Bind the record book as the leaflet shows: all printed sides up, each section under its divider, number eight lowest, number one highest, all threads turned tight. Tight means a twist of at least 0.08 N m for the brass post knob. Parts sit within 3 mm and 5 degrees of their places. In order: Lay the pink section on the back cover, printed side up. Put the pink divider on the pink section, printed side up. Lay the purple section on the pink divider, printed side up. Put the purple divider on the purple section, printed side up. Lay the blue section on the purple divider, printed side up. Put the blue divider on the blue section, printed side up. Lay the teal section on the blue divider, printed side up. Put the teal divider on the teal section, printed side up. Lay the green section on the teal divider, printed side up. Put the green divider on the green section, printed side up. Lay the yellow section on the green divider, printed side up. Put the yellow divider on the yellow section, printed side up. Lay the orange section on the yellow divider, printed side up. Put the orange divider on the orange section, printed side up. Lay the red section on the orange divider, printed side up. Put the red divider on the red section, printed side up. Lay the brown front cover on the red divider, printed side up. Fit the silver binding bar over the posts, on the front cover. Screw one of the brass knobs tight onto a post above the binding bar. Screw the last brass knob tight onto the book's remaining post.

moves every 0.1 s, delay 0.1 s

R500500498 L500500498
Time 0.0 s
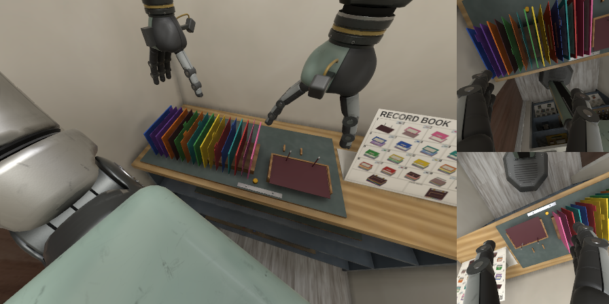C550 R542552308500600499419500558126t500425645i523574647m500574647r477574647e574477236 L466550355500600501581500442126t500576645i523426647m500426647r477426647e417479296 E536550

Rt500503500i500496500m500496500r500496500
R500499498t500507500i500493500m500493500r500493500
Rt500510500i500490500m500490500r500490500
Rt500511500i500490500m500490500r500490500
Rt500509499i500489499m500489499r500489499
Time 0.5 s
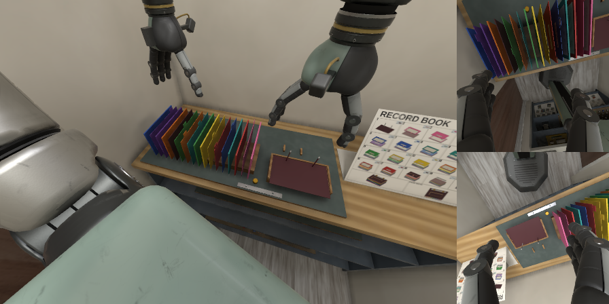C550 R542551308500600499419500559115t500432646i523565647m500565647r477565647e574477236 L466550355500600500581500442126t500576645i523426647m500426647r477426647e417479296 E536550

Rt500507500i500489500m500489500r500489500
Rt500506500i500489500m500489500r500489500
Rt500506500i500489500m500489500r500489500
Rt500507500i500489500m500489500r500489500
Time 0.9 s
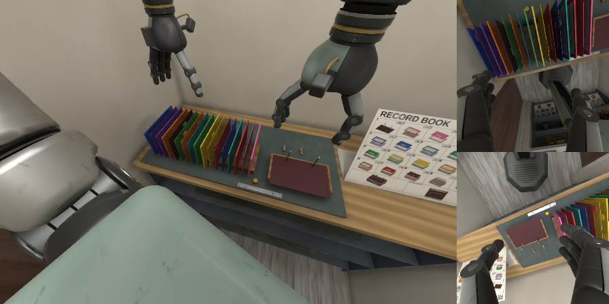C550 R542551308500600499419500558093t500441646i523552647m500552647r477552647e574477236 L466550355500600500581500442126t500576645i523426647m500426647r477426647e417479296 E536550

R500501497t500508500i500489500m500489500r500489500
Rt500509499i500489500m500489500r500489500
Rt500510499i500488500m500488500r500488500
Rt500510500i500488500m500488500r500488500
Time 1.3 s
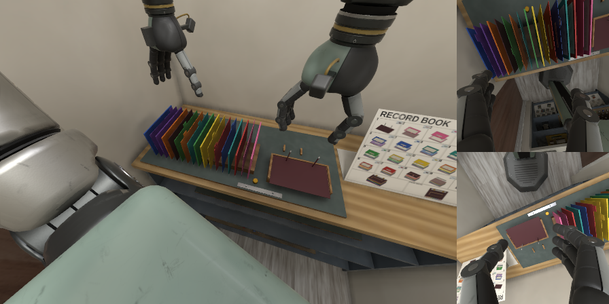C550 R542551308500600499419500558073t500449645i523539647m500539647r477539647e574477236 L466550355500600500581500442126t500576645i523426647m500426647r477426647e417479296 E536550

Rt500510500i500488500m500488500r500488500
Rt500510500i500488500m500488500r500488500
Rt500510500i500488500m500488500r500488500
Rt500511500i500488500m500488500r500488500
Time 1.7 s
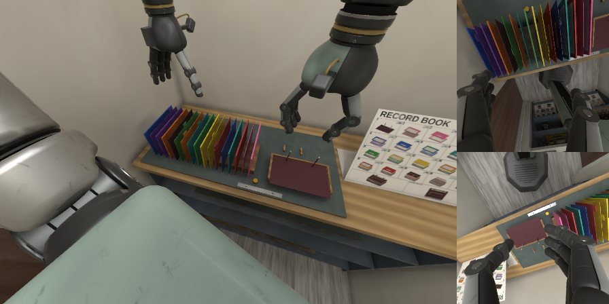C550 R542551308500600499419500558048t500459645i523526647m500526647r477526647e574477236 L466550355500600500581500442126t500576645i523426647m500426647r477426647e417479296 E536550

Rt500512500i500488500m500488500r500488500
Rt500512500i500494500m500494500r500494500
Rt500512500i500494500m500494500r500494500
Rt500513500
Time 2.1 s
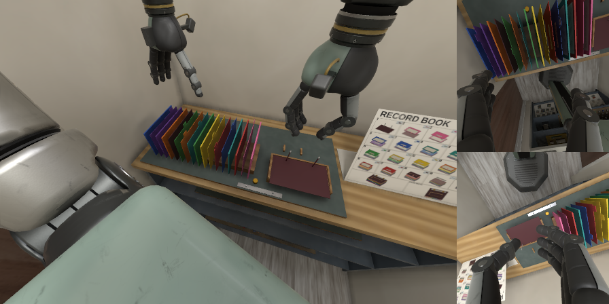C550 R542551308500600499419500558025t500471645i523514647m500514647r477514647e574477236 L466550355500600500581500442126t500576645i523426647m500426647r477426647e417479296 E536550

Rt500513500
Rt500505499i500497499m500497499r500497499
Ri500500499m500500499r500500499
Rt500502500 L500500499
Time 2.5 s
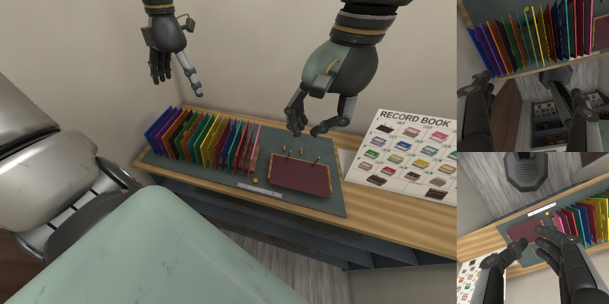C550 R542551308500600499419500558010t500482645i523511646m500511646r477511646e574477236 L466550355500600500581500442126t500576645i523426647m500426647r477426647e417479296 E536550

Rt500504499i500499500m500499500r500499500
Rt500512496i500495498m500495498r500495498 L500500500e503497498
Rt500517493i500491497m500491497r500491497
Rt500500501i500501501m500501501r500501501
Rt500496503i500505502m500505502r500505502
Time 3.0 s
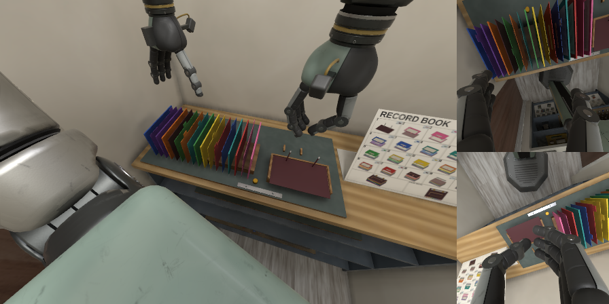C550 R542552308500600499419500558000t500491642i523507645m500507645r477507645e574477236 L466550355500600500581500442126t500576645i523426647m500426647r477426647e418479296 E536550

Ri500506502m500504501r500506502
hold
hold
L500500497
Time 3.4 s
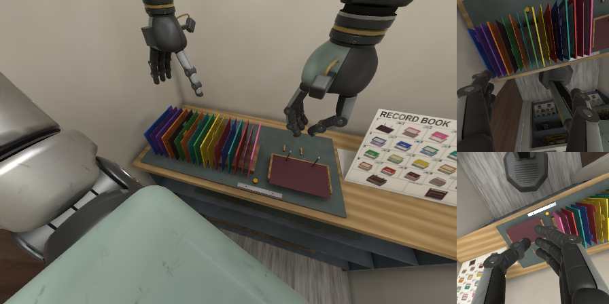C550 R542552308500600499419500558006t500487645i523511647m500511646r477511647e574477236 L466550355500600500581500442126t500576645i523426647m500426647r477426647e418479296 E536550

L500500496
hold
hold
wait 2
L502499499501501500500
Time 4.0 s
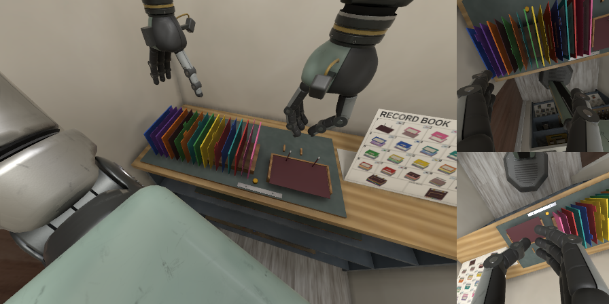C550 R542552308500600499419500558006t500487645i523512647m500511646r477512647e574477236 L466550354500600500581500442126t500576645i523426647m500426647r477426647e417479295 E536550

L506497500503503500500
L510493500505505499500e498501500
L515488501508507499500e496503501
L520483501511510498500e496503500
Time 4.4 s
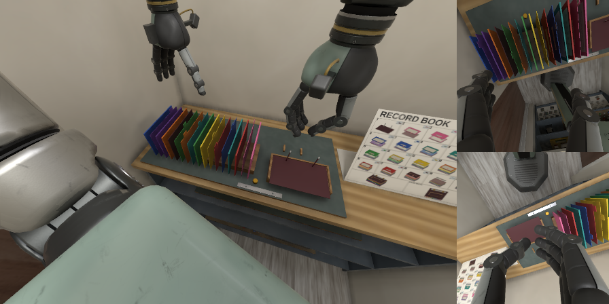C550 R542552308500600499419500558006t500487645i523512647m500511646r477512647e574477236 L470548355501600506578503437126t500576645i523426647m500426647r477426647e417479295 E536550

L525479501513512498500e496502499
L529474500515513497500e495502499
L532468498518514496500e493503499
L534461494520515495500e492504499
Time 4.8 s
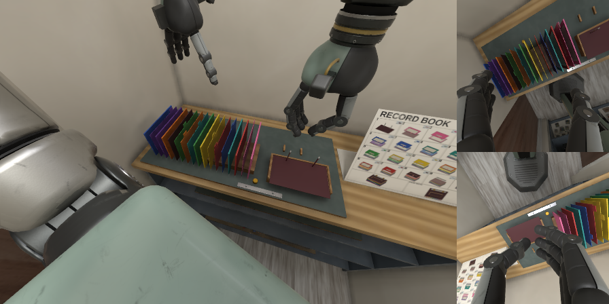C550 R542552308500600499419500559006t500487645i523512647m500511646r477512647e574477236 L481538357507596525566515426126t500576645i523426647m500426647r477426647e416480295 E536550

L535455490522516494500e491505499
L534450486524516493500e491506498
L533444480525517492500e490506498
L531440474526516491500e489506498
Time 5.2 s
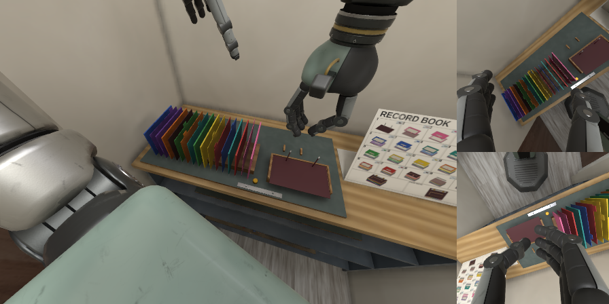C550 R542551308500600499419500558006t500487645i523512647m500511646r477512647e574477236 L497516353525581552549536421126t500576645i523426647m500426647r477426647e412481294 E536550

L527437468527515490500e489506498
L520438463526514489500e489508498
L514437459526513488500e488508499
L508439455525512487500e488508499
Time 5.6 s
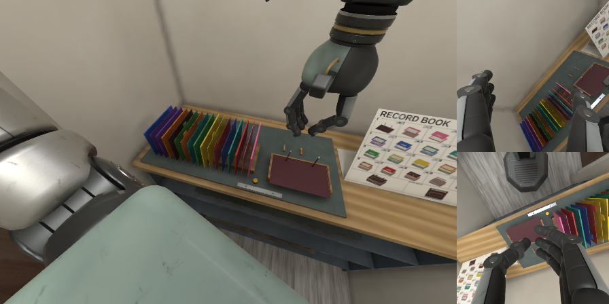C550 R542551308500600499419500558006t500487645i523512647m500511646r477512647e574477236 L508488339549551571540559430126t500576645i523426647m500426647r477426647e408483293 E536550

L503442453524511487500e489507499
L497448453522510488500e491508499
L493454454520508489500e492507499
L490460457517507489500e492506500
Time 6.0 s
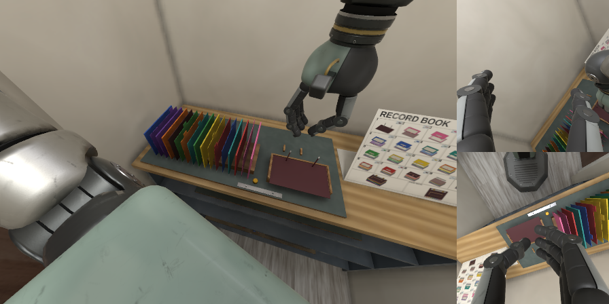C550 R542551308500600499419500558006t500487645i523512647m500511646r477512647e574477236 L508463319566514574543573447126t500576645i523426647m500426647r477426647e404487292 E536550

L489468462514506490500e493506500
L489474468512505492500e494506500
L491481475510504494500e496504500
R500500499 L494488483506502496500e497502501
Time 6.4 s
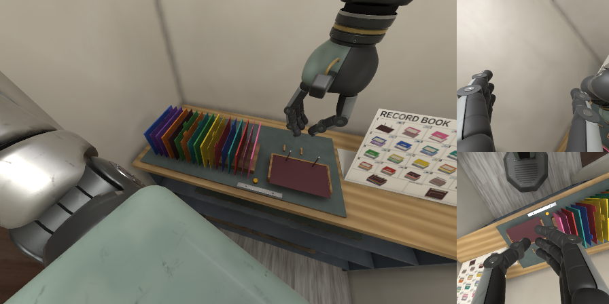C550 R542551308500600499419500558006t500487645i523512647m500511646r477512647e574477236 L504448304572491568549577459126t500576645i523426647m500426647r477426647e401489292 E536550

L497495490503501497500
hold
hold
hold
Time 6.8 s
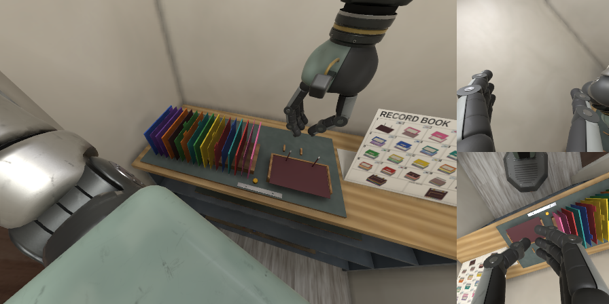C550 R542551308500600499419500558006t500487645i523512647m500511646r477512647e574477236 L502446301573485567551577461126t500576645i523426647m500426647r477426647e400490292 E536550

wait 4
R500500499
R500497499e500496500 L500497498e500496501
R500491499e501490500 L500491498e500491501
R500486499e501485500 L500486498e500485500
R500481498e500481500 L500482498e500482500
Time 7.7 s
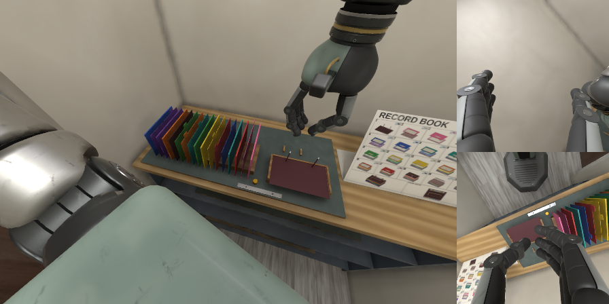C550 R542551308500600499419500558006t500487645i523512647m500511646r477512647e574477236 L502446301573485567551576461126t500576645i523426647m500426647r477426647e400490292 E536550

R500477498e498478499 L500477498e500479499
R500474499e497477498 L500474499e501477499
R500477499e499478499 L500477498e500478499
R500479499e500479500 L501479498e500479500
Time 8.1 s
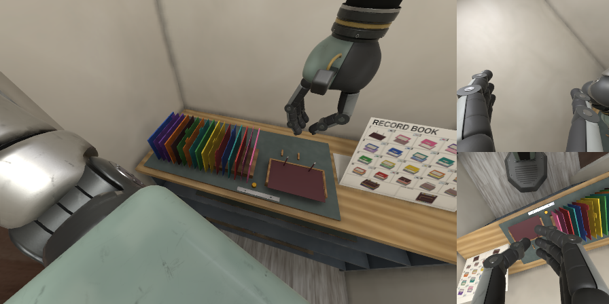C550 R542550308500600499419500559006t500487645i523512647m500511646r477512647e573476236 L502445301573485567551577461126t500576645i523426647m500426647r477426647e400489292 E536550

R500479499e500479500 L501479499e500479500
R500481499e500479500 L500481499e500480501
R500481499e500479500 L499480498e499480501
R500479499e500479500 L500479498e500479500
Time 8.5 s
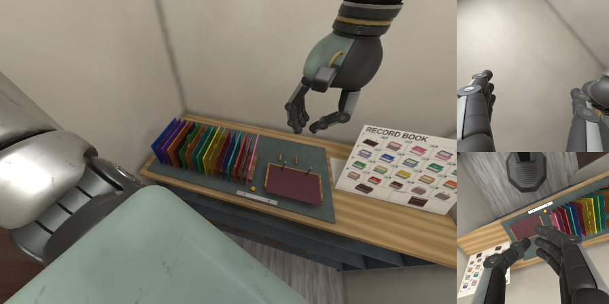C550 R542550308500600499419500558006t500487645i523512647m500511646r477512647e573476236 L502445301573485567551577461126t500576645i523426647m500426647r477426647e400489292 E536550

R500480499e501479500 L500480498e500479500
R500481498e501479500 L500481499e499480501
R501480498e501479500 L500480499e499479500
R500479499e501479500 L500479498e500479500
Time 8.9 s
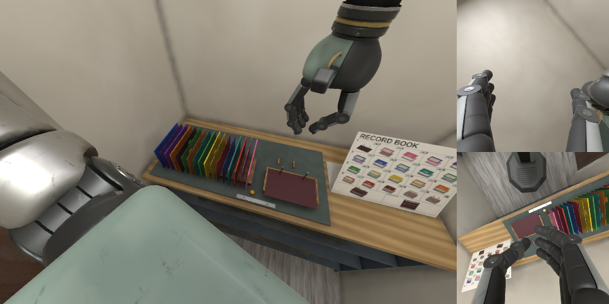C550 R542550308500600499419500558006t500487645i523512647m500511646r477512647e573476236 L502445301573485567551577461126t500576645i523426647m500426647r477426647e400489292 E536550

R500480499e500479500 L500480498e500479500
R500480499e500479500 L501480498e500479500
R500480499e500479500 L501480498e500479500
R500480499e500479500 L500480498e500480501
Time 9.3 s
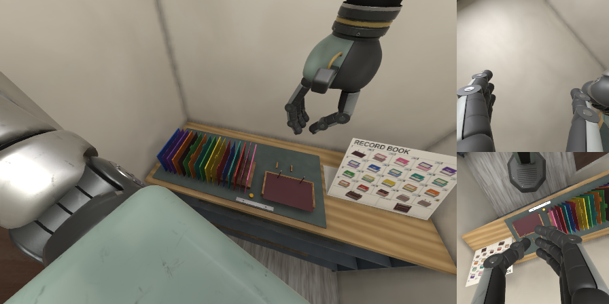C550 R542550308500600499419500559006t500487645i523512647m500511646r477512647e573476236 L502445301573485567551577461126t500576645i523426647m500426647r477426647e400489292 E536550

R500480498e500479500 L500480499e500480501
R500481498e501480500 L500481499e499480501
R500485499e503481501 L500485498e499481501
R501490499e504485502 L500490498e498485502
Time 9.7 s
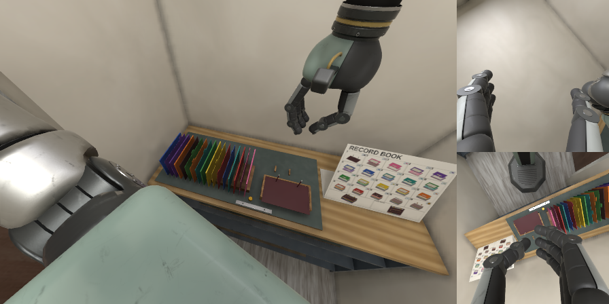C550 R542550308500600499419500559006t500487645i523512647m500511646r477512647e573476236 L502445301573485567551577461126t500576645i523426647m500426647r477426647e400489292 E536550

R501495499 L500495498
hold
hold
hold
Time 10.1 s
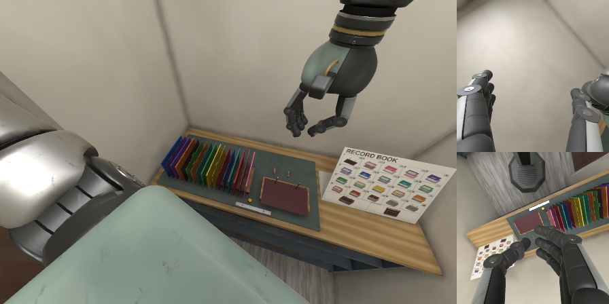C550 R542552308500600499419500558006t500487645i523512647m500511646r477512647e574477236 L502446301573485567551577461126t500576645i523426647m500426647r477426647e400490292 E536550

hold
B500501501
B500503508
B500508519
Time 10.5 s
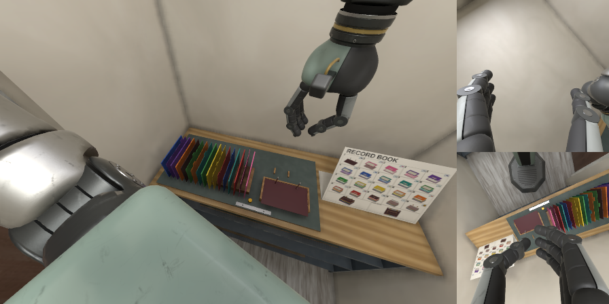C550 R542551308500600499419500558006t500487645i523512647m500511646r477512647e574477236 L502446301573485567551577461126t500576645i523426647m500426647r477426647e400490292 E536550

B500514531
B499519542
B499523552
L496501500 B498526560
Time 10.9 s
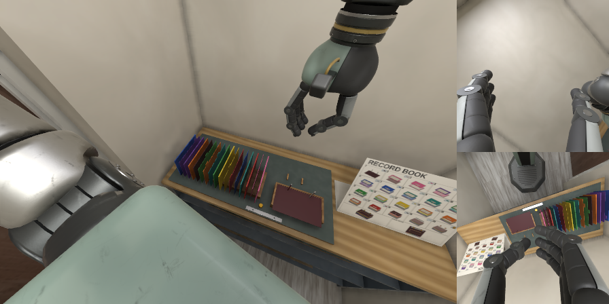C550 R542551308499600499419500558006t500487645i523512647m500511646r477512647e575477234 L502446301573485567551577461126t500576645i523426647m500426647r477426647e402490293 E536550

B498529567
B498532573
L499500497 B498534577
B497533577
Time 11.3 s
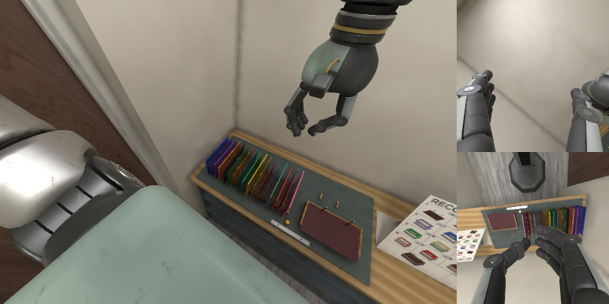C550 R542551308500600499419500558006t500487645i523512647m500511646r477512647e576477233 L502446301573485567551577461126t500576645i523426647m500426647r477426647e403490294 E536550

B497533577
B498533577
B498532572
B498529566
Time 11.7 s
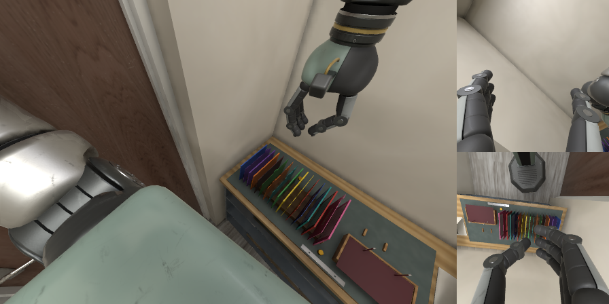C550 R542551308500600499419500558006t500487645i523512647m500511646r477512647e576477233 L502446301573485567551577461126t500576645i523426647m500426647r477426647e404490294 E536550

B499525557
B499521549
B499517539
B500512528
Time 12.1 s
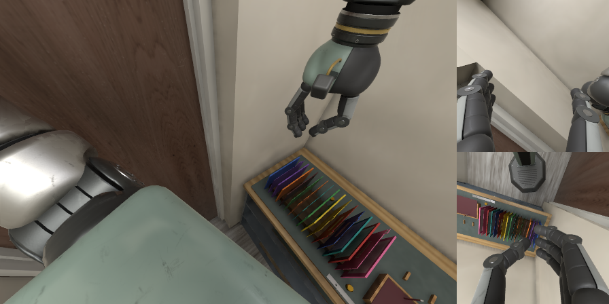C551 R542551307500600499419501558006t500487645i523512647m500511646r477512647e577476231 L503446300573486567551576461126t500576645i523426647m500426647r477426647e403489290 E536550

B500506516
hold
hold
hold
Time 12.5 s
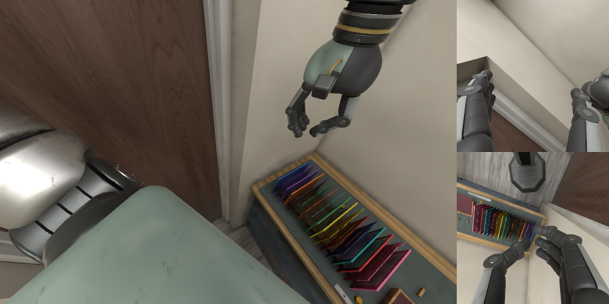C551 R542551307500600499419500559006t500487645i523512647m500511646r477512647e575476234 L503446300573485567551577461126t500576645i523426647m500426647r477426647e401489290 E536550

hold
hold
hold
hold
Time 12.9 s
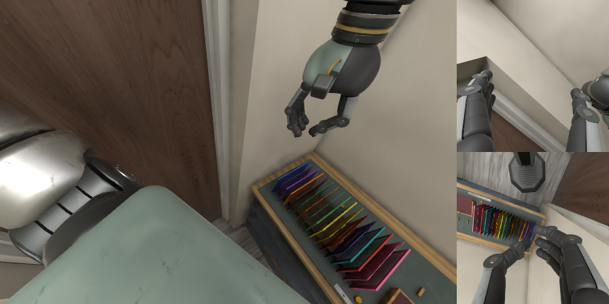C551 R542551307500600499419500558006t500487645i523512647m500511646r477512647e575476234 L502446300573485567551576461126t500576645i523426647m500426647r477426647e400489290 E536550

hold
hold
E489500
E467501
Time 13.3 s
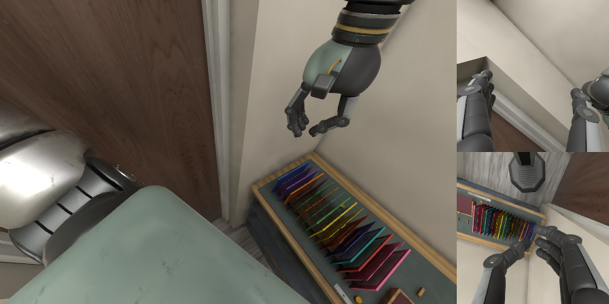C551 R542551307500600499419500558006t500487645i523512647m500511646r477512647e575476235 L502446300573485567551577461126t500576645i523426647m500426647r477426647e400489290 E535550

E436502
E404502
E377503
E358503
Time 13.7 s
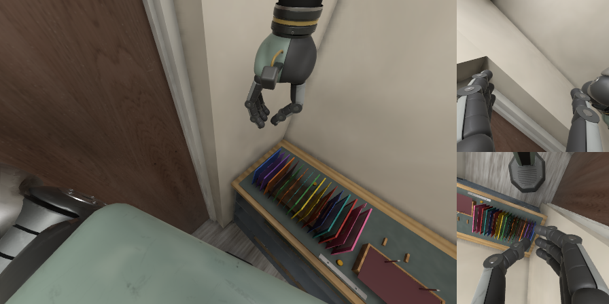C551 R518551315500600499406500533006t500487645i523512647m500511646r477512647e570476255 L482446298551485585560576477126t500576645i523426647m500426647r477426647e387489259 E519550

E347504
E346504
E354504
E371503
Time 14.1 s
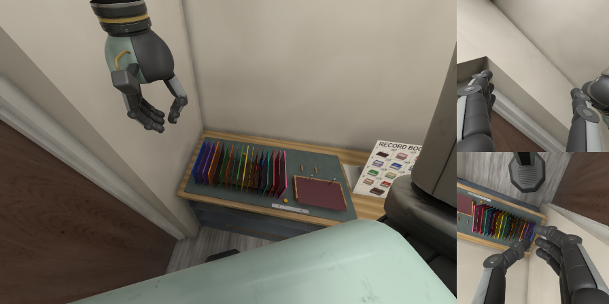C552 R461551308501600499405500469006t500487645i523512647m500511646r477512647e539476292 L443446272489485598562577518126t500576645i523426647m500426647r477426647e391489184 E482551

E397502
E429502
hold
hold
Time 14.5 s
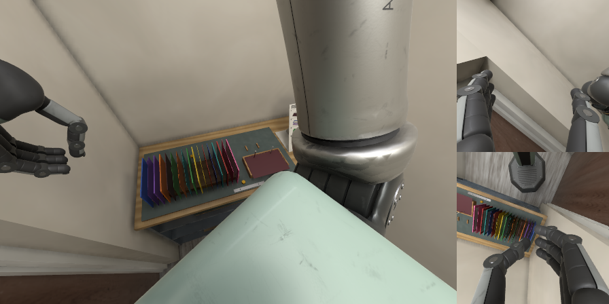C552 R431551284501600500427500432006t500487645i523512647m500511646r477512647e509476302 L430445244449485585548577543126t500576645i523426647m500426647r477426647e420488142 E457552

hold
hold
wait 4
R502501503
R501502509499500502500
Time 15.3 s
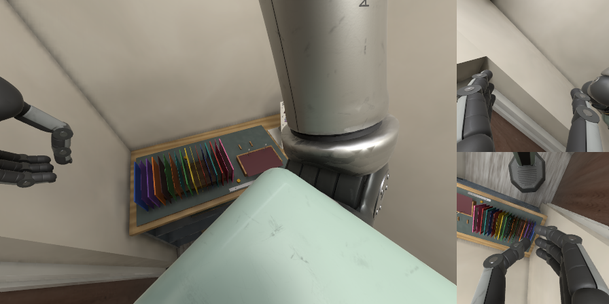C552 R430551282501600500429500429006t500487645i523512647m500511646r477512647e506476303 L430445242446485583547576544126t500576645i523426647m500426647r477426647e423488139 E455552

R500503517498500503500
R500504525498501503500
R500507533497501504500
R500510538497501505500
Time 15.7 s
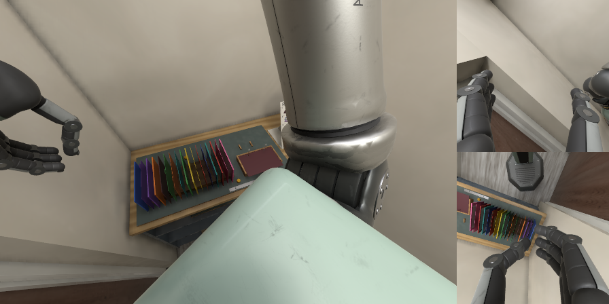C552 R429552289498600498429497430006t500487645i523512647m500511646r477512647e508477308 L430445242446485583547576544126t500576645i523426647m500426647r477426647e423488139 E455552

R502515544497502506500e510518536
R504519550496503506500e514522541
R508525555496503506500e517525542
R512531558497504506500e521528541
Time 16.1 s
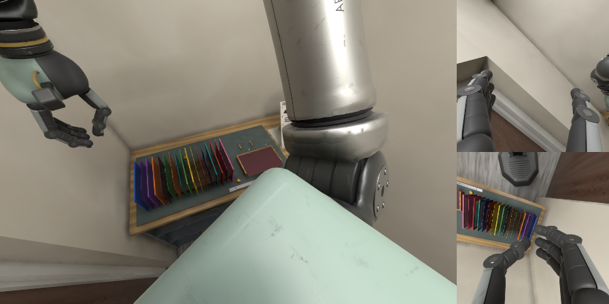C552 R428558307490599492427487433006t500487645i523512647m500511646r477512647e515484324 L430445242446485583547576544126t500576645i523426647m500426647r477426647e423488139 E455552

R516537558497505506500e524532540
R521542559498506505500e527535538 L503500499
R527548557498506504500e529538535
R533555556499507504500e533542533
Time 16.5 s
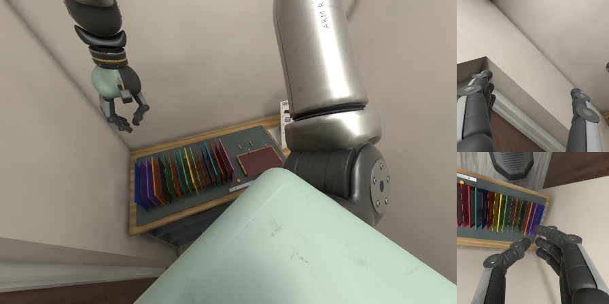C553 R434573332481597489424478439006t500487645i523512647m500511646r477512647e526497341 L430445242446485583547577544126t500576645i523426647m500426647r477426647e423488139 E455552

R539558550499507503500e536542527
R544561545499508501500e537542522
R548561538500508500500e536540516
R551561532500508499500e538539512
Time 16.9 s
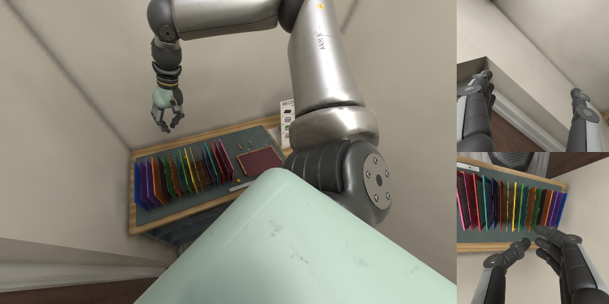C553 R450598354476596489419474448006t500487645i523512647m500511646r477512647e542516353 L430445241446485583547577544126t500576645i523426647m500426647r477426647e423489139 E455552

R552557523500507499500
R552554518500507498500
R551550512501506497500
R548544508501505497500
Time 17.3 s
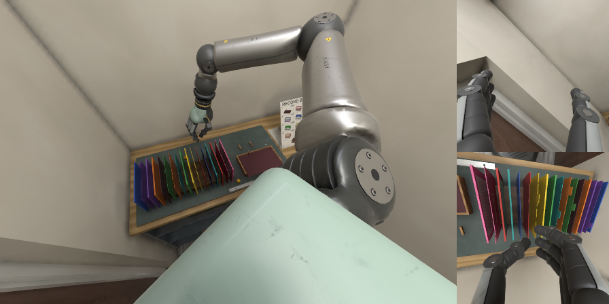C553 R472624366477597491413476457006t500487645i523512647m500511646r477512647e559532356 L430446241446485583547577544126t500576645i523426647m500426647r477426647e422489139 E455552

R543538504500505497500
R538532501500504497500
R531524500500503498500
R523517499500502498500
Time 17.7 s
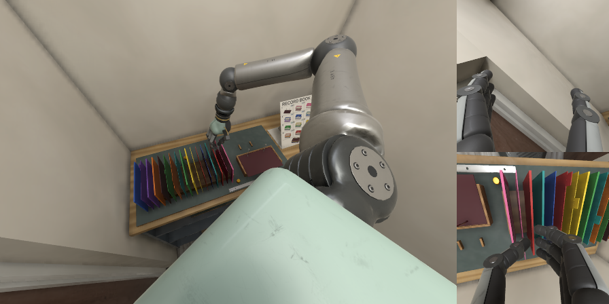C553 R490640368481598493409480463006t500487645i523512647m500511646r477512647e571541354 L430446241446485583547577544126t500576645i523426647m500426647r477426647e422489139 E455552

R514510499
R507505500501501499500
hold
hold
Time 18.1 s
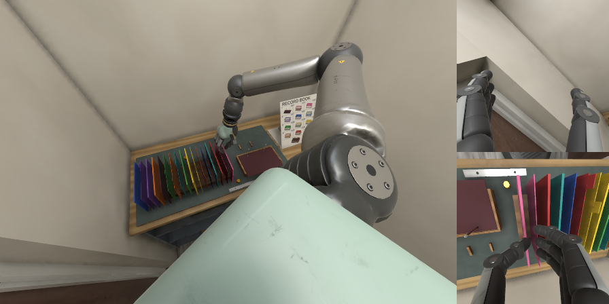C553 R497645368483598494408482465006t500487645i523512647m500511646r477512647e575543353 L429446241446485583547577544126t500576645i523426647m500426647r477426647e422489139 E455552

hold
hold
R503502500
R505503501e502504500
R506503502499500501500e503505499
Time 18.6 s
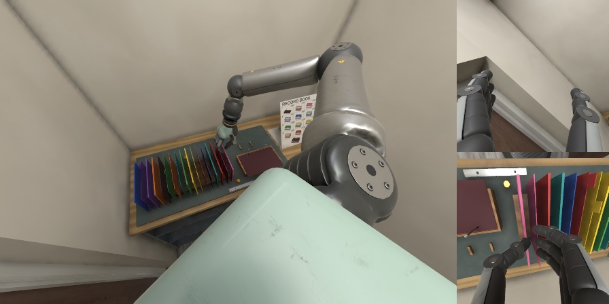C553 R497645368483598494408482465006t500487645i523512647m500511646r477512647e575543353 L429446241446485583547576544126t500576645i523426647m500426647r477426647e422489139 E455552

R507503502e504505498
R506504502500501500500e503506499
R504504501
R502505500
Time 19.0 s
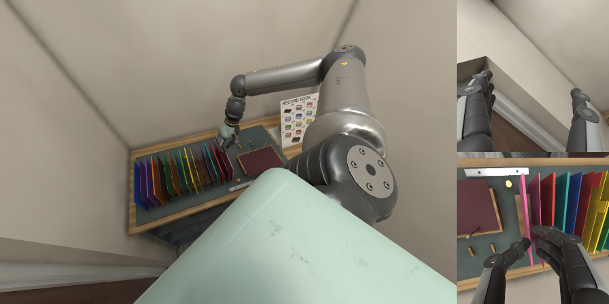C553 R499645369483598493408482466006t500487645i523512647m500511646r477512647e577544352 L430444241446485583547577544126t500576645i523426647m500426647r477426647e423488139 E455552

R501506501
R501506500
R502506500
R502506500
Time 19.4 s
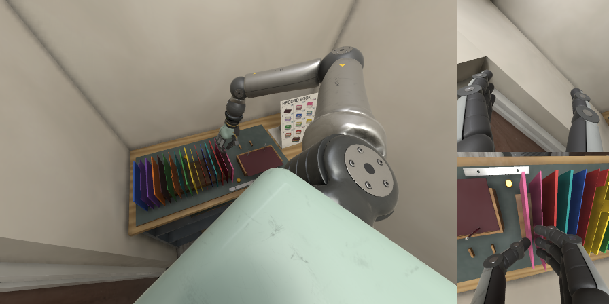C553 R499647369483598493408482466006t500487645i523512647m500511646r477512647e576545352 L429444241446485583547576544126t500576645i523426647m500426647r477426647e423488139 E455552

R501506500
R501506500
R502506500
R502506500
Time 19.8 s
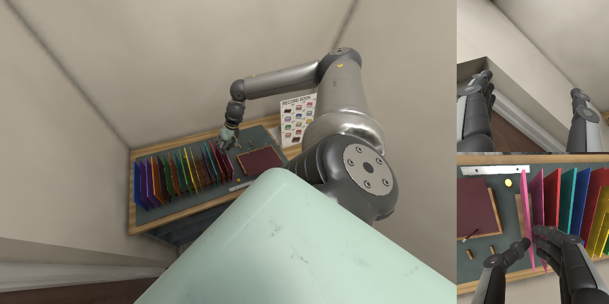C553 R499650369483598494408482466006t500487645i523512647m500511646r477512647e576546353 L429444241446485583547576544126t500576645i523426647m500426647r477426647e422488139 E455552

R501506500
R501505500
R502505500e499507501
R502506500
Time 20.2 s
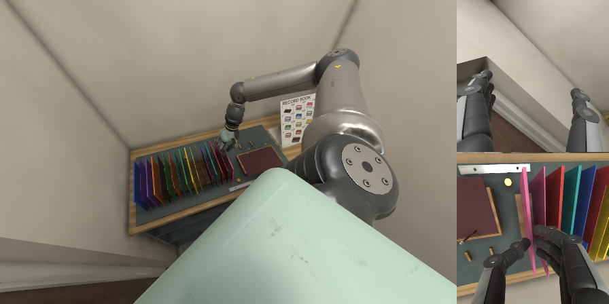C553 R499652369483598493408482466006t500487645i523512647m500511646r477512647e575546353 L429444241446485583547577544126t500576645i523426647m500426647r477426647e423488139 E455552

R502507500
R501506500
R501506500
R502506500
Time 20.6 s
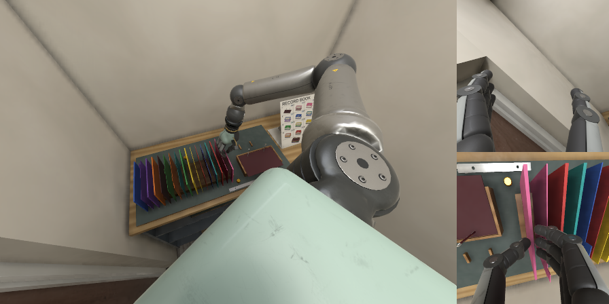C553 R499655369483598493408482466006t500487645i523512647m500511646r477512647e575549353 L429445241446485583547576544126t500576645i523426647m500426647r477426647e422489139 E455552

R502505500
R502505500
R501506500
R501506500
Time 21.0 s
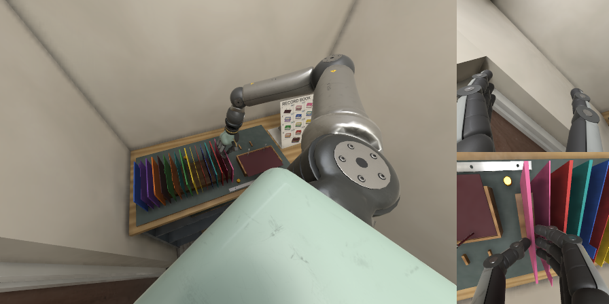C553 R499657369483598493408482466006t500487645i523512647m500511646r477512647e574550353 L429445241446485583547576544126t500576645i523426647m500426647r477426647e422489139 E455552

R501506500
R502505500
R502504500
hold
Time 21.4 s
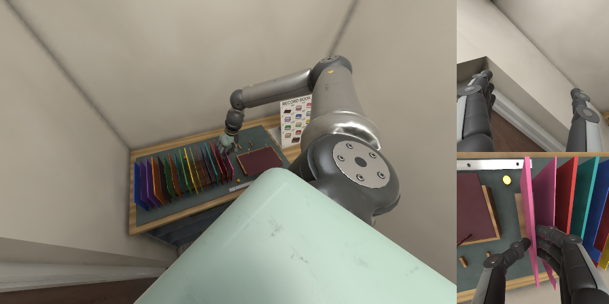C553 R499659369483598493408482466006t500487645i523511646m500511646r477511646e574551354 L429445241446485583547576544126t500576645i523426647m500426647r477426647e422489139 E455552

Rm500500501
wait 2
Rt500503500i500498500m500498500r500498500
Rt500505500i500496500m500494500r500496500
Rt500505500
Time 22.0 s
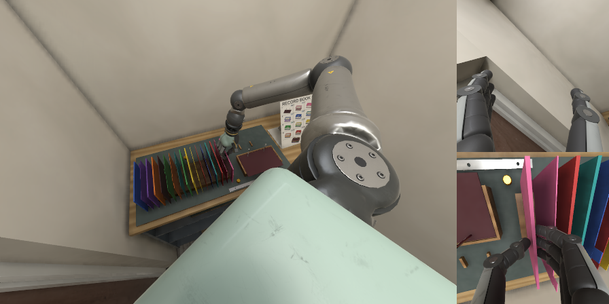C553 R499660369483598493408481466006t500487645i523511646m500511647r477511646e574551354 L429445241446485583547577544126t500576645i523426647m500426647r477426647e422489139 E455552

Rt500501500i500496500m500494500r500495500
Rt500504498i500499499m500497498r500499499
Rt500515492i500493497m500492496r500493497
Rt500526485i500489494m500487493r500489494
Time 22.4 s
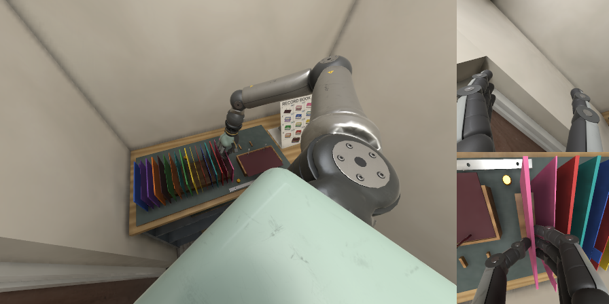C552 R499660369483598493408482466001t500489646i523508647m500508647r477508647e573551354 L429445241446485583547576544126t500576645i523426647m500426647r477426647e422489139 E455552

Rt500529482i500486493m500485492r500486493
R501499500t500527483m500484492
R501494500
R501485501t500526484
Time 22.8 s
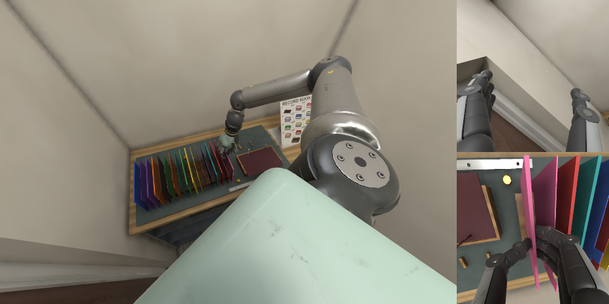C553 R499660369483598493408482466000t500491644i523508646m500507647r477508646e573551354 L430445241446485583547577544126t500576645i523426647m500426647r477426647e422489139 E455552

R501475504500500501500
R502468511497500504500
R505468524493501509500
R510476534488502513500
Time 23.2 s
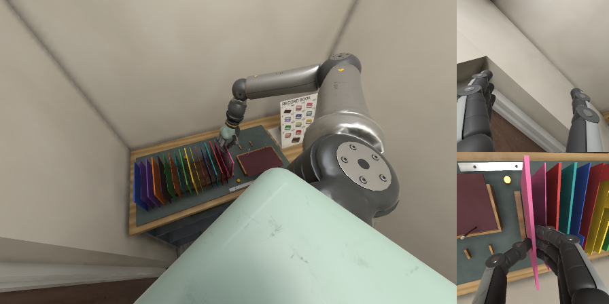C552 R499648372479597491409477467000t500491644i523508646m500507647r477508646e577549352 L429445241446485583547576544126t500576645i523426647m500426647r477426647e422489139 E455552

R516487535485503516500
R518496531484504518500
R520500526485506519500
R521500524485507520500
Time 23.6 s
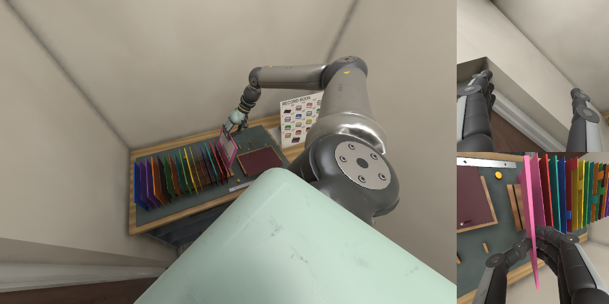C553 R505643386455585472416449480000t500491644i523508646m500507647r477508646e581550350 L430445241446485583547577544126t500576645i523426647m500426647r477426647e422489139 E455552

R521500522486508521500
R519500520488508521500
R518501517490509520500
R517501515491509518500
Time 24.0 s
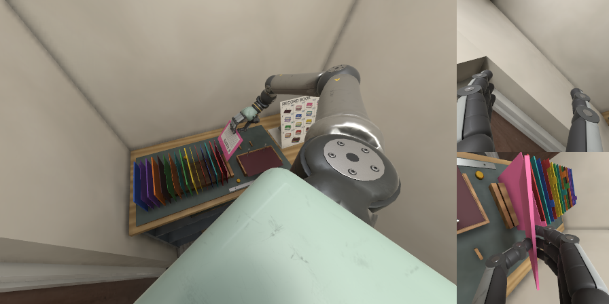C553 R512642395429561465435424502000t500491644i523508646m500507647r477508646e580555350 L429445241446485583547577544126t500576645i523426647m500426647r477426647e422489139 E455552

R514500510494508515500
R511499507496507513500
R509499506498506511500
R507499505499506510500
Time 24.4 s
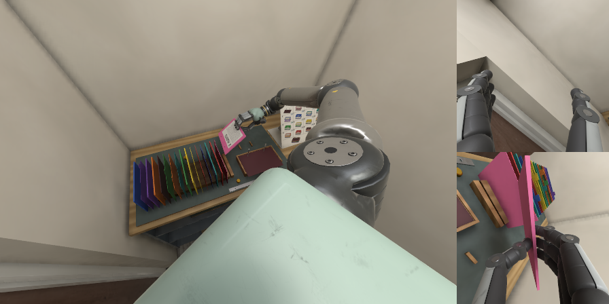C553 R517642400414542469453413515000t500491644i523508646m500507647r477508646e583564348 L429445241446485583547577544126t500576645i523426647m500426647r477426647e422489139 E455552

R506499505500506510500
R506500504500507510500
R505500502501507510500
R505499501502507511500
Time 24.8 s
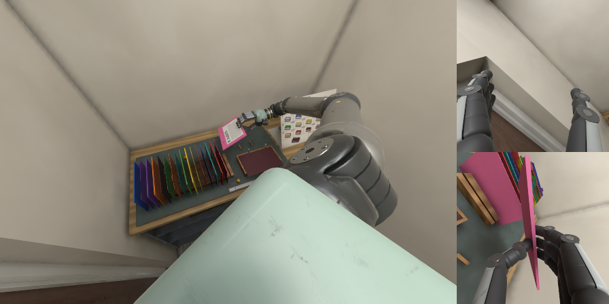C553 R519641402407529478467408519000t500491644i523508646m500507647r477508646e587571343 L429445241446485583547577544126t500576645i523426647m500426647r477426647e422489139 E455552

R505499499503507511500
R505500498504508510500
R505500496506510511500
R506500493507511511500e517518475
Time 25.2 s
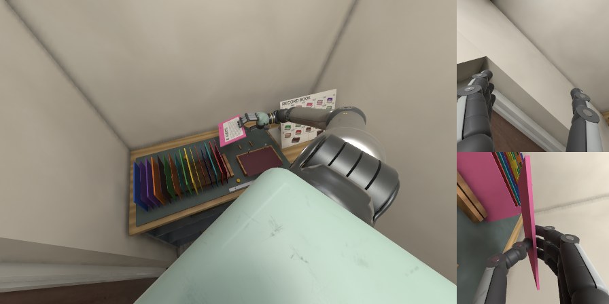C553 R520641402402516490483403516000t500491644i523508646m500507647r477508646e593578337 L429445241446485583547577544126t500576645i523426647m500426647r477426647e422489139 E455552

R508501490507512510500e517516474
R509502485508514510500
R512505480509517511500
R516506475508520510500
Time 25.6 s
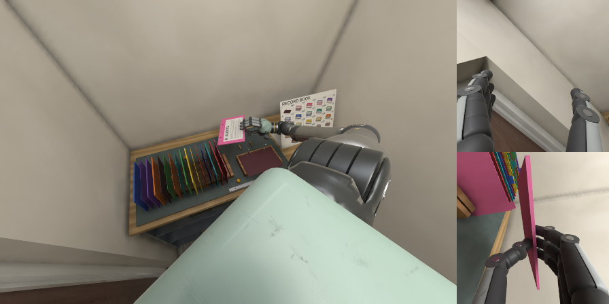C553 R523641397401502511498400506000t500491644i523508646m500507647r477508646e601585325 L429445241446485583547577544126t500576645i523426647m500426647r477426647e422489139 E455552

R520509469507522509500
R523512465506524508500
R525514464504524508500
R527515463503524507500t500525485r500486493
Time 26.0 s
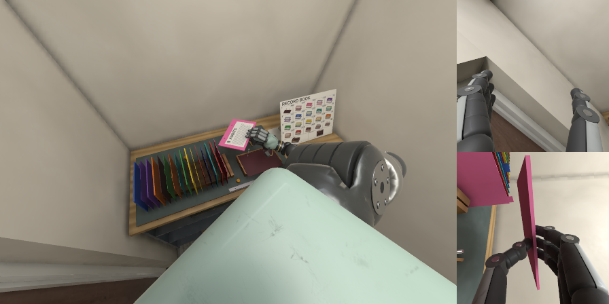C552 R532645384410489543509401494000t500491644i523508646m500508647r477508646e610592304 L429445241446485583547576544126t500576645i523426647m500426647r477426647e422489139 E455552

R528517461503525507500
R528518460503525506500
R528519460503525506500
R527519463503523506500
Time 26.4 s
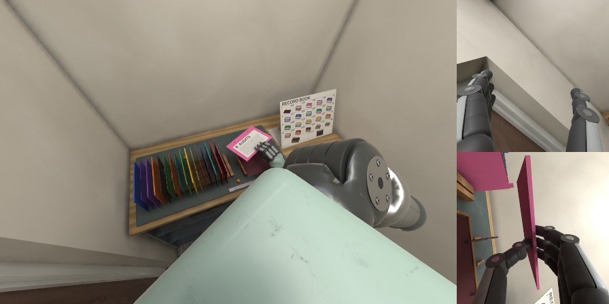C552 R545651368433480572513402486000t500491644i523508646m500507647r477508646e611601278 L429445242446485583547577544126t500576645i523426647m500426647r477426647e422489139 E455552

R526521465503522505500e473524451
R523520470503519503500
R519518476503515501500
R514514484502511500500
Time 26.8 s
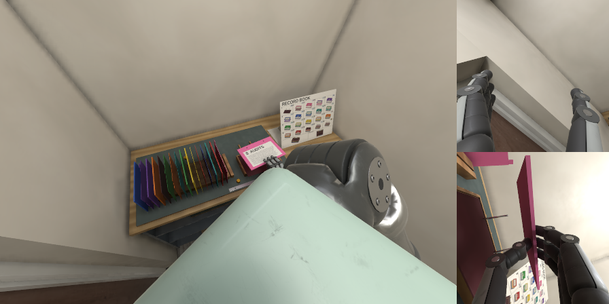C552 R555659354459474587513403477000t500491644i523508646m500507647r477508646e601611256 L429445242446485583547576544126t500576645i523426647m500426647r477426647e422489139 E455552

R508511490501506500500
R505507495501503499500
Rm500483491
hold
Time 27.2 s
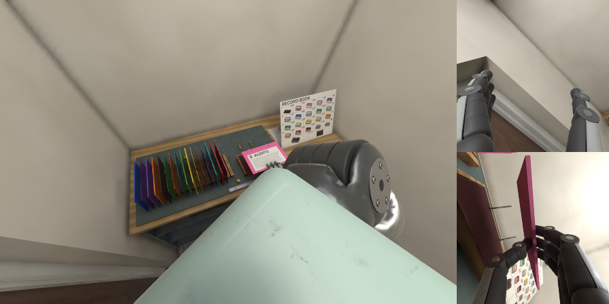C552 R558663350466473590509404475000t500491644i523508646m500507647r477508646e594614250 L429445242446485583547577544126t500576645i523426647m500426647r477426647e422489139 E455552

hold
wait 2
R501501503
R500501506
R498501511498500500500
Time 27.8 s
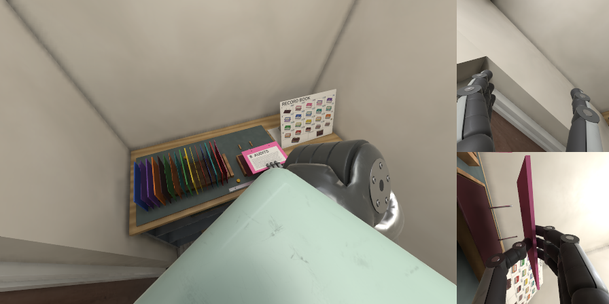C552 R558663351466473590509404475000t500491644i523508646m500507647r477508646e594615250 L429445242446485583547576544126t500576645i523426647m500426647r477426647e422489139 E455552

R497502515497501499500
R497503516497501499500
R498505514497501499500
R499506510
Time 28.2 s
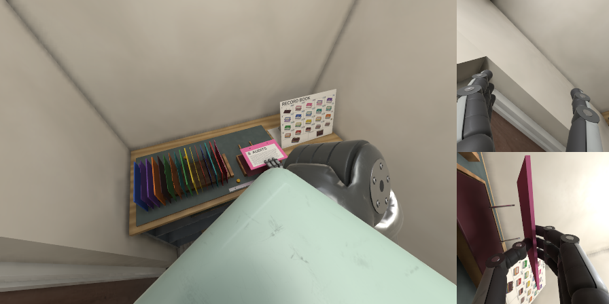C552 R557664357467477592508403479000t500491644i523508646m500507647r477508646e595615254 L429445242446485583547577544126t500576645i523426647m500426647r477426647e422489139 E455552

R500506505
R501506502
R501506501499500500500
R501506500
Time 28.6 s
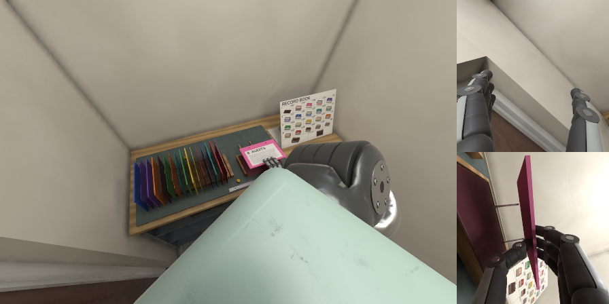C552 R556666359467479592507402480000t500491644i523508646m500507647r477508646e595616256 L429445242446485583547577544126t500576645i523426647m500426647r477426647e422489139 E455552

R502506499499500500500
R503506499499500499500
R503505500498500499500
R502505501t500524486i500486493
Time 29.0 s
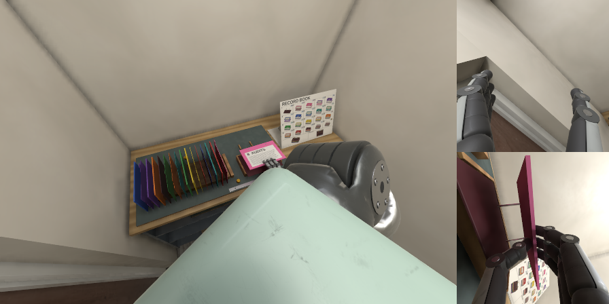C552 R556669359467481592506402482000t500491644i523508646m500507647r477508646e594616256 L429445242446485583547576544126t500576645i523426647m500426647r477426647e422489139 E455552

R501504501498500500500
R500504501498500499500
R500505500498500499500
R500505499498500499500
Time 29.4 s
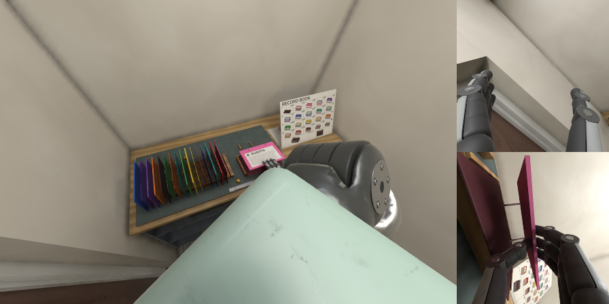C552 R556670359466484593505401485000t500491644i523508646m500507647r477508646e595616256 L429445242446485583547576544126t500576645i523426647m500426647r477426647e422489139 E455552

R501505499498500500500
R501505499498500500500
R502504500497500499500
R502503501496500498500
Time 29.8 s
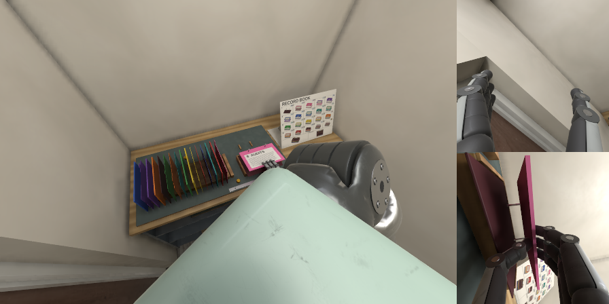C552 R556672359466488593504401488000t500491644i523508646m500507647r477508646e596615256 L429445242446485583547577544126t500576645i523426647m500426647r477426647e422489139 E455552

R501503502494500498500
hold
R500501501
R500501501500500500500
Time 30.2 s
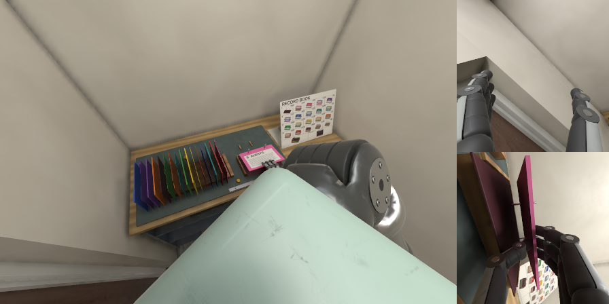C552 R556673359466494594501400495000t500491644i523508646m500507647r477508646e599612257 L429445242446485583547577544126t500576645i523426647m500426647r477426647e422489139 E455552

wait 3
Rt500513494i500493497m500491496r500492497
Rt500501500i500499500m500499500r500499500
Rt500499500i500501500m500501500r500501500
hold
R502501501t500500499i500501499m500501499r500501499
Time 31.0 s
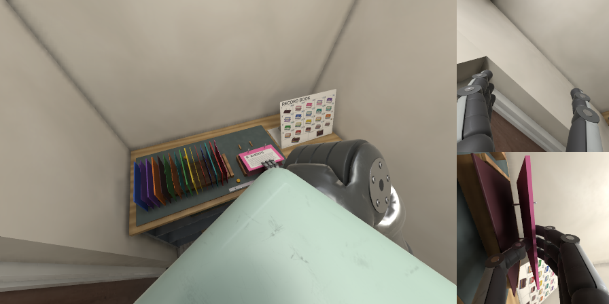C552 R556673359466495594501400495001t500489645i523509646m500509647r477509647e599612257 L429445242446485583547576544126t500576645i523426647m500426647r477426647e422489139 E455552

Rt500500499
R502501499499500500500
R502501498498500499500
R503503496497500499500
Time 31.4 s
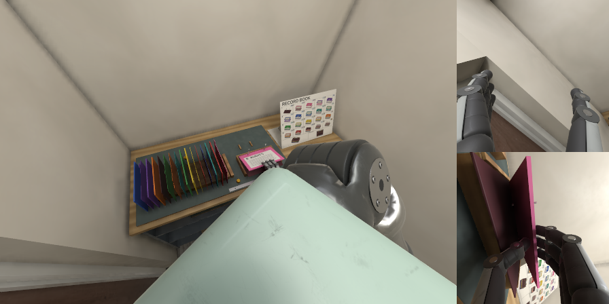C552 R556673359466495594501400495004t500487645i523510646m500510646r477510646e600612257 L429445242446485583547577544126t500576645i523426647m500426647r477426647e422489139 E455552

R504506494494500498500t500502499
R504508492493500498500t500502499
R504509490494500498500t500502499
R505509490t500502499
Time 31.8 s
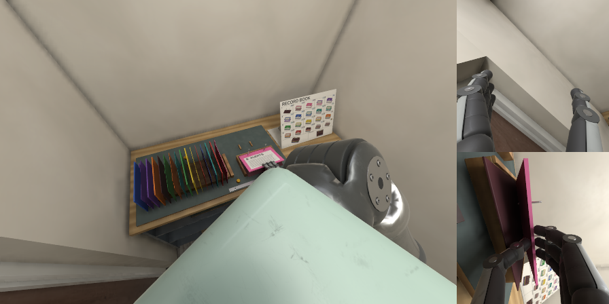C552 R557675357466503594498400503004t500488644i523510645m500510646r477510646e603608257 L429445242446485583547577544126t500576645i523426647m500426647r477426647e422489139 E455552

R505509489t500502499
R505509489499500500500
R506507488
R505503490501498500500t500501500m500502500
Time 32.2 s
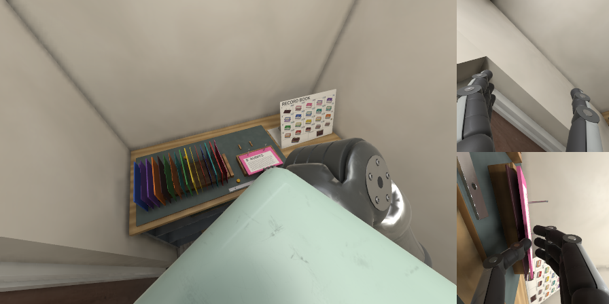C552 R558679352466507594497400506003t500489644i523510645m500510646r477510646e603608254 L429445242446485583547577544126t500576645i523426647m500426647r477426647e422489139 E455552

R501497495502495501500t500499501i500501501r500501501
R497489498504489502500t500498501
R493481500506482503500t500498501
R488476502506478504500r500501500e518485527
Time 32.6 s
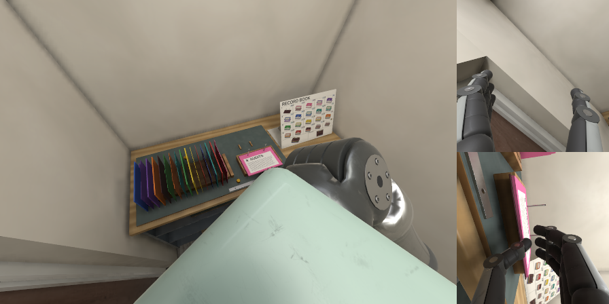C552 R558677350459503591498400503004t500489644i523511646m500511646r477511646e605606255 L429445242446485583547576544126t500576645i523426647m500426647r477426647e422489140 E455552

R484472506506475504500e519482536
R479471511504474504500
R474472517502473503500i500501500
R469472523500473501500
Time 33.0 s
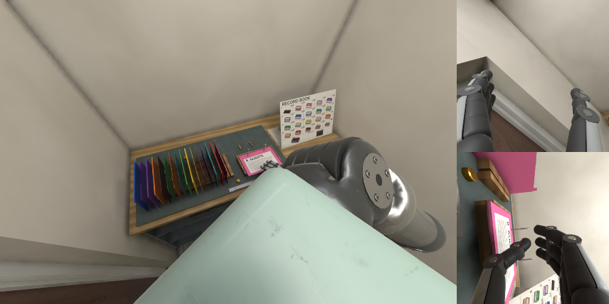C552 R550665352430494571505400496006t500488644i523511646m500511646r477511646e612599269 L429446242446485583547577544126t500576645i523426647m500426647r477426647e422489139 E455552

R464473529498473499500
R462476532496474498500
R462480534494474496500
R463484533493474495500
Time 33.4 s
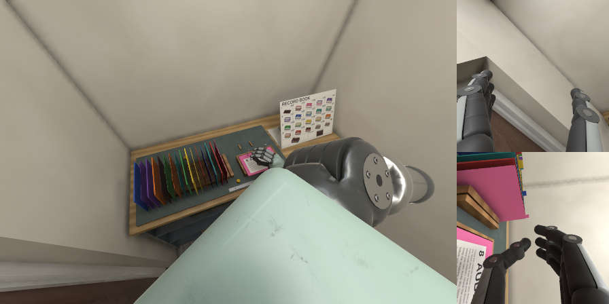C552 R534653363408495538506400501006t500488644i523512646m500512646r477512646e615589294 L429446242446485583547577544126t500576645i523426647m500426647r477426647e422489139 E455552

R467488529492475495500
R474491524492477495500
R480494518492480494500
R484496513493482494500
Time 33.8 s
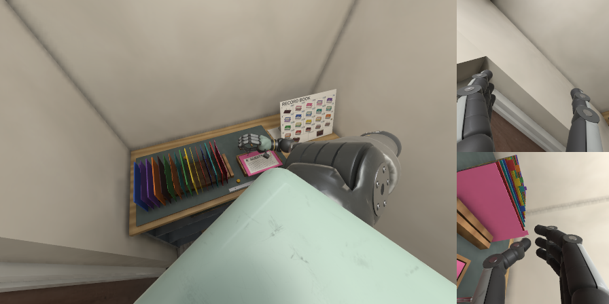C553 R519648375400503502497401513006t500488644i523512646m500512646r477512646e607584318 L429446241446485583547577544126t500576645i523426647m500426647r477426647e422489139 E455552

R489498509494484494500
R491499508495486494500
R493500505496489494500
R494500504497490495500
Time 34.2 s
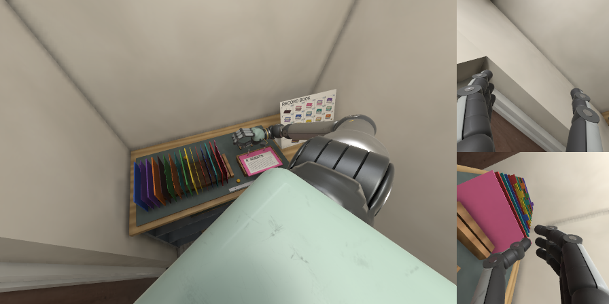C553 R512647379403510476485403521006t500488644i523512646m500512646r477512646e597581332 L429446241446485583547576544126t500576645i523426647m500426647r477426647e422489139 E455552

R495500503498491495500
R495501502498492494500
R495502501499491493500
R496502501500491493500
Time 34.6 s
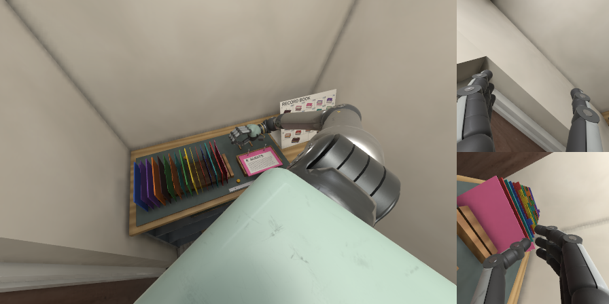C553 R509647380409516463474406522006t500488644i523512646m500512646r477512646e589577340 L429446241446485583547576544126t500576645i523426647m500426647r477426647e422489139 E455552

R495501500500492492500
R495502499501492491500
R495503498503492490500
R494503498505492488500
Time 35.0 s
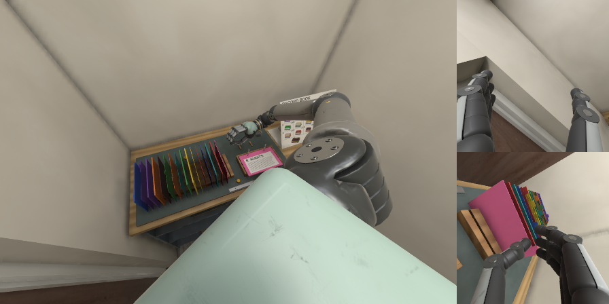C553 R506648380416526452461410518006t500488644i523512646m500512646r477512646e581572347 L429446241446485583547576544126t500576645i523426647m500426647r477426647e422489139 E455552

R493503496507492486500
R492503495510493483500e486476511
R492503494513493480500
R492503491516494479500
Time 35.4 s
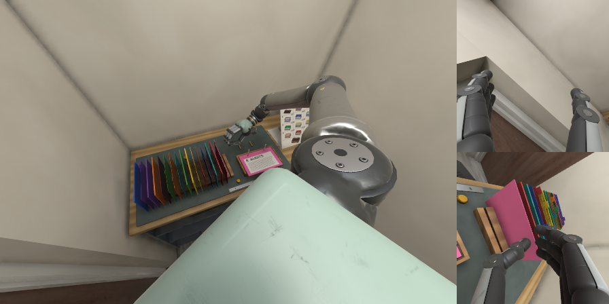C553 R503649379430548447442419503006t500488644i523512646m500512646r477512646e575562352 L429446241446485583547576544126t500576645i523426647m500426647r477426647e422489139 E455552

R492503490517496479500
R492503489518498480500
R491503489518499481500
R489503487519500481500
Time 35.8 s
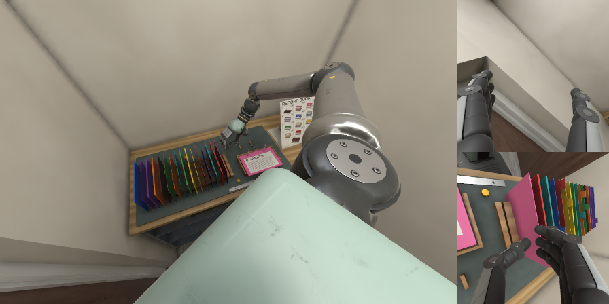C553 R500651375452578459421442482006t500488644i523512646m500512646r477512646e577554352 L429445241446485583547576544126t500576645i523426647m500426647r477426647e422489139 E455552

R489504486519500482500
R490503487517500485500e485491506
R490503488514499489500
R493502490510499493500
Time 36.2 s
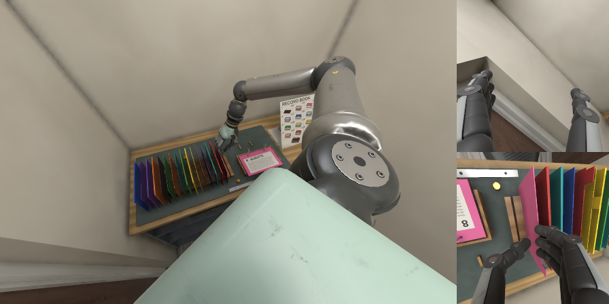C553 R495653370475595483409471470006t500488644i523512646m500512646r477512646e574550353 L429446241446485583547576544126t500576645i523426647m500426647r477426647e422489139 E455552

R497502492507499496500
R499501496
hold
R501501500500500500500
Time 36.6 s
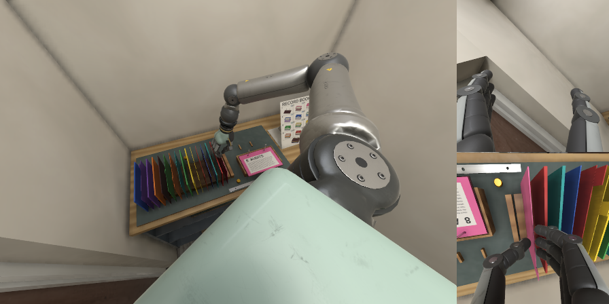C553 R493653367482598493408481466006t500488644i523512646m500512646r477512646e571549355 L430446241446485583547577544126t500576645i523426647m500426647r477426647e422489139 E455552

hold
hold
R501502499
R499503498
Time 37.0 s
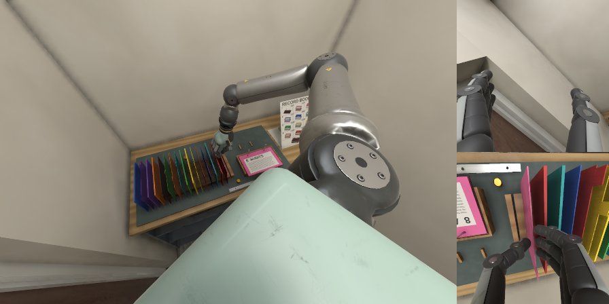C553 R493653367483598493408481466006t500488644i523512646m500512646r477512646e571549355 L430446241446485583547576544126t500576645i523426647m500426647r477426647e422489139 E455552

R498504497
R499505498
R501506500
R502506501
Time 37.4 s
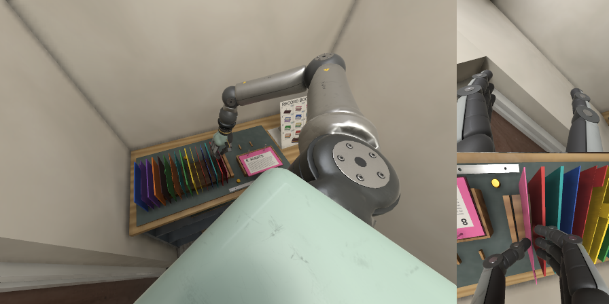C553 R492655366483598493408481466006t500488644i523512646m500512646r477512646e569550355 L430446241446485583547576544126t500576645i523426647m500426647r477426647e422489139 E455552

R502506500
R503506500
R504506501
R504505501
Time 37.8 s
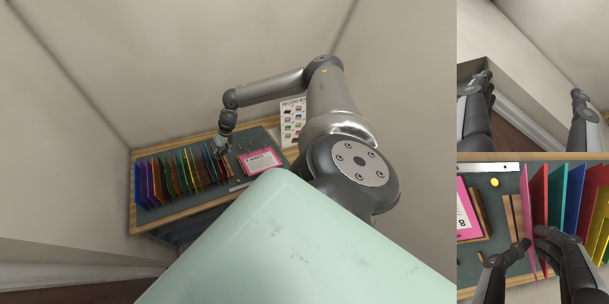C553 R492657366483598493408481466006t500488644i523512646m500512646r477512646e569551355 L430446241446485583547577544126t500576645i523426647m500426647r477426647e422489139 E455552

R503505501
R502505501
R502504500
hold
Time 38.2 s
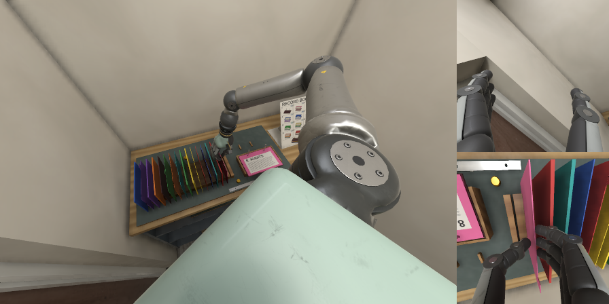C553 R493659366483598493408481466006t500488644i523512646m500512646r477512646e569551355 L430446241446485583547577544126t500576645i523426647m500426647r477426647e422489139 E455552

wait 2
Rt500503500i500497500m500497500r500497500
Rt500504500i500495500m500495500r500496500
Rr500496500
Rt500504500i500495500m500495500r500495500
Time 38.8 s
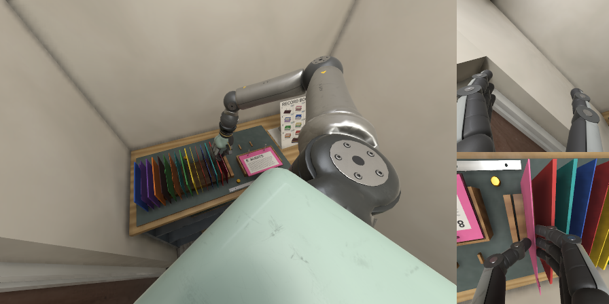C553 R493660366483598493408481466003t500489644i523510647m500510646r477510646e569552355 L430446241446485583547576544126t500576645i523426647m500426647r477426647e422489139 E455552

Rt500499500i500496500m500496500r500495500
Rt500510496i500495498m500495498r500495498
Rt500520489i500490495m500490495r500491495
Rt500527483i500487493m500487493r500488493
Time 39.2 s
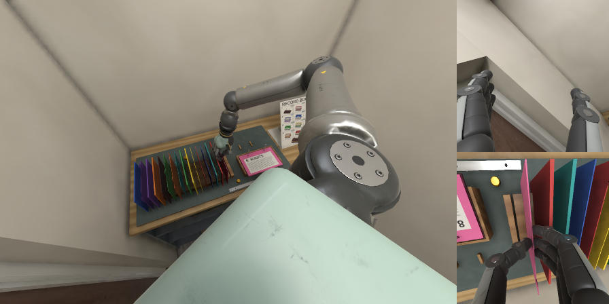C552 R493659366483598493408481466000t500490645i523506647m500506647r477506647e569552356 L430446241446485583547576544126t500576645i523426647m500426647r477426647e422489139 E455552

R501497500
R501492500t500526484i500486493m500486493r500487494
R501482503t500525485
R501471506498500501500
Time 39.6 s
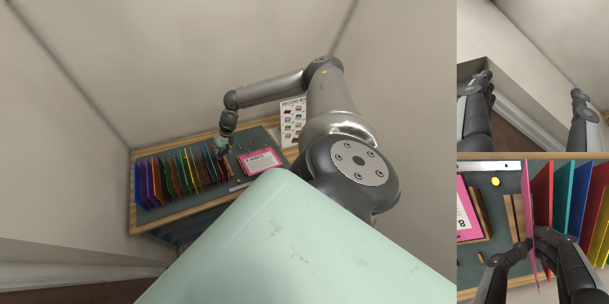C553 R493658366483598493408481466000t500493643i523506646m500506646r477506646e569551355 L430446241446485583547577544126t500576645i523426647m500426647r477426647e422489139 E455552

R503467516493500505500
R508470528488501510500
R513481533484503514500
R517492532482504518500
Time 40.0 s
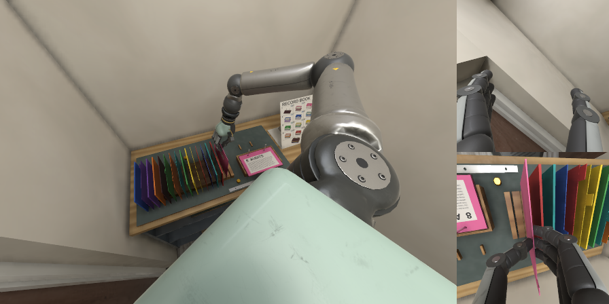C552 R494645373475596484409472469000t500493644i523506646m500506646r477506646e575549354 L430446241446485583547576544126t500576645i523426647m500426647r477426647e422489139 E455552

R519500528483505520500
R520503526484506521500
R520504523486507521500
R521504521487508522500
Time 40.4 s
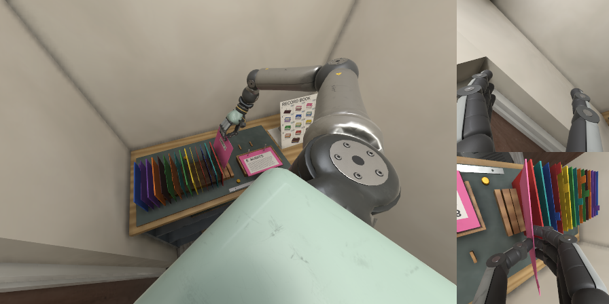C553 R500643385449578465420441486000t500493643i523506646m500506646r477506646e577552352 L430446241446485583547577544126t500576645i523426647m500426647r477426647e422489139 E455552

R520504518490508521500
R517504514492508518500
R514503511494507516500
R512502509496507514500
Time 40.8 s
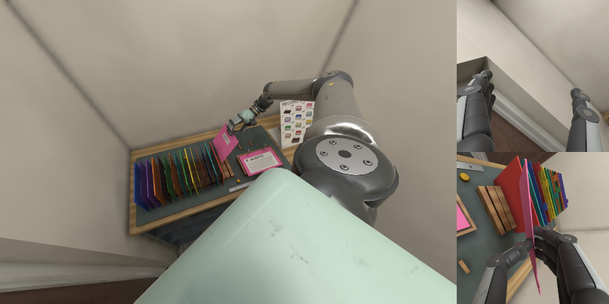C553 R507644393425553462441420506000t500493643i523506646m500506646r477506646e578560351 L429446241446485583547577544126t500576645i523426647m500426647r477426647e422489139 E455552

R510501507497507513500
R509500506498506512500
R507500504500506512500
R506500503501507512500
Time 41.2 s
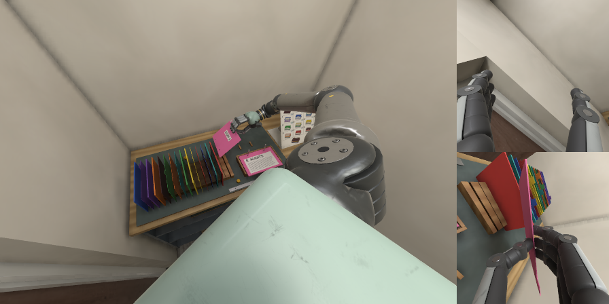C553 R511644396413536467458410515000t500493643i523506646m500506646r477506646e582569347 L429446241446485583547577544126t500576645i523426647m500426647r477426647e422489139 E455552

R507500502502507511500
R507500501503508512500
R507499499504509512500
R508500496506510512500
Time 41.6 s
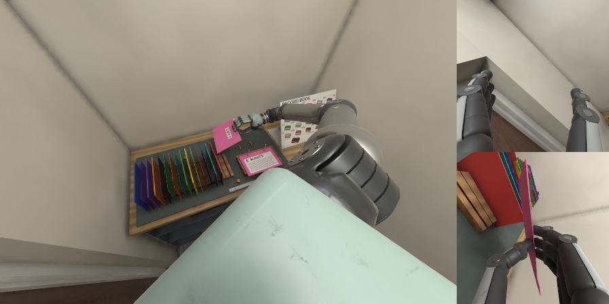C553 R513643398405521478475404515000t500493643i523506646m500506646r477506646e588577341 L429446241446485583547577544126t500576645i523426647m500426647r477426647e422489139 E455552

R509499494507511512500e516519478
R510500491507512511500
R513499485508515512500
R516502481508517510500
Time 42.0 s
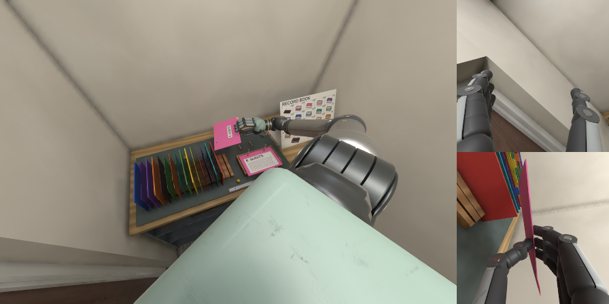C553 R516643396400507494492401508000t500493643i523506646m500506646r477506646e595584332 L429446241446485583547577544126t500576645i523426647m500426647r477426647e422489139 E455552

R520505477508519509500
R523508472507522508500
R527511468506525507500
R529513466504526506500
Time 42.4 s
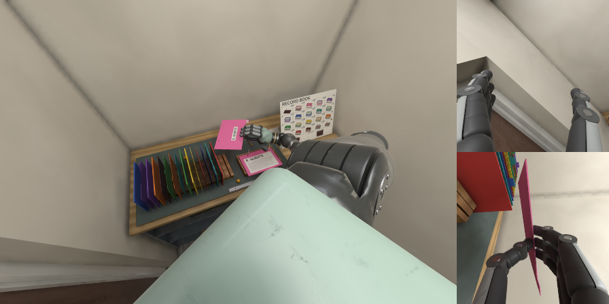C553 R524644387403495523504400496000t500493643i523506646m500506646r477506646e606587317 L429446241446485583547577544126t500576645i523426647m500426647r477426647e422489139 E455552

R531515466502526505500e515512457
R532516466501526505500e510516454
R533518464501526505500e506521449
R532519465500526505500
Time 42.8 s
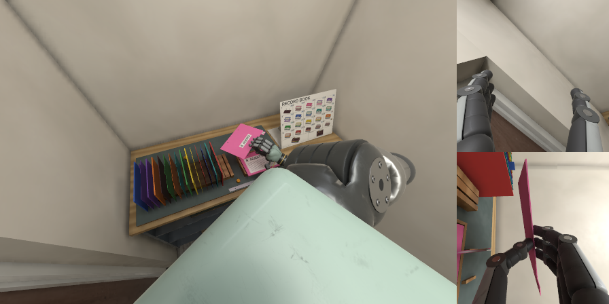C552 R537649373420488558508401489000t500493643i523506646m500506646r477506646e613591298 L429446241446485583547576544126t500576645i523426647m500426647r477426647e422489139 E455552

R531520465500525504500
R529520468500523504500
R527521472500521503500
R522519478501517502500e480522458
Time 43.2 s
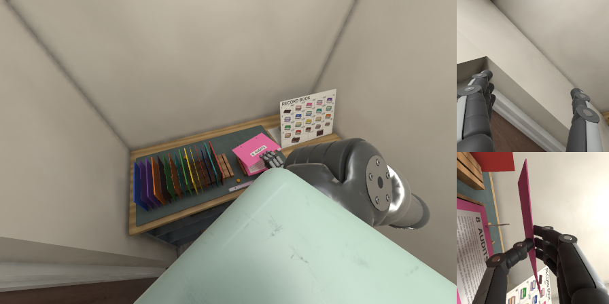C552 R551656358447484583508401486000t500493643i523506646m500506646r477506646e611601275 L429445242446485583547576544126t500576645i523426647m500426647r477426647e422489139 E455552

R517516484501512501500t500524486m500485492r500486493e481517465
R511512490501507500500
R506508495500504500500
R503504498
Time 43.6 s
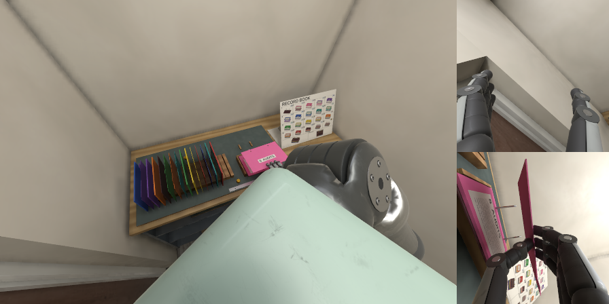C552 R559663351464482592506402483000t500493644i523506646m500506646r477506646e604609261 L429446242446485583547576544126t500576645i523426647m500426647r477426647e422489139 E455552

hold
hold
hold
R501501502
R500501505
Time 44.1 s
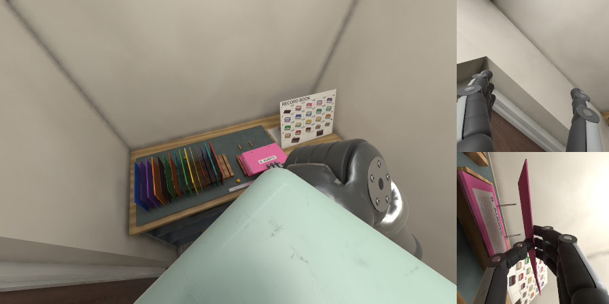C552 R559664350465482592506402484000t500493644i523506646m500506646r477506646e603609260 L429446242446485583547577544126t500576645i523426647m500426647r477426647e422489139 E455552

R498501509
R496501512501500500500
R496503514
R497504513500500501500
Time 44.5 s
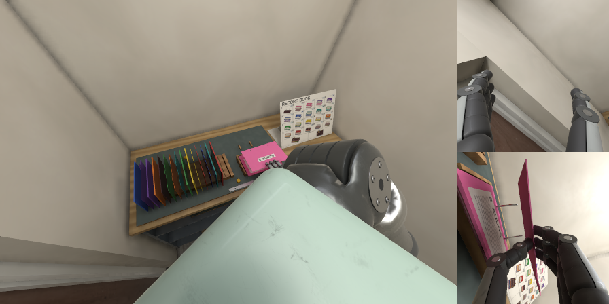C552 R558664354465482592506402483000t500493644i523506646m500506646r477506646e602610262 L429446242446485583547577544126t500576645i523426647m500426647r477426647e422489139 E455552

R498504509
R500505504
R501506501
R501506500
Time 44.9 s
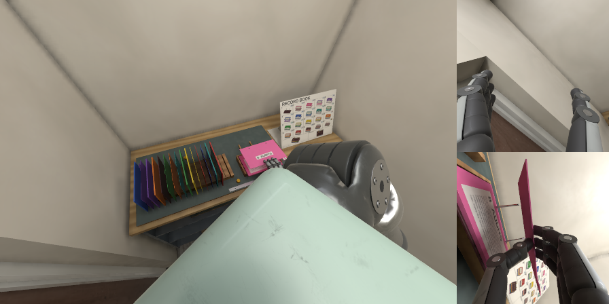C552 R557666358465482592507402483000t500493644i523506646m500506646r477506646e600612264 L429446242446485583547577544126t500576645i523426647m500426647r477426647e422489139 E455552

R501507500
R501507499
R502506500499501499500
R503505500498500499500
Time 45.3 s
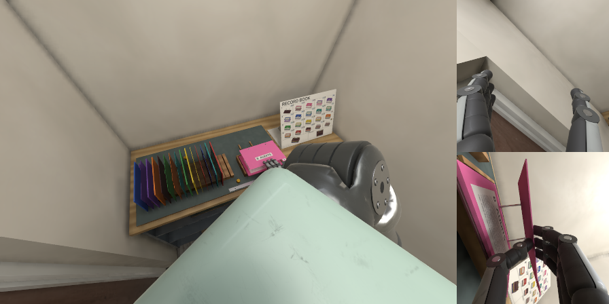C552 R556668358465482592507402483000t500493644i523506646m500506646r477506646e598614264 L429446242446485583547576544126t500576645i523426647m500426647r477426647e422489139 E455552

R502504501498500499500
R501505501498500499500
R500505500498500500500
R500505499497500500500
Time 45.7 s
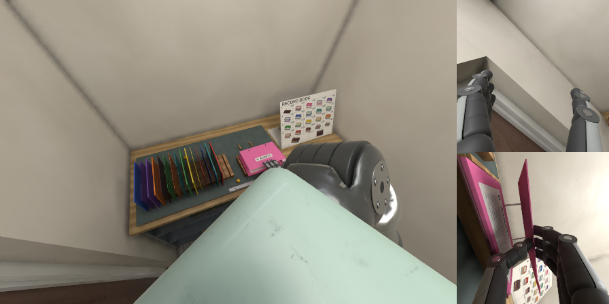C552 R556670358466485593505401486000t500493644i523506646m500506646r477506646e599614264 L429446242446485583547576544126t500576645i523426647m500426647r477426647e422489139 E455552

R501506499497500499500
R501506499498500499500
R501505500498500499500
R502505500498500499500
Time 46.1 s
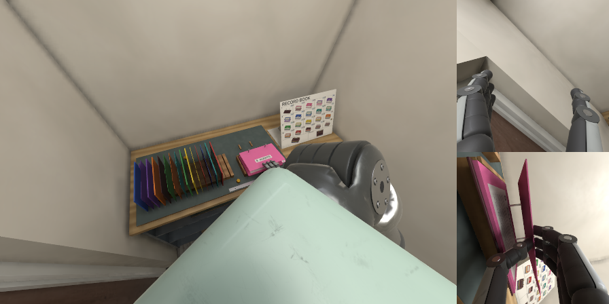C552 R556672358465489593504401489000t500493644i523506646m500506646r477506646e600613264 L429446242446485583547577544126t500576645i523426647m500426647r477426647e422489139 E455552

R502505501496500499500
R501505502494500498500
R500503502
R501501501498500500500
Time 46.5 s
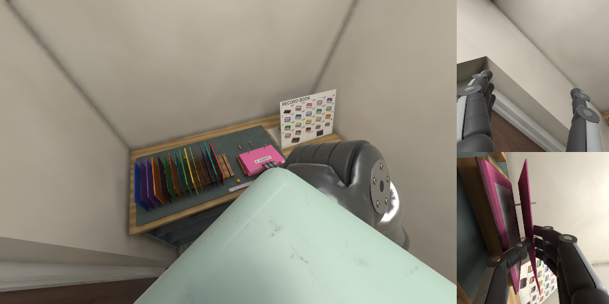C552 R556674358465495594502400495000t500493644i523506646m500506646r477506646e602611265 L429446242446485583547576544126t500576645i523426647m500426647r477426647e422489139 E455552

hold
R501501501
hold
hold
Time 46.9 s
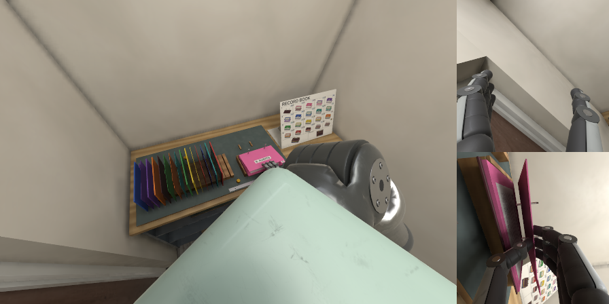C552 R556674358465497594501400497000t500493644i523506646m500506646r477506646e603610266 L429446242446485583547576544126t500576645i523426647m500426647r477426647e422489139 E455552

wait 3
R500501501
hold
R501501501
hold
hold
Rt500512494i500492496m500492496r500493497
Rt500501500i500499500m500499500r500499500
Rt500499500i500501500m500501500r500501500
hold
Rt500500499i500501499m500501499r500501499
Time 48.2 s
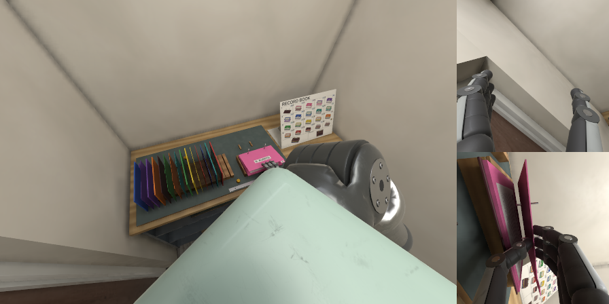C552 R556674359465497594502400497000t500491644i523507647m500507647r477507646e603610266 L429446242446485583547576544126t500576645i523426647m500426647r477426647e422489139 E455552

Rt500499500
Rt500498500i500502500m500502500r500502500
Rt500498500i500502500r500502500
R502501499i500501500m500501500r500501500
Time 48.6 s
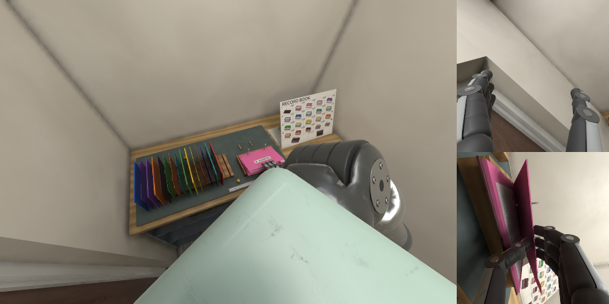C552 R556674359465497594502400497001t500490644i523509646m500509646r477509646e603610266 L429446242446485583547577544126t500576645i523426647m500426647r477426647e422489139 E455552

R502501498499500499500
R502502496497500499500
R503505494495500498500t500501500
R505507492495500498500
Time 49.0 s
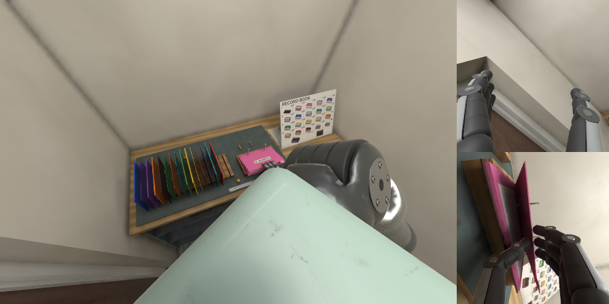C552 R556675358465500594500400500003t500488644i523509646m500509646r477510646e604609266 L429446242446485583547577544126t500576645i523426647m500426647r477426647e422489139 E455552

R505507492495500499500
R505508492497500499500
R504508491
R504506491
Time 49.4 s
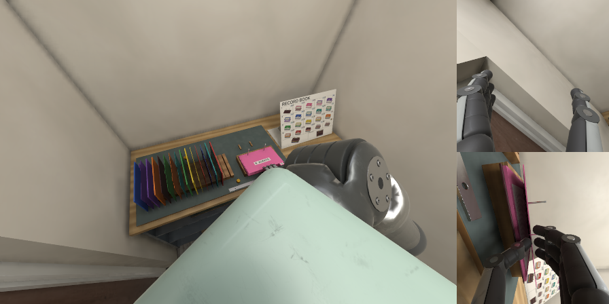C552 R558678354465506594498400506002t500489644i523509646m500509646r477510646e606606265 L429446242446485583547577544126t500576645i523426647m500426647r477426647e422489139 E455552

R505504490
R504500491500498500500t500499500i500501500m500501500r500501500
R499493494501495501500i500502500m500502500
R492484498503489502500t500498501r500501501
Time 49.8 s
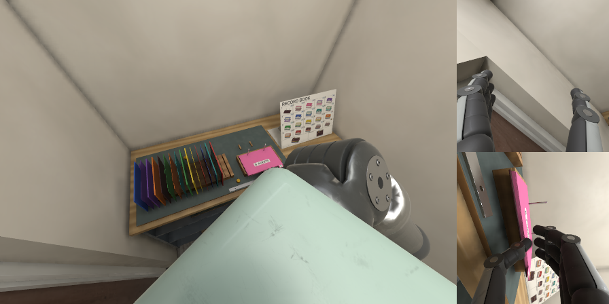C552 R559678350463506593498400505003t500489644i523510646m500510646r477510646e606606263 L429446242446485583547576544126t500576645i523426647m500426647r477426647e422489139 E455552

R486477500504483503500r500501501e516482524
R480472504505478504500
R477474508504476505500
R475476511503475505500
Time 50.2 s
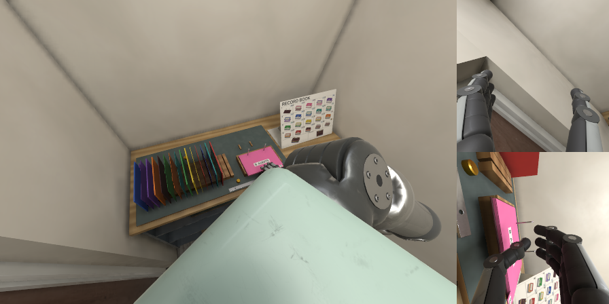C552 R550667351440499580502400500006t500487645i523511646m500511646r477511647e612599272 L429445242446485583547577544126t500576645i523426647m500426647r477426647e422489139 E455552

R474478514503474505500
R472479516502474506500
R471482518500475505500
R469483519499474505500
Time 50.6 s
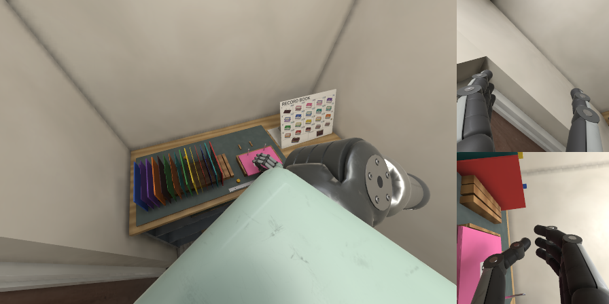C552 R537657356415491552511401499006t500487645i523511646m500511646r477511647e614594288 L429445242446485583547577544126t500576645i523426647m500426647r477426647e422489139 E455552

R468484520498474504500
R468484520497474503500
R467485520496475502500
R465486520496475500500
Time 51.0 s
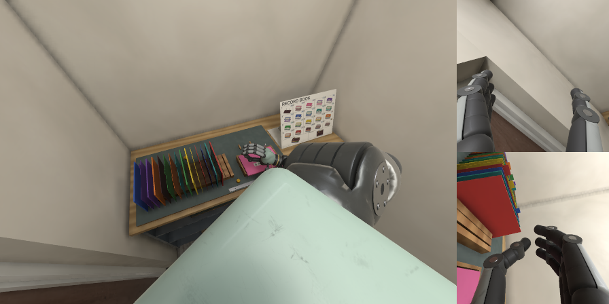C552 R522650364402486517516402508006t500487645i523511646m500511646r477511647e609593305 L429445242446485583547577544126t500576645i523426647m500426647r477426647e422489139 E455552

R464487519495476498500
R465486518495477496500
R468489514495479494500
R470490511496481493500
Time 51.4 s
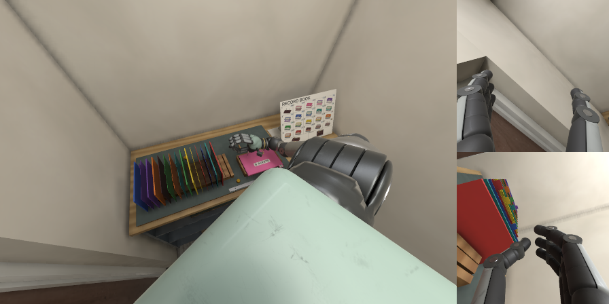C553 R506644372402488483508402520006t500487645i523511646m500511646r477511647e598593322 L429445241446485583547576544126t500576645i523426647m500426647r477426647e422489139 E455552

R473491508497484492500
R475491506498487492500
R476493503498488491500
R477494502499489490500
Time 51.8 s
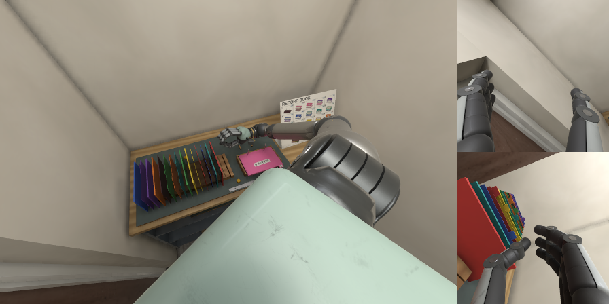C553 R494641374408496461493404526006t500487645i523511646m500511646r477511647e587587337 L429445241446485583547576544126t500576645i523426647m500426647r477426647e422489139 E455552

R477494500500489490500
R476495498501489489500
R473495496502490488500e470481522
R471495494503490486500e466480521
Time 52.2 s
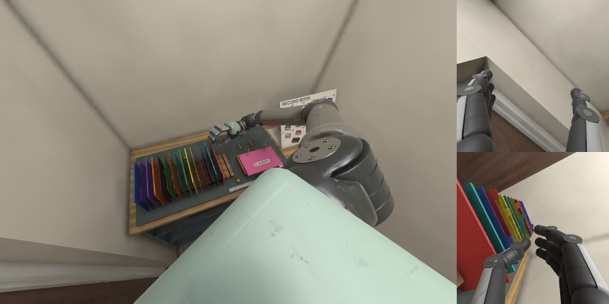C553 R483639374416510447474406523006t500487645i523511646m500511646r477511647e577578347 L429445241446485583547577544126t500576645i523426647m500426647r477426647e422489139 E455552

R466496489504489484500
R459497486507488481500
R454499481510489480500
R450500478514491480500
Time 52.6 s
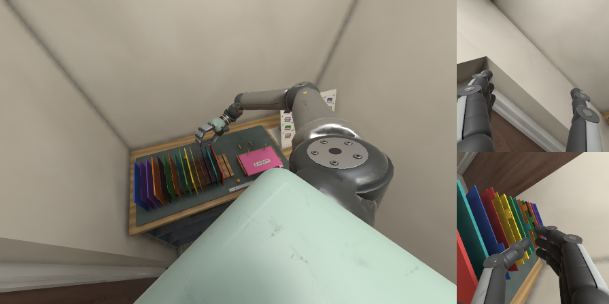C553 R466638368431534436449415510006t500487645i523511646m500511646r477511647e562569355 L429445241446485583547577544126t500576645i523426647m500426647r477426647e422489139 E455552

R451504475516493481500
R450506473518495482500
R449508472520497482500
R449510471521500483500e448483499
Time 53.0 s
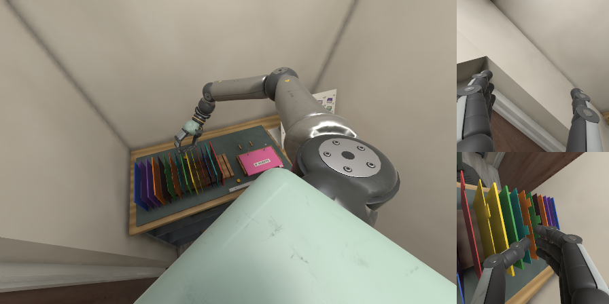C553 R445640358451566442427433485006t500487645i523511646m500511646r477511647e544561360 L430445241446485583547577544126t500576645i523426647m500426647r477426647e422489139 E455552

R451511471521501485500
R452512471521502485500
R456514472520503485500
R457514473520504485500
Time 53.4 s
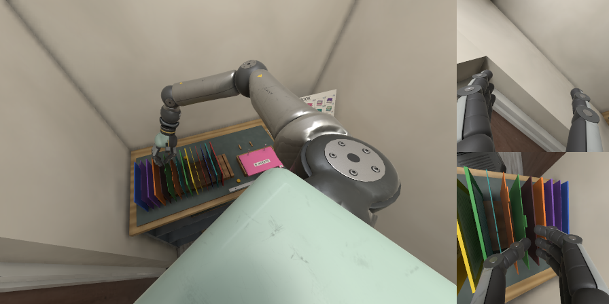C553 R424646346470589467414459470006t500487645i523511646m500511646r477511647e520555358 L430446241446485583547576544126t500576645i523426647m500426647r477426647e423489139 E455552

R464514475519504486500
R472512478516502488500
R481509484512501491500
R490505490507500495500
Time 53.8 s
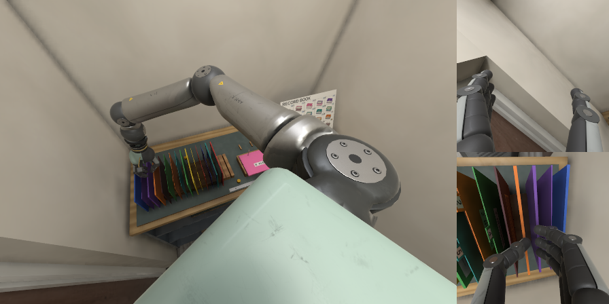C552 R410652337488599491407485466006t500487645i523511646m500511646r477511647e491553345 L430446241446485583547576544126t500576645i523426647m500426647r477426647e423489139 E455552

R496503494504500497500
R501502499502500499500
hold
hold
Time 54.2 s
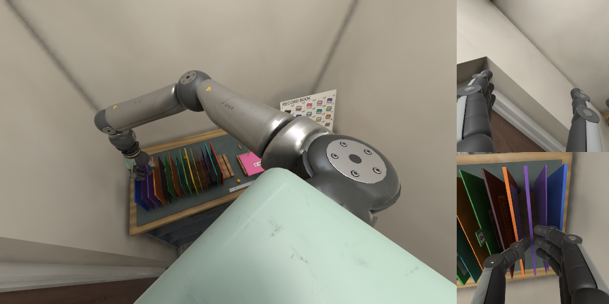C552 R407653335492600497407491465006t500487645i523511646m500511646r477511647e483553338 L430446242446485583547577544126t500576645i523426647m500426647r477426647e423488139 E455552

hold
hold
hold
hold
R503500499
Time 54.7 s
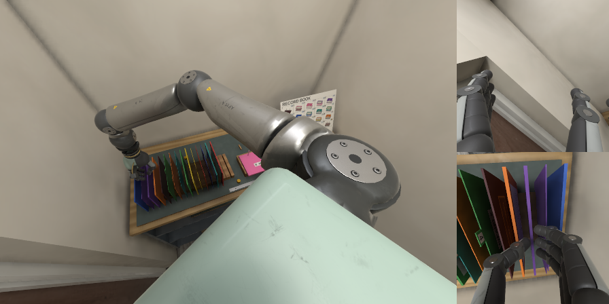C552 R407653335492600497407491465006t500487645i523511646m500511646r477511647e483553338 L430446241446485583547576544126t500576645i523426647m500426647r477426647e423488139 E455552

hold
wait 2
R501501500
R501503499
R501505498
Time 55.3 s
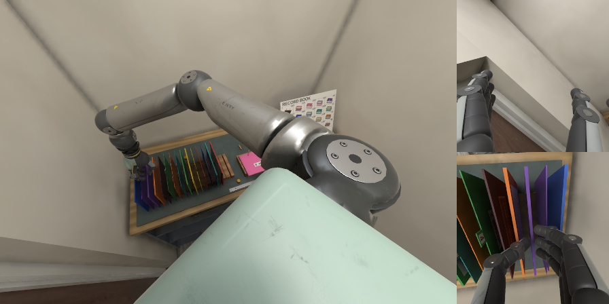C552 R407653334491600497407491465006t500487645i523511646m500511646r477511647e483553339 L430446241446485583547577544126t500576645i523426647m500426647r477426647e423488139 E455552

R501505499e493501496
R501505500
R502504500
R502505500
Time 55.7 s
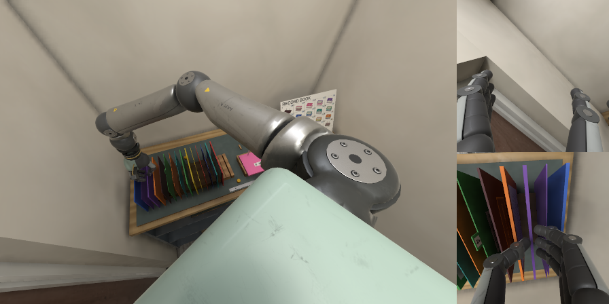C552 R407655334492600497407491465006t500487645i523511646m500511646r477511647e482553338 L430445241446485583547576544126t500576645i523426647m500426647r477426647e423488139 E455552

R502505500
R502505500
R502505500
R501505500
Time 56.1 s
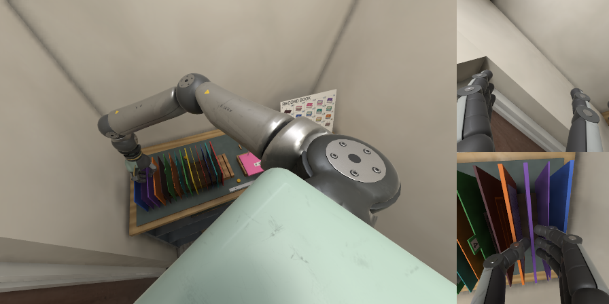C552 R407657334492600497407491465006t500487645i523511646m500511646r477511647e482555338 L430445241446485583547577544126t500576645i523426647m500426647r477426647e423488139 E455552

R501505500
R502505500
R503505500t500499500i500500501m500500501
hold
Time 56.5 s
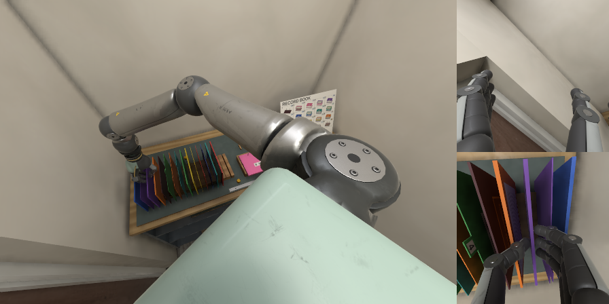C552 R407659334491600497407491465005t500488645i523511646m500511646r477511647e482556337 L430445241446485583547577544126t500576645i523426647m500426647r477426647e423488139 E455552

Ri500501501m500501501r500501500
hold
Rt500497501
hold
Rt500501501i500497500m500497500r500498500
Rt500503501i500495500m500495500r500495500
Rt500504501i500495500m500495500
Rt500499500i500495500m500495500r500495500
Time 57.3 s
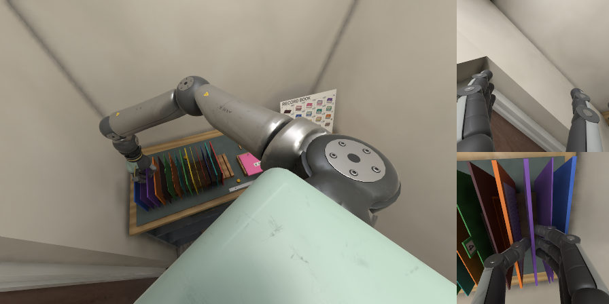C552 R406659334491600497407490465003t500488645i523509647m500509647r477510647e482556337 L430445242446485583547576544126t500576645i523426647m500426647r477426647e423488139 E455552

Rt500508496i500496498m500496498r500496498
Rt500519489i500491495m500491495r500491495
Rt500529483i500486493m500486493r500487493
Rt500528483i500486493m500486493
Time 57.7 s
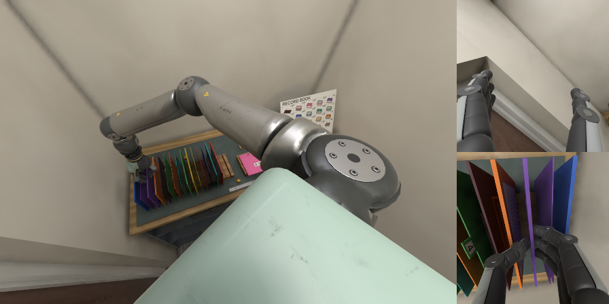C552 R407659334491600497407491465000t500490645i523507646m500507646r477507646e482556337 L430445241446485583547576544126t500576645i523426647m500426647r477426647e423488139 E455552

R502500499
R502495499499500499500
R502486501498500499500
R501474504496500499500
R502463509491500500500
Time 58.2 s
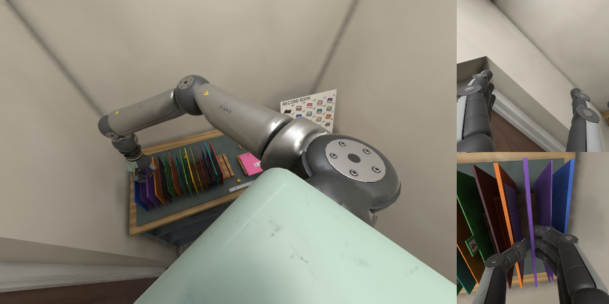C553 R407657334492600495407491465000t500490644i523507646m500507646r477507646e482555337 L430445241446485583547576544126t500576645i523426647m500426647r477426647e423488139 E455552

R503457516484500501500
R506458522479500504500
R509465523477500509500
R512476522478501514500
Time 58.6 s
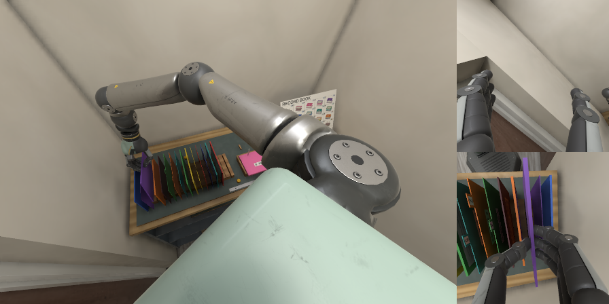C552 R407640340490596474407482468000t500490644i523507646m500507646r477507646e485549341 L430445241446485583547576544126t500576645i523426647m500426647r477426647e423488139 E455552

R516485522480503517500
R519492519483504518500e547518526
R521495518484505520500e553523524
R522497516485506522500e556531520
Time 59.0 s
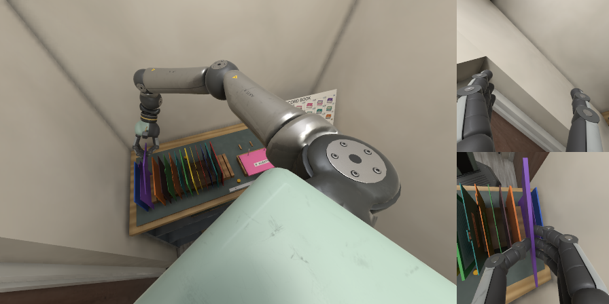C553 R412632349468580449414453481000t500491644i523507646m500507646r477507646e503553351 L430445241446485583547577544126t500576645i523426647m500426647r477426647e423488139 E455552

R522499516486507522500e554533513
R522501516487508522500
R523502515487508522500
R526503515488509522500
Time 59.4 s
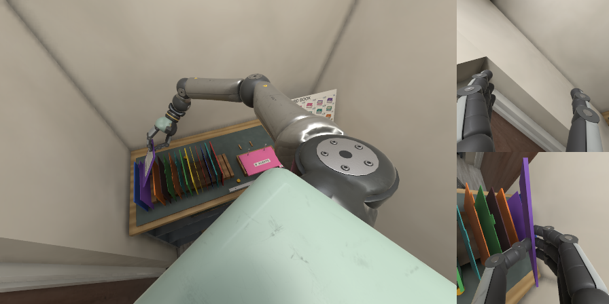C553 R420631356440554440432426501000t500491644i523507646m500507646r477507646e527566358 L430445241446485583547577544126t500576645i523426647m500426647r477426647e423489139 E455552

R527503514489509522500t500525485m500485493r500486493
R529503514490510523500
R531502514492511524500
R534502515494512523500
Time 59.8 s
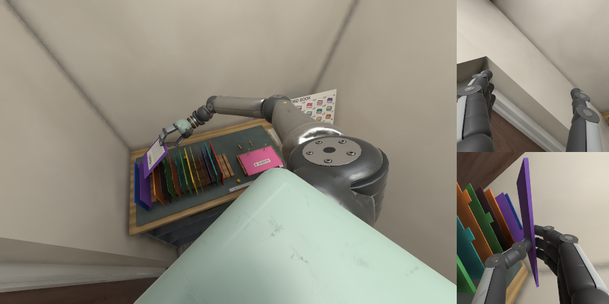C553 R430631362420521444461411522000t500491644i523507646m500507647r477508646e547582354 L430445241446485583547577544126t500576645i523426647m500426647r477426647e423489139 E455552

R537502514496513522500
R543501514498514522500
R547500512502516520500
R552501510505519517500
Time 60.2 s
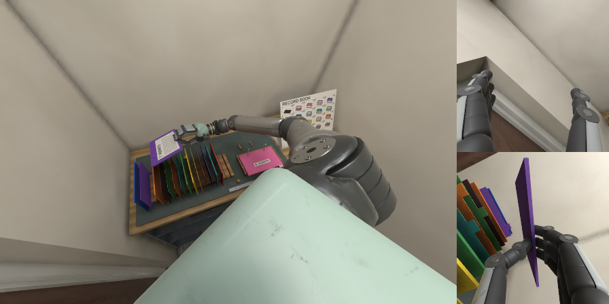C553 R446631369409491460496405531000t500491644i523507647m500507647r477508646e564595344 L430445241446485583547577544126t500576645i523426647m500426647r477426647e422489139 E455552

R555501506506521513500e546513465
R556503503507522510500
R556505498507522507500
R555508496506522504500
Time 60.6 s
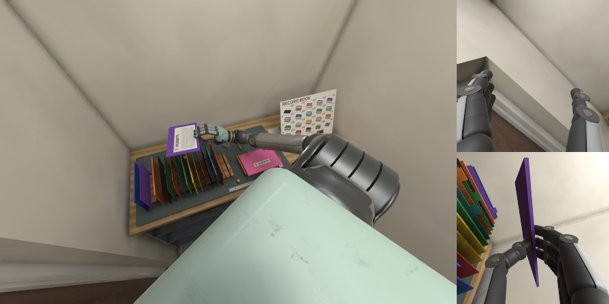C553 R469631373404476487522404517000t500491644i523507647m500507647r477508646e584601329 L430445241446485583547577544126t500576645i523426647m500426647r477426647e422489139 E455552

R556511493505523502500
R558514489504524502500
R559517486503524501500t500524486i500485492m500484492r500485493
R559519485502524501500
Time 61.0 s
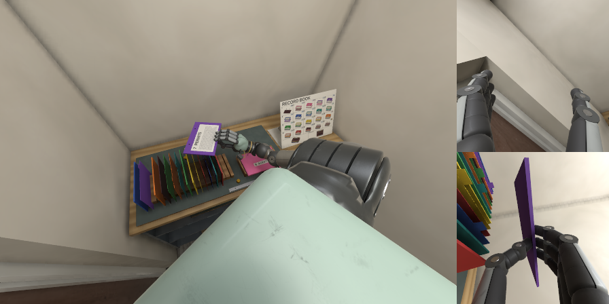C553 R494634371405474518526404500000t500491644i523507647m500507647r477508646e601598312 L429445241446485583547577544126t500576645i523426647m500426647r477426647e422489139 E455552

R558521484501525501500
R557523483500525501500e511510449
R556525481500524501500e505513449
R554525481500524501500
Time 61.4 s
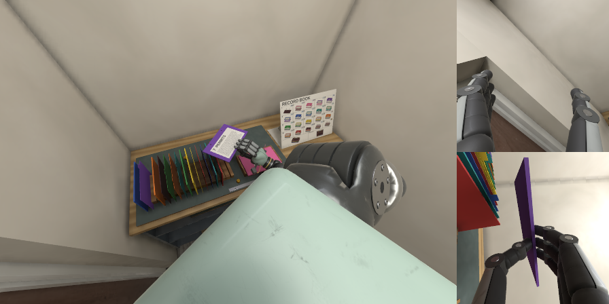C552 R519642365417474549523403488000t500491644i523507646m500507647r477508646e610599292 L429445241446485583547576544126t500576645i523426647m500426647r477426647e422489139 E455552

R554527480499524502500
R552527481499524502500
R548528481499524501500
R541526483500521501500
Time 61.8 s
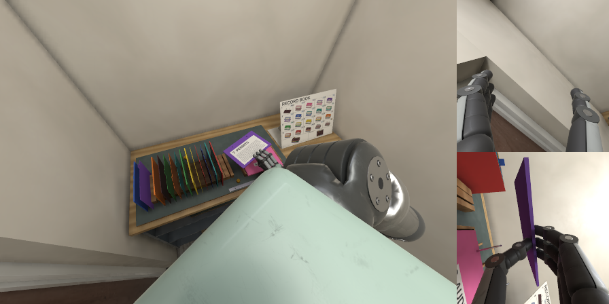C552 R543652357439474575517403481000t500491644i523507646m500507647r477508646e608605269 L429445242446485583547576544126t500576645i523426647m500426647r477426647e422489139 E455552

R533524486500518501500
R523520490500515500500
R513514494500510500500
R506509496500506500500
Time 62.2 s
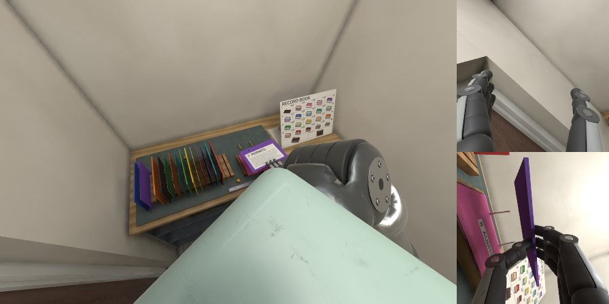C552 R558661351461474588511403477000t500491644i523507646m500507647r477508646e599612255 L429445242446485583547576544126t500576645i523426647m500426647r477426647e422489139 E455552

R502505498500503500500
hold
hold
hold
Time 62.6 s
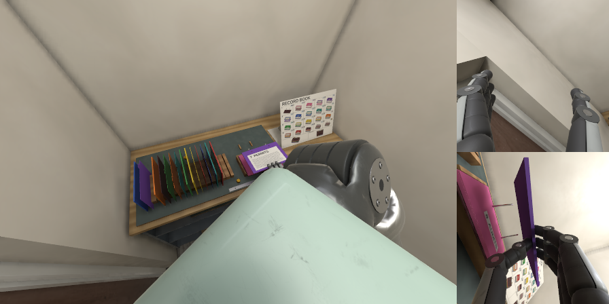C552 R560663350466474590509403476000t500491644i523507646m500507647r477508646e596614253 L429445242446485583547576544126t500576645i523426647m500426647r477426647e422489139 E455552

hold
hold
R501501501
Rt500524487r500484492
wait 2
R501501502
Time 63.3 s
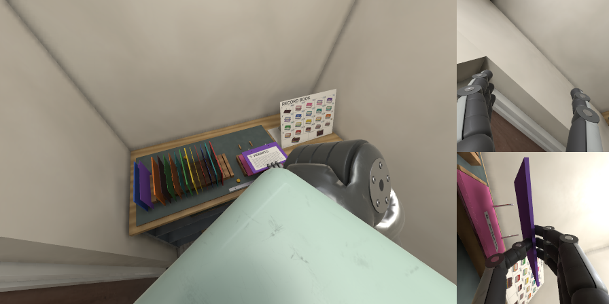C552 R559663350466475590509403476000t500491644i523507646m500507647r477508646e596614253 L429445242446485583547577544126t500576645i523426647m500426647r477426647e422489139 E455552

R499501505
R497501510500501501500
R496501513
R496502514500501500500
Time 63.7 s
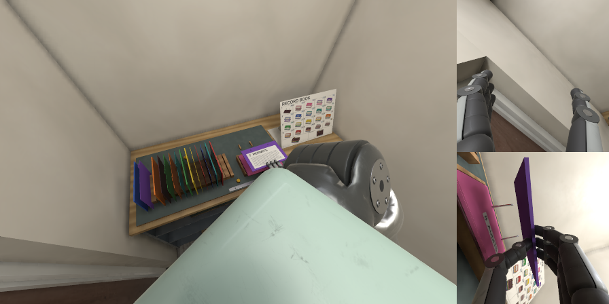C552 R558663353467474591509403476000t500491644i523507646m500507647r477508646e596614254 L429445242446485583547576544126t500576645i523426647m500426647r477426647e422489139 E455552

R497504514
R498505510500501500500
R500505504
R500506501
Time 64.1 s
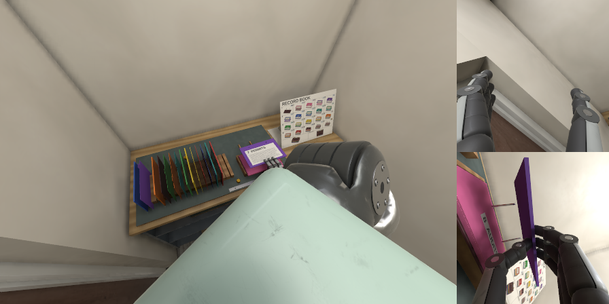C552 R556665358468475591509403476000t500491644i523507646m500507647r477508646e594617257 L429445242446485583547577544126t500576645i523426647m500426647r477426647e422489139 E455552

R501506500
R502506500499500500500
R502506500
R502506500498500500500
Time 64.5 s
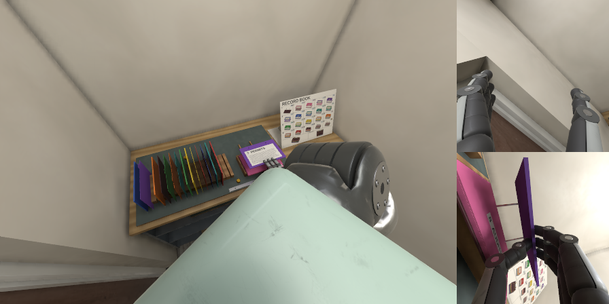C552 R556667358468476591508403477000t500491644i523507646m500507647r477508646e593618258 L429445242446485583547576544126t500576645i523426647m500426647r477426647e422489139 E455552

R502505500
R502505501498500499500
R501505501498500499500
R500505501497500499500e503498505
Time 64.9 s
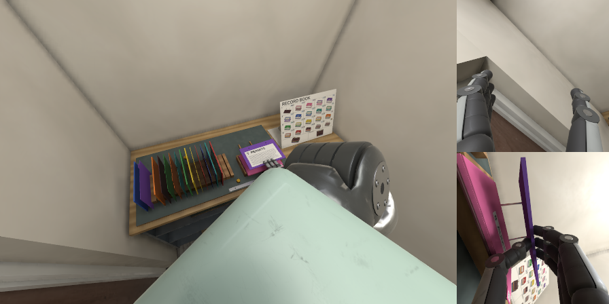C552 R557669358468478592507402480000t500491644i523507646m500507646r477508646e593618258 L429445242446485583547576544126t500576645i523426647m500426647r477426647e422489139 E455552

R500506500e503498505
R500506500498500500500e502499502
R501506500497500499500
R501505499
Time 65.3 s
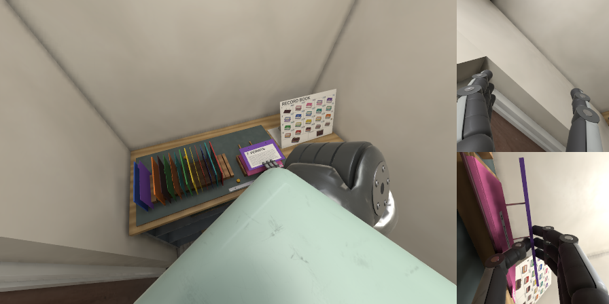C552 R556671358468482593506402483000t500490644i523506646m500507646r477507646e594617259 L429445242446485583547577544126t500576645i523426647m500426647r477426647e422489139 E455552

R502505500497500499500
R502504501495500499500
R501502502494500498500
R500502502
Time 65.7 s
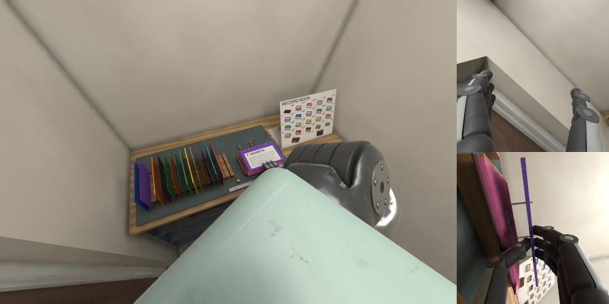C552 R556673358467488594504401489000t500490644i523506646m500507646r477507646e596615259 L429445242446485583547576544126t500576645i523426647m500426647r477426647e422489139 E455552

hold
hold
hold
R501501500
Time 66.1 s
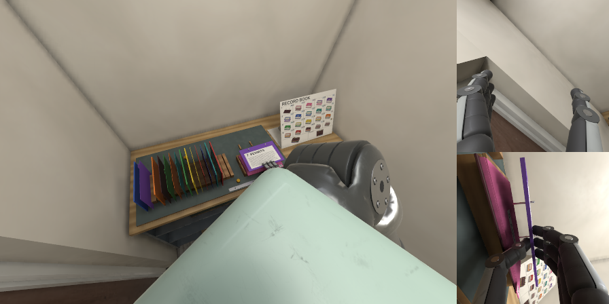C552 R556673358467490594503400491000t500490644i523506646m500507646r477507646e598614260 L429445242446485583547577544126t500576645i523426647m500426647r477426647e422489140 E455552

Ri500487494
hold
hold
hold
Rt500516492i500491496m500489495r500490495
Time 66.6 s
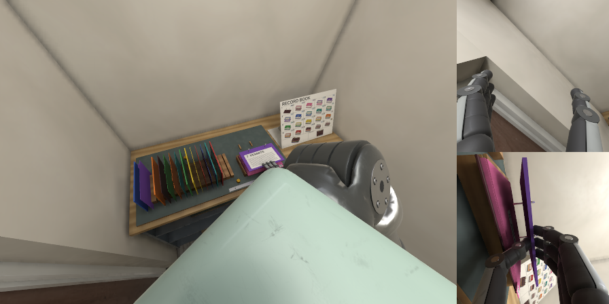C552 R556673358467490594503400491000t500490644i523507646m500507646r477507646e598614260 L429445242446485583547576544126t500576645i523426647m500426647r477426647e422489139 E455552

Rt500504498i500498499m500497499r500497499
Rt500499500i500501500m500501500r500501500
hold
Rt500499500i500501500m500501500r500501500
hold
Rt500499500i500501500m500501500r500501500
R501502500498500500500
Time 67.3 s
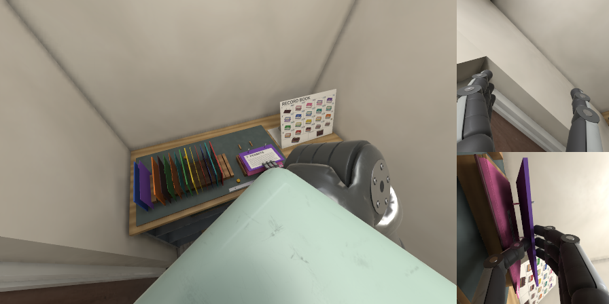C552 R556673358467490594503400491004t500487645i523509646m500509647r477509646e598614260 L429445242446485583547576544126t500576645i523426647m500426647r477426647e422489139 E455552

R502502499496500499500
R503504497495500498500t500501499
R504506495493500498500
R503507494492500497500
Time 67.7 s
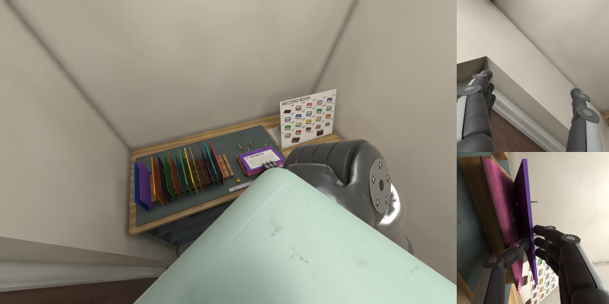C552 R557674357467496594501400497005t500487645i523509646m500510647r477510646e601612260 L429445242446485583547576544126t500576645i523426647m500426647r477426647e422489139 E455552

R504507493493500497500
R505507492495500499500
R505508490
R505506488499500500500
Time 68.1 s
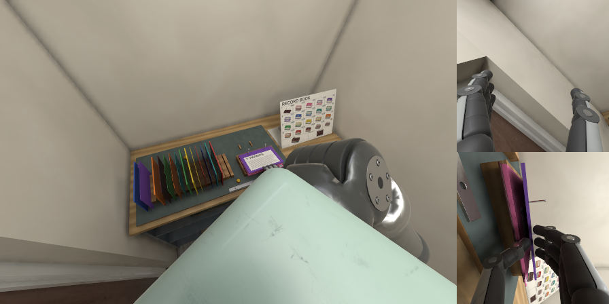C552 R558677354467506594498400506004t500487644i523509646m500510647r477510646e605607259 L429445242446485583547577544126t500576645i523426647m500426647r477426647e422489139 E455552

R505501489500499500500t500501500
R501495492502496500500i500501500m500501500r500501500
R495488496504491501500t500500501m500502500
R488480499505485503500i500502500
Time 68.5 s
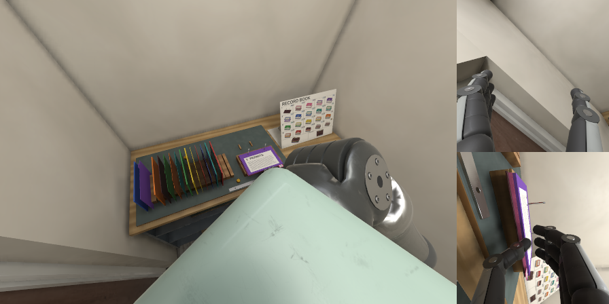C552 R558676350463505593498400504004t500488644i523510646m500510647r477510646e605606258 L429445242446485583547576544126t500576645i523426647m500426647r477426647e422489140 E455552

R483474502506480505500r500501500
R478472506506477506500t500499500
R476475508505476506500
R474478511504475505500
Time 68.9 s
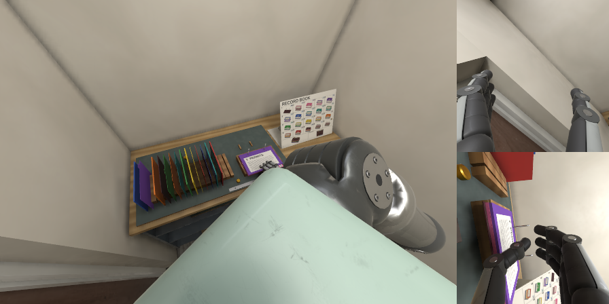C552 R549664351437494578506400497006t500487645i523511646m500511647r477511646e611600266 L429445242446485583547577544126t500576645i523426647m500426647r477426647e422489139 E455552

R473479514503475505500
R472480517502475506500
R470482518500475505500
R469484518499475504500
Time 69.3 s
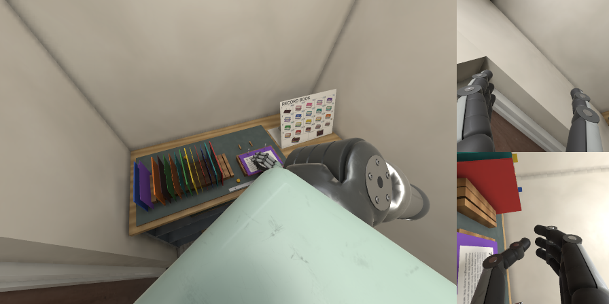C552 R535655357414485549515401497007t500487645i523511646m500511647r477511646e613597283 L429445242446485583547577544126t500576645i523426647m500426647r477426647e422489139 E455552

R467484519498475503500
R466485519497475502500
R465486519496475500500
R463487519495475498500
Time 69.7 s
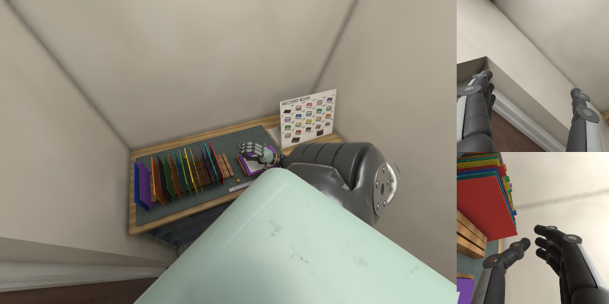C552 R520648365403482515519402508007t500487645i523511646m500511647r477511646e608596302 L429445242446485583547577544126t500576645i523426647m500426647r477426647e422489139 E455552

R463487518495476497500
R464487516495477495500
R465488513496479493500
R469490509497483491500
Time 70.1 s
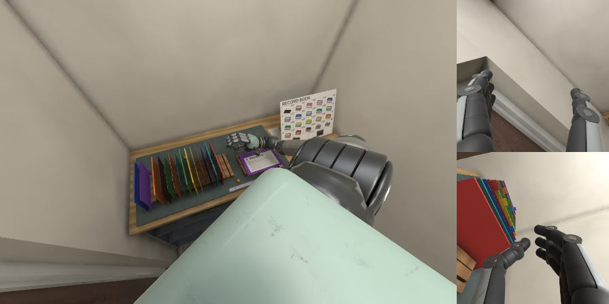C553 R503643371403486481510403521007t500487645i523511646m500511647r477511646e597594322 L429445241446485583547577544126t500576645i523426647m500426647r477426647e422489139 E455552

R472491506497485490500
R474492503498487490500
R475493502499488490500
R475494501500489489500
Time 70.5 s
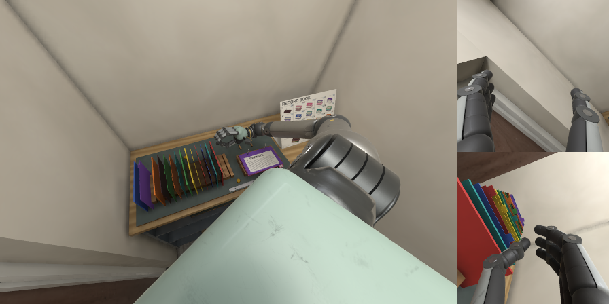C553 R490639373408497461492404525007t500487645i523511646m500511647r477511646e587586337 L429445241446485583547576544126t500576645i523426647m500426647r477426647e422489139 E455552

R473495499501489488500e470483524
R471495496502490487500e468486523
R469495493502489486500e464482522
R465496489504489483500
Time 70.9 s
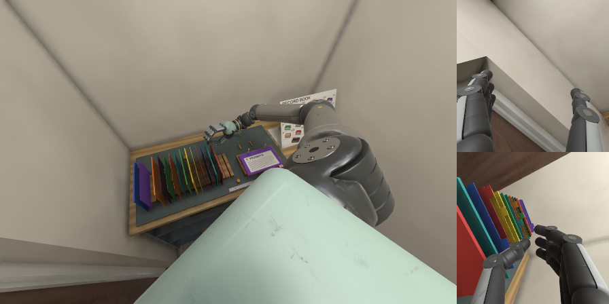C553 R477637372416513447471407521007t500487645i523511646m500511647r477511646e575579347 L429445241446485583547576544126t500576645i523426647m500426647r477426647e422489139 E455552

R458496485506489480500
R453498481508490479500
R449500478511491479500
R448503474513492480500
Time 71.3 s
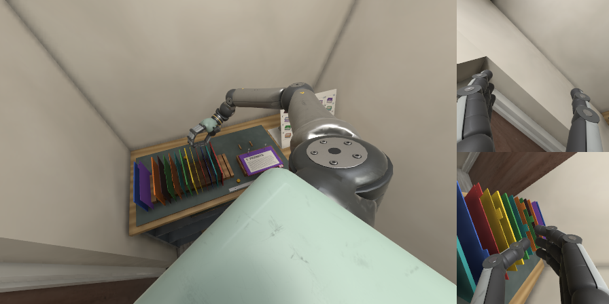C553 R458637365434541437443418507007t500487645i523512646m500512647r477511646e558570356 L429445241446485583547576544126t500576645i523426647m500426647r477426647e422489139 E455552

R446505471515494481500
R446508471517497483500
R447510470518499484500e445489498
R447512469518500485500e437489494
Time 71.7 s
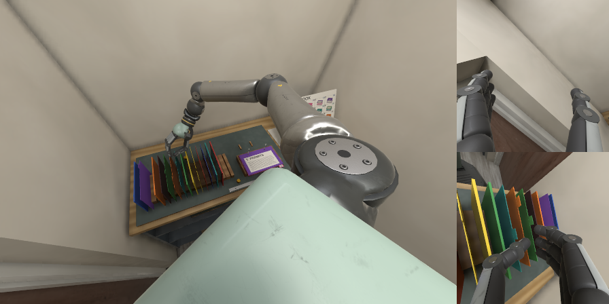C553 R435641353454570446424437485007t500487645i523512646m500512647r477511646e538565359 L430445241446485583547576544126t500576645i523426647m500426647r477426647e423489139 E455552

R448513470519501486500e433489487
R450515470521502486500
R454516470521503487500
R461516472520502489500e433489466
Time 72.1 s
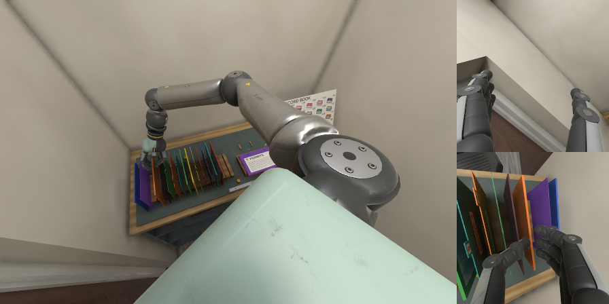C553 R413648340471591469412462471007t500487645i523512646m500512647r477511646e510560354 L430446241446485583547577544126t500576645i523426647m500426647r477426647e423489139 E455552

R472513479517502492500
R482509486513501494500
R492506491508500497500
R498503496504500499500
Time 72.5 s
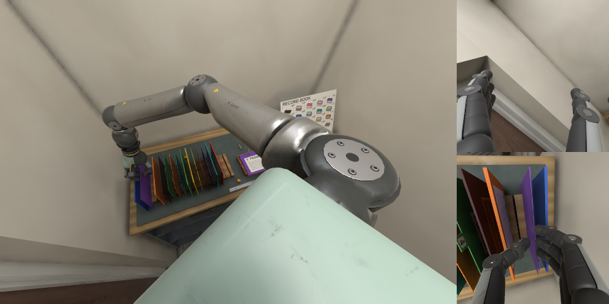C552 R402653333482598491408480466007t500487645i523512646m500512647r477511646e487557342 L430445241446485583547576544126t500576645i523426647m500426647r477426647e423488139 E455552

R501502499
hold
hold
hold
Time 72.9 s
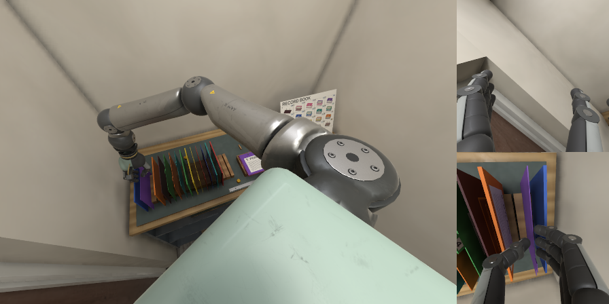C553 R401653332482598493408481466007t500487645i523512646m500512647r477511646e484557339 L430445241446485583547577544126t500576645i523426647m500426647r477426647e423488139 E455552

hold
R502500499
R503500499
hold
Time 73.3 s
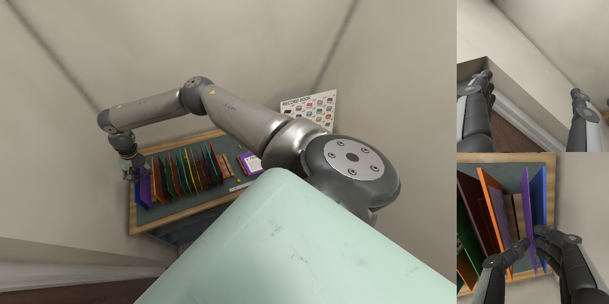C552 R401653332482598493408481466007t500487645i523512646m500512647r477511646e484557339 L430445241446485583547576544126t500576645i523426647m500426647r477426647e423488139 E455552

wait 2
R501501499
R500502498
R499503498500499500500
R499504498
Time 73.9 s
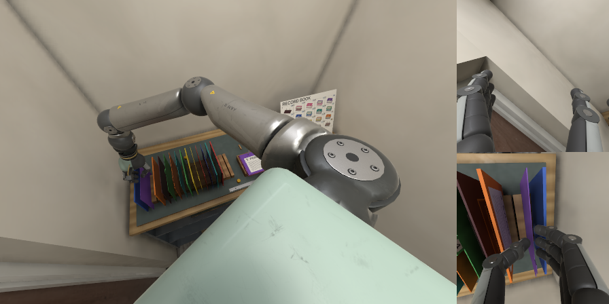C552 R401654331482598493408481466007t500487645i523512646m500512647r477511646e484557339 L430445241446485583547577544126t500576645i523426647m500426647r477426647e423488139 E455552

R500505499
R501506500
R502505501
R504505501
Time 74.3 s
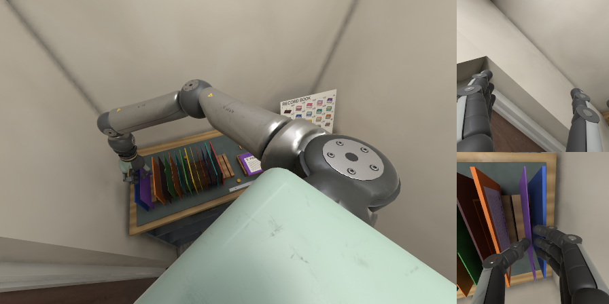C552 R400656331483598493408481465007t500487645i523512646m500512647r477511646e483559338 L430445241446485583547576544126t500576645i523426647m500426647r477426647e423488139 E455552

R505505501
R505505500
R504505500
R503505500
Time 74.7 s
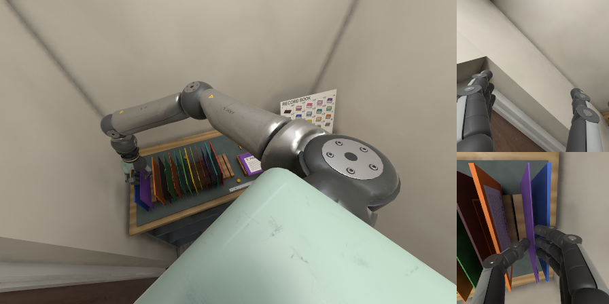C552 R401658331483598493408481465007t500487645i523512646m500512647r477511646e484560338 L430445241446485583547577544126t500576645i523426647m500426647r477426647e423488139 E455552

R502504501
hold
hold
Rt500501500i500499500m500499500
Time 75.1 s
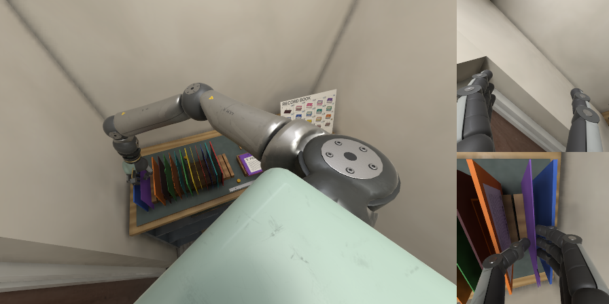C552 R401660332483598493408481465007t500487645i523512646m500511647r477511646e484561338 L430445241446485583547577544126t500576645i523426647m500426647r477426647e423488139 E455552

Rt500504500i500496500m500495500r500496500
Rt500505500i500495500
Ri500495500m500495500r500495500
Rt500505500i500495500m500496500r500495500
R502496500t500503499i500499499m500498499r500499499
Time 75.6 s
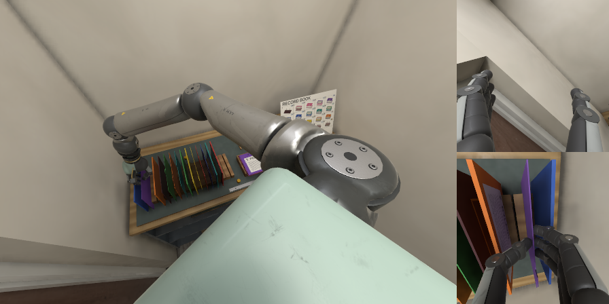C552 R401660332483598493408481465000t500490645i523508647m500507647r477507647e484561338 L430445241446485583547576544126t500576645i523426647m500426647r477426647e423488139 E455552

R502490500t500513493i500494496m500493496r500494497
R501479503498500500500t500523486i500488494m500488493r500489494
R502469506494500499500t500526483i500486493m500485492r500487493
R504461513488500502500
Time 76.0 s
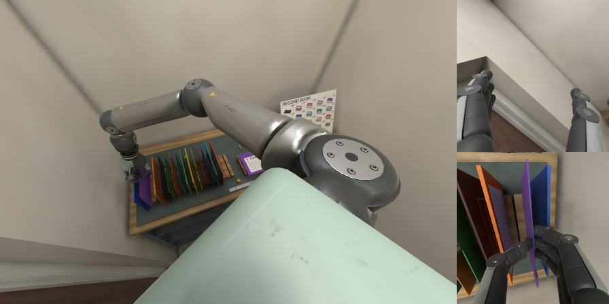C552 R401653332483598491408481466000t500492644i523506646m500506646r477506646e485559339 L430445241446485583547576544126t500576645i523426647m500426647r477426647e423488139 E455552

R507459520482499506500t500524485i500486494r500487494
R512465525479499510500
R517477524480500514500
R521487522481501517500e546515525
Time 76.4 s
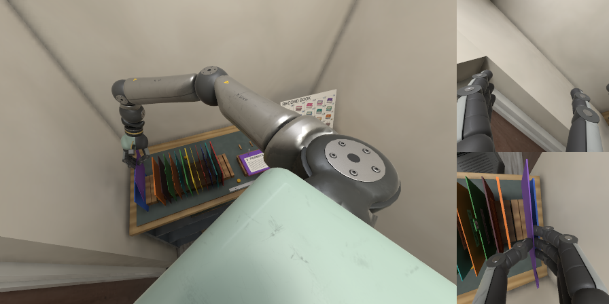C552 R404637341473590466411463472000t500493644i523506646m500506646r477506646e493554346 L430445241446485583547577544126t500576645i523426647m500426647r477426647e423488139 E455552

R522492521482501519500e549519521
R524496519483502521500e551525517
R525498518484503521500e548529511
R527500519484505521500
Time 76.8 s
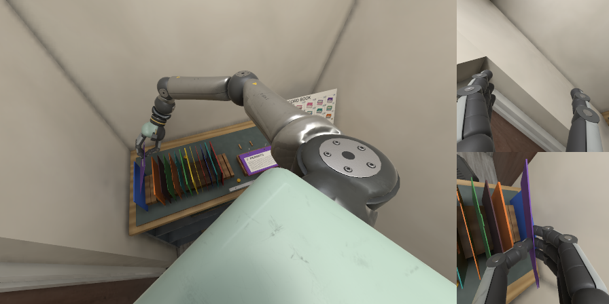C553 R412633349449567447426434488000t500493644i523506646m500506646r477506646e515562356 L430445241446485583547576544126t500576645i523426647m500426647r477426647e423489139 E455552

R528502518485506521500
R530502517486507522500
R532502517487507522500
R535503517488509522500
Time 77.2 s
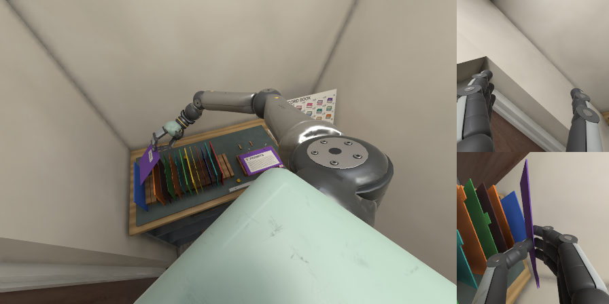C553 R423633357427536442450414510000t500493644i523506646m500506646r477506646e536575356 L430445241446485583547577544126t500576645i523426647m500426647r477426647e423489139 E455552

R537503517489510522500
R541502517492512522500
R544500517495514522500
R549500515498516520500
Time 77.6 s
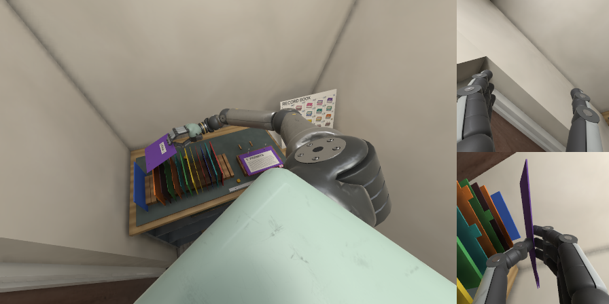C553 R439632365412503452482405526000t500493644i523506646m500506646r477506646e555589350 L430445241446485583547577544126t500576645i523426647m500426647r477426647e423489139 E455552

R552499512501517518500
R553500509503519515500e548515468
R552501505505520512500e545509467
R552503502506520509500
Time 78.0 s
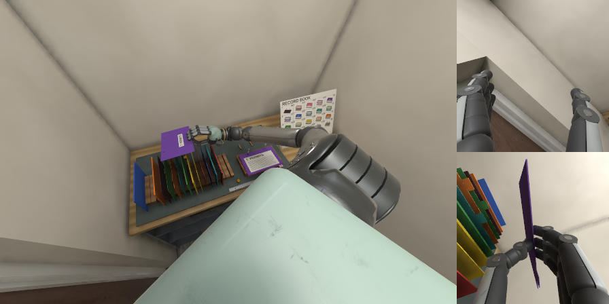C553 R461631370404483476511403523000t500493644i523506646m500506646r477506646e576598337 L430445241446485583547577544126t500576645i523426647m500426647r477426647e422489139 E455552

R553506500506521506500
R554508497505522505500
R557511493505524503500
R560515490504525502500
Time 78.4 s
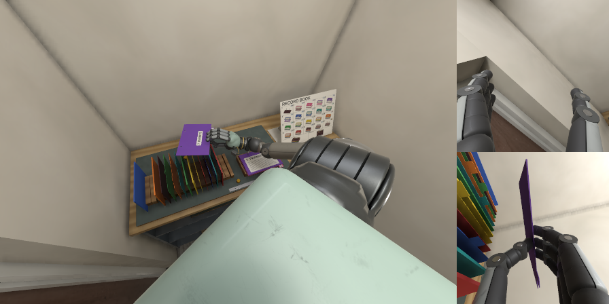C553 R483633370403478504523403508000t500493644i523506646m500506646r477506646e594597322 L429445241446485583547577544126t500576645i523426647m500426647r477426647e422489139 E455552

R561518488503526501500
R560520487502527501500
R559521486501527500500
R558522485501526500500e513509451
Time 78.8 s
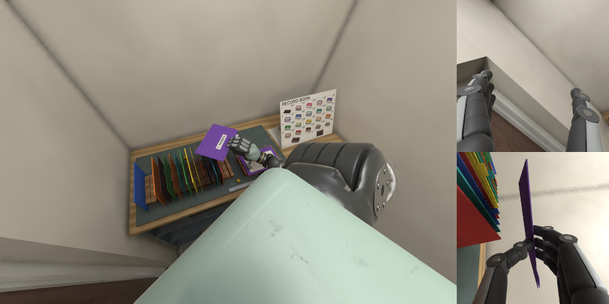C552 R509640366410477538522403494000t500493644i523506646m500506646r477506646e607596304 L429445241446485583547577544126t500576645i523426647m500426647r477426647e422489139 E455552

R558524484500526500500e507511449
R556525483499526500500e501514447
R556526482499526500500
R554527482499525500500i500486493
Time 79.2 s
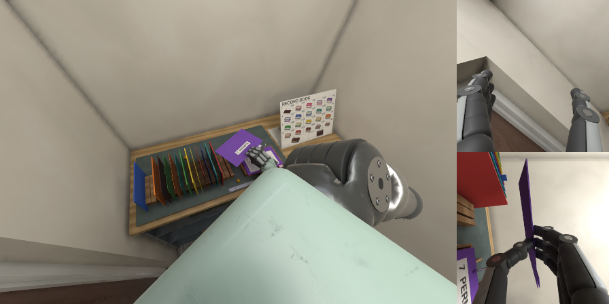C552 R533649359430479568516402486000t500493644i523506646m500506646r477506646e612599283 L429445242446485583547577544126t500576645i523426647m500426647r477426647e422489139 E455552

R550527482499524500500
R543525484499521500500
R535522487499517500500
R526518490499513500500
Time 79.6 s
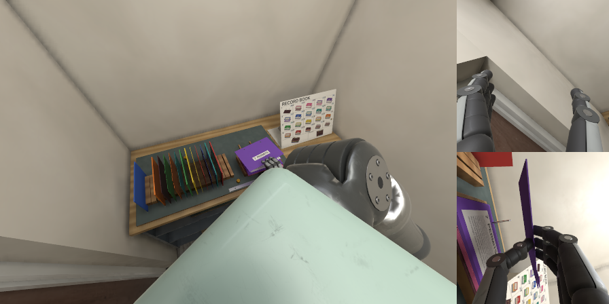C552 R553659353455480587510402482000t500493644i523506646m500506646r477506646e606606263 L429445242446485583547576544126t500576645i523426647m500426647r477426647e422489139 E455552

R516513494499509500500
R509509496500506500500
R505505498500503500500
hold
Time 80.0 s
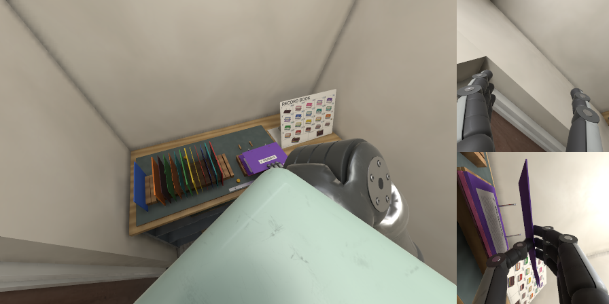C552 R560664350465480592507402482000t500493644i523506646m500506646r477506646e601610256 L429445242446485583547576544126t500576645i523426647m500426647r477426647e422489139 E455552

hold
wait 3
R501502500
hold
R501501501
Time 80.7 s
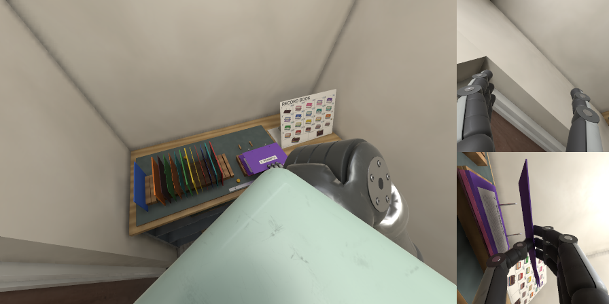C552 R560664350465481592507402482000t500493644i523506646m500506646r477506646e601610255 L429445242446485583547577544126t500576645i523426647m500426647r477426647e422489139 E455552

hold
hold
R500501502
R499501505
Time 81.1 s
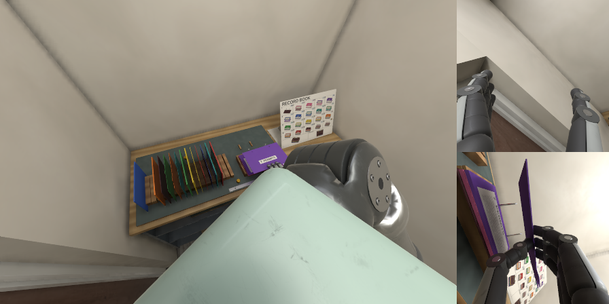C552 R560664350465481592507402482000t500493644i523506646m500506646r477506646e601610256 L429445242446485583547576544126t500576645i523426647m500426647r477426647e422489139 E455552

R497501509
R495501513500501500500
R494502515499501500500
R495503515
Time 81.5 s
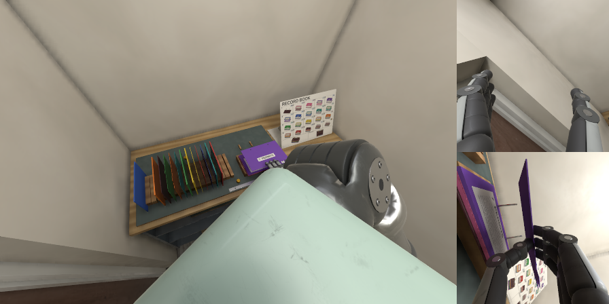C552 R557664355466481592507402482000t500493644i523506646m500506646r477506646e600611258 L429445242446485583547576544126t500576645i523426647m500426647r477426647e422489139 E455552

R497505510t500523486i500485492r500486493
R499505505
R500506501
R501506500
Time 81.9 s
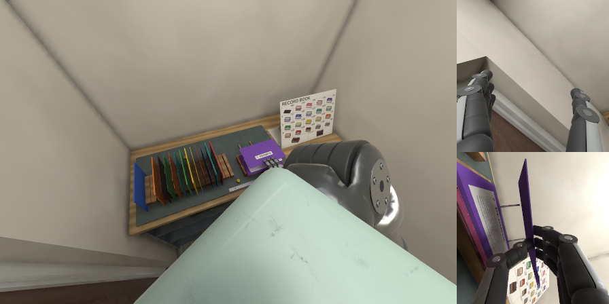C552 R556666358466482592506402483000t500493644i523506646m500506646r477506646e599613260 L429445242446485583547577544126t500576645i523426647m500426647r477426647e422489139 E455552

R502507500499501499500
R502507500
R502506500498500500500e501500504
R502505500498500500500e504498505
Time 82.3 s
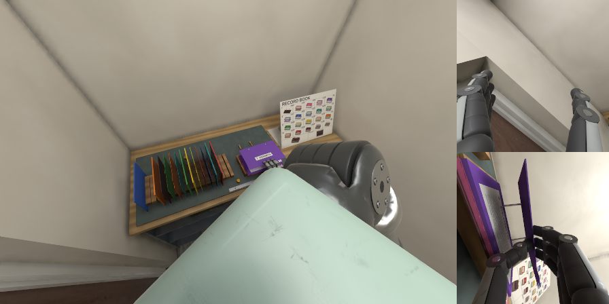C552 R556668358467483593505401484000t500493644i523506646m500506646r477506646e598614260 L429445242446485583547576544126t500576645i523426647m500426647r477426647e422489139 E455552

R502504501498500499500e504498503
R501504501498500499500
R500504501498500499500
R500504500498500500500
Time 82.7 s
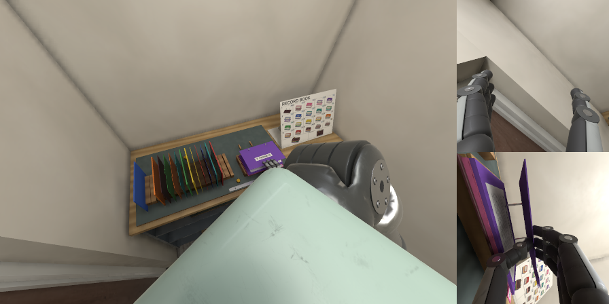C552 R556670358467486593504401487000t500493644i523505646m500506646r477506646e599613262 L429445242446485583547576544126t500576645i523426647m500426647r477426647e422489139 E455552

R500504500498500500500
R501504500497500499500
R502504500
R502504500498499499500
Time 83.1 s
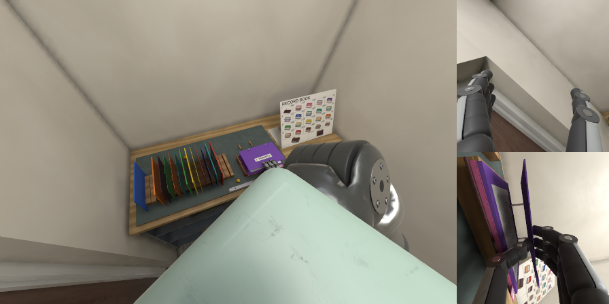C552 R556671358467490594503400491000t500493644i523505646m500506646r477506646e600612262 L429445242446485583547576544126t500576645i523426647m500426647r477426647e422489139 E455552

R502504501495500499500
R501503501494500498500
R500502501496500498500
hold
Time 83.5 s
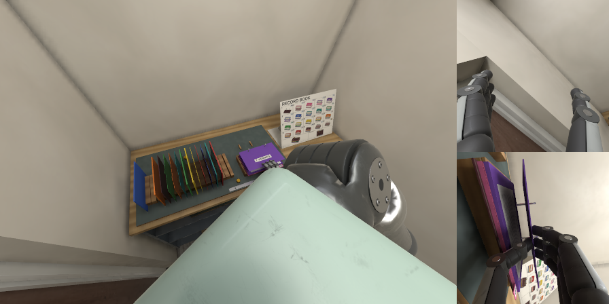C552 R556672358466497594501400497000t500493644i523505645m500506646r477506646e603610263 L429445242446485583547576544126t500576645i523426647m500426647r477426647e422489140 E455552

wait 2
Rt500512494i500493497m500493497r500493497
Rt500501500i500499500m500499500r500499500
Rt500499500i500501500m500501500r500501500
hold
Rt500500499i500501500m500501500r500501500
Rt500500499i500501500m500501500r500501500
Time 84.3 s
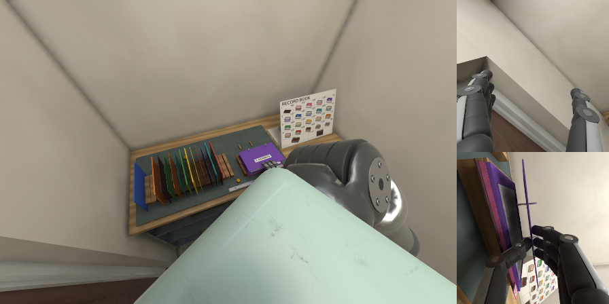C552 R556672358466498594500400498000t500490644i523507646m500507646r477508646e604609263 L429445242446485583547576544126t500576645i523426647m500426647r477426647e422489140 E455552

Rt500499500i500502500m500502500r500502500
Rt500499500
R502501500499500500500
R503502498498500500500
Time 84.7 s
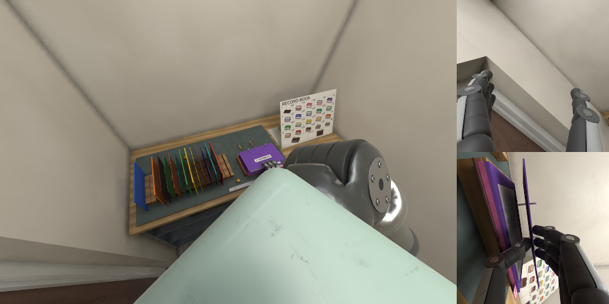C552 R556672359466498594500400497001t500490644i523508646m500509646r477509646e604609263 L429445242446485583547577544126t500576645i523426647m500426647r477426647e422489139 E455552

R503504495496500499500
R504507492495500498500
R505509490495500498500
R506510489496500499500
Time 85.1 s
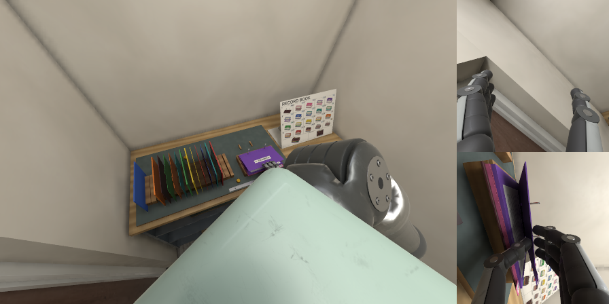C552 R556674357466503594499400503002t500489644i523509646m500509646r477510646e606606263 L429445242446485583547576544126t500576645i523426647m500426647r477426647e422489139 E455552

R506508488
R506505487
R504500489501498500500i500501500m500501500
R500494493502495501500t500499500i500502500r500501500
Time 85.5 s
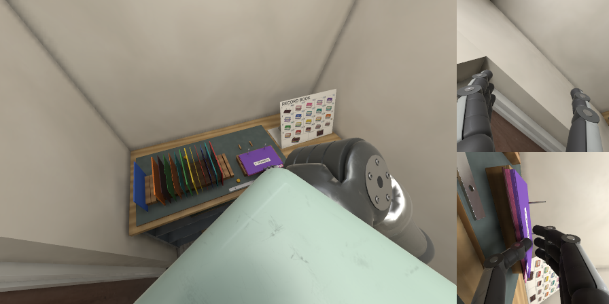C552 R558676352466507594498400506002t500489644i523509646m500509646r477510646e606605260 L429445242446485583547576544126t500576645i523426647m500426647r477426647e422489139 E455552

R493486498504489502500m500502500
R487479500506483504500t500498501i500502501
R482475504507478505500
R478474507506475505500
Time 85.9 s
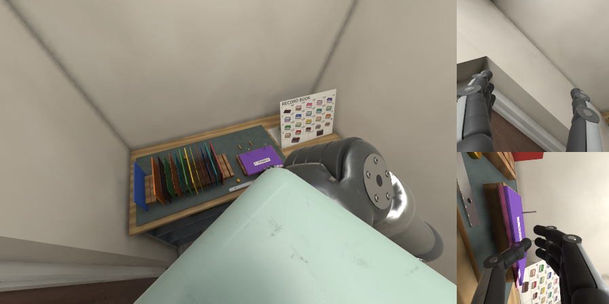C552 R555670350452500588500400500004t500488644i523511646m500511646r477511646e610601264 L429445242446485583547576544126t500576645i523426647m500426647r477426647e422489140 E455552

R475476510504474505500
R473478513503474506500
R471479517502474506500
R470481518501474504500r500501501
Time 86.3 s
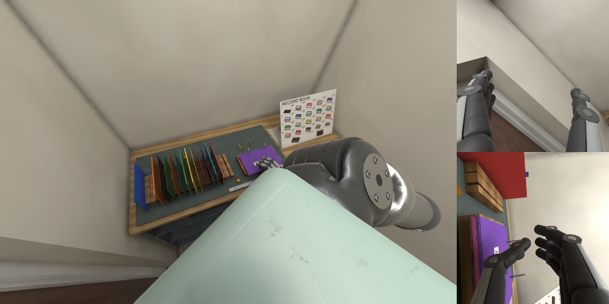C552 R543659354423490564509401495006t500487645i523512647m500511646r477511646e614596279 L429445242446485583547577544126t500576645i523426647m500426647r477426647e422489139 E455552

R468481520499473503500
R466482521498473503500
R464484521497474502500
R463485521496474500500
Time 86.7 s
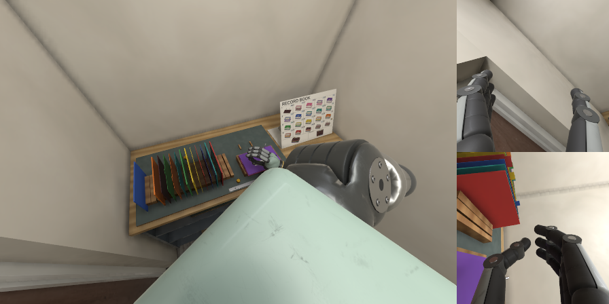C552 R528651361406485530516401502006t500487645i523512647m500511646r477512647e611594298 L429445242446485583547577544126t500576645i523426647m500426647r477426647e422489139 E455552

R463486520496474498500
R461485520496474496500
R462486518496476495500
R467489515496480494500
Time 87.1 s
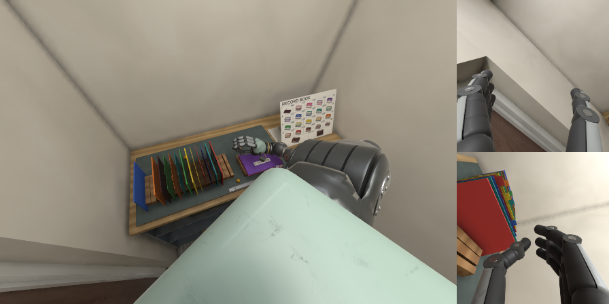C552 R510644369401486492513402514006t500487645i523512647m500511646r477512647e601592319 L429445241446485583547577544126t500576645i523426647m500426647r477426647e422489139 E455552

R471491511496484493500
R474491508497486492500
R476492505498488491500
R477493504499489491500
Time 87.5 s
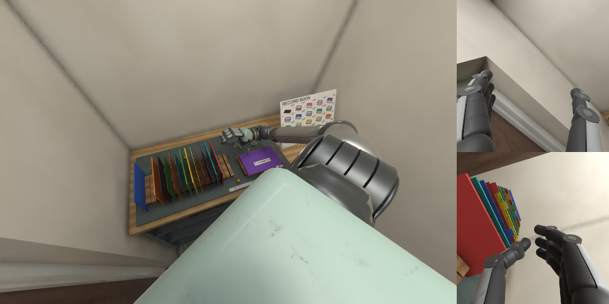C553 R496640374406493467499402522006t500487645i523512647m500511646r477512647e590588334 L429445241446485583547576544126t500576645i523426647m500426647r477426647e422489139 E455552

R477494502499489491500
R476494501499490491500
R474495500500490490500
R472495497501490488500e464484523
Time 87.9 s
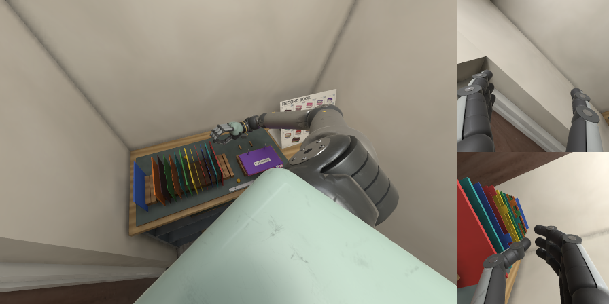C553 R485638375412504452483404523006t500487645i523512647m500511646r477512647e580580345 L429445241446485583547576544126t500576645i523426647m500426647r477426647e422489139 E455552

R467494494502489486500
R462495489503488483500
R456496485506489480500
R450498480509489478500
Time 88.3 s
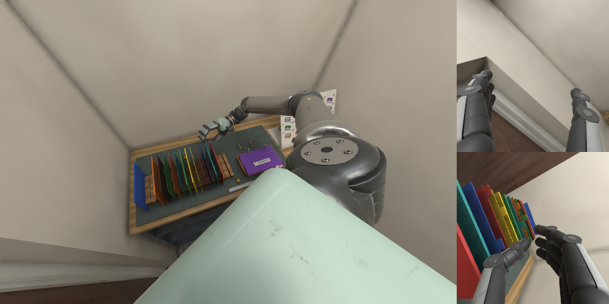C553 R471636372424522439461409516006t500487645i523512647m500511646r477512647e564573354 L429445241446485583547577544126t500576645i523426647m500426647r477426647e422489139 E455552

R446500476511490478500
R444502472513492479500
R445505470515494480500
R445507469517496482500
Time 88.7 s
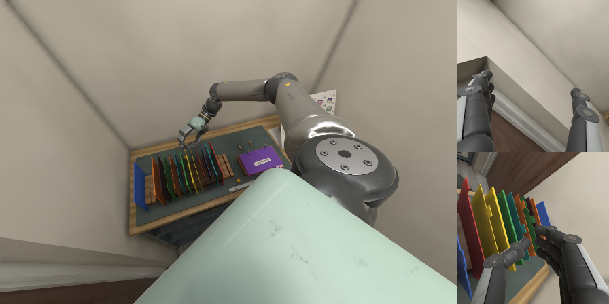C553 R448637362445553435433426496006t500487645i523512647m500511646r477512647e543563359 L430445241446485583547576544126t500576645i523426647m500426647r477426647e422489139 E455552

R445509468518498483500
R445510467519500484500
R446512467520501485500
R447514467521502486500
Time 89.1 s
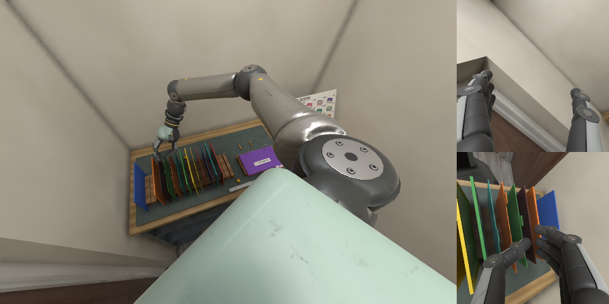C553 R424641348465580451417449477006t500487645i523512647m500511646r477512647e517557357 L430445241446485583547577544126t500576645i523426647m500426647r477426647e423489139 E455552

R450515467521503486500
R456516470520503487500
R464515474518502490500
R473514478516501492500
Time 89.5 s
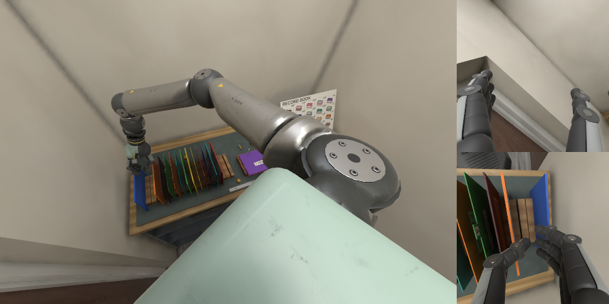C552 R403648336483596478408477468006t500487645i523512647m500511646r477512647e486555341 L430445241446485583547576544126t500576645i523426647m500426647r477426647e423488139 E455552

R485511486512500495500
R493508491508499498500
R499504496
hold
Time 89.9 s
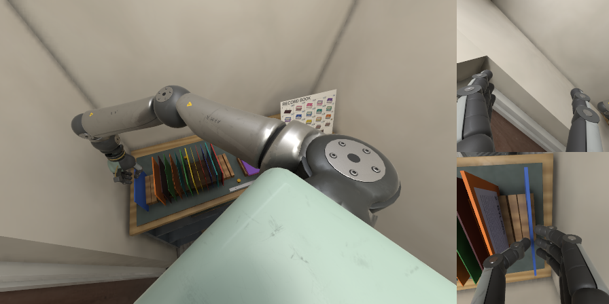C552 R394653330492600496407491465006t500487645i523512647m500511646r477512647e471556325 L430445241446485583547576544126t500576645i523426647m500426647r477426647e424488139 E455552

R502500500
hold
hold
R502502499500501500500
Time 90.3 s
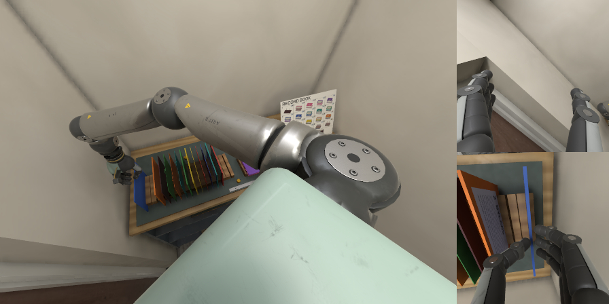C553 R394653329492600496407491465006t500487645i523512647m500511646r477512647e470556324 L430445241446485583547577544126t500576645i523426647m500426647r477426647e423488139 E455552

R503505499
R503506500
R502504500
R502504500
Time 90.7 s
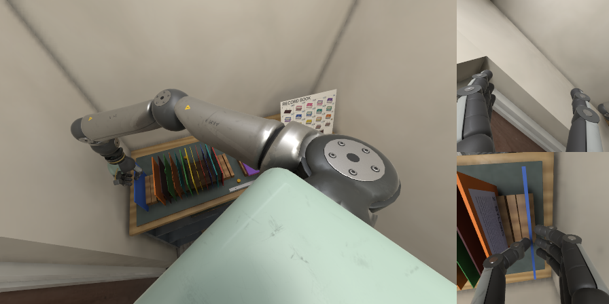C552 R394655329492600497406491466006t500487645i523512647m500511646r477512647e470557324 L430445241446485583547577544126t500576645i523426647m500426647r477426647e423488139 E455552

R502505499
R503505499
R503504499
R503504500
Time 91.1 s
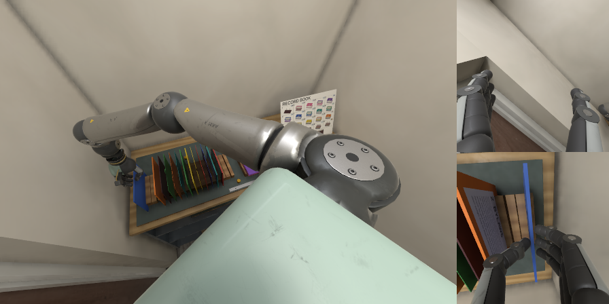C552 R394657329492600496407491466006t500487645i523512647m500511646r477512647e470558323 L430445241446485583547576544126t500576645i523426647m500426647r477426647e423488139 E455552

R502505500
R502505500
R502504499
R502503500
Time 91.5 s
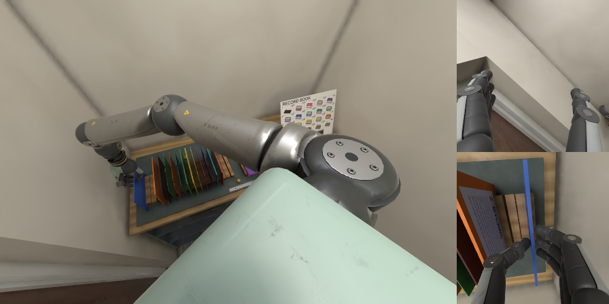C552 R394659329492600496406491466006t500487645i523512647m500511646r477512647e470560323 L430445241446485583547577544126t500576645i523426647m500426647r477426647e423488139 E455552

R502502500
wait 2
R503500500
hold
Rt500503500i500496500m500498501r500496500
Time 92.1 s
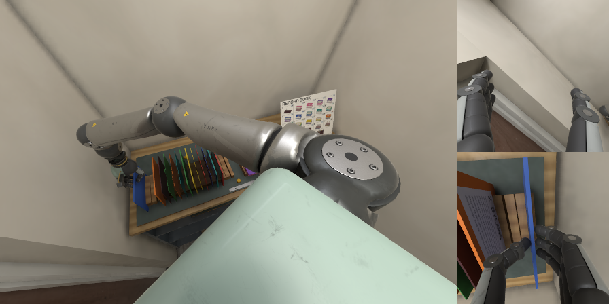C552 R394660329492600497406491466006t500487645i523512647m500511646r477512647e469560322 L430445241446485583547576544126t500576645i523426647m500426647r477426647e423488139 E455552

Rt500505500i500495500m500496501r500494500
Ri500494500
Rt500500499i500499500m500494500r500497500
Rt500509495i500495497m500495497r500494497
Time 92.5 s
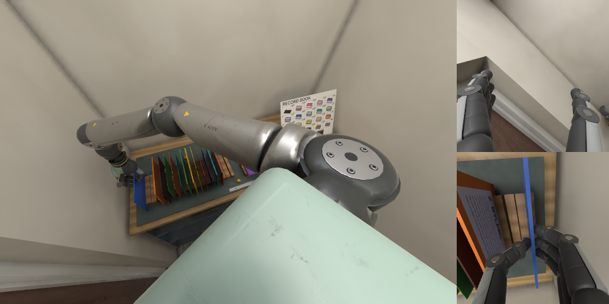C552 R394660329492600497406491466002t500489646i523509648m500509647r477509648e470560322 L430445241446485583547577544126t500576645i523426647m500426647r477426647e423488139 E455552

Rt500520489i500489494m500490494r500489494
Rt500529482i500485492m500486492r500484491
Rr500485493
R502497499t500527484m500487494
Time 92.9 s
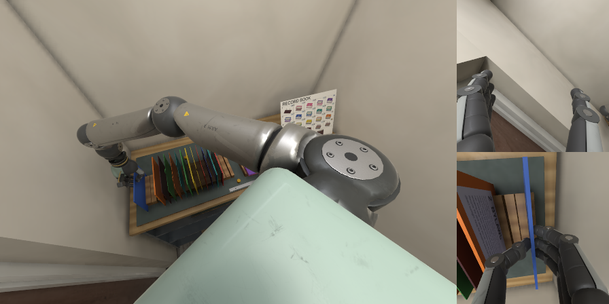C552 R394660329492600496406491466000t500490644i523507646m500507646r477507646e470561322 L430445241446485583547576544126t500576645i523426647m500426647r477426647e423488139 E455552

R503492500
R503483502499500500500r500485493
R502473504496499500500
R503464509490499501500e501481504
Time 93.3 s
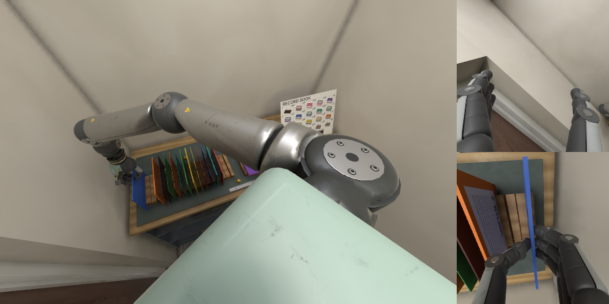C552 R394655329492600495407490466000t500491644i523507646m500507646r477507647e470558323 L430445241446485583547576544126t500576645i523426647m500426647r477426647e423488139 E455552

R506460516484499504500
R511462521480499507500
R516473522479500512500
R518482521480502515500
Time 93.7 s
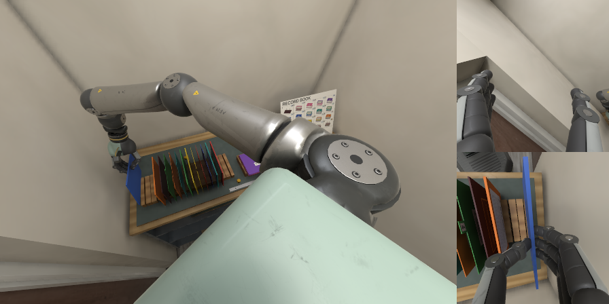C552 R396639336484595472408475468000t500491644i523507646m500507646r477507647e476551331 L430445242446485583547576544126t500576645i523426647m500426647r477426647e424488139 E455552

R521489519481503517500
R522493517482503519500
R523495516483504520500
R524497516484505521500
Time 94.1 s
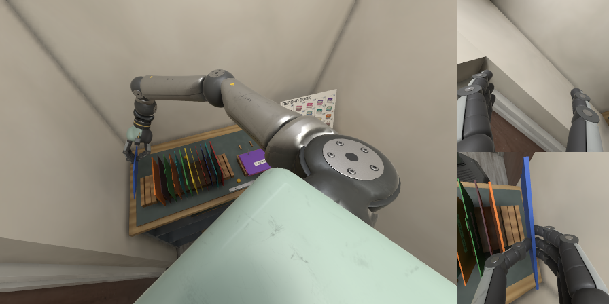C553 R403634344460577450418446483000t500491644i523507646m500507646r477507647e497557348 L430445241446485583547577544126t500576645i523426647m500426647r477426647e423488139 E455552

R526499517485506521500
R527501516485507520500
R528501516486508520500
R530502516487508521500
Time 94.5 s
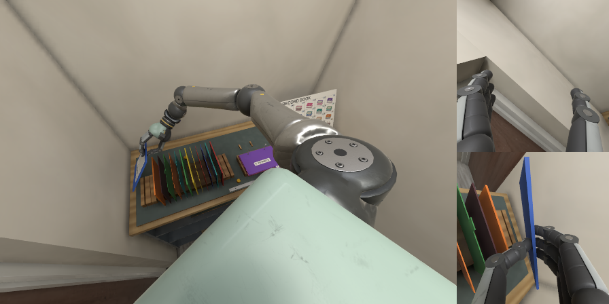C553 R412633351436549441437423505000t500491644i523507646m500507646r477507647e522571355 L430445241446485583547577544126t500576645i523426647m500426647r477426647e423488139 E455552

R532501516487509522500
R535502516488510522500
R539501516490512521500
R543500516493513521500
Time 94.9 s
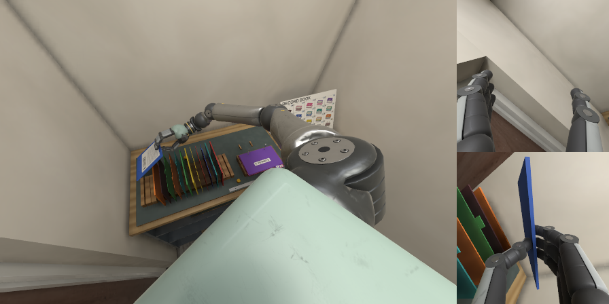C553 R426633358417516447466410526000t500491644i523508646m500508646r477507647e544586352 L430445241446485583547577544126t500576645i523426647m500426647r477426647e423489139 E455552

R549499517496515520500e551526475
R554498516500517519500e554520472
R557497513503518516500
R557499509505519512500
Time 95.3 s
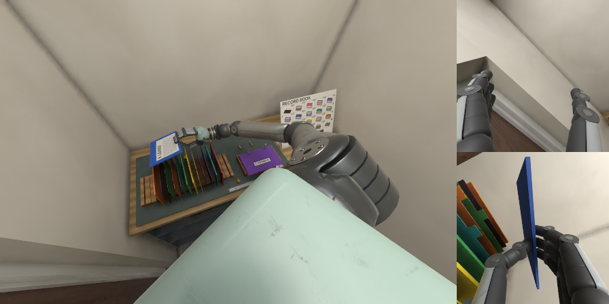C553 R447632366406491467498405532000t500491644i523508646m500508646r477507647e567597342 L430445241446485583547577544126t500576645i523426647m500426647r477426647e422489139 E455552

R557502506507520509500t500525485i500485493m500486493r500484492
R556504502507521507500e544496470
R558506499507522505500
R558508497506522504500
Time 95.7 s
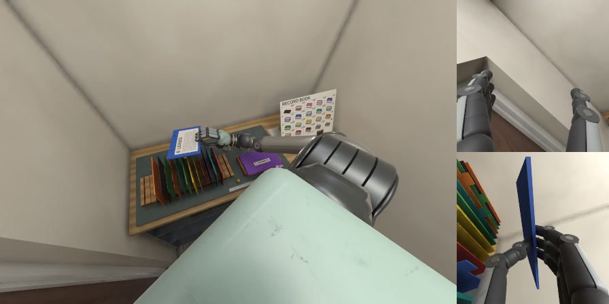C553 R471632369402483495516403519000t500491644i523508646m500508646r477507647e589597329 L429445241446485583547577544126t500576645i523426647m500426647r477426647e422489139 E455552

R558512494505523503500
R558514492504524502500
R558517489504525502500
R558519488504525502500
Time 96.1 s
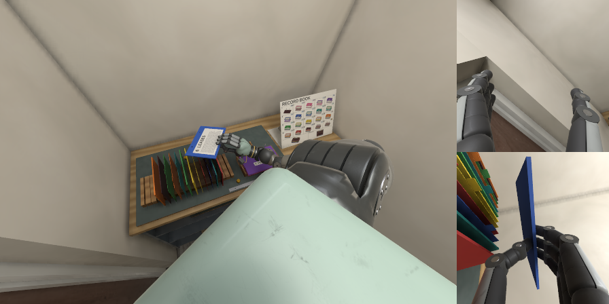C552 R496636367406481527521402504000t500491644i523508646m500508646r477507647e604592315 L429445241446485583547577544126t500576645i523426647m500426647r477426647e422489139 E455552

R558521487503525502500e514513455
R557521486502525502500
R555523485502524502500
R555524485502524501500
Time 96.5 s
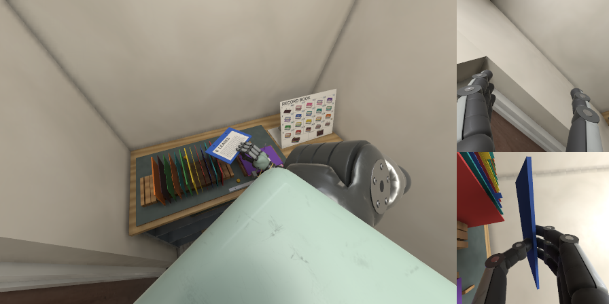C552 R521644362421478558521403491000t500491644i523508646m500508646r477507647e611595297 L429445241446485583547576544126t500576645i523426647m500426647r477426647e422489139 E455552

R554525485502524501500
R552527484501524501500
R548527484501523501500
R542525485501520501500
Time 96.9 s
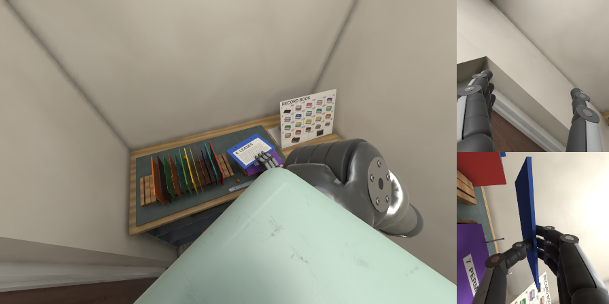C552 R545653355445476580516403481000t500491644i523508646m500508646r477507647e609603274 L429445242446485583547577544126t500576645i523426647m500426647r477426647e422489139 E455552

R533523488501516501500e476521463
R524520491501513500500e476518467
R515514494501509500500t500524486i500484492r500483491e482513479
R509510496500505500500e489508490
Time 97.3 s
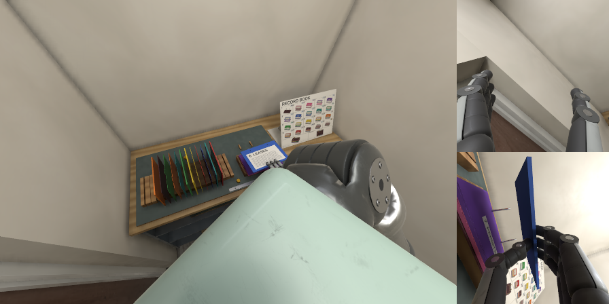C552 R559661351464474590510403476000t500491644i523508646m500508646r477507647e600612258 L429445242446485583547577544126t500576645i523426647m500426647r477426647e422489139 E455552

R504505499500502500500
hold
hold
hold
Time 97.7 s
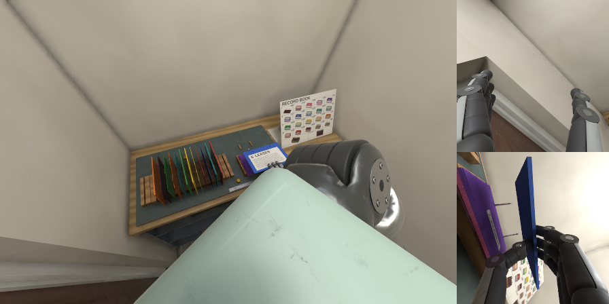C552 R560663350466474591509403476000t500491644i523508646m500508646r477507647e597614256 L429445242446485583547577544126t500576645i523426647m500426647r477426647e422489139 E455552

R500501502
R499501505
R496501510500500499500
R495501514500501499500
R494503516500501499500
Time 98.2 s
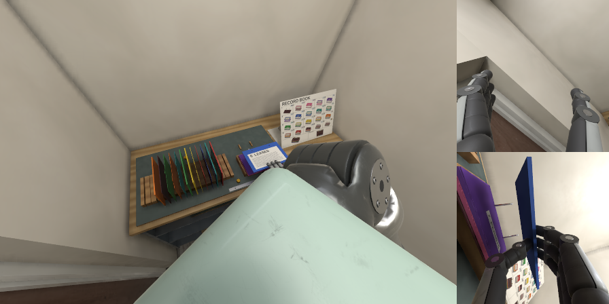C552 R559663352466475591508403476000t500491644i523508646m500508646r477507647e597614257 L429445242446485583547576544126t500576645i523426647m500426647r477426647e422489139 E455552

R494504515
R496505510
R499506505
R501506502
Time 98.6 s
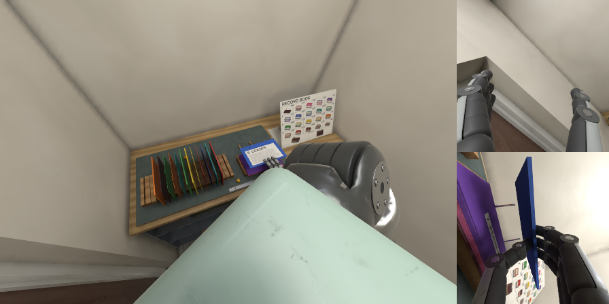C552 R556664358467475591507403476000t500491644i523508646m500508646r477507647e596616261 L429445242446485583547577544126t500576645i523426647m500426647r477426647e422489139 E455552

R501506501
R501507500499500500500
R501507499
R502505500499500499500
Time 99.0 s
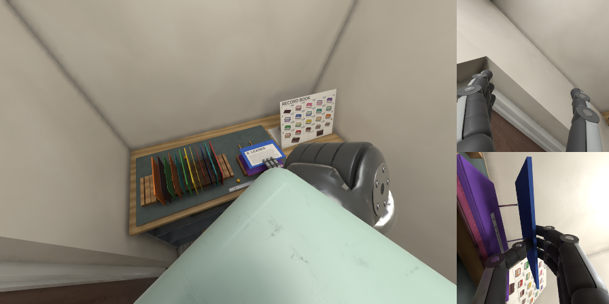C552 R556667359467476591507403477000t500491644i523508646m500508646r477507647e594618261 L429445242446485583547576544126t500576645i523426647m500426647r477426647e422489139 E455552

R502504501498500499500
R502503501498500499500
R501502500498500500500
R500502500498500500500
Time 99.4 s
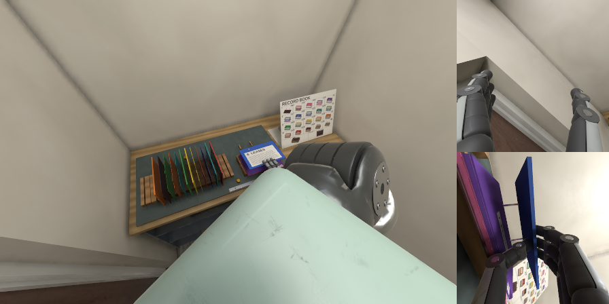C552 R556669359466479592506402479000t500491644i523508646m500508646r477507647e595617262 L429445242446485583547576544126t500576645i523426647m500426647r477426647e422489139 E455552

R500502500498500499500
R501502499498500499500
R501502499498500499500t500523487
R502502499498500499500
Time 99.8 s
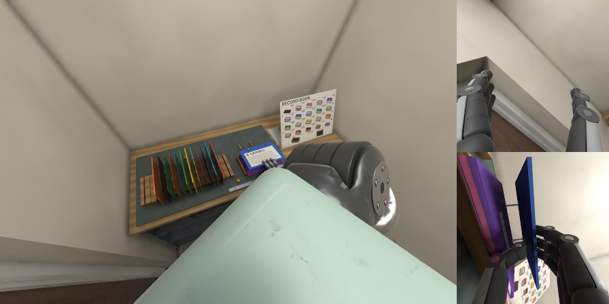C552 R556669359466482592504402483000t500491644i523508646m500508646r477507647e597616262 L429445242446485583547577544126t500576645i523426647m500426647r477426647e422489139 E455552

R502501500498500499500
R502502501496500499500
R502503501494500498500
R501502500495500499500
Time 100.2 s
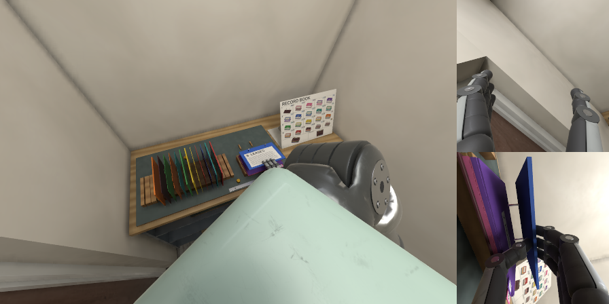C552 R556670359466487593503401487000t500491644i523508646m500508646r477507647e599613262 L429445242446485583547576544126t500576645i523426647m500426647r477426647e422489139 E455552

hold
hold
hold
Rt500512495i500491497m500492497r500491496
Rt500501500i500499500m500499500r500499500
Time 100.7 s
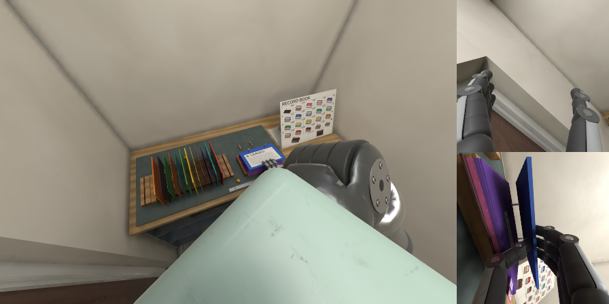C552 R556670359466491594501400491000t500491644i523508646m500508646r477507647e602611263 L429445242446485583547577544126t500576645i523426647m500426647r477426647e422489139 E455552

Rt500499500i500501500m500501500r500501500
hold
Rt500500499i500501499m500501499r500501499
Rt500500499
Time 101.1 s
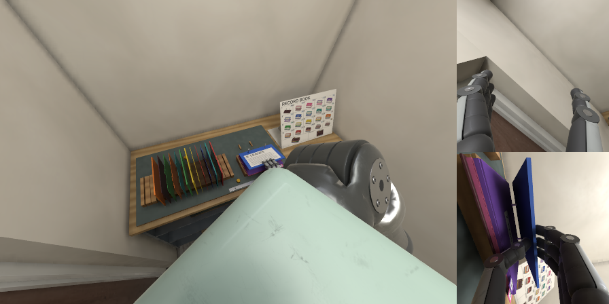C552 R556670359466491594502400491003t500488645i523510647m500510647r477509647e602611263 L429445242446485583547576544126t500576645i523426647m500426647r477426647e422489139 E455552

hold
hold
R501502499
R502502499499500499500t500502499
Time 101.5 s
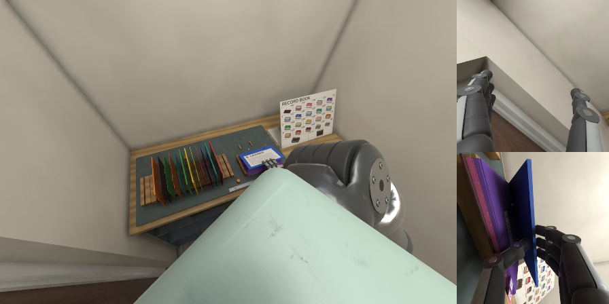C552 R556670359466491594502400491005t500488644i523510646m500510646r477510647e602611263 L429445242446485583547576544126t500576645i523426647m500426647r477426647e422489139 E455552

R502503498497500499500
R503505496495500498500
R503507495493500498500t500502499
R504507494493500498500
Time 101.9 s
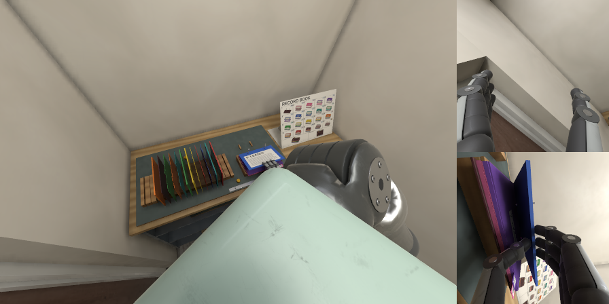C552 R556672358466497594499400497004t500488644i523510646m500510646r477510646e603609263 L429445242446485583547576544126t500576645i523426647m500426647r477426647e422489139 E455552

R504506493494500498500t500502499
R504507492495500498500
R504507492
R504507491
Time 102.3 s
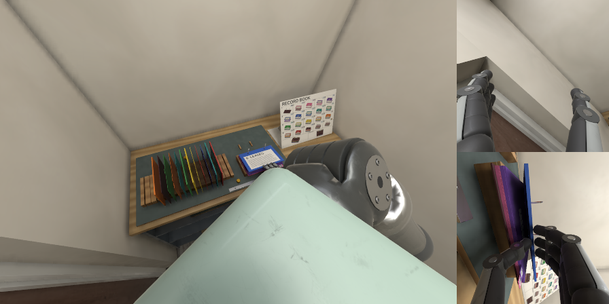C552 R557675354466506594496400505003t500489643i523510646m500510646r477510646e607605262 L429445242446485583547577544126t500576645i523426647m500426647r477426647e422489139 E455552

R505506490499500500500
R506504489t500501500i500501500m500501500r500501500
R504500491501498500500t500499501r500502500
R501496495502495501500t500498501
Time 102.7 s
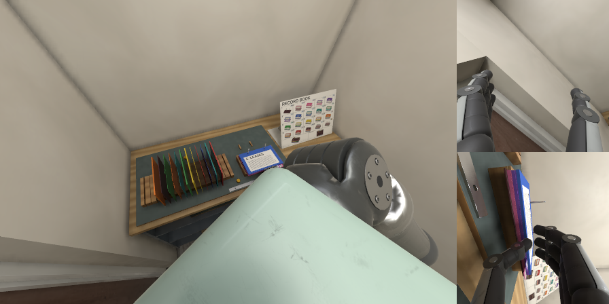C552 R559676350466507594496400506003t500490643i523510646m500510646r477510646e607605260 L429445242446485583547576544126t500576645i523426647m500426647r477426647e422489139 E455552

R498489498503490502500t500498501
R494481499505483503500t500498501
R489476502506478504500e515484528
R485475504506476504500
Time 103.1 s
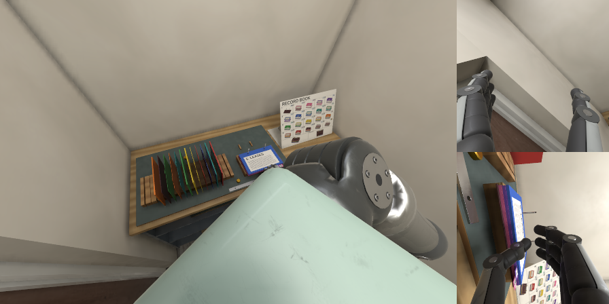C552 R556669349449500586499400500005t500488644i523511646m500511646r477512647e611601263 L429445242446485583547576544126t500576645i523426647m500426647r477426647e422489139 E455552

R481474508506475504500t500499501
R478476512505475504500
R473477517503475503500
R469479521502475502500
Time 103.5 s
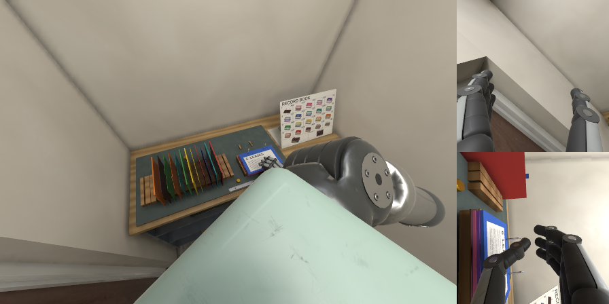C552 R546658353421491561506400493006t500487645i523511646m500511646r477512647e615594278 L429445242446485583547576544126t500576645i523426647m500426647r477426647e422489139 E455552

R466481525501475502500
R464483528499474501500
R462486529497474499500
R462488528496475498500
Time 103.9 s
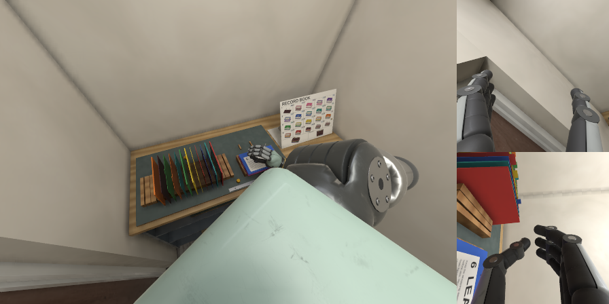C552 R530650364405489527511401497006t500487645i523511646m500511646r477512647e613591299 L429445242446485583547577544126t500576645i523426647m500426647r477426647e422489139 E455552

R464490526495476497500
R467491524493477495500
R471493520492478493500
R477495514493481492500
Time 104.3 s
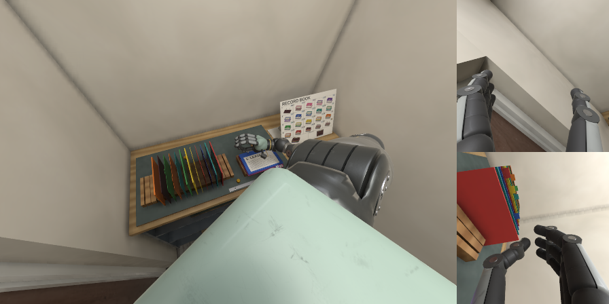C552 R513646374400494493506401509006t500487645i523511646m500511646r477512647e603589319 L429445241446485583547576544126t500576645i523426647m500426647r477426647e422489139 E455552

R482497510494484492500
R485497507495486491500
R487498505496488491500
R488499504497489491500
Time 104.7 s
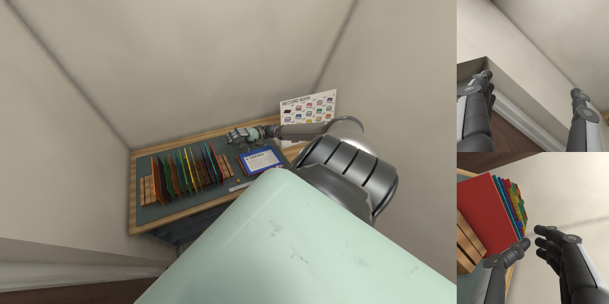C553 R505644377405503470491402518006t500487645i523511646m500511646r477512647e593584333 L429445241446485583547576544126t500576645i523426647m500426647r477426647e422489139 E455552

R489499502498490491500
R490499502499490491500
R490500500500491490500
R490500499501491490500
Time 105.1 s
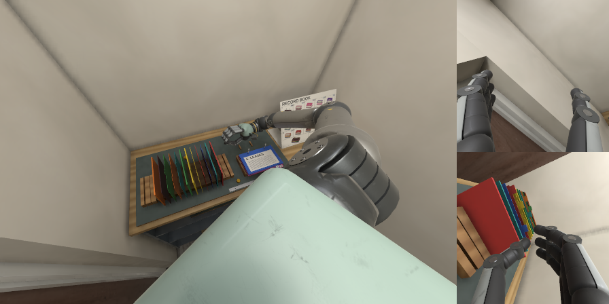C553 R499644378412514455476405519006t500487645i523511646m500511646r477512647e585578343 L429445241446485583547576544126t500576645i523426647m500426647r477426647e422489139 E455552

R490500498502491489500
R488500497504491488500
R487500496507491486500e476476516
R486500494509491484500
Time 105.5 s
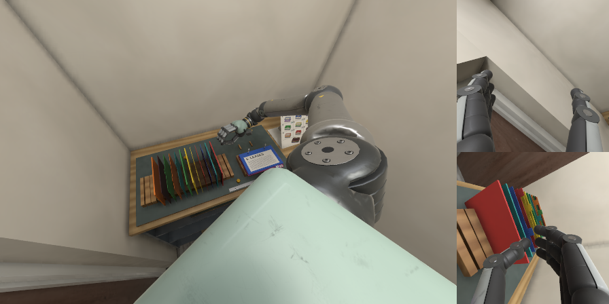C553 R494645377422530445458410511006t500487645i523511646m500511646r477512647e577569350 L429445241446485583547576544126t500576645i523426647m500426647r477426647e422489139 E455552

R485500491512492482500
R484500490515493481500
R485500489517495481500
R485501488518496481500
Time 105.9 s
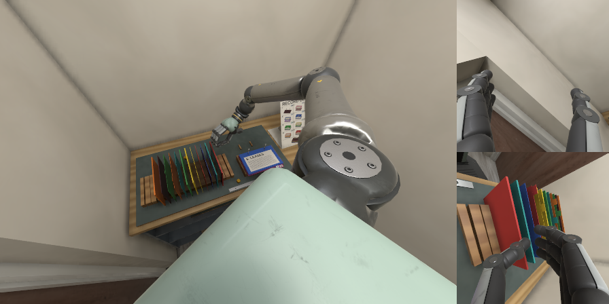C553 R487645373440559446435424489006t500487645i523511646m500511646r477512647e570558354 L429445241446485583547576544126t500576645i523426647m500426647r477426647e422489139 E455552

R485502487518498481500
R485502486518499482500
R486502486518501482500
R486503485518502482500
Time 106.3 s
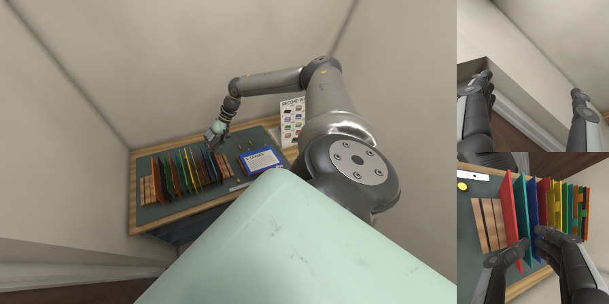C553 R481646368462585464418451470006t500487645i523511646m500511646r477512647e568552356 L430445241446485583547577544126t500576645i523426647m500426647r477426647e422489139 E455552

R485504484517503483500
R486505485516503485500e463489508
R488506486513502487500
R491505488510502490500
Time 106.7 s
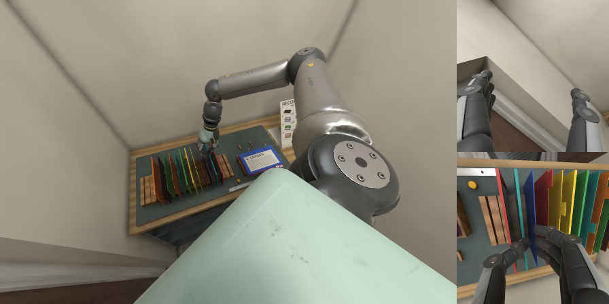C553 R475648362483598488409480465006t500487645i523511646m500511646r477512647e557547359 L430445241446485583547576544126t500576645i523426647m500426647r477426647e422489139 E455552

R495505491506502494500
R498503494503501497500
hold
hold
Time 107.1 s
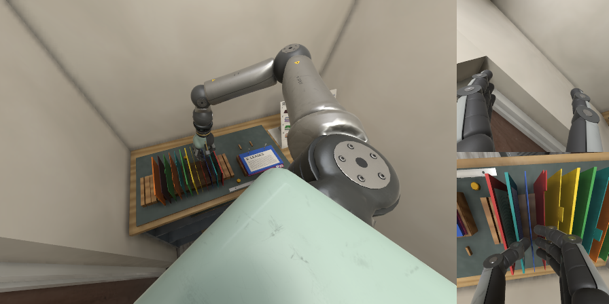C553 R473649358491600496407491465006t500487645i523511646m500511646r477512647e547546360 L430445241446485583547576544126t500576645i523426647m500426647r477426647e423488139 E455552

hold
hold
R501502500
R501504500501500500500
R501506500
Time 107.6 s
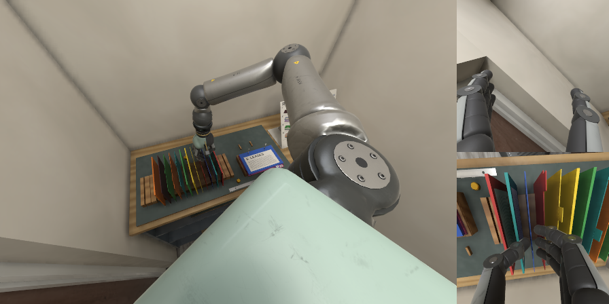C553 R472650359491600496407491465006t500487645i523511646m500511646r477512647e546546360 L430445241446485583547576544126t500576645i523426647m500426647r477426647e423489139 E455552

R502506500
R502506500
R501506500
R501506500
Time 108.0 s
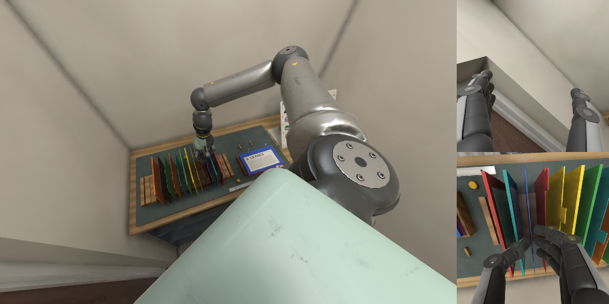C553 R472652359492600497407491465006t500487645i523511646m500511646r477512647e546547360 L430445241446485583547576544126t500576645i523426647m500426647r477426647e423488139 E455552

R502505500
R502506500
R502506500
R501506500
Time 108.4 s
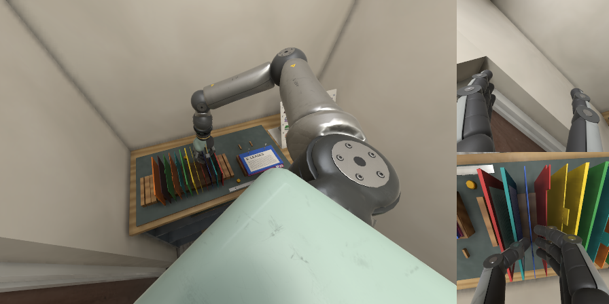C553 R472654359492600497407491465006t500487645i523511646m500511646r477512647e545548360 L430445241446485583547576544126t500576645i523426647m500426647r477426647e423488139 E455552

R501505500
R501505500
R501506500
R502506500
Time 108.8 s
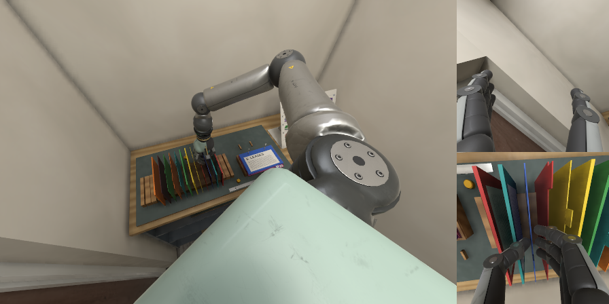C553 R472657359492600497407491465006t500487645i523511646m500511646r477512647e545550360 L430445241446485583547576544126t500576645i523426647m500426647r477426647e423488139 E455552

R502506500
R502505500
R502504499
Rm500501500
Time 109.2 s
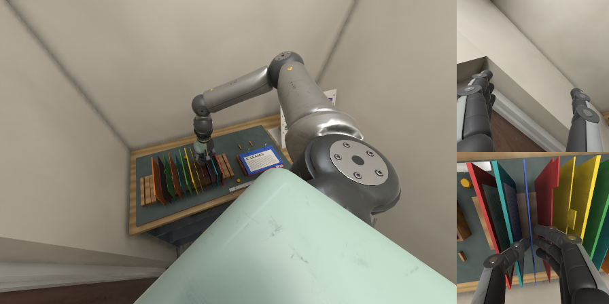C552 R472658359491600497407491465005t500488645i523511646m500511646r477511646e544551360 L430445241446485583547576544126t500576645i523426647m500426647r477426647e423489139 E455552

R502504500
Ri500501501m500501501
Rt500498501
Rr500501501
Rt500503500i500498500m500498500r500498500
Rt500505500i500495500m500495500r500496500
Rm500495500r500495500
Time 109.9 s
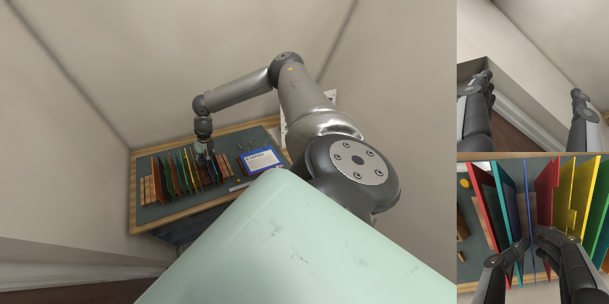C552 R472658359491600497407491465005t500488645i523511647m500511647r477511647e544551360 L430445241446485583547576544126t500576645i523426647m500426647r477426647e422489139 E455552

Rt500505500i500495500m500495500r500496500
R502499500t500501500i500499500m500499500r500501500
R502494500t500511495i500495498m500495498r500496498
R501484501499500500500t500521488i500489494m500489494r500490495
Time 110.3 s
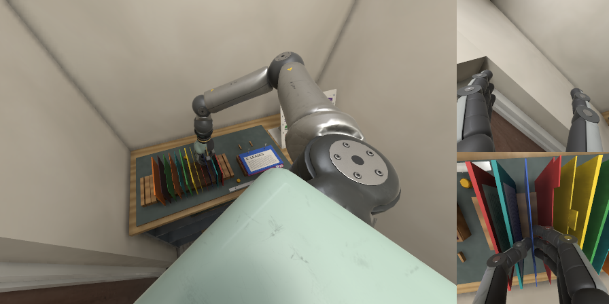C553 R472659359491600497407491465000t500491646i523507647m500507647r477507647e544551360 L430445241446485583547576544126t500576645i523426647m500426647r477426647e422488139 E455552

R500472504497500500500t500528482i500485492m500485492r500485493e500485499
R500461511493500501500t500526483m500485492r500486493
R502454519487499503500i500485493m500485493
R505459525483500507500r500486493
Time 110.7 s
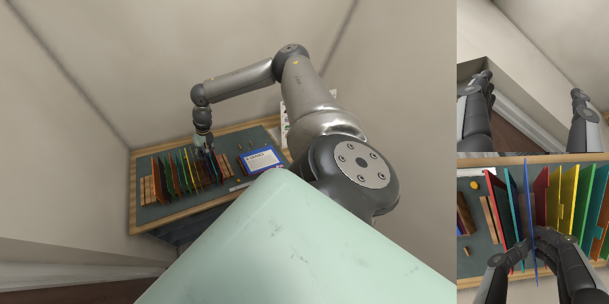C552 R472647361491599492407489466000t500493644i523506646m500506646r477507646e547545360 L430445241446485583547576544126t500576645i523426647m500426647r477426647e423488139 E455552

R509470528480501512500
R513484526480502517500
R516495523482503519500
R517501521484504520500
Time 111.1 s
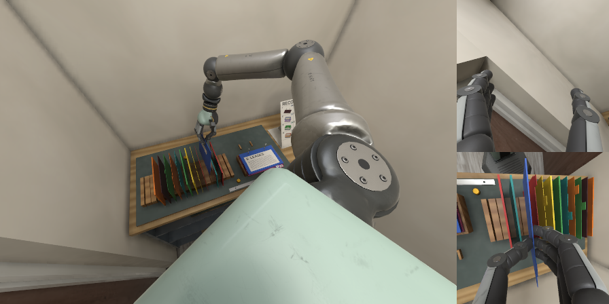C553 R474633371474590466410465473000t500493644i523506646m500506646r477507646e556544359 L430445241446485583547577544126t500576645i523426647m500426647r477426647e423488139 E455552

R518505519485505520500
R518507517486507521500
R518509516487508521500
R519510515488509522500
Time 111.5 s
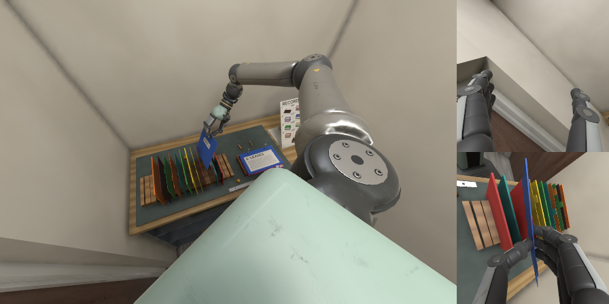C553 R480634379447569451424435491000t500493644i523506646m500506646r477507646e564552357 L430445241446485583547576544126t500576645i523426647m500426647r477426647e422489139 E455552

R518510513490510522500
R517509511493510520500
R515507509495510518500
R513506507497510516500e522524486
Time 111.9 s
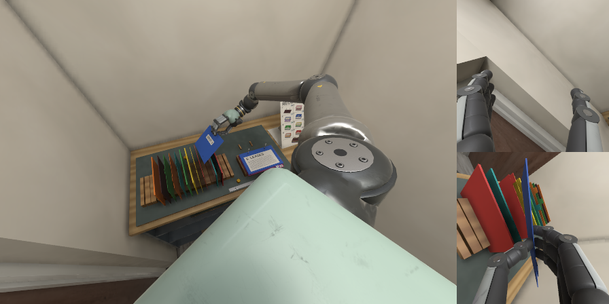C553 R487638385423541451448415511000t500493644i523506646m500506646r477507646e572564353 L430445241446485583547577544126t500576645i523426647m500426647r477426647e422489139 E455552

R512506505499510515500e521524484
R510504504500509515500e517524484
R510504503501510514500
R509503502502510513500t500525485m500484492
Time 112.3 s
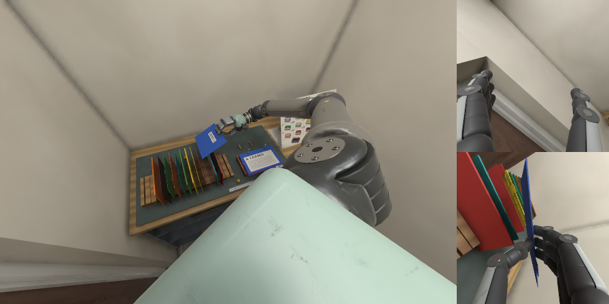C553 R492640388410521462470406519000t500493644i523506646m500506646r477507646e581574347 L429445241446485583547576544126t500576645i523426647m500426647r477426647e422489139 E455552

R511504500504511513500
R512504498505512513500
R515504495505514512500
R518505492506516511500
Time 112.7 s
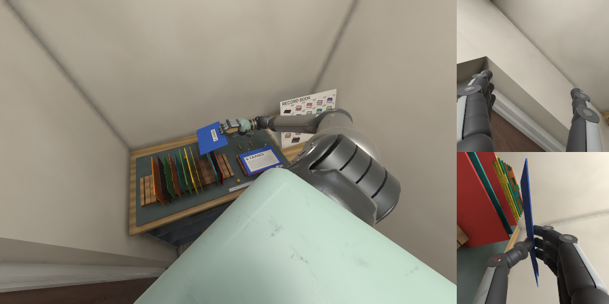C553 R496640389403506478491402516000t500493644i523506646m500506646r477507646e588583338 L429445241446485583547577544126t500576645i523426647m500426647r477426647e422489139 E455552

R522506489507518511500
R528507484507520510500
R532508480506522508500
R537510475505524507500
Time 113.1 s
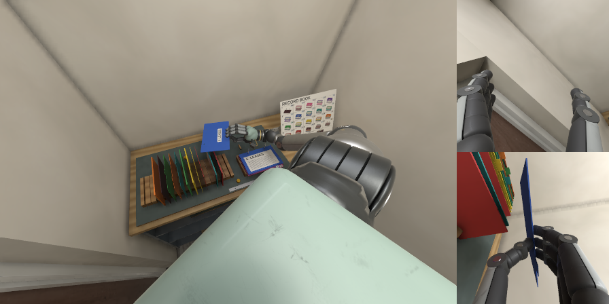C553 R505642385400492504508400506000t500493644i523506646m500506646r477507646e597589326 L429445241446485583547577544126t500576645i523426647m500426647r477426647e422489139 E455552

R541512472504525506500
R544514469502526505500
R546516468501527505500
R545516467500526504500
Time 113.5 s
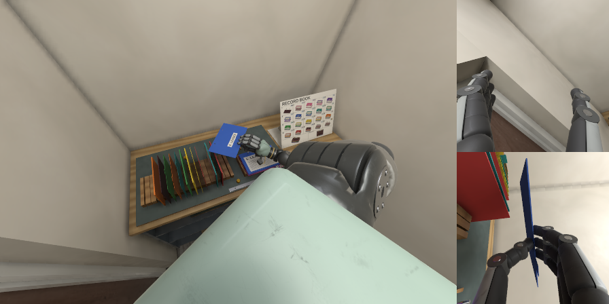C552 R522646374409485539515401495000t500493644i523506646m500506646r477507646e608591309 L429445241446485583547576544126t500576645i523426647m500426647r477426647e422489139 E455552

R545517467499526504500
R545519468499526503500
R543521470500526503500
R538521474501524502500e488524438
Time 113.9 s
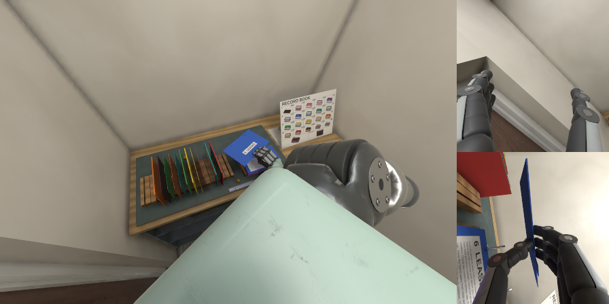C552 R542652361432482571515402489000t500493644i523506646m500506646r477507646e612598287 L429445242446485583547576544126t500576645i523426647m500426647r477426647e422489139 E455552

R532520478501522500500t500524485i500484492e484522444
R525519484501518499500e482519457
R516516491501513499500e482516469
R509512496501509499500e485511479
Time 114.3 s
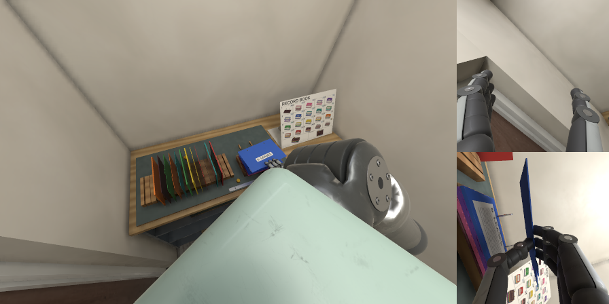C552 R557660351458480588510402483000t500493644i523506646m500506646r477507646e606607264 L429445242446485583547576544126t500576645i523426647m500426647r477426647e422489140 E455552

R506508498501505498500e490507487
R503504499500502499500
hold
hold
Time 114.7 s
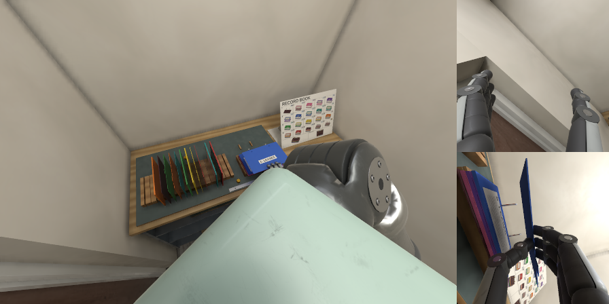C552 R559664350465480592507402482000t500493644i523506646m500506646r477507646e601610257 L429445242446485583547577544126t500576645i523426647m500426647r477426647e422489139 E455552

hold
R500501503
R499501505
R498501509499501500500
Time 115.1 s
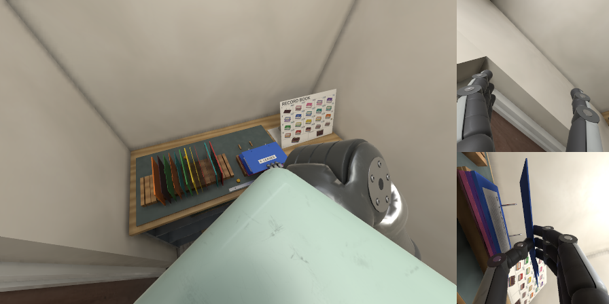C552 R559664350465481592507402482000t500493644i523506646m500506646r477507646e601610258 L429445242446485583547576544126t500576645i523426647m500426647r477426647e422489139 E455552

R496501513498501499500
R495502514498501499500
R496503514498501499500
R498504509
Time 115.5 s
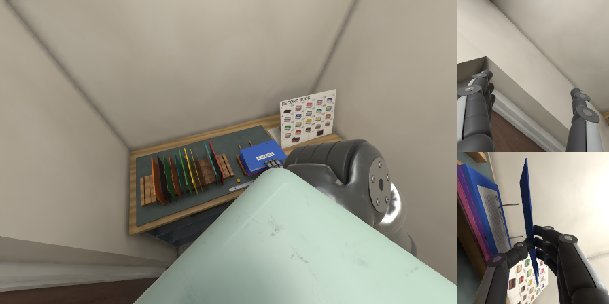C552 R557664356467483593505401484000t500493644i523506646m500506646r477507646e602610261 L429445242446485583547576544126t500576645i523426647m500426647r477426647e422489139 E455552

R499505505
R501506501
R501506500499500500500
R502507500
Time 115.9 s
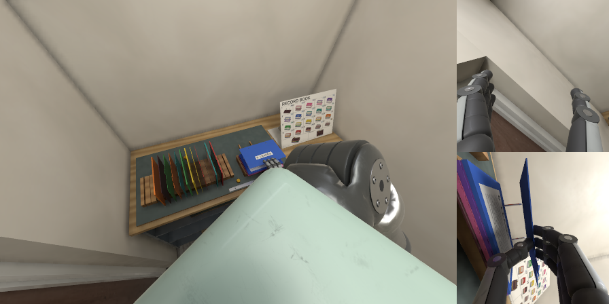C552 R556666358467484593505401485000t500493644i523506646m500506646r477507646e601612262 L429445242446485583547576544126t500576645i523426647m500426647r477426647e422489139 E455552

R502507500499500500500
R502506500499500500500
R502505500498500499500
R502503500498500499500
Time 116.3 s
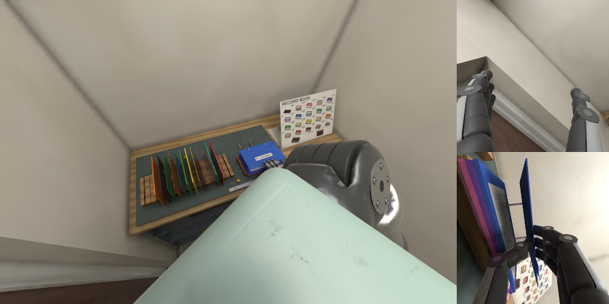C552 R556669358467486593504401487000t500493644i523506646m500506646r477507646e600612262 L429445242446485583547576544126t500576645i523426647m500426647r477426647e422489139 E455552

R501502501498500499500
R500502500498500499500
R500502500497500500500
R500502499497500500500
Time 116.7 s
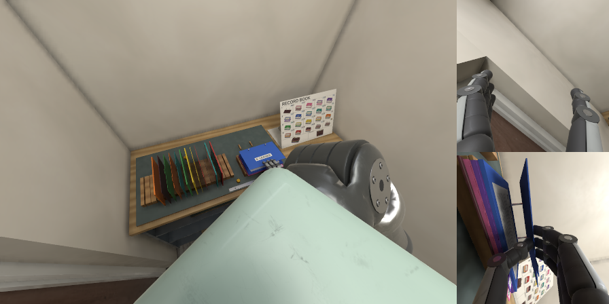C552 R556669358467490594503401490000t500493644i523506646m500506646r477507646e602611263 L429445242446485583547577544126t500576645i523426647m500426647r477426647e422489139 E455552

R501502499498500499500
R502503499498500499500
R502503500498500499500
R502502501496500499500t500523486m500483491r500485493
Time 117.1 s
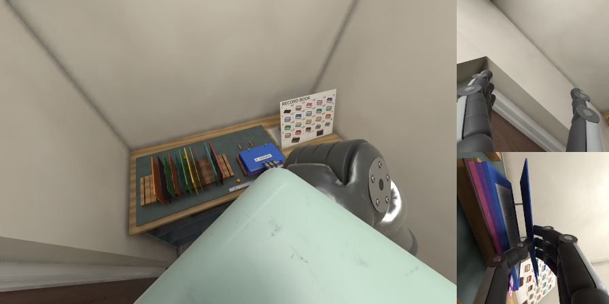C552 R556670358467494594502400494000t500493644i523506646m500506646r477507646e603609263 L429445242446485583547577544126t500576645i523426647m500426647r477426647e422489139 E455552

R501503501494500498500
hold
hold
R502501500499500500500
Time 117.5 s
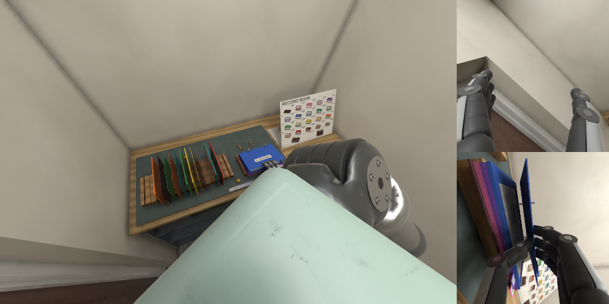C552 R556671358467500594499400499000t500493644i523506646m500506646r477506646e606606264 L429445242446485583547577544126t500576645i523426647m500426647r477426647e422489139 E455552

hold
hold
Rt500518490i500487494m500487494r500489495
Rt500506497i500496498m500496498r500496498
Rt500499500i500501500m500501500r500501500
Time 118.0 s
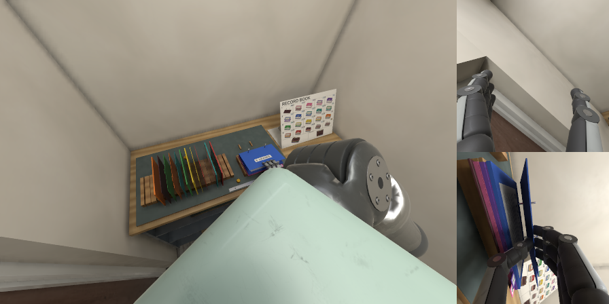C552 R556671358467501594499400500000t500493644i523506646m500506646r477507646e606606264 L429445242446485583547576544126t500576645i523426647m500426647r477426647e422489139 E455552

hold
Ri500501500m500501500r500501500
Rt500500499i500501500r500501500
Rt500498500i500502500m500502500r500502500
Ri500502499m500502499r500502499
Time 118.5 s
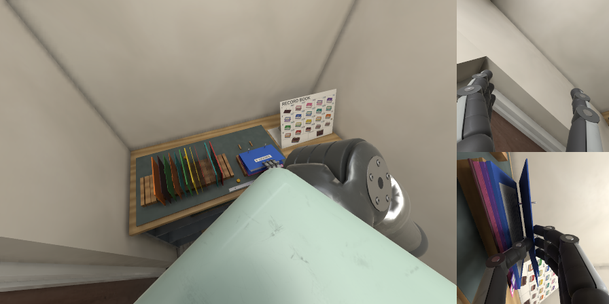C552 R556671358467501594499400500000t500491644i523509647m500509647r477509646e607606264 L429445242446485583547576544126t500576645i523426647m500426647r477426647e422489139 E455552

Rt500497500
Rt500499500i500501500m500501500r500500499
R501501499r500500501
R502502498
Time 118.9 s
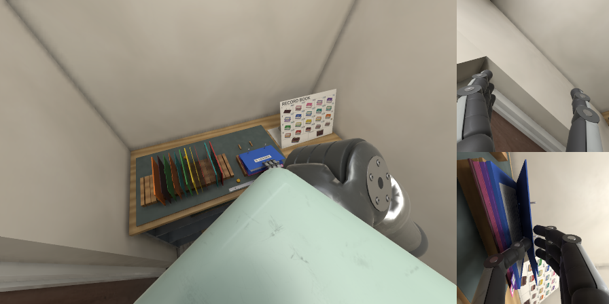C552 R556671358467500594499400500004t500489644i523510646m500510646r477510645e606606264 L429445242446485583547576544126t500576645i523426647m500426647r477426647e422489139 E455552

R503503496498500499500
R504505494496500499500r500499500
R504507491496500499500
R505509490497500499500
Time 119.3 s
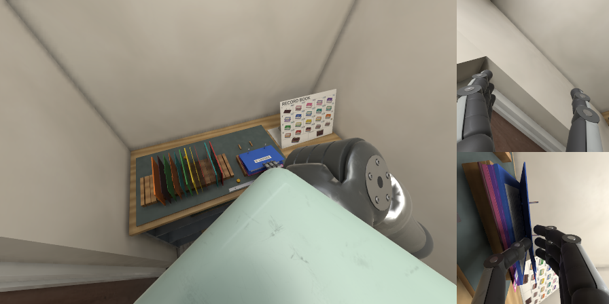C552 R557672356467504594498400504004t500489644i523511647m500510647r477510646e608605264 L429445242446485583547576544126t500576645i523426647m500426647r477426647e422489139 E455552

R505510489
R506507488499500500500
R506503488
R504498492501497501500t500499500i500501500m500501500r500501500
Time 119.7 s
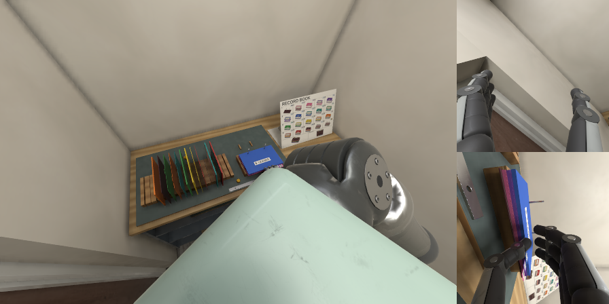C552 R559675351467507594497400506004t500489644i523511647m500510647r477510646e608604261 L429445242446485583547576544126t500576645i523426647m500426647r477426647e422489139 E455552

R500494496503492501500
R496488499505485502500
R493482500507480504500r500501500e511489523
R490479502507477504500t500499500
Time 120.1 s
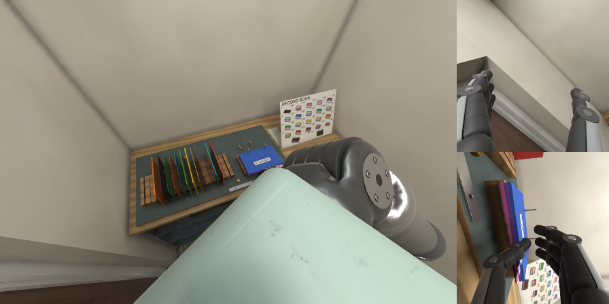C552 R557671349452501588499400501005t500488644i523511647m500511647r477511646e610601263 L429445242446485583547576544126t500576645i523426647m500426647r477426647e422489140 E455552

R486478504506475504500
R481477508505474505500
R477478513504474505500
R471478519503474504500
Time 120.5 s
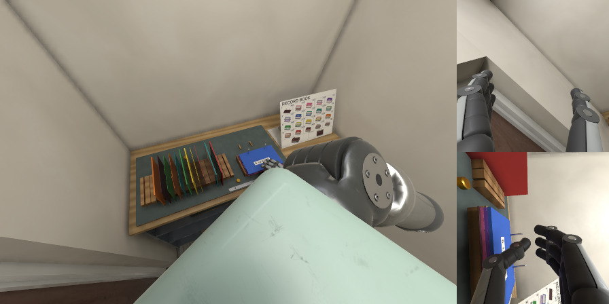C552 R549660351424490565507400494006t500487644i523511647m500511647r477511646e614596276 L429445242446485583547576544126t500576645i523426647m500426647r477426647e422489139 E455552

R465478524502473502500
R460480530499474500500
R456482534497474498500
R455485534495474496500
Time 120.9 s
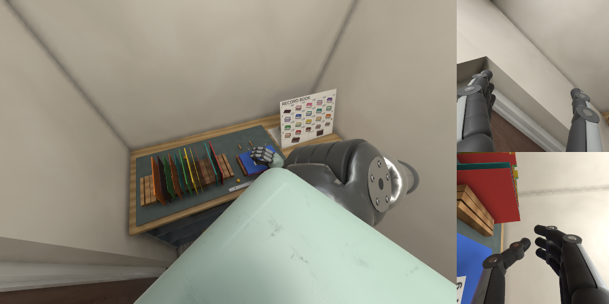C552 R532651362405488530512401498006t500487644i523511647m500511647r477511646e613592297 L429445242446485583547577544126t500576645i523426647m500426647r477426647e422489139 E455552

R458488533494475494500
R463490528493476493500
R470492523493477492500
R479494516494480491500
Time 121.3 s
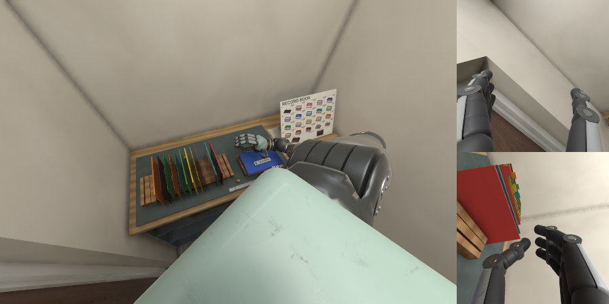C553 R513646374400496494504401510006t500487644i523511647m500511647r477511646e604588320 L429445241446485583547576544126t500576645i523426647m500426647r477426647e422489139 E455552

R485495511495484491500
R489497507496486492500
R491498505497488492500
R492498504498489492500
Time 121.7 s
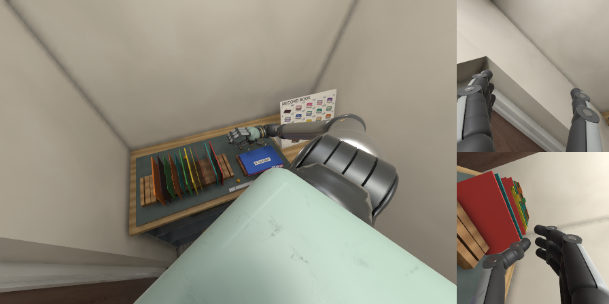C553 R506645378405506470489402517006t500487644i523511647m500511647r477511646e594583334 L429445241446485583547576544126t500576645i523426647m500426647r477426647e422489139 E455552

R493499502498490492500
R494499501499490492500
R494500500500491491500
R494500500501492491500
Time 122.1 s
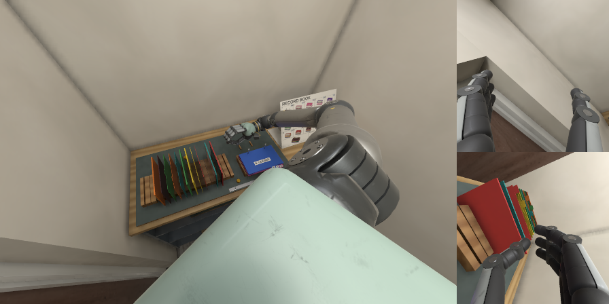C553 R502644379412515456475405517006t500487644i523511647m500511647r477511646e586577342 L429445241446485583547576544126t500576645i523426647m500426647r477426647e422489139 E455552

R493500499501492491500
R492500498502491490500
R491500496504491488500
R490500496507492485500e478476515
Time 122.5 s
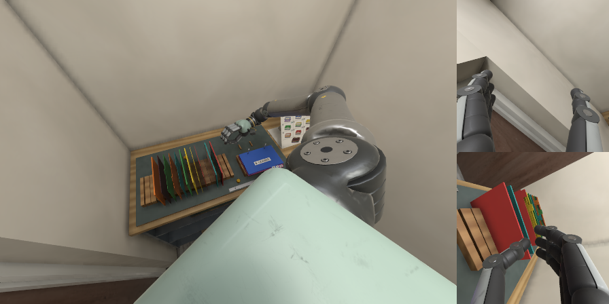C553 R499644378421529446460409510006t500487644i523511647m500511647r477511646e578569349 L429445241446485583547577544126t500576645i523426647m500426647r477426647e422489139 E455552

R488501494510492483500e479474513
R486501491512492480500
R486501491514494479500
R485502490516496479500
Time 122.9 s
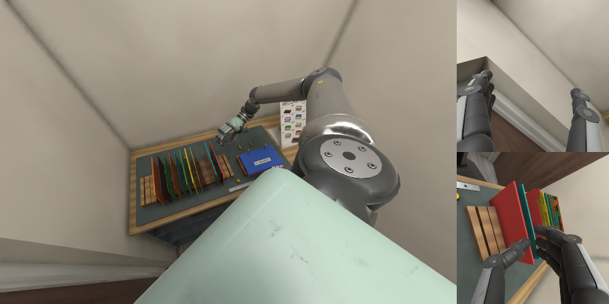C553 R493645375438556445437423492007t500487644i523511647m500511647r477511646e572558354 L429446241446485583547577544126t500576645i523426647m500426647r477426647e422489139 E455552

R486503489517497479500
R486503489517498480500
R486504488517500480500
R486505487517501480500
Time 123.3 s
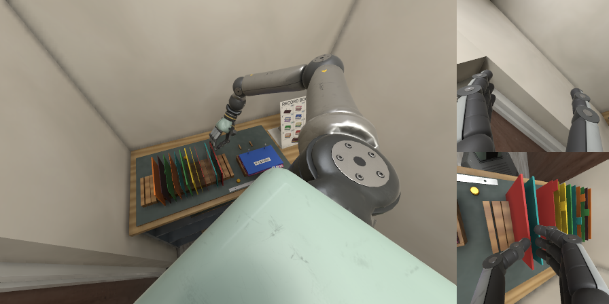C553 R487647371462584461417450473007t500487644i523511647m500511647r477511646e569551355 L430445241446485583547577544126t500576645i523426647m500426647r477426647e422489139 E455552

R486506487517502480500e468488508
R486508485518502481500e460489508
R488508485517501484500e460491507
R490508486514500487500e459494505
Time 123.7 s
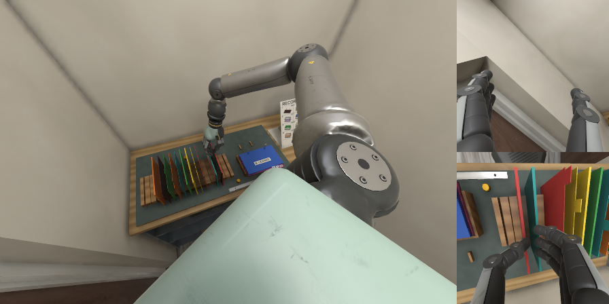C553 R481650365488598485407484467007t500487644i523511647m500511647r477511646e557545358 L429445241446485583547576544126t500576645i523426647m500426647r477426647e422488139 E455552

R493508489511500491500
R497507492507500495500
R499504495504500498500
hold
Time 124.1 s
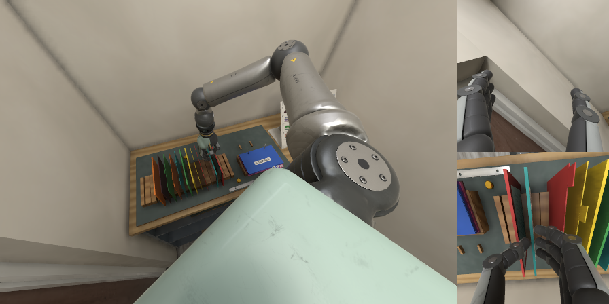C553 R479652361500600499406500465007t500487644i523511647m500511647r477511646e545544360 L430445241446485583547576544126t500576645i523426647m500426647r477426647e423488139 E455552

hold
hold
R501501499
R501502499
R502504499500499500500
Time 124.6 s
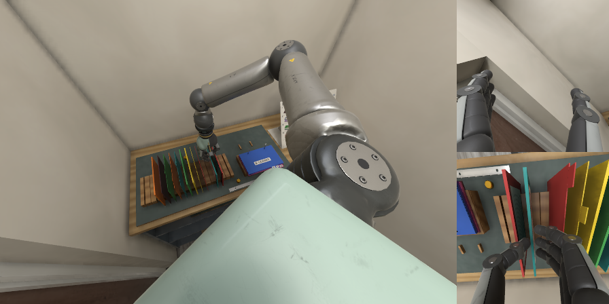C553 R478653361500600500406500465007t500487644i523511647m500511647r477511646e543544360 L430445241446485583547576544126t500576645i523426647m500426647r477426647e423488139 E455552

R502505500
R502506500
R502506500
R502506500
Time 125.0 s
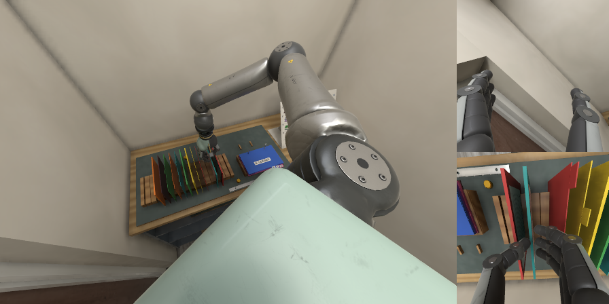C553 R478654361500600500407500464007t500487644i523511647m500511647r477511646e543545360 L430445241446485583547576544126t500576645i523426647m500426647r477426647e423488139 E455552

R501505500
R501505500
R501505500
R501505500
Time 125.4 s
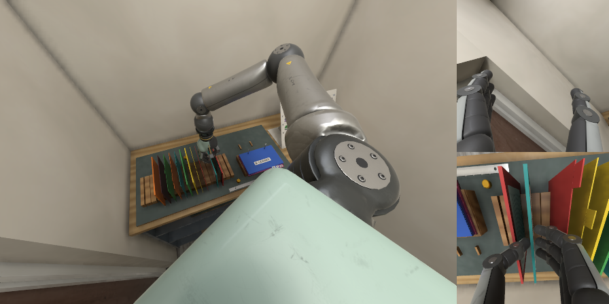C553 R478657361500600500407501464007t500487644i523511647m500511647r477511646e542546360 L430445241446485583547576544126t500576645i523426647m500426647r477426647e423488139 E455552

R501505500
R502505500
R502504499
R502503500
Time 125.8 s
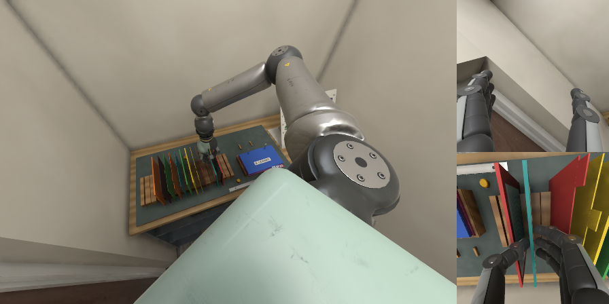C553 R478659361500600500407500464007t500487644i523511647m500511647r477511646e542547360 L430445241446485583547576544126t500576645i523426647m500426647r477426647e423488139 E455552

R501502500t500500501
hold
hold
R502501500
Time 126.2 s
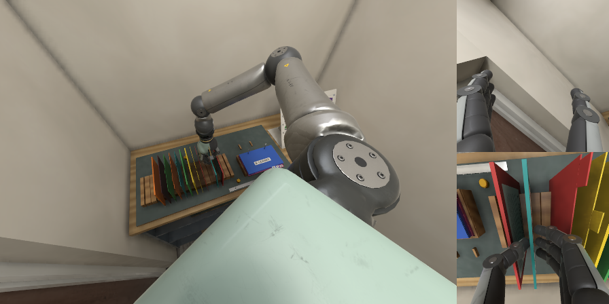C553 R478659361500600500407500464007t500487645i523511647m500511647r477511646e542548360 L430445241446485583547576544126t500576645i523426647m500426647r477426647e423488139 E455552

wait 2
Rt500503500i500498500m500498500r500499500
Rt500506500i500495500m500495500r500496500
hold
Rt500501499i500495500m500495500r500495500
Rt500506497i500497499m500497499r500498499
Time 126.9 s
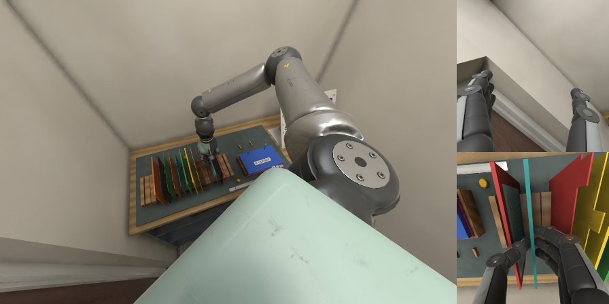C553 R478659361500600500407500464002t500489646i523509647m500509647r477509647e542548360 L430445241446485583547576544126t500576645i523426647m500426647r477426647e423488139 E455552

Rt500517491i500492496m500492496r500493497
Rt500528484i500488493m500487493r500489494
Rt500530482i500485492m500485492r500487493
R501499500t500528483i500485493
R501494500r500486494
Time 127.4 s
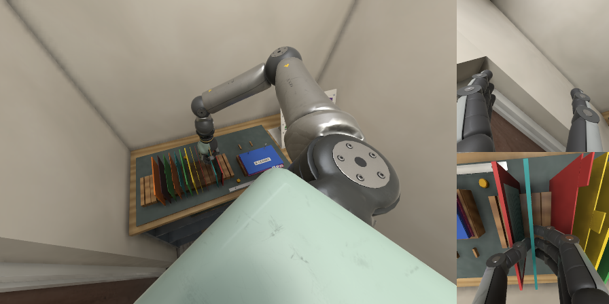C553 R478660361500600500407500465000t500491645i523508646m500508646r477508646e542548360 L430445241446485583547577544126t500576645i523426647m500426647r477426647e423488139 E455552

R501488501499500500500
R501477503497500499500
R501468506494500500500e503483499
R501460514488500502500
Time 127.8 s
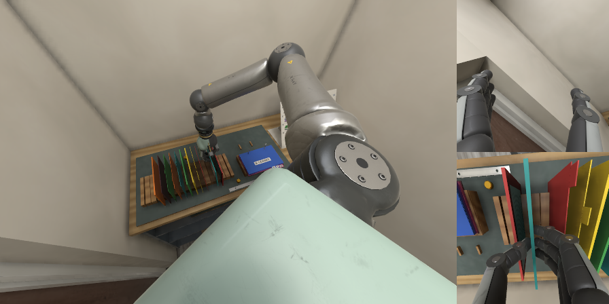C553 R478652361501600497406500465000t500491645i523508646m500508646r477508646e543545360 L430445241446485583547577544126t500576645i523426647m500426647r477426647e423489139 E455552

R503460520483500505500
R506469523481501511500
R510480524481502516500
R513491521482502518500
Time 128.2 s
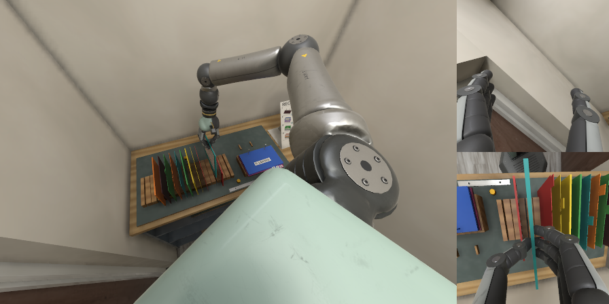C552 R479638370489596473407480468000t500491645i523508646m500508646r477508646e550541359 L430446241446485583547576544126t500576645i523426647m500426647r477426647e423489139 E455552

R514496518484503520500
R514500517486505521500
R515503516487506521500
R515504515488506521500
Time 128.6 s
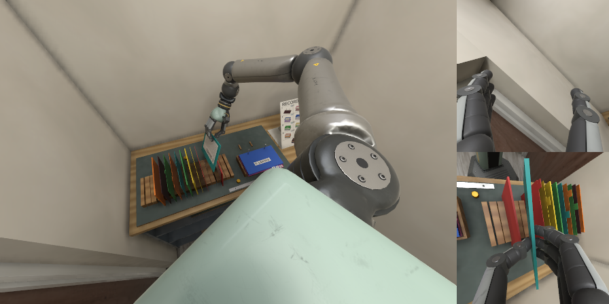C553 R484636377461580454417448481000t500492644i523508646m500508646r477508646e560547358 L430446241446485583547577544126t500576645i523426647m500426647r477426647e422489139 E455552

R515505515489507523500
R515506513490508523500
R516507512491509522500
R515506510493509520500t500526484r500485492
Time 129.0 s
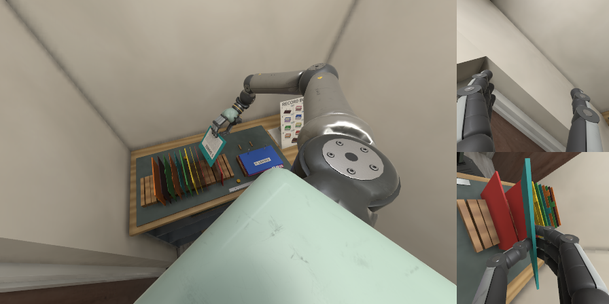C553 R489638383433554449437422500000t500492644i523508646m500508647r477508647e568556355 L430446241446485583547577544126t500576645i523426647m500426647r477426647e422489139 E455552

R513505508495508519500
R511505507496507517500
R510504506498508515500
R509504505499508514500
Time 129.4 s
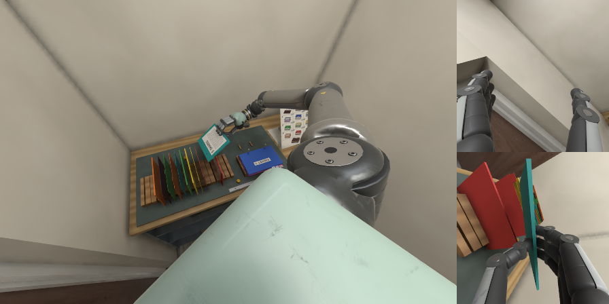C553 R493639387417531454460409511000t500492644i523508647m500508647r477508646e576567351 L429446241446485583547577544126t500576645i523426647m500426647r477426647e422489139 E455552

R509503504500508513500
R508503503501508513500
R509503501502509513500
R510503501503510513500
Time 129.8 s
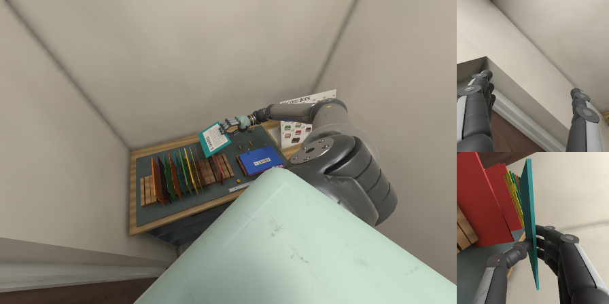C553 R496640388407514465480403514000t500492644i523508647m500508647r477508646e582577345 L429446241446485583547577544126t500576645i523426647m500426647r477426647e422489139 E455552

R511502500504511513500
R512503498505513512500
R515503495506515511500t500525485i500484492m500484492e520521473
R518503492506516511500
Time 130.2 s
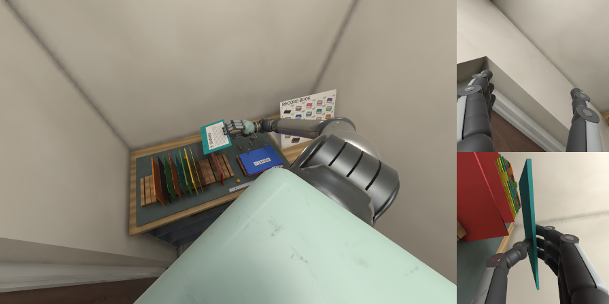C553 R501641389401500483498400509000t500492644i523508647m500508647r477508646e590587335 L429446241446485583547577544126t500576645i523426647m500426647r477426647e422489139 E455552

R521504488506518510500
R526507484506521508500
R532508479506523507500
R536509475504525507500
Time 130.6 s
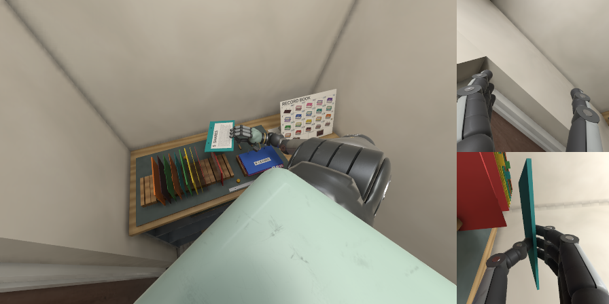C553 R511642384401489511511401497000t500492644i523508647m500508647r477508646e600592321 L429445241446485583547577544126t500576645i523426647m500426647r477426647e422489139 E455552

R539511473501525506500
R542514471500525506500
R542514470499525506500
R541515469499525506500e506515444
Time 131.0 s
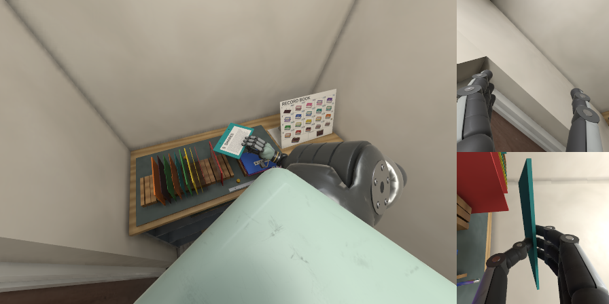C552 R528646372413482546515402490000t500492644i523508647m500508647r477508646e610595299 L429445241446485583547576544126t500576645i523426647m500426647r477426647e422489139 E455552

R542517469499525505500e499516444
R541518469499524505500e492519442
R540519469500524505500e485521442
R536520473501523504500e480522450
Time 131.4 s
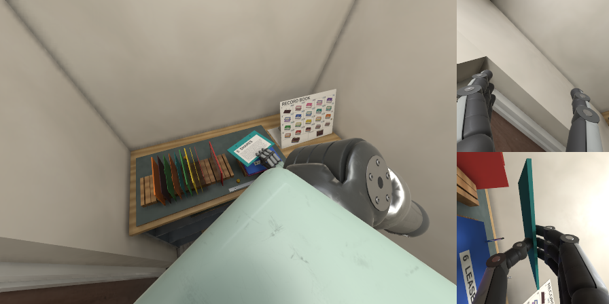C552 R546653359437478575516402485000t500492644i523508647m500508647r477508646e611601274 L429445242446485583547577544126t500576645i523426647m500426647r477426647e422489139 E455552

R529519478501521502500e477520459
R521517485501517500500t500524486i500483492m500483492r500484492
R514514490502512498500
R508511495502508498500
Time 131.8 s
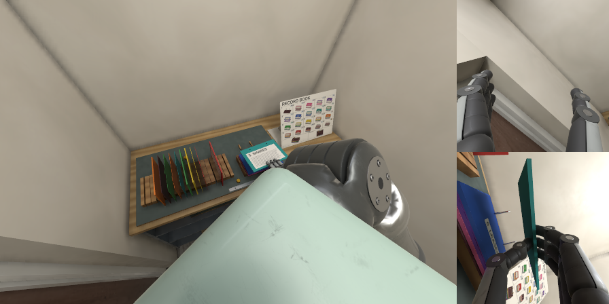C552 R558660351461476589512403479000t500492644i523508647m500508647r477508646e602609257 L429445242446485583547576544126t500576645i523426647m500426647r477426647e422489140 E455552

R505507498501505498500
R502503500
hold
R501501500
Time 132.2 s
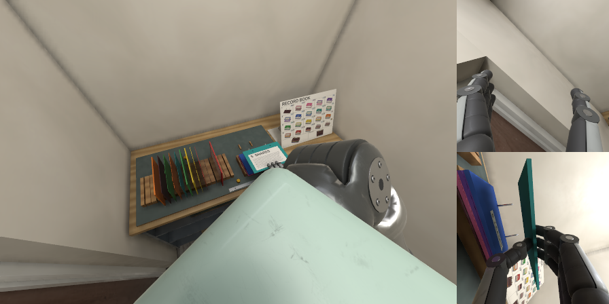C552 R559663350466476591508403478000t500492644i523508647m500508647r477508646e598612254 L429445242446485583547577544126t500576645i523426647m500426647r477426647e422489139 E455552

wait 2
R500500503
R498500507499500500500
R496501511498500499500
R495502514497501498500
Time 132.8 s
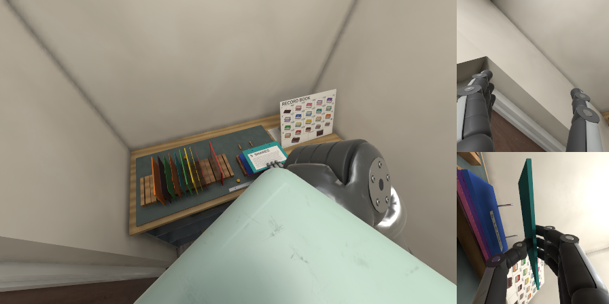C552 R559662351466477591508403478000t500492644i523508647m500508647r477508646e599612255 L429445242446485583547576544126t500576645i523426647m500426647r477426647e422489139 E455552

R494503516497501498500
R495504514497500499500
R497505509498500499500
R500505504
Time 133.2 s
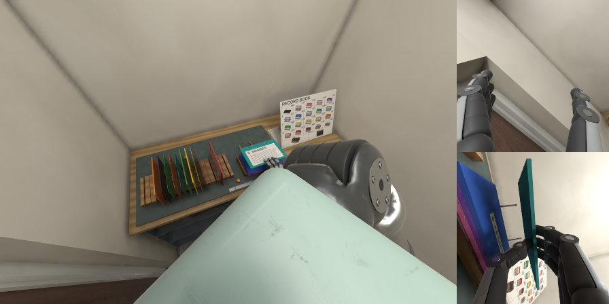C552 R556664357466482592505402482000t500492644i523508647m500508647r477508646e600612259 L429445242446485583547577544126t500576645i523426647m500426647r477426647e422489139 E455552

R501506502
R501506500
R501506499499500500500t500524487i500483491m500483491
R502506499
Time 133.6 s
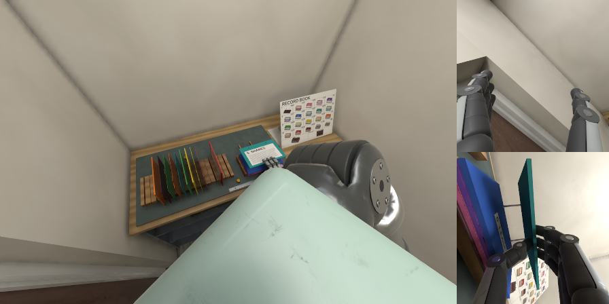C552 R555666359466483592504402483000t500492644i523508647m500508647r477508646e599613260 L429445242446485583547576544126t500576645i523426647m500426647r477426647e422489139 E455552

R502506500498500500500
R502504501498500499500
R502503501498500499500
R501502501498500499500
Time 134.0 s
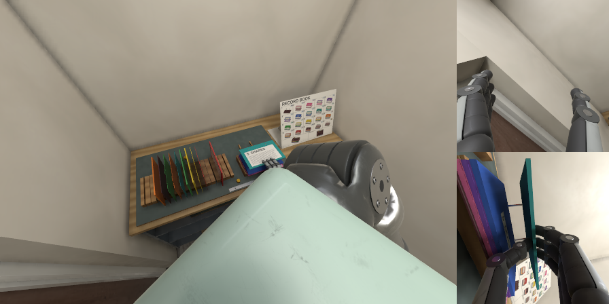C552 R556668358466485593504401486000t500492644i523508646m500508646r477508646e599613260 L429445242446485583547576544126t500576645i523426647m500426647r477426647e422489139 E455552

R500502500498500499500
R500501500498500499500
R500501499498500500500
R501502499498500500500
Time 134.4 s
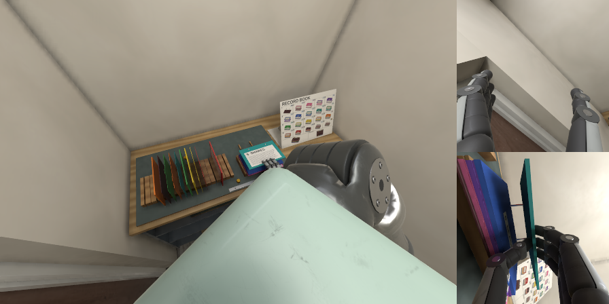C552 R555668359466489593502401489000t500492644i523508646m500508646r477508646e601611260 L429445242446485583547577544126t500576645i523426647m500426647r477426647e422489139 E455552

R502502499498500499500
R502501500497500499500
R502502501495500499500
R501503501494500498500
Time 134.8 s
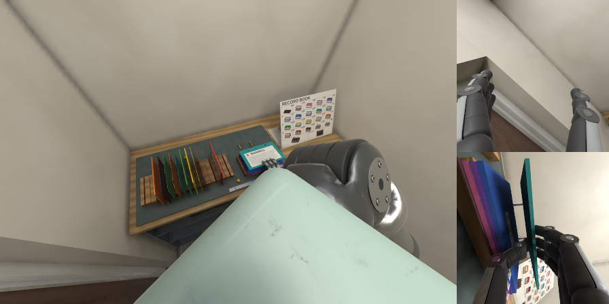C552 R555669358466493594501400493000t500492644i523508646m500508646r477508646e603609260 L429445242446485583547577544126t500576645i523426647m500426647r477426647e422489139 E455552

hold
hold
hold
Rt500516493i500489495m500489495r500489495
Rt500504499i500497499m500497499r500497499
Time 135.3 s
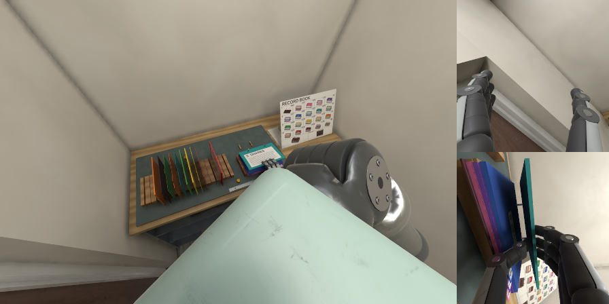C552 R555669359466499594499400498000t500492644i523508646m500508646r477508646e605607261 L429445242446485583547577544126t500576645i523426647m500426647r477426647e422489139 E455552

Rt500499500i500501500m500501500r500501500
hold
Rt500499499i500500499m500501499r500501499
Rt500500499i500501499
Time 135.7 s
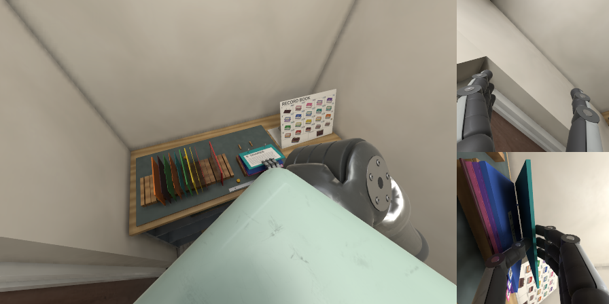C552 R555669359466499594499400498003t500489645i523510647m500510647r477510647e605607261 L429445242446485583547576544126t500576645i523426647m500426647r477426647e422489139 E455552

Rt500500499m500501500r500502500
Rm500501500r500501500
hold
R502502498499500500500
R503504496497500499500t500501499
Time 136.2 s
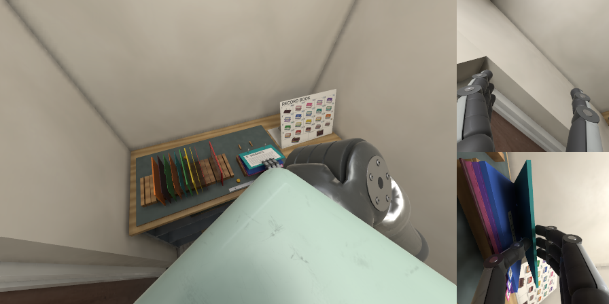C552 R555669359466498594499400498005t500488645i523511646m500511646r477511646e605607261 L429445242446485583547576544126t500576645i523426647m500426647r477426647e422489139 E455552

R504506494496500498500
R504507492496500498500
R504508491496500499500
R505508491
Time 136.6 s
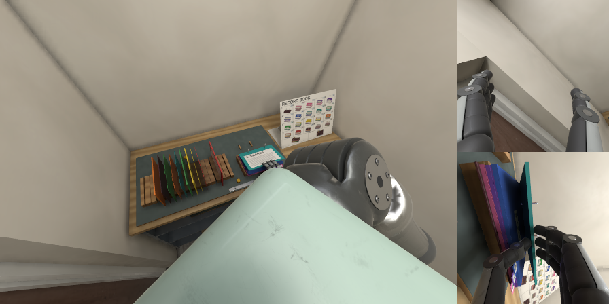C552 R556671356466504594497400503005t500488644i523511646m500511646r477511646e607605260 L429445242446485583547577544126t500576645i523426647m500426647r477426647e422489139 E455552

R505508491499500500500t500501500
R505507490
R506504489
R505501490500499500500t500499500
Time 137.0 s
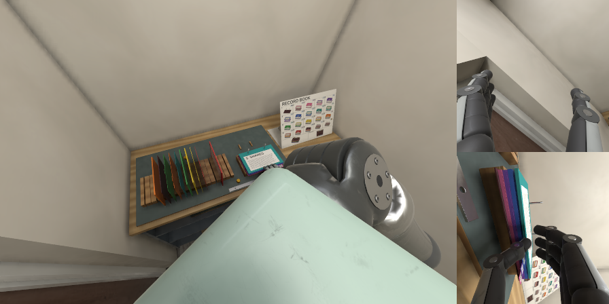C552 R558674352466506594496400505004t500488644i523511646m500511646r477511646e607604258 L429445242446485583547577544126t500576645i523426647m500426647r477426647e422489139 E455552

R501496493502496501500e504496503
R495489497505492503500t500498501i500501501
R489481499507486504500
R483476502509480505500
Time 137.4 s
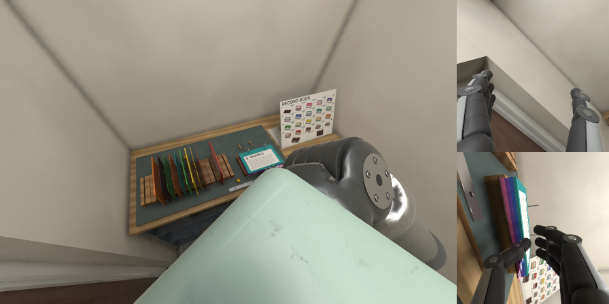C552 R557672349461503592498400502005t500488644i523511646m500511646r477511646e608603259 L429445242446485583547576544126t500576645i523426647m500426647r477426647e422489140 E455552

R478475506508476506500
R475477509507475506500
R474479512505475505500
R472481515503474504500
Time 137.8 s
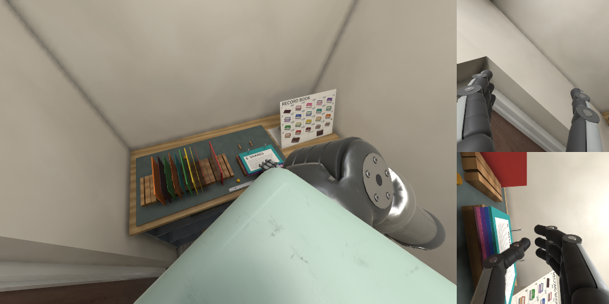C552 R547661351434489574507401491006t500487645i523512647m500511646r477511646e612599270 L429445242446485583547577544126t500576645i523426647m500426647r477426647e422489139 E455552

R470482518502473504500
R469484519501473503500
R469486519499474502500
R468486519498474500500
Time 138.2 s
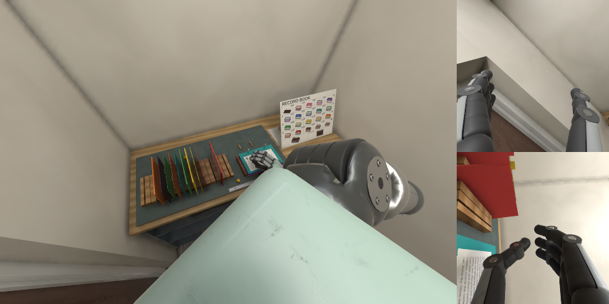C552 R533653358411482543517402493006t500487645i523512647m500511646r477511646e612597288 L429445242446485583547577544126t500576645i523426647m500426647r477426647e422489139 E455552

R468487519498473499500
R468488519497473497500
R467489518496474495500
R469490515496476493500
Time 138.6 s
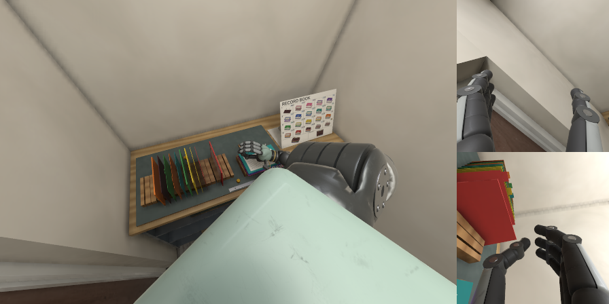C552 R518647365402483505517402504006t500487645i523512647m500511646r477511646e606594310 L429445241446485583547576544126t500576645i523426647m500426647r477426647e422489139 E455552

R473491512496479492500
R476492510496481491500
R479493507497483491500
R482495505499486491500
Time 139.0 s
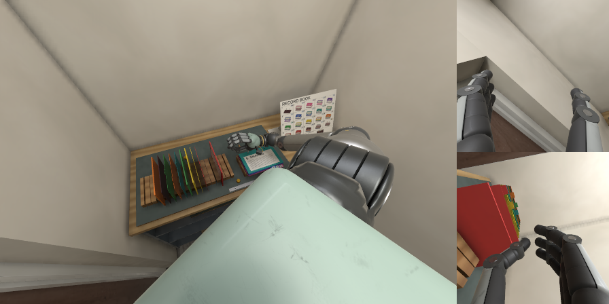C553 R505643370404492474504401514006t500487645i523512647m500511646r477511646e596588328 L429445241446485583547576544126t500576645i523426647m500426647r477426647e422489139 E455552

R484496504499488491500
R486496503500489491500
R486496502500490491500
R486497501501490491500
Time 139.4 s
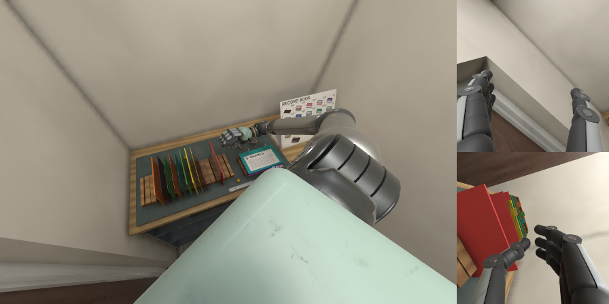C553 R496641371411503455488402516006t500487645i523512647m500511646r477511646e587581340 L429445241446485583547576544126t500576645i523426647m500426647r477426647e422489139 E455552

R486498499501490491500
R484497498502491490500e474484520
R482498497503491488500
R478498494505489486500
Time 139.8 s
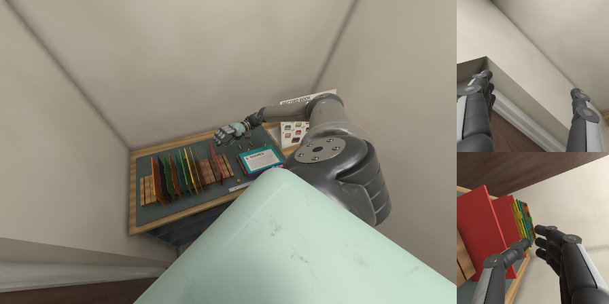C553 R490640371419516443473404512006t500487645i523512647m500511646r477511646e577573348 L429445241446485583547576544126t500576645i523426647m500426647r477426647e422489139 E455552

R473498492508488484500
R468499489511489481500
R465501485514491480500
R464502482517494480500
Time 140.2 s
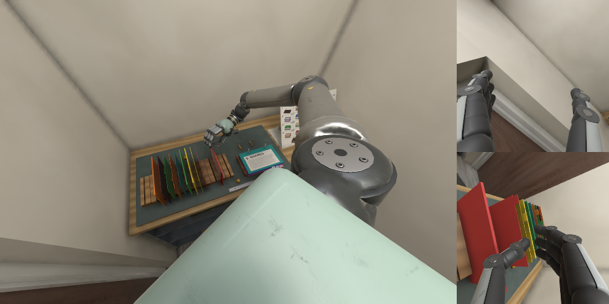C553 R478640367435540435451413496006t500487645i523512647m500511646r477511646e564563356 L429445241446485583547576544126t500576645i523426647m500426647r477426647e422489139 E455552

R465503480519497481500
R466505479519500482500
R466506478520503482500
R467507478520505483500
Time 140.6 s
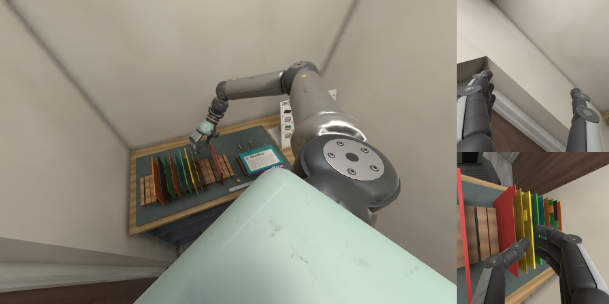C553 R463643359455571446429435473006t500487645i523512647m500511646r477511646e555555359 L430445241446485583547576544126t500576645i523426647m500426647r477426647e422489139 E455552

R468507478520506483500
R471508478519506484500
R473508479519506484500
R479509482516506486500
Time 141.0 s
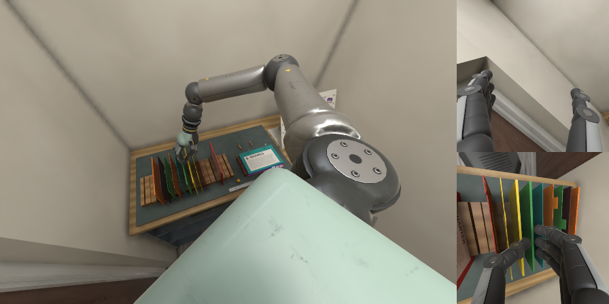C553 R449646350473593473414465464006t500487645i523512647m500511646r477511646e539552360 L430445241446485583547576544126t500576645i523426647m500426647r477426647e422489139 E455552

R483507484514505489500
R490505489510503492500
R495504493506501495500
R499503497503500497500
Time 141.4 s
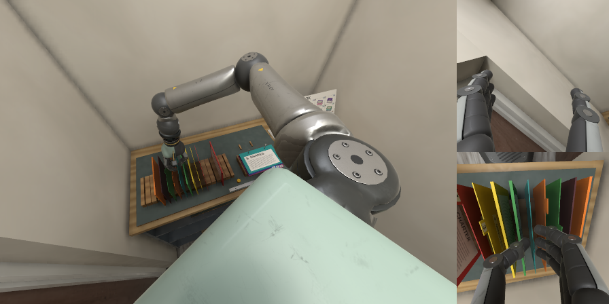C552 R442649344489599494407488465006t500487645i523512647m500511646r477511646e519550358 L430445241446485583547576544126t500576645i523426647m500426647r477426647e423488139 E455552

hold
R502500500
Re497497499
hold
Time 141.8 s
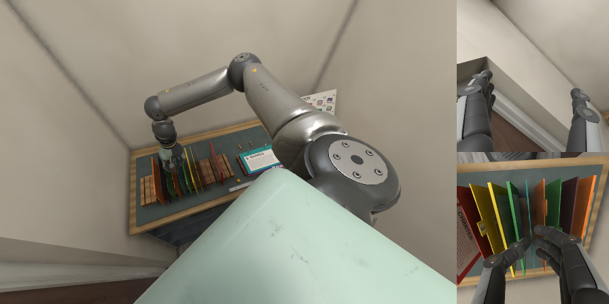C553 R441650343492600497407491465006t500487645i523512647m500511646r477511646e515550356 L430445241446485583547577544126t500576645i523426647m500426647r477426647e423488139 E455552

hold
hold
R501502500
R501505500
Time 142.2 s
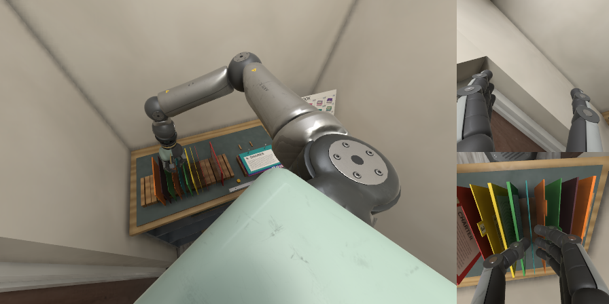C552 R441650343492600497407491465006t500487645i523512647m500511646r477511646e515550356 L430446241446485583547576544126t500576645i523426647m500426647r477426647e423489139 E455552

R501506499499500500500
R501506499
R502505500
R502505501
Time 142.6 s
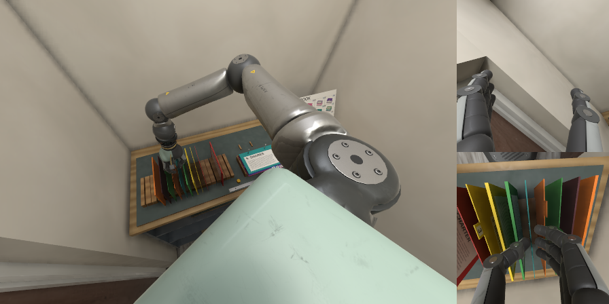C553 R440652343492600496407491465006t500487645i523512647m500511646r477511646e514551356 L430446241446485583547577544126t500576645i523426647m500426647r477426647e423489139 E455552

R502505501
R502506500
R501506500
R501506500
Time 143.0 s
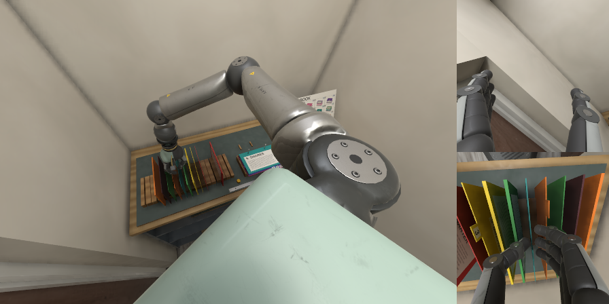C553 R441655343492600496407491465006t500487645i523512647m500511646r477511646e514552356 L430446241446485583547576544126t500576645i523426647m500426647r477426647e423489139 E455552

R502506499
R502505499
R502505500
R502505501
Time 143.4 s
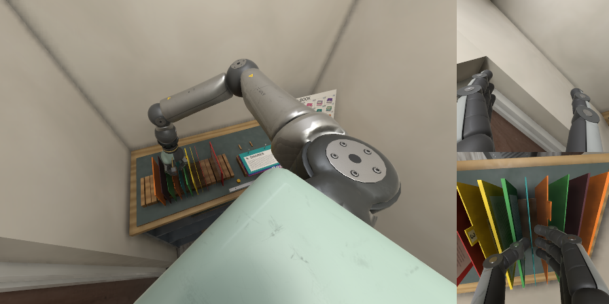C553 R441657343492600496407491465006t500487645i523512647m500511646r477511646e514554356 L430446241446485583547577544126t500576645i523426647m500426647r477426647e423489139 E455552

R502506500
R501506500
hold
R502503500m500501500r500501501
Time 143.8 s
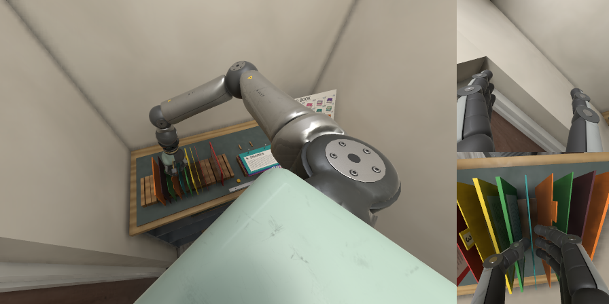C552 R441659343492600496407491465006t500487645i523511647m500511646r477511646e513555356 L430446241446485583547577544126t500576645i523426647m500426647r477426647e423489139 E455552

hold
hold
Rt500503500i500497500m500498500r500498500
Rt500505500i500495500m500496501r500495500
Ri500495500
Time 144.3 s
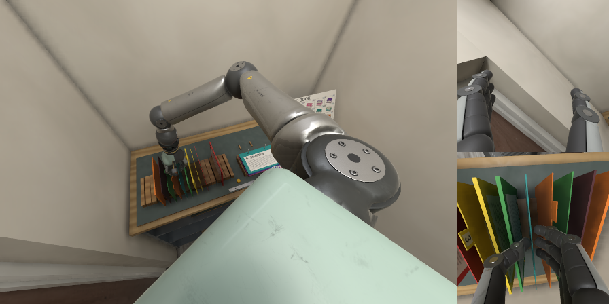C552 R440659343492600496407491465004t500488645i523510647m500510646r477510646e513555356 L430446241446485583547577544126t500576645i523426647m500426647r477426647e423489139 E455552

R502503500t500505500i500495500m500496500r500495500
R502500500t500503499i500498499m500499499r500499499
R502495500t500513493i500493496m500494497r500494497
R501486501499500500500t500523486i500488493m500489494r500489494
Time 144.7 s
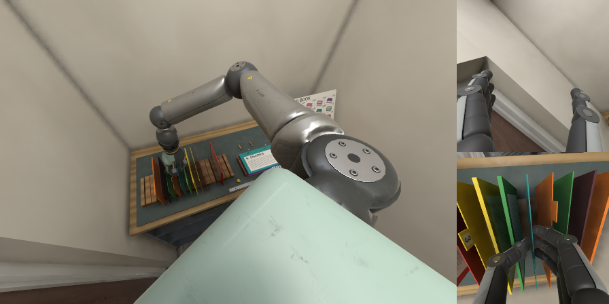C552 R441659343492600496407491465000t500491645i523507647m500508647r477507647e513555356 L430446241446485583547576544126t500576645i523426647m500426647r477426647e423489139 E455552

R500474504496500499500t500526483i500485492m500486493r500486493
R501464509490500500500e505481502 Le498502500
R503456517483499502500i500485493r500486493
R506456522479499505500t500524485m500486494
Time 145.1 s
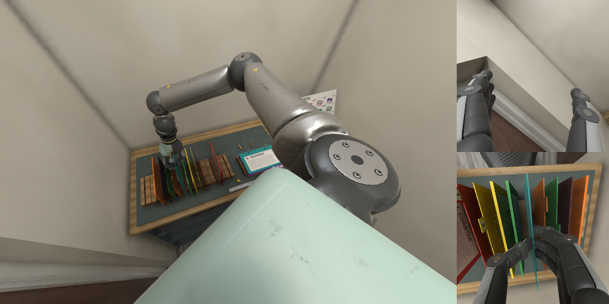C552 R441646346492599486407488466000t500493644i523506646m500507646r477507646e516549357 L430446241446485583547576544126t500576645i523426647m500426647r477426647e423488139 E455552

R509464525478500509500
R513475525478502513500
R517484524480503517500
R519492522482504519500
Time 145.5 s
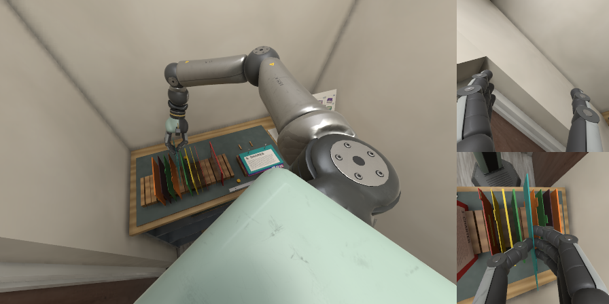C553 R444632356477587456410464475000t500493644i523506646m500506646r477507646e527547359 L430445241446485583547577544126t500576645i523426647m500426647r477426647e423488139 E455552

R520497521484505520500
R521500521485507522500
R522502519487508522500
R524504518488508522500
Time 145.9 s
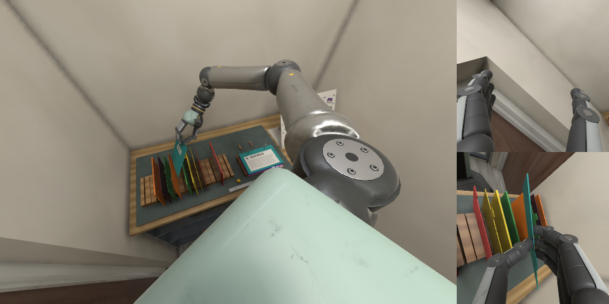C553 R451630365449564442425434494000t500493644i523506646m500506646r477507646e544556360 L430445241446485583547577544126t500576645i523426647m500426647r477426647e423489139 E455552

R524505517489509523500
R524506517490510523500
R526506516492511523500
R525505514494511523500
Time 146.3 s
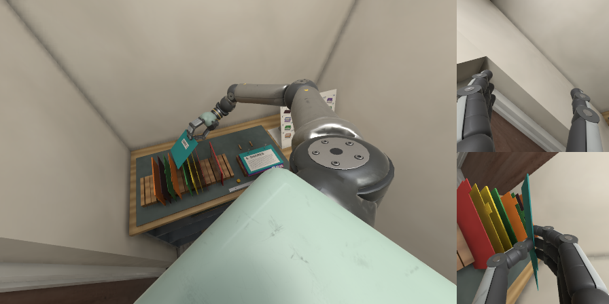C553 R460631372425533443451414514000t500493644i523506646m500506646r477507646e560568356 L430445241446485583547577544126t500576645i523426647m500426647r477426647e422489139 E455552

R525506512497511522500
R525506511499512520500
R525505508501513519500
R525504506503513517500
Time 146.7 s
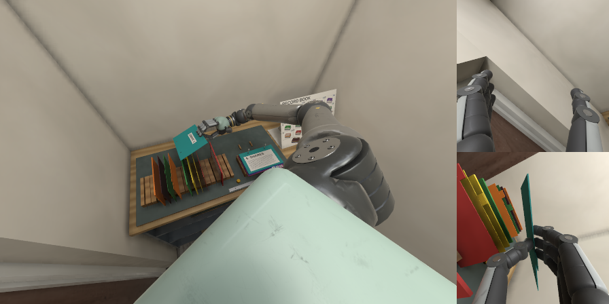C553 R471633378410506457482404523000t500493644i523506646m500507646r477507646e574581348 L429445241446485583547577544126t500576645i523426647m500426647r477426647e422489139 E455552

R527505504505514516500
R529506502507515515500e523521474
R531507498507516512500e524518472
R534508495508518510500e527516468
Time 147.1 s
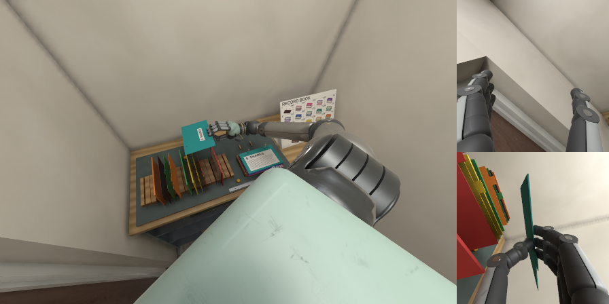C553 R482634380404489476507401514000t500493644i523506646m500507646r477507646e585590337 L429445241446485583547576544126t500576645i523426647m500426647r477426647e422489139 E455552

R537510492508520509500e528513465
R541512487507523507500e529509463
R544513483505524505500e530506460
R547515480503525503500e528504458
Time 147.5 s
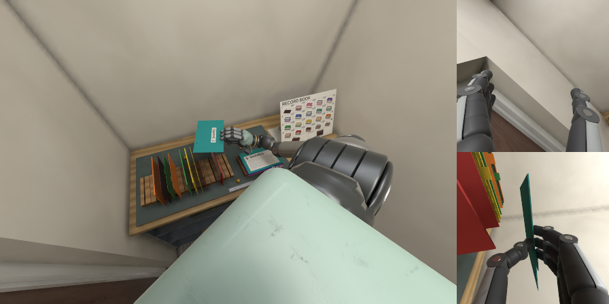C553 R499638376402481505519402498000t500493644i523506646m500507646r477507646e597594322 L429445241446485583547577544126t500576645i523426647m500426647r477426647e422489139 E455552

R549518477501526502500
R549519475500526502500
R550520474499527502500
R549521474497527501500
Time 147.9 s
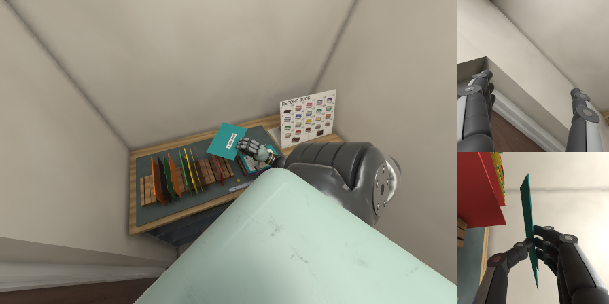C552 R520645367411480541517402488000t500493644i523506646m500507646r477507646e609594304 L429445241446485583547577544126t500576645i523426647m500426647r477426647e422489139 E455552

R547521474497526501500
R546522475497526502500
R544523475497526502500e494517446
R540522477497524501500e490516452
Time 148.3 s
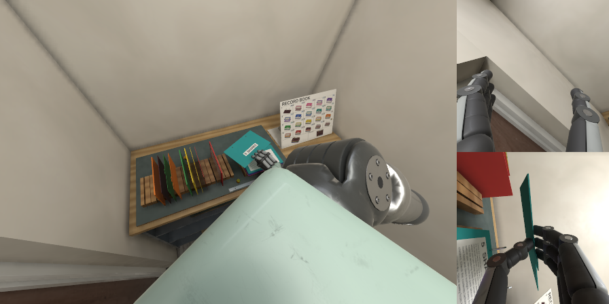C552 R541653357434482573513402487000t500493644i523506646m500507646r477507646e612598280 L429445242446485583547577544126t500576645i523426647m500426647r477426647e422489139 E455552

R533520481498522501500e486516459
R525518486499519500500
R517514491500514499500
R511510496500510499500
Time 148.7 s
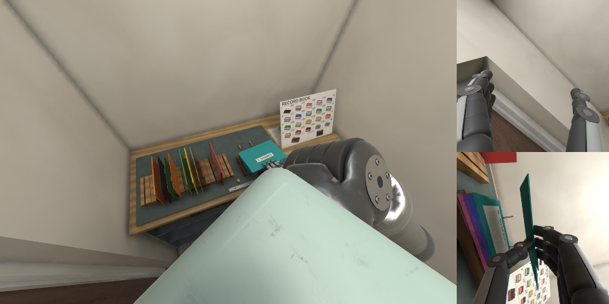C552 R554661349459484590508401486000t500493644i523506646m500507646r477507646e607605262 L429445242446485583547576544126t500576645i523426647m500426647r477426647e422489139 E455552

R506507499500506500500
hold
R502502500501501500500t500523486m500485493r500485493
R501501500
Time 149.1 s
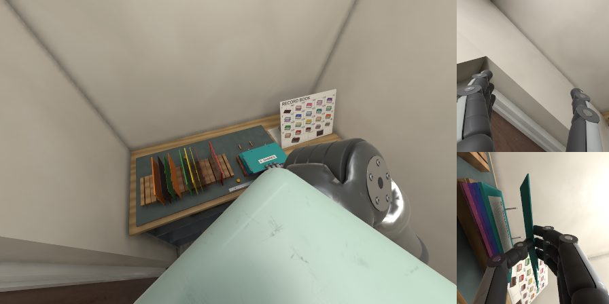C552 R556663349465484592506401485000t500493644i523506646m500507646r477507646e604608258 L429445242446485583547576544126t500576645i523426647m500426647r477426647e422489139 E455552

R501501500500500500500
hold
R500501502
R499501505
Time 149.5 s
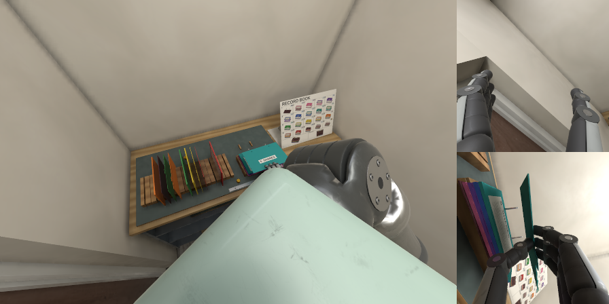C552 R556663349465484592506401485000t500493644i523506646m500506646r477506646e604608258 L429445242446485583547577544126t500576645i523426647m500426647r477426647e422489139 E455552

R497500510500501500500
R496501513499501499500
R496502514
R496504512499501499500
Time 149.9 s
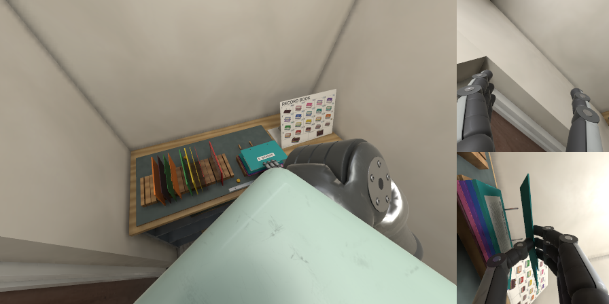C552 R554663353466485593505401485000t500493644i523506646m500506646r477506646e603609260 L429445242446485583547576544126t500576645i523426647m500426647r477426647e422489139 E455552

R497505509
R499505504
R501506501
R502507500
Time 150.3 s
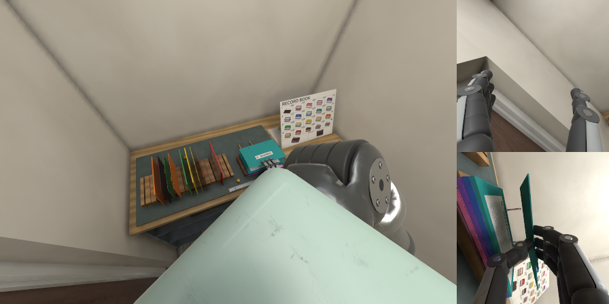C552 R553665356467485593504401486000t500493644i523506646m500506646r477506646e602610262 L429445242446485583547577544126t500576645i523426647m500426647r477426647e422489139 E455552

R502507500499500500500
R502506500
R502505500498500500500
R502505500498500499500
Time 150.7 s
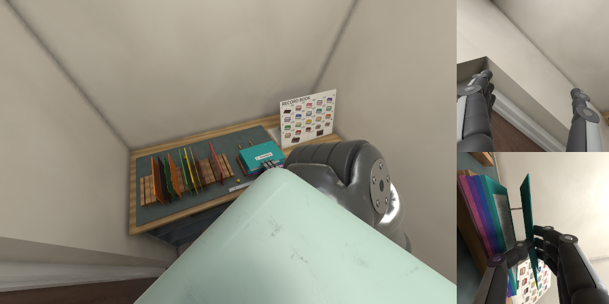C552 R553667356467487593504401487000t500493644i523506646m500506646r477506646e601612262 L429445242446485583547576544126t500576645i523426647m500426647r477426647e422489139 E455552

R502504501498500499500
R501502501498500500500
R500501500498500500500
R500502499498500499500
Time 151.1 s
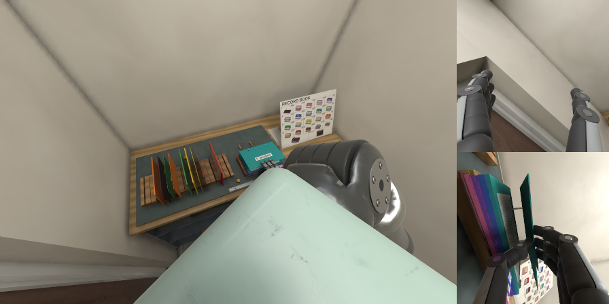C552 R553668357467490594503401490000t500493644i523506646m500506646r477506646e602611263 L429445242446485583547576544126t500576645i523426647m500426647r477426647e422489139 E455552

R500502499498500499500
R501501499498500499500
R502502499498500499500
R502502500497500499500
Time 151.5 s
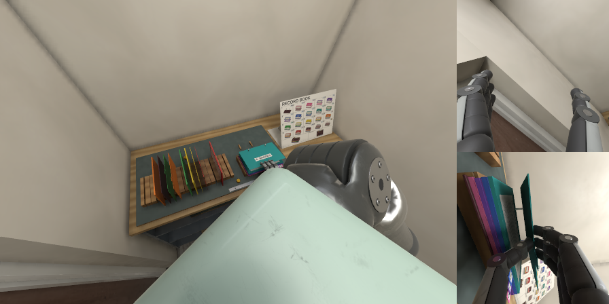C552 R553669356467494594501400493000t500493644i523506646m500506646r477506646e604609263 L429445242446485583547577544126t500576645i523426647m500426647r477426647e422489139 E455552

R502502501495500499500
R501503501494500498500
R501502500496500498500
hold
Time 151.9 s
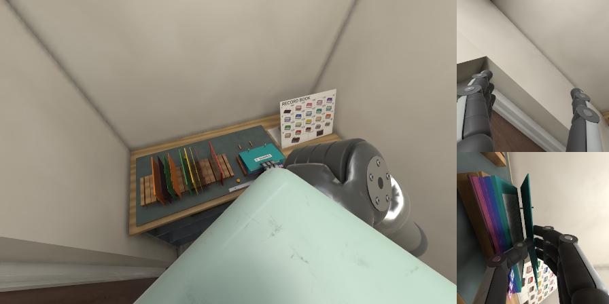C552 R553669357467501594498400500000t500493644i523506646m500506646r477506646e606606264 L429445242446485583547576544126t500576645i523426647m500426647r477426647e422489139 E455552

hold
Rt500517491i500488495m500489495r500488495
Rt500506497i500496498m500496498r500496498
Rt500499500i500501500m500501500r500501500
hold
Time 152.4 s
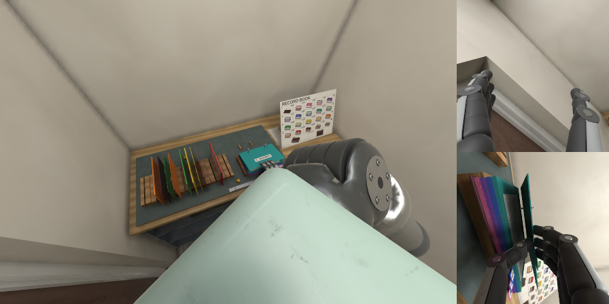C552 R553669357467501594498400501000t500492644i523507646m500507646r477507646e607605265 L429445242446485583547576544126t500576645i523426647m500426647r477426647e422489139 E455552

Ri500501500m500501500r500501500
Rt500500499m500501500r500501500
Rt500498500i500502500m500502500r500502500
Ri500502499
Rt500498500
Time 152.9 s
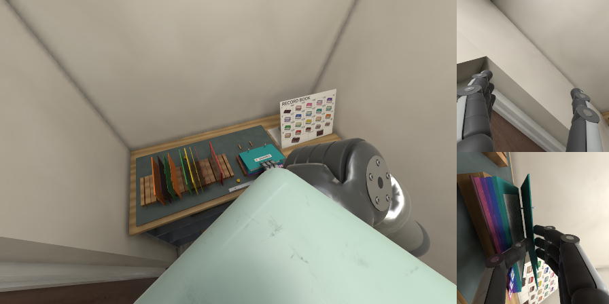C552 R553669357467502594498400501001t500490644i523509647m500509647r477509646e607605265 L429445242446485583547576544126t500576645i523426647m500426647r477426647e422489139 E455552

hold
Rt500500499
R502502499499500500500t500501500
R503503496498500500500
R504505493497500499500
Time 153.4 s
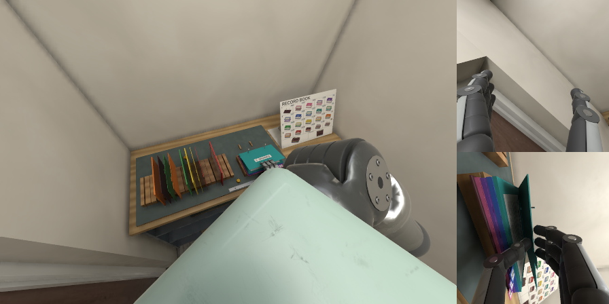C552 R553670356467502594498400501003t500489644i523510646m500510647r477510646e607605265 L429445242446485583547576544126t500576645i523426647m500426647r477426647e422489139 E455552

R505507492497500499500
R505508491
R505509490499500500500
R506506489499500500500
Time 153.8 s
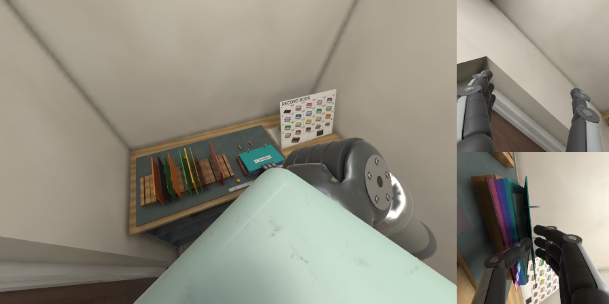C552 R554672353467506594497400505003t500490644i523510646m500510647r477510646e608604263 L429445242446485583547577544126t500576645i523426647m500426647r477426647e422489139 E455552

R506502489
R502496492502497501500t500499500i500500501m500501500
R497491496504493502500t500498501i500501501r500501500
R491483500507487503500e508493516
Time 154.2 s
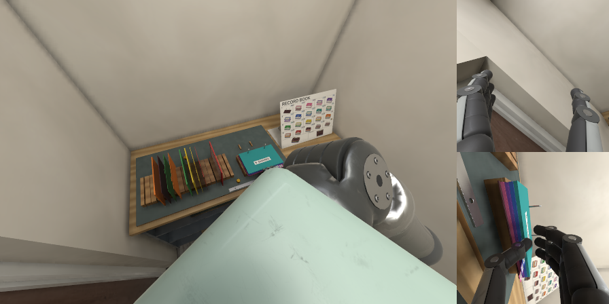C552 R556672349465505594497400505003t500490644i523511646m500510647r477510646e609603261 L429445242446485583547576544126t500576645i523426647m500426647r477426647e422489139 E455552

R485477503508482504500t500498501
R481477506508478505500
R477478509507475505500
R475480512505475504500t500499500
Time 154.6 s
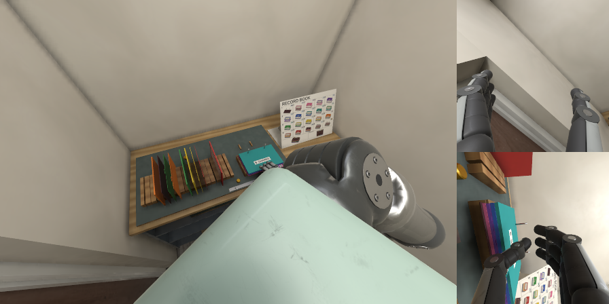C552 R548663350443494582503400494005t500488645i523511647m500511647r477511646e612599270 L429445242446485583547577544126t500576645i523426647m500426647r477426647e422489139 E455552

R473481515504474504500
R473483517503474504500
R473485518501474503500
R471486518500475502500
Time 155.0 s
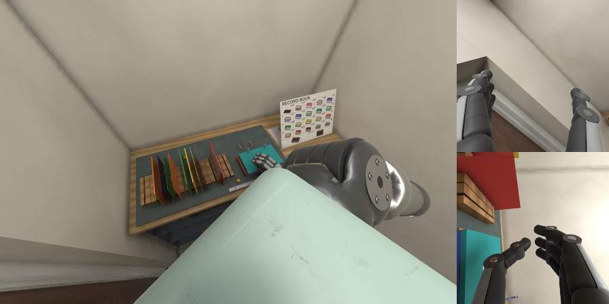C552 R536654355417485554512401491006t500487645i523511647m500511647r477511647e613596287 L429445242446485583547576544126t500576645i523426647m500426647r477426647e422489139 E455552

R470487518499475501500
R470488517498474499500
R471489517497474498500
R470489517495475497500
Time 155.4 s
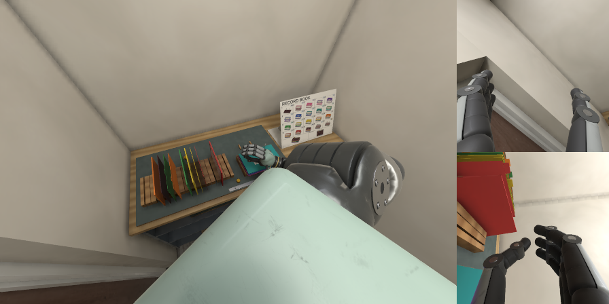C552 R522648362403483520517401499006t500487645i523511647m500511647r477511647e609593305 L429445242446485583547577544126t500576645i523426647m500426647r477426647e422489139 E455552

R470490516495476495500
R472490513495476493500
R474491511495478492500
R478493509495481491500
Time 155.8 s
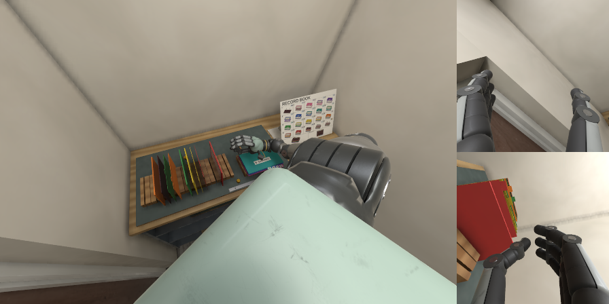C553 R508644368402489484509401511006t500487645i523511647m500511647r477511647e600590323 L429445241446485583547577544126t500576645i523426647m500426647r477426647e422489139 E455552

R481495507496484491500
R484496504498486491500
R485496502499488491500
R486496502499489491500
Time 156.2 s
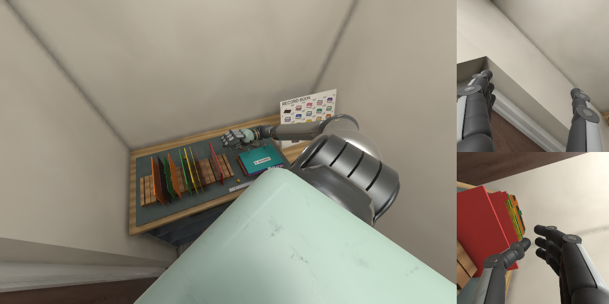C553 R498642370408498460494402518006t500487645i523511647m500511647r477511647e590583337 L429445241446485583547576544126t500576645i523426647m500426647r477426647e422489139 E455552

R487497501499490491500
R486497500500491490500
R486498499501491490500
R485499498502490489500e470483520
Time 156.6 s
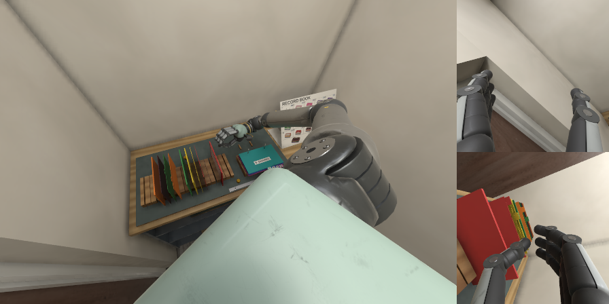C553 R492640370416510446478404518006t500487645i523511647m500511647r477511647e581576346 L429445241446485583547576544126t500576645i523426647m500426647r477426647e422489139 E455552

R482499497503490488500e466483520
R479498495505489486500e463478519
R476500492508489483500
R472500489511489481500
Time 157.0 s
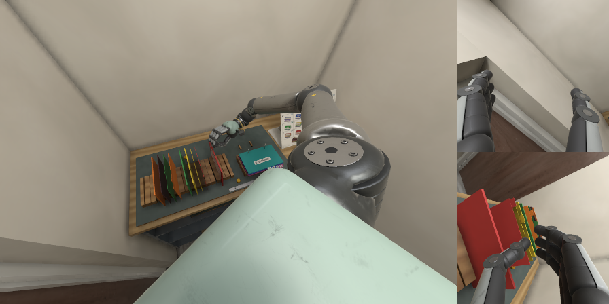C553 R484640369428526435459409509006t500487645i523511647m500511647r477511647e568568353 L429445241446485583547577544126t500576645i523426647m500426647r477426647e422489139 E455552

R471501485514491480500
R472503484517494481500
R474505483519497482500
R474504482519499483500
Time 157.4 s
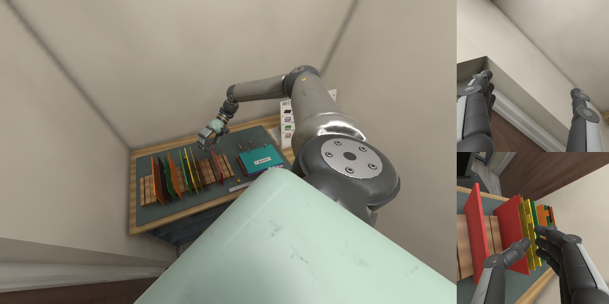C553 R472642363449557436435425486006t500487645i523511647m500511647r477511647e558557358 L429445241446485583547576544126t500576645i523426647m500426647r477426647e423489139 E455552

R475505482520501483500
R475507482520502484500
R476508482520503484500e465486503
R476509482520504483500
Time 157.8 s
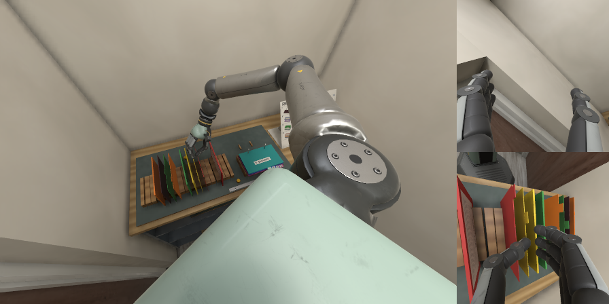C553 R461645356467584456419451468006t500487645i523511647m500511647r477511647e550552360 L430445241446485583547577544126t500576645i523426647m500426647r477426647e422489139 E455552

R478510483519505484500
R480511483518505485500
R484510486516504487500
R487510488514503488500
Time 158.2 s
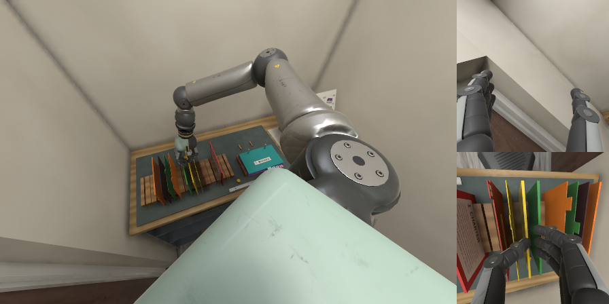C553 R451649349487598484408482464006t500487645i523511647m500511647r477511647e530548360 L430446241446485583547576544126t500576645i523426647m500426647r477426647e423489139 E455552

R491508492510502492500
R495506495506500495500
R500504498
R502502499501500499500
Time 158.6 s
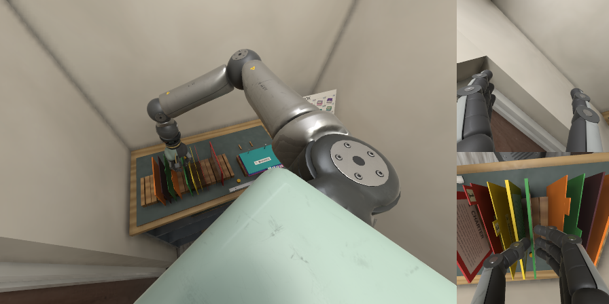C552 R447653346500600499406500465006t500487645i523511647m500511647r477511647e514548356 L430446241446485583547576544126t500576645i523426647m500426647r477426647e423489139 E455552

hold
hold
hold
hold
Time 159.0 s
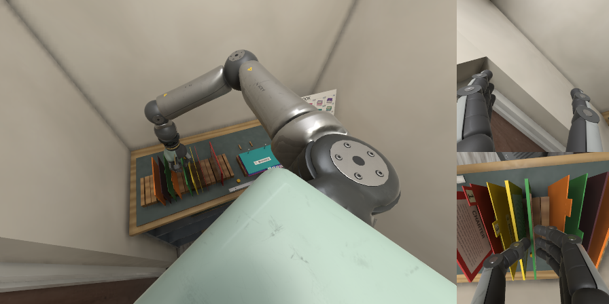C553 R447653346501600500406501465006t500487645i523511647m500511647r477511647e512548355 L430446241446485583547577544126t500576645i523426647m500426647r477426647e423489139 E455552

R501501500
R502504500
R502506500
R502506500
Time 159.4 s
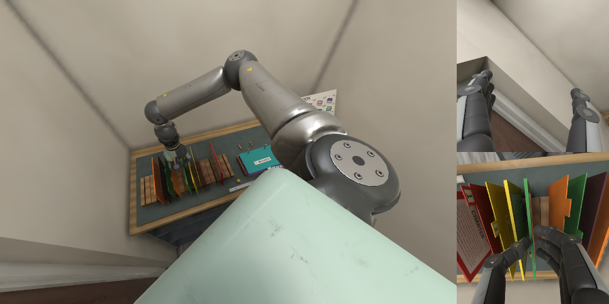C552 R447654346501600500406501465006t500487645i523511647m500511647r477511647e512548356 L430446241446485583547576544126t500576645i523426647m500426647r477426647e423489139 E455552

R501505500
R501505500
R502505500e496499499
R502505500
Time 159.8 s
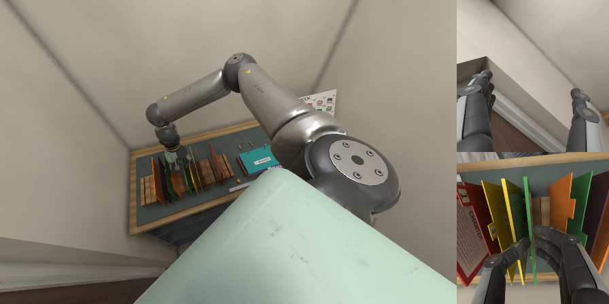C553 R447656346501600500406501465006t500487645i523511647m500511647r477511647e512550355 L430446241446485583547577544126t500576645i523426647m500426647r477426647e423489139 E455552

R501504500
R501505500
R501505500
R502505500
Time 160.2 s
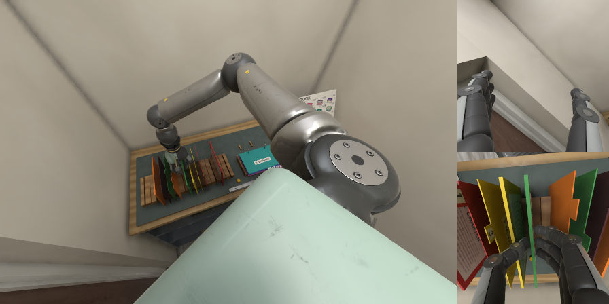C552 R447658346501600500406501465006t500487645i523511647m500511647r477511647e511550355 L430445241446485583547576544126t500576645i523426647m500426647r477426647e423488139 E455552

R502504500
R501503500
R501502500
hold
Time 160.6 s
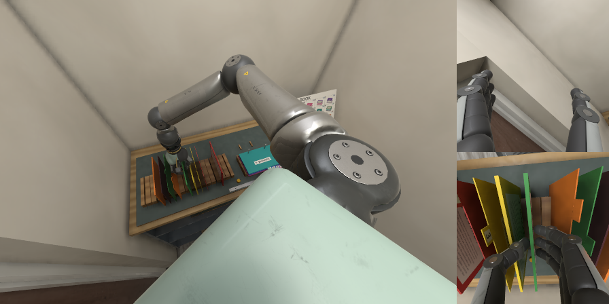C552 R447659346501600500406501465006t500487645i523511647m500511647r477511647e511551355 L430445241446485583547577544126t500576645i523426647m500426647r477426647e423488139 E455552

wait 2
Rt500503500i500497500m500497500r500497500
Rt500505500i500495500m500495500r500495500
hold
Rt500499500i500495500m500495500r500495500
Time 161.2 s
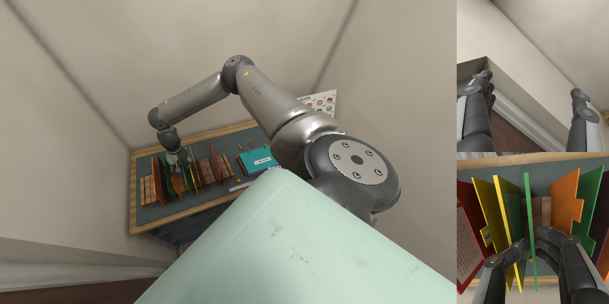C553 R447660346501600500406501465003t500488645i523510647m500509647r477509647e511551355 L430445241446485583547577544126t500576645i523426647m500426647r477426647e423488139 E455552

Rt500509496i500496498m500496498r500496498
Rt500519489i500491495m500491495r500491495
Rt500529482i500487493m500487493r500487493
Rt500528483
R502498500i500486494m500486494
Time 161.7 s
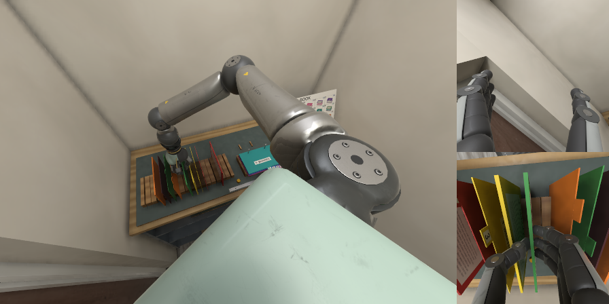C553 R447660346501600500406501465000t500490644i523507646m500507646r477507646e511551355 L430445241446485583547577544126t500576645i523426647m500426647r477426647e423488139 E455552

R502493500i500486493m500486493r500486493
R501485501498500500500
R501474504495500499500
R501464510491500500500
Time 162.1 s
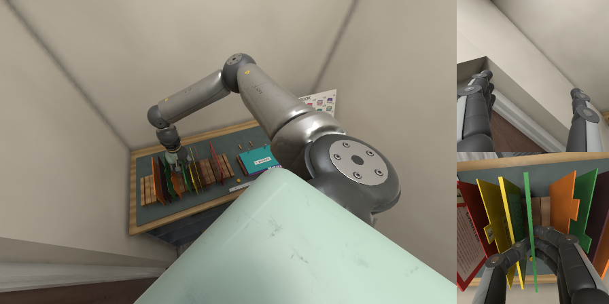C553 R447657346501600499406500465000t500491644i523507646m500507646r477507646e512549355 L430445241446485583547576544126t500576645i523426647m500426647r477426647e423488139 E455552

R502456516485499502500
R505456521480499506500
R509465522478500511500
R513475522479501514500e533500507
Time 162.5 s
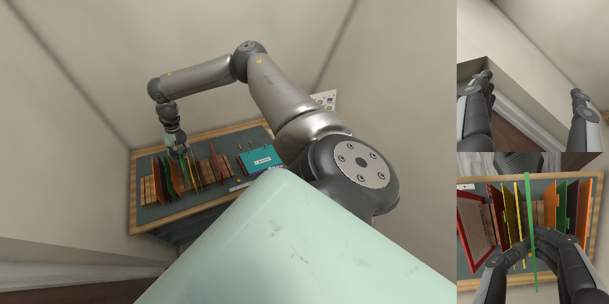C552 R447639352497598479407490465000t500491644i523507646m500507646r477507646e519543357 L430445241446485583547576544126t500576645i523426647m500426647r477426647e423488139 E455552

R515485520481502516500
R515491519483503518500
R516496518484504520500
R518499517484505520500
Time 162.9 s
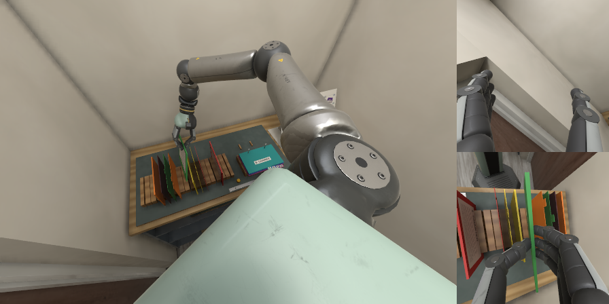C553 R451631360474584452412459475000t500491644i523507646m500507646r477507646e535545360 L430445241446485583547577544126t500576645i523426647m500426647r477426647e423488139 E455552

R519501516485506520500
R520503516487508521500
R521504516488509522500
R521504515488509522500
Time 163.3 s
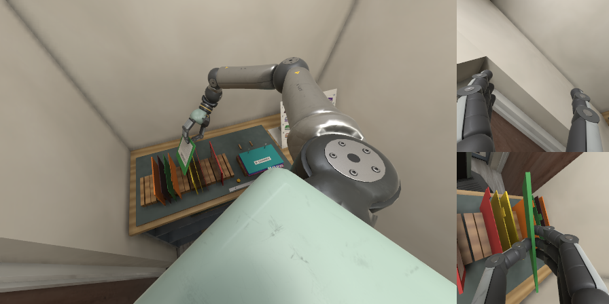C553 R458630367447560440428431494000t500491644i523507646m500507646r477507646e551555359 L430445241446485583547577544126t500576645i523426647m500426647r477426647e423488139 E455552

R521505514490509522500
R521506514491509522500
R522506513493510522500t500525485
R521505511496511521500
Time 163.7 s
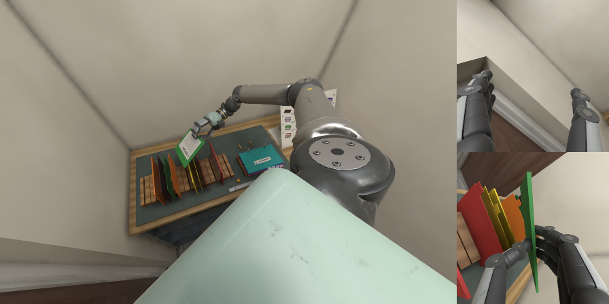C553 R466632373425530442454413514000t500491644i523508646m500507646r477507646e564568355 L430445241446485583547577544126t500576645i523426647m500426647r477426647e422489139 E455552

R521505510498511519500
R521504509500511519500
R521505507503512518500
R522505506504514517500
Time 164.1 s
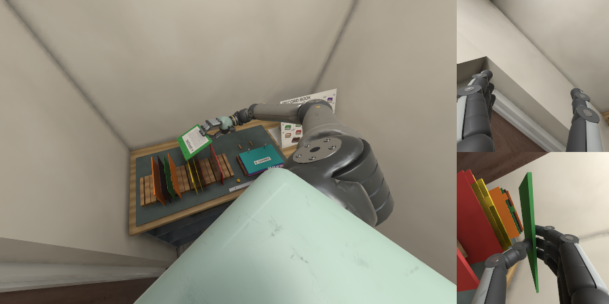C553 R474633378411505454483404522000t500491644i523508646m500508646r477507646e575581347 L429445241446485583547577544126t500576645i523426647m500426647r477426647e422489139 E455552

R524505504506515515500
R528506501507516513500
R530507498508518512500
R533508494508520510500e527515465
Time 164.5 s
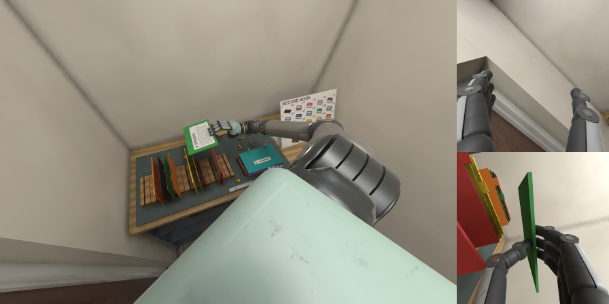C553 R484634380404489474508401513000t500491643i523508646m500508646r477507646e585591335 L429445241446485583547577544126t500576645i523426647m500426647r477426647e422489139 E455552

R536509491508521507500
R539510487506522505500
R541512484505524504500
R544513480503525503500t500524487i500485493m500485493r500485493
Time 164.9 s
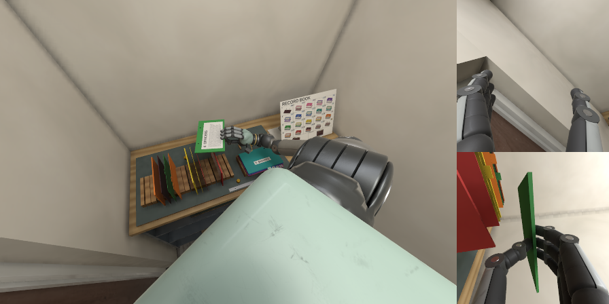C553 R499638378402481503519402497000t500491643i523508646m500508646r477507646e598595320 L429445241446485583547577544126t500576645i523426647m500426647r477426647e422489139 E455552

R546515477501525503500
R546516476499525503500
R547517475498526502500
R546517475498526502500
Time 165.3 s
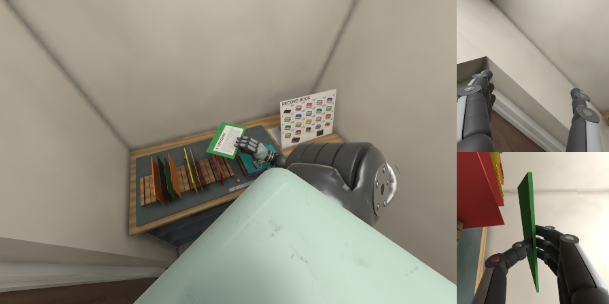C552 R518644369410479538518402488000t500491644i523508646m500508646r477507646e609597299 L429445241446485583547577544126t500576645i523426647m500426647r477426647e422489139 E455552

R545518474498525503500e502512446
R545520474497525503500
R543520475497525503500
R538519477498523503500
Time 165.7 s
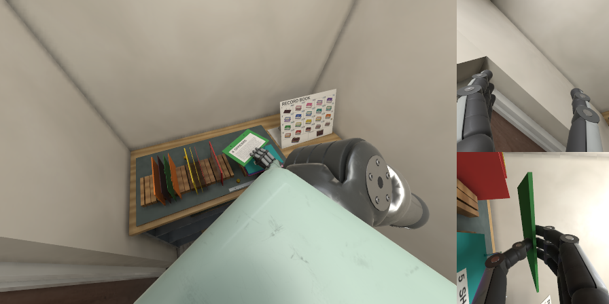C552 R539651359431480570514402485000t500491644i523508646m500508646r477507646e612600275 L429445242446485583547576544126t500576645i523426647m500426647r477426647e422489139 E455552

R533519480499521502500
R525517485500518500500
R519514490500514499500
R511510495500510499500
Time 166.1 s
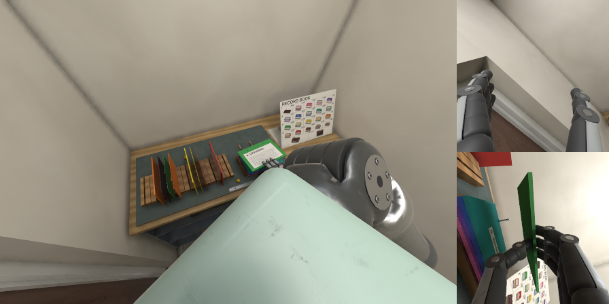C552 R553658350457480588510402483000t500491644i523508646m500508646r477508646e605606256 L429445242446485583547576544126t500576645i523426647m500426647r477426647e422489139 E455552

R506507498501506499500
R503504499
hold
Ri500484492m500484492r500485492
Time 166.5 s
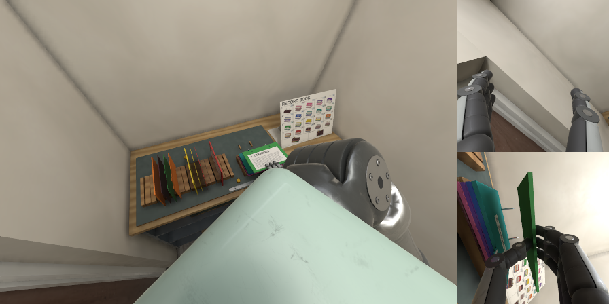C552 R557661349465480592507402481000t500491644i523508646m500508646r477508646e601609252 L429445242446485583547576544126t500576645i523426647m500426647r477426647e422489139 E455552

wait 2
R500501503
R499501506500500500500
R497500510499501499500
R495501514
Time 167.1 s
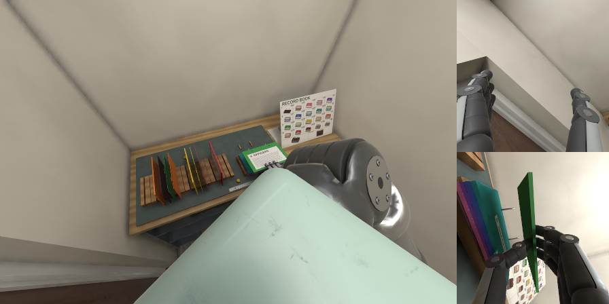C552 R556662350465480592507402482000t500491644i523508646m500508646r477507646e601609253 L429445242446485583547576544126t500576645i523426647m500426647r477426647e422489139 E455552

R495502515499501499500
R495504515499501498500
R497505510
R499505505
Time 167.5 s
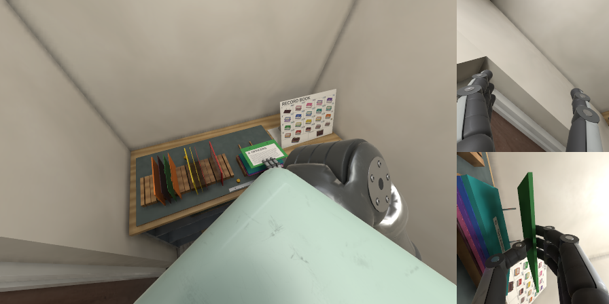C552 R553662356466483593504401483000t500491644i523508646m500508646r477507646e601611257 L429445242446485583547577544126t500576645i523426647m500426647r477426647e422489139 E455552

R501506502499500500500
R501507500
R502507499t500523488
R502506499499500500500
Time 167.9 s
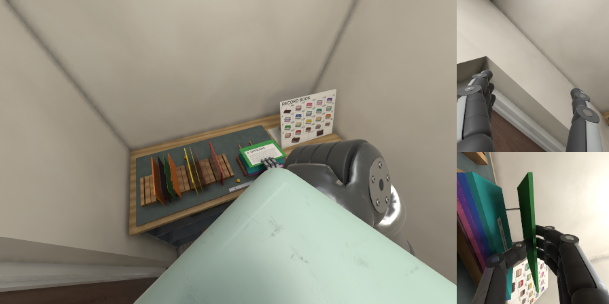C552 R553665357466484593503401484000t500491644i523508646m500508646r477507646e600612258 L429445242446485583547576544126t500576645i523426647m500426647r477426647e422489139 E455552

R502505500
R502504501498500499500
R502503501498500499500
R501502501498500499500
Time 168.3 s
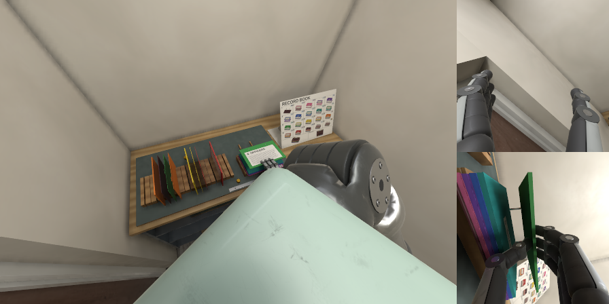C552 R553667357466486593503401486000t500491644i523508646m500508646r477507646e600612258 L429445242446485583547576544126t500576645i523426647m500426647r477426647e422489139 E455552

R500502500498500499500
R500502500498500499500e504497505
R501502499498500500500
R501502499498500500500
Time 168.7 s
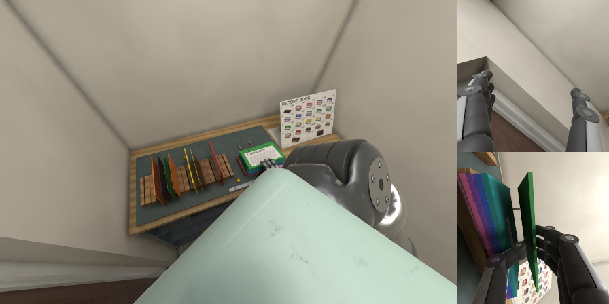C552 R553667357466490594501401490000t500491644i523508646m500508646r477507646e601611259 L429445242446485583547577544126t500576645i523426647m500426647r477426647e422489139 E455552

R502502499498500499500
R502502500498500499500
R502501500496500499500
R501500500494500498500
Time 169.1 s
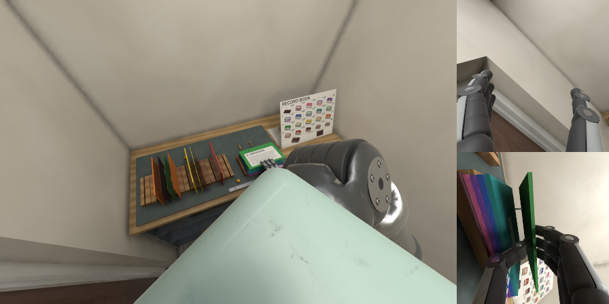C552 R553668357466493594500400493000t500491644i523508646m500508646r477507646e603609259 L429445242446485583547577544126t500576645i523426647m500426647r477426647e422489139 E455552

R501500500
hold
hold
hold
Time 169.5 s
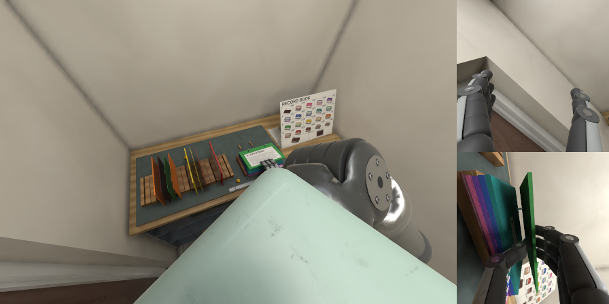C552 R553668357466499594498400498000t500491644i523508646m500508646r477507646e606606260 L429445242446485583547577544126t500576645i523426647m500426647r477426647e422489139 E455552

Rt500512494i500491496m500491496r500492496
R502501500499500500500t500499500i500499500m500499500r500499500
Ri500501500m500501500r500501500
hold
Rt500500499i500501500m500501500r500501500
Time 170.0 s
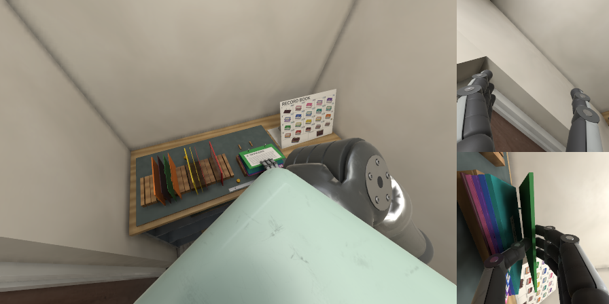C552 R553668357466500594498400499002t500489645i523510647m500509647r477508646e606606260 L429445242446485583547576544126t500576645i523426647m500426647r477426647e422489139 E455552

Rm500501500r500502500
R501501499i500500499
R502502497499500500500r500501500
R503504496498500499500
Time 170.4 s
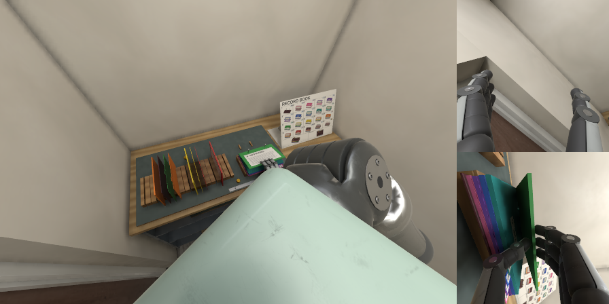C552 R553668357466500594498400499004t500488644i523510647m500510647r477510646e606606260 L429445242446485583547576544126t500576645i523426647m500426647r477426647e422489139 E455552

R504506494496500498500t500501500
R504507492496500499500
R505507491497500499500
R505508491
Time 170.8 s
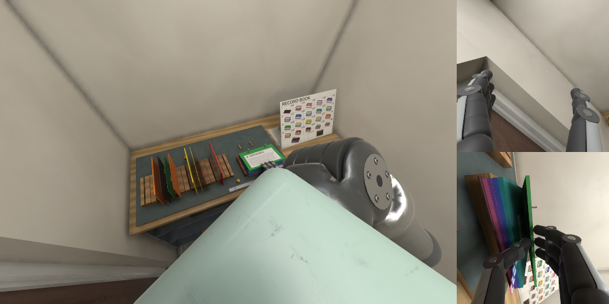C552 R554670354466505594496400504004t500488644i523510646m500510647r477510646e607604260 L429445242446485583547577544126t500576645i523426647m500426647r477426647e422489139 E455552

R505508491499500500500
R505506490
R505503489i500501501
R503500491501498500500m500501499r500501500
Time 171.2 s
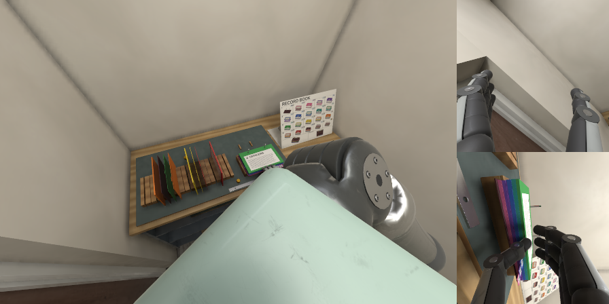C552 R556673350466507594496400506004t500488644i523510646m500510647r477510646e607603257 L429445242446485583547576544126t500576645i523426647m500426647r477426647e422489139 E455552

R500496494503495501500t500499500i500501500
R494490497505491503500t500499501m500501500
R487485499507485505500r500501500
R482481503508479506500t500499501
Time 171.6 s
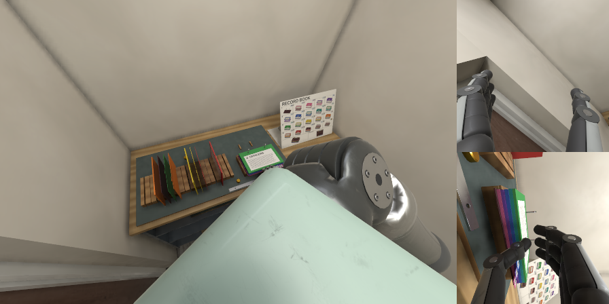C552 R553669348457501590498400500005t500488644i523511646m500511646r477511646e608602257 L429445242446485583547576544126t500576645i523426647m500426647r477426647e422489139 E455552

R479480507507477506500
R477481510505476506500
R475483512504475506500
R475484514502475505500
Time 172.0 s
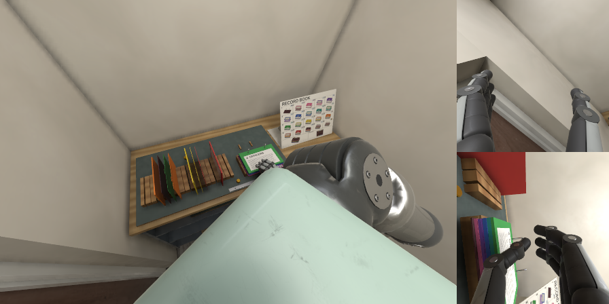C552 R543660351429488570509401492006t500487645i523511646m500511647r477511647e612600269 L429445242446485583547577544126t500576645i523426647m500426647r477426647e422489139 E455552

R474484517500475504500
R473485518499474503500
R472487519499474502500
R471487519498475501500
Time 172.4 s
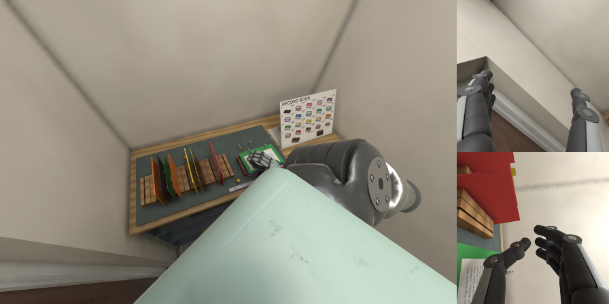C552 R530654357409483539517402497006t500487645i523511646m500511647r477511647e612597287 L429445242446485583547576544126t500576645i523426647m500426647r477426647e422489139 E455552

R471487519496475500500
R470487519495475498500
R470489519495475496500
R469489518495476494500
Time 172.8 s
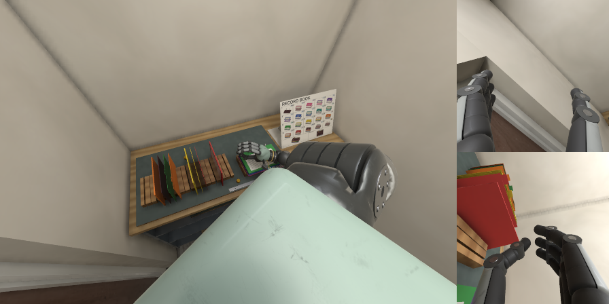C552 R516648365401484504516402510006t500487645i523511646m500511647r477511647e607595307 L429445241446485583547576544126t500576645i523426647m500426647r477426647e422489139 E455552

R470489516495477493500
R474490512496480492500
R478491509497483491500
R481493507498486491500
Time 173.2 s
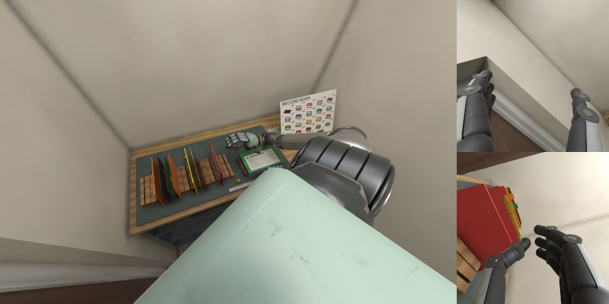C553 R503644370404493473502402520006t500487645i523511646m500511647r477511647e596590327 L429445241446485583547576544126t500576645i523426647m500426647r477426647e422489139 E455552

R483494505498487491500
R484495504498488491500
R484495504499490491500
R484496502500490491500
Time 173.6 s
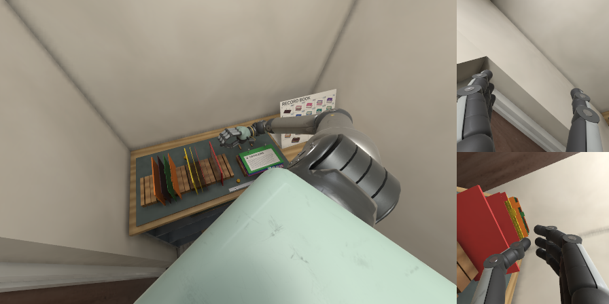C553 R494641372411503455485404522006t500487645i523511646m500511647r477511647e587582340 L429445241446485583547576544126t500576645i523426647m500426647r477426647e422489139 E455552

R484496500501490491500
R483496499501490491500
R481496498501490489500e468483520
R478496497502490488500e463483520
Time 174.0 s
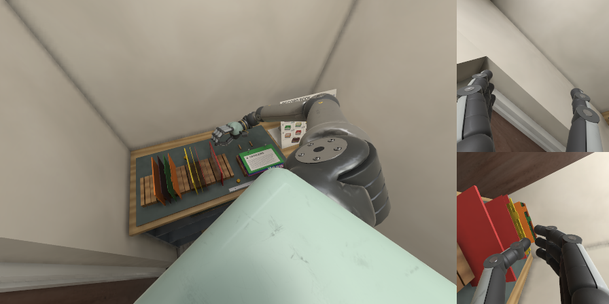C553 R487640372420515442469407519006t500487645i523511646m500511647r477511647e577575348 L429445241446485583547576544126t500576645i523426647m500426647r477426647e422489139 E455552

R474496495504489486500
R468497491507487483500
R464497487510487481500
R462498483513490481500
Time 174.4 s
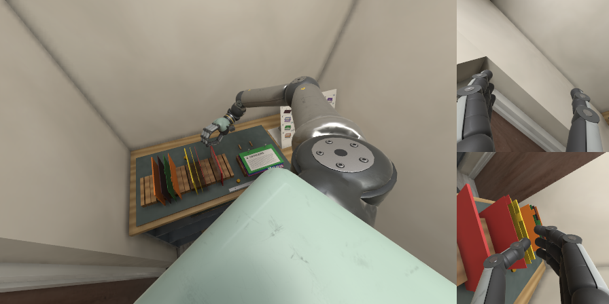C553 R474639369436536432447415505006t500487645i523511646m500511647r477511647e560566356 L429445241446485583547577544126t500576645i523426647m500426647r477426647e422489139 E455552

R460500480516492481500
R462503477518494483500
R461503475519496484500
R461505474520499484500
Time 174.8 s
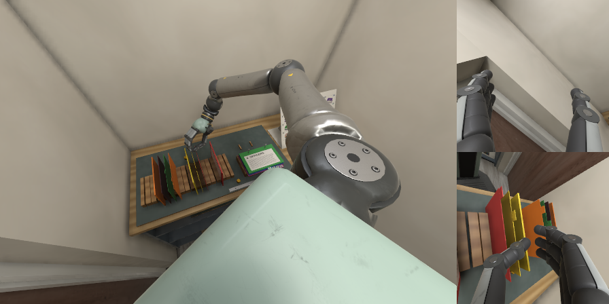C553 R458640360457566438427435480006t500487645i523511646m500511647r477511647e547555360 L430445241446485583547576544126t500576645i523426647m500426647r477426647e423489139 E455552

R462506474521501485500
R463508473521503485500e456487497
R465509474521505486500e450486494
R469510475521505487500e446490490
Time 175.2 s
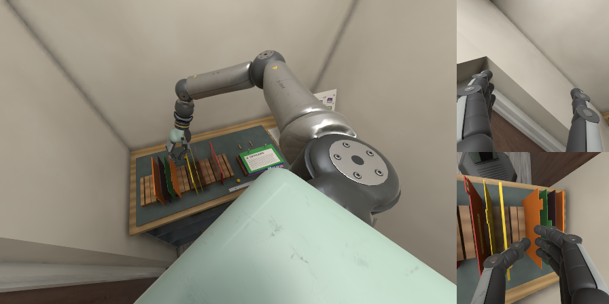C553 R441643349475589463414462466006t500487645i523511646m500511647r477511647e531550360 L430445241446485583547576544126t500576645i523426647m500426647r477426647e423489139 E455552

R472511476520505488500e443491486
R478511480517505491500
R484509485513503493500
R491508490509502496500
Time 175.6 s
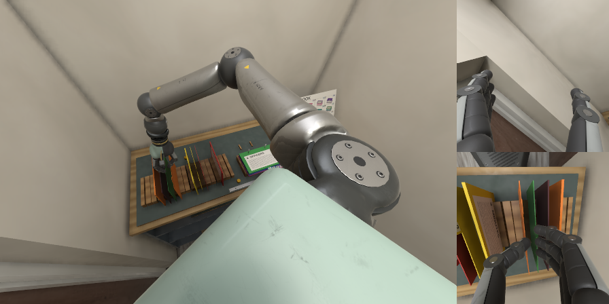C552 R430648341488599490408486465006t500487645i523511646m500511647r477511647e510546355 L430446241446485583547576544126t500576645i523426647m500426647r477426647e423489139 E455552

R496505494505501498500
R501503497502500499500
hold
hold
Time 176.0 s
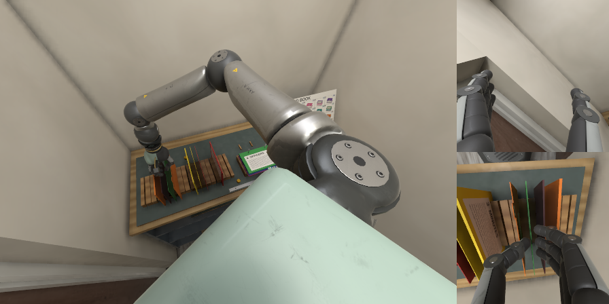C552 R428650338492600497407491465006t500487645i523511646m500511647r477511647e501546351 L430445241446485583547577544126t500576645i523426647m500426647r477426647e423488139 E455552

R501500500
R501501500
R501503501
R501505501500501500500
R501506500
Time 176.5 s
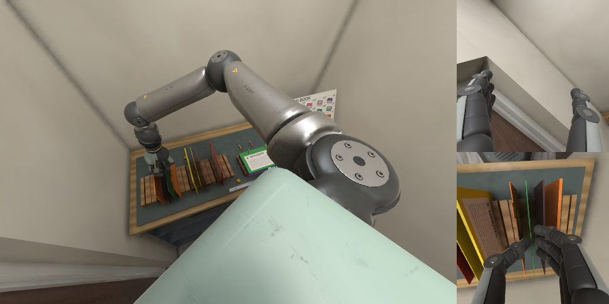C552 R428651338492600496407491465006t500487645i523511646m500511647r477511647e501547351 L430446241446485583547576544126t500576645i523426647m500426647r477426647e423488139 E455552

R501505500
R502505500
R502506500
R502506500
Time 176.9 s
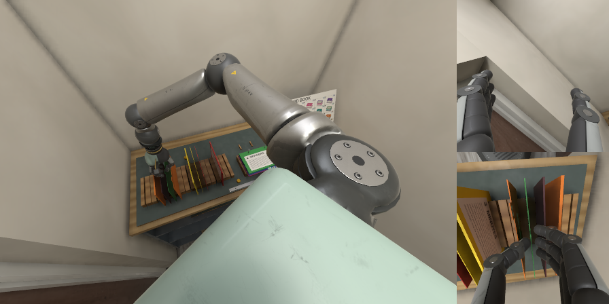C552 R427653339492600497406491466006t500487645i523511646m500511647r477511647e500548350 L430446241446485583547576544126t500576645i523426647m500426647r477426647e423488139 E455552

R502505500
R502505500
R501505500
R501505500
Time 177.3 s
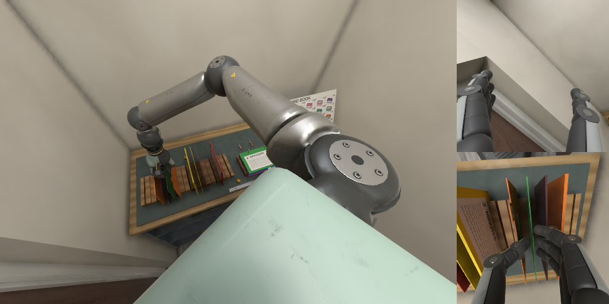C553 R428655339492600496406491466006t500487645i523511646m500511647r477511647e500550350 L430446241446485583547577544126t500576645i523426647m500426647r477426647e423488139 E455552

R501505499
R502506499
R502506500
R502505501
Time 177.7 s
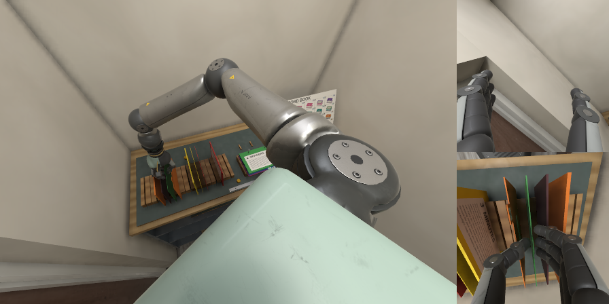C552 R427657338492600496406491466006t500487645i523511646m500511647r477511647e500551350 L430446241446485583547576544126t500576645i523426647m500426647r477426647e423488139 E455552

R501504500
R501503500
Rm500501500
R502503500t500499500i500501501
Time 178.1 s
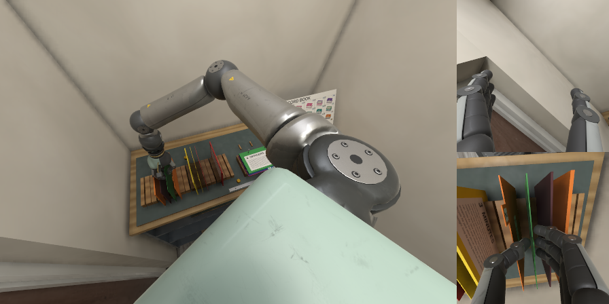C552 R427659339492600497406491466005t500487645i523511646m500511647r477511646e499552350 L430446241446485583547577544126t500576645i523426647m500426647r477426647e423489139 E455552

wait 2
Rt500499500
Rt500504500i500497500m500497500r500497500
Ri500495500m500496500r500496500
Rt500504500m500496500
Rt500505500i500495500m500496500r500496500
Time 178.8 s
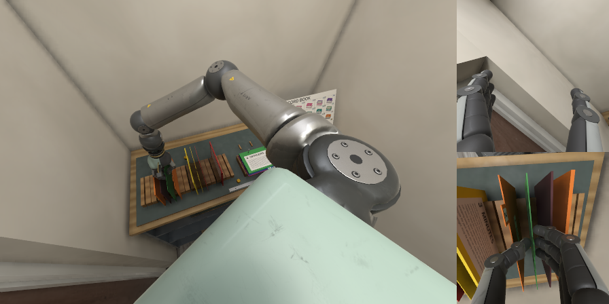C552 R427659339491600496407491466002t500489645i523509647m500509646r477509646e500552350 L430446241446485583547576544126t500576645i523426647m500426647r477426647e423489139 E455552

R502499500t500502499i500499499m500499500r500499500
R502494500t500513494i500494497m500494498r500495498
R501481503497499499500t500522487i500489494m500489495r500489495
R500469507493499499500t500526483i500486493m500486493r500486493
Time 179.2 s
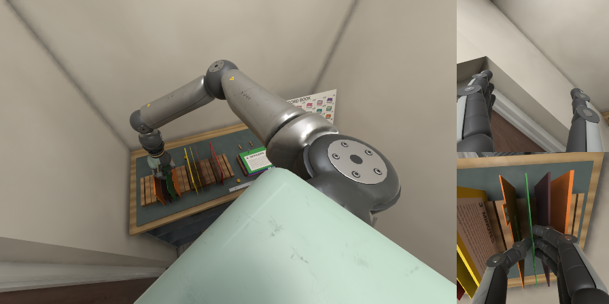C553 R427658339492600496406491466000t500491645i523507647m500507647r477507647e500551350 L430445241446485583547577544126t500576645i523426647m500426647r477426647e423488139 E455552

R501460514487499500500i500486493e506481502
R503455522481499502500t500525484i500485493m500485493r500486493e511482505
R507460526478500506500
R511470527477501511500
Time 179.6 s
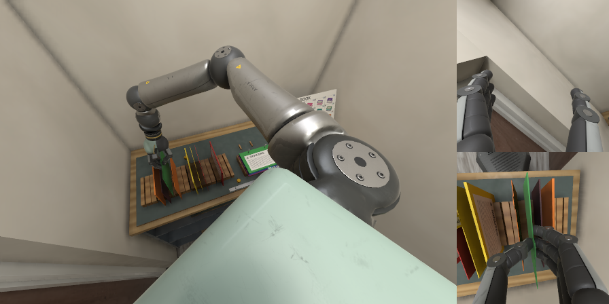C552 R427641344492597478407484466000t500493644i523506646m500506646r477506646e504544352 L430445241446485583547576544126t500576645i523426647m500426647r477426647e423488139 E455552

R515480527478502515500
R518487524480503518500
R520494521483505520500
R521498520485506521500
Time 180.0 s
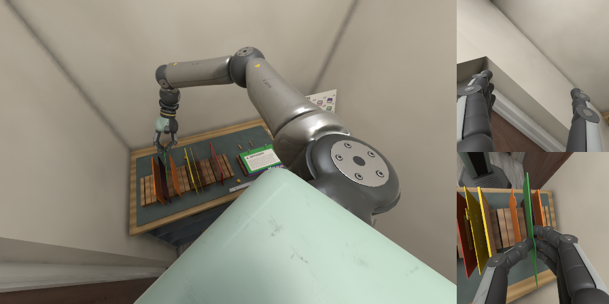C553 R432631355472582450413456479000t500493644i523506646m500506646r477506646e519548357 L430446241446485583547577544126t500576645i523426647m500426647r477426647e423489139 E455552

R523500519485507522500
R523502518486507522500
R525504518487508522500
R526504517488509522500
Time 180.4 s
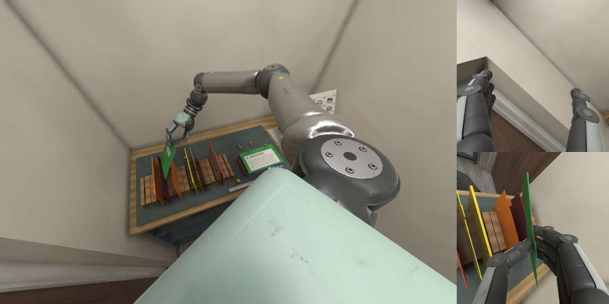C553 R440630363444556439430429499000t500493644i523506646m500506646r477506646e539560360 L430446241446485583547577544126t500576645i523426647m500426647r477426647e422489139 E455552

R527505516490510523500
R527505515491511523500
R528505515492512523500
R529505514495513523500
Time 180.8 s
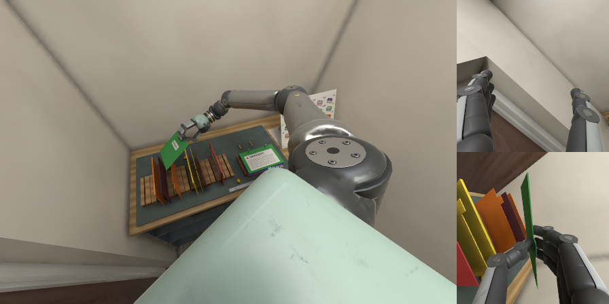C553 R450631370422525443458411519000t500493644i523506646m500506646r477506646e557574355 L430446241446485583547577544126t500576645i523426647m500426647r477426647e422489139 E455552

R531504513498514521500
R532503511500515520500
R533503508502516518500
R535504505504517516500t500524486m500485492r500485493
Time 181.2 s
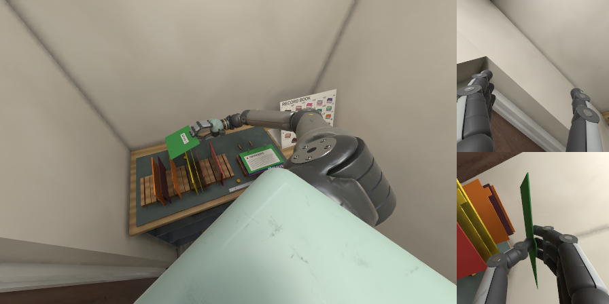C553 R463632376409497459492404527000t500493644i523506646m500506646r477506646e571589345 L430446241446485583547577544126t500576645i523426647m500426647r477426647e422489139 E455552

R537504503506519514500e532520469
R540506499508521511500
R542507495508522508500
R544509491507523506500
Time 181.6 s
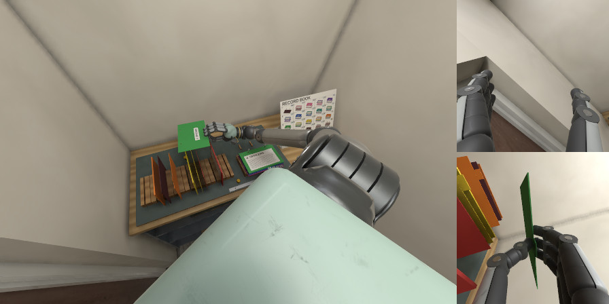C553 R479633378403482484516403516000t500493644i523506646m500506646r477506646e586595332 L429445241446485583547576544126t500576645i523426647m500426647r477426647e422489139 E455552

R547512488506525504500
R550514484505526502500
R553517480503526501500
R553519478501526500500
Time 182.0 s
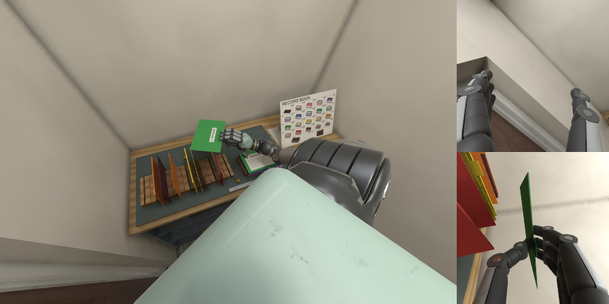C553 R499637374404478517522402498000t500493644i523506646m500506646r477506646e601595316 L429445241446485583547577544126t500576645i523426647m500426647r477426647e422489139 E455552

R554521476500527499500
R554522475499527499500
R553523474498527500500e510509449
R553524473498527500500
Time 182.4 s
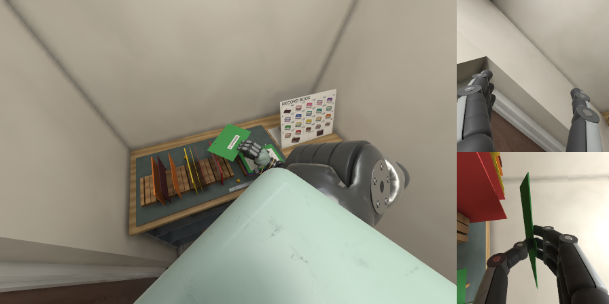C552 R522645365417481552516402489000t500493644i523506646m500506646r477506646e611595296 L429445241446485583547576544126t500576645i523426647m500426647r477426647e422489139 E455552

R552525473497527500500
R547524476497525500500
R541523478498523500500
R532519483498519500500
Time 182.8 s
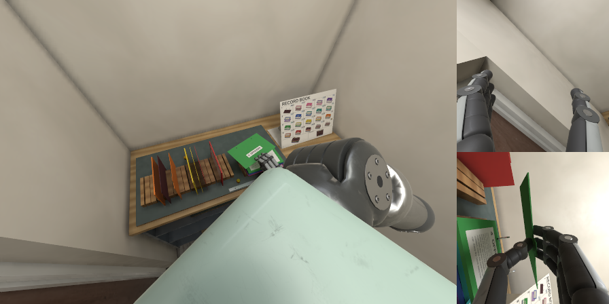C552 R545655354443484580510401488000t500493644i523506646m500506646r477506646e612599274 L429445242446485583547576544126t500576645i523426647m500426647r477426647e422489139 E455552

R523515489499515500500
R514511494500511500500
R508508497500507499500
hold
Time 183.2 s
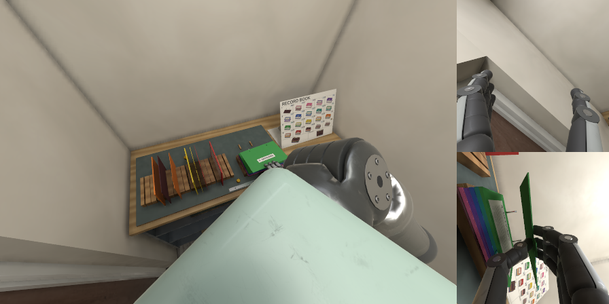C552 R556661349463486592506401487000t500493644i523506646m500506646r477506646e607605261 L429445242446485583547576544126t500576645i523426647m500426647r477426647e422489139 E455552

hold
hold
R500501502
R499501505500501500500
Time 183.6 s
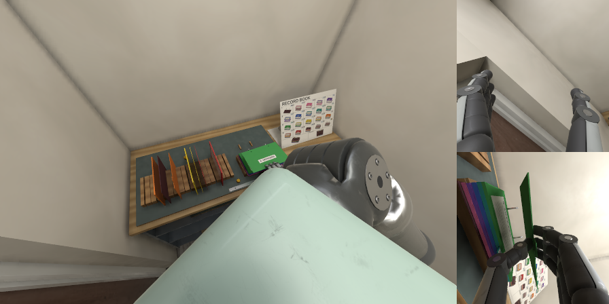C552 R556662349465486593504401487000t500493644i523506646m500506646r477506646e606605260 L429445242446485583547577544126t500576645i523426647m500426647r477426647e422489139 E455552

R498501509
R497501512499501500500
R497502514499501499500
R497504513499501499500
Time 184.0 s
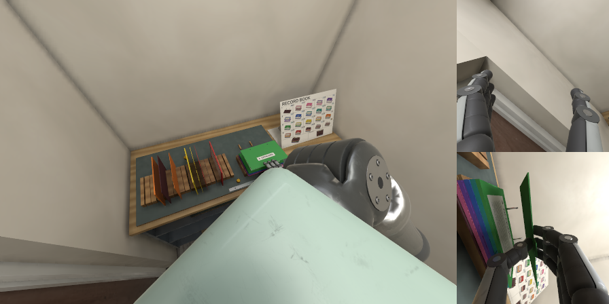C552 R555662353466487593504401488000t500493644i523506646m500506646r477506646e606606262 L429445242446485583547576544126t500576645i523426647m500426647r477426647e422489139 E455552

R498505509
R499505504499501500500
R501506501
R501507500
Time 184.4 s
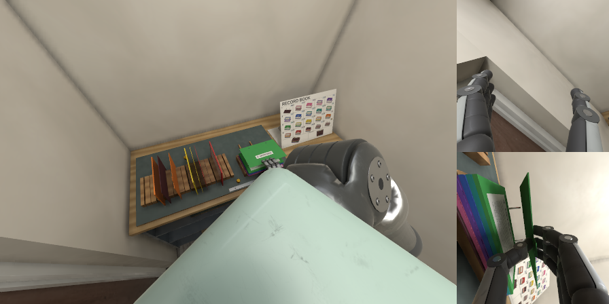C552 R554664356467488594503401489000t500493644i523506646m500506646r477506646e605608263 L429445242446485583547577544126t500576645i523426647m500426647r477426647e422489139 E455552

R501507499
R502507499499500500500
R502506500499500499500
R502505501498500499500
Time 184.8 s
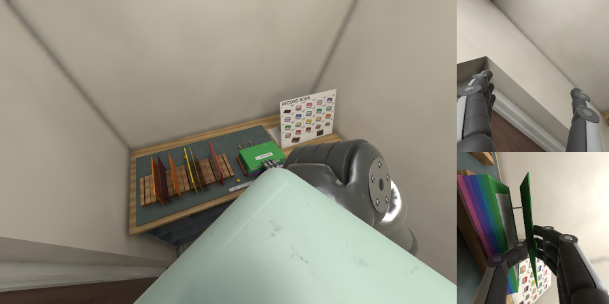C552 R554666356468489594502401490000t500493644i523506646m500506646r477506646e603609263 L429445242446485583547576544126t500576645i523426647m500426647r477426647e422489139 E455552

R502503501498500499500
R502502500498500499500e505496506
R500501500498500500500e504496506
R500501500498500500500t500523487m500484492r500484492e504496503
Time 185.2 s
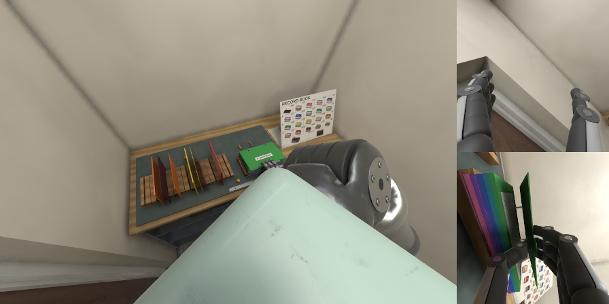C552 R554667356467493594501400493000t500493644i523506646m500506646r477506646e605608264 L429445242446485583547576544126t500576645i523426647m500426647r477426647e422489139 E455552

R500501499498500499500e504496501
R501501499498500499500e504495501
R502501499498500500500
R502502500497500499500
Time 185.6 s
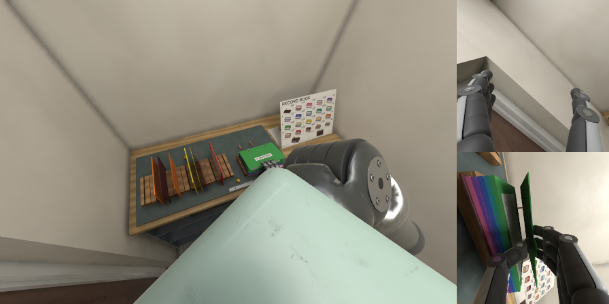C552 R553667356467496594500400496000t500493644i523506646m500506646r477506646e606607265 L429445242446485583547576544126t500576645i523426647m500426647r477426647e422489139 E455552

R502502501495500498500
R502503501494500498500
R501502501496500499500
R500501502
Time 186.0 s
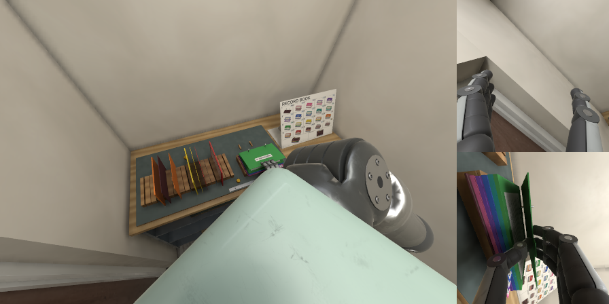C552 R554668356467503594497400503000t500493644i523506646m500506646r477506646e609603267 L429445242446485583547577544126t500576645i523426647m500426647r477426647e422489139 E455552

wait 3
Rt500512494i500492497m500492496r500492496
Rt500501500i500499500m500499500r500499500
Rt500499500i500501500m500501500r500501500
hold
Rt500499499i500501499m500501499r500501499
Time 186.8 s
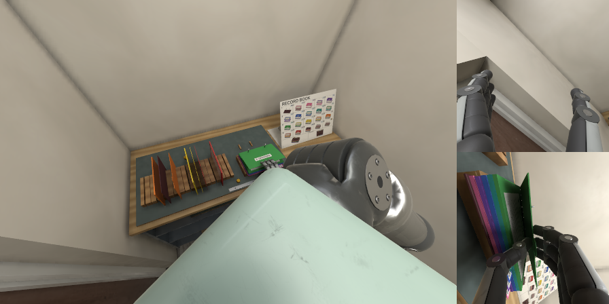C552 R553668357467504594497400503000t500491645i523508647m500508647r477508647e609603267 L429445242446485583547576544126t500576645i523426647m500426647r477426647e422489139 E455552

hold
Rt500498500i500502500m500502500r500502500
Rt500498500i500502500m500502500r500502500
R502501499t500498500
R503502497499500500500t500499500
R503503494
R504505492498500499500
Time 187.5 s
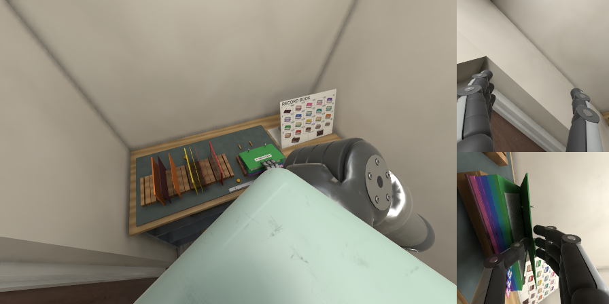C552 R554668356467504594497400504004t500488644i523510646m500510646r477510646e609603267 L429445242446485583547576544126t500576645i523426647m500426647r477426647e422489139 E455552

R505508490
R506509489
R506507489
R506504488
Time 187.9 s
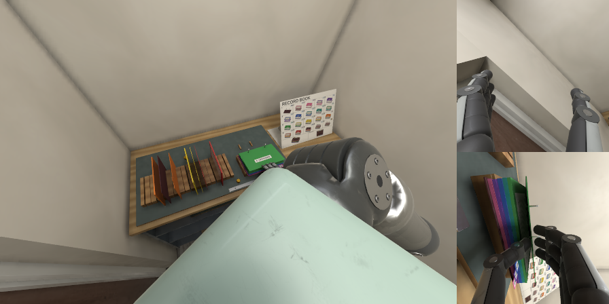C552 R555671352467506594496400505004t500488644i523510646m500510646r477510646e609602265 L429445242446485583547577544126t500576645i523426647m500426647r477426647e422489139 E455552

R506502487
R507501487
R504499489501498501500
R500496493502495501500i500501500m500501500r500501500
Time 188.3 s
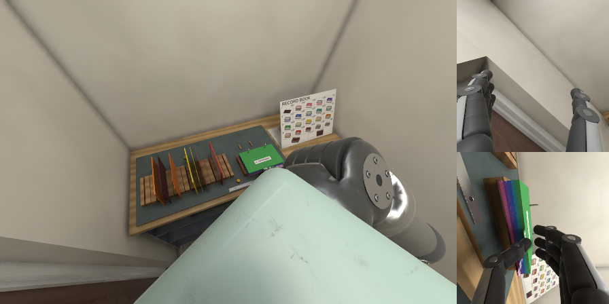C552 R557672347467506594496400506004t500488644i523510646m500510646r477510646e610602261 L429445242446485583547576544126t500576645i523426647m500426647r477426647e422489139 E455552

R494490498504490502500t500499500
R487484500507484504500
R482481503508480506500t500499501
R479480506507477506500t500499501
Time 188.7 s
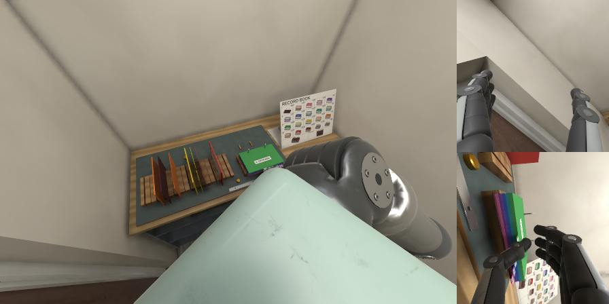C552 R554667345454499589499400499005t500488644i523511646m500511646r477511646e612599264 L429445242446485583547576544126t500576645i523426647m500426647r477426647e422489139 E455552

R477481510505476505500
R475482515504475505500
R473484518502474505500
R473486519501474504500
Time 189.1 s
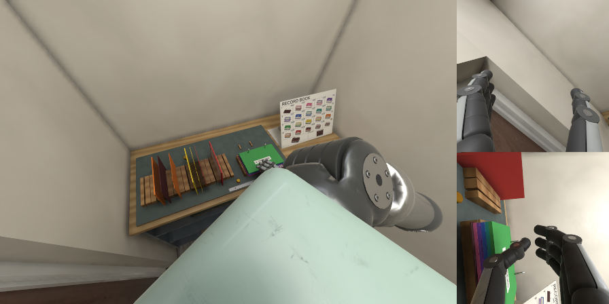C552 R542658349427488567510401493006t500487645i523511646m500511646r477511646e614596278 L429445242446485583547576544126t500576645i523426647m500426647r477426647e422489139 E455552

R471487521500474503500e493494548
R471488521498475502500
R470488522497475500500
R469489523497474499500
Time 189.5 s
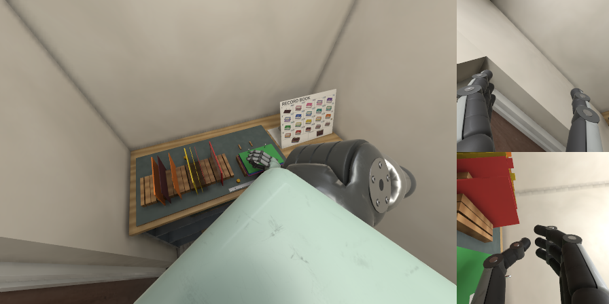C552 R529652357408484535517401498006t500487645i523511646m500511646r477511646e611594297 L429445242446485583547577544126t500576645i523426647m500426647r477426647e422489139 E455552

R470490522496475498500
R470490521495476496500
R471490519495476494500
R472491517495477492500
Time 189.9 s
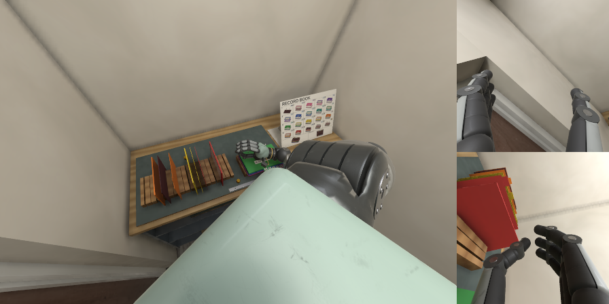C552 R514647366401487499513401511006t500487645i523511646m500511646r477511646e604592316 L429445241446485583547577544126t500576645i523426647m500426647r477426647e422489139 E455552

R475492514496479491500
R479493511497483491500
R483495507498486491500
R486496505498488491500
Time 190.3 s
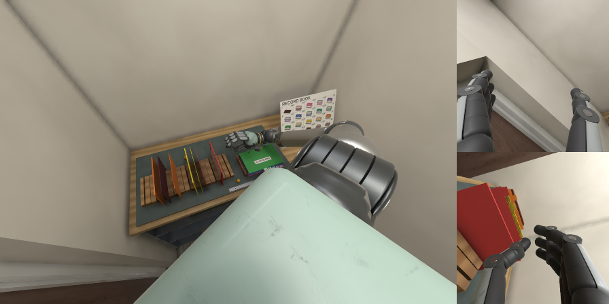C553 R503644371405496469498402519006t500487645i523511646m500511646r477511646e593586332 L429445241446485583547576544126t500576645i523426647m500426647r477426647e422489139 E455552

R487495505499489491500
R487496503500490491500
R487497502501491491500
R486498501501491491500
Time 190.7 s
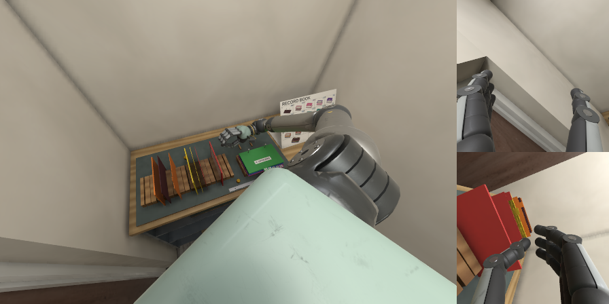C553 R496642373412507453482404520006t500487645i523511646m500511646r477511646e584579342 L429445241446485583547576544126t500576645i523426647m500426647r477426647e422489139 E455552

R485498500502490490500
R484498499503490489500e469482520
R482497498504490487500e466480519
R478497495507489484500e464474519
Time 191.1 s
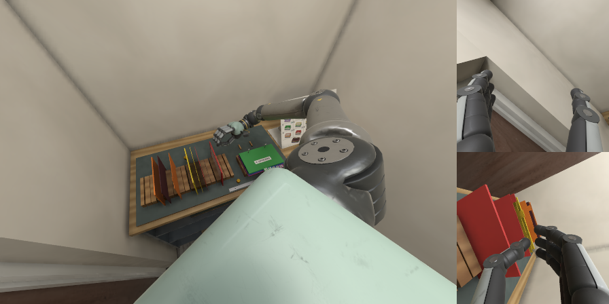C553 R489642373421521442466407514006t500487645i523511646m500511646r477511646e574572350 L429445241446485583547576544126t500576645i523426647m500426647r477426647e422489139 E455552

R475499494511490482500
R473500492513491481500
R473501490515492480500
R475502489517495481500
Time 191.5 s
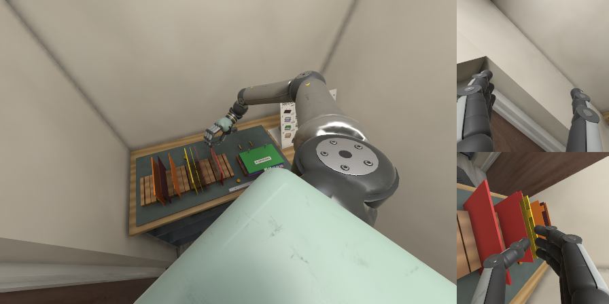C553 R478642370439547436442419495006t500487645i523511646m500511646r477511646e561560357 L429445241446485583547576544126t500576645i523426647m500426647r477426647e422489139 E455552

R475503488518497482500
R476504487519499482500
R476505486519500482500
R477506486519501483500
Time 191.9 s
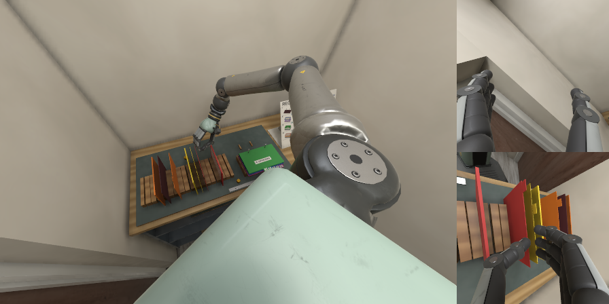C553 R468644365460577450423442473006t500487645i523511646m500511646r477511646e553552359 L430445241446485583547577544126t500576645i523426647m500426647r477426647e422489139 E455552

R477507486519503483500
R479509486518504483500e454487500
R480510485518504484500
R483511485517504486500
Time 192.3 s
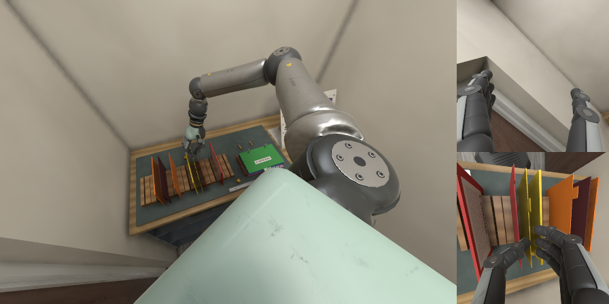C553 R458647360481595474411473464006t500487645i523511646m500511646r477511646e539547360 L430445241446485583547576544126t500576645i523426647m500426647r477426647e423489139 E455552

R486511487515503488500
R491510489511502491500
R495508492508501495500
R499506496504500498500
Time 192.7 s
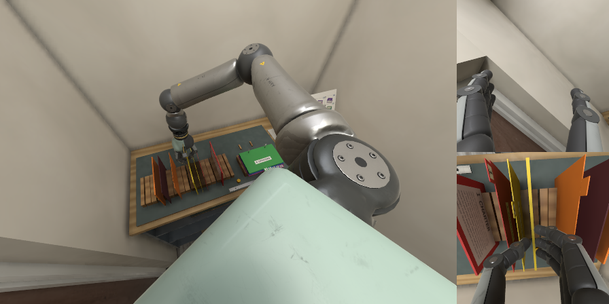C552 R452651355498600496406497465006t500487645i523511646m500511646r477511646e520545358 L430445241446485583547576544126t500576645i523426647m500426647r477426647e423488139 E455552

hold
hold
R502500500500500500500
hold
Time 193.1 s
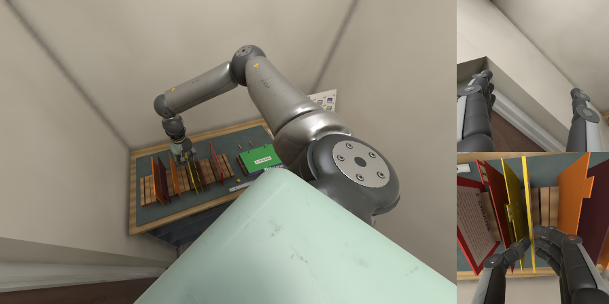C553 R451653354500600500406500465006t500487645i523511646m500511646r477511646e517546357 L430445241446485583547577544126t500576645i523426647m500426647r477426647e423488139 E455552

R501502499
R502504500
R503505500
R503506500500501500500
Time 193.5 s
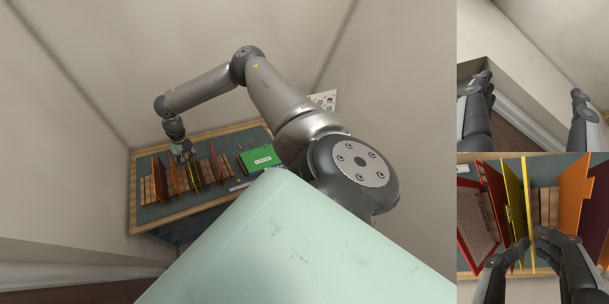C552 R451654354501600500406501465006t500487645i523511646m500511646r477511646e517546357 L430445241446485583547576544126t500576645i523426647m500426647r477426647e423488139 E455552

R502506500
R501505500
R501505500
R501505500
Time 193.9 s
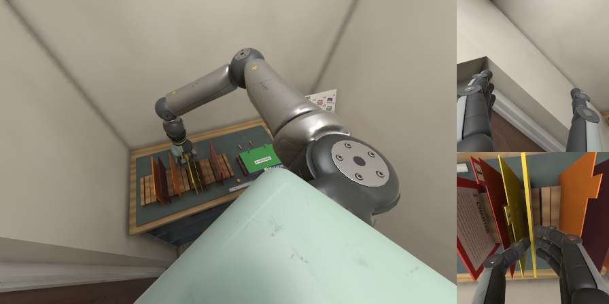C553 R451656354501600500406501466006t500487645i523511646m500511646r477511646e516547357 L430445241446485583547577544126t500576645i523426647m500426647r477426647e423488139 E455552

R501505500
R501505500
R502505499
R502505499
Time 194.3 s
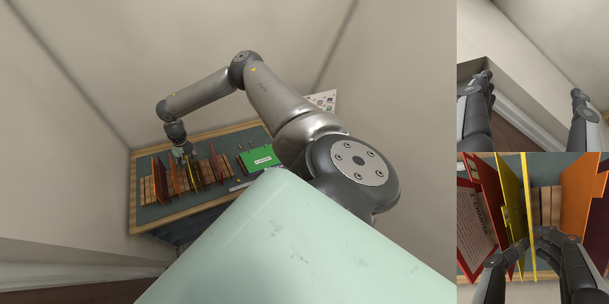C553 R451658354501600500406501466006t500487645i523511646m500511646r477511646e516549357 L430445241446485583547577544126t500576645i523426647m500426647r477426647e423488139 E455552

R502504500
R501503500
hold
hold
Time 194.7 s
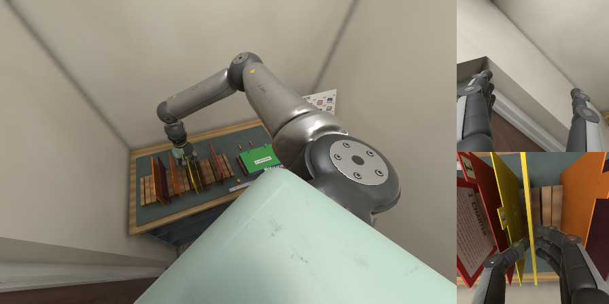C553 R451660354501600500406501466006t500487645i523511646m500511646r477511646e516550357 L430445241446485583547576544126t500576645i523426647m500426647r477426647e423488139 E455552

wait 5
Rt500504500i500497501m500498501r500498501
Rt500506500i500496501m500496501r500496501
Ri500495500m500496500
Rt500501500i500494500m500494500r500494500
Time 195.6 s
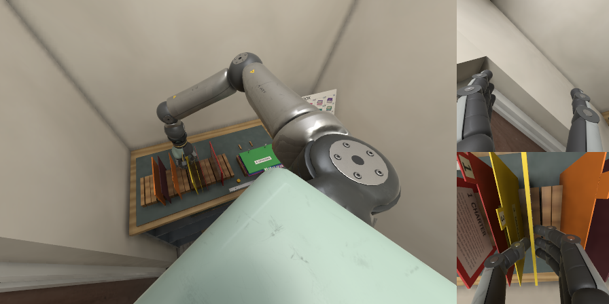C553 R451660353501600500406501466003t500489645i523510647m500510647r477510647e516550357 L430445241446485583547576544126t500576645i523426647m500426647r477426647e423488139 E455552

R502500500t500507497i500496498m500496498r500496498
Rt500518490i500491495m500491495r500491495
Rt500528483i500487493m500487493r500487493
Rt500529482i500485493m500486493r500486493
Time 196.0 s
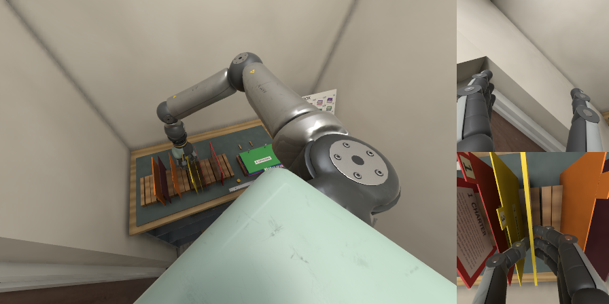C553 R451660353501600500406501466000t500490645i523508647m500508646r477508647e516550357 L430445241446485583547577544126t500576645i523426647m500426647r477426647e423488139 E455552

R501497500i500485493
R501491500
R501482502498499500500
R502471504495499500500r500485493e503483500
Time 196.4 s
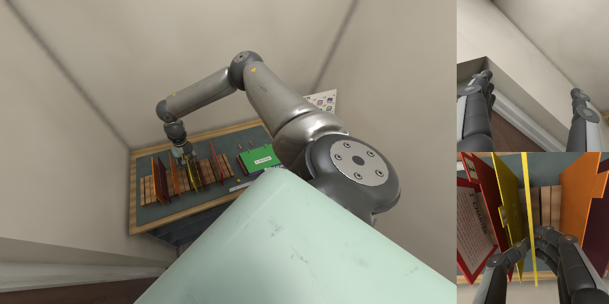C553 R451657354501600500406501465000t500491645i523508647m500508646r477508646e516549357 L430445241446485583547576544126t500576645i523426647m500426647r477426647e423488139 E455552

R503461510490499501500e508479501
R504454516484499504500
R507457520480500509500
R511467521479501514500
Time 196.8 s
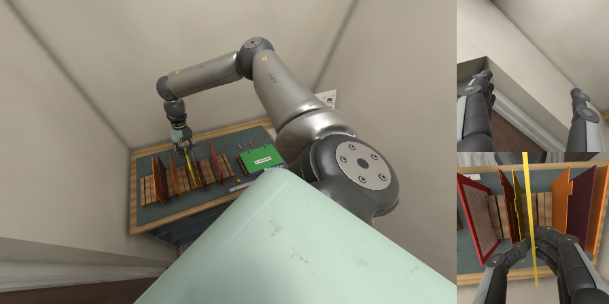C552 R452640359496598482407490465000t500491644i523508647m500508646r477508646e522542358 L430446241446485583547576544126t500576645i523426647m500426647r477426647e423489139 E455552

R515481520480502517500
R517489519482502520500
R517495517483503521500
R517498516484505521500
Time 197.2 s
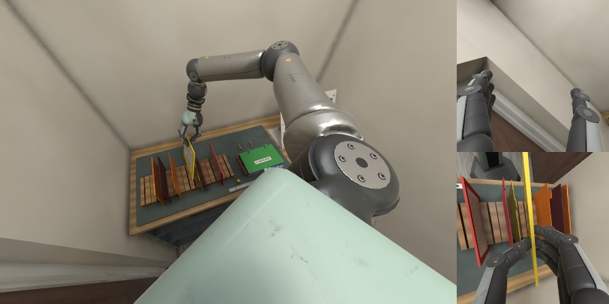C553 R457632366471585456413457475000t500491644i523508647m500508646r477508646e539544360 L430446241446485583547577544126t500576645i523426647m500426647r477426647e423489139 E455552

R518501516485506522500
R520503515486507523500
R521505514488507522500
R521506514489508523500
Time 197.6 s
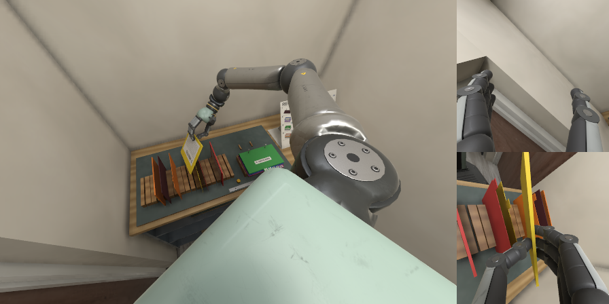C553 R463632373442560444431428495000t500491644i523508647m500508646r477508646e554555359 L430446241446485583547576544126t500576645i523426647m500426647r477426647e422489139 E455552

R521506513490509523500
R522506513491510523500
R521506512493510523500
R520506510496510521500
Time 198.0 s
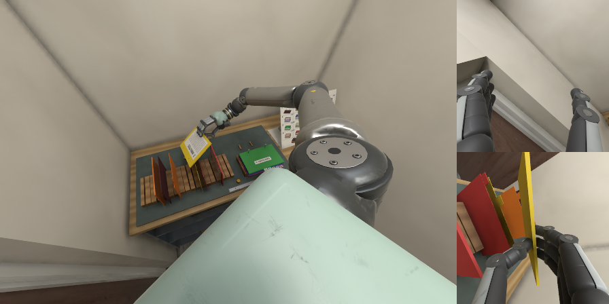C553 R471634379420529447459410513000t500492644i523508647m500508647r477508647e567567354 L430446241446485583547577544126t500576645i523426647m500426647r477426647e422489139 E455552

R519505508498510519500t500526485i500484492m500485493
R519504507501510517500
R519505505502511517500
R521505503504512516500
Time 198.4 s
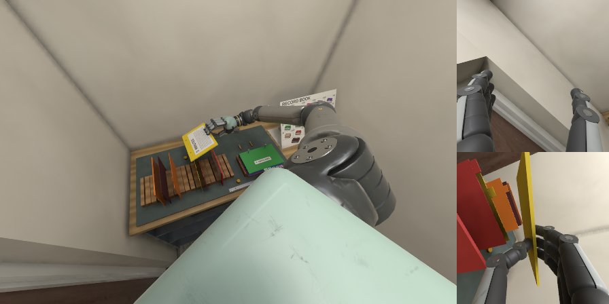C553 R479635383409505460487402517000t500492644i523508647m500508647r477508647e576580346 L429446241446485583547577544126t500576645i523426647m500426647r477426647e422489139 E455552

R524506501506514515500
R527506500507516513500
R530507496507517511500e525518471
R533507493508519509500
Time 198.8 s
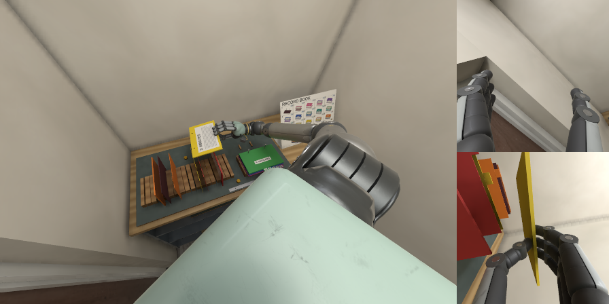C553 R489637384402489480509401508000t500492644i523508647m500508647r477508647e586591335 L429446241446485583547577544126t500576645i523426647m500426647r477426647e422489139 E455552

R536508490507521507500
R540510487505522505500
R543512482503523504500
R548514478501525503500
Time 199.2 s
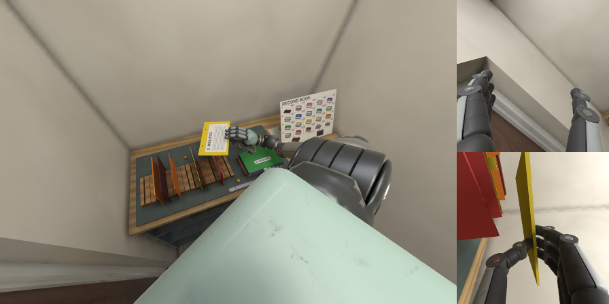C553 R505639380402483510516402493000t500492644i523508647m500508647r477508647e599593321 L429445241446485583547577544126t500576645i523426647m500426647r477426647e422489139 E455552

R550514476499526502500
R551515475497527502500t500525485r500484492
R550517473496527502500
R550517472496526503500e511508449
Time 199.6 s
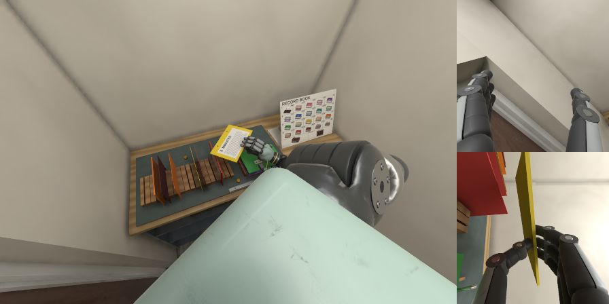C552 R527645370414483547514402489000t500492644i523508647m500508647r477508647e611592302 L429445241446485583547576544126t500576645i523426647m500426647r477426647e422489139 E455552

R549517473496526503500
R548519473496526503500
R545519474497525503500
R540518476498524502500
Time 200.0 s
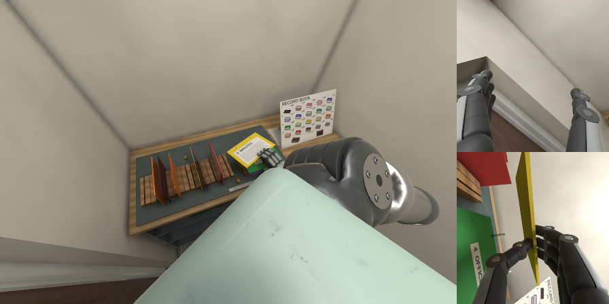C552 R548652359439484577512401490000t500492644i523508647m500508647r477508647e614595279 L429445242446485583547577544126t500576645i523426647m500426647r477426647e422489139 E455552

R532516480499520500500
R522513486500515499500
R514511492501510498500
R508507496501507498500
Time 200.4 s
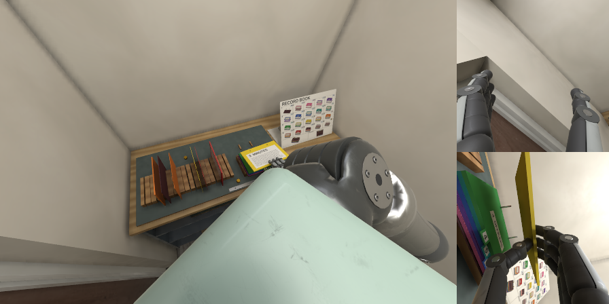C552 R561658351462486591508401488000t500492644i523508647m500508647r477508647e610601262 L429445242446485583547576544126t500576645i523426647m500426647r477426647e422489139 E455552

R504504498501503499500
hold
hold
hold
hold
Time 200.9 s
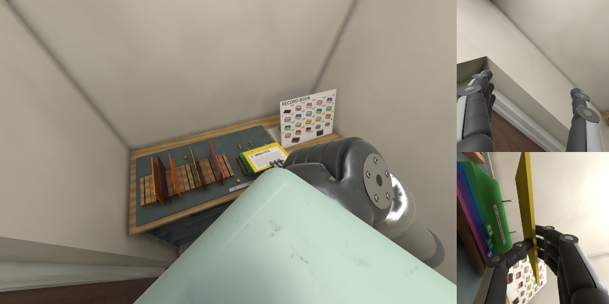C552 R562659350465485592505401486000t500492644i523508647m500508647r477508647e608603259 L429445242446485583547577544126t500576645i523426647m500426647r477426647e422489139 E455552

hold
R500501503500501500500t500525486i500483492m500484492r500483491
R499501506
R496501511499500500500e502501511
R495501514499500499500
R494503516499500499500
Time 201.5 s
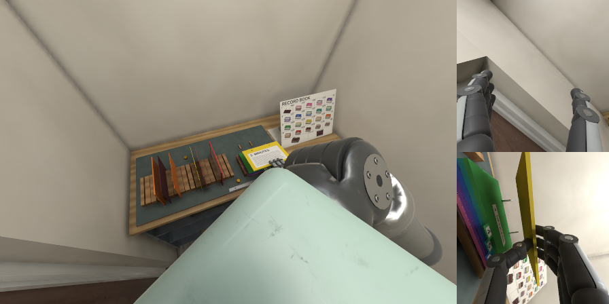C552 R561659353465486593505401487000t500492644i523508647m500508647r477508647e608603262 L429445242446485583547576544126t500576645i523426647m500426647r477426647e422489139 E455552

R495505515498501500500
R497505510
R499505505
R500506501
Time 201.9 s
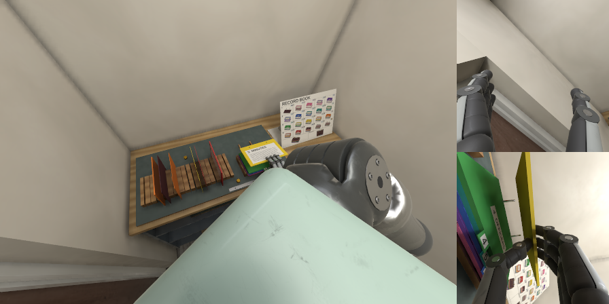C552 R559660359466488593504401489000t500492644i523508647m500508647r477508647e608604265 L429445242446485583547577544126t500576645i523426647m500426647r477426647e422489139 E455552

R501507500
R502507500
R502506500499500499500
R502505500498500499500
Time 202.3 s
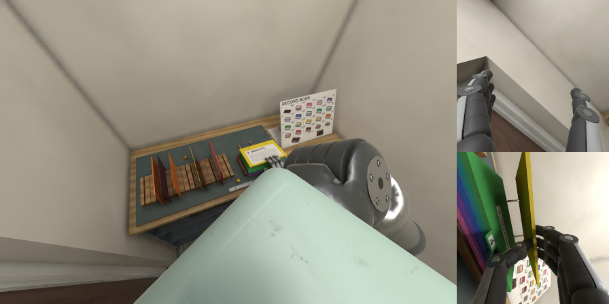C552 R558663359466489593504401489000t500492644i523508647m500508647r477508647e606606265 L429445242446485583547576544126t500576645i523426647m500426647r477426647e422489139 E455552

R502505500498500499500
R501503501498500500500
R501502501498500500500
R500501500498500500500
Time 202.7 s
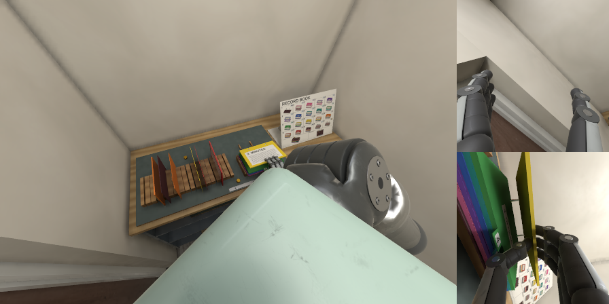C552 R558665359466492594502400492000t500492644i523508647m500508647r477508647e607606266 L429445242446485583547576544126t500576645i523426647m500426647r477426647e422489139 E455552

R500501500498500499500
R501501499498500499500t500524487i500483491
R501501499498500499500
R502501499498500500500
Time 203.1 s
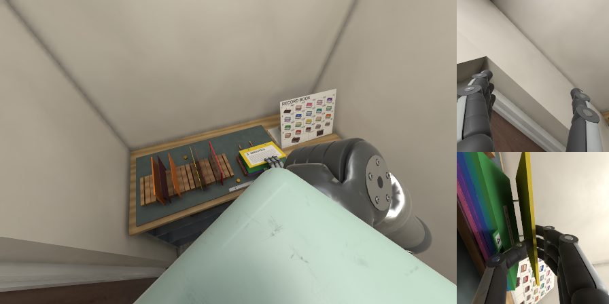C552 R558665359466495594501400496000t500492644i523508647m500508647r477508647e609604266 L429445242446485583547577544126t500576645i523426647m500426647r477426647e422489139 E455552

R502501499498500500500
R502500500496500499500
R502500500494500498500
R501500501495499498500
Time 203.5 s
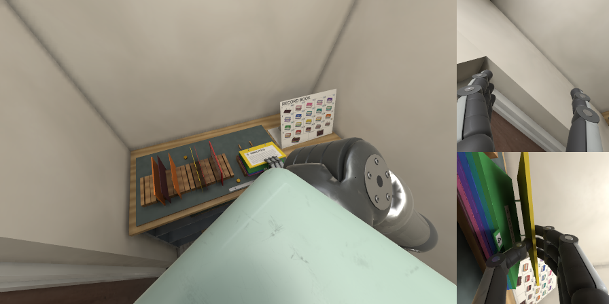C552 R558665359466500594500400500000t500491644i523508647m500508647r477508647e611601267 L429445242446485583547577544126t500576645i523426647m500426647r477426647e422489139 E455552

R501501502
R501501502500500500500
hold
hold
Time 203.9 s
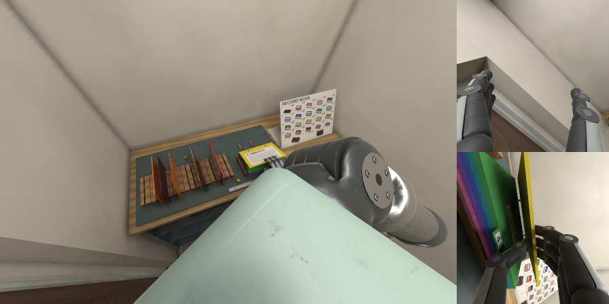C552 R558665360466505594498400504000t500491644i523508647m500508646r477508646e612598269 L429445242446485583547577544126t500576645i523426647m500426647r477426647e422489139 E455552

hold
R501501500
hold
hold
R501502500
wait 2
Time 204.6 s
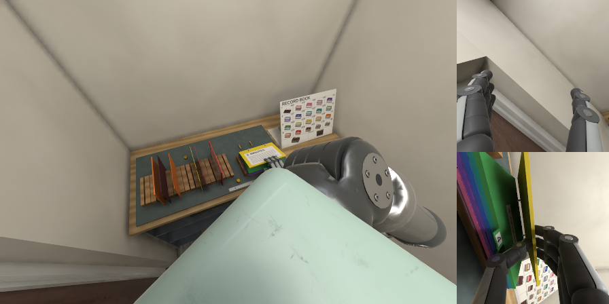C552 R558665360466505594498400504000t500491644i523508647m500508646r477508646e612599269 L429445242446485583547576544126t500576645i523426647m500426647r477426647e422489139 E455552

hold
Rt500513494i500491496m500492496r500491496
Rt500499500i500499500m500499500r500499500
Ri500501500m500501500r500501500
hold
Rt500500499i500501500m500501500r500501500
Rt500500499i500501500m500501500
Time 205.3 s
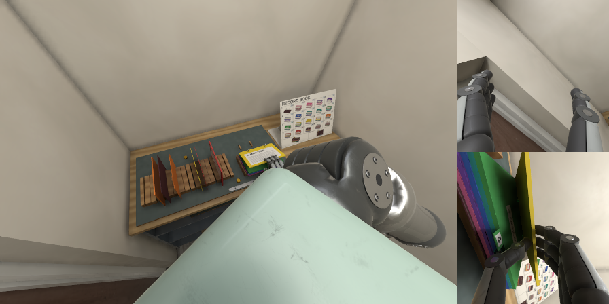C552 R558665360466504594498400504003t500489645i523509647m500509647r477509647e612599269 L429445242446485583547576544126t500576645i523426647m500426647r477426647e422489139 E455552

Rt500499499i500502499m500502499r500502499
Rt500499500
R501501499i500501500m500501500r500501500
R502500498
R503502495499500500500
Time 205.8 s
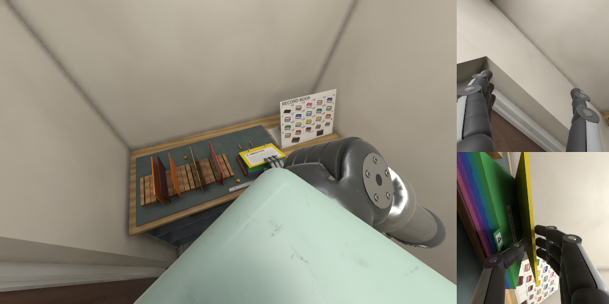C552 R558665360466504594498400504006t500487644i523511647m500511646r477511646e612599268 L429445242446485583547577544126t500576645i523426647m500426647r477426647e422489139 E455552

R504505493498500500500
R504508492
R505508491
R505508491
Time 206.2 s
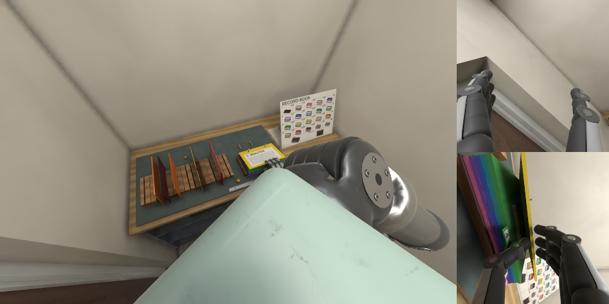C552 R559667357466506594498400506006t500487645i523511647m500511647r477511647e612598267 L429445242446485583547576544126t500576645i523426647m500426647r477426647e422489139 E455552

R505508491
R505507490t500501500
R505507490
R504504492500498500500
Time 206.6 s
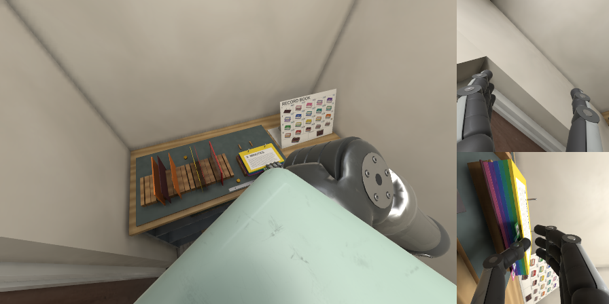C552 R561670352466506594498400506006t500487645i523511647m500511647r477511647e611600264 L429445242446485583547576544126t500576645i523426647m500426647r477426647e422489139 E455552

R501498496502495500500
R497491498504490502500t500499500
R492485500507483503500e506492519
R487481502508478504500
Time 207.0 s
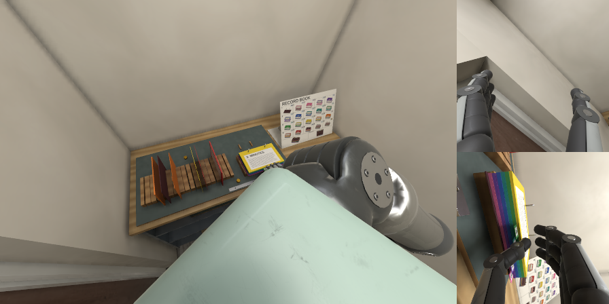C552 R559667351455502590499400502006t500488645i523511647m500511647r477511647e612598265 L429445242446485583547576544126t500576645i523426647m500426647r477426647e422489139 E455552

R482480506508476504500
R477480509507475504500
R473481513505474503500
R470483517504474503500
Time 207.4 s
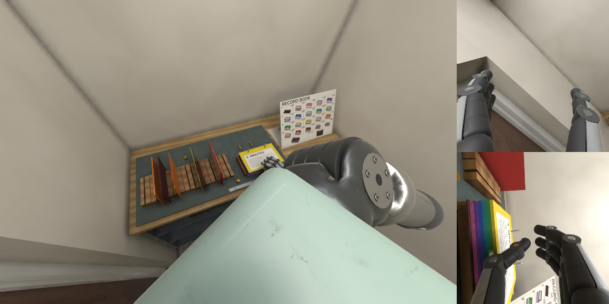C552 R549659353427490567506401492006t500487645i523511647m500511647r477511647e614595277 L429445242446485583547577544126t500576645i523426647m500426647r477426647e422489139 E455552

R467483520503473502500
R464484522502473501500
R462487524500474500500
R460487525498473499500
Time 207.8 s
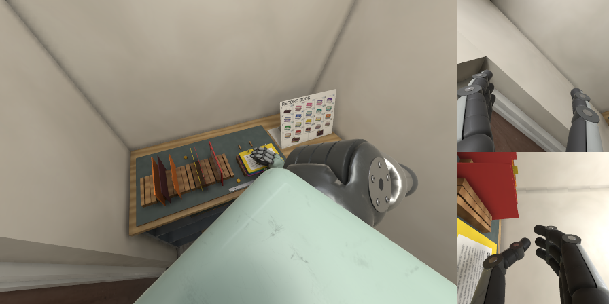C552 R533651361407485534513401492006t500487645i523511647m500511647r477511647e612593295 L429445242446485583547577544126t500576645i523426647m500426647r477426647e422489139 E455552

R460488524497473497500
R462489522495475495500
R465490520494476493500
R469491517494477492500
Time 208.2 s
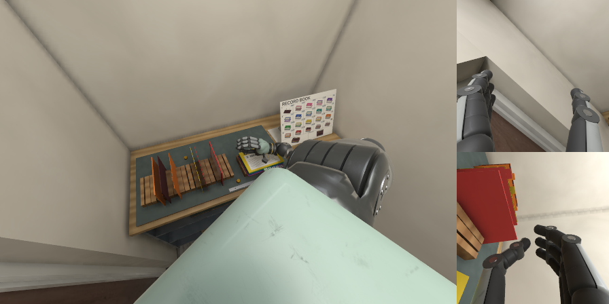C553 R515646371401490496510401503006t500487645i523511647m500511647r477511647e604591316 L429445241446485583547577544126t500576645i523426647m500426647r477426647e422489139 E455552

R476493512494481491500
R479494509495484491500
R482496506496486491500
R484496505496488490500
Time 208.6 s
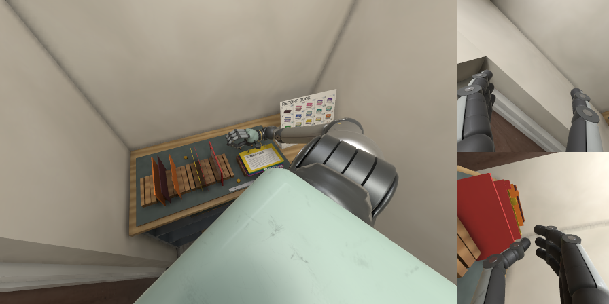C553 R504644375405499469497401513006t500487645i523511647m500511647r477511647e593586332 L429445241446485583547576544126t500576645i523426647m500426647r477426647e422489139 E455552

R486497504497489490500
R488498502498490491500
R488497501499491491500
R488498500500491490500
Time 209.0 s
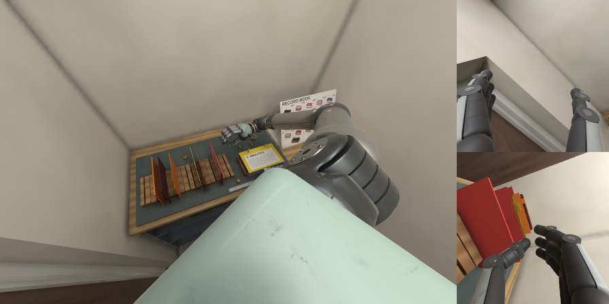C553 R497643376412510454481403516006t500487645i523511647m500511647r477511647e585579342 L429445241446485583547576544126t500576645i523426647m500426647r477426647e422489139 E455552

R487499499501491489500
R485499498502491488500e472482519
R484499497503491487500e471480518
R481499495505490484500e468474518
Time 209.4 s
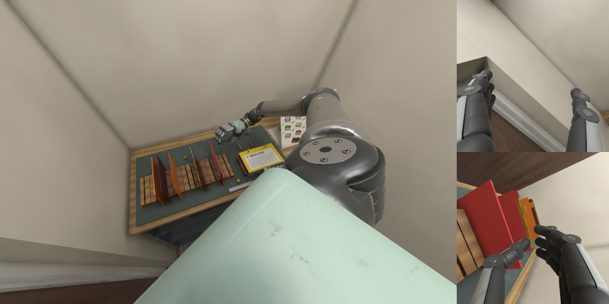C553 R491642375421525443464407511006t500487645i523511647m500511647r477511647e575571350 L429445241446485583547576544126t500576645i523426647m500426647r477426647e422489139 E455552

R478500494509490481500e467470517
R476500491513491480500
R476501489515492479500
R477503488517495479500
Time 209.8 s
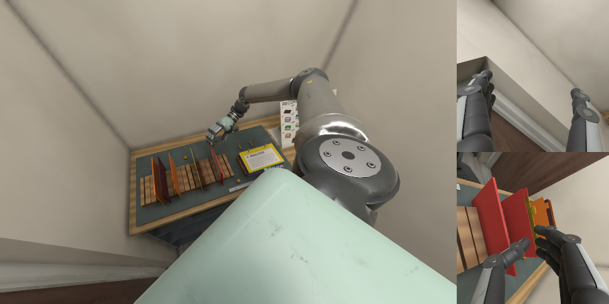C553 R481643372440553440439421492006t500487645i523511647m500511647r477511647e564560356 L429445241446485583547576544126t500576645i523426647m500426647r477426647e422489139 E455552

R478504488518497480500
R479504487518498481500
R478505486519500482500
R479507486519502482500e471484504
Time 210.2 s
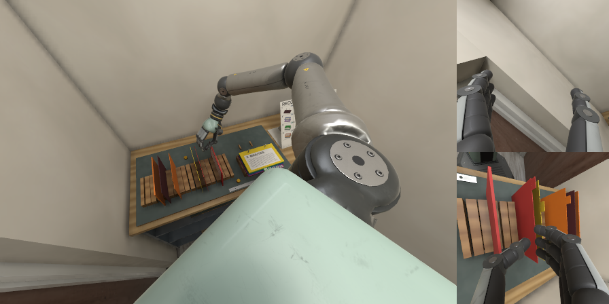C553 R472645367463581455420448471006t500487645i523511647m500511647r477511647e556551359 L430445241446485583547577544126t500576645i523426647m500426647r477426647e422489139 E455552

R480508485519502482500
R480509484519503482500
R481510484519504484500
R484510485516503487500
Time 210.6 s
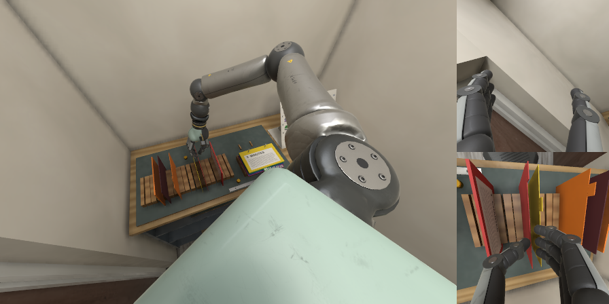C553 R463649361486597482409481464006t500487645i523511647m500511647r477511647e542545360 L430445241446485583547576544126t500576645i523426647m500426647r477426647e422489139 E455552

R488510487512502490500
R492509490509501493500
R496506494506501496500
R499503497
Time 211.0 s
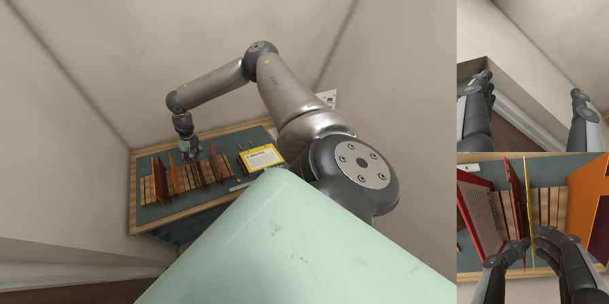C552 R458652357499600499407499465006t500487645i523511647m500511647r477511647e525544359 L430445241446485583547576544126t500576645i523426647m500426647r477426647e423488139 E455552

hold
hold
hold
hold
hold
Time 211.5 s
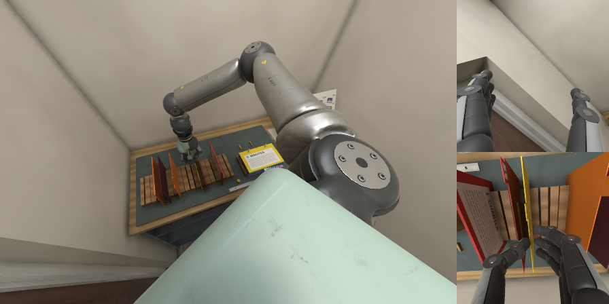C553 R457653356500600500406500465006t500487645i523511647m500511647r477511647e523544358 L430445241446485583547577544126t500576645i523426647m500426647r477426647e423488139 E455552

R503502500
R504504500500500499500
R505505501
R503505501
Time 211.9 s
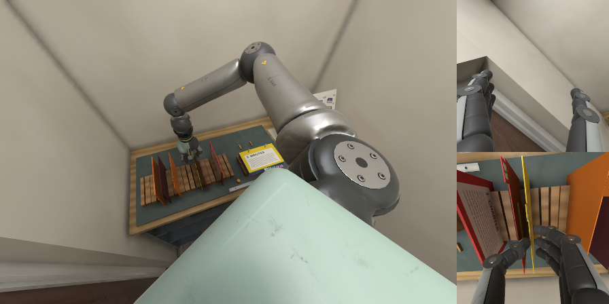C553 R458654356501600500406501465006t500487645i523511647m500511647r477511647e523545358 L430445241446485583547576544126t500576645i523426647m500426647r477426647e423489139 E455552

R502506500
R501506499
R501506500
R501506500
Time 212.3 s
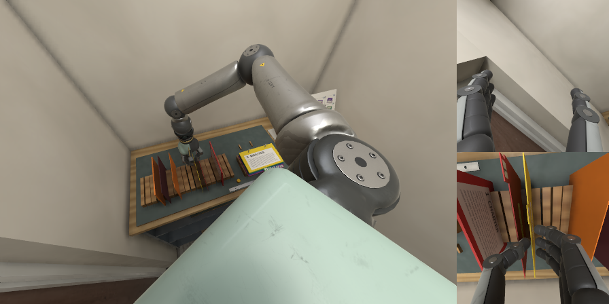C553 R458656356501600500406501465006t500487645i523511647m500511647r477511647e522546358 L430445241446485583547577544126t500576645i523426647m500426647r477426647e423488139 E455552

R501506500
R500506499
R500505499
R501503500
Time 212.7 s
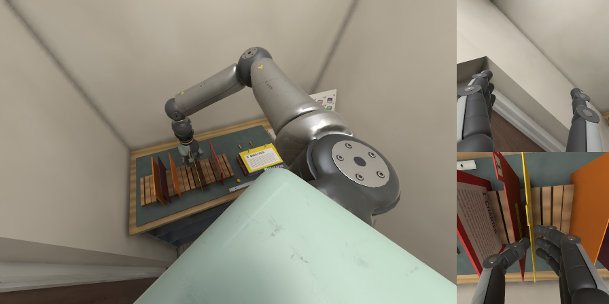C553 R458658356501600500406501465006t500487645i523511647m500511647r477511647e521547358 L430445241446485583547576544126t500576645i523426647m500426647r477426647e423488139 E455552

R502502501
hold
hold
hold
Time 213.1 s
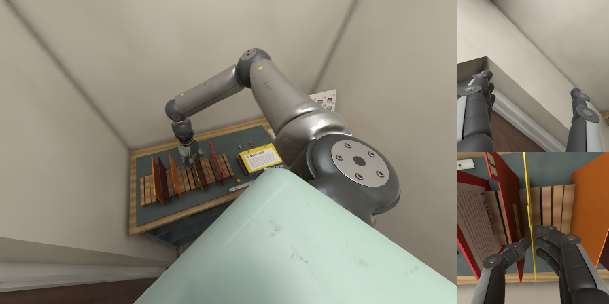C553 R458659356501600500406501465006t500487645i523511647m500511647r477511647e521548358 L430445241446485583547576544126t500576645i523426647m500426647r477426647e423488139 E455552

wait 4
Rt500501501i500497500m500498500r500497500
Rt500504501i500494500m500495500r500494500
Rt500505500m500495500
Rt500506500i500495500m500494500r500495500
R502498500t500504498i500497499m500498499r500498499
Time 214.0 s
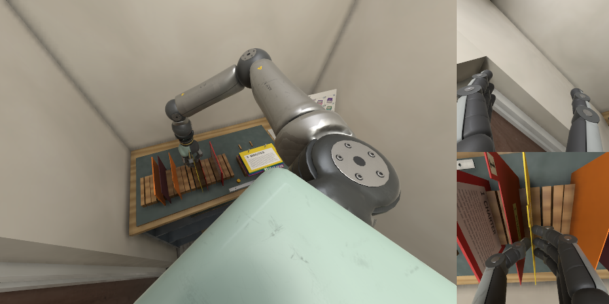C553 R458659356501600500406501465000t500489645i523507647m500507647r477507647e521548358 L430445241446485583547577544126t500576645i523426647m500426647r477426647e423488139 E455552

R502494500t500514493i500492496m500493497r500492496e499494500
R501487501499500500500t500524486i500487493m500488494r500487493e498490499
R500476504496500500500t500527483i500485492m500486493r500485492e500486499
R501466508492500500500
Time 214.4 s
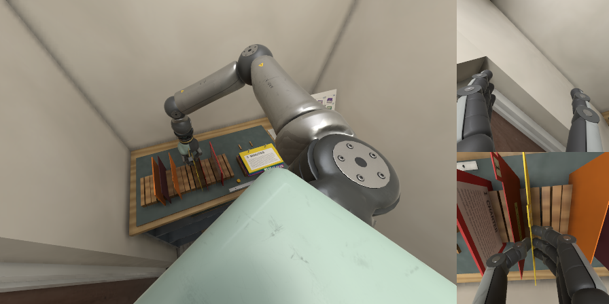C553 R458655357501600499406501465000t500492645i523505647m500505646r477505646e522545358 L430445241446485583547576544126t500576645i523426647m500426647r477426647e423488139 E455552

R502459516485500503500i500485492m500486493r500485493
R505460522480500507500t500526484
R509469524478500512500
R513480523479501516500
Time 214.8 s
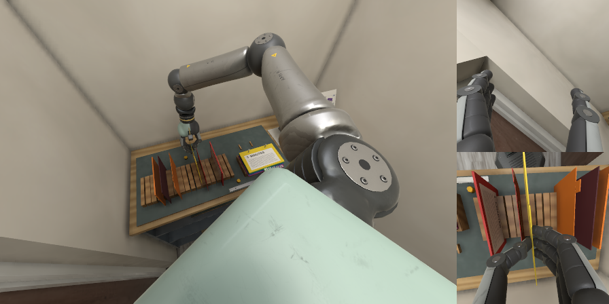C552 R458638364494597476407486467000t500492644i523505646m500505646r477505646e528540359 L430446241446485583547576544126t500576645i523426647m500426647r477426647e423489139 E455552

R515489520481503519500
R517495518483505520500
R518499517484506521500
R519501516485506522500
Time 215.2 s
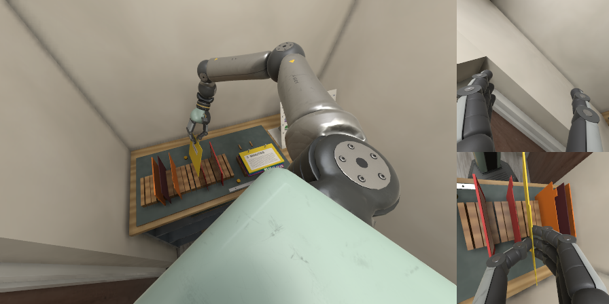C553 R464634372467581452414453480000t500492644i523505646m500505646r477505646e543545360 L430446241446485583547577544126t500576645i523426647m500426647r477426647e423489139 E455552

R519504514486507522500
R520505513488509523500
R520506512489509523500
R521506512490510523500
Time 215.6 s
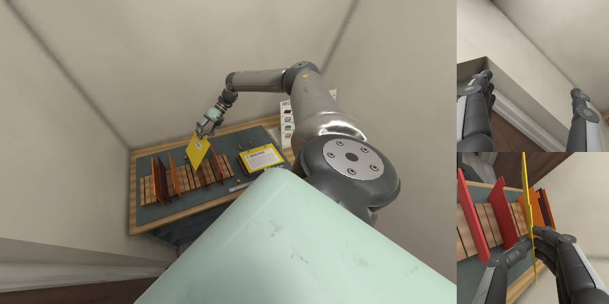C553 R471635377438555444434425500000t500492644i523505646m500505646r477505646e557556358 L430446241446485583547577544126t500576645i523426647m500426647r477426647e422489139 E455552

R520506511493510522500
R519505510495510521500e529529485
R517505508497510520500e527528484
R515504506499510518500
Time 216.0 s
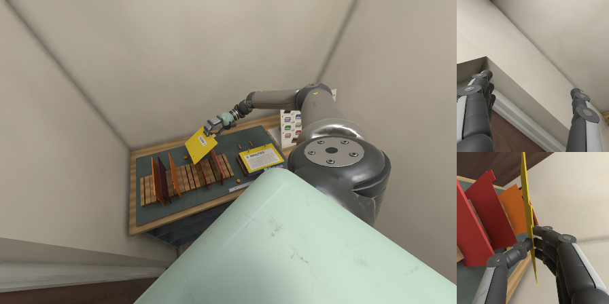C553 R478636382417527451461409516000t500492644i523505646m500505646r477505646e570569353 L429445241446485583547577544126t500576645i523426647m500426647r477426647e422489139 E455552

R515504505501510517500
R516504504503510516500
R516504503504511516500
R518504501505513515500
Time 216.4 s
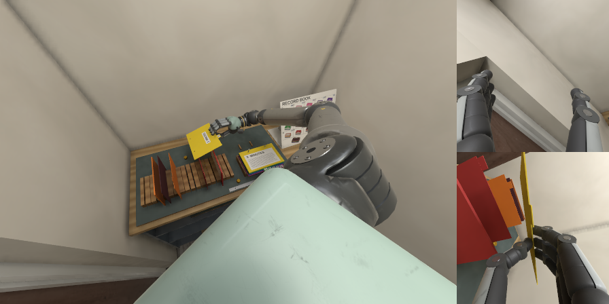C553 R484637385407507464487402516000t500492644i523505646m500505646r477505646e579580345 L429445241446485583547577544126t500576645i523426647m500426647r477426647e422489139 E455552

R520505499506514514500
R523506497508516512500
R527507494508519510500
R531508490507521508500
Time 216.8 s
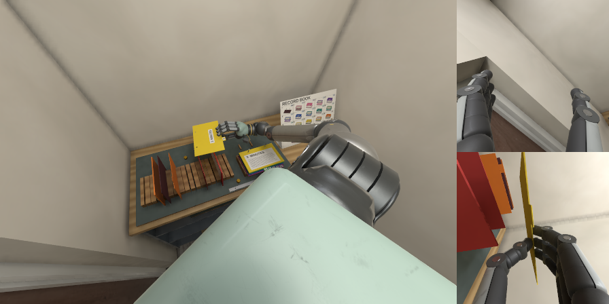C553 R493638385401492485507400506000t500492644i523505646m500505646r477505646e588589335 L429445241446485583547577544126t500576645i523426647m500426647r477426647e422489139 E455552

R534509486506522506500t500525485r500484492
R536510483505523504500
R541512479502526503500
R543513477500527503500
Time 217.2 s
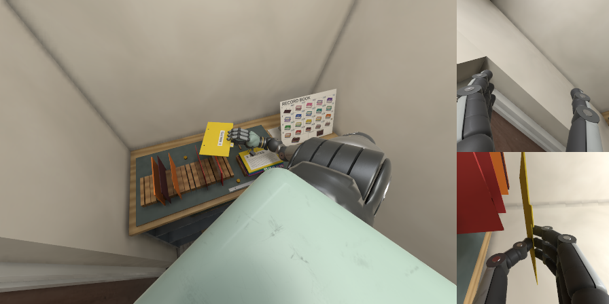C553 R508641380403486518513401493000t500492644i523505646m500505646r477505646e600591322 L429445241446485583547577544126t500576645i523426647m500426647r477426647e422489139 E455552

R544514475498527502500
R545515474496526502500
R546516474496526503500
R545516473496526503500
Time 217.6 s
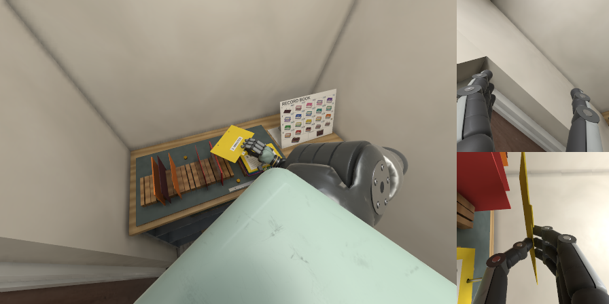C552 R528647370418486555511401491000t500492644i523505646m500505646r477505646e610590306 L429445241446485583547576544126t500576645i523426647m500426647r477426647e422489139 E455552

R546517472495526503500
R546518472495526503500
R544517474497524502500
R540516478498521500500e494515448
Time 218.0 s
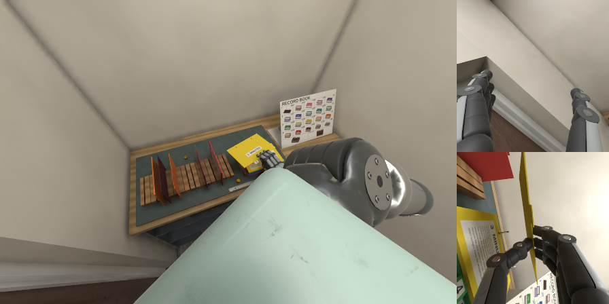C552 R548654358445489583511401493000t500492644i523505646m500505646r477505646e614595284 L429445242446485583547576544126t500576645i523426647m500426647r477426647e422489139 E455552

R533515483499516498500e492513456
R526514486500512497500e492509468
R515509493501506497500e494507483
R508506497502503497500e497504493
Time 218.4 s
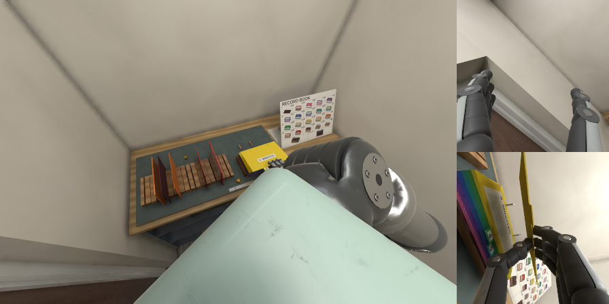C552 R561659351464491593506400492000t500492644i523505646m500505646r477505646e612599266 L429445242446485583547576544126t500576645i523426647m500426647r477426647e422489139 E455552

Re499502499
hold
hold
hold
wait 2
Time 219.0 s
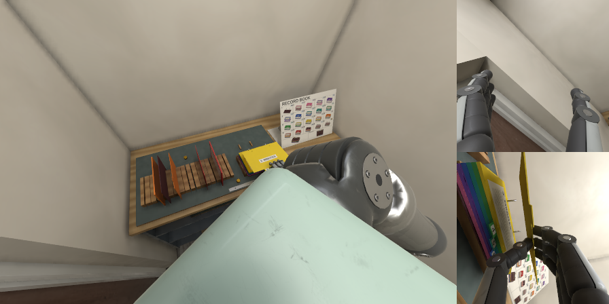C552 R562660351465490593503400491000t500492644i523505646m500505646r477505646e611600265 L429445242446485583547576544126t500576645i523426647m500426647r477426647e422489139 E455552

R502502501
hold
Rr500483491
R501501499
hold
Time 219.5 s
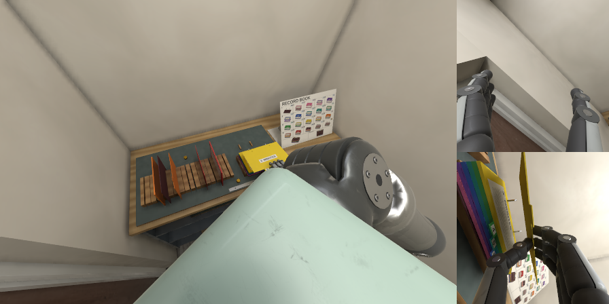C552 R562660351465490593503401491000t500492644i523505646m500505646r477505646e611601265 L429445242446485583547577544126t500576645i523426647m500426647r477426647e422489139 E455552

R501501501
R500501503499500500500
R499501507
R497501511498500499500
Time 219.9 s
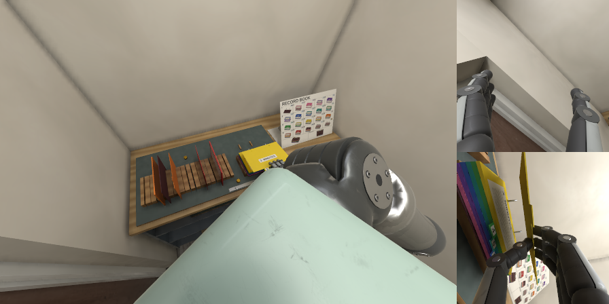C552 R561660352465491593503400491000t500492644i523505646m500505646r477505646e611600265 L429445242446485583547576544126t500576645i523426647m500426647r477426647e422489139 E455552

R496502514497501499500
R495503515497501500500
R496504513498500500500
R498504509
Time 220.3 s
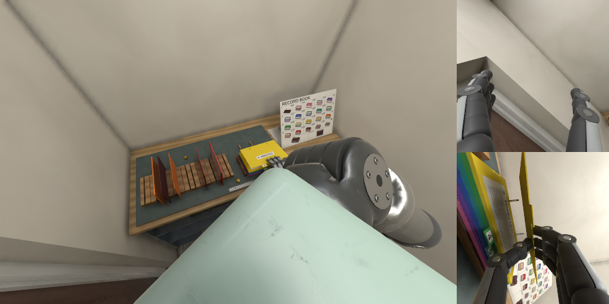C552 R559661358466494594503400495000t500492644i523505646m500505646r477505646e611600268 L429445242446485583547577544126t500576645i523426647m500426647r477426647e422489139 E455552

R500506504499500500500
R501506501
R501507500
R501507500499500500500
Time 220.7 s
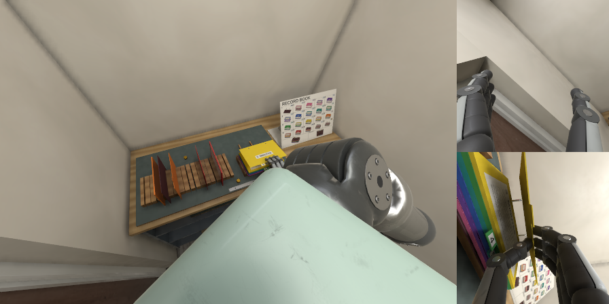C552 R559663359466496594502400496000t500492644i523505646m500505646r477505646e610601270 L429445242446485583547577544126t500576645i523426647m500426647r477426647e422489139 E455552

R502506500
R503505500498500499500
R502504500498500499500
R501503501498500499500t500524486m500485492
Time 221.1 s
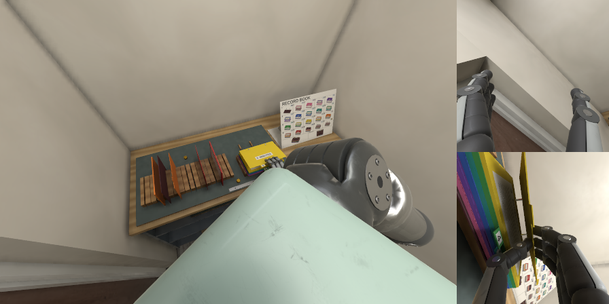C552 R559665359466498594501400498000t500492644i523505646m500505646r477505646e610602270 L429445242446485583547576544126t500576645i523426647m500426647r477426647e422489139 E455552

R501503501498500499500
R500502500498500499500
R500501499498500500500
R501501499498500500500
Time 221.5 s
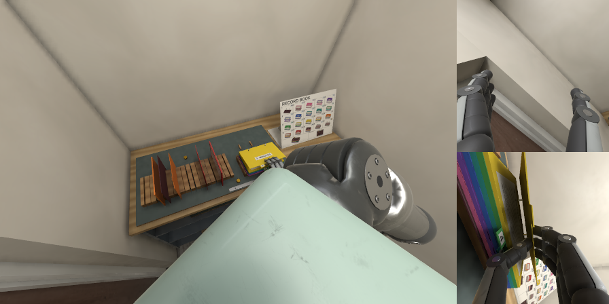C552 R558666359466501594500400501000t500492644i523505646m500505646r477505646e611601270 L429445242446485583547577544126t500576645i523426647m500426647r477426647e422489139 E455552

R502502499498500499500
R502502499498500499500
R502502500497500499500
R502501501494500499500
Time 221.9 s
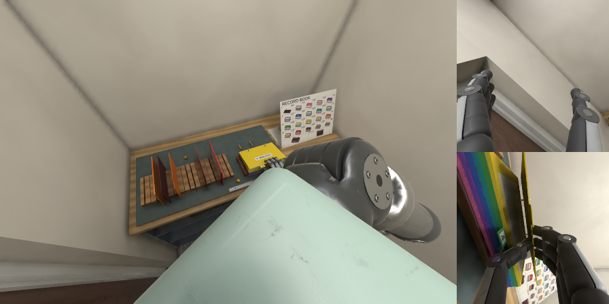C552 R558666359466505594499400504000t500492644i523505646m500505646r477505646e612599271 L429445242446485583547577544126t500576645i523426647m500426647r477426647e422489139 E455552

R501500501494500498500
R500500502
hold
hold
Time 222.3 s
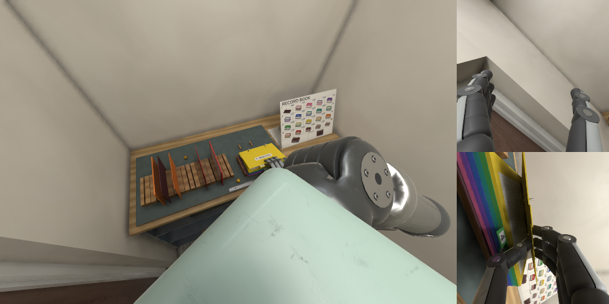C552 R558666360466511593496401510000t500492644i523505646m500505646r477505646e615595273 L429445242446485583547577544126t500576645i523426647m500426647r477426647e422489139 E455552

R501501501
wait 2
Rt500515493i500491496m500491496r500489495
Rt500503499i500498499m500498499r500498499
Rt500499500i500501500m500501500r500501500
hold
Rt500499500i500501500m500501500r500501500
hold
Rt500497500i500503500m500503500r500503500
Rt500497499
hold
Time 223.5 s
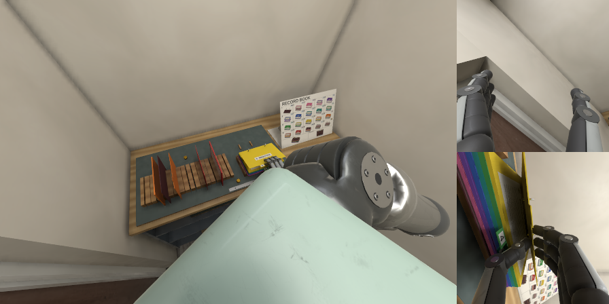C552 R558666360466511593496401510002t500489645i523508647m500508646r477508647e615595273 L429445242446485583547576544126t500576645i523426647m500426647r477426647e422489139 E455552

Rt500499500i500501500m500501500r500501500
R502501499
R503501497
R503502495
R504504492
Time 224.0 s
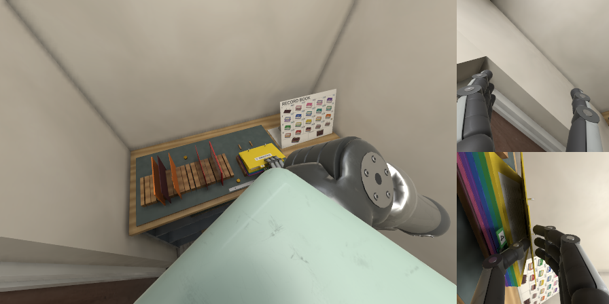C552 R558666360466511593496401510005t500487645i523510647m500510646r477510647e615595273 L429445242446485583547577544126t500576645i523426647m500426647r477426647e422489139 E455552

R505507490
R506509489
R506508488
R506506488
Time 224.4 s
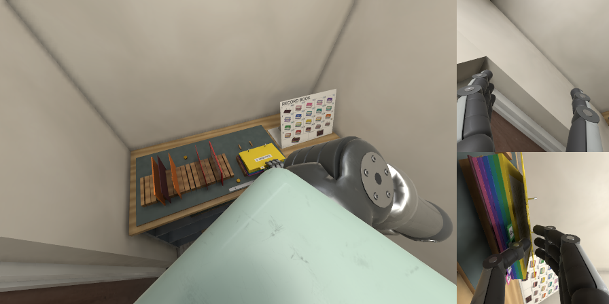C552 R560668356466511593496401510005t500487645i523510647m500510646r477510647e614596270 L429445242446485583547576544126t500576645i523426647m500426647r477426647e422489139 E455552

R505503489500499500500
R501497493502497501500i500501500m500501500r500501500
R495491498505492503500i500502500
R489486500508486504500
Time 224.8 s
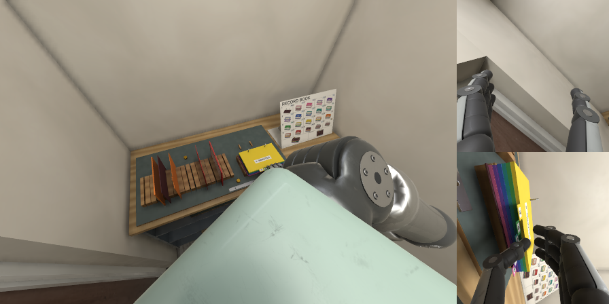C552 R561669351464510593497400509005t500487645i523510647m500510646r477510647e614596268 L429445242446485583547576544126t500576645i523426647m500426647r477426647e422489139 E455552

R484482502509481505500m500501500r500501500e502498520
R479481506509478506500e501497527
R476482510508476506500
R475484512505475505500
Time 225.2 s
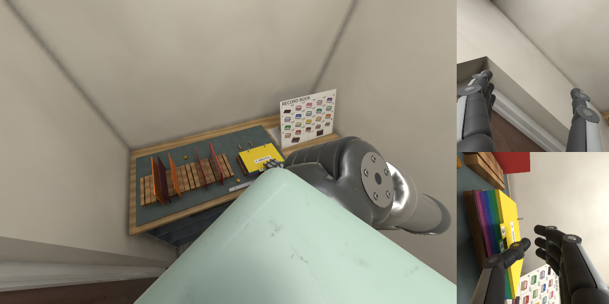C552 R553661352441496581503400497006t500487645i523511647m500511646r477511647e615595276 L429445242446485583547577544126t500576645i523426647m500426647r477426647e422489139 E455552

R473485514504475505500
R471486516502475504500
R469487518501474503500
R469488518500474503500
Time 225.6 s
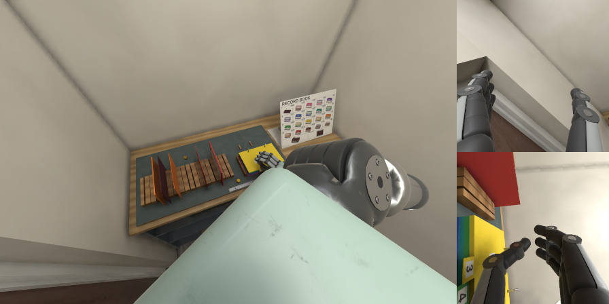C552 R540654358417486554513401494006t500487645i523511647m500511646r477511647e614594290 L429445242446485583547577544126t500576645i523426647m500426647r477426647e422489139 E455552

R468488519499475502500
R466489519498475500500
R465490519497474498500
R465490519496474497500
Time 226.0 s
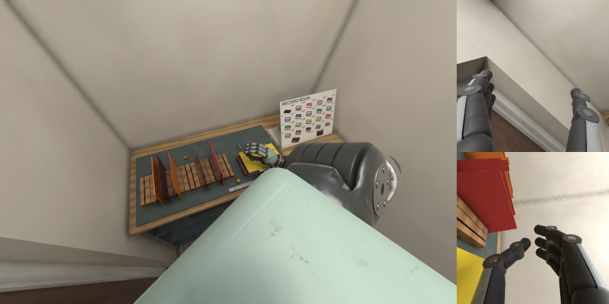C552 R525649365403484519517401501006t500487645i523511647m500511646r477511647e608594306 L429445242446485583547577544126t500576645i523426647m500426647r477426647e422489139 E455552

R465489518496476495500
R465490516496477493500
R468491513496479492500
R472492510497483492500
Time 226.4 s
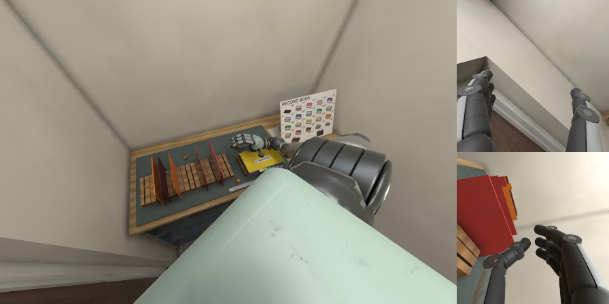C553 R508645372402489484509401513006t500487645i523511647m500511646r477511647e597591325 L429445241446485583547577544126t500576645i523426647m500426647r477426647e422489139 E455552

R475493507498485491500
R477494504498487491500
R479494504498489491500
R479495501499489490500
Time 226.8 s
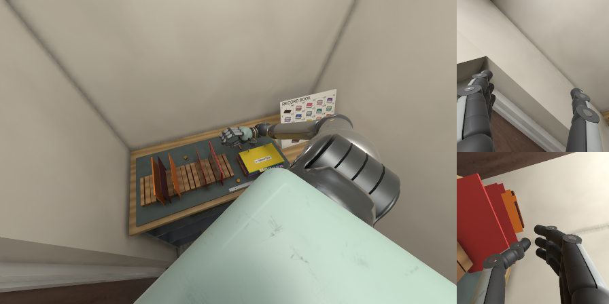C553 R496642374408499461494402518006t500487645i523511647m500511646r477511647e587585338 L429445241446485583547576544126t500576645i523426647m500426647r477426647e422489139 E455552

R479495501500490489500
R478496499500490489500
R476496497501490488500
R473496495503490486500e467478521
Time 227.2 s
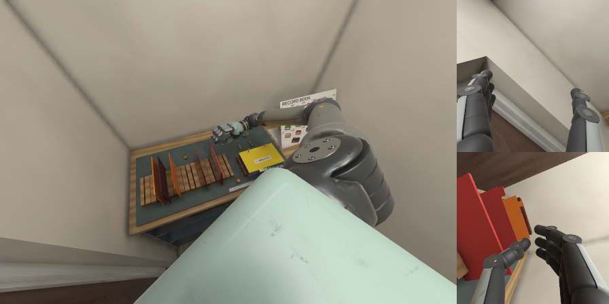C553 R486640374416511447477404517006t500487645i523511647m500511646r477511647e577577348 L429445241446485583547576544126t500576645i523426647m500426647r477426647e422489139 E455552

R469496492504489484500e460477520
R464497487505489482500e458474518
R459497484508489479500e453472516
R456499480511490478500e452473512
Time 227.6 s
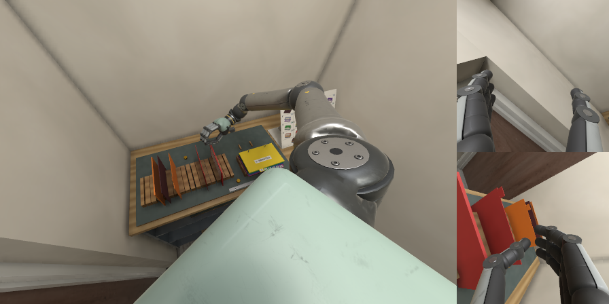C553 R473639371430532436454412507006t500487645i523511647m500511646r477511647e562567356 L429445241446485583547576544126t500576645i523426647m500426647r477426647e422489139 E455552

R454501477514492479500e454475509
R454504475516494481500e456479505
R453505473517496481500e452481502
R455508472518498482500
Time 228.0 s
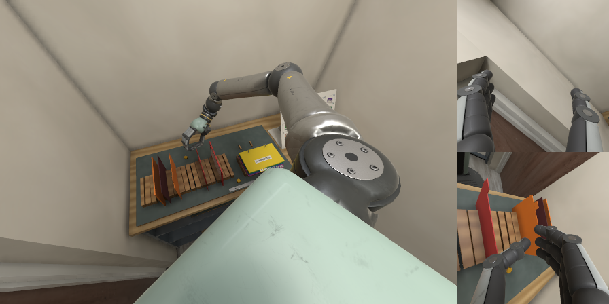C553 R453640361452562438429431485006t500487645i523511647m500511646r477511647e544556360 L430445241446485583547576544126t500576645i523426647m500426647r477426647e423489139 E455552

R455508472519499483500
R456510472520501484500
R457510472520502485500
R460512473520503485500e430489477
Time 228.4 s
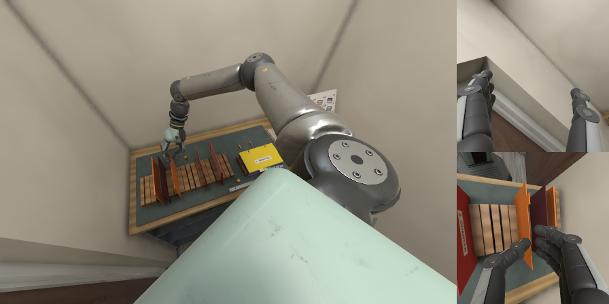C553 R434644350473587458415459468006t500487645i523511647m500511646r477511647e521550358 L430445241446485583547576544126t500576645i523426647m500426647r477426647e423488139 E455552

R464513475520504485500
R469513478519503487500
R477512482516502490500
R485510487513502493500
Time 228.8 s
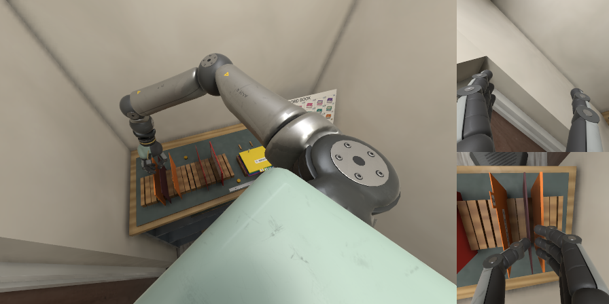C552 R418650340493599486407488464006t500487645i523511647m500511646r477511647e493547346 L430445241446485583547576544126t500576645i523426647m500426647r477426647e423488139 E455552

R493507493508501496500
R498504497505500498500
hold
hold
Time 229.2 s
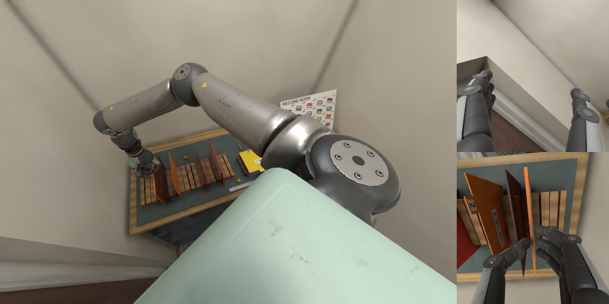C552 R413653336500600500406500465006t500487645i523511647m500511646r477511647e481548337 L430445241446485583547577544126t500576645i523426647m500426647r477426647e423488139 E455552

R502500499
hold
R502501499
R502504499
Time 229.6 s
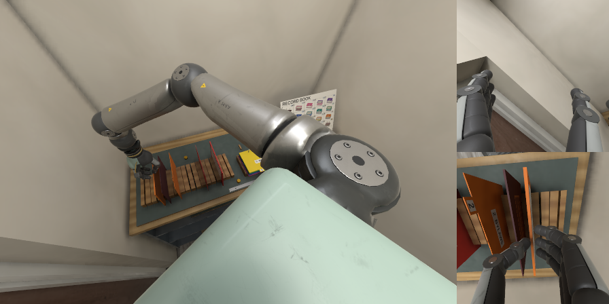C552 R413653336500600500406501465006t500487645i523511647m500511646r477511647e481548336 L430445241446485583547576544126t500576645i523426647m500426647r477426647e423488139 E455552

R502506499499501500500
R502505499
R502504499500500500500
R502505499
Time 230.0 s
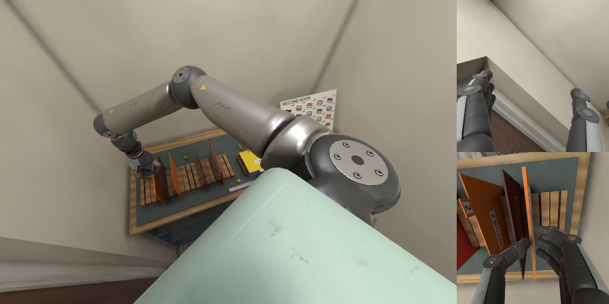C552 R413655336501600499406500466006t500487645i523511647m500511646r477511647e481550336 L430445241446485583547577544126t500576645i523426647m500426647r477426647e423488139 E455552

R502505500
R502505500
R501505500
R501505500
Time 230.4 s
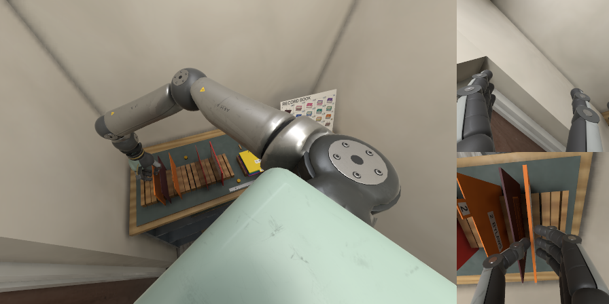C552 R413657336501600500406501465006t500487645i523511647m500511646r477511647e480551336 L430445241446485583547576544126t500576645i523426647m500426647r477426647e423488139 E455552

R502505500
R502505500
R502504500
R502503500
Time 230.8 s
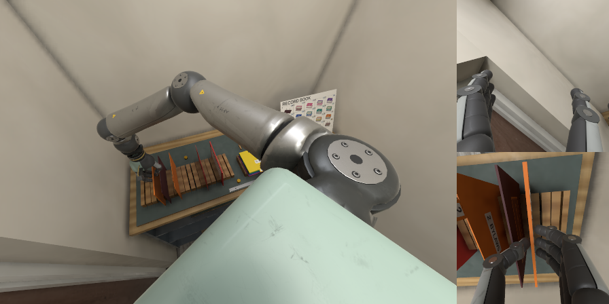C552 R413659336501600500406501465006t500487645i523511647m500511646r477511647e480552335 L430445241446485583547576544126t500576645i523426647m500426647r477426647e423488139 E455552

hold
R502501500
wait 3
Rt500499501
R503500500
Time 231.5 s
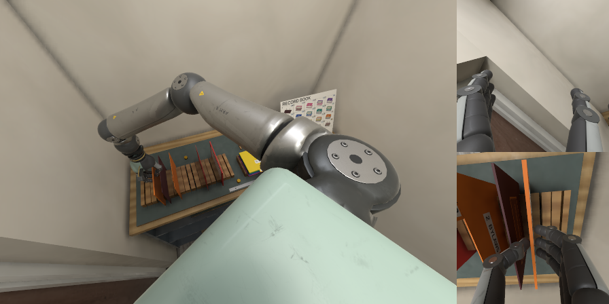C552 R413660336501600500406501465006t500487645i523511647m500511646r477511647e480553335 L430445241446485583547577544126t500576645i523426647m500426647r477426647e423488139 E455552

R503499500
R502499500
hold
Rt500501499
Rt500502499i500499500m500499500r500499500
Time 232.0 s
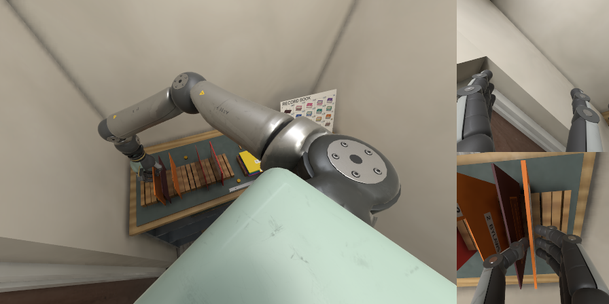C552 R413660336501600500406501465007t500486646i523511647m500511646r477511647e480553336 L430445241446485583547577544126t500576645i523426647m500426647r477426647e423488139 E455552

Rt500506499i500495500m500496500r500495500
Rt500505500m500495500
Ri500495500m500495500r500494500
Rt500502499i500498499m500499499r500498499
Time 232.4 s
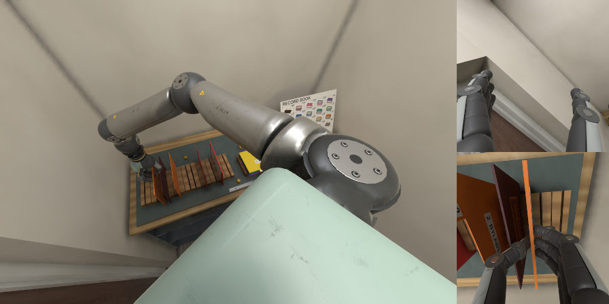C552 R413659336501600500406501465002t500489646i523509647m500508647r477508647e480553336 L430445241446485583547576544126t500576645i523426647m500426647r477426647e423488139 E455552

Rt500514493i500493496m500494497r500493496
Rt500524486i500488494m500489494r500488494
Rt500528482i500485492m500486493r500485492
Rt500526484i500485493r500485493
R502495500t500526484m500486494
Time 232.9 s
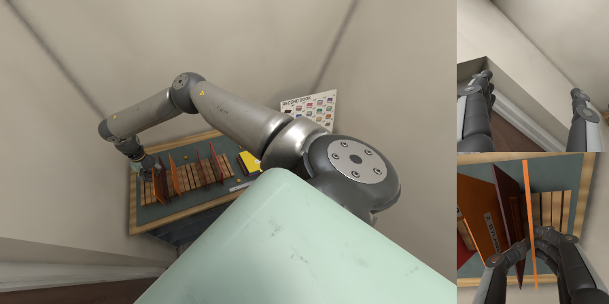C553 R413660336501600500406501465000t500491644i523508646m500508646r477508646e480553335 L430445241446485583547576544126t500576645i523426647m500426647r477426647e423488139 E455552

R502489500499500500500
R501478502497500499500
R501468506493499499500e499482499
R502461512487499500500
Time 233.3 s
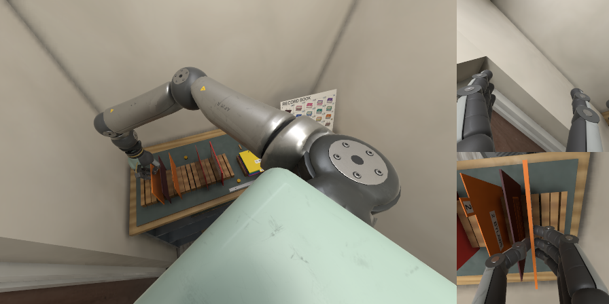C553 R413653336501600496406500465000t500491644i523508646m500508646r477507646e481550336 L430445241446485583547577544126t500576645i523426647m500426647r477426647e423488139 E455552

R504459518480500502500
R507465522477500507500
R511473523477501512500
R515483522479503516500
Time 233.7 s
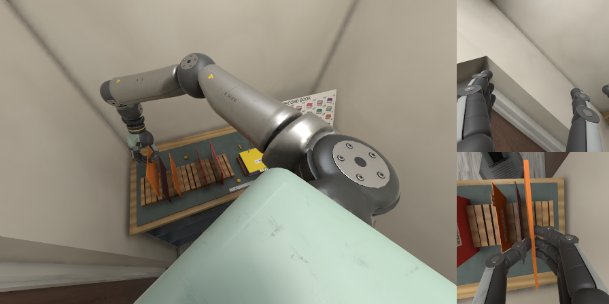C552 R414637344495595469407484467000t500491644i523508646m500508646r477508646e486544340 L430446241446485583547576544126t500576645i523426647m500426647r477426647e423488139 E455552

R517489520481504518500
R518493518483505520500
R519496517484506521500
R520498517486507521500
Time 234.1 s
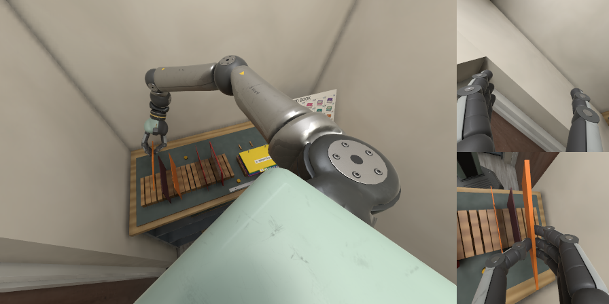C553 R420632352468578446414452482000t500491644i523508646m500508646r477508646e506550353 L430445241446485583547577544126t500576645i523426647m500426647r477426647e423488139 E455552

R520500517486507522500
R521501516487508522500
R523502515488509522500m500485493r500484493
R525502515489509523500
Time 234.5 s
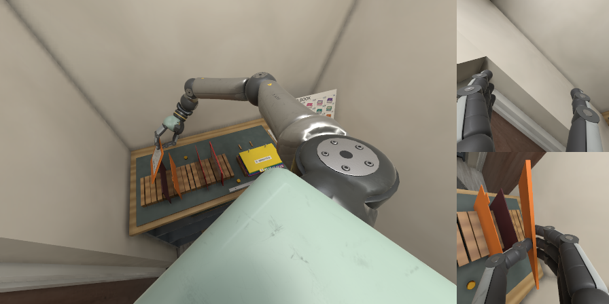C553 R427632359440552439433426502000t500492644i523508647m500508646r477508647e529563358 L430445241446485583547577544126t500576645i523426647m500426647r477426647e423489139 E455552

R525501515489509523500
R526502515490510523500t500524485i500484492r500484492
R527502514491511523500
R531502514493513523500
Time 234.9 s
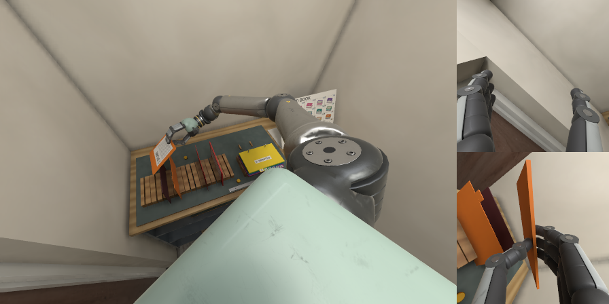C553 R437632366420519444463410522000t500492643i523508647m500508646r477508647e548579355 L430445241446485583547577544126t500576645i523426647m500426647r477426647e422489139 E455552

R535501514496514523500
R539500513499515522500
R543500512501517520500
R546501509504519517500e541522469
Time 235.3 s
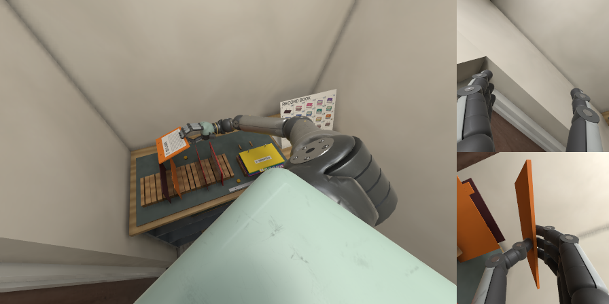C553 R452631372408490462499404529000t500492643i523508647m500508646r477508647e565593345 L430445241446485583547577544126t500576645i523426647m500426647r477426647e422489139 E455552

R549501506506521514500
R550502502507522510500t500523487m500484492
R552504499508523506500
R552507495507523503500e539495469
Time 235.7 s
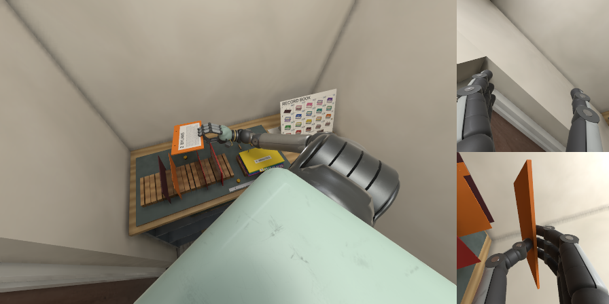C553 R473631375403477490521404515000t500492643i523508647m500508646r477508647e584599331 L429445241446485583547577544126t500576645i523426647m500426647r477426647e422489139 E455552

R554509491506524502500e536491470
R554512488504524500500e533491468
R556515486503525499500e530493466
R557518483501526499500
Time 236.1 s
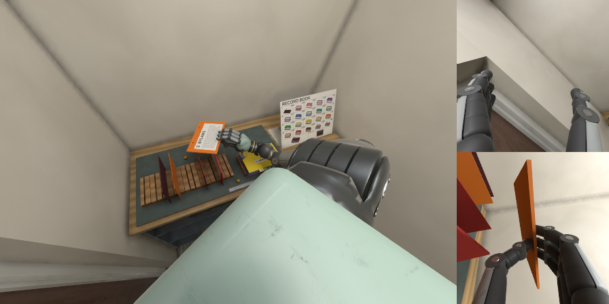C553 R497634372405478523523403498000t500492643i523508647m500508646r477508647e601594318 L429445241446485583547577544126t500576645i523426647m500426647r477426647e422489139 E455552

R557520481500526498500
R557522480499526498500
R557523479498526499500
R555523478498525499500
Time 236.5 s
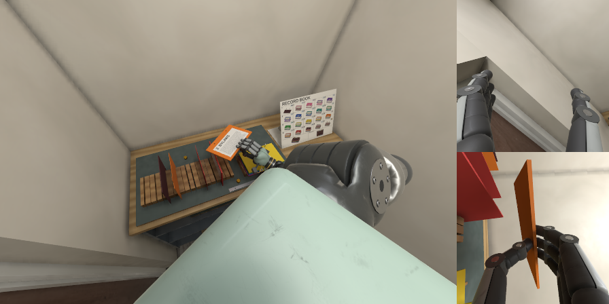C552 R522642365420482557515402490000t500492643i523508647m500508646r477508647e612592301 L429445241446485583547576544126t500576645i523426647m500426647r477426647e422489139 E455552

R555524478497525499500e504511452
R552524478497524499500e500513448
R548524478497523499500
R541521481497520500500
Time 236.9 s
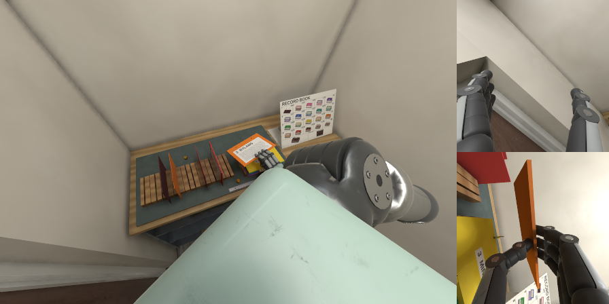C552 R545651356445486582508401489000t500492643i523508647m500508646r477508647e614595280 L429445242446485583547577544126t500576645i523426647m500426647r477426647e422489139 E455552

R533517485498515500500
R524513489499511499500r500483491
R515509493500508499500
R509506496500504499500
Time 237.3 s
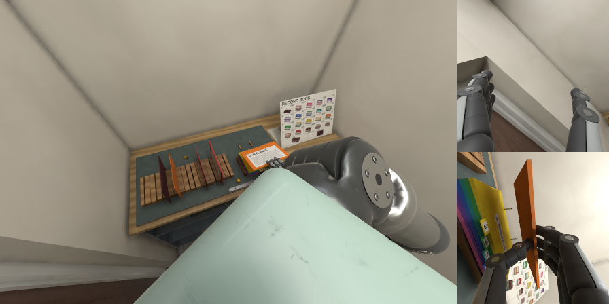C552 R558657350463489592505401490000t500492643i523508647m500508646r477508647e612599266 L429445242446485583547576544126t500576645i523426647m500426647r477426647e422489139 E455552

R504503498500502500500
hold
hold
hold
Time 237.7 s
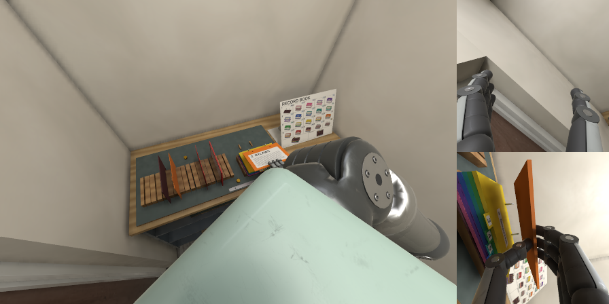C552 R559658350465489593504401490000t500492643i523508647m500508646r477508647e611600263 L429445242446485583547577544126t500576645i523426647m500426647r477426647e422489139 E455552

hold
R500501501
Rt500522488i500483492m500483491
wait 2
R500501502
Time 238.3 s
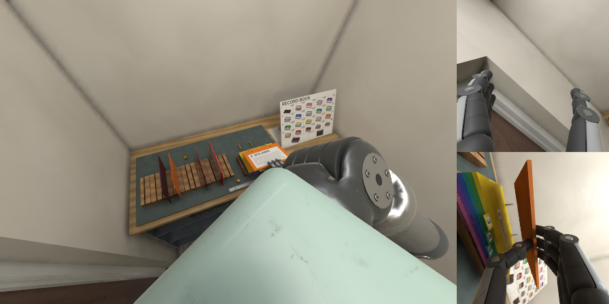C552 R559658350465489593504401490000t500492643i523508647m500508646r477508647e611600263 L429445242446485583547577544126t500576645i523426647m500426647r477426647e422489139 E455552

R499502505
R497502510501500500500
R495502514
R494503516501501499500
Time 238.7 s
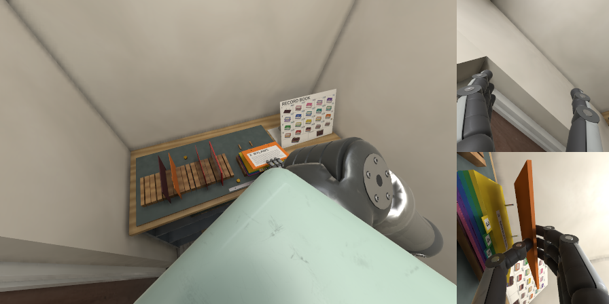C552 R558658353465488593504401489000t500492643i523508647m500508646r477508647e610601265 L429445242446485583547576544126t500576645i523426647m500426647r477426647e422489139 E455552

R495504514
R497505509
R499505505
R501506502
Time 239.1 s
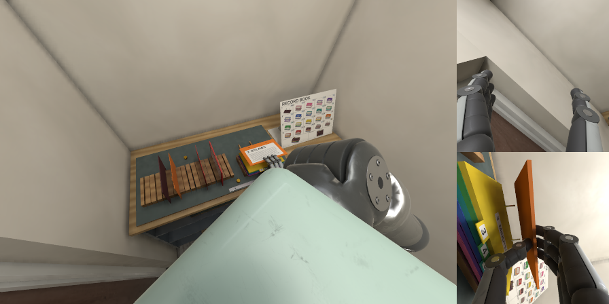C552 R555660358466488593503401488000t500492643i523508647m500508646r477508647e608604267 L429445242446485583547577544126t500576645i523426647m500426647r477426647e422489139 E455552

R501507500
R501507500
R502506500499500500500
R502506500498500499500
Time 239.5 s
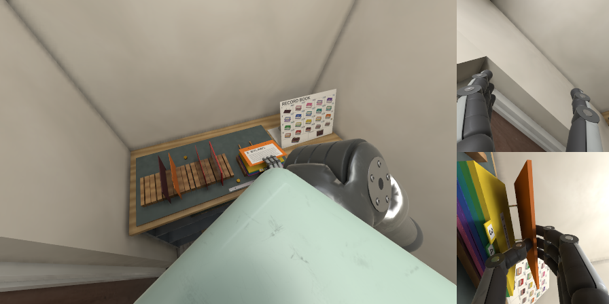C552 R555662359466488593503401488000t500492643i523508647m500508646r477508647e606606267 L429445242446485583547576544126t500576645i523426647m500426647r477426647e422489139 E455552

R503507500498500499500
R502504501498500500500
R501502502498500500500
R500502501498500499500
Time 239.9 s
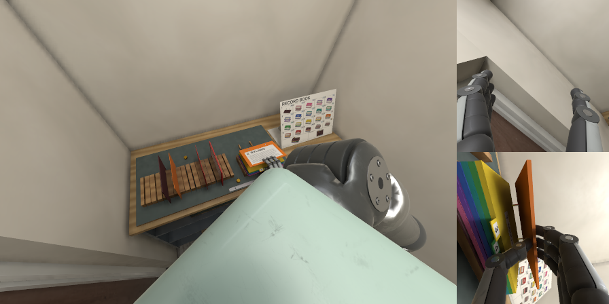C552 R555664359466492594501400492000t500492643i523508647m500508646r477508647e607605268 L429445242446485583547576544126t500576645i523426647m500426647r477426647e422489139 E455552

R500501500
R500501499499500500500
R501501499498500500500
R501500499498500499500
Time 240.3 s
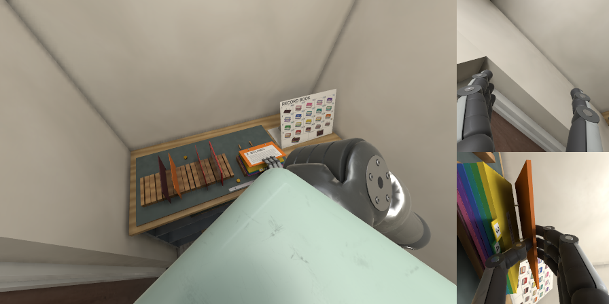C552 R555664358466496594500400495000t500492644i523508647m500508646r477508647e609604268 L429445242446485583547577544126t500576645i523426647m500426647r477426647e422489139 E455552

R502500500498500499500
R502500500496500499500
R502499500494500498500e509487510
R501500501
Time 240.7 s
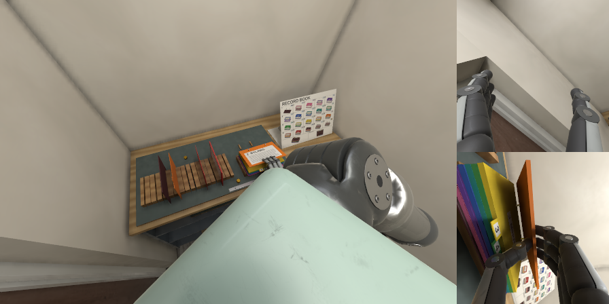C552 R555664359466501594498400501000t500491644i523508647m500508646r477508647e611601269 L429445242446485583547576544126t500576645i523426647m500426647r477426647e422489139 E455552

R501501502
hold
R501500501
Rt500522489i500483491r500483491
hold
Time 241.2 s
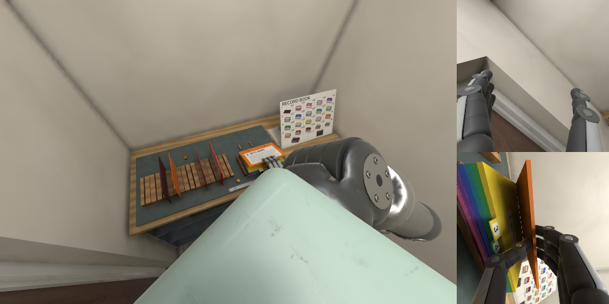C552 R555664359466504594497400503000t500491644i523508647m500508646r477507647e612599272 L429445242446485583547576544126t500576645i523426647m500426647r477426647e422489139 E455552

Rt500517492i500487494m500487494r500487494
Rt500506497i500496498m500496498r500495498
Rt500500499i500501500m500501500r500501500
Rt500499500
Ri500501500m500501500r500501500
Rt500499500
Rr500501500
R502501499499500500500m500500499r500500499
R502501497
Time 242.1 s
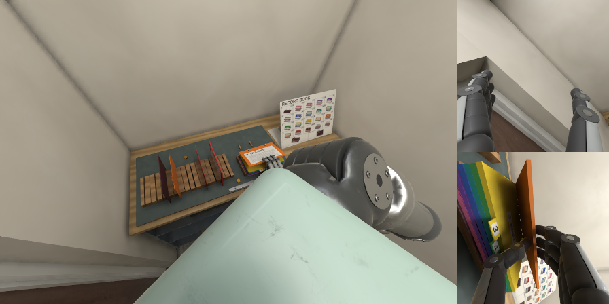C552 R555664359466504594497400503003t500489644i523510647m500510647r477510647e612599272 L429445242446485583547576544126t500576645i523426647m500426647r477426647e422489139 E455552

R503504494499500500500
R504507492498500500500
R505508491
R505507491499500499500t500501499
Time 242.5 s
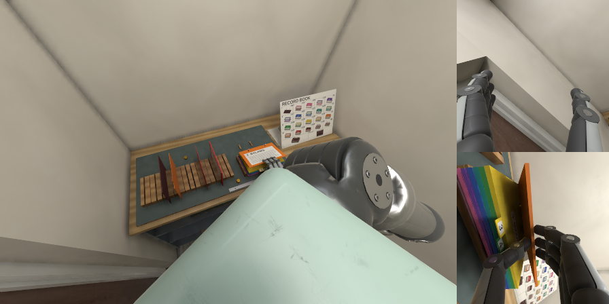C552 R556665357466506594497400505004t500488644i523510647m500510646r477510646e613598271 L429445242446485583547577544126t500576645i523426647m500426647r477426647e422489139 E455552

R505507491
R505508491
R505508491
R504506491i500501500
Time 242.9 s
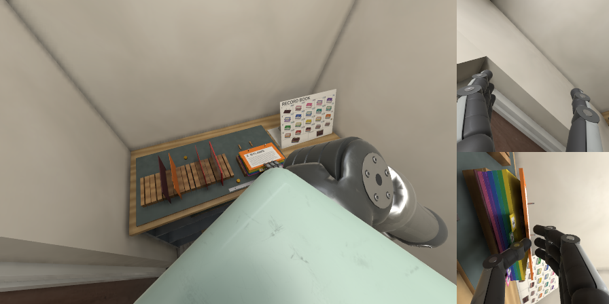C552 R557668353466507594496400506004t500488644i523510647m500510646r477510646e612599268 L429445242446485583547576544126t500576645i523426647m500426647r477426647e422489139 E455552

R502501493501497501500t500500501i500502500m500501501r500502501
R499496497503493502500t500499502
R494489499505486503500
R489483500507480504500t500499501m500501500r500501500
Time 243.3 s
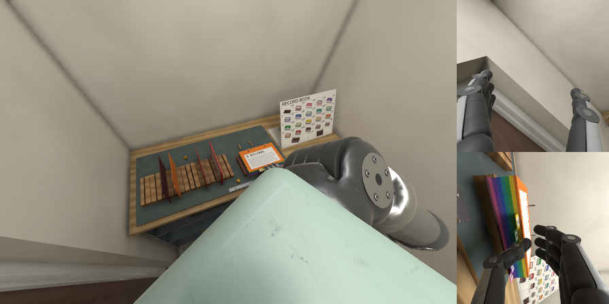C552 R557668350461505592497400504004t500488644i523511647m500511646r477511647e613598268 L429445242446485583547576544126t500576645i523426647m500426647r477426647e422489139 E455552

R485481503507477505500t500499500
R482482506506476506500
R478482509505475506500
R475483512504475505500
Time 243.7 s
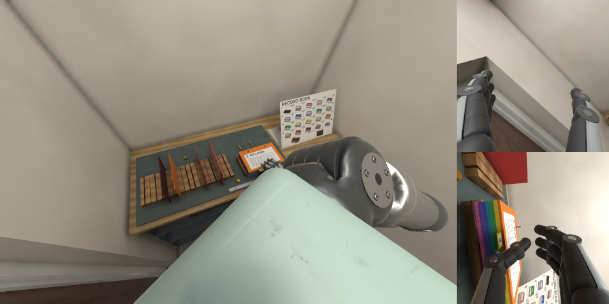C552 R550660351434493575505400494006t500487645i523512647m500511647r477511647e615595277 L429445242446485583547577544126t500576645i523426647m500426647r477426647e422489139 E455552

R473484515503475505500
R472485516502474505500
R469486518501474504500
R467486519500474503500
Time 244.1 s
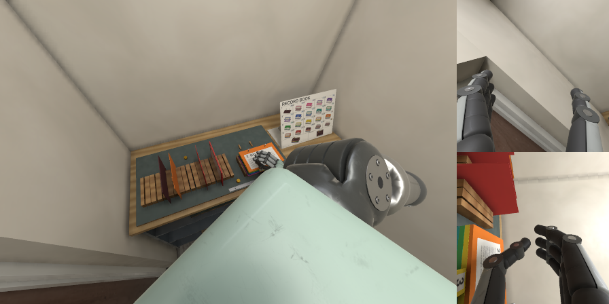C552 R537652356412484545515401494007t500487645i523512647m500512647r477512647e613594292 L429445242446485583547577544126t500576645i523426647m500426647r477426647e422489139 E455552

R465487520498474501500
R463487520497474500500
R462488520496475498500
R461488519495475496500
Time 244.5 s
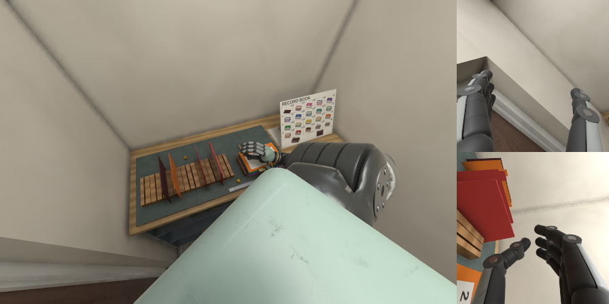C552 R521646364402481509519402503007t500487645i523512647m500512647r477512647e606595309 L429445242446485583547577544126t500576645i523426647m500426647r477426647e422489139 E455552

R463489516495477493500
R466490514495479490500
R471492511496482489500
R475494507497485489500
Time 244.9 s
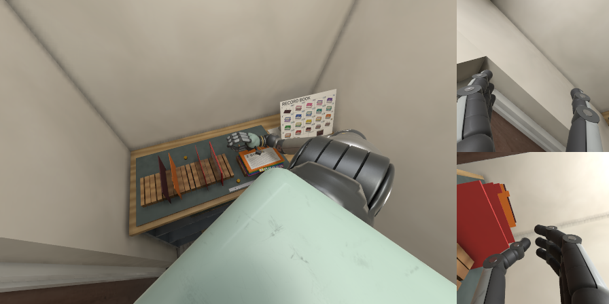C553 R503642371404488476508402516007t500487645i523512647m500512647r477512647e595590328 L429445241446485583547576544126t500576645i523426647m500426647r477426647e422489139 E455552

R477495504498487489500
R480495503499489489500
R482496502500490488500
R481497500501490488500
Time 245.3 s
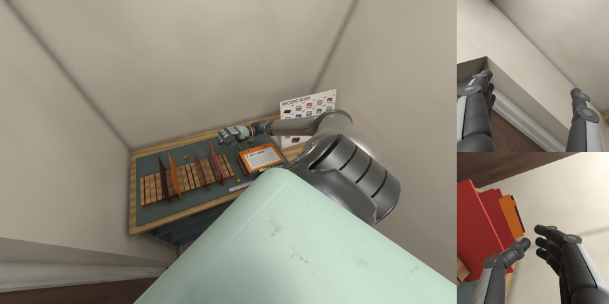C553 R493640372410501457489403520007t500487645i523512647m500512647r477512647e586582340 L429445241446485583547576544126t500576645i523426647m500426647r477426647e422489139 E455552

R480498499501491488500e476483520
R479499497502491487500e473484519
R477498495503490486500
R472498492506490483500
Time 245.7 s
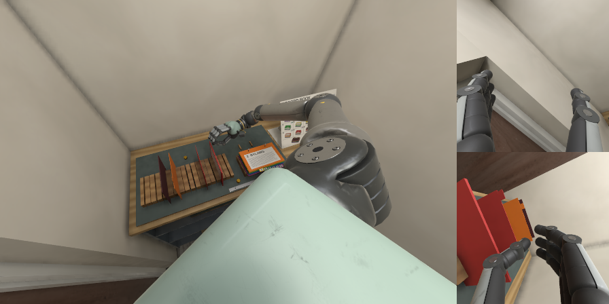C553 R483639372418517445469406516007t500487645i523512647m500512647r477512647e576573349 L429445241446485583547576544126t500576645i523426647m500426647r477426647e422489139 E455552

R467500489508490481500
R463501485511491479500
R462503482514492479500
R463505480517495481500
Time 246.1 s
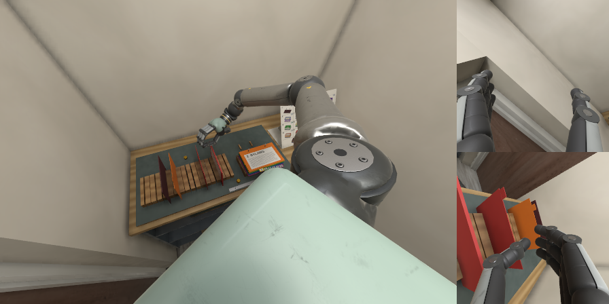C553 R470639367435544438444417500007t500487645i523512647m500512647r477512647e562563356 L429445241446485583547576544126t500576645i523426647m500426647r477426647e422489139 E455552

R463507478518497482500
R464508477519499482500
R464509477520501483500
R466510477520502484500
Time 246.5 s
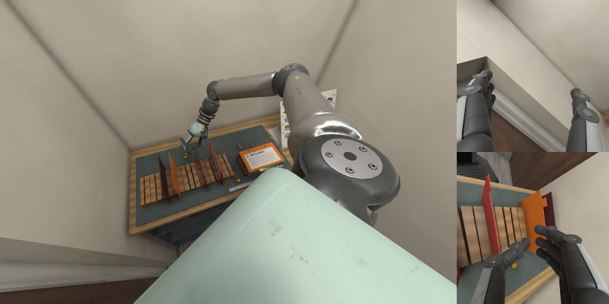C553 R453643358456575450423440477007t500487645i523512647m500512647r477512647e549557360 L430445241446485583547577544126t500576645i523426647m500426647r477426647e422489139 E455552

R468511477520503484500
R472512479519504484500
R475512481518504485500
R481512484516503487500e442494487
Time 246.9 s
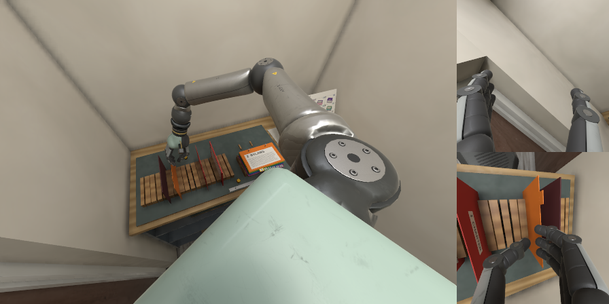C553 R440648349475594476411468467007t500487645i523512647m500512647r477512647e528554359 L430445241446485583547576544126t500576645i523426647m500426647r477426647e423488139 E455552

R488510489512501490500e454494486
R494507493508500494500
R498504497505500496500
R501502499
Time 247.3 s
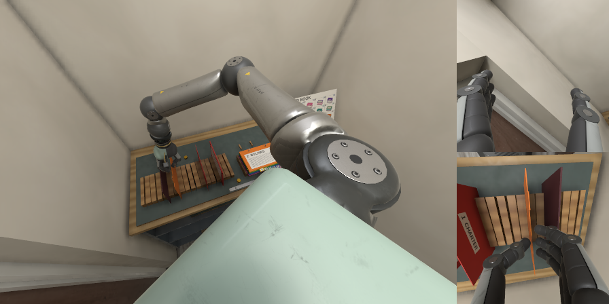C552 R434652344490599495407489465007t500487645i523512647m500512647r477512647e510552355 L430445241446485583547576544126t500576645i523426647m500426647r477426647e424488139 E455552

hold
hold
hold
hold
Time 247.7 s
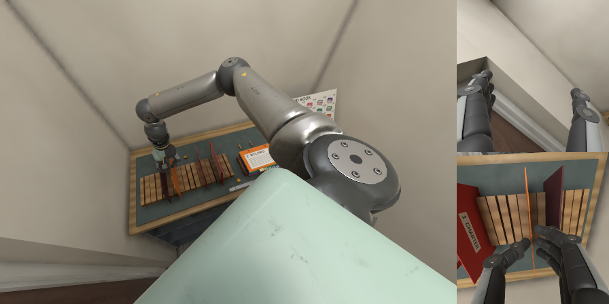C553 R433652344492600497407491465007t500487645i523512647m500512647r477512647e507551354 L430445241446485583547577544126t500576645i523426647m500426647r477426647e423488139 E455552

hold
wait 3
R502503499
R503505499501501500500
R503506500
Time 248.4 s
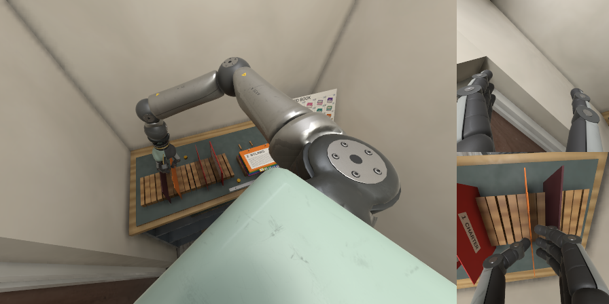C552 R433653344492600496407491465007t500487645i523512647m500512647r477512647e508552354 L430445241446485583547576544126t500576645i523426647m500426647r477426647e423488139 E455552

R502506500
R501506500
R501505500
R502505500
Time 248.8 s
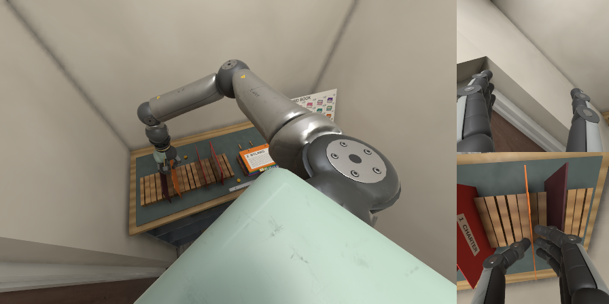C553 R433655344492600497406492466007t500487645i523512647m500512647r477512647e507553354 L430445241446485583547576544126t500576645i523426647m500426647r477426647e423488139 E455552

R502506500
R502506500
R501505500
hold
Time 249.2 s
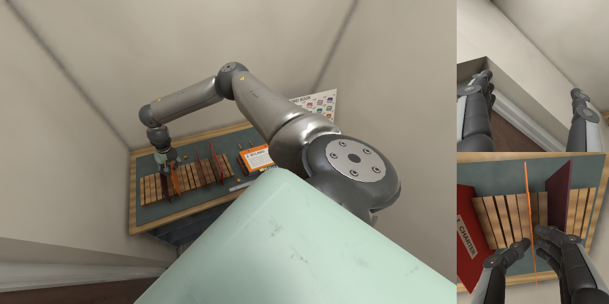C553 R433658344492600497406492466007t500487645i523512647m500512647r477512647e507555353 L430445241446485583547576544126t500576645i523426647m500426647r477426647e423488139 E455552

R502502500
hold
hold
hold
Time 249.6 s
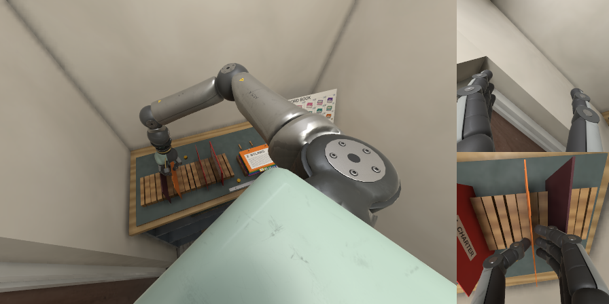C553 R433658344492600497406492466007t500487645i523512647m500512647r477512647e507555353 L430445241446485583547576544126t500576645i523426647m500426647r477426647e423488139 E455552

Rt500502500i500497500m500498500r500497500
Rt500505500i500494500m500495500r500494500
hold
Rt500505500i500494499m500495500r500494499
R501499499t500502499i500498499m500499499r500498499
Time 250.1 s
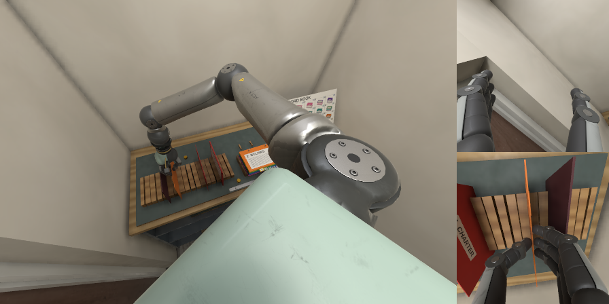C553 R433658344492600497406492466000t500490645i523507647m500508647r477507647e507555353 L430445241446485583547576544126t500576645i523426647m500426647r477426647e423488139 E455552

R501494500t500512494i500493497m500495497r500493497
R501486501498500500500t500522487i500488494m500490494r500488494
R501475504495499500500t500527483i500485492m500486493r500485492
R501465509491499501500t500525484m500487494
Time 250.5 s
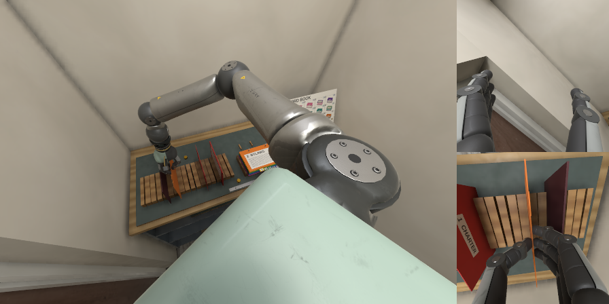C552 R433654344492600495406491466000t500492644i523506646m500506645r477506646e507554354 L430445241446485583547576544126t500576645i523426647m500426647r477426647e423488139 E455552

R504459517485499503500i500485493r500485493
R507460523481499506500e519486507
R511469525479499511500
R515479525480500516500
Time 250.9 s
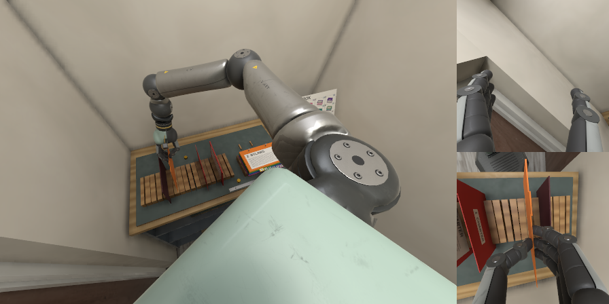C552 R434638351486595473408477468000t500493644i523506646m500506645r477506646e514548356 L430445241446485583547577544126t500576645i523426647m500426647r477426647e423488139 E455552

R519489522482502519500
R520493521484503521500
R522497519485504521500
R522500518486504521500
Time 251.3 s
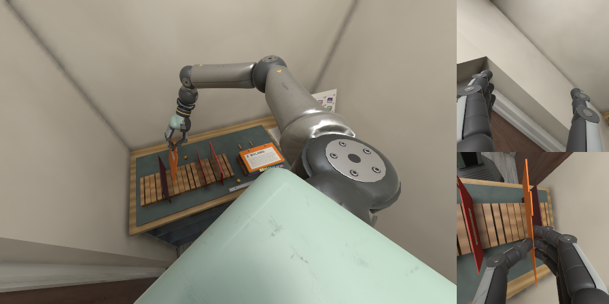C553 R441633360460577451419445480000t500493643i523506646m500506645r477506646e533553360 L430445241446485583547577544126t500576645i523426647m500426647r477426647e423488139 E455552

R522502517487505522500
R523503517488506523500
R525504516489507523500
R526504516489508523500
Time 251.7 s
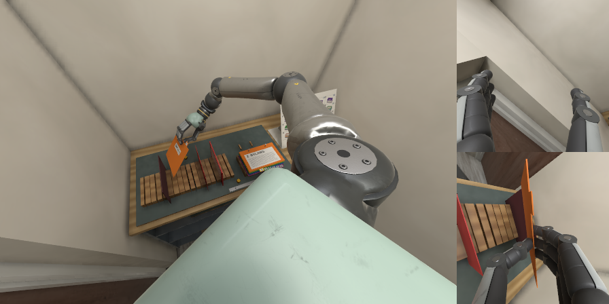C553 R450633368434550444440420499000t500493643i523506646m500506645r477506646e551563359 L430445241446485583547576544126t500576645i523426647m500426647r477426647e423489139 E455552

R526504515491509523500
R528504514493509523500
R528504513496511523500
R529503512498512522500
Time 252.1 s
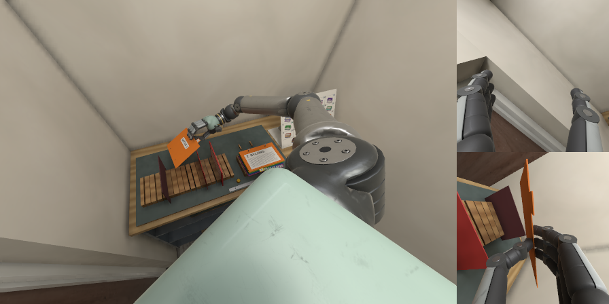C553 R460633374416518449471406515000t500493643i523506646m500506645r477506646e565576353 L430445241446485583547577544126t500576645i523426647m500426647r477426647e422489139 E455552

R530503509500513521500
R530502508502514519500
R532504505504516516500
R533504502506517514500e526520471
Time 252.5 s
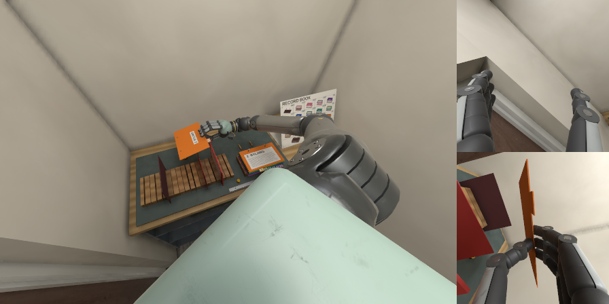C553 R473634379406494467502401515000t500493643i523506646m500506645r477506646e578588342 L429445241446485583547577544126t500576645i523426647m500426647r477426647e422489139 E455552

R535505499506518512500
R536506496506519509500
R539508493506521507500
R543509490505523505500
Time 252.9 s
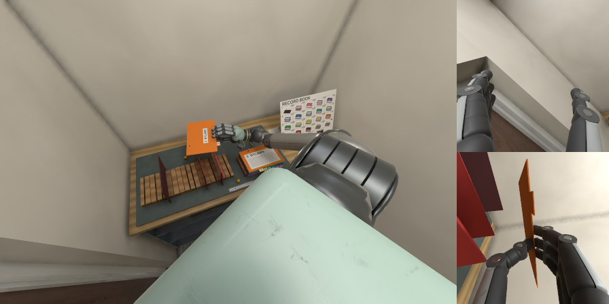C553 R488636379402482493517402501000t500493643i523506646m500506645r477506646e590594329 L429445241446485583547577544126t500576645i523426647m500426647r477426647e422489139 E455552

R545511487504524503500
R547513483502525501500
R548514481501526500500
R549515479499527499500e524496462
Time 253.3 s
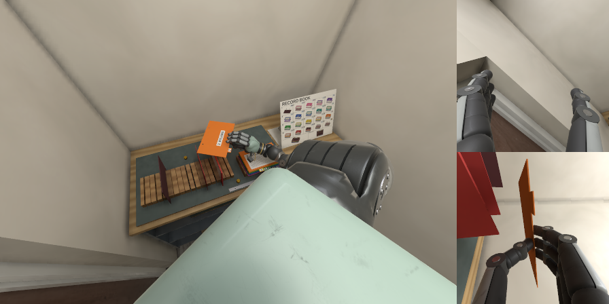C552 R508640374405481527517402489000t500493643i523506646m500506645r477506646e604594314 L429445241446485583547576544126t500576645i523426647m500426647r477426647e422489139 E455552

R548516478498526499500
R548517478497526499500
R548518477496526499500t500523486i500484492r500484492
R548520475495526500500
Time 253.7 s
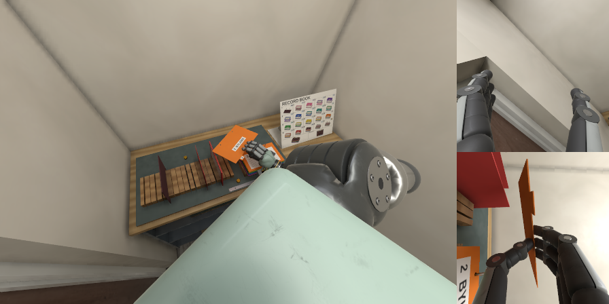C552 R529646365422485561508401487000t500493643i523506646m500506645r477506646e613591297 L429445242446485583547576544126t500576645i523426647m500426647r477426647e422489139 E455552

R546519476495525500500
R544518477495523500500
R540517480495521501500e497507462
R532515484496517501500
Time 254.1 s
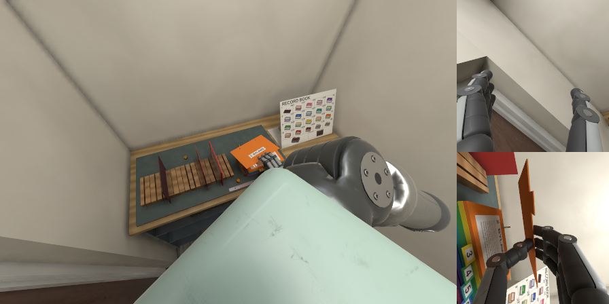C552 R549653355448492585503400492000t500493643i523506646m500506645r477506646e615594276 L429445242446485583547576544126t500576645i523426647m500426647r477426647e422489139 E455552

R525513487497513500500
R517510492499508500500
R510507495499505500500
hold
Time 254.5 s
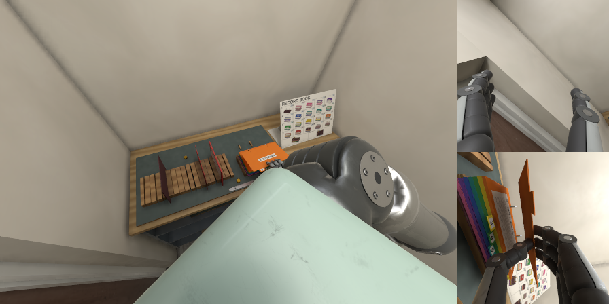C552 R559658350464495593502400495000t500493643i523506646m500506645r477506646e613597265 L429445242446485583547576544126t500576645i523426647m500426647r477426647e422489139 E455552

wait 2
R502501500
hold
R501501501
R500501504
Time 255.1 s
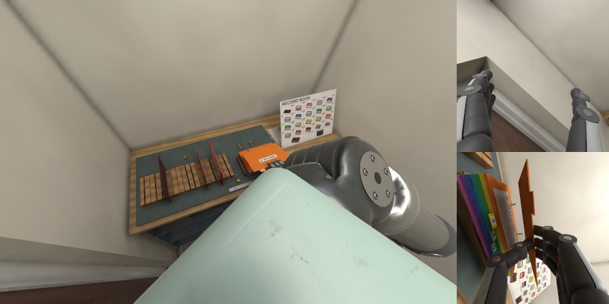C552 R559659350465495593502400496000t500493643i523506646m500506645r477506646e613597264 L429445242446485583547577544126t500576645i523426647m500426647r477426647e422489139 E455552

R498501509501501500500
R496501513
R495502515500501500500
R495504515500501499500
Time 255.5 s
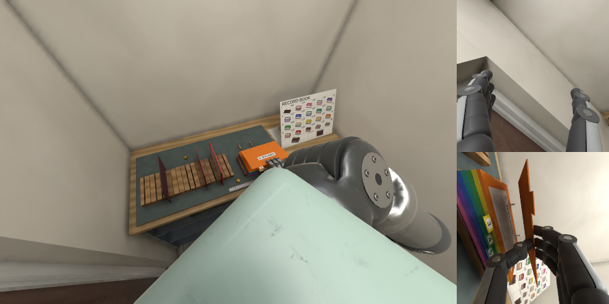C552 R557659354466495594501400495000t500493643i523506646m500506645r477506646e612599266 L429445242446485583547576544126t500576645i523426647m500426647r477426647e422489139 E455552

R497505511
R499505506
R501506502
R501507501
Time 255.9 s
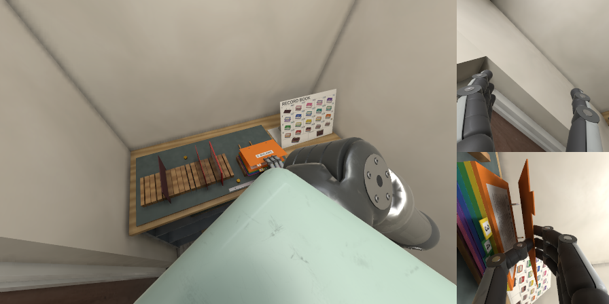C552 R556661358467495594500400495000t500493643i523506646m500506645r477506646e611601268 L429445242446485583547577544126t500576645i523426647m500426647r477426647e422489139 E455552

R501507500499500500500
R501507499
R502506499498500500500
R502505500498500499500
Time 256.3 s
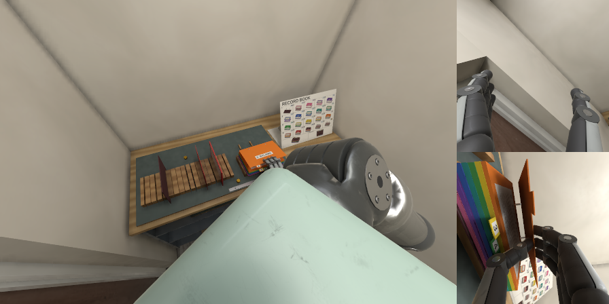C552 R556663358466496594500400496000t500493643i523506646m500506645r477506646e609603267 L429445242446485583547576544126t500576645i523426647m500426647r477426647e422489139 E455552

R502503501498500499500
R502502501498500499500
R501502501498500499500
R500502500498500499500
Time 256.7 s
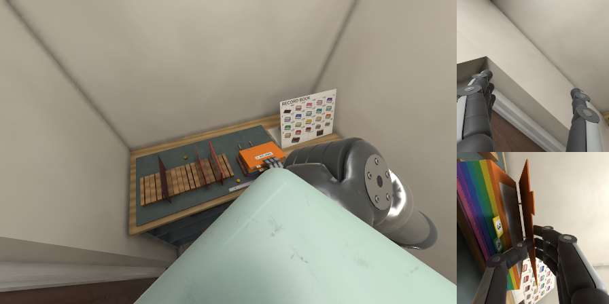C552 R556664358467499594499400499000t500493643i523506646m500506645r477506646e610602268 L429445242446485583547576544126t500576645i523426647m500426647r477426647e422489139 E455552

R500501499498500500500
R501501499497500500500
Rt500523487i500483491m500488495r500483491
R502501499498500499500
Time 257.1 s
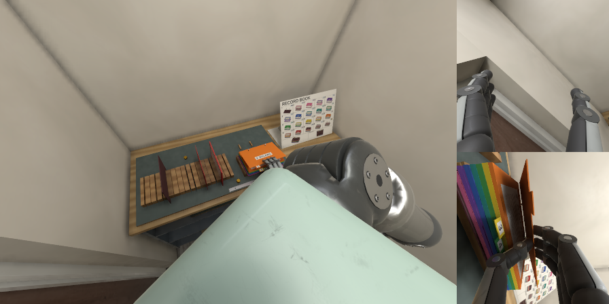C552 R555664358467503594498400503000t500493643i523506646m500506645r477506646e612600269 L429445242446485583547577544126t500576645i523426647m500426647r477426647e422489139 E455552

R503501500496500498500
R502501501494500498500
R501501501495500498500
R500501501
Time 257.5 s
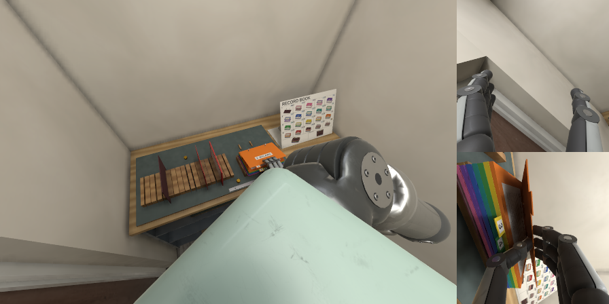C552 R556665358467510594495400509000t500493644i523506646m500506646r477505646e614597270 L429445242446485583547576544126t500576645i523426647m500426647r477426647e422489139 E455552

R500501502
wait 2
Rt500516492i500489495m500493497r500489495
Rt500504498i500497499m500498499r500497499
Rt500499500i500501500m500501500r500501500
hold
Rt500499500i500501500m500501500r500501500
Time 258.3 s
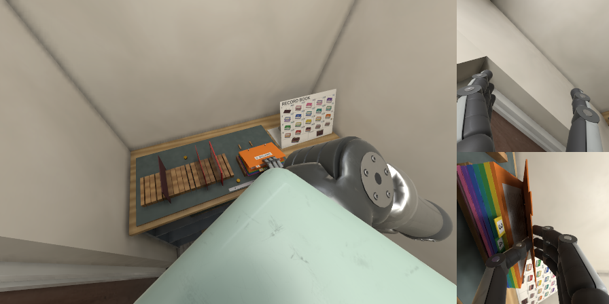C552 R555665359467511594495401510000t500491644i523507647m500507646r477507647e614596271 L429445242446485583547576544126t500576645i523426647m500426647r477426647e422489139 E455552

Rm500501500r500501500
Rt500498500i500502500m500502500r500502500
hold
hold
hold
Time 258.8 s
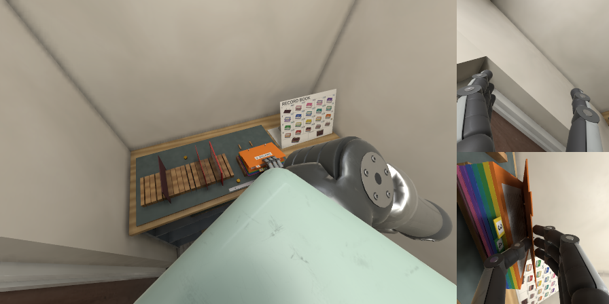C552 R555665359467511594495401510002t500489644i523509647m500509646r477509646e614596271 L429445242446485583547577544126t500576645i523426647m500426647r477426647e422489139 E455552

R502501499
R503500498
R503501496
R504504493
R505507490
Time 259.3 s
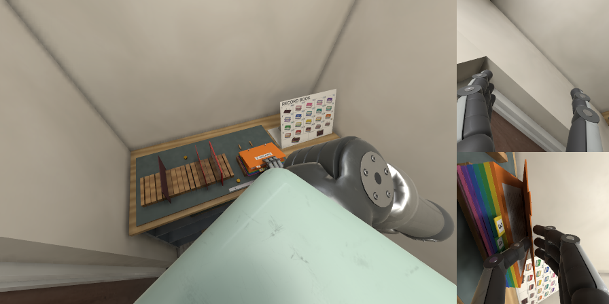C552 R556665358467511594495401510003t500488644i523509647m500509646r477509646e615595271 L429445242446485583547577544126t500576645i523426647m500426647r477426647e422489139 E455552

R505507489
R506507489
R506506488e499501496
R505504490500499501500
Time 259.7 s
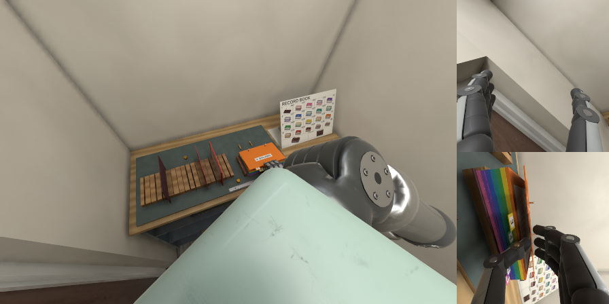C552 R557667353467511594495401510003t500488644i523509647m500509646r477509646e614596268 L429445242446485583547576544126t500576645i523426647m500426647r477426647e422489139 E455552

R502500494502496501500i500502500m500501500r500502500
R499494497504492502500t500499500
R496488499507487504500m500502501
R492484500509481505500
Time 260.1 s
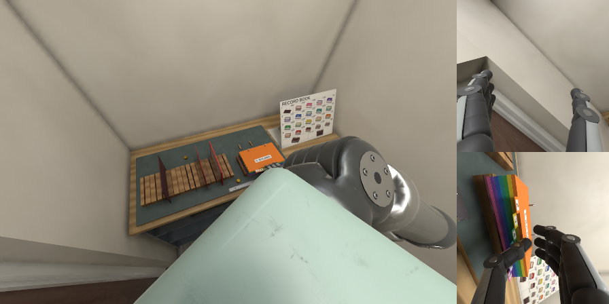C552 R558666350461508592496400507004t500488644i523510647m500510646r477510646e615595268 L429445242446485583547576544126t500576645i523426647m500426647r477426647e422489139 E455552

R488482503509478505500t500499501r500501500
R484481506507477505500
R479482510505476505500
R475483515503475504500
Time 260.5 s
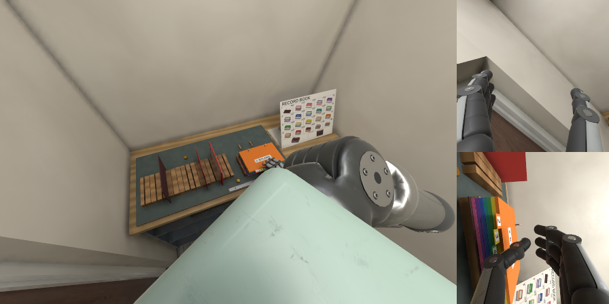C552 R551658351435494576503400495006t500487645i523511647m500511647r477511647e616592277 L429445242446485583547577544126t500576645i523426647m500426647r477426647e422489139 E455552

R471485520501475503500
R466486525499474501500
R463489528497475498500
R461491531496475495500
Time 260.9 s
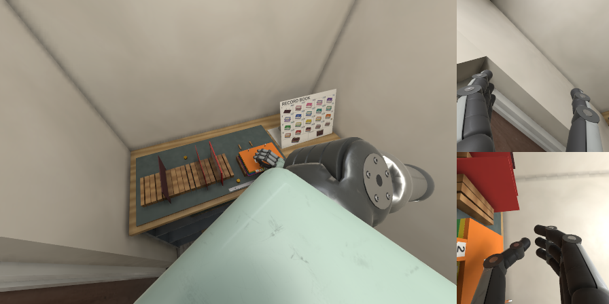C552 R537651359412489547510401496006t500487645i523511647m500511647r477511647e615589294 L429445242446485583547576544126t500576645i523426647m500426647r477426647e422489139 E455552

R462494530495475494500
R465496529494475493500
R470497525493476493500
R475498521492478493500
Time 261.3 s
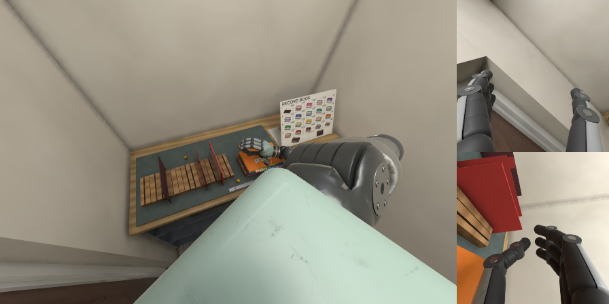C553 R520648371401498511503400506006t500487645i523511647m500511647r477512647e608585316 L429445242446485583547577544126t500576645i523426647m500426647r477426647e422489139 E455552

R481499515493481493500
R485498511494483493500
R488499508495485493500
R490499506496487493500
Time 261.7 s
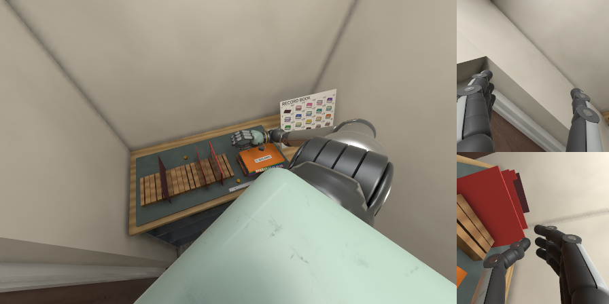C553 R510648377402506481491402516006t500487645i523511647m500511647r477512647e597583330 L429445241446485583547576544126t500576645i523426647m500426647r477426647e422489139 E455552

R491499504497488493500
R492499503498489493500
R493500503498491493500
R494500501499491492500
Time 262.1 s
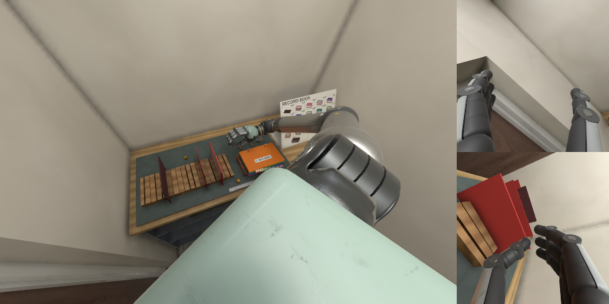C553 R505647379408514463478404518006t500487645i523511647m500511647r477512647e588579340 L429445241446485583547576544126t500576645i523426647m500426647r477426647e422489139 E455552

R494500500500491491500
R494499500502491491500
R493500498503491490500
R492500497505492488500
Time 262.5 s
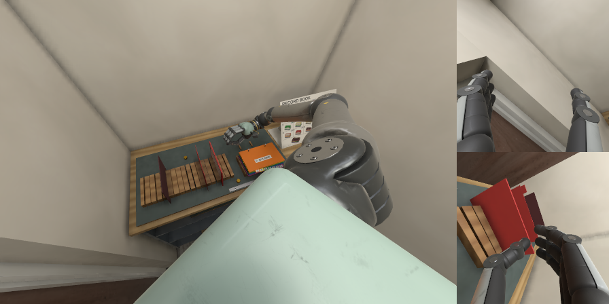C553 R502647379416524451465408515006t500487645i523511647m500511647r477512647e580573347 L429445241446485583547576544126t500576645i523426647m500426647r477426647e422489139 E455552

R490499496507492486500e481476514
R489499494510492484500e483475512
R489499492513493482500
R489499491515494480500
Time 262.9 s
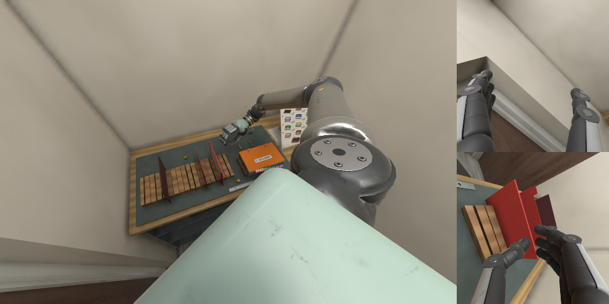C553 R498647377429545446446416500006t500487645i523511647m500511647r477512647e574562352 L429445241446485583547576544126t500576645i523426647m500426647r477426647e422489139 E455552

R489499491516496480500
R489500490517497480500
R490501489516499481500
R489502489517500481500
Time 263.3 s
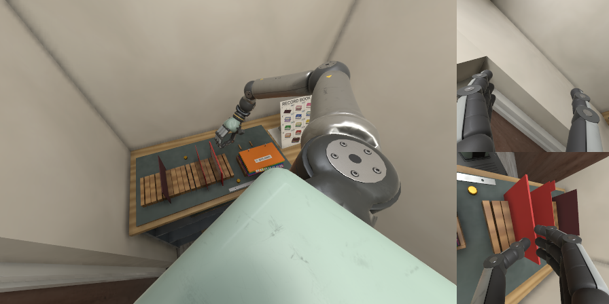C553 R493648374451575456424438479006t500487645i523511647m500511647r477512647e574553353 L429445241446485583547576544126t500576645i523426647m500426647r477426647e422489139 E455552

R490504488517501481500
R490505486517501482500
R490506486516502483500
R492507487514502486500e471491509
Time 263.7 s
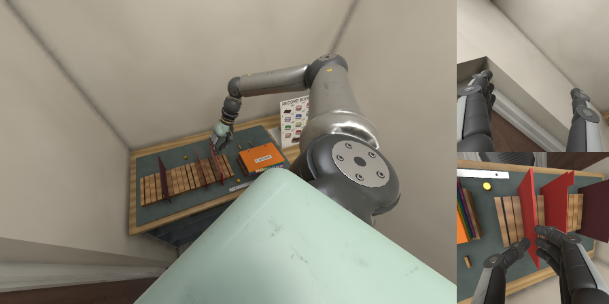C553 R489649369474594478411468468006t500487645i523511647m500511647r477512647e570550355 L429445241446485583547576544126t500576645i523426647m500426647r477426647e422489139 E455552

R494508488512501490500e473493507
R496507491508500493500e480498506
R499505494504500496500
R500502497
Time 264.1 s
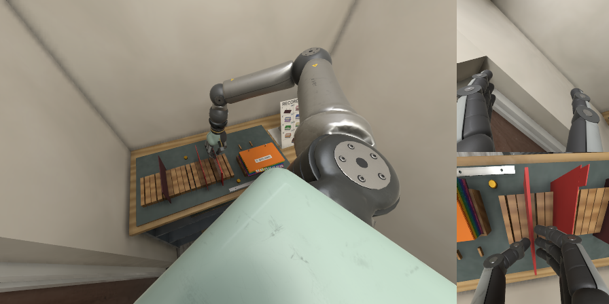C552 R486652364490599495407489466006t500487645i523511647m500511647r477512647e560548358 L430445241446485583547576544126t500576645i523426647m500426647r477426647e423489139 E455552

R501501498501500500500
hold
hold
R501501501
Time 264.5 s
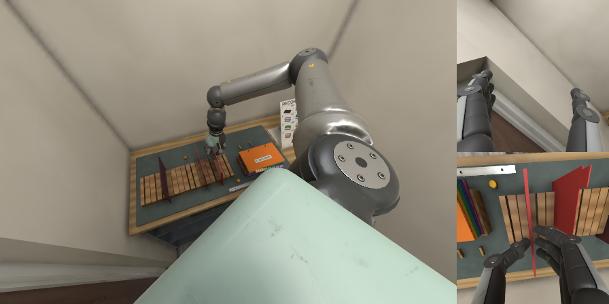C553 R485653363492600497407491465006t500487645i523511647m500511647r477512647e558548358 L430445241446485583547577544126t500576645i523426647m500426647r477426647e422489139 E455552

R502504501
R502506500
R502506500
R501505500
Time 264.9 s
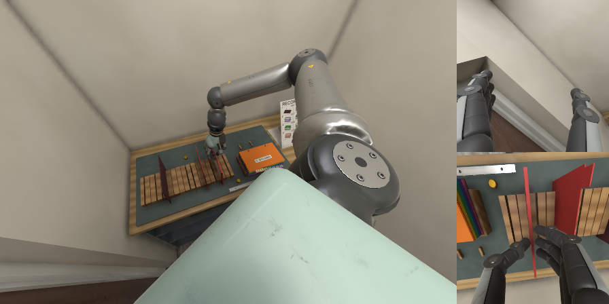C553 R486654363492600497407491465006t500487645i523511647m500511647r477512647e558548358 L430445241446485583547576544126t500576645i523426647m500426647r477426647e422489139 E455552

R501506500
R502506500
R502506500
R502506500
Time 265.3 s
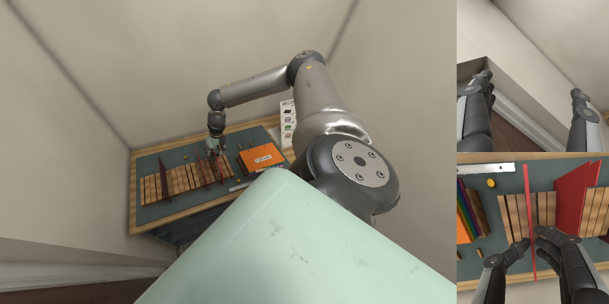C553 R486656363492600497407491465006t500487645i523511647m500511647r477512647e557549359 L430445241446485583547576544126t500576645i523426647m500426647r477426647e422489139 E455552

R501505500
R501505500
R502506500
R502505500
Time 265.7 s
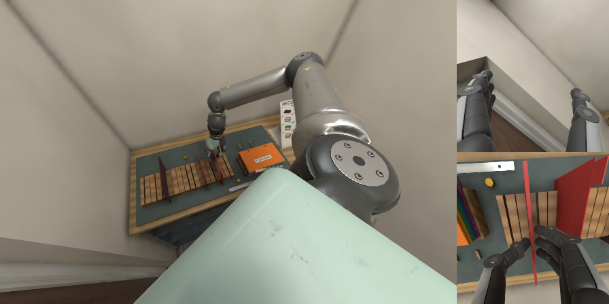C553 R485658363492600497407491465006t500487645i523511647m500511647r477512647e557550359 L430445241446485583547576544126t500576645i523426647m500426647r477426647e422489139 E455552

R502504500
hold
hold
hold
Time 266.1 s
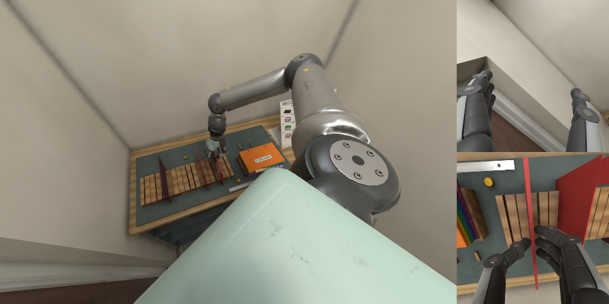C553 R486660363492600497407491465006t500487645i523511647m500511647r477512647e557551359 L430445241446485583547576544126t500576645i523426647m500426647r477426647e422489139 E455552

Rt500503500i500497500m500497500r500498500
Rt500506500i500495500m500494500r500495500
Ri500495500
Rt500501500i500494500m500497500r500495500
Rt500504498i500498499m500497499r500499499
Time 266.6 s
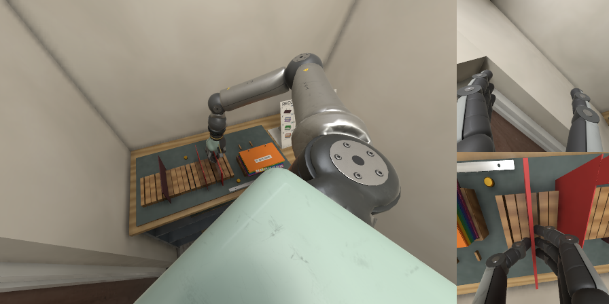C553 R486660364492600497407491465001t500489646i523508648m500508648r477509647e557551359 L430445241446485583547576544126t500576645i523426647m500426647r477426647e422489139 E455552

Rt500515492i500493496m500492496r500494497
Rt500526485i500488493m500487493r500489494
R501501500t500530482i500485492m500484492r500486493
R501499500t500528483
R501494500
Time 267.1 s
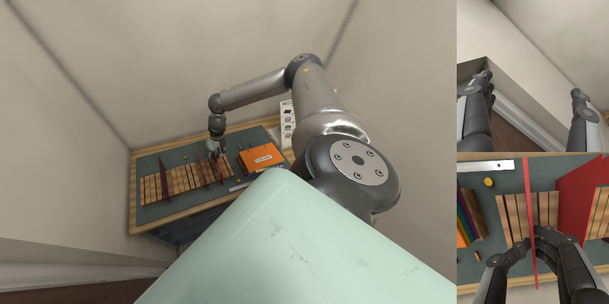C553 R486660363492600497407491465000t500491645i523507646m500507647r477508646e557551359 L430445241446485583547577544126t500576645i523426647m500426647r477426647e422489139 E455552

R501486501499500500500
R501474504497500500500
R502466509494500502500
R505464519488500506500e514487497
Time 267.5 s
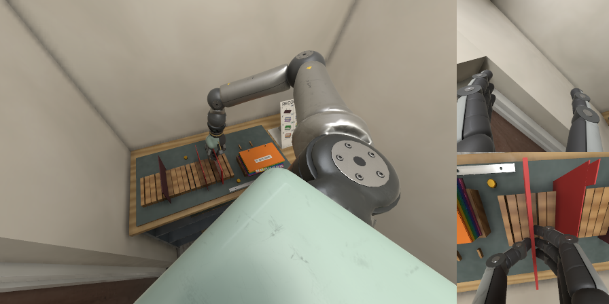C553 R485654364492600495407490466000t500491645i523507646m500507647r477508646e558549358 L430445241446485583547576544126t500576645i523426647m500426647r477426647e422489139 E455552

R508469527484500511500
R512482529482501516500
R516493527482502520500
R518500524484503521500
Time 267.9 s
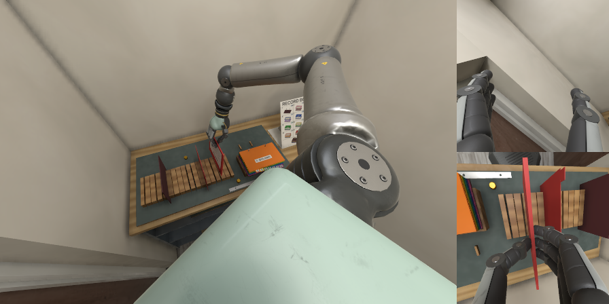C552 R488641374476594474410469471000t500491645i523507646m500507647r477508646e566546356 L430445241446485583547576544126t500576645i523426647m500426647r477426647e423489139 E455552

R518502522485505522500
R518504519487506522500
R519505519488507523500
R518505518489508524500
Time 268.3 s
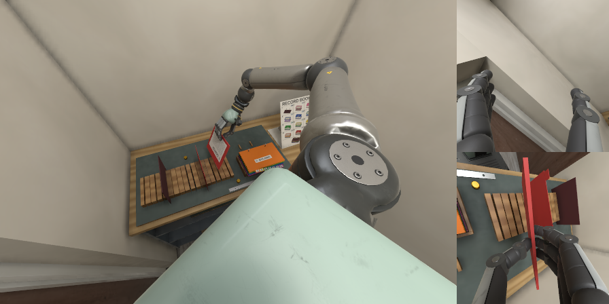C553 R494641383447574458423437487000t500491645i523507646m500507647r477508646e572553354 L429445241446485583547576544126t500576645i523426647m500426647r477426647e422489139 E455552

R518506516491509523500
R516505512493509520500
R513503509495508518500
R510503507498507516500
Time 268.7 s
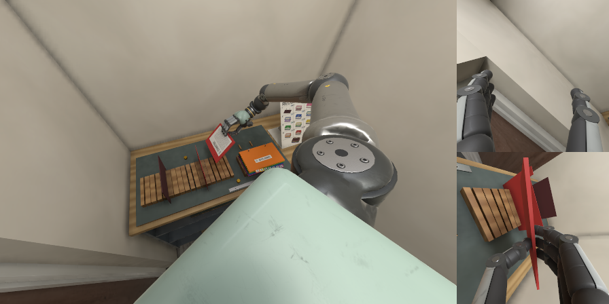C553 R500643390422547458447415505000t500491644i523507646m500507647r477508646e577562351 L429445241446485583547577544126t500576645i523426647m500426647r477426647e422489139 E455552

R507502505499507514500
R507502504500507513500
R507502503501507512500
R507502503502508513500
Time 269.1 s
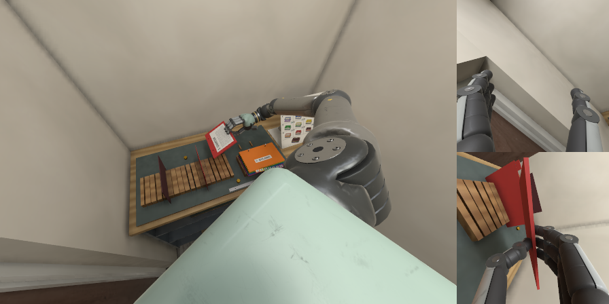C553 R503643393410528466467406511000t500491644i523507646m500507647r477508646e583572346 L429445241446485583547577544126t500576645i523426647m500426647r477426647e422489139 E455552

R507501502503509513500
R508502500504510513500
R509501498506512513500e514524478
R510502495507514513500e514524476
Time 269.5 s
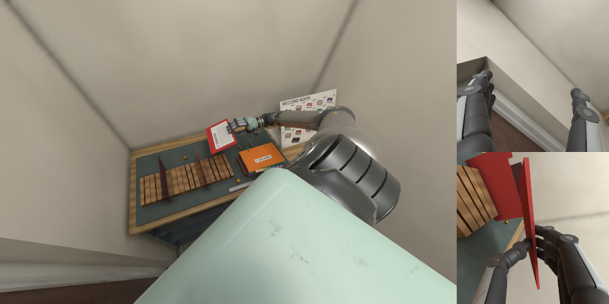C553 R506643394403512479485401509000t500491644i523507646m500508647r477508646e588582339 L429445241446485583547577544126t500576645i523426647m500426647r477426647e422489139 E455552

R514501491508516513500t500526484m500483492r500485493
R517503487509519512500
R521504482508521510500
R526505477506524508500
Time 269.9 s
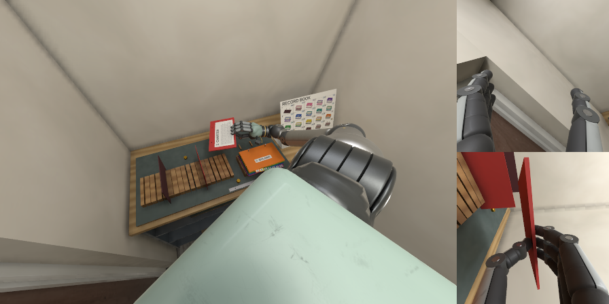C553 R511643391400497503503400498000t500491644i523508646m500508647r477508646e596589327 L429445241446485583547577544126t500576645i523426647m500426647r477426647e422489139 E455552

R531507473505526506500
R534509470502526505500
R536509468500526504500
R537510467498526504500
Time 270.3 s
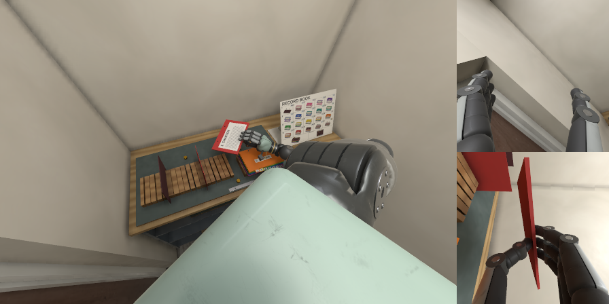C552 R524645381408489539507401488000t500491644i523508646m500508647r477508646e607590312 L429445241446485583547576544126t500576645i523426647m500426647r477426647e422489139 E455552

R538511466497526504500e513508457
R539512465497526504500e509511453
R538513465497526504500e505514450
R537514466497525504500
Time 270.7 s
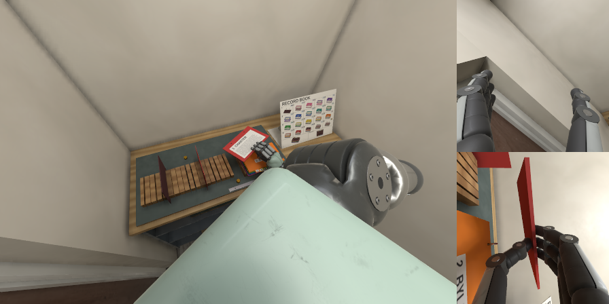C552 R540649367431487571507401489000t500491644i523508646m500508647r477508646e614592293 L429445242446485583547577544126t500576645i523426647m500426647r477426647e422489139 E455552

R533514470498521503500e496516446
R528514474499517502500e493514450
R522512480499513500500e492511463
R514509487500508499500e493507476
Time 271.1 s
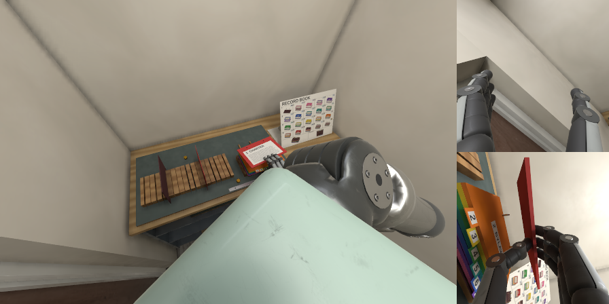C552 R555655354458488590507401490000t500491644i523508646m500508647r477508646e613598271 L429445242446485583547576544126t500576645i523426647m500426647r477426647e422489139 E455552

R508506493501504499500e495505485
R504504497e497503493
hold
hold
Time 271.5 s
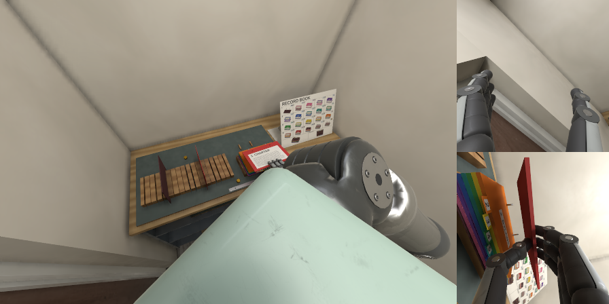C552 R559657350465489593504401490000t500491644i523508646m500508647r477508646e611600263 L429445242446485583547577544126t500576645i523426647m500426647r477426647e422489139 E455552

Rt500525485m500483491r500484492
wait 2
R500501502500500500500
R499501505
R497501509499501499500
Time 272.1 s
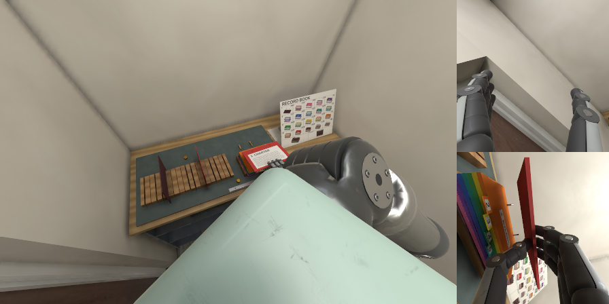C552 R559658350465489593504401490000t500491644i523508646m500508647r477508646e611600264 L429445242446485583547576544126t500576645i523426647m500426647r477426647e422489139 E455552

R496501514497501499500
R495503516496501499500
R494505516497501499500
R496505512498501499500
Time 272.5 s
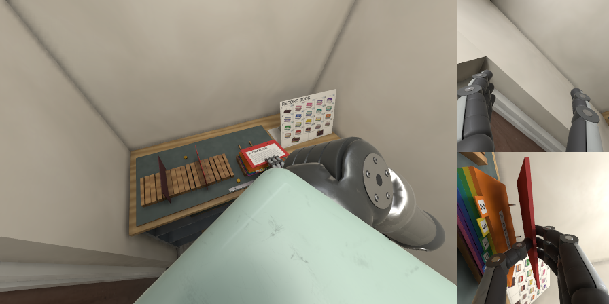C552 R556659356466494594502400494000t500491644i523508646m500508647r477508646e612600267 L429445242446485583547576544126t500576645i523426647m500426647r477426647e422489139 E455552

R499506506
R501506502499500500500
R501507501
R501507500
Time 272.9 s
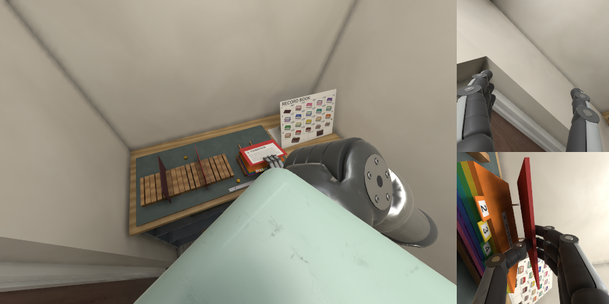C552 R555661359467496594501400496000t500491644i523508646m500508647r477508646e611601269 L429445242446485583547577544126t500576645i523426647m500426647r477426647e422489139 E455552

R501507499499500500500
R502506500498500499500
R502504501
R502503501498500499500
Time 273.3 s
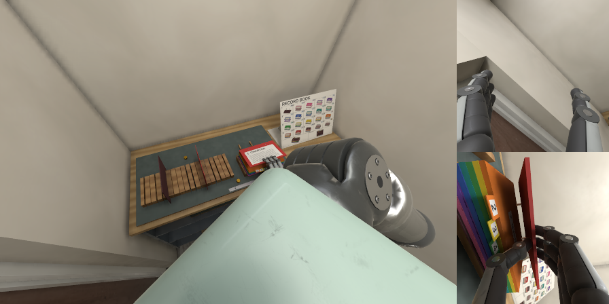C552 R555663359467498594500400498000t500491644i523508646m500508647r477508646e610602269 L429445242446485583547576544126t500576645i523426647m500426647r477426647e422489139 E455552

hold
R501500500498500500500
R500500500498500499500
R500500499498500499500
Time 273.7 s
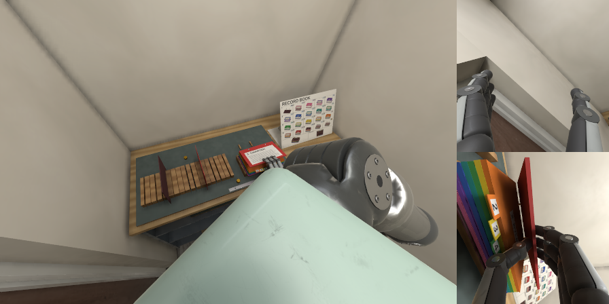C552 R555664359467501594499400501000t500491644i523508646m500508647r477508646e611601270 L429445242446485583547577544126t500576645i523426647m500426647r477426647e422489139 E455552

R501501499498500500500
R502501499498500500500
R502500499498500499500
R502500500496500498500
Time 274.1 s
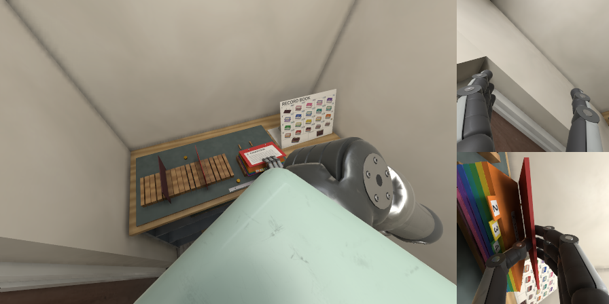C552 R555664359467504594498400504000t500491644i523508646m500508647r477508646e612599270 L429445242446485583547577544126t500576645i523426647m500426647r477426647e422489139 E455552

R502500500494500498500t500525486i500485493m500482491
R501500501495500499500
R501501501
hold
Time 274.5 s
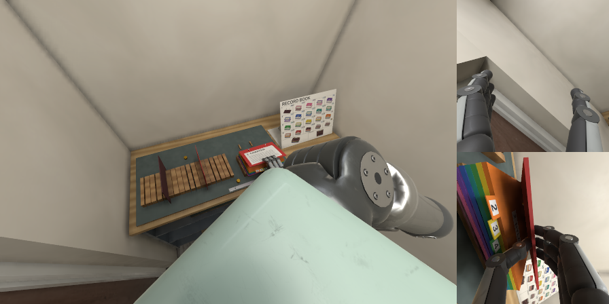C552 R555664359467511594496401511000t500491644i523508646m500507647r477508646e615595273 L429445242446485583547576544126t500576645i523426647m500426647r477426647e422489139 E455552

R501501501
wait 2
Rt500517492i500490496m500488495r500489495
Rt500504498i500498499m500497499r500497499
Rt500499500i500501500m500501500r500501500
hold
Rt500500499i500501500m500501500r500501500
Rt500500499i500501500m500501500r500501500
Rt500499500i500502500m500502500r500502500
Rt500499500
Rt500499500
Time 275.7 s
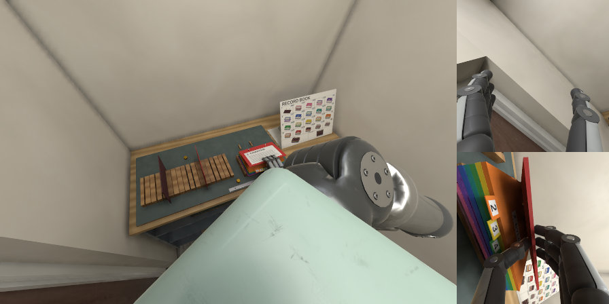C552 R555664360467511594496401511004t500488645i523510647m500510647r477511646e615595273 L429445242446485583547577544126t500576645i523426647m500426647r477426647e422489139 E455552

R502501498r500499500
R503501496r500499500
R504503493
R504505492
R505507491
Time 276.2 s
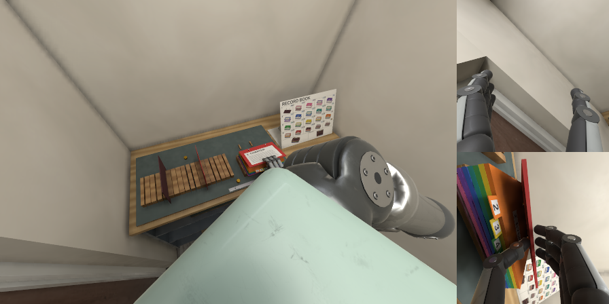C552 R556664358467511594496401511006t500487645i523511647m500511647r477510646e615595272 L429445242446485583547577544126t500576645i523426647m500426647r477426647e422489139 E455552

R505507491
R505507490
R505507490t500501499
R506506490
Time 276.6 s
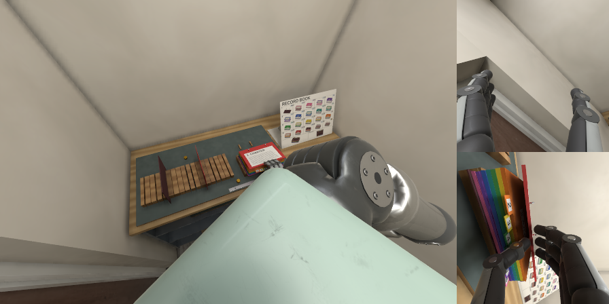C552 R557666354467511594496401511006t500487645i523511647m500511647r477510646e614595269 L429445242446485583547576544126t500576645i523426647m500426647r477426647e422489139 E455552

R505503491500499500500
R502499494502496500500r500501500
R499494498504492502500t500499501
R496488500506486503500e506492516
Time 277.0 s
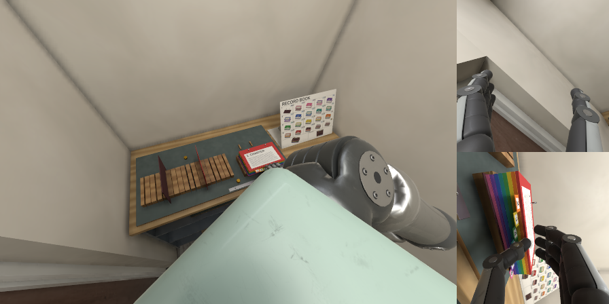C552 R558667350465511593496401510005t500488644i523511647m500511647r477510646e615595267 L429445242446485583547576544126t500576645i523426647m500426647r477426647e422489139 E455552

R493484501508480504500e506490522
R488482503508477505500e504492525
R484482505508476505500e502495527
R481484508506476505500e500496530
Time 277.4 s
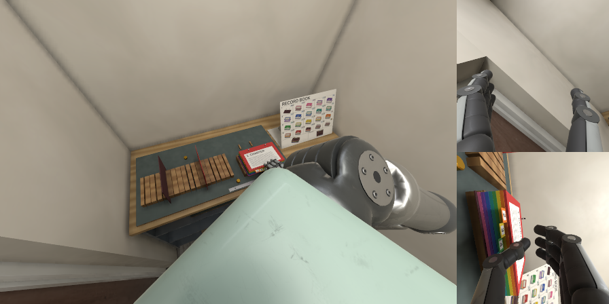C552 R554660351441499581500400499006t500487645i523511647m500511647r477511646e617591276 L429445242446485583547577544126t500576645i523426647m500426647r477426647e422489139 E455552

R478485511505475505500
R474486515504474505500
R470488518503475504500
R467488521501475502500
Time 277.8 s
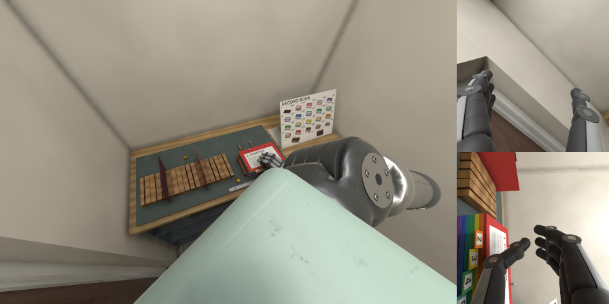C552 R543653355416488553510401493006t500487645i523511647m500511647r477511646e616591289 L429445242446485583547576544126t500576645i523426647m500426647r477426647e422489139 E455552

R465490522500474500500
R463492523499474499500
R463493523497475497500
R463493523496475495500
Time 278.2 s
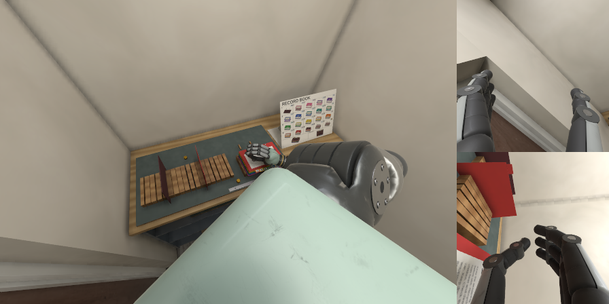C552 R527648363403486518514401497006t500487645i523511647m500511647r477511646e609591307 L429445242446485583547577544126t500576645i523426647m500426647r477426647e422489139 E455552

R465493521496476493500
R470494518496478492500
R475496514496481491500
R480496512497484490500
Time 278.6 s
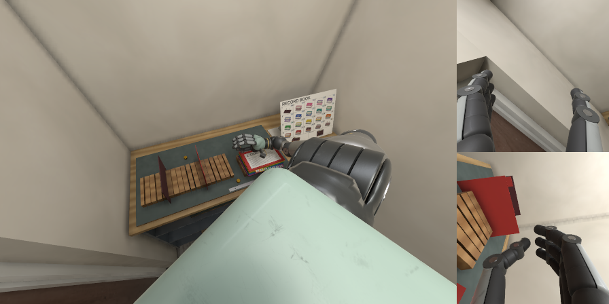C553 R511646371402493484505400507006t500487645i523511647m500511647r477511646e599589325 L429445241446485583547576544126t500576645i523426647m500426647r477426647e422489139 E455552

R484497509498486490500
R486497507499488491500
R488497504499490491500
R489498503500491490500
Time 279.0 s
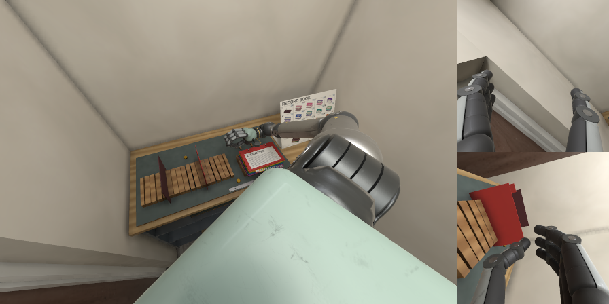C553 R502645375408505462490401511006t500487645i523511647m500511647r477511646e589582338 L429445241446485583547576544126t500576645i523426647m500426647r477426647e422489139 E455552

R490498503500491490500
R490499502501492490500
R489499500502492490500
R488499499503491489500e475481518
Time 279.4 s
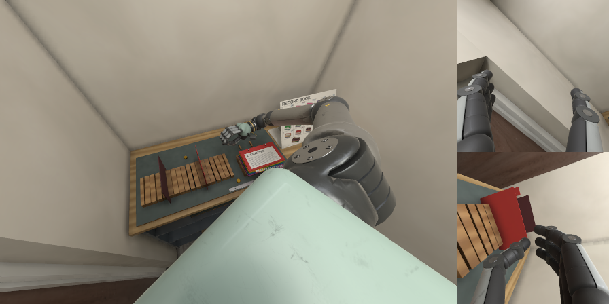C553 R497644376415517451475404509006t500487645i523511647m500511647r477511646e582574346 L429445241446485583547576544126t500576645i523426647m500426647r477426647e422489139 E455552

R486499499505491486500e471480518
R484499497507492484500
R481500494511492482500
R479501491514493481500
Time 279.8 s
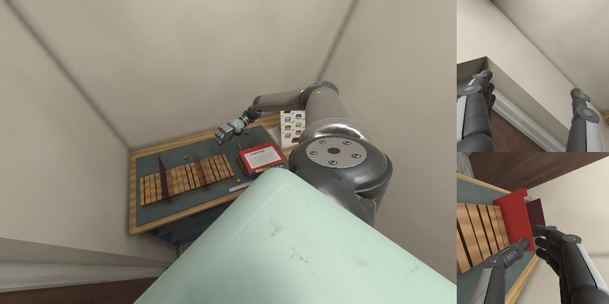C553 R491644375427537443456410499006t500487645i523511647m500511647r477511646e572565353 L429445241446485583547576544126t500576645i523426647m500426647r477426647e422489139 E455552

R480502489516496480500
R480503487517499480500
R481504487518501482500
R481504486518502482500
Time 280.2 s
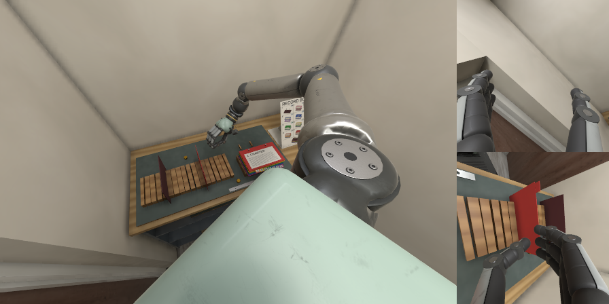C553 R482645371446568450433429477006t500487645i523511647m500511647r477511646e569556355 L429445241446485583547576544126t500576645i523426647m500426647r477426647e422489139 E455552

R482505485518503482500
R481506484518504482500
R481508483517506482500e465490510
R482508482516506482500
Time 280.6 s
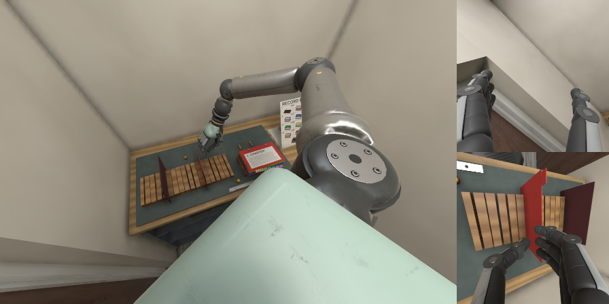C553 R474648365466590473416458465006t500487645i523511647m500511647r477511646e563553357 L430445241446485583547577544126t500576645i523426647m500426647r477426647e422489139 E455552

R485508483513504484500
R488509484510503487500
R493508489506501492500
R496505492503500495500
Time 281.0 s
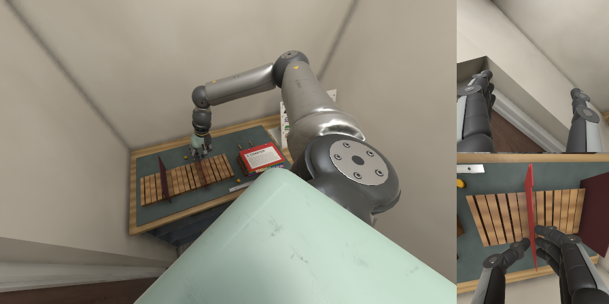C552 R467652358487599494407486465006t500487645i523511647m500511647r477511646e546550360 L429445241446485583547576544126t500576645i523426647m500426647r477426647e423489139 E455552

R499503496
R501501498501500499500
hold
R501500500
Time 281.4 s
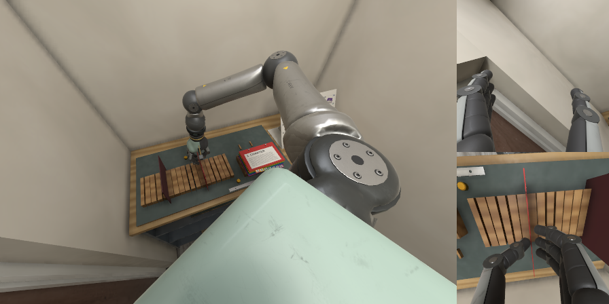C553 R466653356492600497407491465006t500487645i523511647m500511647r477511646e540550360 L430445241446485583547577544126t500576645i523426647m500426647r477426647e423489139 E455552

R501501500
R501503500
R501505501499500500500
R502506501
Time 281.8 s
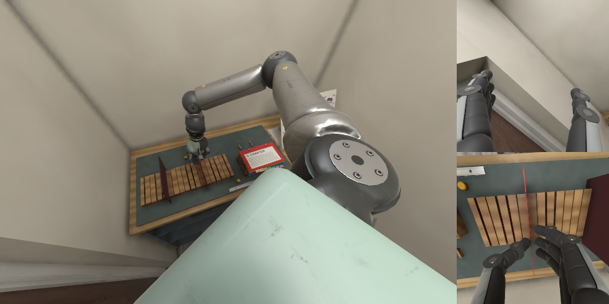C553 R466653356492600497407492465006t500487645i523511647m500511647r477511646e540550360 L430445241446485583547576544126t500576645i523426647m500426647r477426647e423489139 E455552

R502506500
R502506499
R501506500
R501506500
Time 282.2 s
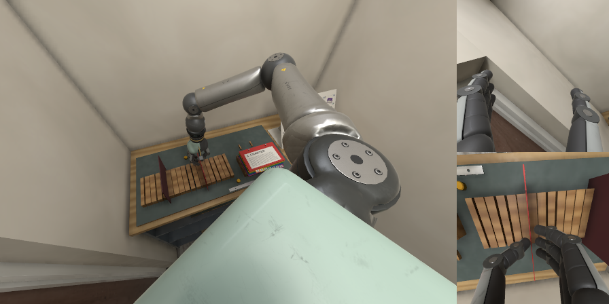C553 R466656356492600496407492465006t500487645i523511647m500511647r477511646e539552360 L430445241446485583547576544126t500576645i523426647m500426647r477426647e423489139 E455552

R501506500
R502506500
R502506500
hold
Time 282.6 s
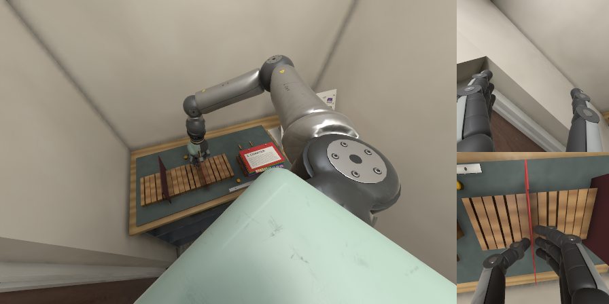C553 R466658356492600496407492465006t500487645i523511647m500511647r477511646e538553360 L430445241446485583547576544126t500576645i523426647m500426647r477426647e423489139 E455552

R501502500
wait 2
Ri500499500m500498499
Rt500504500i500496500m500495499r500496500
Rt500505500i500495500m500494500r500495500
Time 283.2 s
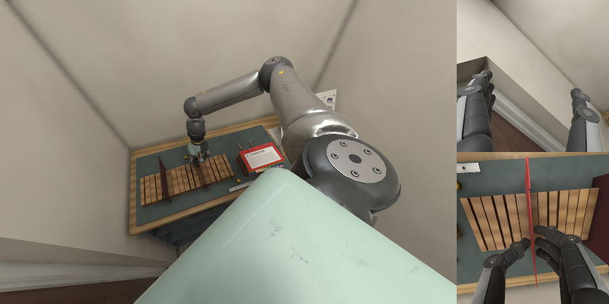C553 R466659356492600496407491465006t500487645i523511647m500511647r477511646e538553360 L430445241446485583547576544126t500576645i523426647m500426647r477426647e423489139 E455552

Rt500505500i500495500m500495500
Rt500505500i500495500m500496500r500495500
R502497500t500506497i500497498m500497498r500498499
R502493500t500516491i500492495m500491495r500493496
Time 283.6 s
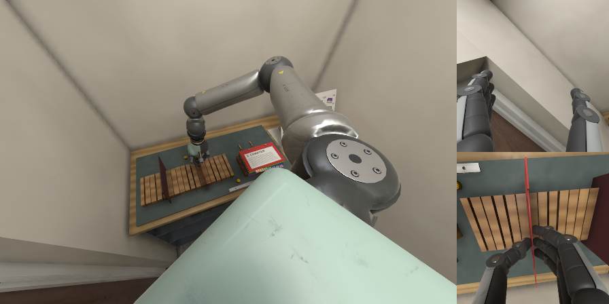C553 R466659356492600496407491465000t500490646i523507647m500507647r477507647e538553360 L430445241446485583547576544126t500576645i523426647m500426647r477426647e423489139 E455552

R501483502498500500500t500526484i500487493m500486493r500488493
R501472505496500500500t500526483i500486493m500485492r500487493e503485501
R502463513491499503500r500486494e512482501
R505459520485499507500e521486500
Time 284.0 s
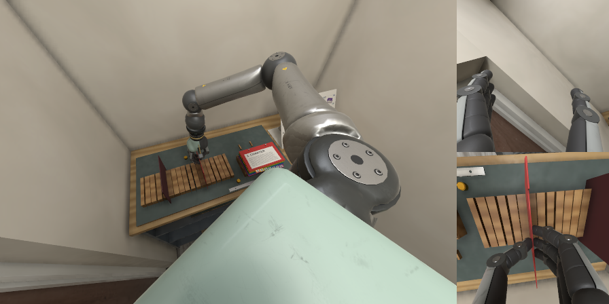C553 R466652357492599494407490465000t500492644i523506646m500506646r477506646e540549360 L430445241446485583547576544126t500576645i523426647m500426647r477426647e423489139 E455552

R510465524482499511500t500525485m500485493e526492499
R515478524482499515500
R517489523483500518500
R518496521484502520500
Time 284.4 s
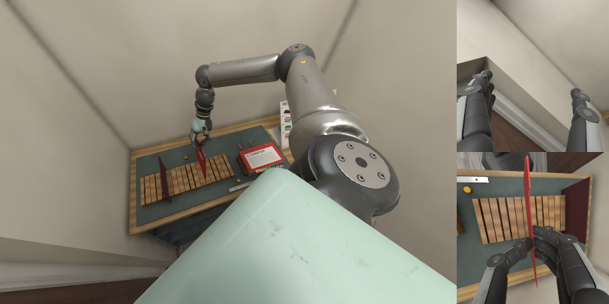C553 R469637366477593470410468469000t500493644i523506646m500506646r477506646e551546359 L430445241446485583547577544126t500576645i523426647m500426647r477426647e423489139 E455552

R518500519485503521500
R519503518486504522500
R520505517488505522500
R520506516489506522500
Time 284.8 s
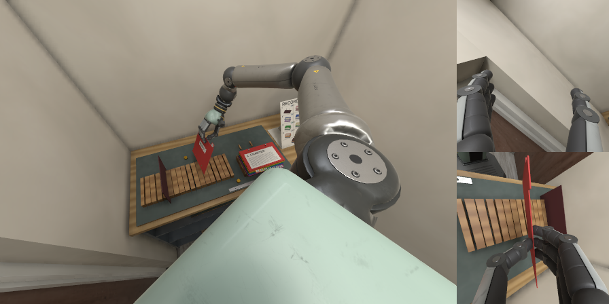C553 R475636374450572453424437483000t500493644i523506646m500506646r477506646e563553357 L430445241446485583547576544126t500576645i523426647m500426647r477426647e422489139 E455552

R519506514490506522500
R519507513491507523500
R517506511493508521500
R516506509495509518500
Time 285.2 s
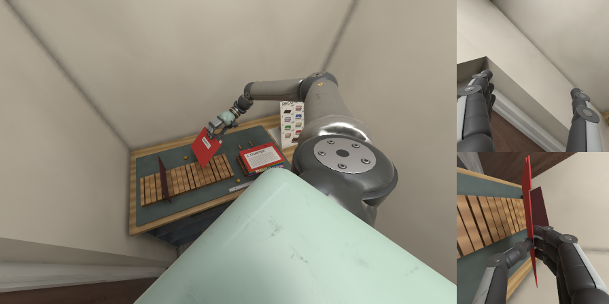C553 R482638380426544449449414500000t500493644i523506646m500506646r477506646e571563354 L430445241446485583547577544126t500576645i523426647m500426647r477426647e422489139 E455552

R513505507497508517500
R512504505499508516500
R511504504500509515500
R511504503501510515500
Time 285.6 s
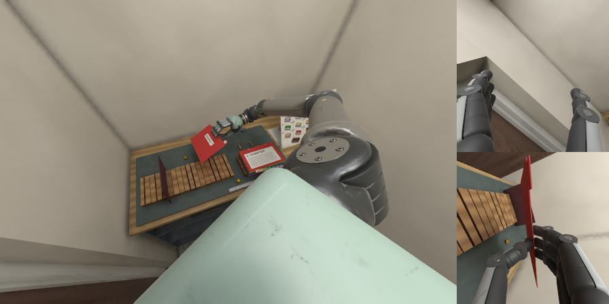C553 R487640384412521458472404509000t500493644i523506646m500506646r477506646e579574348 L429445241446485583547577544126t500576645i523426647m500426647r477426647e422489139 E455552

R511504502502511514500
R513504500503512513500
R514504498504513513500
R518505496505516513500
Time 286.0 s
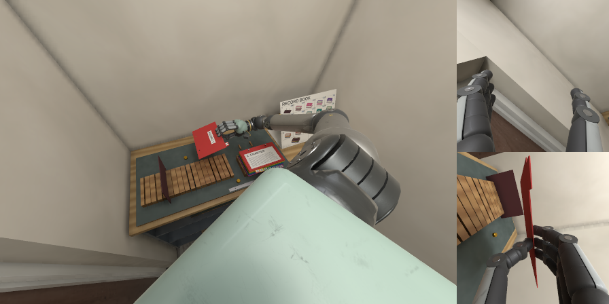C553 R492640385404504473493401509000t500493644i523506646m500506646r477506646e586584339 L429445241446485583547577544126t500576645i523426647m500426647r477426647e422489139 E455552

R521506492506519512500e521521469
R525506489507521510500
R529506485506523508500
R533508481504525506500
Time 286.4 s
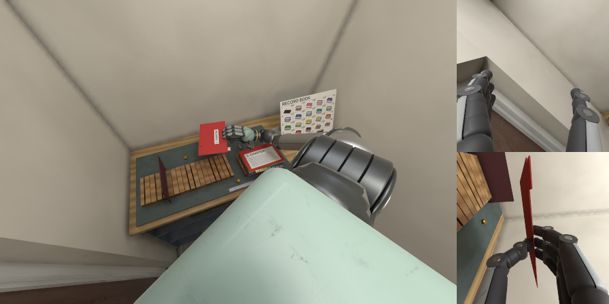C553 R500642383400490499510401498000t500493644i523506646m500506646r477506646e595592326 L429445241446485583547576544126t500576645i523426647m500426647r477426647e422489139 E455552

R536509479502525503500t500524485m500484492r500486492
R538509477500525502500
R540510475498526501500
R540511475496525501500e519497465
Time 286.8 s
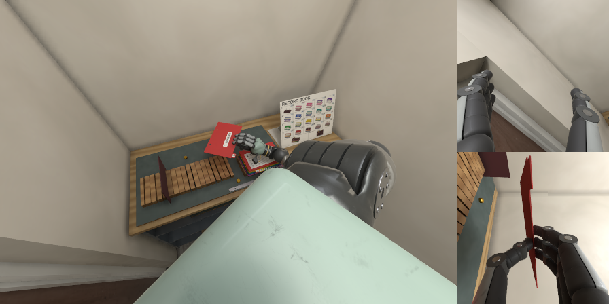C552 R515644375407486534511401490000t500493644i523506646m500506646r477506646e607591311 L429445241446485583547576544126t500576645i523426647m500426647r477426647e422489139 E455552

R541511474495525501500e516499464
R541511474495525501500
R542512473494525500500
R542512474494524501500
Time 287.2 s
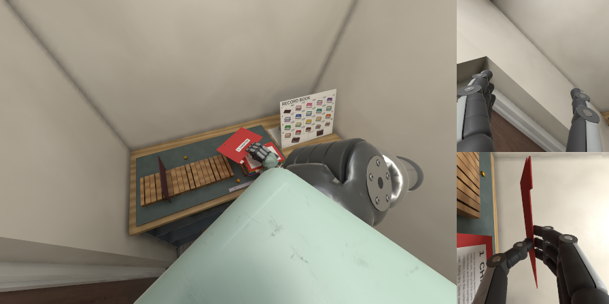C552 R533648365427490567507401493000t500493644i523506646m500506646r477506646e615590295 L429445242446485583547576544126t500576645i523426647m500426647r477426647e422489139 E455552

R541513475495522501500
R538513477496520500500
R531512482497516498500
R524511487498512498500
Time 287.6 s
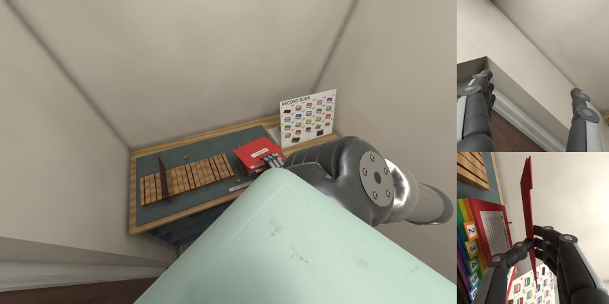C552 R551653354453496588505400498000t500493644i523506646m500506646r477506646e617592277 L429445242446485583547576544126t500576645i523426647m500426647r477426647e422489139 E455552

R516509492500508497500
R509506496e498503497
R504503499500501499500
hold
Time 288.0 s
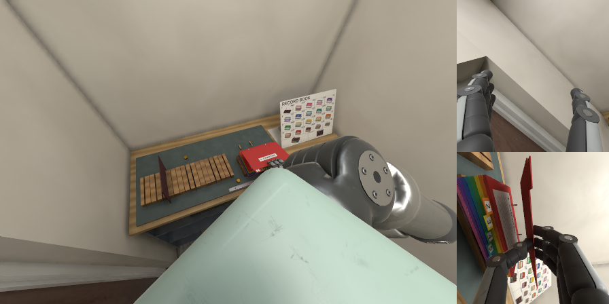C552 R559657350464499593501400499000t500493644i523506646m500506646r477506646e616593270 L429445242446485583547576544126t500576645i523426647m500426647r477426647e422489139 E455552

hold
hold
R500501502
R499501505500500499500
R498501510499500499500
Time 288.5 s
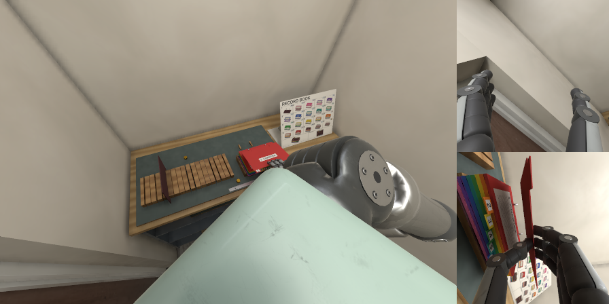C552 R559657350465499594501400499000t500493644i523506646m500506646r477506646e616593271 L429445242446485583547576544126t500576645i523426647m500426647r477426647e422489139 E455552

R496502514498501499500
R495503516498501498500
R496504514498500498500
R498505509498500499500
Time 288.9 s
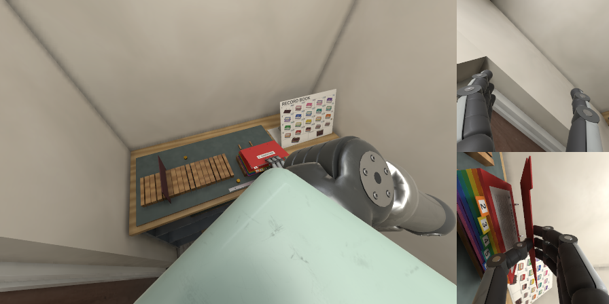C552 R557658356466502594498400501000t500493644i523506646m500506646r477506646e616594274 L429445242446485583547576544126t500576645i523426647m500426647r477426647e422489139 E455552

R500506505
R501506502
R501507500
R501507499499500500500
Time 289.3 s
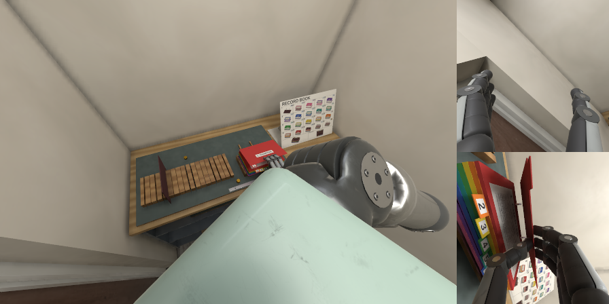C552 R556660359466504594497400503000t500493644i523506646m500506646r477506646e615595275 L429445242446485583547577544126t500576645i523426647m500426647r477426647e422489139 E455552

R502507500
R502506500498500499500
R502505500498500499500
R502503501498500499500
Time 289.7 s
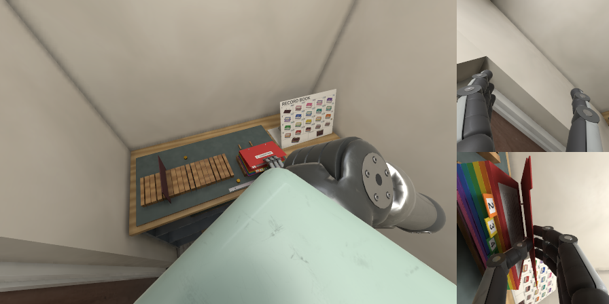C552 R556662358466506594496400505000t500493644i523506646m500506646r477506646e615596275 L429445242446485583547576544126t500576645i523426647m500426647r477426647e422489139 E455552

R501501501498500499500
R500501500498500499500
R500502500498500500500
R501502499497500500500
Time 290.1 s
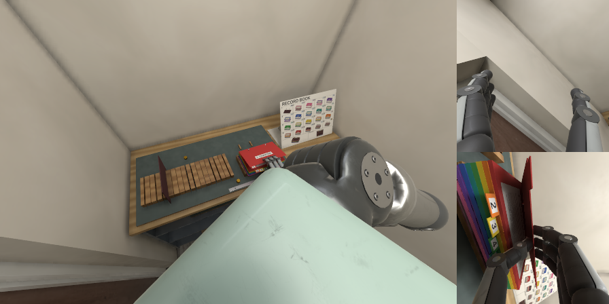C552 R556663359466509594495400508000t500493644i523506646m500506646r477505645e615594276 L429445242446485583547576544126t500576645i523426647m500426647r477426647e422489139 E455552

R501501499497500499500
R502501499498500499500
R502502500498500499500
R502501501495500498500
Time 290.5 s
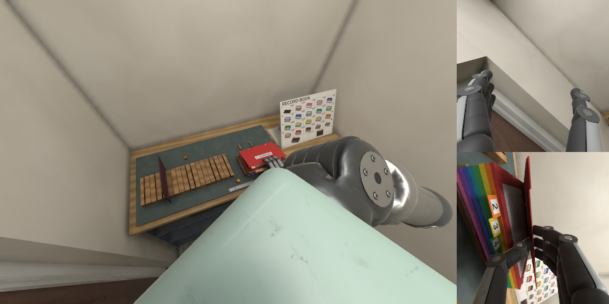C552 R556663358466513593494401511000t500493644i523506646m500506646r477505645e616592277 L429445242446485583547577544126t500576645i523426647m500426647r477426647e422489139 E455552

R501500501494500498500
R501501502496500499500
R501501503t500524486m500483491r500487494
R501501502499500500500
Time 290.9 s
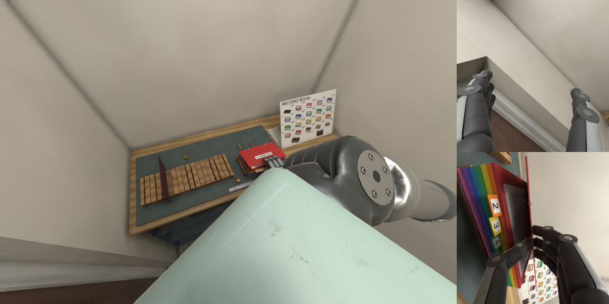C552 R556663359466519592492402518000t500493644i523506646m500506646r477505645e618589280 L429445242446485583547576544126t500576645i523426647m500426647r477426647e422489139 E455552

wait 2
Rt500518490i500489495m500487494r500490496
Rt500506497i500496499m500496498r500497499
Rt500499500i500501500m500501500r500501500
hold
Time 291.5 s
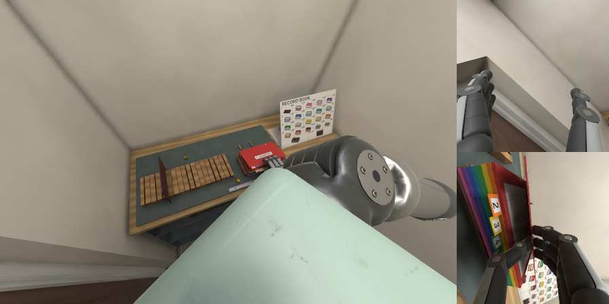C552 R556663359466520592492402518000t500492644i523506646m500506646r477506646e618588280 L429445242446485583547576544126t500576645i523426647m500426647r477426647e422489140 E455552

Ri500501500m500501500r500501500
Rt500500499i500501500m500501500r500501500
Rt500498500i500502500m500502500r500502500
Ri500502500r500502500
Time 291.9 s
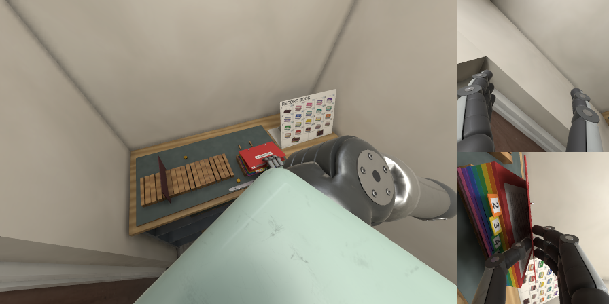C552 R556663359466520592492402519000t500490644i523508646m500508646r477507646e618588280 L429445242446485583547576544126t500576645i523426647m500426647r477426647e422489139 E455552

Rt500498500
Rt500499500
hold
R502500498
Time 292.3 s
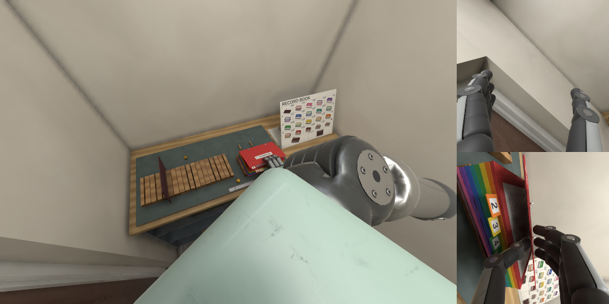C552 R555663359466520592492402518003t500488644i523510646m500509646r477509646e618588280 L429445242446485583547577544126t500576645i523426647m500426647r477426647e422489139 E455552

R503501496t500501500
R504503493
R505505490
R506507489
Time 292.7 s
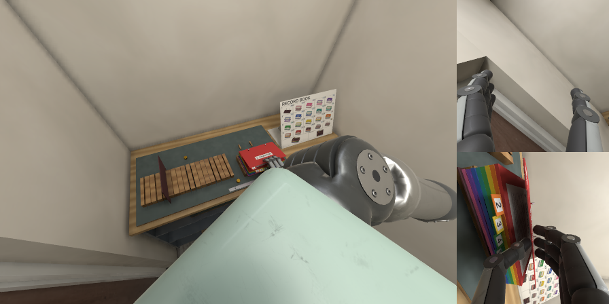C552 R556664357466520592492402518003t500488644i523510646m500509646r477509646e618588279 L429445242446485583547577544126t500576645i523426647m500426647r477426647e422489139 E455552

R506507489
R506507488
R505505488501499500500
R502501492503497501500i500501500m500501500
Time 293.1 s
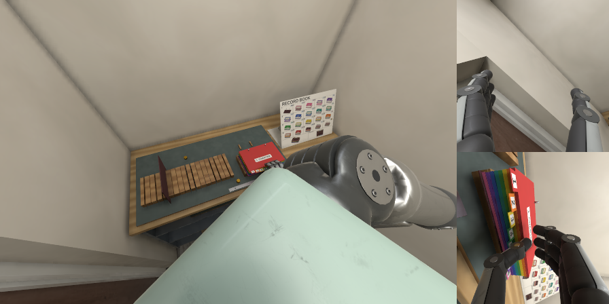C552 R558666352466520592492402518002t500489644i523510646m500509646r477509646e618589276 L429445242446485583547576544126t500576645i523426647m500426647r477426647e422489139 E455552

R499496496505494502500t500499500m500502500r500501500e500500505
R494490498508488505500r500502500
R489486500510483506500t500498500i500501500
R485484502511479507500
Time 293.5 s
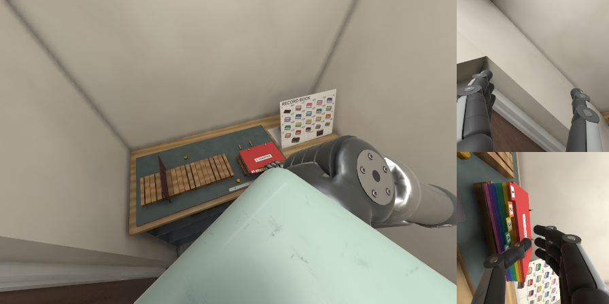C552 R556663350453510588495400508004t500488644i523510646m500511646r477510646e618589277 L429445242446485583547576544126t500576645i523426647m500426647r477426647e422489139 E455552

R481484505510477508500
R479485508508476508500
R477486511506475507500
R475487513504474506500
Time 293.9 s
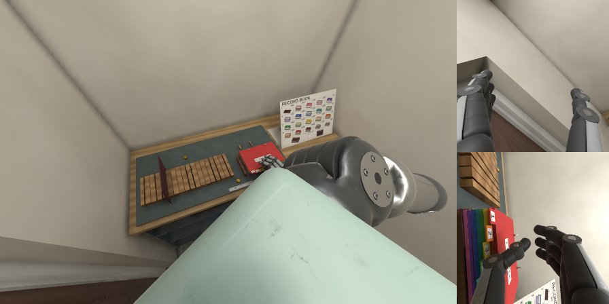C552 R546655352427492567505400495006t500487644i523511646m500511646r477511646e617590285 L429445242446485583547576544126t500576645i523426647m500426647r477426647e422489139 E455552

R472487516503474505500
R470488518501474504500
R469489518500474502500
R467489519499473501500
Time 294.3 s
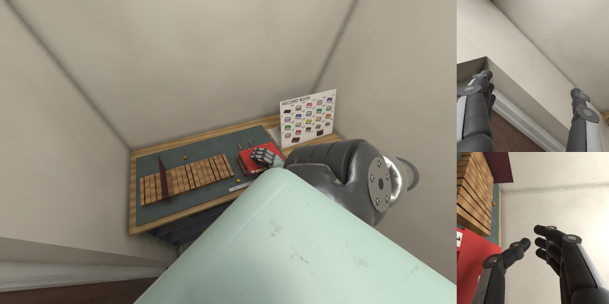C552 R532650359407485534515401496006t500487644i523511646m500511646r477511646e613591298 L429445242446485583547577544126t500576645i523426647m500426647r477426647e422489139 E455552

R466490520498474500500
R464490520497474497500
R464491519496475495500
R465491518496477493500
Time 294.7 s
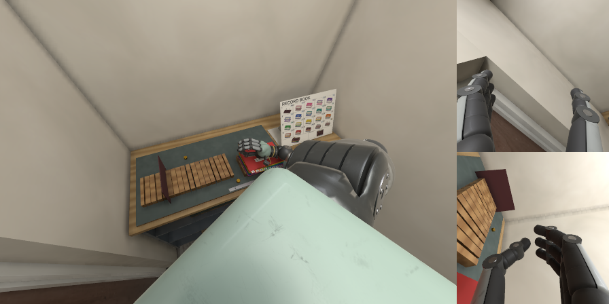C552 R516645366401486497514401505006t500487644i523511646m500511646r477511646e605591315 L429445241446485583547577544126t500576645i523426647m500426647r477426647e422489139 E455552

R467491515496479492500
R472492511496483491500
R475493509496485490500
R478494506497488490500
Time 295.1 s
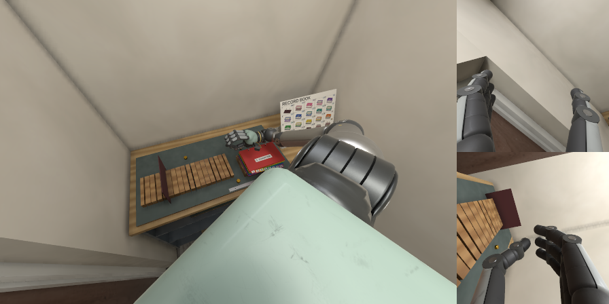C553 R502642371405495469500401515006t500487644i523511646m500511646r477511646e594587331 L429445241446485583547576544126t500576645i523426647m500426647r477426647e422489139 E455552

R478494505498489490500
R480496502499490490500
R480495502499491490500
R479496500499491489500
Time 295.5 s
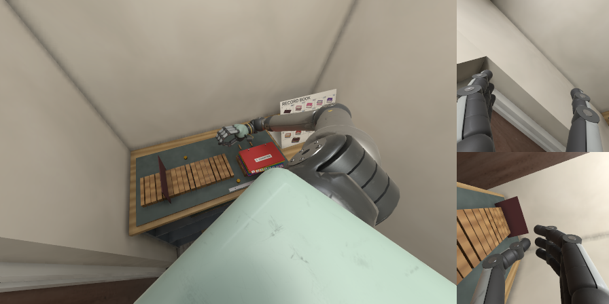C553 R492640373412507453484403517006t500487644i523511646m500511646r477511646e585579342 L429445241446485583547576544126t500576645i523426647m500426647r477426647e422489139 E455552

R477496498500491488500e472485520
R474496497501491486500e468485520
R468497492502490483500e462481521
R462497489504489480500e456477521
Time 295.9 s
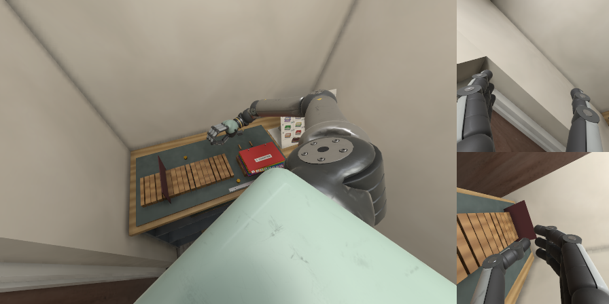C553 R481638372421522442464408514006t500487644i523511646m500511646r477511646e574573350 L429445241446485583547576544126t500576645i523426647m500426647r477426647e422489139 E455552

R457498485508490478500
R454501481511492477500
R453504477514494478500
R452506474517495480500
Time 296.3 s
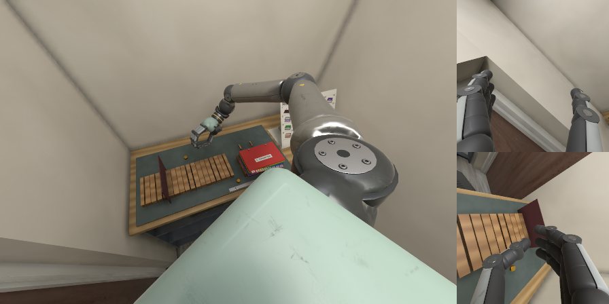C553 R462639364442552437435424497006t500487644i523511646m500511646r477511646e557563357 L429445241446485583547576544126t500576645i523426647m500426647r477426647e422489139 E455552

R454509473519497482500
R455511472520499483500
R457512472521501484500e448487500
R458512473521502484500e441489494
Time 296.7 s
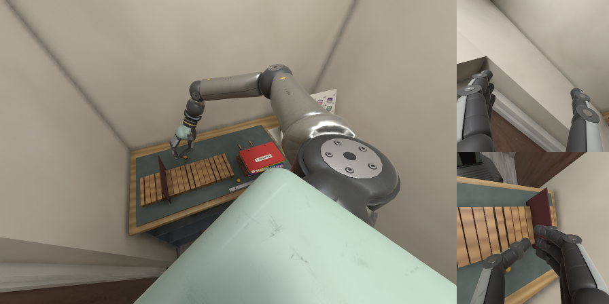C553 R442644353463581454418448476006t500487644i523511646m500511646r477511646e539559360 L430445241446485583547577544126t500576645i523426647m500426647r477426647e423489139 E455552

R461513474521503485500e434491490
R465514475521503486500
R471512479519502487500
R478511483515501489500
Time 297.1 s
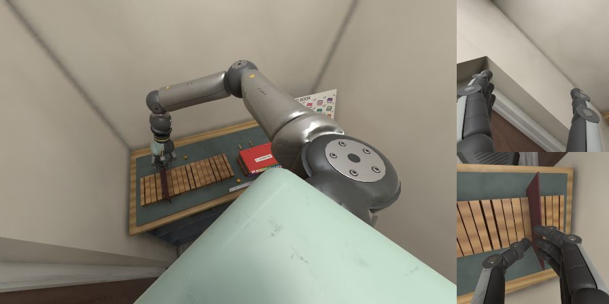C553 R426650343482597483408477467006t500487644i523511646m500511646r477511646e514554356 L430445241446485583547576544126t500576645i523426647m500426647r477426647e423488139 E455552

R487507489510501493500
R494505493507500496500
R499502497
hold
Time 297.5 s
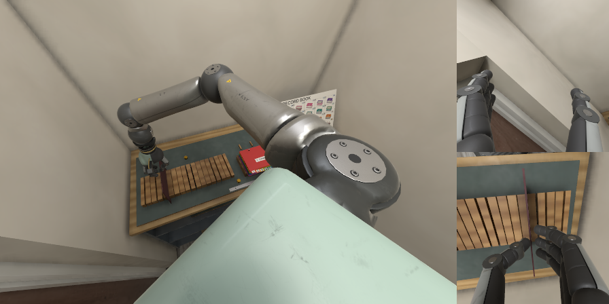C552 R420653339492600497407491465006t500487644i523511646m500511646r477511646e497553348 L430445241446485583547576544126t500576645i523426647m500426647r477426647e423488139 E455552

R502500500500500500500
hold
R501501500
R502502500
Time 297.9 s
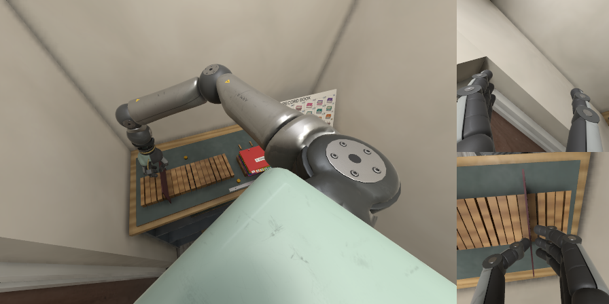C552 R420653339492600497407491465006t500487644i523511646m500511646r477511646e495553348 L430445241446485583547576544126t500576645i523426647m500426647r477426647e423488139 E455552

R503504501
R503505501
R502506501
R501506500
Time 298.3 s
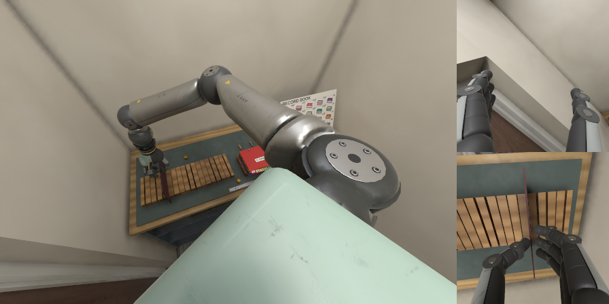C553 R420655339492600497407491465006t500487644i523511646m500511646r477511646e495554348 L430445241446485583547577544126t500576645i523426647m500426647r477426647e423488139 E455552

R501505499
R502505499
R502505500
R502505500
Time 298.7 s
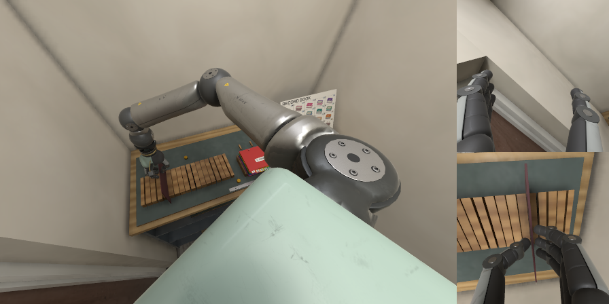C552 R420657339492600497407491465006t500487644i523511646m500511646r477511646e495556347 L430445241446485583547576544126t500576645i523426647m500426647r477426647e423488139 E455552

R501504500
R501504500
R501505500
R502504500
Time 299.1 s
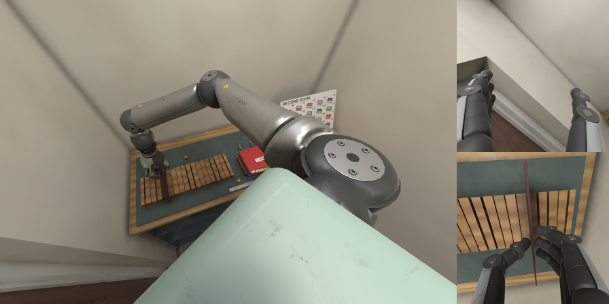C552 R420659339492600497407491465006t500487644i523511646m500511646r477511646e495557347 L430445241446485583547576544126t500576645i523426647m500426647r477426647e423488139 E455552

R502502500
R502501500
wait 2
Rr500501500
Rt500503500i500496500m500496500r500497500
hold
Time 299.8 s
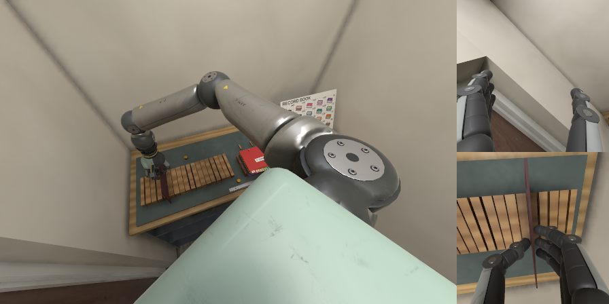C552 R420660339492600497407491465006t500487644i523511646m500511646r477511646e495557347 L430445241446485583547577544126t500576645i523426647m500426647r477426647e423488139 E455552

Rt500504500i500496500m500496500
Ri500495500m500495500r500496500
Rt500499501
Ri500500499m500501500r500496501
Rt500503499i500499499m500499499r500501500
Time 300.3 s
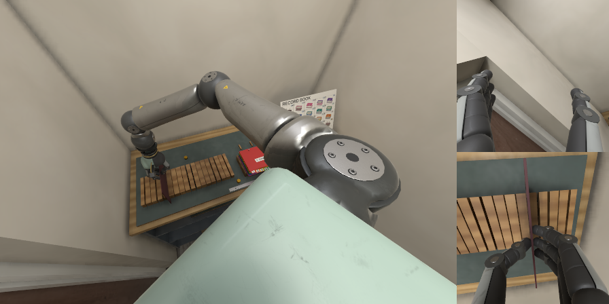C552 R420660339492600497407491465000t500489645i523507647m500507647r477507646e495557347 L430445241446485583547576544126t500576645i523426647m500426647r477426647e423488139 E455552

Rt500515493i500494497m500494497r500495497
Rt500524487i500488495m500487494r500490494
Rt500527483i500485493m500484492r500486493
R501496500t500526484i500485493
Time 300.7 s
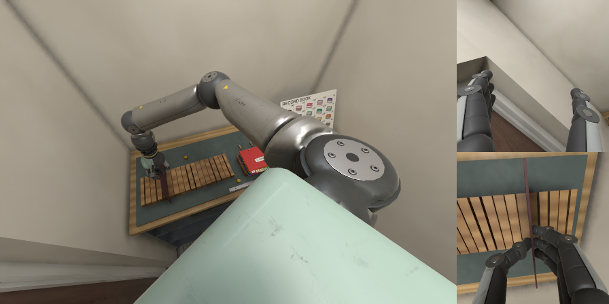C553 R420660339492600497407491465000t500491644i523506646m500506646r477506646e495557347 L430445241446485583547577544126t500576645i523426647m500426647r477426647e423488139 E455552

R501491500
R501481502497500500500t500525485
R502470505494500499500
R503461513489499502500e509480507
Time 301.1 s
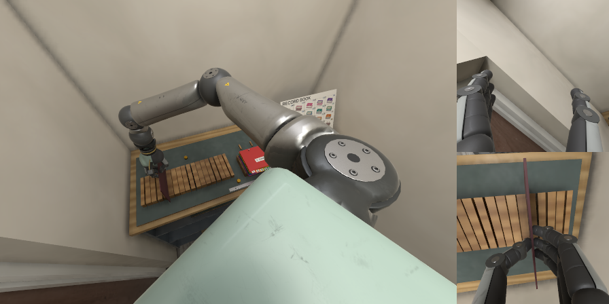C552 R420654340492599494407490466000t500491644i523506646m500506646r477506646e495556347 L430445241446485583547576544126t500576645i523426647m500426647r477426647e423488139 E455552

R506459520483499505500
R511465524480499510500
R515475524480500514500
R519485523481501518500
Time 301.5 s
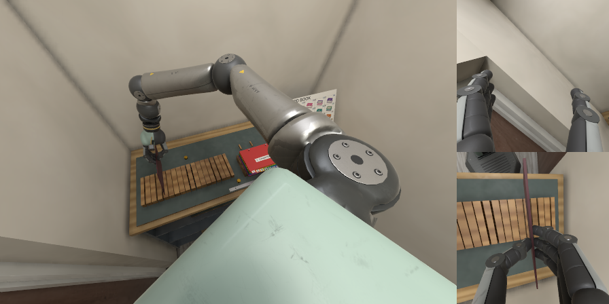C552 R422638348482594470409473469000t500491644i523506646m500506646r477506646e505549353 L430445241446485583547576544126t500576645i523426647m500426647r477426647e423488139 E455552

R520491522483502520500
R522495520485503521500
R522497518486503522500
R523500517486504523500
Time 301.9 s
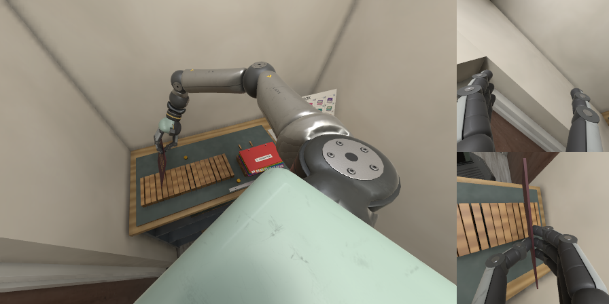C553 R430633356456575450421441482000t500491644i523506646m500506646r477506646e526556359 L430445241446485583547577544126t500576645i523426647m500426647r477426647e423488139 E455552

R524501518487505523500
R525501517488506522500
R526502517488507522500
R528503516489508523500
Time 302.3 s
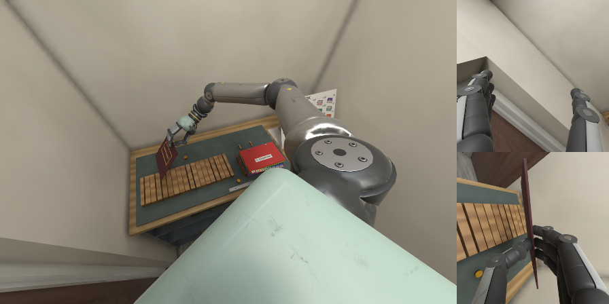C553 R439633363431546444444417501000t500492644i523506646m500506646r477506646e546568358 L430445241446485583547577544126t500576645i523426647m500426647r477426647e423489139 E455552

R529503515491509524500
R530503515493510523500
R532502515494512523500
R534501513497514522500
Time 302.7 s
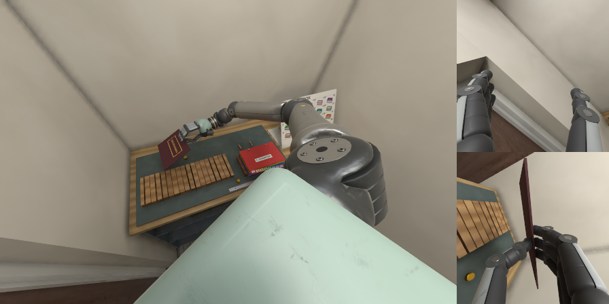C553 R450633371414513451476404517000t500492644i523506646m500506646r477506646e561581352 L430445241446485583547577544126t500576645i523426647m500426647r477426647e422489139 E455552

R536501511500515520500e532528473
R538501508502516518500e532524471
R539502506504518516500e532522469
R541503503505520513500e534517467
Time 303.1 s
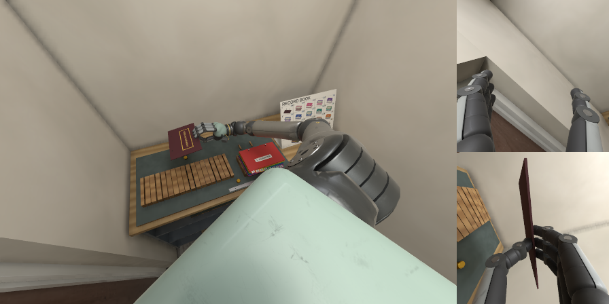C553 R466633376405489472507402517000t500492644i523506646m500506646r477506646e576592340 L429445241446485583547577544126t500576645i523426647m500426647r477426647e422489139 E455552

R545504499506522510500e536511466
R548506496506523507500
R550508492505524504500
R552509489504525502500
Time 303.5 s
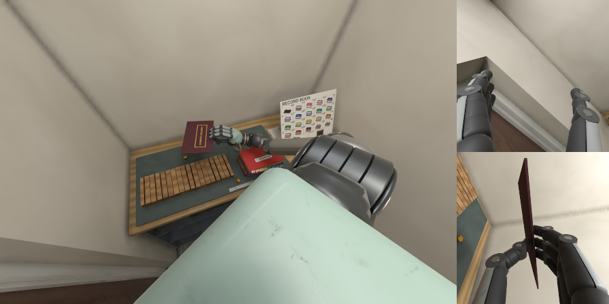C553 R486634376402479502521402502000t500492644i523506646m500506646r477506646e592595327 L429445241446485583547576544126t500576645i523426647m500426647r477426647e422489139 E455552

R555512485503526500500
R555514483502526499500
R556516481500527498500
R555517480498526497500
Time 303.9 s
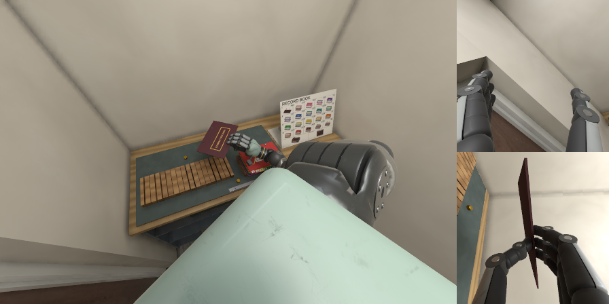C552 R509639370409481537516402489000t500492644i523506646m500506646r477506646e606590313 L429445241446485583547577544126t500576645i523426647m500426647r477426647e422489139 E455552

R556519478496526497500e518498462
R555519478496526498500e514503459
R555520477495526498500e511506455
R552520477495526498500e507507454
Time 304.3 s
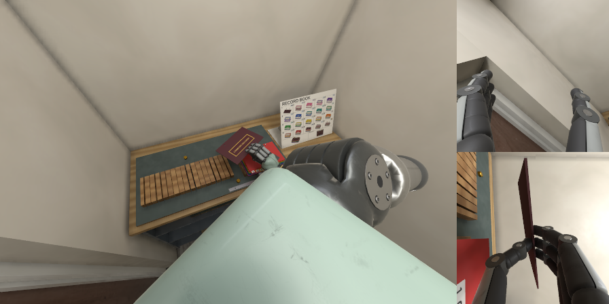C552 R533646362428489569506401489000t500492644i523506646m500506646r477506646e615588297 L429445241446485583547576544126t500576645i523426647m500426647r477426647e422489139 E455552

R548520478494524499500
R542519480494521500500
R534516484495517500500
R524512489497513500500t500524486m500484492e497508471
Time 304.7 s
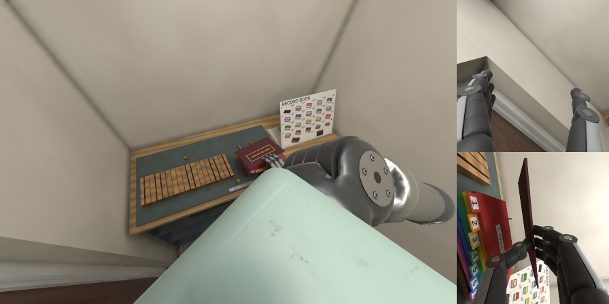C552 R553653353454496589501400496000t500492644i523506646m500506646r477506646e617591279 L429445242446485583547576544126t500576645i523426647m500426647r477426647e422489139 E455552

R515508493498509501500
R508505496499505501500
hold
R502502500
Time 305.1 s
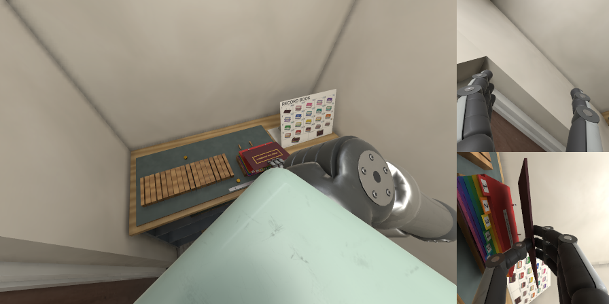C552 R559656350464498593501400498000t500492644i523506646m500506646r477506646e616593270 L429445242446485583547576544126t500576645i523426647m500426647r477426647e422489139 E455552

hold
hold
R500501502
R499501505
R497501510499501499500
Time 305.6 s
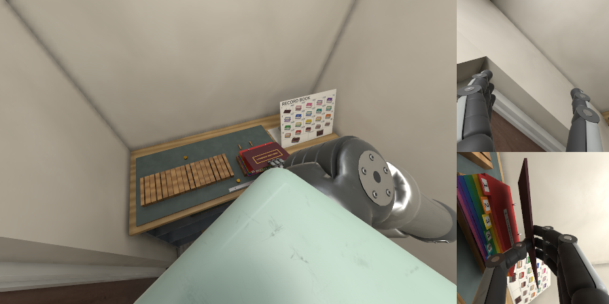C552 R559656350465498593501400499000t500492644i523506646m500506646r477506646e616593270 L429445242446485583547577544126t500576645i523426647m500426647r477426647e422489139 E455552

R496502514498501499500
R495503516497501500500
R496505515497500499500
R498506509498500499500
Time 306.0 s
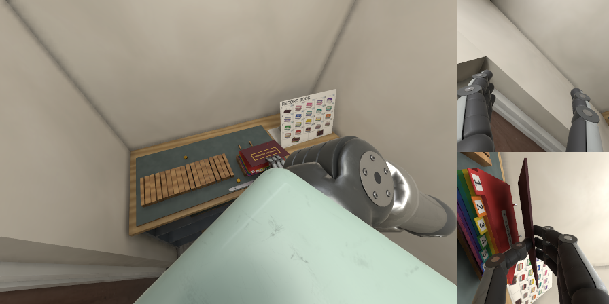C552 R557657356466501594500400501000t500492644i523506646m500506646r477506646e616594273 L429445242446485583547577544126t500576645i523426647m500426647r477426647e422489139 E455552

R500506505
R501506502
R501507500
R501507499499500500500
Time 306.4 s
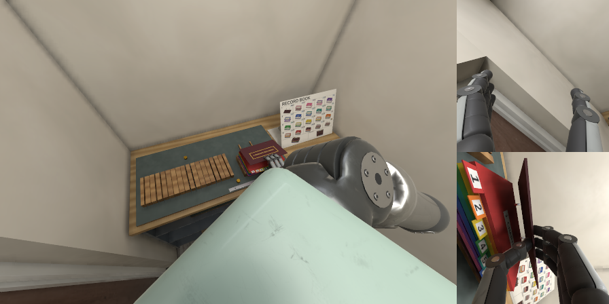C552 R556659359466503594499400503000t500492644i523506646m500506646r477506646e615595275 L429445242446485583547577544126t500576645i523426647m500426647r477426647e422489139 E455552

R501507500
R502506500498500500500
R503504500498500499500
R502502501498500499500
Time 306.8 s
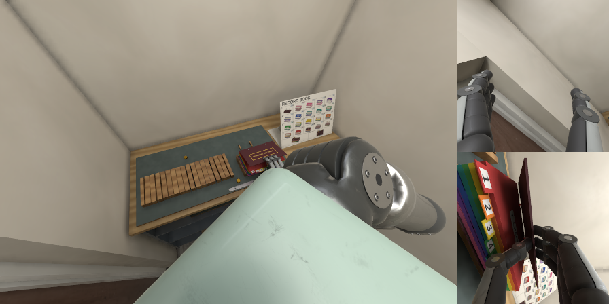C552 R556662359466505594499400505000t500492644i523506646m500506646r477506646e614596274 L429445242446485583547576544126t500576645i523426647m500426647r477426647e422489139 E455552

R501502501498500499500
R500502500498500499500
R500502499498500499500
R500502499498500500500
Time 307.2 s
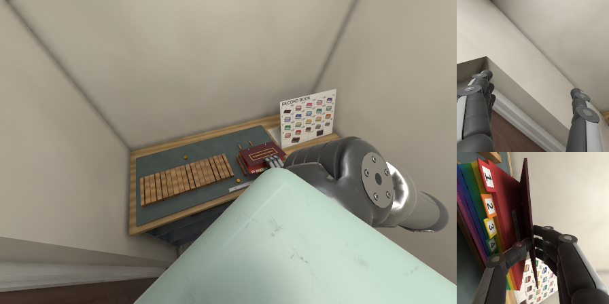C552 R556662359466508594497400507000t500492644i523506646m500506646r477506646e615594276 L429445242446485583547576544126t500576645i523426647m500426647r477426647e422489139 E455552

R501501499497500500500
R502501500497500499500
R502501500498500499500
R502501501496500498500
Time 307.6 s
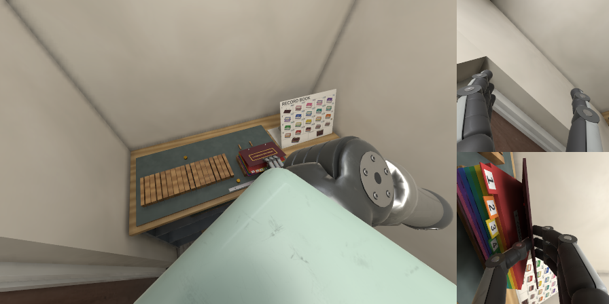C552 R555663359466512593496401511000t500492644i523506646m500506646r477506646e616593276 L429445242446485583547576544126t500576645i523426647m500426647r477426647e422489139 E455552

R502500501494500498500
R501500502495500499500
R500501503
hold
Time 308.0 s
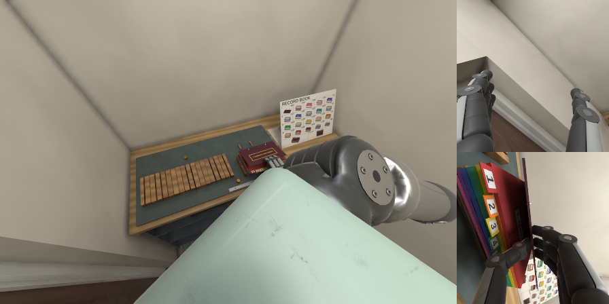C552 R556662359467519592494402518000t500491644i523506646m500506646r477506646e618589279 L429445242446485583547576544126t500576645i523426647m500426647r477426647e422489139 E455552

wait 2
R501501501
hold
Rt500524486m500483491r500486493
hold
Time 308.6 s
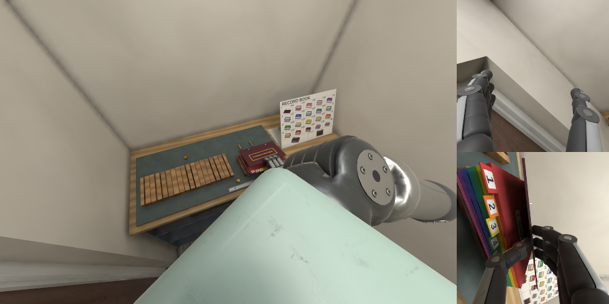C552 R555662359467519592494402518000t500491644i523506646m500506646r477506646e618588279 L429445242446485583547576544126t500576645i523426647m500426647r477426647e422489140 E455552

Rt500521489i500488495m500485493r500488494
Rt500509496i500495498m500494497r500495498
Rt500500499i500501500m500501500r500501500
R501501501t500499500
Ri500501500m500501500r500501500
Rt500500499i500501500m500501500r500501500
Rt500499500i500502500m500502500r500502500
R501501500
R502501499t500499500m500501500r500501500
R504503495
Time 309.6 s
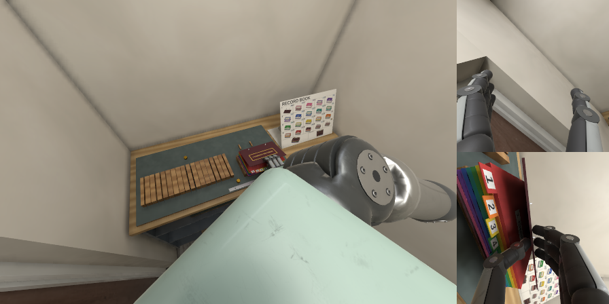C552 R555662359467519592494402518003t500488644i523509646m500509646r477509646e618588279 L429445242446485583547577544126t500576645i523426647m500426647r477426647e422489139 E455552

R505505490
R506507488
R506507488
R506507488t500501499
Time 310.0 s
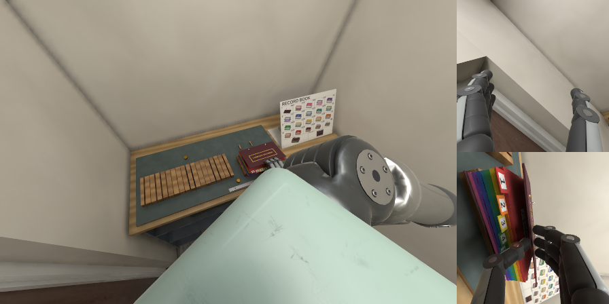C552 R557664355467519592494402518004t500487644i523509646m500509646r477509646e618589277 L429445242446485583547576544126t500576645i523426647m500426647r477426647e422489139 E455552

R506506488
R504502492502497500500t500501500i500502500m500502500r500501500
R501497496503493501500t500500501
R498492498506488503500t500499501
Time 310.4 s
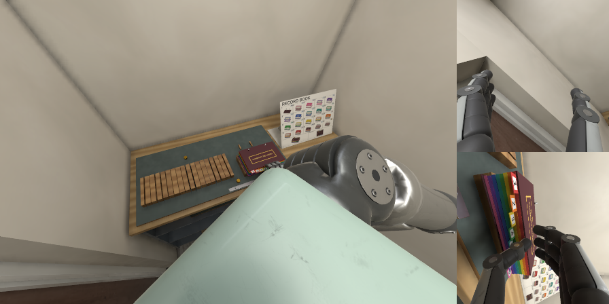C552 R558665351464517592493402516003t500488644i523510646m500510646r477510646e618589274 L429445242446485583547576544126t500576645i523426647m500426647r477426647e422489139 E455552

R495487500508482504500r500501501
R491484502509478505500
R487483505509476505500
R481483509508475505500r500501500
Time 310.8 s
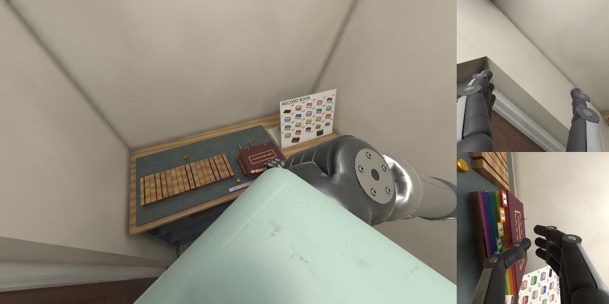C552 R554659351439505579497400504005t500488644i523511646m500511646r477511647e619586280 L429445242446485583547577544126t500576645i523426647m500426647r477426647e422489139 E455552

R476484513507474505500
R469487519505474504500e490501542
R462489525503474503500e486501546
R454491532501474500500
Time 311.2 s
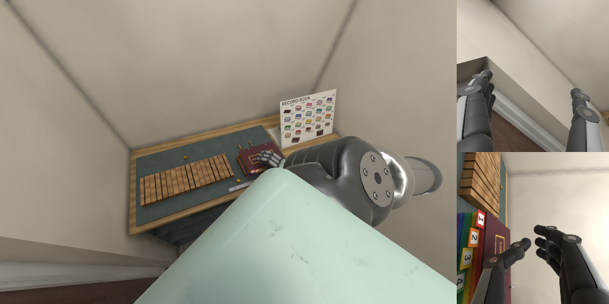C552 R541652357414494551504400495005t500488644i523511646m500511646r477512647e617585294 L429445242446485583547576544126t500576645i523426647m500426647r477426647e422489139 E455552

R451495534499475497500
R454497532497475496500
R460498528495475495500
R469497522494475493500
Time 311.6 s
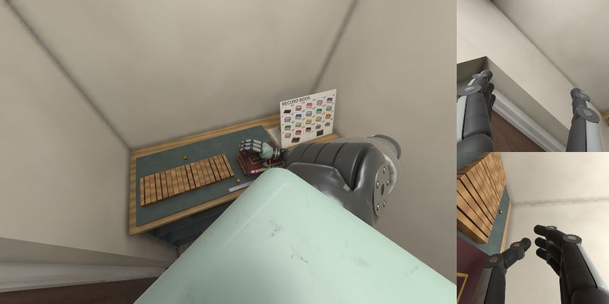C553 R520650370401497515503400499005t500488644i523511646m500511646r477512647e608586314 L429445242446485583547577544126t500576645i523426647m500426647r477426647e422489139 E455552

R477497516493476492500
R486497509494478491500
R491497504495480489500
R495498501496483489500
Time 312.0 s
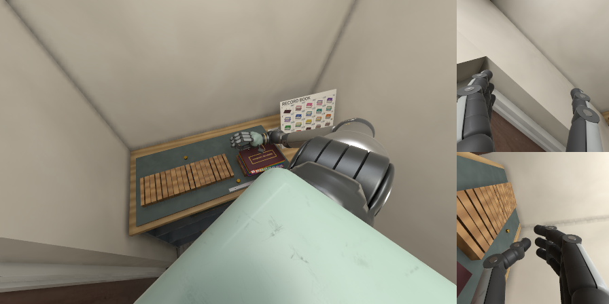C553 R510649375402507480491401508005t500488644i523511646m500511646r477512647e598583329 L429445241446485583547577544126t500576645i523426647m500426647r477426647e422489139 E455552

R498499500498487490500
R499499498500489491500
R501499498501490491500
R502499497501491491500
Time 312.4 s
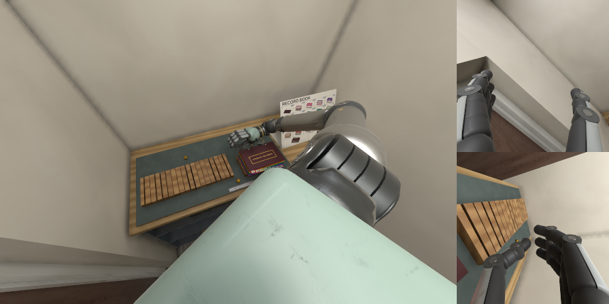C553 R508648375410520461476403507005t500488644i523511646m500511646r477512647e592575339 L429445241446485583547576544126t500576645i523426647m500426647r477426647e422489139 E455552

R501499497502491491500
R501500496503491491500e483489514
R501500496505491490500
R501500494506489489500
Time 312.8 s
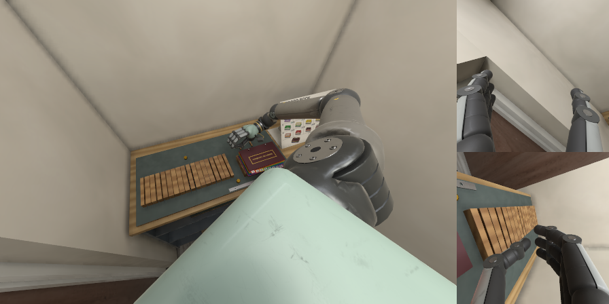C553 R508648373419532451463407500005t500488644i523511646m500511646r477512647e586569345 L429445241446485583547577544126t500576645i523426647m500426647r477426647e422489139 E455552

R501501493509488487500
R501501491511486484500
R502502489513485483500
R502502489515485484500
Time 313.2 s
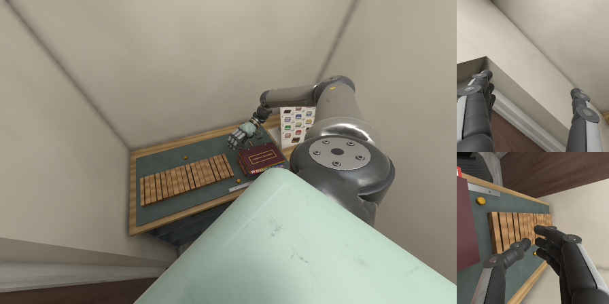C553 R509649370438555444446418479005t500488644i523511646m500511646r477512647e580562350 L429445241446485583547576544126t500576645i523426647m500426647r477426647e422489139 E455552

R504503487516485485500
R505504486517484486500
R506505486518484488500
R506505486518483489500
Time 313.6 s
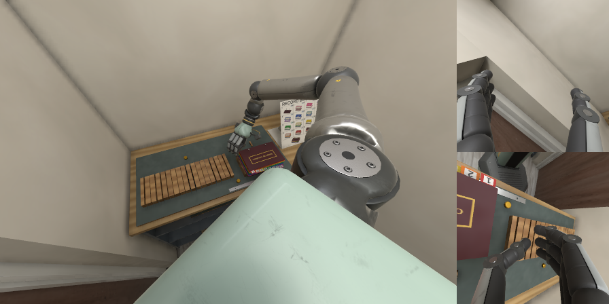C553 R511651365465579449439440448005t500488644i523511646m500511646r477512647e580556350 L429445241446485583547576544126t500576645i523426647m500426647r477426647e422489139 E455552

R507506485517482491500
R507507483517481492500
R509508482516480494500
R510508482514479496500
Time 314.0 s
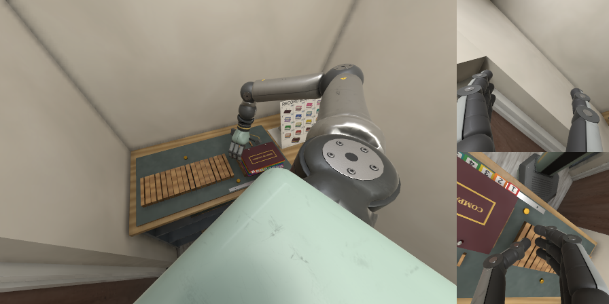C553 R514653358488593466451465420005t500488644i523511646m500511646r477512647e581554350 L429445241446485583547576544126t500576645i523426647m500426647r477426647e422489139 E455552

R511509481513477498500
R512510481512476499500
R512510481510476500500
R512511481509476501500
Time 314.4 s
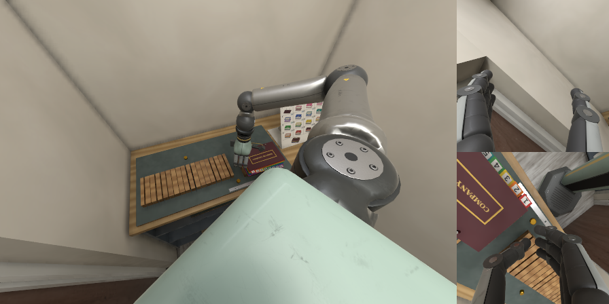C553 R519657351500598482482483403005t500488644i523511646m500511646r477512647e583555349 L429445241446485583547576544126t500576645i523426647m500426647r477426647e422489139 E455552

R512512482508476501500
R512512482507476502500
R511512483505478502500
R509511486504482502500
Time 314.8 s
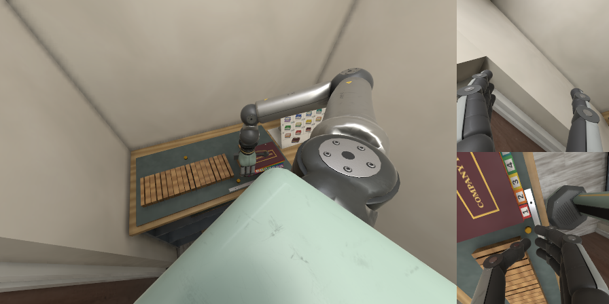C553 R524662343502600494518494402005t500488644i523511646m500511646r477512647e587556347 L429445241446485583547576544126t500576645i523426647m500426647r477426647e422489139 E455552

R507509491502487502500
R504508494501492501500
R503506497501496500500
R501503499
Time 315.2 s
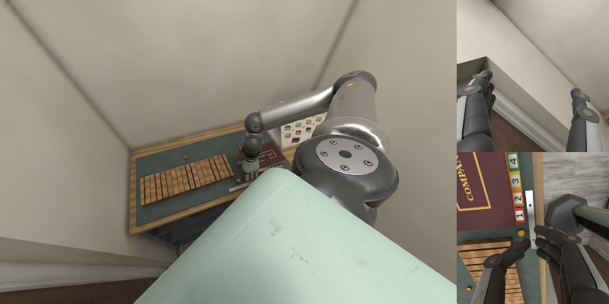C552 R525665339502600497535497406005t500488644i523511646m500511646r477512647e589557345 L429445241446485583547577544126t500576645i523426647m500426647r477426647e422489139 E455552

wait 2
Rt500499500i500501500m500501500
R501502500t500496500i500503500m500503500r500503500
R501505500
R501507500
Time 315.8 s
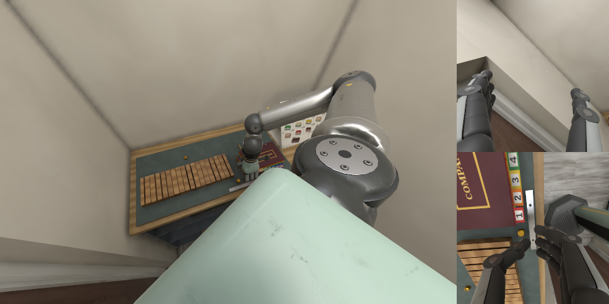C552 R525666339502600498536497407007t500487644i523512646m500512646r477512647e588557346 L429445241446485583547576544126t500576645i523426647m500426647r477426647e422489139 E455552

R501507500r500501500
R501506499i500501500m500501500
R501506499
R501506500
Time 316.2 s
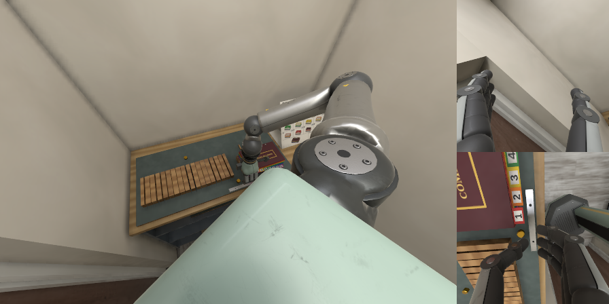C553 R525668339502600498535497407012t500484644i523514646m500514646r477514647e587558346 L429445241446485583547576544126t500576645i523426647m500426647r477426647e422489139 E455552

R501506500
R501507500
R501507500e494499504
R501506500
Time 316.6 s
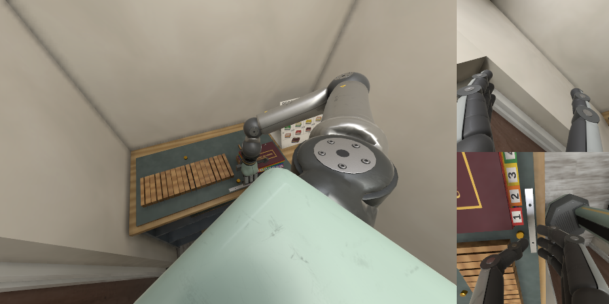C552 R525671339502600498535497407013t500484644i523514646m500514646r477514647e586558347 L429445241446485583547576544126t500576645i523426647m500426647r477426647e422489139 E455552

R500506500500501501500
R502507499
R502506500
R501506500
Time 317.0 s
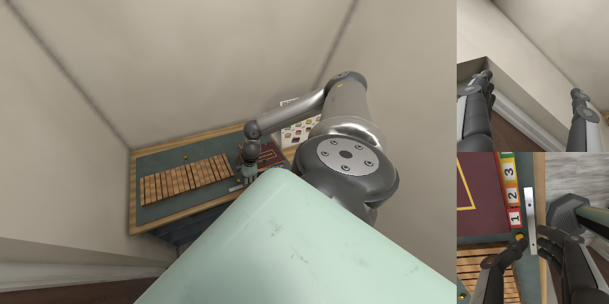C552 R525673339501600498535497406013t500484644i523514646m500514646r477514647e585558348 L429445241446485583547576544126t500576645i523426647m500426647r477426647e422489139 E455552

R501506500
R501506500
R501507500
R501507500
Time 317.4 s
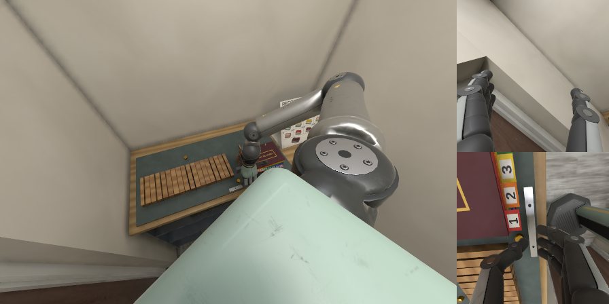C552 R525675339501600498535497406013t500484644i523514646m500514646r477514647e584559348 L429445241446485583547577544126t500576645i523426647m500426647r477426647e422489139 E455552

R501506500
R501506500
R501507500
R502507500
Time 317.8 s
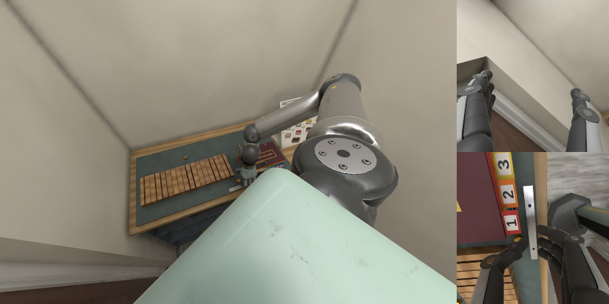C552 R524678339501600498535497406013t500484644i523514646m500514646r477514647e583560349 L429445241446485583547576544126t500576645i523426647m500426647r477426647e422489139 E455552

R502506499
R501506499
R501506500
R501507501
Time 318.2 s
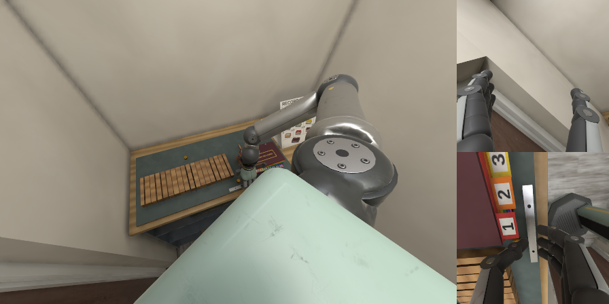C552 R524681338501600498535497406013t500484644i523514646m500514646r477514647e581561349 L429445241446485583547576544126t500576645i523426647m500426647r477426647e422489139 E455552

R501507501
R502506500
R502506499
R501506500
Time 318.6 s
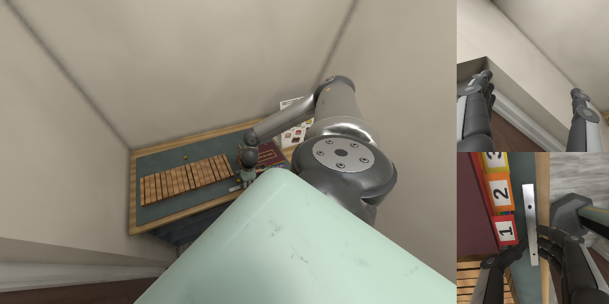C553 R525683339501600498535497406013t500484644i523514646m500514646r477514647e580562350 L429445241446485583547576544126t500576645i523426647m500426647r477426647e422489139 E455552

R501506500
R501507500
R501507500
R501506500
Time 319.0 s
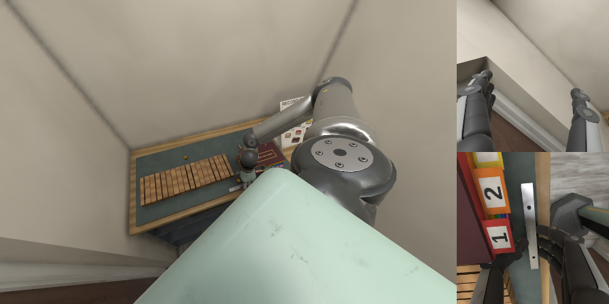C552 R524686338501600498535497406013t500484644i523514646m500514646r477514647e579563350 L429445241446485583547576544126t500576645i523426647m500426647r477426647e422489139 E455552

R502505500
R502504500
R501503500
R501503500
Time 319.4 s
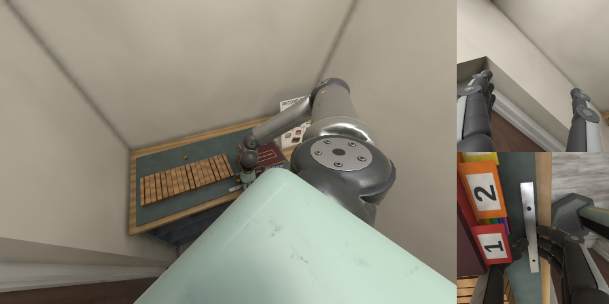C552 R525688338501600498535497406013t500484644i523514646m500514646r477514647e578564350 L429445241446485583547576544126t500576645i523426647m500426647r477426647e422489139 E455552

R501503501
R501503500
R501503500
hold
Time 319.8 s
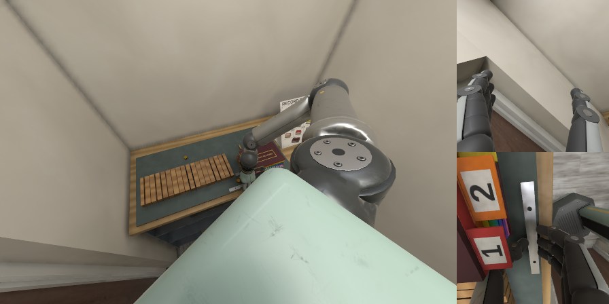C553 R524689339501600498535497406013t500484644i523514646m500514646r477514647e578564351 L429445241446485583547576544126t500576645i523426647m500426647r477426647e422489139 E455552

R502501500t500500501
hold
hold
Rt500499501
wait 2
R502501499t500503500i500497500m500497500r500496500
Rt500505500i500495500m500496500r500495500
Rm500496500r500495500
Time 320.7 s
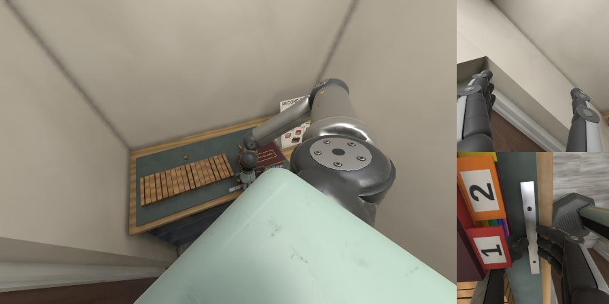C552 R524688339501600498535498406011t500484645i523514647m500513646r477513647e578564350 L429445241446485583547576544126t500576645i523426647m500426647r477426647e422489139 E455552

Rt500501500i500495500m500495500r500499500
R501502500i500501500m500495500
Ri500501500m500495500
Rm500494500r500501500
Rt500506498i500497499m500497499r500498499
Rt500509497i500495499m500496498r500496499
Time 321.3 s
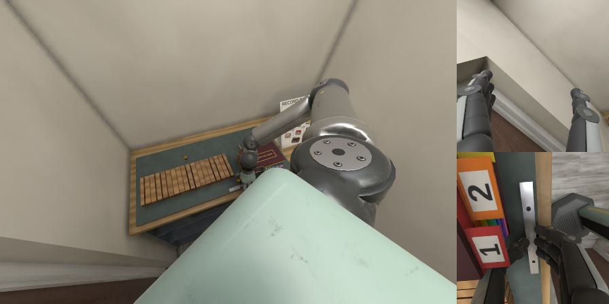C552 R525688338501600497535497406006t500485646i523512647m500509647r477511647e578564351 L429445241446485583547576544126t500576645i523426647m500426647r477426647e422489139 E455552

Rt500509496i500495498r500495498
R501502501t500508497i500496499m500495498
R501501501t500507497i500496499r500497499
R501499501t500508497m500495498r500496499
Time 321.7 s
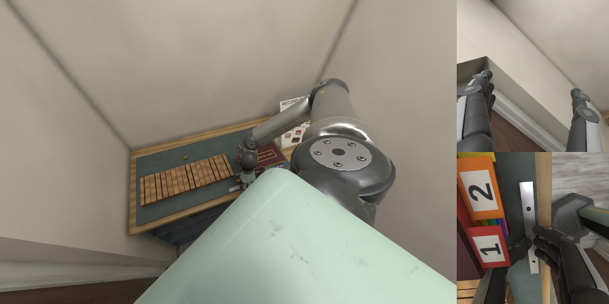C552 R525688338501600497535497406001t500490644i523508646m500508646r477509646e578564351 L429445241446485583547576544126t500576645i523426647m500426647r477426647e422489139 E455552

R501497501m500494498
R501493499500501500500t500509496i500495498r500495498
R501487496500503500500
R501475493500505500500t500511494i500494497m500493497
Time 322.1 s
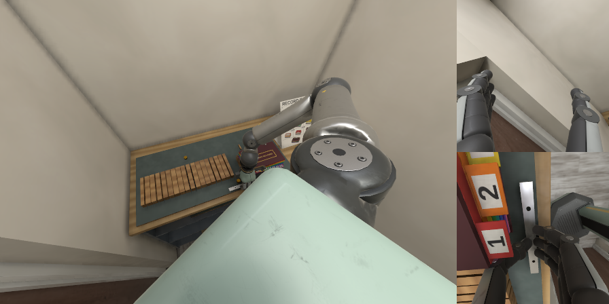C553 R524686338501600498534497406000t500490644i523508646m500508647r477508646e579563350 L429445241446485583547577544126t500576645i523426647m500426647r477426647e422489139 E455552

R501460490500507500500
R501449491500507500500t500513494r500494497
R500444494499505500500
R500451501499500500500t500514493i500493497m500492496r500493497
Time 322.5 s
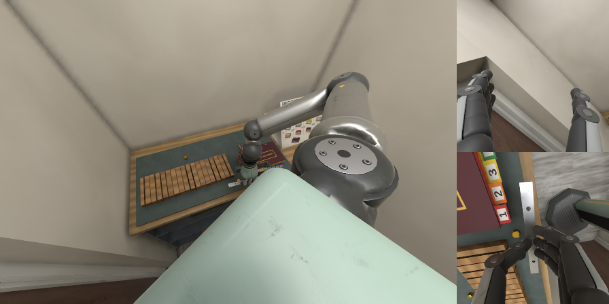C552 R524667335501600498525498403000t500490644i523508646m500508647r477508646e586558347 L429445241446485583547576544126t500576645i523426647m500426647r477426647e422489139 E455552

R500464511500493499500
R501478513500490499500t500516492i500492497m500491496r500492497
R503487507500493500500
R505493502500497500500t500517491i500491496m500490496r500491496
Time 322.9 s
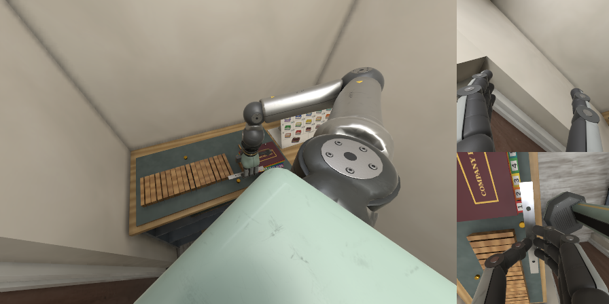C553 R524653338501600498533497406000t500490644i523508646m500508646r477508646e591554344 L429445241446485583547576544126t500576645i523426647m500426647r477426647e422489139 E455552

hold
Rt500519490i500490495m500489495
hold
Rt500520489i500489495m500488495r500490495
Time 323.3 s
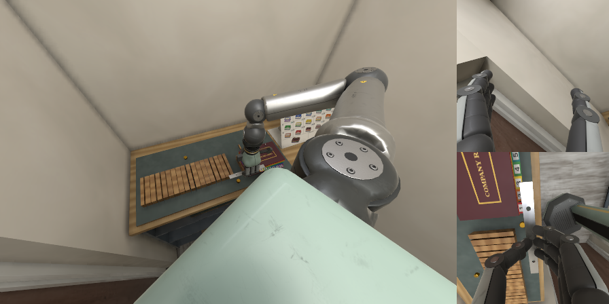C552 R524651338501600498534497406000t500490644i523508646m500508647r477508646e592554343 L429445241446485583547576544126t500576645i523426647m500426647r477426647e422489139 E455552

hold
B500500501
B499499508
B498497521
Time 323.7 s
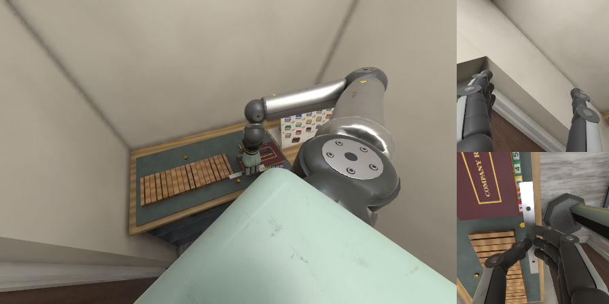C553 R524651338501600498534497406000t500490644i523508646m500508647r477508646e592554343 L429445241446485583547576544126t500576645i523426647m500426647r477426647e422489139 E455552

B497495536
B496494549
B495493560
B494492566
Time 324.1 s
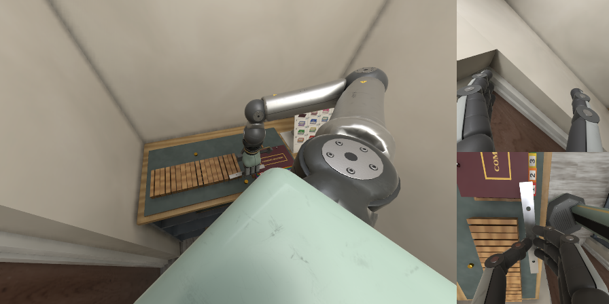C553 R524651338501600498534497406000t500490644i523508646m500508647r477508646e594554341 L430445241446485583547577544126t500576645i523426647m500426647r477426647e420489141 E455552

B494491572
B494491571
B494491568
B494492562
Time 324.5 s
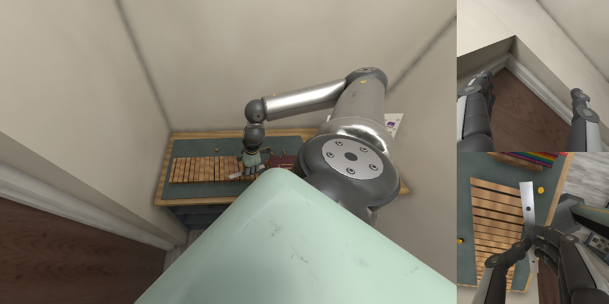C552 R524651338501600498534497406000t500490644i523508646m500508647r477508646e595554341 L429445241446485583547576544126t500576645i523426647m500426647r477426647e420489141 E455552

B495494553
B497495540
B498497525
B499499511
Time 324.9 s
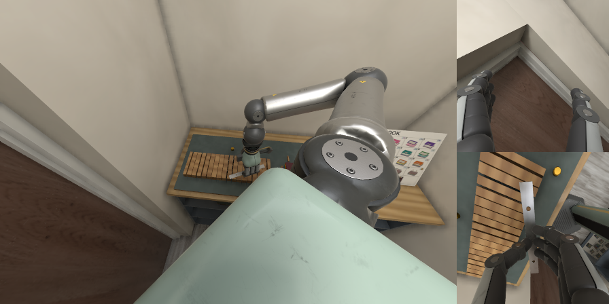C552 R524651339501600498534497406000t500490644i523508646m500508647r477508646e593554343 L429445241446485583547576544126t500576645i523426647m500426647r477426647e421489140 E455552

hold
hold
hold
hold
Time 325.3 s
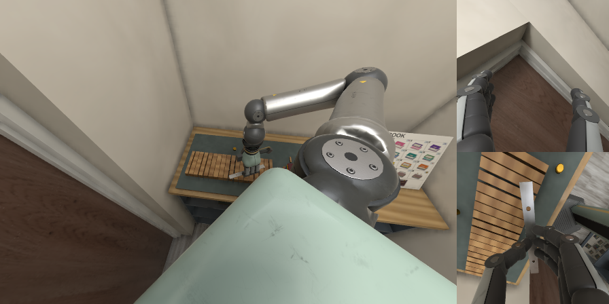C552 R524651338501600498534497406000t500490644i523508646m500508647r477508646e592554343 L429445241446485583547576544126t500576645i523426647m500426647r477426647e422489139 E455552

hold
hold
hold
R507506500500503500500
R515512501500508500500
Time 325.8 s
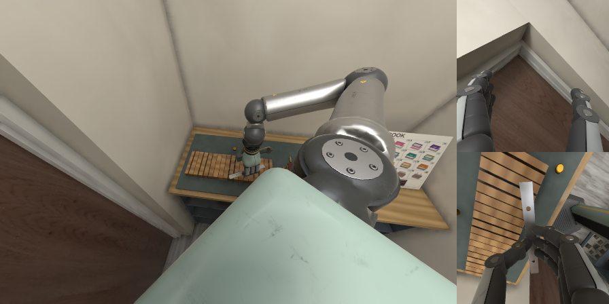C553 R524651338501600498534497406000t500490644i523508646m500508647r477508646e592554343 L429445241446485583547577544126t500576645i523426647m500426647r477426647e422489139 E455552

R532515502500517501500
R547514504500524501500
R557512505500527500500
R560509506500527500500
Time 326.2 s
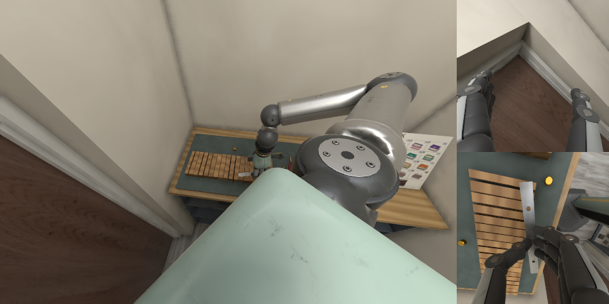C553 R540657340501600497507497400000t500490644i523508646m500508647r477508646e603553334 L429445241446485583547577544126t500576645i523426647m500426647r477426647e422489139 E455552

R559506508500524501500e535491452
R559504509500520501500e529493453
R559503509500515500500e524493455
R559502509500509500500
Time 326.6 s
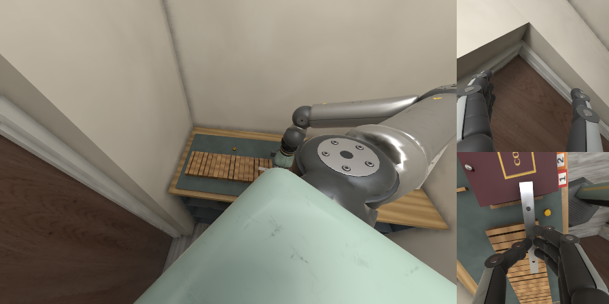C552 R565659343499600497473497404000t500490644i523508646m500508647r477508646e617549313 L429445241446485583547577544126t500576645i523426647m500426647r477426647e422489139 E455552

R561501508
R561500508501499500500
R559501506501494500500e507492476
R557501505500490500500e505494481
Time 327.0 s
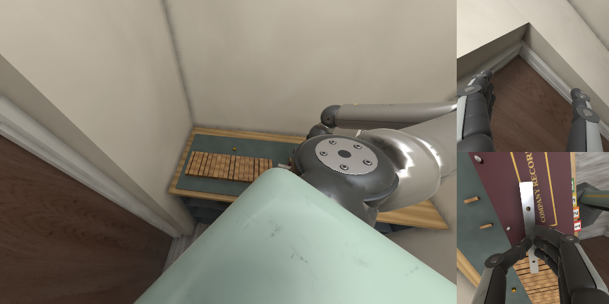C552 R591659347499600498470498405000t500490644i523508646m500508647r477508646e623544299 L429445242446485583547577544126t500576645i523426647m500426647r477426647e422489139 E455552

R549502503500489500500
R540502502501490499500
R527501501501493499500
R516501500500496500500
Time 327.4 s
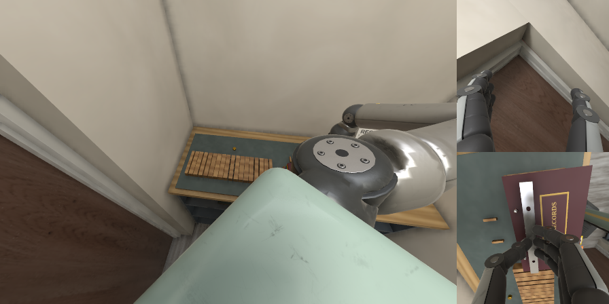C552 R610659348500600498485498401000t500490644i523508646m500508647r477508646e624541293 L429445242446485583547577544126t500576645i523426647m500426647r477426647e422489139 E455552

R508502500500498500500
hold
R501501500
hold
hold
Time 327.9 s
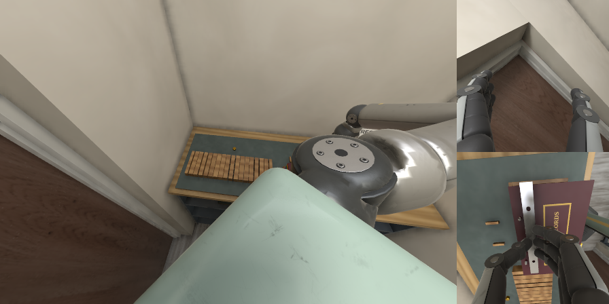C552 R613659348500600498487498401000t500490644i523508646m500508647r477508646e624540292 L429445242446485583547577544126t500576645i523426647m500426647r477426647e422489139 E455552

R500501502
R499501504
R498502504
R498502504
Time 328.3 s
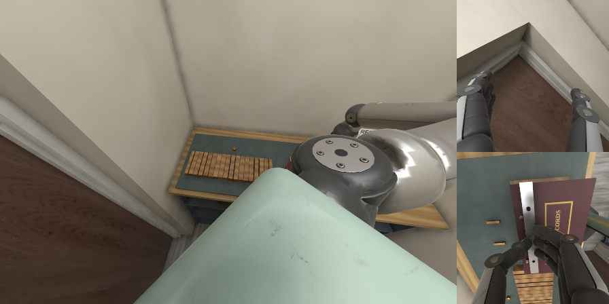C552 R612659349500600498487498401000t500490644i523508646m500508647r477508646e624540293 L429445242446485583547576544126t500576645i523426647m500426647r477426647e422489139 E455552

R498501505
R497501505
R497502504
R498502504
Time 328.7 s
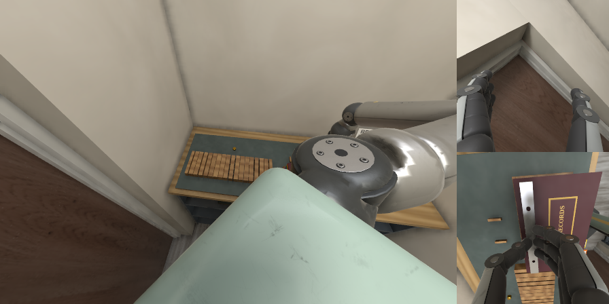C552 R610659351500600498487498401000t500490644i523508646m500508647r477508646e624541295 L429445242446485583547576544126t500576645i523426647m500426647r477426647e422489139 E455552

R499502504
R498503504
R498504504
R499505503
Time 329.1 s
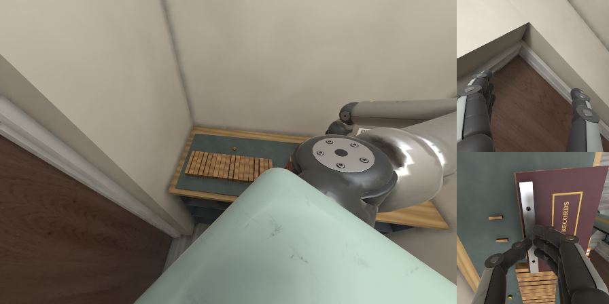C552 R609660352500600498487498401000t500490644i523508646m500508647r477508646e623541297 L429445242446485583547576544126t500576645i523426647m500426647r477426647e422489139 E455552

R501505501
R501505500
R501505500
R501505500
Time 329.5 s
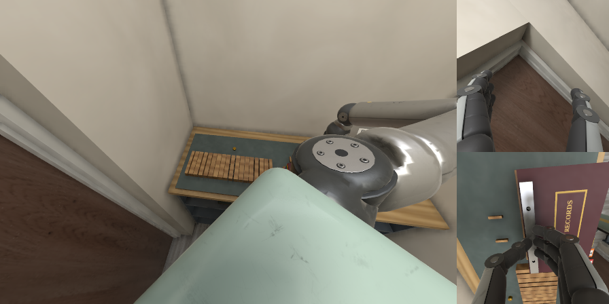C552 R608661353500600498487498401000t500490644i523508646m500508647r477508646e623542299 L429445242446485583547577544126t500576645i523426647m500426647r477426647e422489139 E455552

R501504500
R501504500e500504501
R502504500e500504501
R502504500e500502501
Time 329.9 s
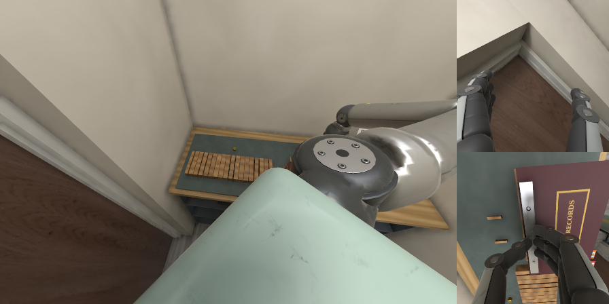C552 R608663353500600498487498401000t500490644i523508646m500508647r477508646e623543299 L429445242446485583547577544126t500576645i523426647m500426647r477426647e422489139 E455552

R501504500e500501501
R501503500e500503500
R501503500e500502500
R501501500e500501500
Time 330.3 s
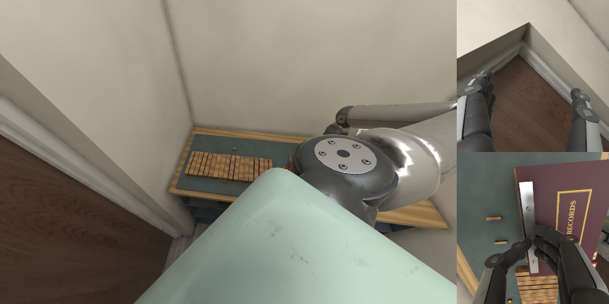C552 R608664353500600498487498401000t500490644i523508646m500508647r477508646e623544299 L429445241446485583547576544126t500576645i523426647m500426647r477426647e422488139 E455552

Re500499501
hold
hold
hold
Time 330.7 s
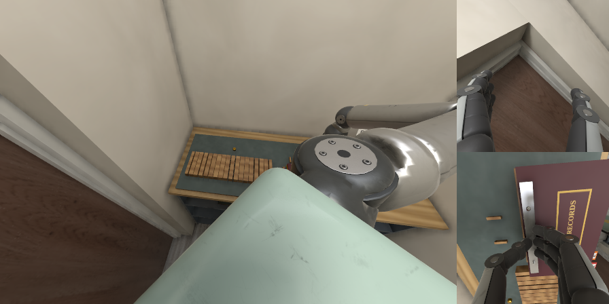C552 R608664353500600498487498401000t500490644i523508646m500508647r477508646e623545299 L429446242446485583547577544126t500576645i523426647m500426647r477426647e421489139 E455552

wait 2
Rt500517491i500492496m500491495r500492496
Rt500506496i500498498m500498498r500499498
Rt500496500i500505500m500505500r500505500
Rt500494501i500506501m500506501r500506501
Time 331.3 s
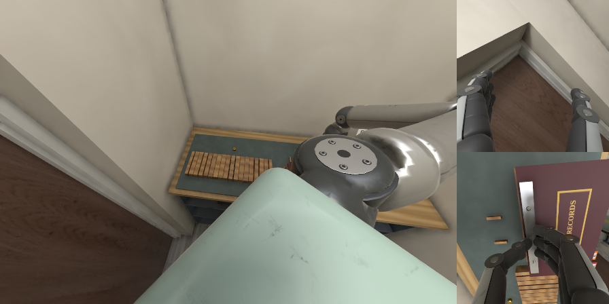C552 R608664353500600498487498401001t500490644i523509646m500508646r477509646e623545299 L429446242446485583547576544126t500576645i523426647m500426647r477426647e422489139 E455552

Rt500492502i500507501m500507501r500507502
Rt500495501i500504500m500504500r500504501
Rr500501500
hold
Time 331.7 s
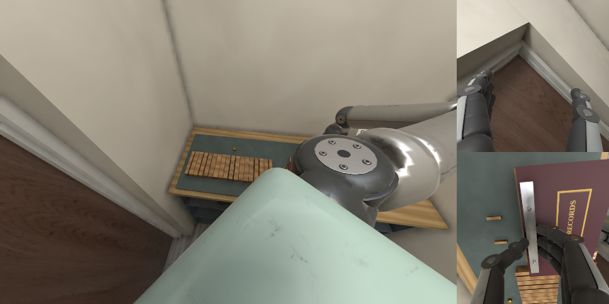C552 R608664353500600498487498401013t500484645i523515646m500515646r477515647e623545299 L429446242446485583547577544126t500576645i523426647m500426647r477426647e422489139 E455552

R502500500
R502498500
R501493500
R501488500
R501486500
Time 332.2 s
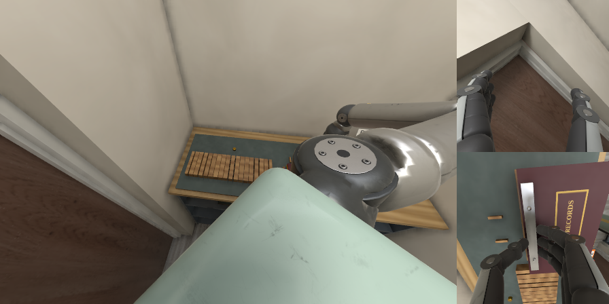C552 R608662353500600498487498401013t500484645i523515646m500515646r477515647e623544299 L429446242446485583547577544126t500576645i523426647m500426647r477426647e421489139 E455552

R502487499
R502492500
hold
R501501500
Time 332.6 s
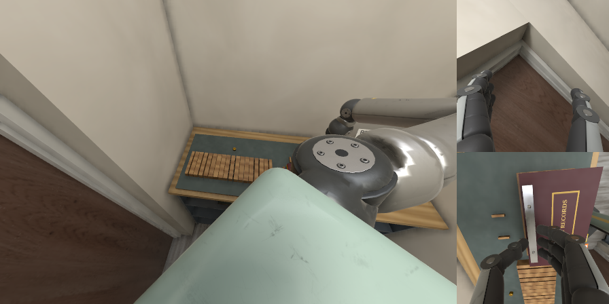C552 R608657353500600498487498401013t500484645i523515646m500515646r477515647e624541296 L429446241446485583547576544126t500576645i523426647m500426647r477426647e422489139 E455552

hold
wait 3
R501502501
hold
hold
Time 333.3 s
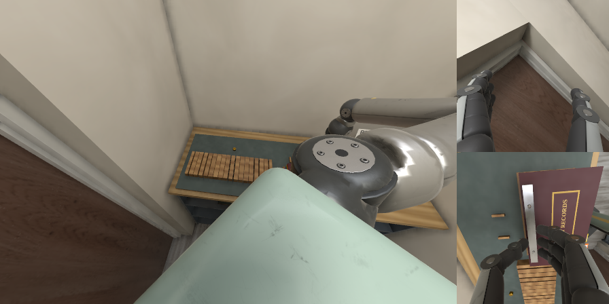C552 R608657353500600498487498401013t500484645i523515646m500515646r477515647e623541296 L429446242446485583547576544126t500576645i523426647m500426647r477426647e422489139 E455552

hold
Rt500495502i500507503m500504502r500507502
Rt500480506i500526507m500521505r500532505
Rt500462505i500563498m500542504r500559499
Rt500447499i500570488m500552499r500570489
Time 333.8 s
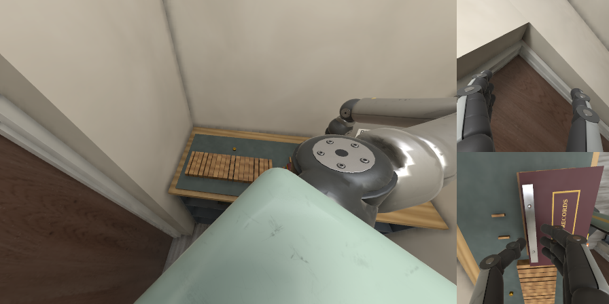C552 R608657353500600498487498401032t500475648i523529651m500525650r477530651e623541297 L429446242446485583547576544126t500576645i523426647m500426647r477426647e422489139 E455552

Ri500560479m500542495r500553484
Ri500529486r500529486
Rt500484495i500513491r500514490
Ri500509493r500512490
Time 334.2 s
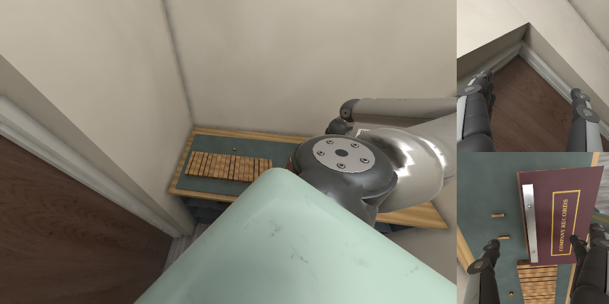C552 R608657353500600498487498401124t500430647i523595636m500572647r477591638e623541297 L429446242446485583547576544126t500576645i523426647m500426647r477426647e422489139 E455552

Rt500497499m500500499r500510493
R497501499500501500500t500503499i500506495m500496500
R489501497500503500500t500507500m500492500
R475499492500505500500t500510500m500490500e501504498
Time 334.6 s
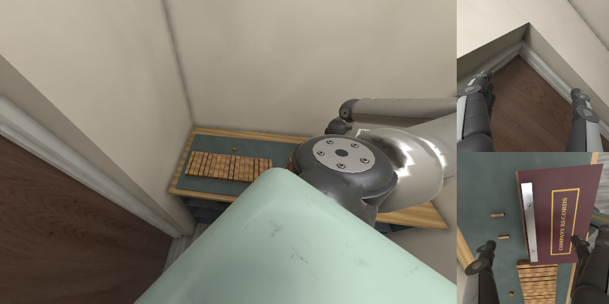C552 R607657353500600498486498401125t500428645i523602630m500571647r477602629e623541297 L429446242446485583547577544126t500576645i523426647m500426647r477426647e421489139 E455552

R463496488500508500500t500511500m500489500e501504498
R456495483501510500500t500509500m500489500e501503498
R454495478500510501500t500507500m500489500e500505500
R454500473500512501500t500506499m500489500e500507502
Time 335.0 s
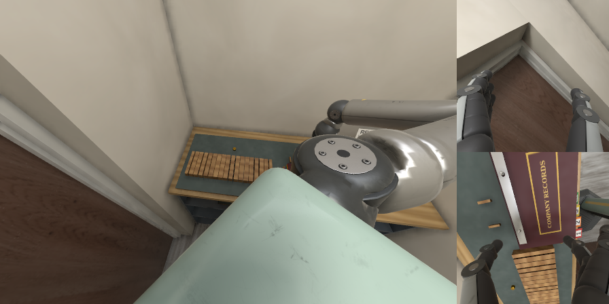C552 R590655347500600499474499403101t500439646i523603629m500558647r477603629e624542296 L429445242446485583547576544126t500576645i523426647m500426647r477426647e422489139 E455552

R457507471500515500500t500506499m500489500
R462517472500517500500t500507499m500488500
R467527474500517501500t500508500m500488500
R475530479500515501500t500508500m500488500
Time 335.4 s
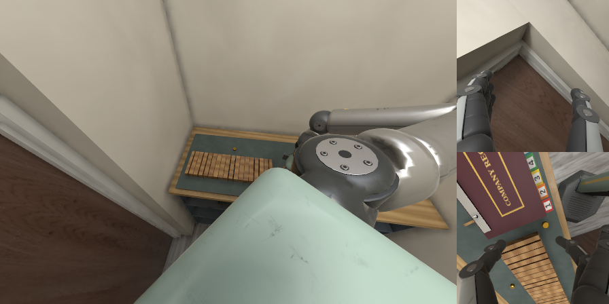C552 R572659335500600500453500412081t500446645i523603629m500545647r477603629e623545300 L429445242446485583547576544126t500576645i523426647m500426647r477426647e422489139 E455552

R482529484500512501500t500509500m500488500e492513522
R490523490500508501500t500509500m500488500
R497515495t500509500m500488500
R501508499t500509500m500495500
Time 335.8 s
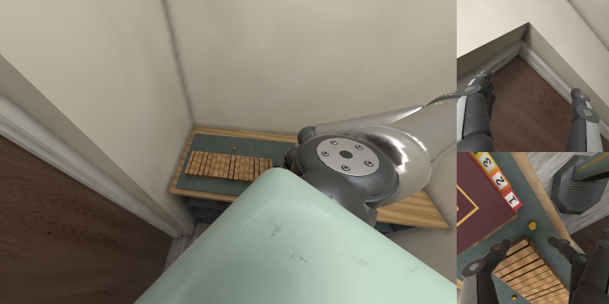C553 R565669329500600500440500420059t500454645i523603629m500531647r477603629e620549309 L429444242446485583547577544126t500576645i523426647m500426647r477426647e422488139 E455552

R502504500500500500500t500509500m500495500
Rt500510500m500496500
Rt500512500
Rt500512500
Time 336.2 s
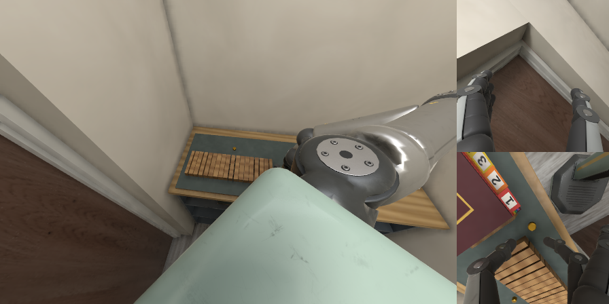C552 R565670329500600500439500420043t500464645i523603629m500525647r477603629e619550310 L429444241446485583547577544126t500576645i523426647m500426647r477426647e422488139 E455552

Rt500504499i500499501m500493498r500499501
Rt500501500i500500501m500499500r500501500
Rt500502500m500501500
Rt500503500m500498500r500499500
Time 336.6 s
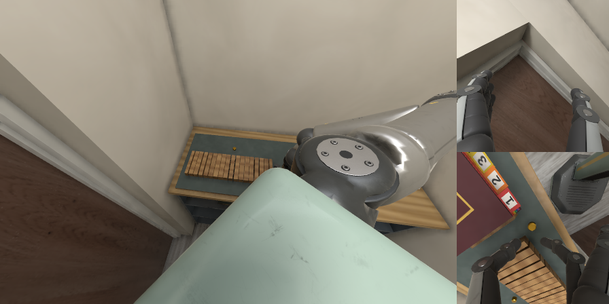C552 R565670329500600500440500420032t500471645i523603629m500520646r477603629e619549310 L429444242446485583547576544126t500576645i523426647m500426647r477426647e422488139 E455552

Rt500511497i500497503m500487495r500497503
Rt500502500i500501499m500501500r500500499
R501502500t500502500r500504497
R501504500
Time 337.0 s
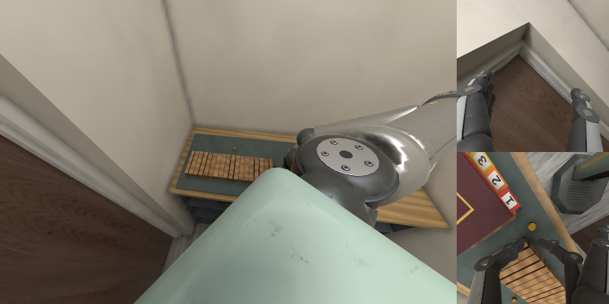C552 R565670329500600500440500420022t500477644i523601631m500516644r477600632e619549310 L429444242446485583547576544126t500576645i523426647m500426647r477426647e422488139 E455552

R501506500i500501499e496498508
R502506501r500501499e495496510
R502506501e495496510
R501507501e495498511
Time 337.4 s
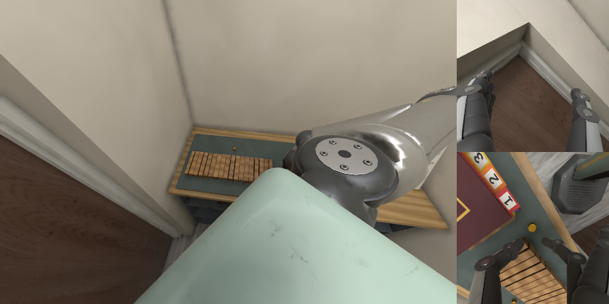C552 R565673329500600500440500420029t500476645i523603629m500522646r477603629e618549313 L429445242446485583547576544126t500576645i523426647m500426647r477426647e422489139 E455552

R501506501e496499510
R502506500e496499508
R502507500e495499508
R502507500e495499509
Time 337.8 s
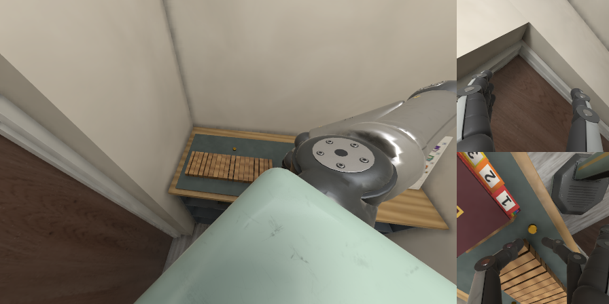C552 R565676329500600500440500420029t500476645i523603629m500522646r477603629e616548317 L429445241446485583547576544126t500576645i523426647m500426647r477426647e422489139 E455552

R502506500e495499509
R501506501e494499509
R501507500
R501507500
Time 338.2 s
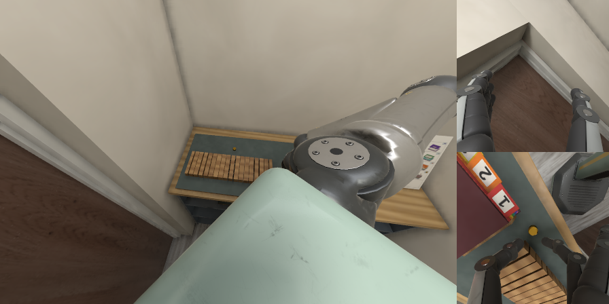C552 R565678329500600500440500420029t500476645i523603629m500522646r477603629e614548320 L429445241446485583547576544126t500576645i523426647m500426647r477426647e422489139 E455552

R502506500
R502506500
R502506500e495501508
R501507501e493501511
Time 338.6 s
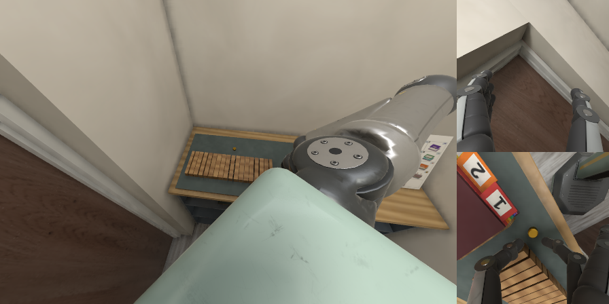C552 R565680329500600500440500420029t500476645i523603629m500522646r477603629e612548322 L429445241446485583547577544126t500576645i523426647m500426647r477426647e422489139 E455552

R501507500e494501509
R501506500
R502506500
R502507500
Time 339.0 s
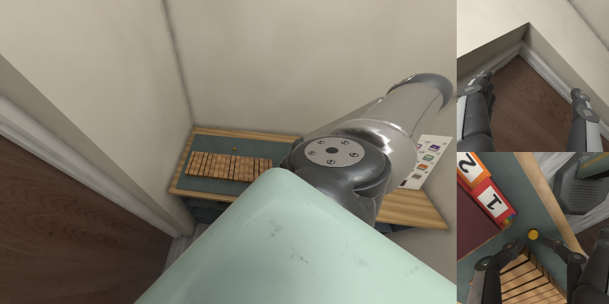C552 R565683329500600500440500420029t500476645i523603629m500522646r477603629e610549325 L429445242446485583547577544126t500576645i523426647m500426647r477426647e422489139 E455552

R502507500
R501506500
R501506500
R501507500
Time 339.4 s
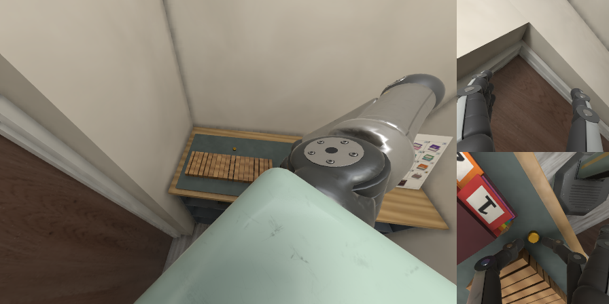C552 R565686329500600500440500420029t500476645i523603629m500522646r477603629e609550327 L429445241446485583547576544126t500576645i523426647m500426647r477426647e422489139 E455552

R502507500
R502505500
R501504500
R501504500
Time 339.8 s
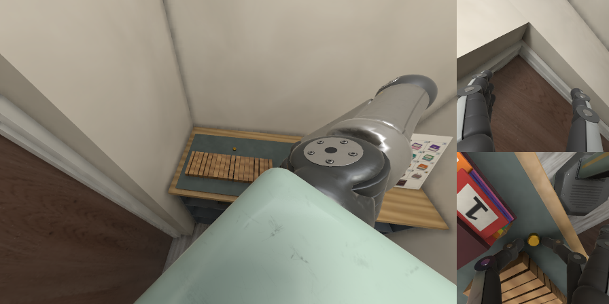C552 R565688329500600500440500420029t500476645i523603629m500522646r477603629e607551329 L429445241446485583547576544126t500576645i523426647m500426647r477426647e422489139 E455552

R501503500
R501503500
R501503500
R501501500
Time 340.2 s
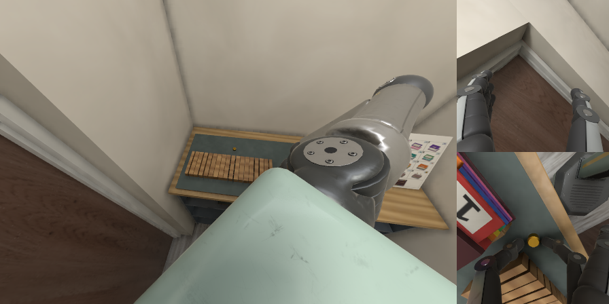C552 R565689330500600501440500420029t500476644i523603629m500522646r477603629e607552330 L429445241446485583547576544126t500576645i523426647m500426647r477426647e422489139 E455552

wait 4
Rt500499501
hold
Rt500503500m500497500
Rt500505500m500496500
Rt500505500
Rt500505500m500496500
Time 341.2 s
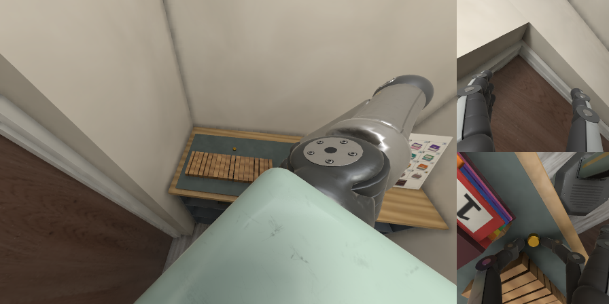C552 R565689330500600501440500420025t500477645i523603629m500520646r477603629e607552330 L429445241446485583547576544126t500576645i523426647m500426647r477426647e422489139 E455552

Rt500506500m500496501
R501502499m500496500
Rt500506499m500495500
Rt500507499m500499499
Rt500505498i500499500m500495498r500499501
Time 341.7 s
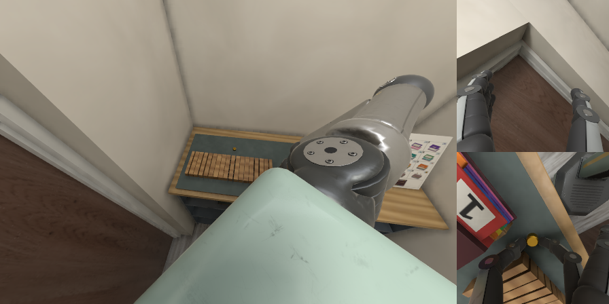C552 R565688330500600501440501420019t500480646i523603629m500517647r477603629e607552329 L429445241446485583547576544126t500576645i523426647m500426647r477426647e422489139 E455552

Rt500509497i500496503m500488496r500496504
Rt500513495i500494505m500481493r500494505
Ri500494505m500482492r500494505
R501501499t500513495i500494505m500483493r500494505
R501500499i500494505r500494505
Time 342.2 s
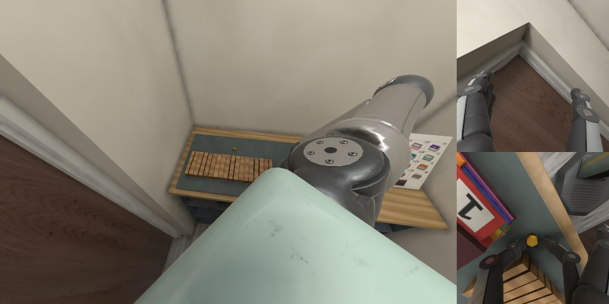C552 R565688330500600501440501420015t500481645i523598633m500514646r477598633e607552329 L429445241446485583547576544126t500576645i523426647m500426647r477426647e422489139 E455552

R501498499t500511496i500493505m500487495r500493505
R502496500t500507498i500493504m500492497r500494504
R502491501500499500500t500506498i500493504m500493497r500497502e503493497
R503486501500497500500i500494504r500497502
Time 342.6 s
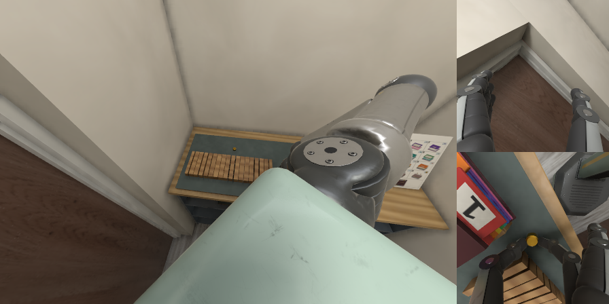C552 R565687329500600500440500420015t500482645i523590639m500515646r477590639e607551329 L429445241446485583547576544126t500576645i523426647m500426647r477426647e422489139 E455552

R507474503500489500500i500494503m500491497
R511461506500480500500r500498501
R518455510500472500500t500507498i500498501m500490497
R524457513500467500500t500508497i500498501m500488496r500499501
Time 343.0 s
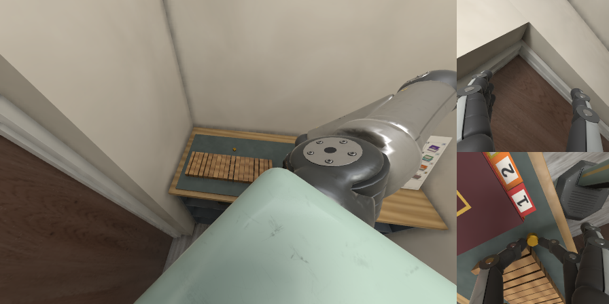C553 R567676331500600500454500411016t500482645i523582643m500516646r477588641e613544320 L429446241446485583547576544126t500576645i523426647m500426647r477426647e422489139 E455552

R531464517500466500500t500509497i500497502m500486495r500497502
R535475519500469500500t500510496i500496502m500484494
R541486521500471499500t500511496m500483493r500500499
R546496522500472499500t500512495i500498501m500482492r500501499e501490490
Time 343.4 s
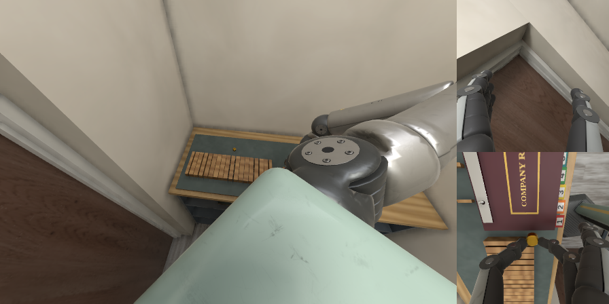C552 R579661338500600500499500400015t500482645i523580644m500515646r477586642e619533307 L429446241446485583547576544126t500576645i523426647m500426647r477426647e422489139 E455552

R549503520501473500500r500499500e500494493
R551506516501472500500r500495502e499495497
R548506510501471500500t500512496e498494501
R545505505500470500500r500495502e498494502
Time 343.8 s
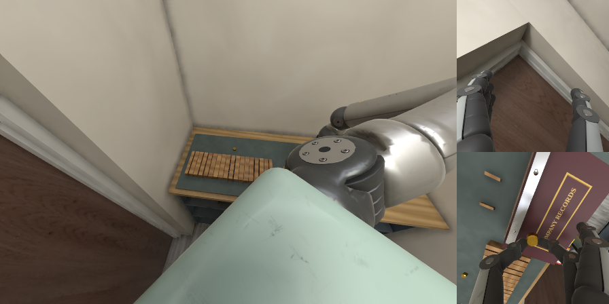C552 R599659346500600500540500408015t500482645i523578645m500515646r477584642e619528303 L429445242446485583547576544126t500576645i523426647m500426647r477426647e422489139 E455552

R537503503500473499500r500496502
R530503500501477499500
R521502499501483500500
R513501498500489500500
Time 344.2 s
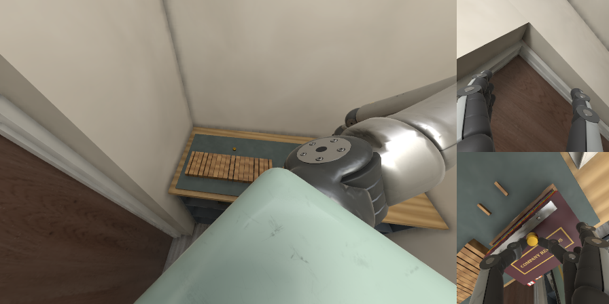C552 R615661347501600500573499432015t500482645i523578645m500515646r477579645e617526305 L429446242446485583547577544126t500576645i523426647m500426647r477426647e421489139 E455552

R507500499t500509497i500499500m500485494
R503501500t500506498m500491497r500499500
Rt500505498i500501499m500492497r500501499
Ri500503498r500503499
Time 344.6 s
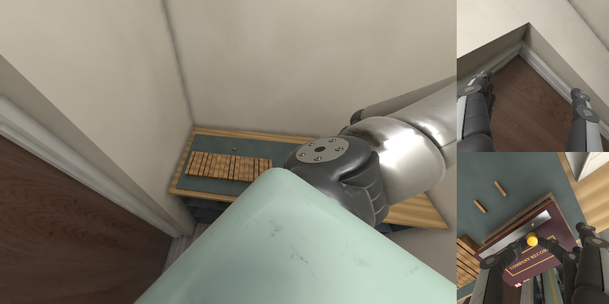C552 R618660347501600500579499439015t500482645i523577645m500515646r477578645e617525305 L429446242446485583547576544126t500576645i523426647m500426647r477426647e421489139 E455552

R501501500500499500500i500504498m500491497r500504498
R502501501
R504501502
R505502504
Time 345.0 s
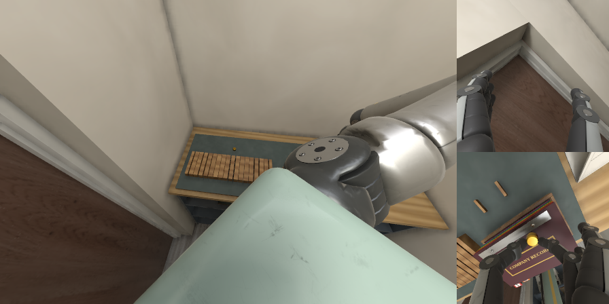C552 R618660347501600500580499440016t500482645i523580644m500516647r477581644e617525305 L429446242446485583547576544126t500576645i523426647m500426647r477426647e422489139 E455552

R506502504
R506502504
R505502504
R505502504
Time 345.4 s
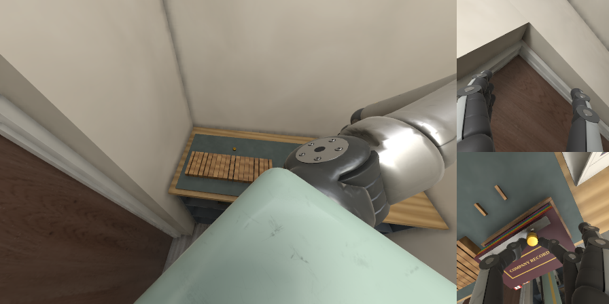C552 R620661349501600500580499440016t500482645i523581643m500516647r477581643e617526306 L429446242446485583547577544126t500576645i523426647m500426647r477426647e422489139 E455552

R505502504
R505504503
hold
R502504501
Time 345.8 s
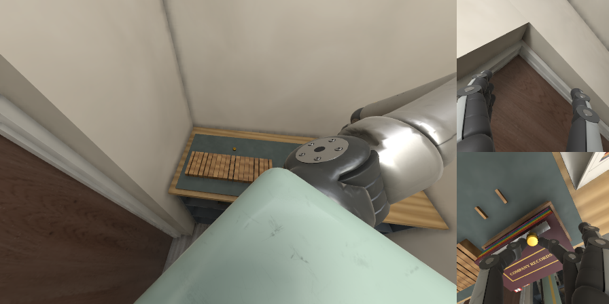C552 R622661350501600500580499440016t500482645i523581643m500516647r477581643e617527307 L429446242446485583547577544126t500576645i523426647m500426647r477426647e422489139 E455552

hold
R501503500
hold
R501503499
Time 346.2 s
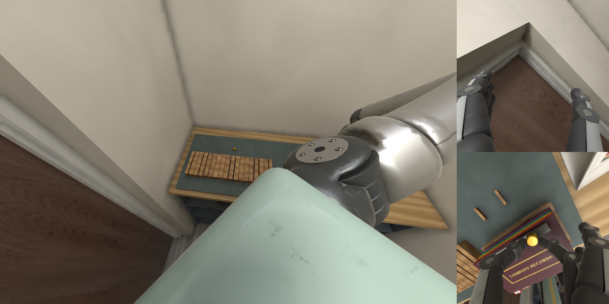C552 R622662351501600500580499440016t500482645i523581643m500516647r477581643e616527308 L429446242446485583547577544126t500576645i523426647m500426647r477426647e422489139 E455552

hold
R501503500
R502503500
R502503500
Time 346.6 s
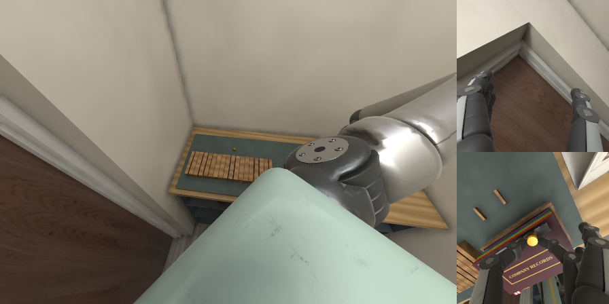C552 R622663351501600500580499440016t500482645i523581643m500516647r477581643e616528308 L429446242446485583547577544126t500576645i523426647m500426647r477426647e422489139 E455552

hold
R502503500
hold
R502501500t500507498i500501500m500490496r500501500
Rt500508498i500499501m500489496r500499501
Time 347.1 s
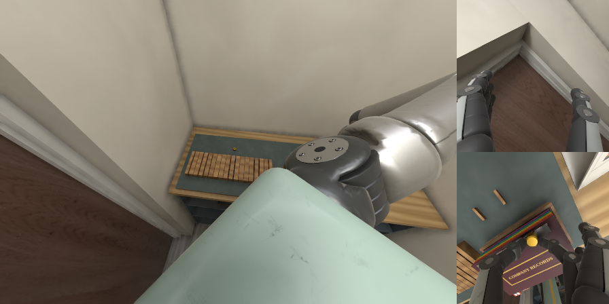C552 R622663351501600500580499440016t500481645i523581643m500515646r477581643e617528309 L429446241446485583547576544126t500576645i523426647m500426647r477426647e422489139 E455552

Ri500498501r500498501
R501502500i500497501r500497502
Rr500497501
hold
Rt500507498i500499501
Rt500503499i500500501m500495499r500501500
Rt500499500i500501500m500500501
Ri500500499m500501500
Rt500499500
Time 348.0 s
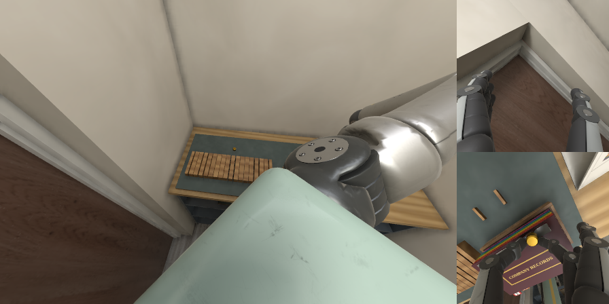C552 R622663351501600500580499440018t500481645i523579645m500516647r477579645e616528309 L429446242446485583547576544126t500576645i523426647m500426647r477426647e422489139 E455552

Rt500499500m500501499
Rt500498500i500501500m500502500
Rt500496500m500504500
Rm500503500
Rt500498500i500509495r500510495
Ri500515491m500501500r500514492
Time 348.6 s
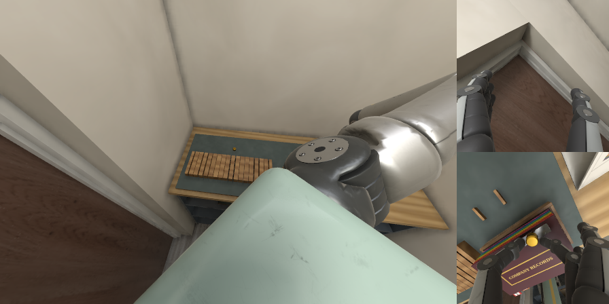C552 R622663351501600500580499440024t500477646i523579644m500519647r477579645e616528309 L429446242446485583547577544126t500576645i523426647m500426647r477426647e422489139 E455552

Rt500501499i500516490m500501500r500517489
Ri500515490r500514490
Ri500510493r500510492
Ri500507495r500507494
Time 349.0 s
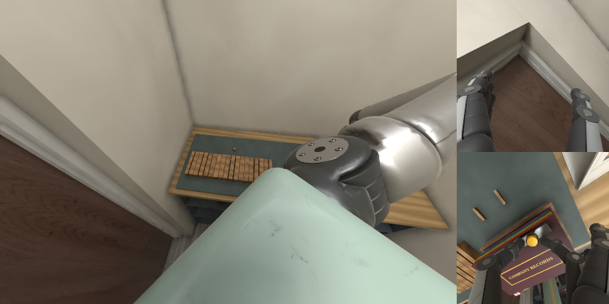C552 R622663351501600500580499440025t500477645i523595635m500521647r477595635e616528309 L429446242446485583547577544126t500576645i523426647m500426647r477426647e422489139 E455552

hold
Ri500501499r500504496
Ri500501499m500499500r500503497
R502501500t500503500m500496500
R502501501500500501500t500504500m500495500
R502501502m500495500
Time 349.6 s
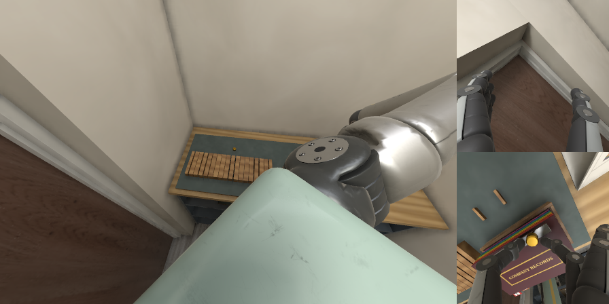C552 R622663351501600500580499440024t500478645i523601631m500520647r477599632e616528309 L429446242446485583547577544126t500576645i523426647m500426647r477426647e422489139 E455552

R502501502501500501500t500504500m500495500
Rt500501500m500498499
Rt500504499i500500499m500492497r500502498
R502502501500508500500t500508497i500497503m500486494r500499501
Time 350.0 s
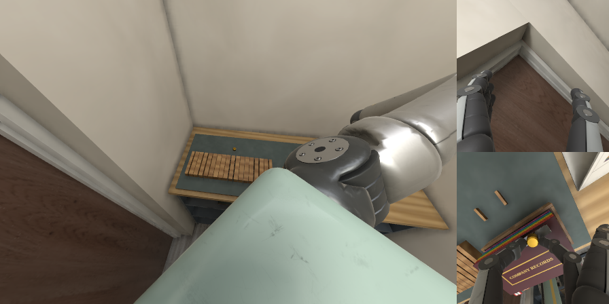C552 R622663351500600500580500440019t500480645i523601631m500517647r477599633e617528308 L429446242446485583547576544126t500576645i523426647m500426647r477426647e422489139 E455552

R502502501500520500500t500510496i500494505m500483493r500496503
R502501501500534501500t500510496i500493505r500494504
R502501501499546501500t500510496i500493505m500483493r500494504e507509489
R502501500499553500500i500494504r500493504
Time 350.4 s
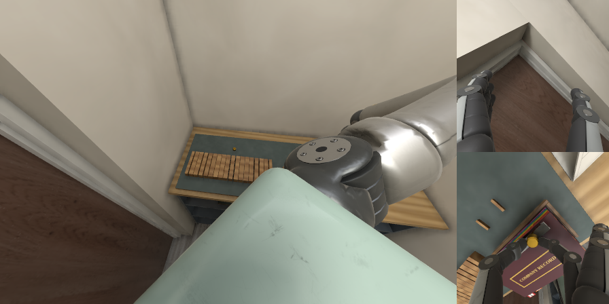C552 R622663351500600501560501420016t500482644i523595635m500516646r477595636e618529307 L429446242446485583547576544126t500576645i523426647m500426647r477426647e422489139 E455552

R502501500499555500500i500493504r500493504
R502502500500555500500i500493504r500493504e507513489
R502502500500555500500i500493504r500493504
R502501500499554501500i500493504r500493504e507514487
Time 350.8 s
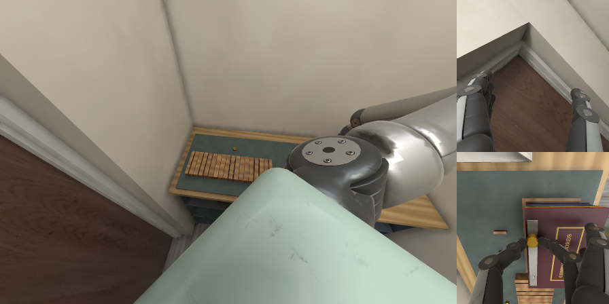C552 R622663351500600501483501401016t500482644i523587641m500516646r477587641e621534302 L429445242446485583547577544126t500576645i523426647m500426647r477426647e422489139 E455552

R502501499499554501500r500493503
R502502499499554500500
R502502499499555500500e505514489
R501501499499553501500
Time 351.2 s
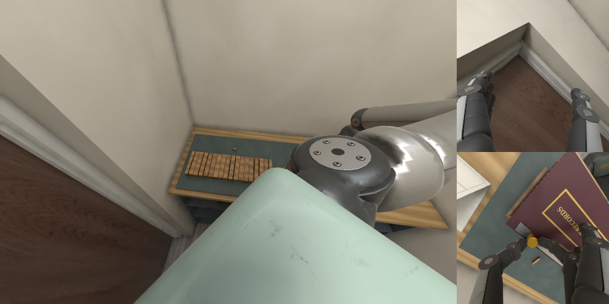C552 R622663352501600501417501444016t500482644i523581644m500515646r477579644e623540297 L429446242446485583547577544126t500576645i523426647m500426647r477426647e421489139 E455552

R501502499499554501500e504517490
R501502499499554500500
R501502499499554500500
R501502499499554501500e501519490
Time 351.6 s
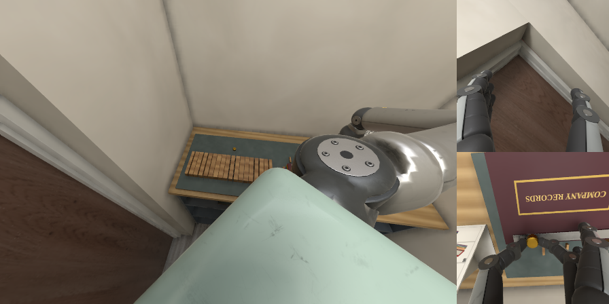C552 R622663352501600500402501521016t500482644i523580644m500515646r477578645e625547292 L429446242446485583547577544126t500576645i523426647m500426647r477426647e421489139 E455552

R501502499499554501500
R501502499499555501500
R500502498499554500500e500517493
R500502499499554500500
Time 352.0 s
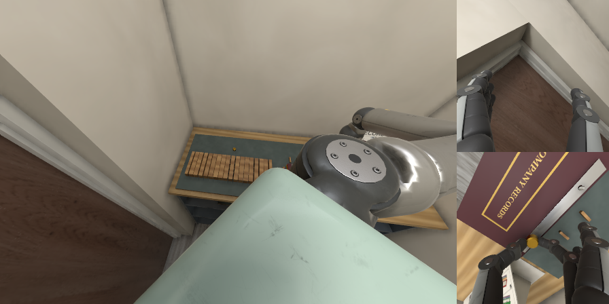C552 R622664352500600500449501586016t500482644i523580644m500515646r477578645e625554289 L429446242446485583547577544126t500576645i523426647m500426647r477426647e421489139 E455552

R500502499500554501500
R500501499500555501500e500509496
R500501499499553500500
R500502499499546500500e500502501
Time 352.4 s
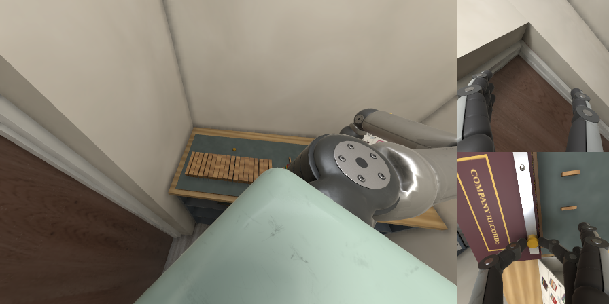C552 R622664352500600500527500596016t500482644i523580644m500516646r477578645e625561286 L429447242446485583547577544126t500576645i523426647m500426647r477426647e421489139 E455552

R500502500500534501500e501495502
R500501500500520501500
R500501500500508500500
hold
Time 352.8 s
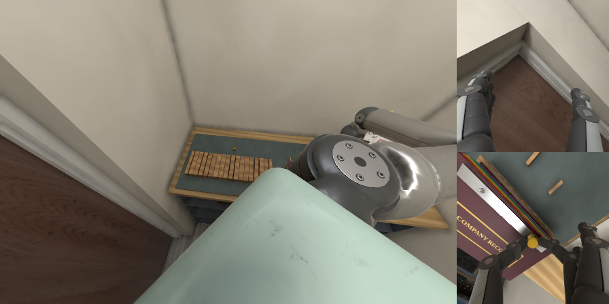C552 R623663351500600500573500569016t500482644i523580644m500516646r477578645e626559286 L429445242446485583547576544126t500576645i523426647m500426647r477426647e422489139 E455552

hold
Rt500508497i500499500m500485494
Rt500504499m500493498
Rt500499500i500501500m500499500
Ri500501500m500501500
Rt500499500
Rt500499500
Rt500498500i500501499m500501500r500502499
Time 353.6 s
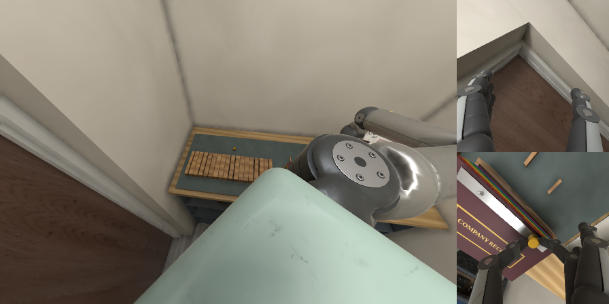C552 R622663351500600500574500568020t500481644i523581644m500518647r477578645e626559286 L429445242446485583547577544126t500576645i523426647m500426647r477426647e422489139 E455552

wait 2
R501501500500492501500m500501499
R501501500500481500500
R501501500500468500500
R501501500500456500500e499486506
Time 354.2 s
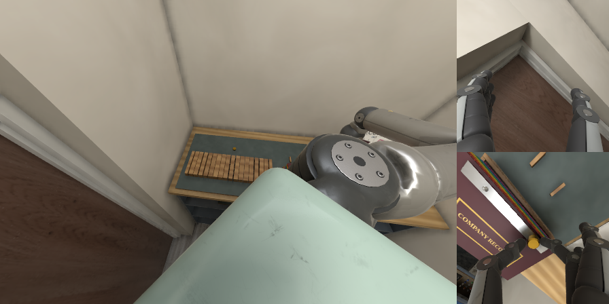C552 R622663351500600500564500577023t500479644i523582643m500520646r477579644e626558287 L429445242446485583547576544126t500576645i523426647m500426647r477426647e422489139 E455552

R502501500501449500500i500505497r500505498 Le499498500
R502502500501448500500i500512493m500501501r500511494
R502502499501448500500t500499501i500515490r500517490
R501500500501448500500i500514490r500516490
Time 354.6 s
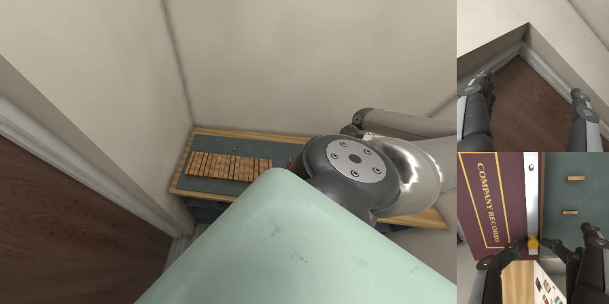C552 R622664351500600499498501600023t500479644i523586641m500520646r477584642e625553290 L429446241446485583547577544126t500576645i523426647m500426647r477426647e421489139 E455552

R501501500500447500500i500510492r500513491
R501501500500447500500t500499500i500507495r500507494e497486510
R502501500501448500500
R502501500501448500500i500502498r500502498
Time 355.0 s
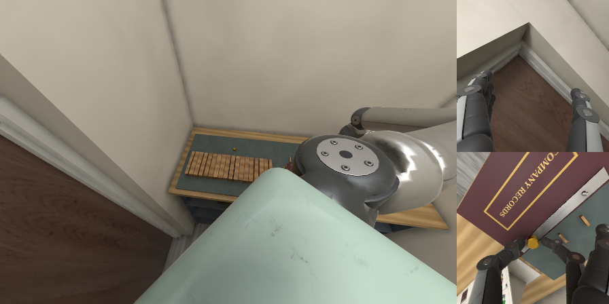C552 R622663351500600499427501569025t500478645i523600631m500521647r477601631e624545294 L429446242446485583547576544126t500576645i523426647m500426647r477426647e421489139 E455552

R501501500501448499500r500504496
R501501500501448500500r500504496e496488509
R502501500501456500500r500504496
R502501500500466500500
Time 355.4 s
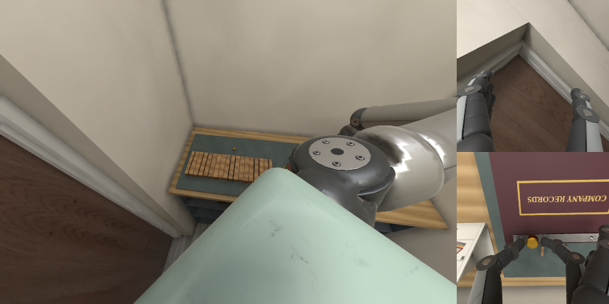C552 R622663351501600500400501498026t500478645i523602629m500521647r477599632e623538298 L429446242446485583547577544126t500576645i523426647m500426647r477426647e421489139 E455552

R502501499500479500500r500504496
hold
R501502500
hold
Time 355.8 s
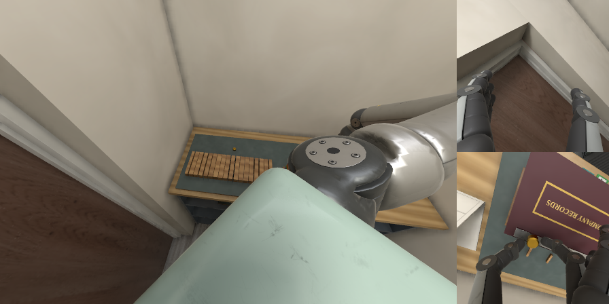C552 R622663351500600500407500464026t500477645i523602629m500521647r477599632e622536300 L429446242446485583547577544126t500576645i523426647m500426647r477426647e421489139 E455552

Rr500504496
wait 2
R502501500500492500500r500504496
R502501500500482500500
R501501500501469500500e497494505
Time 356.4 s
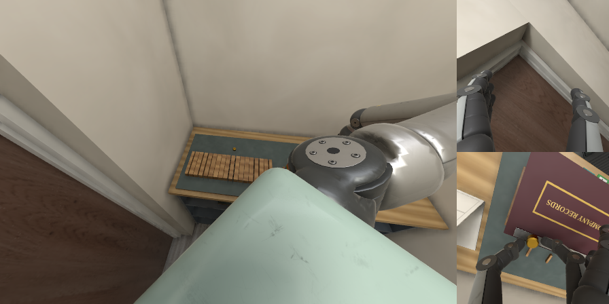C552 R622663351500600500408500460026t500477645i523602629m500521647r477599633e621536301 L429446242446485583547577544126t500576645i523426647m500426647r477426647e421489139 E455552

R501501500501458500500r500504496
R501501500501452500500
R501501500500451500500e494491510
R501501500500450500500
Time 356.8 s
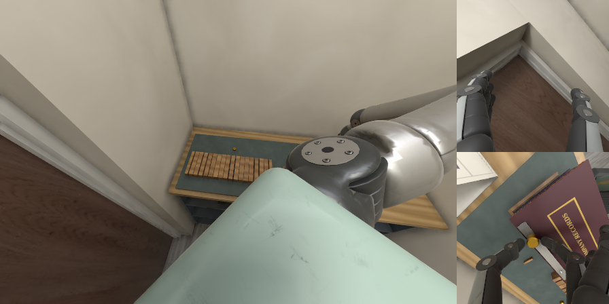C552 R622663351500600501444501417026t500477645i523602629m500521647r477598633e619532304 L429446242446485583547576544126t500576645i523426647m500426647r477426647e421489139 E455552

R502501501501451500500r500504496
R502501500501450500500
R501501500501450500500e494493509
R501501500501451500500
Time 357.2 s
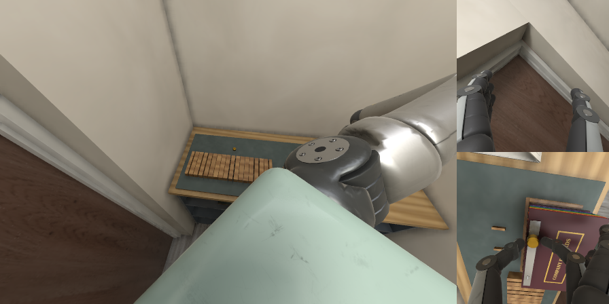C552 R622663351500600500517500401026t500477645i523602629m500521647r477598633e616528309 L429446242446485583547577544126t500576645i523426647m500426647r477426647e421489139 E455552

R502501500501450500500r500506494
R502501499501450499500
R501501500501450499500e493495509
R501501500500457500500r500504496
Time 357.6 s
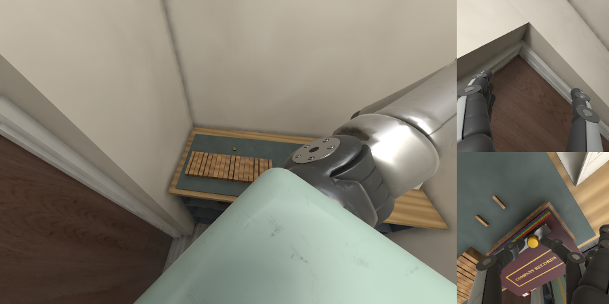C552 R622663351500600500579500438026t500477645i523602629m500521647r477599633e613525314 L429446241446485583547577544126t500576645i523426647m500426647r477426647e421489139 E455552

R501501500500468500500
R502501500500482500500
R502502500500493500500
hold
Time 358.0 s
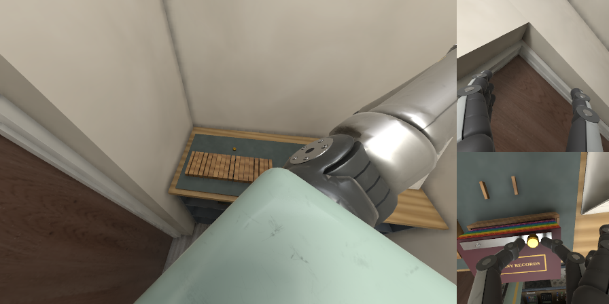C552 R622663351500600500599500483026t500477645i523602629m500521647r477599633e611524316 L429446241446485583547576544126t500576645i523426647m500426647r477426647e422489139 E455552

Rr500504496
R501501500m500499500
Rt500504500m500496500
Rt500505500m500495500
R500502500m500495500
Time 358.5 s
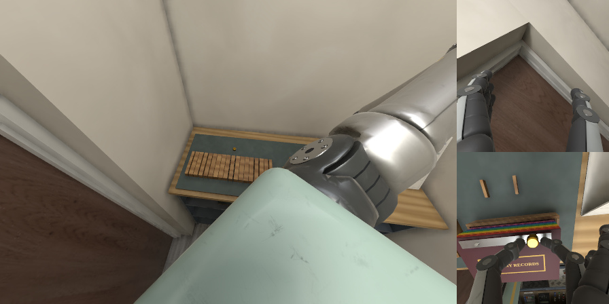C552 R622663351500600500599500484023t500479645i523602629m500519647r477598633e611524317 L429446241446485583547577544126t500576645i523426647m500426647r477426647e422489139 E455552

Rt500505500m500495500
Rt500502499m500495498r500504496
Rt500506497i500498502m500488495r500502498
Rt500510496i500495504m500481492r500498501
Ri500494505r500496503
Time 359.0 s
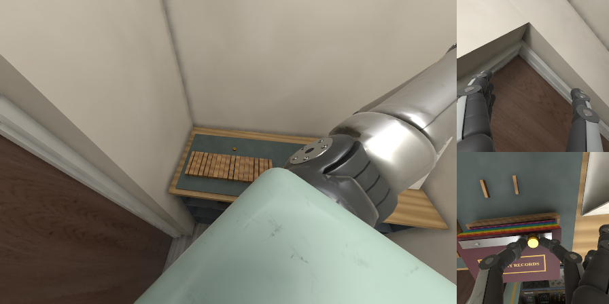C552 R622663351500600500599500484017t500482644i523602630m500517646r477597634e611524317 L429446242446485583547577544126t500576645i523426647m500426647r477426647e421489139 E455552

R501501500t500511496i500494505r500495504
Ri500494505r500497502
R501501500500508501500i500493505r500498501
R501501500500519501500t500510496i500493504
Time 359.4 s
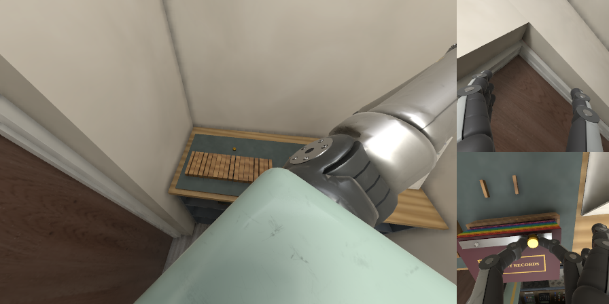C552 R622663351500600500598500482016t500482644i523595635m500516646r477590639e611524317 L429446242446485583547577544126t500576645i523426647m500426647r477426647e421489139 E455552

R501501500500534500500i500493504r500497502e507504491
R501501500500546500500i500493504r500495503
R501501499500552501500i500494504
R501501499499554501500i500494503e509507487
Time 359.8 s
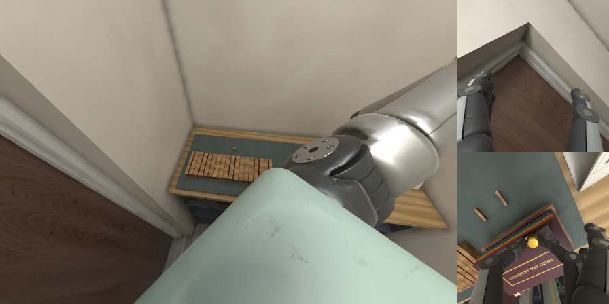C552 R622664351500600501574501433016t500483644i523586640m500516646r477587641e613525313 L429446242446485583547577544126t500576645i523426647m500426647r477426647e421489139 E455552

R501501500499554501500i500494503r500498501
R501501500499555500500i500494503r500498501
R501501500499555500500
R501502500500554500500e508510488
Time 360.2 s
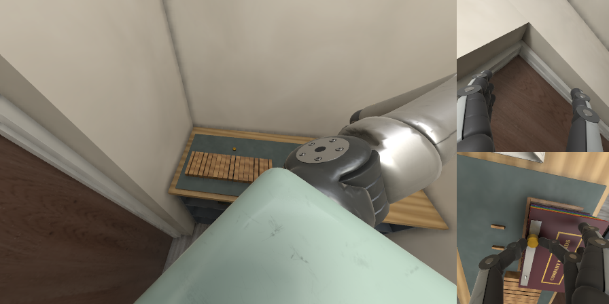C552 R622663351500600500502500400016t500482644i523580644m500516646r477584643e616528308 L429446242446485583547577544126t500576645i523426647m500426647r477426647e421489139 E455552

R501502499500555500500r500498501
R501501499500555501500e508512487
R501502500499555501500
R501502500499554501500e506513490
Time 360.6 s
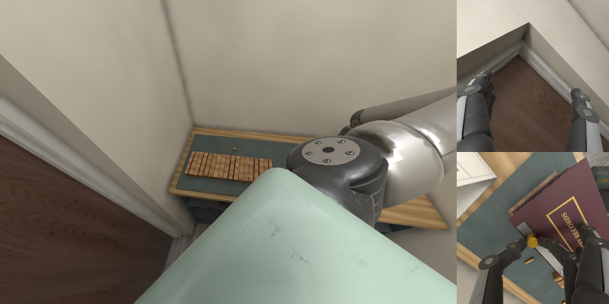C552 R622663351500600501428501431016t500482644i523578645m500516646r477582644e620533303 L429446242446485583547577544126t500576645i523426647m500426647r477426647e421489139 E455552

R501501500499554500500
R501502500499553500500e506515489
R501502500499555501500
R501502499500555501500
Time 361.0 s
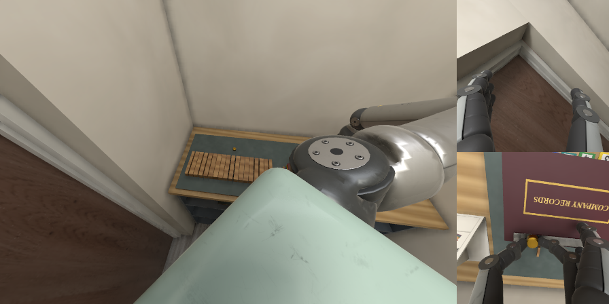C552 R622663351501600500400501505016t500482644i523578645m500515646r477582644e623538298 L429446242446485583547577544126t500576645i523426647m500426647r477426647e421489139 E455552

R501502499500554500500e504515490
R501502500499554500500
R501502500499555501500e504518490
R501502499499554501500
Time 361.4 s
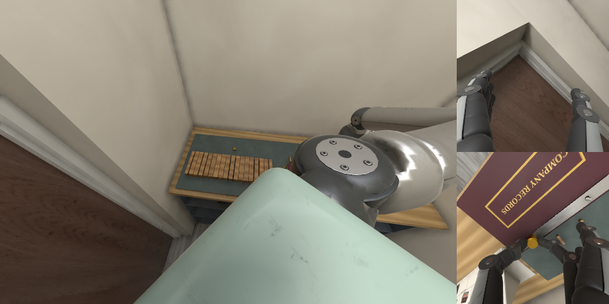C552 R622663352501600500435501576016t500482644i523578645m500516646r477582644e624545294 L429445242446485583547576544126t500576645i523426647m500426647r477426647e421489139 E455552

R501502499499555501500
R501502499499555500500e502519492
R500502499499554500500
R500502499500554500500
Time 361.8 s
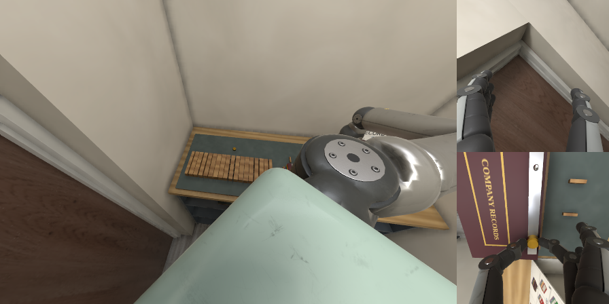C552 R622663352500600499511501599016t500482644i523578645m500516646r477582644e625551290 L429445242446485583547576544126t500576645i523426647m500426647r477426647e421488139 E455552

R501502499500554501500
R500502499499554501500e499519493
R500502499499547501500
R500502499499535500500
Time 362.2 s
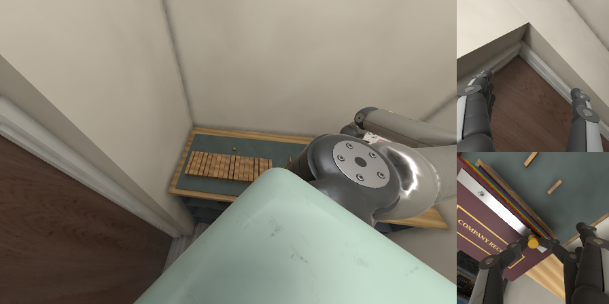C552 R622663351500600500579500561016t500483644i523578645m500517646r477582644e625560286 L429446242446485583547577544126t500576645i523426647m500426647r477426647e421489139 E455552

R500502499500520500500
R501502500500508500500
hold
hold
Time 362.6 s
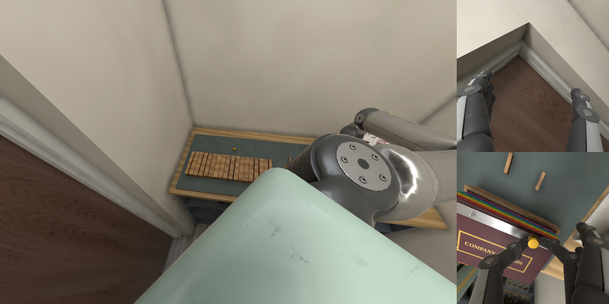C552 R622664352500600500592500538016t500483644i523578645m500517646r477582644e625563285 L429446242446485583547577544126t500576645i523426647m500426647r477426647e421489139 E455552

R501501500500500500500
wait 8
Rt500505498m500489496r500499500
Rt500501500m500498500r500499500
Rt500499500m500501500r500501500
Rr500501500
Rt500499500
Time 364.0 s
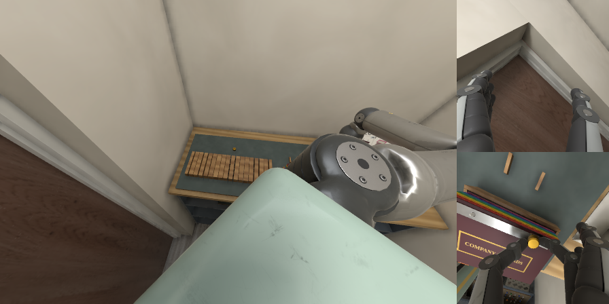C552 R622663352500600500592500538019t500482644i523578645m500519647r477582644e625563285 L429446242446485583547577544126t500576645i523426647m500426647r477426647e421489139 E455552

Rt500499500m500500499
Rt500498500m500501500
hold
R502501500500496500500m500501500
R501502500500485501500
R501502499500472501500i500506497m500501500r500505497
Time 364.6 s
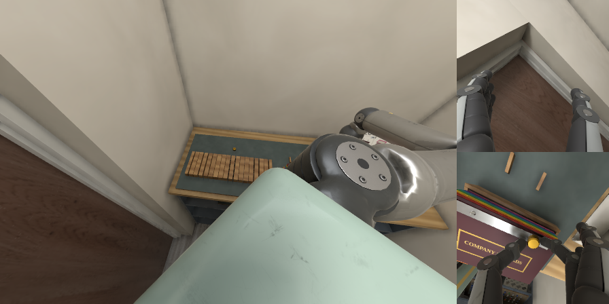C552 R622663352500600500590500543022t500480644i523578645m500520647r477582644e625563285 L429446242446485583547576544126t500576645i523426647m500426647r477426647e421489139 E455552

R501501499500458500500t500499500i500512494r500510494
R501501500501450500500i500513493r500510493e500486506
R501501500501447500500t500499500i500513492r500510493
R502501500501445500500t500499500i500511493r500509493
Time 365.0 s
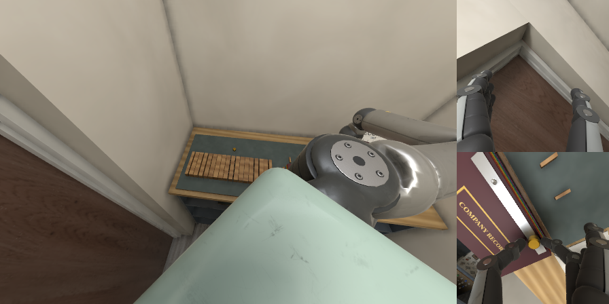C552 R622665351500600499546501589023t500479644i523589639m500520646r477590639e626558287 L429447242446485583547577544126t500576645i523426647m500426647r477426647e421490139 E455552

R502502500501446500500i500510493r500509493e500484509
R502501500501446500500i500507494r500507494
R501501500501445499500t500499500i500505496r500505496
R501500500501445499500e497484510
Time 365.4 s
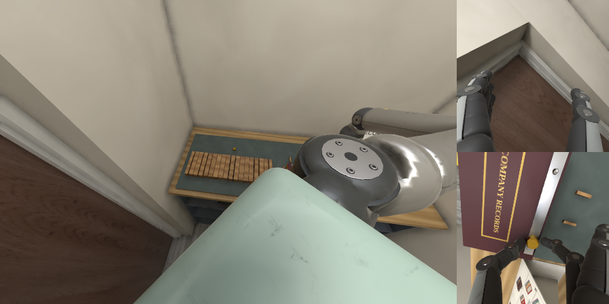C552 R622663351500600500468500595024t500478644i523600632m500520646r477600631e625550291 L429446242446485583547576544126t500576645i523426647m500426647r477426647e421489139 E455552

R502501499500446500500i500504496
R501501500500446500500i500503497
R501502500501446500500e496486510
R502501500501446500500
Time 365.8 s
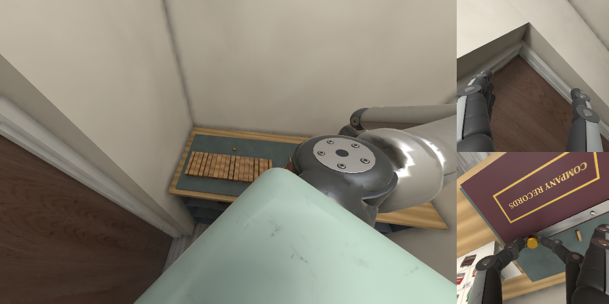C552 R622664351501600500409501541025t500478644i523600631m500520646r477602630e624542296 L429446242446485583547576544126t500576645i523426647m500426647r477426647e421489139 E455552

R502501500501446500500e495487510
R501501500501445500500
R501501500501446499500e495488509
R502501500501446499500
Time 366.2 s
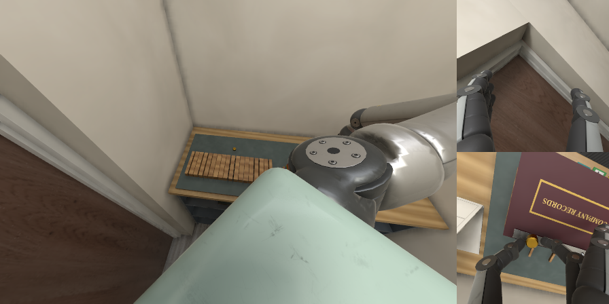C552 R622663351500600500408500462025t500478644i523600632m500520646r477602630e622536300 L429446242446485583547576544126t500576645i523426647m500426647r477426647e421489139 E455552

R502501500500446500500
R502501500500446500500e493489512
R501501500501446500500
R501501500501446500500
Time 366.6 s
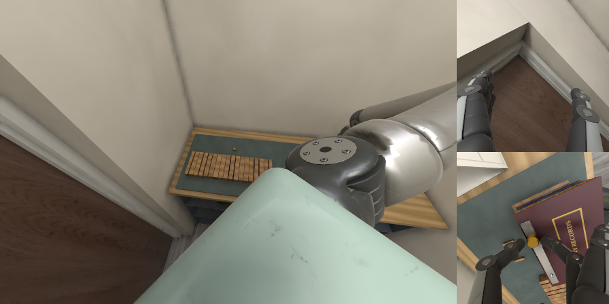C552 R622664351500600500465500406025t500478644i523600632m500520646r477602630e619531305 L429446242446485583547577544126t500576645i523426647m500426647r477426647e421489139 E455552

R502501500501447500500e493493511
R502501500501447500500
R501501500501446500500
R501501500501447499500e492493511
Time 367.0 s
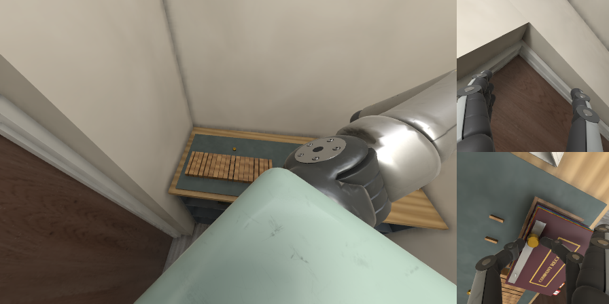C552 R622664351499600500543501410025t500478644i523600632m500520646r477602630e616527310 L429446241446485583547576544126t500576645i523426647m500426647r477426647e421489139 E455552

R501501500501446499500
R502501500500450500500
R502501500500460500500
R501501500500473500500e498499503
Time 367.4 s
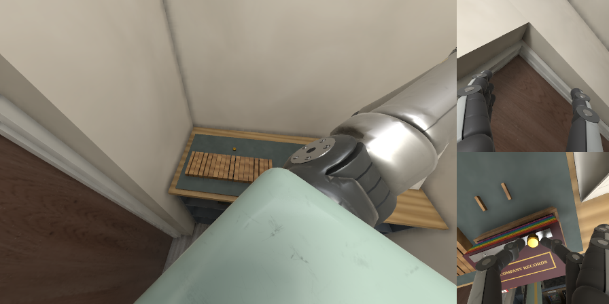C552 R622664351500600500594500465025t500478644i523600632m500520646r477602630e612524315 L429446242446485583547576544126t500576645i523426647m500426647r477426647e421489139 E455552

R501502500500488500500
hold
hold
R501501500500500500500
Rt500502500m500497500
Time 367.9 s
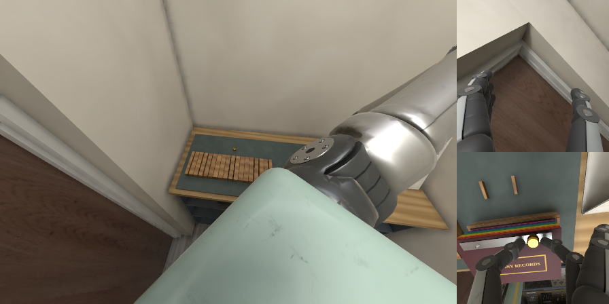C552 R622664351500600500598500481025t500478644i523600632m500520646r477602630e611524316 L429446241446485583547577544126t500576645i523426647m500426647r477426647e421489139 E455552

Rt500504500m500495500
hold
Rt500504501m500499500
Rt500504501m500501500
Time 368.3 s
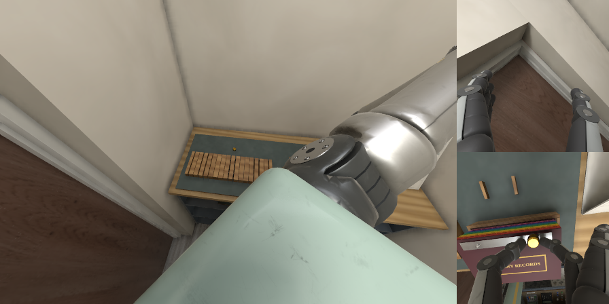C552 R622664351500600500598500481020t500480644i523600632m500518647r477602630e611524316 L429446242446485583547577544126t500576645i523426647m500426647r477426647e421489139 E455552

R501502500t500501500m500497499
Rt500504498i500501499m500489496r500498502
Rt500508496i500498502m500482493r500494505
Rt500510495i500495504m500481492
Rt500510496i500493505m500482493r500494505
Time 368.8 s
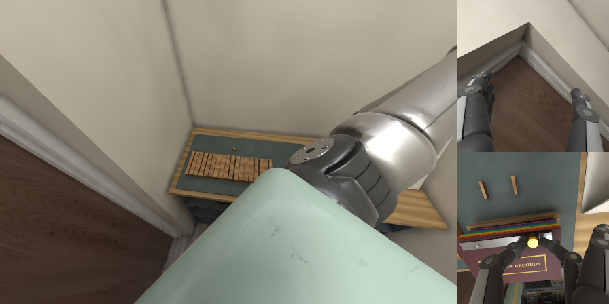C552 R622664351500600500598500481017t500482645i523599633m500517646r477601631e611524316 L429446242446485583547576544126t500576645i523426647m500426647r477426647e421489139 E455552

R501501500500504501500i500493505r500494505
R501501500500515501500i500493505r500493505
R501501500500528500500i500493504
R501501500500541500500
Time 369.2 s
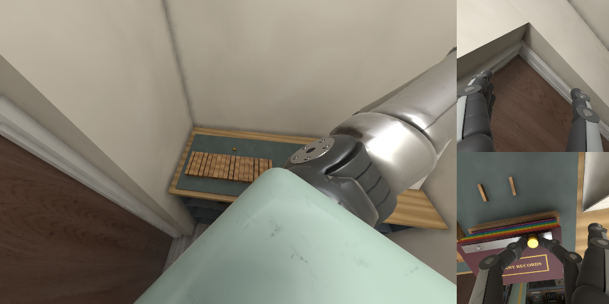C552 R622664351499600500596501472016t500482644i523591638m500516646r477593637e611525316 L429446242446485583547577544126t500576645i523426647m500426647r477426647e421489139 E455552

R501501500500550501500t500510496i500496502r500495503
R501501500500554501500i500495503r500494503e509507487
R501501500499555500500i500494503r500494503
R501501500499554500500r500495503
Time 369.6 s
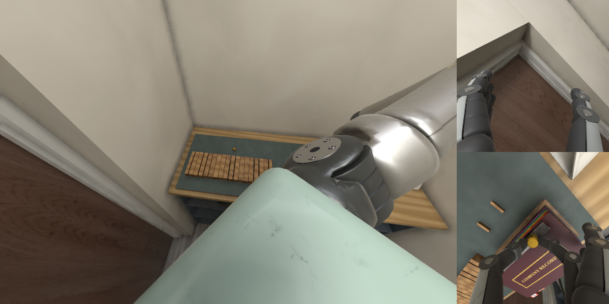C552 R622664351500600501554501416016t500482644i523585642m500516646r477587641e614526312 L429446242446485583547577544126t500576645i523426647m500426647r477426647e421489139 E455552

R501502500500555501500i500497501r500495503e509509487
R501502500500555501500i500497501r500495502
R501501500499555501500r500498501e508511488
R501501500499553500500
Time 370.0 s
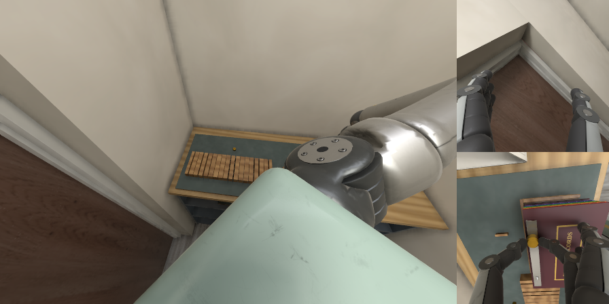C552 R622664351500600501476501403016t500482644i523579644m500516646r477581644e618530306 L429446242446485583547577544126t500576645i523426647m500426647r477426647e421489139 E455552

R501502500499554500500m500483494r500498500
R501502500499555500500e507512488
R501502500500555501500
R501502500500555501500
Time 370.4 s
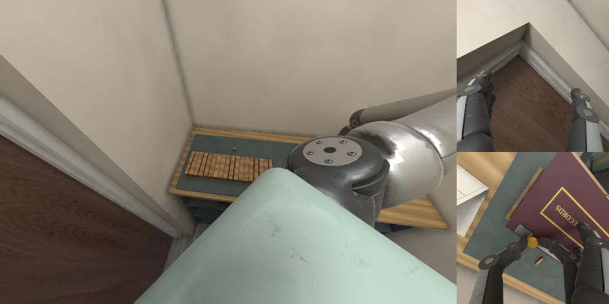C552 R622664351501600500413501450016t500482644i523578645m500516646r477578645e621535302 L429446242446485583547576544126t500576645i523426647m500426647r477426647e421489139 E455552

R501502499499555501500e506515488
R501502500499555500500
R501502500499554500500
R501502499499554501500e504517490
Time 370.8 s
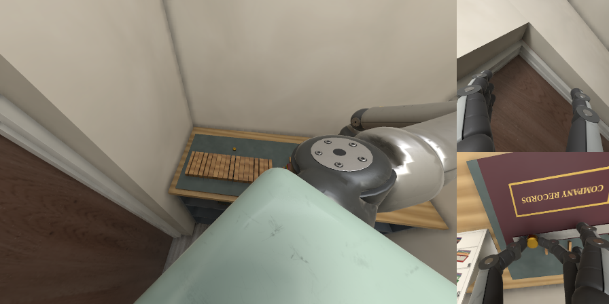C552 R622664351501600500405501530015t500482644i523578645m500515646r477577645e623541296 L429446242446485583547577544126t500576645i523426647m500426647r477426647e421489139 E455552

R501502499499554501500
R501502499499554501500
R501502499499553500500e503517492
R501502499499555500500
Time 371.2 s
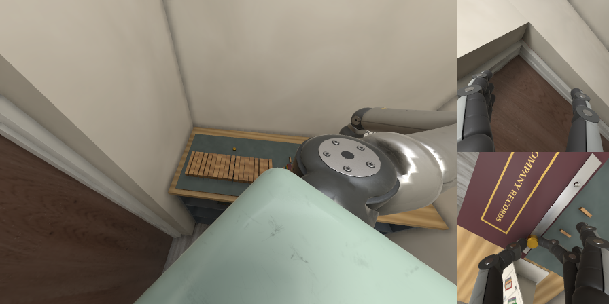C552 R622664351500600500456500590016t500482644i523578645m500515646r477577645e625548292 L429446242446485583547577544126t500576645i523426647m500426647r477426647e421489139 E455552

R500502499499554501500
R500502499499554501500e501519493
R500502499499555500500
R500502499499555500500
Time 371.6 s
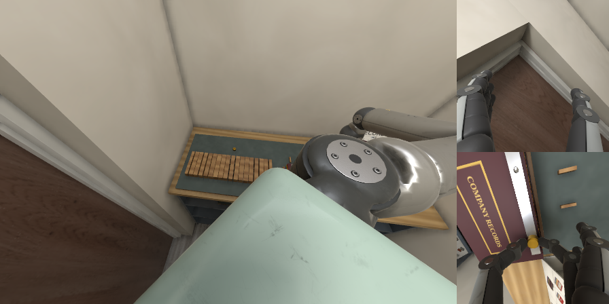C552 R622663351500600499535501594016t500482644i523578645m500516647r477577645e626555288 L429445242446485583547577544126t500576645i523426647m500426647r477426647e421489139 E455552

R500502499500550500500e499518493
R500502500500539501500
R500502500500527501500
R500502499499513500500
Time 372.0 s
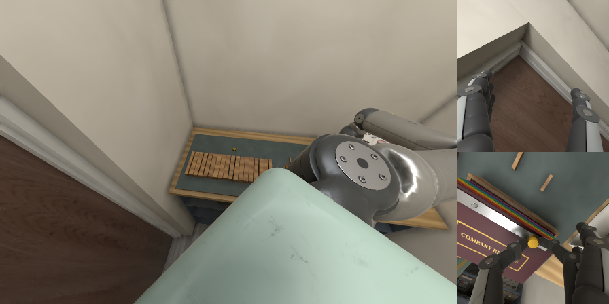C552 R622664351500600500589500546016t500483644i523578645m500516647r477577645e625563285 L429446242446485583547577544126t500576645i523426647m500426647r477426647e421489139 E455552

hold
hold
hold
R501501500500500500500
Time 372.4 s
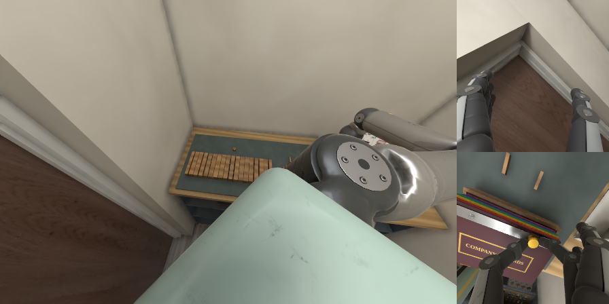C552 R622664351500600499594500535016t500483644i523578645m500517647r477577645e625563285 L429446242446485583547577544126t500576645i523426647m500426647r477426647e421489139 E455552

hold
hold
hold
R501501500500500500500
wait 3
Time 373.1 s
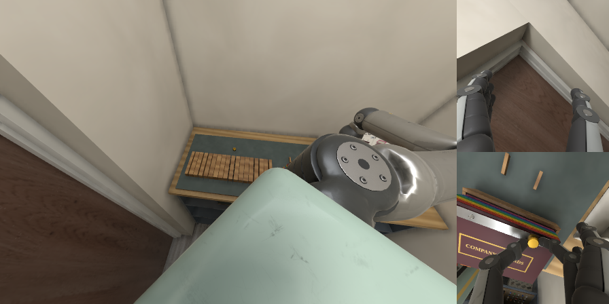C552 R622664351501600499594499534016t500483644i523578645m500516647r477577645e625563285 L429446242446485583547577544126t500576645i523426647m500426647r477426647e421489139 E455552

Rt500508497m500485494
Rt500503499m500494498
Rt500499500m500501500
hold
Rt500499500
Rt500499500m500501500
Rt500497500i500503499m500502500r500503499
Rm500503500
Rt500498500
Ri500511494r500511494
R502502500500499500500i500514492r500516490
R501502500500488501500t500499501i500513491r500516490
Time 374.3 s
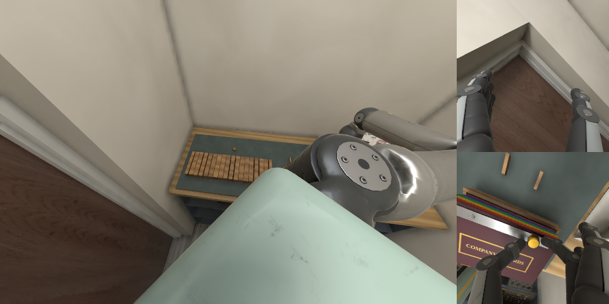C552 R622664351501600499594500535025t500479644i523582643m500521647r477581643e625563285 L429446242446485583547577544126t500576645i523426647m500426647r477426647e421489139 E455552

R501502499500476501500i500511492m500499500r500513491
R501502499501463501500i500508493r500509493
R501502500501452500500i500509492r500505496e501487506
R501501500501447500500i500506494r500503498
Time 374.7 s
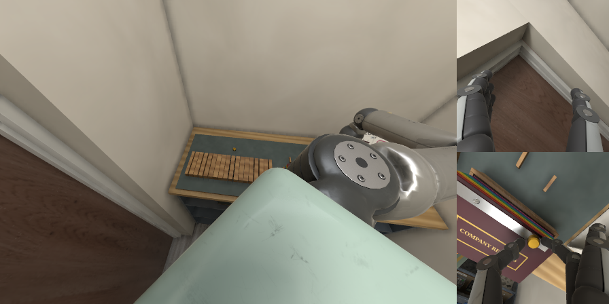C552 R622664351500600499577501564025t500478645i523596635m500521647r477598632e626560286 L429446242446485583547577544126t500576645i523426647m500426647r477426647e421489139 E455552

R501501500501446500500r500502499
R502501500501446500500i500502498r500502499e499483508
R502501500500446500500
R502501500500446500500i500505495
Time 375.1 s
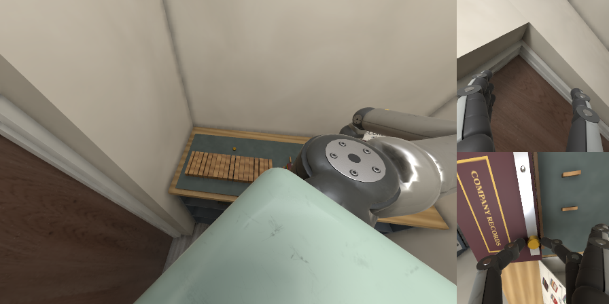C552 R622664351500600500507500600025t500478645i523597634m500521647r477603629e626552289 L429446242446485583547577544126t500576645i523426647m500426647r477426647e421489139 E455552

R501502500501446499500e498486508
R501501500501445500500i500506495
R502500500501446500500
R502501500501446500500i500503498
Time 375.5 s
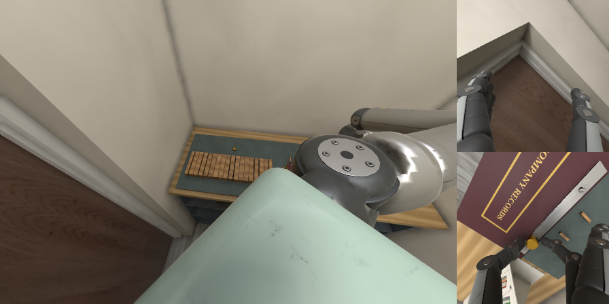C552 R622663351501600499432501574025t500478645i523598633m500521647r477603629e625545294 L429445242446485583547576544126t500576645i523426647m500426647r477426647e421489139 E455552

R501501500501445500500i500502498e496486510
R501501500501445500500
R502501500501446500500
R502501500500446499500i500501499e494488512
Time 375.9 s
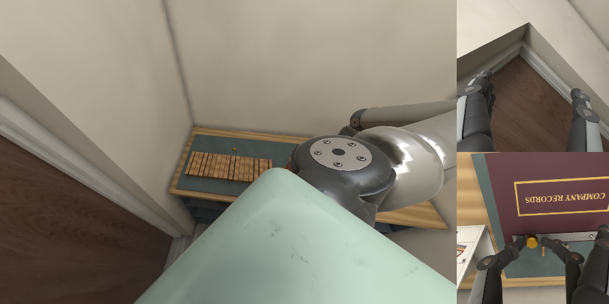C552 R622664351500600500400500501025t500478645i523601630m500521647r477603629e623539298 L429446242446485583547577544126t500576645i523426647m500426647r477426647e421489139 E455552

R502501500501445499500
R501501500501446500500
R501501500501446500500e494489510
R501501500501446500500
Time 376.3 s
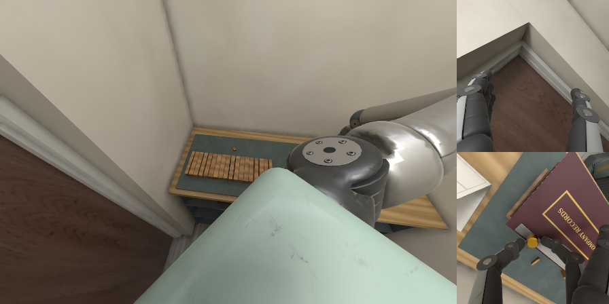C552 R622664351500600500431501427025t500478645i523602629m500521647r477603629e620533303 L429446242446485583547576544126t500576645i523426647m500426647r477426647e421489139 E455552

R502501500500446500500
R502501500500445500500e492492513
R502501501501446500500
R501501500501446500500
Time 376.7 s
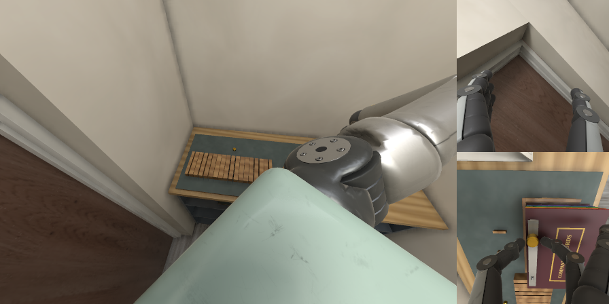C552 R622664351500600500506500400025t500478645i523602629m500521647r477603629e617529309 L429446242446485583547577544126t500576645i523426647m500426647r477426647e421489139 E455552

R501501499501446499500e492493511
R502501500501445499500
R502501501501447500500
R502501500500457500500e494497509
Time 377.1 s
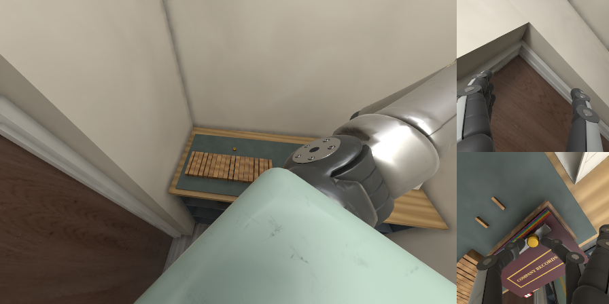C552 R622664351500600500577500436025t500478645i523602629m500521647r477603629e613525314 L429446241446485583547576544126t500576645i523426647m500426647r477426647e421489139 E455552

R501501500500468500500
R501502499500482500500
R501502499
hold
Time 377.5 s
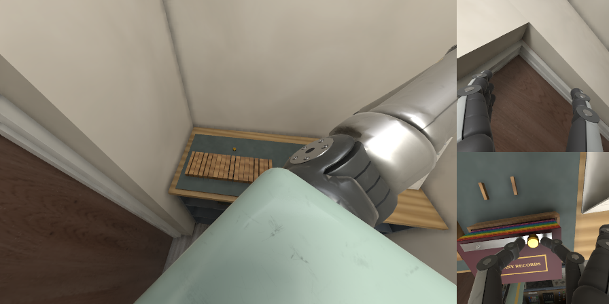C552 R622664351500600500598500481025t500478645i523602629m500521647r477603629e611524317 L429446242446485583547577544126t500576645i523426647m500426647r477426647e421489139 E455552

hold
Rt500504500m500496500
Rt500505500m500494500
Rt500505500
Rt500505500m500499500
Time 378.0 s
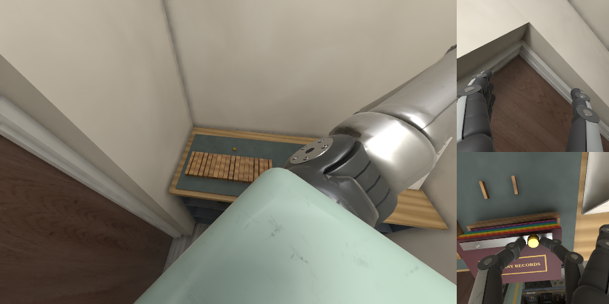C552 R622664351500600500598500481021t500480645i523602629m500519647r477603629e611524317 L429446241446485583547577544126t500576645i523426647m500426647r477426647e421489139 E455552

Rt500502499m500495498
Rt500506498i500497502m500488496r500498502
Rt500510496i500494505m500481493r500495505
Rt500512495i500494505m500480491r500492507
Ri500494505m500480492r500493506
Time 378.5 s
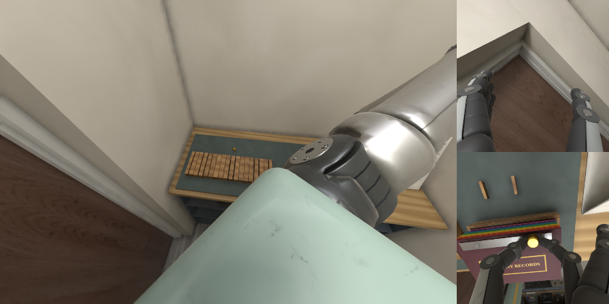C552 R622664351500600500598500481016t500482645i523599632m500516647r477600632e611524317 L429446242446485583547577544126t500576645i523426647m500426647r477426647e421489139 E455552

Rt500512495i500494505m500481492r500494505
R501501500500505500500i500493505r500493505
R501502500500516501500i500493504
R501501500500529501500i500493504
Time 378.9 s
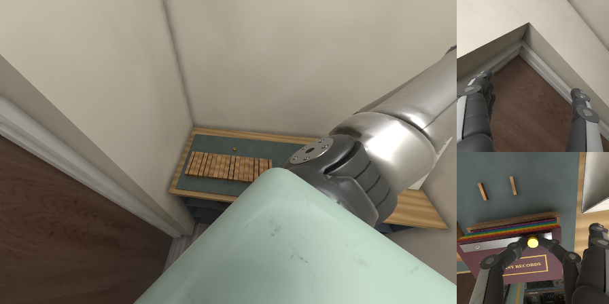C552 R622664351500600500597500475015t500483645i523592638m500516647r477592638e611524317 L429446242446485583547577544126t500576645i523426647m500426647r477426647e421489139 E455552

R501501500500542500500i500493504r500497502e508506490
R501502500499551500500i500493504r500496502
R501501500500554501500i500493504
R501501500500554501500e508506488
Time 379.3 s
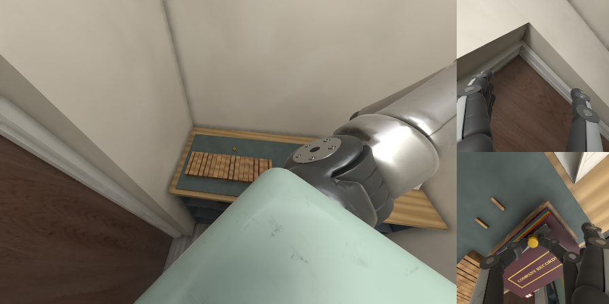C552 R622664351500600500562500421015t500483645i523583642m500516647r477587641e614526313 L429446242446485583547577544126t500576645i523426647m500426647r477426647e421489139 E455552

R501502500499555501500i500495502r500496502
R501502500499554500500i500497501r500495502e508510489
R501502500499554500500
R501502499500555501500r500496502
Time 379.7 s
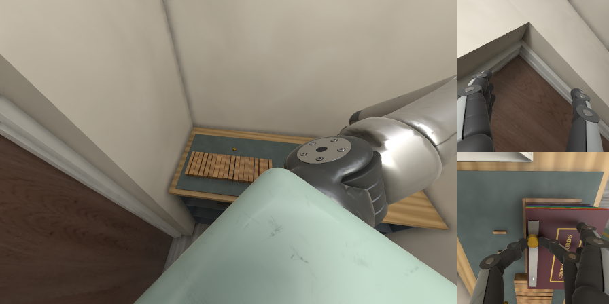C552 R622664351500600500485500401015t500483645i523578645m500516647r477582643e617529308 L429446242446485583547576544126t500576645i523426647m500426647r477426647e421489139 E455552

R501502499500554501500r500496502e508511487
R501502500499555500500
R501502500499555500500e507514489
R501502500499553501500
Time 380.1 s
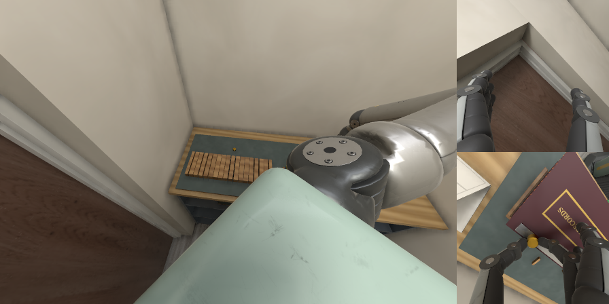C552 R622664351501600500417501444015t500482645i523578645m500516647r477578645e620534303 L429446242446485583547577544126t500576645i523426647m500426647r477426647e421489139 E455552

R501502500499554501500
R500502500499554500500e505514490
R500502500500554500500
R501502499500555501500
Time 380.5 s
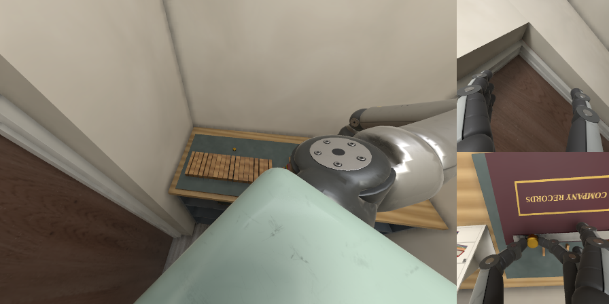C552 R622664351501600500402501521015t500482645i523578645m500515647r477578645e623540298 L429446242446485583547577544126t500576645i523426647m500426647r477426647e421489139 E455552

R501502499499555501500e504518490
R501502500499554501500
R501502500499554501500
R500502500499555500500e502518492
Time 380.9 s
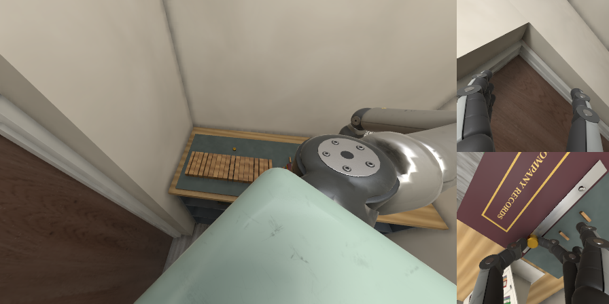C552 R622664351500600500449500586015t500482645i523578645m500515647r477578645e625546293 L429446242446485583547577544126t500576645i523426647m500426647r477426647e421489139 E455552

R500502499499554500500
R500502499500554501500
R501502499500554501500
R500502499499555501500e500520492
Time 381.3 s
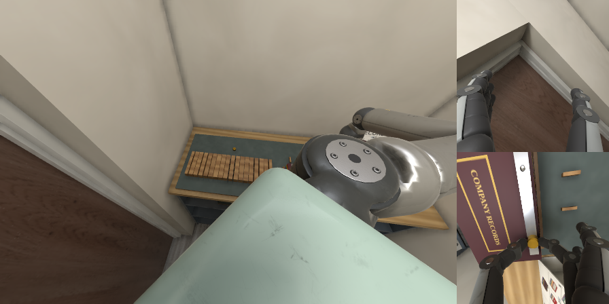C552 R622663351500600500528500596015t500483644i523578645m500516647r477578645e625553289 L429446242446485583547577544126t500576645i523426647m500426647r477426647e421489139 E455552

R500502500499554500500
R500503500499550500500
R500502500499538501500
R500502500500525501500
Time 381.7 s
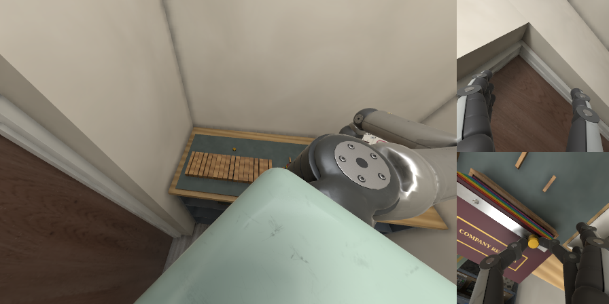C552 R622664352500600500586500551015t500483644i523578645m500516647r477578645e625561286 L429446242446485583547577544126t500576645i523426647m500426647r477426647e421489139 E455552

R500502500500512500500
hold
hold
R501501500500500500500
hold
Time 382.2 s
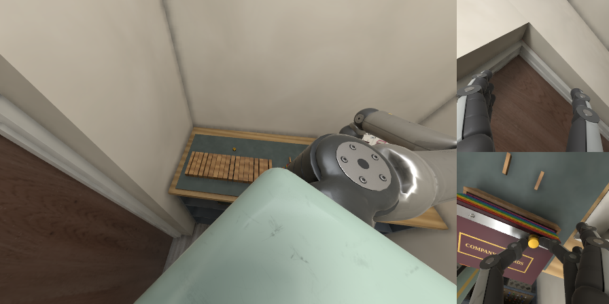C552 R622664351500600500593500536015t500483644i523578645m500517647r477578645e625563285 L429446242446485583547577544126t500576645i523426647m500426647r477426647e421489139 E455552

hold
hold
R501501500500500500500
hold
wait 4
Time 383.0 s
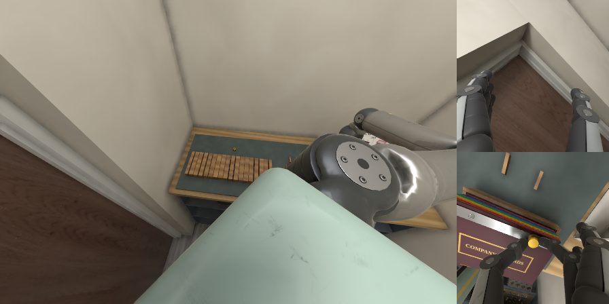C552 R622664351501600500594500535015t500483644i523578645m500517647r477578645e625563285 L429446242446485583547577544126t500576645i523426647m500426647r477426647e421489139 E455552

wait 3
Rt500507498m500488496
Rt500501500m500498500
Rt500499500m500501500
hold
Rt500499499m500500499
Rt500499500m500500499
Rt500496500m500502500
Rm500503500
Rt500498500
Rt500499500i500508496r500508496
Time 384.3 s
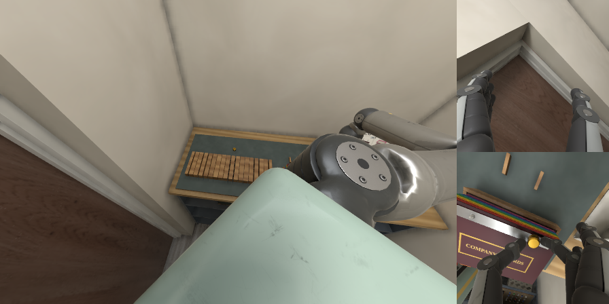C552 R622664351500600500594500535024t500479645i523578645m500521647r477578645e625563285 L429446242446485583547577544126t500576645i523426647m500426647r477426647e421489139 E455552

R502502500500495501500t500499500i500516491m500500499r500514492
R501502500500485501500i500517490m500499500r500517490
R501502500500473500500i500516490r500513491
R501502499501461500500i500510492r500511492
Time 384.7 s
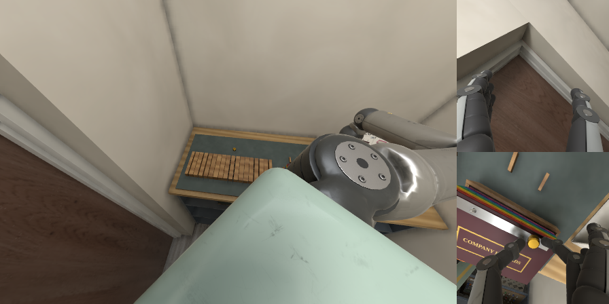C552 R622664351500600499587500549025t500478645i523593637m500521647r477591638e625562286 L429446242446485583547577544126t500576645i523426647m500426647r477426647e421489139 E455552

R501502500501453500500i500507494r500509493e500488505
R501501500500451500500i500504496
R502501500500450500500
R502502499501449500500i500502499
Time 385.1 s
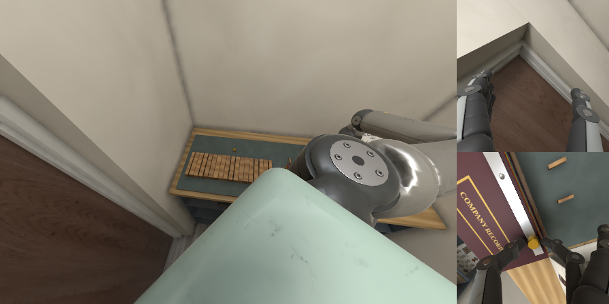C552 R622666352500600499535501594025t500478645i523601630m500521647r477601630e625557288 L429447242446485583547577544126t500576645i523426647m500426647r477426647e421489139 E455552

R502501500501450500500r500501499e499486506
R501501500501449500500
R501500500501449500500
R502500500500449500500
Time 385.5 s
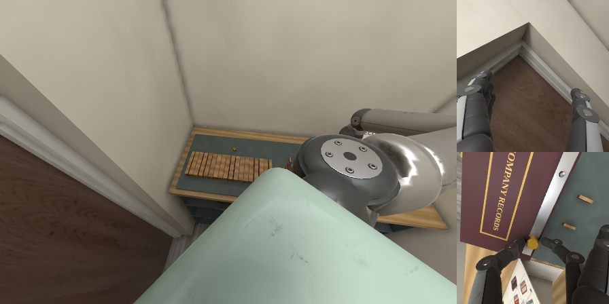C552 R622664351500600500461500592025t500478645i523603629m500521647r477602629e625549292 L429446241446485583547576544126t500576645i523426647m500426647r477426647e421489139 E455552

R502501500500449499500e497486509
R501502500501449500500
R501501499501450500500
R502501499500450500500
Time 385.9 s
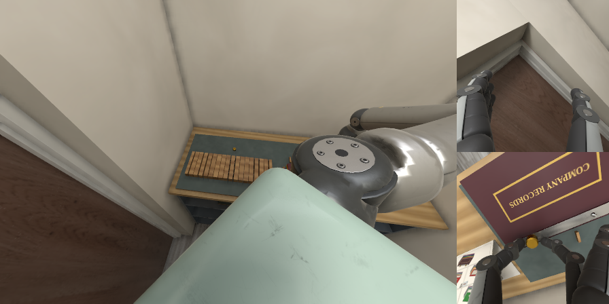C552 R622664351500600500408500539025t500478645i523603629m500521647r477602629e624542296 L429446242446485583547576544126t500576645i523426647m500426647r477426647e421489139 E455552

R502501500501449500500e495488511
R501501501501450500500
R501501500501450499500e495491510
R502501500501449499500
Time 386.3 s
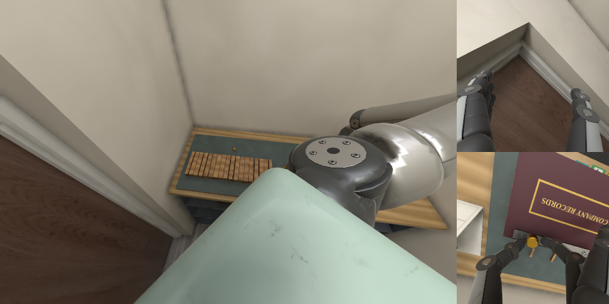C552 R622664351500600500406501466025t500478645i523603629m500521647r477602629e621536301 L429446242446485583547577544126t500576645i523426647m500426647r477426647e421489139 E455552

R502501500501449500500
R501501500500450500500
R501501500500453500500e494493510
R501501500500462500500
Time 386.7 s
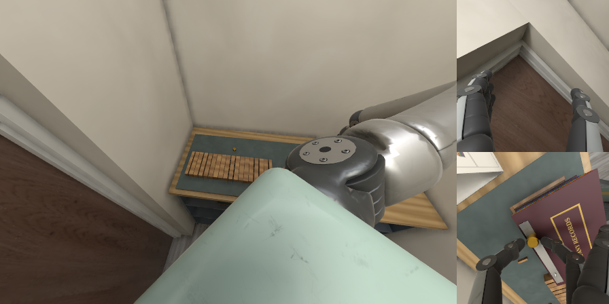C552 R622664351500600500456500410025t500478645i523603629m500521647r477602629e619531306 L429446241446485583547576544126t500576645i523426647m500426647r477426647e421489139 E455552

R502501500501475500500
R502501500501488500500
hold
hold
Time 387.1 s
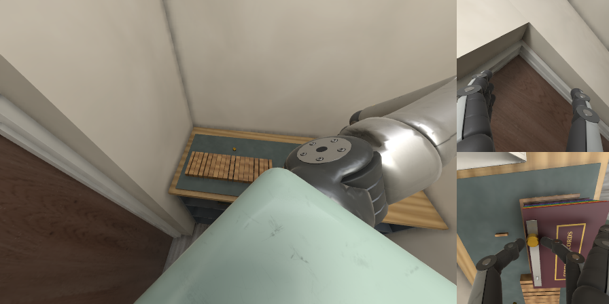C552 R622664351500600501486501401025t500478645i523603629m500521647r477602629e617529308 L429446242446485583547576544126t500576645i523426647m500426647r477426647e421489139 E455552

Rm500498500
R502502499t500504500m500495500
Rm500494500
Rt500504500m500494500
Rt500504500m500499499
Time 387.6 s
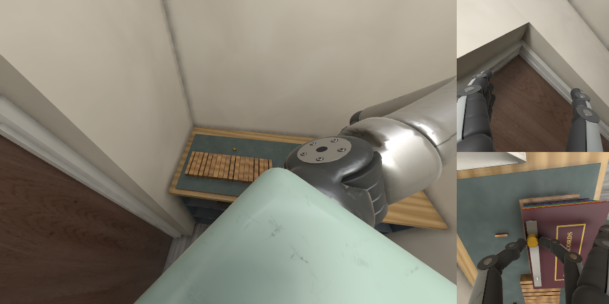C552 R622664351500600501485501401019t500480645i523603629m500517647r477602629e617529308 L429446242446485583547577544126t500576645i523426647m500426647r477426647e421489139 E455552

Rt500505498i500499501m500491496r500499501
Rt500511496i500496503m500481492r500495504
R501502500t500517492i500493506m500472486r500494505
Ri500493505m500473487r500494505
Rt500517493i500494505r500494505
Ri500494505r500494505
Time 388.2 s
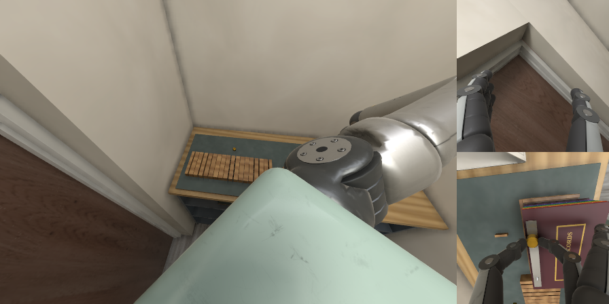C552 R622664351500600501485501401015t500482644i523597634m500515646r477597633e617529308 L429446242446485583547577544126t500576645i523426647m500426647r477426647e421489139 E455552

Ri500493504r500493505
R501501500500501500500i500494504r500493504
R501501500500509500500i500495503r500493504
R501501500500520500500i500493504r500493504
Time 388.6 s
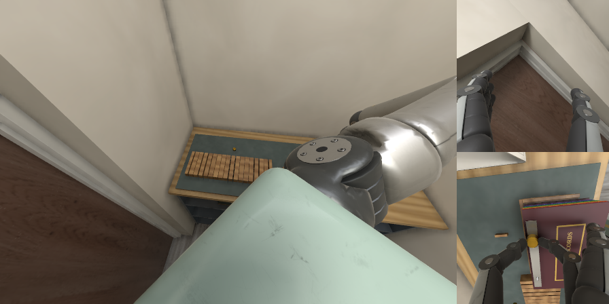C552 R622664351500600501485501401015t500482644i523589640m500515646r477590639e617529308 L429446242446485583547577544126t500576645i523426647m500426647r477426647e421489139 E455552

R501501500500535501500i500494503r500493504e506508491
R501501500499547501500r500493504
R501502500499552501500i500496502
R501502500499553500500i500496502e507512488
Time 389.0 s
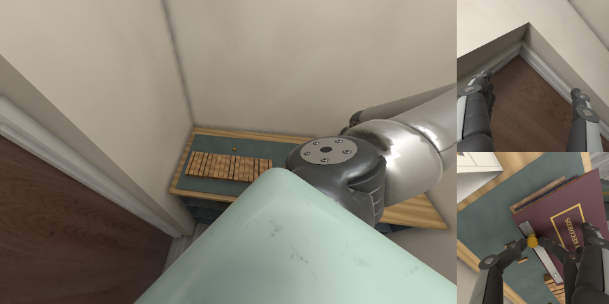C552 R622664351500600500440501420015t500482644i523583643m500515646r477582643e619532304 L429446242446485583547577544126t500576645i523426647m500426647r477426647e421489139 E455552

R501501500500554500500
R501501499500553501500
R501502499499551501500
R501502499499547501500e505513490
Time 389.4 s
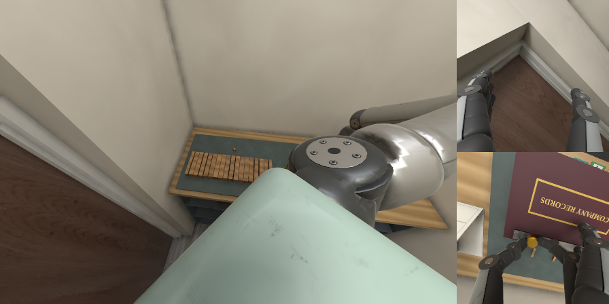C552 R622664351501600501401501488015t500482644i523579645m500515646r477579645e622537299 L429446242446485583547577544126t500576645i523426647m500426647r477426647e421489139 E455552

R501502499499537500500
R501502499499525500500
R501502499499517500500
R501502499500513500500
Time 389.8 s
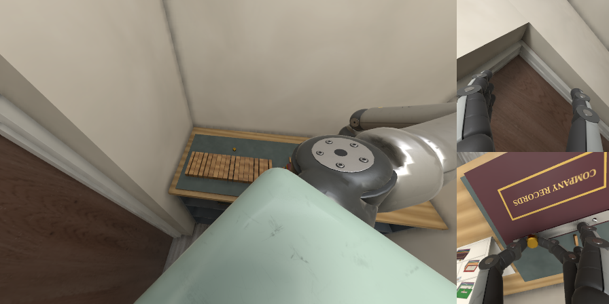C552 R622664351501600500409501542015t500482644i523579645m500515646r477579645e623542297 L429446242446485583547577544126t500576645i523426647m500426647r477426647e421489139 E455552

R501502499500512500500
R501501499500511501500
R501502499500511501500
R501502499500511500500
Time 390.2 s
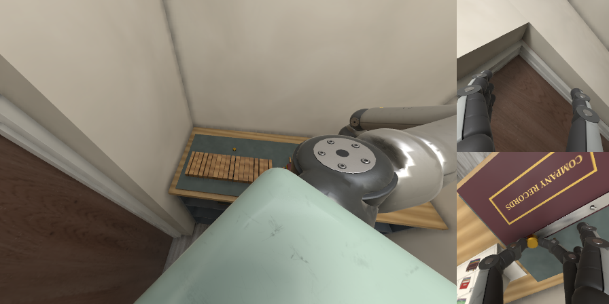C552 R622664351501600500419501559015t500482644i523579645m500515646r477579645e624543295 L429446242446485583547577544126t500576645i523426647m500426647r477426647e421489139 E455552

R501501499499511500500e501506498
R501502499499512500500
R501502499500512500500
R501502499500511500500
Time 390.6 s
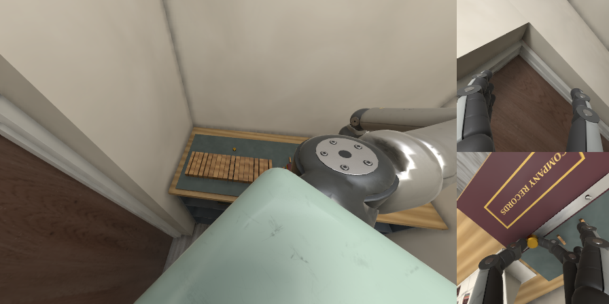C552 R622664351501600499431501572015t500482644i523579645m500515646r477579645e624545294 L429446242446485583547577544126t500576645i523426647m500426647r477426647e421489139 E455552

R501502499500511501500
R501502499500511501500
R501502499500511500500
R500502499500511500500
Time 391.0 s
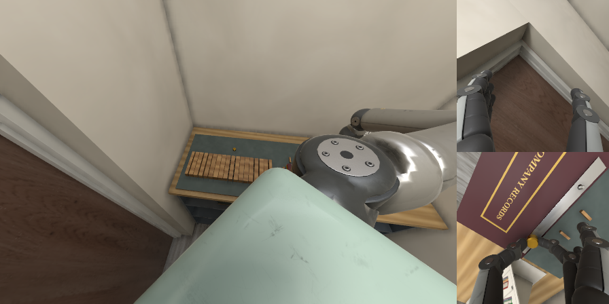C552 R622664351500600500444500583015t500482644i523579645m500515646r477579645e625546293 L429446242446485583547577544126t500576645i523426647m500426647r477426647e421489139 E455552

R500502499500511500500
R501502499499511500500
R501502499499511501500
R500502499500511501500
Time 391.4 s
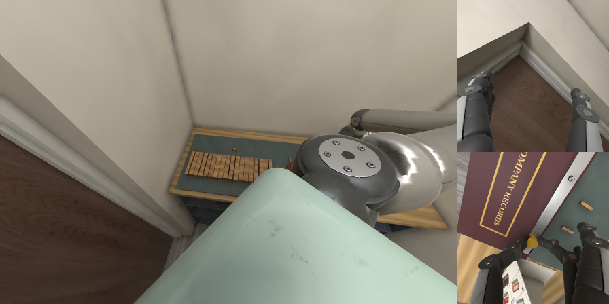C552 R622664351501600500459501591015t500482644i523579645m500515646r477579645e625547293 L429446242446485583547577544126t500576645i523426647m500426647r477426647e421489139 E455552

R500502499500512500500
R500502499500511500500e502507496
R500502499500511500500
R500501499500511501500
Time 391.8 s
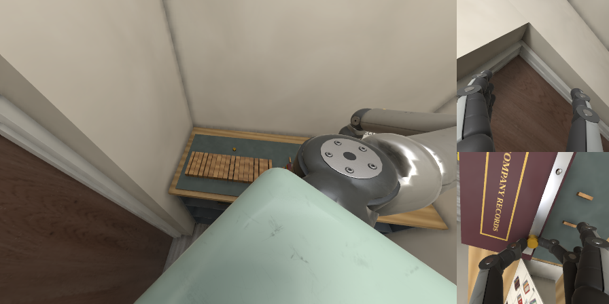C552 R622664351501600500476500597015t500482644i523579645m500515646r477579645e625549292 L429446242446485583547577544126t500576645i523426647m500426647r477426647e421489139 E455552

R500502499500511501500
R500502499499511500500
R500502499499511500500
R500502499500511500500
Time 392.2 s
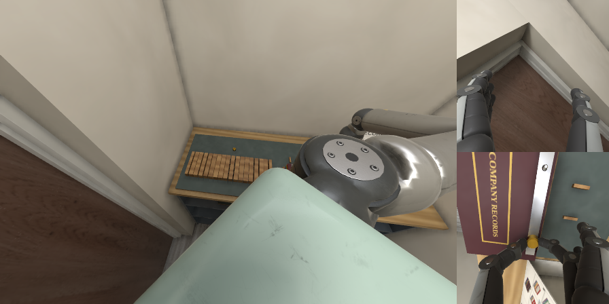C552 R622664351500600500493500600015t500482644i523579645m500515646r477579645e625551291 L429446242446485583547577544126t500576645i523426647m500426647r477426647e421489139 E455552

R500502499500512500500
R500502499500511501500
R500502499500511501500
R500502499500512500500
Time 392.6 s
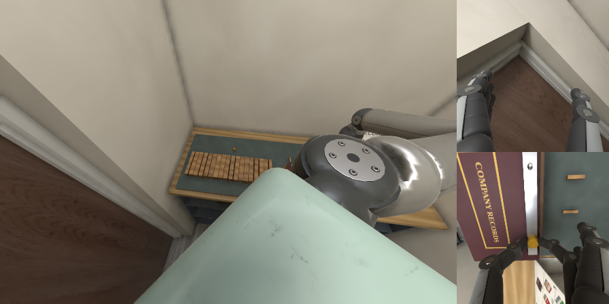C552 R622664351500600500510500599015t500482644i523579645m500515646r477579645e625552290 L429446242446485583547577544126t500576645i523426647m500426647r477426647e421489139 E455552

R500502499499511500500
R500502500499511501500
R500502500500509501500
R500502499500506500500
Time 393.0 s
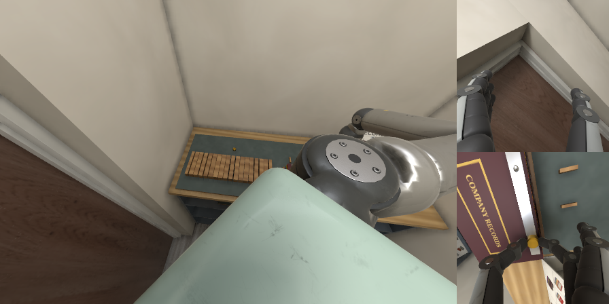C552 R622664351500600499527501596015t500483644i523579645m500515646r477579645e625553290 L429446242446485583547577544126t500576645i523426647m500426647r477426647e421489139 E455552

R500502499500504500500
R500502500500504500500
R501501500500499500500
hold
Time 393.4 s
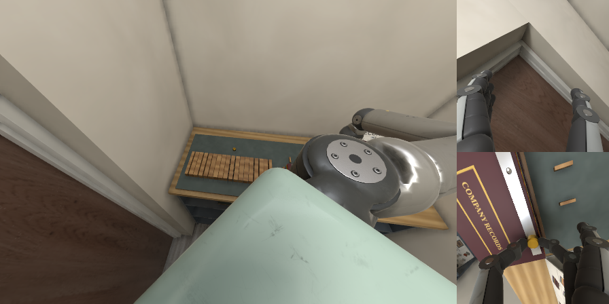C552 R622664351500600500535500594015t500483644i523579645m500515646r477579645e625554289 L429446242446485583547577544126t500576645i523426647m500426647r477426647e421489139 E455552

hold
hold
hold
R501501500500503500500
R501501500500505500500
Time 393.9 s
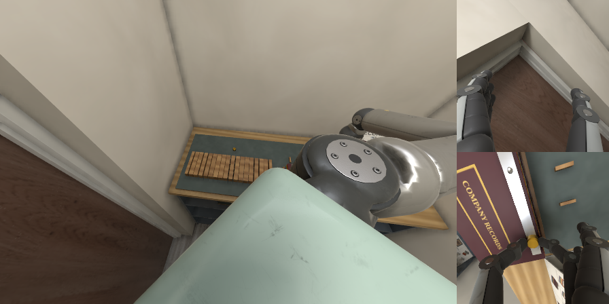C552 R622664351500600499532500595015t500483644i523579645m500515646r477579645e625554289 L429446242446485583547577544126t500576645i523426647m500426647r477426647e421489139 E455552

R501502500500506500500
R501502500500506500500
Ri500498500m500474489
hold
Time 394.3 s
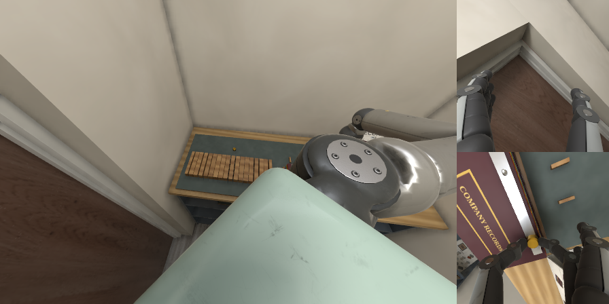C552 R622664351501600500540500592015t500482644i523579645m500515646r477579645e625554289 L429446242446485583547577544126t500576645i523426647m500426647r477426647e421489139 E455552

hold
Rt500509497i500501500m500486495
Rt500499500m500499500
Rm500500499
Rt500499500m500500499
Rm500500499
Rt500499500m500501500
Rt500495500i500502499m500505500r500502499
Rt500494500i500513493m500506500r500512493
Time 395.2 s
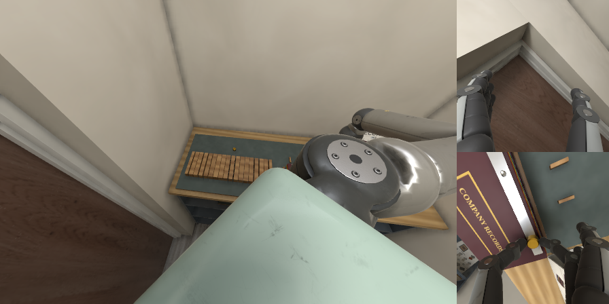C552 R622664351501600500540500591020t500480645i523578645m500518646r477579645e626554289 L429446242446485583547577544126t500576645i523426647m500426647r477426647e421489139 E455552

Ri500516491r500517490
R501501500t500498500i500516490m500502500r500517489
R501500500i500513491r500511492
R502499500i500509493r500506495
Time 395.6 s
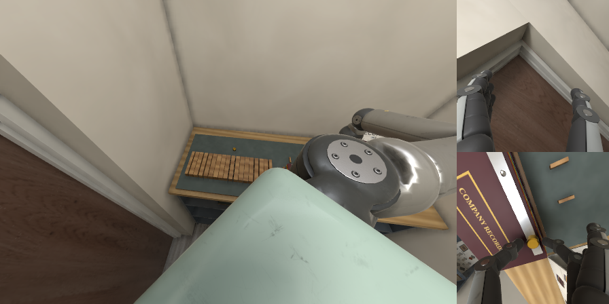C552 R622664351501600500540500591030t500475645i523592637m500523646r477594636e626554289 L429446242446485583547577544126t500576645i523426647m500426647r477426647e421489139 E455552

R502497500i500506495r500504497
R501495500i500503497r500504496
R499493501500497501500i500502498
R495490503500492501500r500503497
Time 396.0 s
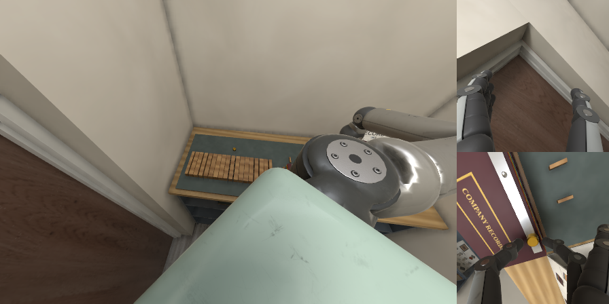C552 R622662351501600500541500591030t500475645i523601631m500523646r477599632e626554288 L429446242446485583547577544126t500576645i523426647m500426647r477426647e421489139 E455552

R487489506500481500500
R476490511500468500500e498491514
R469492514500459500500e496492519
R466494516500455500500e494491524
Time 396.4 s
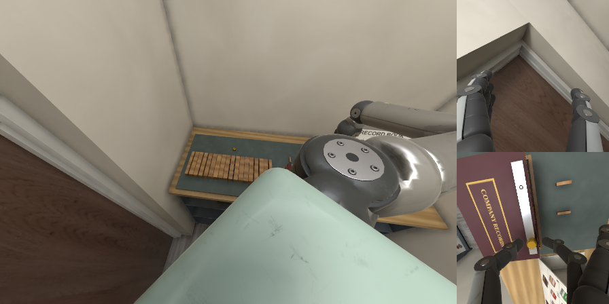C552 R616658354500600500513500599030t500475645i523602629m500523646r477602629e625550291 L429446242446485583547576544126t500576645i523426647m500426647r477426647e421489139 E455552

R465496517501454500500e493492525
R465497516501454500500e491495526
R467497516500455500500e491497526
R466498516500454500500e490499526
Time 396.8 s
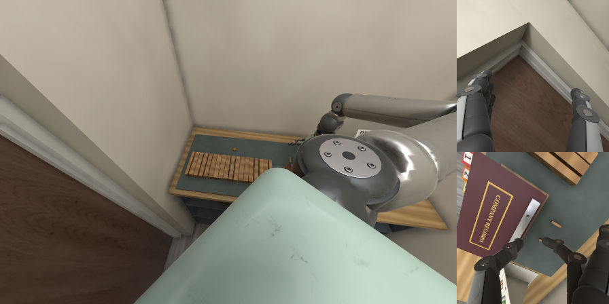C552 R600656361501600500447500585030t500475645i523602629m500523646r477602629e622547301 L429446242446485583547576544126t500576645i523426647m500426647r477426647e421489139 E455552

R465499516501454500500
R465499516501454500500
R465499517500454500500
R464501517500454500500
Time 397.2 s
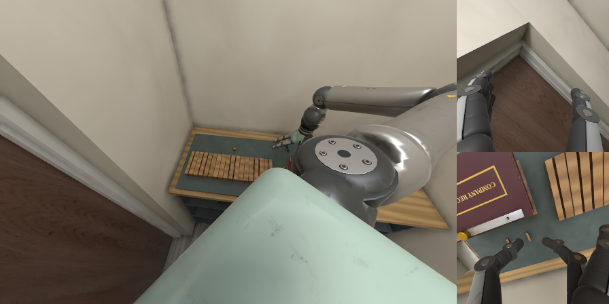C553 R585653368500600500405500532030t500475645i523602629m500523646r477602629e618546313 L429445241446485583547576544126t500576645i523426647m500426647r477426647e422489139 E455552

R465502517500454500500
R465502517501453500500
R464503517501453500500
R465505516501455500500
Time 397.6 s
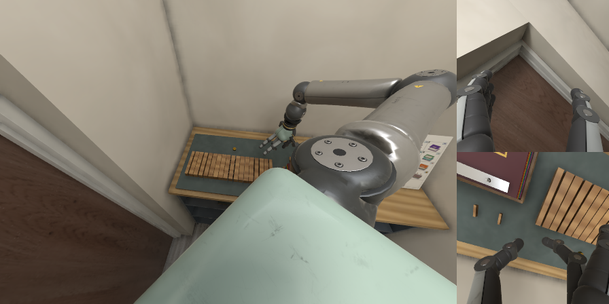C553 R568654376500600500407500463030t500475645i523602629m500523646r477602629e610547325 L429445241446485583547577544126t500576645i523426647m500426647r477426647e422489139 E455552

R464507517500454500500
R465509516500454499500
R464511516501454500500
R464514517501453500500e470511525
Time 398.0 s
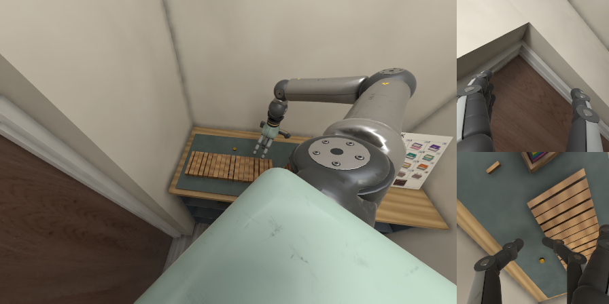C553 R552657383500600500452500412030t500475645i523602629m500523646r477602629e600552337 L429445241446485583547576544126t500576645i523426647m500426647r477426647e422489139 E455552

R465516517501454500500e466508526
R464517517501454500500e464509523
R464519517501454500500
R465522516500454500500
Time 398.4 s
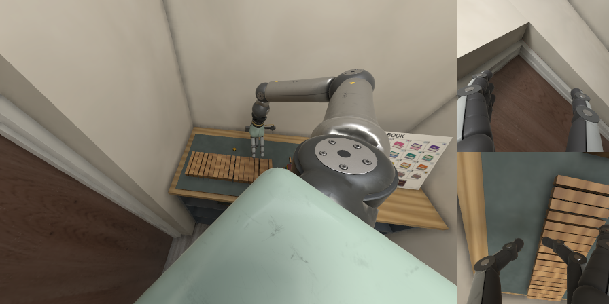C553 R536663390500600500520500402030t500475645i523602629m500523646r477602629e585557347 L429446241446485583547576544126t500576645i523426647m500426647r477426647e422489139 E455552

R466523517501455500500
R467526516501456500500
R470526514501460500500
R475525512501467500500
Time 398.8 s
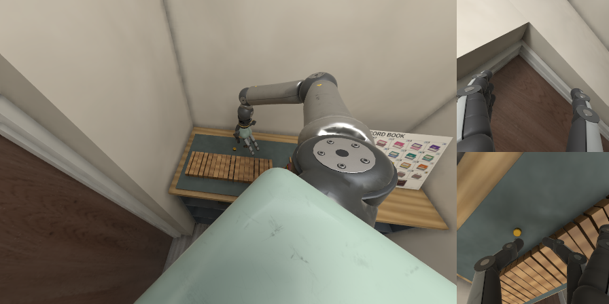C553 R521674397500600500577500436030t500475645i523602629m500523646r477602629e568563355 L429446241446485583547577544126t500576645i523426647m500426647r477426647e422489139 E455552

R483521508501477500500
R492516504501487500500
R497511502501494501500
hold
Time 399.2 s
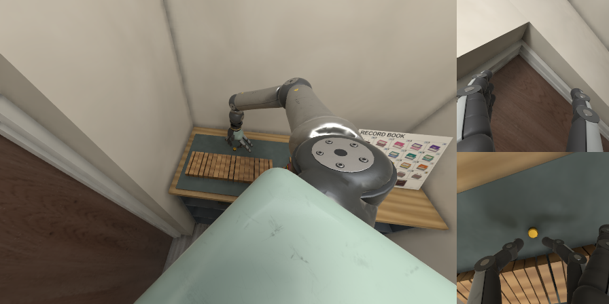C553 R512683401500600500595500469030t500475645i523602629m500523646r477602629e555567357 L430446241446485583547576544126t500576645i523426647m500426647r477426647e422489139 E455552

R502501500500500500500
hold
hold
R501502500
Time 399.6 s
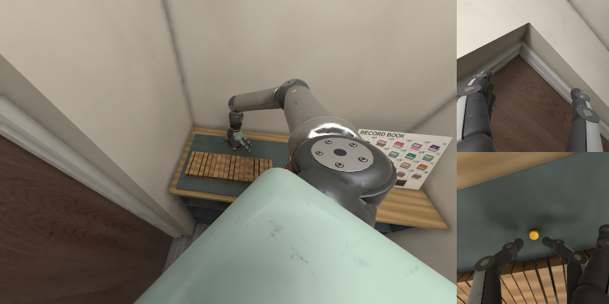C553 R512684401500600500595500470030t500475645i523602629m500523646r477602629e554568357 L430446241446485583547577544126t500576645i523426647m500426647r477426647e422489139 E455552

R502504500
R503506500
R503506500
R503506500
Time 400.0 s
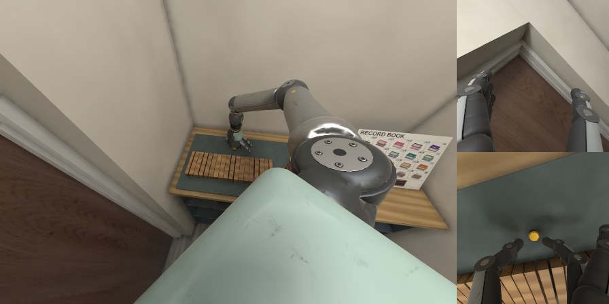C553 R512685401500600500595500470030t500475645i523602629m500523646r477602629e554569357 L430446241446485583547576544126t500576645i523426647m500426647r477426647e422489139 E455552

R502506500
R501506500
R501505500
R502505500
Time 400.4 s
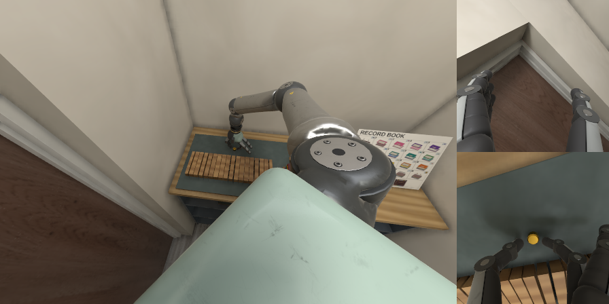C553 R513687401500600500595500470030t500475645i523602629m500523646r477602629e553570357 L430446241446485583547577544126t500576645i523426647m500426647r477426647e422489139 E455552

R502505500
R502504500
R501503500
R501503500
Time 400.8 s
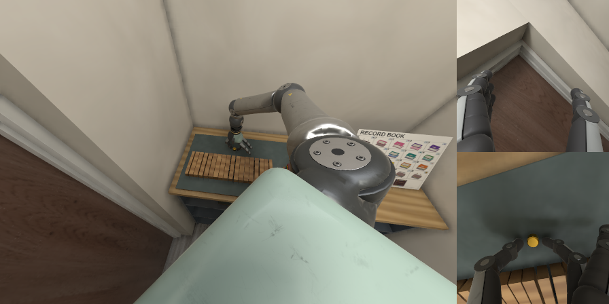C553 R513689401500600500595500470030t500475645i523602629m500523646r477602629e552571357 L430446241446485583547576544126t500576645i523426647m500426647r477426647e422489139 E455552

R501503500
R501503500
R501501500
hold
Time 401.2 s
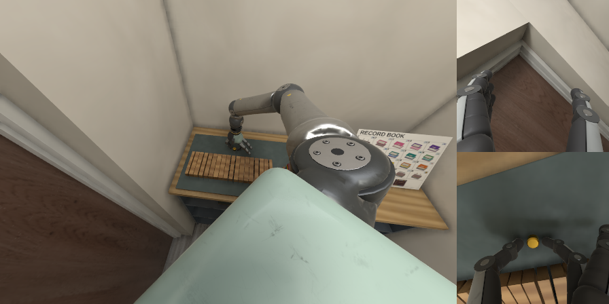C552 R513690402500600500595500470030t500475645i523602629m500523646r477602629e552572357 L430446241446485583547576544126t500576645i523426647m500426647r477426647e422489139 E455552

Rm500500501
hold
hold
hold
Rt500503500m500497500
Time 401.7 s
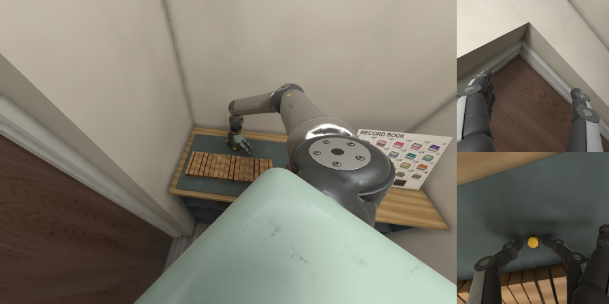C552 R513689402500600500595500470030t500475645i523602629m500523647r477602629e552571357 L430446241446485583547576544126t500576645i523426647m500426647r477426647e422489139 E455552

R501501500t500504500m500495500
hold
Rt500504501m500494500
Rt500504500m500494499
Rt500504500m500494499
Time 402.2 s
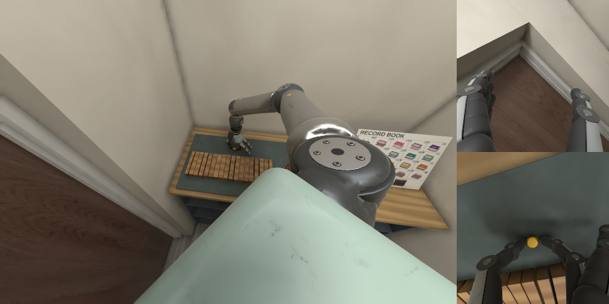C552 R513689402500600500595500470023t500479645i523602629m500520647r477602629e552571357 L430446241446485583547577544126t500576645i523426647m500426647r477426647e422489139 E455552

Rt500505500m500494500
Rt500502499m500497499
Rt500506498i500497502m500490496r500497503
Rt500510496i500494505m500483493r500494505
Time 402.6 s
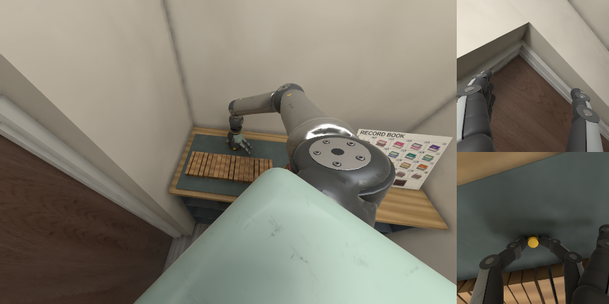C552 R513689402500600500595500470019t500482645i523602629m500518647r477602629e552571357 L430446241446485583547576544126t500576645i523426647m500426647r477426647e422489139 E455552

Rt500511495i500494505m500481492
R502499500t500511496i500494505m500482493r500494505
R502497500t500511496i500494505r500494505
R501496500i500493505r500493505
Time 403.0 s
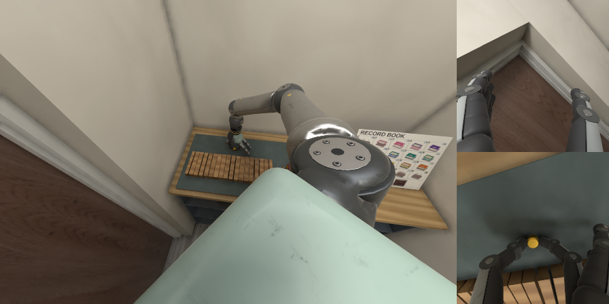C553 R513689401500600500595500470016t500483644i523596634m500516646r477597634e552571357 L430446241446485583547576544126t500576645i523426647m500426647r477426647e422489139 E455552

R503493498500502500500i500493504r500493505
R506488496500506500500i500493504r500495504
R514480491500514500500i500493504r500494504
R523472483500526501500i500493504r500497502
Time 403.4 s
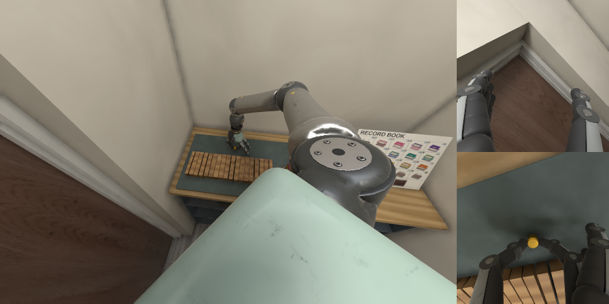C553 R514686401500600500594500466016t500482644i523588640m500516646r477590639e555569357 L430446241446485583547576544126t500576645i523426647m500426647r477426647e422489139 E455552

R533468475500535501500i500493504r500499500
R540469471499537501500
R544473469499535500500i500496502
R546477468499530500500
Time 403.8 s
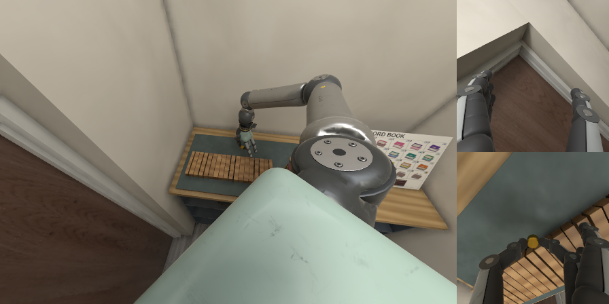C553 R526673391500600501569501428016t500482644i523581644m500516646r477584643e576562352 L430446241446485583547577544126t500576645i523426647m500426647r477426647e422489139 E455552

R547481468499522500500
R549486469499513500500
R550491469
R551495469499498501500
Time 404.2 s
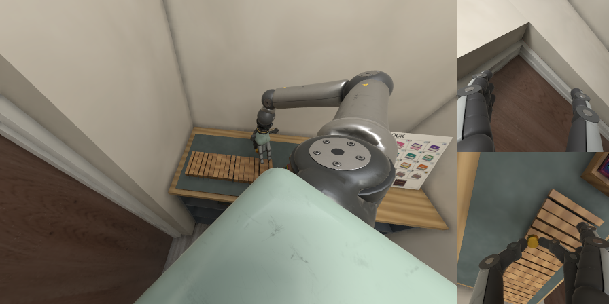C553 R546663378501600501541501409016t500482644i523579645m500516646r477583644e597554339 L429446241446485583547576544126t500576645i523426647m500426647r477426647e422489139 E455552

R553497468499491501500e534484462
R552498470500485500500e531484460
R552500470500481500500e526482461
R550501470500479500500e520481464
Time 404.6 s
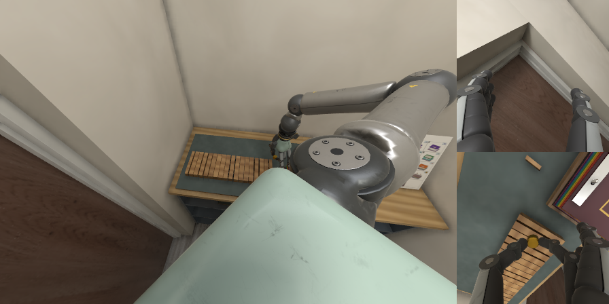C553 R568661364500600501551501414016t500482644i523579645m500516646r477583644e612546322 L429446241446485583547577544126t500576645i523426647m500426647r477426647e422489139 E455552

R545501474500480501500e515483468
R539500478500482501500e512484471
R529500484500486500500e506489482
R518500490500491500500e504493488
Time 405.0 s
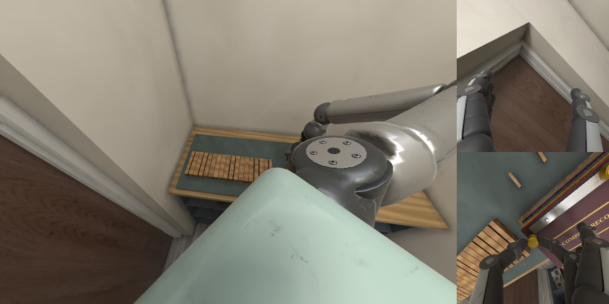C552 R587661353499600500574501433016t500482644i523579645m500516646r477583644e619538308 L429446241446485583547576544126t500576645i523426647m500426647r477426647e421489139 E455552

R510501495500495500500
hold
hold
R502501500
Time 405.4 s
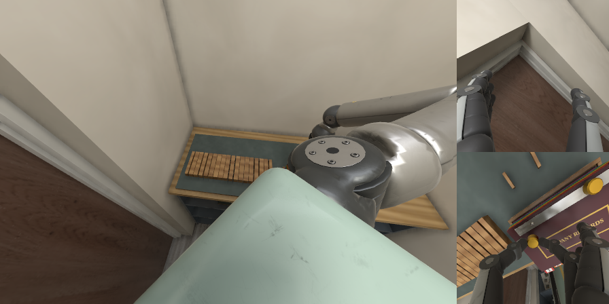C552 R592661350500600500580501440016t500482644i523579645m500516646r477583644e620536304 L429446242446485583547577544126t500576645i523426647m500426647r477426647e422489139 E455552

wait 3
R503501502
R504501504
R505501505
R505502505
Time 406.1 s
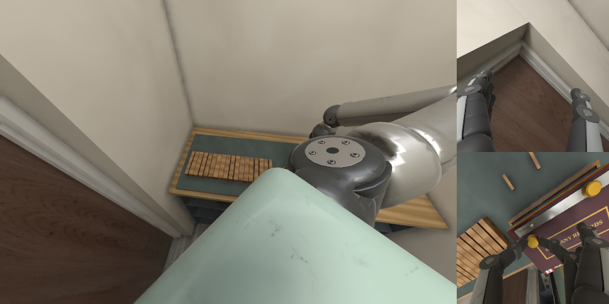C552 R592660351500600500580500439016t500482644i523579645m500516646r477583644e620536304 L429446241446485583547576544126t500576645i523426647m500426647r477426647e422489139 E455552

R505502504
R505502504
R505502505
R505502505
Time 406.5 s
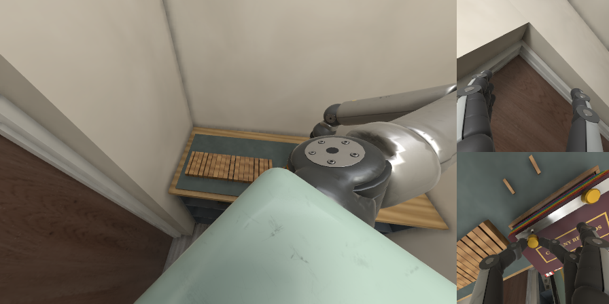C552 R594661353500600500580500439016t500482644i523579645m500516646r477583644e620536305 L429446241446485583547577544126t500576645i523426647m500426647r477426647e421489139 E455552

R505503504
R504503504
R504504503
R503504502
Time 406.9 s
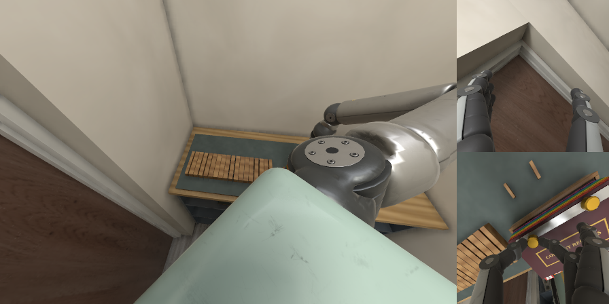C552 R595661355500600500580500439016t500482644i523579645m500516646r477583644e619537307 L429446241446485583547577544126t500576645i523426647m500426647r477426647e421489139 E455552

hold
R501502500
R501503500
hold
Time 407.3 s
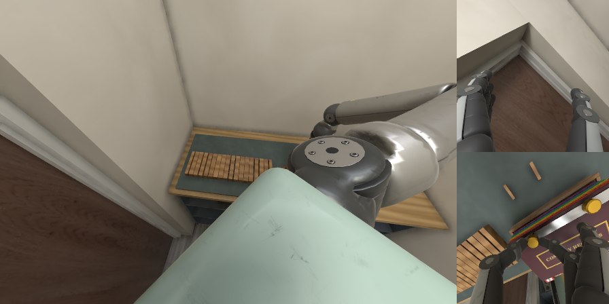C552 R596662355500600500580500439016t500482644i523579645m500516646r477583644e619537307 L429446241446485583547576544126t500576645i523426647m500426647r477426647e421489139 E455552

R502502500
R502503500
hold
R501503500
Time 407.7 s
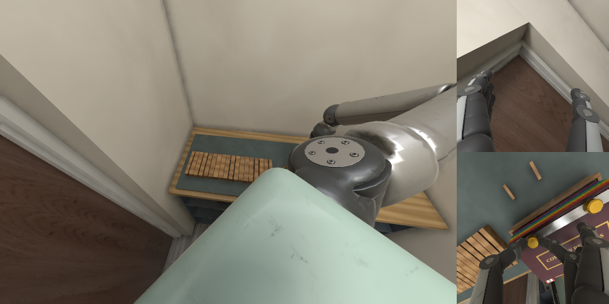C552 R596663355500600500580501439016t500482644i523579645m500516646r477583644e619537308 L429446241446485583547576544126t500576645i523426647m500426647r477426647e422489139 E455552

hold
R502503500
hold
R502501500
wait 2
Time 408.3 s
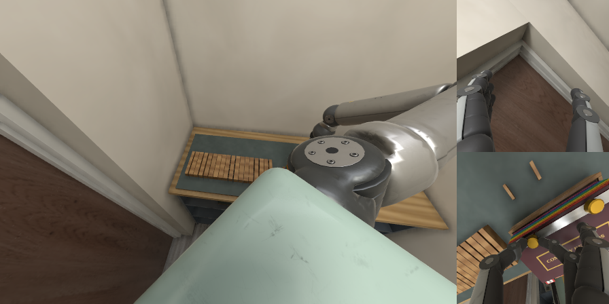C552 R596663355500600500580500440016t500482645i523579645m500516646r477583644e619537308 L429446242446485583547576544126t500576645i523426647m500426647r477426647e422489139 E455552

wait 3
R501502500500501500500
R501502500500511500500
R502502500500523500500
R502502499500536501500
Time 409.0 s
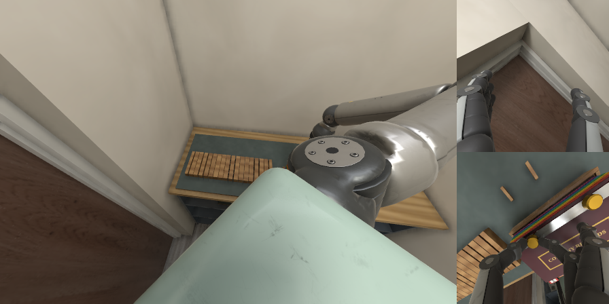C552 R596664355500600500572500431016t500482645i523579645m500516646r477583644e619538308 L429446241446485583547576544126t500576645i523426647m500426647r477426647e422489139 E455552

R501502499500547501500e503509495
R501502499499553501500
R501502499499553501500e503511495
R501502499499553500500i500499500m500484494
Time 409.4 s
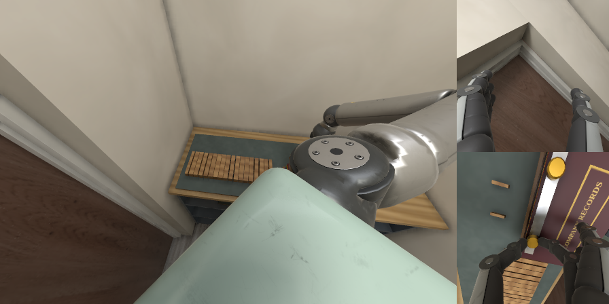C552 R596663355500600501511501401016t500482645i523579645m500516646r477583644e620540306 L429446241446485583547576544126t500576645i523426647m500426647r477426647e422489139 E455552

R501502499499553500500e503512495
R500502499499553500500
R500502499500553501500e503510494
R500502499500552501500
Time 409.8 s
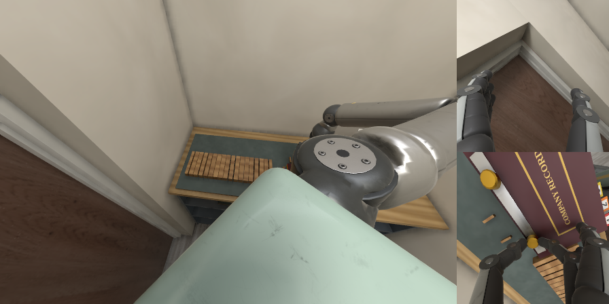C552 R596663355501600500437501423016t500482645i523577645m500516646r477583644e622544303 L429446242446485583547577544126t500576645i523426647m500426647r477426647e422489139 E455552

R500502499499553501500e502511496
R500503500499552501500
R500503500499553500500e501512497
R500502500499553500500
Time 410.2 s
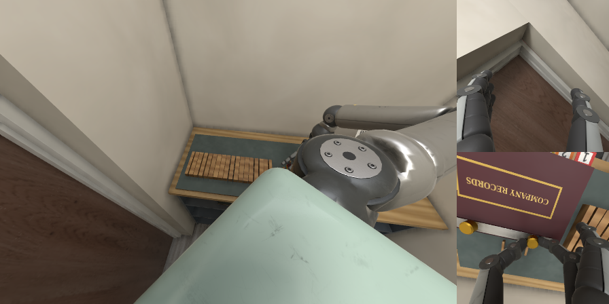C552 R595664355501600500400501491016t500482645i523578645m500516646r477583644e623549301 L429446242446485583547577544126t500576645i523426647m500426647r477426647e421489139 E455552

R500502500499553501500e501515496
R500503500499553501500
R500503500500553501500
R500503500500552500500e500512497
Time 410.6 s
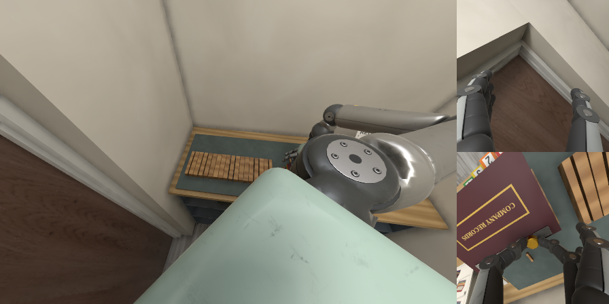C552 R595663355501600500424501565016t500482645i523578645m500516646r477583644e623554299 L429446241446485583547576544126t500576645i523426647m500426647r477426647e421489139 E455552

R500502501499553501500
R500503501499553501500e500514496
R500503501499553501500
R500502501500553500500
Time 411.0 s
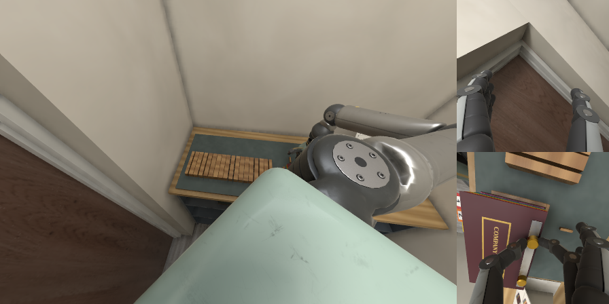C552 R595663355500600499493501600016t500482645i523578645m500516646r477583644e623559297 L429446242446485583547576544126t500576645i523426647m500426647r477426647e421489139 E455552

R501503501500551500500e500502499
R501503501500542501500
R501503500500531501500
R501502500500516500500
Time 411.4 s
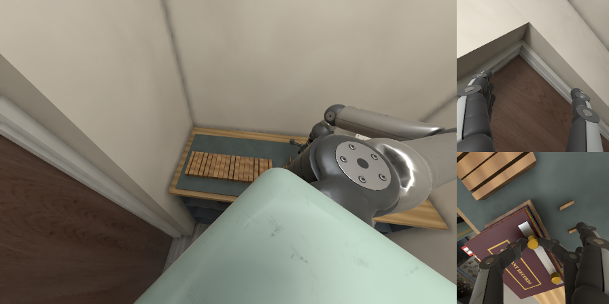C552 R595664355500600500557500582016t500482644i523578645m500516646r477583644e623561296 L429446242446485583547576544126t500576645i523426647m500426647r477426647e421489139 E455552

R500502501500505500500
R500503501
hold
R501501500500500500500
hold
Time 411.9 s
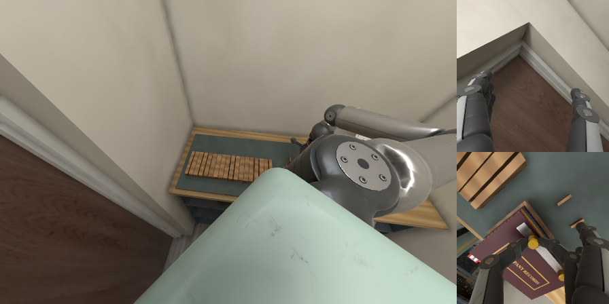C552 R595664355500600500565500576016t500483644i523578645m500516646r477583644e623562295 L429446242446485583547576544126t500576645i523426647m500426647r477426647e421489139 E455552

hold
hold
R501501500500500500500
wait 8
Rt500506498m500491497r500503498
Rt500501500m500499500r500501500
Rt500499500m500501500
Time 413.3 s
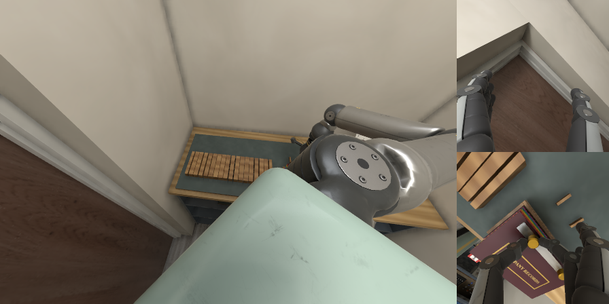C552 R595663355501600500565500576016t500482644i523578645m500517646r477583644e623562295 L429446242446485583547577544126t500576645i523426647m500426647r477426647e421489139 E455552

hold
Rt500499500m500500499
Rt500499500m500501500r500499500
Rt500497500i500506497m500502500r500504497
Rt500496500m500503500r500504498
Rt500497500m500502500r500505497
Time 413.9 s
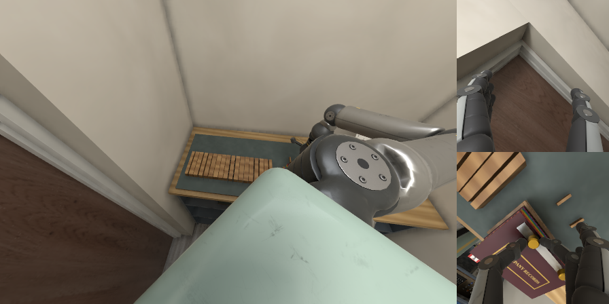C552 R595663355501600500565500576021t500480645i523578645m500519647r477583643e624562295 L429446242446485583547576544126t500576645i523426647m500426647r477426647e421489139 E455552

R502501500i500511494m500501500r500510494
R502501500500494501500i500512493r500510493
R501503500500483501500i500513492r500510492
R501503500500471500500i500511492r500508493
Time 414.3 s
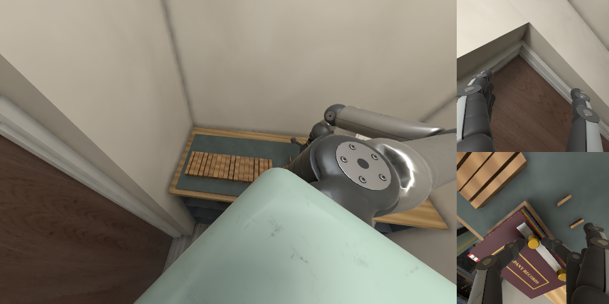C552 R595663355500600500562500578025t500478645i523589639m500521647r477593637e624561295 L429446242446485583547576544126t500576645i523426647m500426647r477426647e422489139 E455552

R502502501500459500500i500509493e499493506
R501501501500450500500r500504496
R501501500501447500500
R502501499501447500500e499488506
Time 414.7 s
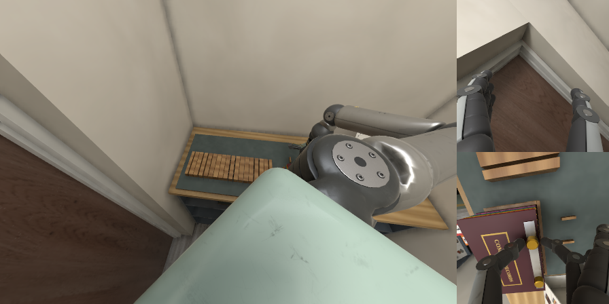C552 R595664355500600499510501600025t500478645i523601631m500521647r477596635e623558298 L429446242446485583547577544126t500576645i523426647m500426647r477426647e421489139 E455552

R502501500501447500500i500501499
R501501500501446500500e498491507
R501501500500447500500
R501501500500446500500e498491507
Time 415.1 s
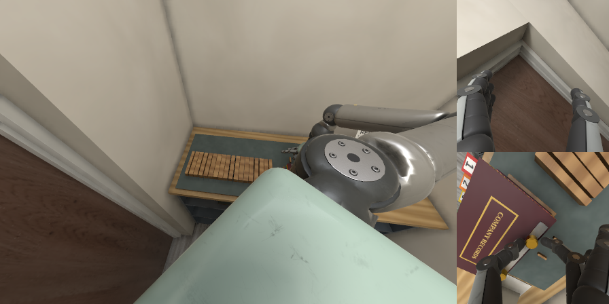C552 R595664355500600500436500576025t500478645i523602630m500521647r477596635e623552300 L429446241446485583547576544126t500576645i523426647m500426647r477426647e422489139 E455552

R502501500501446500500
R502501500501448500500
R502501499501448499500e498490505
R501501500501447500500
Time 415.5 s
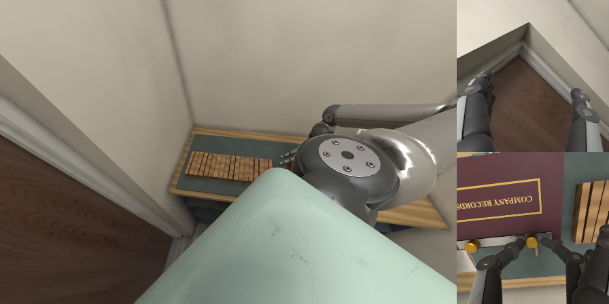C552 R595664355500600500400500506026t500477645i523602629m500521647r477596635e622547303 L429446241446485583547576544126t500576645i523426647m500426647r477426647e421489139 E455552

R502501501500446500500e498491505
R502502500500447500500
R501502500501447500500
R501501500501447500500e497491505
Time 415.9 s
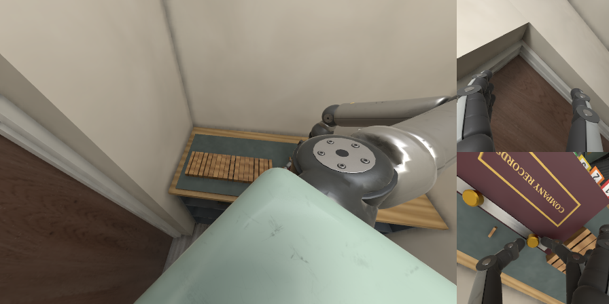C552 R595664355500600500426500433026t500477645i523602629m500521647r477596635e621543305 L429446241446485583547577544126t500576645i523426647m500426647r477426647e421489139 E455552

R502501500501447500500
R502501500501446500500e497493505
R502501500501447500500
R502501500501447499500e496492506
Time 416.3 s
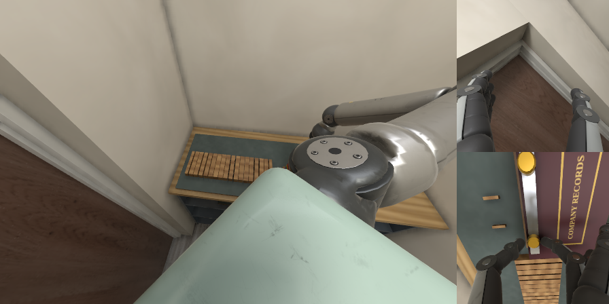C552 R595664355500600501496501400026t500477645i523602629m500521647r477596635e620539307 L429446241446485583547576544126t500576645i523426647m500426647r477426647e422489139 E455552

R501501500501447499500
R501501500500452500500e497495505
R501501500500463500500
R502501500500476500500
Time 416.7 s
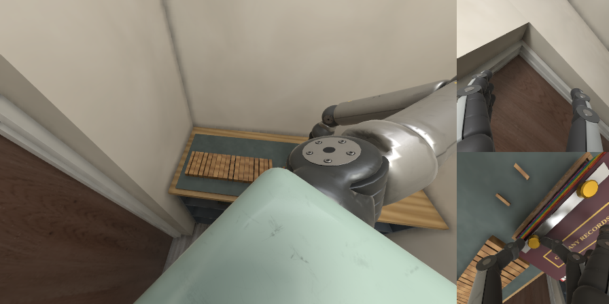C552 R595664355500600500567500426026t500477645i523602629m500521647r477596635e618536310 L429446242446485583547576544126t500576645i523426647m500426647r477426647e422489139 E455552

R502501499500489500500
hold
hold
Rt500501500m500499500r500507494
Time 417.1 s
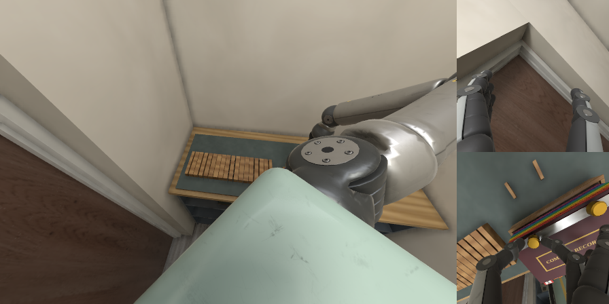C552 R595664355500600500582500443026t500477645i523602629m500521647r477596635e617535311 L429446241446485583547577544126t500576645i523426647m500426647r477426647e421489139 E455552

R501501499500500500500t500505500m500495500
hold
R502501500500502500500t500505500m500495500
R502501500500512500500t500505500m500500499
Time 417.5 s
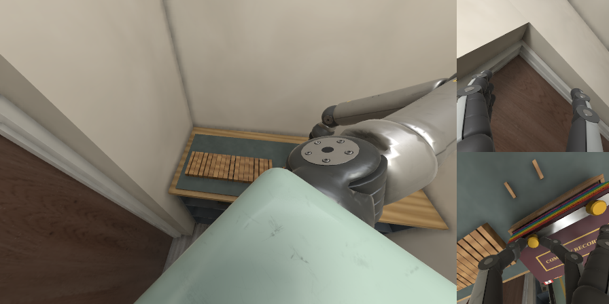C552 R595664355500600500582500442019t500481645i523602629m500518647r477600631e617535310 L429446241446485583547576544126t500576645i523426647m500426647r477426647e421489139 E455552

R501501500500524500500t500502500m500496499
R501501500499538500500t500506498i500497503m500489496r500500499e504507495
R502501500499549501500t500510496i500494505m500482494r500497503
R502501500500553501500t500511495m500481493r500494505
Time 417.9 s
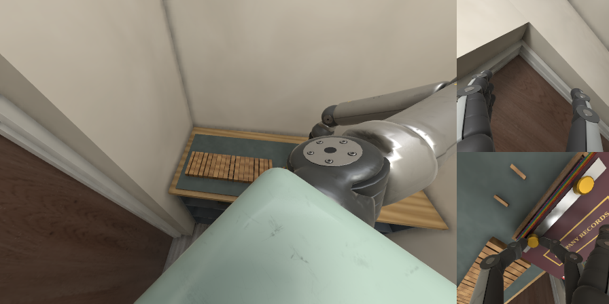C552 R595664355500600500550500413017t500482645i523602630m500517646r477599632e618537309 L429446241446485583547577544126t500576645i523426647m500426647r477426647e422489139 E455552

R501501500499555500500t500512495i500494505r500493505e504509494
R501501500499555500500i500494505m500482493r500493505
R501501500500554500500i500493505
R501501500500555501500i500493505r500494504e504510493
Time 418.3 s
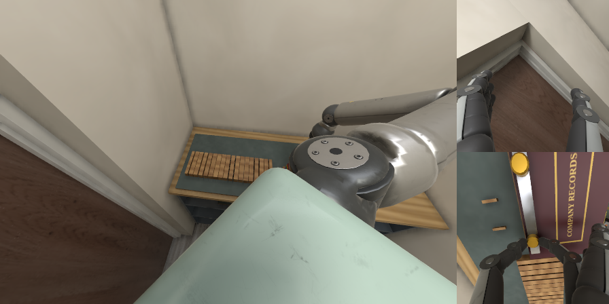C553 R595663355500600500470500405016t500483645i523595636m500516646r477592638e620540307 L429445241446485583547576544126t500576645i523426647m500426647r477426647e422489139 E455552

R501501499499555501500
R501501499499554501500i500495503r500495503
R501501499499554500500e502510496
R501501499499555500500
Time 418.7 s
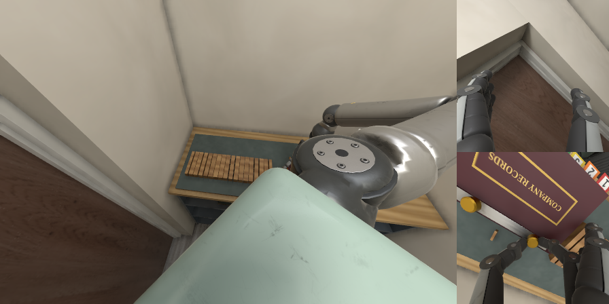C553 R595664355500600500410500457015t500482645i523588641m500516646r477586641e621544304 L429446241446485583547577544126t500576645i523426647m500426647r477426647e421489139 E455552

R501501499499556501500i500497502r500497501e503514493
R501501499500556501500
R500501499500555500500i500497501r500497502
R500501499499554500500i500499500r500496502e501512496
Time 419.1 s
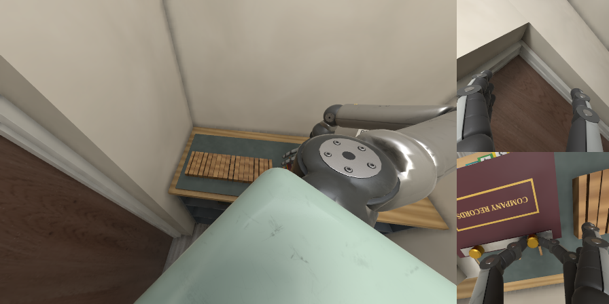C553 R595663355500600500407500537015t500482645i523585643m500516646r477583643e622549301 L429445242446485583547577544126t500576645i523426647m500426647r477426647e421489139 E455552

R500501499499555501500
R500502500499555501500i500497501r500499500e502513493
R500501499499555501500r500499500
R500501499500555501500i500496502r500498500
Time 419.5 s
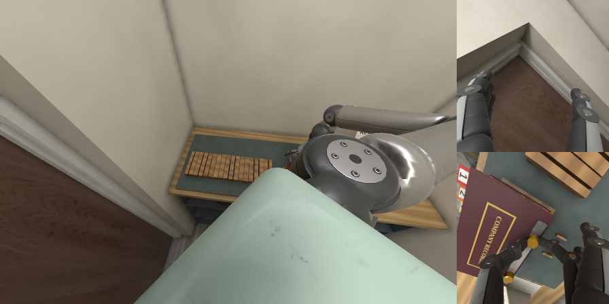C552 R595664355500600500464500593015t500482645i523582643m500516646r477580644e623554298 L429446241446485583547577544126t500576645i523426647m500426647r477426647e421489139 E455552

R500502500500555500500i500496502e501514493
R500501500499555500500
R499501500499553501500
R500502500500544501500e500511495
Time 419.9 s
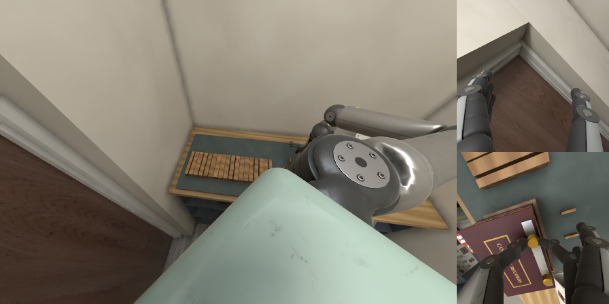C552 R595664355501600500545500589016t500483645i523578645m500516647r477577645e623559296 L429446242446485583547577544126t500576645i523426647m500426647r477426647e421489139 E455552

R500501500500531501500
R500501500500516500500
hold
hold
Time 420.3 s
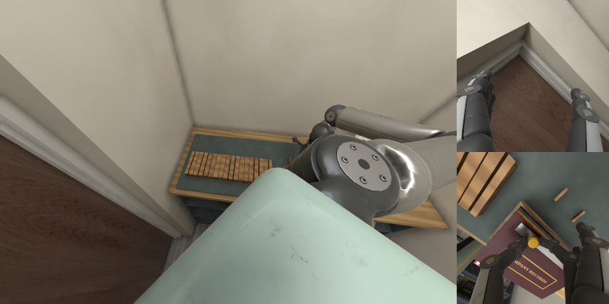C552 R595664355501600500576499566015t500483644i523578645m500517647r477577645e623562294 L429446242446485583547577544126t500576645i523426647m500426647r477426647e421489139 E455552

R500501500500500501500t500508497m500486495
Rt500503499m500495499
Rt500499500m500500501
Rm500501500
Rt500499500
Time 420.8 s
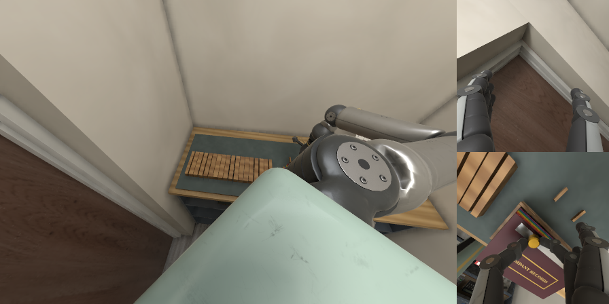C552 R595664355500600500576500565019t500482645i523578645m500519648r477577645e624562294 L429446242446485583547576544126t500576645i523426647m500426647r477426647e421489139 E455552

Rt500498500m500500499
Rt500496500i500503499m500502499r500503499
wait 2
Ri500506497r500506497
R501501501500498500500i500512493r500513493
R501501501500488500500t500499500i500513492r500516490
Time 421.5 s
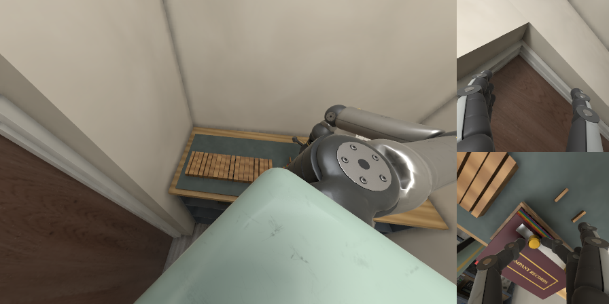C552 R595664355500600500576500565025t500478645i523581644m500521647r477581644e624562294 L429446241446485583547576544126t500576645i523426647m500426647r477426647e421489139 E455552

R502501500500476500500i500512492r500515490e500496502
R502501499500462500500i500510493r500511492
R502502499501451500500i500509493r500507494
R502501500501446500500i500506494r500504497e500487505
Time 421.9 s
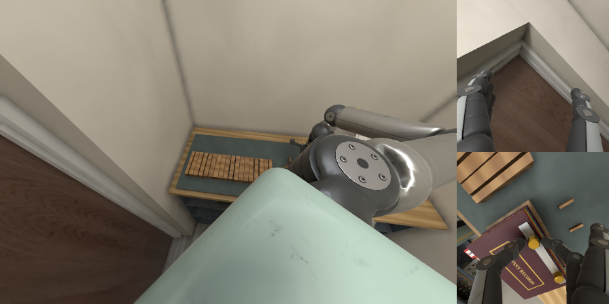C552 R595664355500600500549500587026t500478645i523596635m500521647r477598633e624560295 L429446242446485583547577544126t500576645i523426647m500426647r477426647e421489139 E455552

R501501500501445500500r500502498
R501501500501445500500i500503497e499489506
R502501500500446500500
R502501500500445500500r500502498e498491506
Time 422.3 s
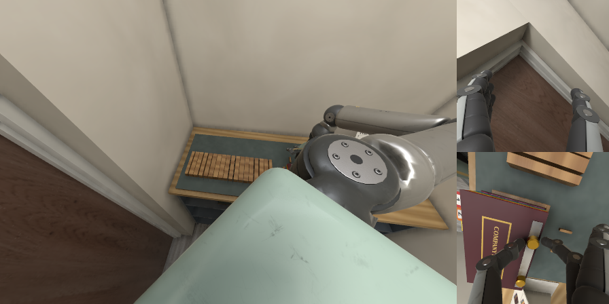C552 R595664355500600500470500595026t500478645i523599633m500521647r477602630e624554298 L429446241446485583547576544126t500576645i523426647m500426647r477426647e422489139 E455552

R502501500501445499500
R501501501501446500500
R502501500501445500500i500504496e498489506
R502501500501446500500
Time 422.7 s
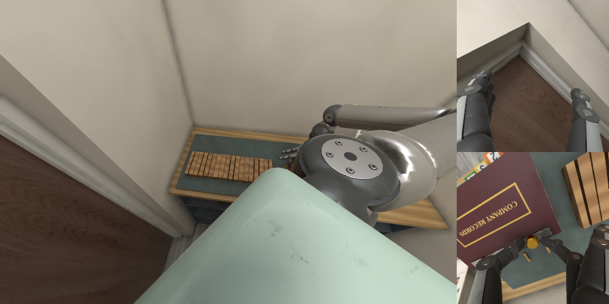C552 R595664355500600500409500542026t500478645i523600632m500521647r477601631e623549301 L429446242446485583547577544126t500576645i523426647m500426647r477426647e421489139 E455552

R502501500501445500500e497489507
R501501500500445500500
R501501500501446500500e497492506
R502501500501446500500
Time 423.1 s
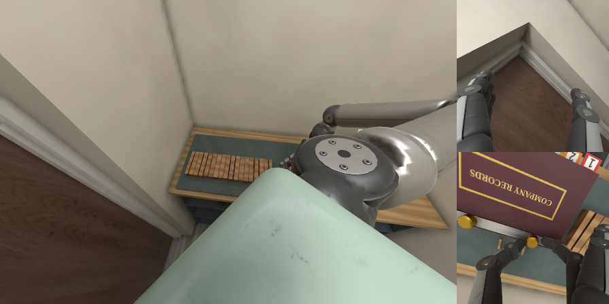C552 R595664355500600500408500462026t500478645i523600632m500521647r477601631e621545304 L429446241446485583547576544126t500576645i523426647m500426647r477426647e421489139 E455552

R502501500501444499500e497492506
R501501500501445499500
R501501500501446500500e497492505
R502501500500446500500
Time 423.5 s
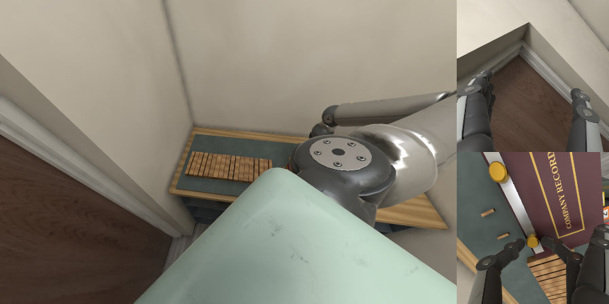C552 R595664355500600500466500406026t500478645i523600632m500521647r477601631e620541306 L429446241446485583547577544126t500576645i523426647m500426647r477426647e421489139 E455552

R502501500500445500500
R501501500501445500500e496493506
R501501500501448500500
R502501500501457500500
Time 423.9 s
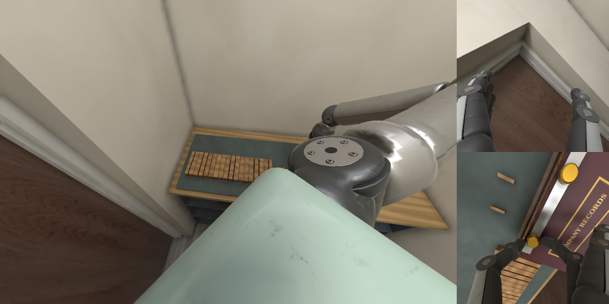C552 R595664355500600500545500411026t500478645i523600632m500521647r477601631e618537309 L429446241446485583547576544126t500576645i523426647m500426647r477426647e422489139 E455552

R502502499500469500500e498497503
R501501500500483500500
hold
R502501500500499500500
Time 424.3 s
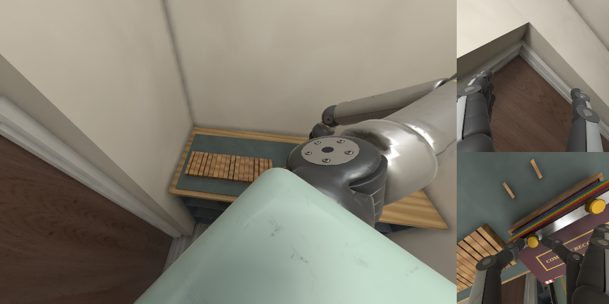C552 R595664355500600500582500442026t500478645i523600632m500521647r477601631e617535310 L429446241446485583547576544126t500576645i523426647m500426647r477426647e422489139 E455552

hold
hold
Rt500501500i500503497m500498500r500502498
Rt500504500m500495500
R501502500
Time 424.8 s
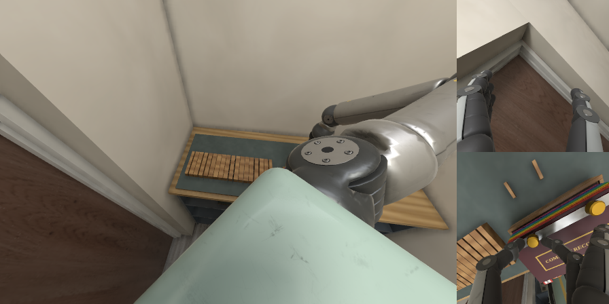C552 R595664355500600500582500443025t500478645i523600632m500521647r477601631e617535310 L429446241446485583547577544126t500576645i523426647m500426647r477426647e422489139 E455552

Rt500504500m500495500r500502498
Rt500504500m500499500
Rt500501500m500496499
Rt500505498i500501499m500490496r500501499
Rt500509496i500498502m500483493r500497502
Rt500511496i500495504m500482493r500494505
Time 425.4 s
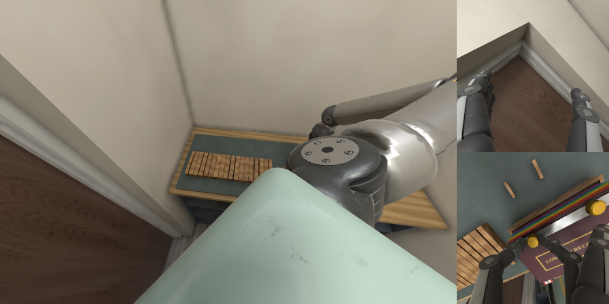C552 R595664355500600500582500443017t500481645i523598633m500517646r477599632e617535310 L429446241446485583547576544126t500576645i523426647m500426647r477426647e422489139 E455552

Rt500511496i500494505m500482493r500493505
R501501501500502500500i500494504r500495503
R501501501500512500500i500495503r500496502
R501501500500524501500r500494504
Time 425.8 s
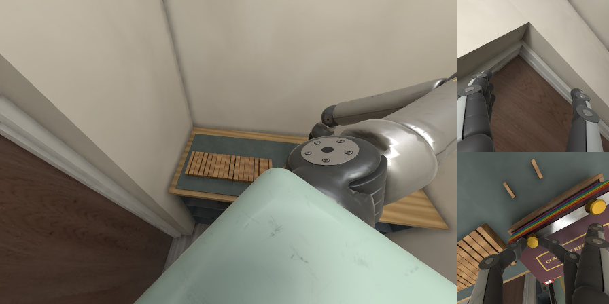C552 R595664355500600500580499440016t500482644i523591639m500516646r477591639e617535311 L429446241446485583547576544126t500576645i523426647m500426647r477426647e422489139 E455552

R501501500500538501500r500493504e504505494
R501501500500549500500i500502498r500493504
R501501500499554500500e505509493
R501501500499554501500r500496502
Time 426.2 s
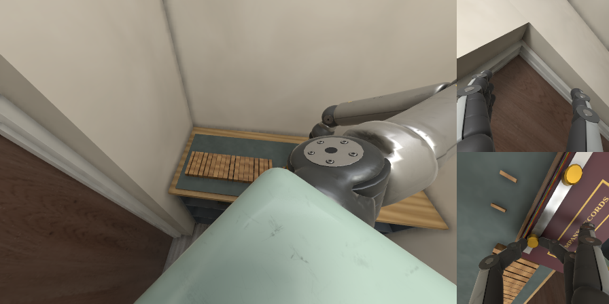C552 R595664355500600500531500405016t500482644i523585643m500516646r477584643e618537309 L429446241446485583547577544126t500576645i523426647m500426647r477426647e421489139 E455552

R501501500499555501500
R501501500499555500500r500496502e504509494
R501501500499556500500
R501501499500555500500
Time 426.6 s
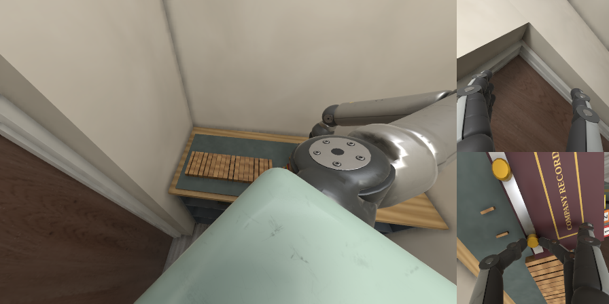C552 R595664355500600500451500413016t500482644i523584643m500516646r477580644e620541306 L429446242446485583547577544126t500576645i523426647m500426647r477426647e421489139 E455552

R501501499500555500500e503510494
R501501499499555501500
R501501499499556501500e503511494
R501501499499555501500
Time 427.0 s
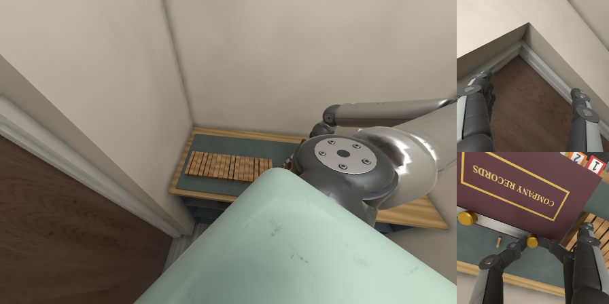C553 R595663355500600500403500477016t500482645i523584643m500515646r477579645e622545303 L429445241446485583547577544126t500576645i523426647m500426647r477426647e421489139 E455552

R501501499499555501500e503513493
R501501499499556500500
R500502499499555500500e502512494
R500502499499555500500
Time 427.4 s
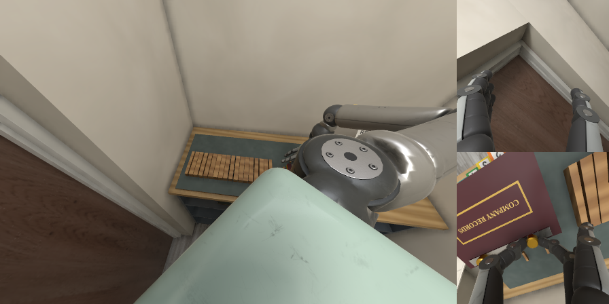C552 R595664355500600500417500556016t500482645i523584643m500515646r477579645e623550300 L429446242446485583547577544126t500576645i523426647m500426647r477426647e421489139 E455552

R501501500500555501500e501513495
R501501500500554501500
R500501499499555501500e501513494
R500501499499555500500
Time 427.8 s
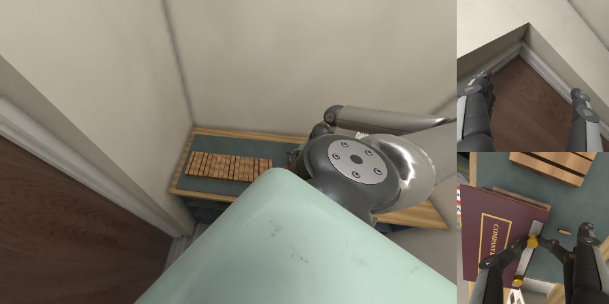C552 R595664355500600500485500599016t500482645i523584643m500516646r477579645e623555298 L429446242446485583547577544126t500576645i523426647m500426647r477426647e421489139 E455552

R500501499499555500500e500515495
R500501499499553501500
R500501499500543501500
R500501500500532500500e500507497
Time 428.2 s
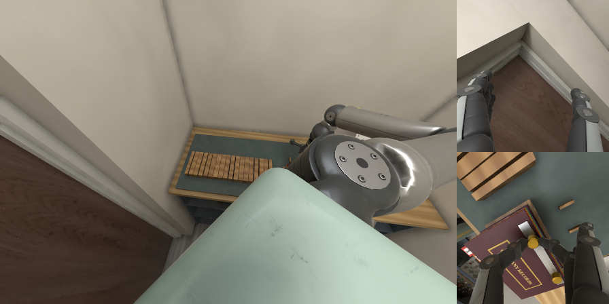C553 R595664355500600500561500580016t500483644i523584643m500516646r477579645e623561295 L429446242446485583547577544126t500576645i523426647m500426647r477426647e421489139 E455552

R500501500500517500500
hold
hold
R501501500500500500500
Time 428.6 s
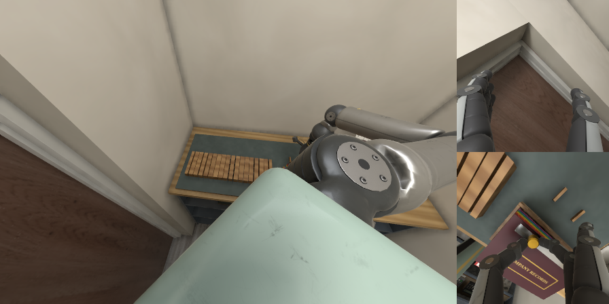C552 R595664355500600500577500564016t500483644i523584643m500516646r477579645e623563294 L429446242446485583547577544126t500576645i523426647m500426647r477426647e421489139 E455552

hold
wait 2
Rt500509497i500505497m500486495r500499500
Rt500504499i500502499m500494498
Rt500499500i500500501m500500501r500501500
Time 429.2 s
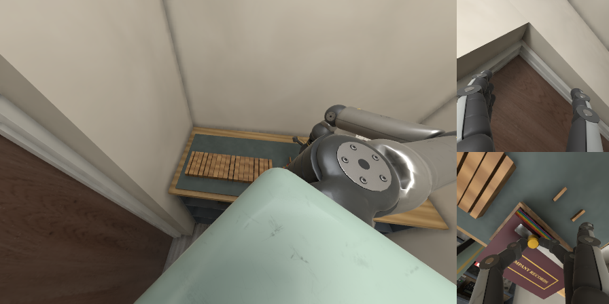C552 R595664355501600500577499564016t500483644i523584643m500516646r477578645e624562294 L429446242446485583547577544126t500576645i523426647m500426647r477426647e421489139 E455552

Rm500501500r500501500
Rt500499500i500499501
Rt500499500i500498502m500500499
Rt500497500i500501500m500502499r500504498
Ri500503498
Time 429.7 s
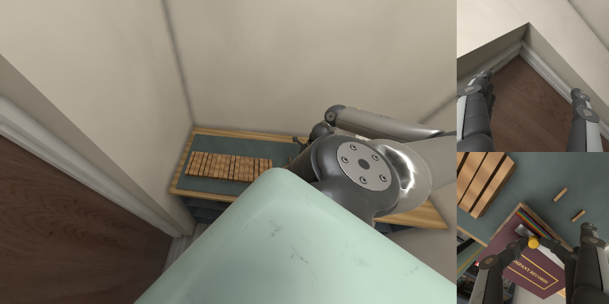C552 R595664355500600500577499564020t500481645i523584643m500519647r477579645e624562294 L429446242446485583547577544126t500576645i523426647m500426647r477426647e421489139 E455552

Rm500502500
Ri500508495r500507496
R502501500500499500500t500499500i500511493r500512493
R501501500500490500500i500510493r500515490
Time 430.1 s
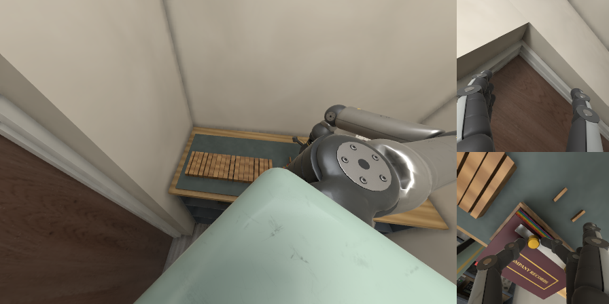C552 R595664355500600500576499564024t500478645i523589640m500521646r477585642e624562294 L429446241446485583547576544126t500576645i523426647m500426647r477426647e422489139 E455552

R500501500500478500500t500499500r500513490
R501501500500465500500i500504497r500509493e500492504
R502501499500453500500i500504496r500507494
R502501500500446500500i500504496r500506495e500488505
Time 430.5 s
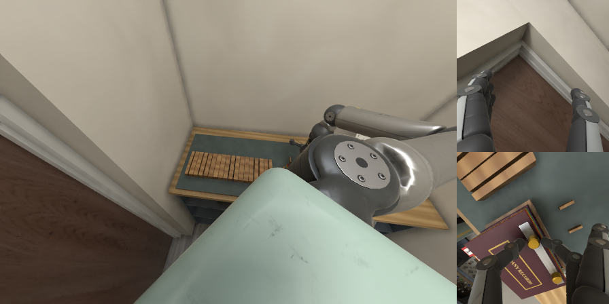C552 R595664355500600500545500589025t500478645i523596635m500521646r477597634e624560296 L429446242446485583547577544126t500576645i523426647m500426647r477426647e422489139 E455552

R501502500500445500500
R501501500501445500500i500503497e499488506
R502501500501444500500
R502501500501444500500e498489506
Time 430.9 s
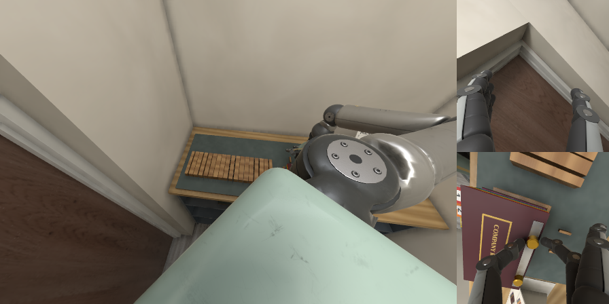C552 R595663355500600500465500594025t500478645i523595635m500521646r477602630e623554298 L429445241446485583547576544126t500576645i523426647m500426647r477426647e422489139 E455552

R502501500500445500500
R502501500500446500500i500505496e498490507
R502502500501445500500
R501501500501445500500e498492505
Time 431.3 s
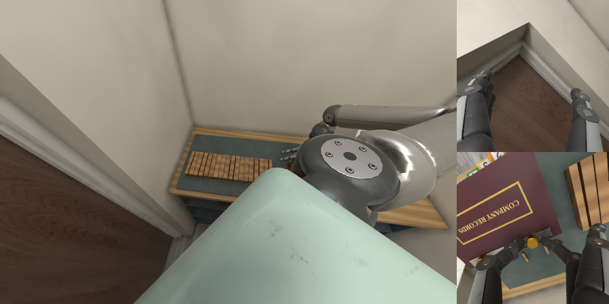C552 R595664355500600500407500538025t500478645i523596635m500521646r477602629e623549301 L429446241446485583547576544126t500576645i523426647m500426647r477426647e421489139 E455552

R501501500501444500500i500504497
R501501500501444500500i500504496
R502501500501445500500e496490508
R502501500501446499500
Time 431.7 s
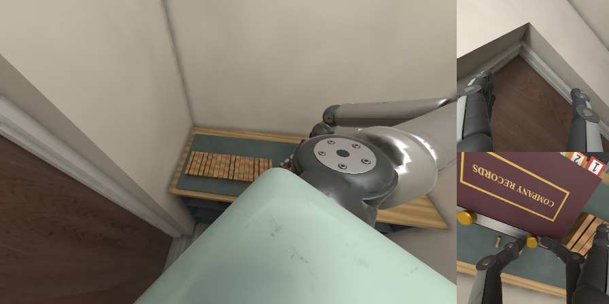C552 R595664355500600500410500457025t500478645i523600631m500521646r477602629e621545304 L429446241446485583547576544126t500576645i523426647m500426647r477426647e422489139 E455552

R501501500501445499500e497492506
R501501499500445500500
R501501501500445500500e496492507
R502501500501444500500
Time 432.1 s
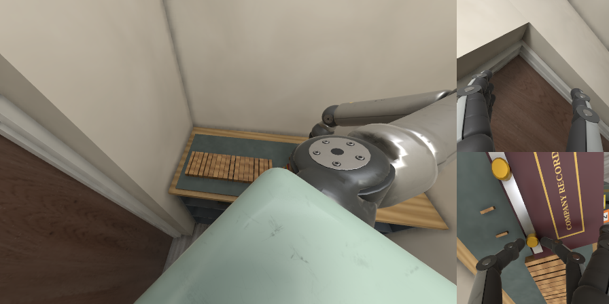C552 R595664355500600500471500404025t500478645i523602629m500521646r477602629e620541306 L429446241446485583547576544126t500576645i523426647m500426647r477426647e421489139 E455552

R502501500501446500500e496493506
R502501500501445500500
R501501500501446500500e496494506
R501501500500454500500
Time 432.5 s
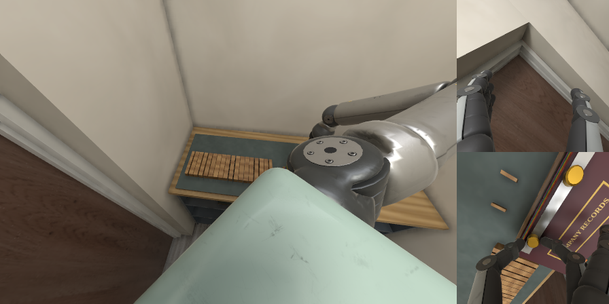C552 R595664355500600500551500414025t500478645i523602629m500521646r477602629e618537309 L429445241446485583547577544126t500576645i523426647m500426647r477426647e422489139 E455552

R502501500500466500500
R502501500500481500500
R501501500500493500500
hold
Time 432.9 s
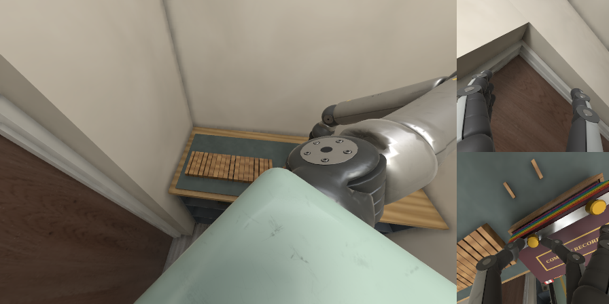C552 R595663355500600500582500443025t500478645i523602629m500521646r477602629e617535311 L429445241446485583547576544126t500576645i523426647m500426647r477426647e422489139 E455552

R502501500
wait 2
Rt500502500m500498500
Rt500505500m500496500
R502502500
Rt500505500m500495500
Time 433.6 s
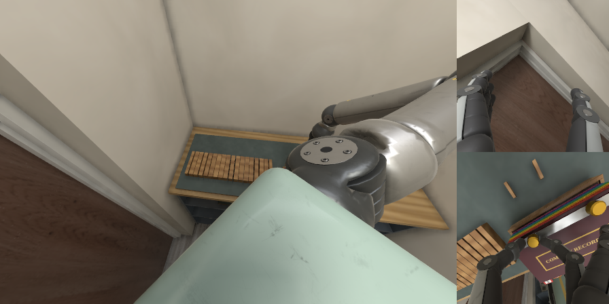C552 R595663355500600500582500443021t500480645i523602629m500519646r477602629e617534311 L429445241446485583547577544126t500576645i523426647m500426647r477426647e422489139 E455552

Rt500501500m500499500
Rt500504499i500499501m500493498r500499500
Rt500508497i500496504m500487495r500496503
Rt500511495i500494505m500482492r500494505
Ri500494505m500483493r500494505
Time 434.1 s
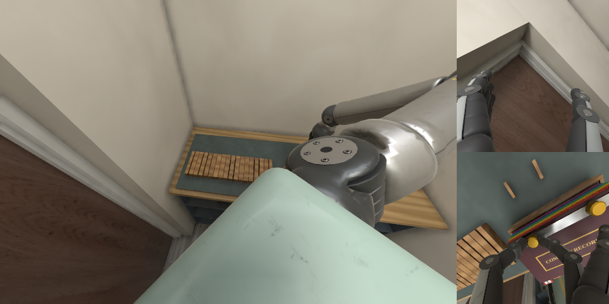C552 R595664355500600500582500443017t500482645i523601630m500517646r477600631e617535311 L429445241446485583547576544126t500576645i523426647m500426647r477426647e422489139 E455552

Rt500512495i500494505m500483493r500494505
R501501500500505500500t500511496i500494505r500494505
R501501500500515500500i500493505r500493505e503504496
R501501500500528500500i500493505r500493504
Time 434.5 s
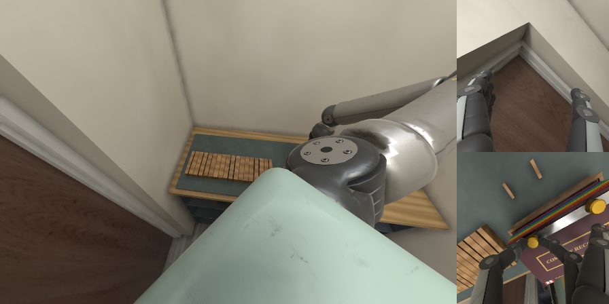C552 R595664355500600500579499438016t500482644i523594636m500516646r477594637e617535311 L429445241446485583547576544126t500576645i523426647m500426647r477426647e422489139 E455552

R501501500500542501500
R501501500500551501500i500496503r500495503e504506494
R501501500499554500500r500493504
R501501500499555500500i500499500r500493504e505510493
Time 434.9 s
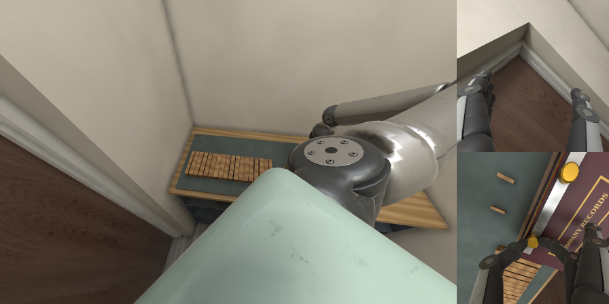C552 R595664355500600500526500403016t500482644i523588641m500516646r477586641e618537309 L429445241446485583547577544126t500576645i523426647m500426647r477426647e422489139 E455552

R501501500500556500500
R501501500500555501500
R501501500499555501500e503510495
R501501500499554501500
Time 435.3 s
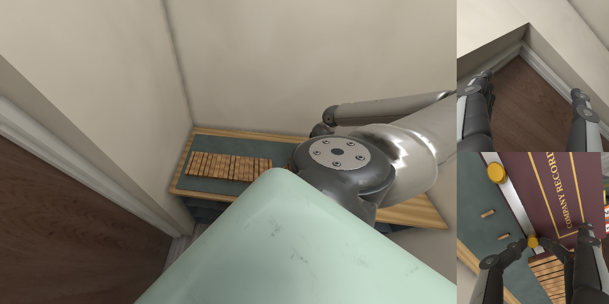C552 R595664355500600500446500416016t500482644i523583644m500516646r477580644e620541306 L429446241446485583547577544126t500576645i523426647m500426647r477426647e421489139 E455552

R501501500499555500500
R500501500499555500500e504511493
R500501500500555500500
R501501500500555501500
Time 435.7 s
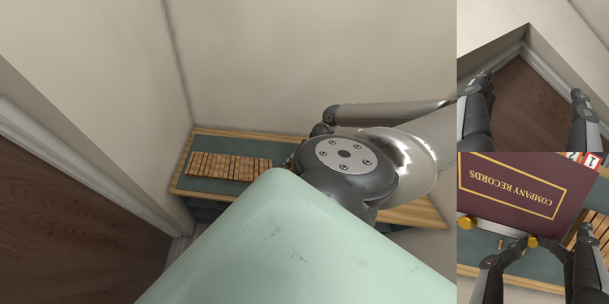C553 R595664355500600500401500483016t500482644i523583644m500516646r477580644e622545303 L429445242446485583547577544126t500576645i523426647m500426647r477426647e421489139 E455552

R501501500499555501500e503511494
R500501500499555501500
R500502500499555500500e502512494
R500502500499555500500
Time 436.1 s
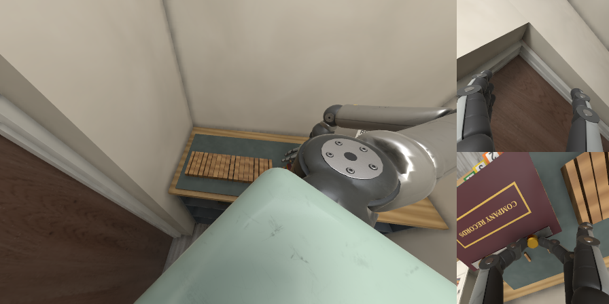C552 R595664355500600500420500561016t500482644i523583644m500516646r477580644e623550300 L429446242446485583547577544126t500576645i523426647m500426647r477426647e421489139 E455552

R501501500500555501500e501513495
R501501500500554501500
R500502500499556501500e501513494
R500501500499556500500
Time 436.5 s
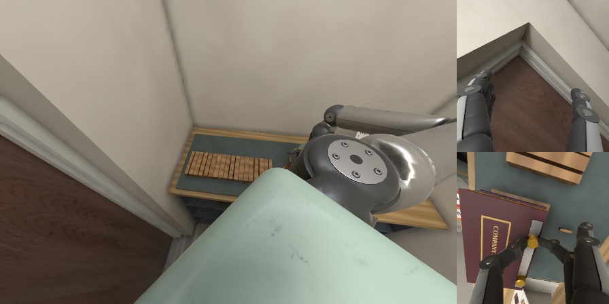C552 R595664355500600500491500600016t500482644i523583644m500516646r477580644e623555298 L429446242446485583547577544126t500576645i523426647m500426647r477426647e421489139 E455552

R500501500499555500500e500515495
R500502500500550500500
R501501500500541501500
R501501500500527501500
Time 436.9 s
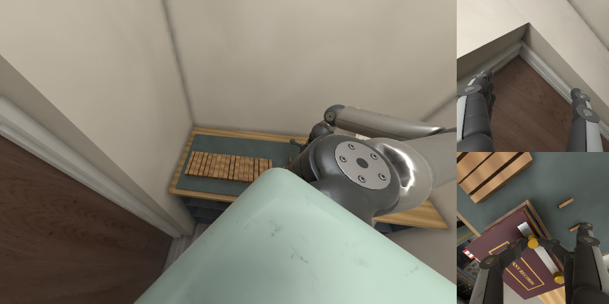C552 R595664355501600500563499578016t500482644i523583644m500516646r477580644e623561295 L429446242446485583547577544126t500576645i523426647m500426647r477426647e421489139 E455552

R500502500500513500500
hold
hold
R501501500500500500500
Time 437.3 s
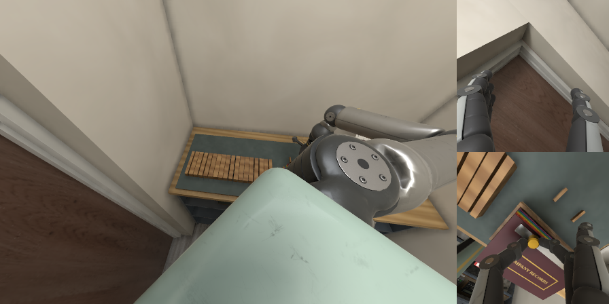C552 R595664355501600500576499565016t500483644i523583644m500517646r477580644e623562295 L429446242446485583547577544126t500576645i523426647m500426647r477426647e421489139 E455552

hold
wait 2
R501501500500500500500
hold
hold
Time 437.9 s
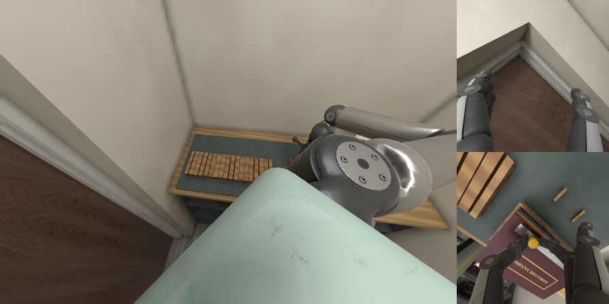C552 R595664355501600500576499564016t500483644i523583644m500517646r477580644e624562295 L429446242446485583547577544126t500576645i523426647m500426647r477426647e421489139 E455552

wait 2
Rt500506498i500503498m500490497r500499500
Rt500501500i500501500m500499500r500499500
Rt500499500m500501500r500501500
Rr500501500
Rt500499500m500500499
Rt500499500i500499500m500500499
Rt500497500i500504497m500502500r500505497
Rt500497500i500504498
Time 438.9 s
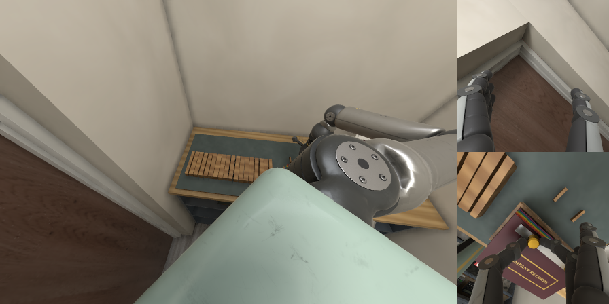C552 R595664355501600500576499565020t500481645i523582644m500519646r477581644e624562295 L429446242446485583547577544126t500576645i523426647m500426647r477426647e421489139 E455552

R502501500500494501500i500505497m500501500
R501501500500483501500i500509495r500509494
R501501499500470500500i500511492r500513492
R501501500500457500500t500499500i500511492r500513491e500492504
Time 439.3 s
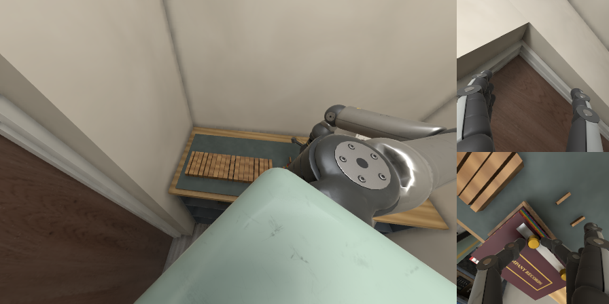C552 R595664355500600500564500577024t500478645i523589639m500520646r477588640e624561295 L429446241446485583547576544126t500576645i523426647m500426647r477426647e421489139 E455552

R502502500500449500500i500510492r500511492
R502502500501446500500m500501501
R502501500501445500500i500504496r500504496e499488506
R501500500501445500500
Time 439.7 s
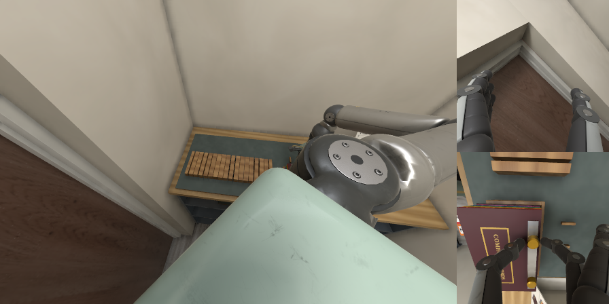C552 R595664355500600500493500600025t500478645i523600631m500521646r477601631e623555298 L429445241446485583547576544126t500576645i523426647m500426647r477426647e422489139 E455552

R501501500501445500500i500502498r500501499e498489507
R502501500500444499500r500504496
R502501500501445500500r500504496e498490506
R502501500501446500500
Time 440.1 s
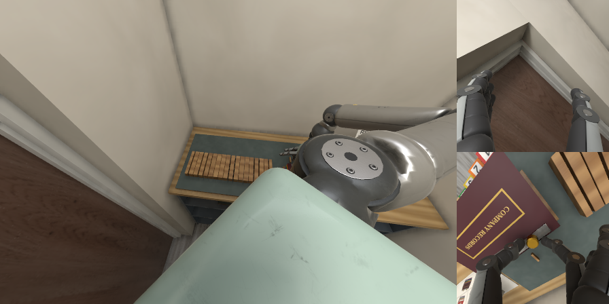C552 R595664355500600500422500562026t500477645i523602629m500521647r477600632e623550301 L429445242446485583547577544126t500576645i523426647m500426647r477426647e422489139 E455552

R502501500501445500500r500502498e497490507
R501501500500445500500
R501501500501445500500r500502498e496491508
R502501500501445500500
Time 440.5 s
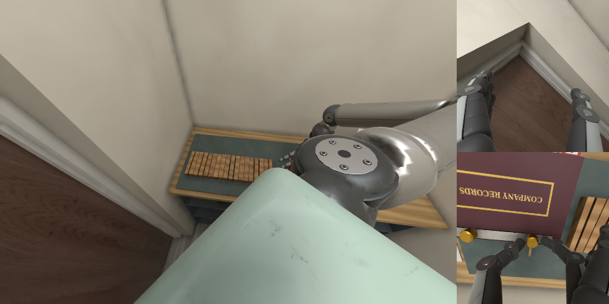C552 R595664355500600500401500485026t500477645i523603629m500521647r477599633e622545303 L429445241446485583547576544126t500576645i523426647m500426647r477426647e422489139 E455552

R502501500501444500500e497491506
R501501500501445500500r500503498
R501501500501445500500e496493507
R501501500501445499500r500504496
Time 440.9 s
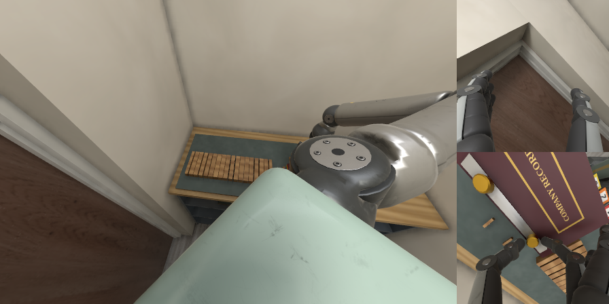C552 R595664355500600500444500417026t500477645i523603629m500521647r477598633e620541306 L429446241446485583547577544126t500576645i523426647m500426647r477426647e421489139 E455552

R502501500501445499500r500504497e497493505
R502501500500446500500
R502501500500445500500
R501502500501445500500e496493506
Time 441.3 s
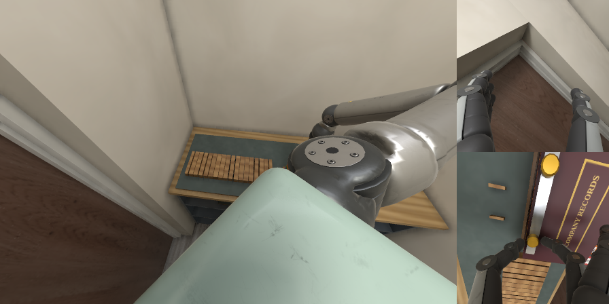C552 R595664355500600500524500403026t500477645i523603629m500521647r477602629e619538308 L429446241446485583547576544126t500576645i523426647m500426647r477426647e422489139 E455552

R501501500501451500500
R502501500500461500500
R502501500500474500500
R502501500500488500500
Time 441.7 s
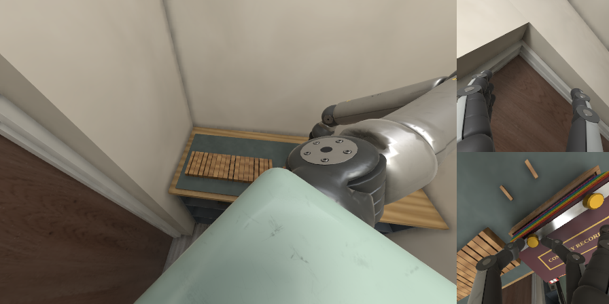C552 R595664355500600500579500438026t500477645i523603629m500521647r477602629e617535311 L429445241446485583547576544126t500576645i523426647m500426647r477426647e422489139 E455552

hold
hold
Rt500501500m500498500
Rt500505500m500494500
R501502500
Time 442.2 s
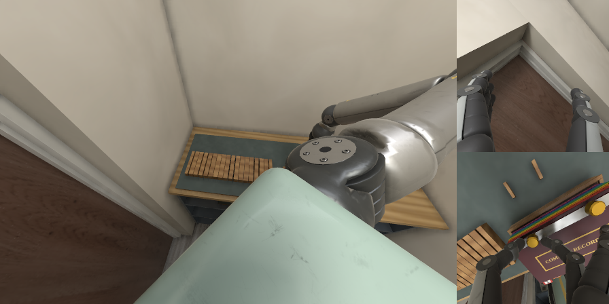C552 R595664355500600500582499443025t500478645i523603629m500521647r477602629e617534311 L429445241446485583547577544126t500576645i523426647m500426647r477426647e422489139 E455552

Rm500494500
Rt500501500m500498499
Rt500504499i500499502m500492497r500499501
Rt500508497i500495504m500486494r500494505
Rt500512495i500494505m500481492
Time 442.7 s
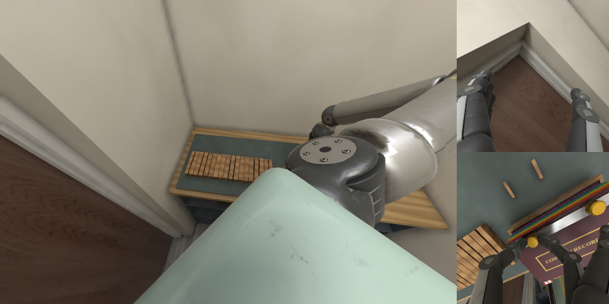C552 R595664355500600500582499443018t500481645i523603629m500517647r477602629e617534312 L429445241446485583547576544126t500576645i523426647m500426647r477426647e422489139 E455552

Ri500492507r500494505
Ri500494505r500494505
R501501500501501500500t500511496i500496503r500494505
R501501500500510500500i500496503r500493505e502504498
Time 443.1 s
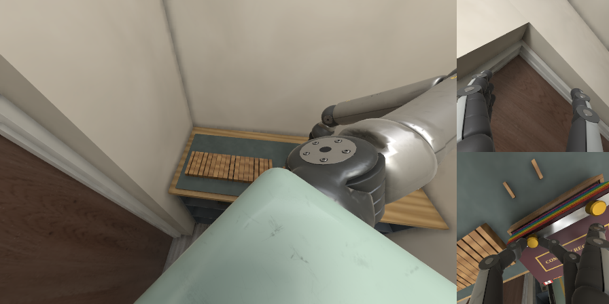C552 R595664355500600499582499443016t500482644i523593637m500516646r477596635e617534312 L429445241446485583547577544126t500576645i523426647m500426647r477426647e422489139 E455552

R501501500500521501500
R501501500500534501500
R501501500500546500500r500496502e503507496
R501501500499551500500
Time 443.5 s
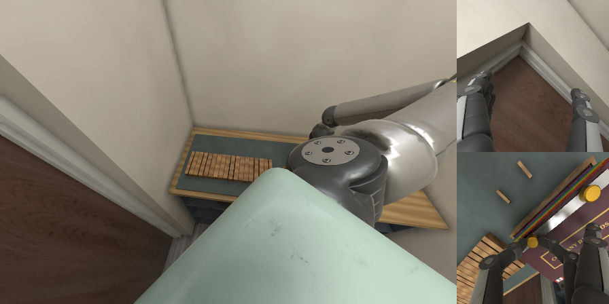C552 R595664355500600500561500421016t500482644i523590640m500516646r477589640e617536310 L429446241446485583547577544126t500576645i523426647m500426647r477426647e421489139 E455552

R501501500499553501500r500495503e504509494
R501501500500552501500r500495503
R501501500500552500500e504509494
R501501500499552500500
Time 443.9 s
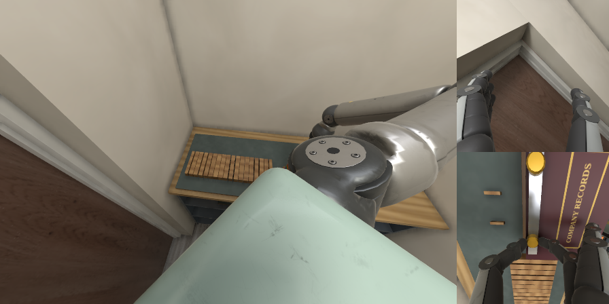C553 R595664355500600500488500401016t500482644i523589640m500516646r477584642e619539307 L429445241446485583547576544126t500576645i523426647m500426647r477426647e422489139 E455552

R501501500499553501500e503510495
R501501500499552501500
R501501500500551500500e504510493
R501501499500552500500
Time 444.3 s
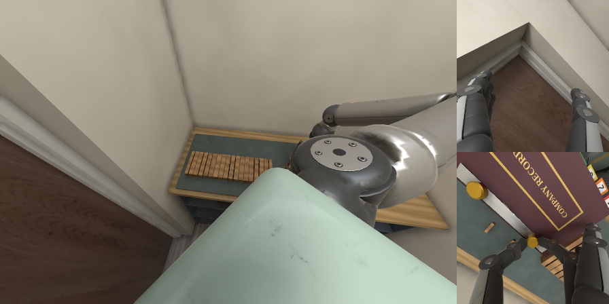C552 R595664355500600500422500438016t500482644i523589640m500516646r477582644e621542305 L429445241446485583547576544126t500576645i523426647m500426647r477426647e422489139 E455552

R501501500499552501500
R501502500499552501500e503511494
R501501499499552500500
R501501499499552500500
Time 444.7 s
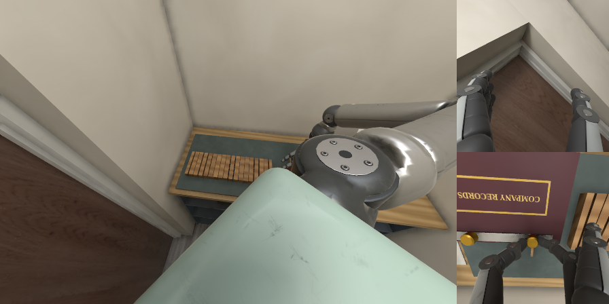C552 R595664355500600500401500510016t500482644i523589640m500515646r477582644e622547302 L429446241446485583547577544126t500576645i523426647m500426647r477426647e421489139 E455552

R501502499499552501500e502511495
R501501499500552501500
R500501499500551500500e502513493
R500502499499542500500
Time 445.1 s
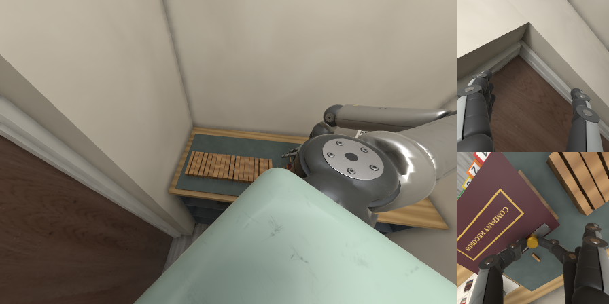C553 R595664355500600500437500578016t500482644i523589640m500515646r477582644e623551299 L429446242446485583547577544126t500576645i523426647m500426647r477426647e421489139 E455552

R501502500499531501500
R500501499500517501500
R500501499500506500500
hold
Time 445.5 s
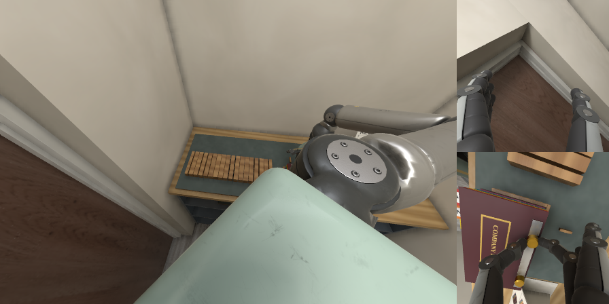C552 R595664355500600500480500598016t500482644i523589640m500516646r477582644e623554298 L429445242446485583547577544126t500576645i523426647m500426647r477426647e421489139 E455552

hold
Rt500509497m500486495
Rt500503499m500495498
Rt500499500m500501500
hold
Rt500499500
Rt500499500m500500499
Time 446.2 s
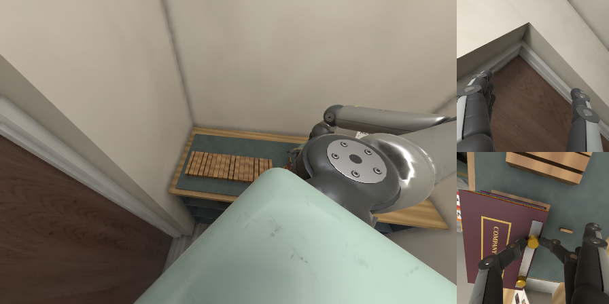C552 R595664355500600500481500598019t500481645i523589640m500518647r477582644e623554298 L429445242446485583547577544126t500576645i523426647m500426647r477426647e421489139 E455552

Rt500497500m500502500
Rt500497500
hold
Rt500499500i500504497m500502500r500506497
R502501500500499500500i500506495r500511493
R502501500500492500500i500505496r500511493
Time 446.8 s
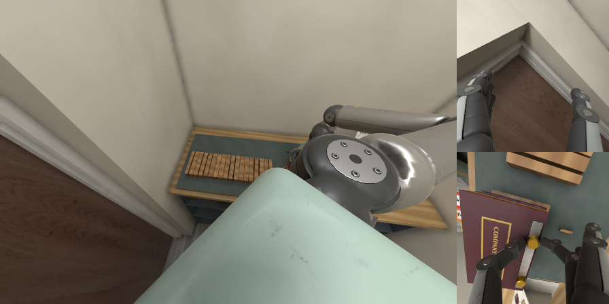C552 R595664355500600500481500598024t500478645i523590640m500520647r477583643e623554298 L429445241446485583547576544126t500576645i523426647m500426647r477426647e422489139 E455552

R501501500500482500500i500510492r500513490
R501501500500470500500i500511492r500513490e499496503
R502501500501460500500i500509493
R502502500501456500500i500504497r500507494
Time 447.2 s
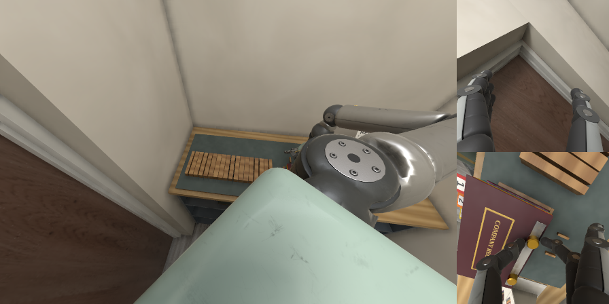C552 R595664355500600500456500590025t500478645i523596635m500521647r477596635e623553299 L429446242446485583547577544126t500576645i523426647m500426647r477426647e422489139 E455552

R502502500500457500500i500504497e498492507
R501501501500456500500
R502501501501457500500
R502501503501464500500i500502498e498495505
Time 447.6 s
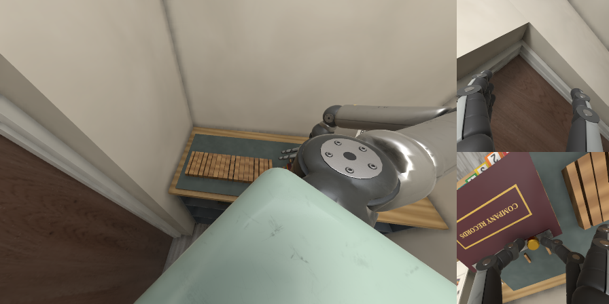C552 R595664354500600499410500544026t500477645i523601631m500521646r477602629e623549301 L429446241446485583547576544126t500576645i523426647m500426647r477426647e422489139 E455552

R502500506502474500500
R502501509502484500500
Rt500499500
hold
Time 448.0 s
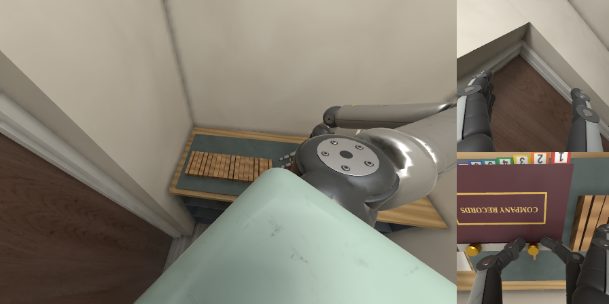C552 R596664353500600498400500505024t500479644i523601631m500521646r477602629e622547303 L429446242446485583547576544126t500576645i523426647m500426647r477426647e422489140 E455552

Rt500498501
Rt500499501i500502498m500499500
R500501511t500503501m500496500
R501501513t500504500
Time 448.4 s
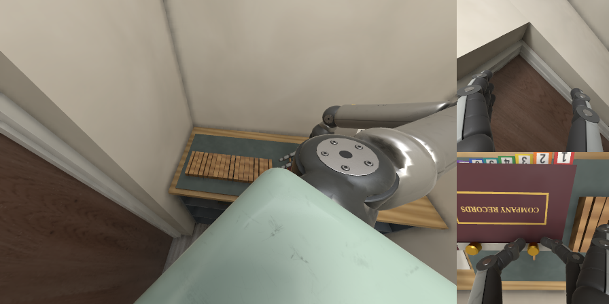C552 R596664353501600498400501505024t500479644i523601631m500521646r477602629e622547303 L429446242446485583547576544126t500576645i523426647m500426647r477426647e422489140 E455552

R501501514503499501500t500504500m500496500
R500501514t500505500m500496500
R499502513m500496500
Rt500505500m500496500
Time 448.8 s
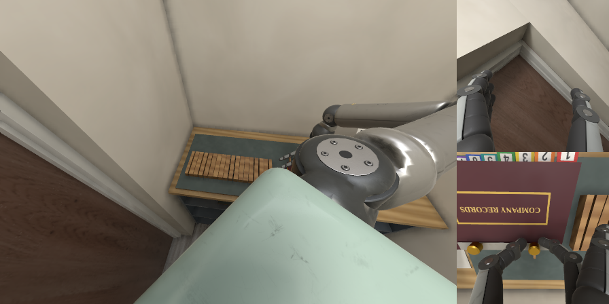C552 R596664354501600498400501505018t500481645i523600631m500516646r477602629e622547304 L429446242446485583547576544126t500576645i523426647m500426647r477426647e422489140 E455552

R498502512t500505500m500495500
Rt500506499m500495500
Rt500506499m500495500
R498503511t500507499m500495500
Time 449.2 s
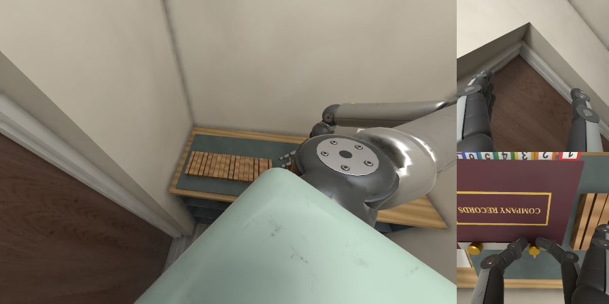C552 R596664355501600498400501505011t500482646i523600631m500511646r477602629e622547304 L429446242446485583547576544126t500576645i523426647m500426647r477426647e422489140 E455552

R498502512m500495500
R498502514503499502500t500507499m500495500
R498502514504499502500t500507499
R497503514t500507499
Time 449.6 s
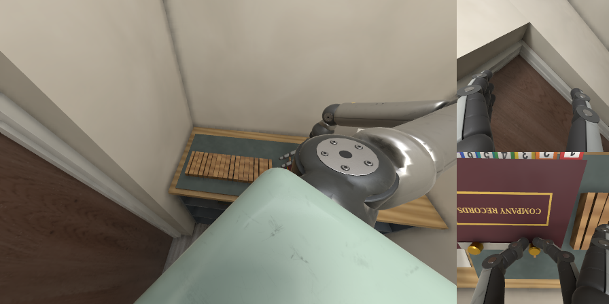C552 R596663355501600498400501504004t500484646i523600631m500507647r477602629e622547305 L429446242446485583547576544126t500576645i523426647m500426647r477426647e421489140 E455552

R497503514t500507499
R497503515t500507499
Rt500508499
Rt500508499
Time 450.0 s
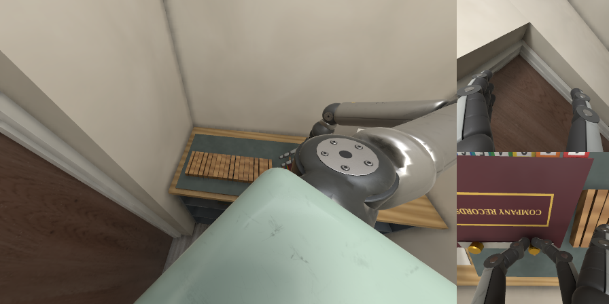C552 R596663357501600499400501504001t500486646i523600631m500505647r477602629e621547305 L429446242446485583547576544126t500576645i523426647m500426647r477426647e422489140 E455552

Rt500506497i500502498m500494497
Rt500512494i500499500m500485492r500497502
Rt500518491i500496503m500477486r500494505
Rt500519490i500494505m500475485r500493505
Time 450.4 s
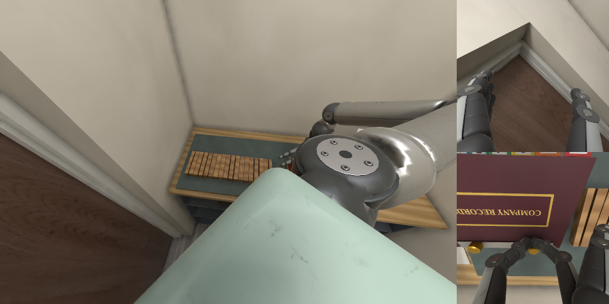C552 R596663357501600500400501504000t500489645i523598633m500502646r477601631e621547305 L429446242446485583547576544126t500576645i523426647m500426647r477426647e422489140 E455552

R498504509i500495504m500476485r500494505
R498504509503501501500i500496503r500494505
R499504509502507501500r500493504
R499504508502514501500i500497502r500493505
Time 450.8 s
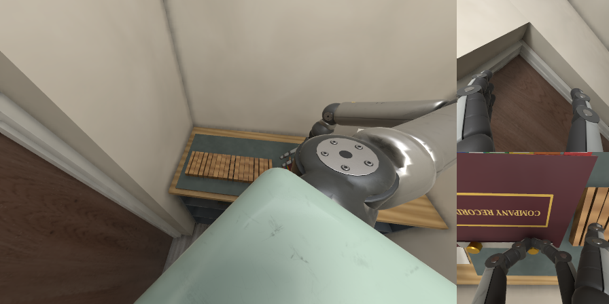C552 R596663358501600500400501506000t500490644i523592638m500502645r477594636e621547305 L429446242446485583547576544126t500576645i523426647m500426647r477426647e422489140 E455552

R499504508502521501500r500494504
R499504508502526501500r500493504e501507498
R500504509502523501500i500499500r500495503e501508498
R500504509502517501500t500517492i500499501e501508498
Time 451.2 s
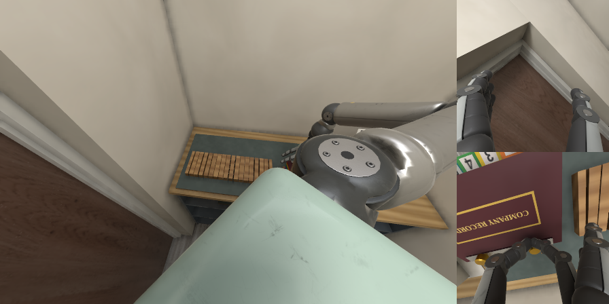C552 R596663357501600500406501535000t500491644i523589640m500502645r477586642e622548304 L429446242446485583547576544126t500576645i523426647m500426647r477426647e422489140 E455552

R501504510502514501500i500498501r500497502e501505499
R501504509502513501500i500496502r500497501
R501504509503510501500i500498501r500498501
R502502502500499500500i500497501
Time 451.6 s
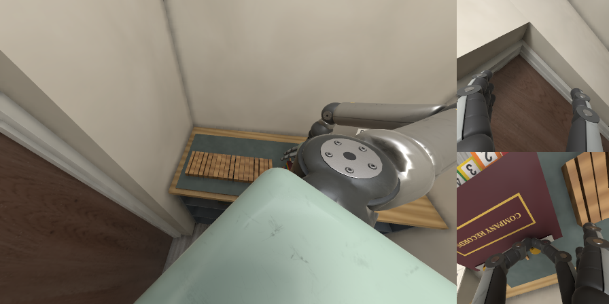C552 R596663357501600500414501551000t500491644i523585642m500502645r477582644e622550304 L429446242446485583547576544126t500576645i523426647m500426647r477426647e422489140 E455552

Ri500497502r500498501
Rm500477485r500498501
Rt500516491i500496502
Ri500499500m500478486r500499500
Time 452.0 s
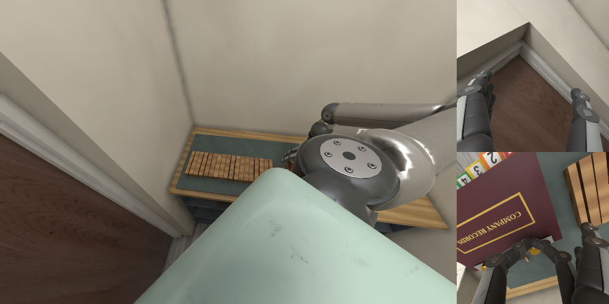C552 R595663356501600498412502548000t500490644i523583643m500502645r477580644e622549304 L429445242446485583547576544126t500576645i523426647m500426647r477426647e422489140 E455552

Rt500513492i500499500m500481488r500498501
R502502501500500500500t500507496i500495502m500491494r500494502
Rt500500499i500493503m500501500r500494503
Rt500500499i500498501r500500499
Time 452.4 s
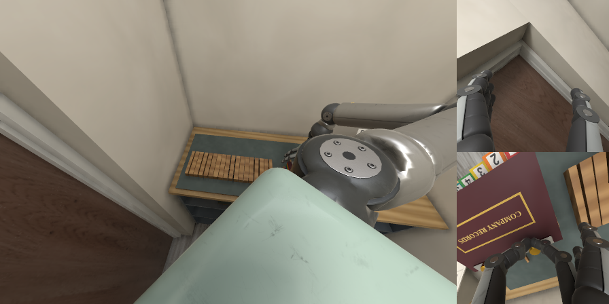C552 R595663354501600497412502547000t500490644i523579645m500502645r477577646e622549303 L429445242446485583547576544126t500576645i523426647m500426647r477426647e422489140 E455552

Rt500500499i500506497m500501500r500508496
Ri500510495r500511494
Rt500498500i500510494m500504500r500511494
Rt500488501i500513492m500516502r500513492
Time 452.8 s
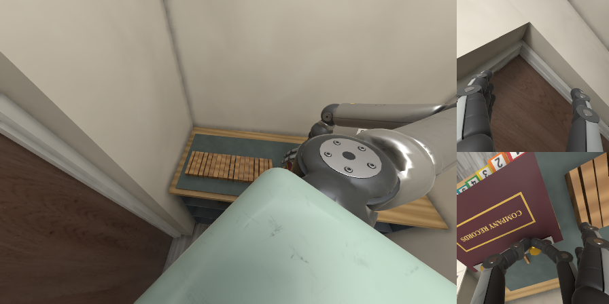C552 R595664354501600497412502547000t500488644i523583643m500504645r477583642e622549303 L429445242446485583547576544126t500576645i523426647m500426647r477426647e422489140 E455552

Rt500479501i500513491m500527502r500516490
Rt500478501i500513491m500527502
Rt500484500i500510492m500519500r500509493
Rt500493499m500508499r500504496
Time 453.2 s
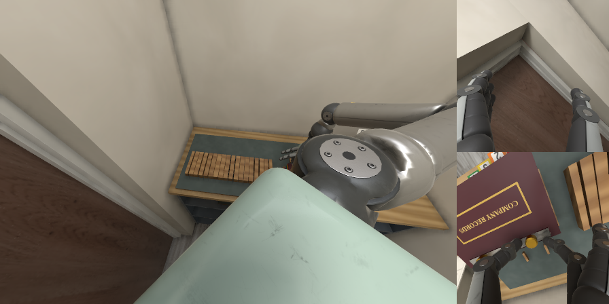C553 R595663355501600498412502548040t500470645i523598633m500528648r477600632e622549303 L429445242446485583547577544126t500576645i523426647m500426647r477426647e422489139 E455552

Rm500502499r500503497
Rt500501500r500503498
R501500501m500499500
R502499504501501500500m500499500r500504497
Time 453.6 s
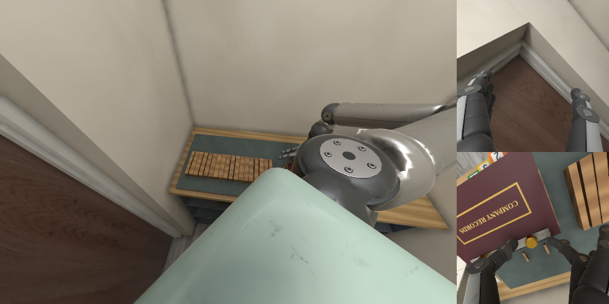C552 R595663356501600498412502548049t500466644i523602629m500533647r477600631e622549303 L429445241446485583547576544126t500576645i523426647m500426647r477426647e422489139 E455552

R503497505t500501500r500502498
R502494502501501500500t500501500m500499500
R499491501500499500500m500499500
R495488502500496500500t500501500r500502498
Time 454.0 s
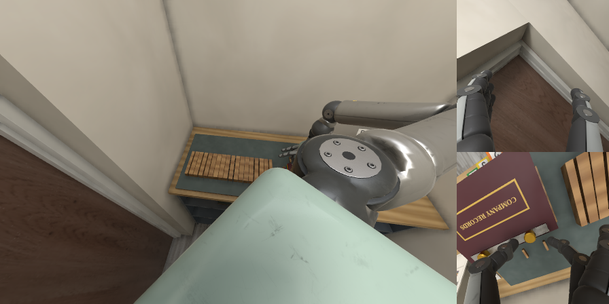C553 R595661357501600499413501549047t500467645i523602629m500532647r477601631e622548302 L429445241446485583547577544126t500576645i523426647m500426647r477426647e421489139 E455552

R486479506501491501500m500499500
R477468508501485501500e499497502
R470462504500478500500e498489506
R465462498500471500500e496482509
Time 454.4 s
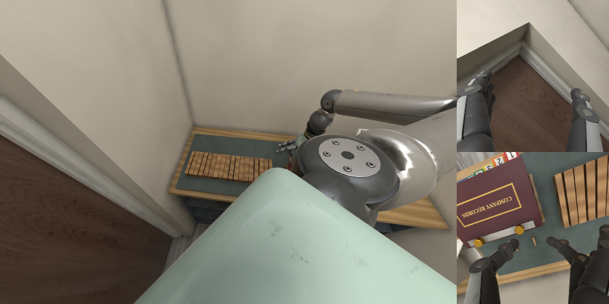C552 R587649359500600501406500533046t500467645i523602629m500531647r477600631e622547302 L429445242446485583547577544126t500576645i523426647m500426647r477426647e421489139 E455552

R466471491500471500500e495479509
R468482487500476501500e495483508
R477492487500485501500e496487506
R486498492500492501500e496491506
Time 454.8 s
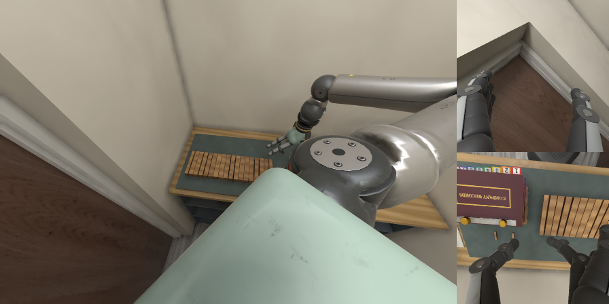C552 R573638355500600501400500495046t500467645i523602629m500531647r477601631e620539305 L429445241446485583547576544126t500576645i523426647m500426647r477426647e422489139 E455552

R493500496500496501500
hold
hold
R502501500500500500500
Rr500502498
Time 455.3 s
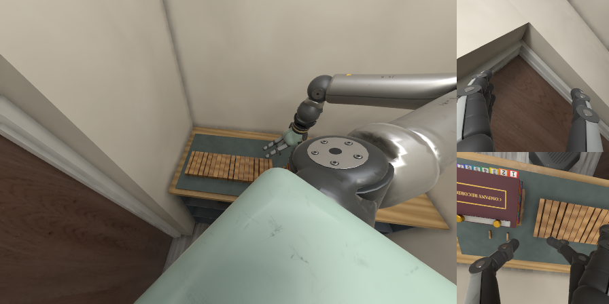C552 R569637354499600501400499490046t500467645i523602629m500531647r477601631e619536307 L429445241446485583547577544126t500576645i523426647m500426647r477426647e422489139 E455552

R502502501500497500500t500503500m500496500
R503503502500492500500t500505500m500495500
R506504504500484500500m500495500
R510505506500475500500t500505500m500495500
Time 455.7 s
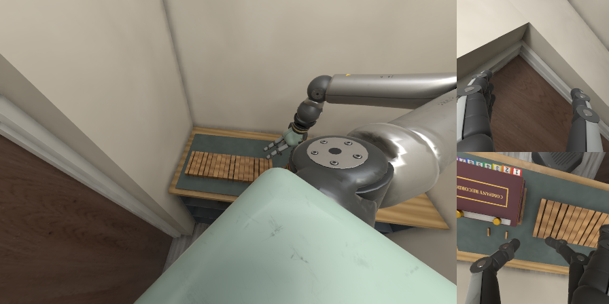C552 R570638354499600501402499481040t500470645i523602629m500528647r477600632e619536307 L429445241446485583547576544126t500576645i523426647m500426647r477426647e422489139 E455552

R513505508500469500500t500505500m500495500
R515505509500466500500t500505500
R517507510501466500500t500503500m500495499e499498501
R518509511501466500500t500508498i500497503m500487496r500500499e500500501
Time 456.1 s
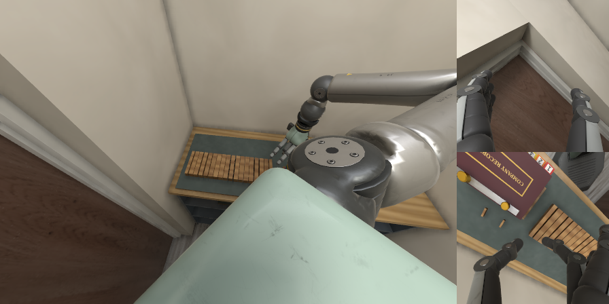C552 R575640358499600500421499439030t500475645i523602629m500523647r477600632e619534308 L429445241446485583547576544126t500576645i523426647m500426647r477426647e422489139 E455552

R521512509501466499500t500501500i500501500m500499500r500503497e499498502
R523516506500466499500m500503501e498498504
R525522500500467499500r500502498e499498502
R527527495501468500500r500503498e500497499
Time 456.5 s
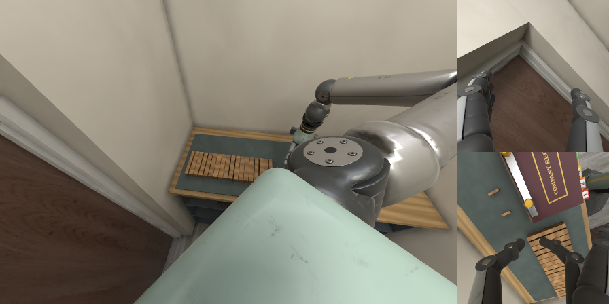C552 R584646361500600499460499408024t500477644i523602630m500520646r477599633e618534308 L429445241446485583547577544126t500576645i523426647m500426647r477426647e422489139 E455552

R527529490501472500500e500497499
R524527488501477500500r500504496e500499499
R517521489501484500500r500503497
R511515493501490500500
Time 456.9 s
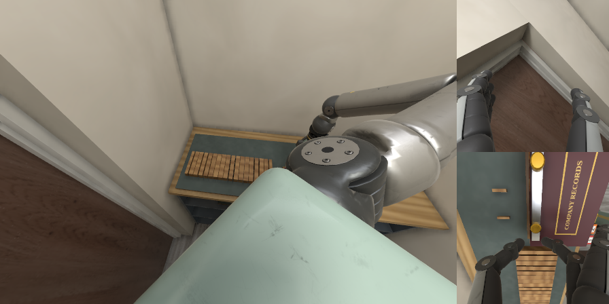C552 R594657357500600500498500400027t500477645i523601630m500522647r477601631e618533308 L429445241446485583547576544126t500576645i523426647m500426647r477426647e421489139 E455552

R506508496500495500500
R503504498500498500500
hold
hold
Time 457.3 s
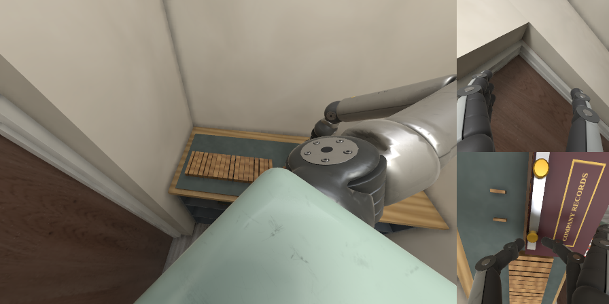C552 R596660355500600500505500400027t500477645i523601630m500522647r477602629e618533308 L429445242446485583547576544126t500576645i523426647m500426647r477426647e422489139 E455552

hold
R501502500
R501504500
R501506500
R501507500
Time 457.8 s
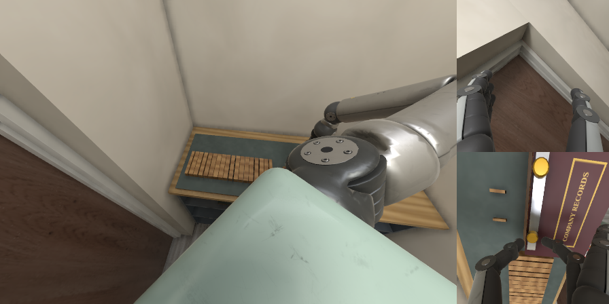C552 R596660355500600500505500400027t500477645i523601630m500522647r477602629e618533309 L429445241446485583547576544126t500576645i523426647m500426647r477426647e422489139 E455552

R502508500
R502507501
R501505501
R501504500
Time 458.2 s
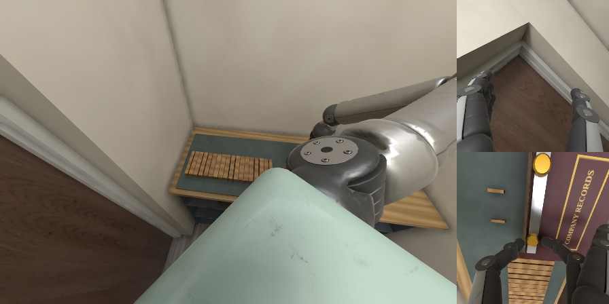C552 R596663355500600500505500400027t500477645i523601630m500522647r477602629e617534310 L429445241446485583547577544126t500576645i523426647m500426647r477426647e422489139 E455552

hold
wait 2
Rt500503500m500497500
Rt500504500m500495500
hold
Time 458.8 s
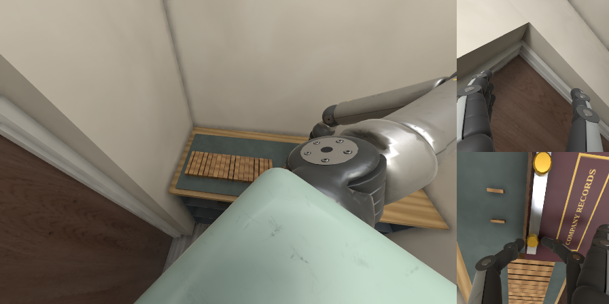C552 R596664355500600500505500400025t500478645i523601630m500521647r477602629e617535311 L429445241446485583547576544126t500576645i523426647m500426647r477426647e422489139 E455552

Rt500504500m500495500
Rt500504500m500495500
Rt500502499i500501499m500495498
Rt500509497i500499501m500485494r500496503
Rt500515494i500496504m500476489r500494505
Rt500517493i500493506m500474488r500494505
Rt500518493i500492506m500474488r500494505
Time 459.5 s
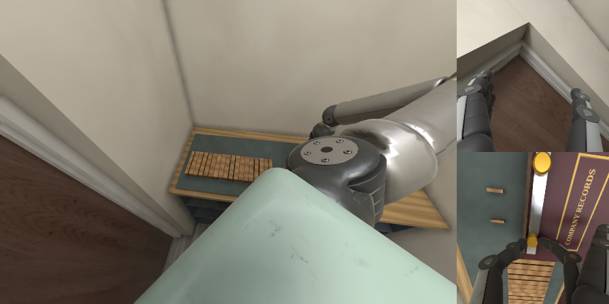C552 R596664355500600500505500400016t500481644i523600632m500516646r477599632e617535311 L429445241446485583547576544126t500576645i523426647m500426647r477426647e422489139 E455552

R502501500500503500500r500494505
R502501500500507500500i500494504r500493505
R502501500500511500500t500517493i500493504r500493504
R502501500500512500500i500493504m500474487r500493504
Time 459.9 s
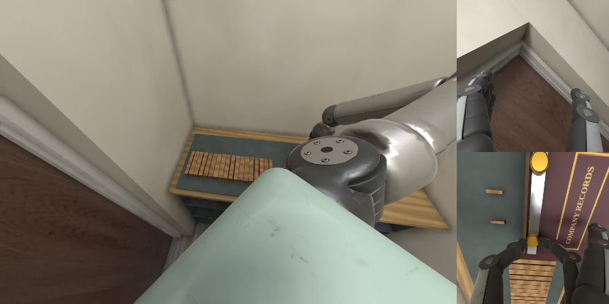C552 R596664355500600500500500400015t500482644i523592638m500515646r477593637e617535311 L429445241446485583547576544126t500576645i523426647m500426647r477426647e422489139 E455552

R502501500500512500500i500493504r500493504
R502501500500511500500i500493503r500493504
R502501500500511501500i500494503r500493504
R502501500500512501500
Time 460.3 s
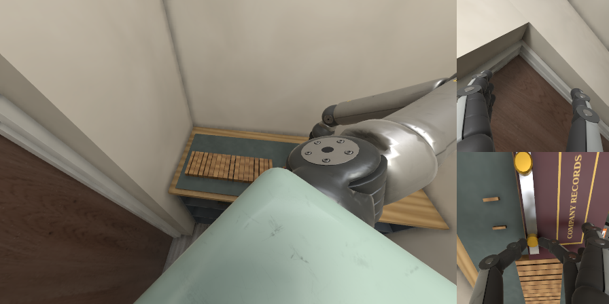C552 R596664355500600500483500401015t500482644i523584642m500515646r477584642e617535310 L429445241446485583547576544126t500576645i523426647m500426647r477426647e422489139 E455552

R502501500500512500500i500496502r500496502e503504496
R502501500500511500500
R502501500500511500500
R502501499500512500500
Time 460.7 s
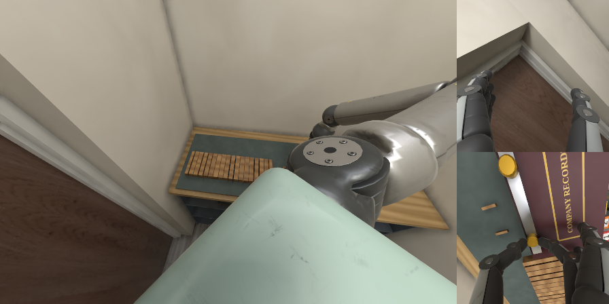C552 R596664355500600500466500406015t500482644i523578645m500515646r477579645e618537309 L429445241446485583547577544126t500576645i523426647m500426647r477426647e422489139 E455552

R502501499499512500500
R502501499499512500500
R502501499500511500500
R502501499500511500500
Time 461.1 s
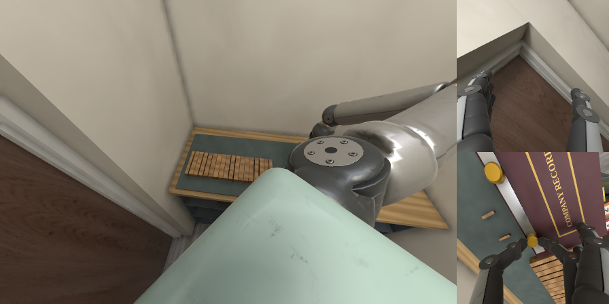C553 R596664355500600500450500414015t500482644i523578645m500515646r477578645e618537309 L429445241446485583547577544126t500576645i523426647m500426647r477426647e422489139 E455552

R502501499500511501500
R502501499500512501500
R502501499500512500500
R501501499499512500500
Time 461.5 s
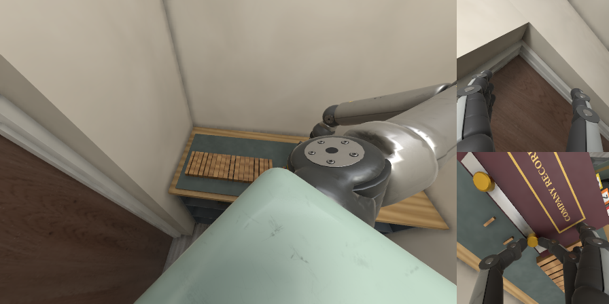C553 R596664355500600500436500423015t500482644i523578645m500515646r477578645e619538308 L429445241446485583547576544126t500576645i523426647m500426647r477426647e422489139 E455552

R501501499499511500500
R501501500500511500500e502504497
R501501500500510500500
R501501499500507500500
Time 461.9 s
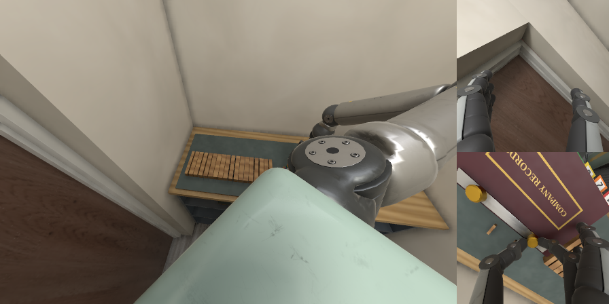C553 R596664355500600500424500436015t500482644i523578645m500515646r477578645e619538308 L429445241446485583547577544126t500576645i523426647m500426647r477426647e422489139 E455552

R501501499500505500500
R501501500500504501500
R501501500500504501500
R501501500500504500500
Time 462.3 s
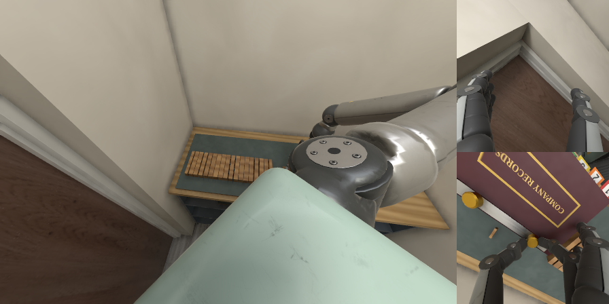C553 R596664355500600500418500442015t500482644i523578645m500515646r477578645e619539307 L429445241446485583547577544126t500576645i523426647m500426647r477426647e422489139 E455552

R501501500500504500500
R501501500500504500500
R501501499500504500500
R501501499500504500500
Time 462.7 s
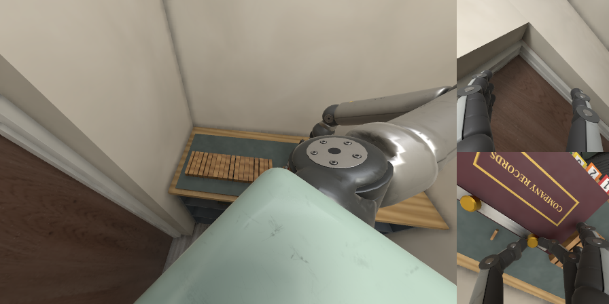C552 R596664355500600500415500447015t500482644i523578645m500515646r477578645e619539307 L429445241446485583547577544126t500576645i523426647m500426647r477426647e422489139 E455552

R501501499500505500500
R501501500500505500500
R501501500500504500500
R501501500500499500500
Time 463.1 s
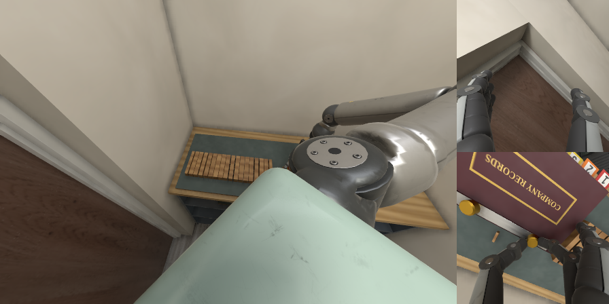C553 R596664355500600500412500452015t500482644i523578645m500515646r477578645e619539307 L429445241446485583547577544126t500576645i523426647m500426647r477426647e421489139 E455552

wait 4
Rt500511496m500484494
Rt500502499m500497499
Rt500499500m500501500
hold
Rt500499500
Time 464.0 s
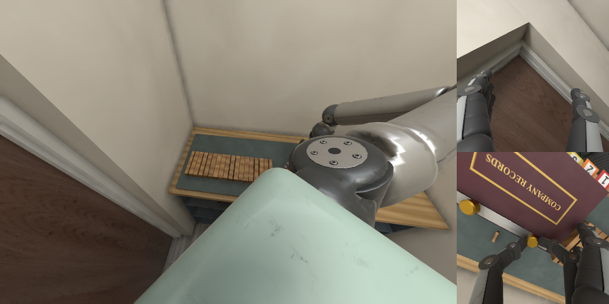C552 R596664355501600500413500451018t500481645i523578645m500517646r477578645e619539307 L429445241446485583547576544126t500576645i523426647m500426647r477426647e422489139 E455552

Rm500501500
Rt500496500m500504500
Rt500491500i500511494m500510500r500511494
Rt500487500i500514492m500512500r500514492
Rt500490500i500514492m500510500r500519488
Rt500494500i500513491
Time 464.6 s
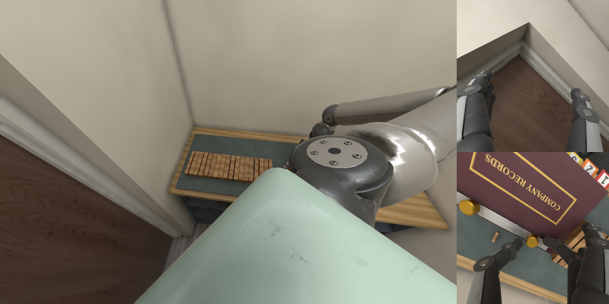C552 R596664355501600500413500451037t500471645i523587640m500526646r477588640e619539307 L429445241446485583547576544126t500576645i523426647m500426647r477426647e422489139 E455552

Rt500498500i500511493r500511492
Ri500509493
R502499500i500506495r500504496
R502497500i500504497
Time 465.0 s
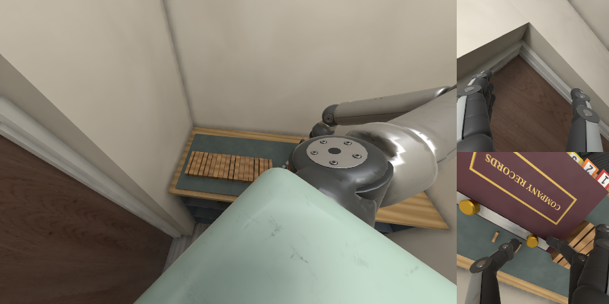C552 R596663355501600500413500451044t500468645i523599632m500530646r477601631e619539307 L429445241446485583547576544126t500576645i523426647m500426647r477426647e422489139 E455552

R501495499
R499493500
R494490503500498500500
R484483505500496500500r500501500
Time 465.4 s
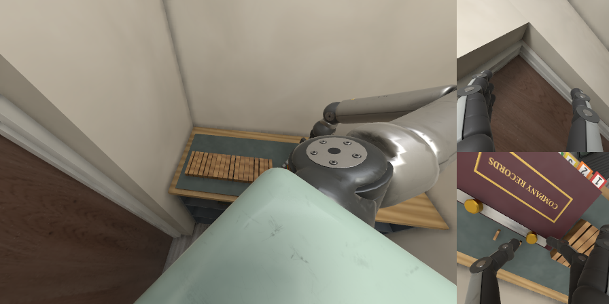C552 R595660355501600500413501451044t500468645i523603629m500530646r477602629e620538306 L429445241446485583547576544126t500576645i523426647m500426647r477426647e422489139 E455552

R471472508500493500500
R462464507500487500500e498499505
R457461500500478500500e497499506
R461466493500473500500e498497504
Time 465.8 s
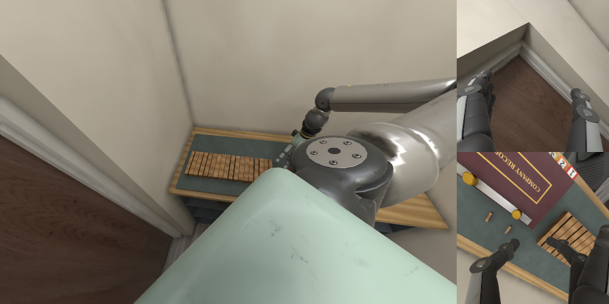C553 R581647358500600501422501438044t500468645i523603629m500530646r477603629e619537307 L429446242446485583547577544126t500576645i523426647m500426647r477426647e422489139 E455552

R474477487499472500500e499498502
R484487486499475501500
R492496490500482501500
R497500494500489500500
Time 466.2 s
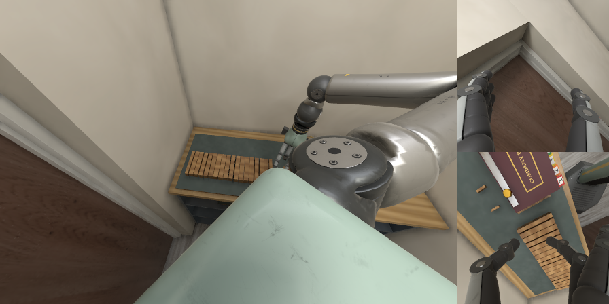C552 R570638353500600500451500413044t500468645i523603629m500530646r477603629e619536307 L429445241446485583547576544126t500576645i523426647m500426647r477426647e422489139 E455552

R499501497
R500501499
hold
hold
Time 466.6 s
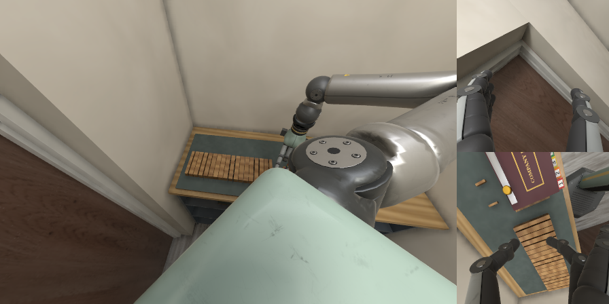C552 R569638352500600500456500410044t500468645i523603629m500530646r477603629e619535307 L429445242446485583547576544126t500576645i523426647m500426647r477426647e422489139 E455552

hold
hold
hold
hold
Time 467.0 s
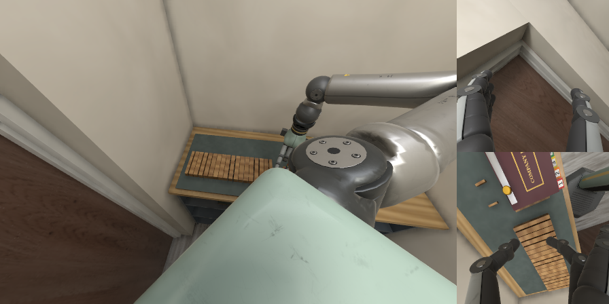C552 R569638352500600500456500410044t500468645i523603629m500530646r477603629e619535307 L429445241446485583547576544126t500576645i523426647m500426647r477426647e422489139 E455552

hold
hold
hold
hold
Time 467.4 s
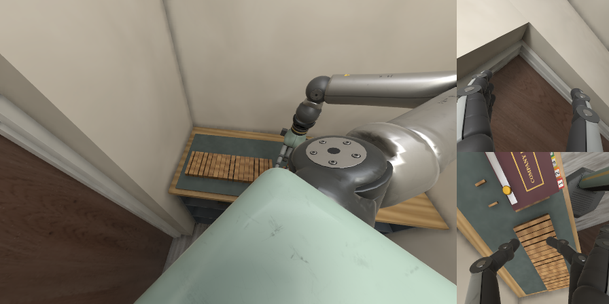C552 R569638352500600500456500410044t500468645i523603629m500530646r477603629e619535307 L429445241446485583547576544126t500576645i523426647m500426647r477426647e422489139 E455552

done
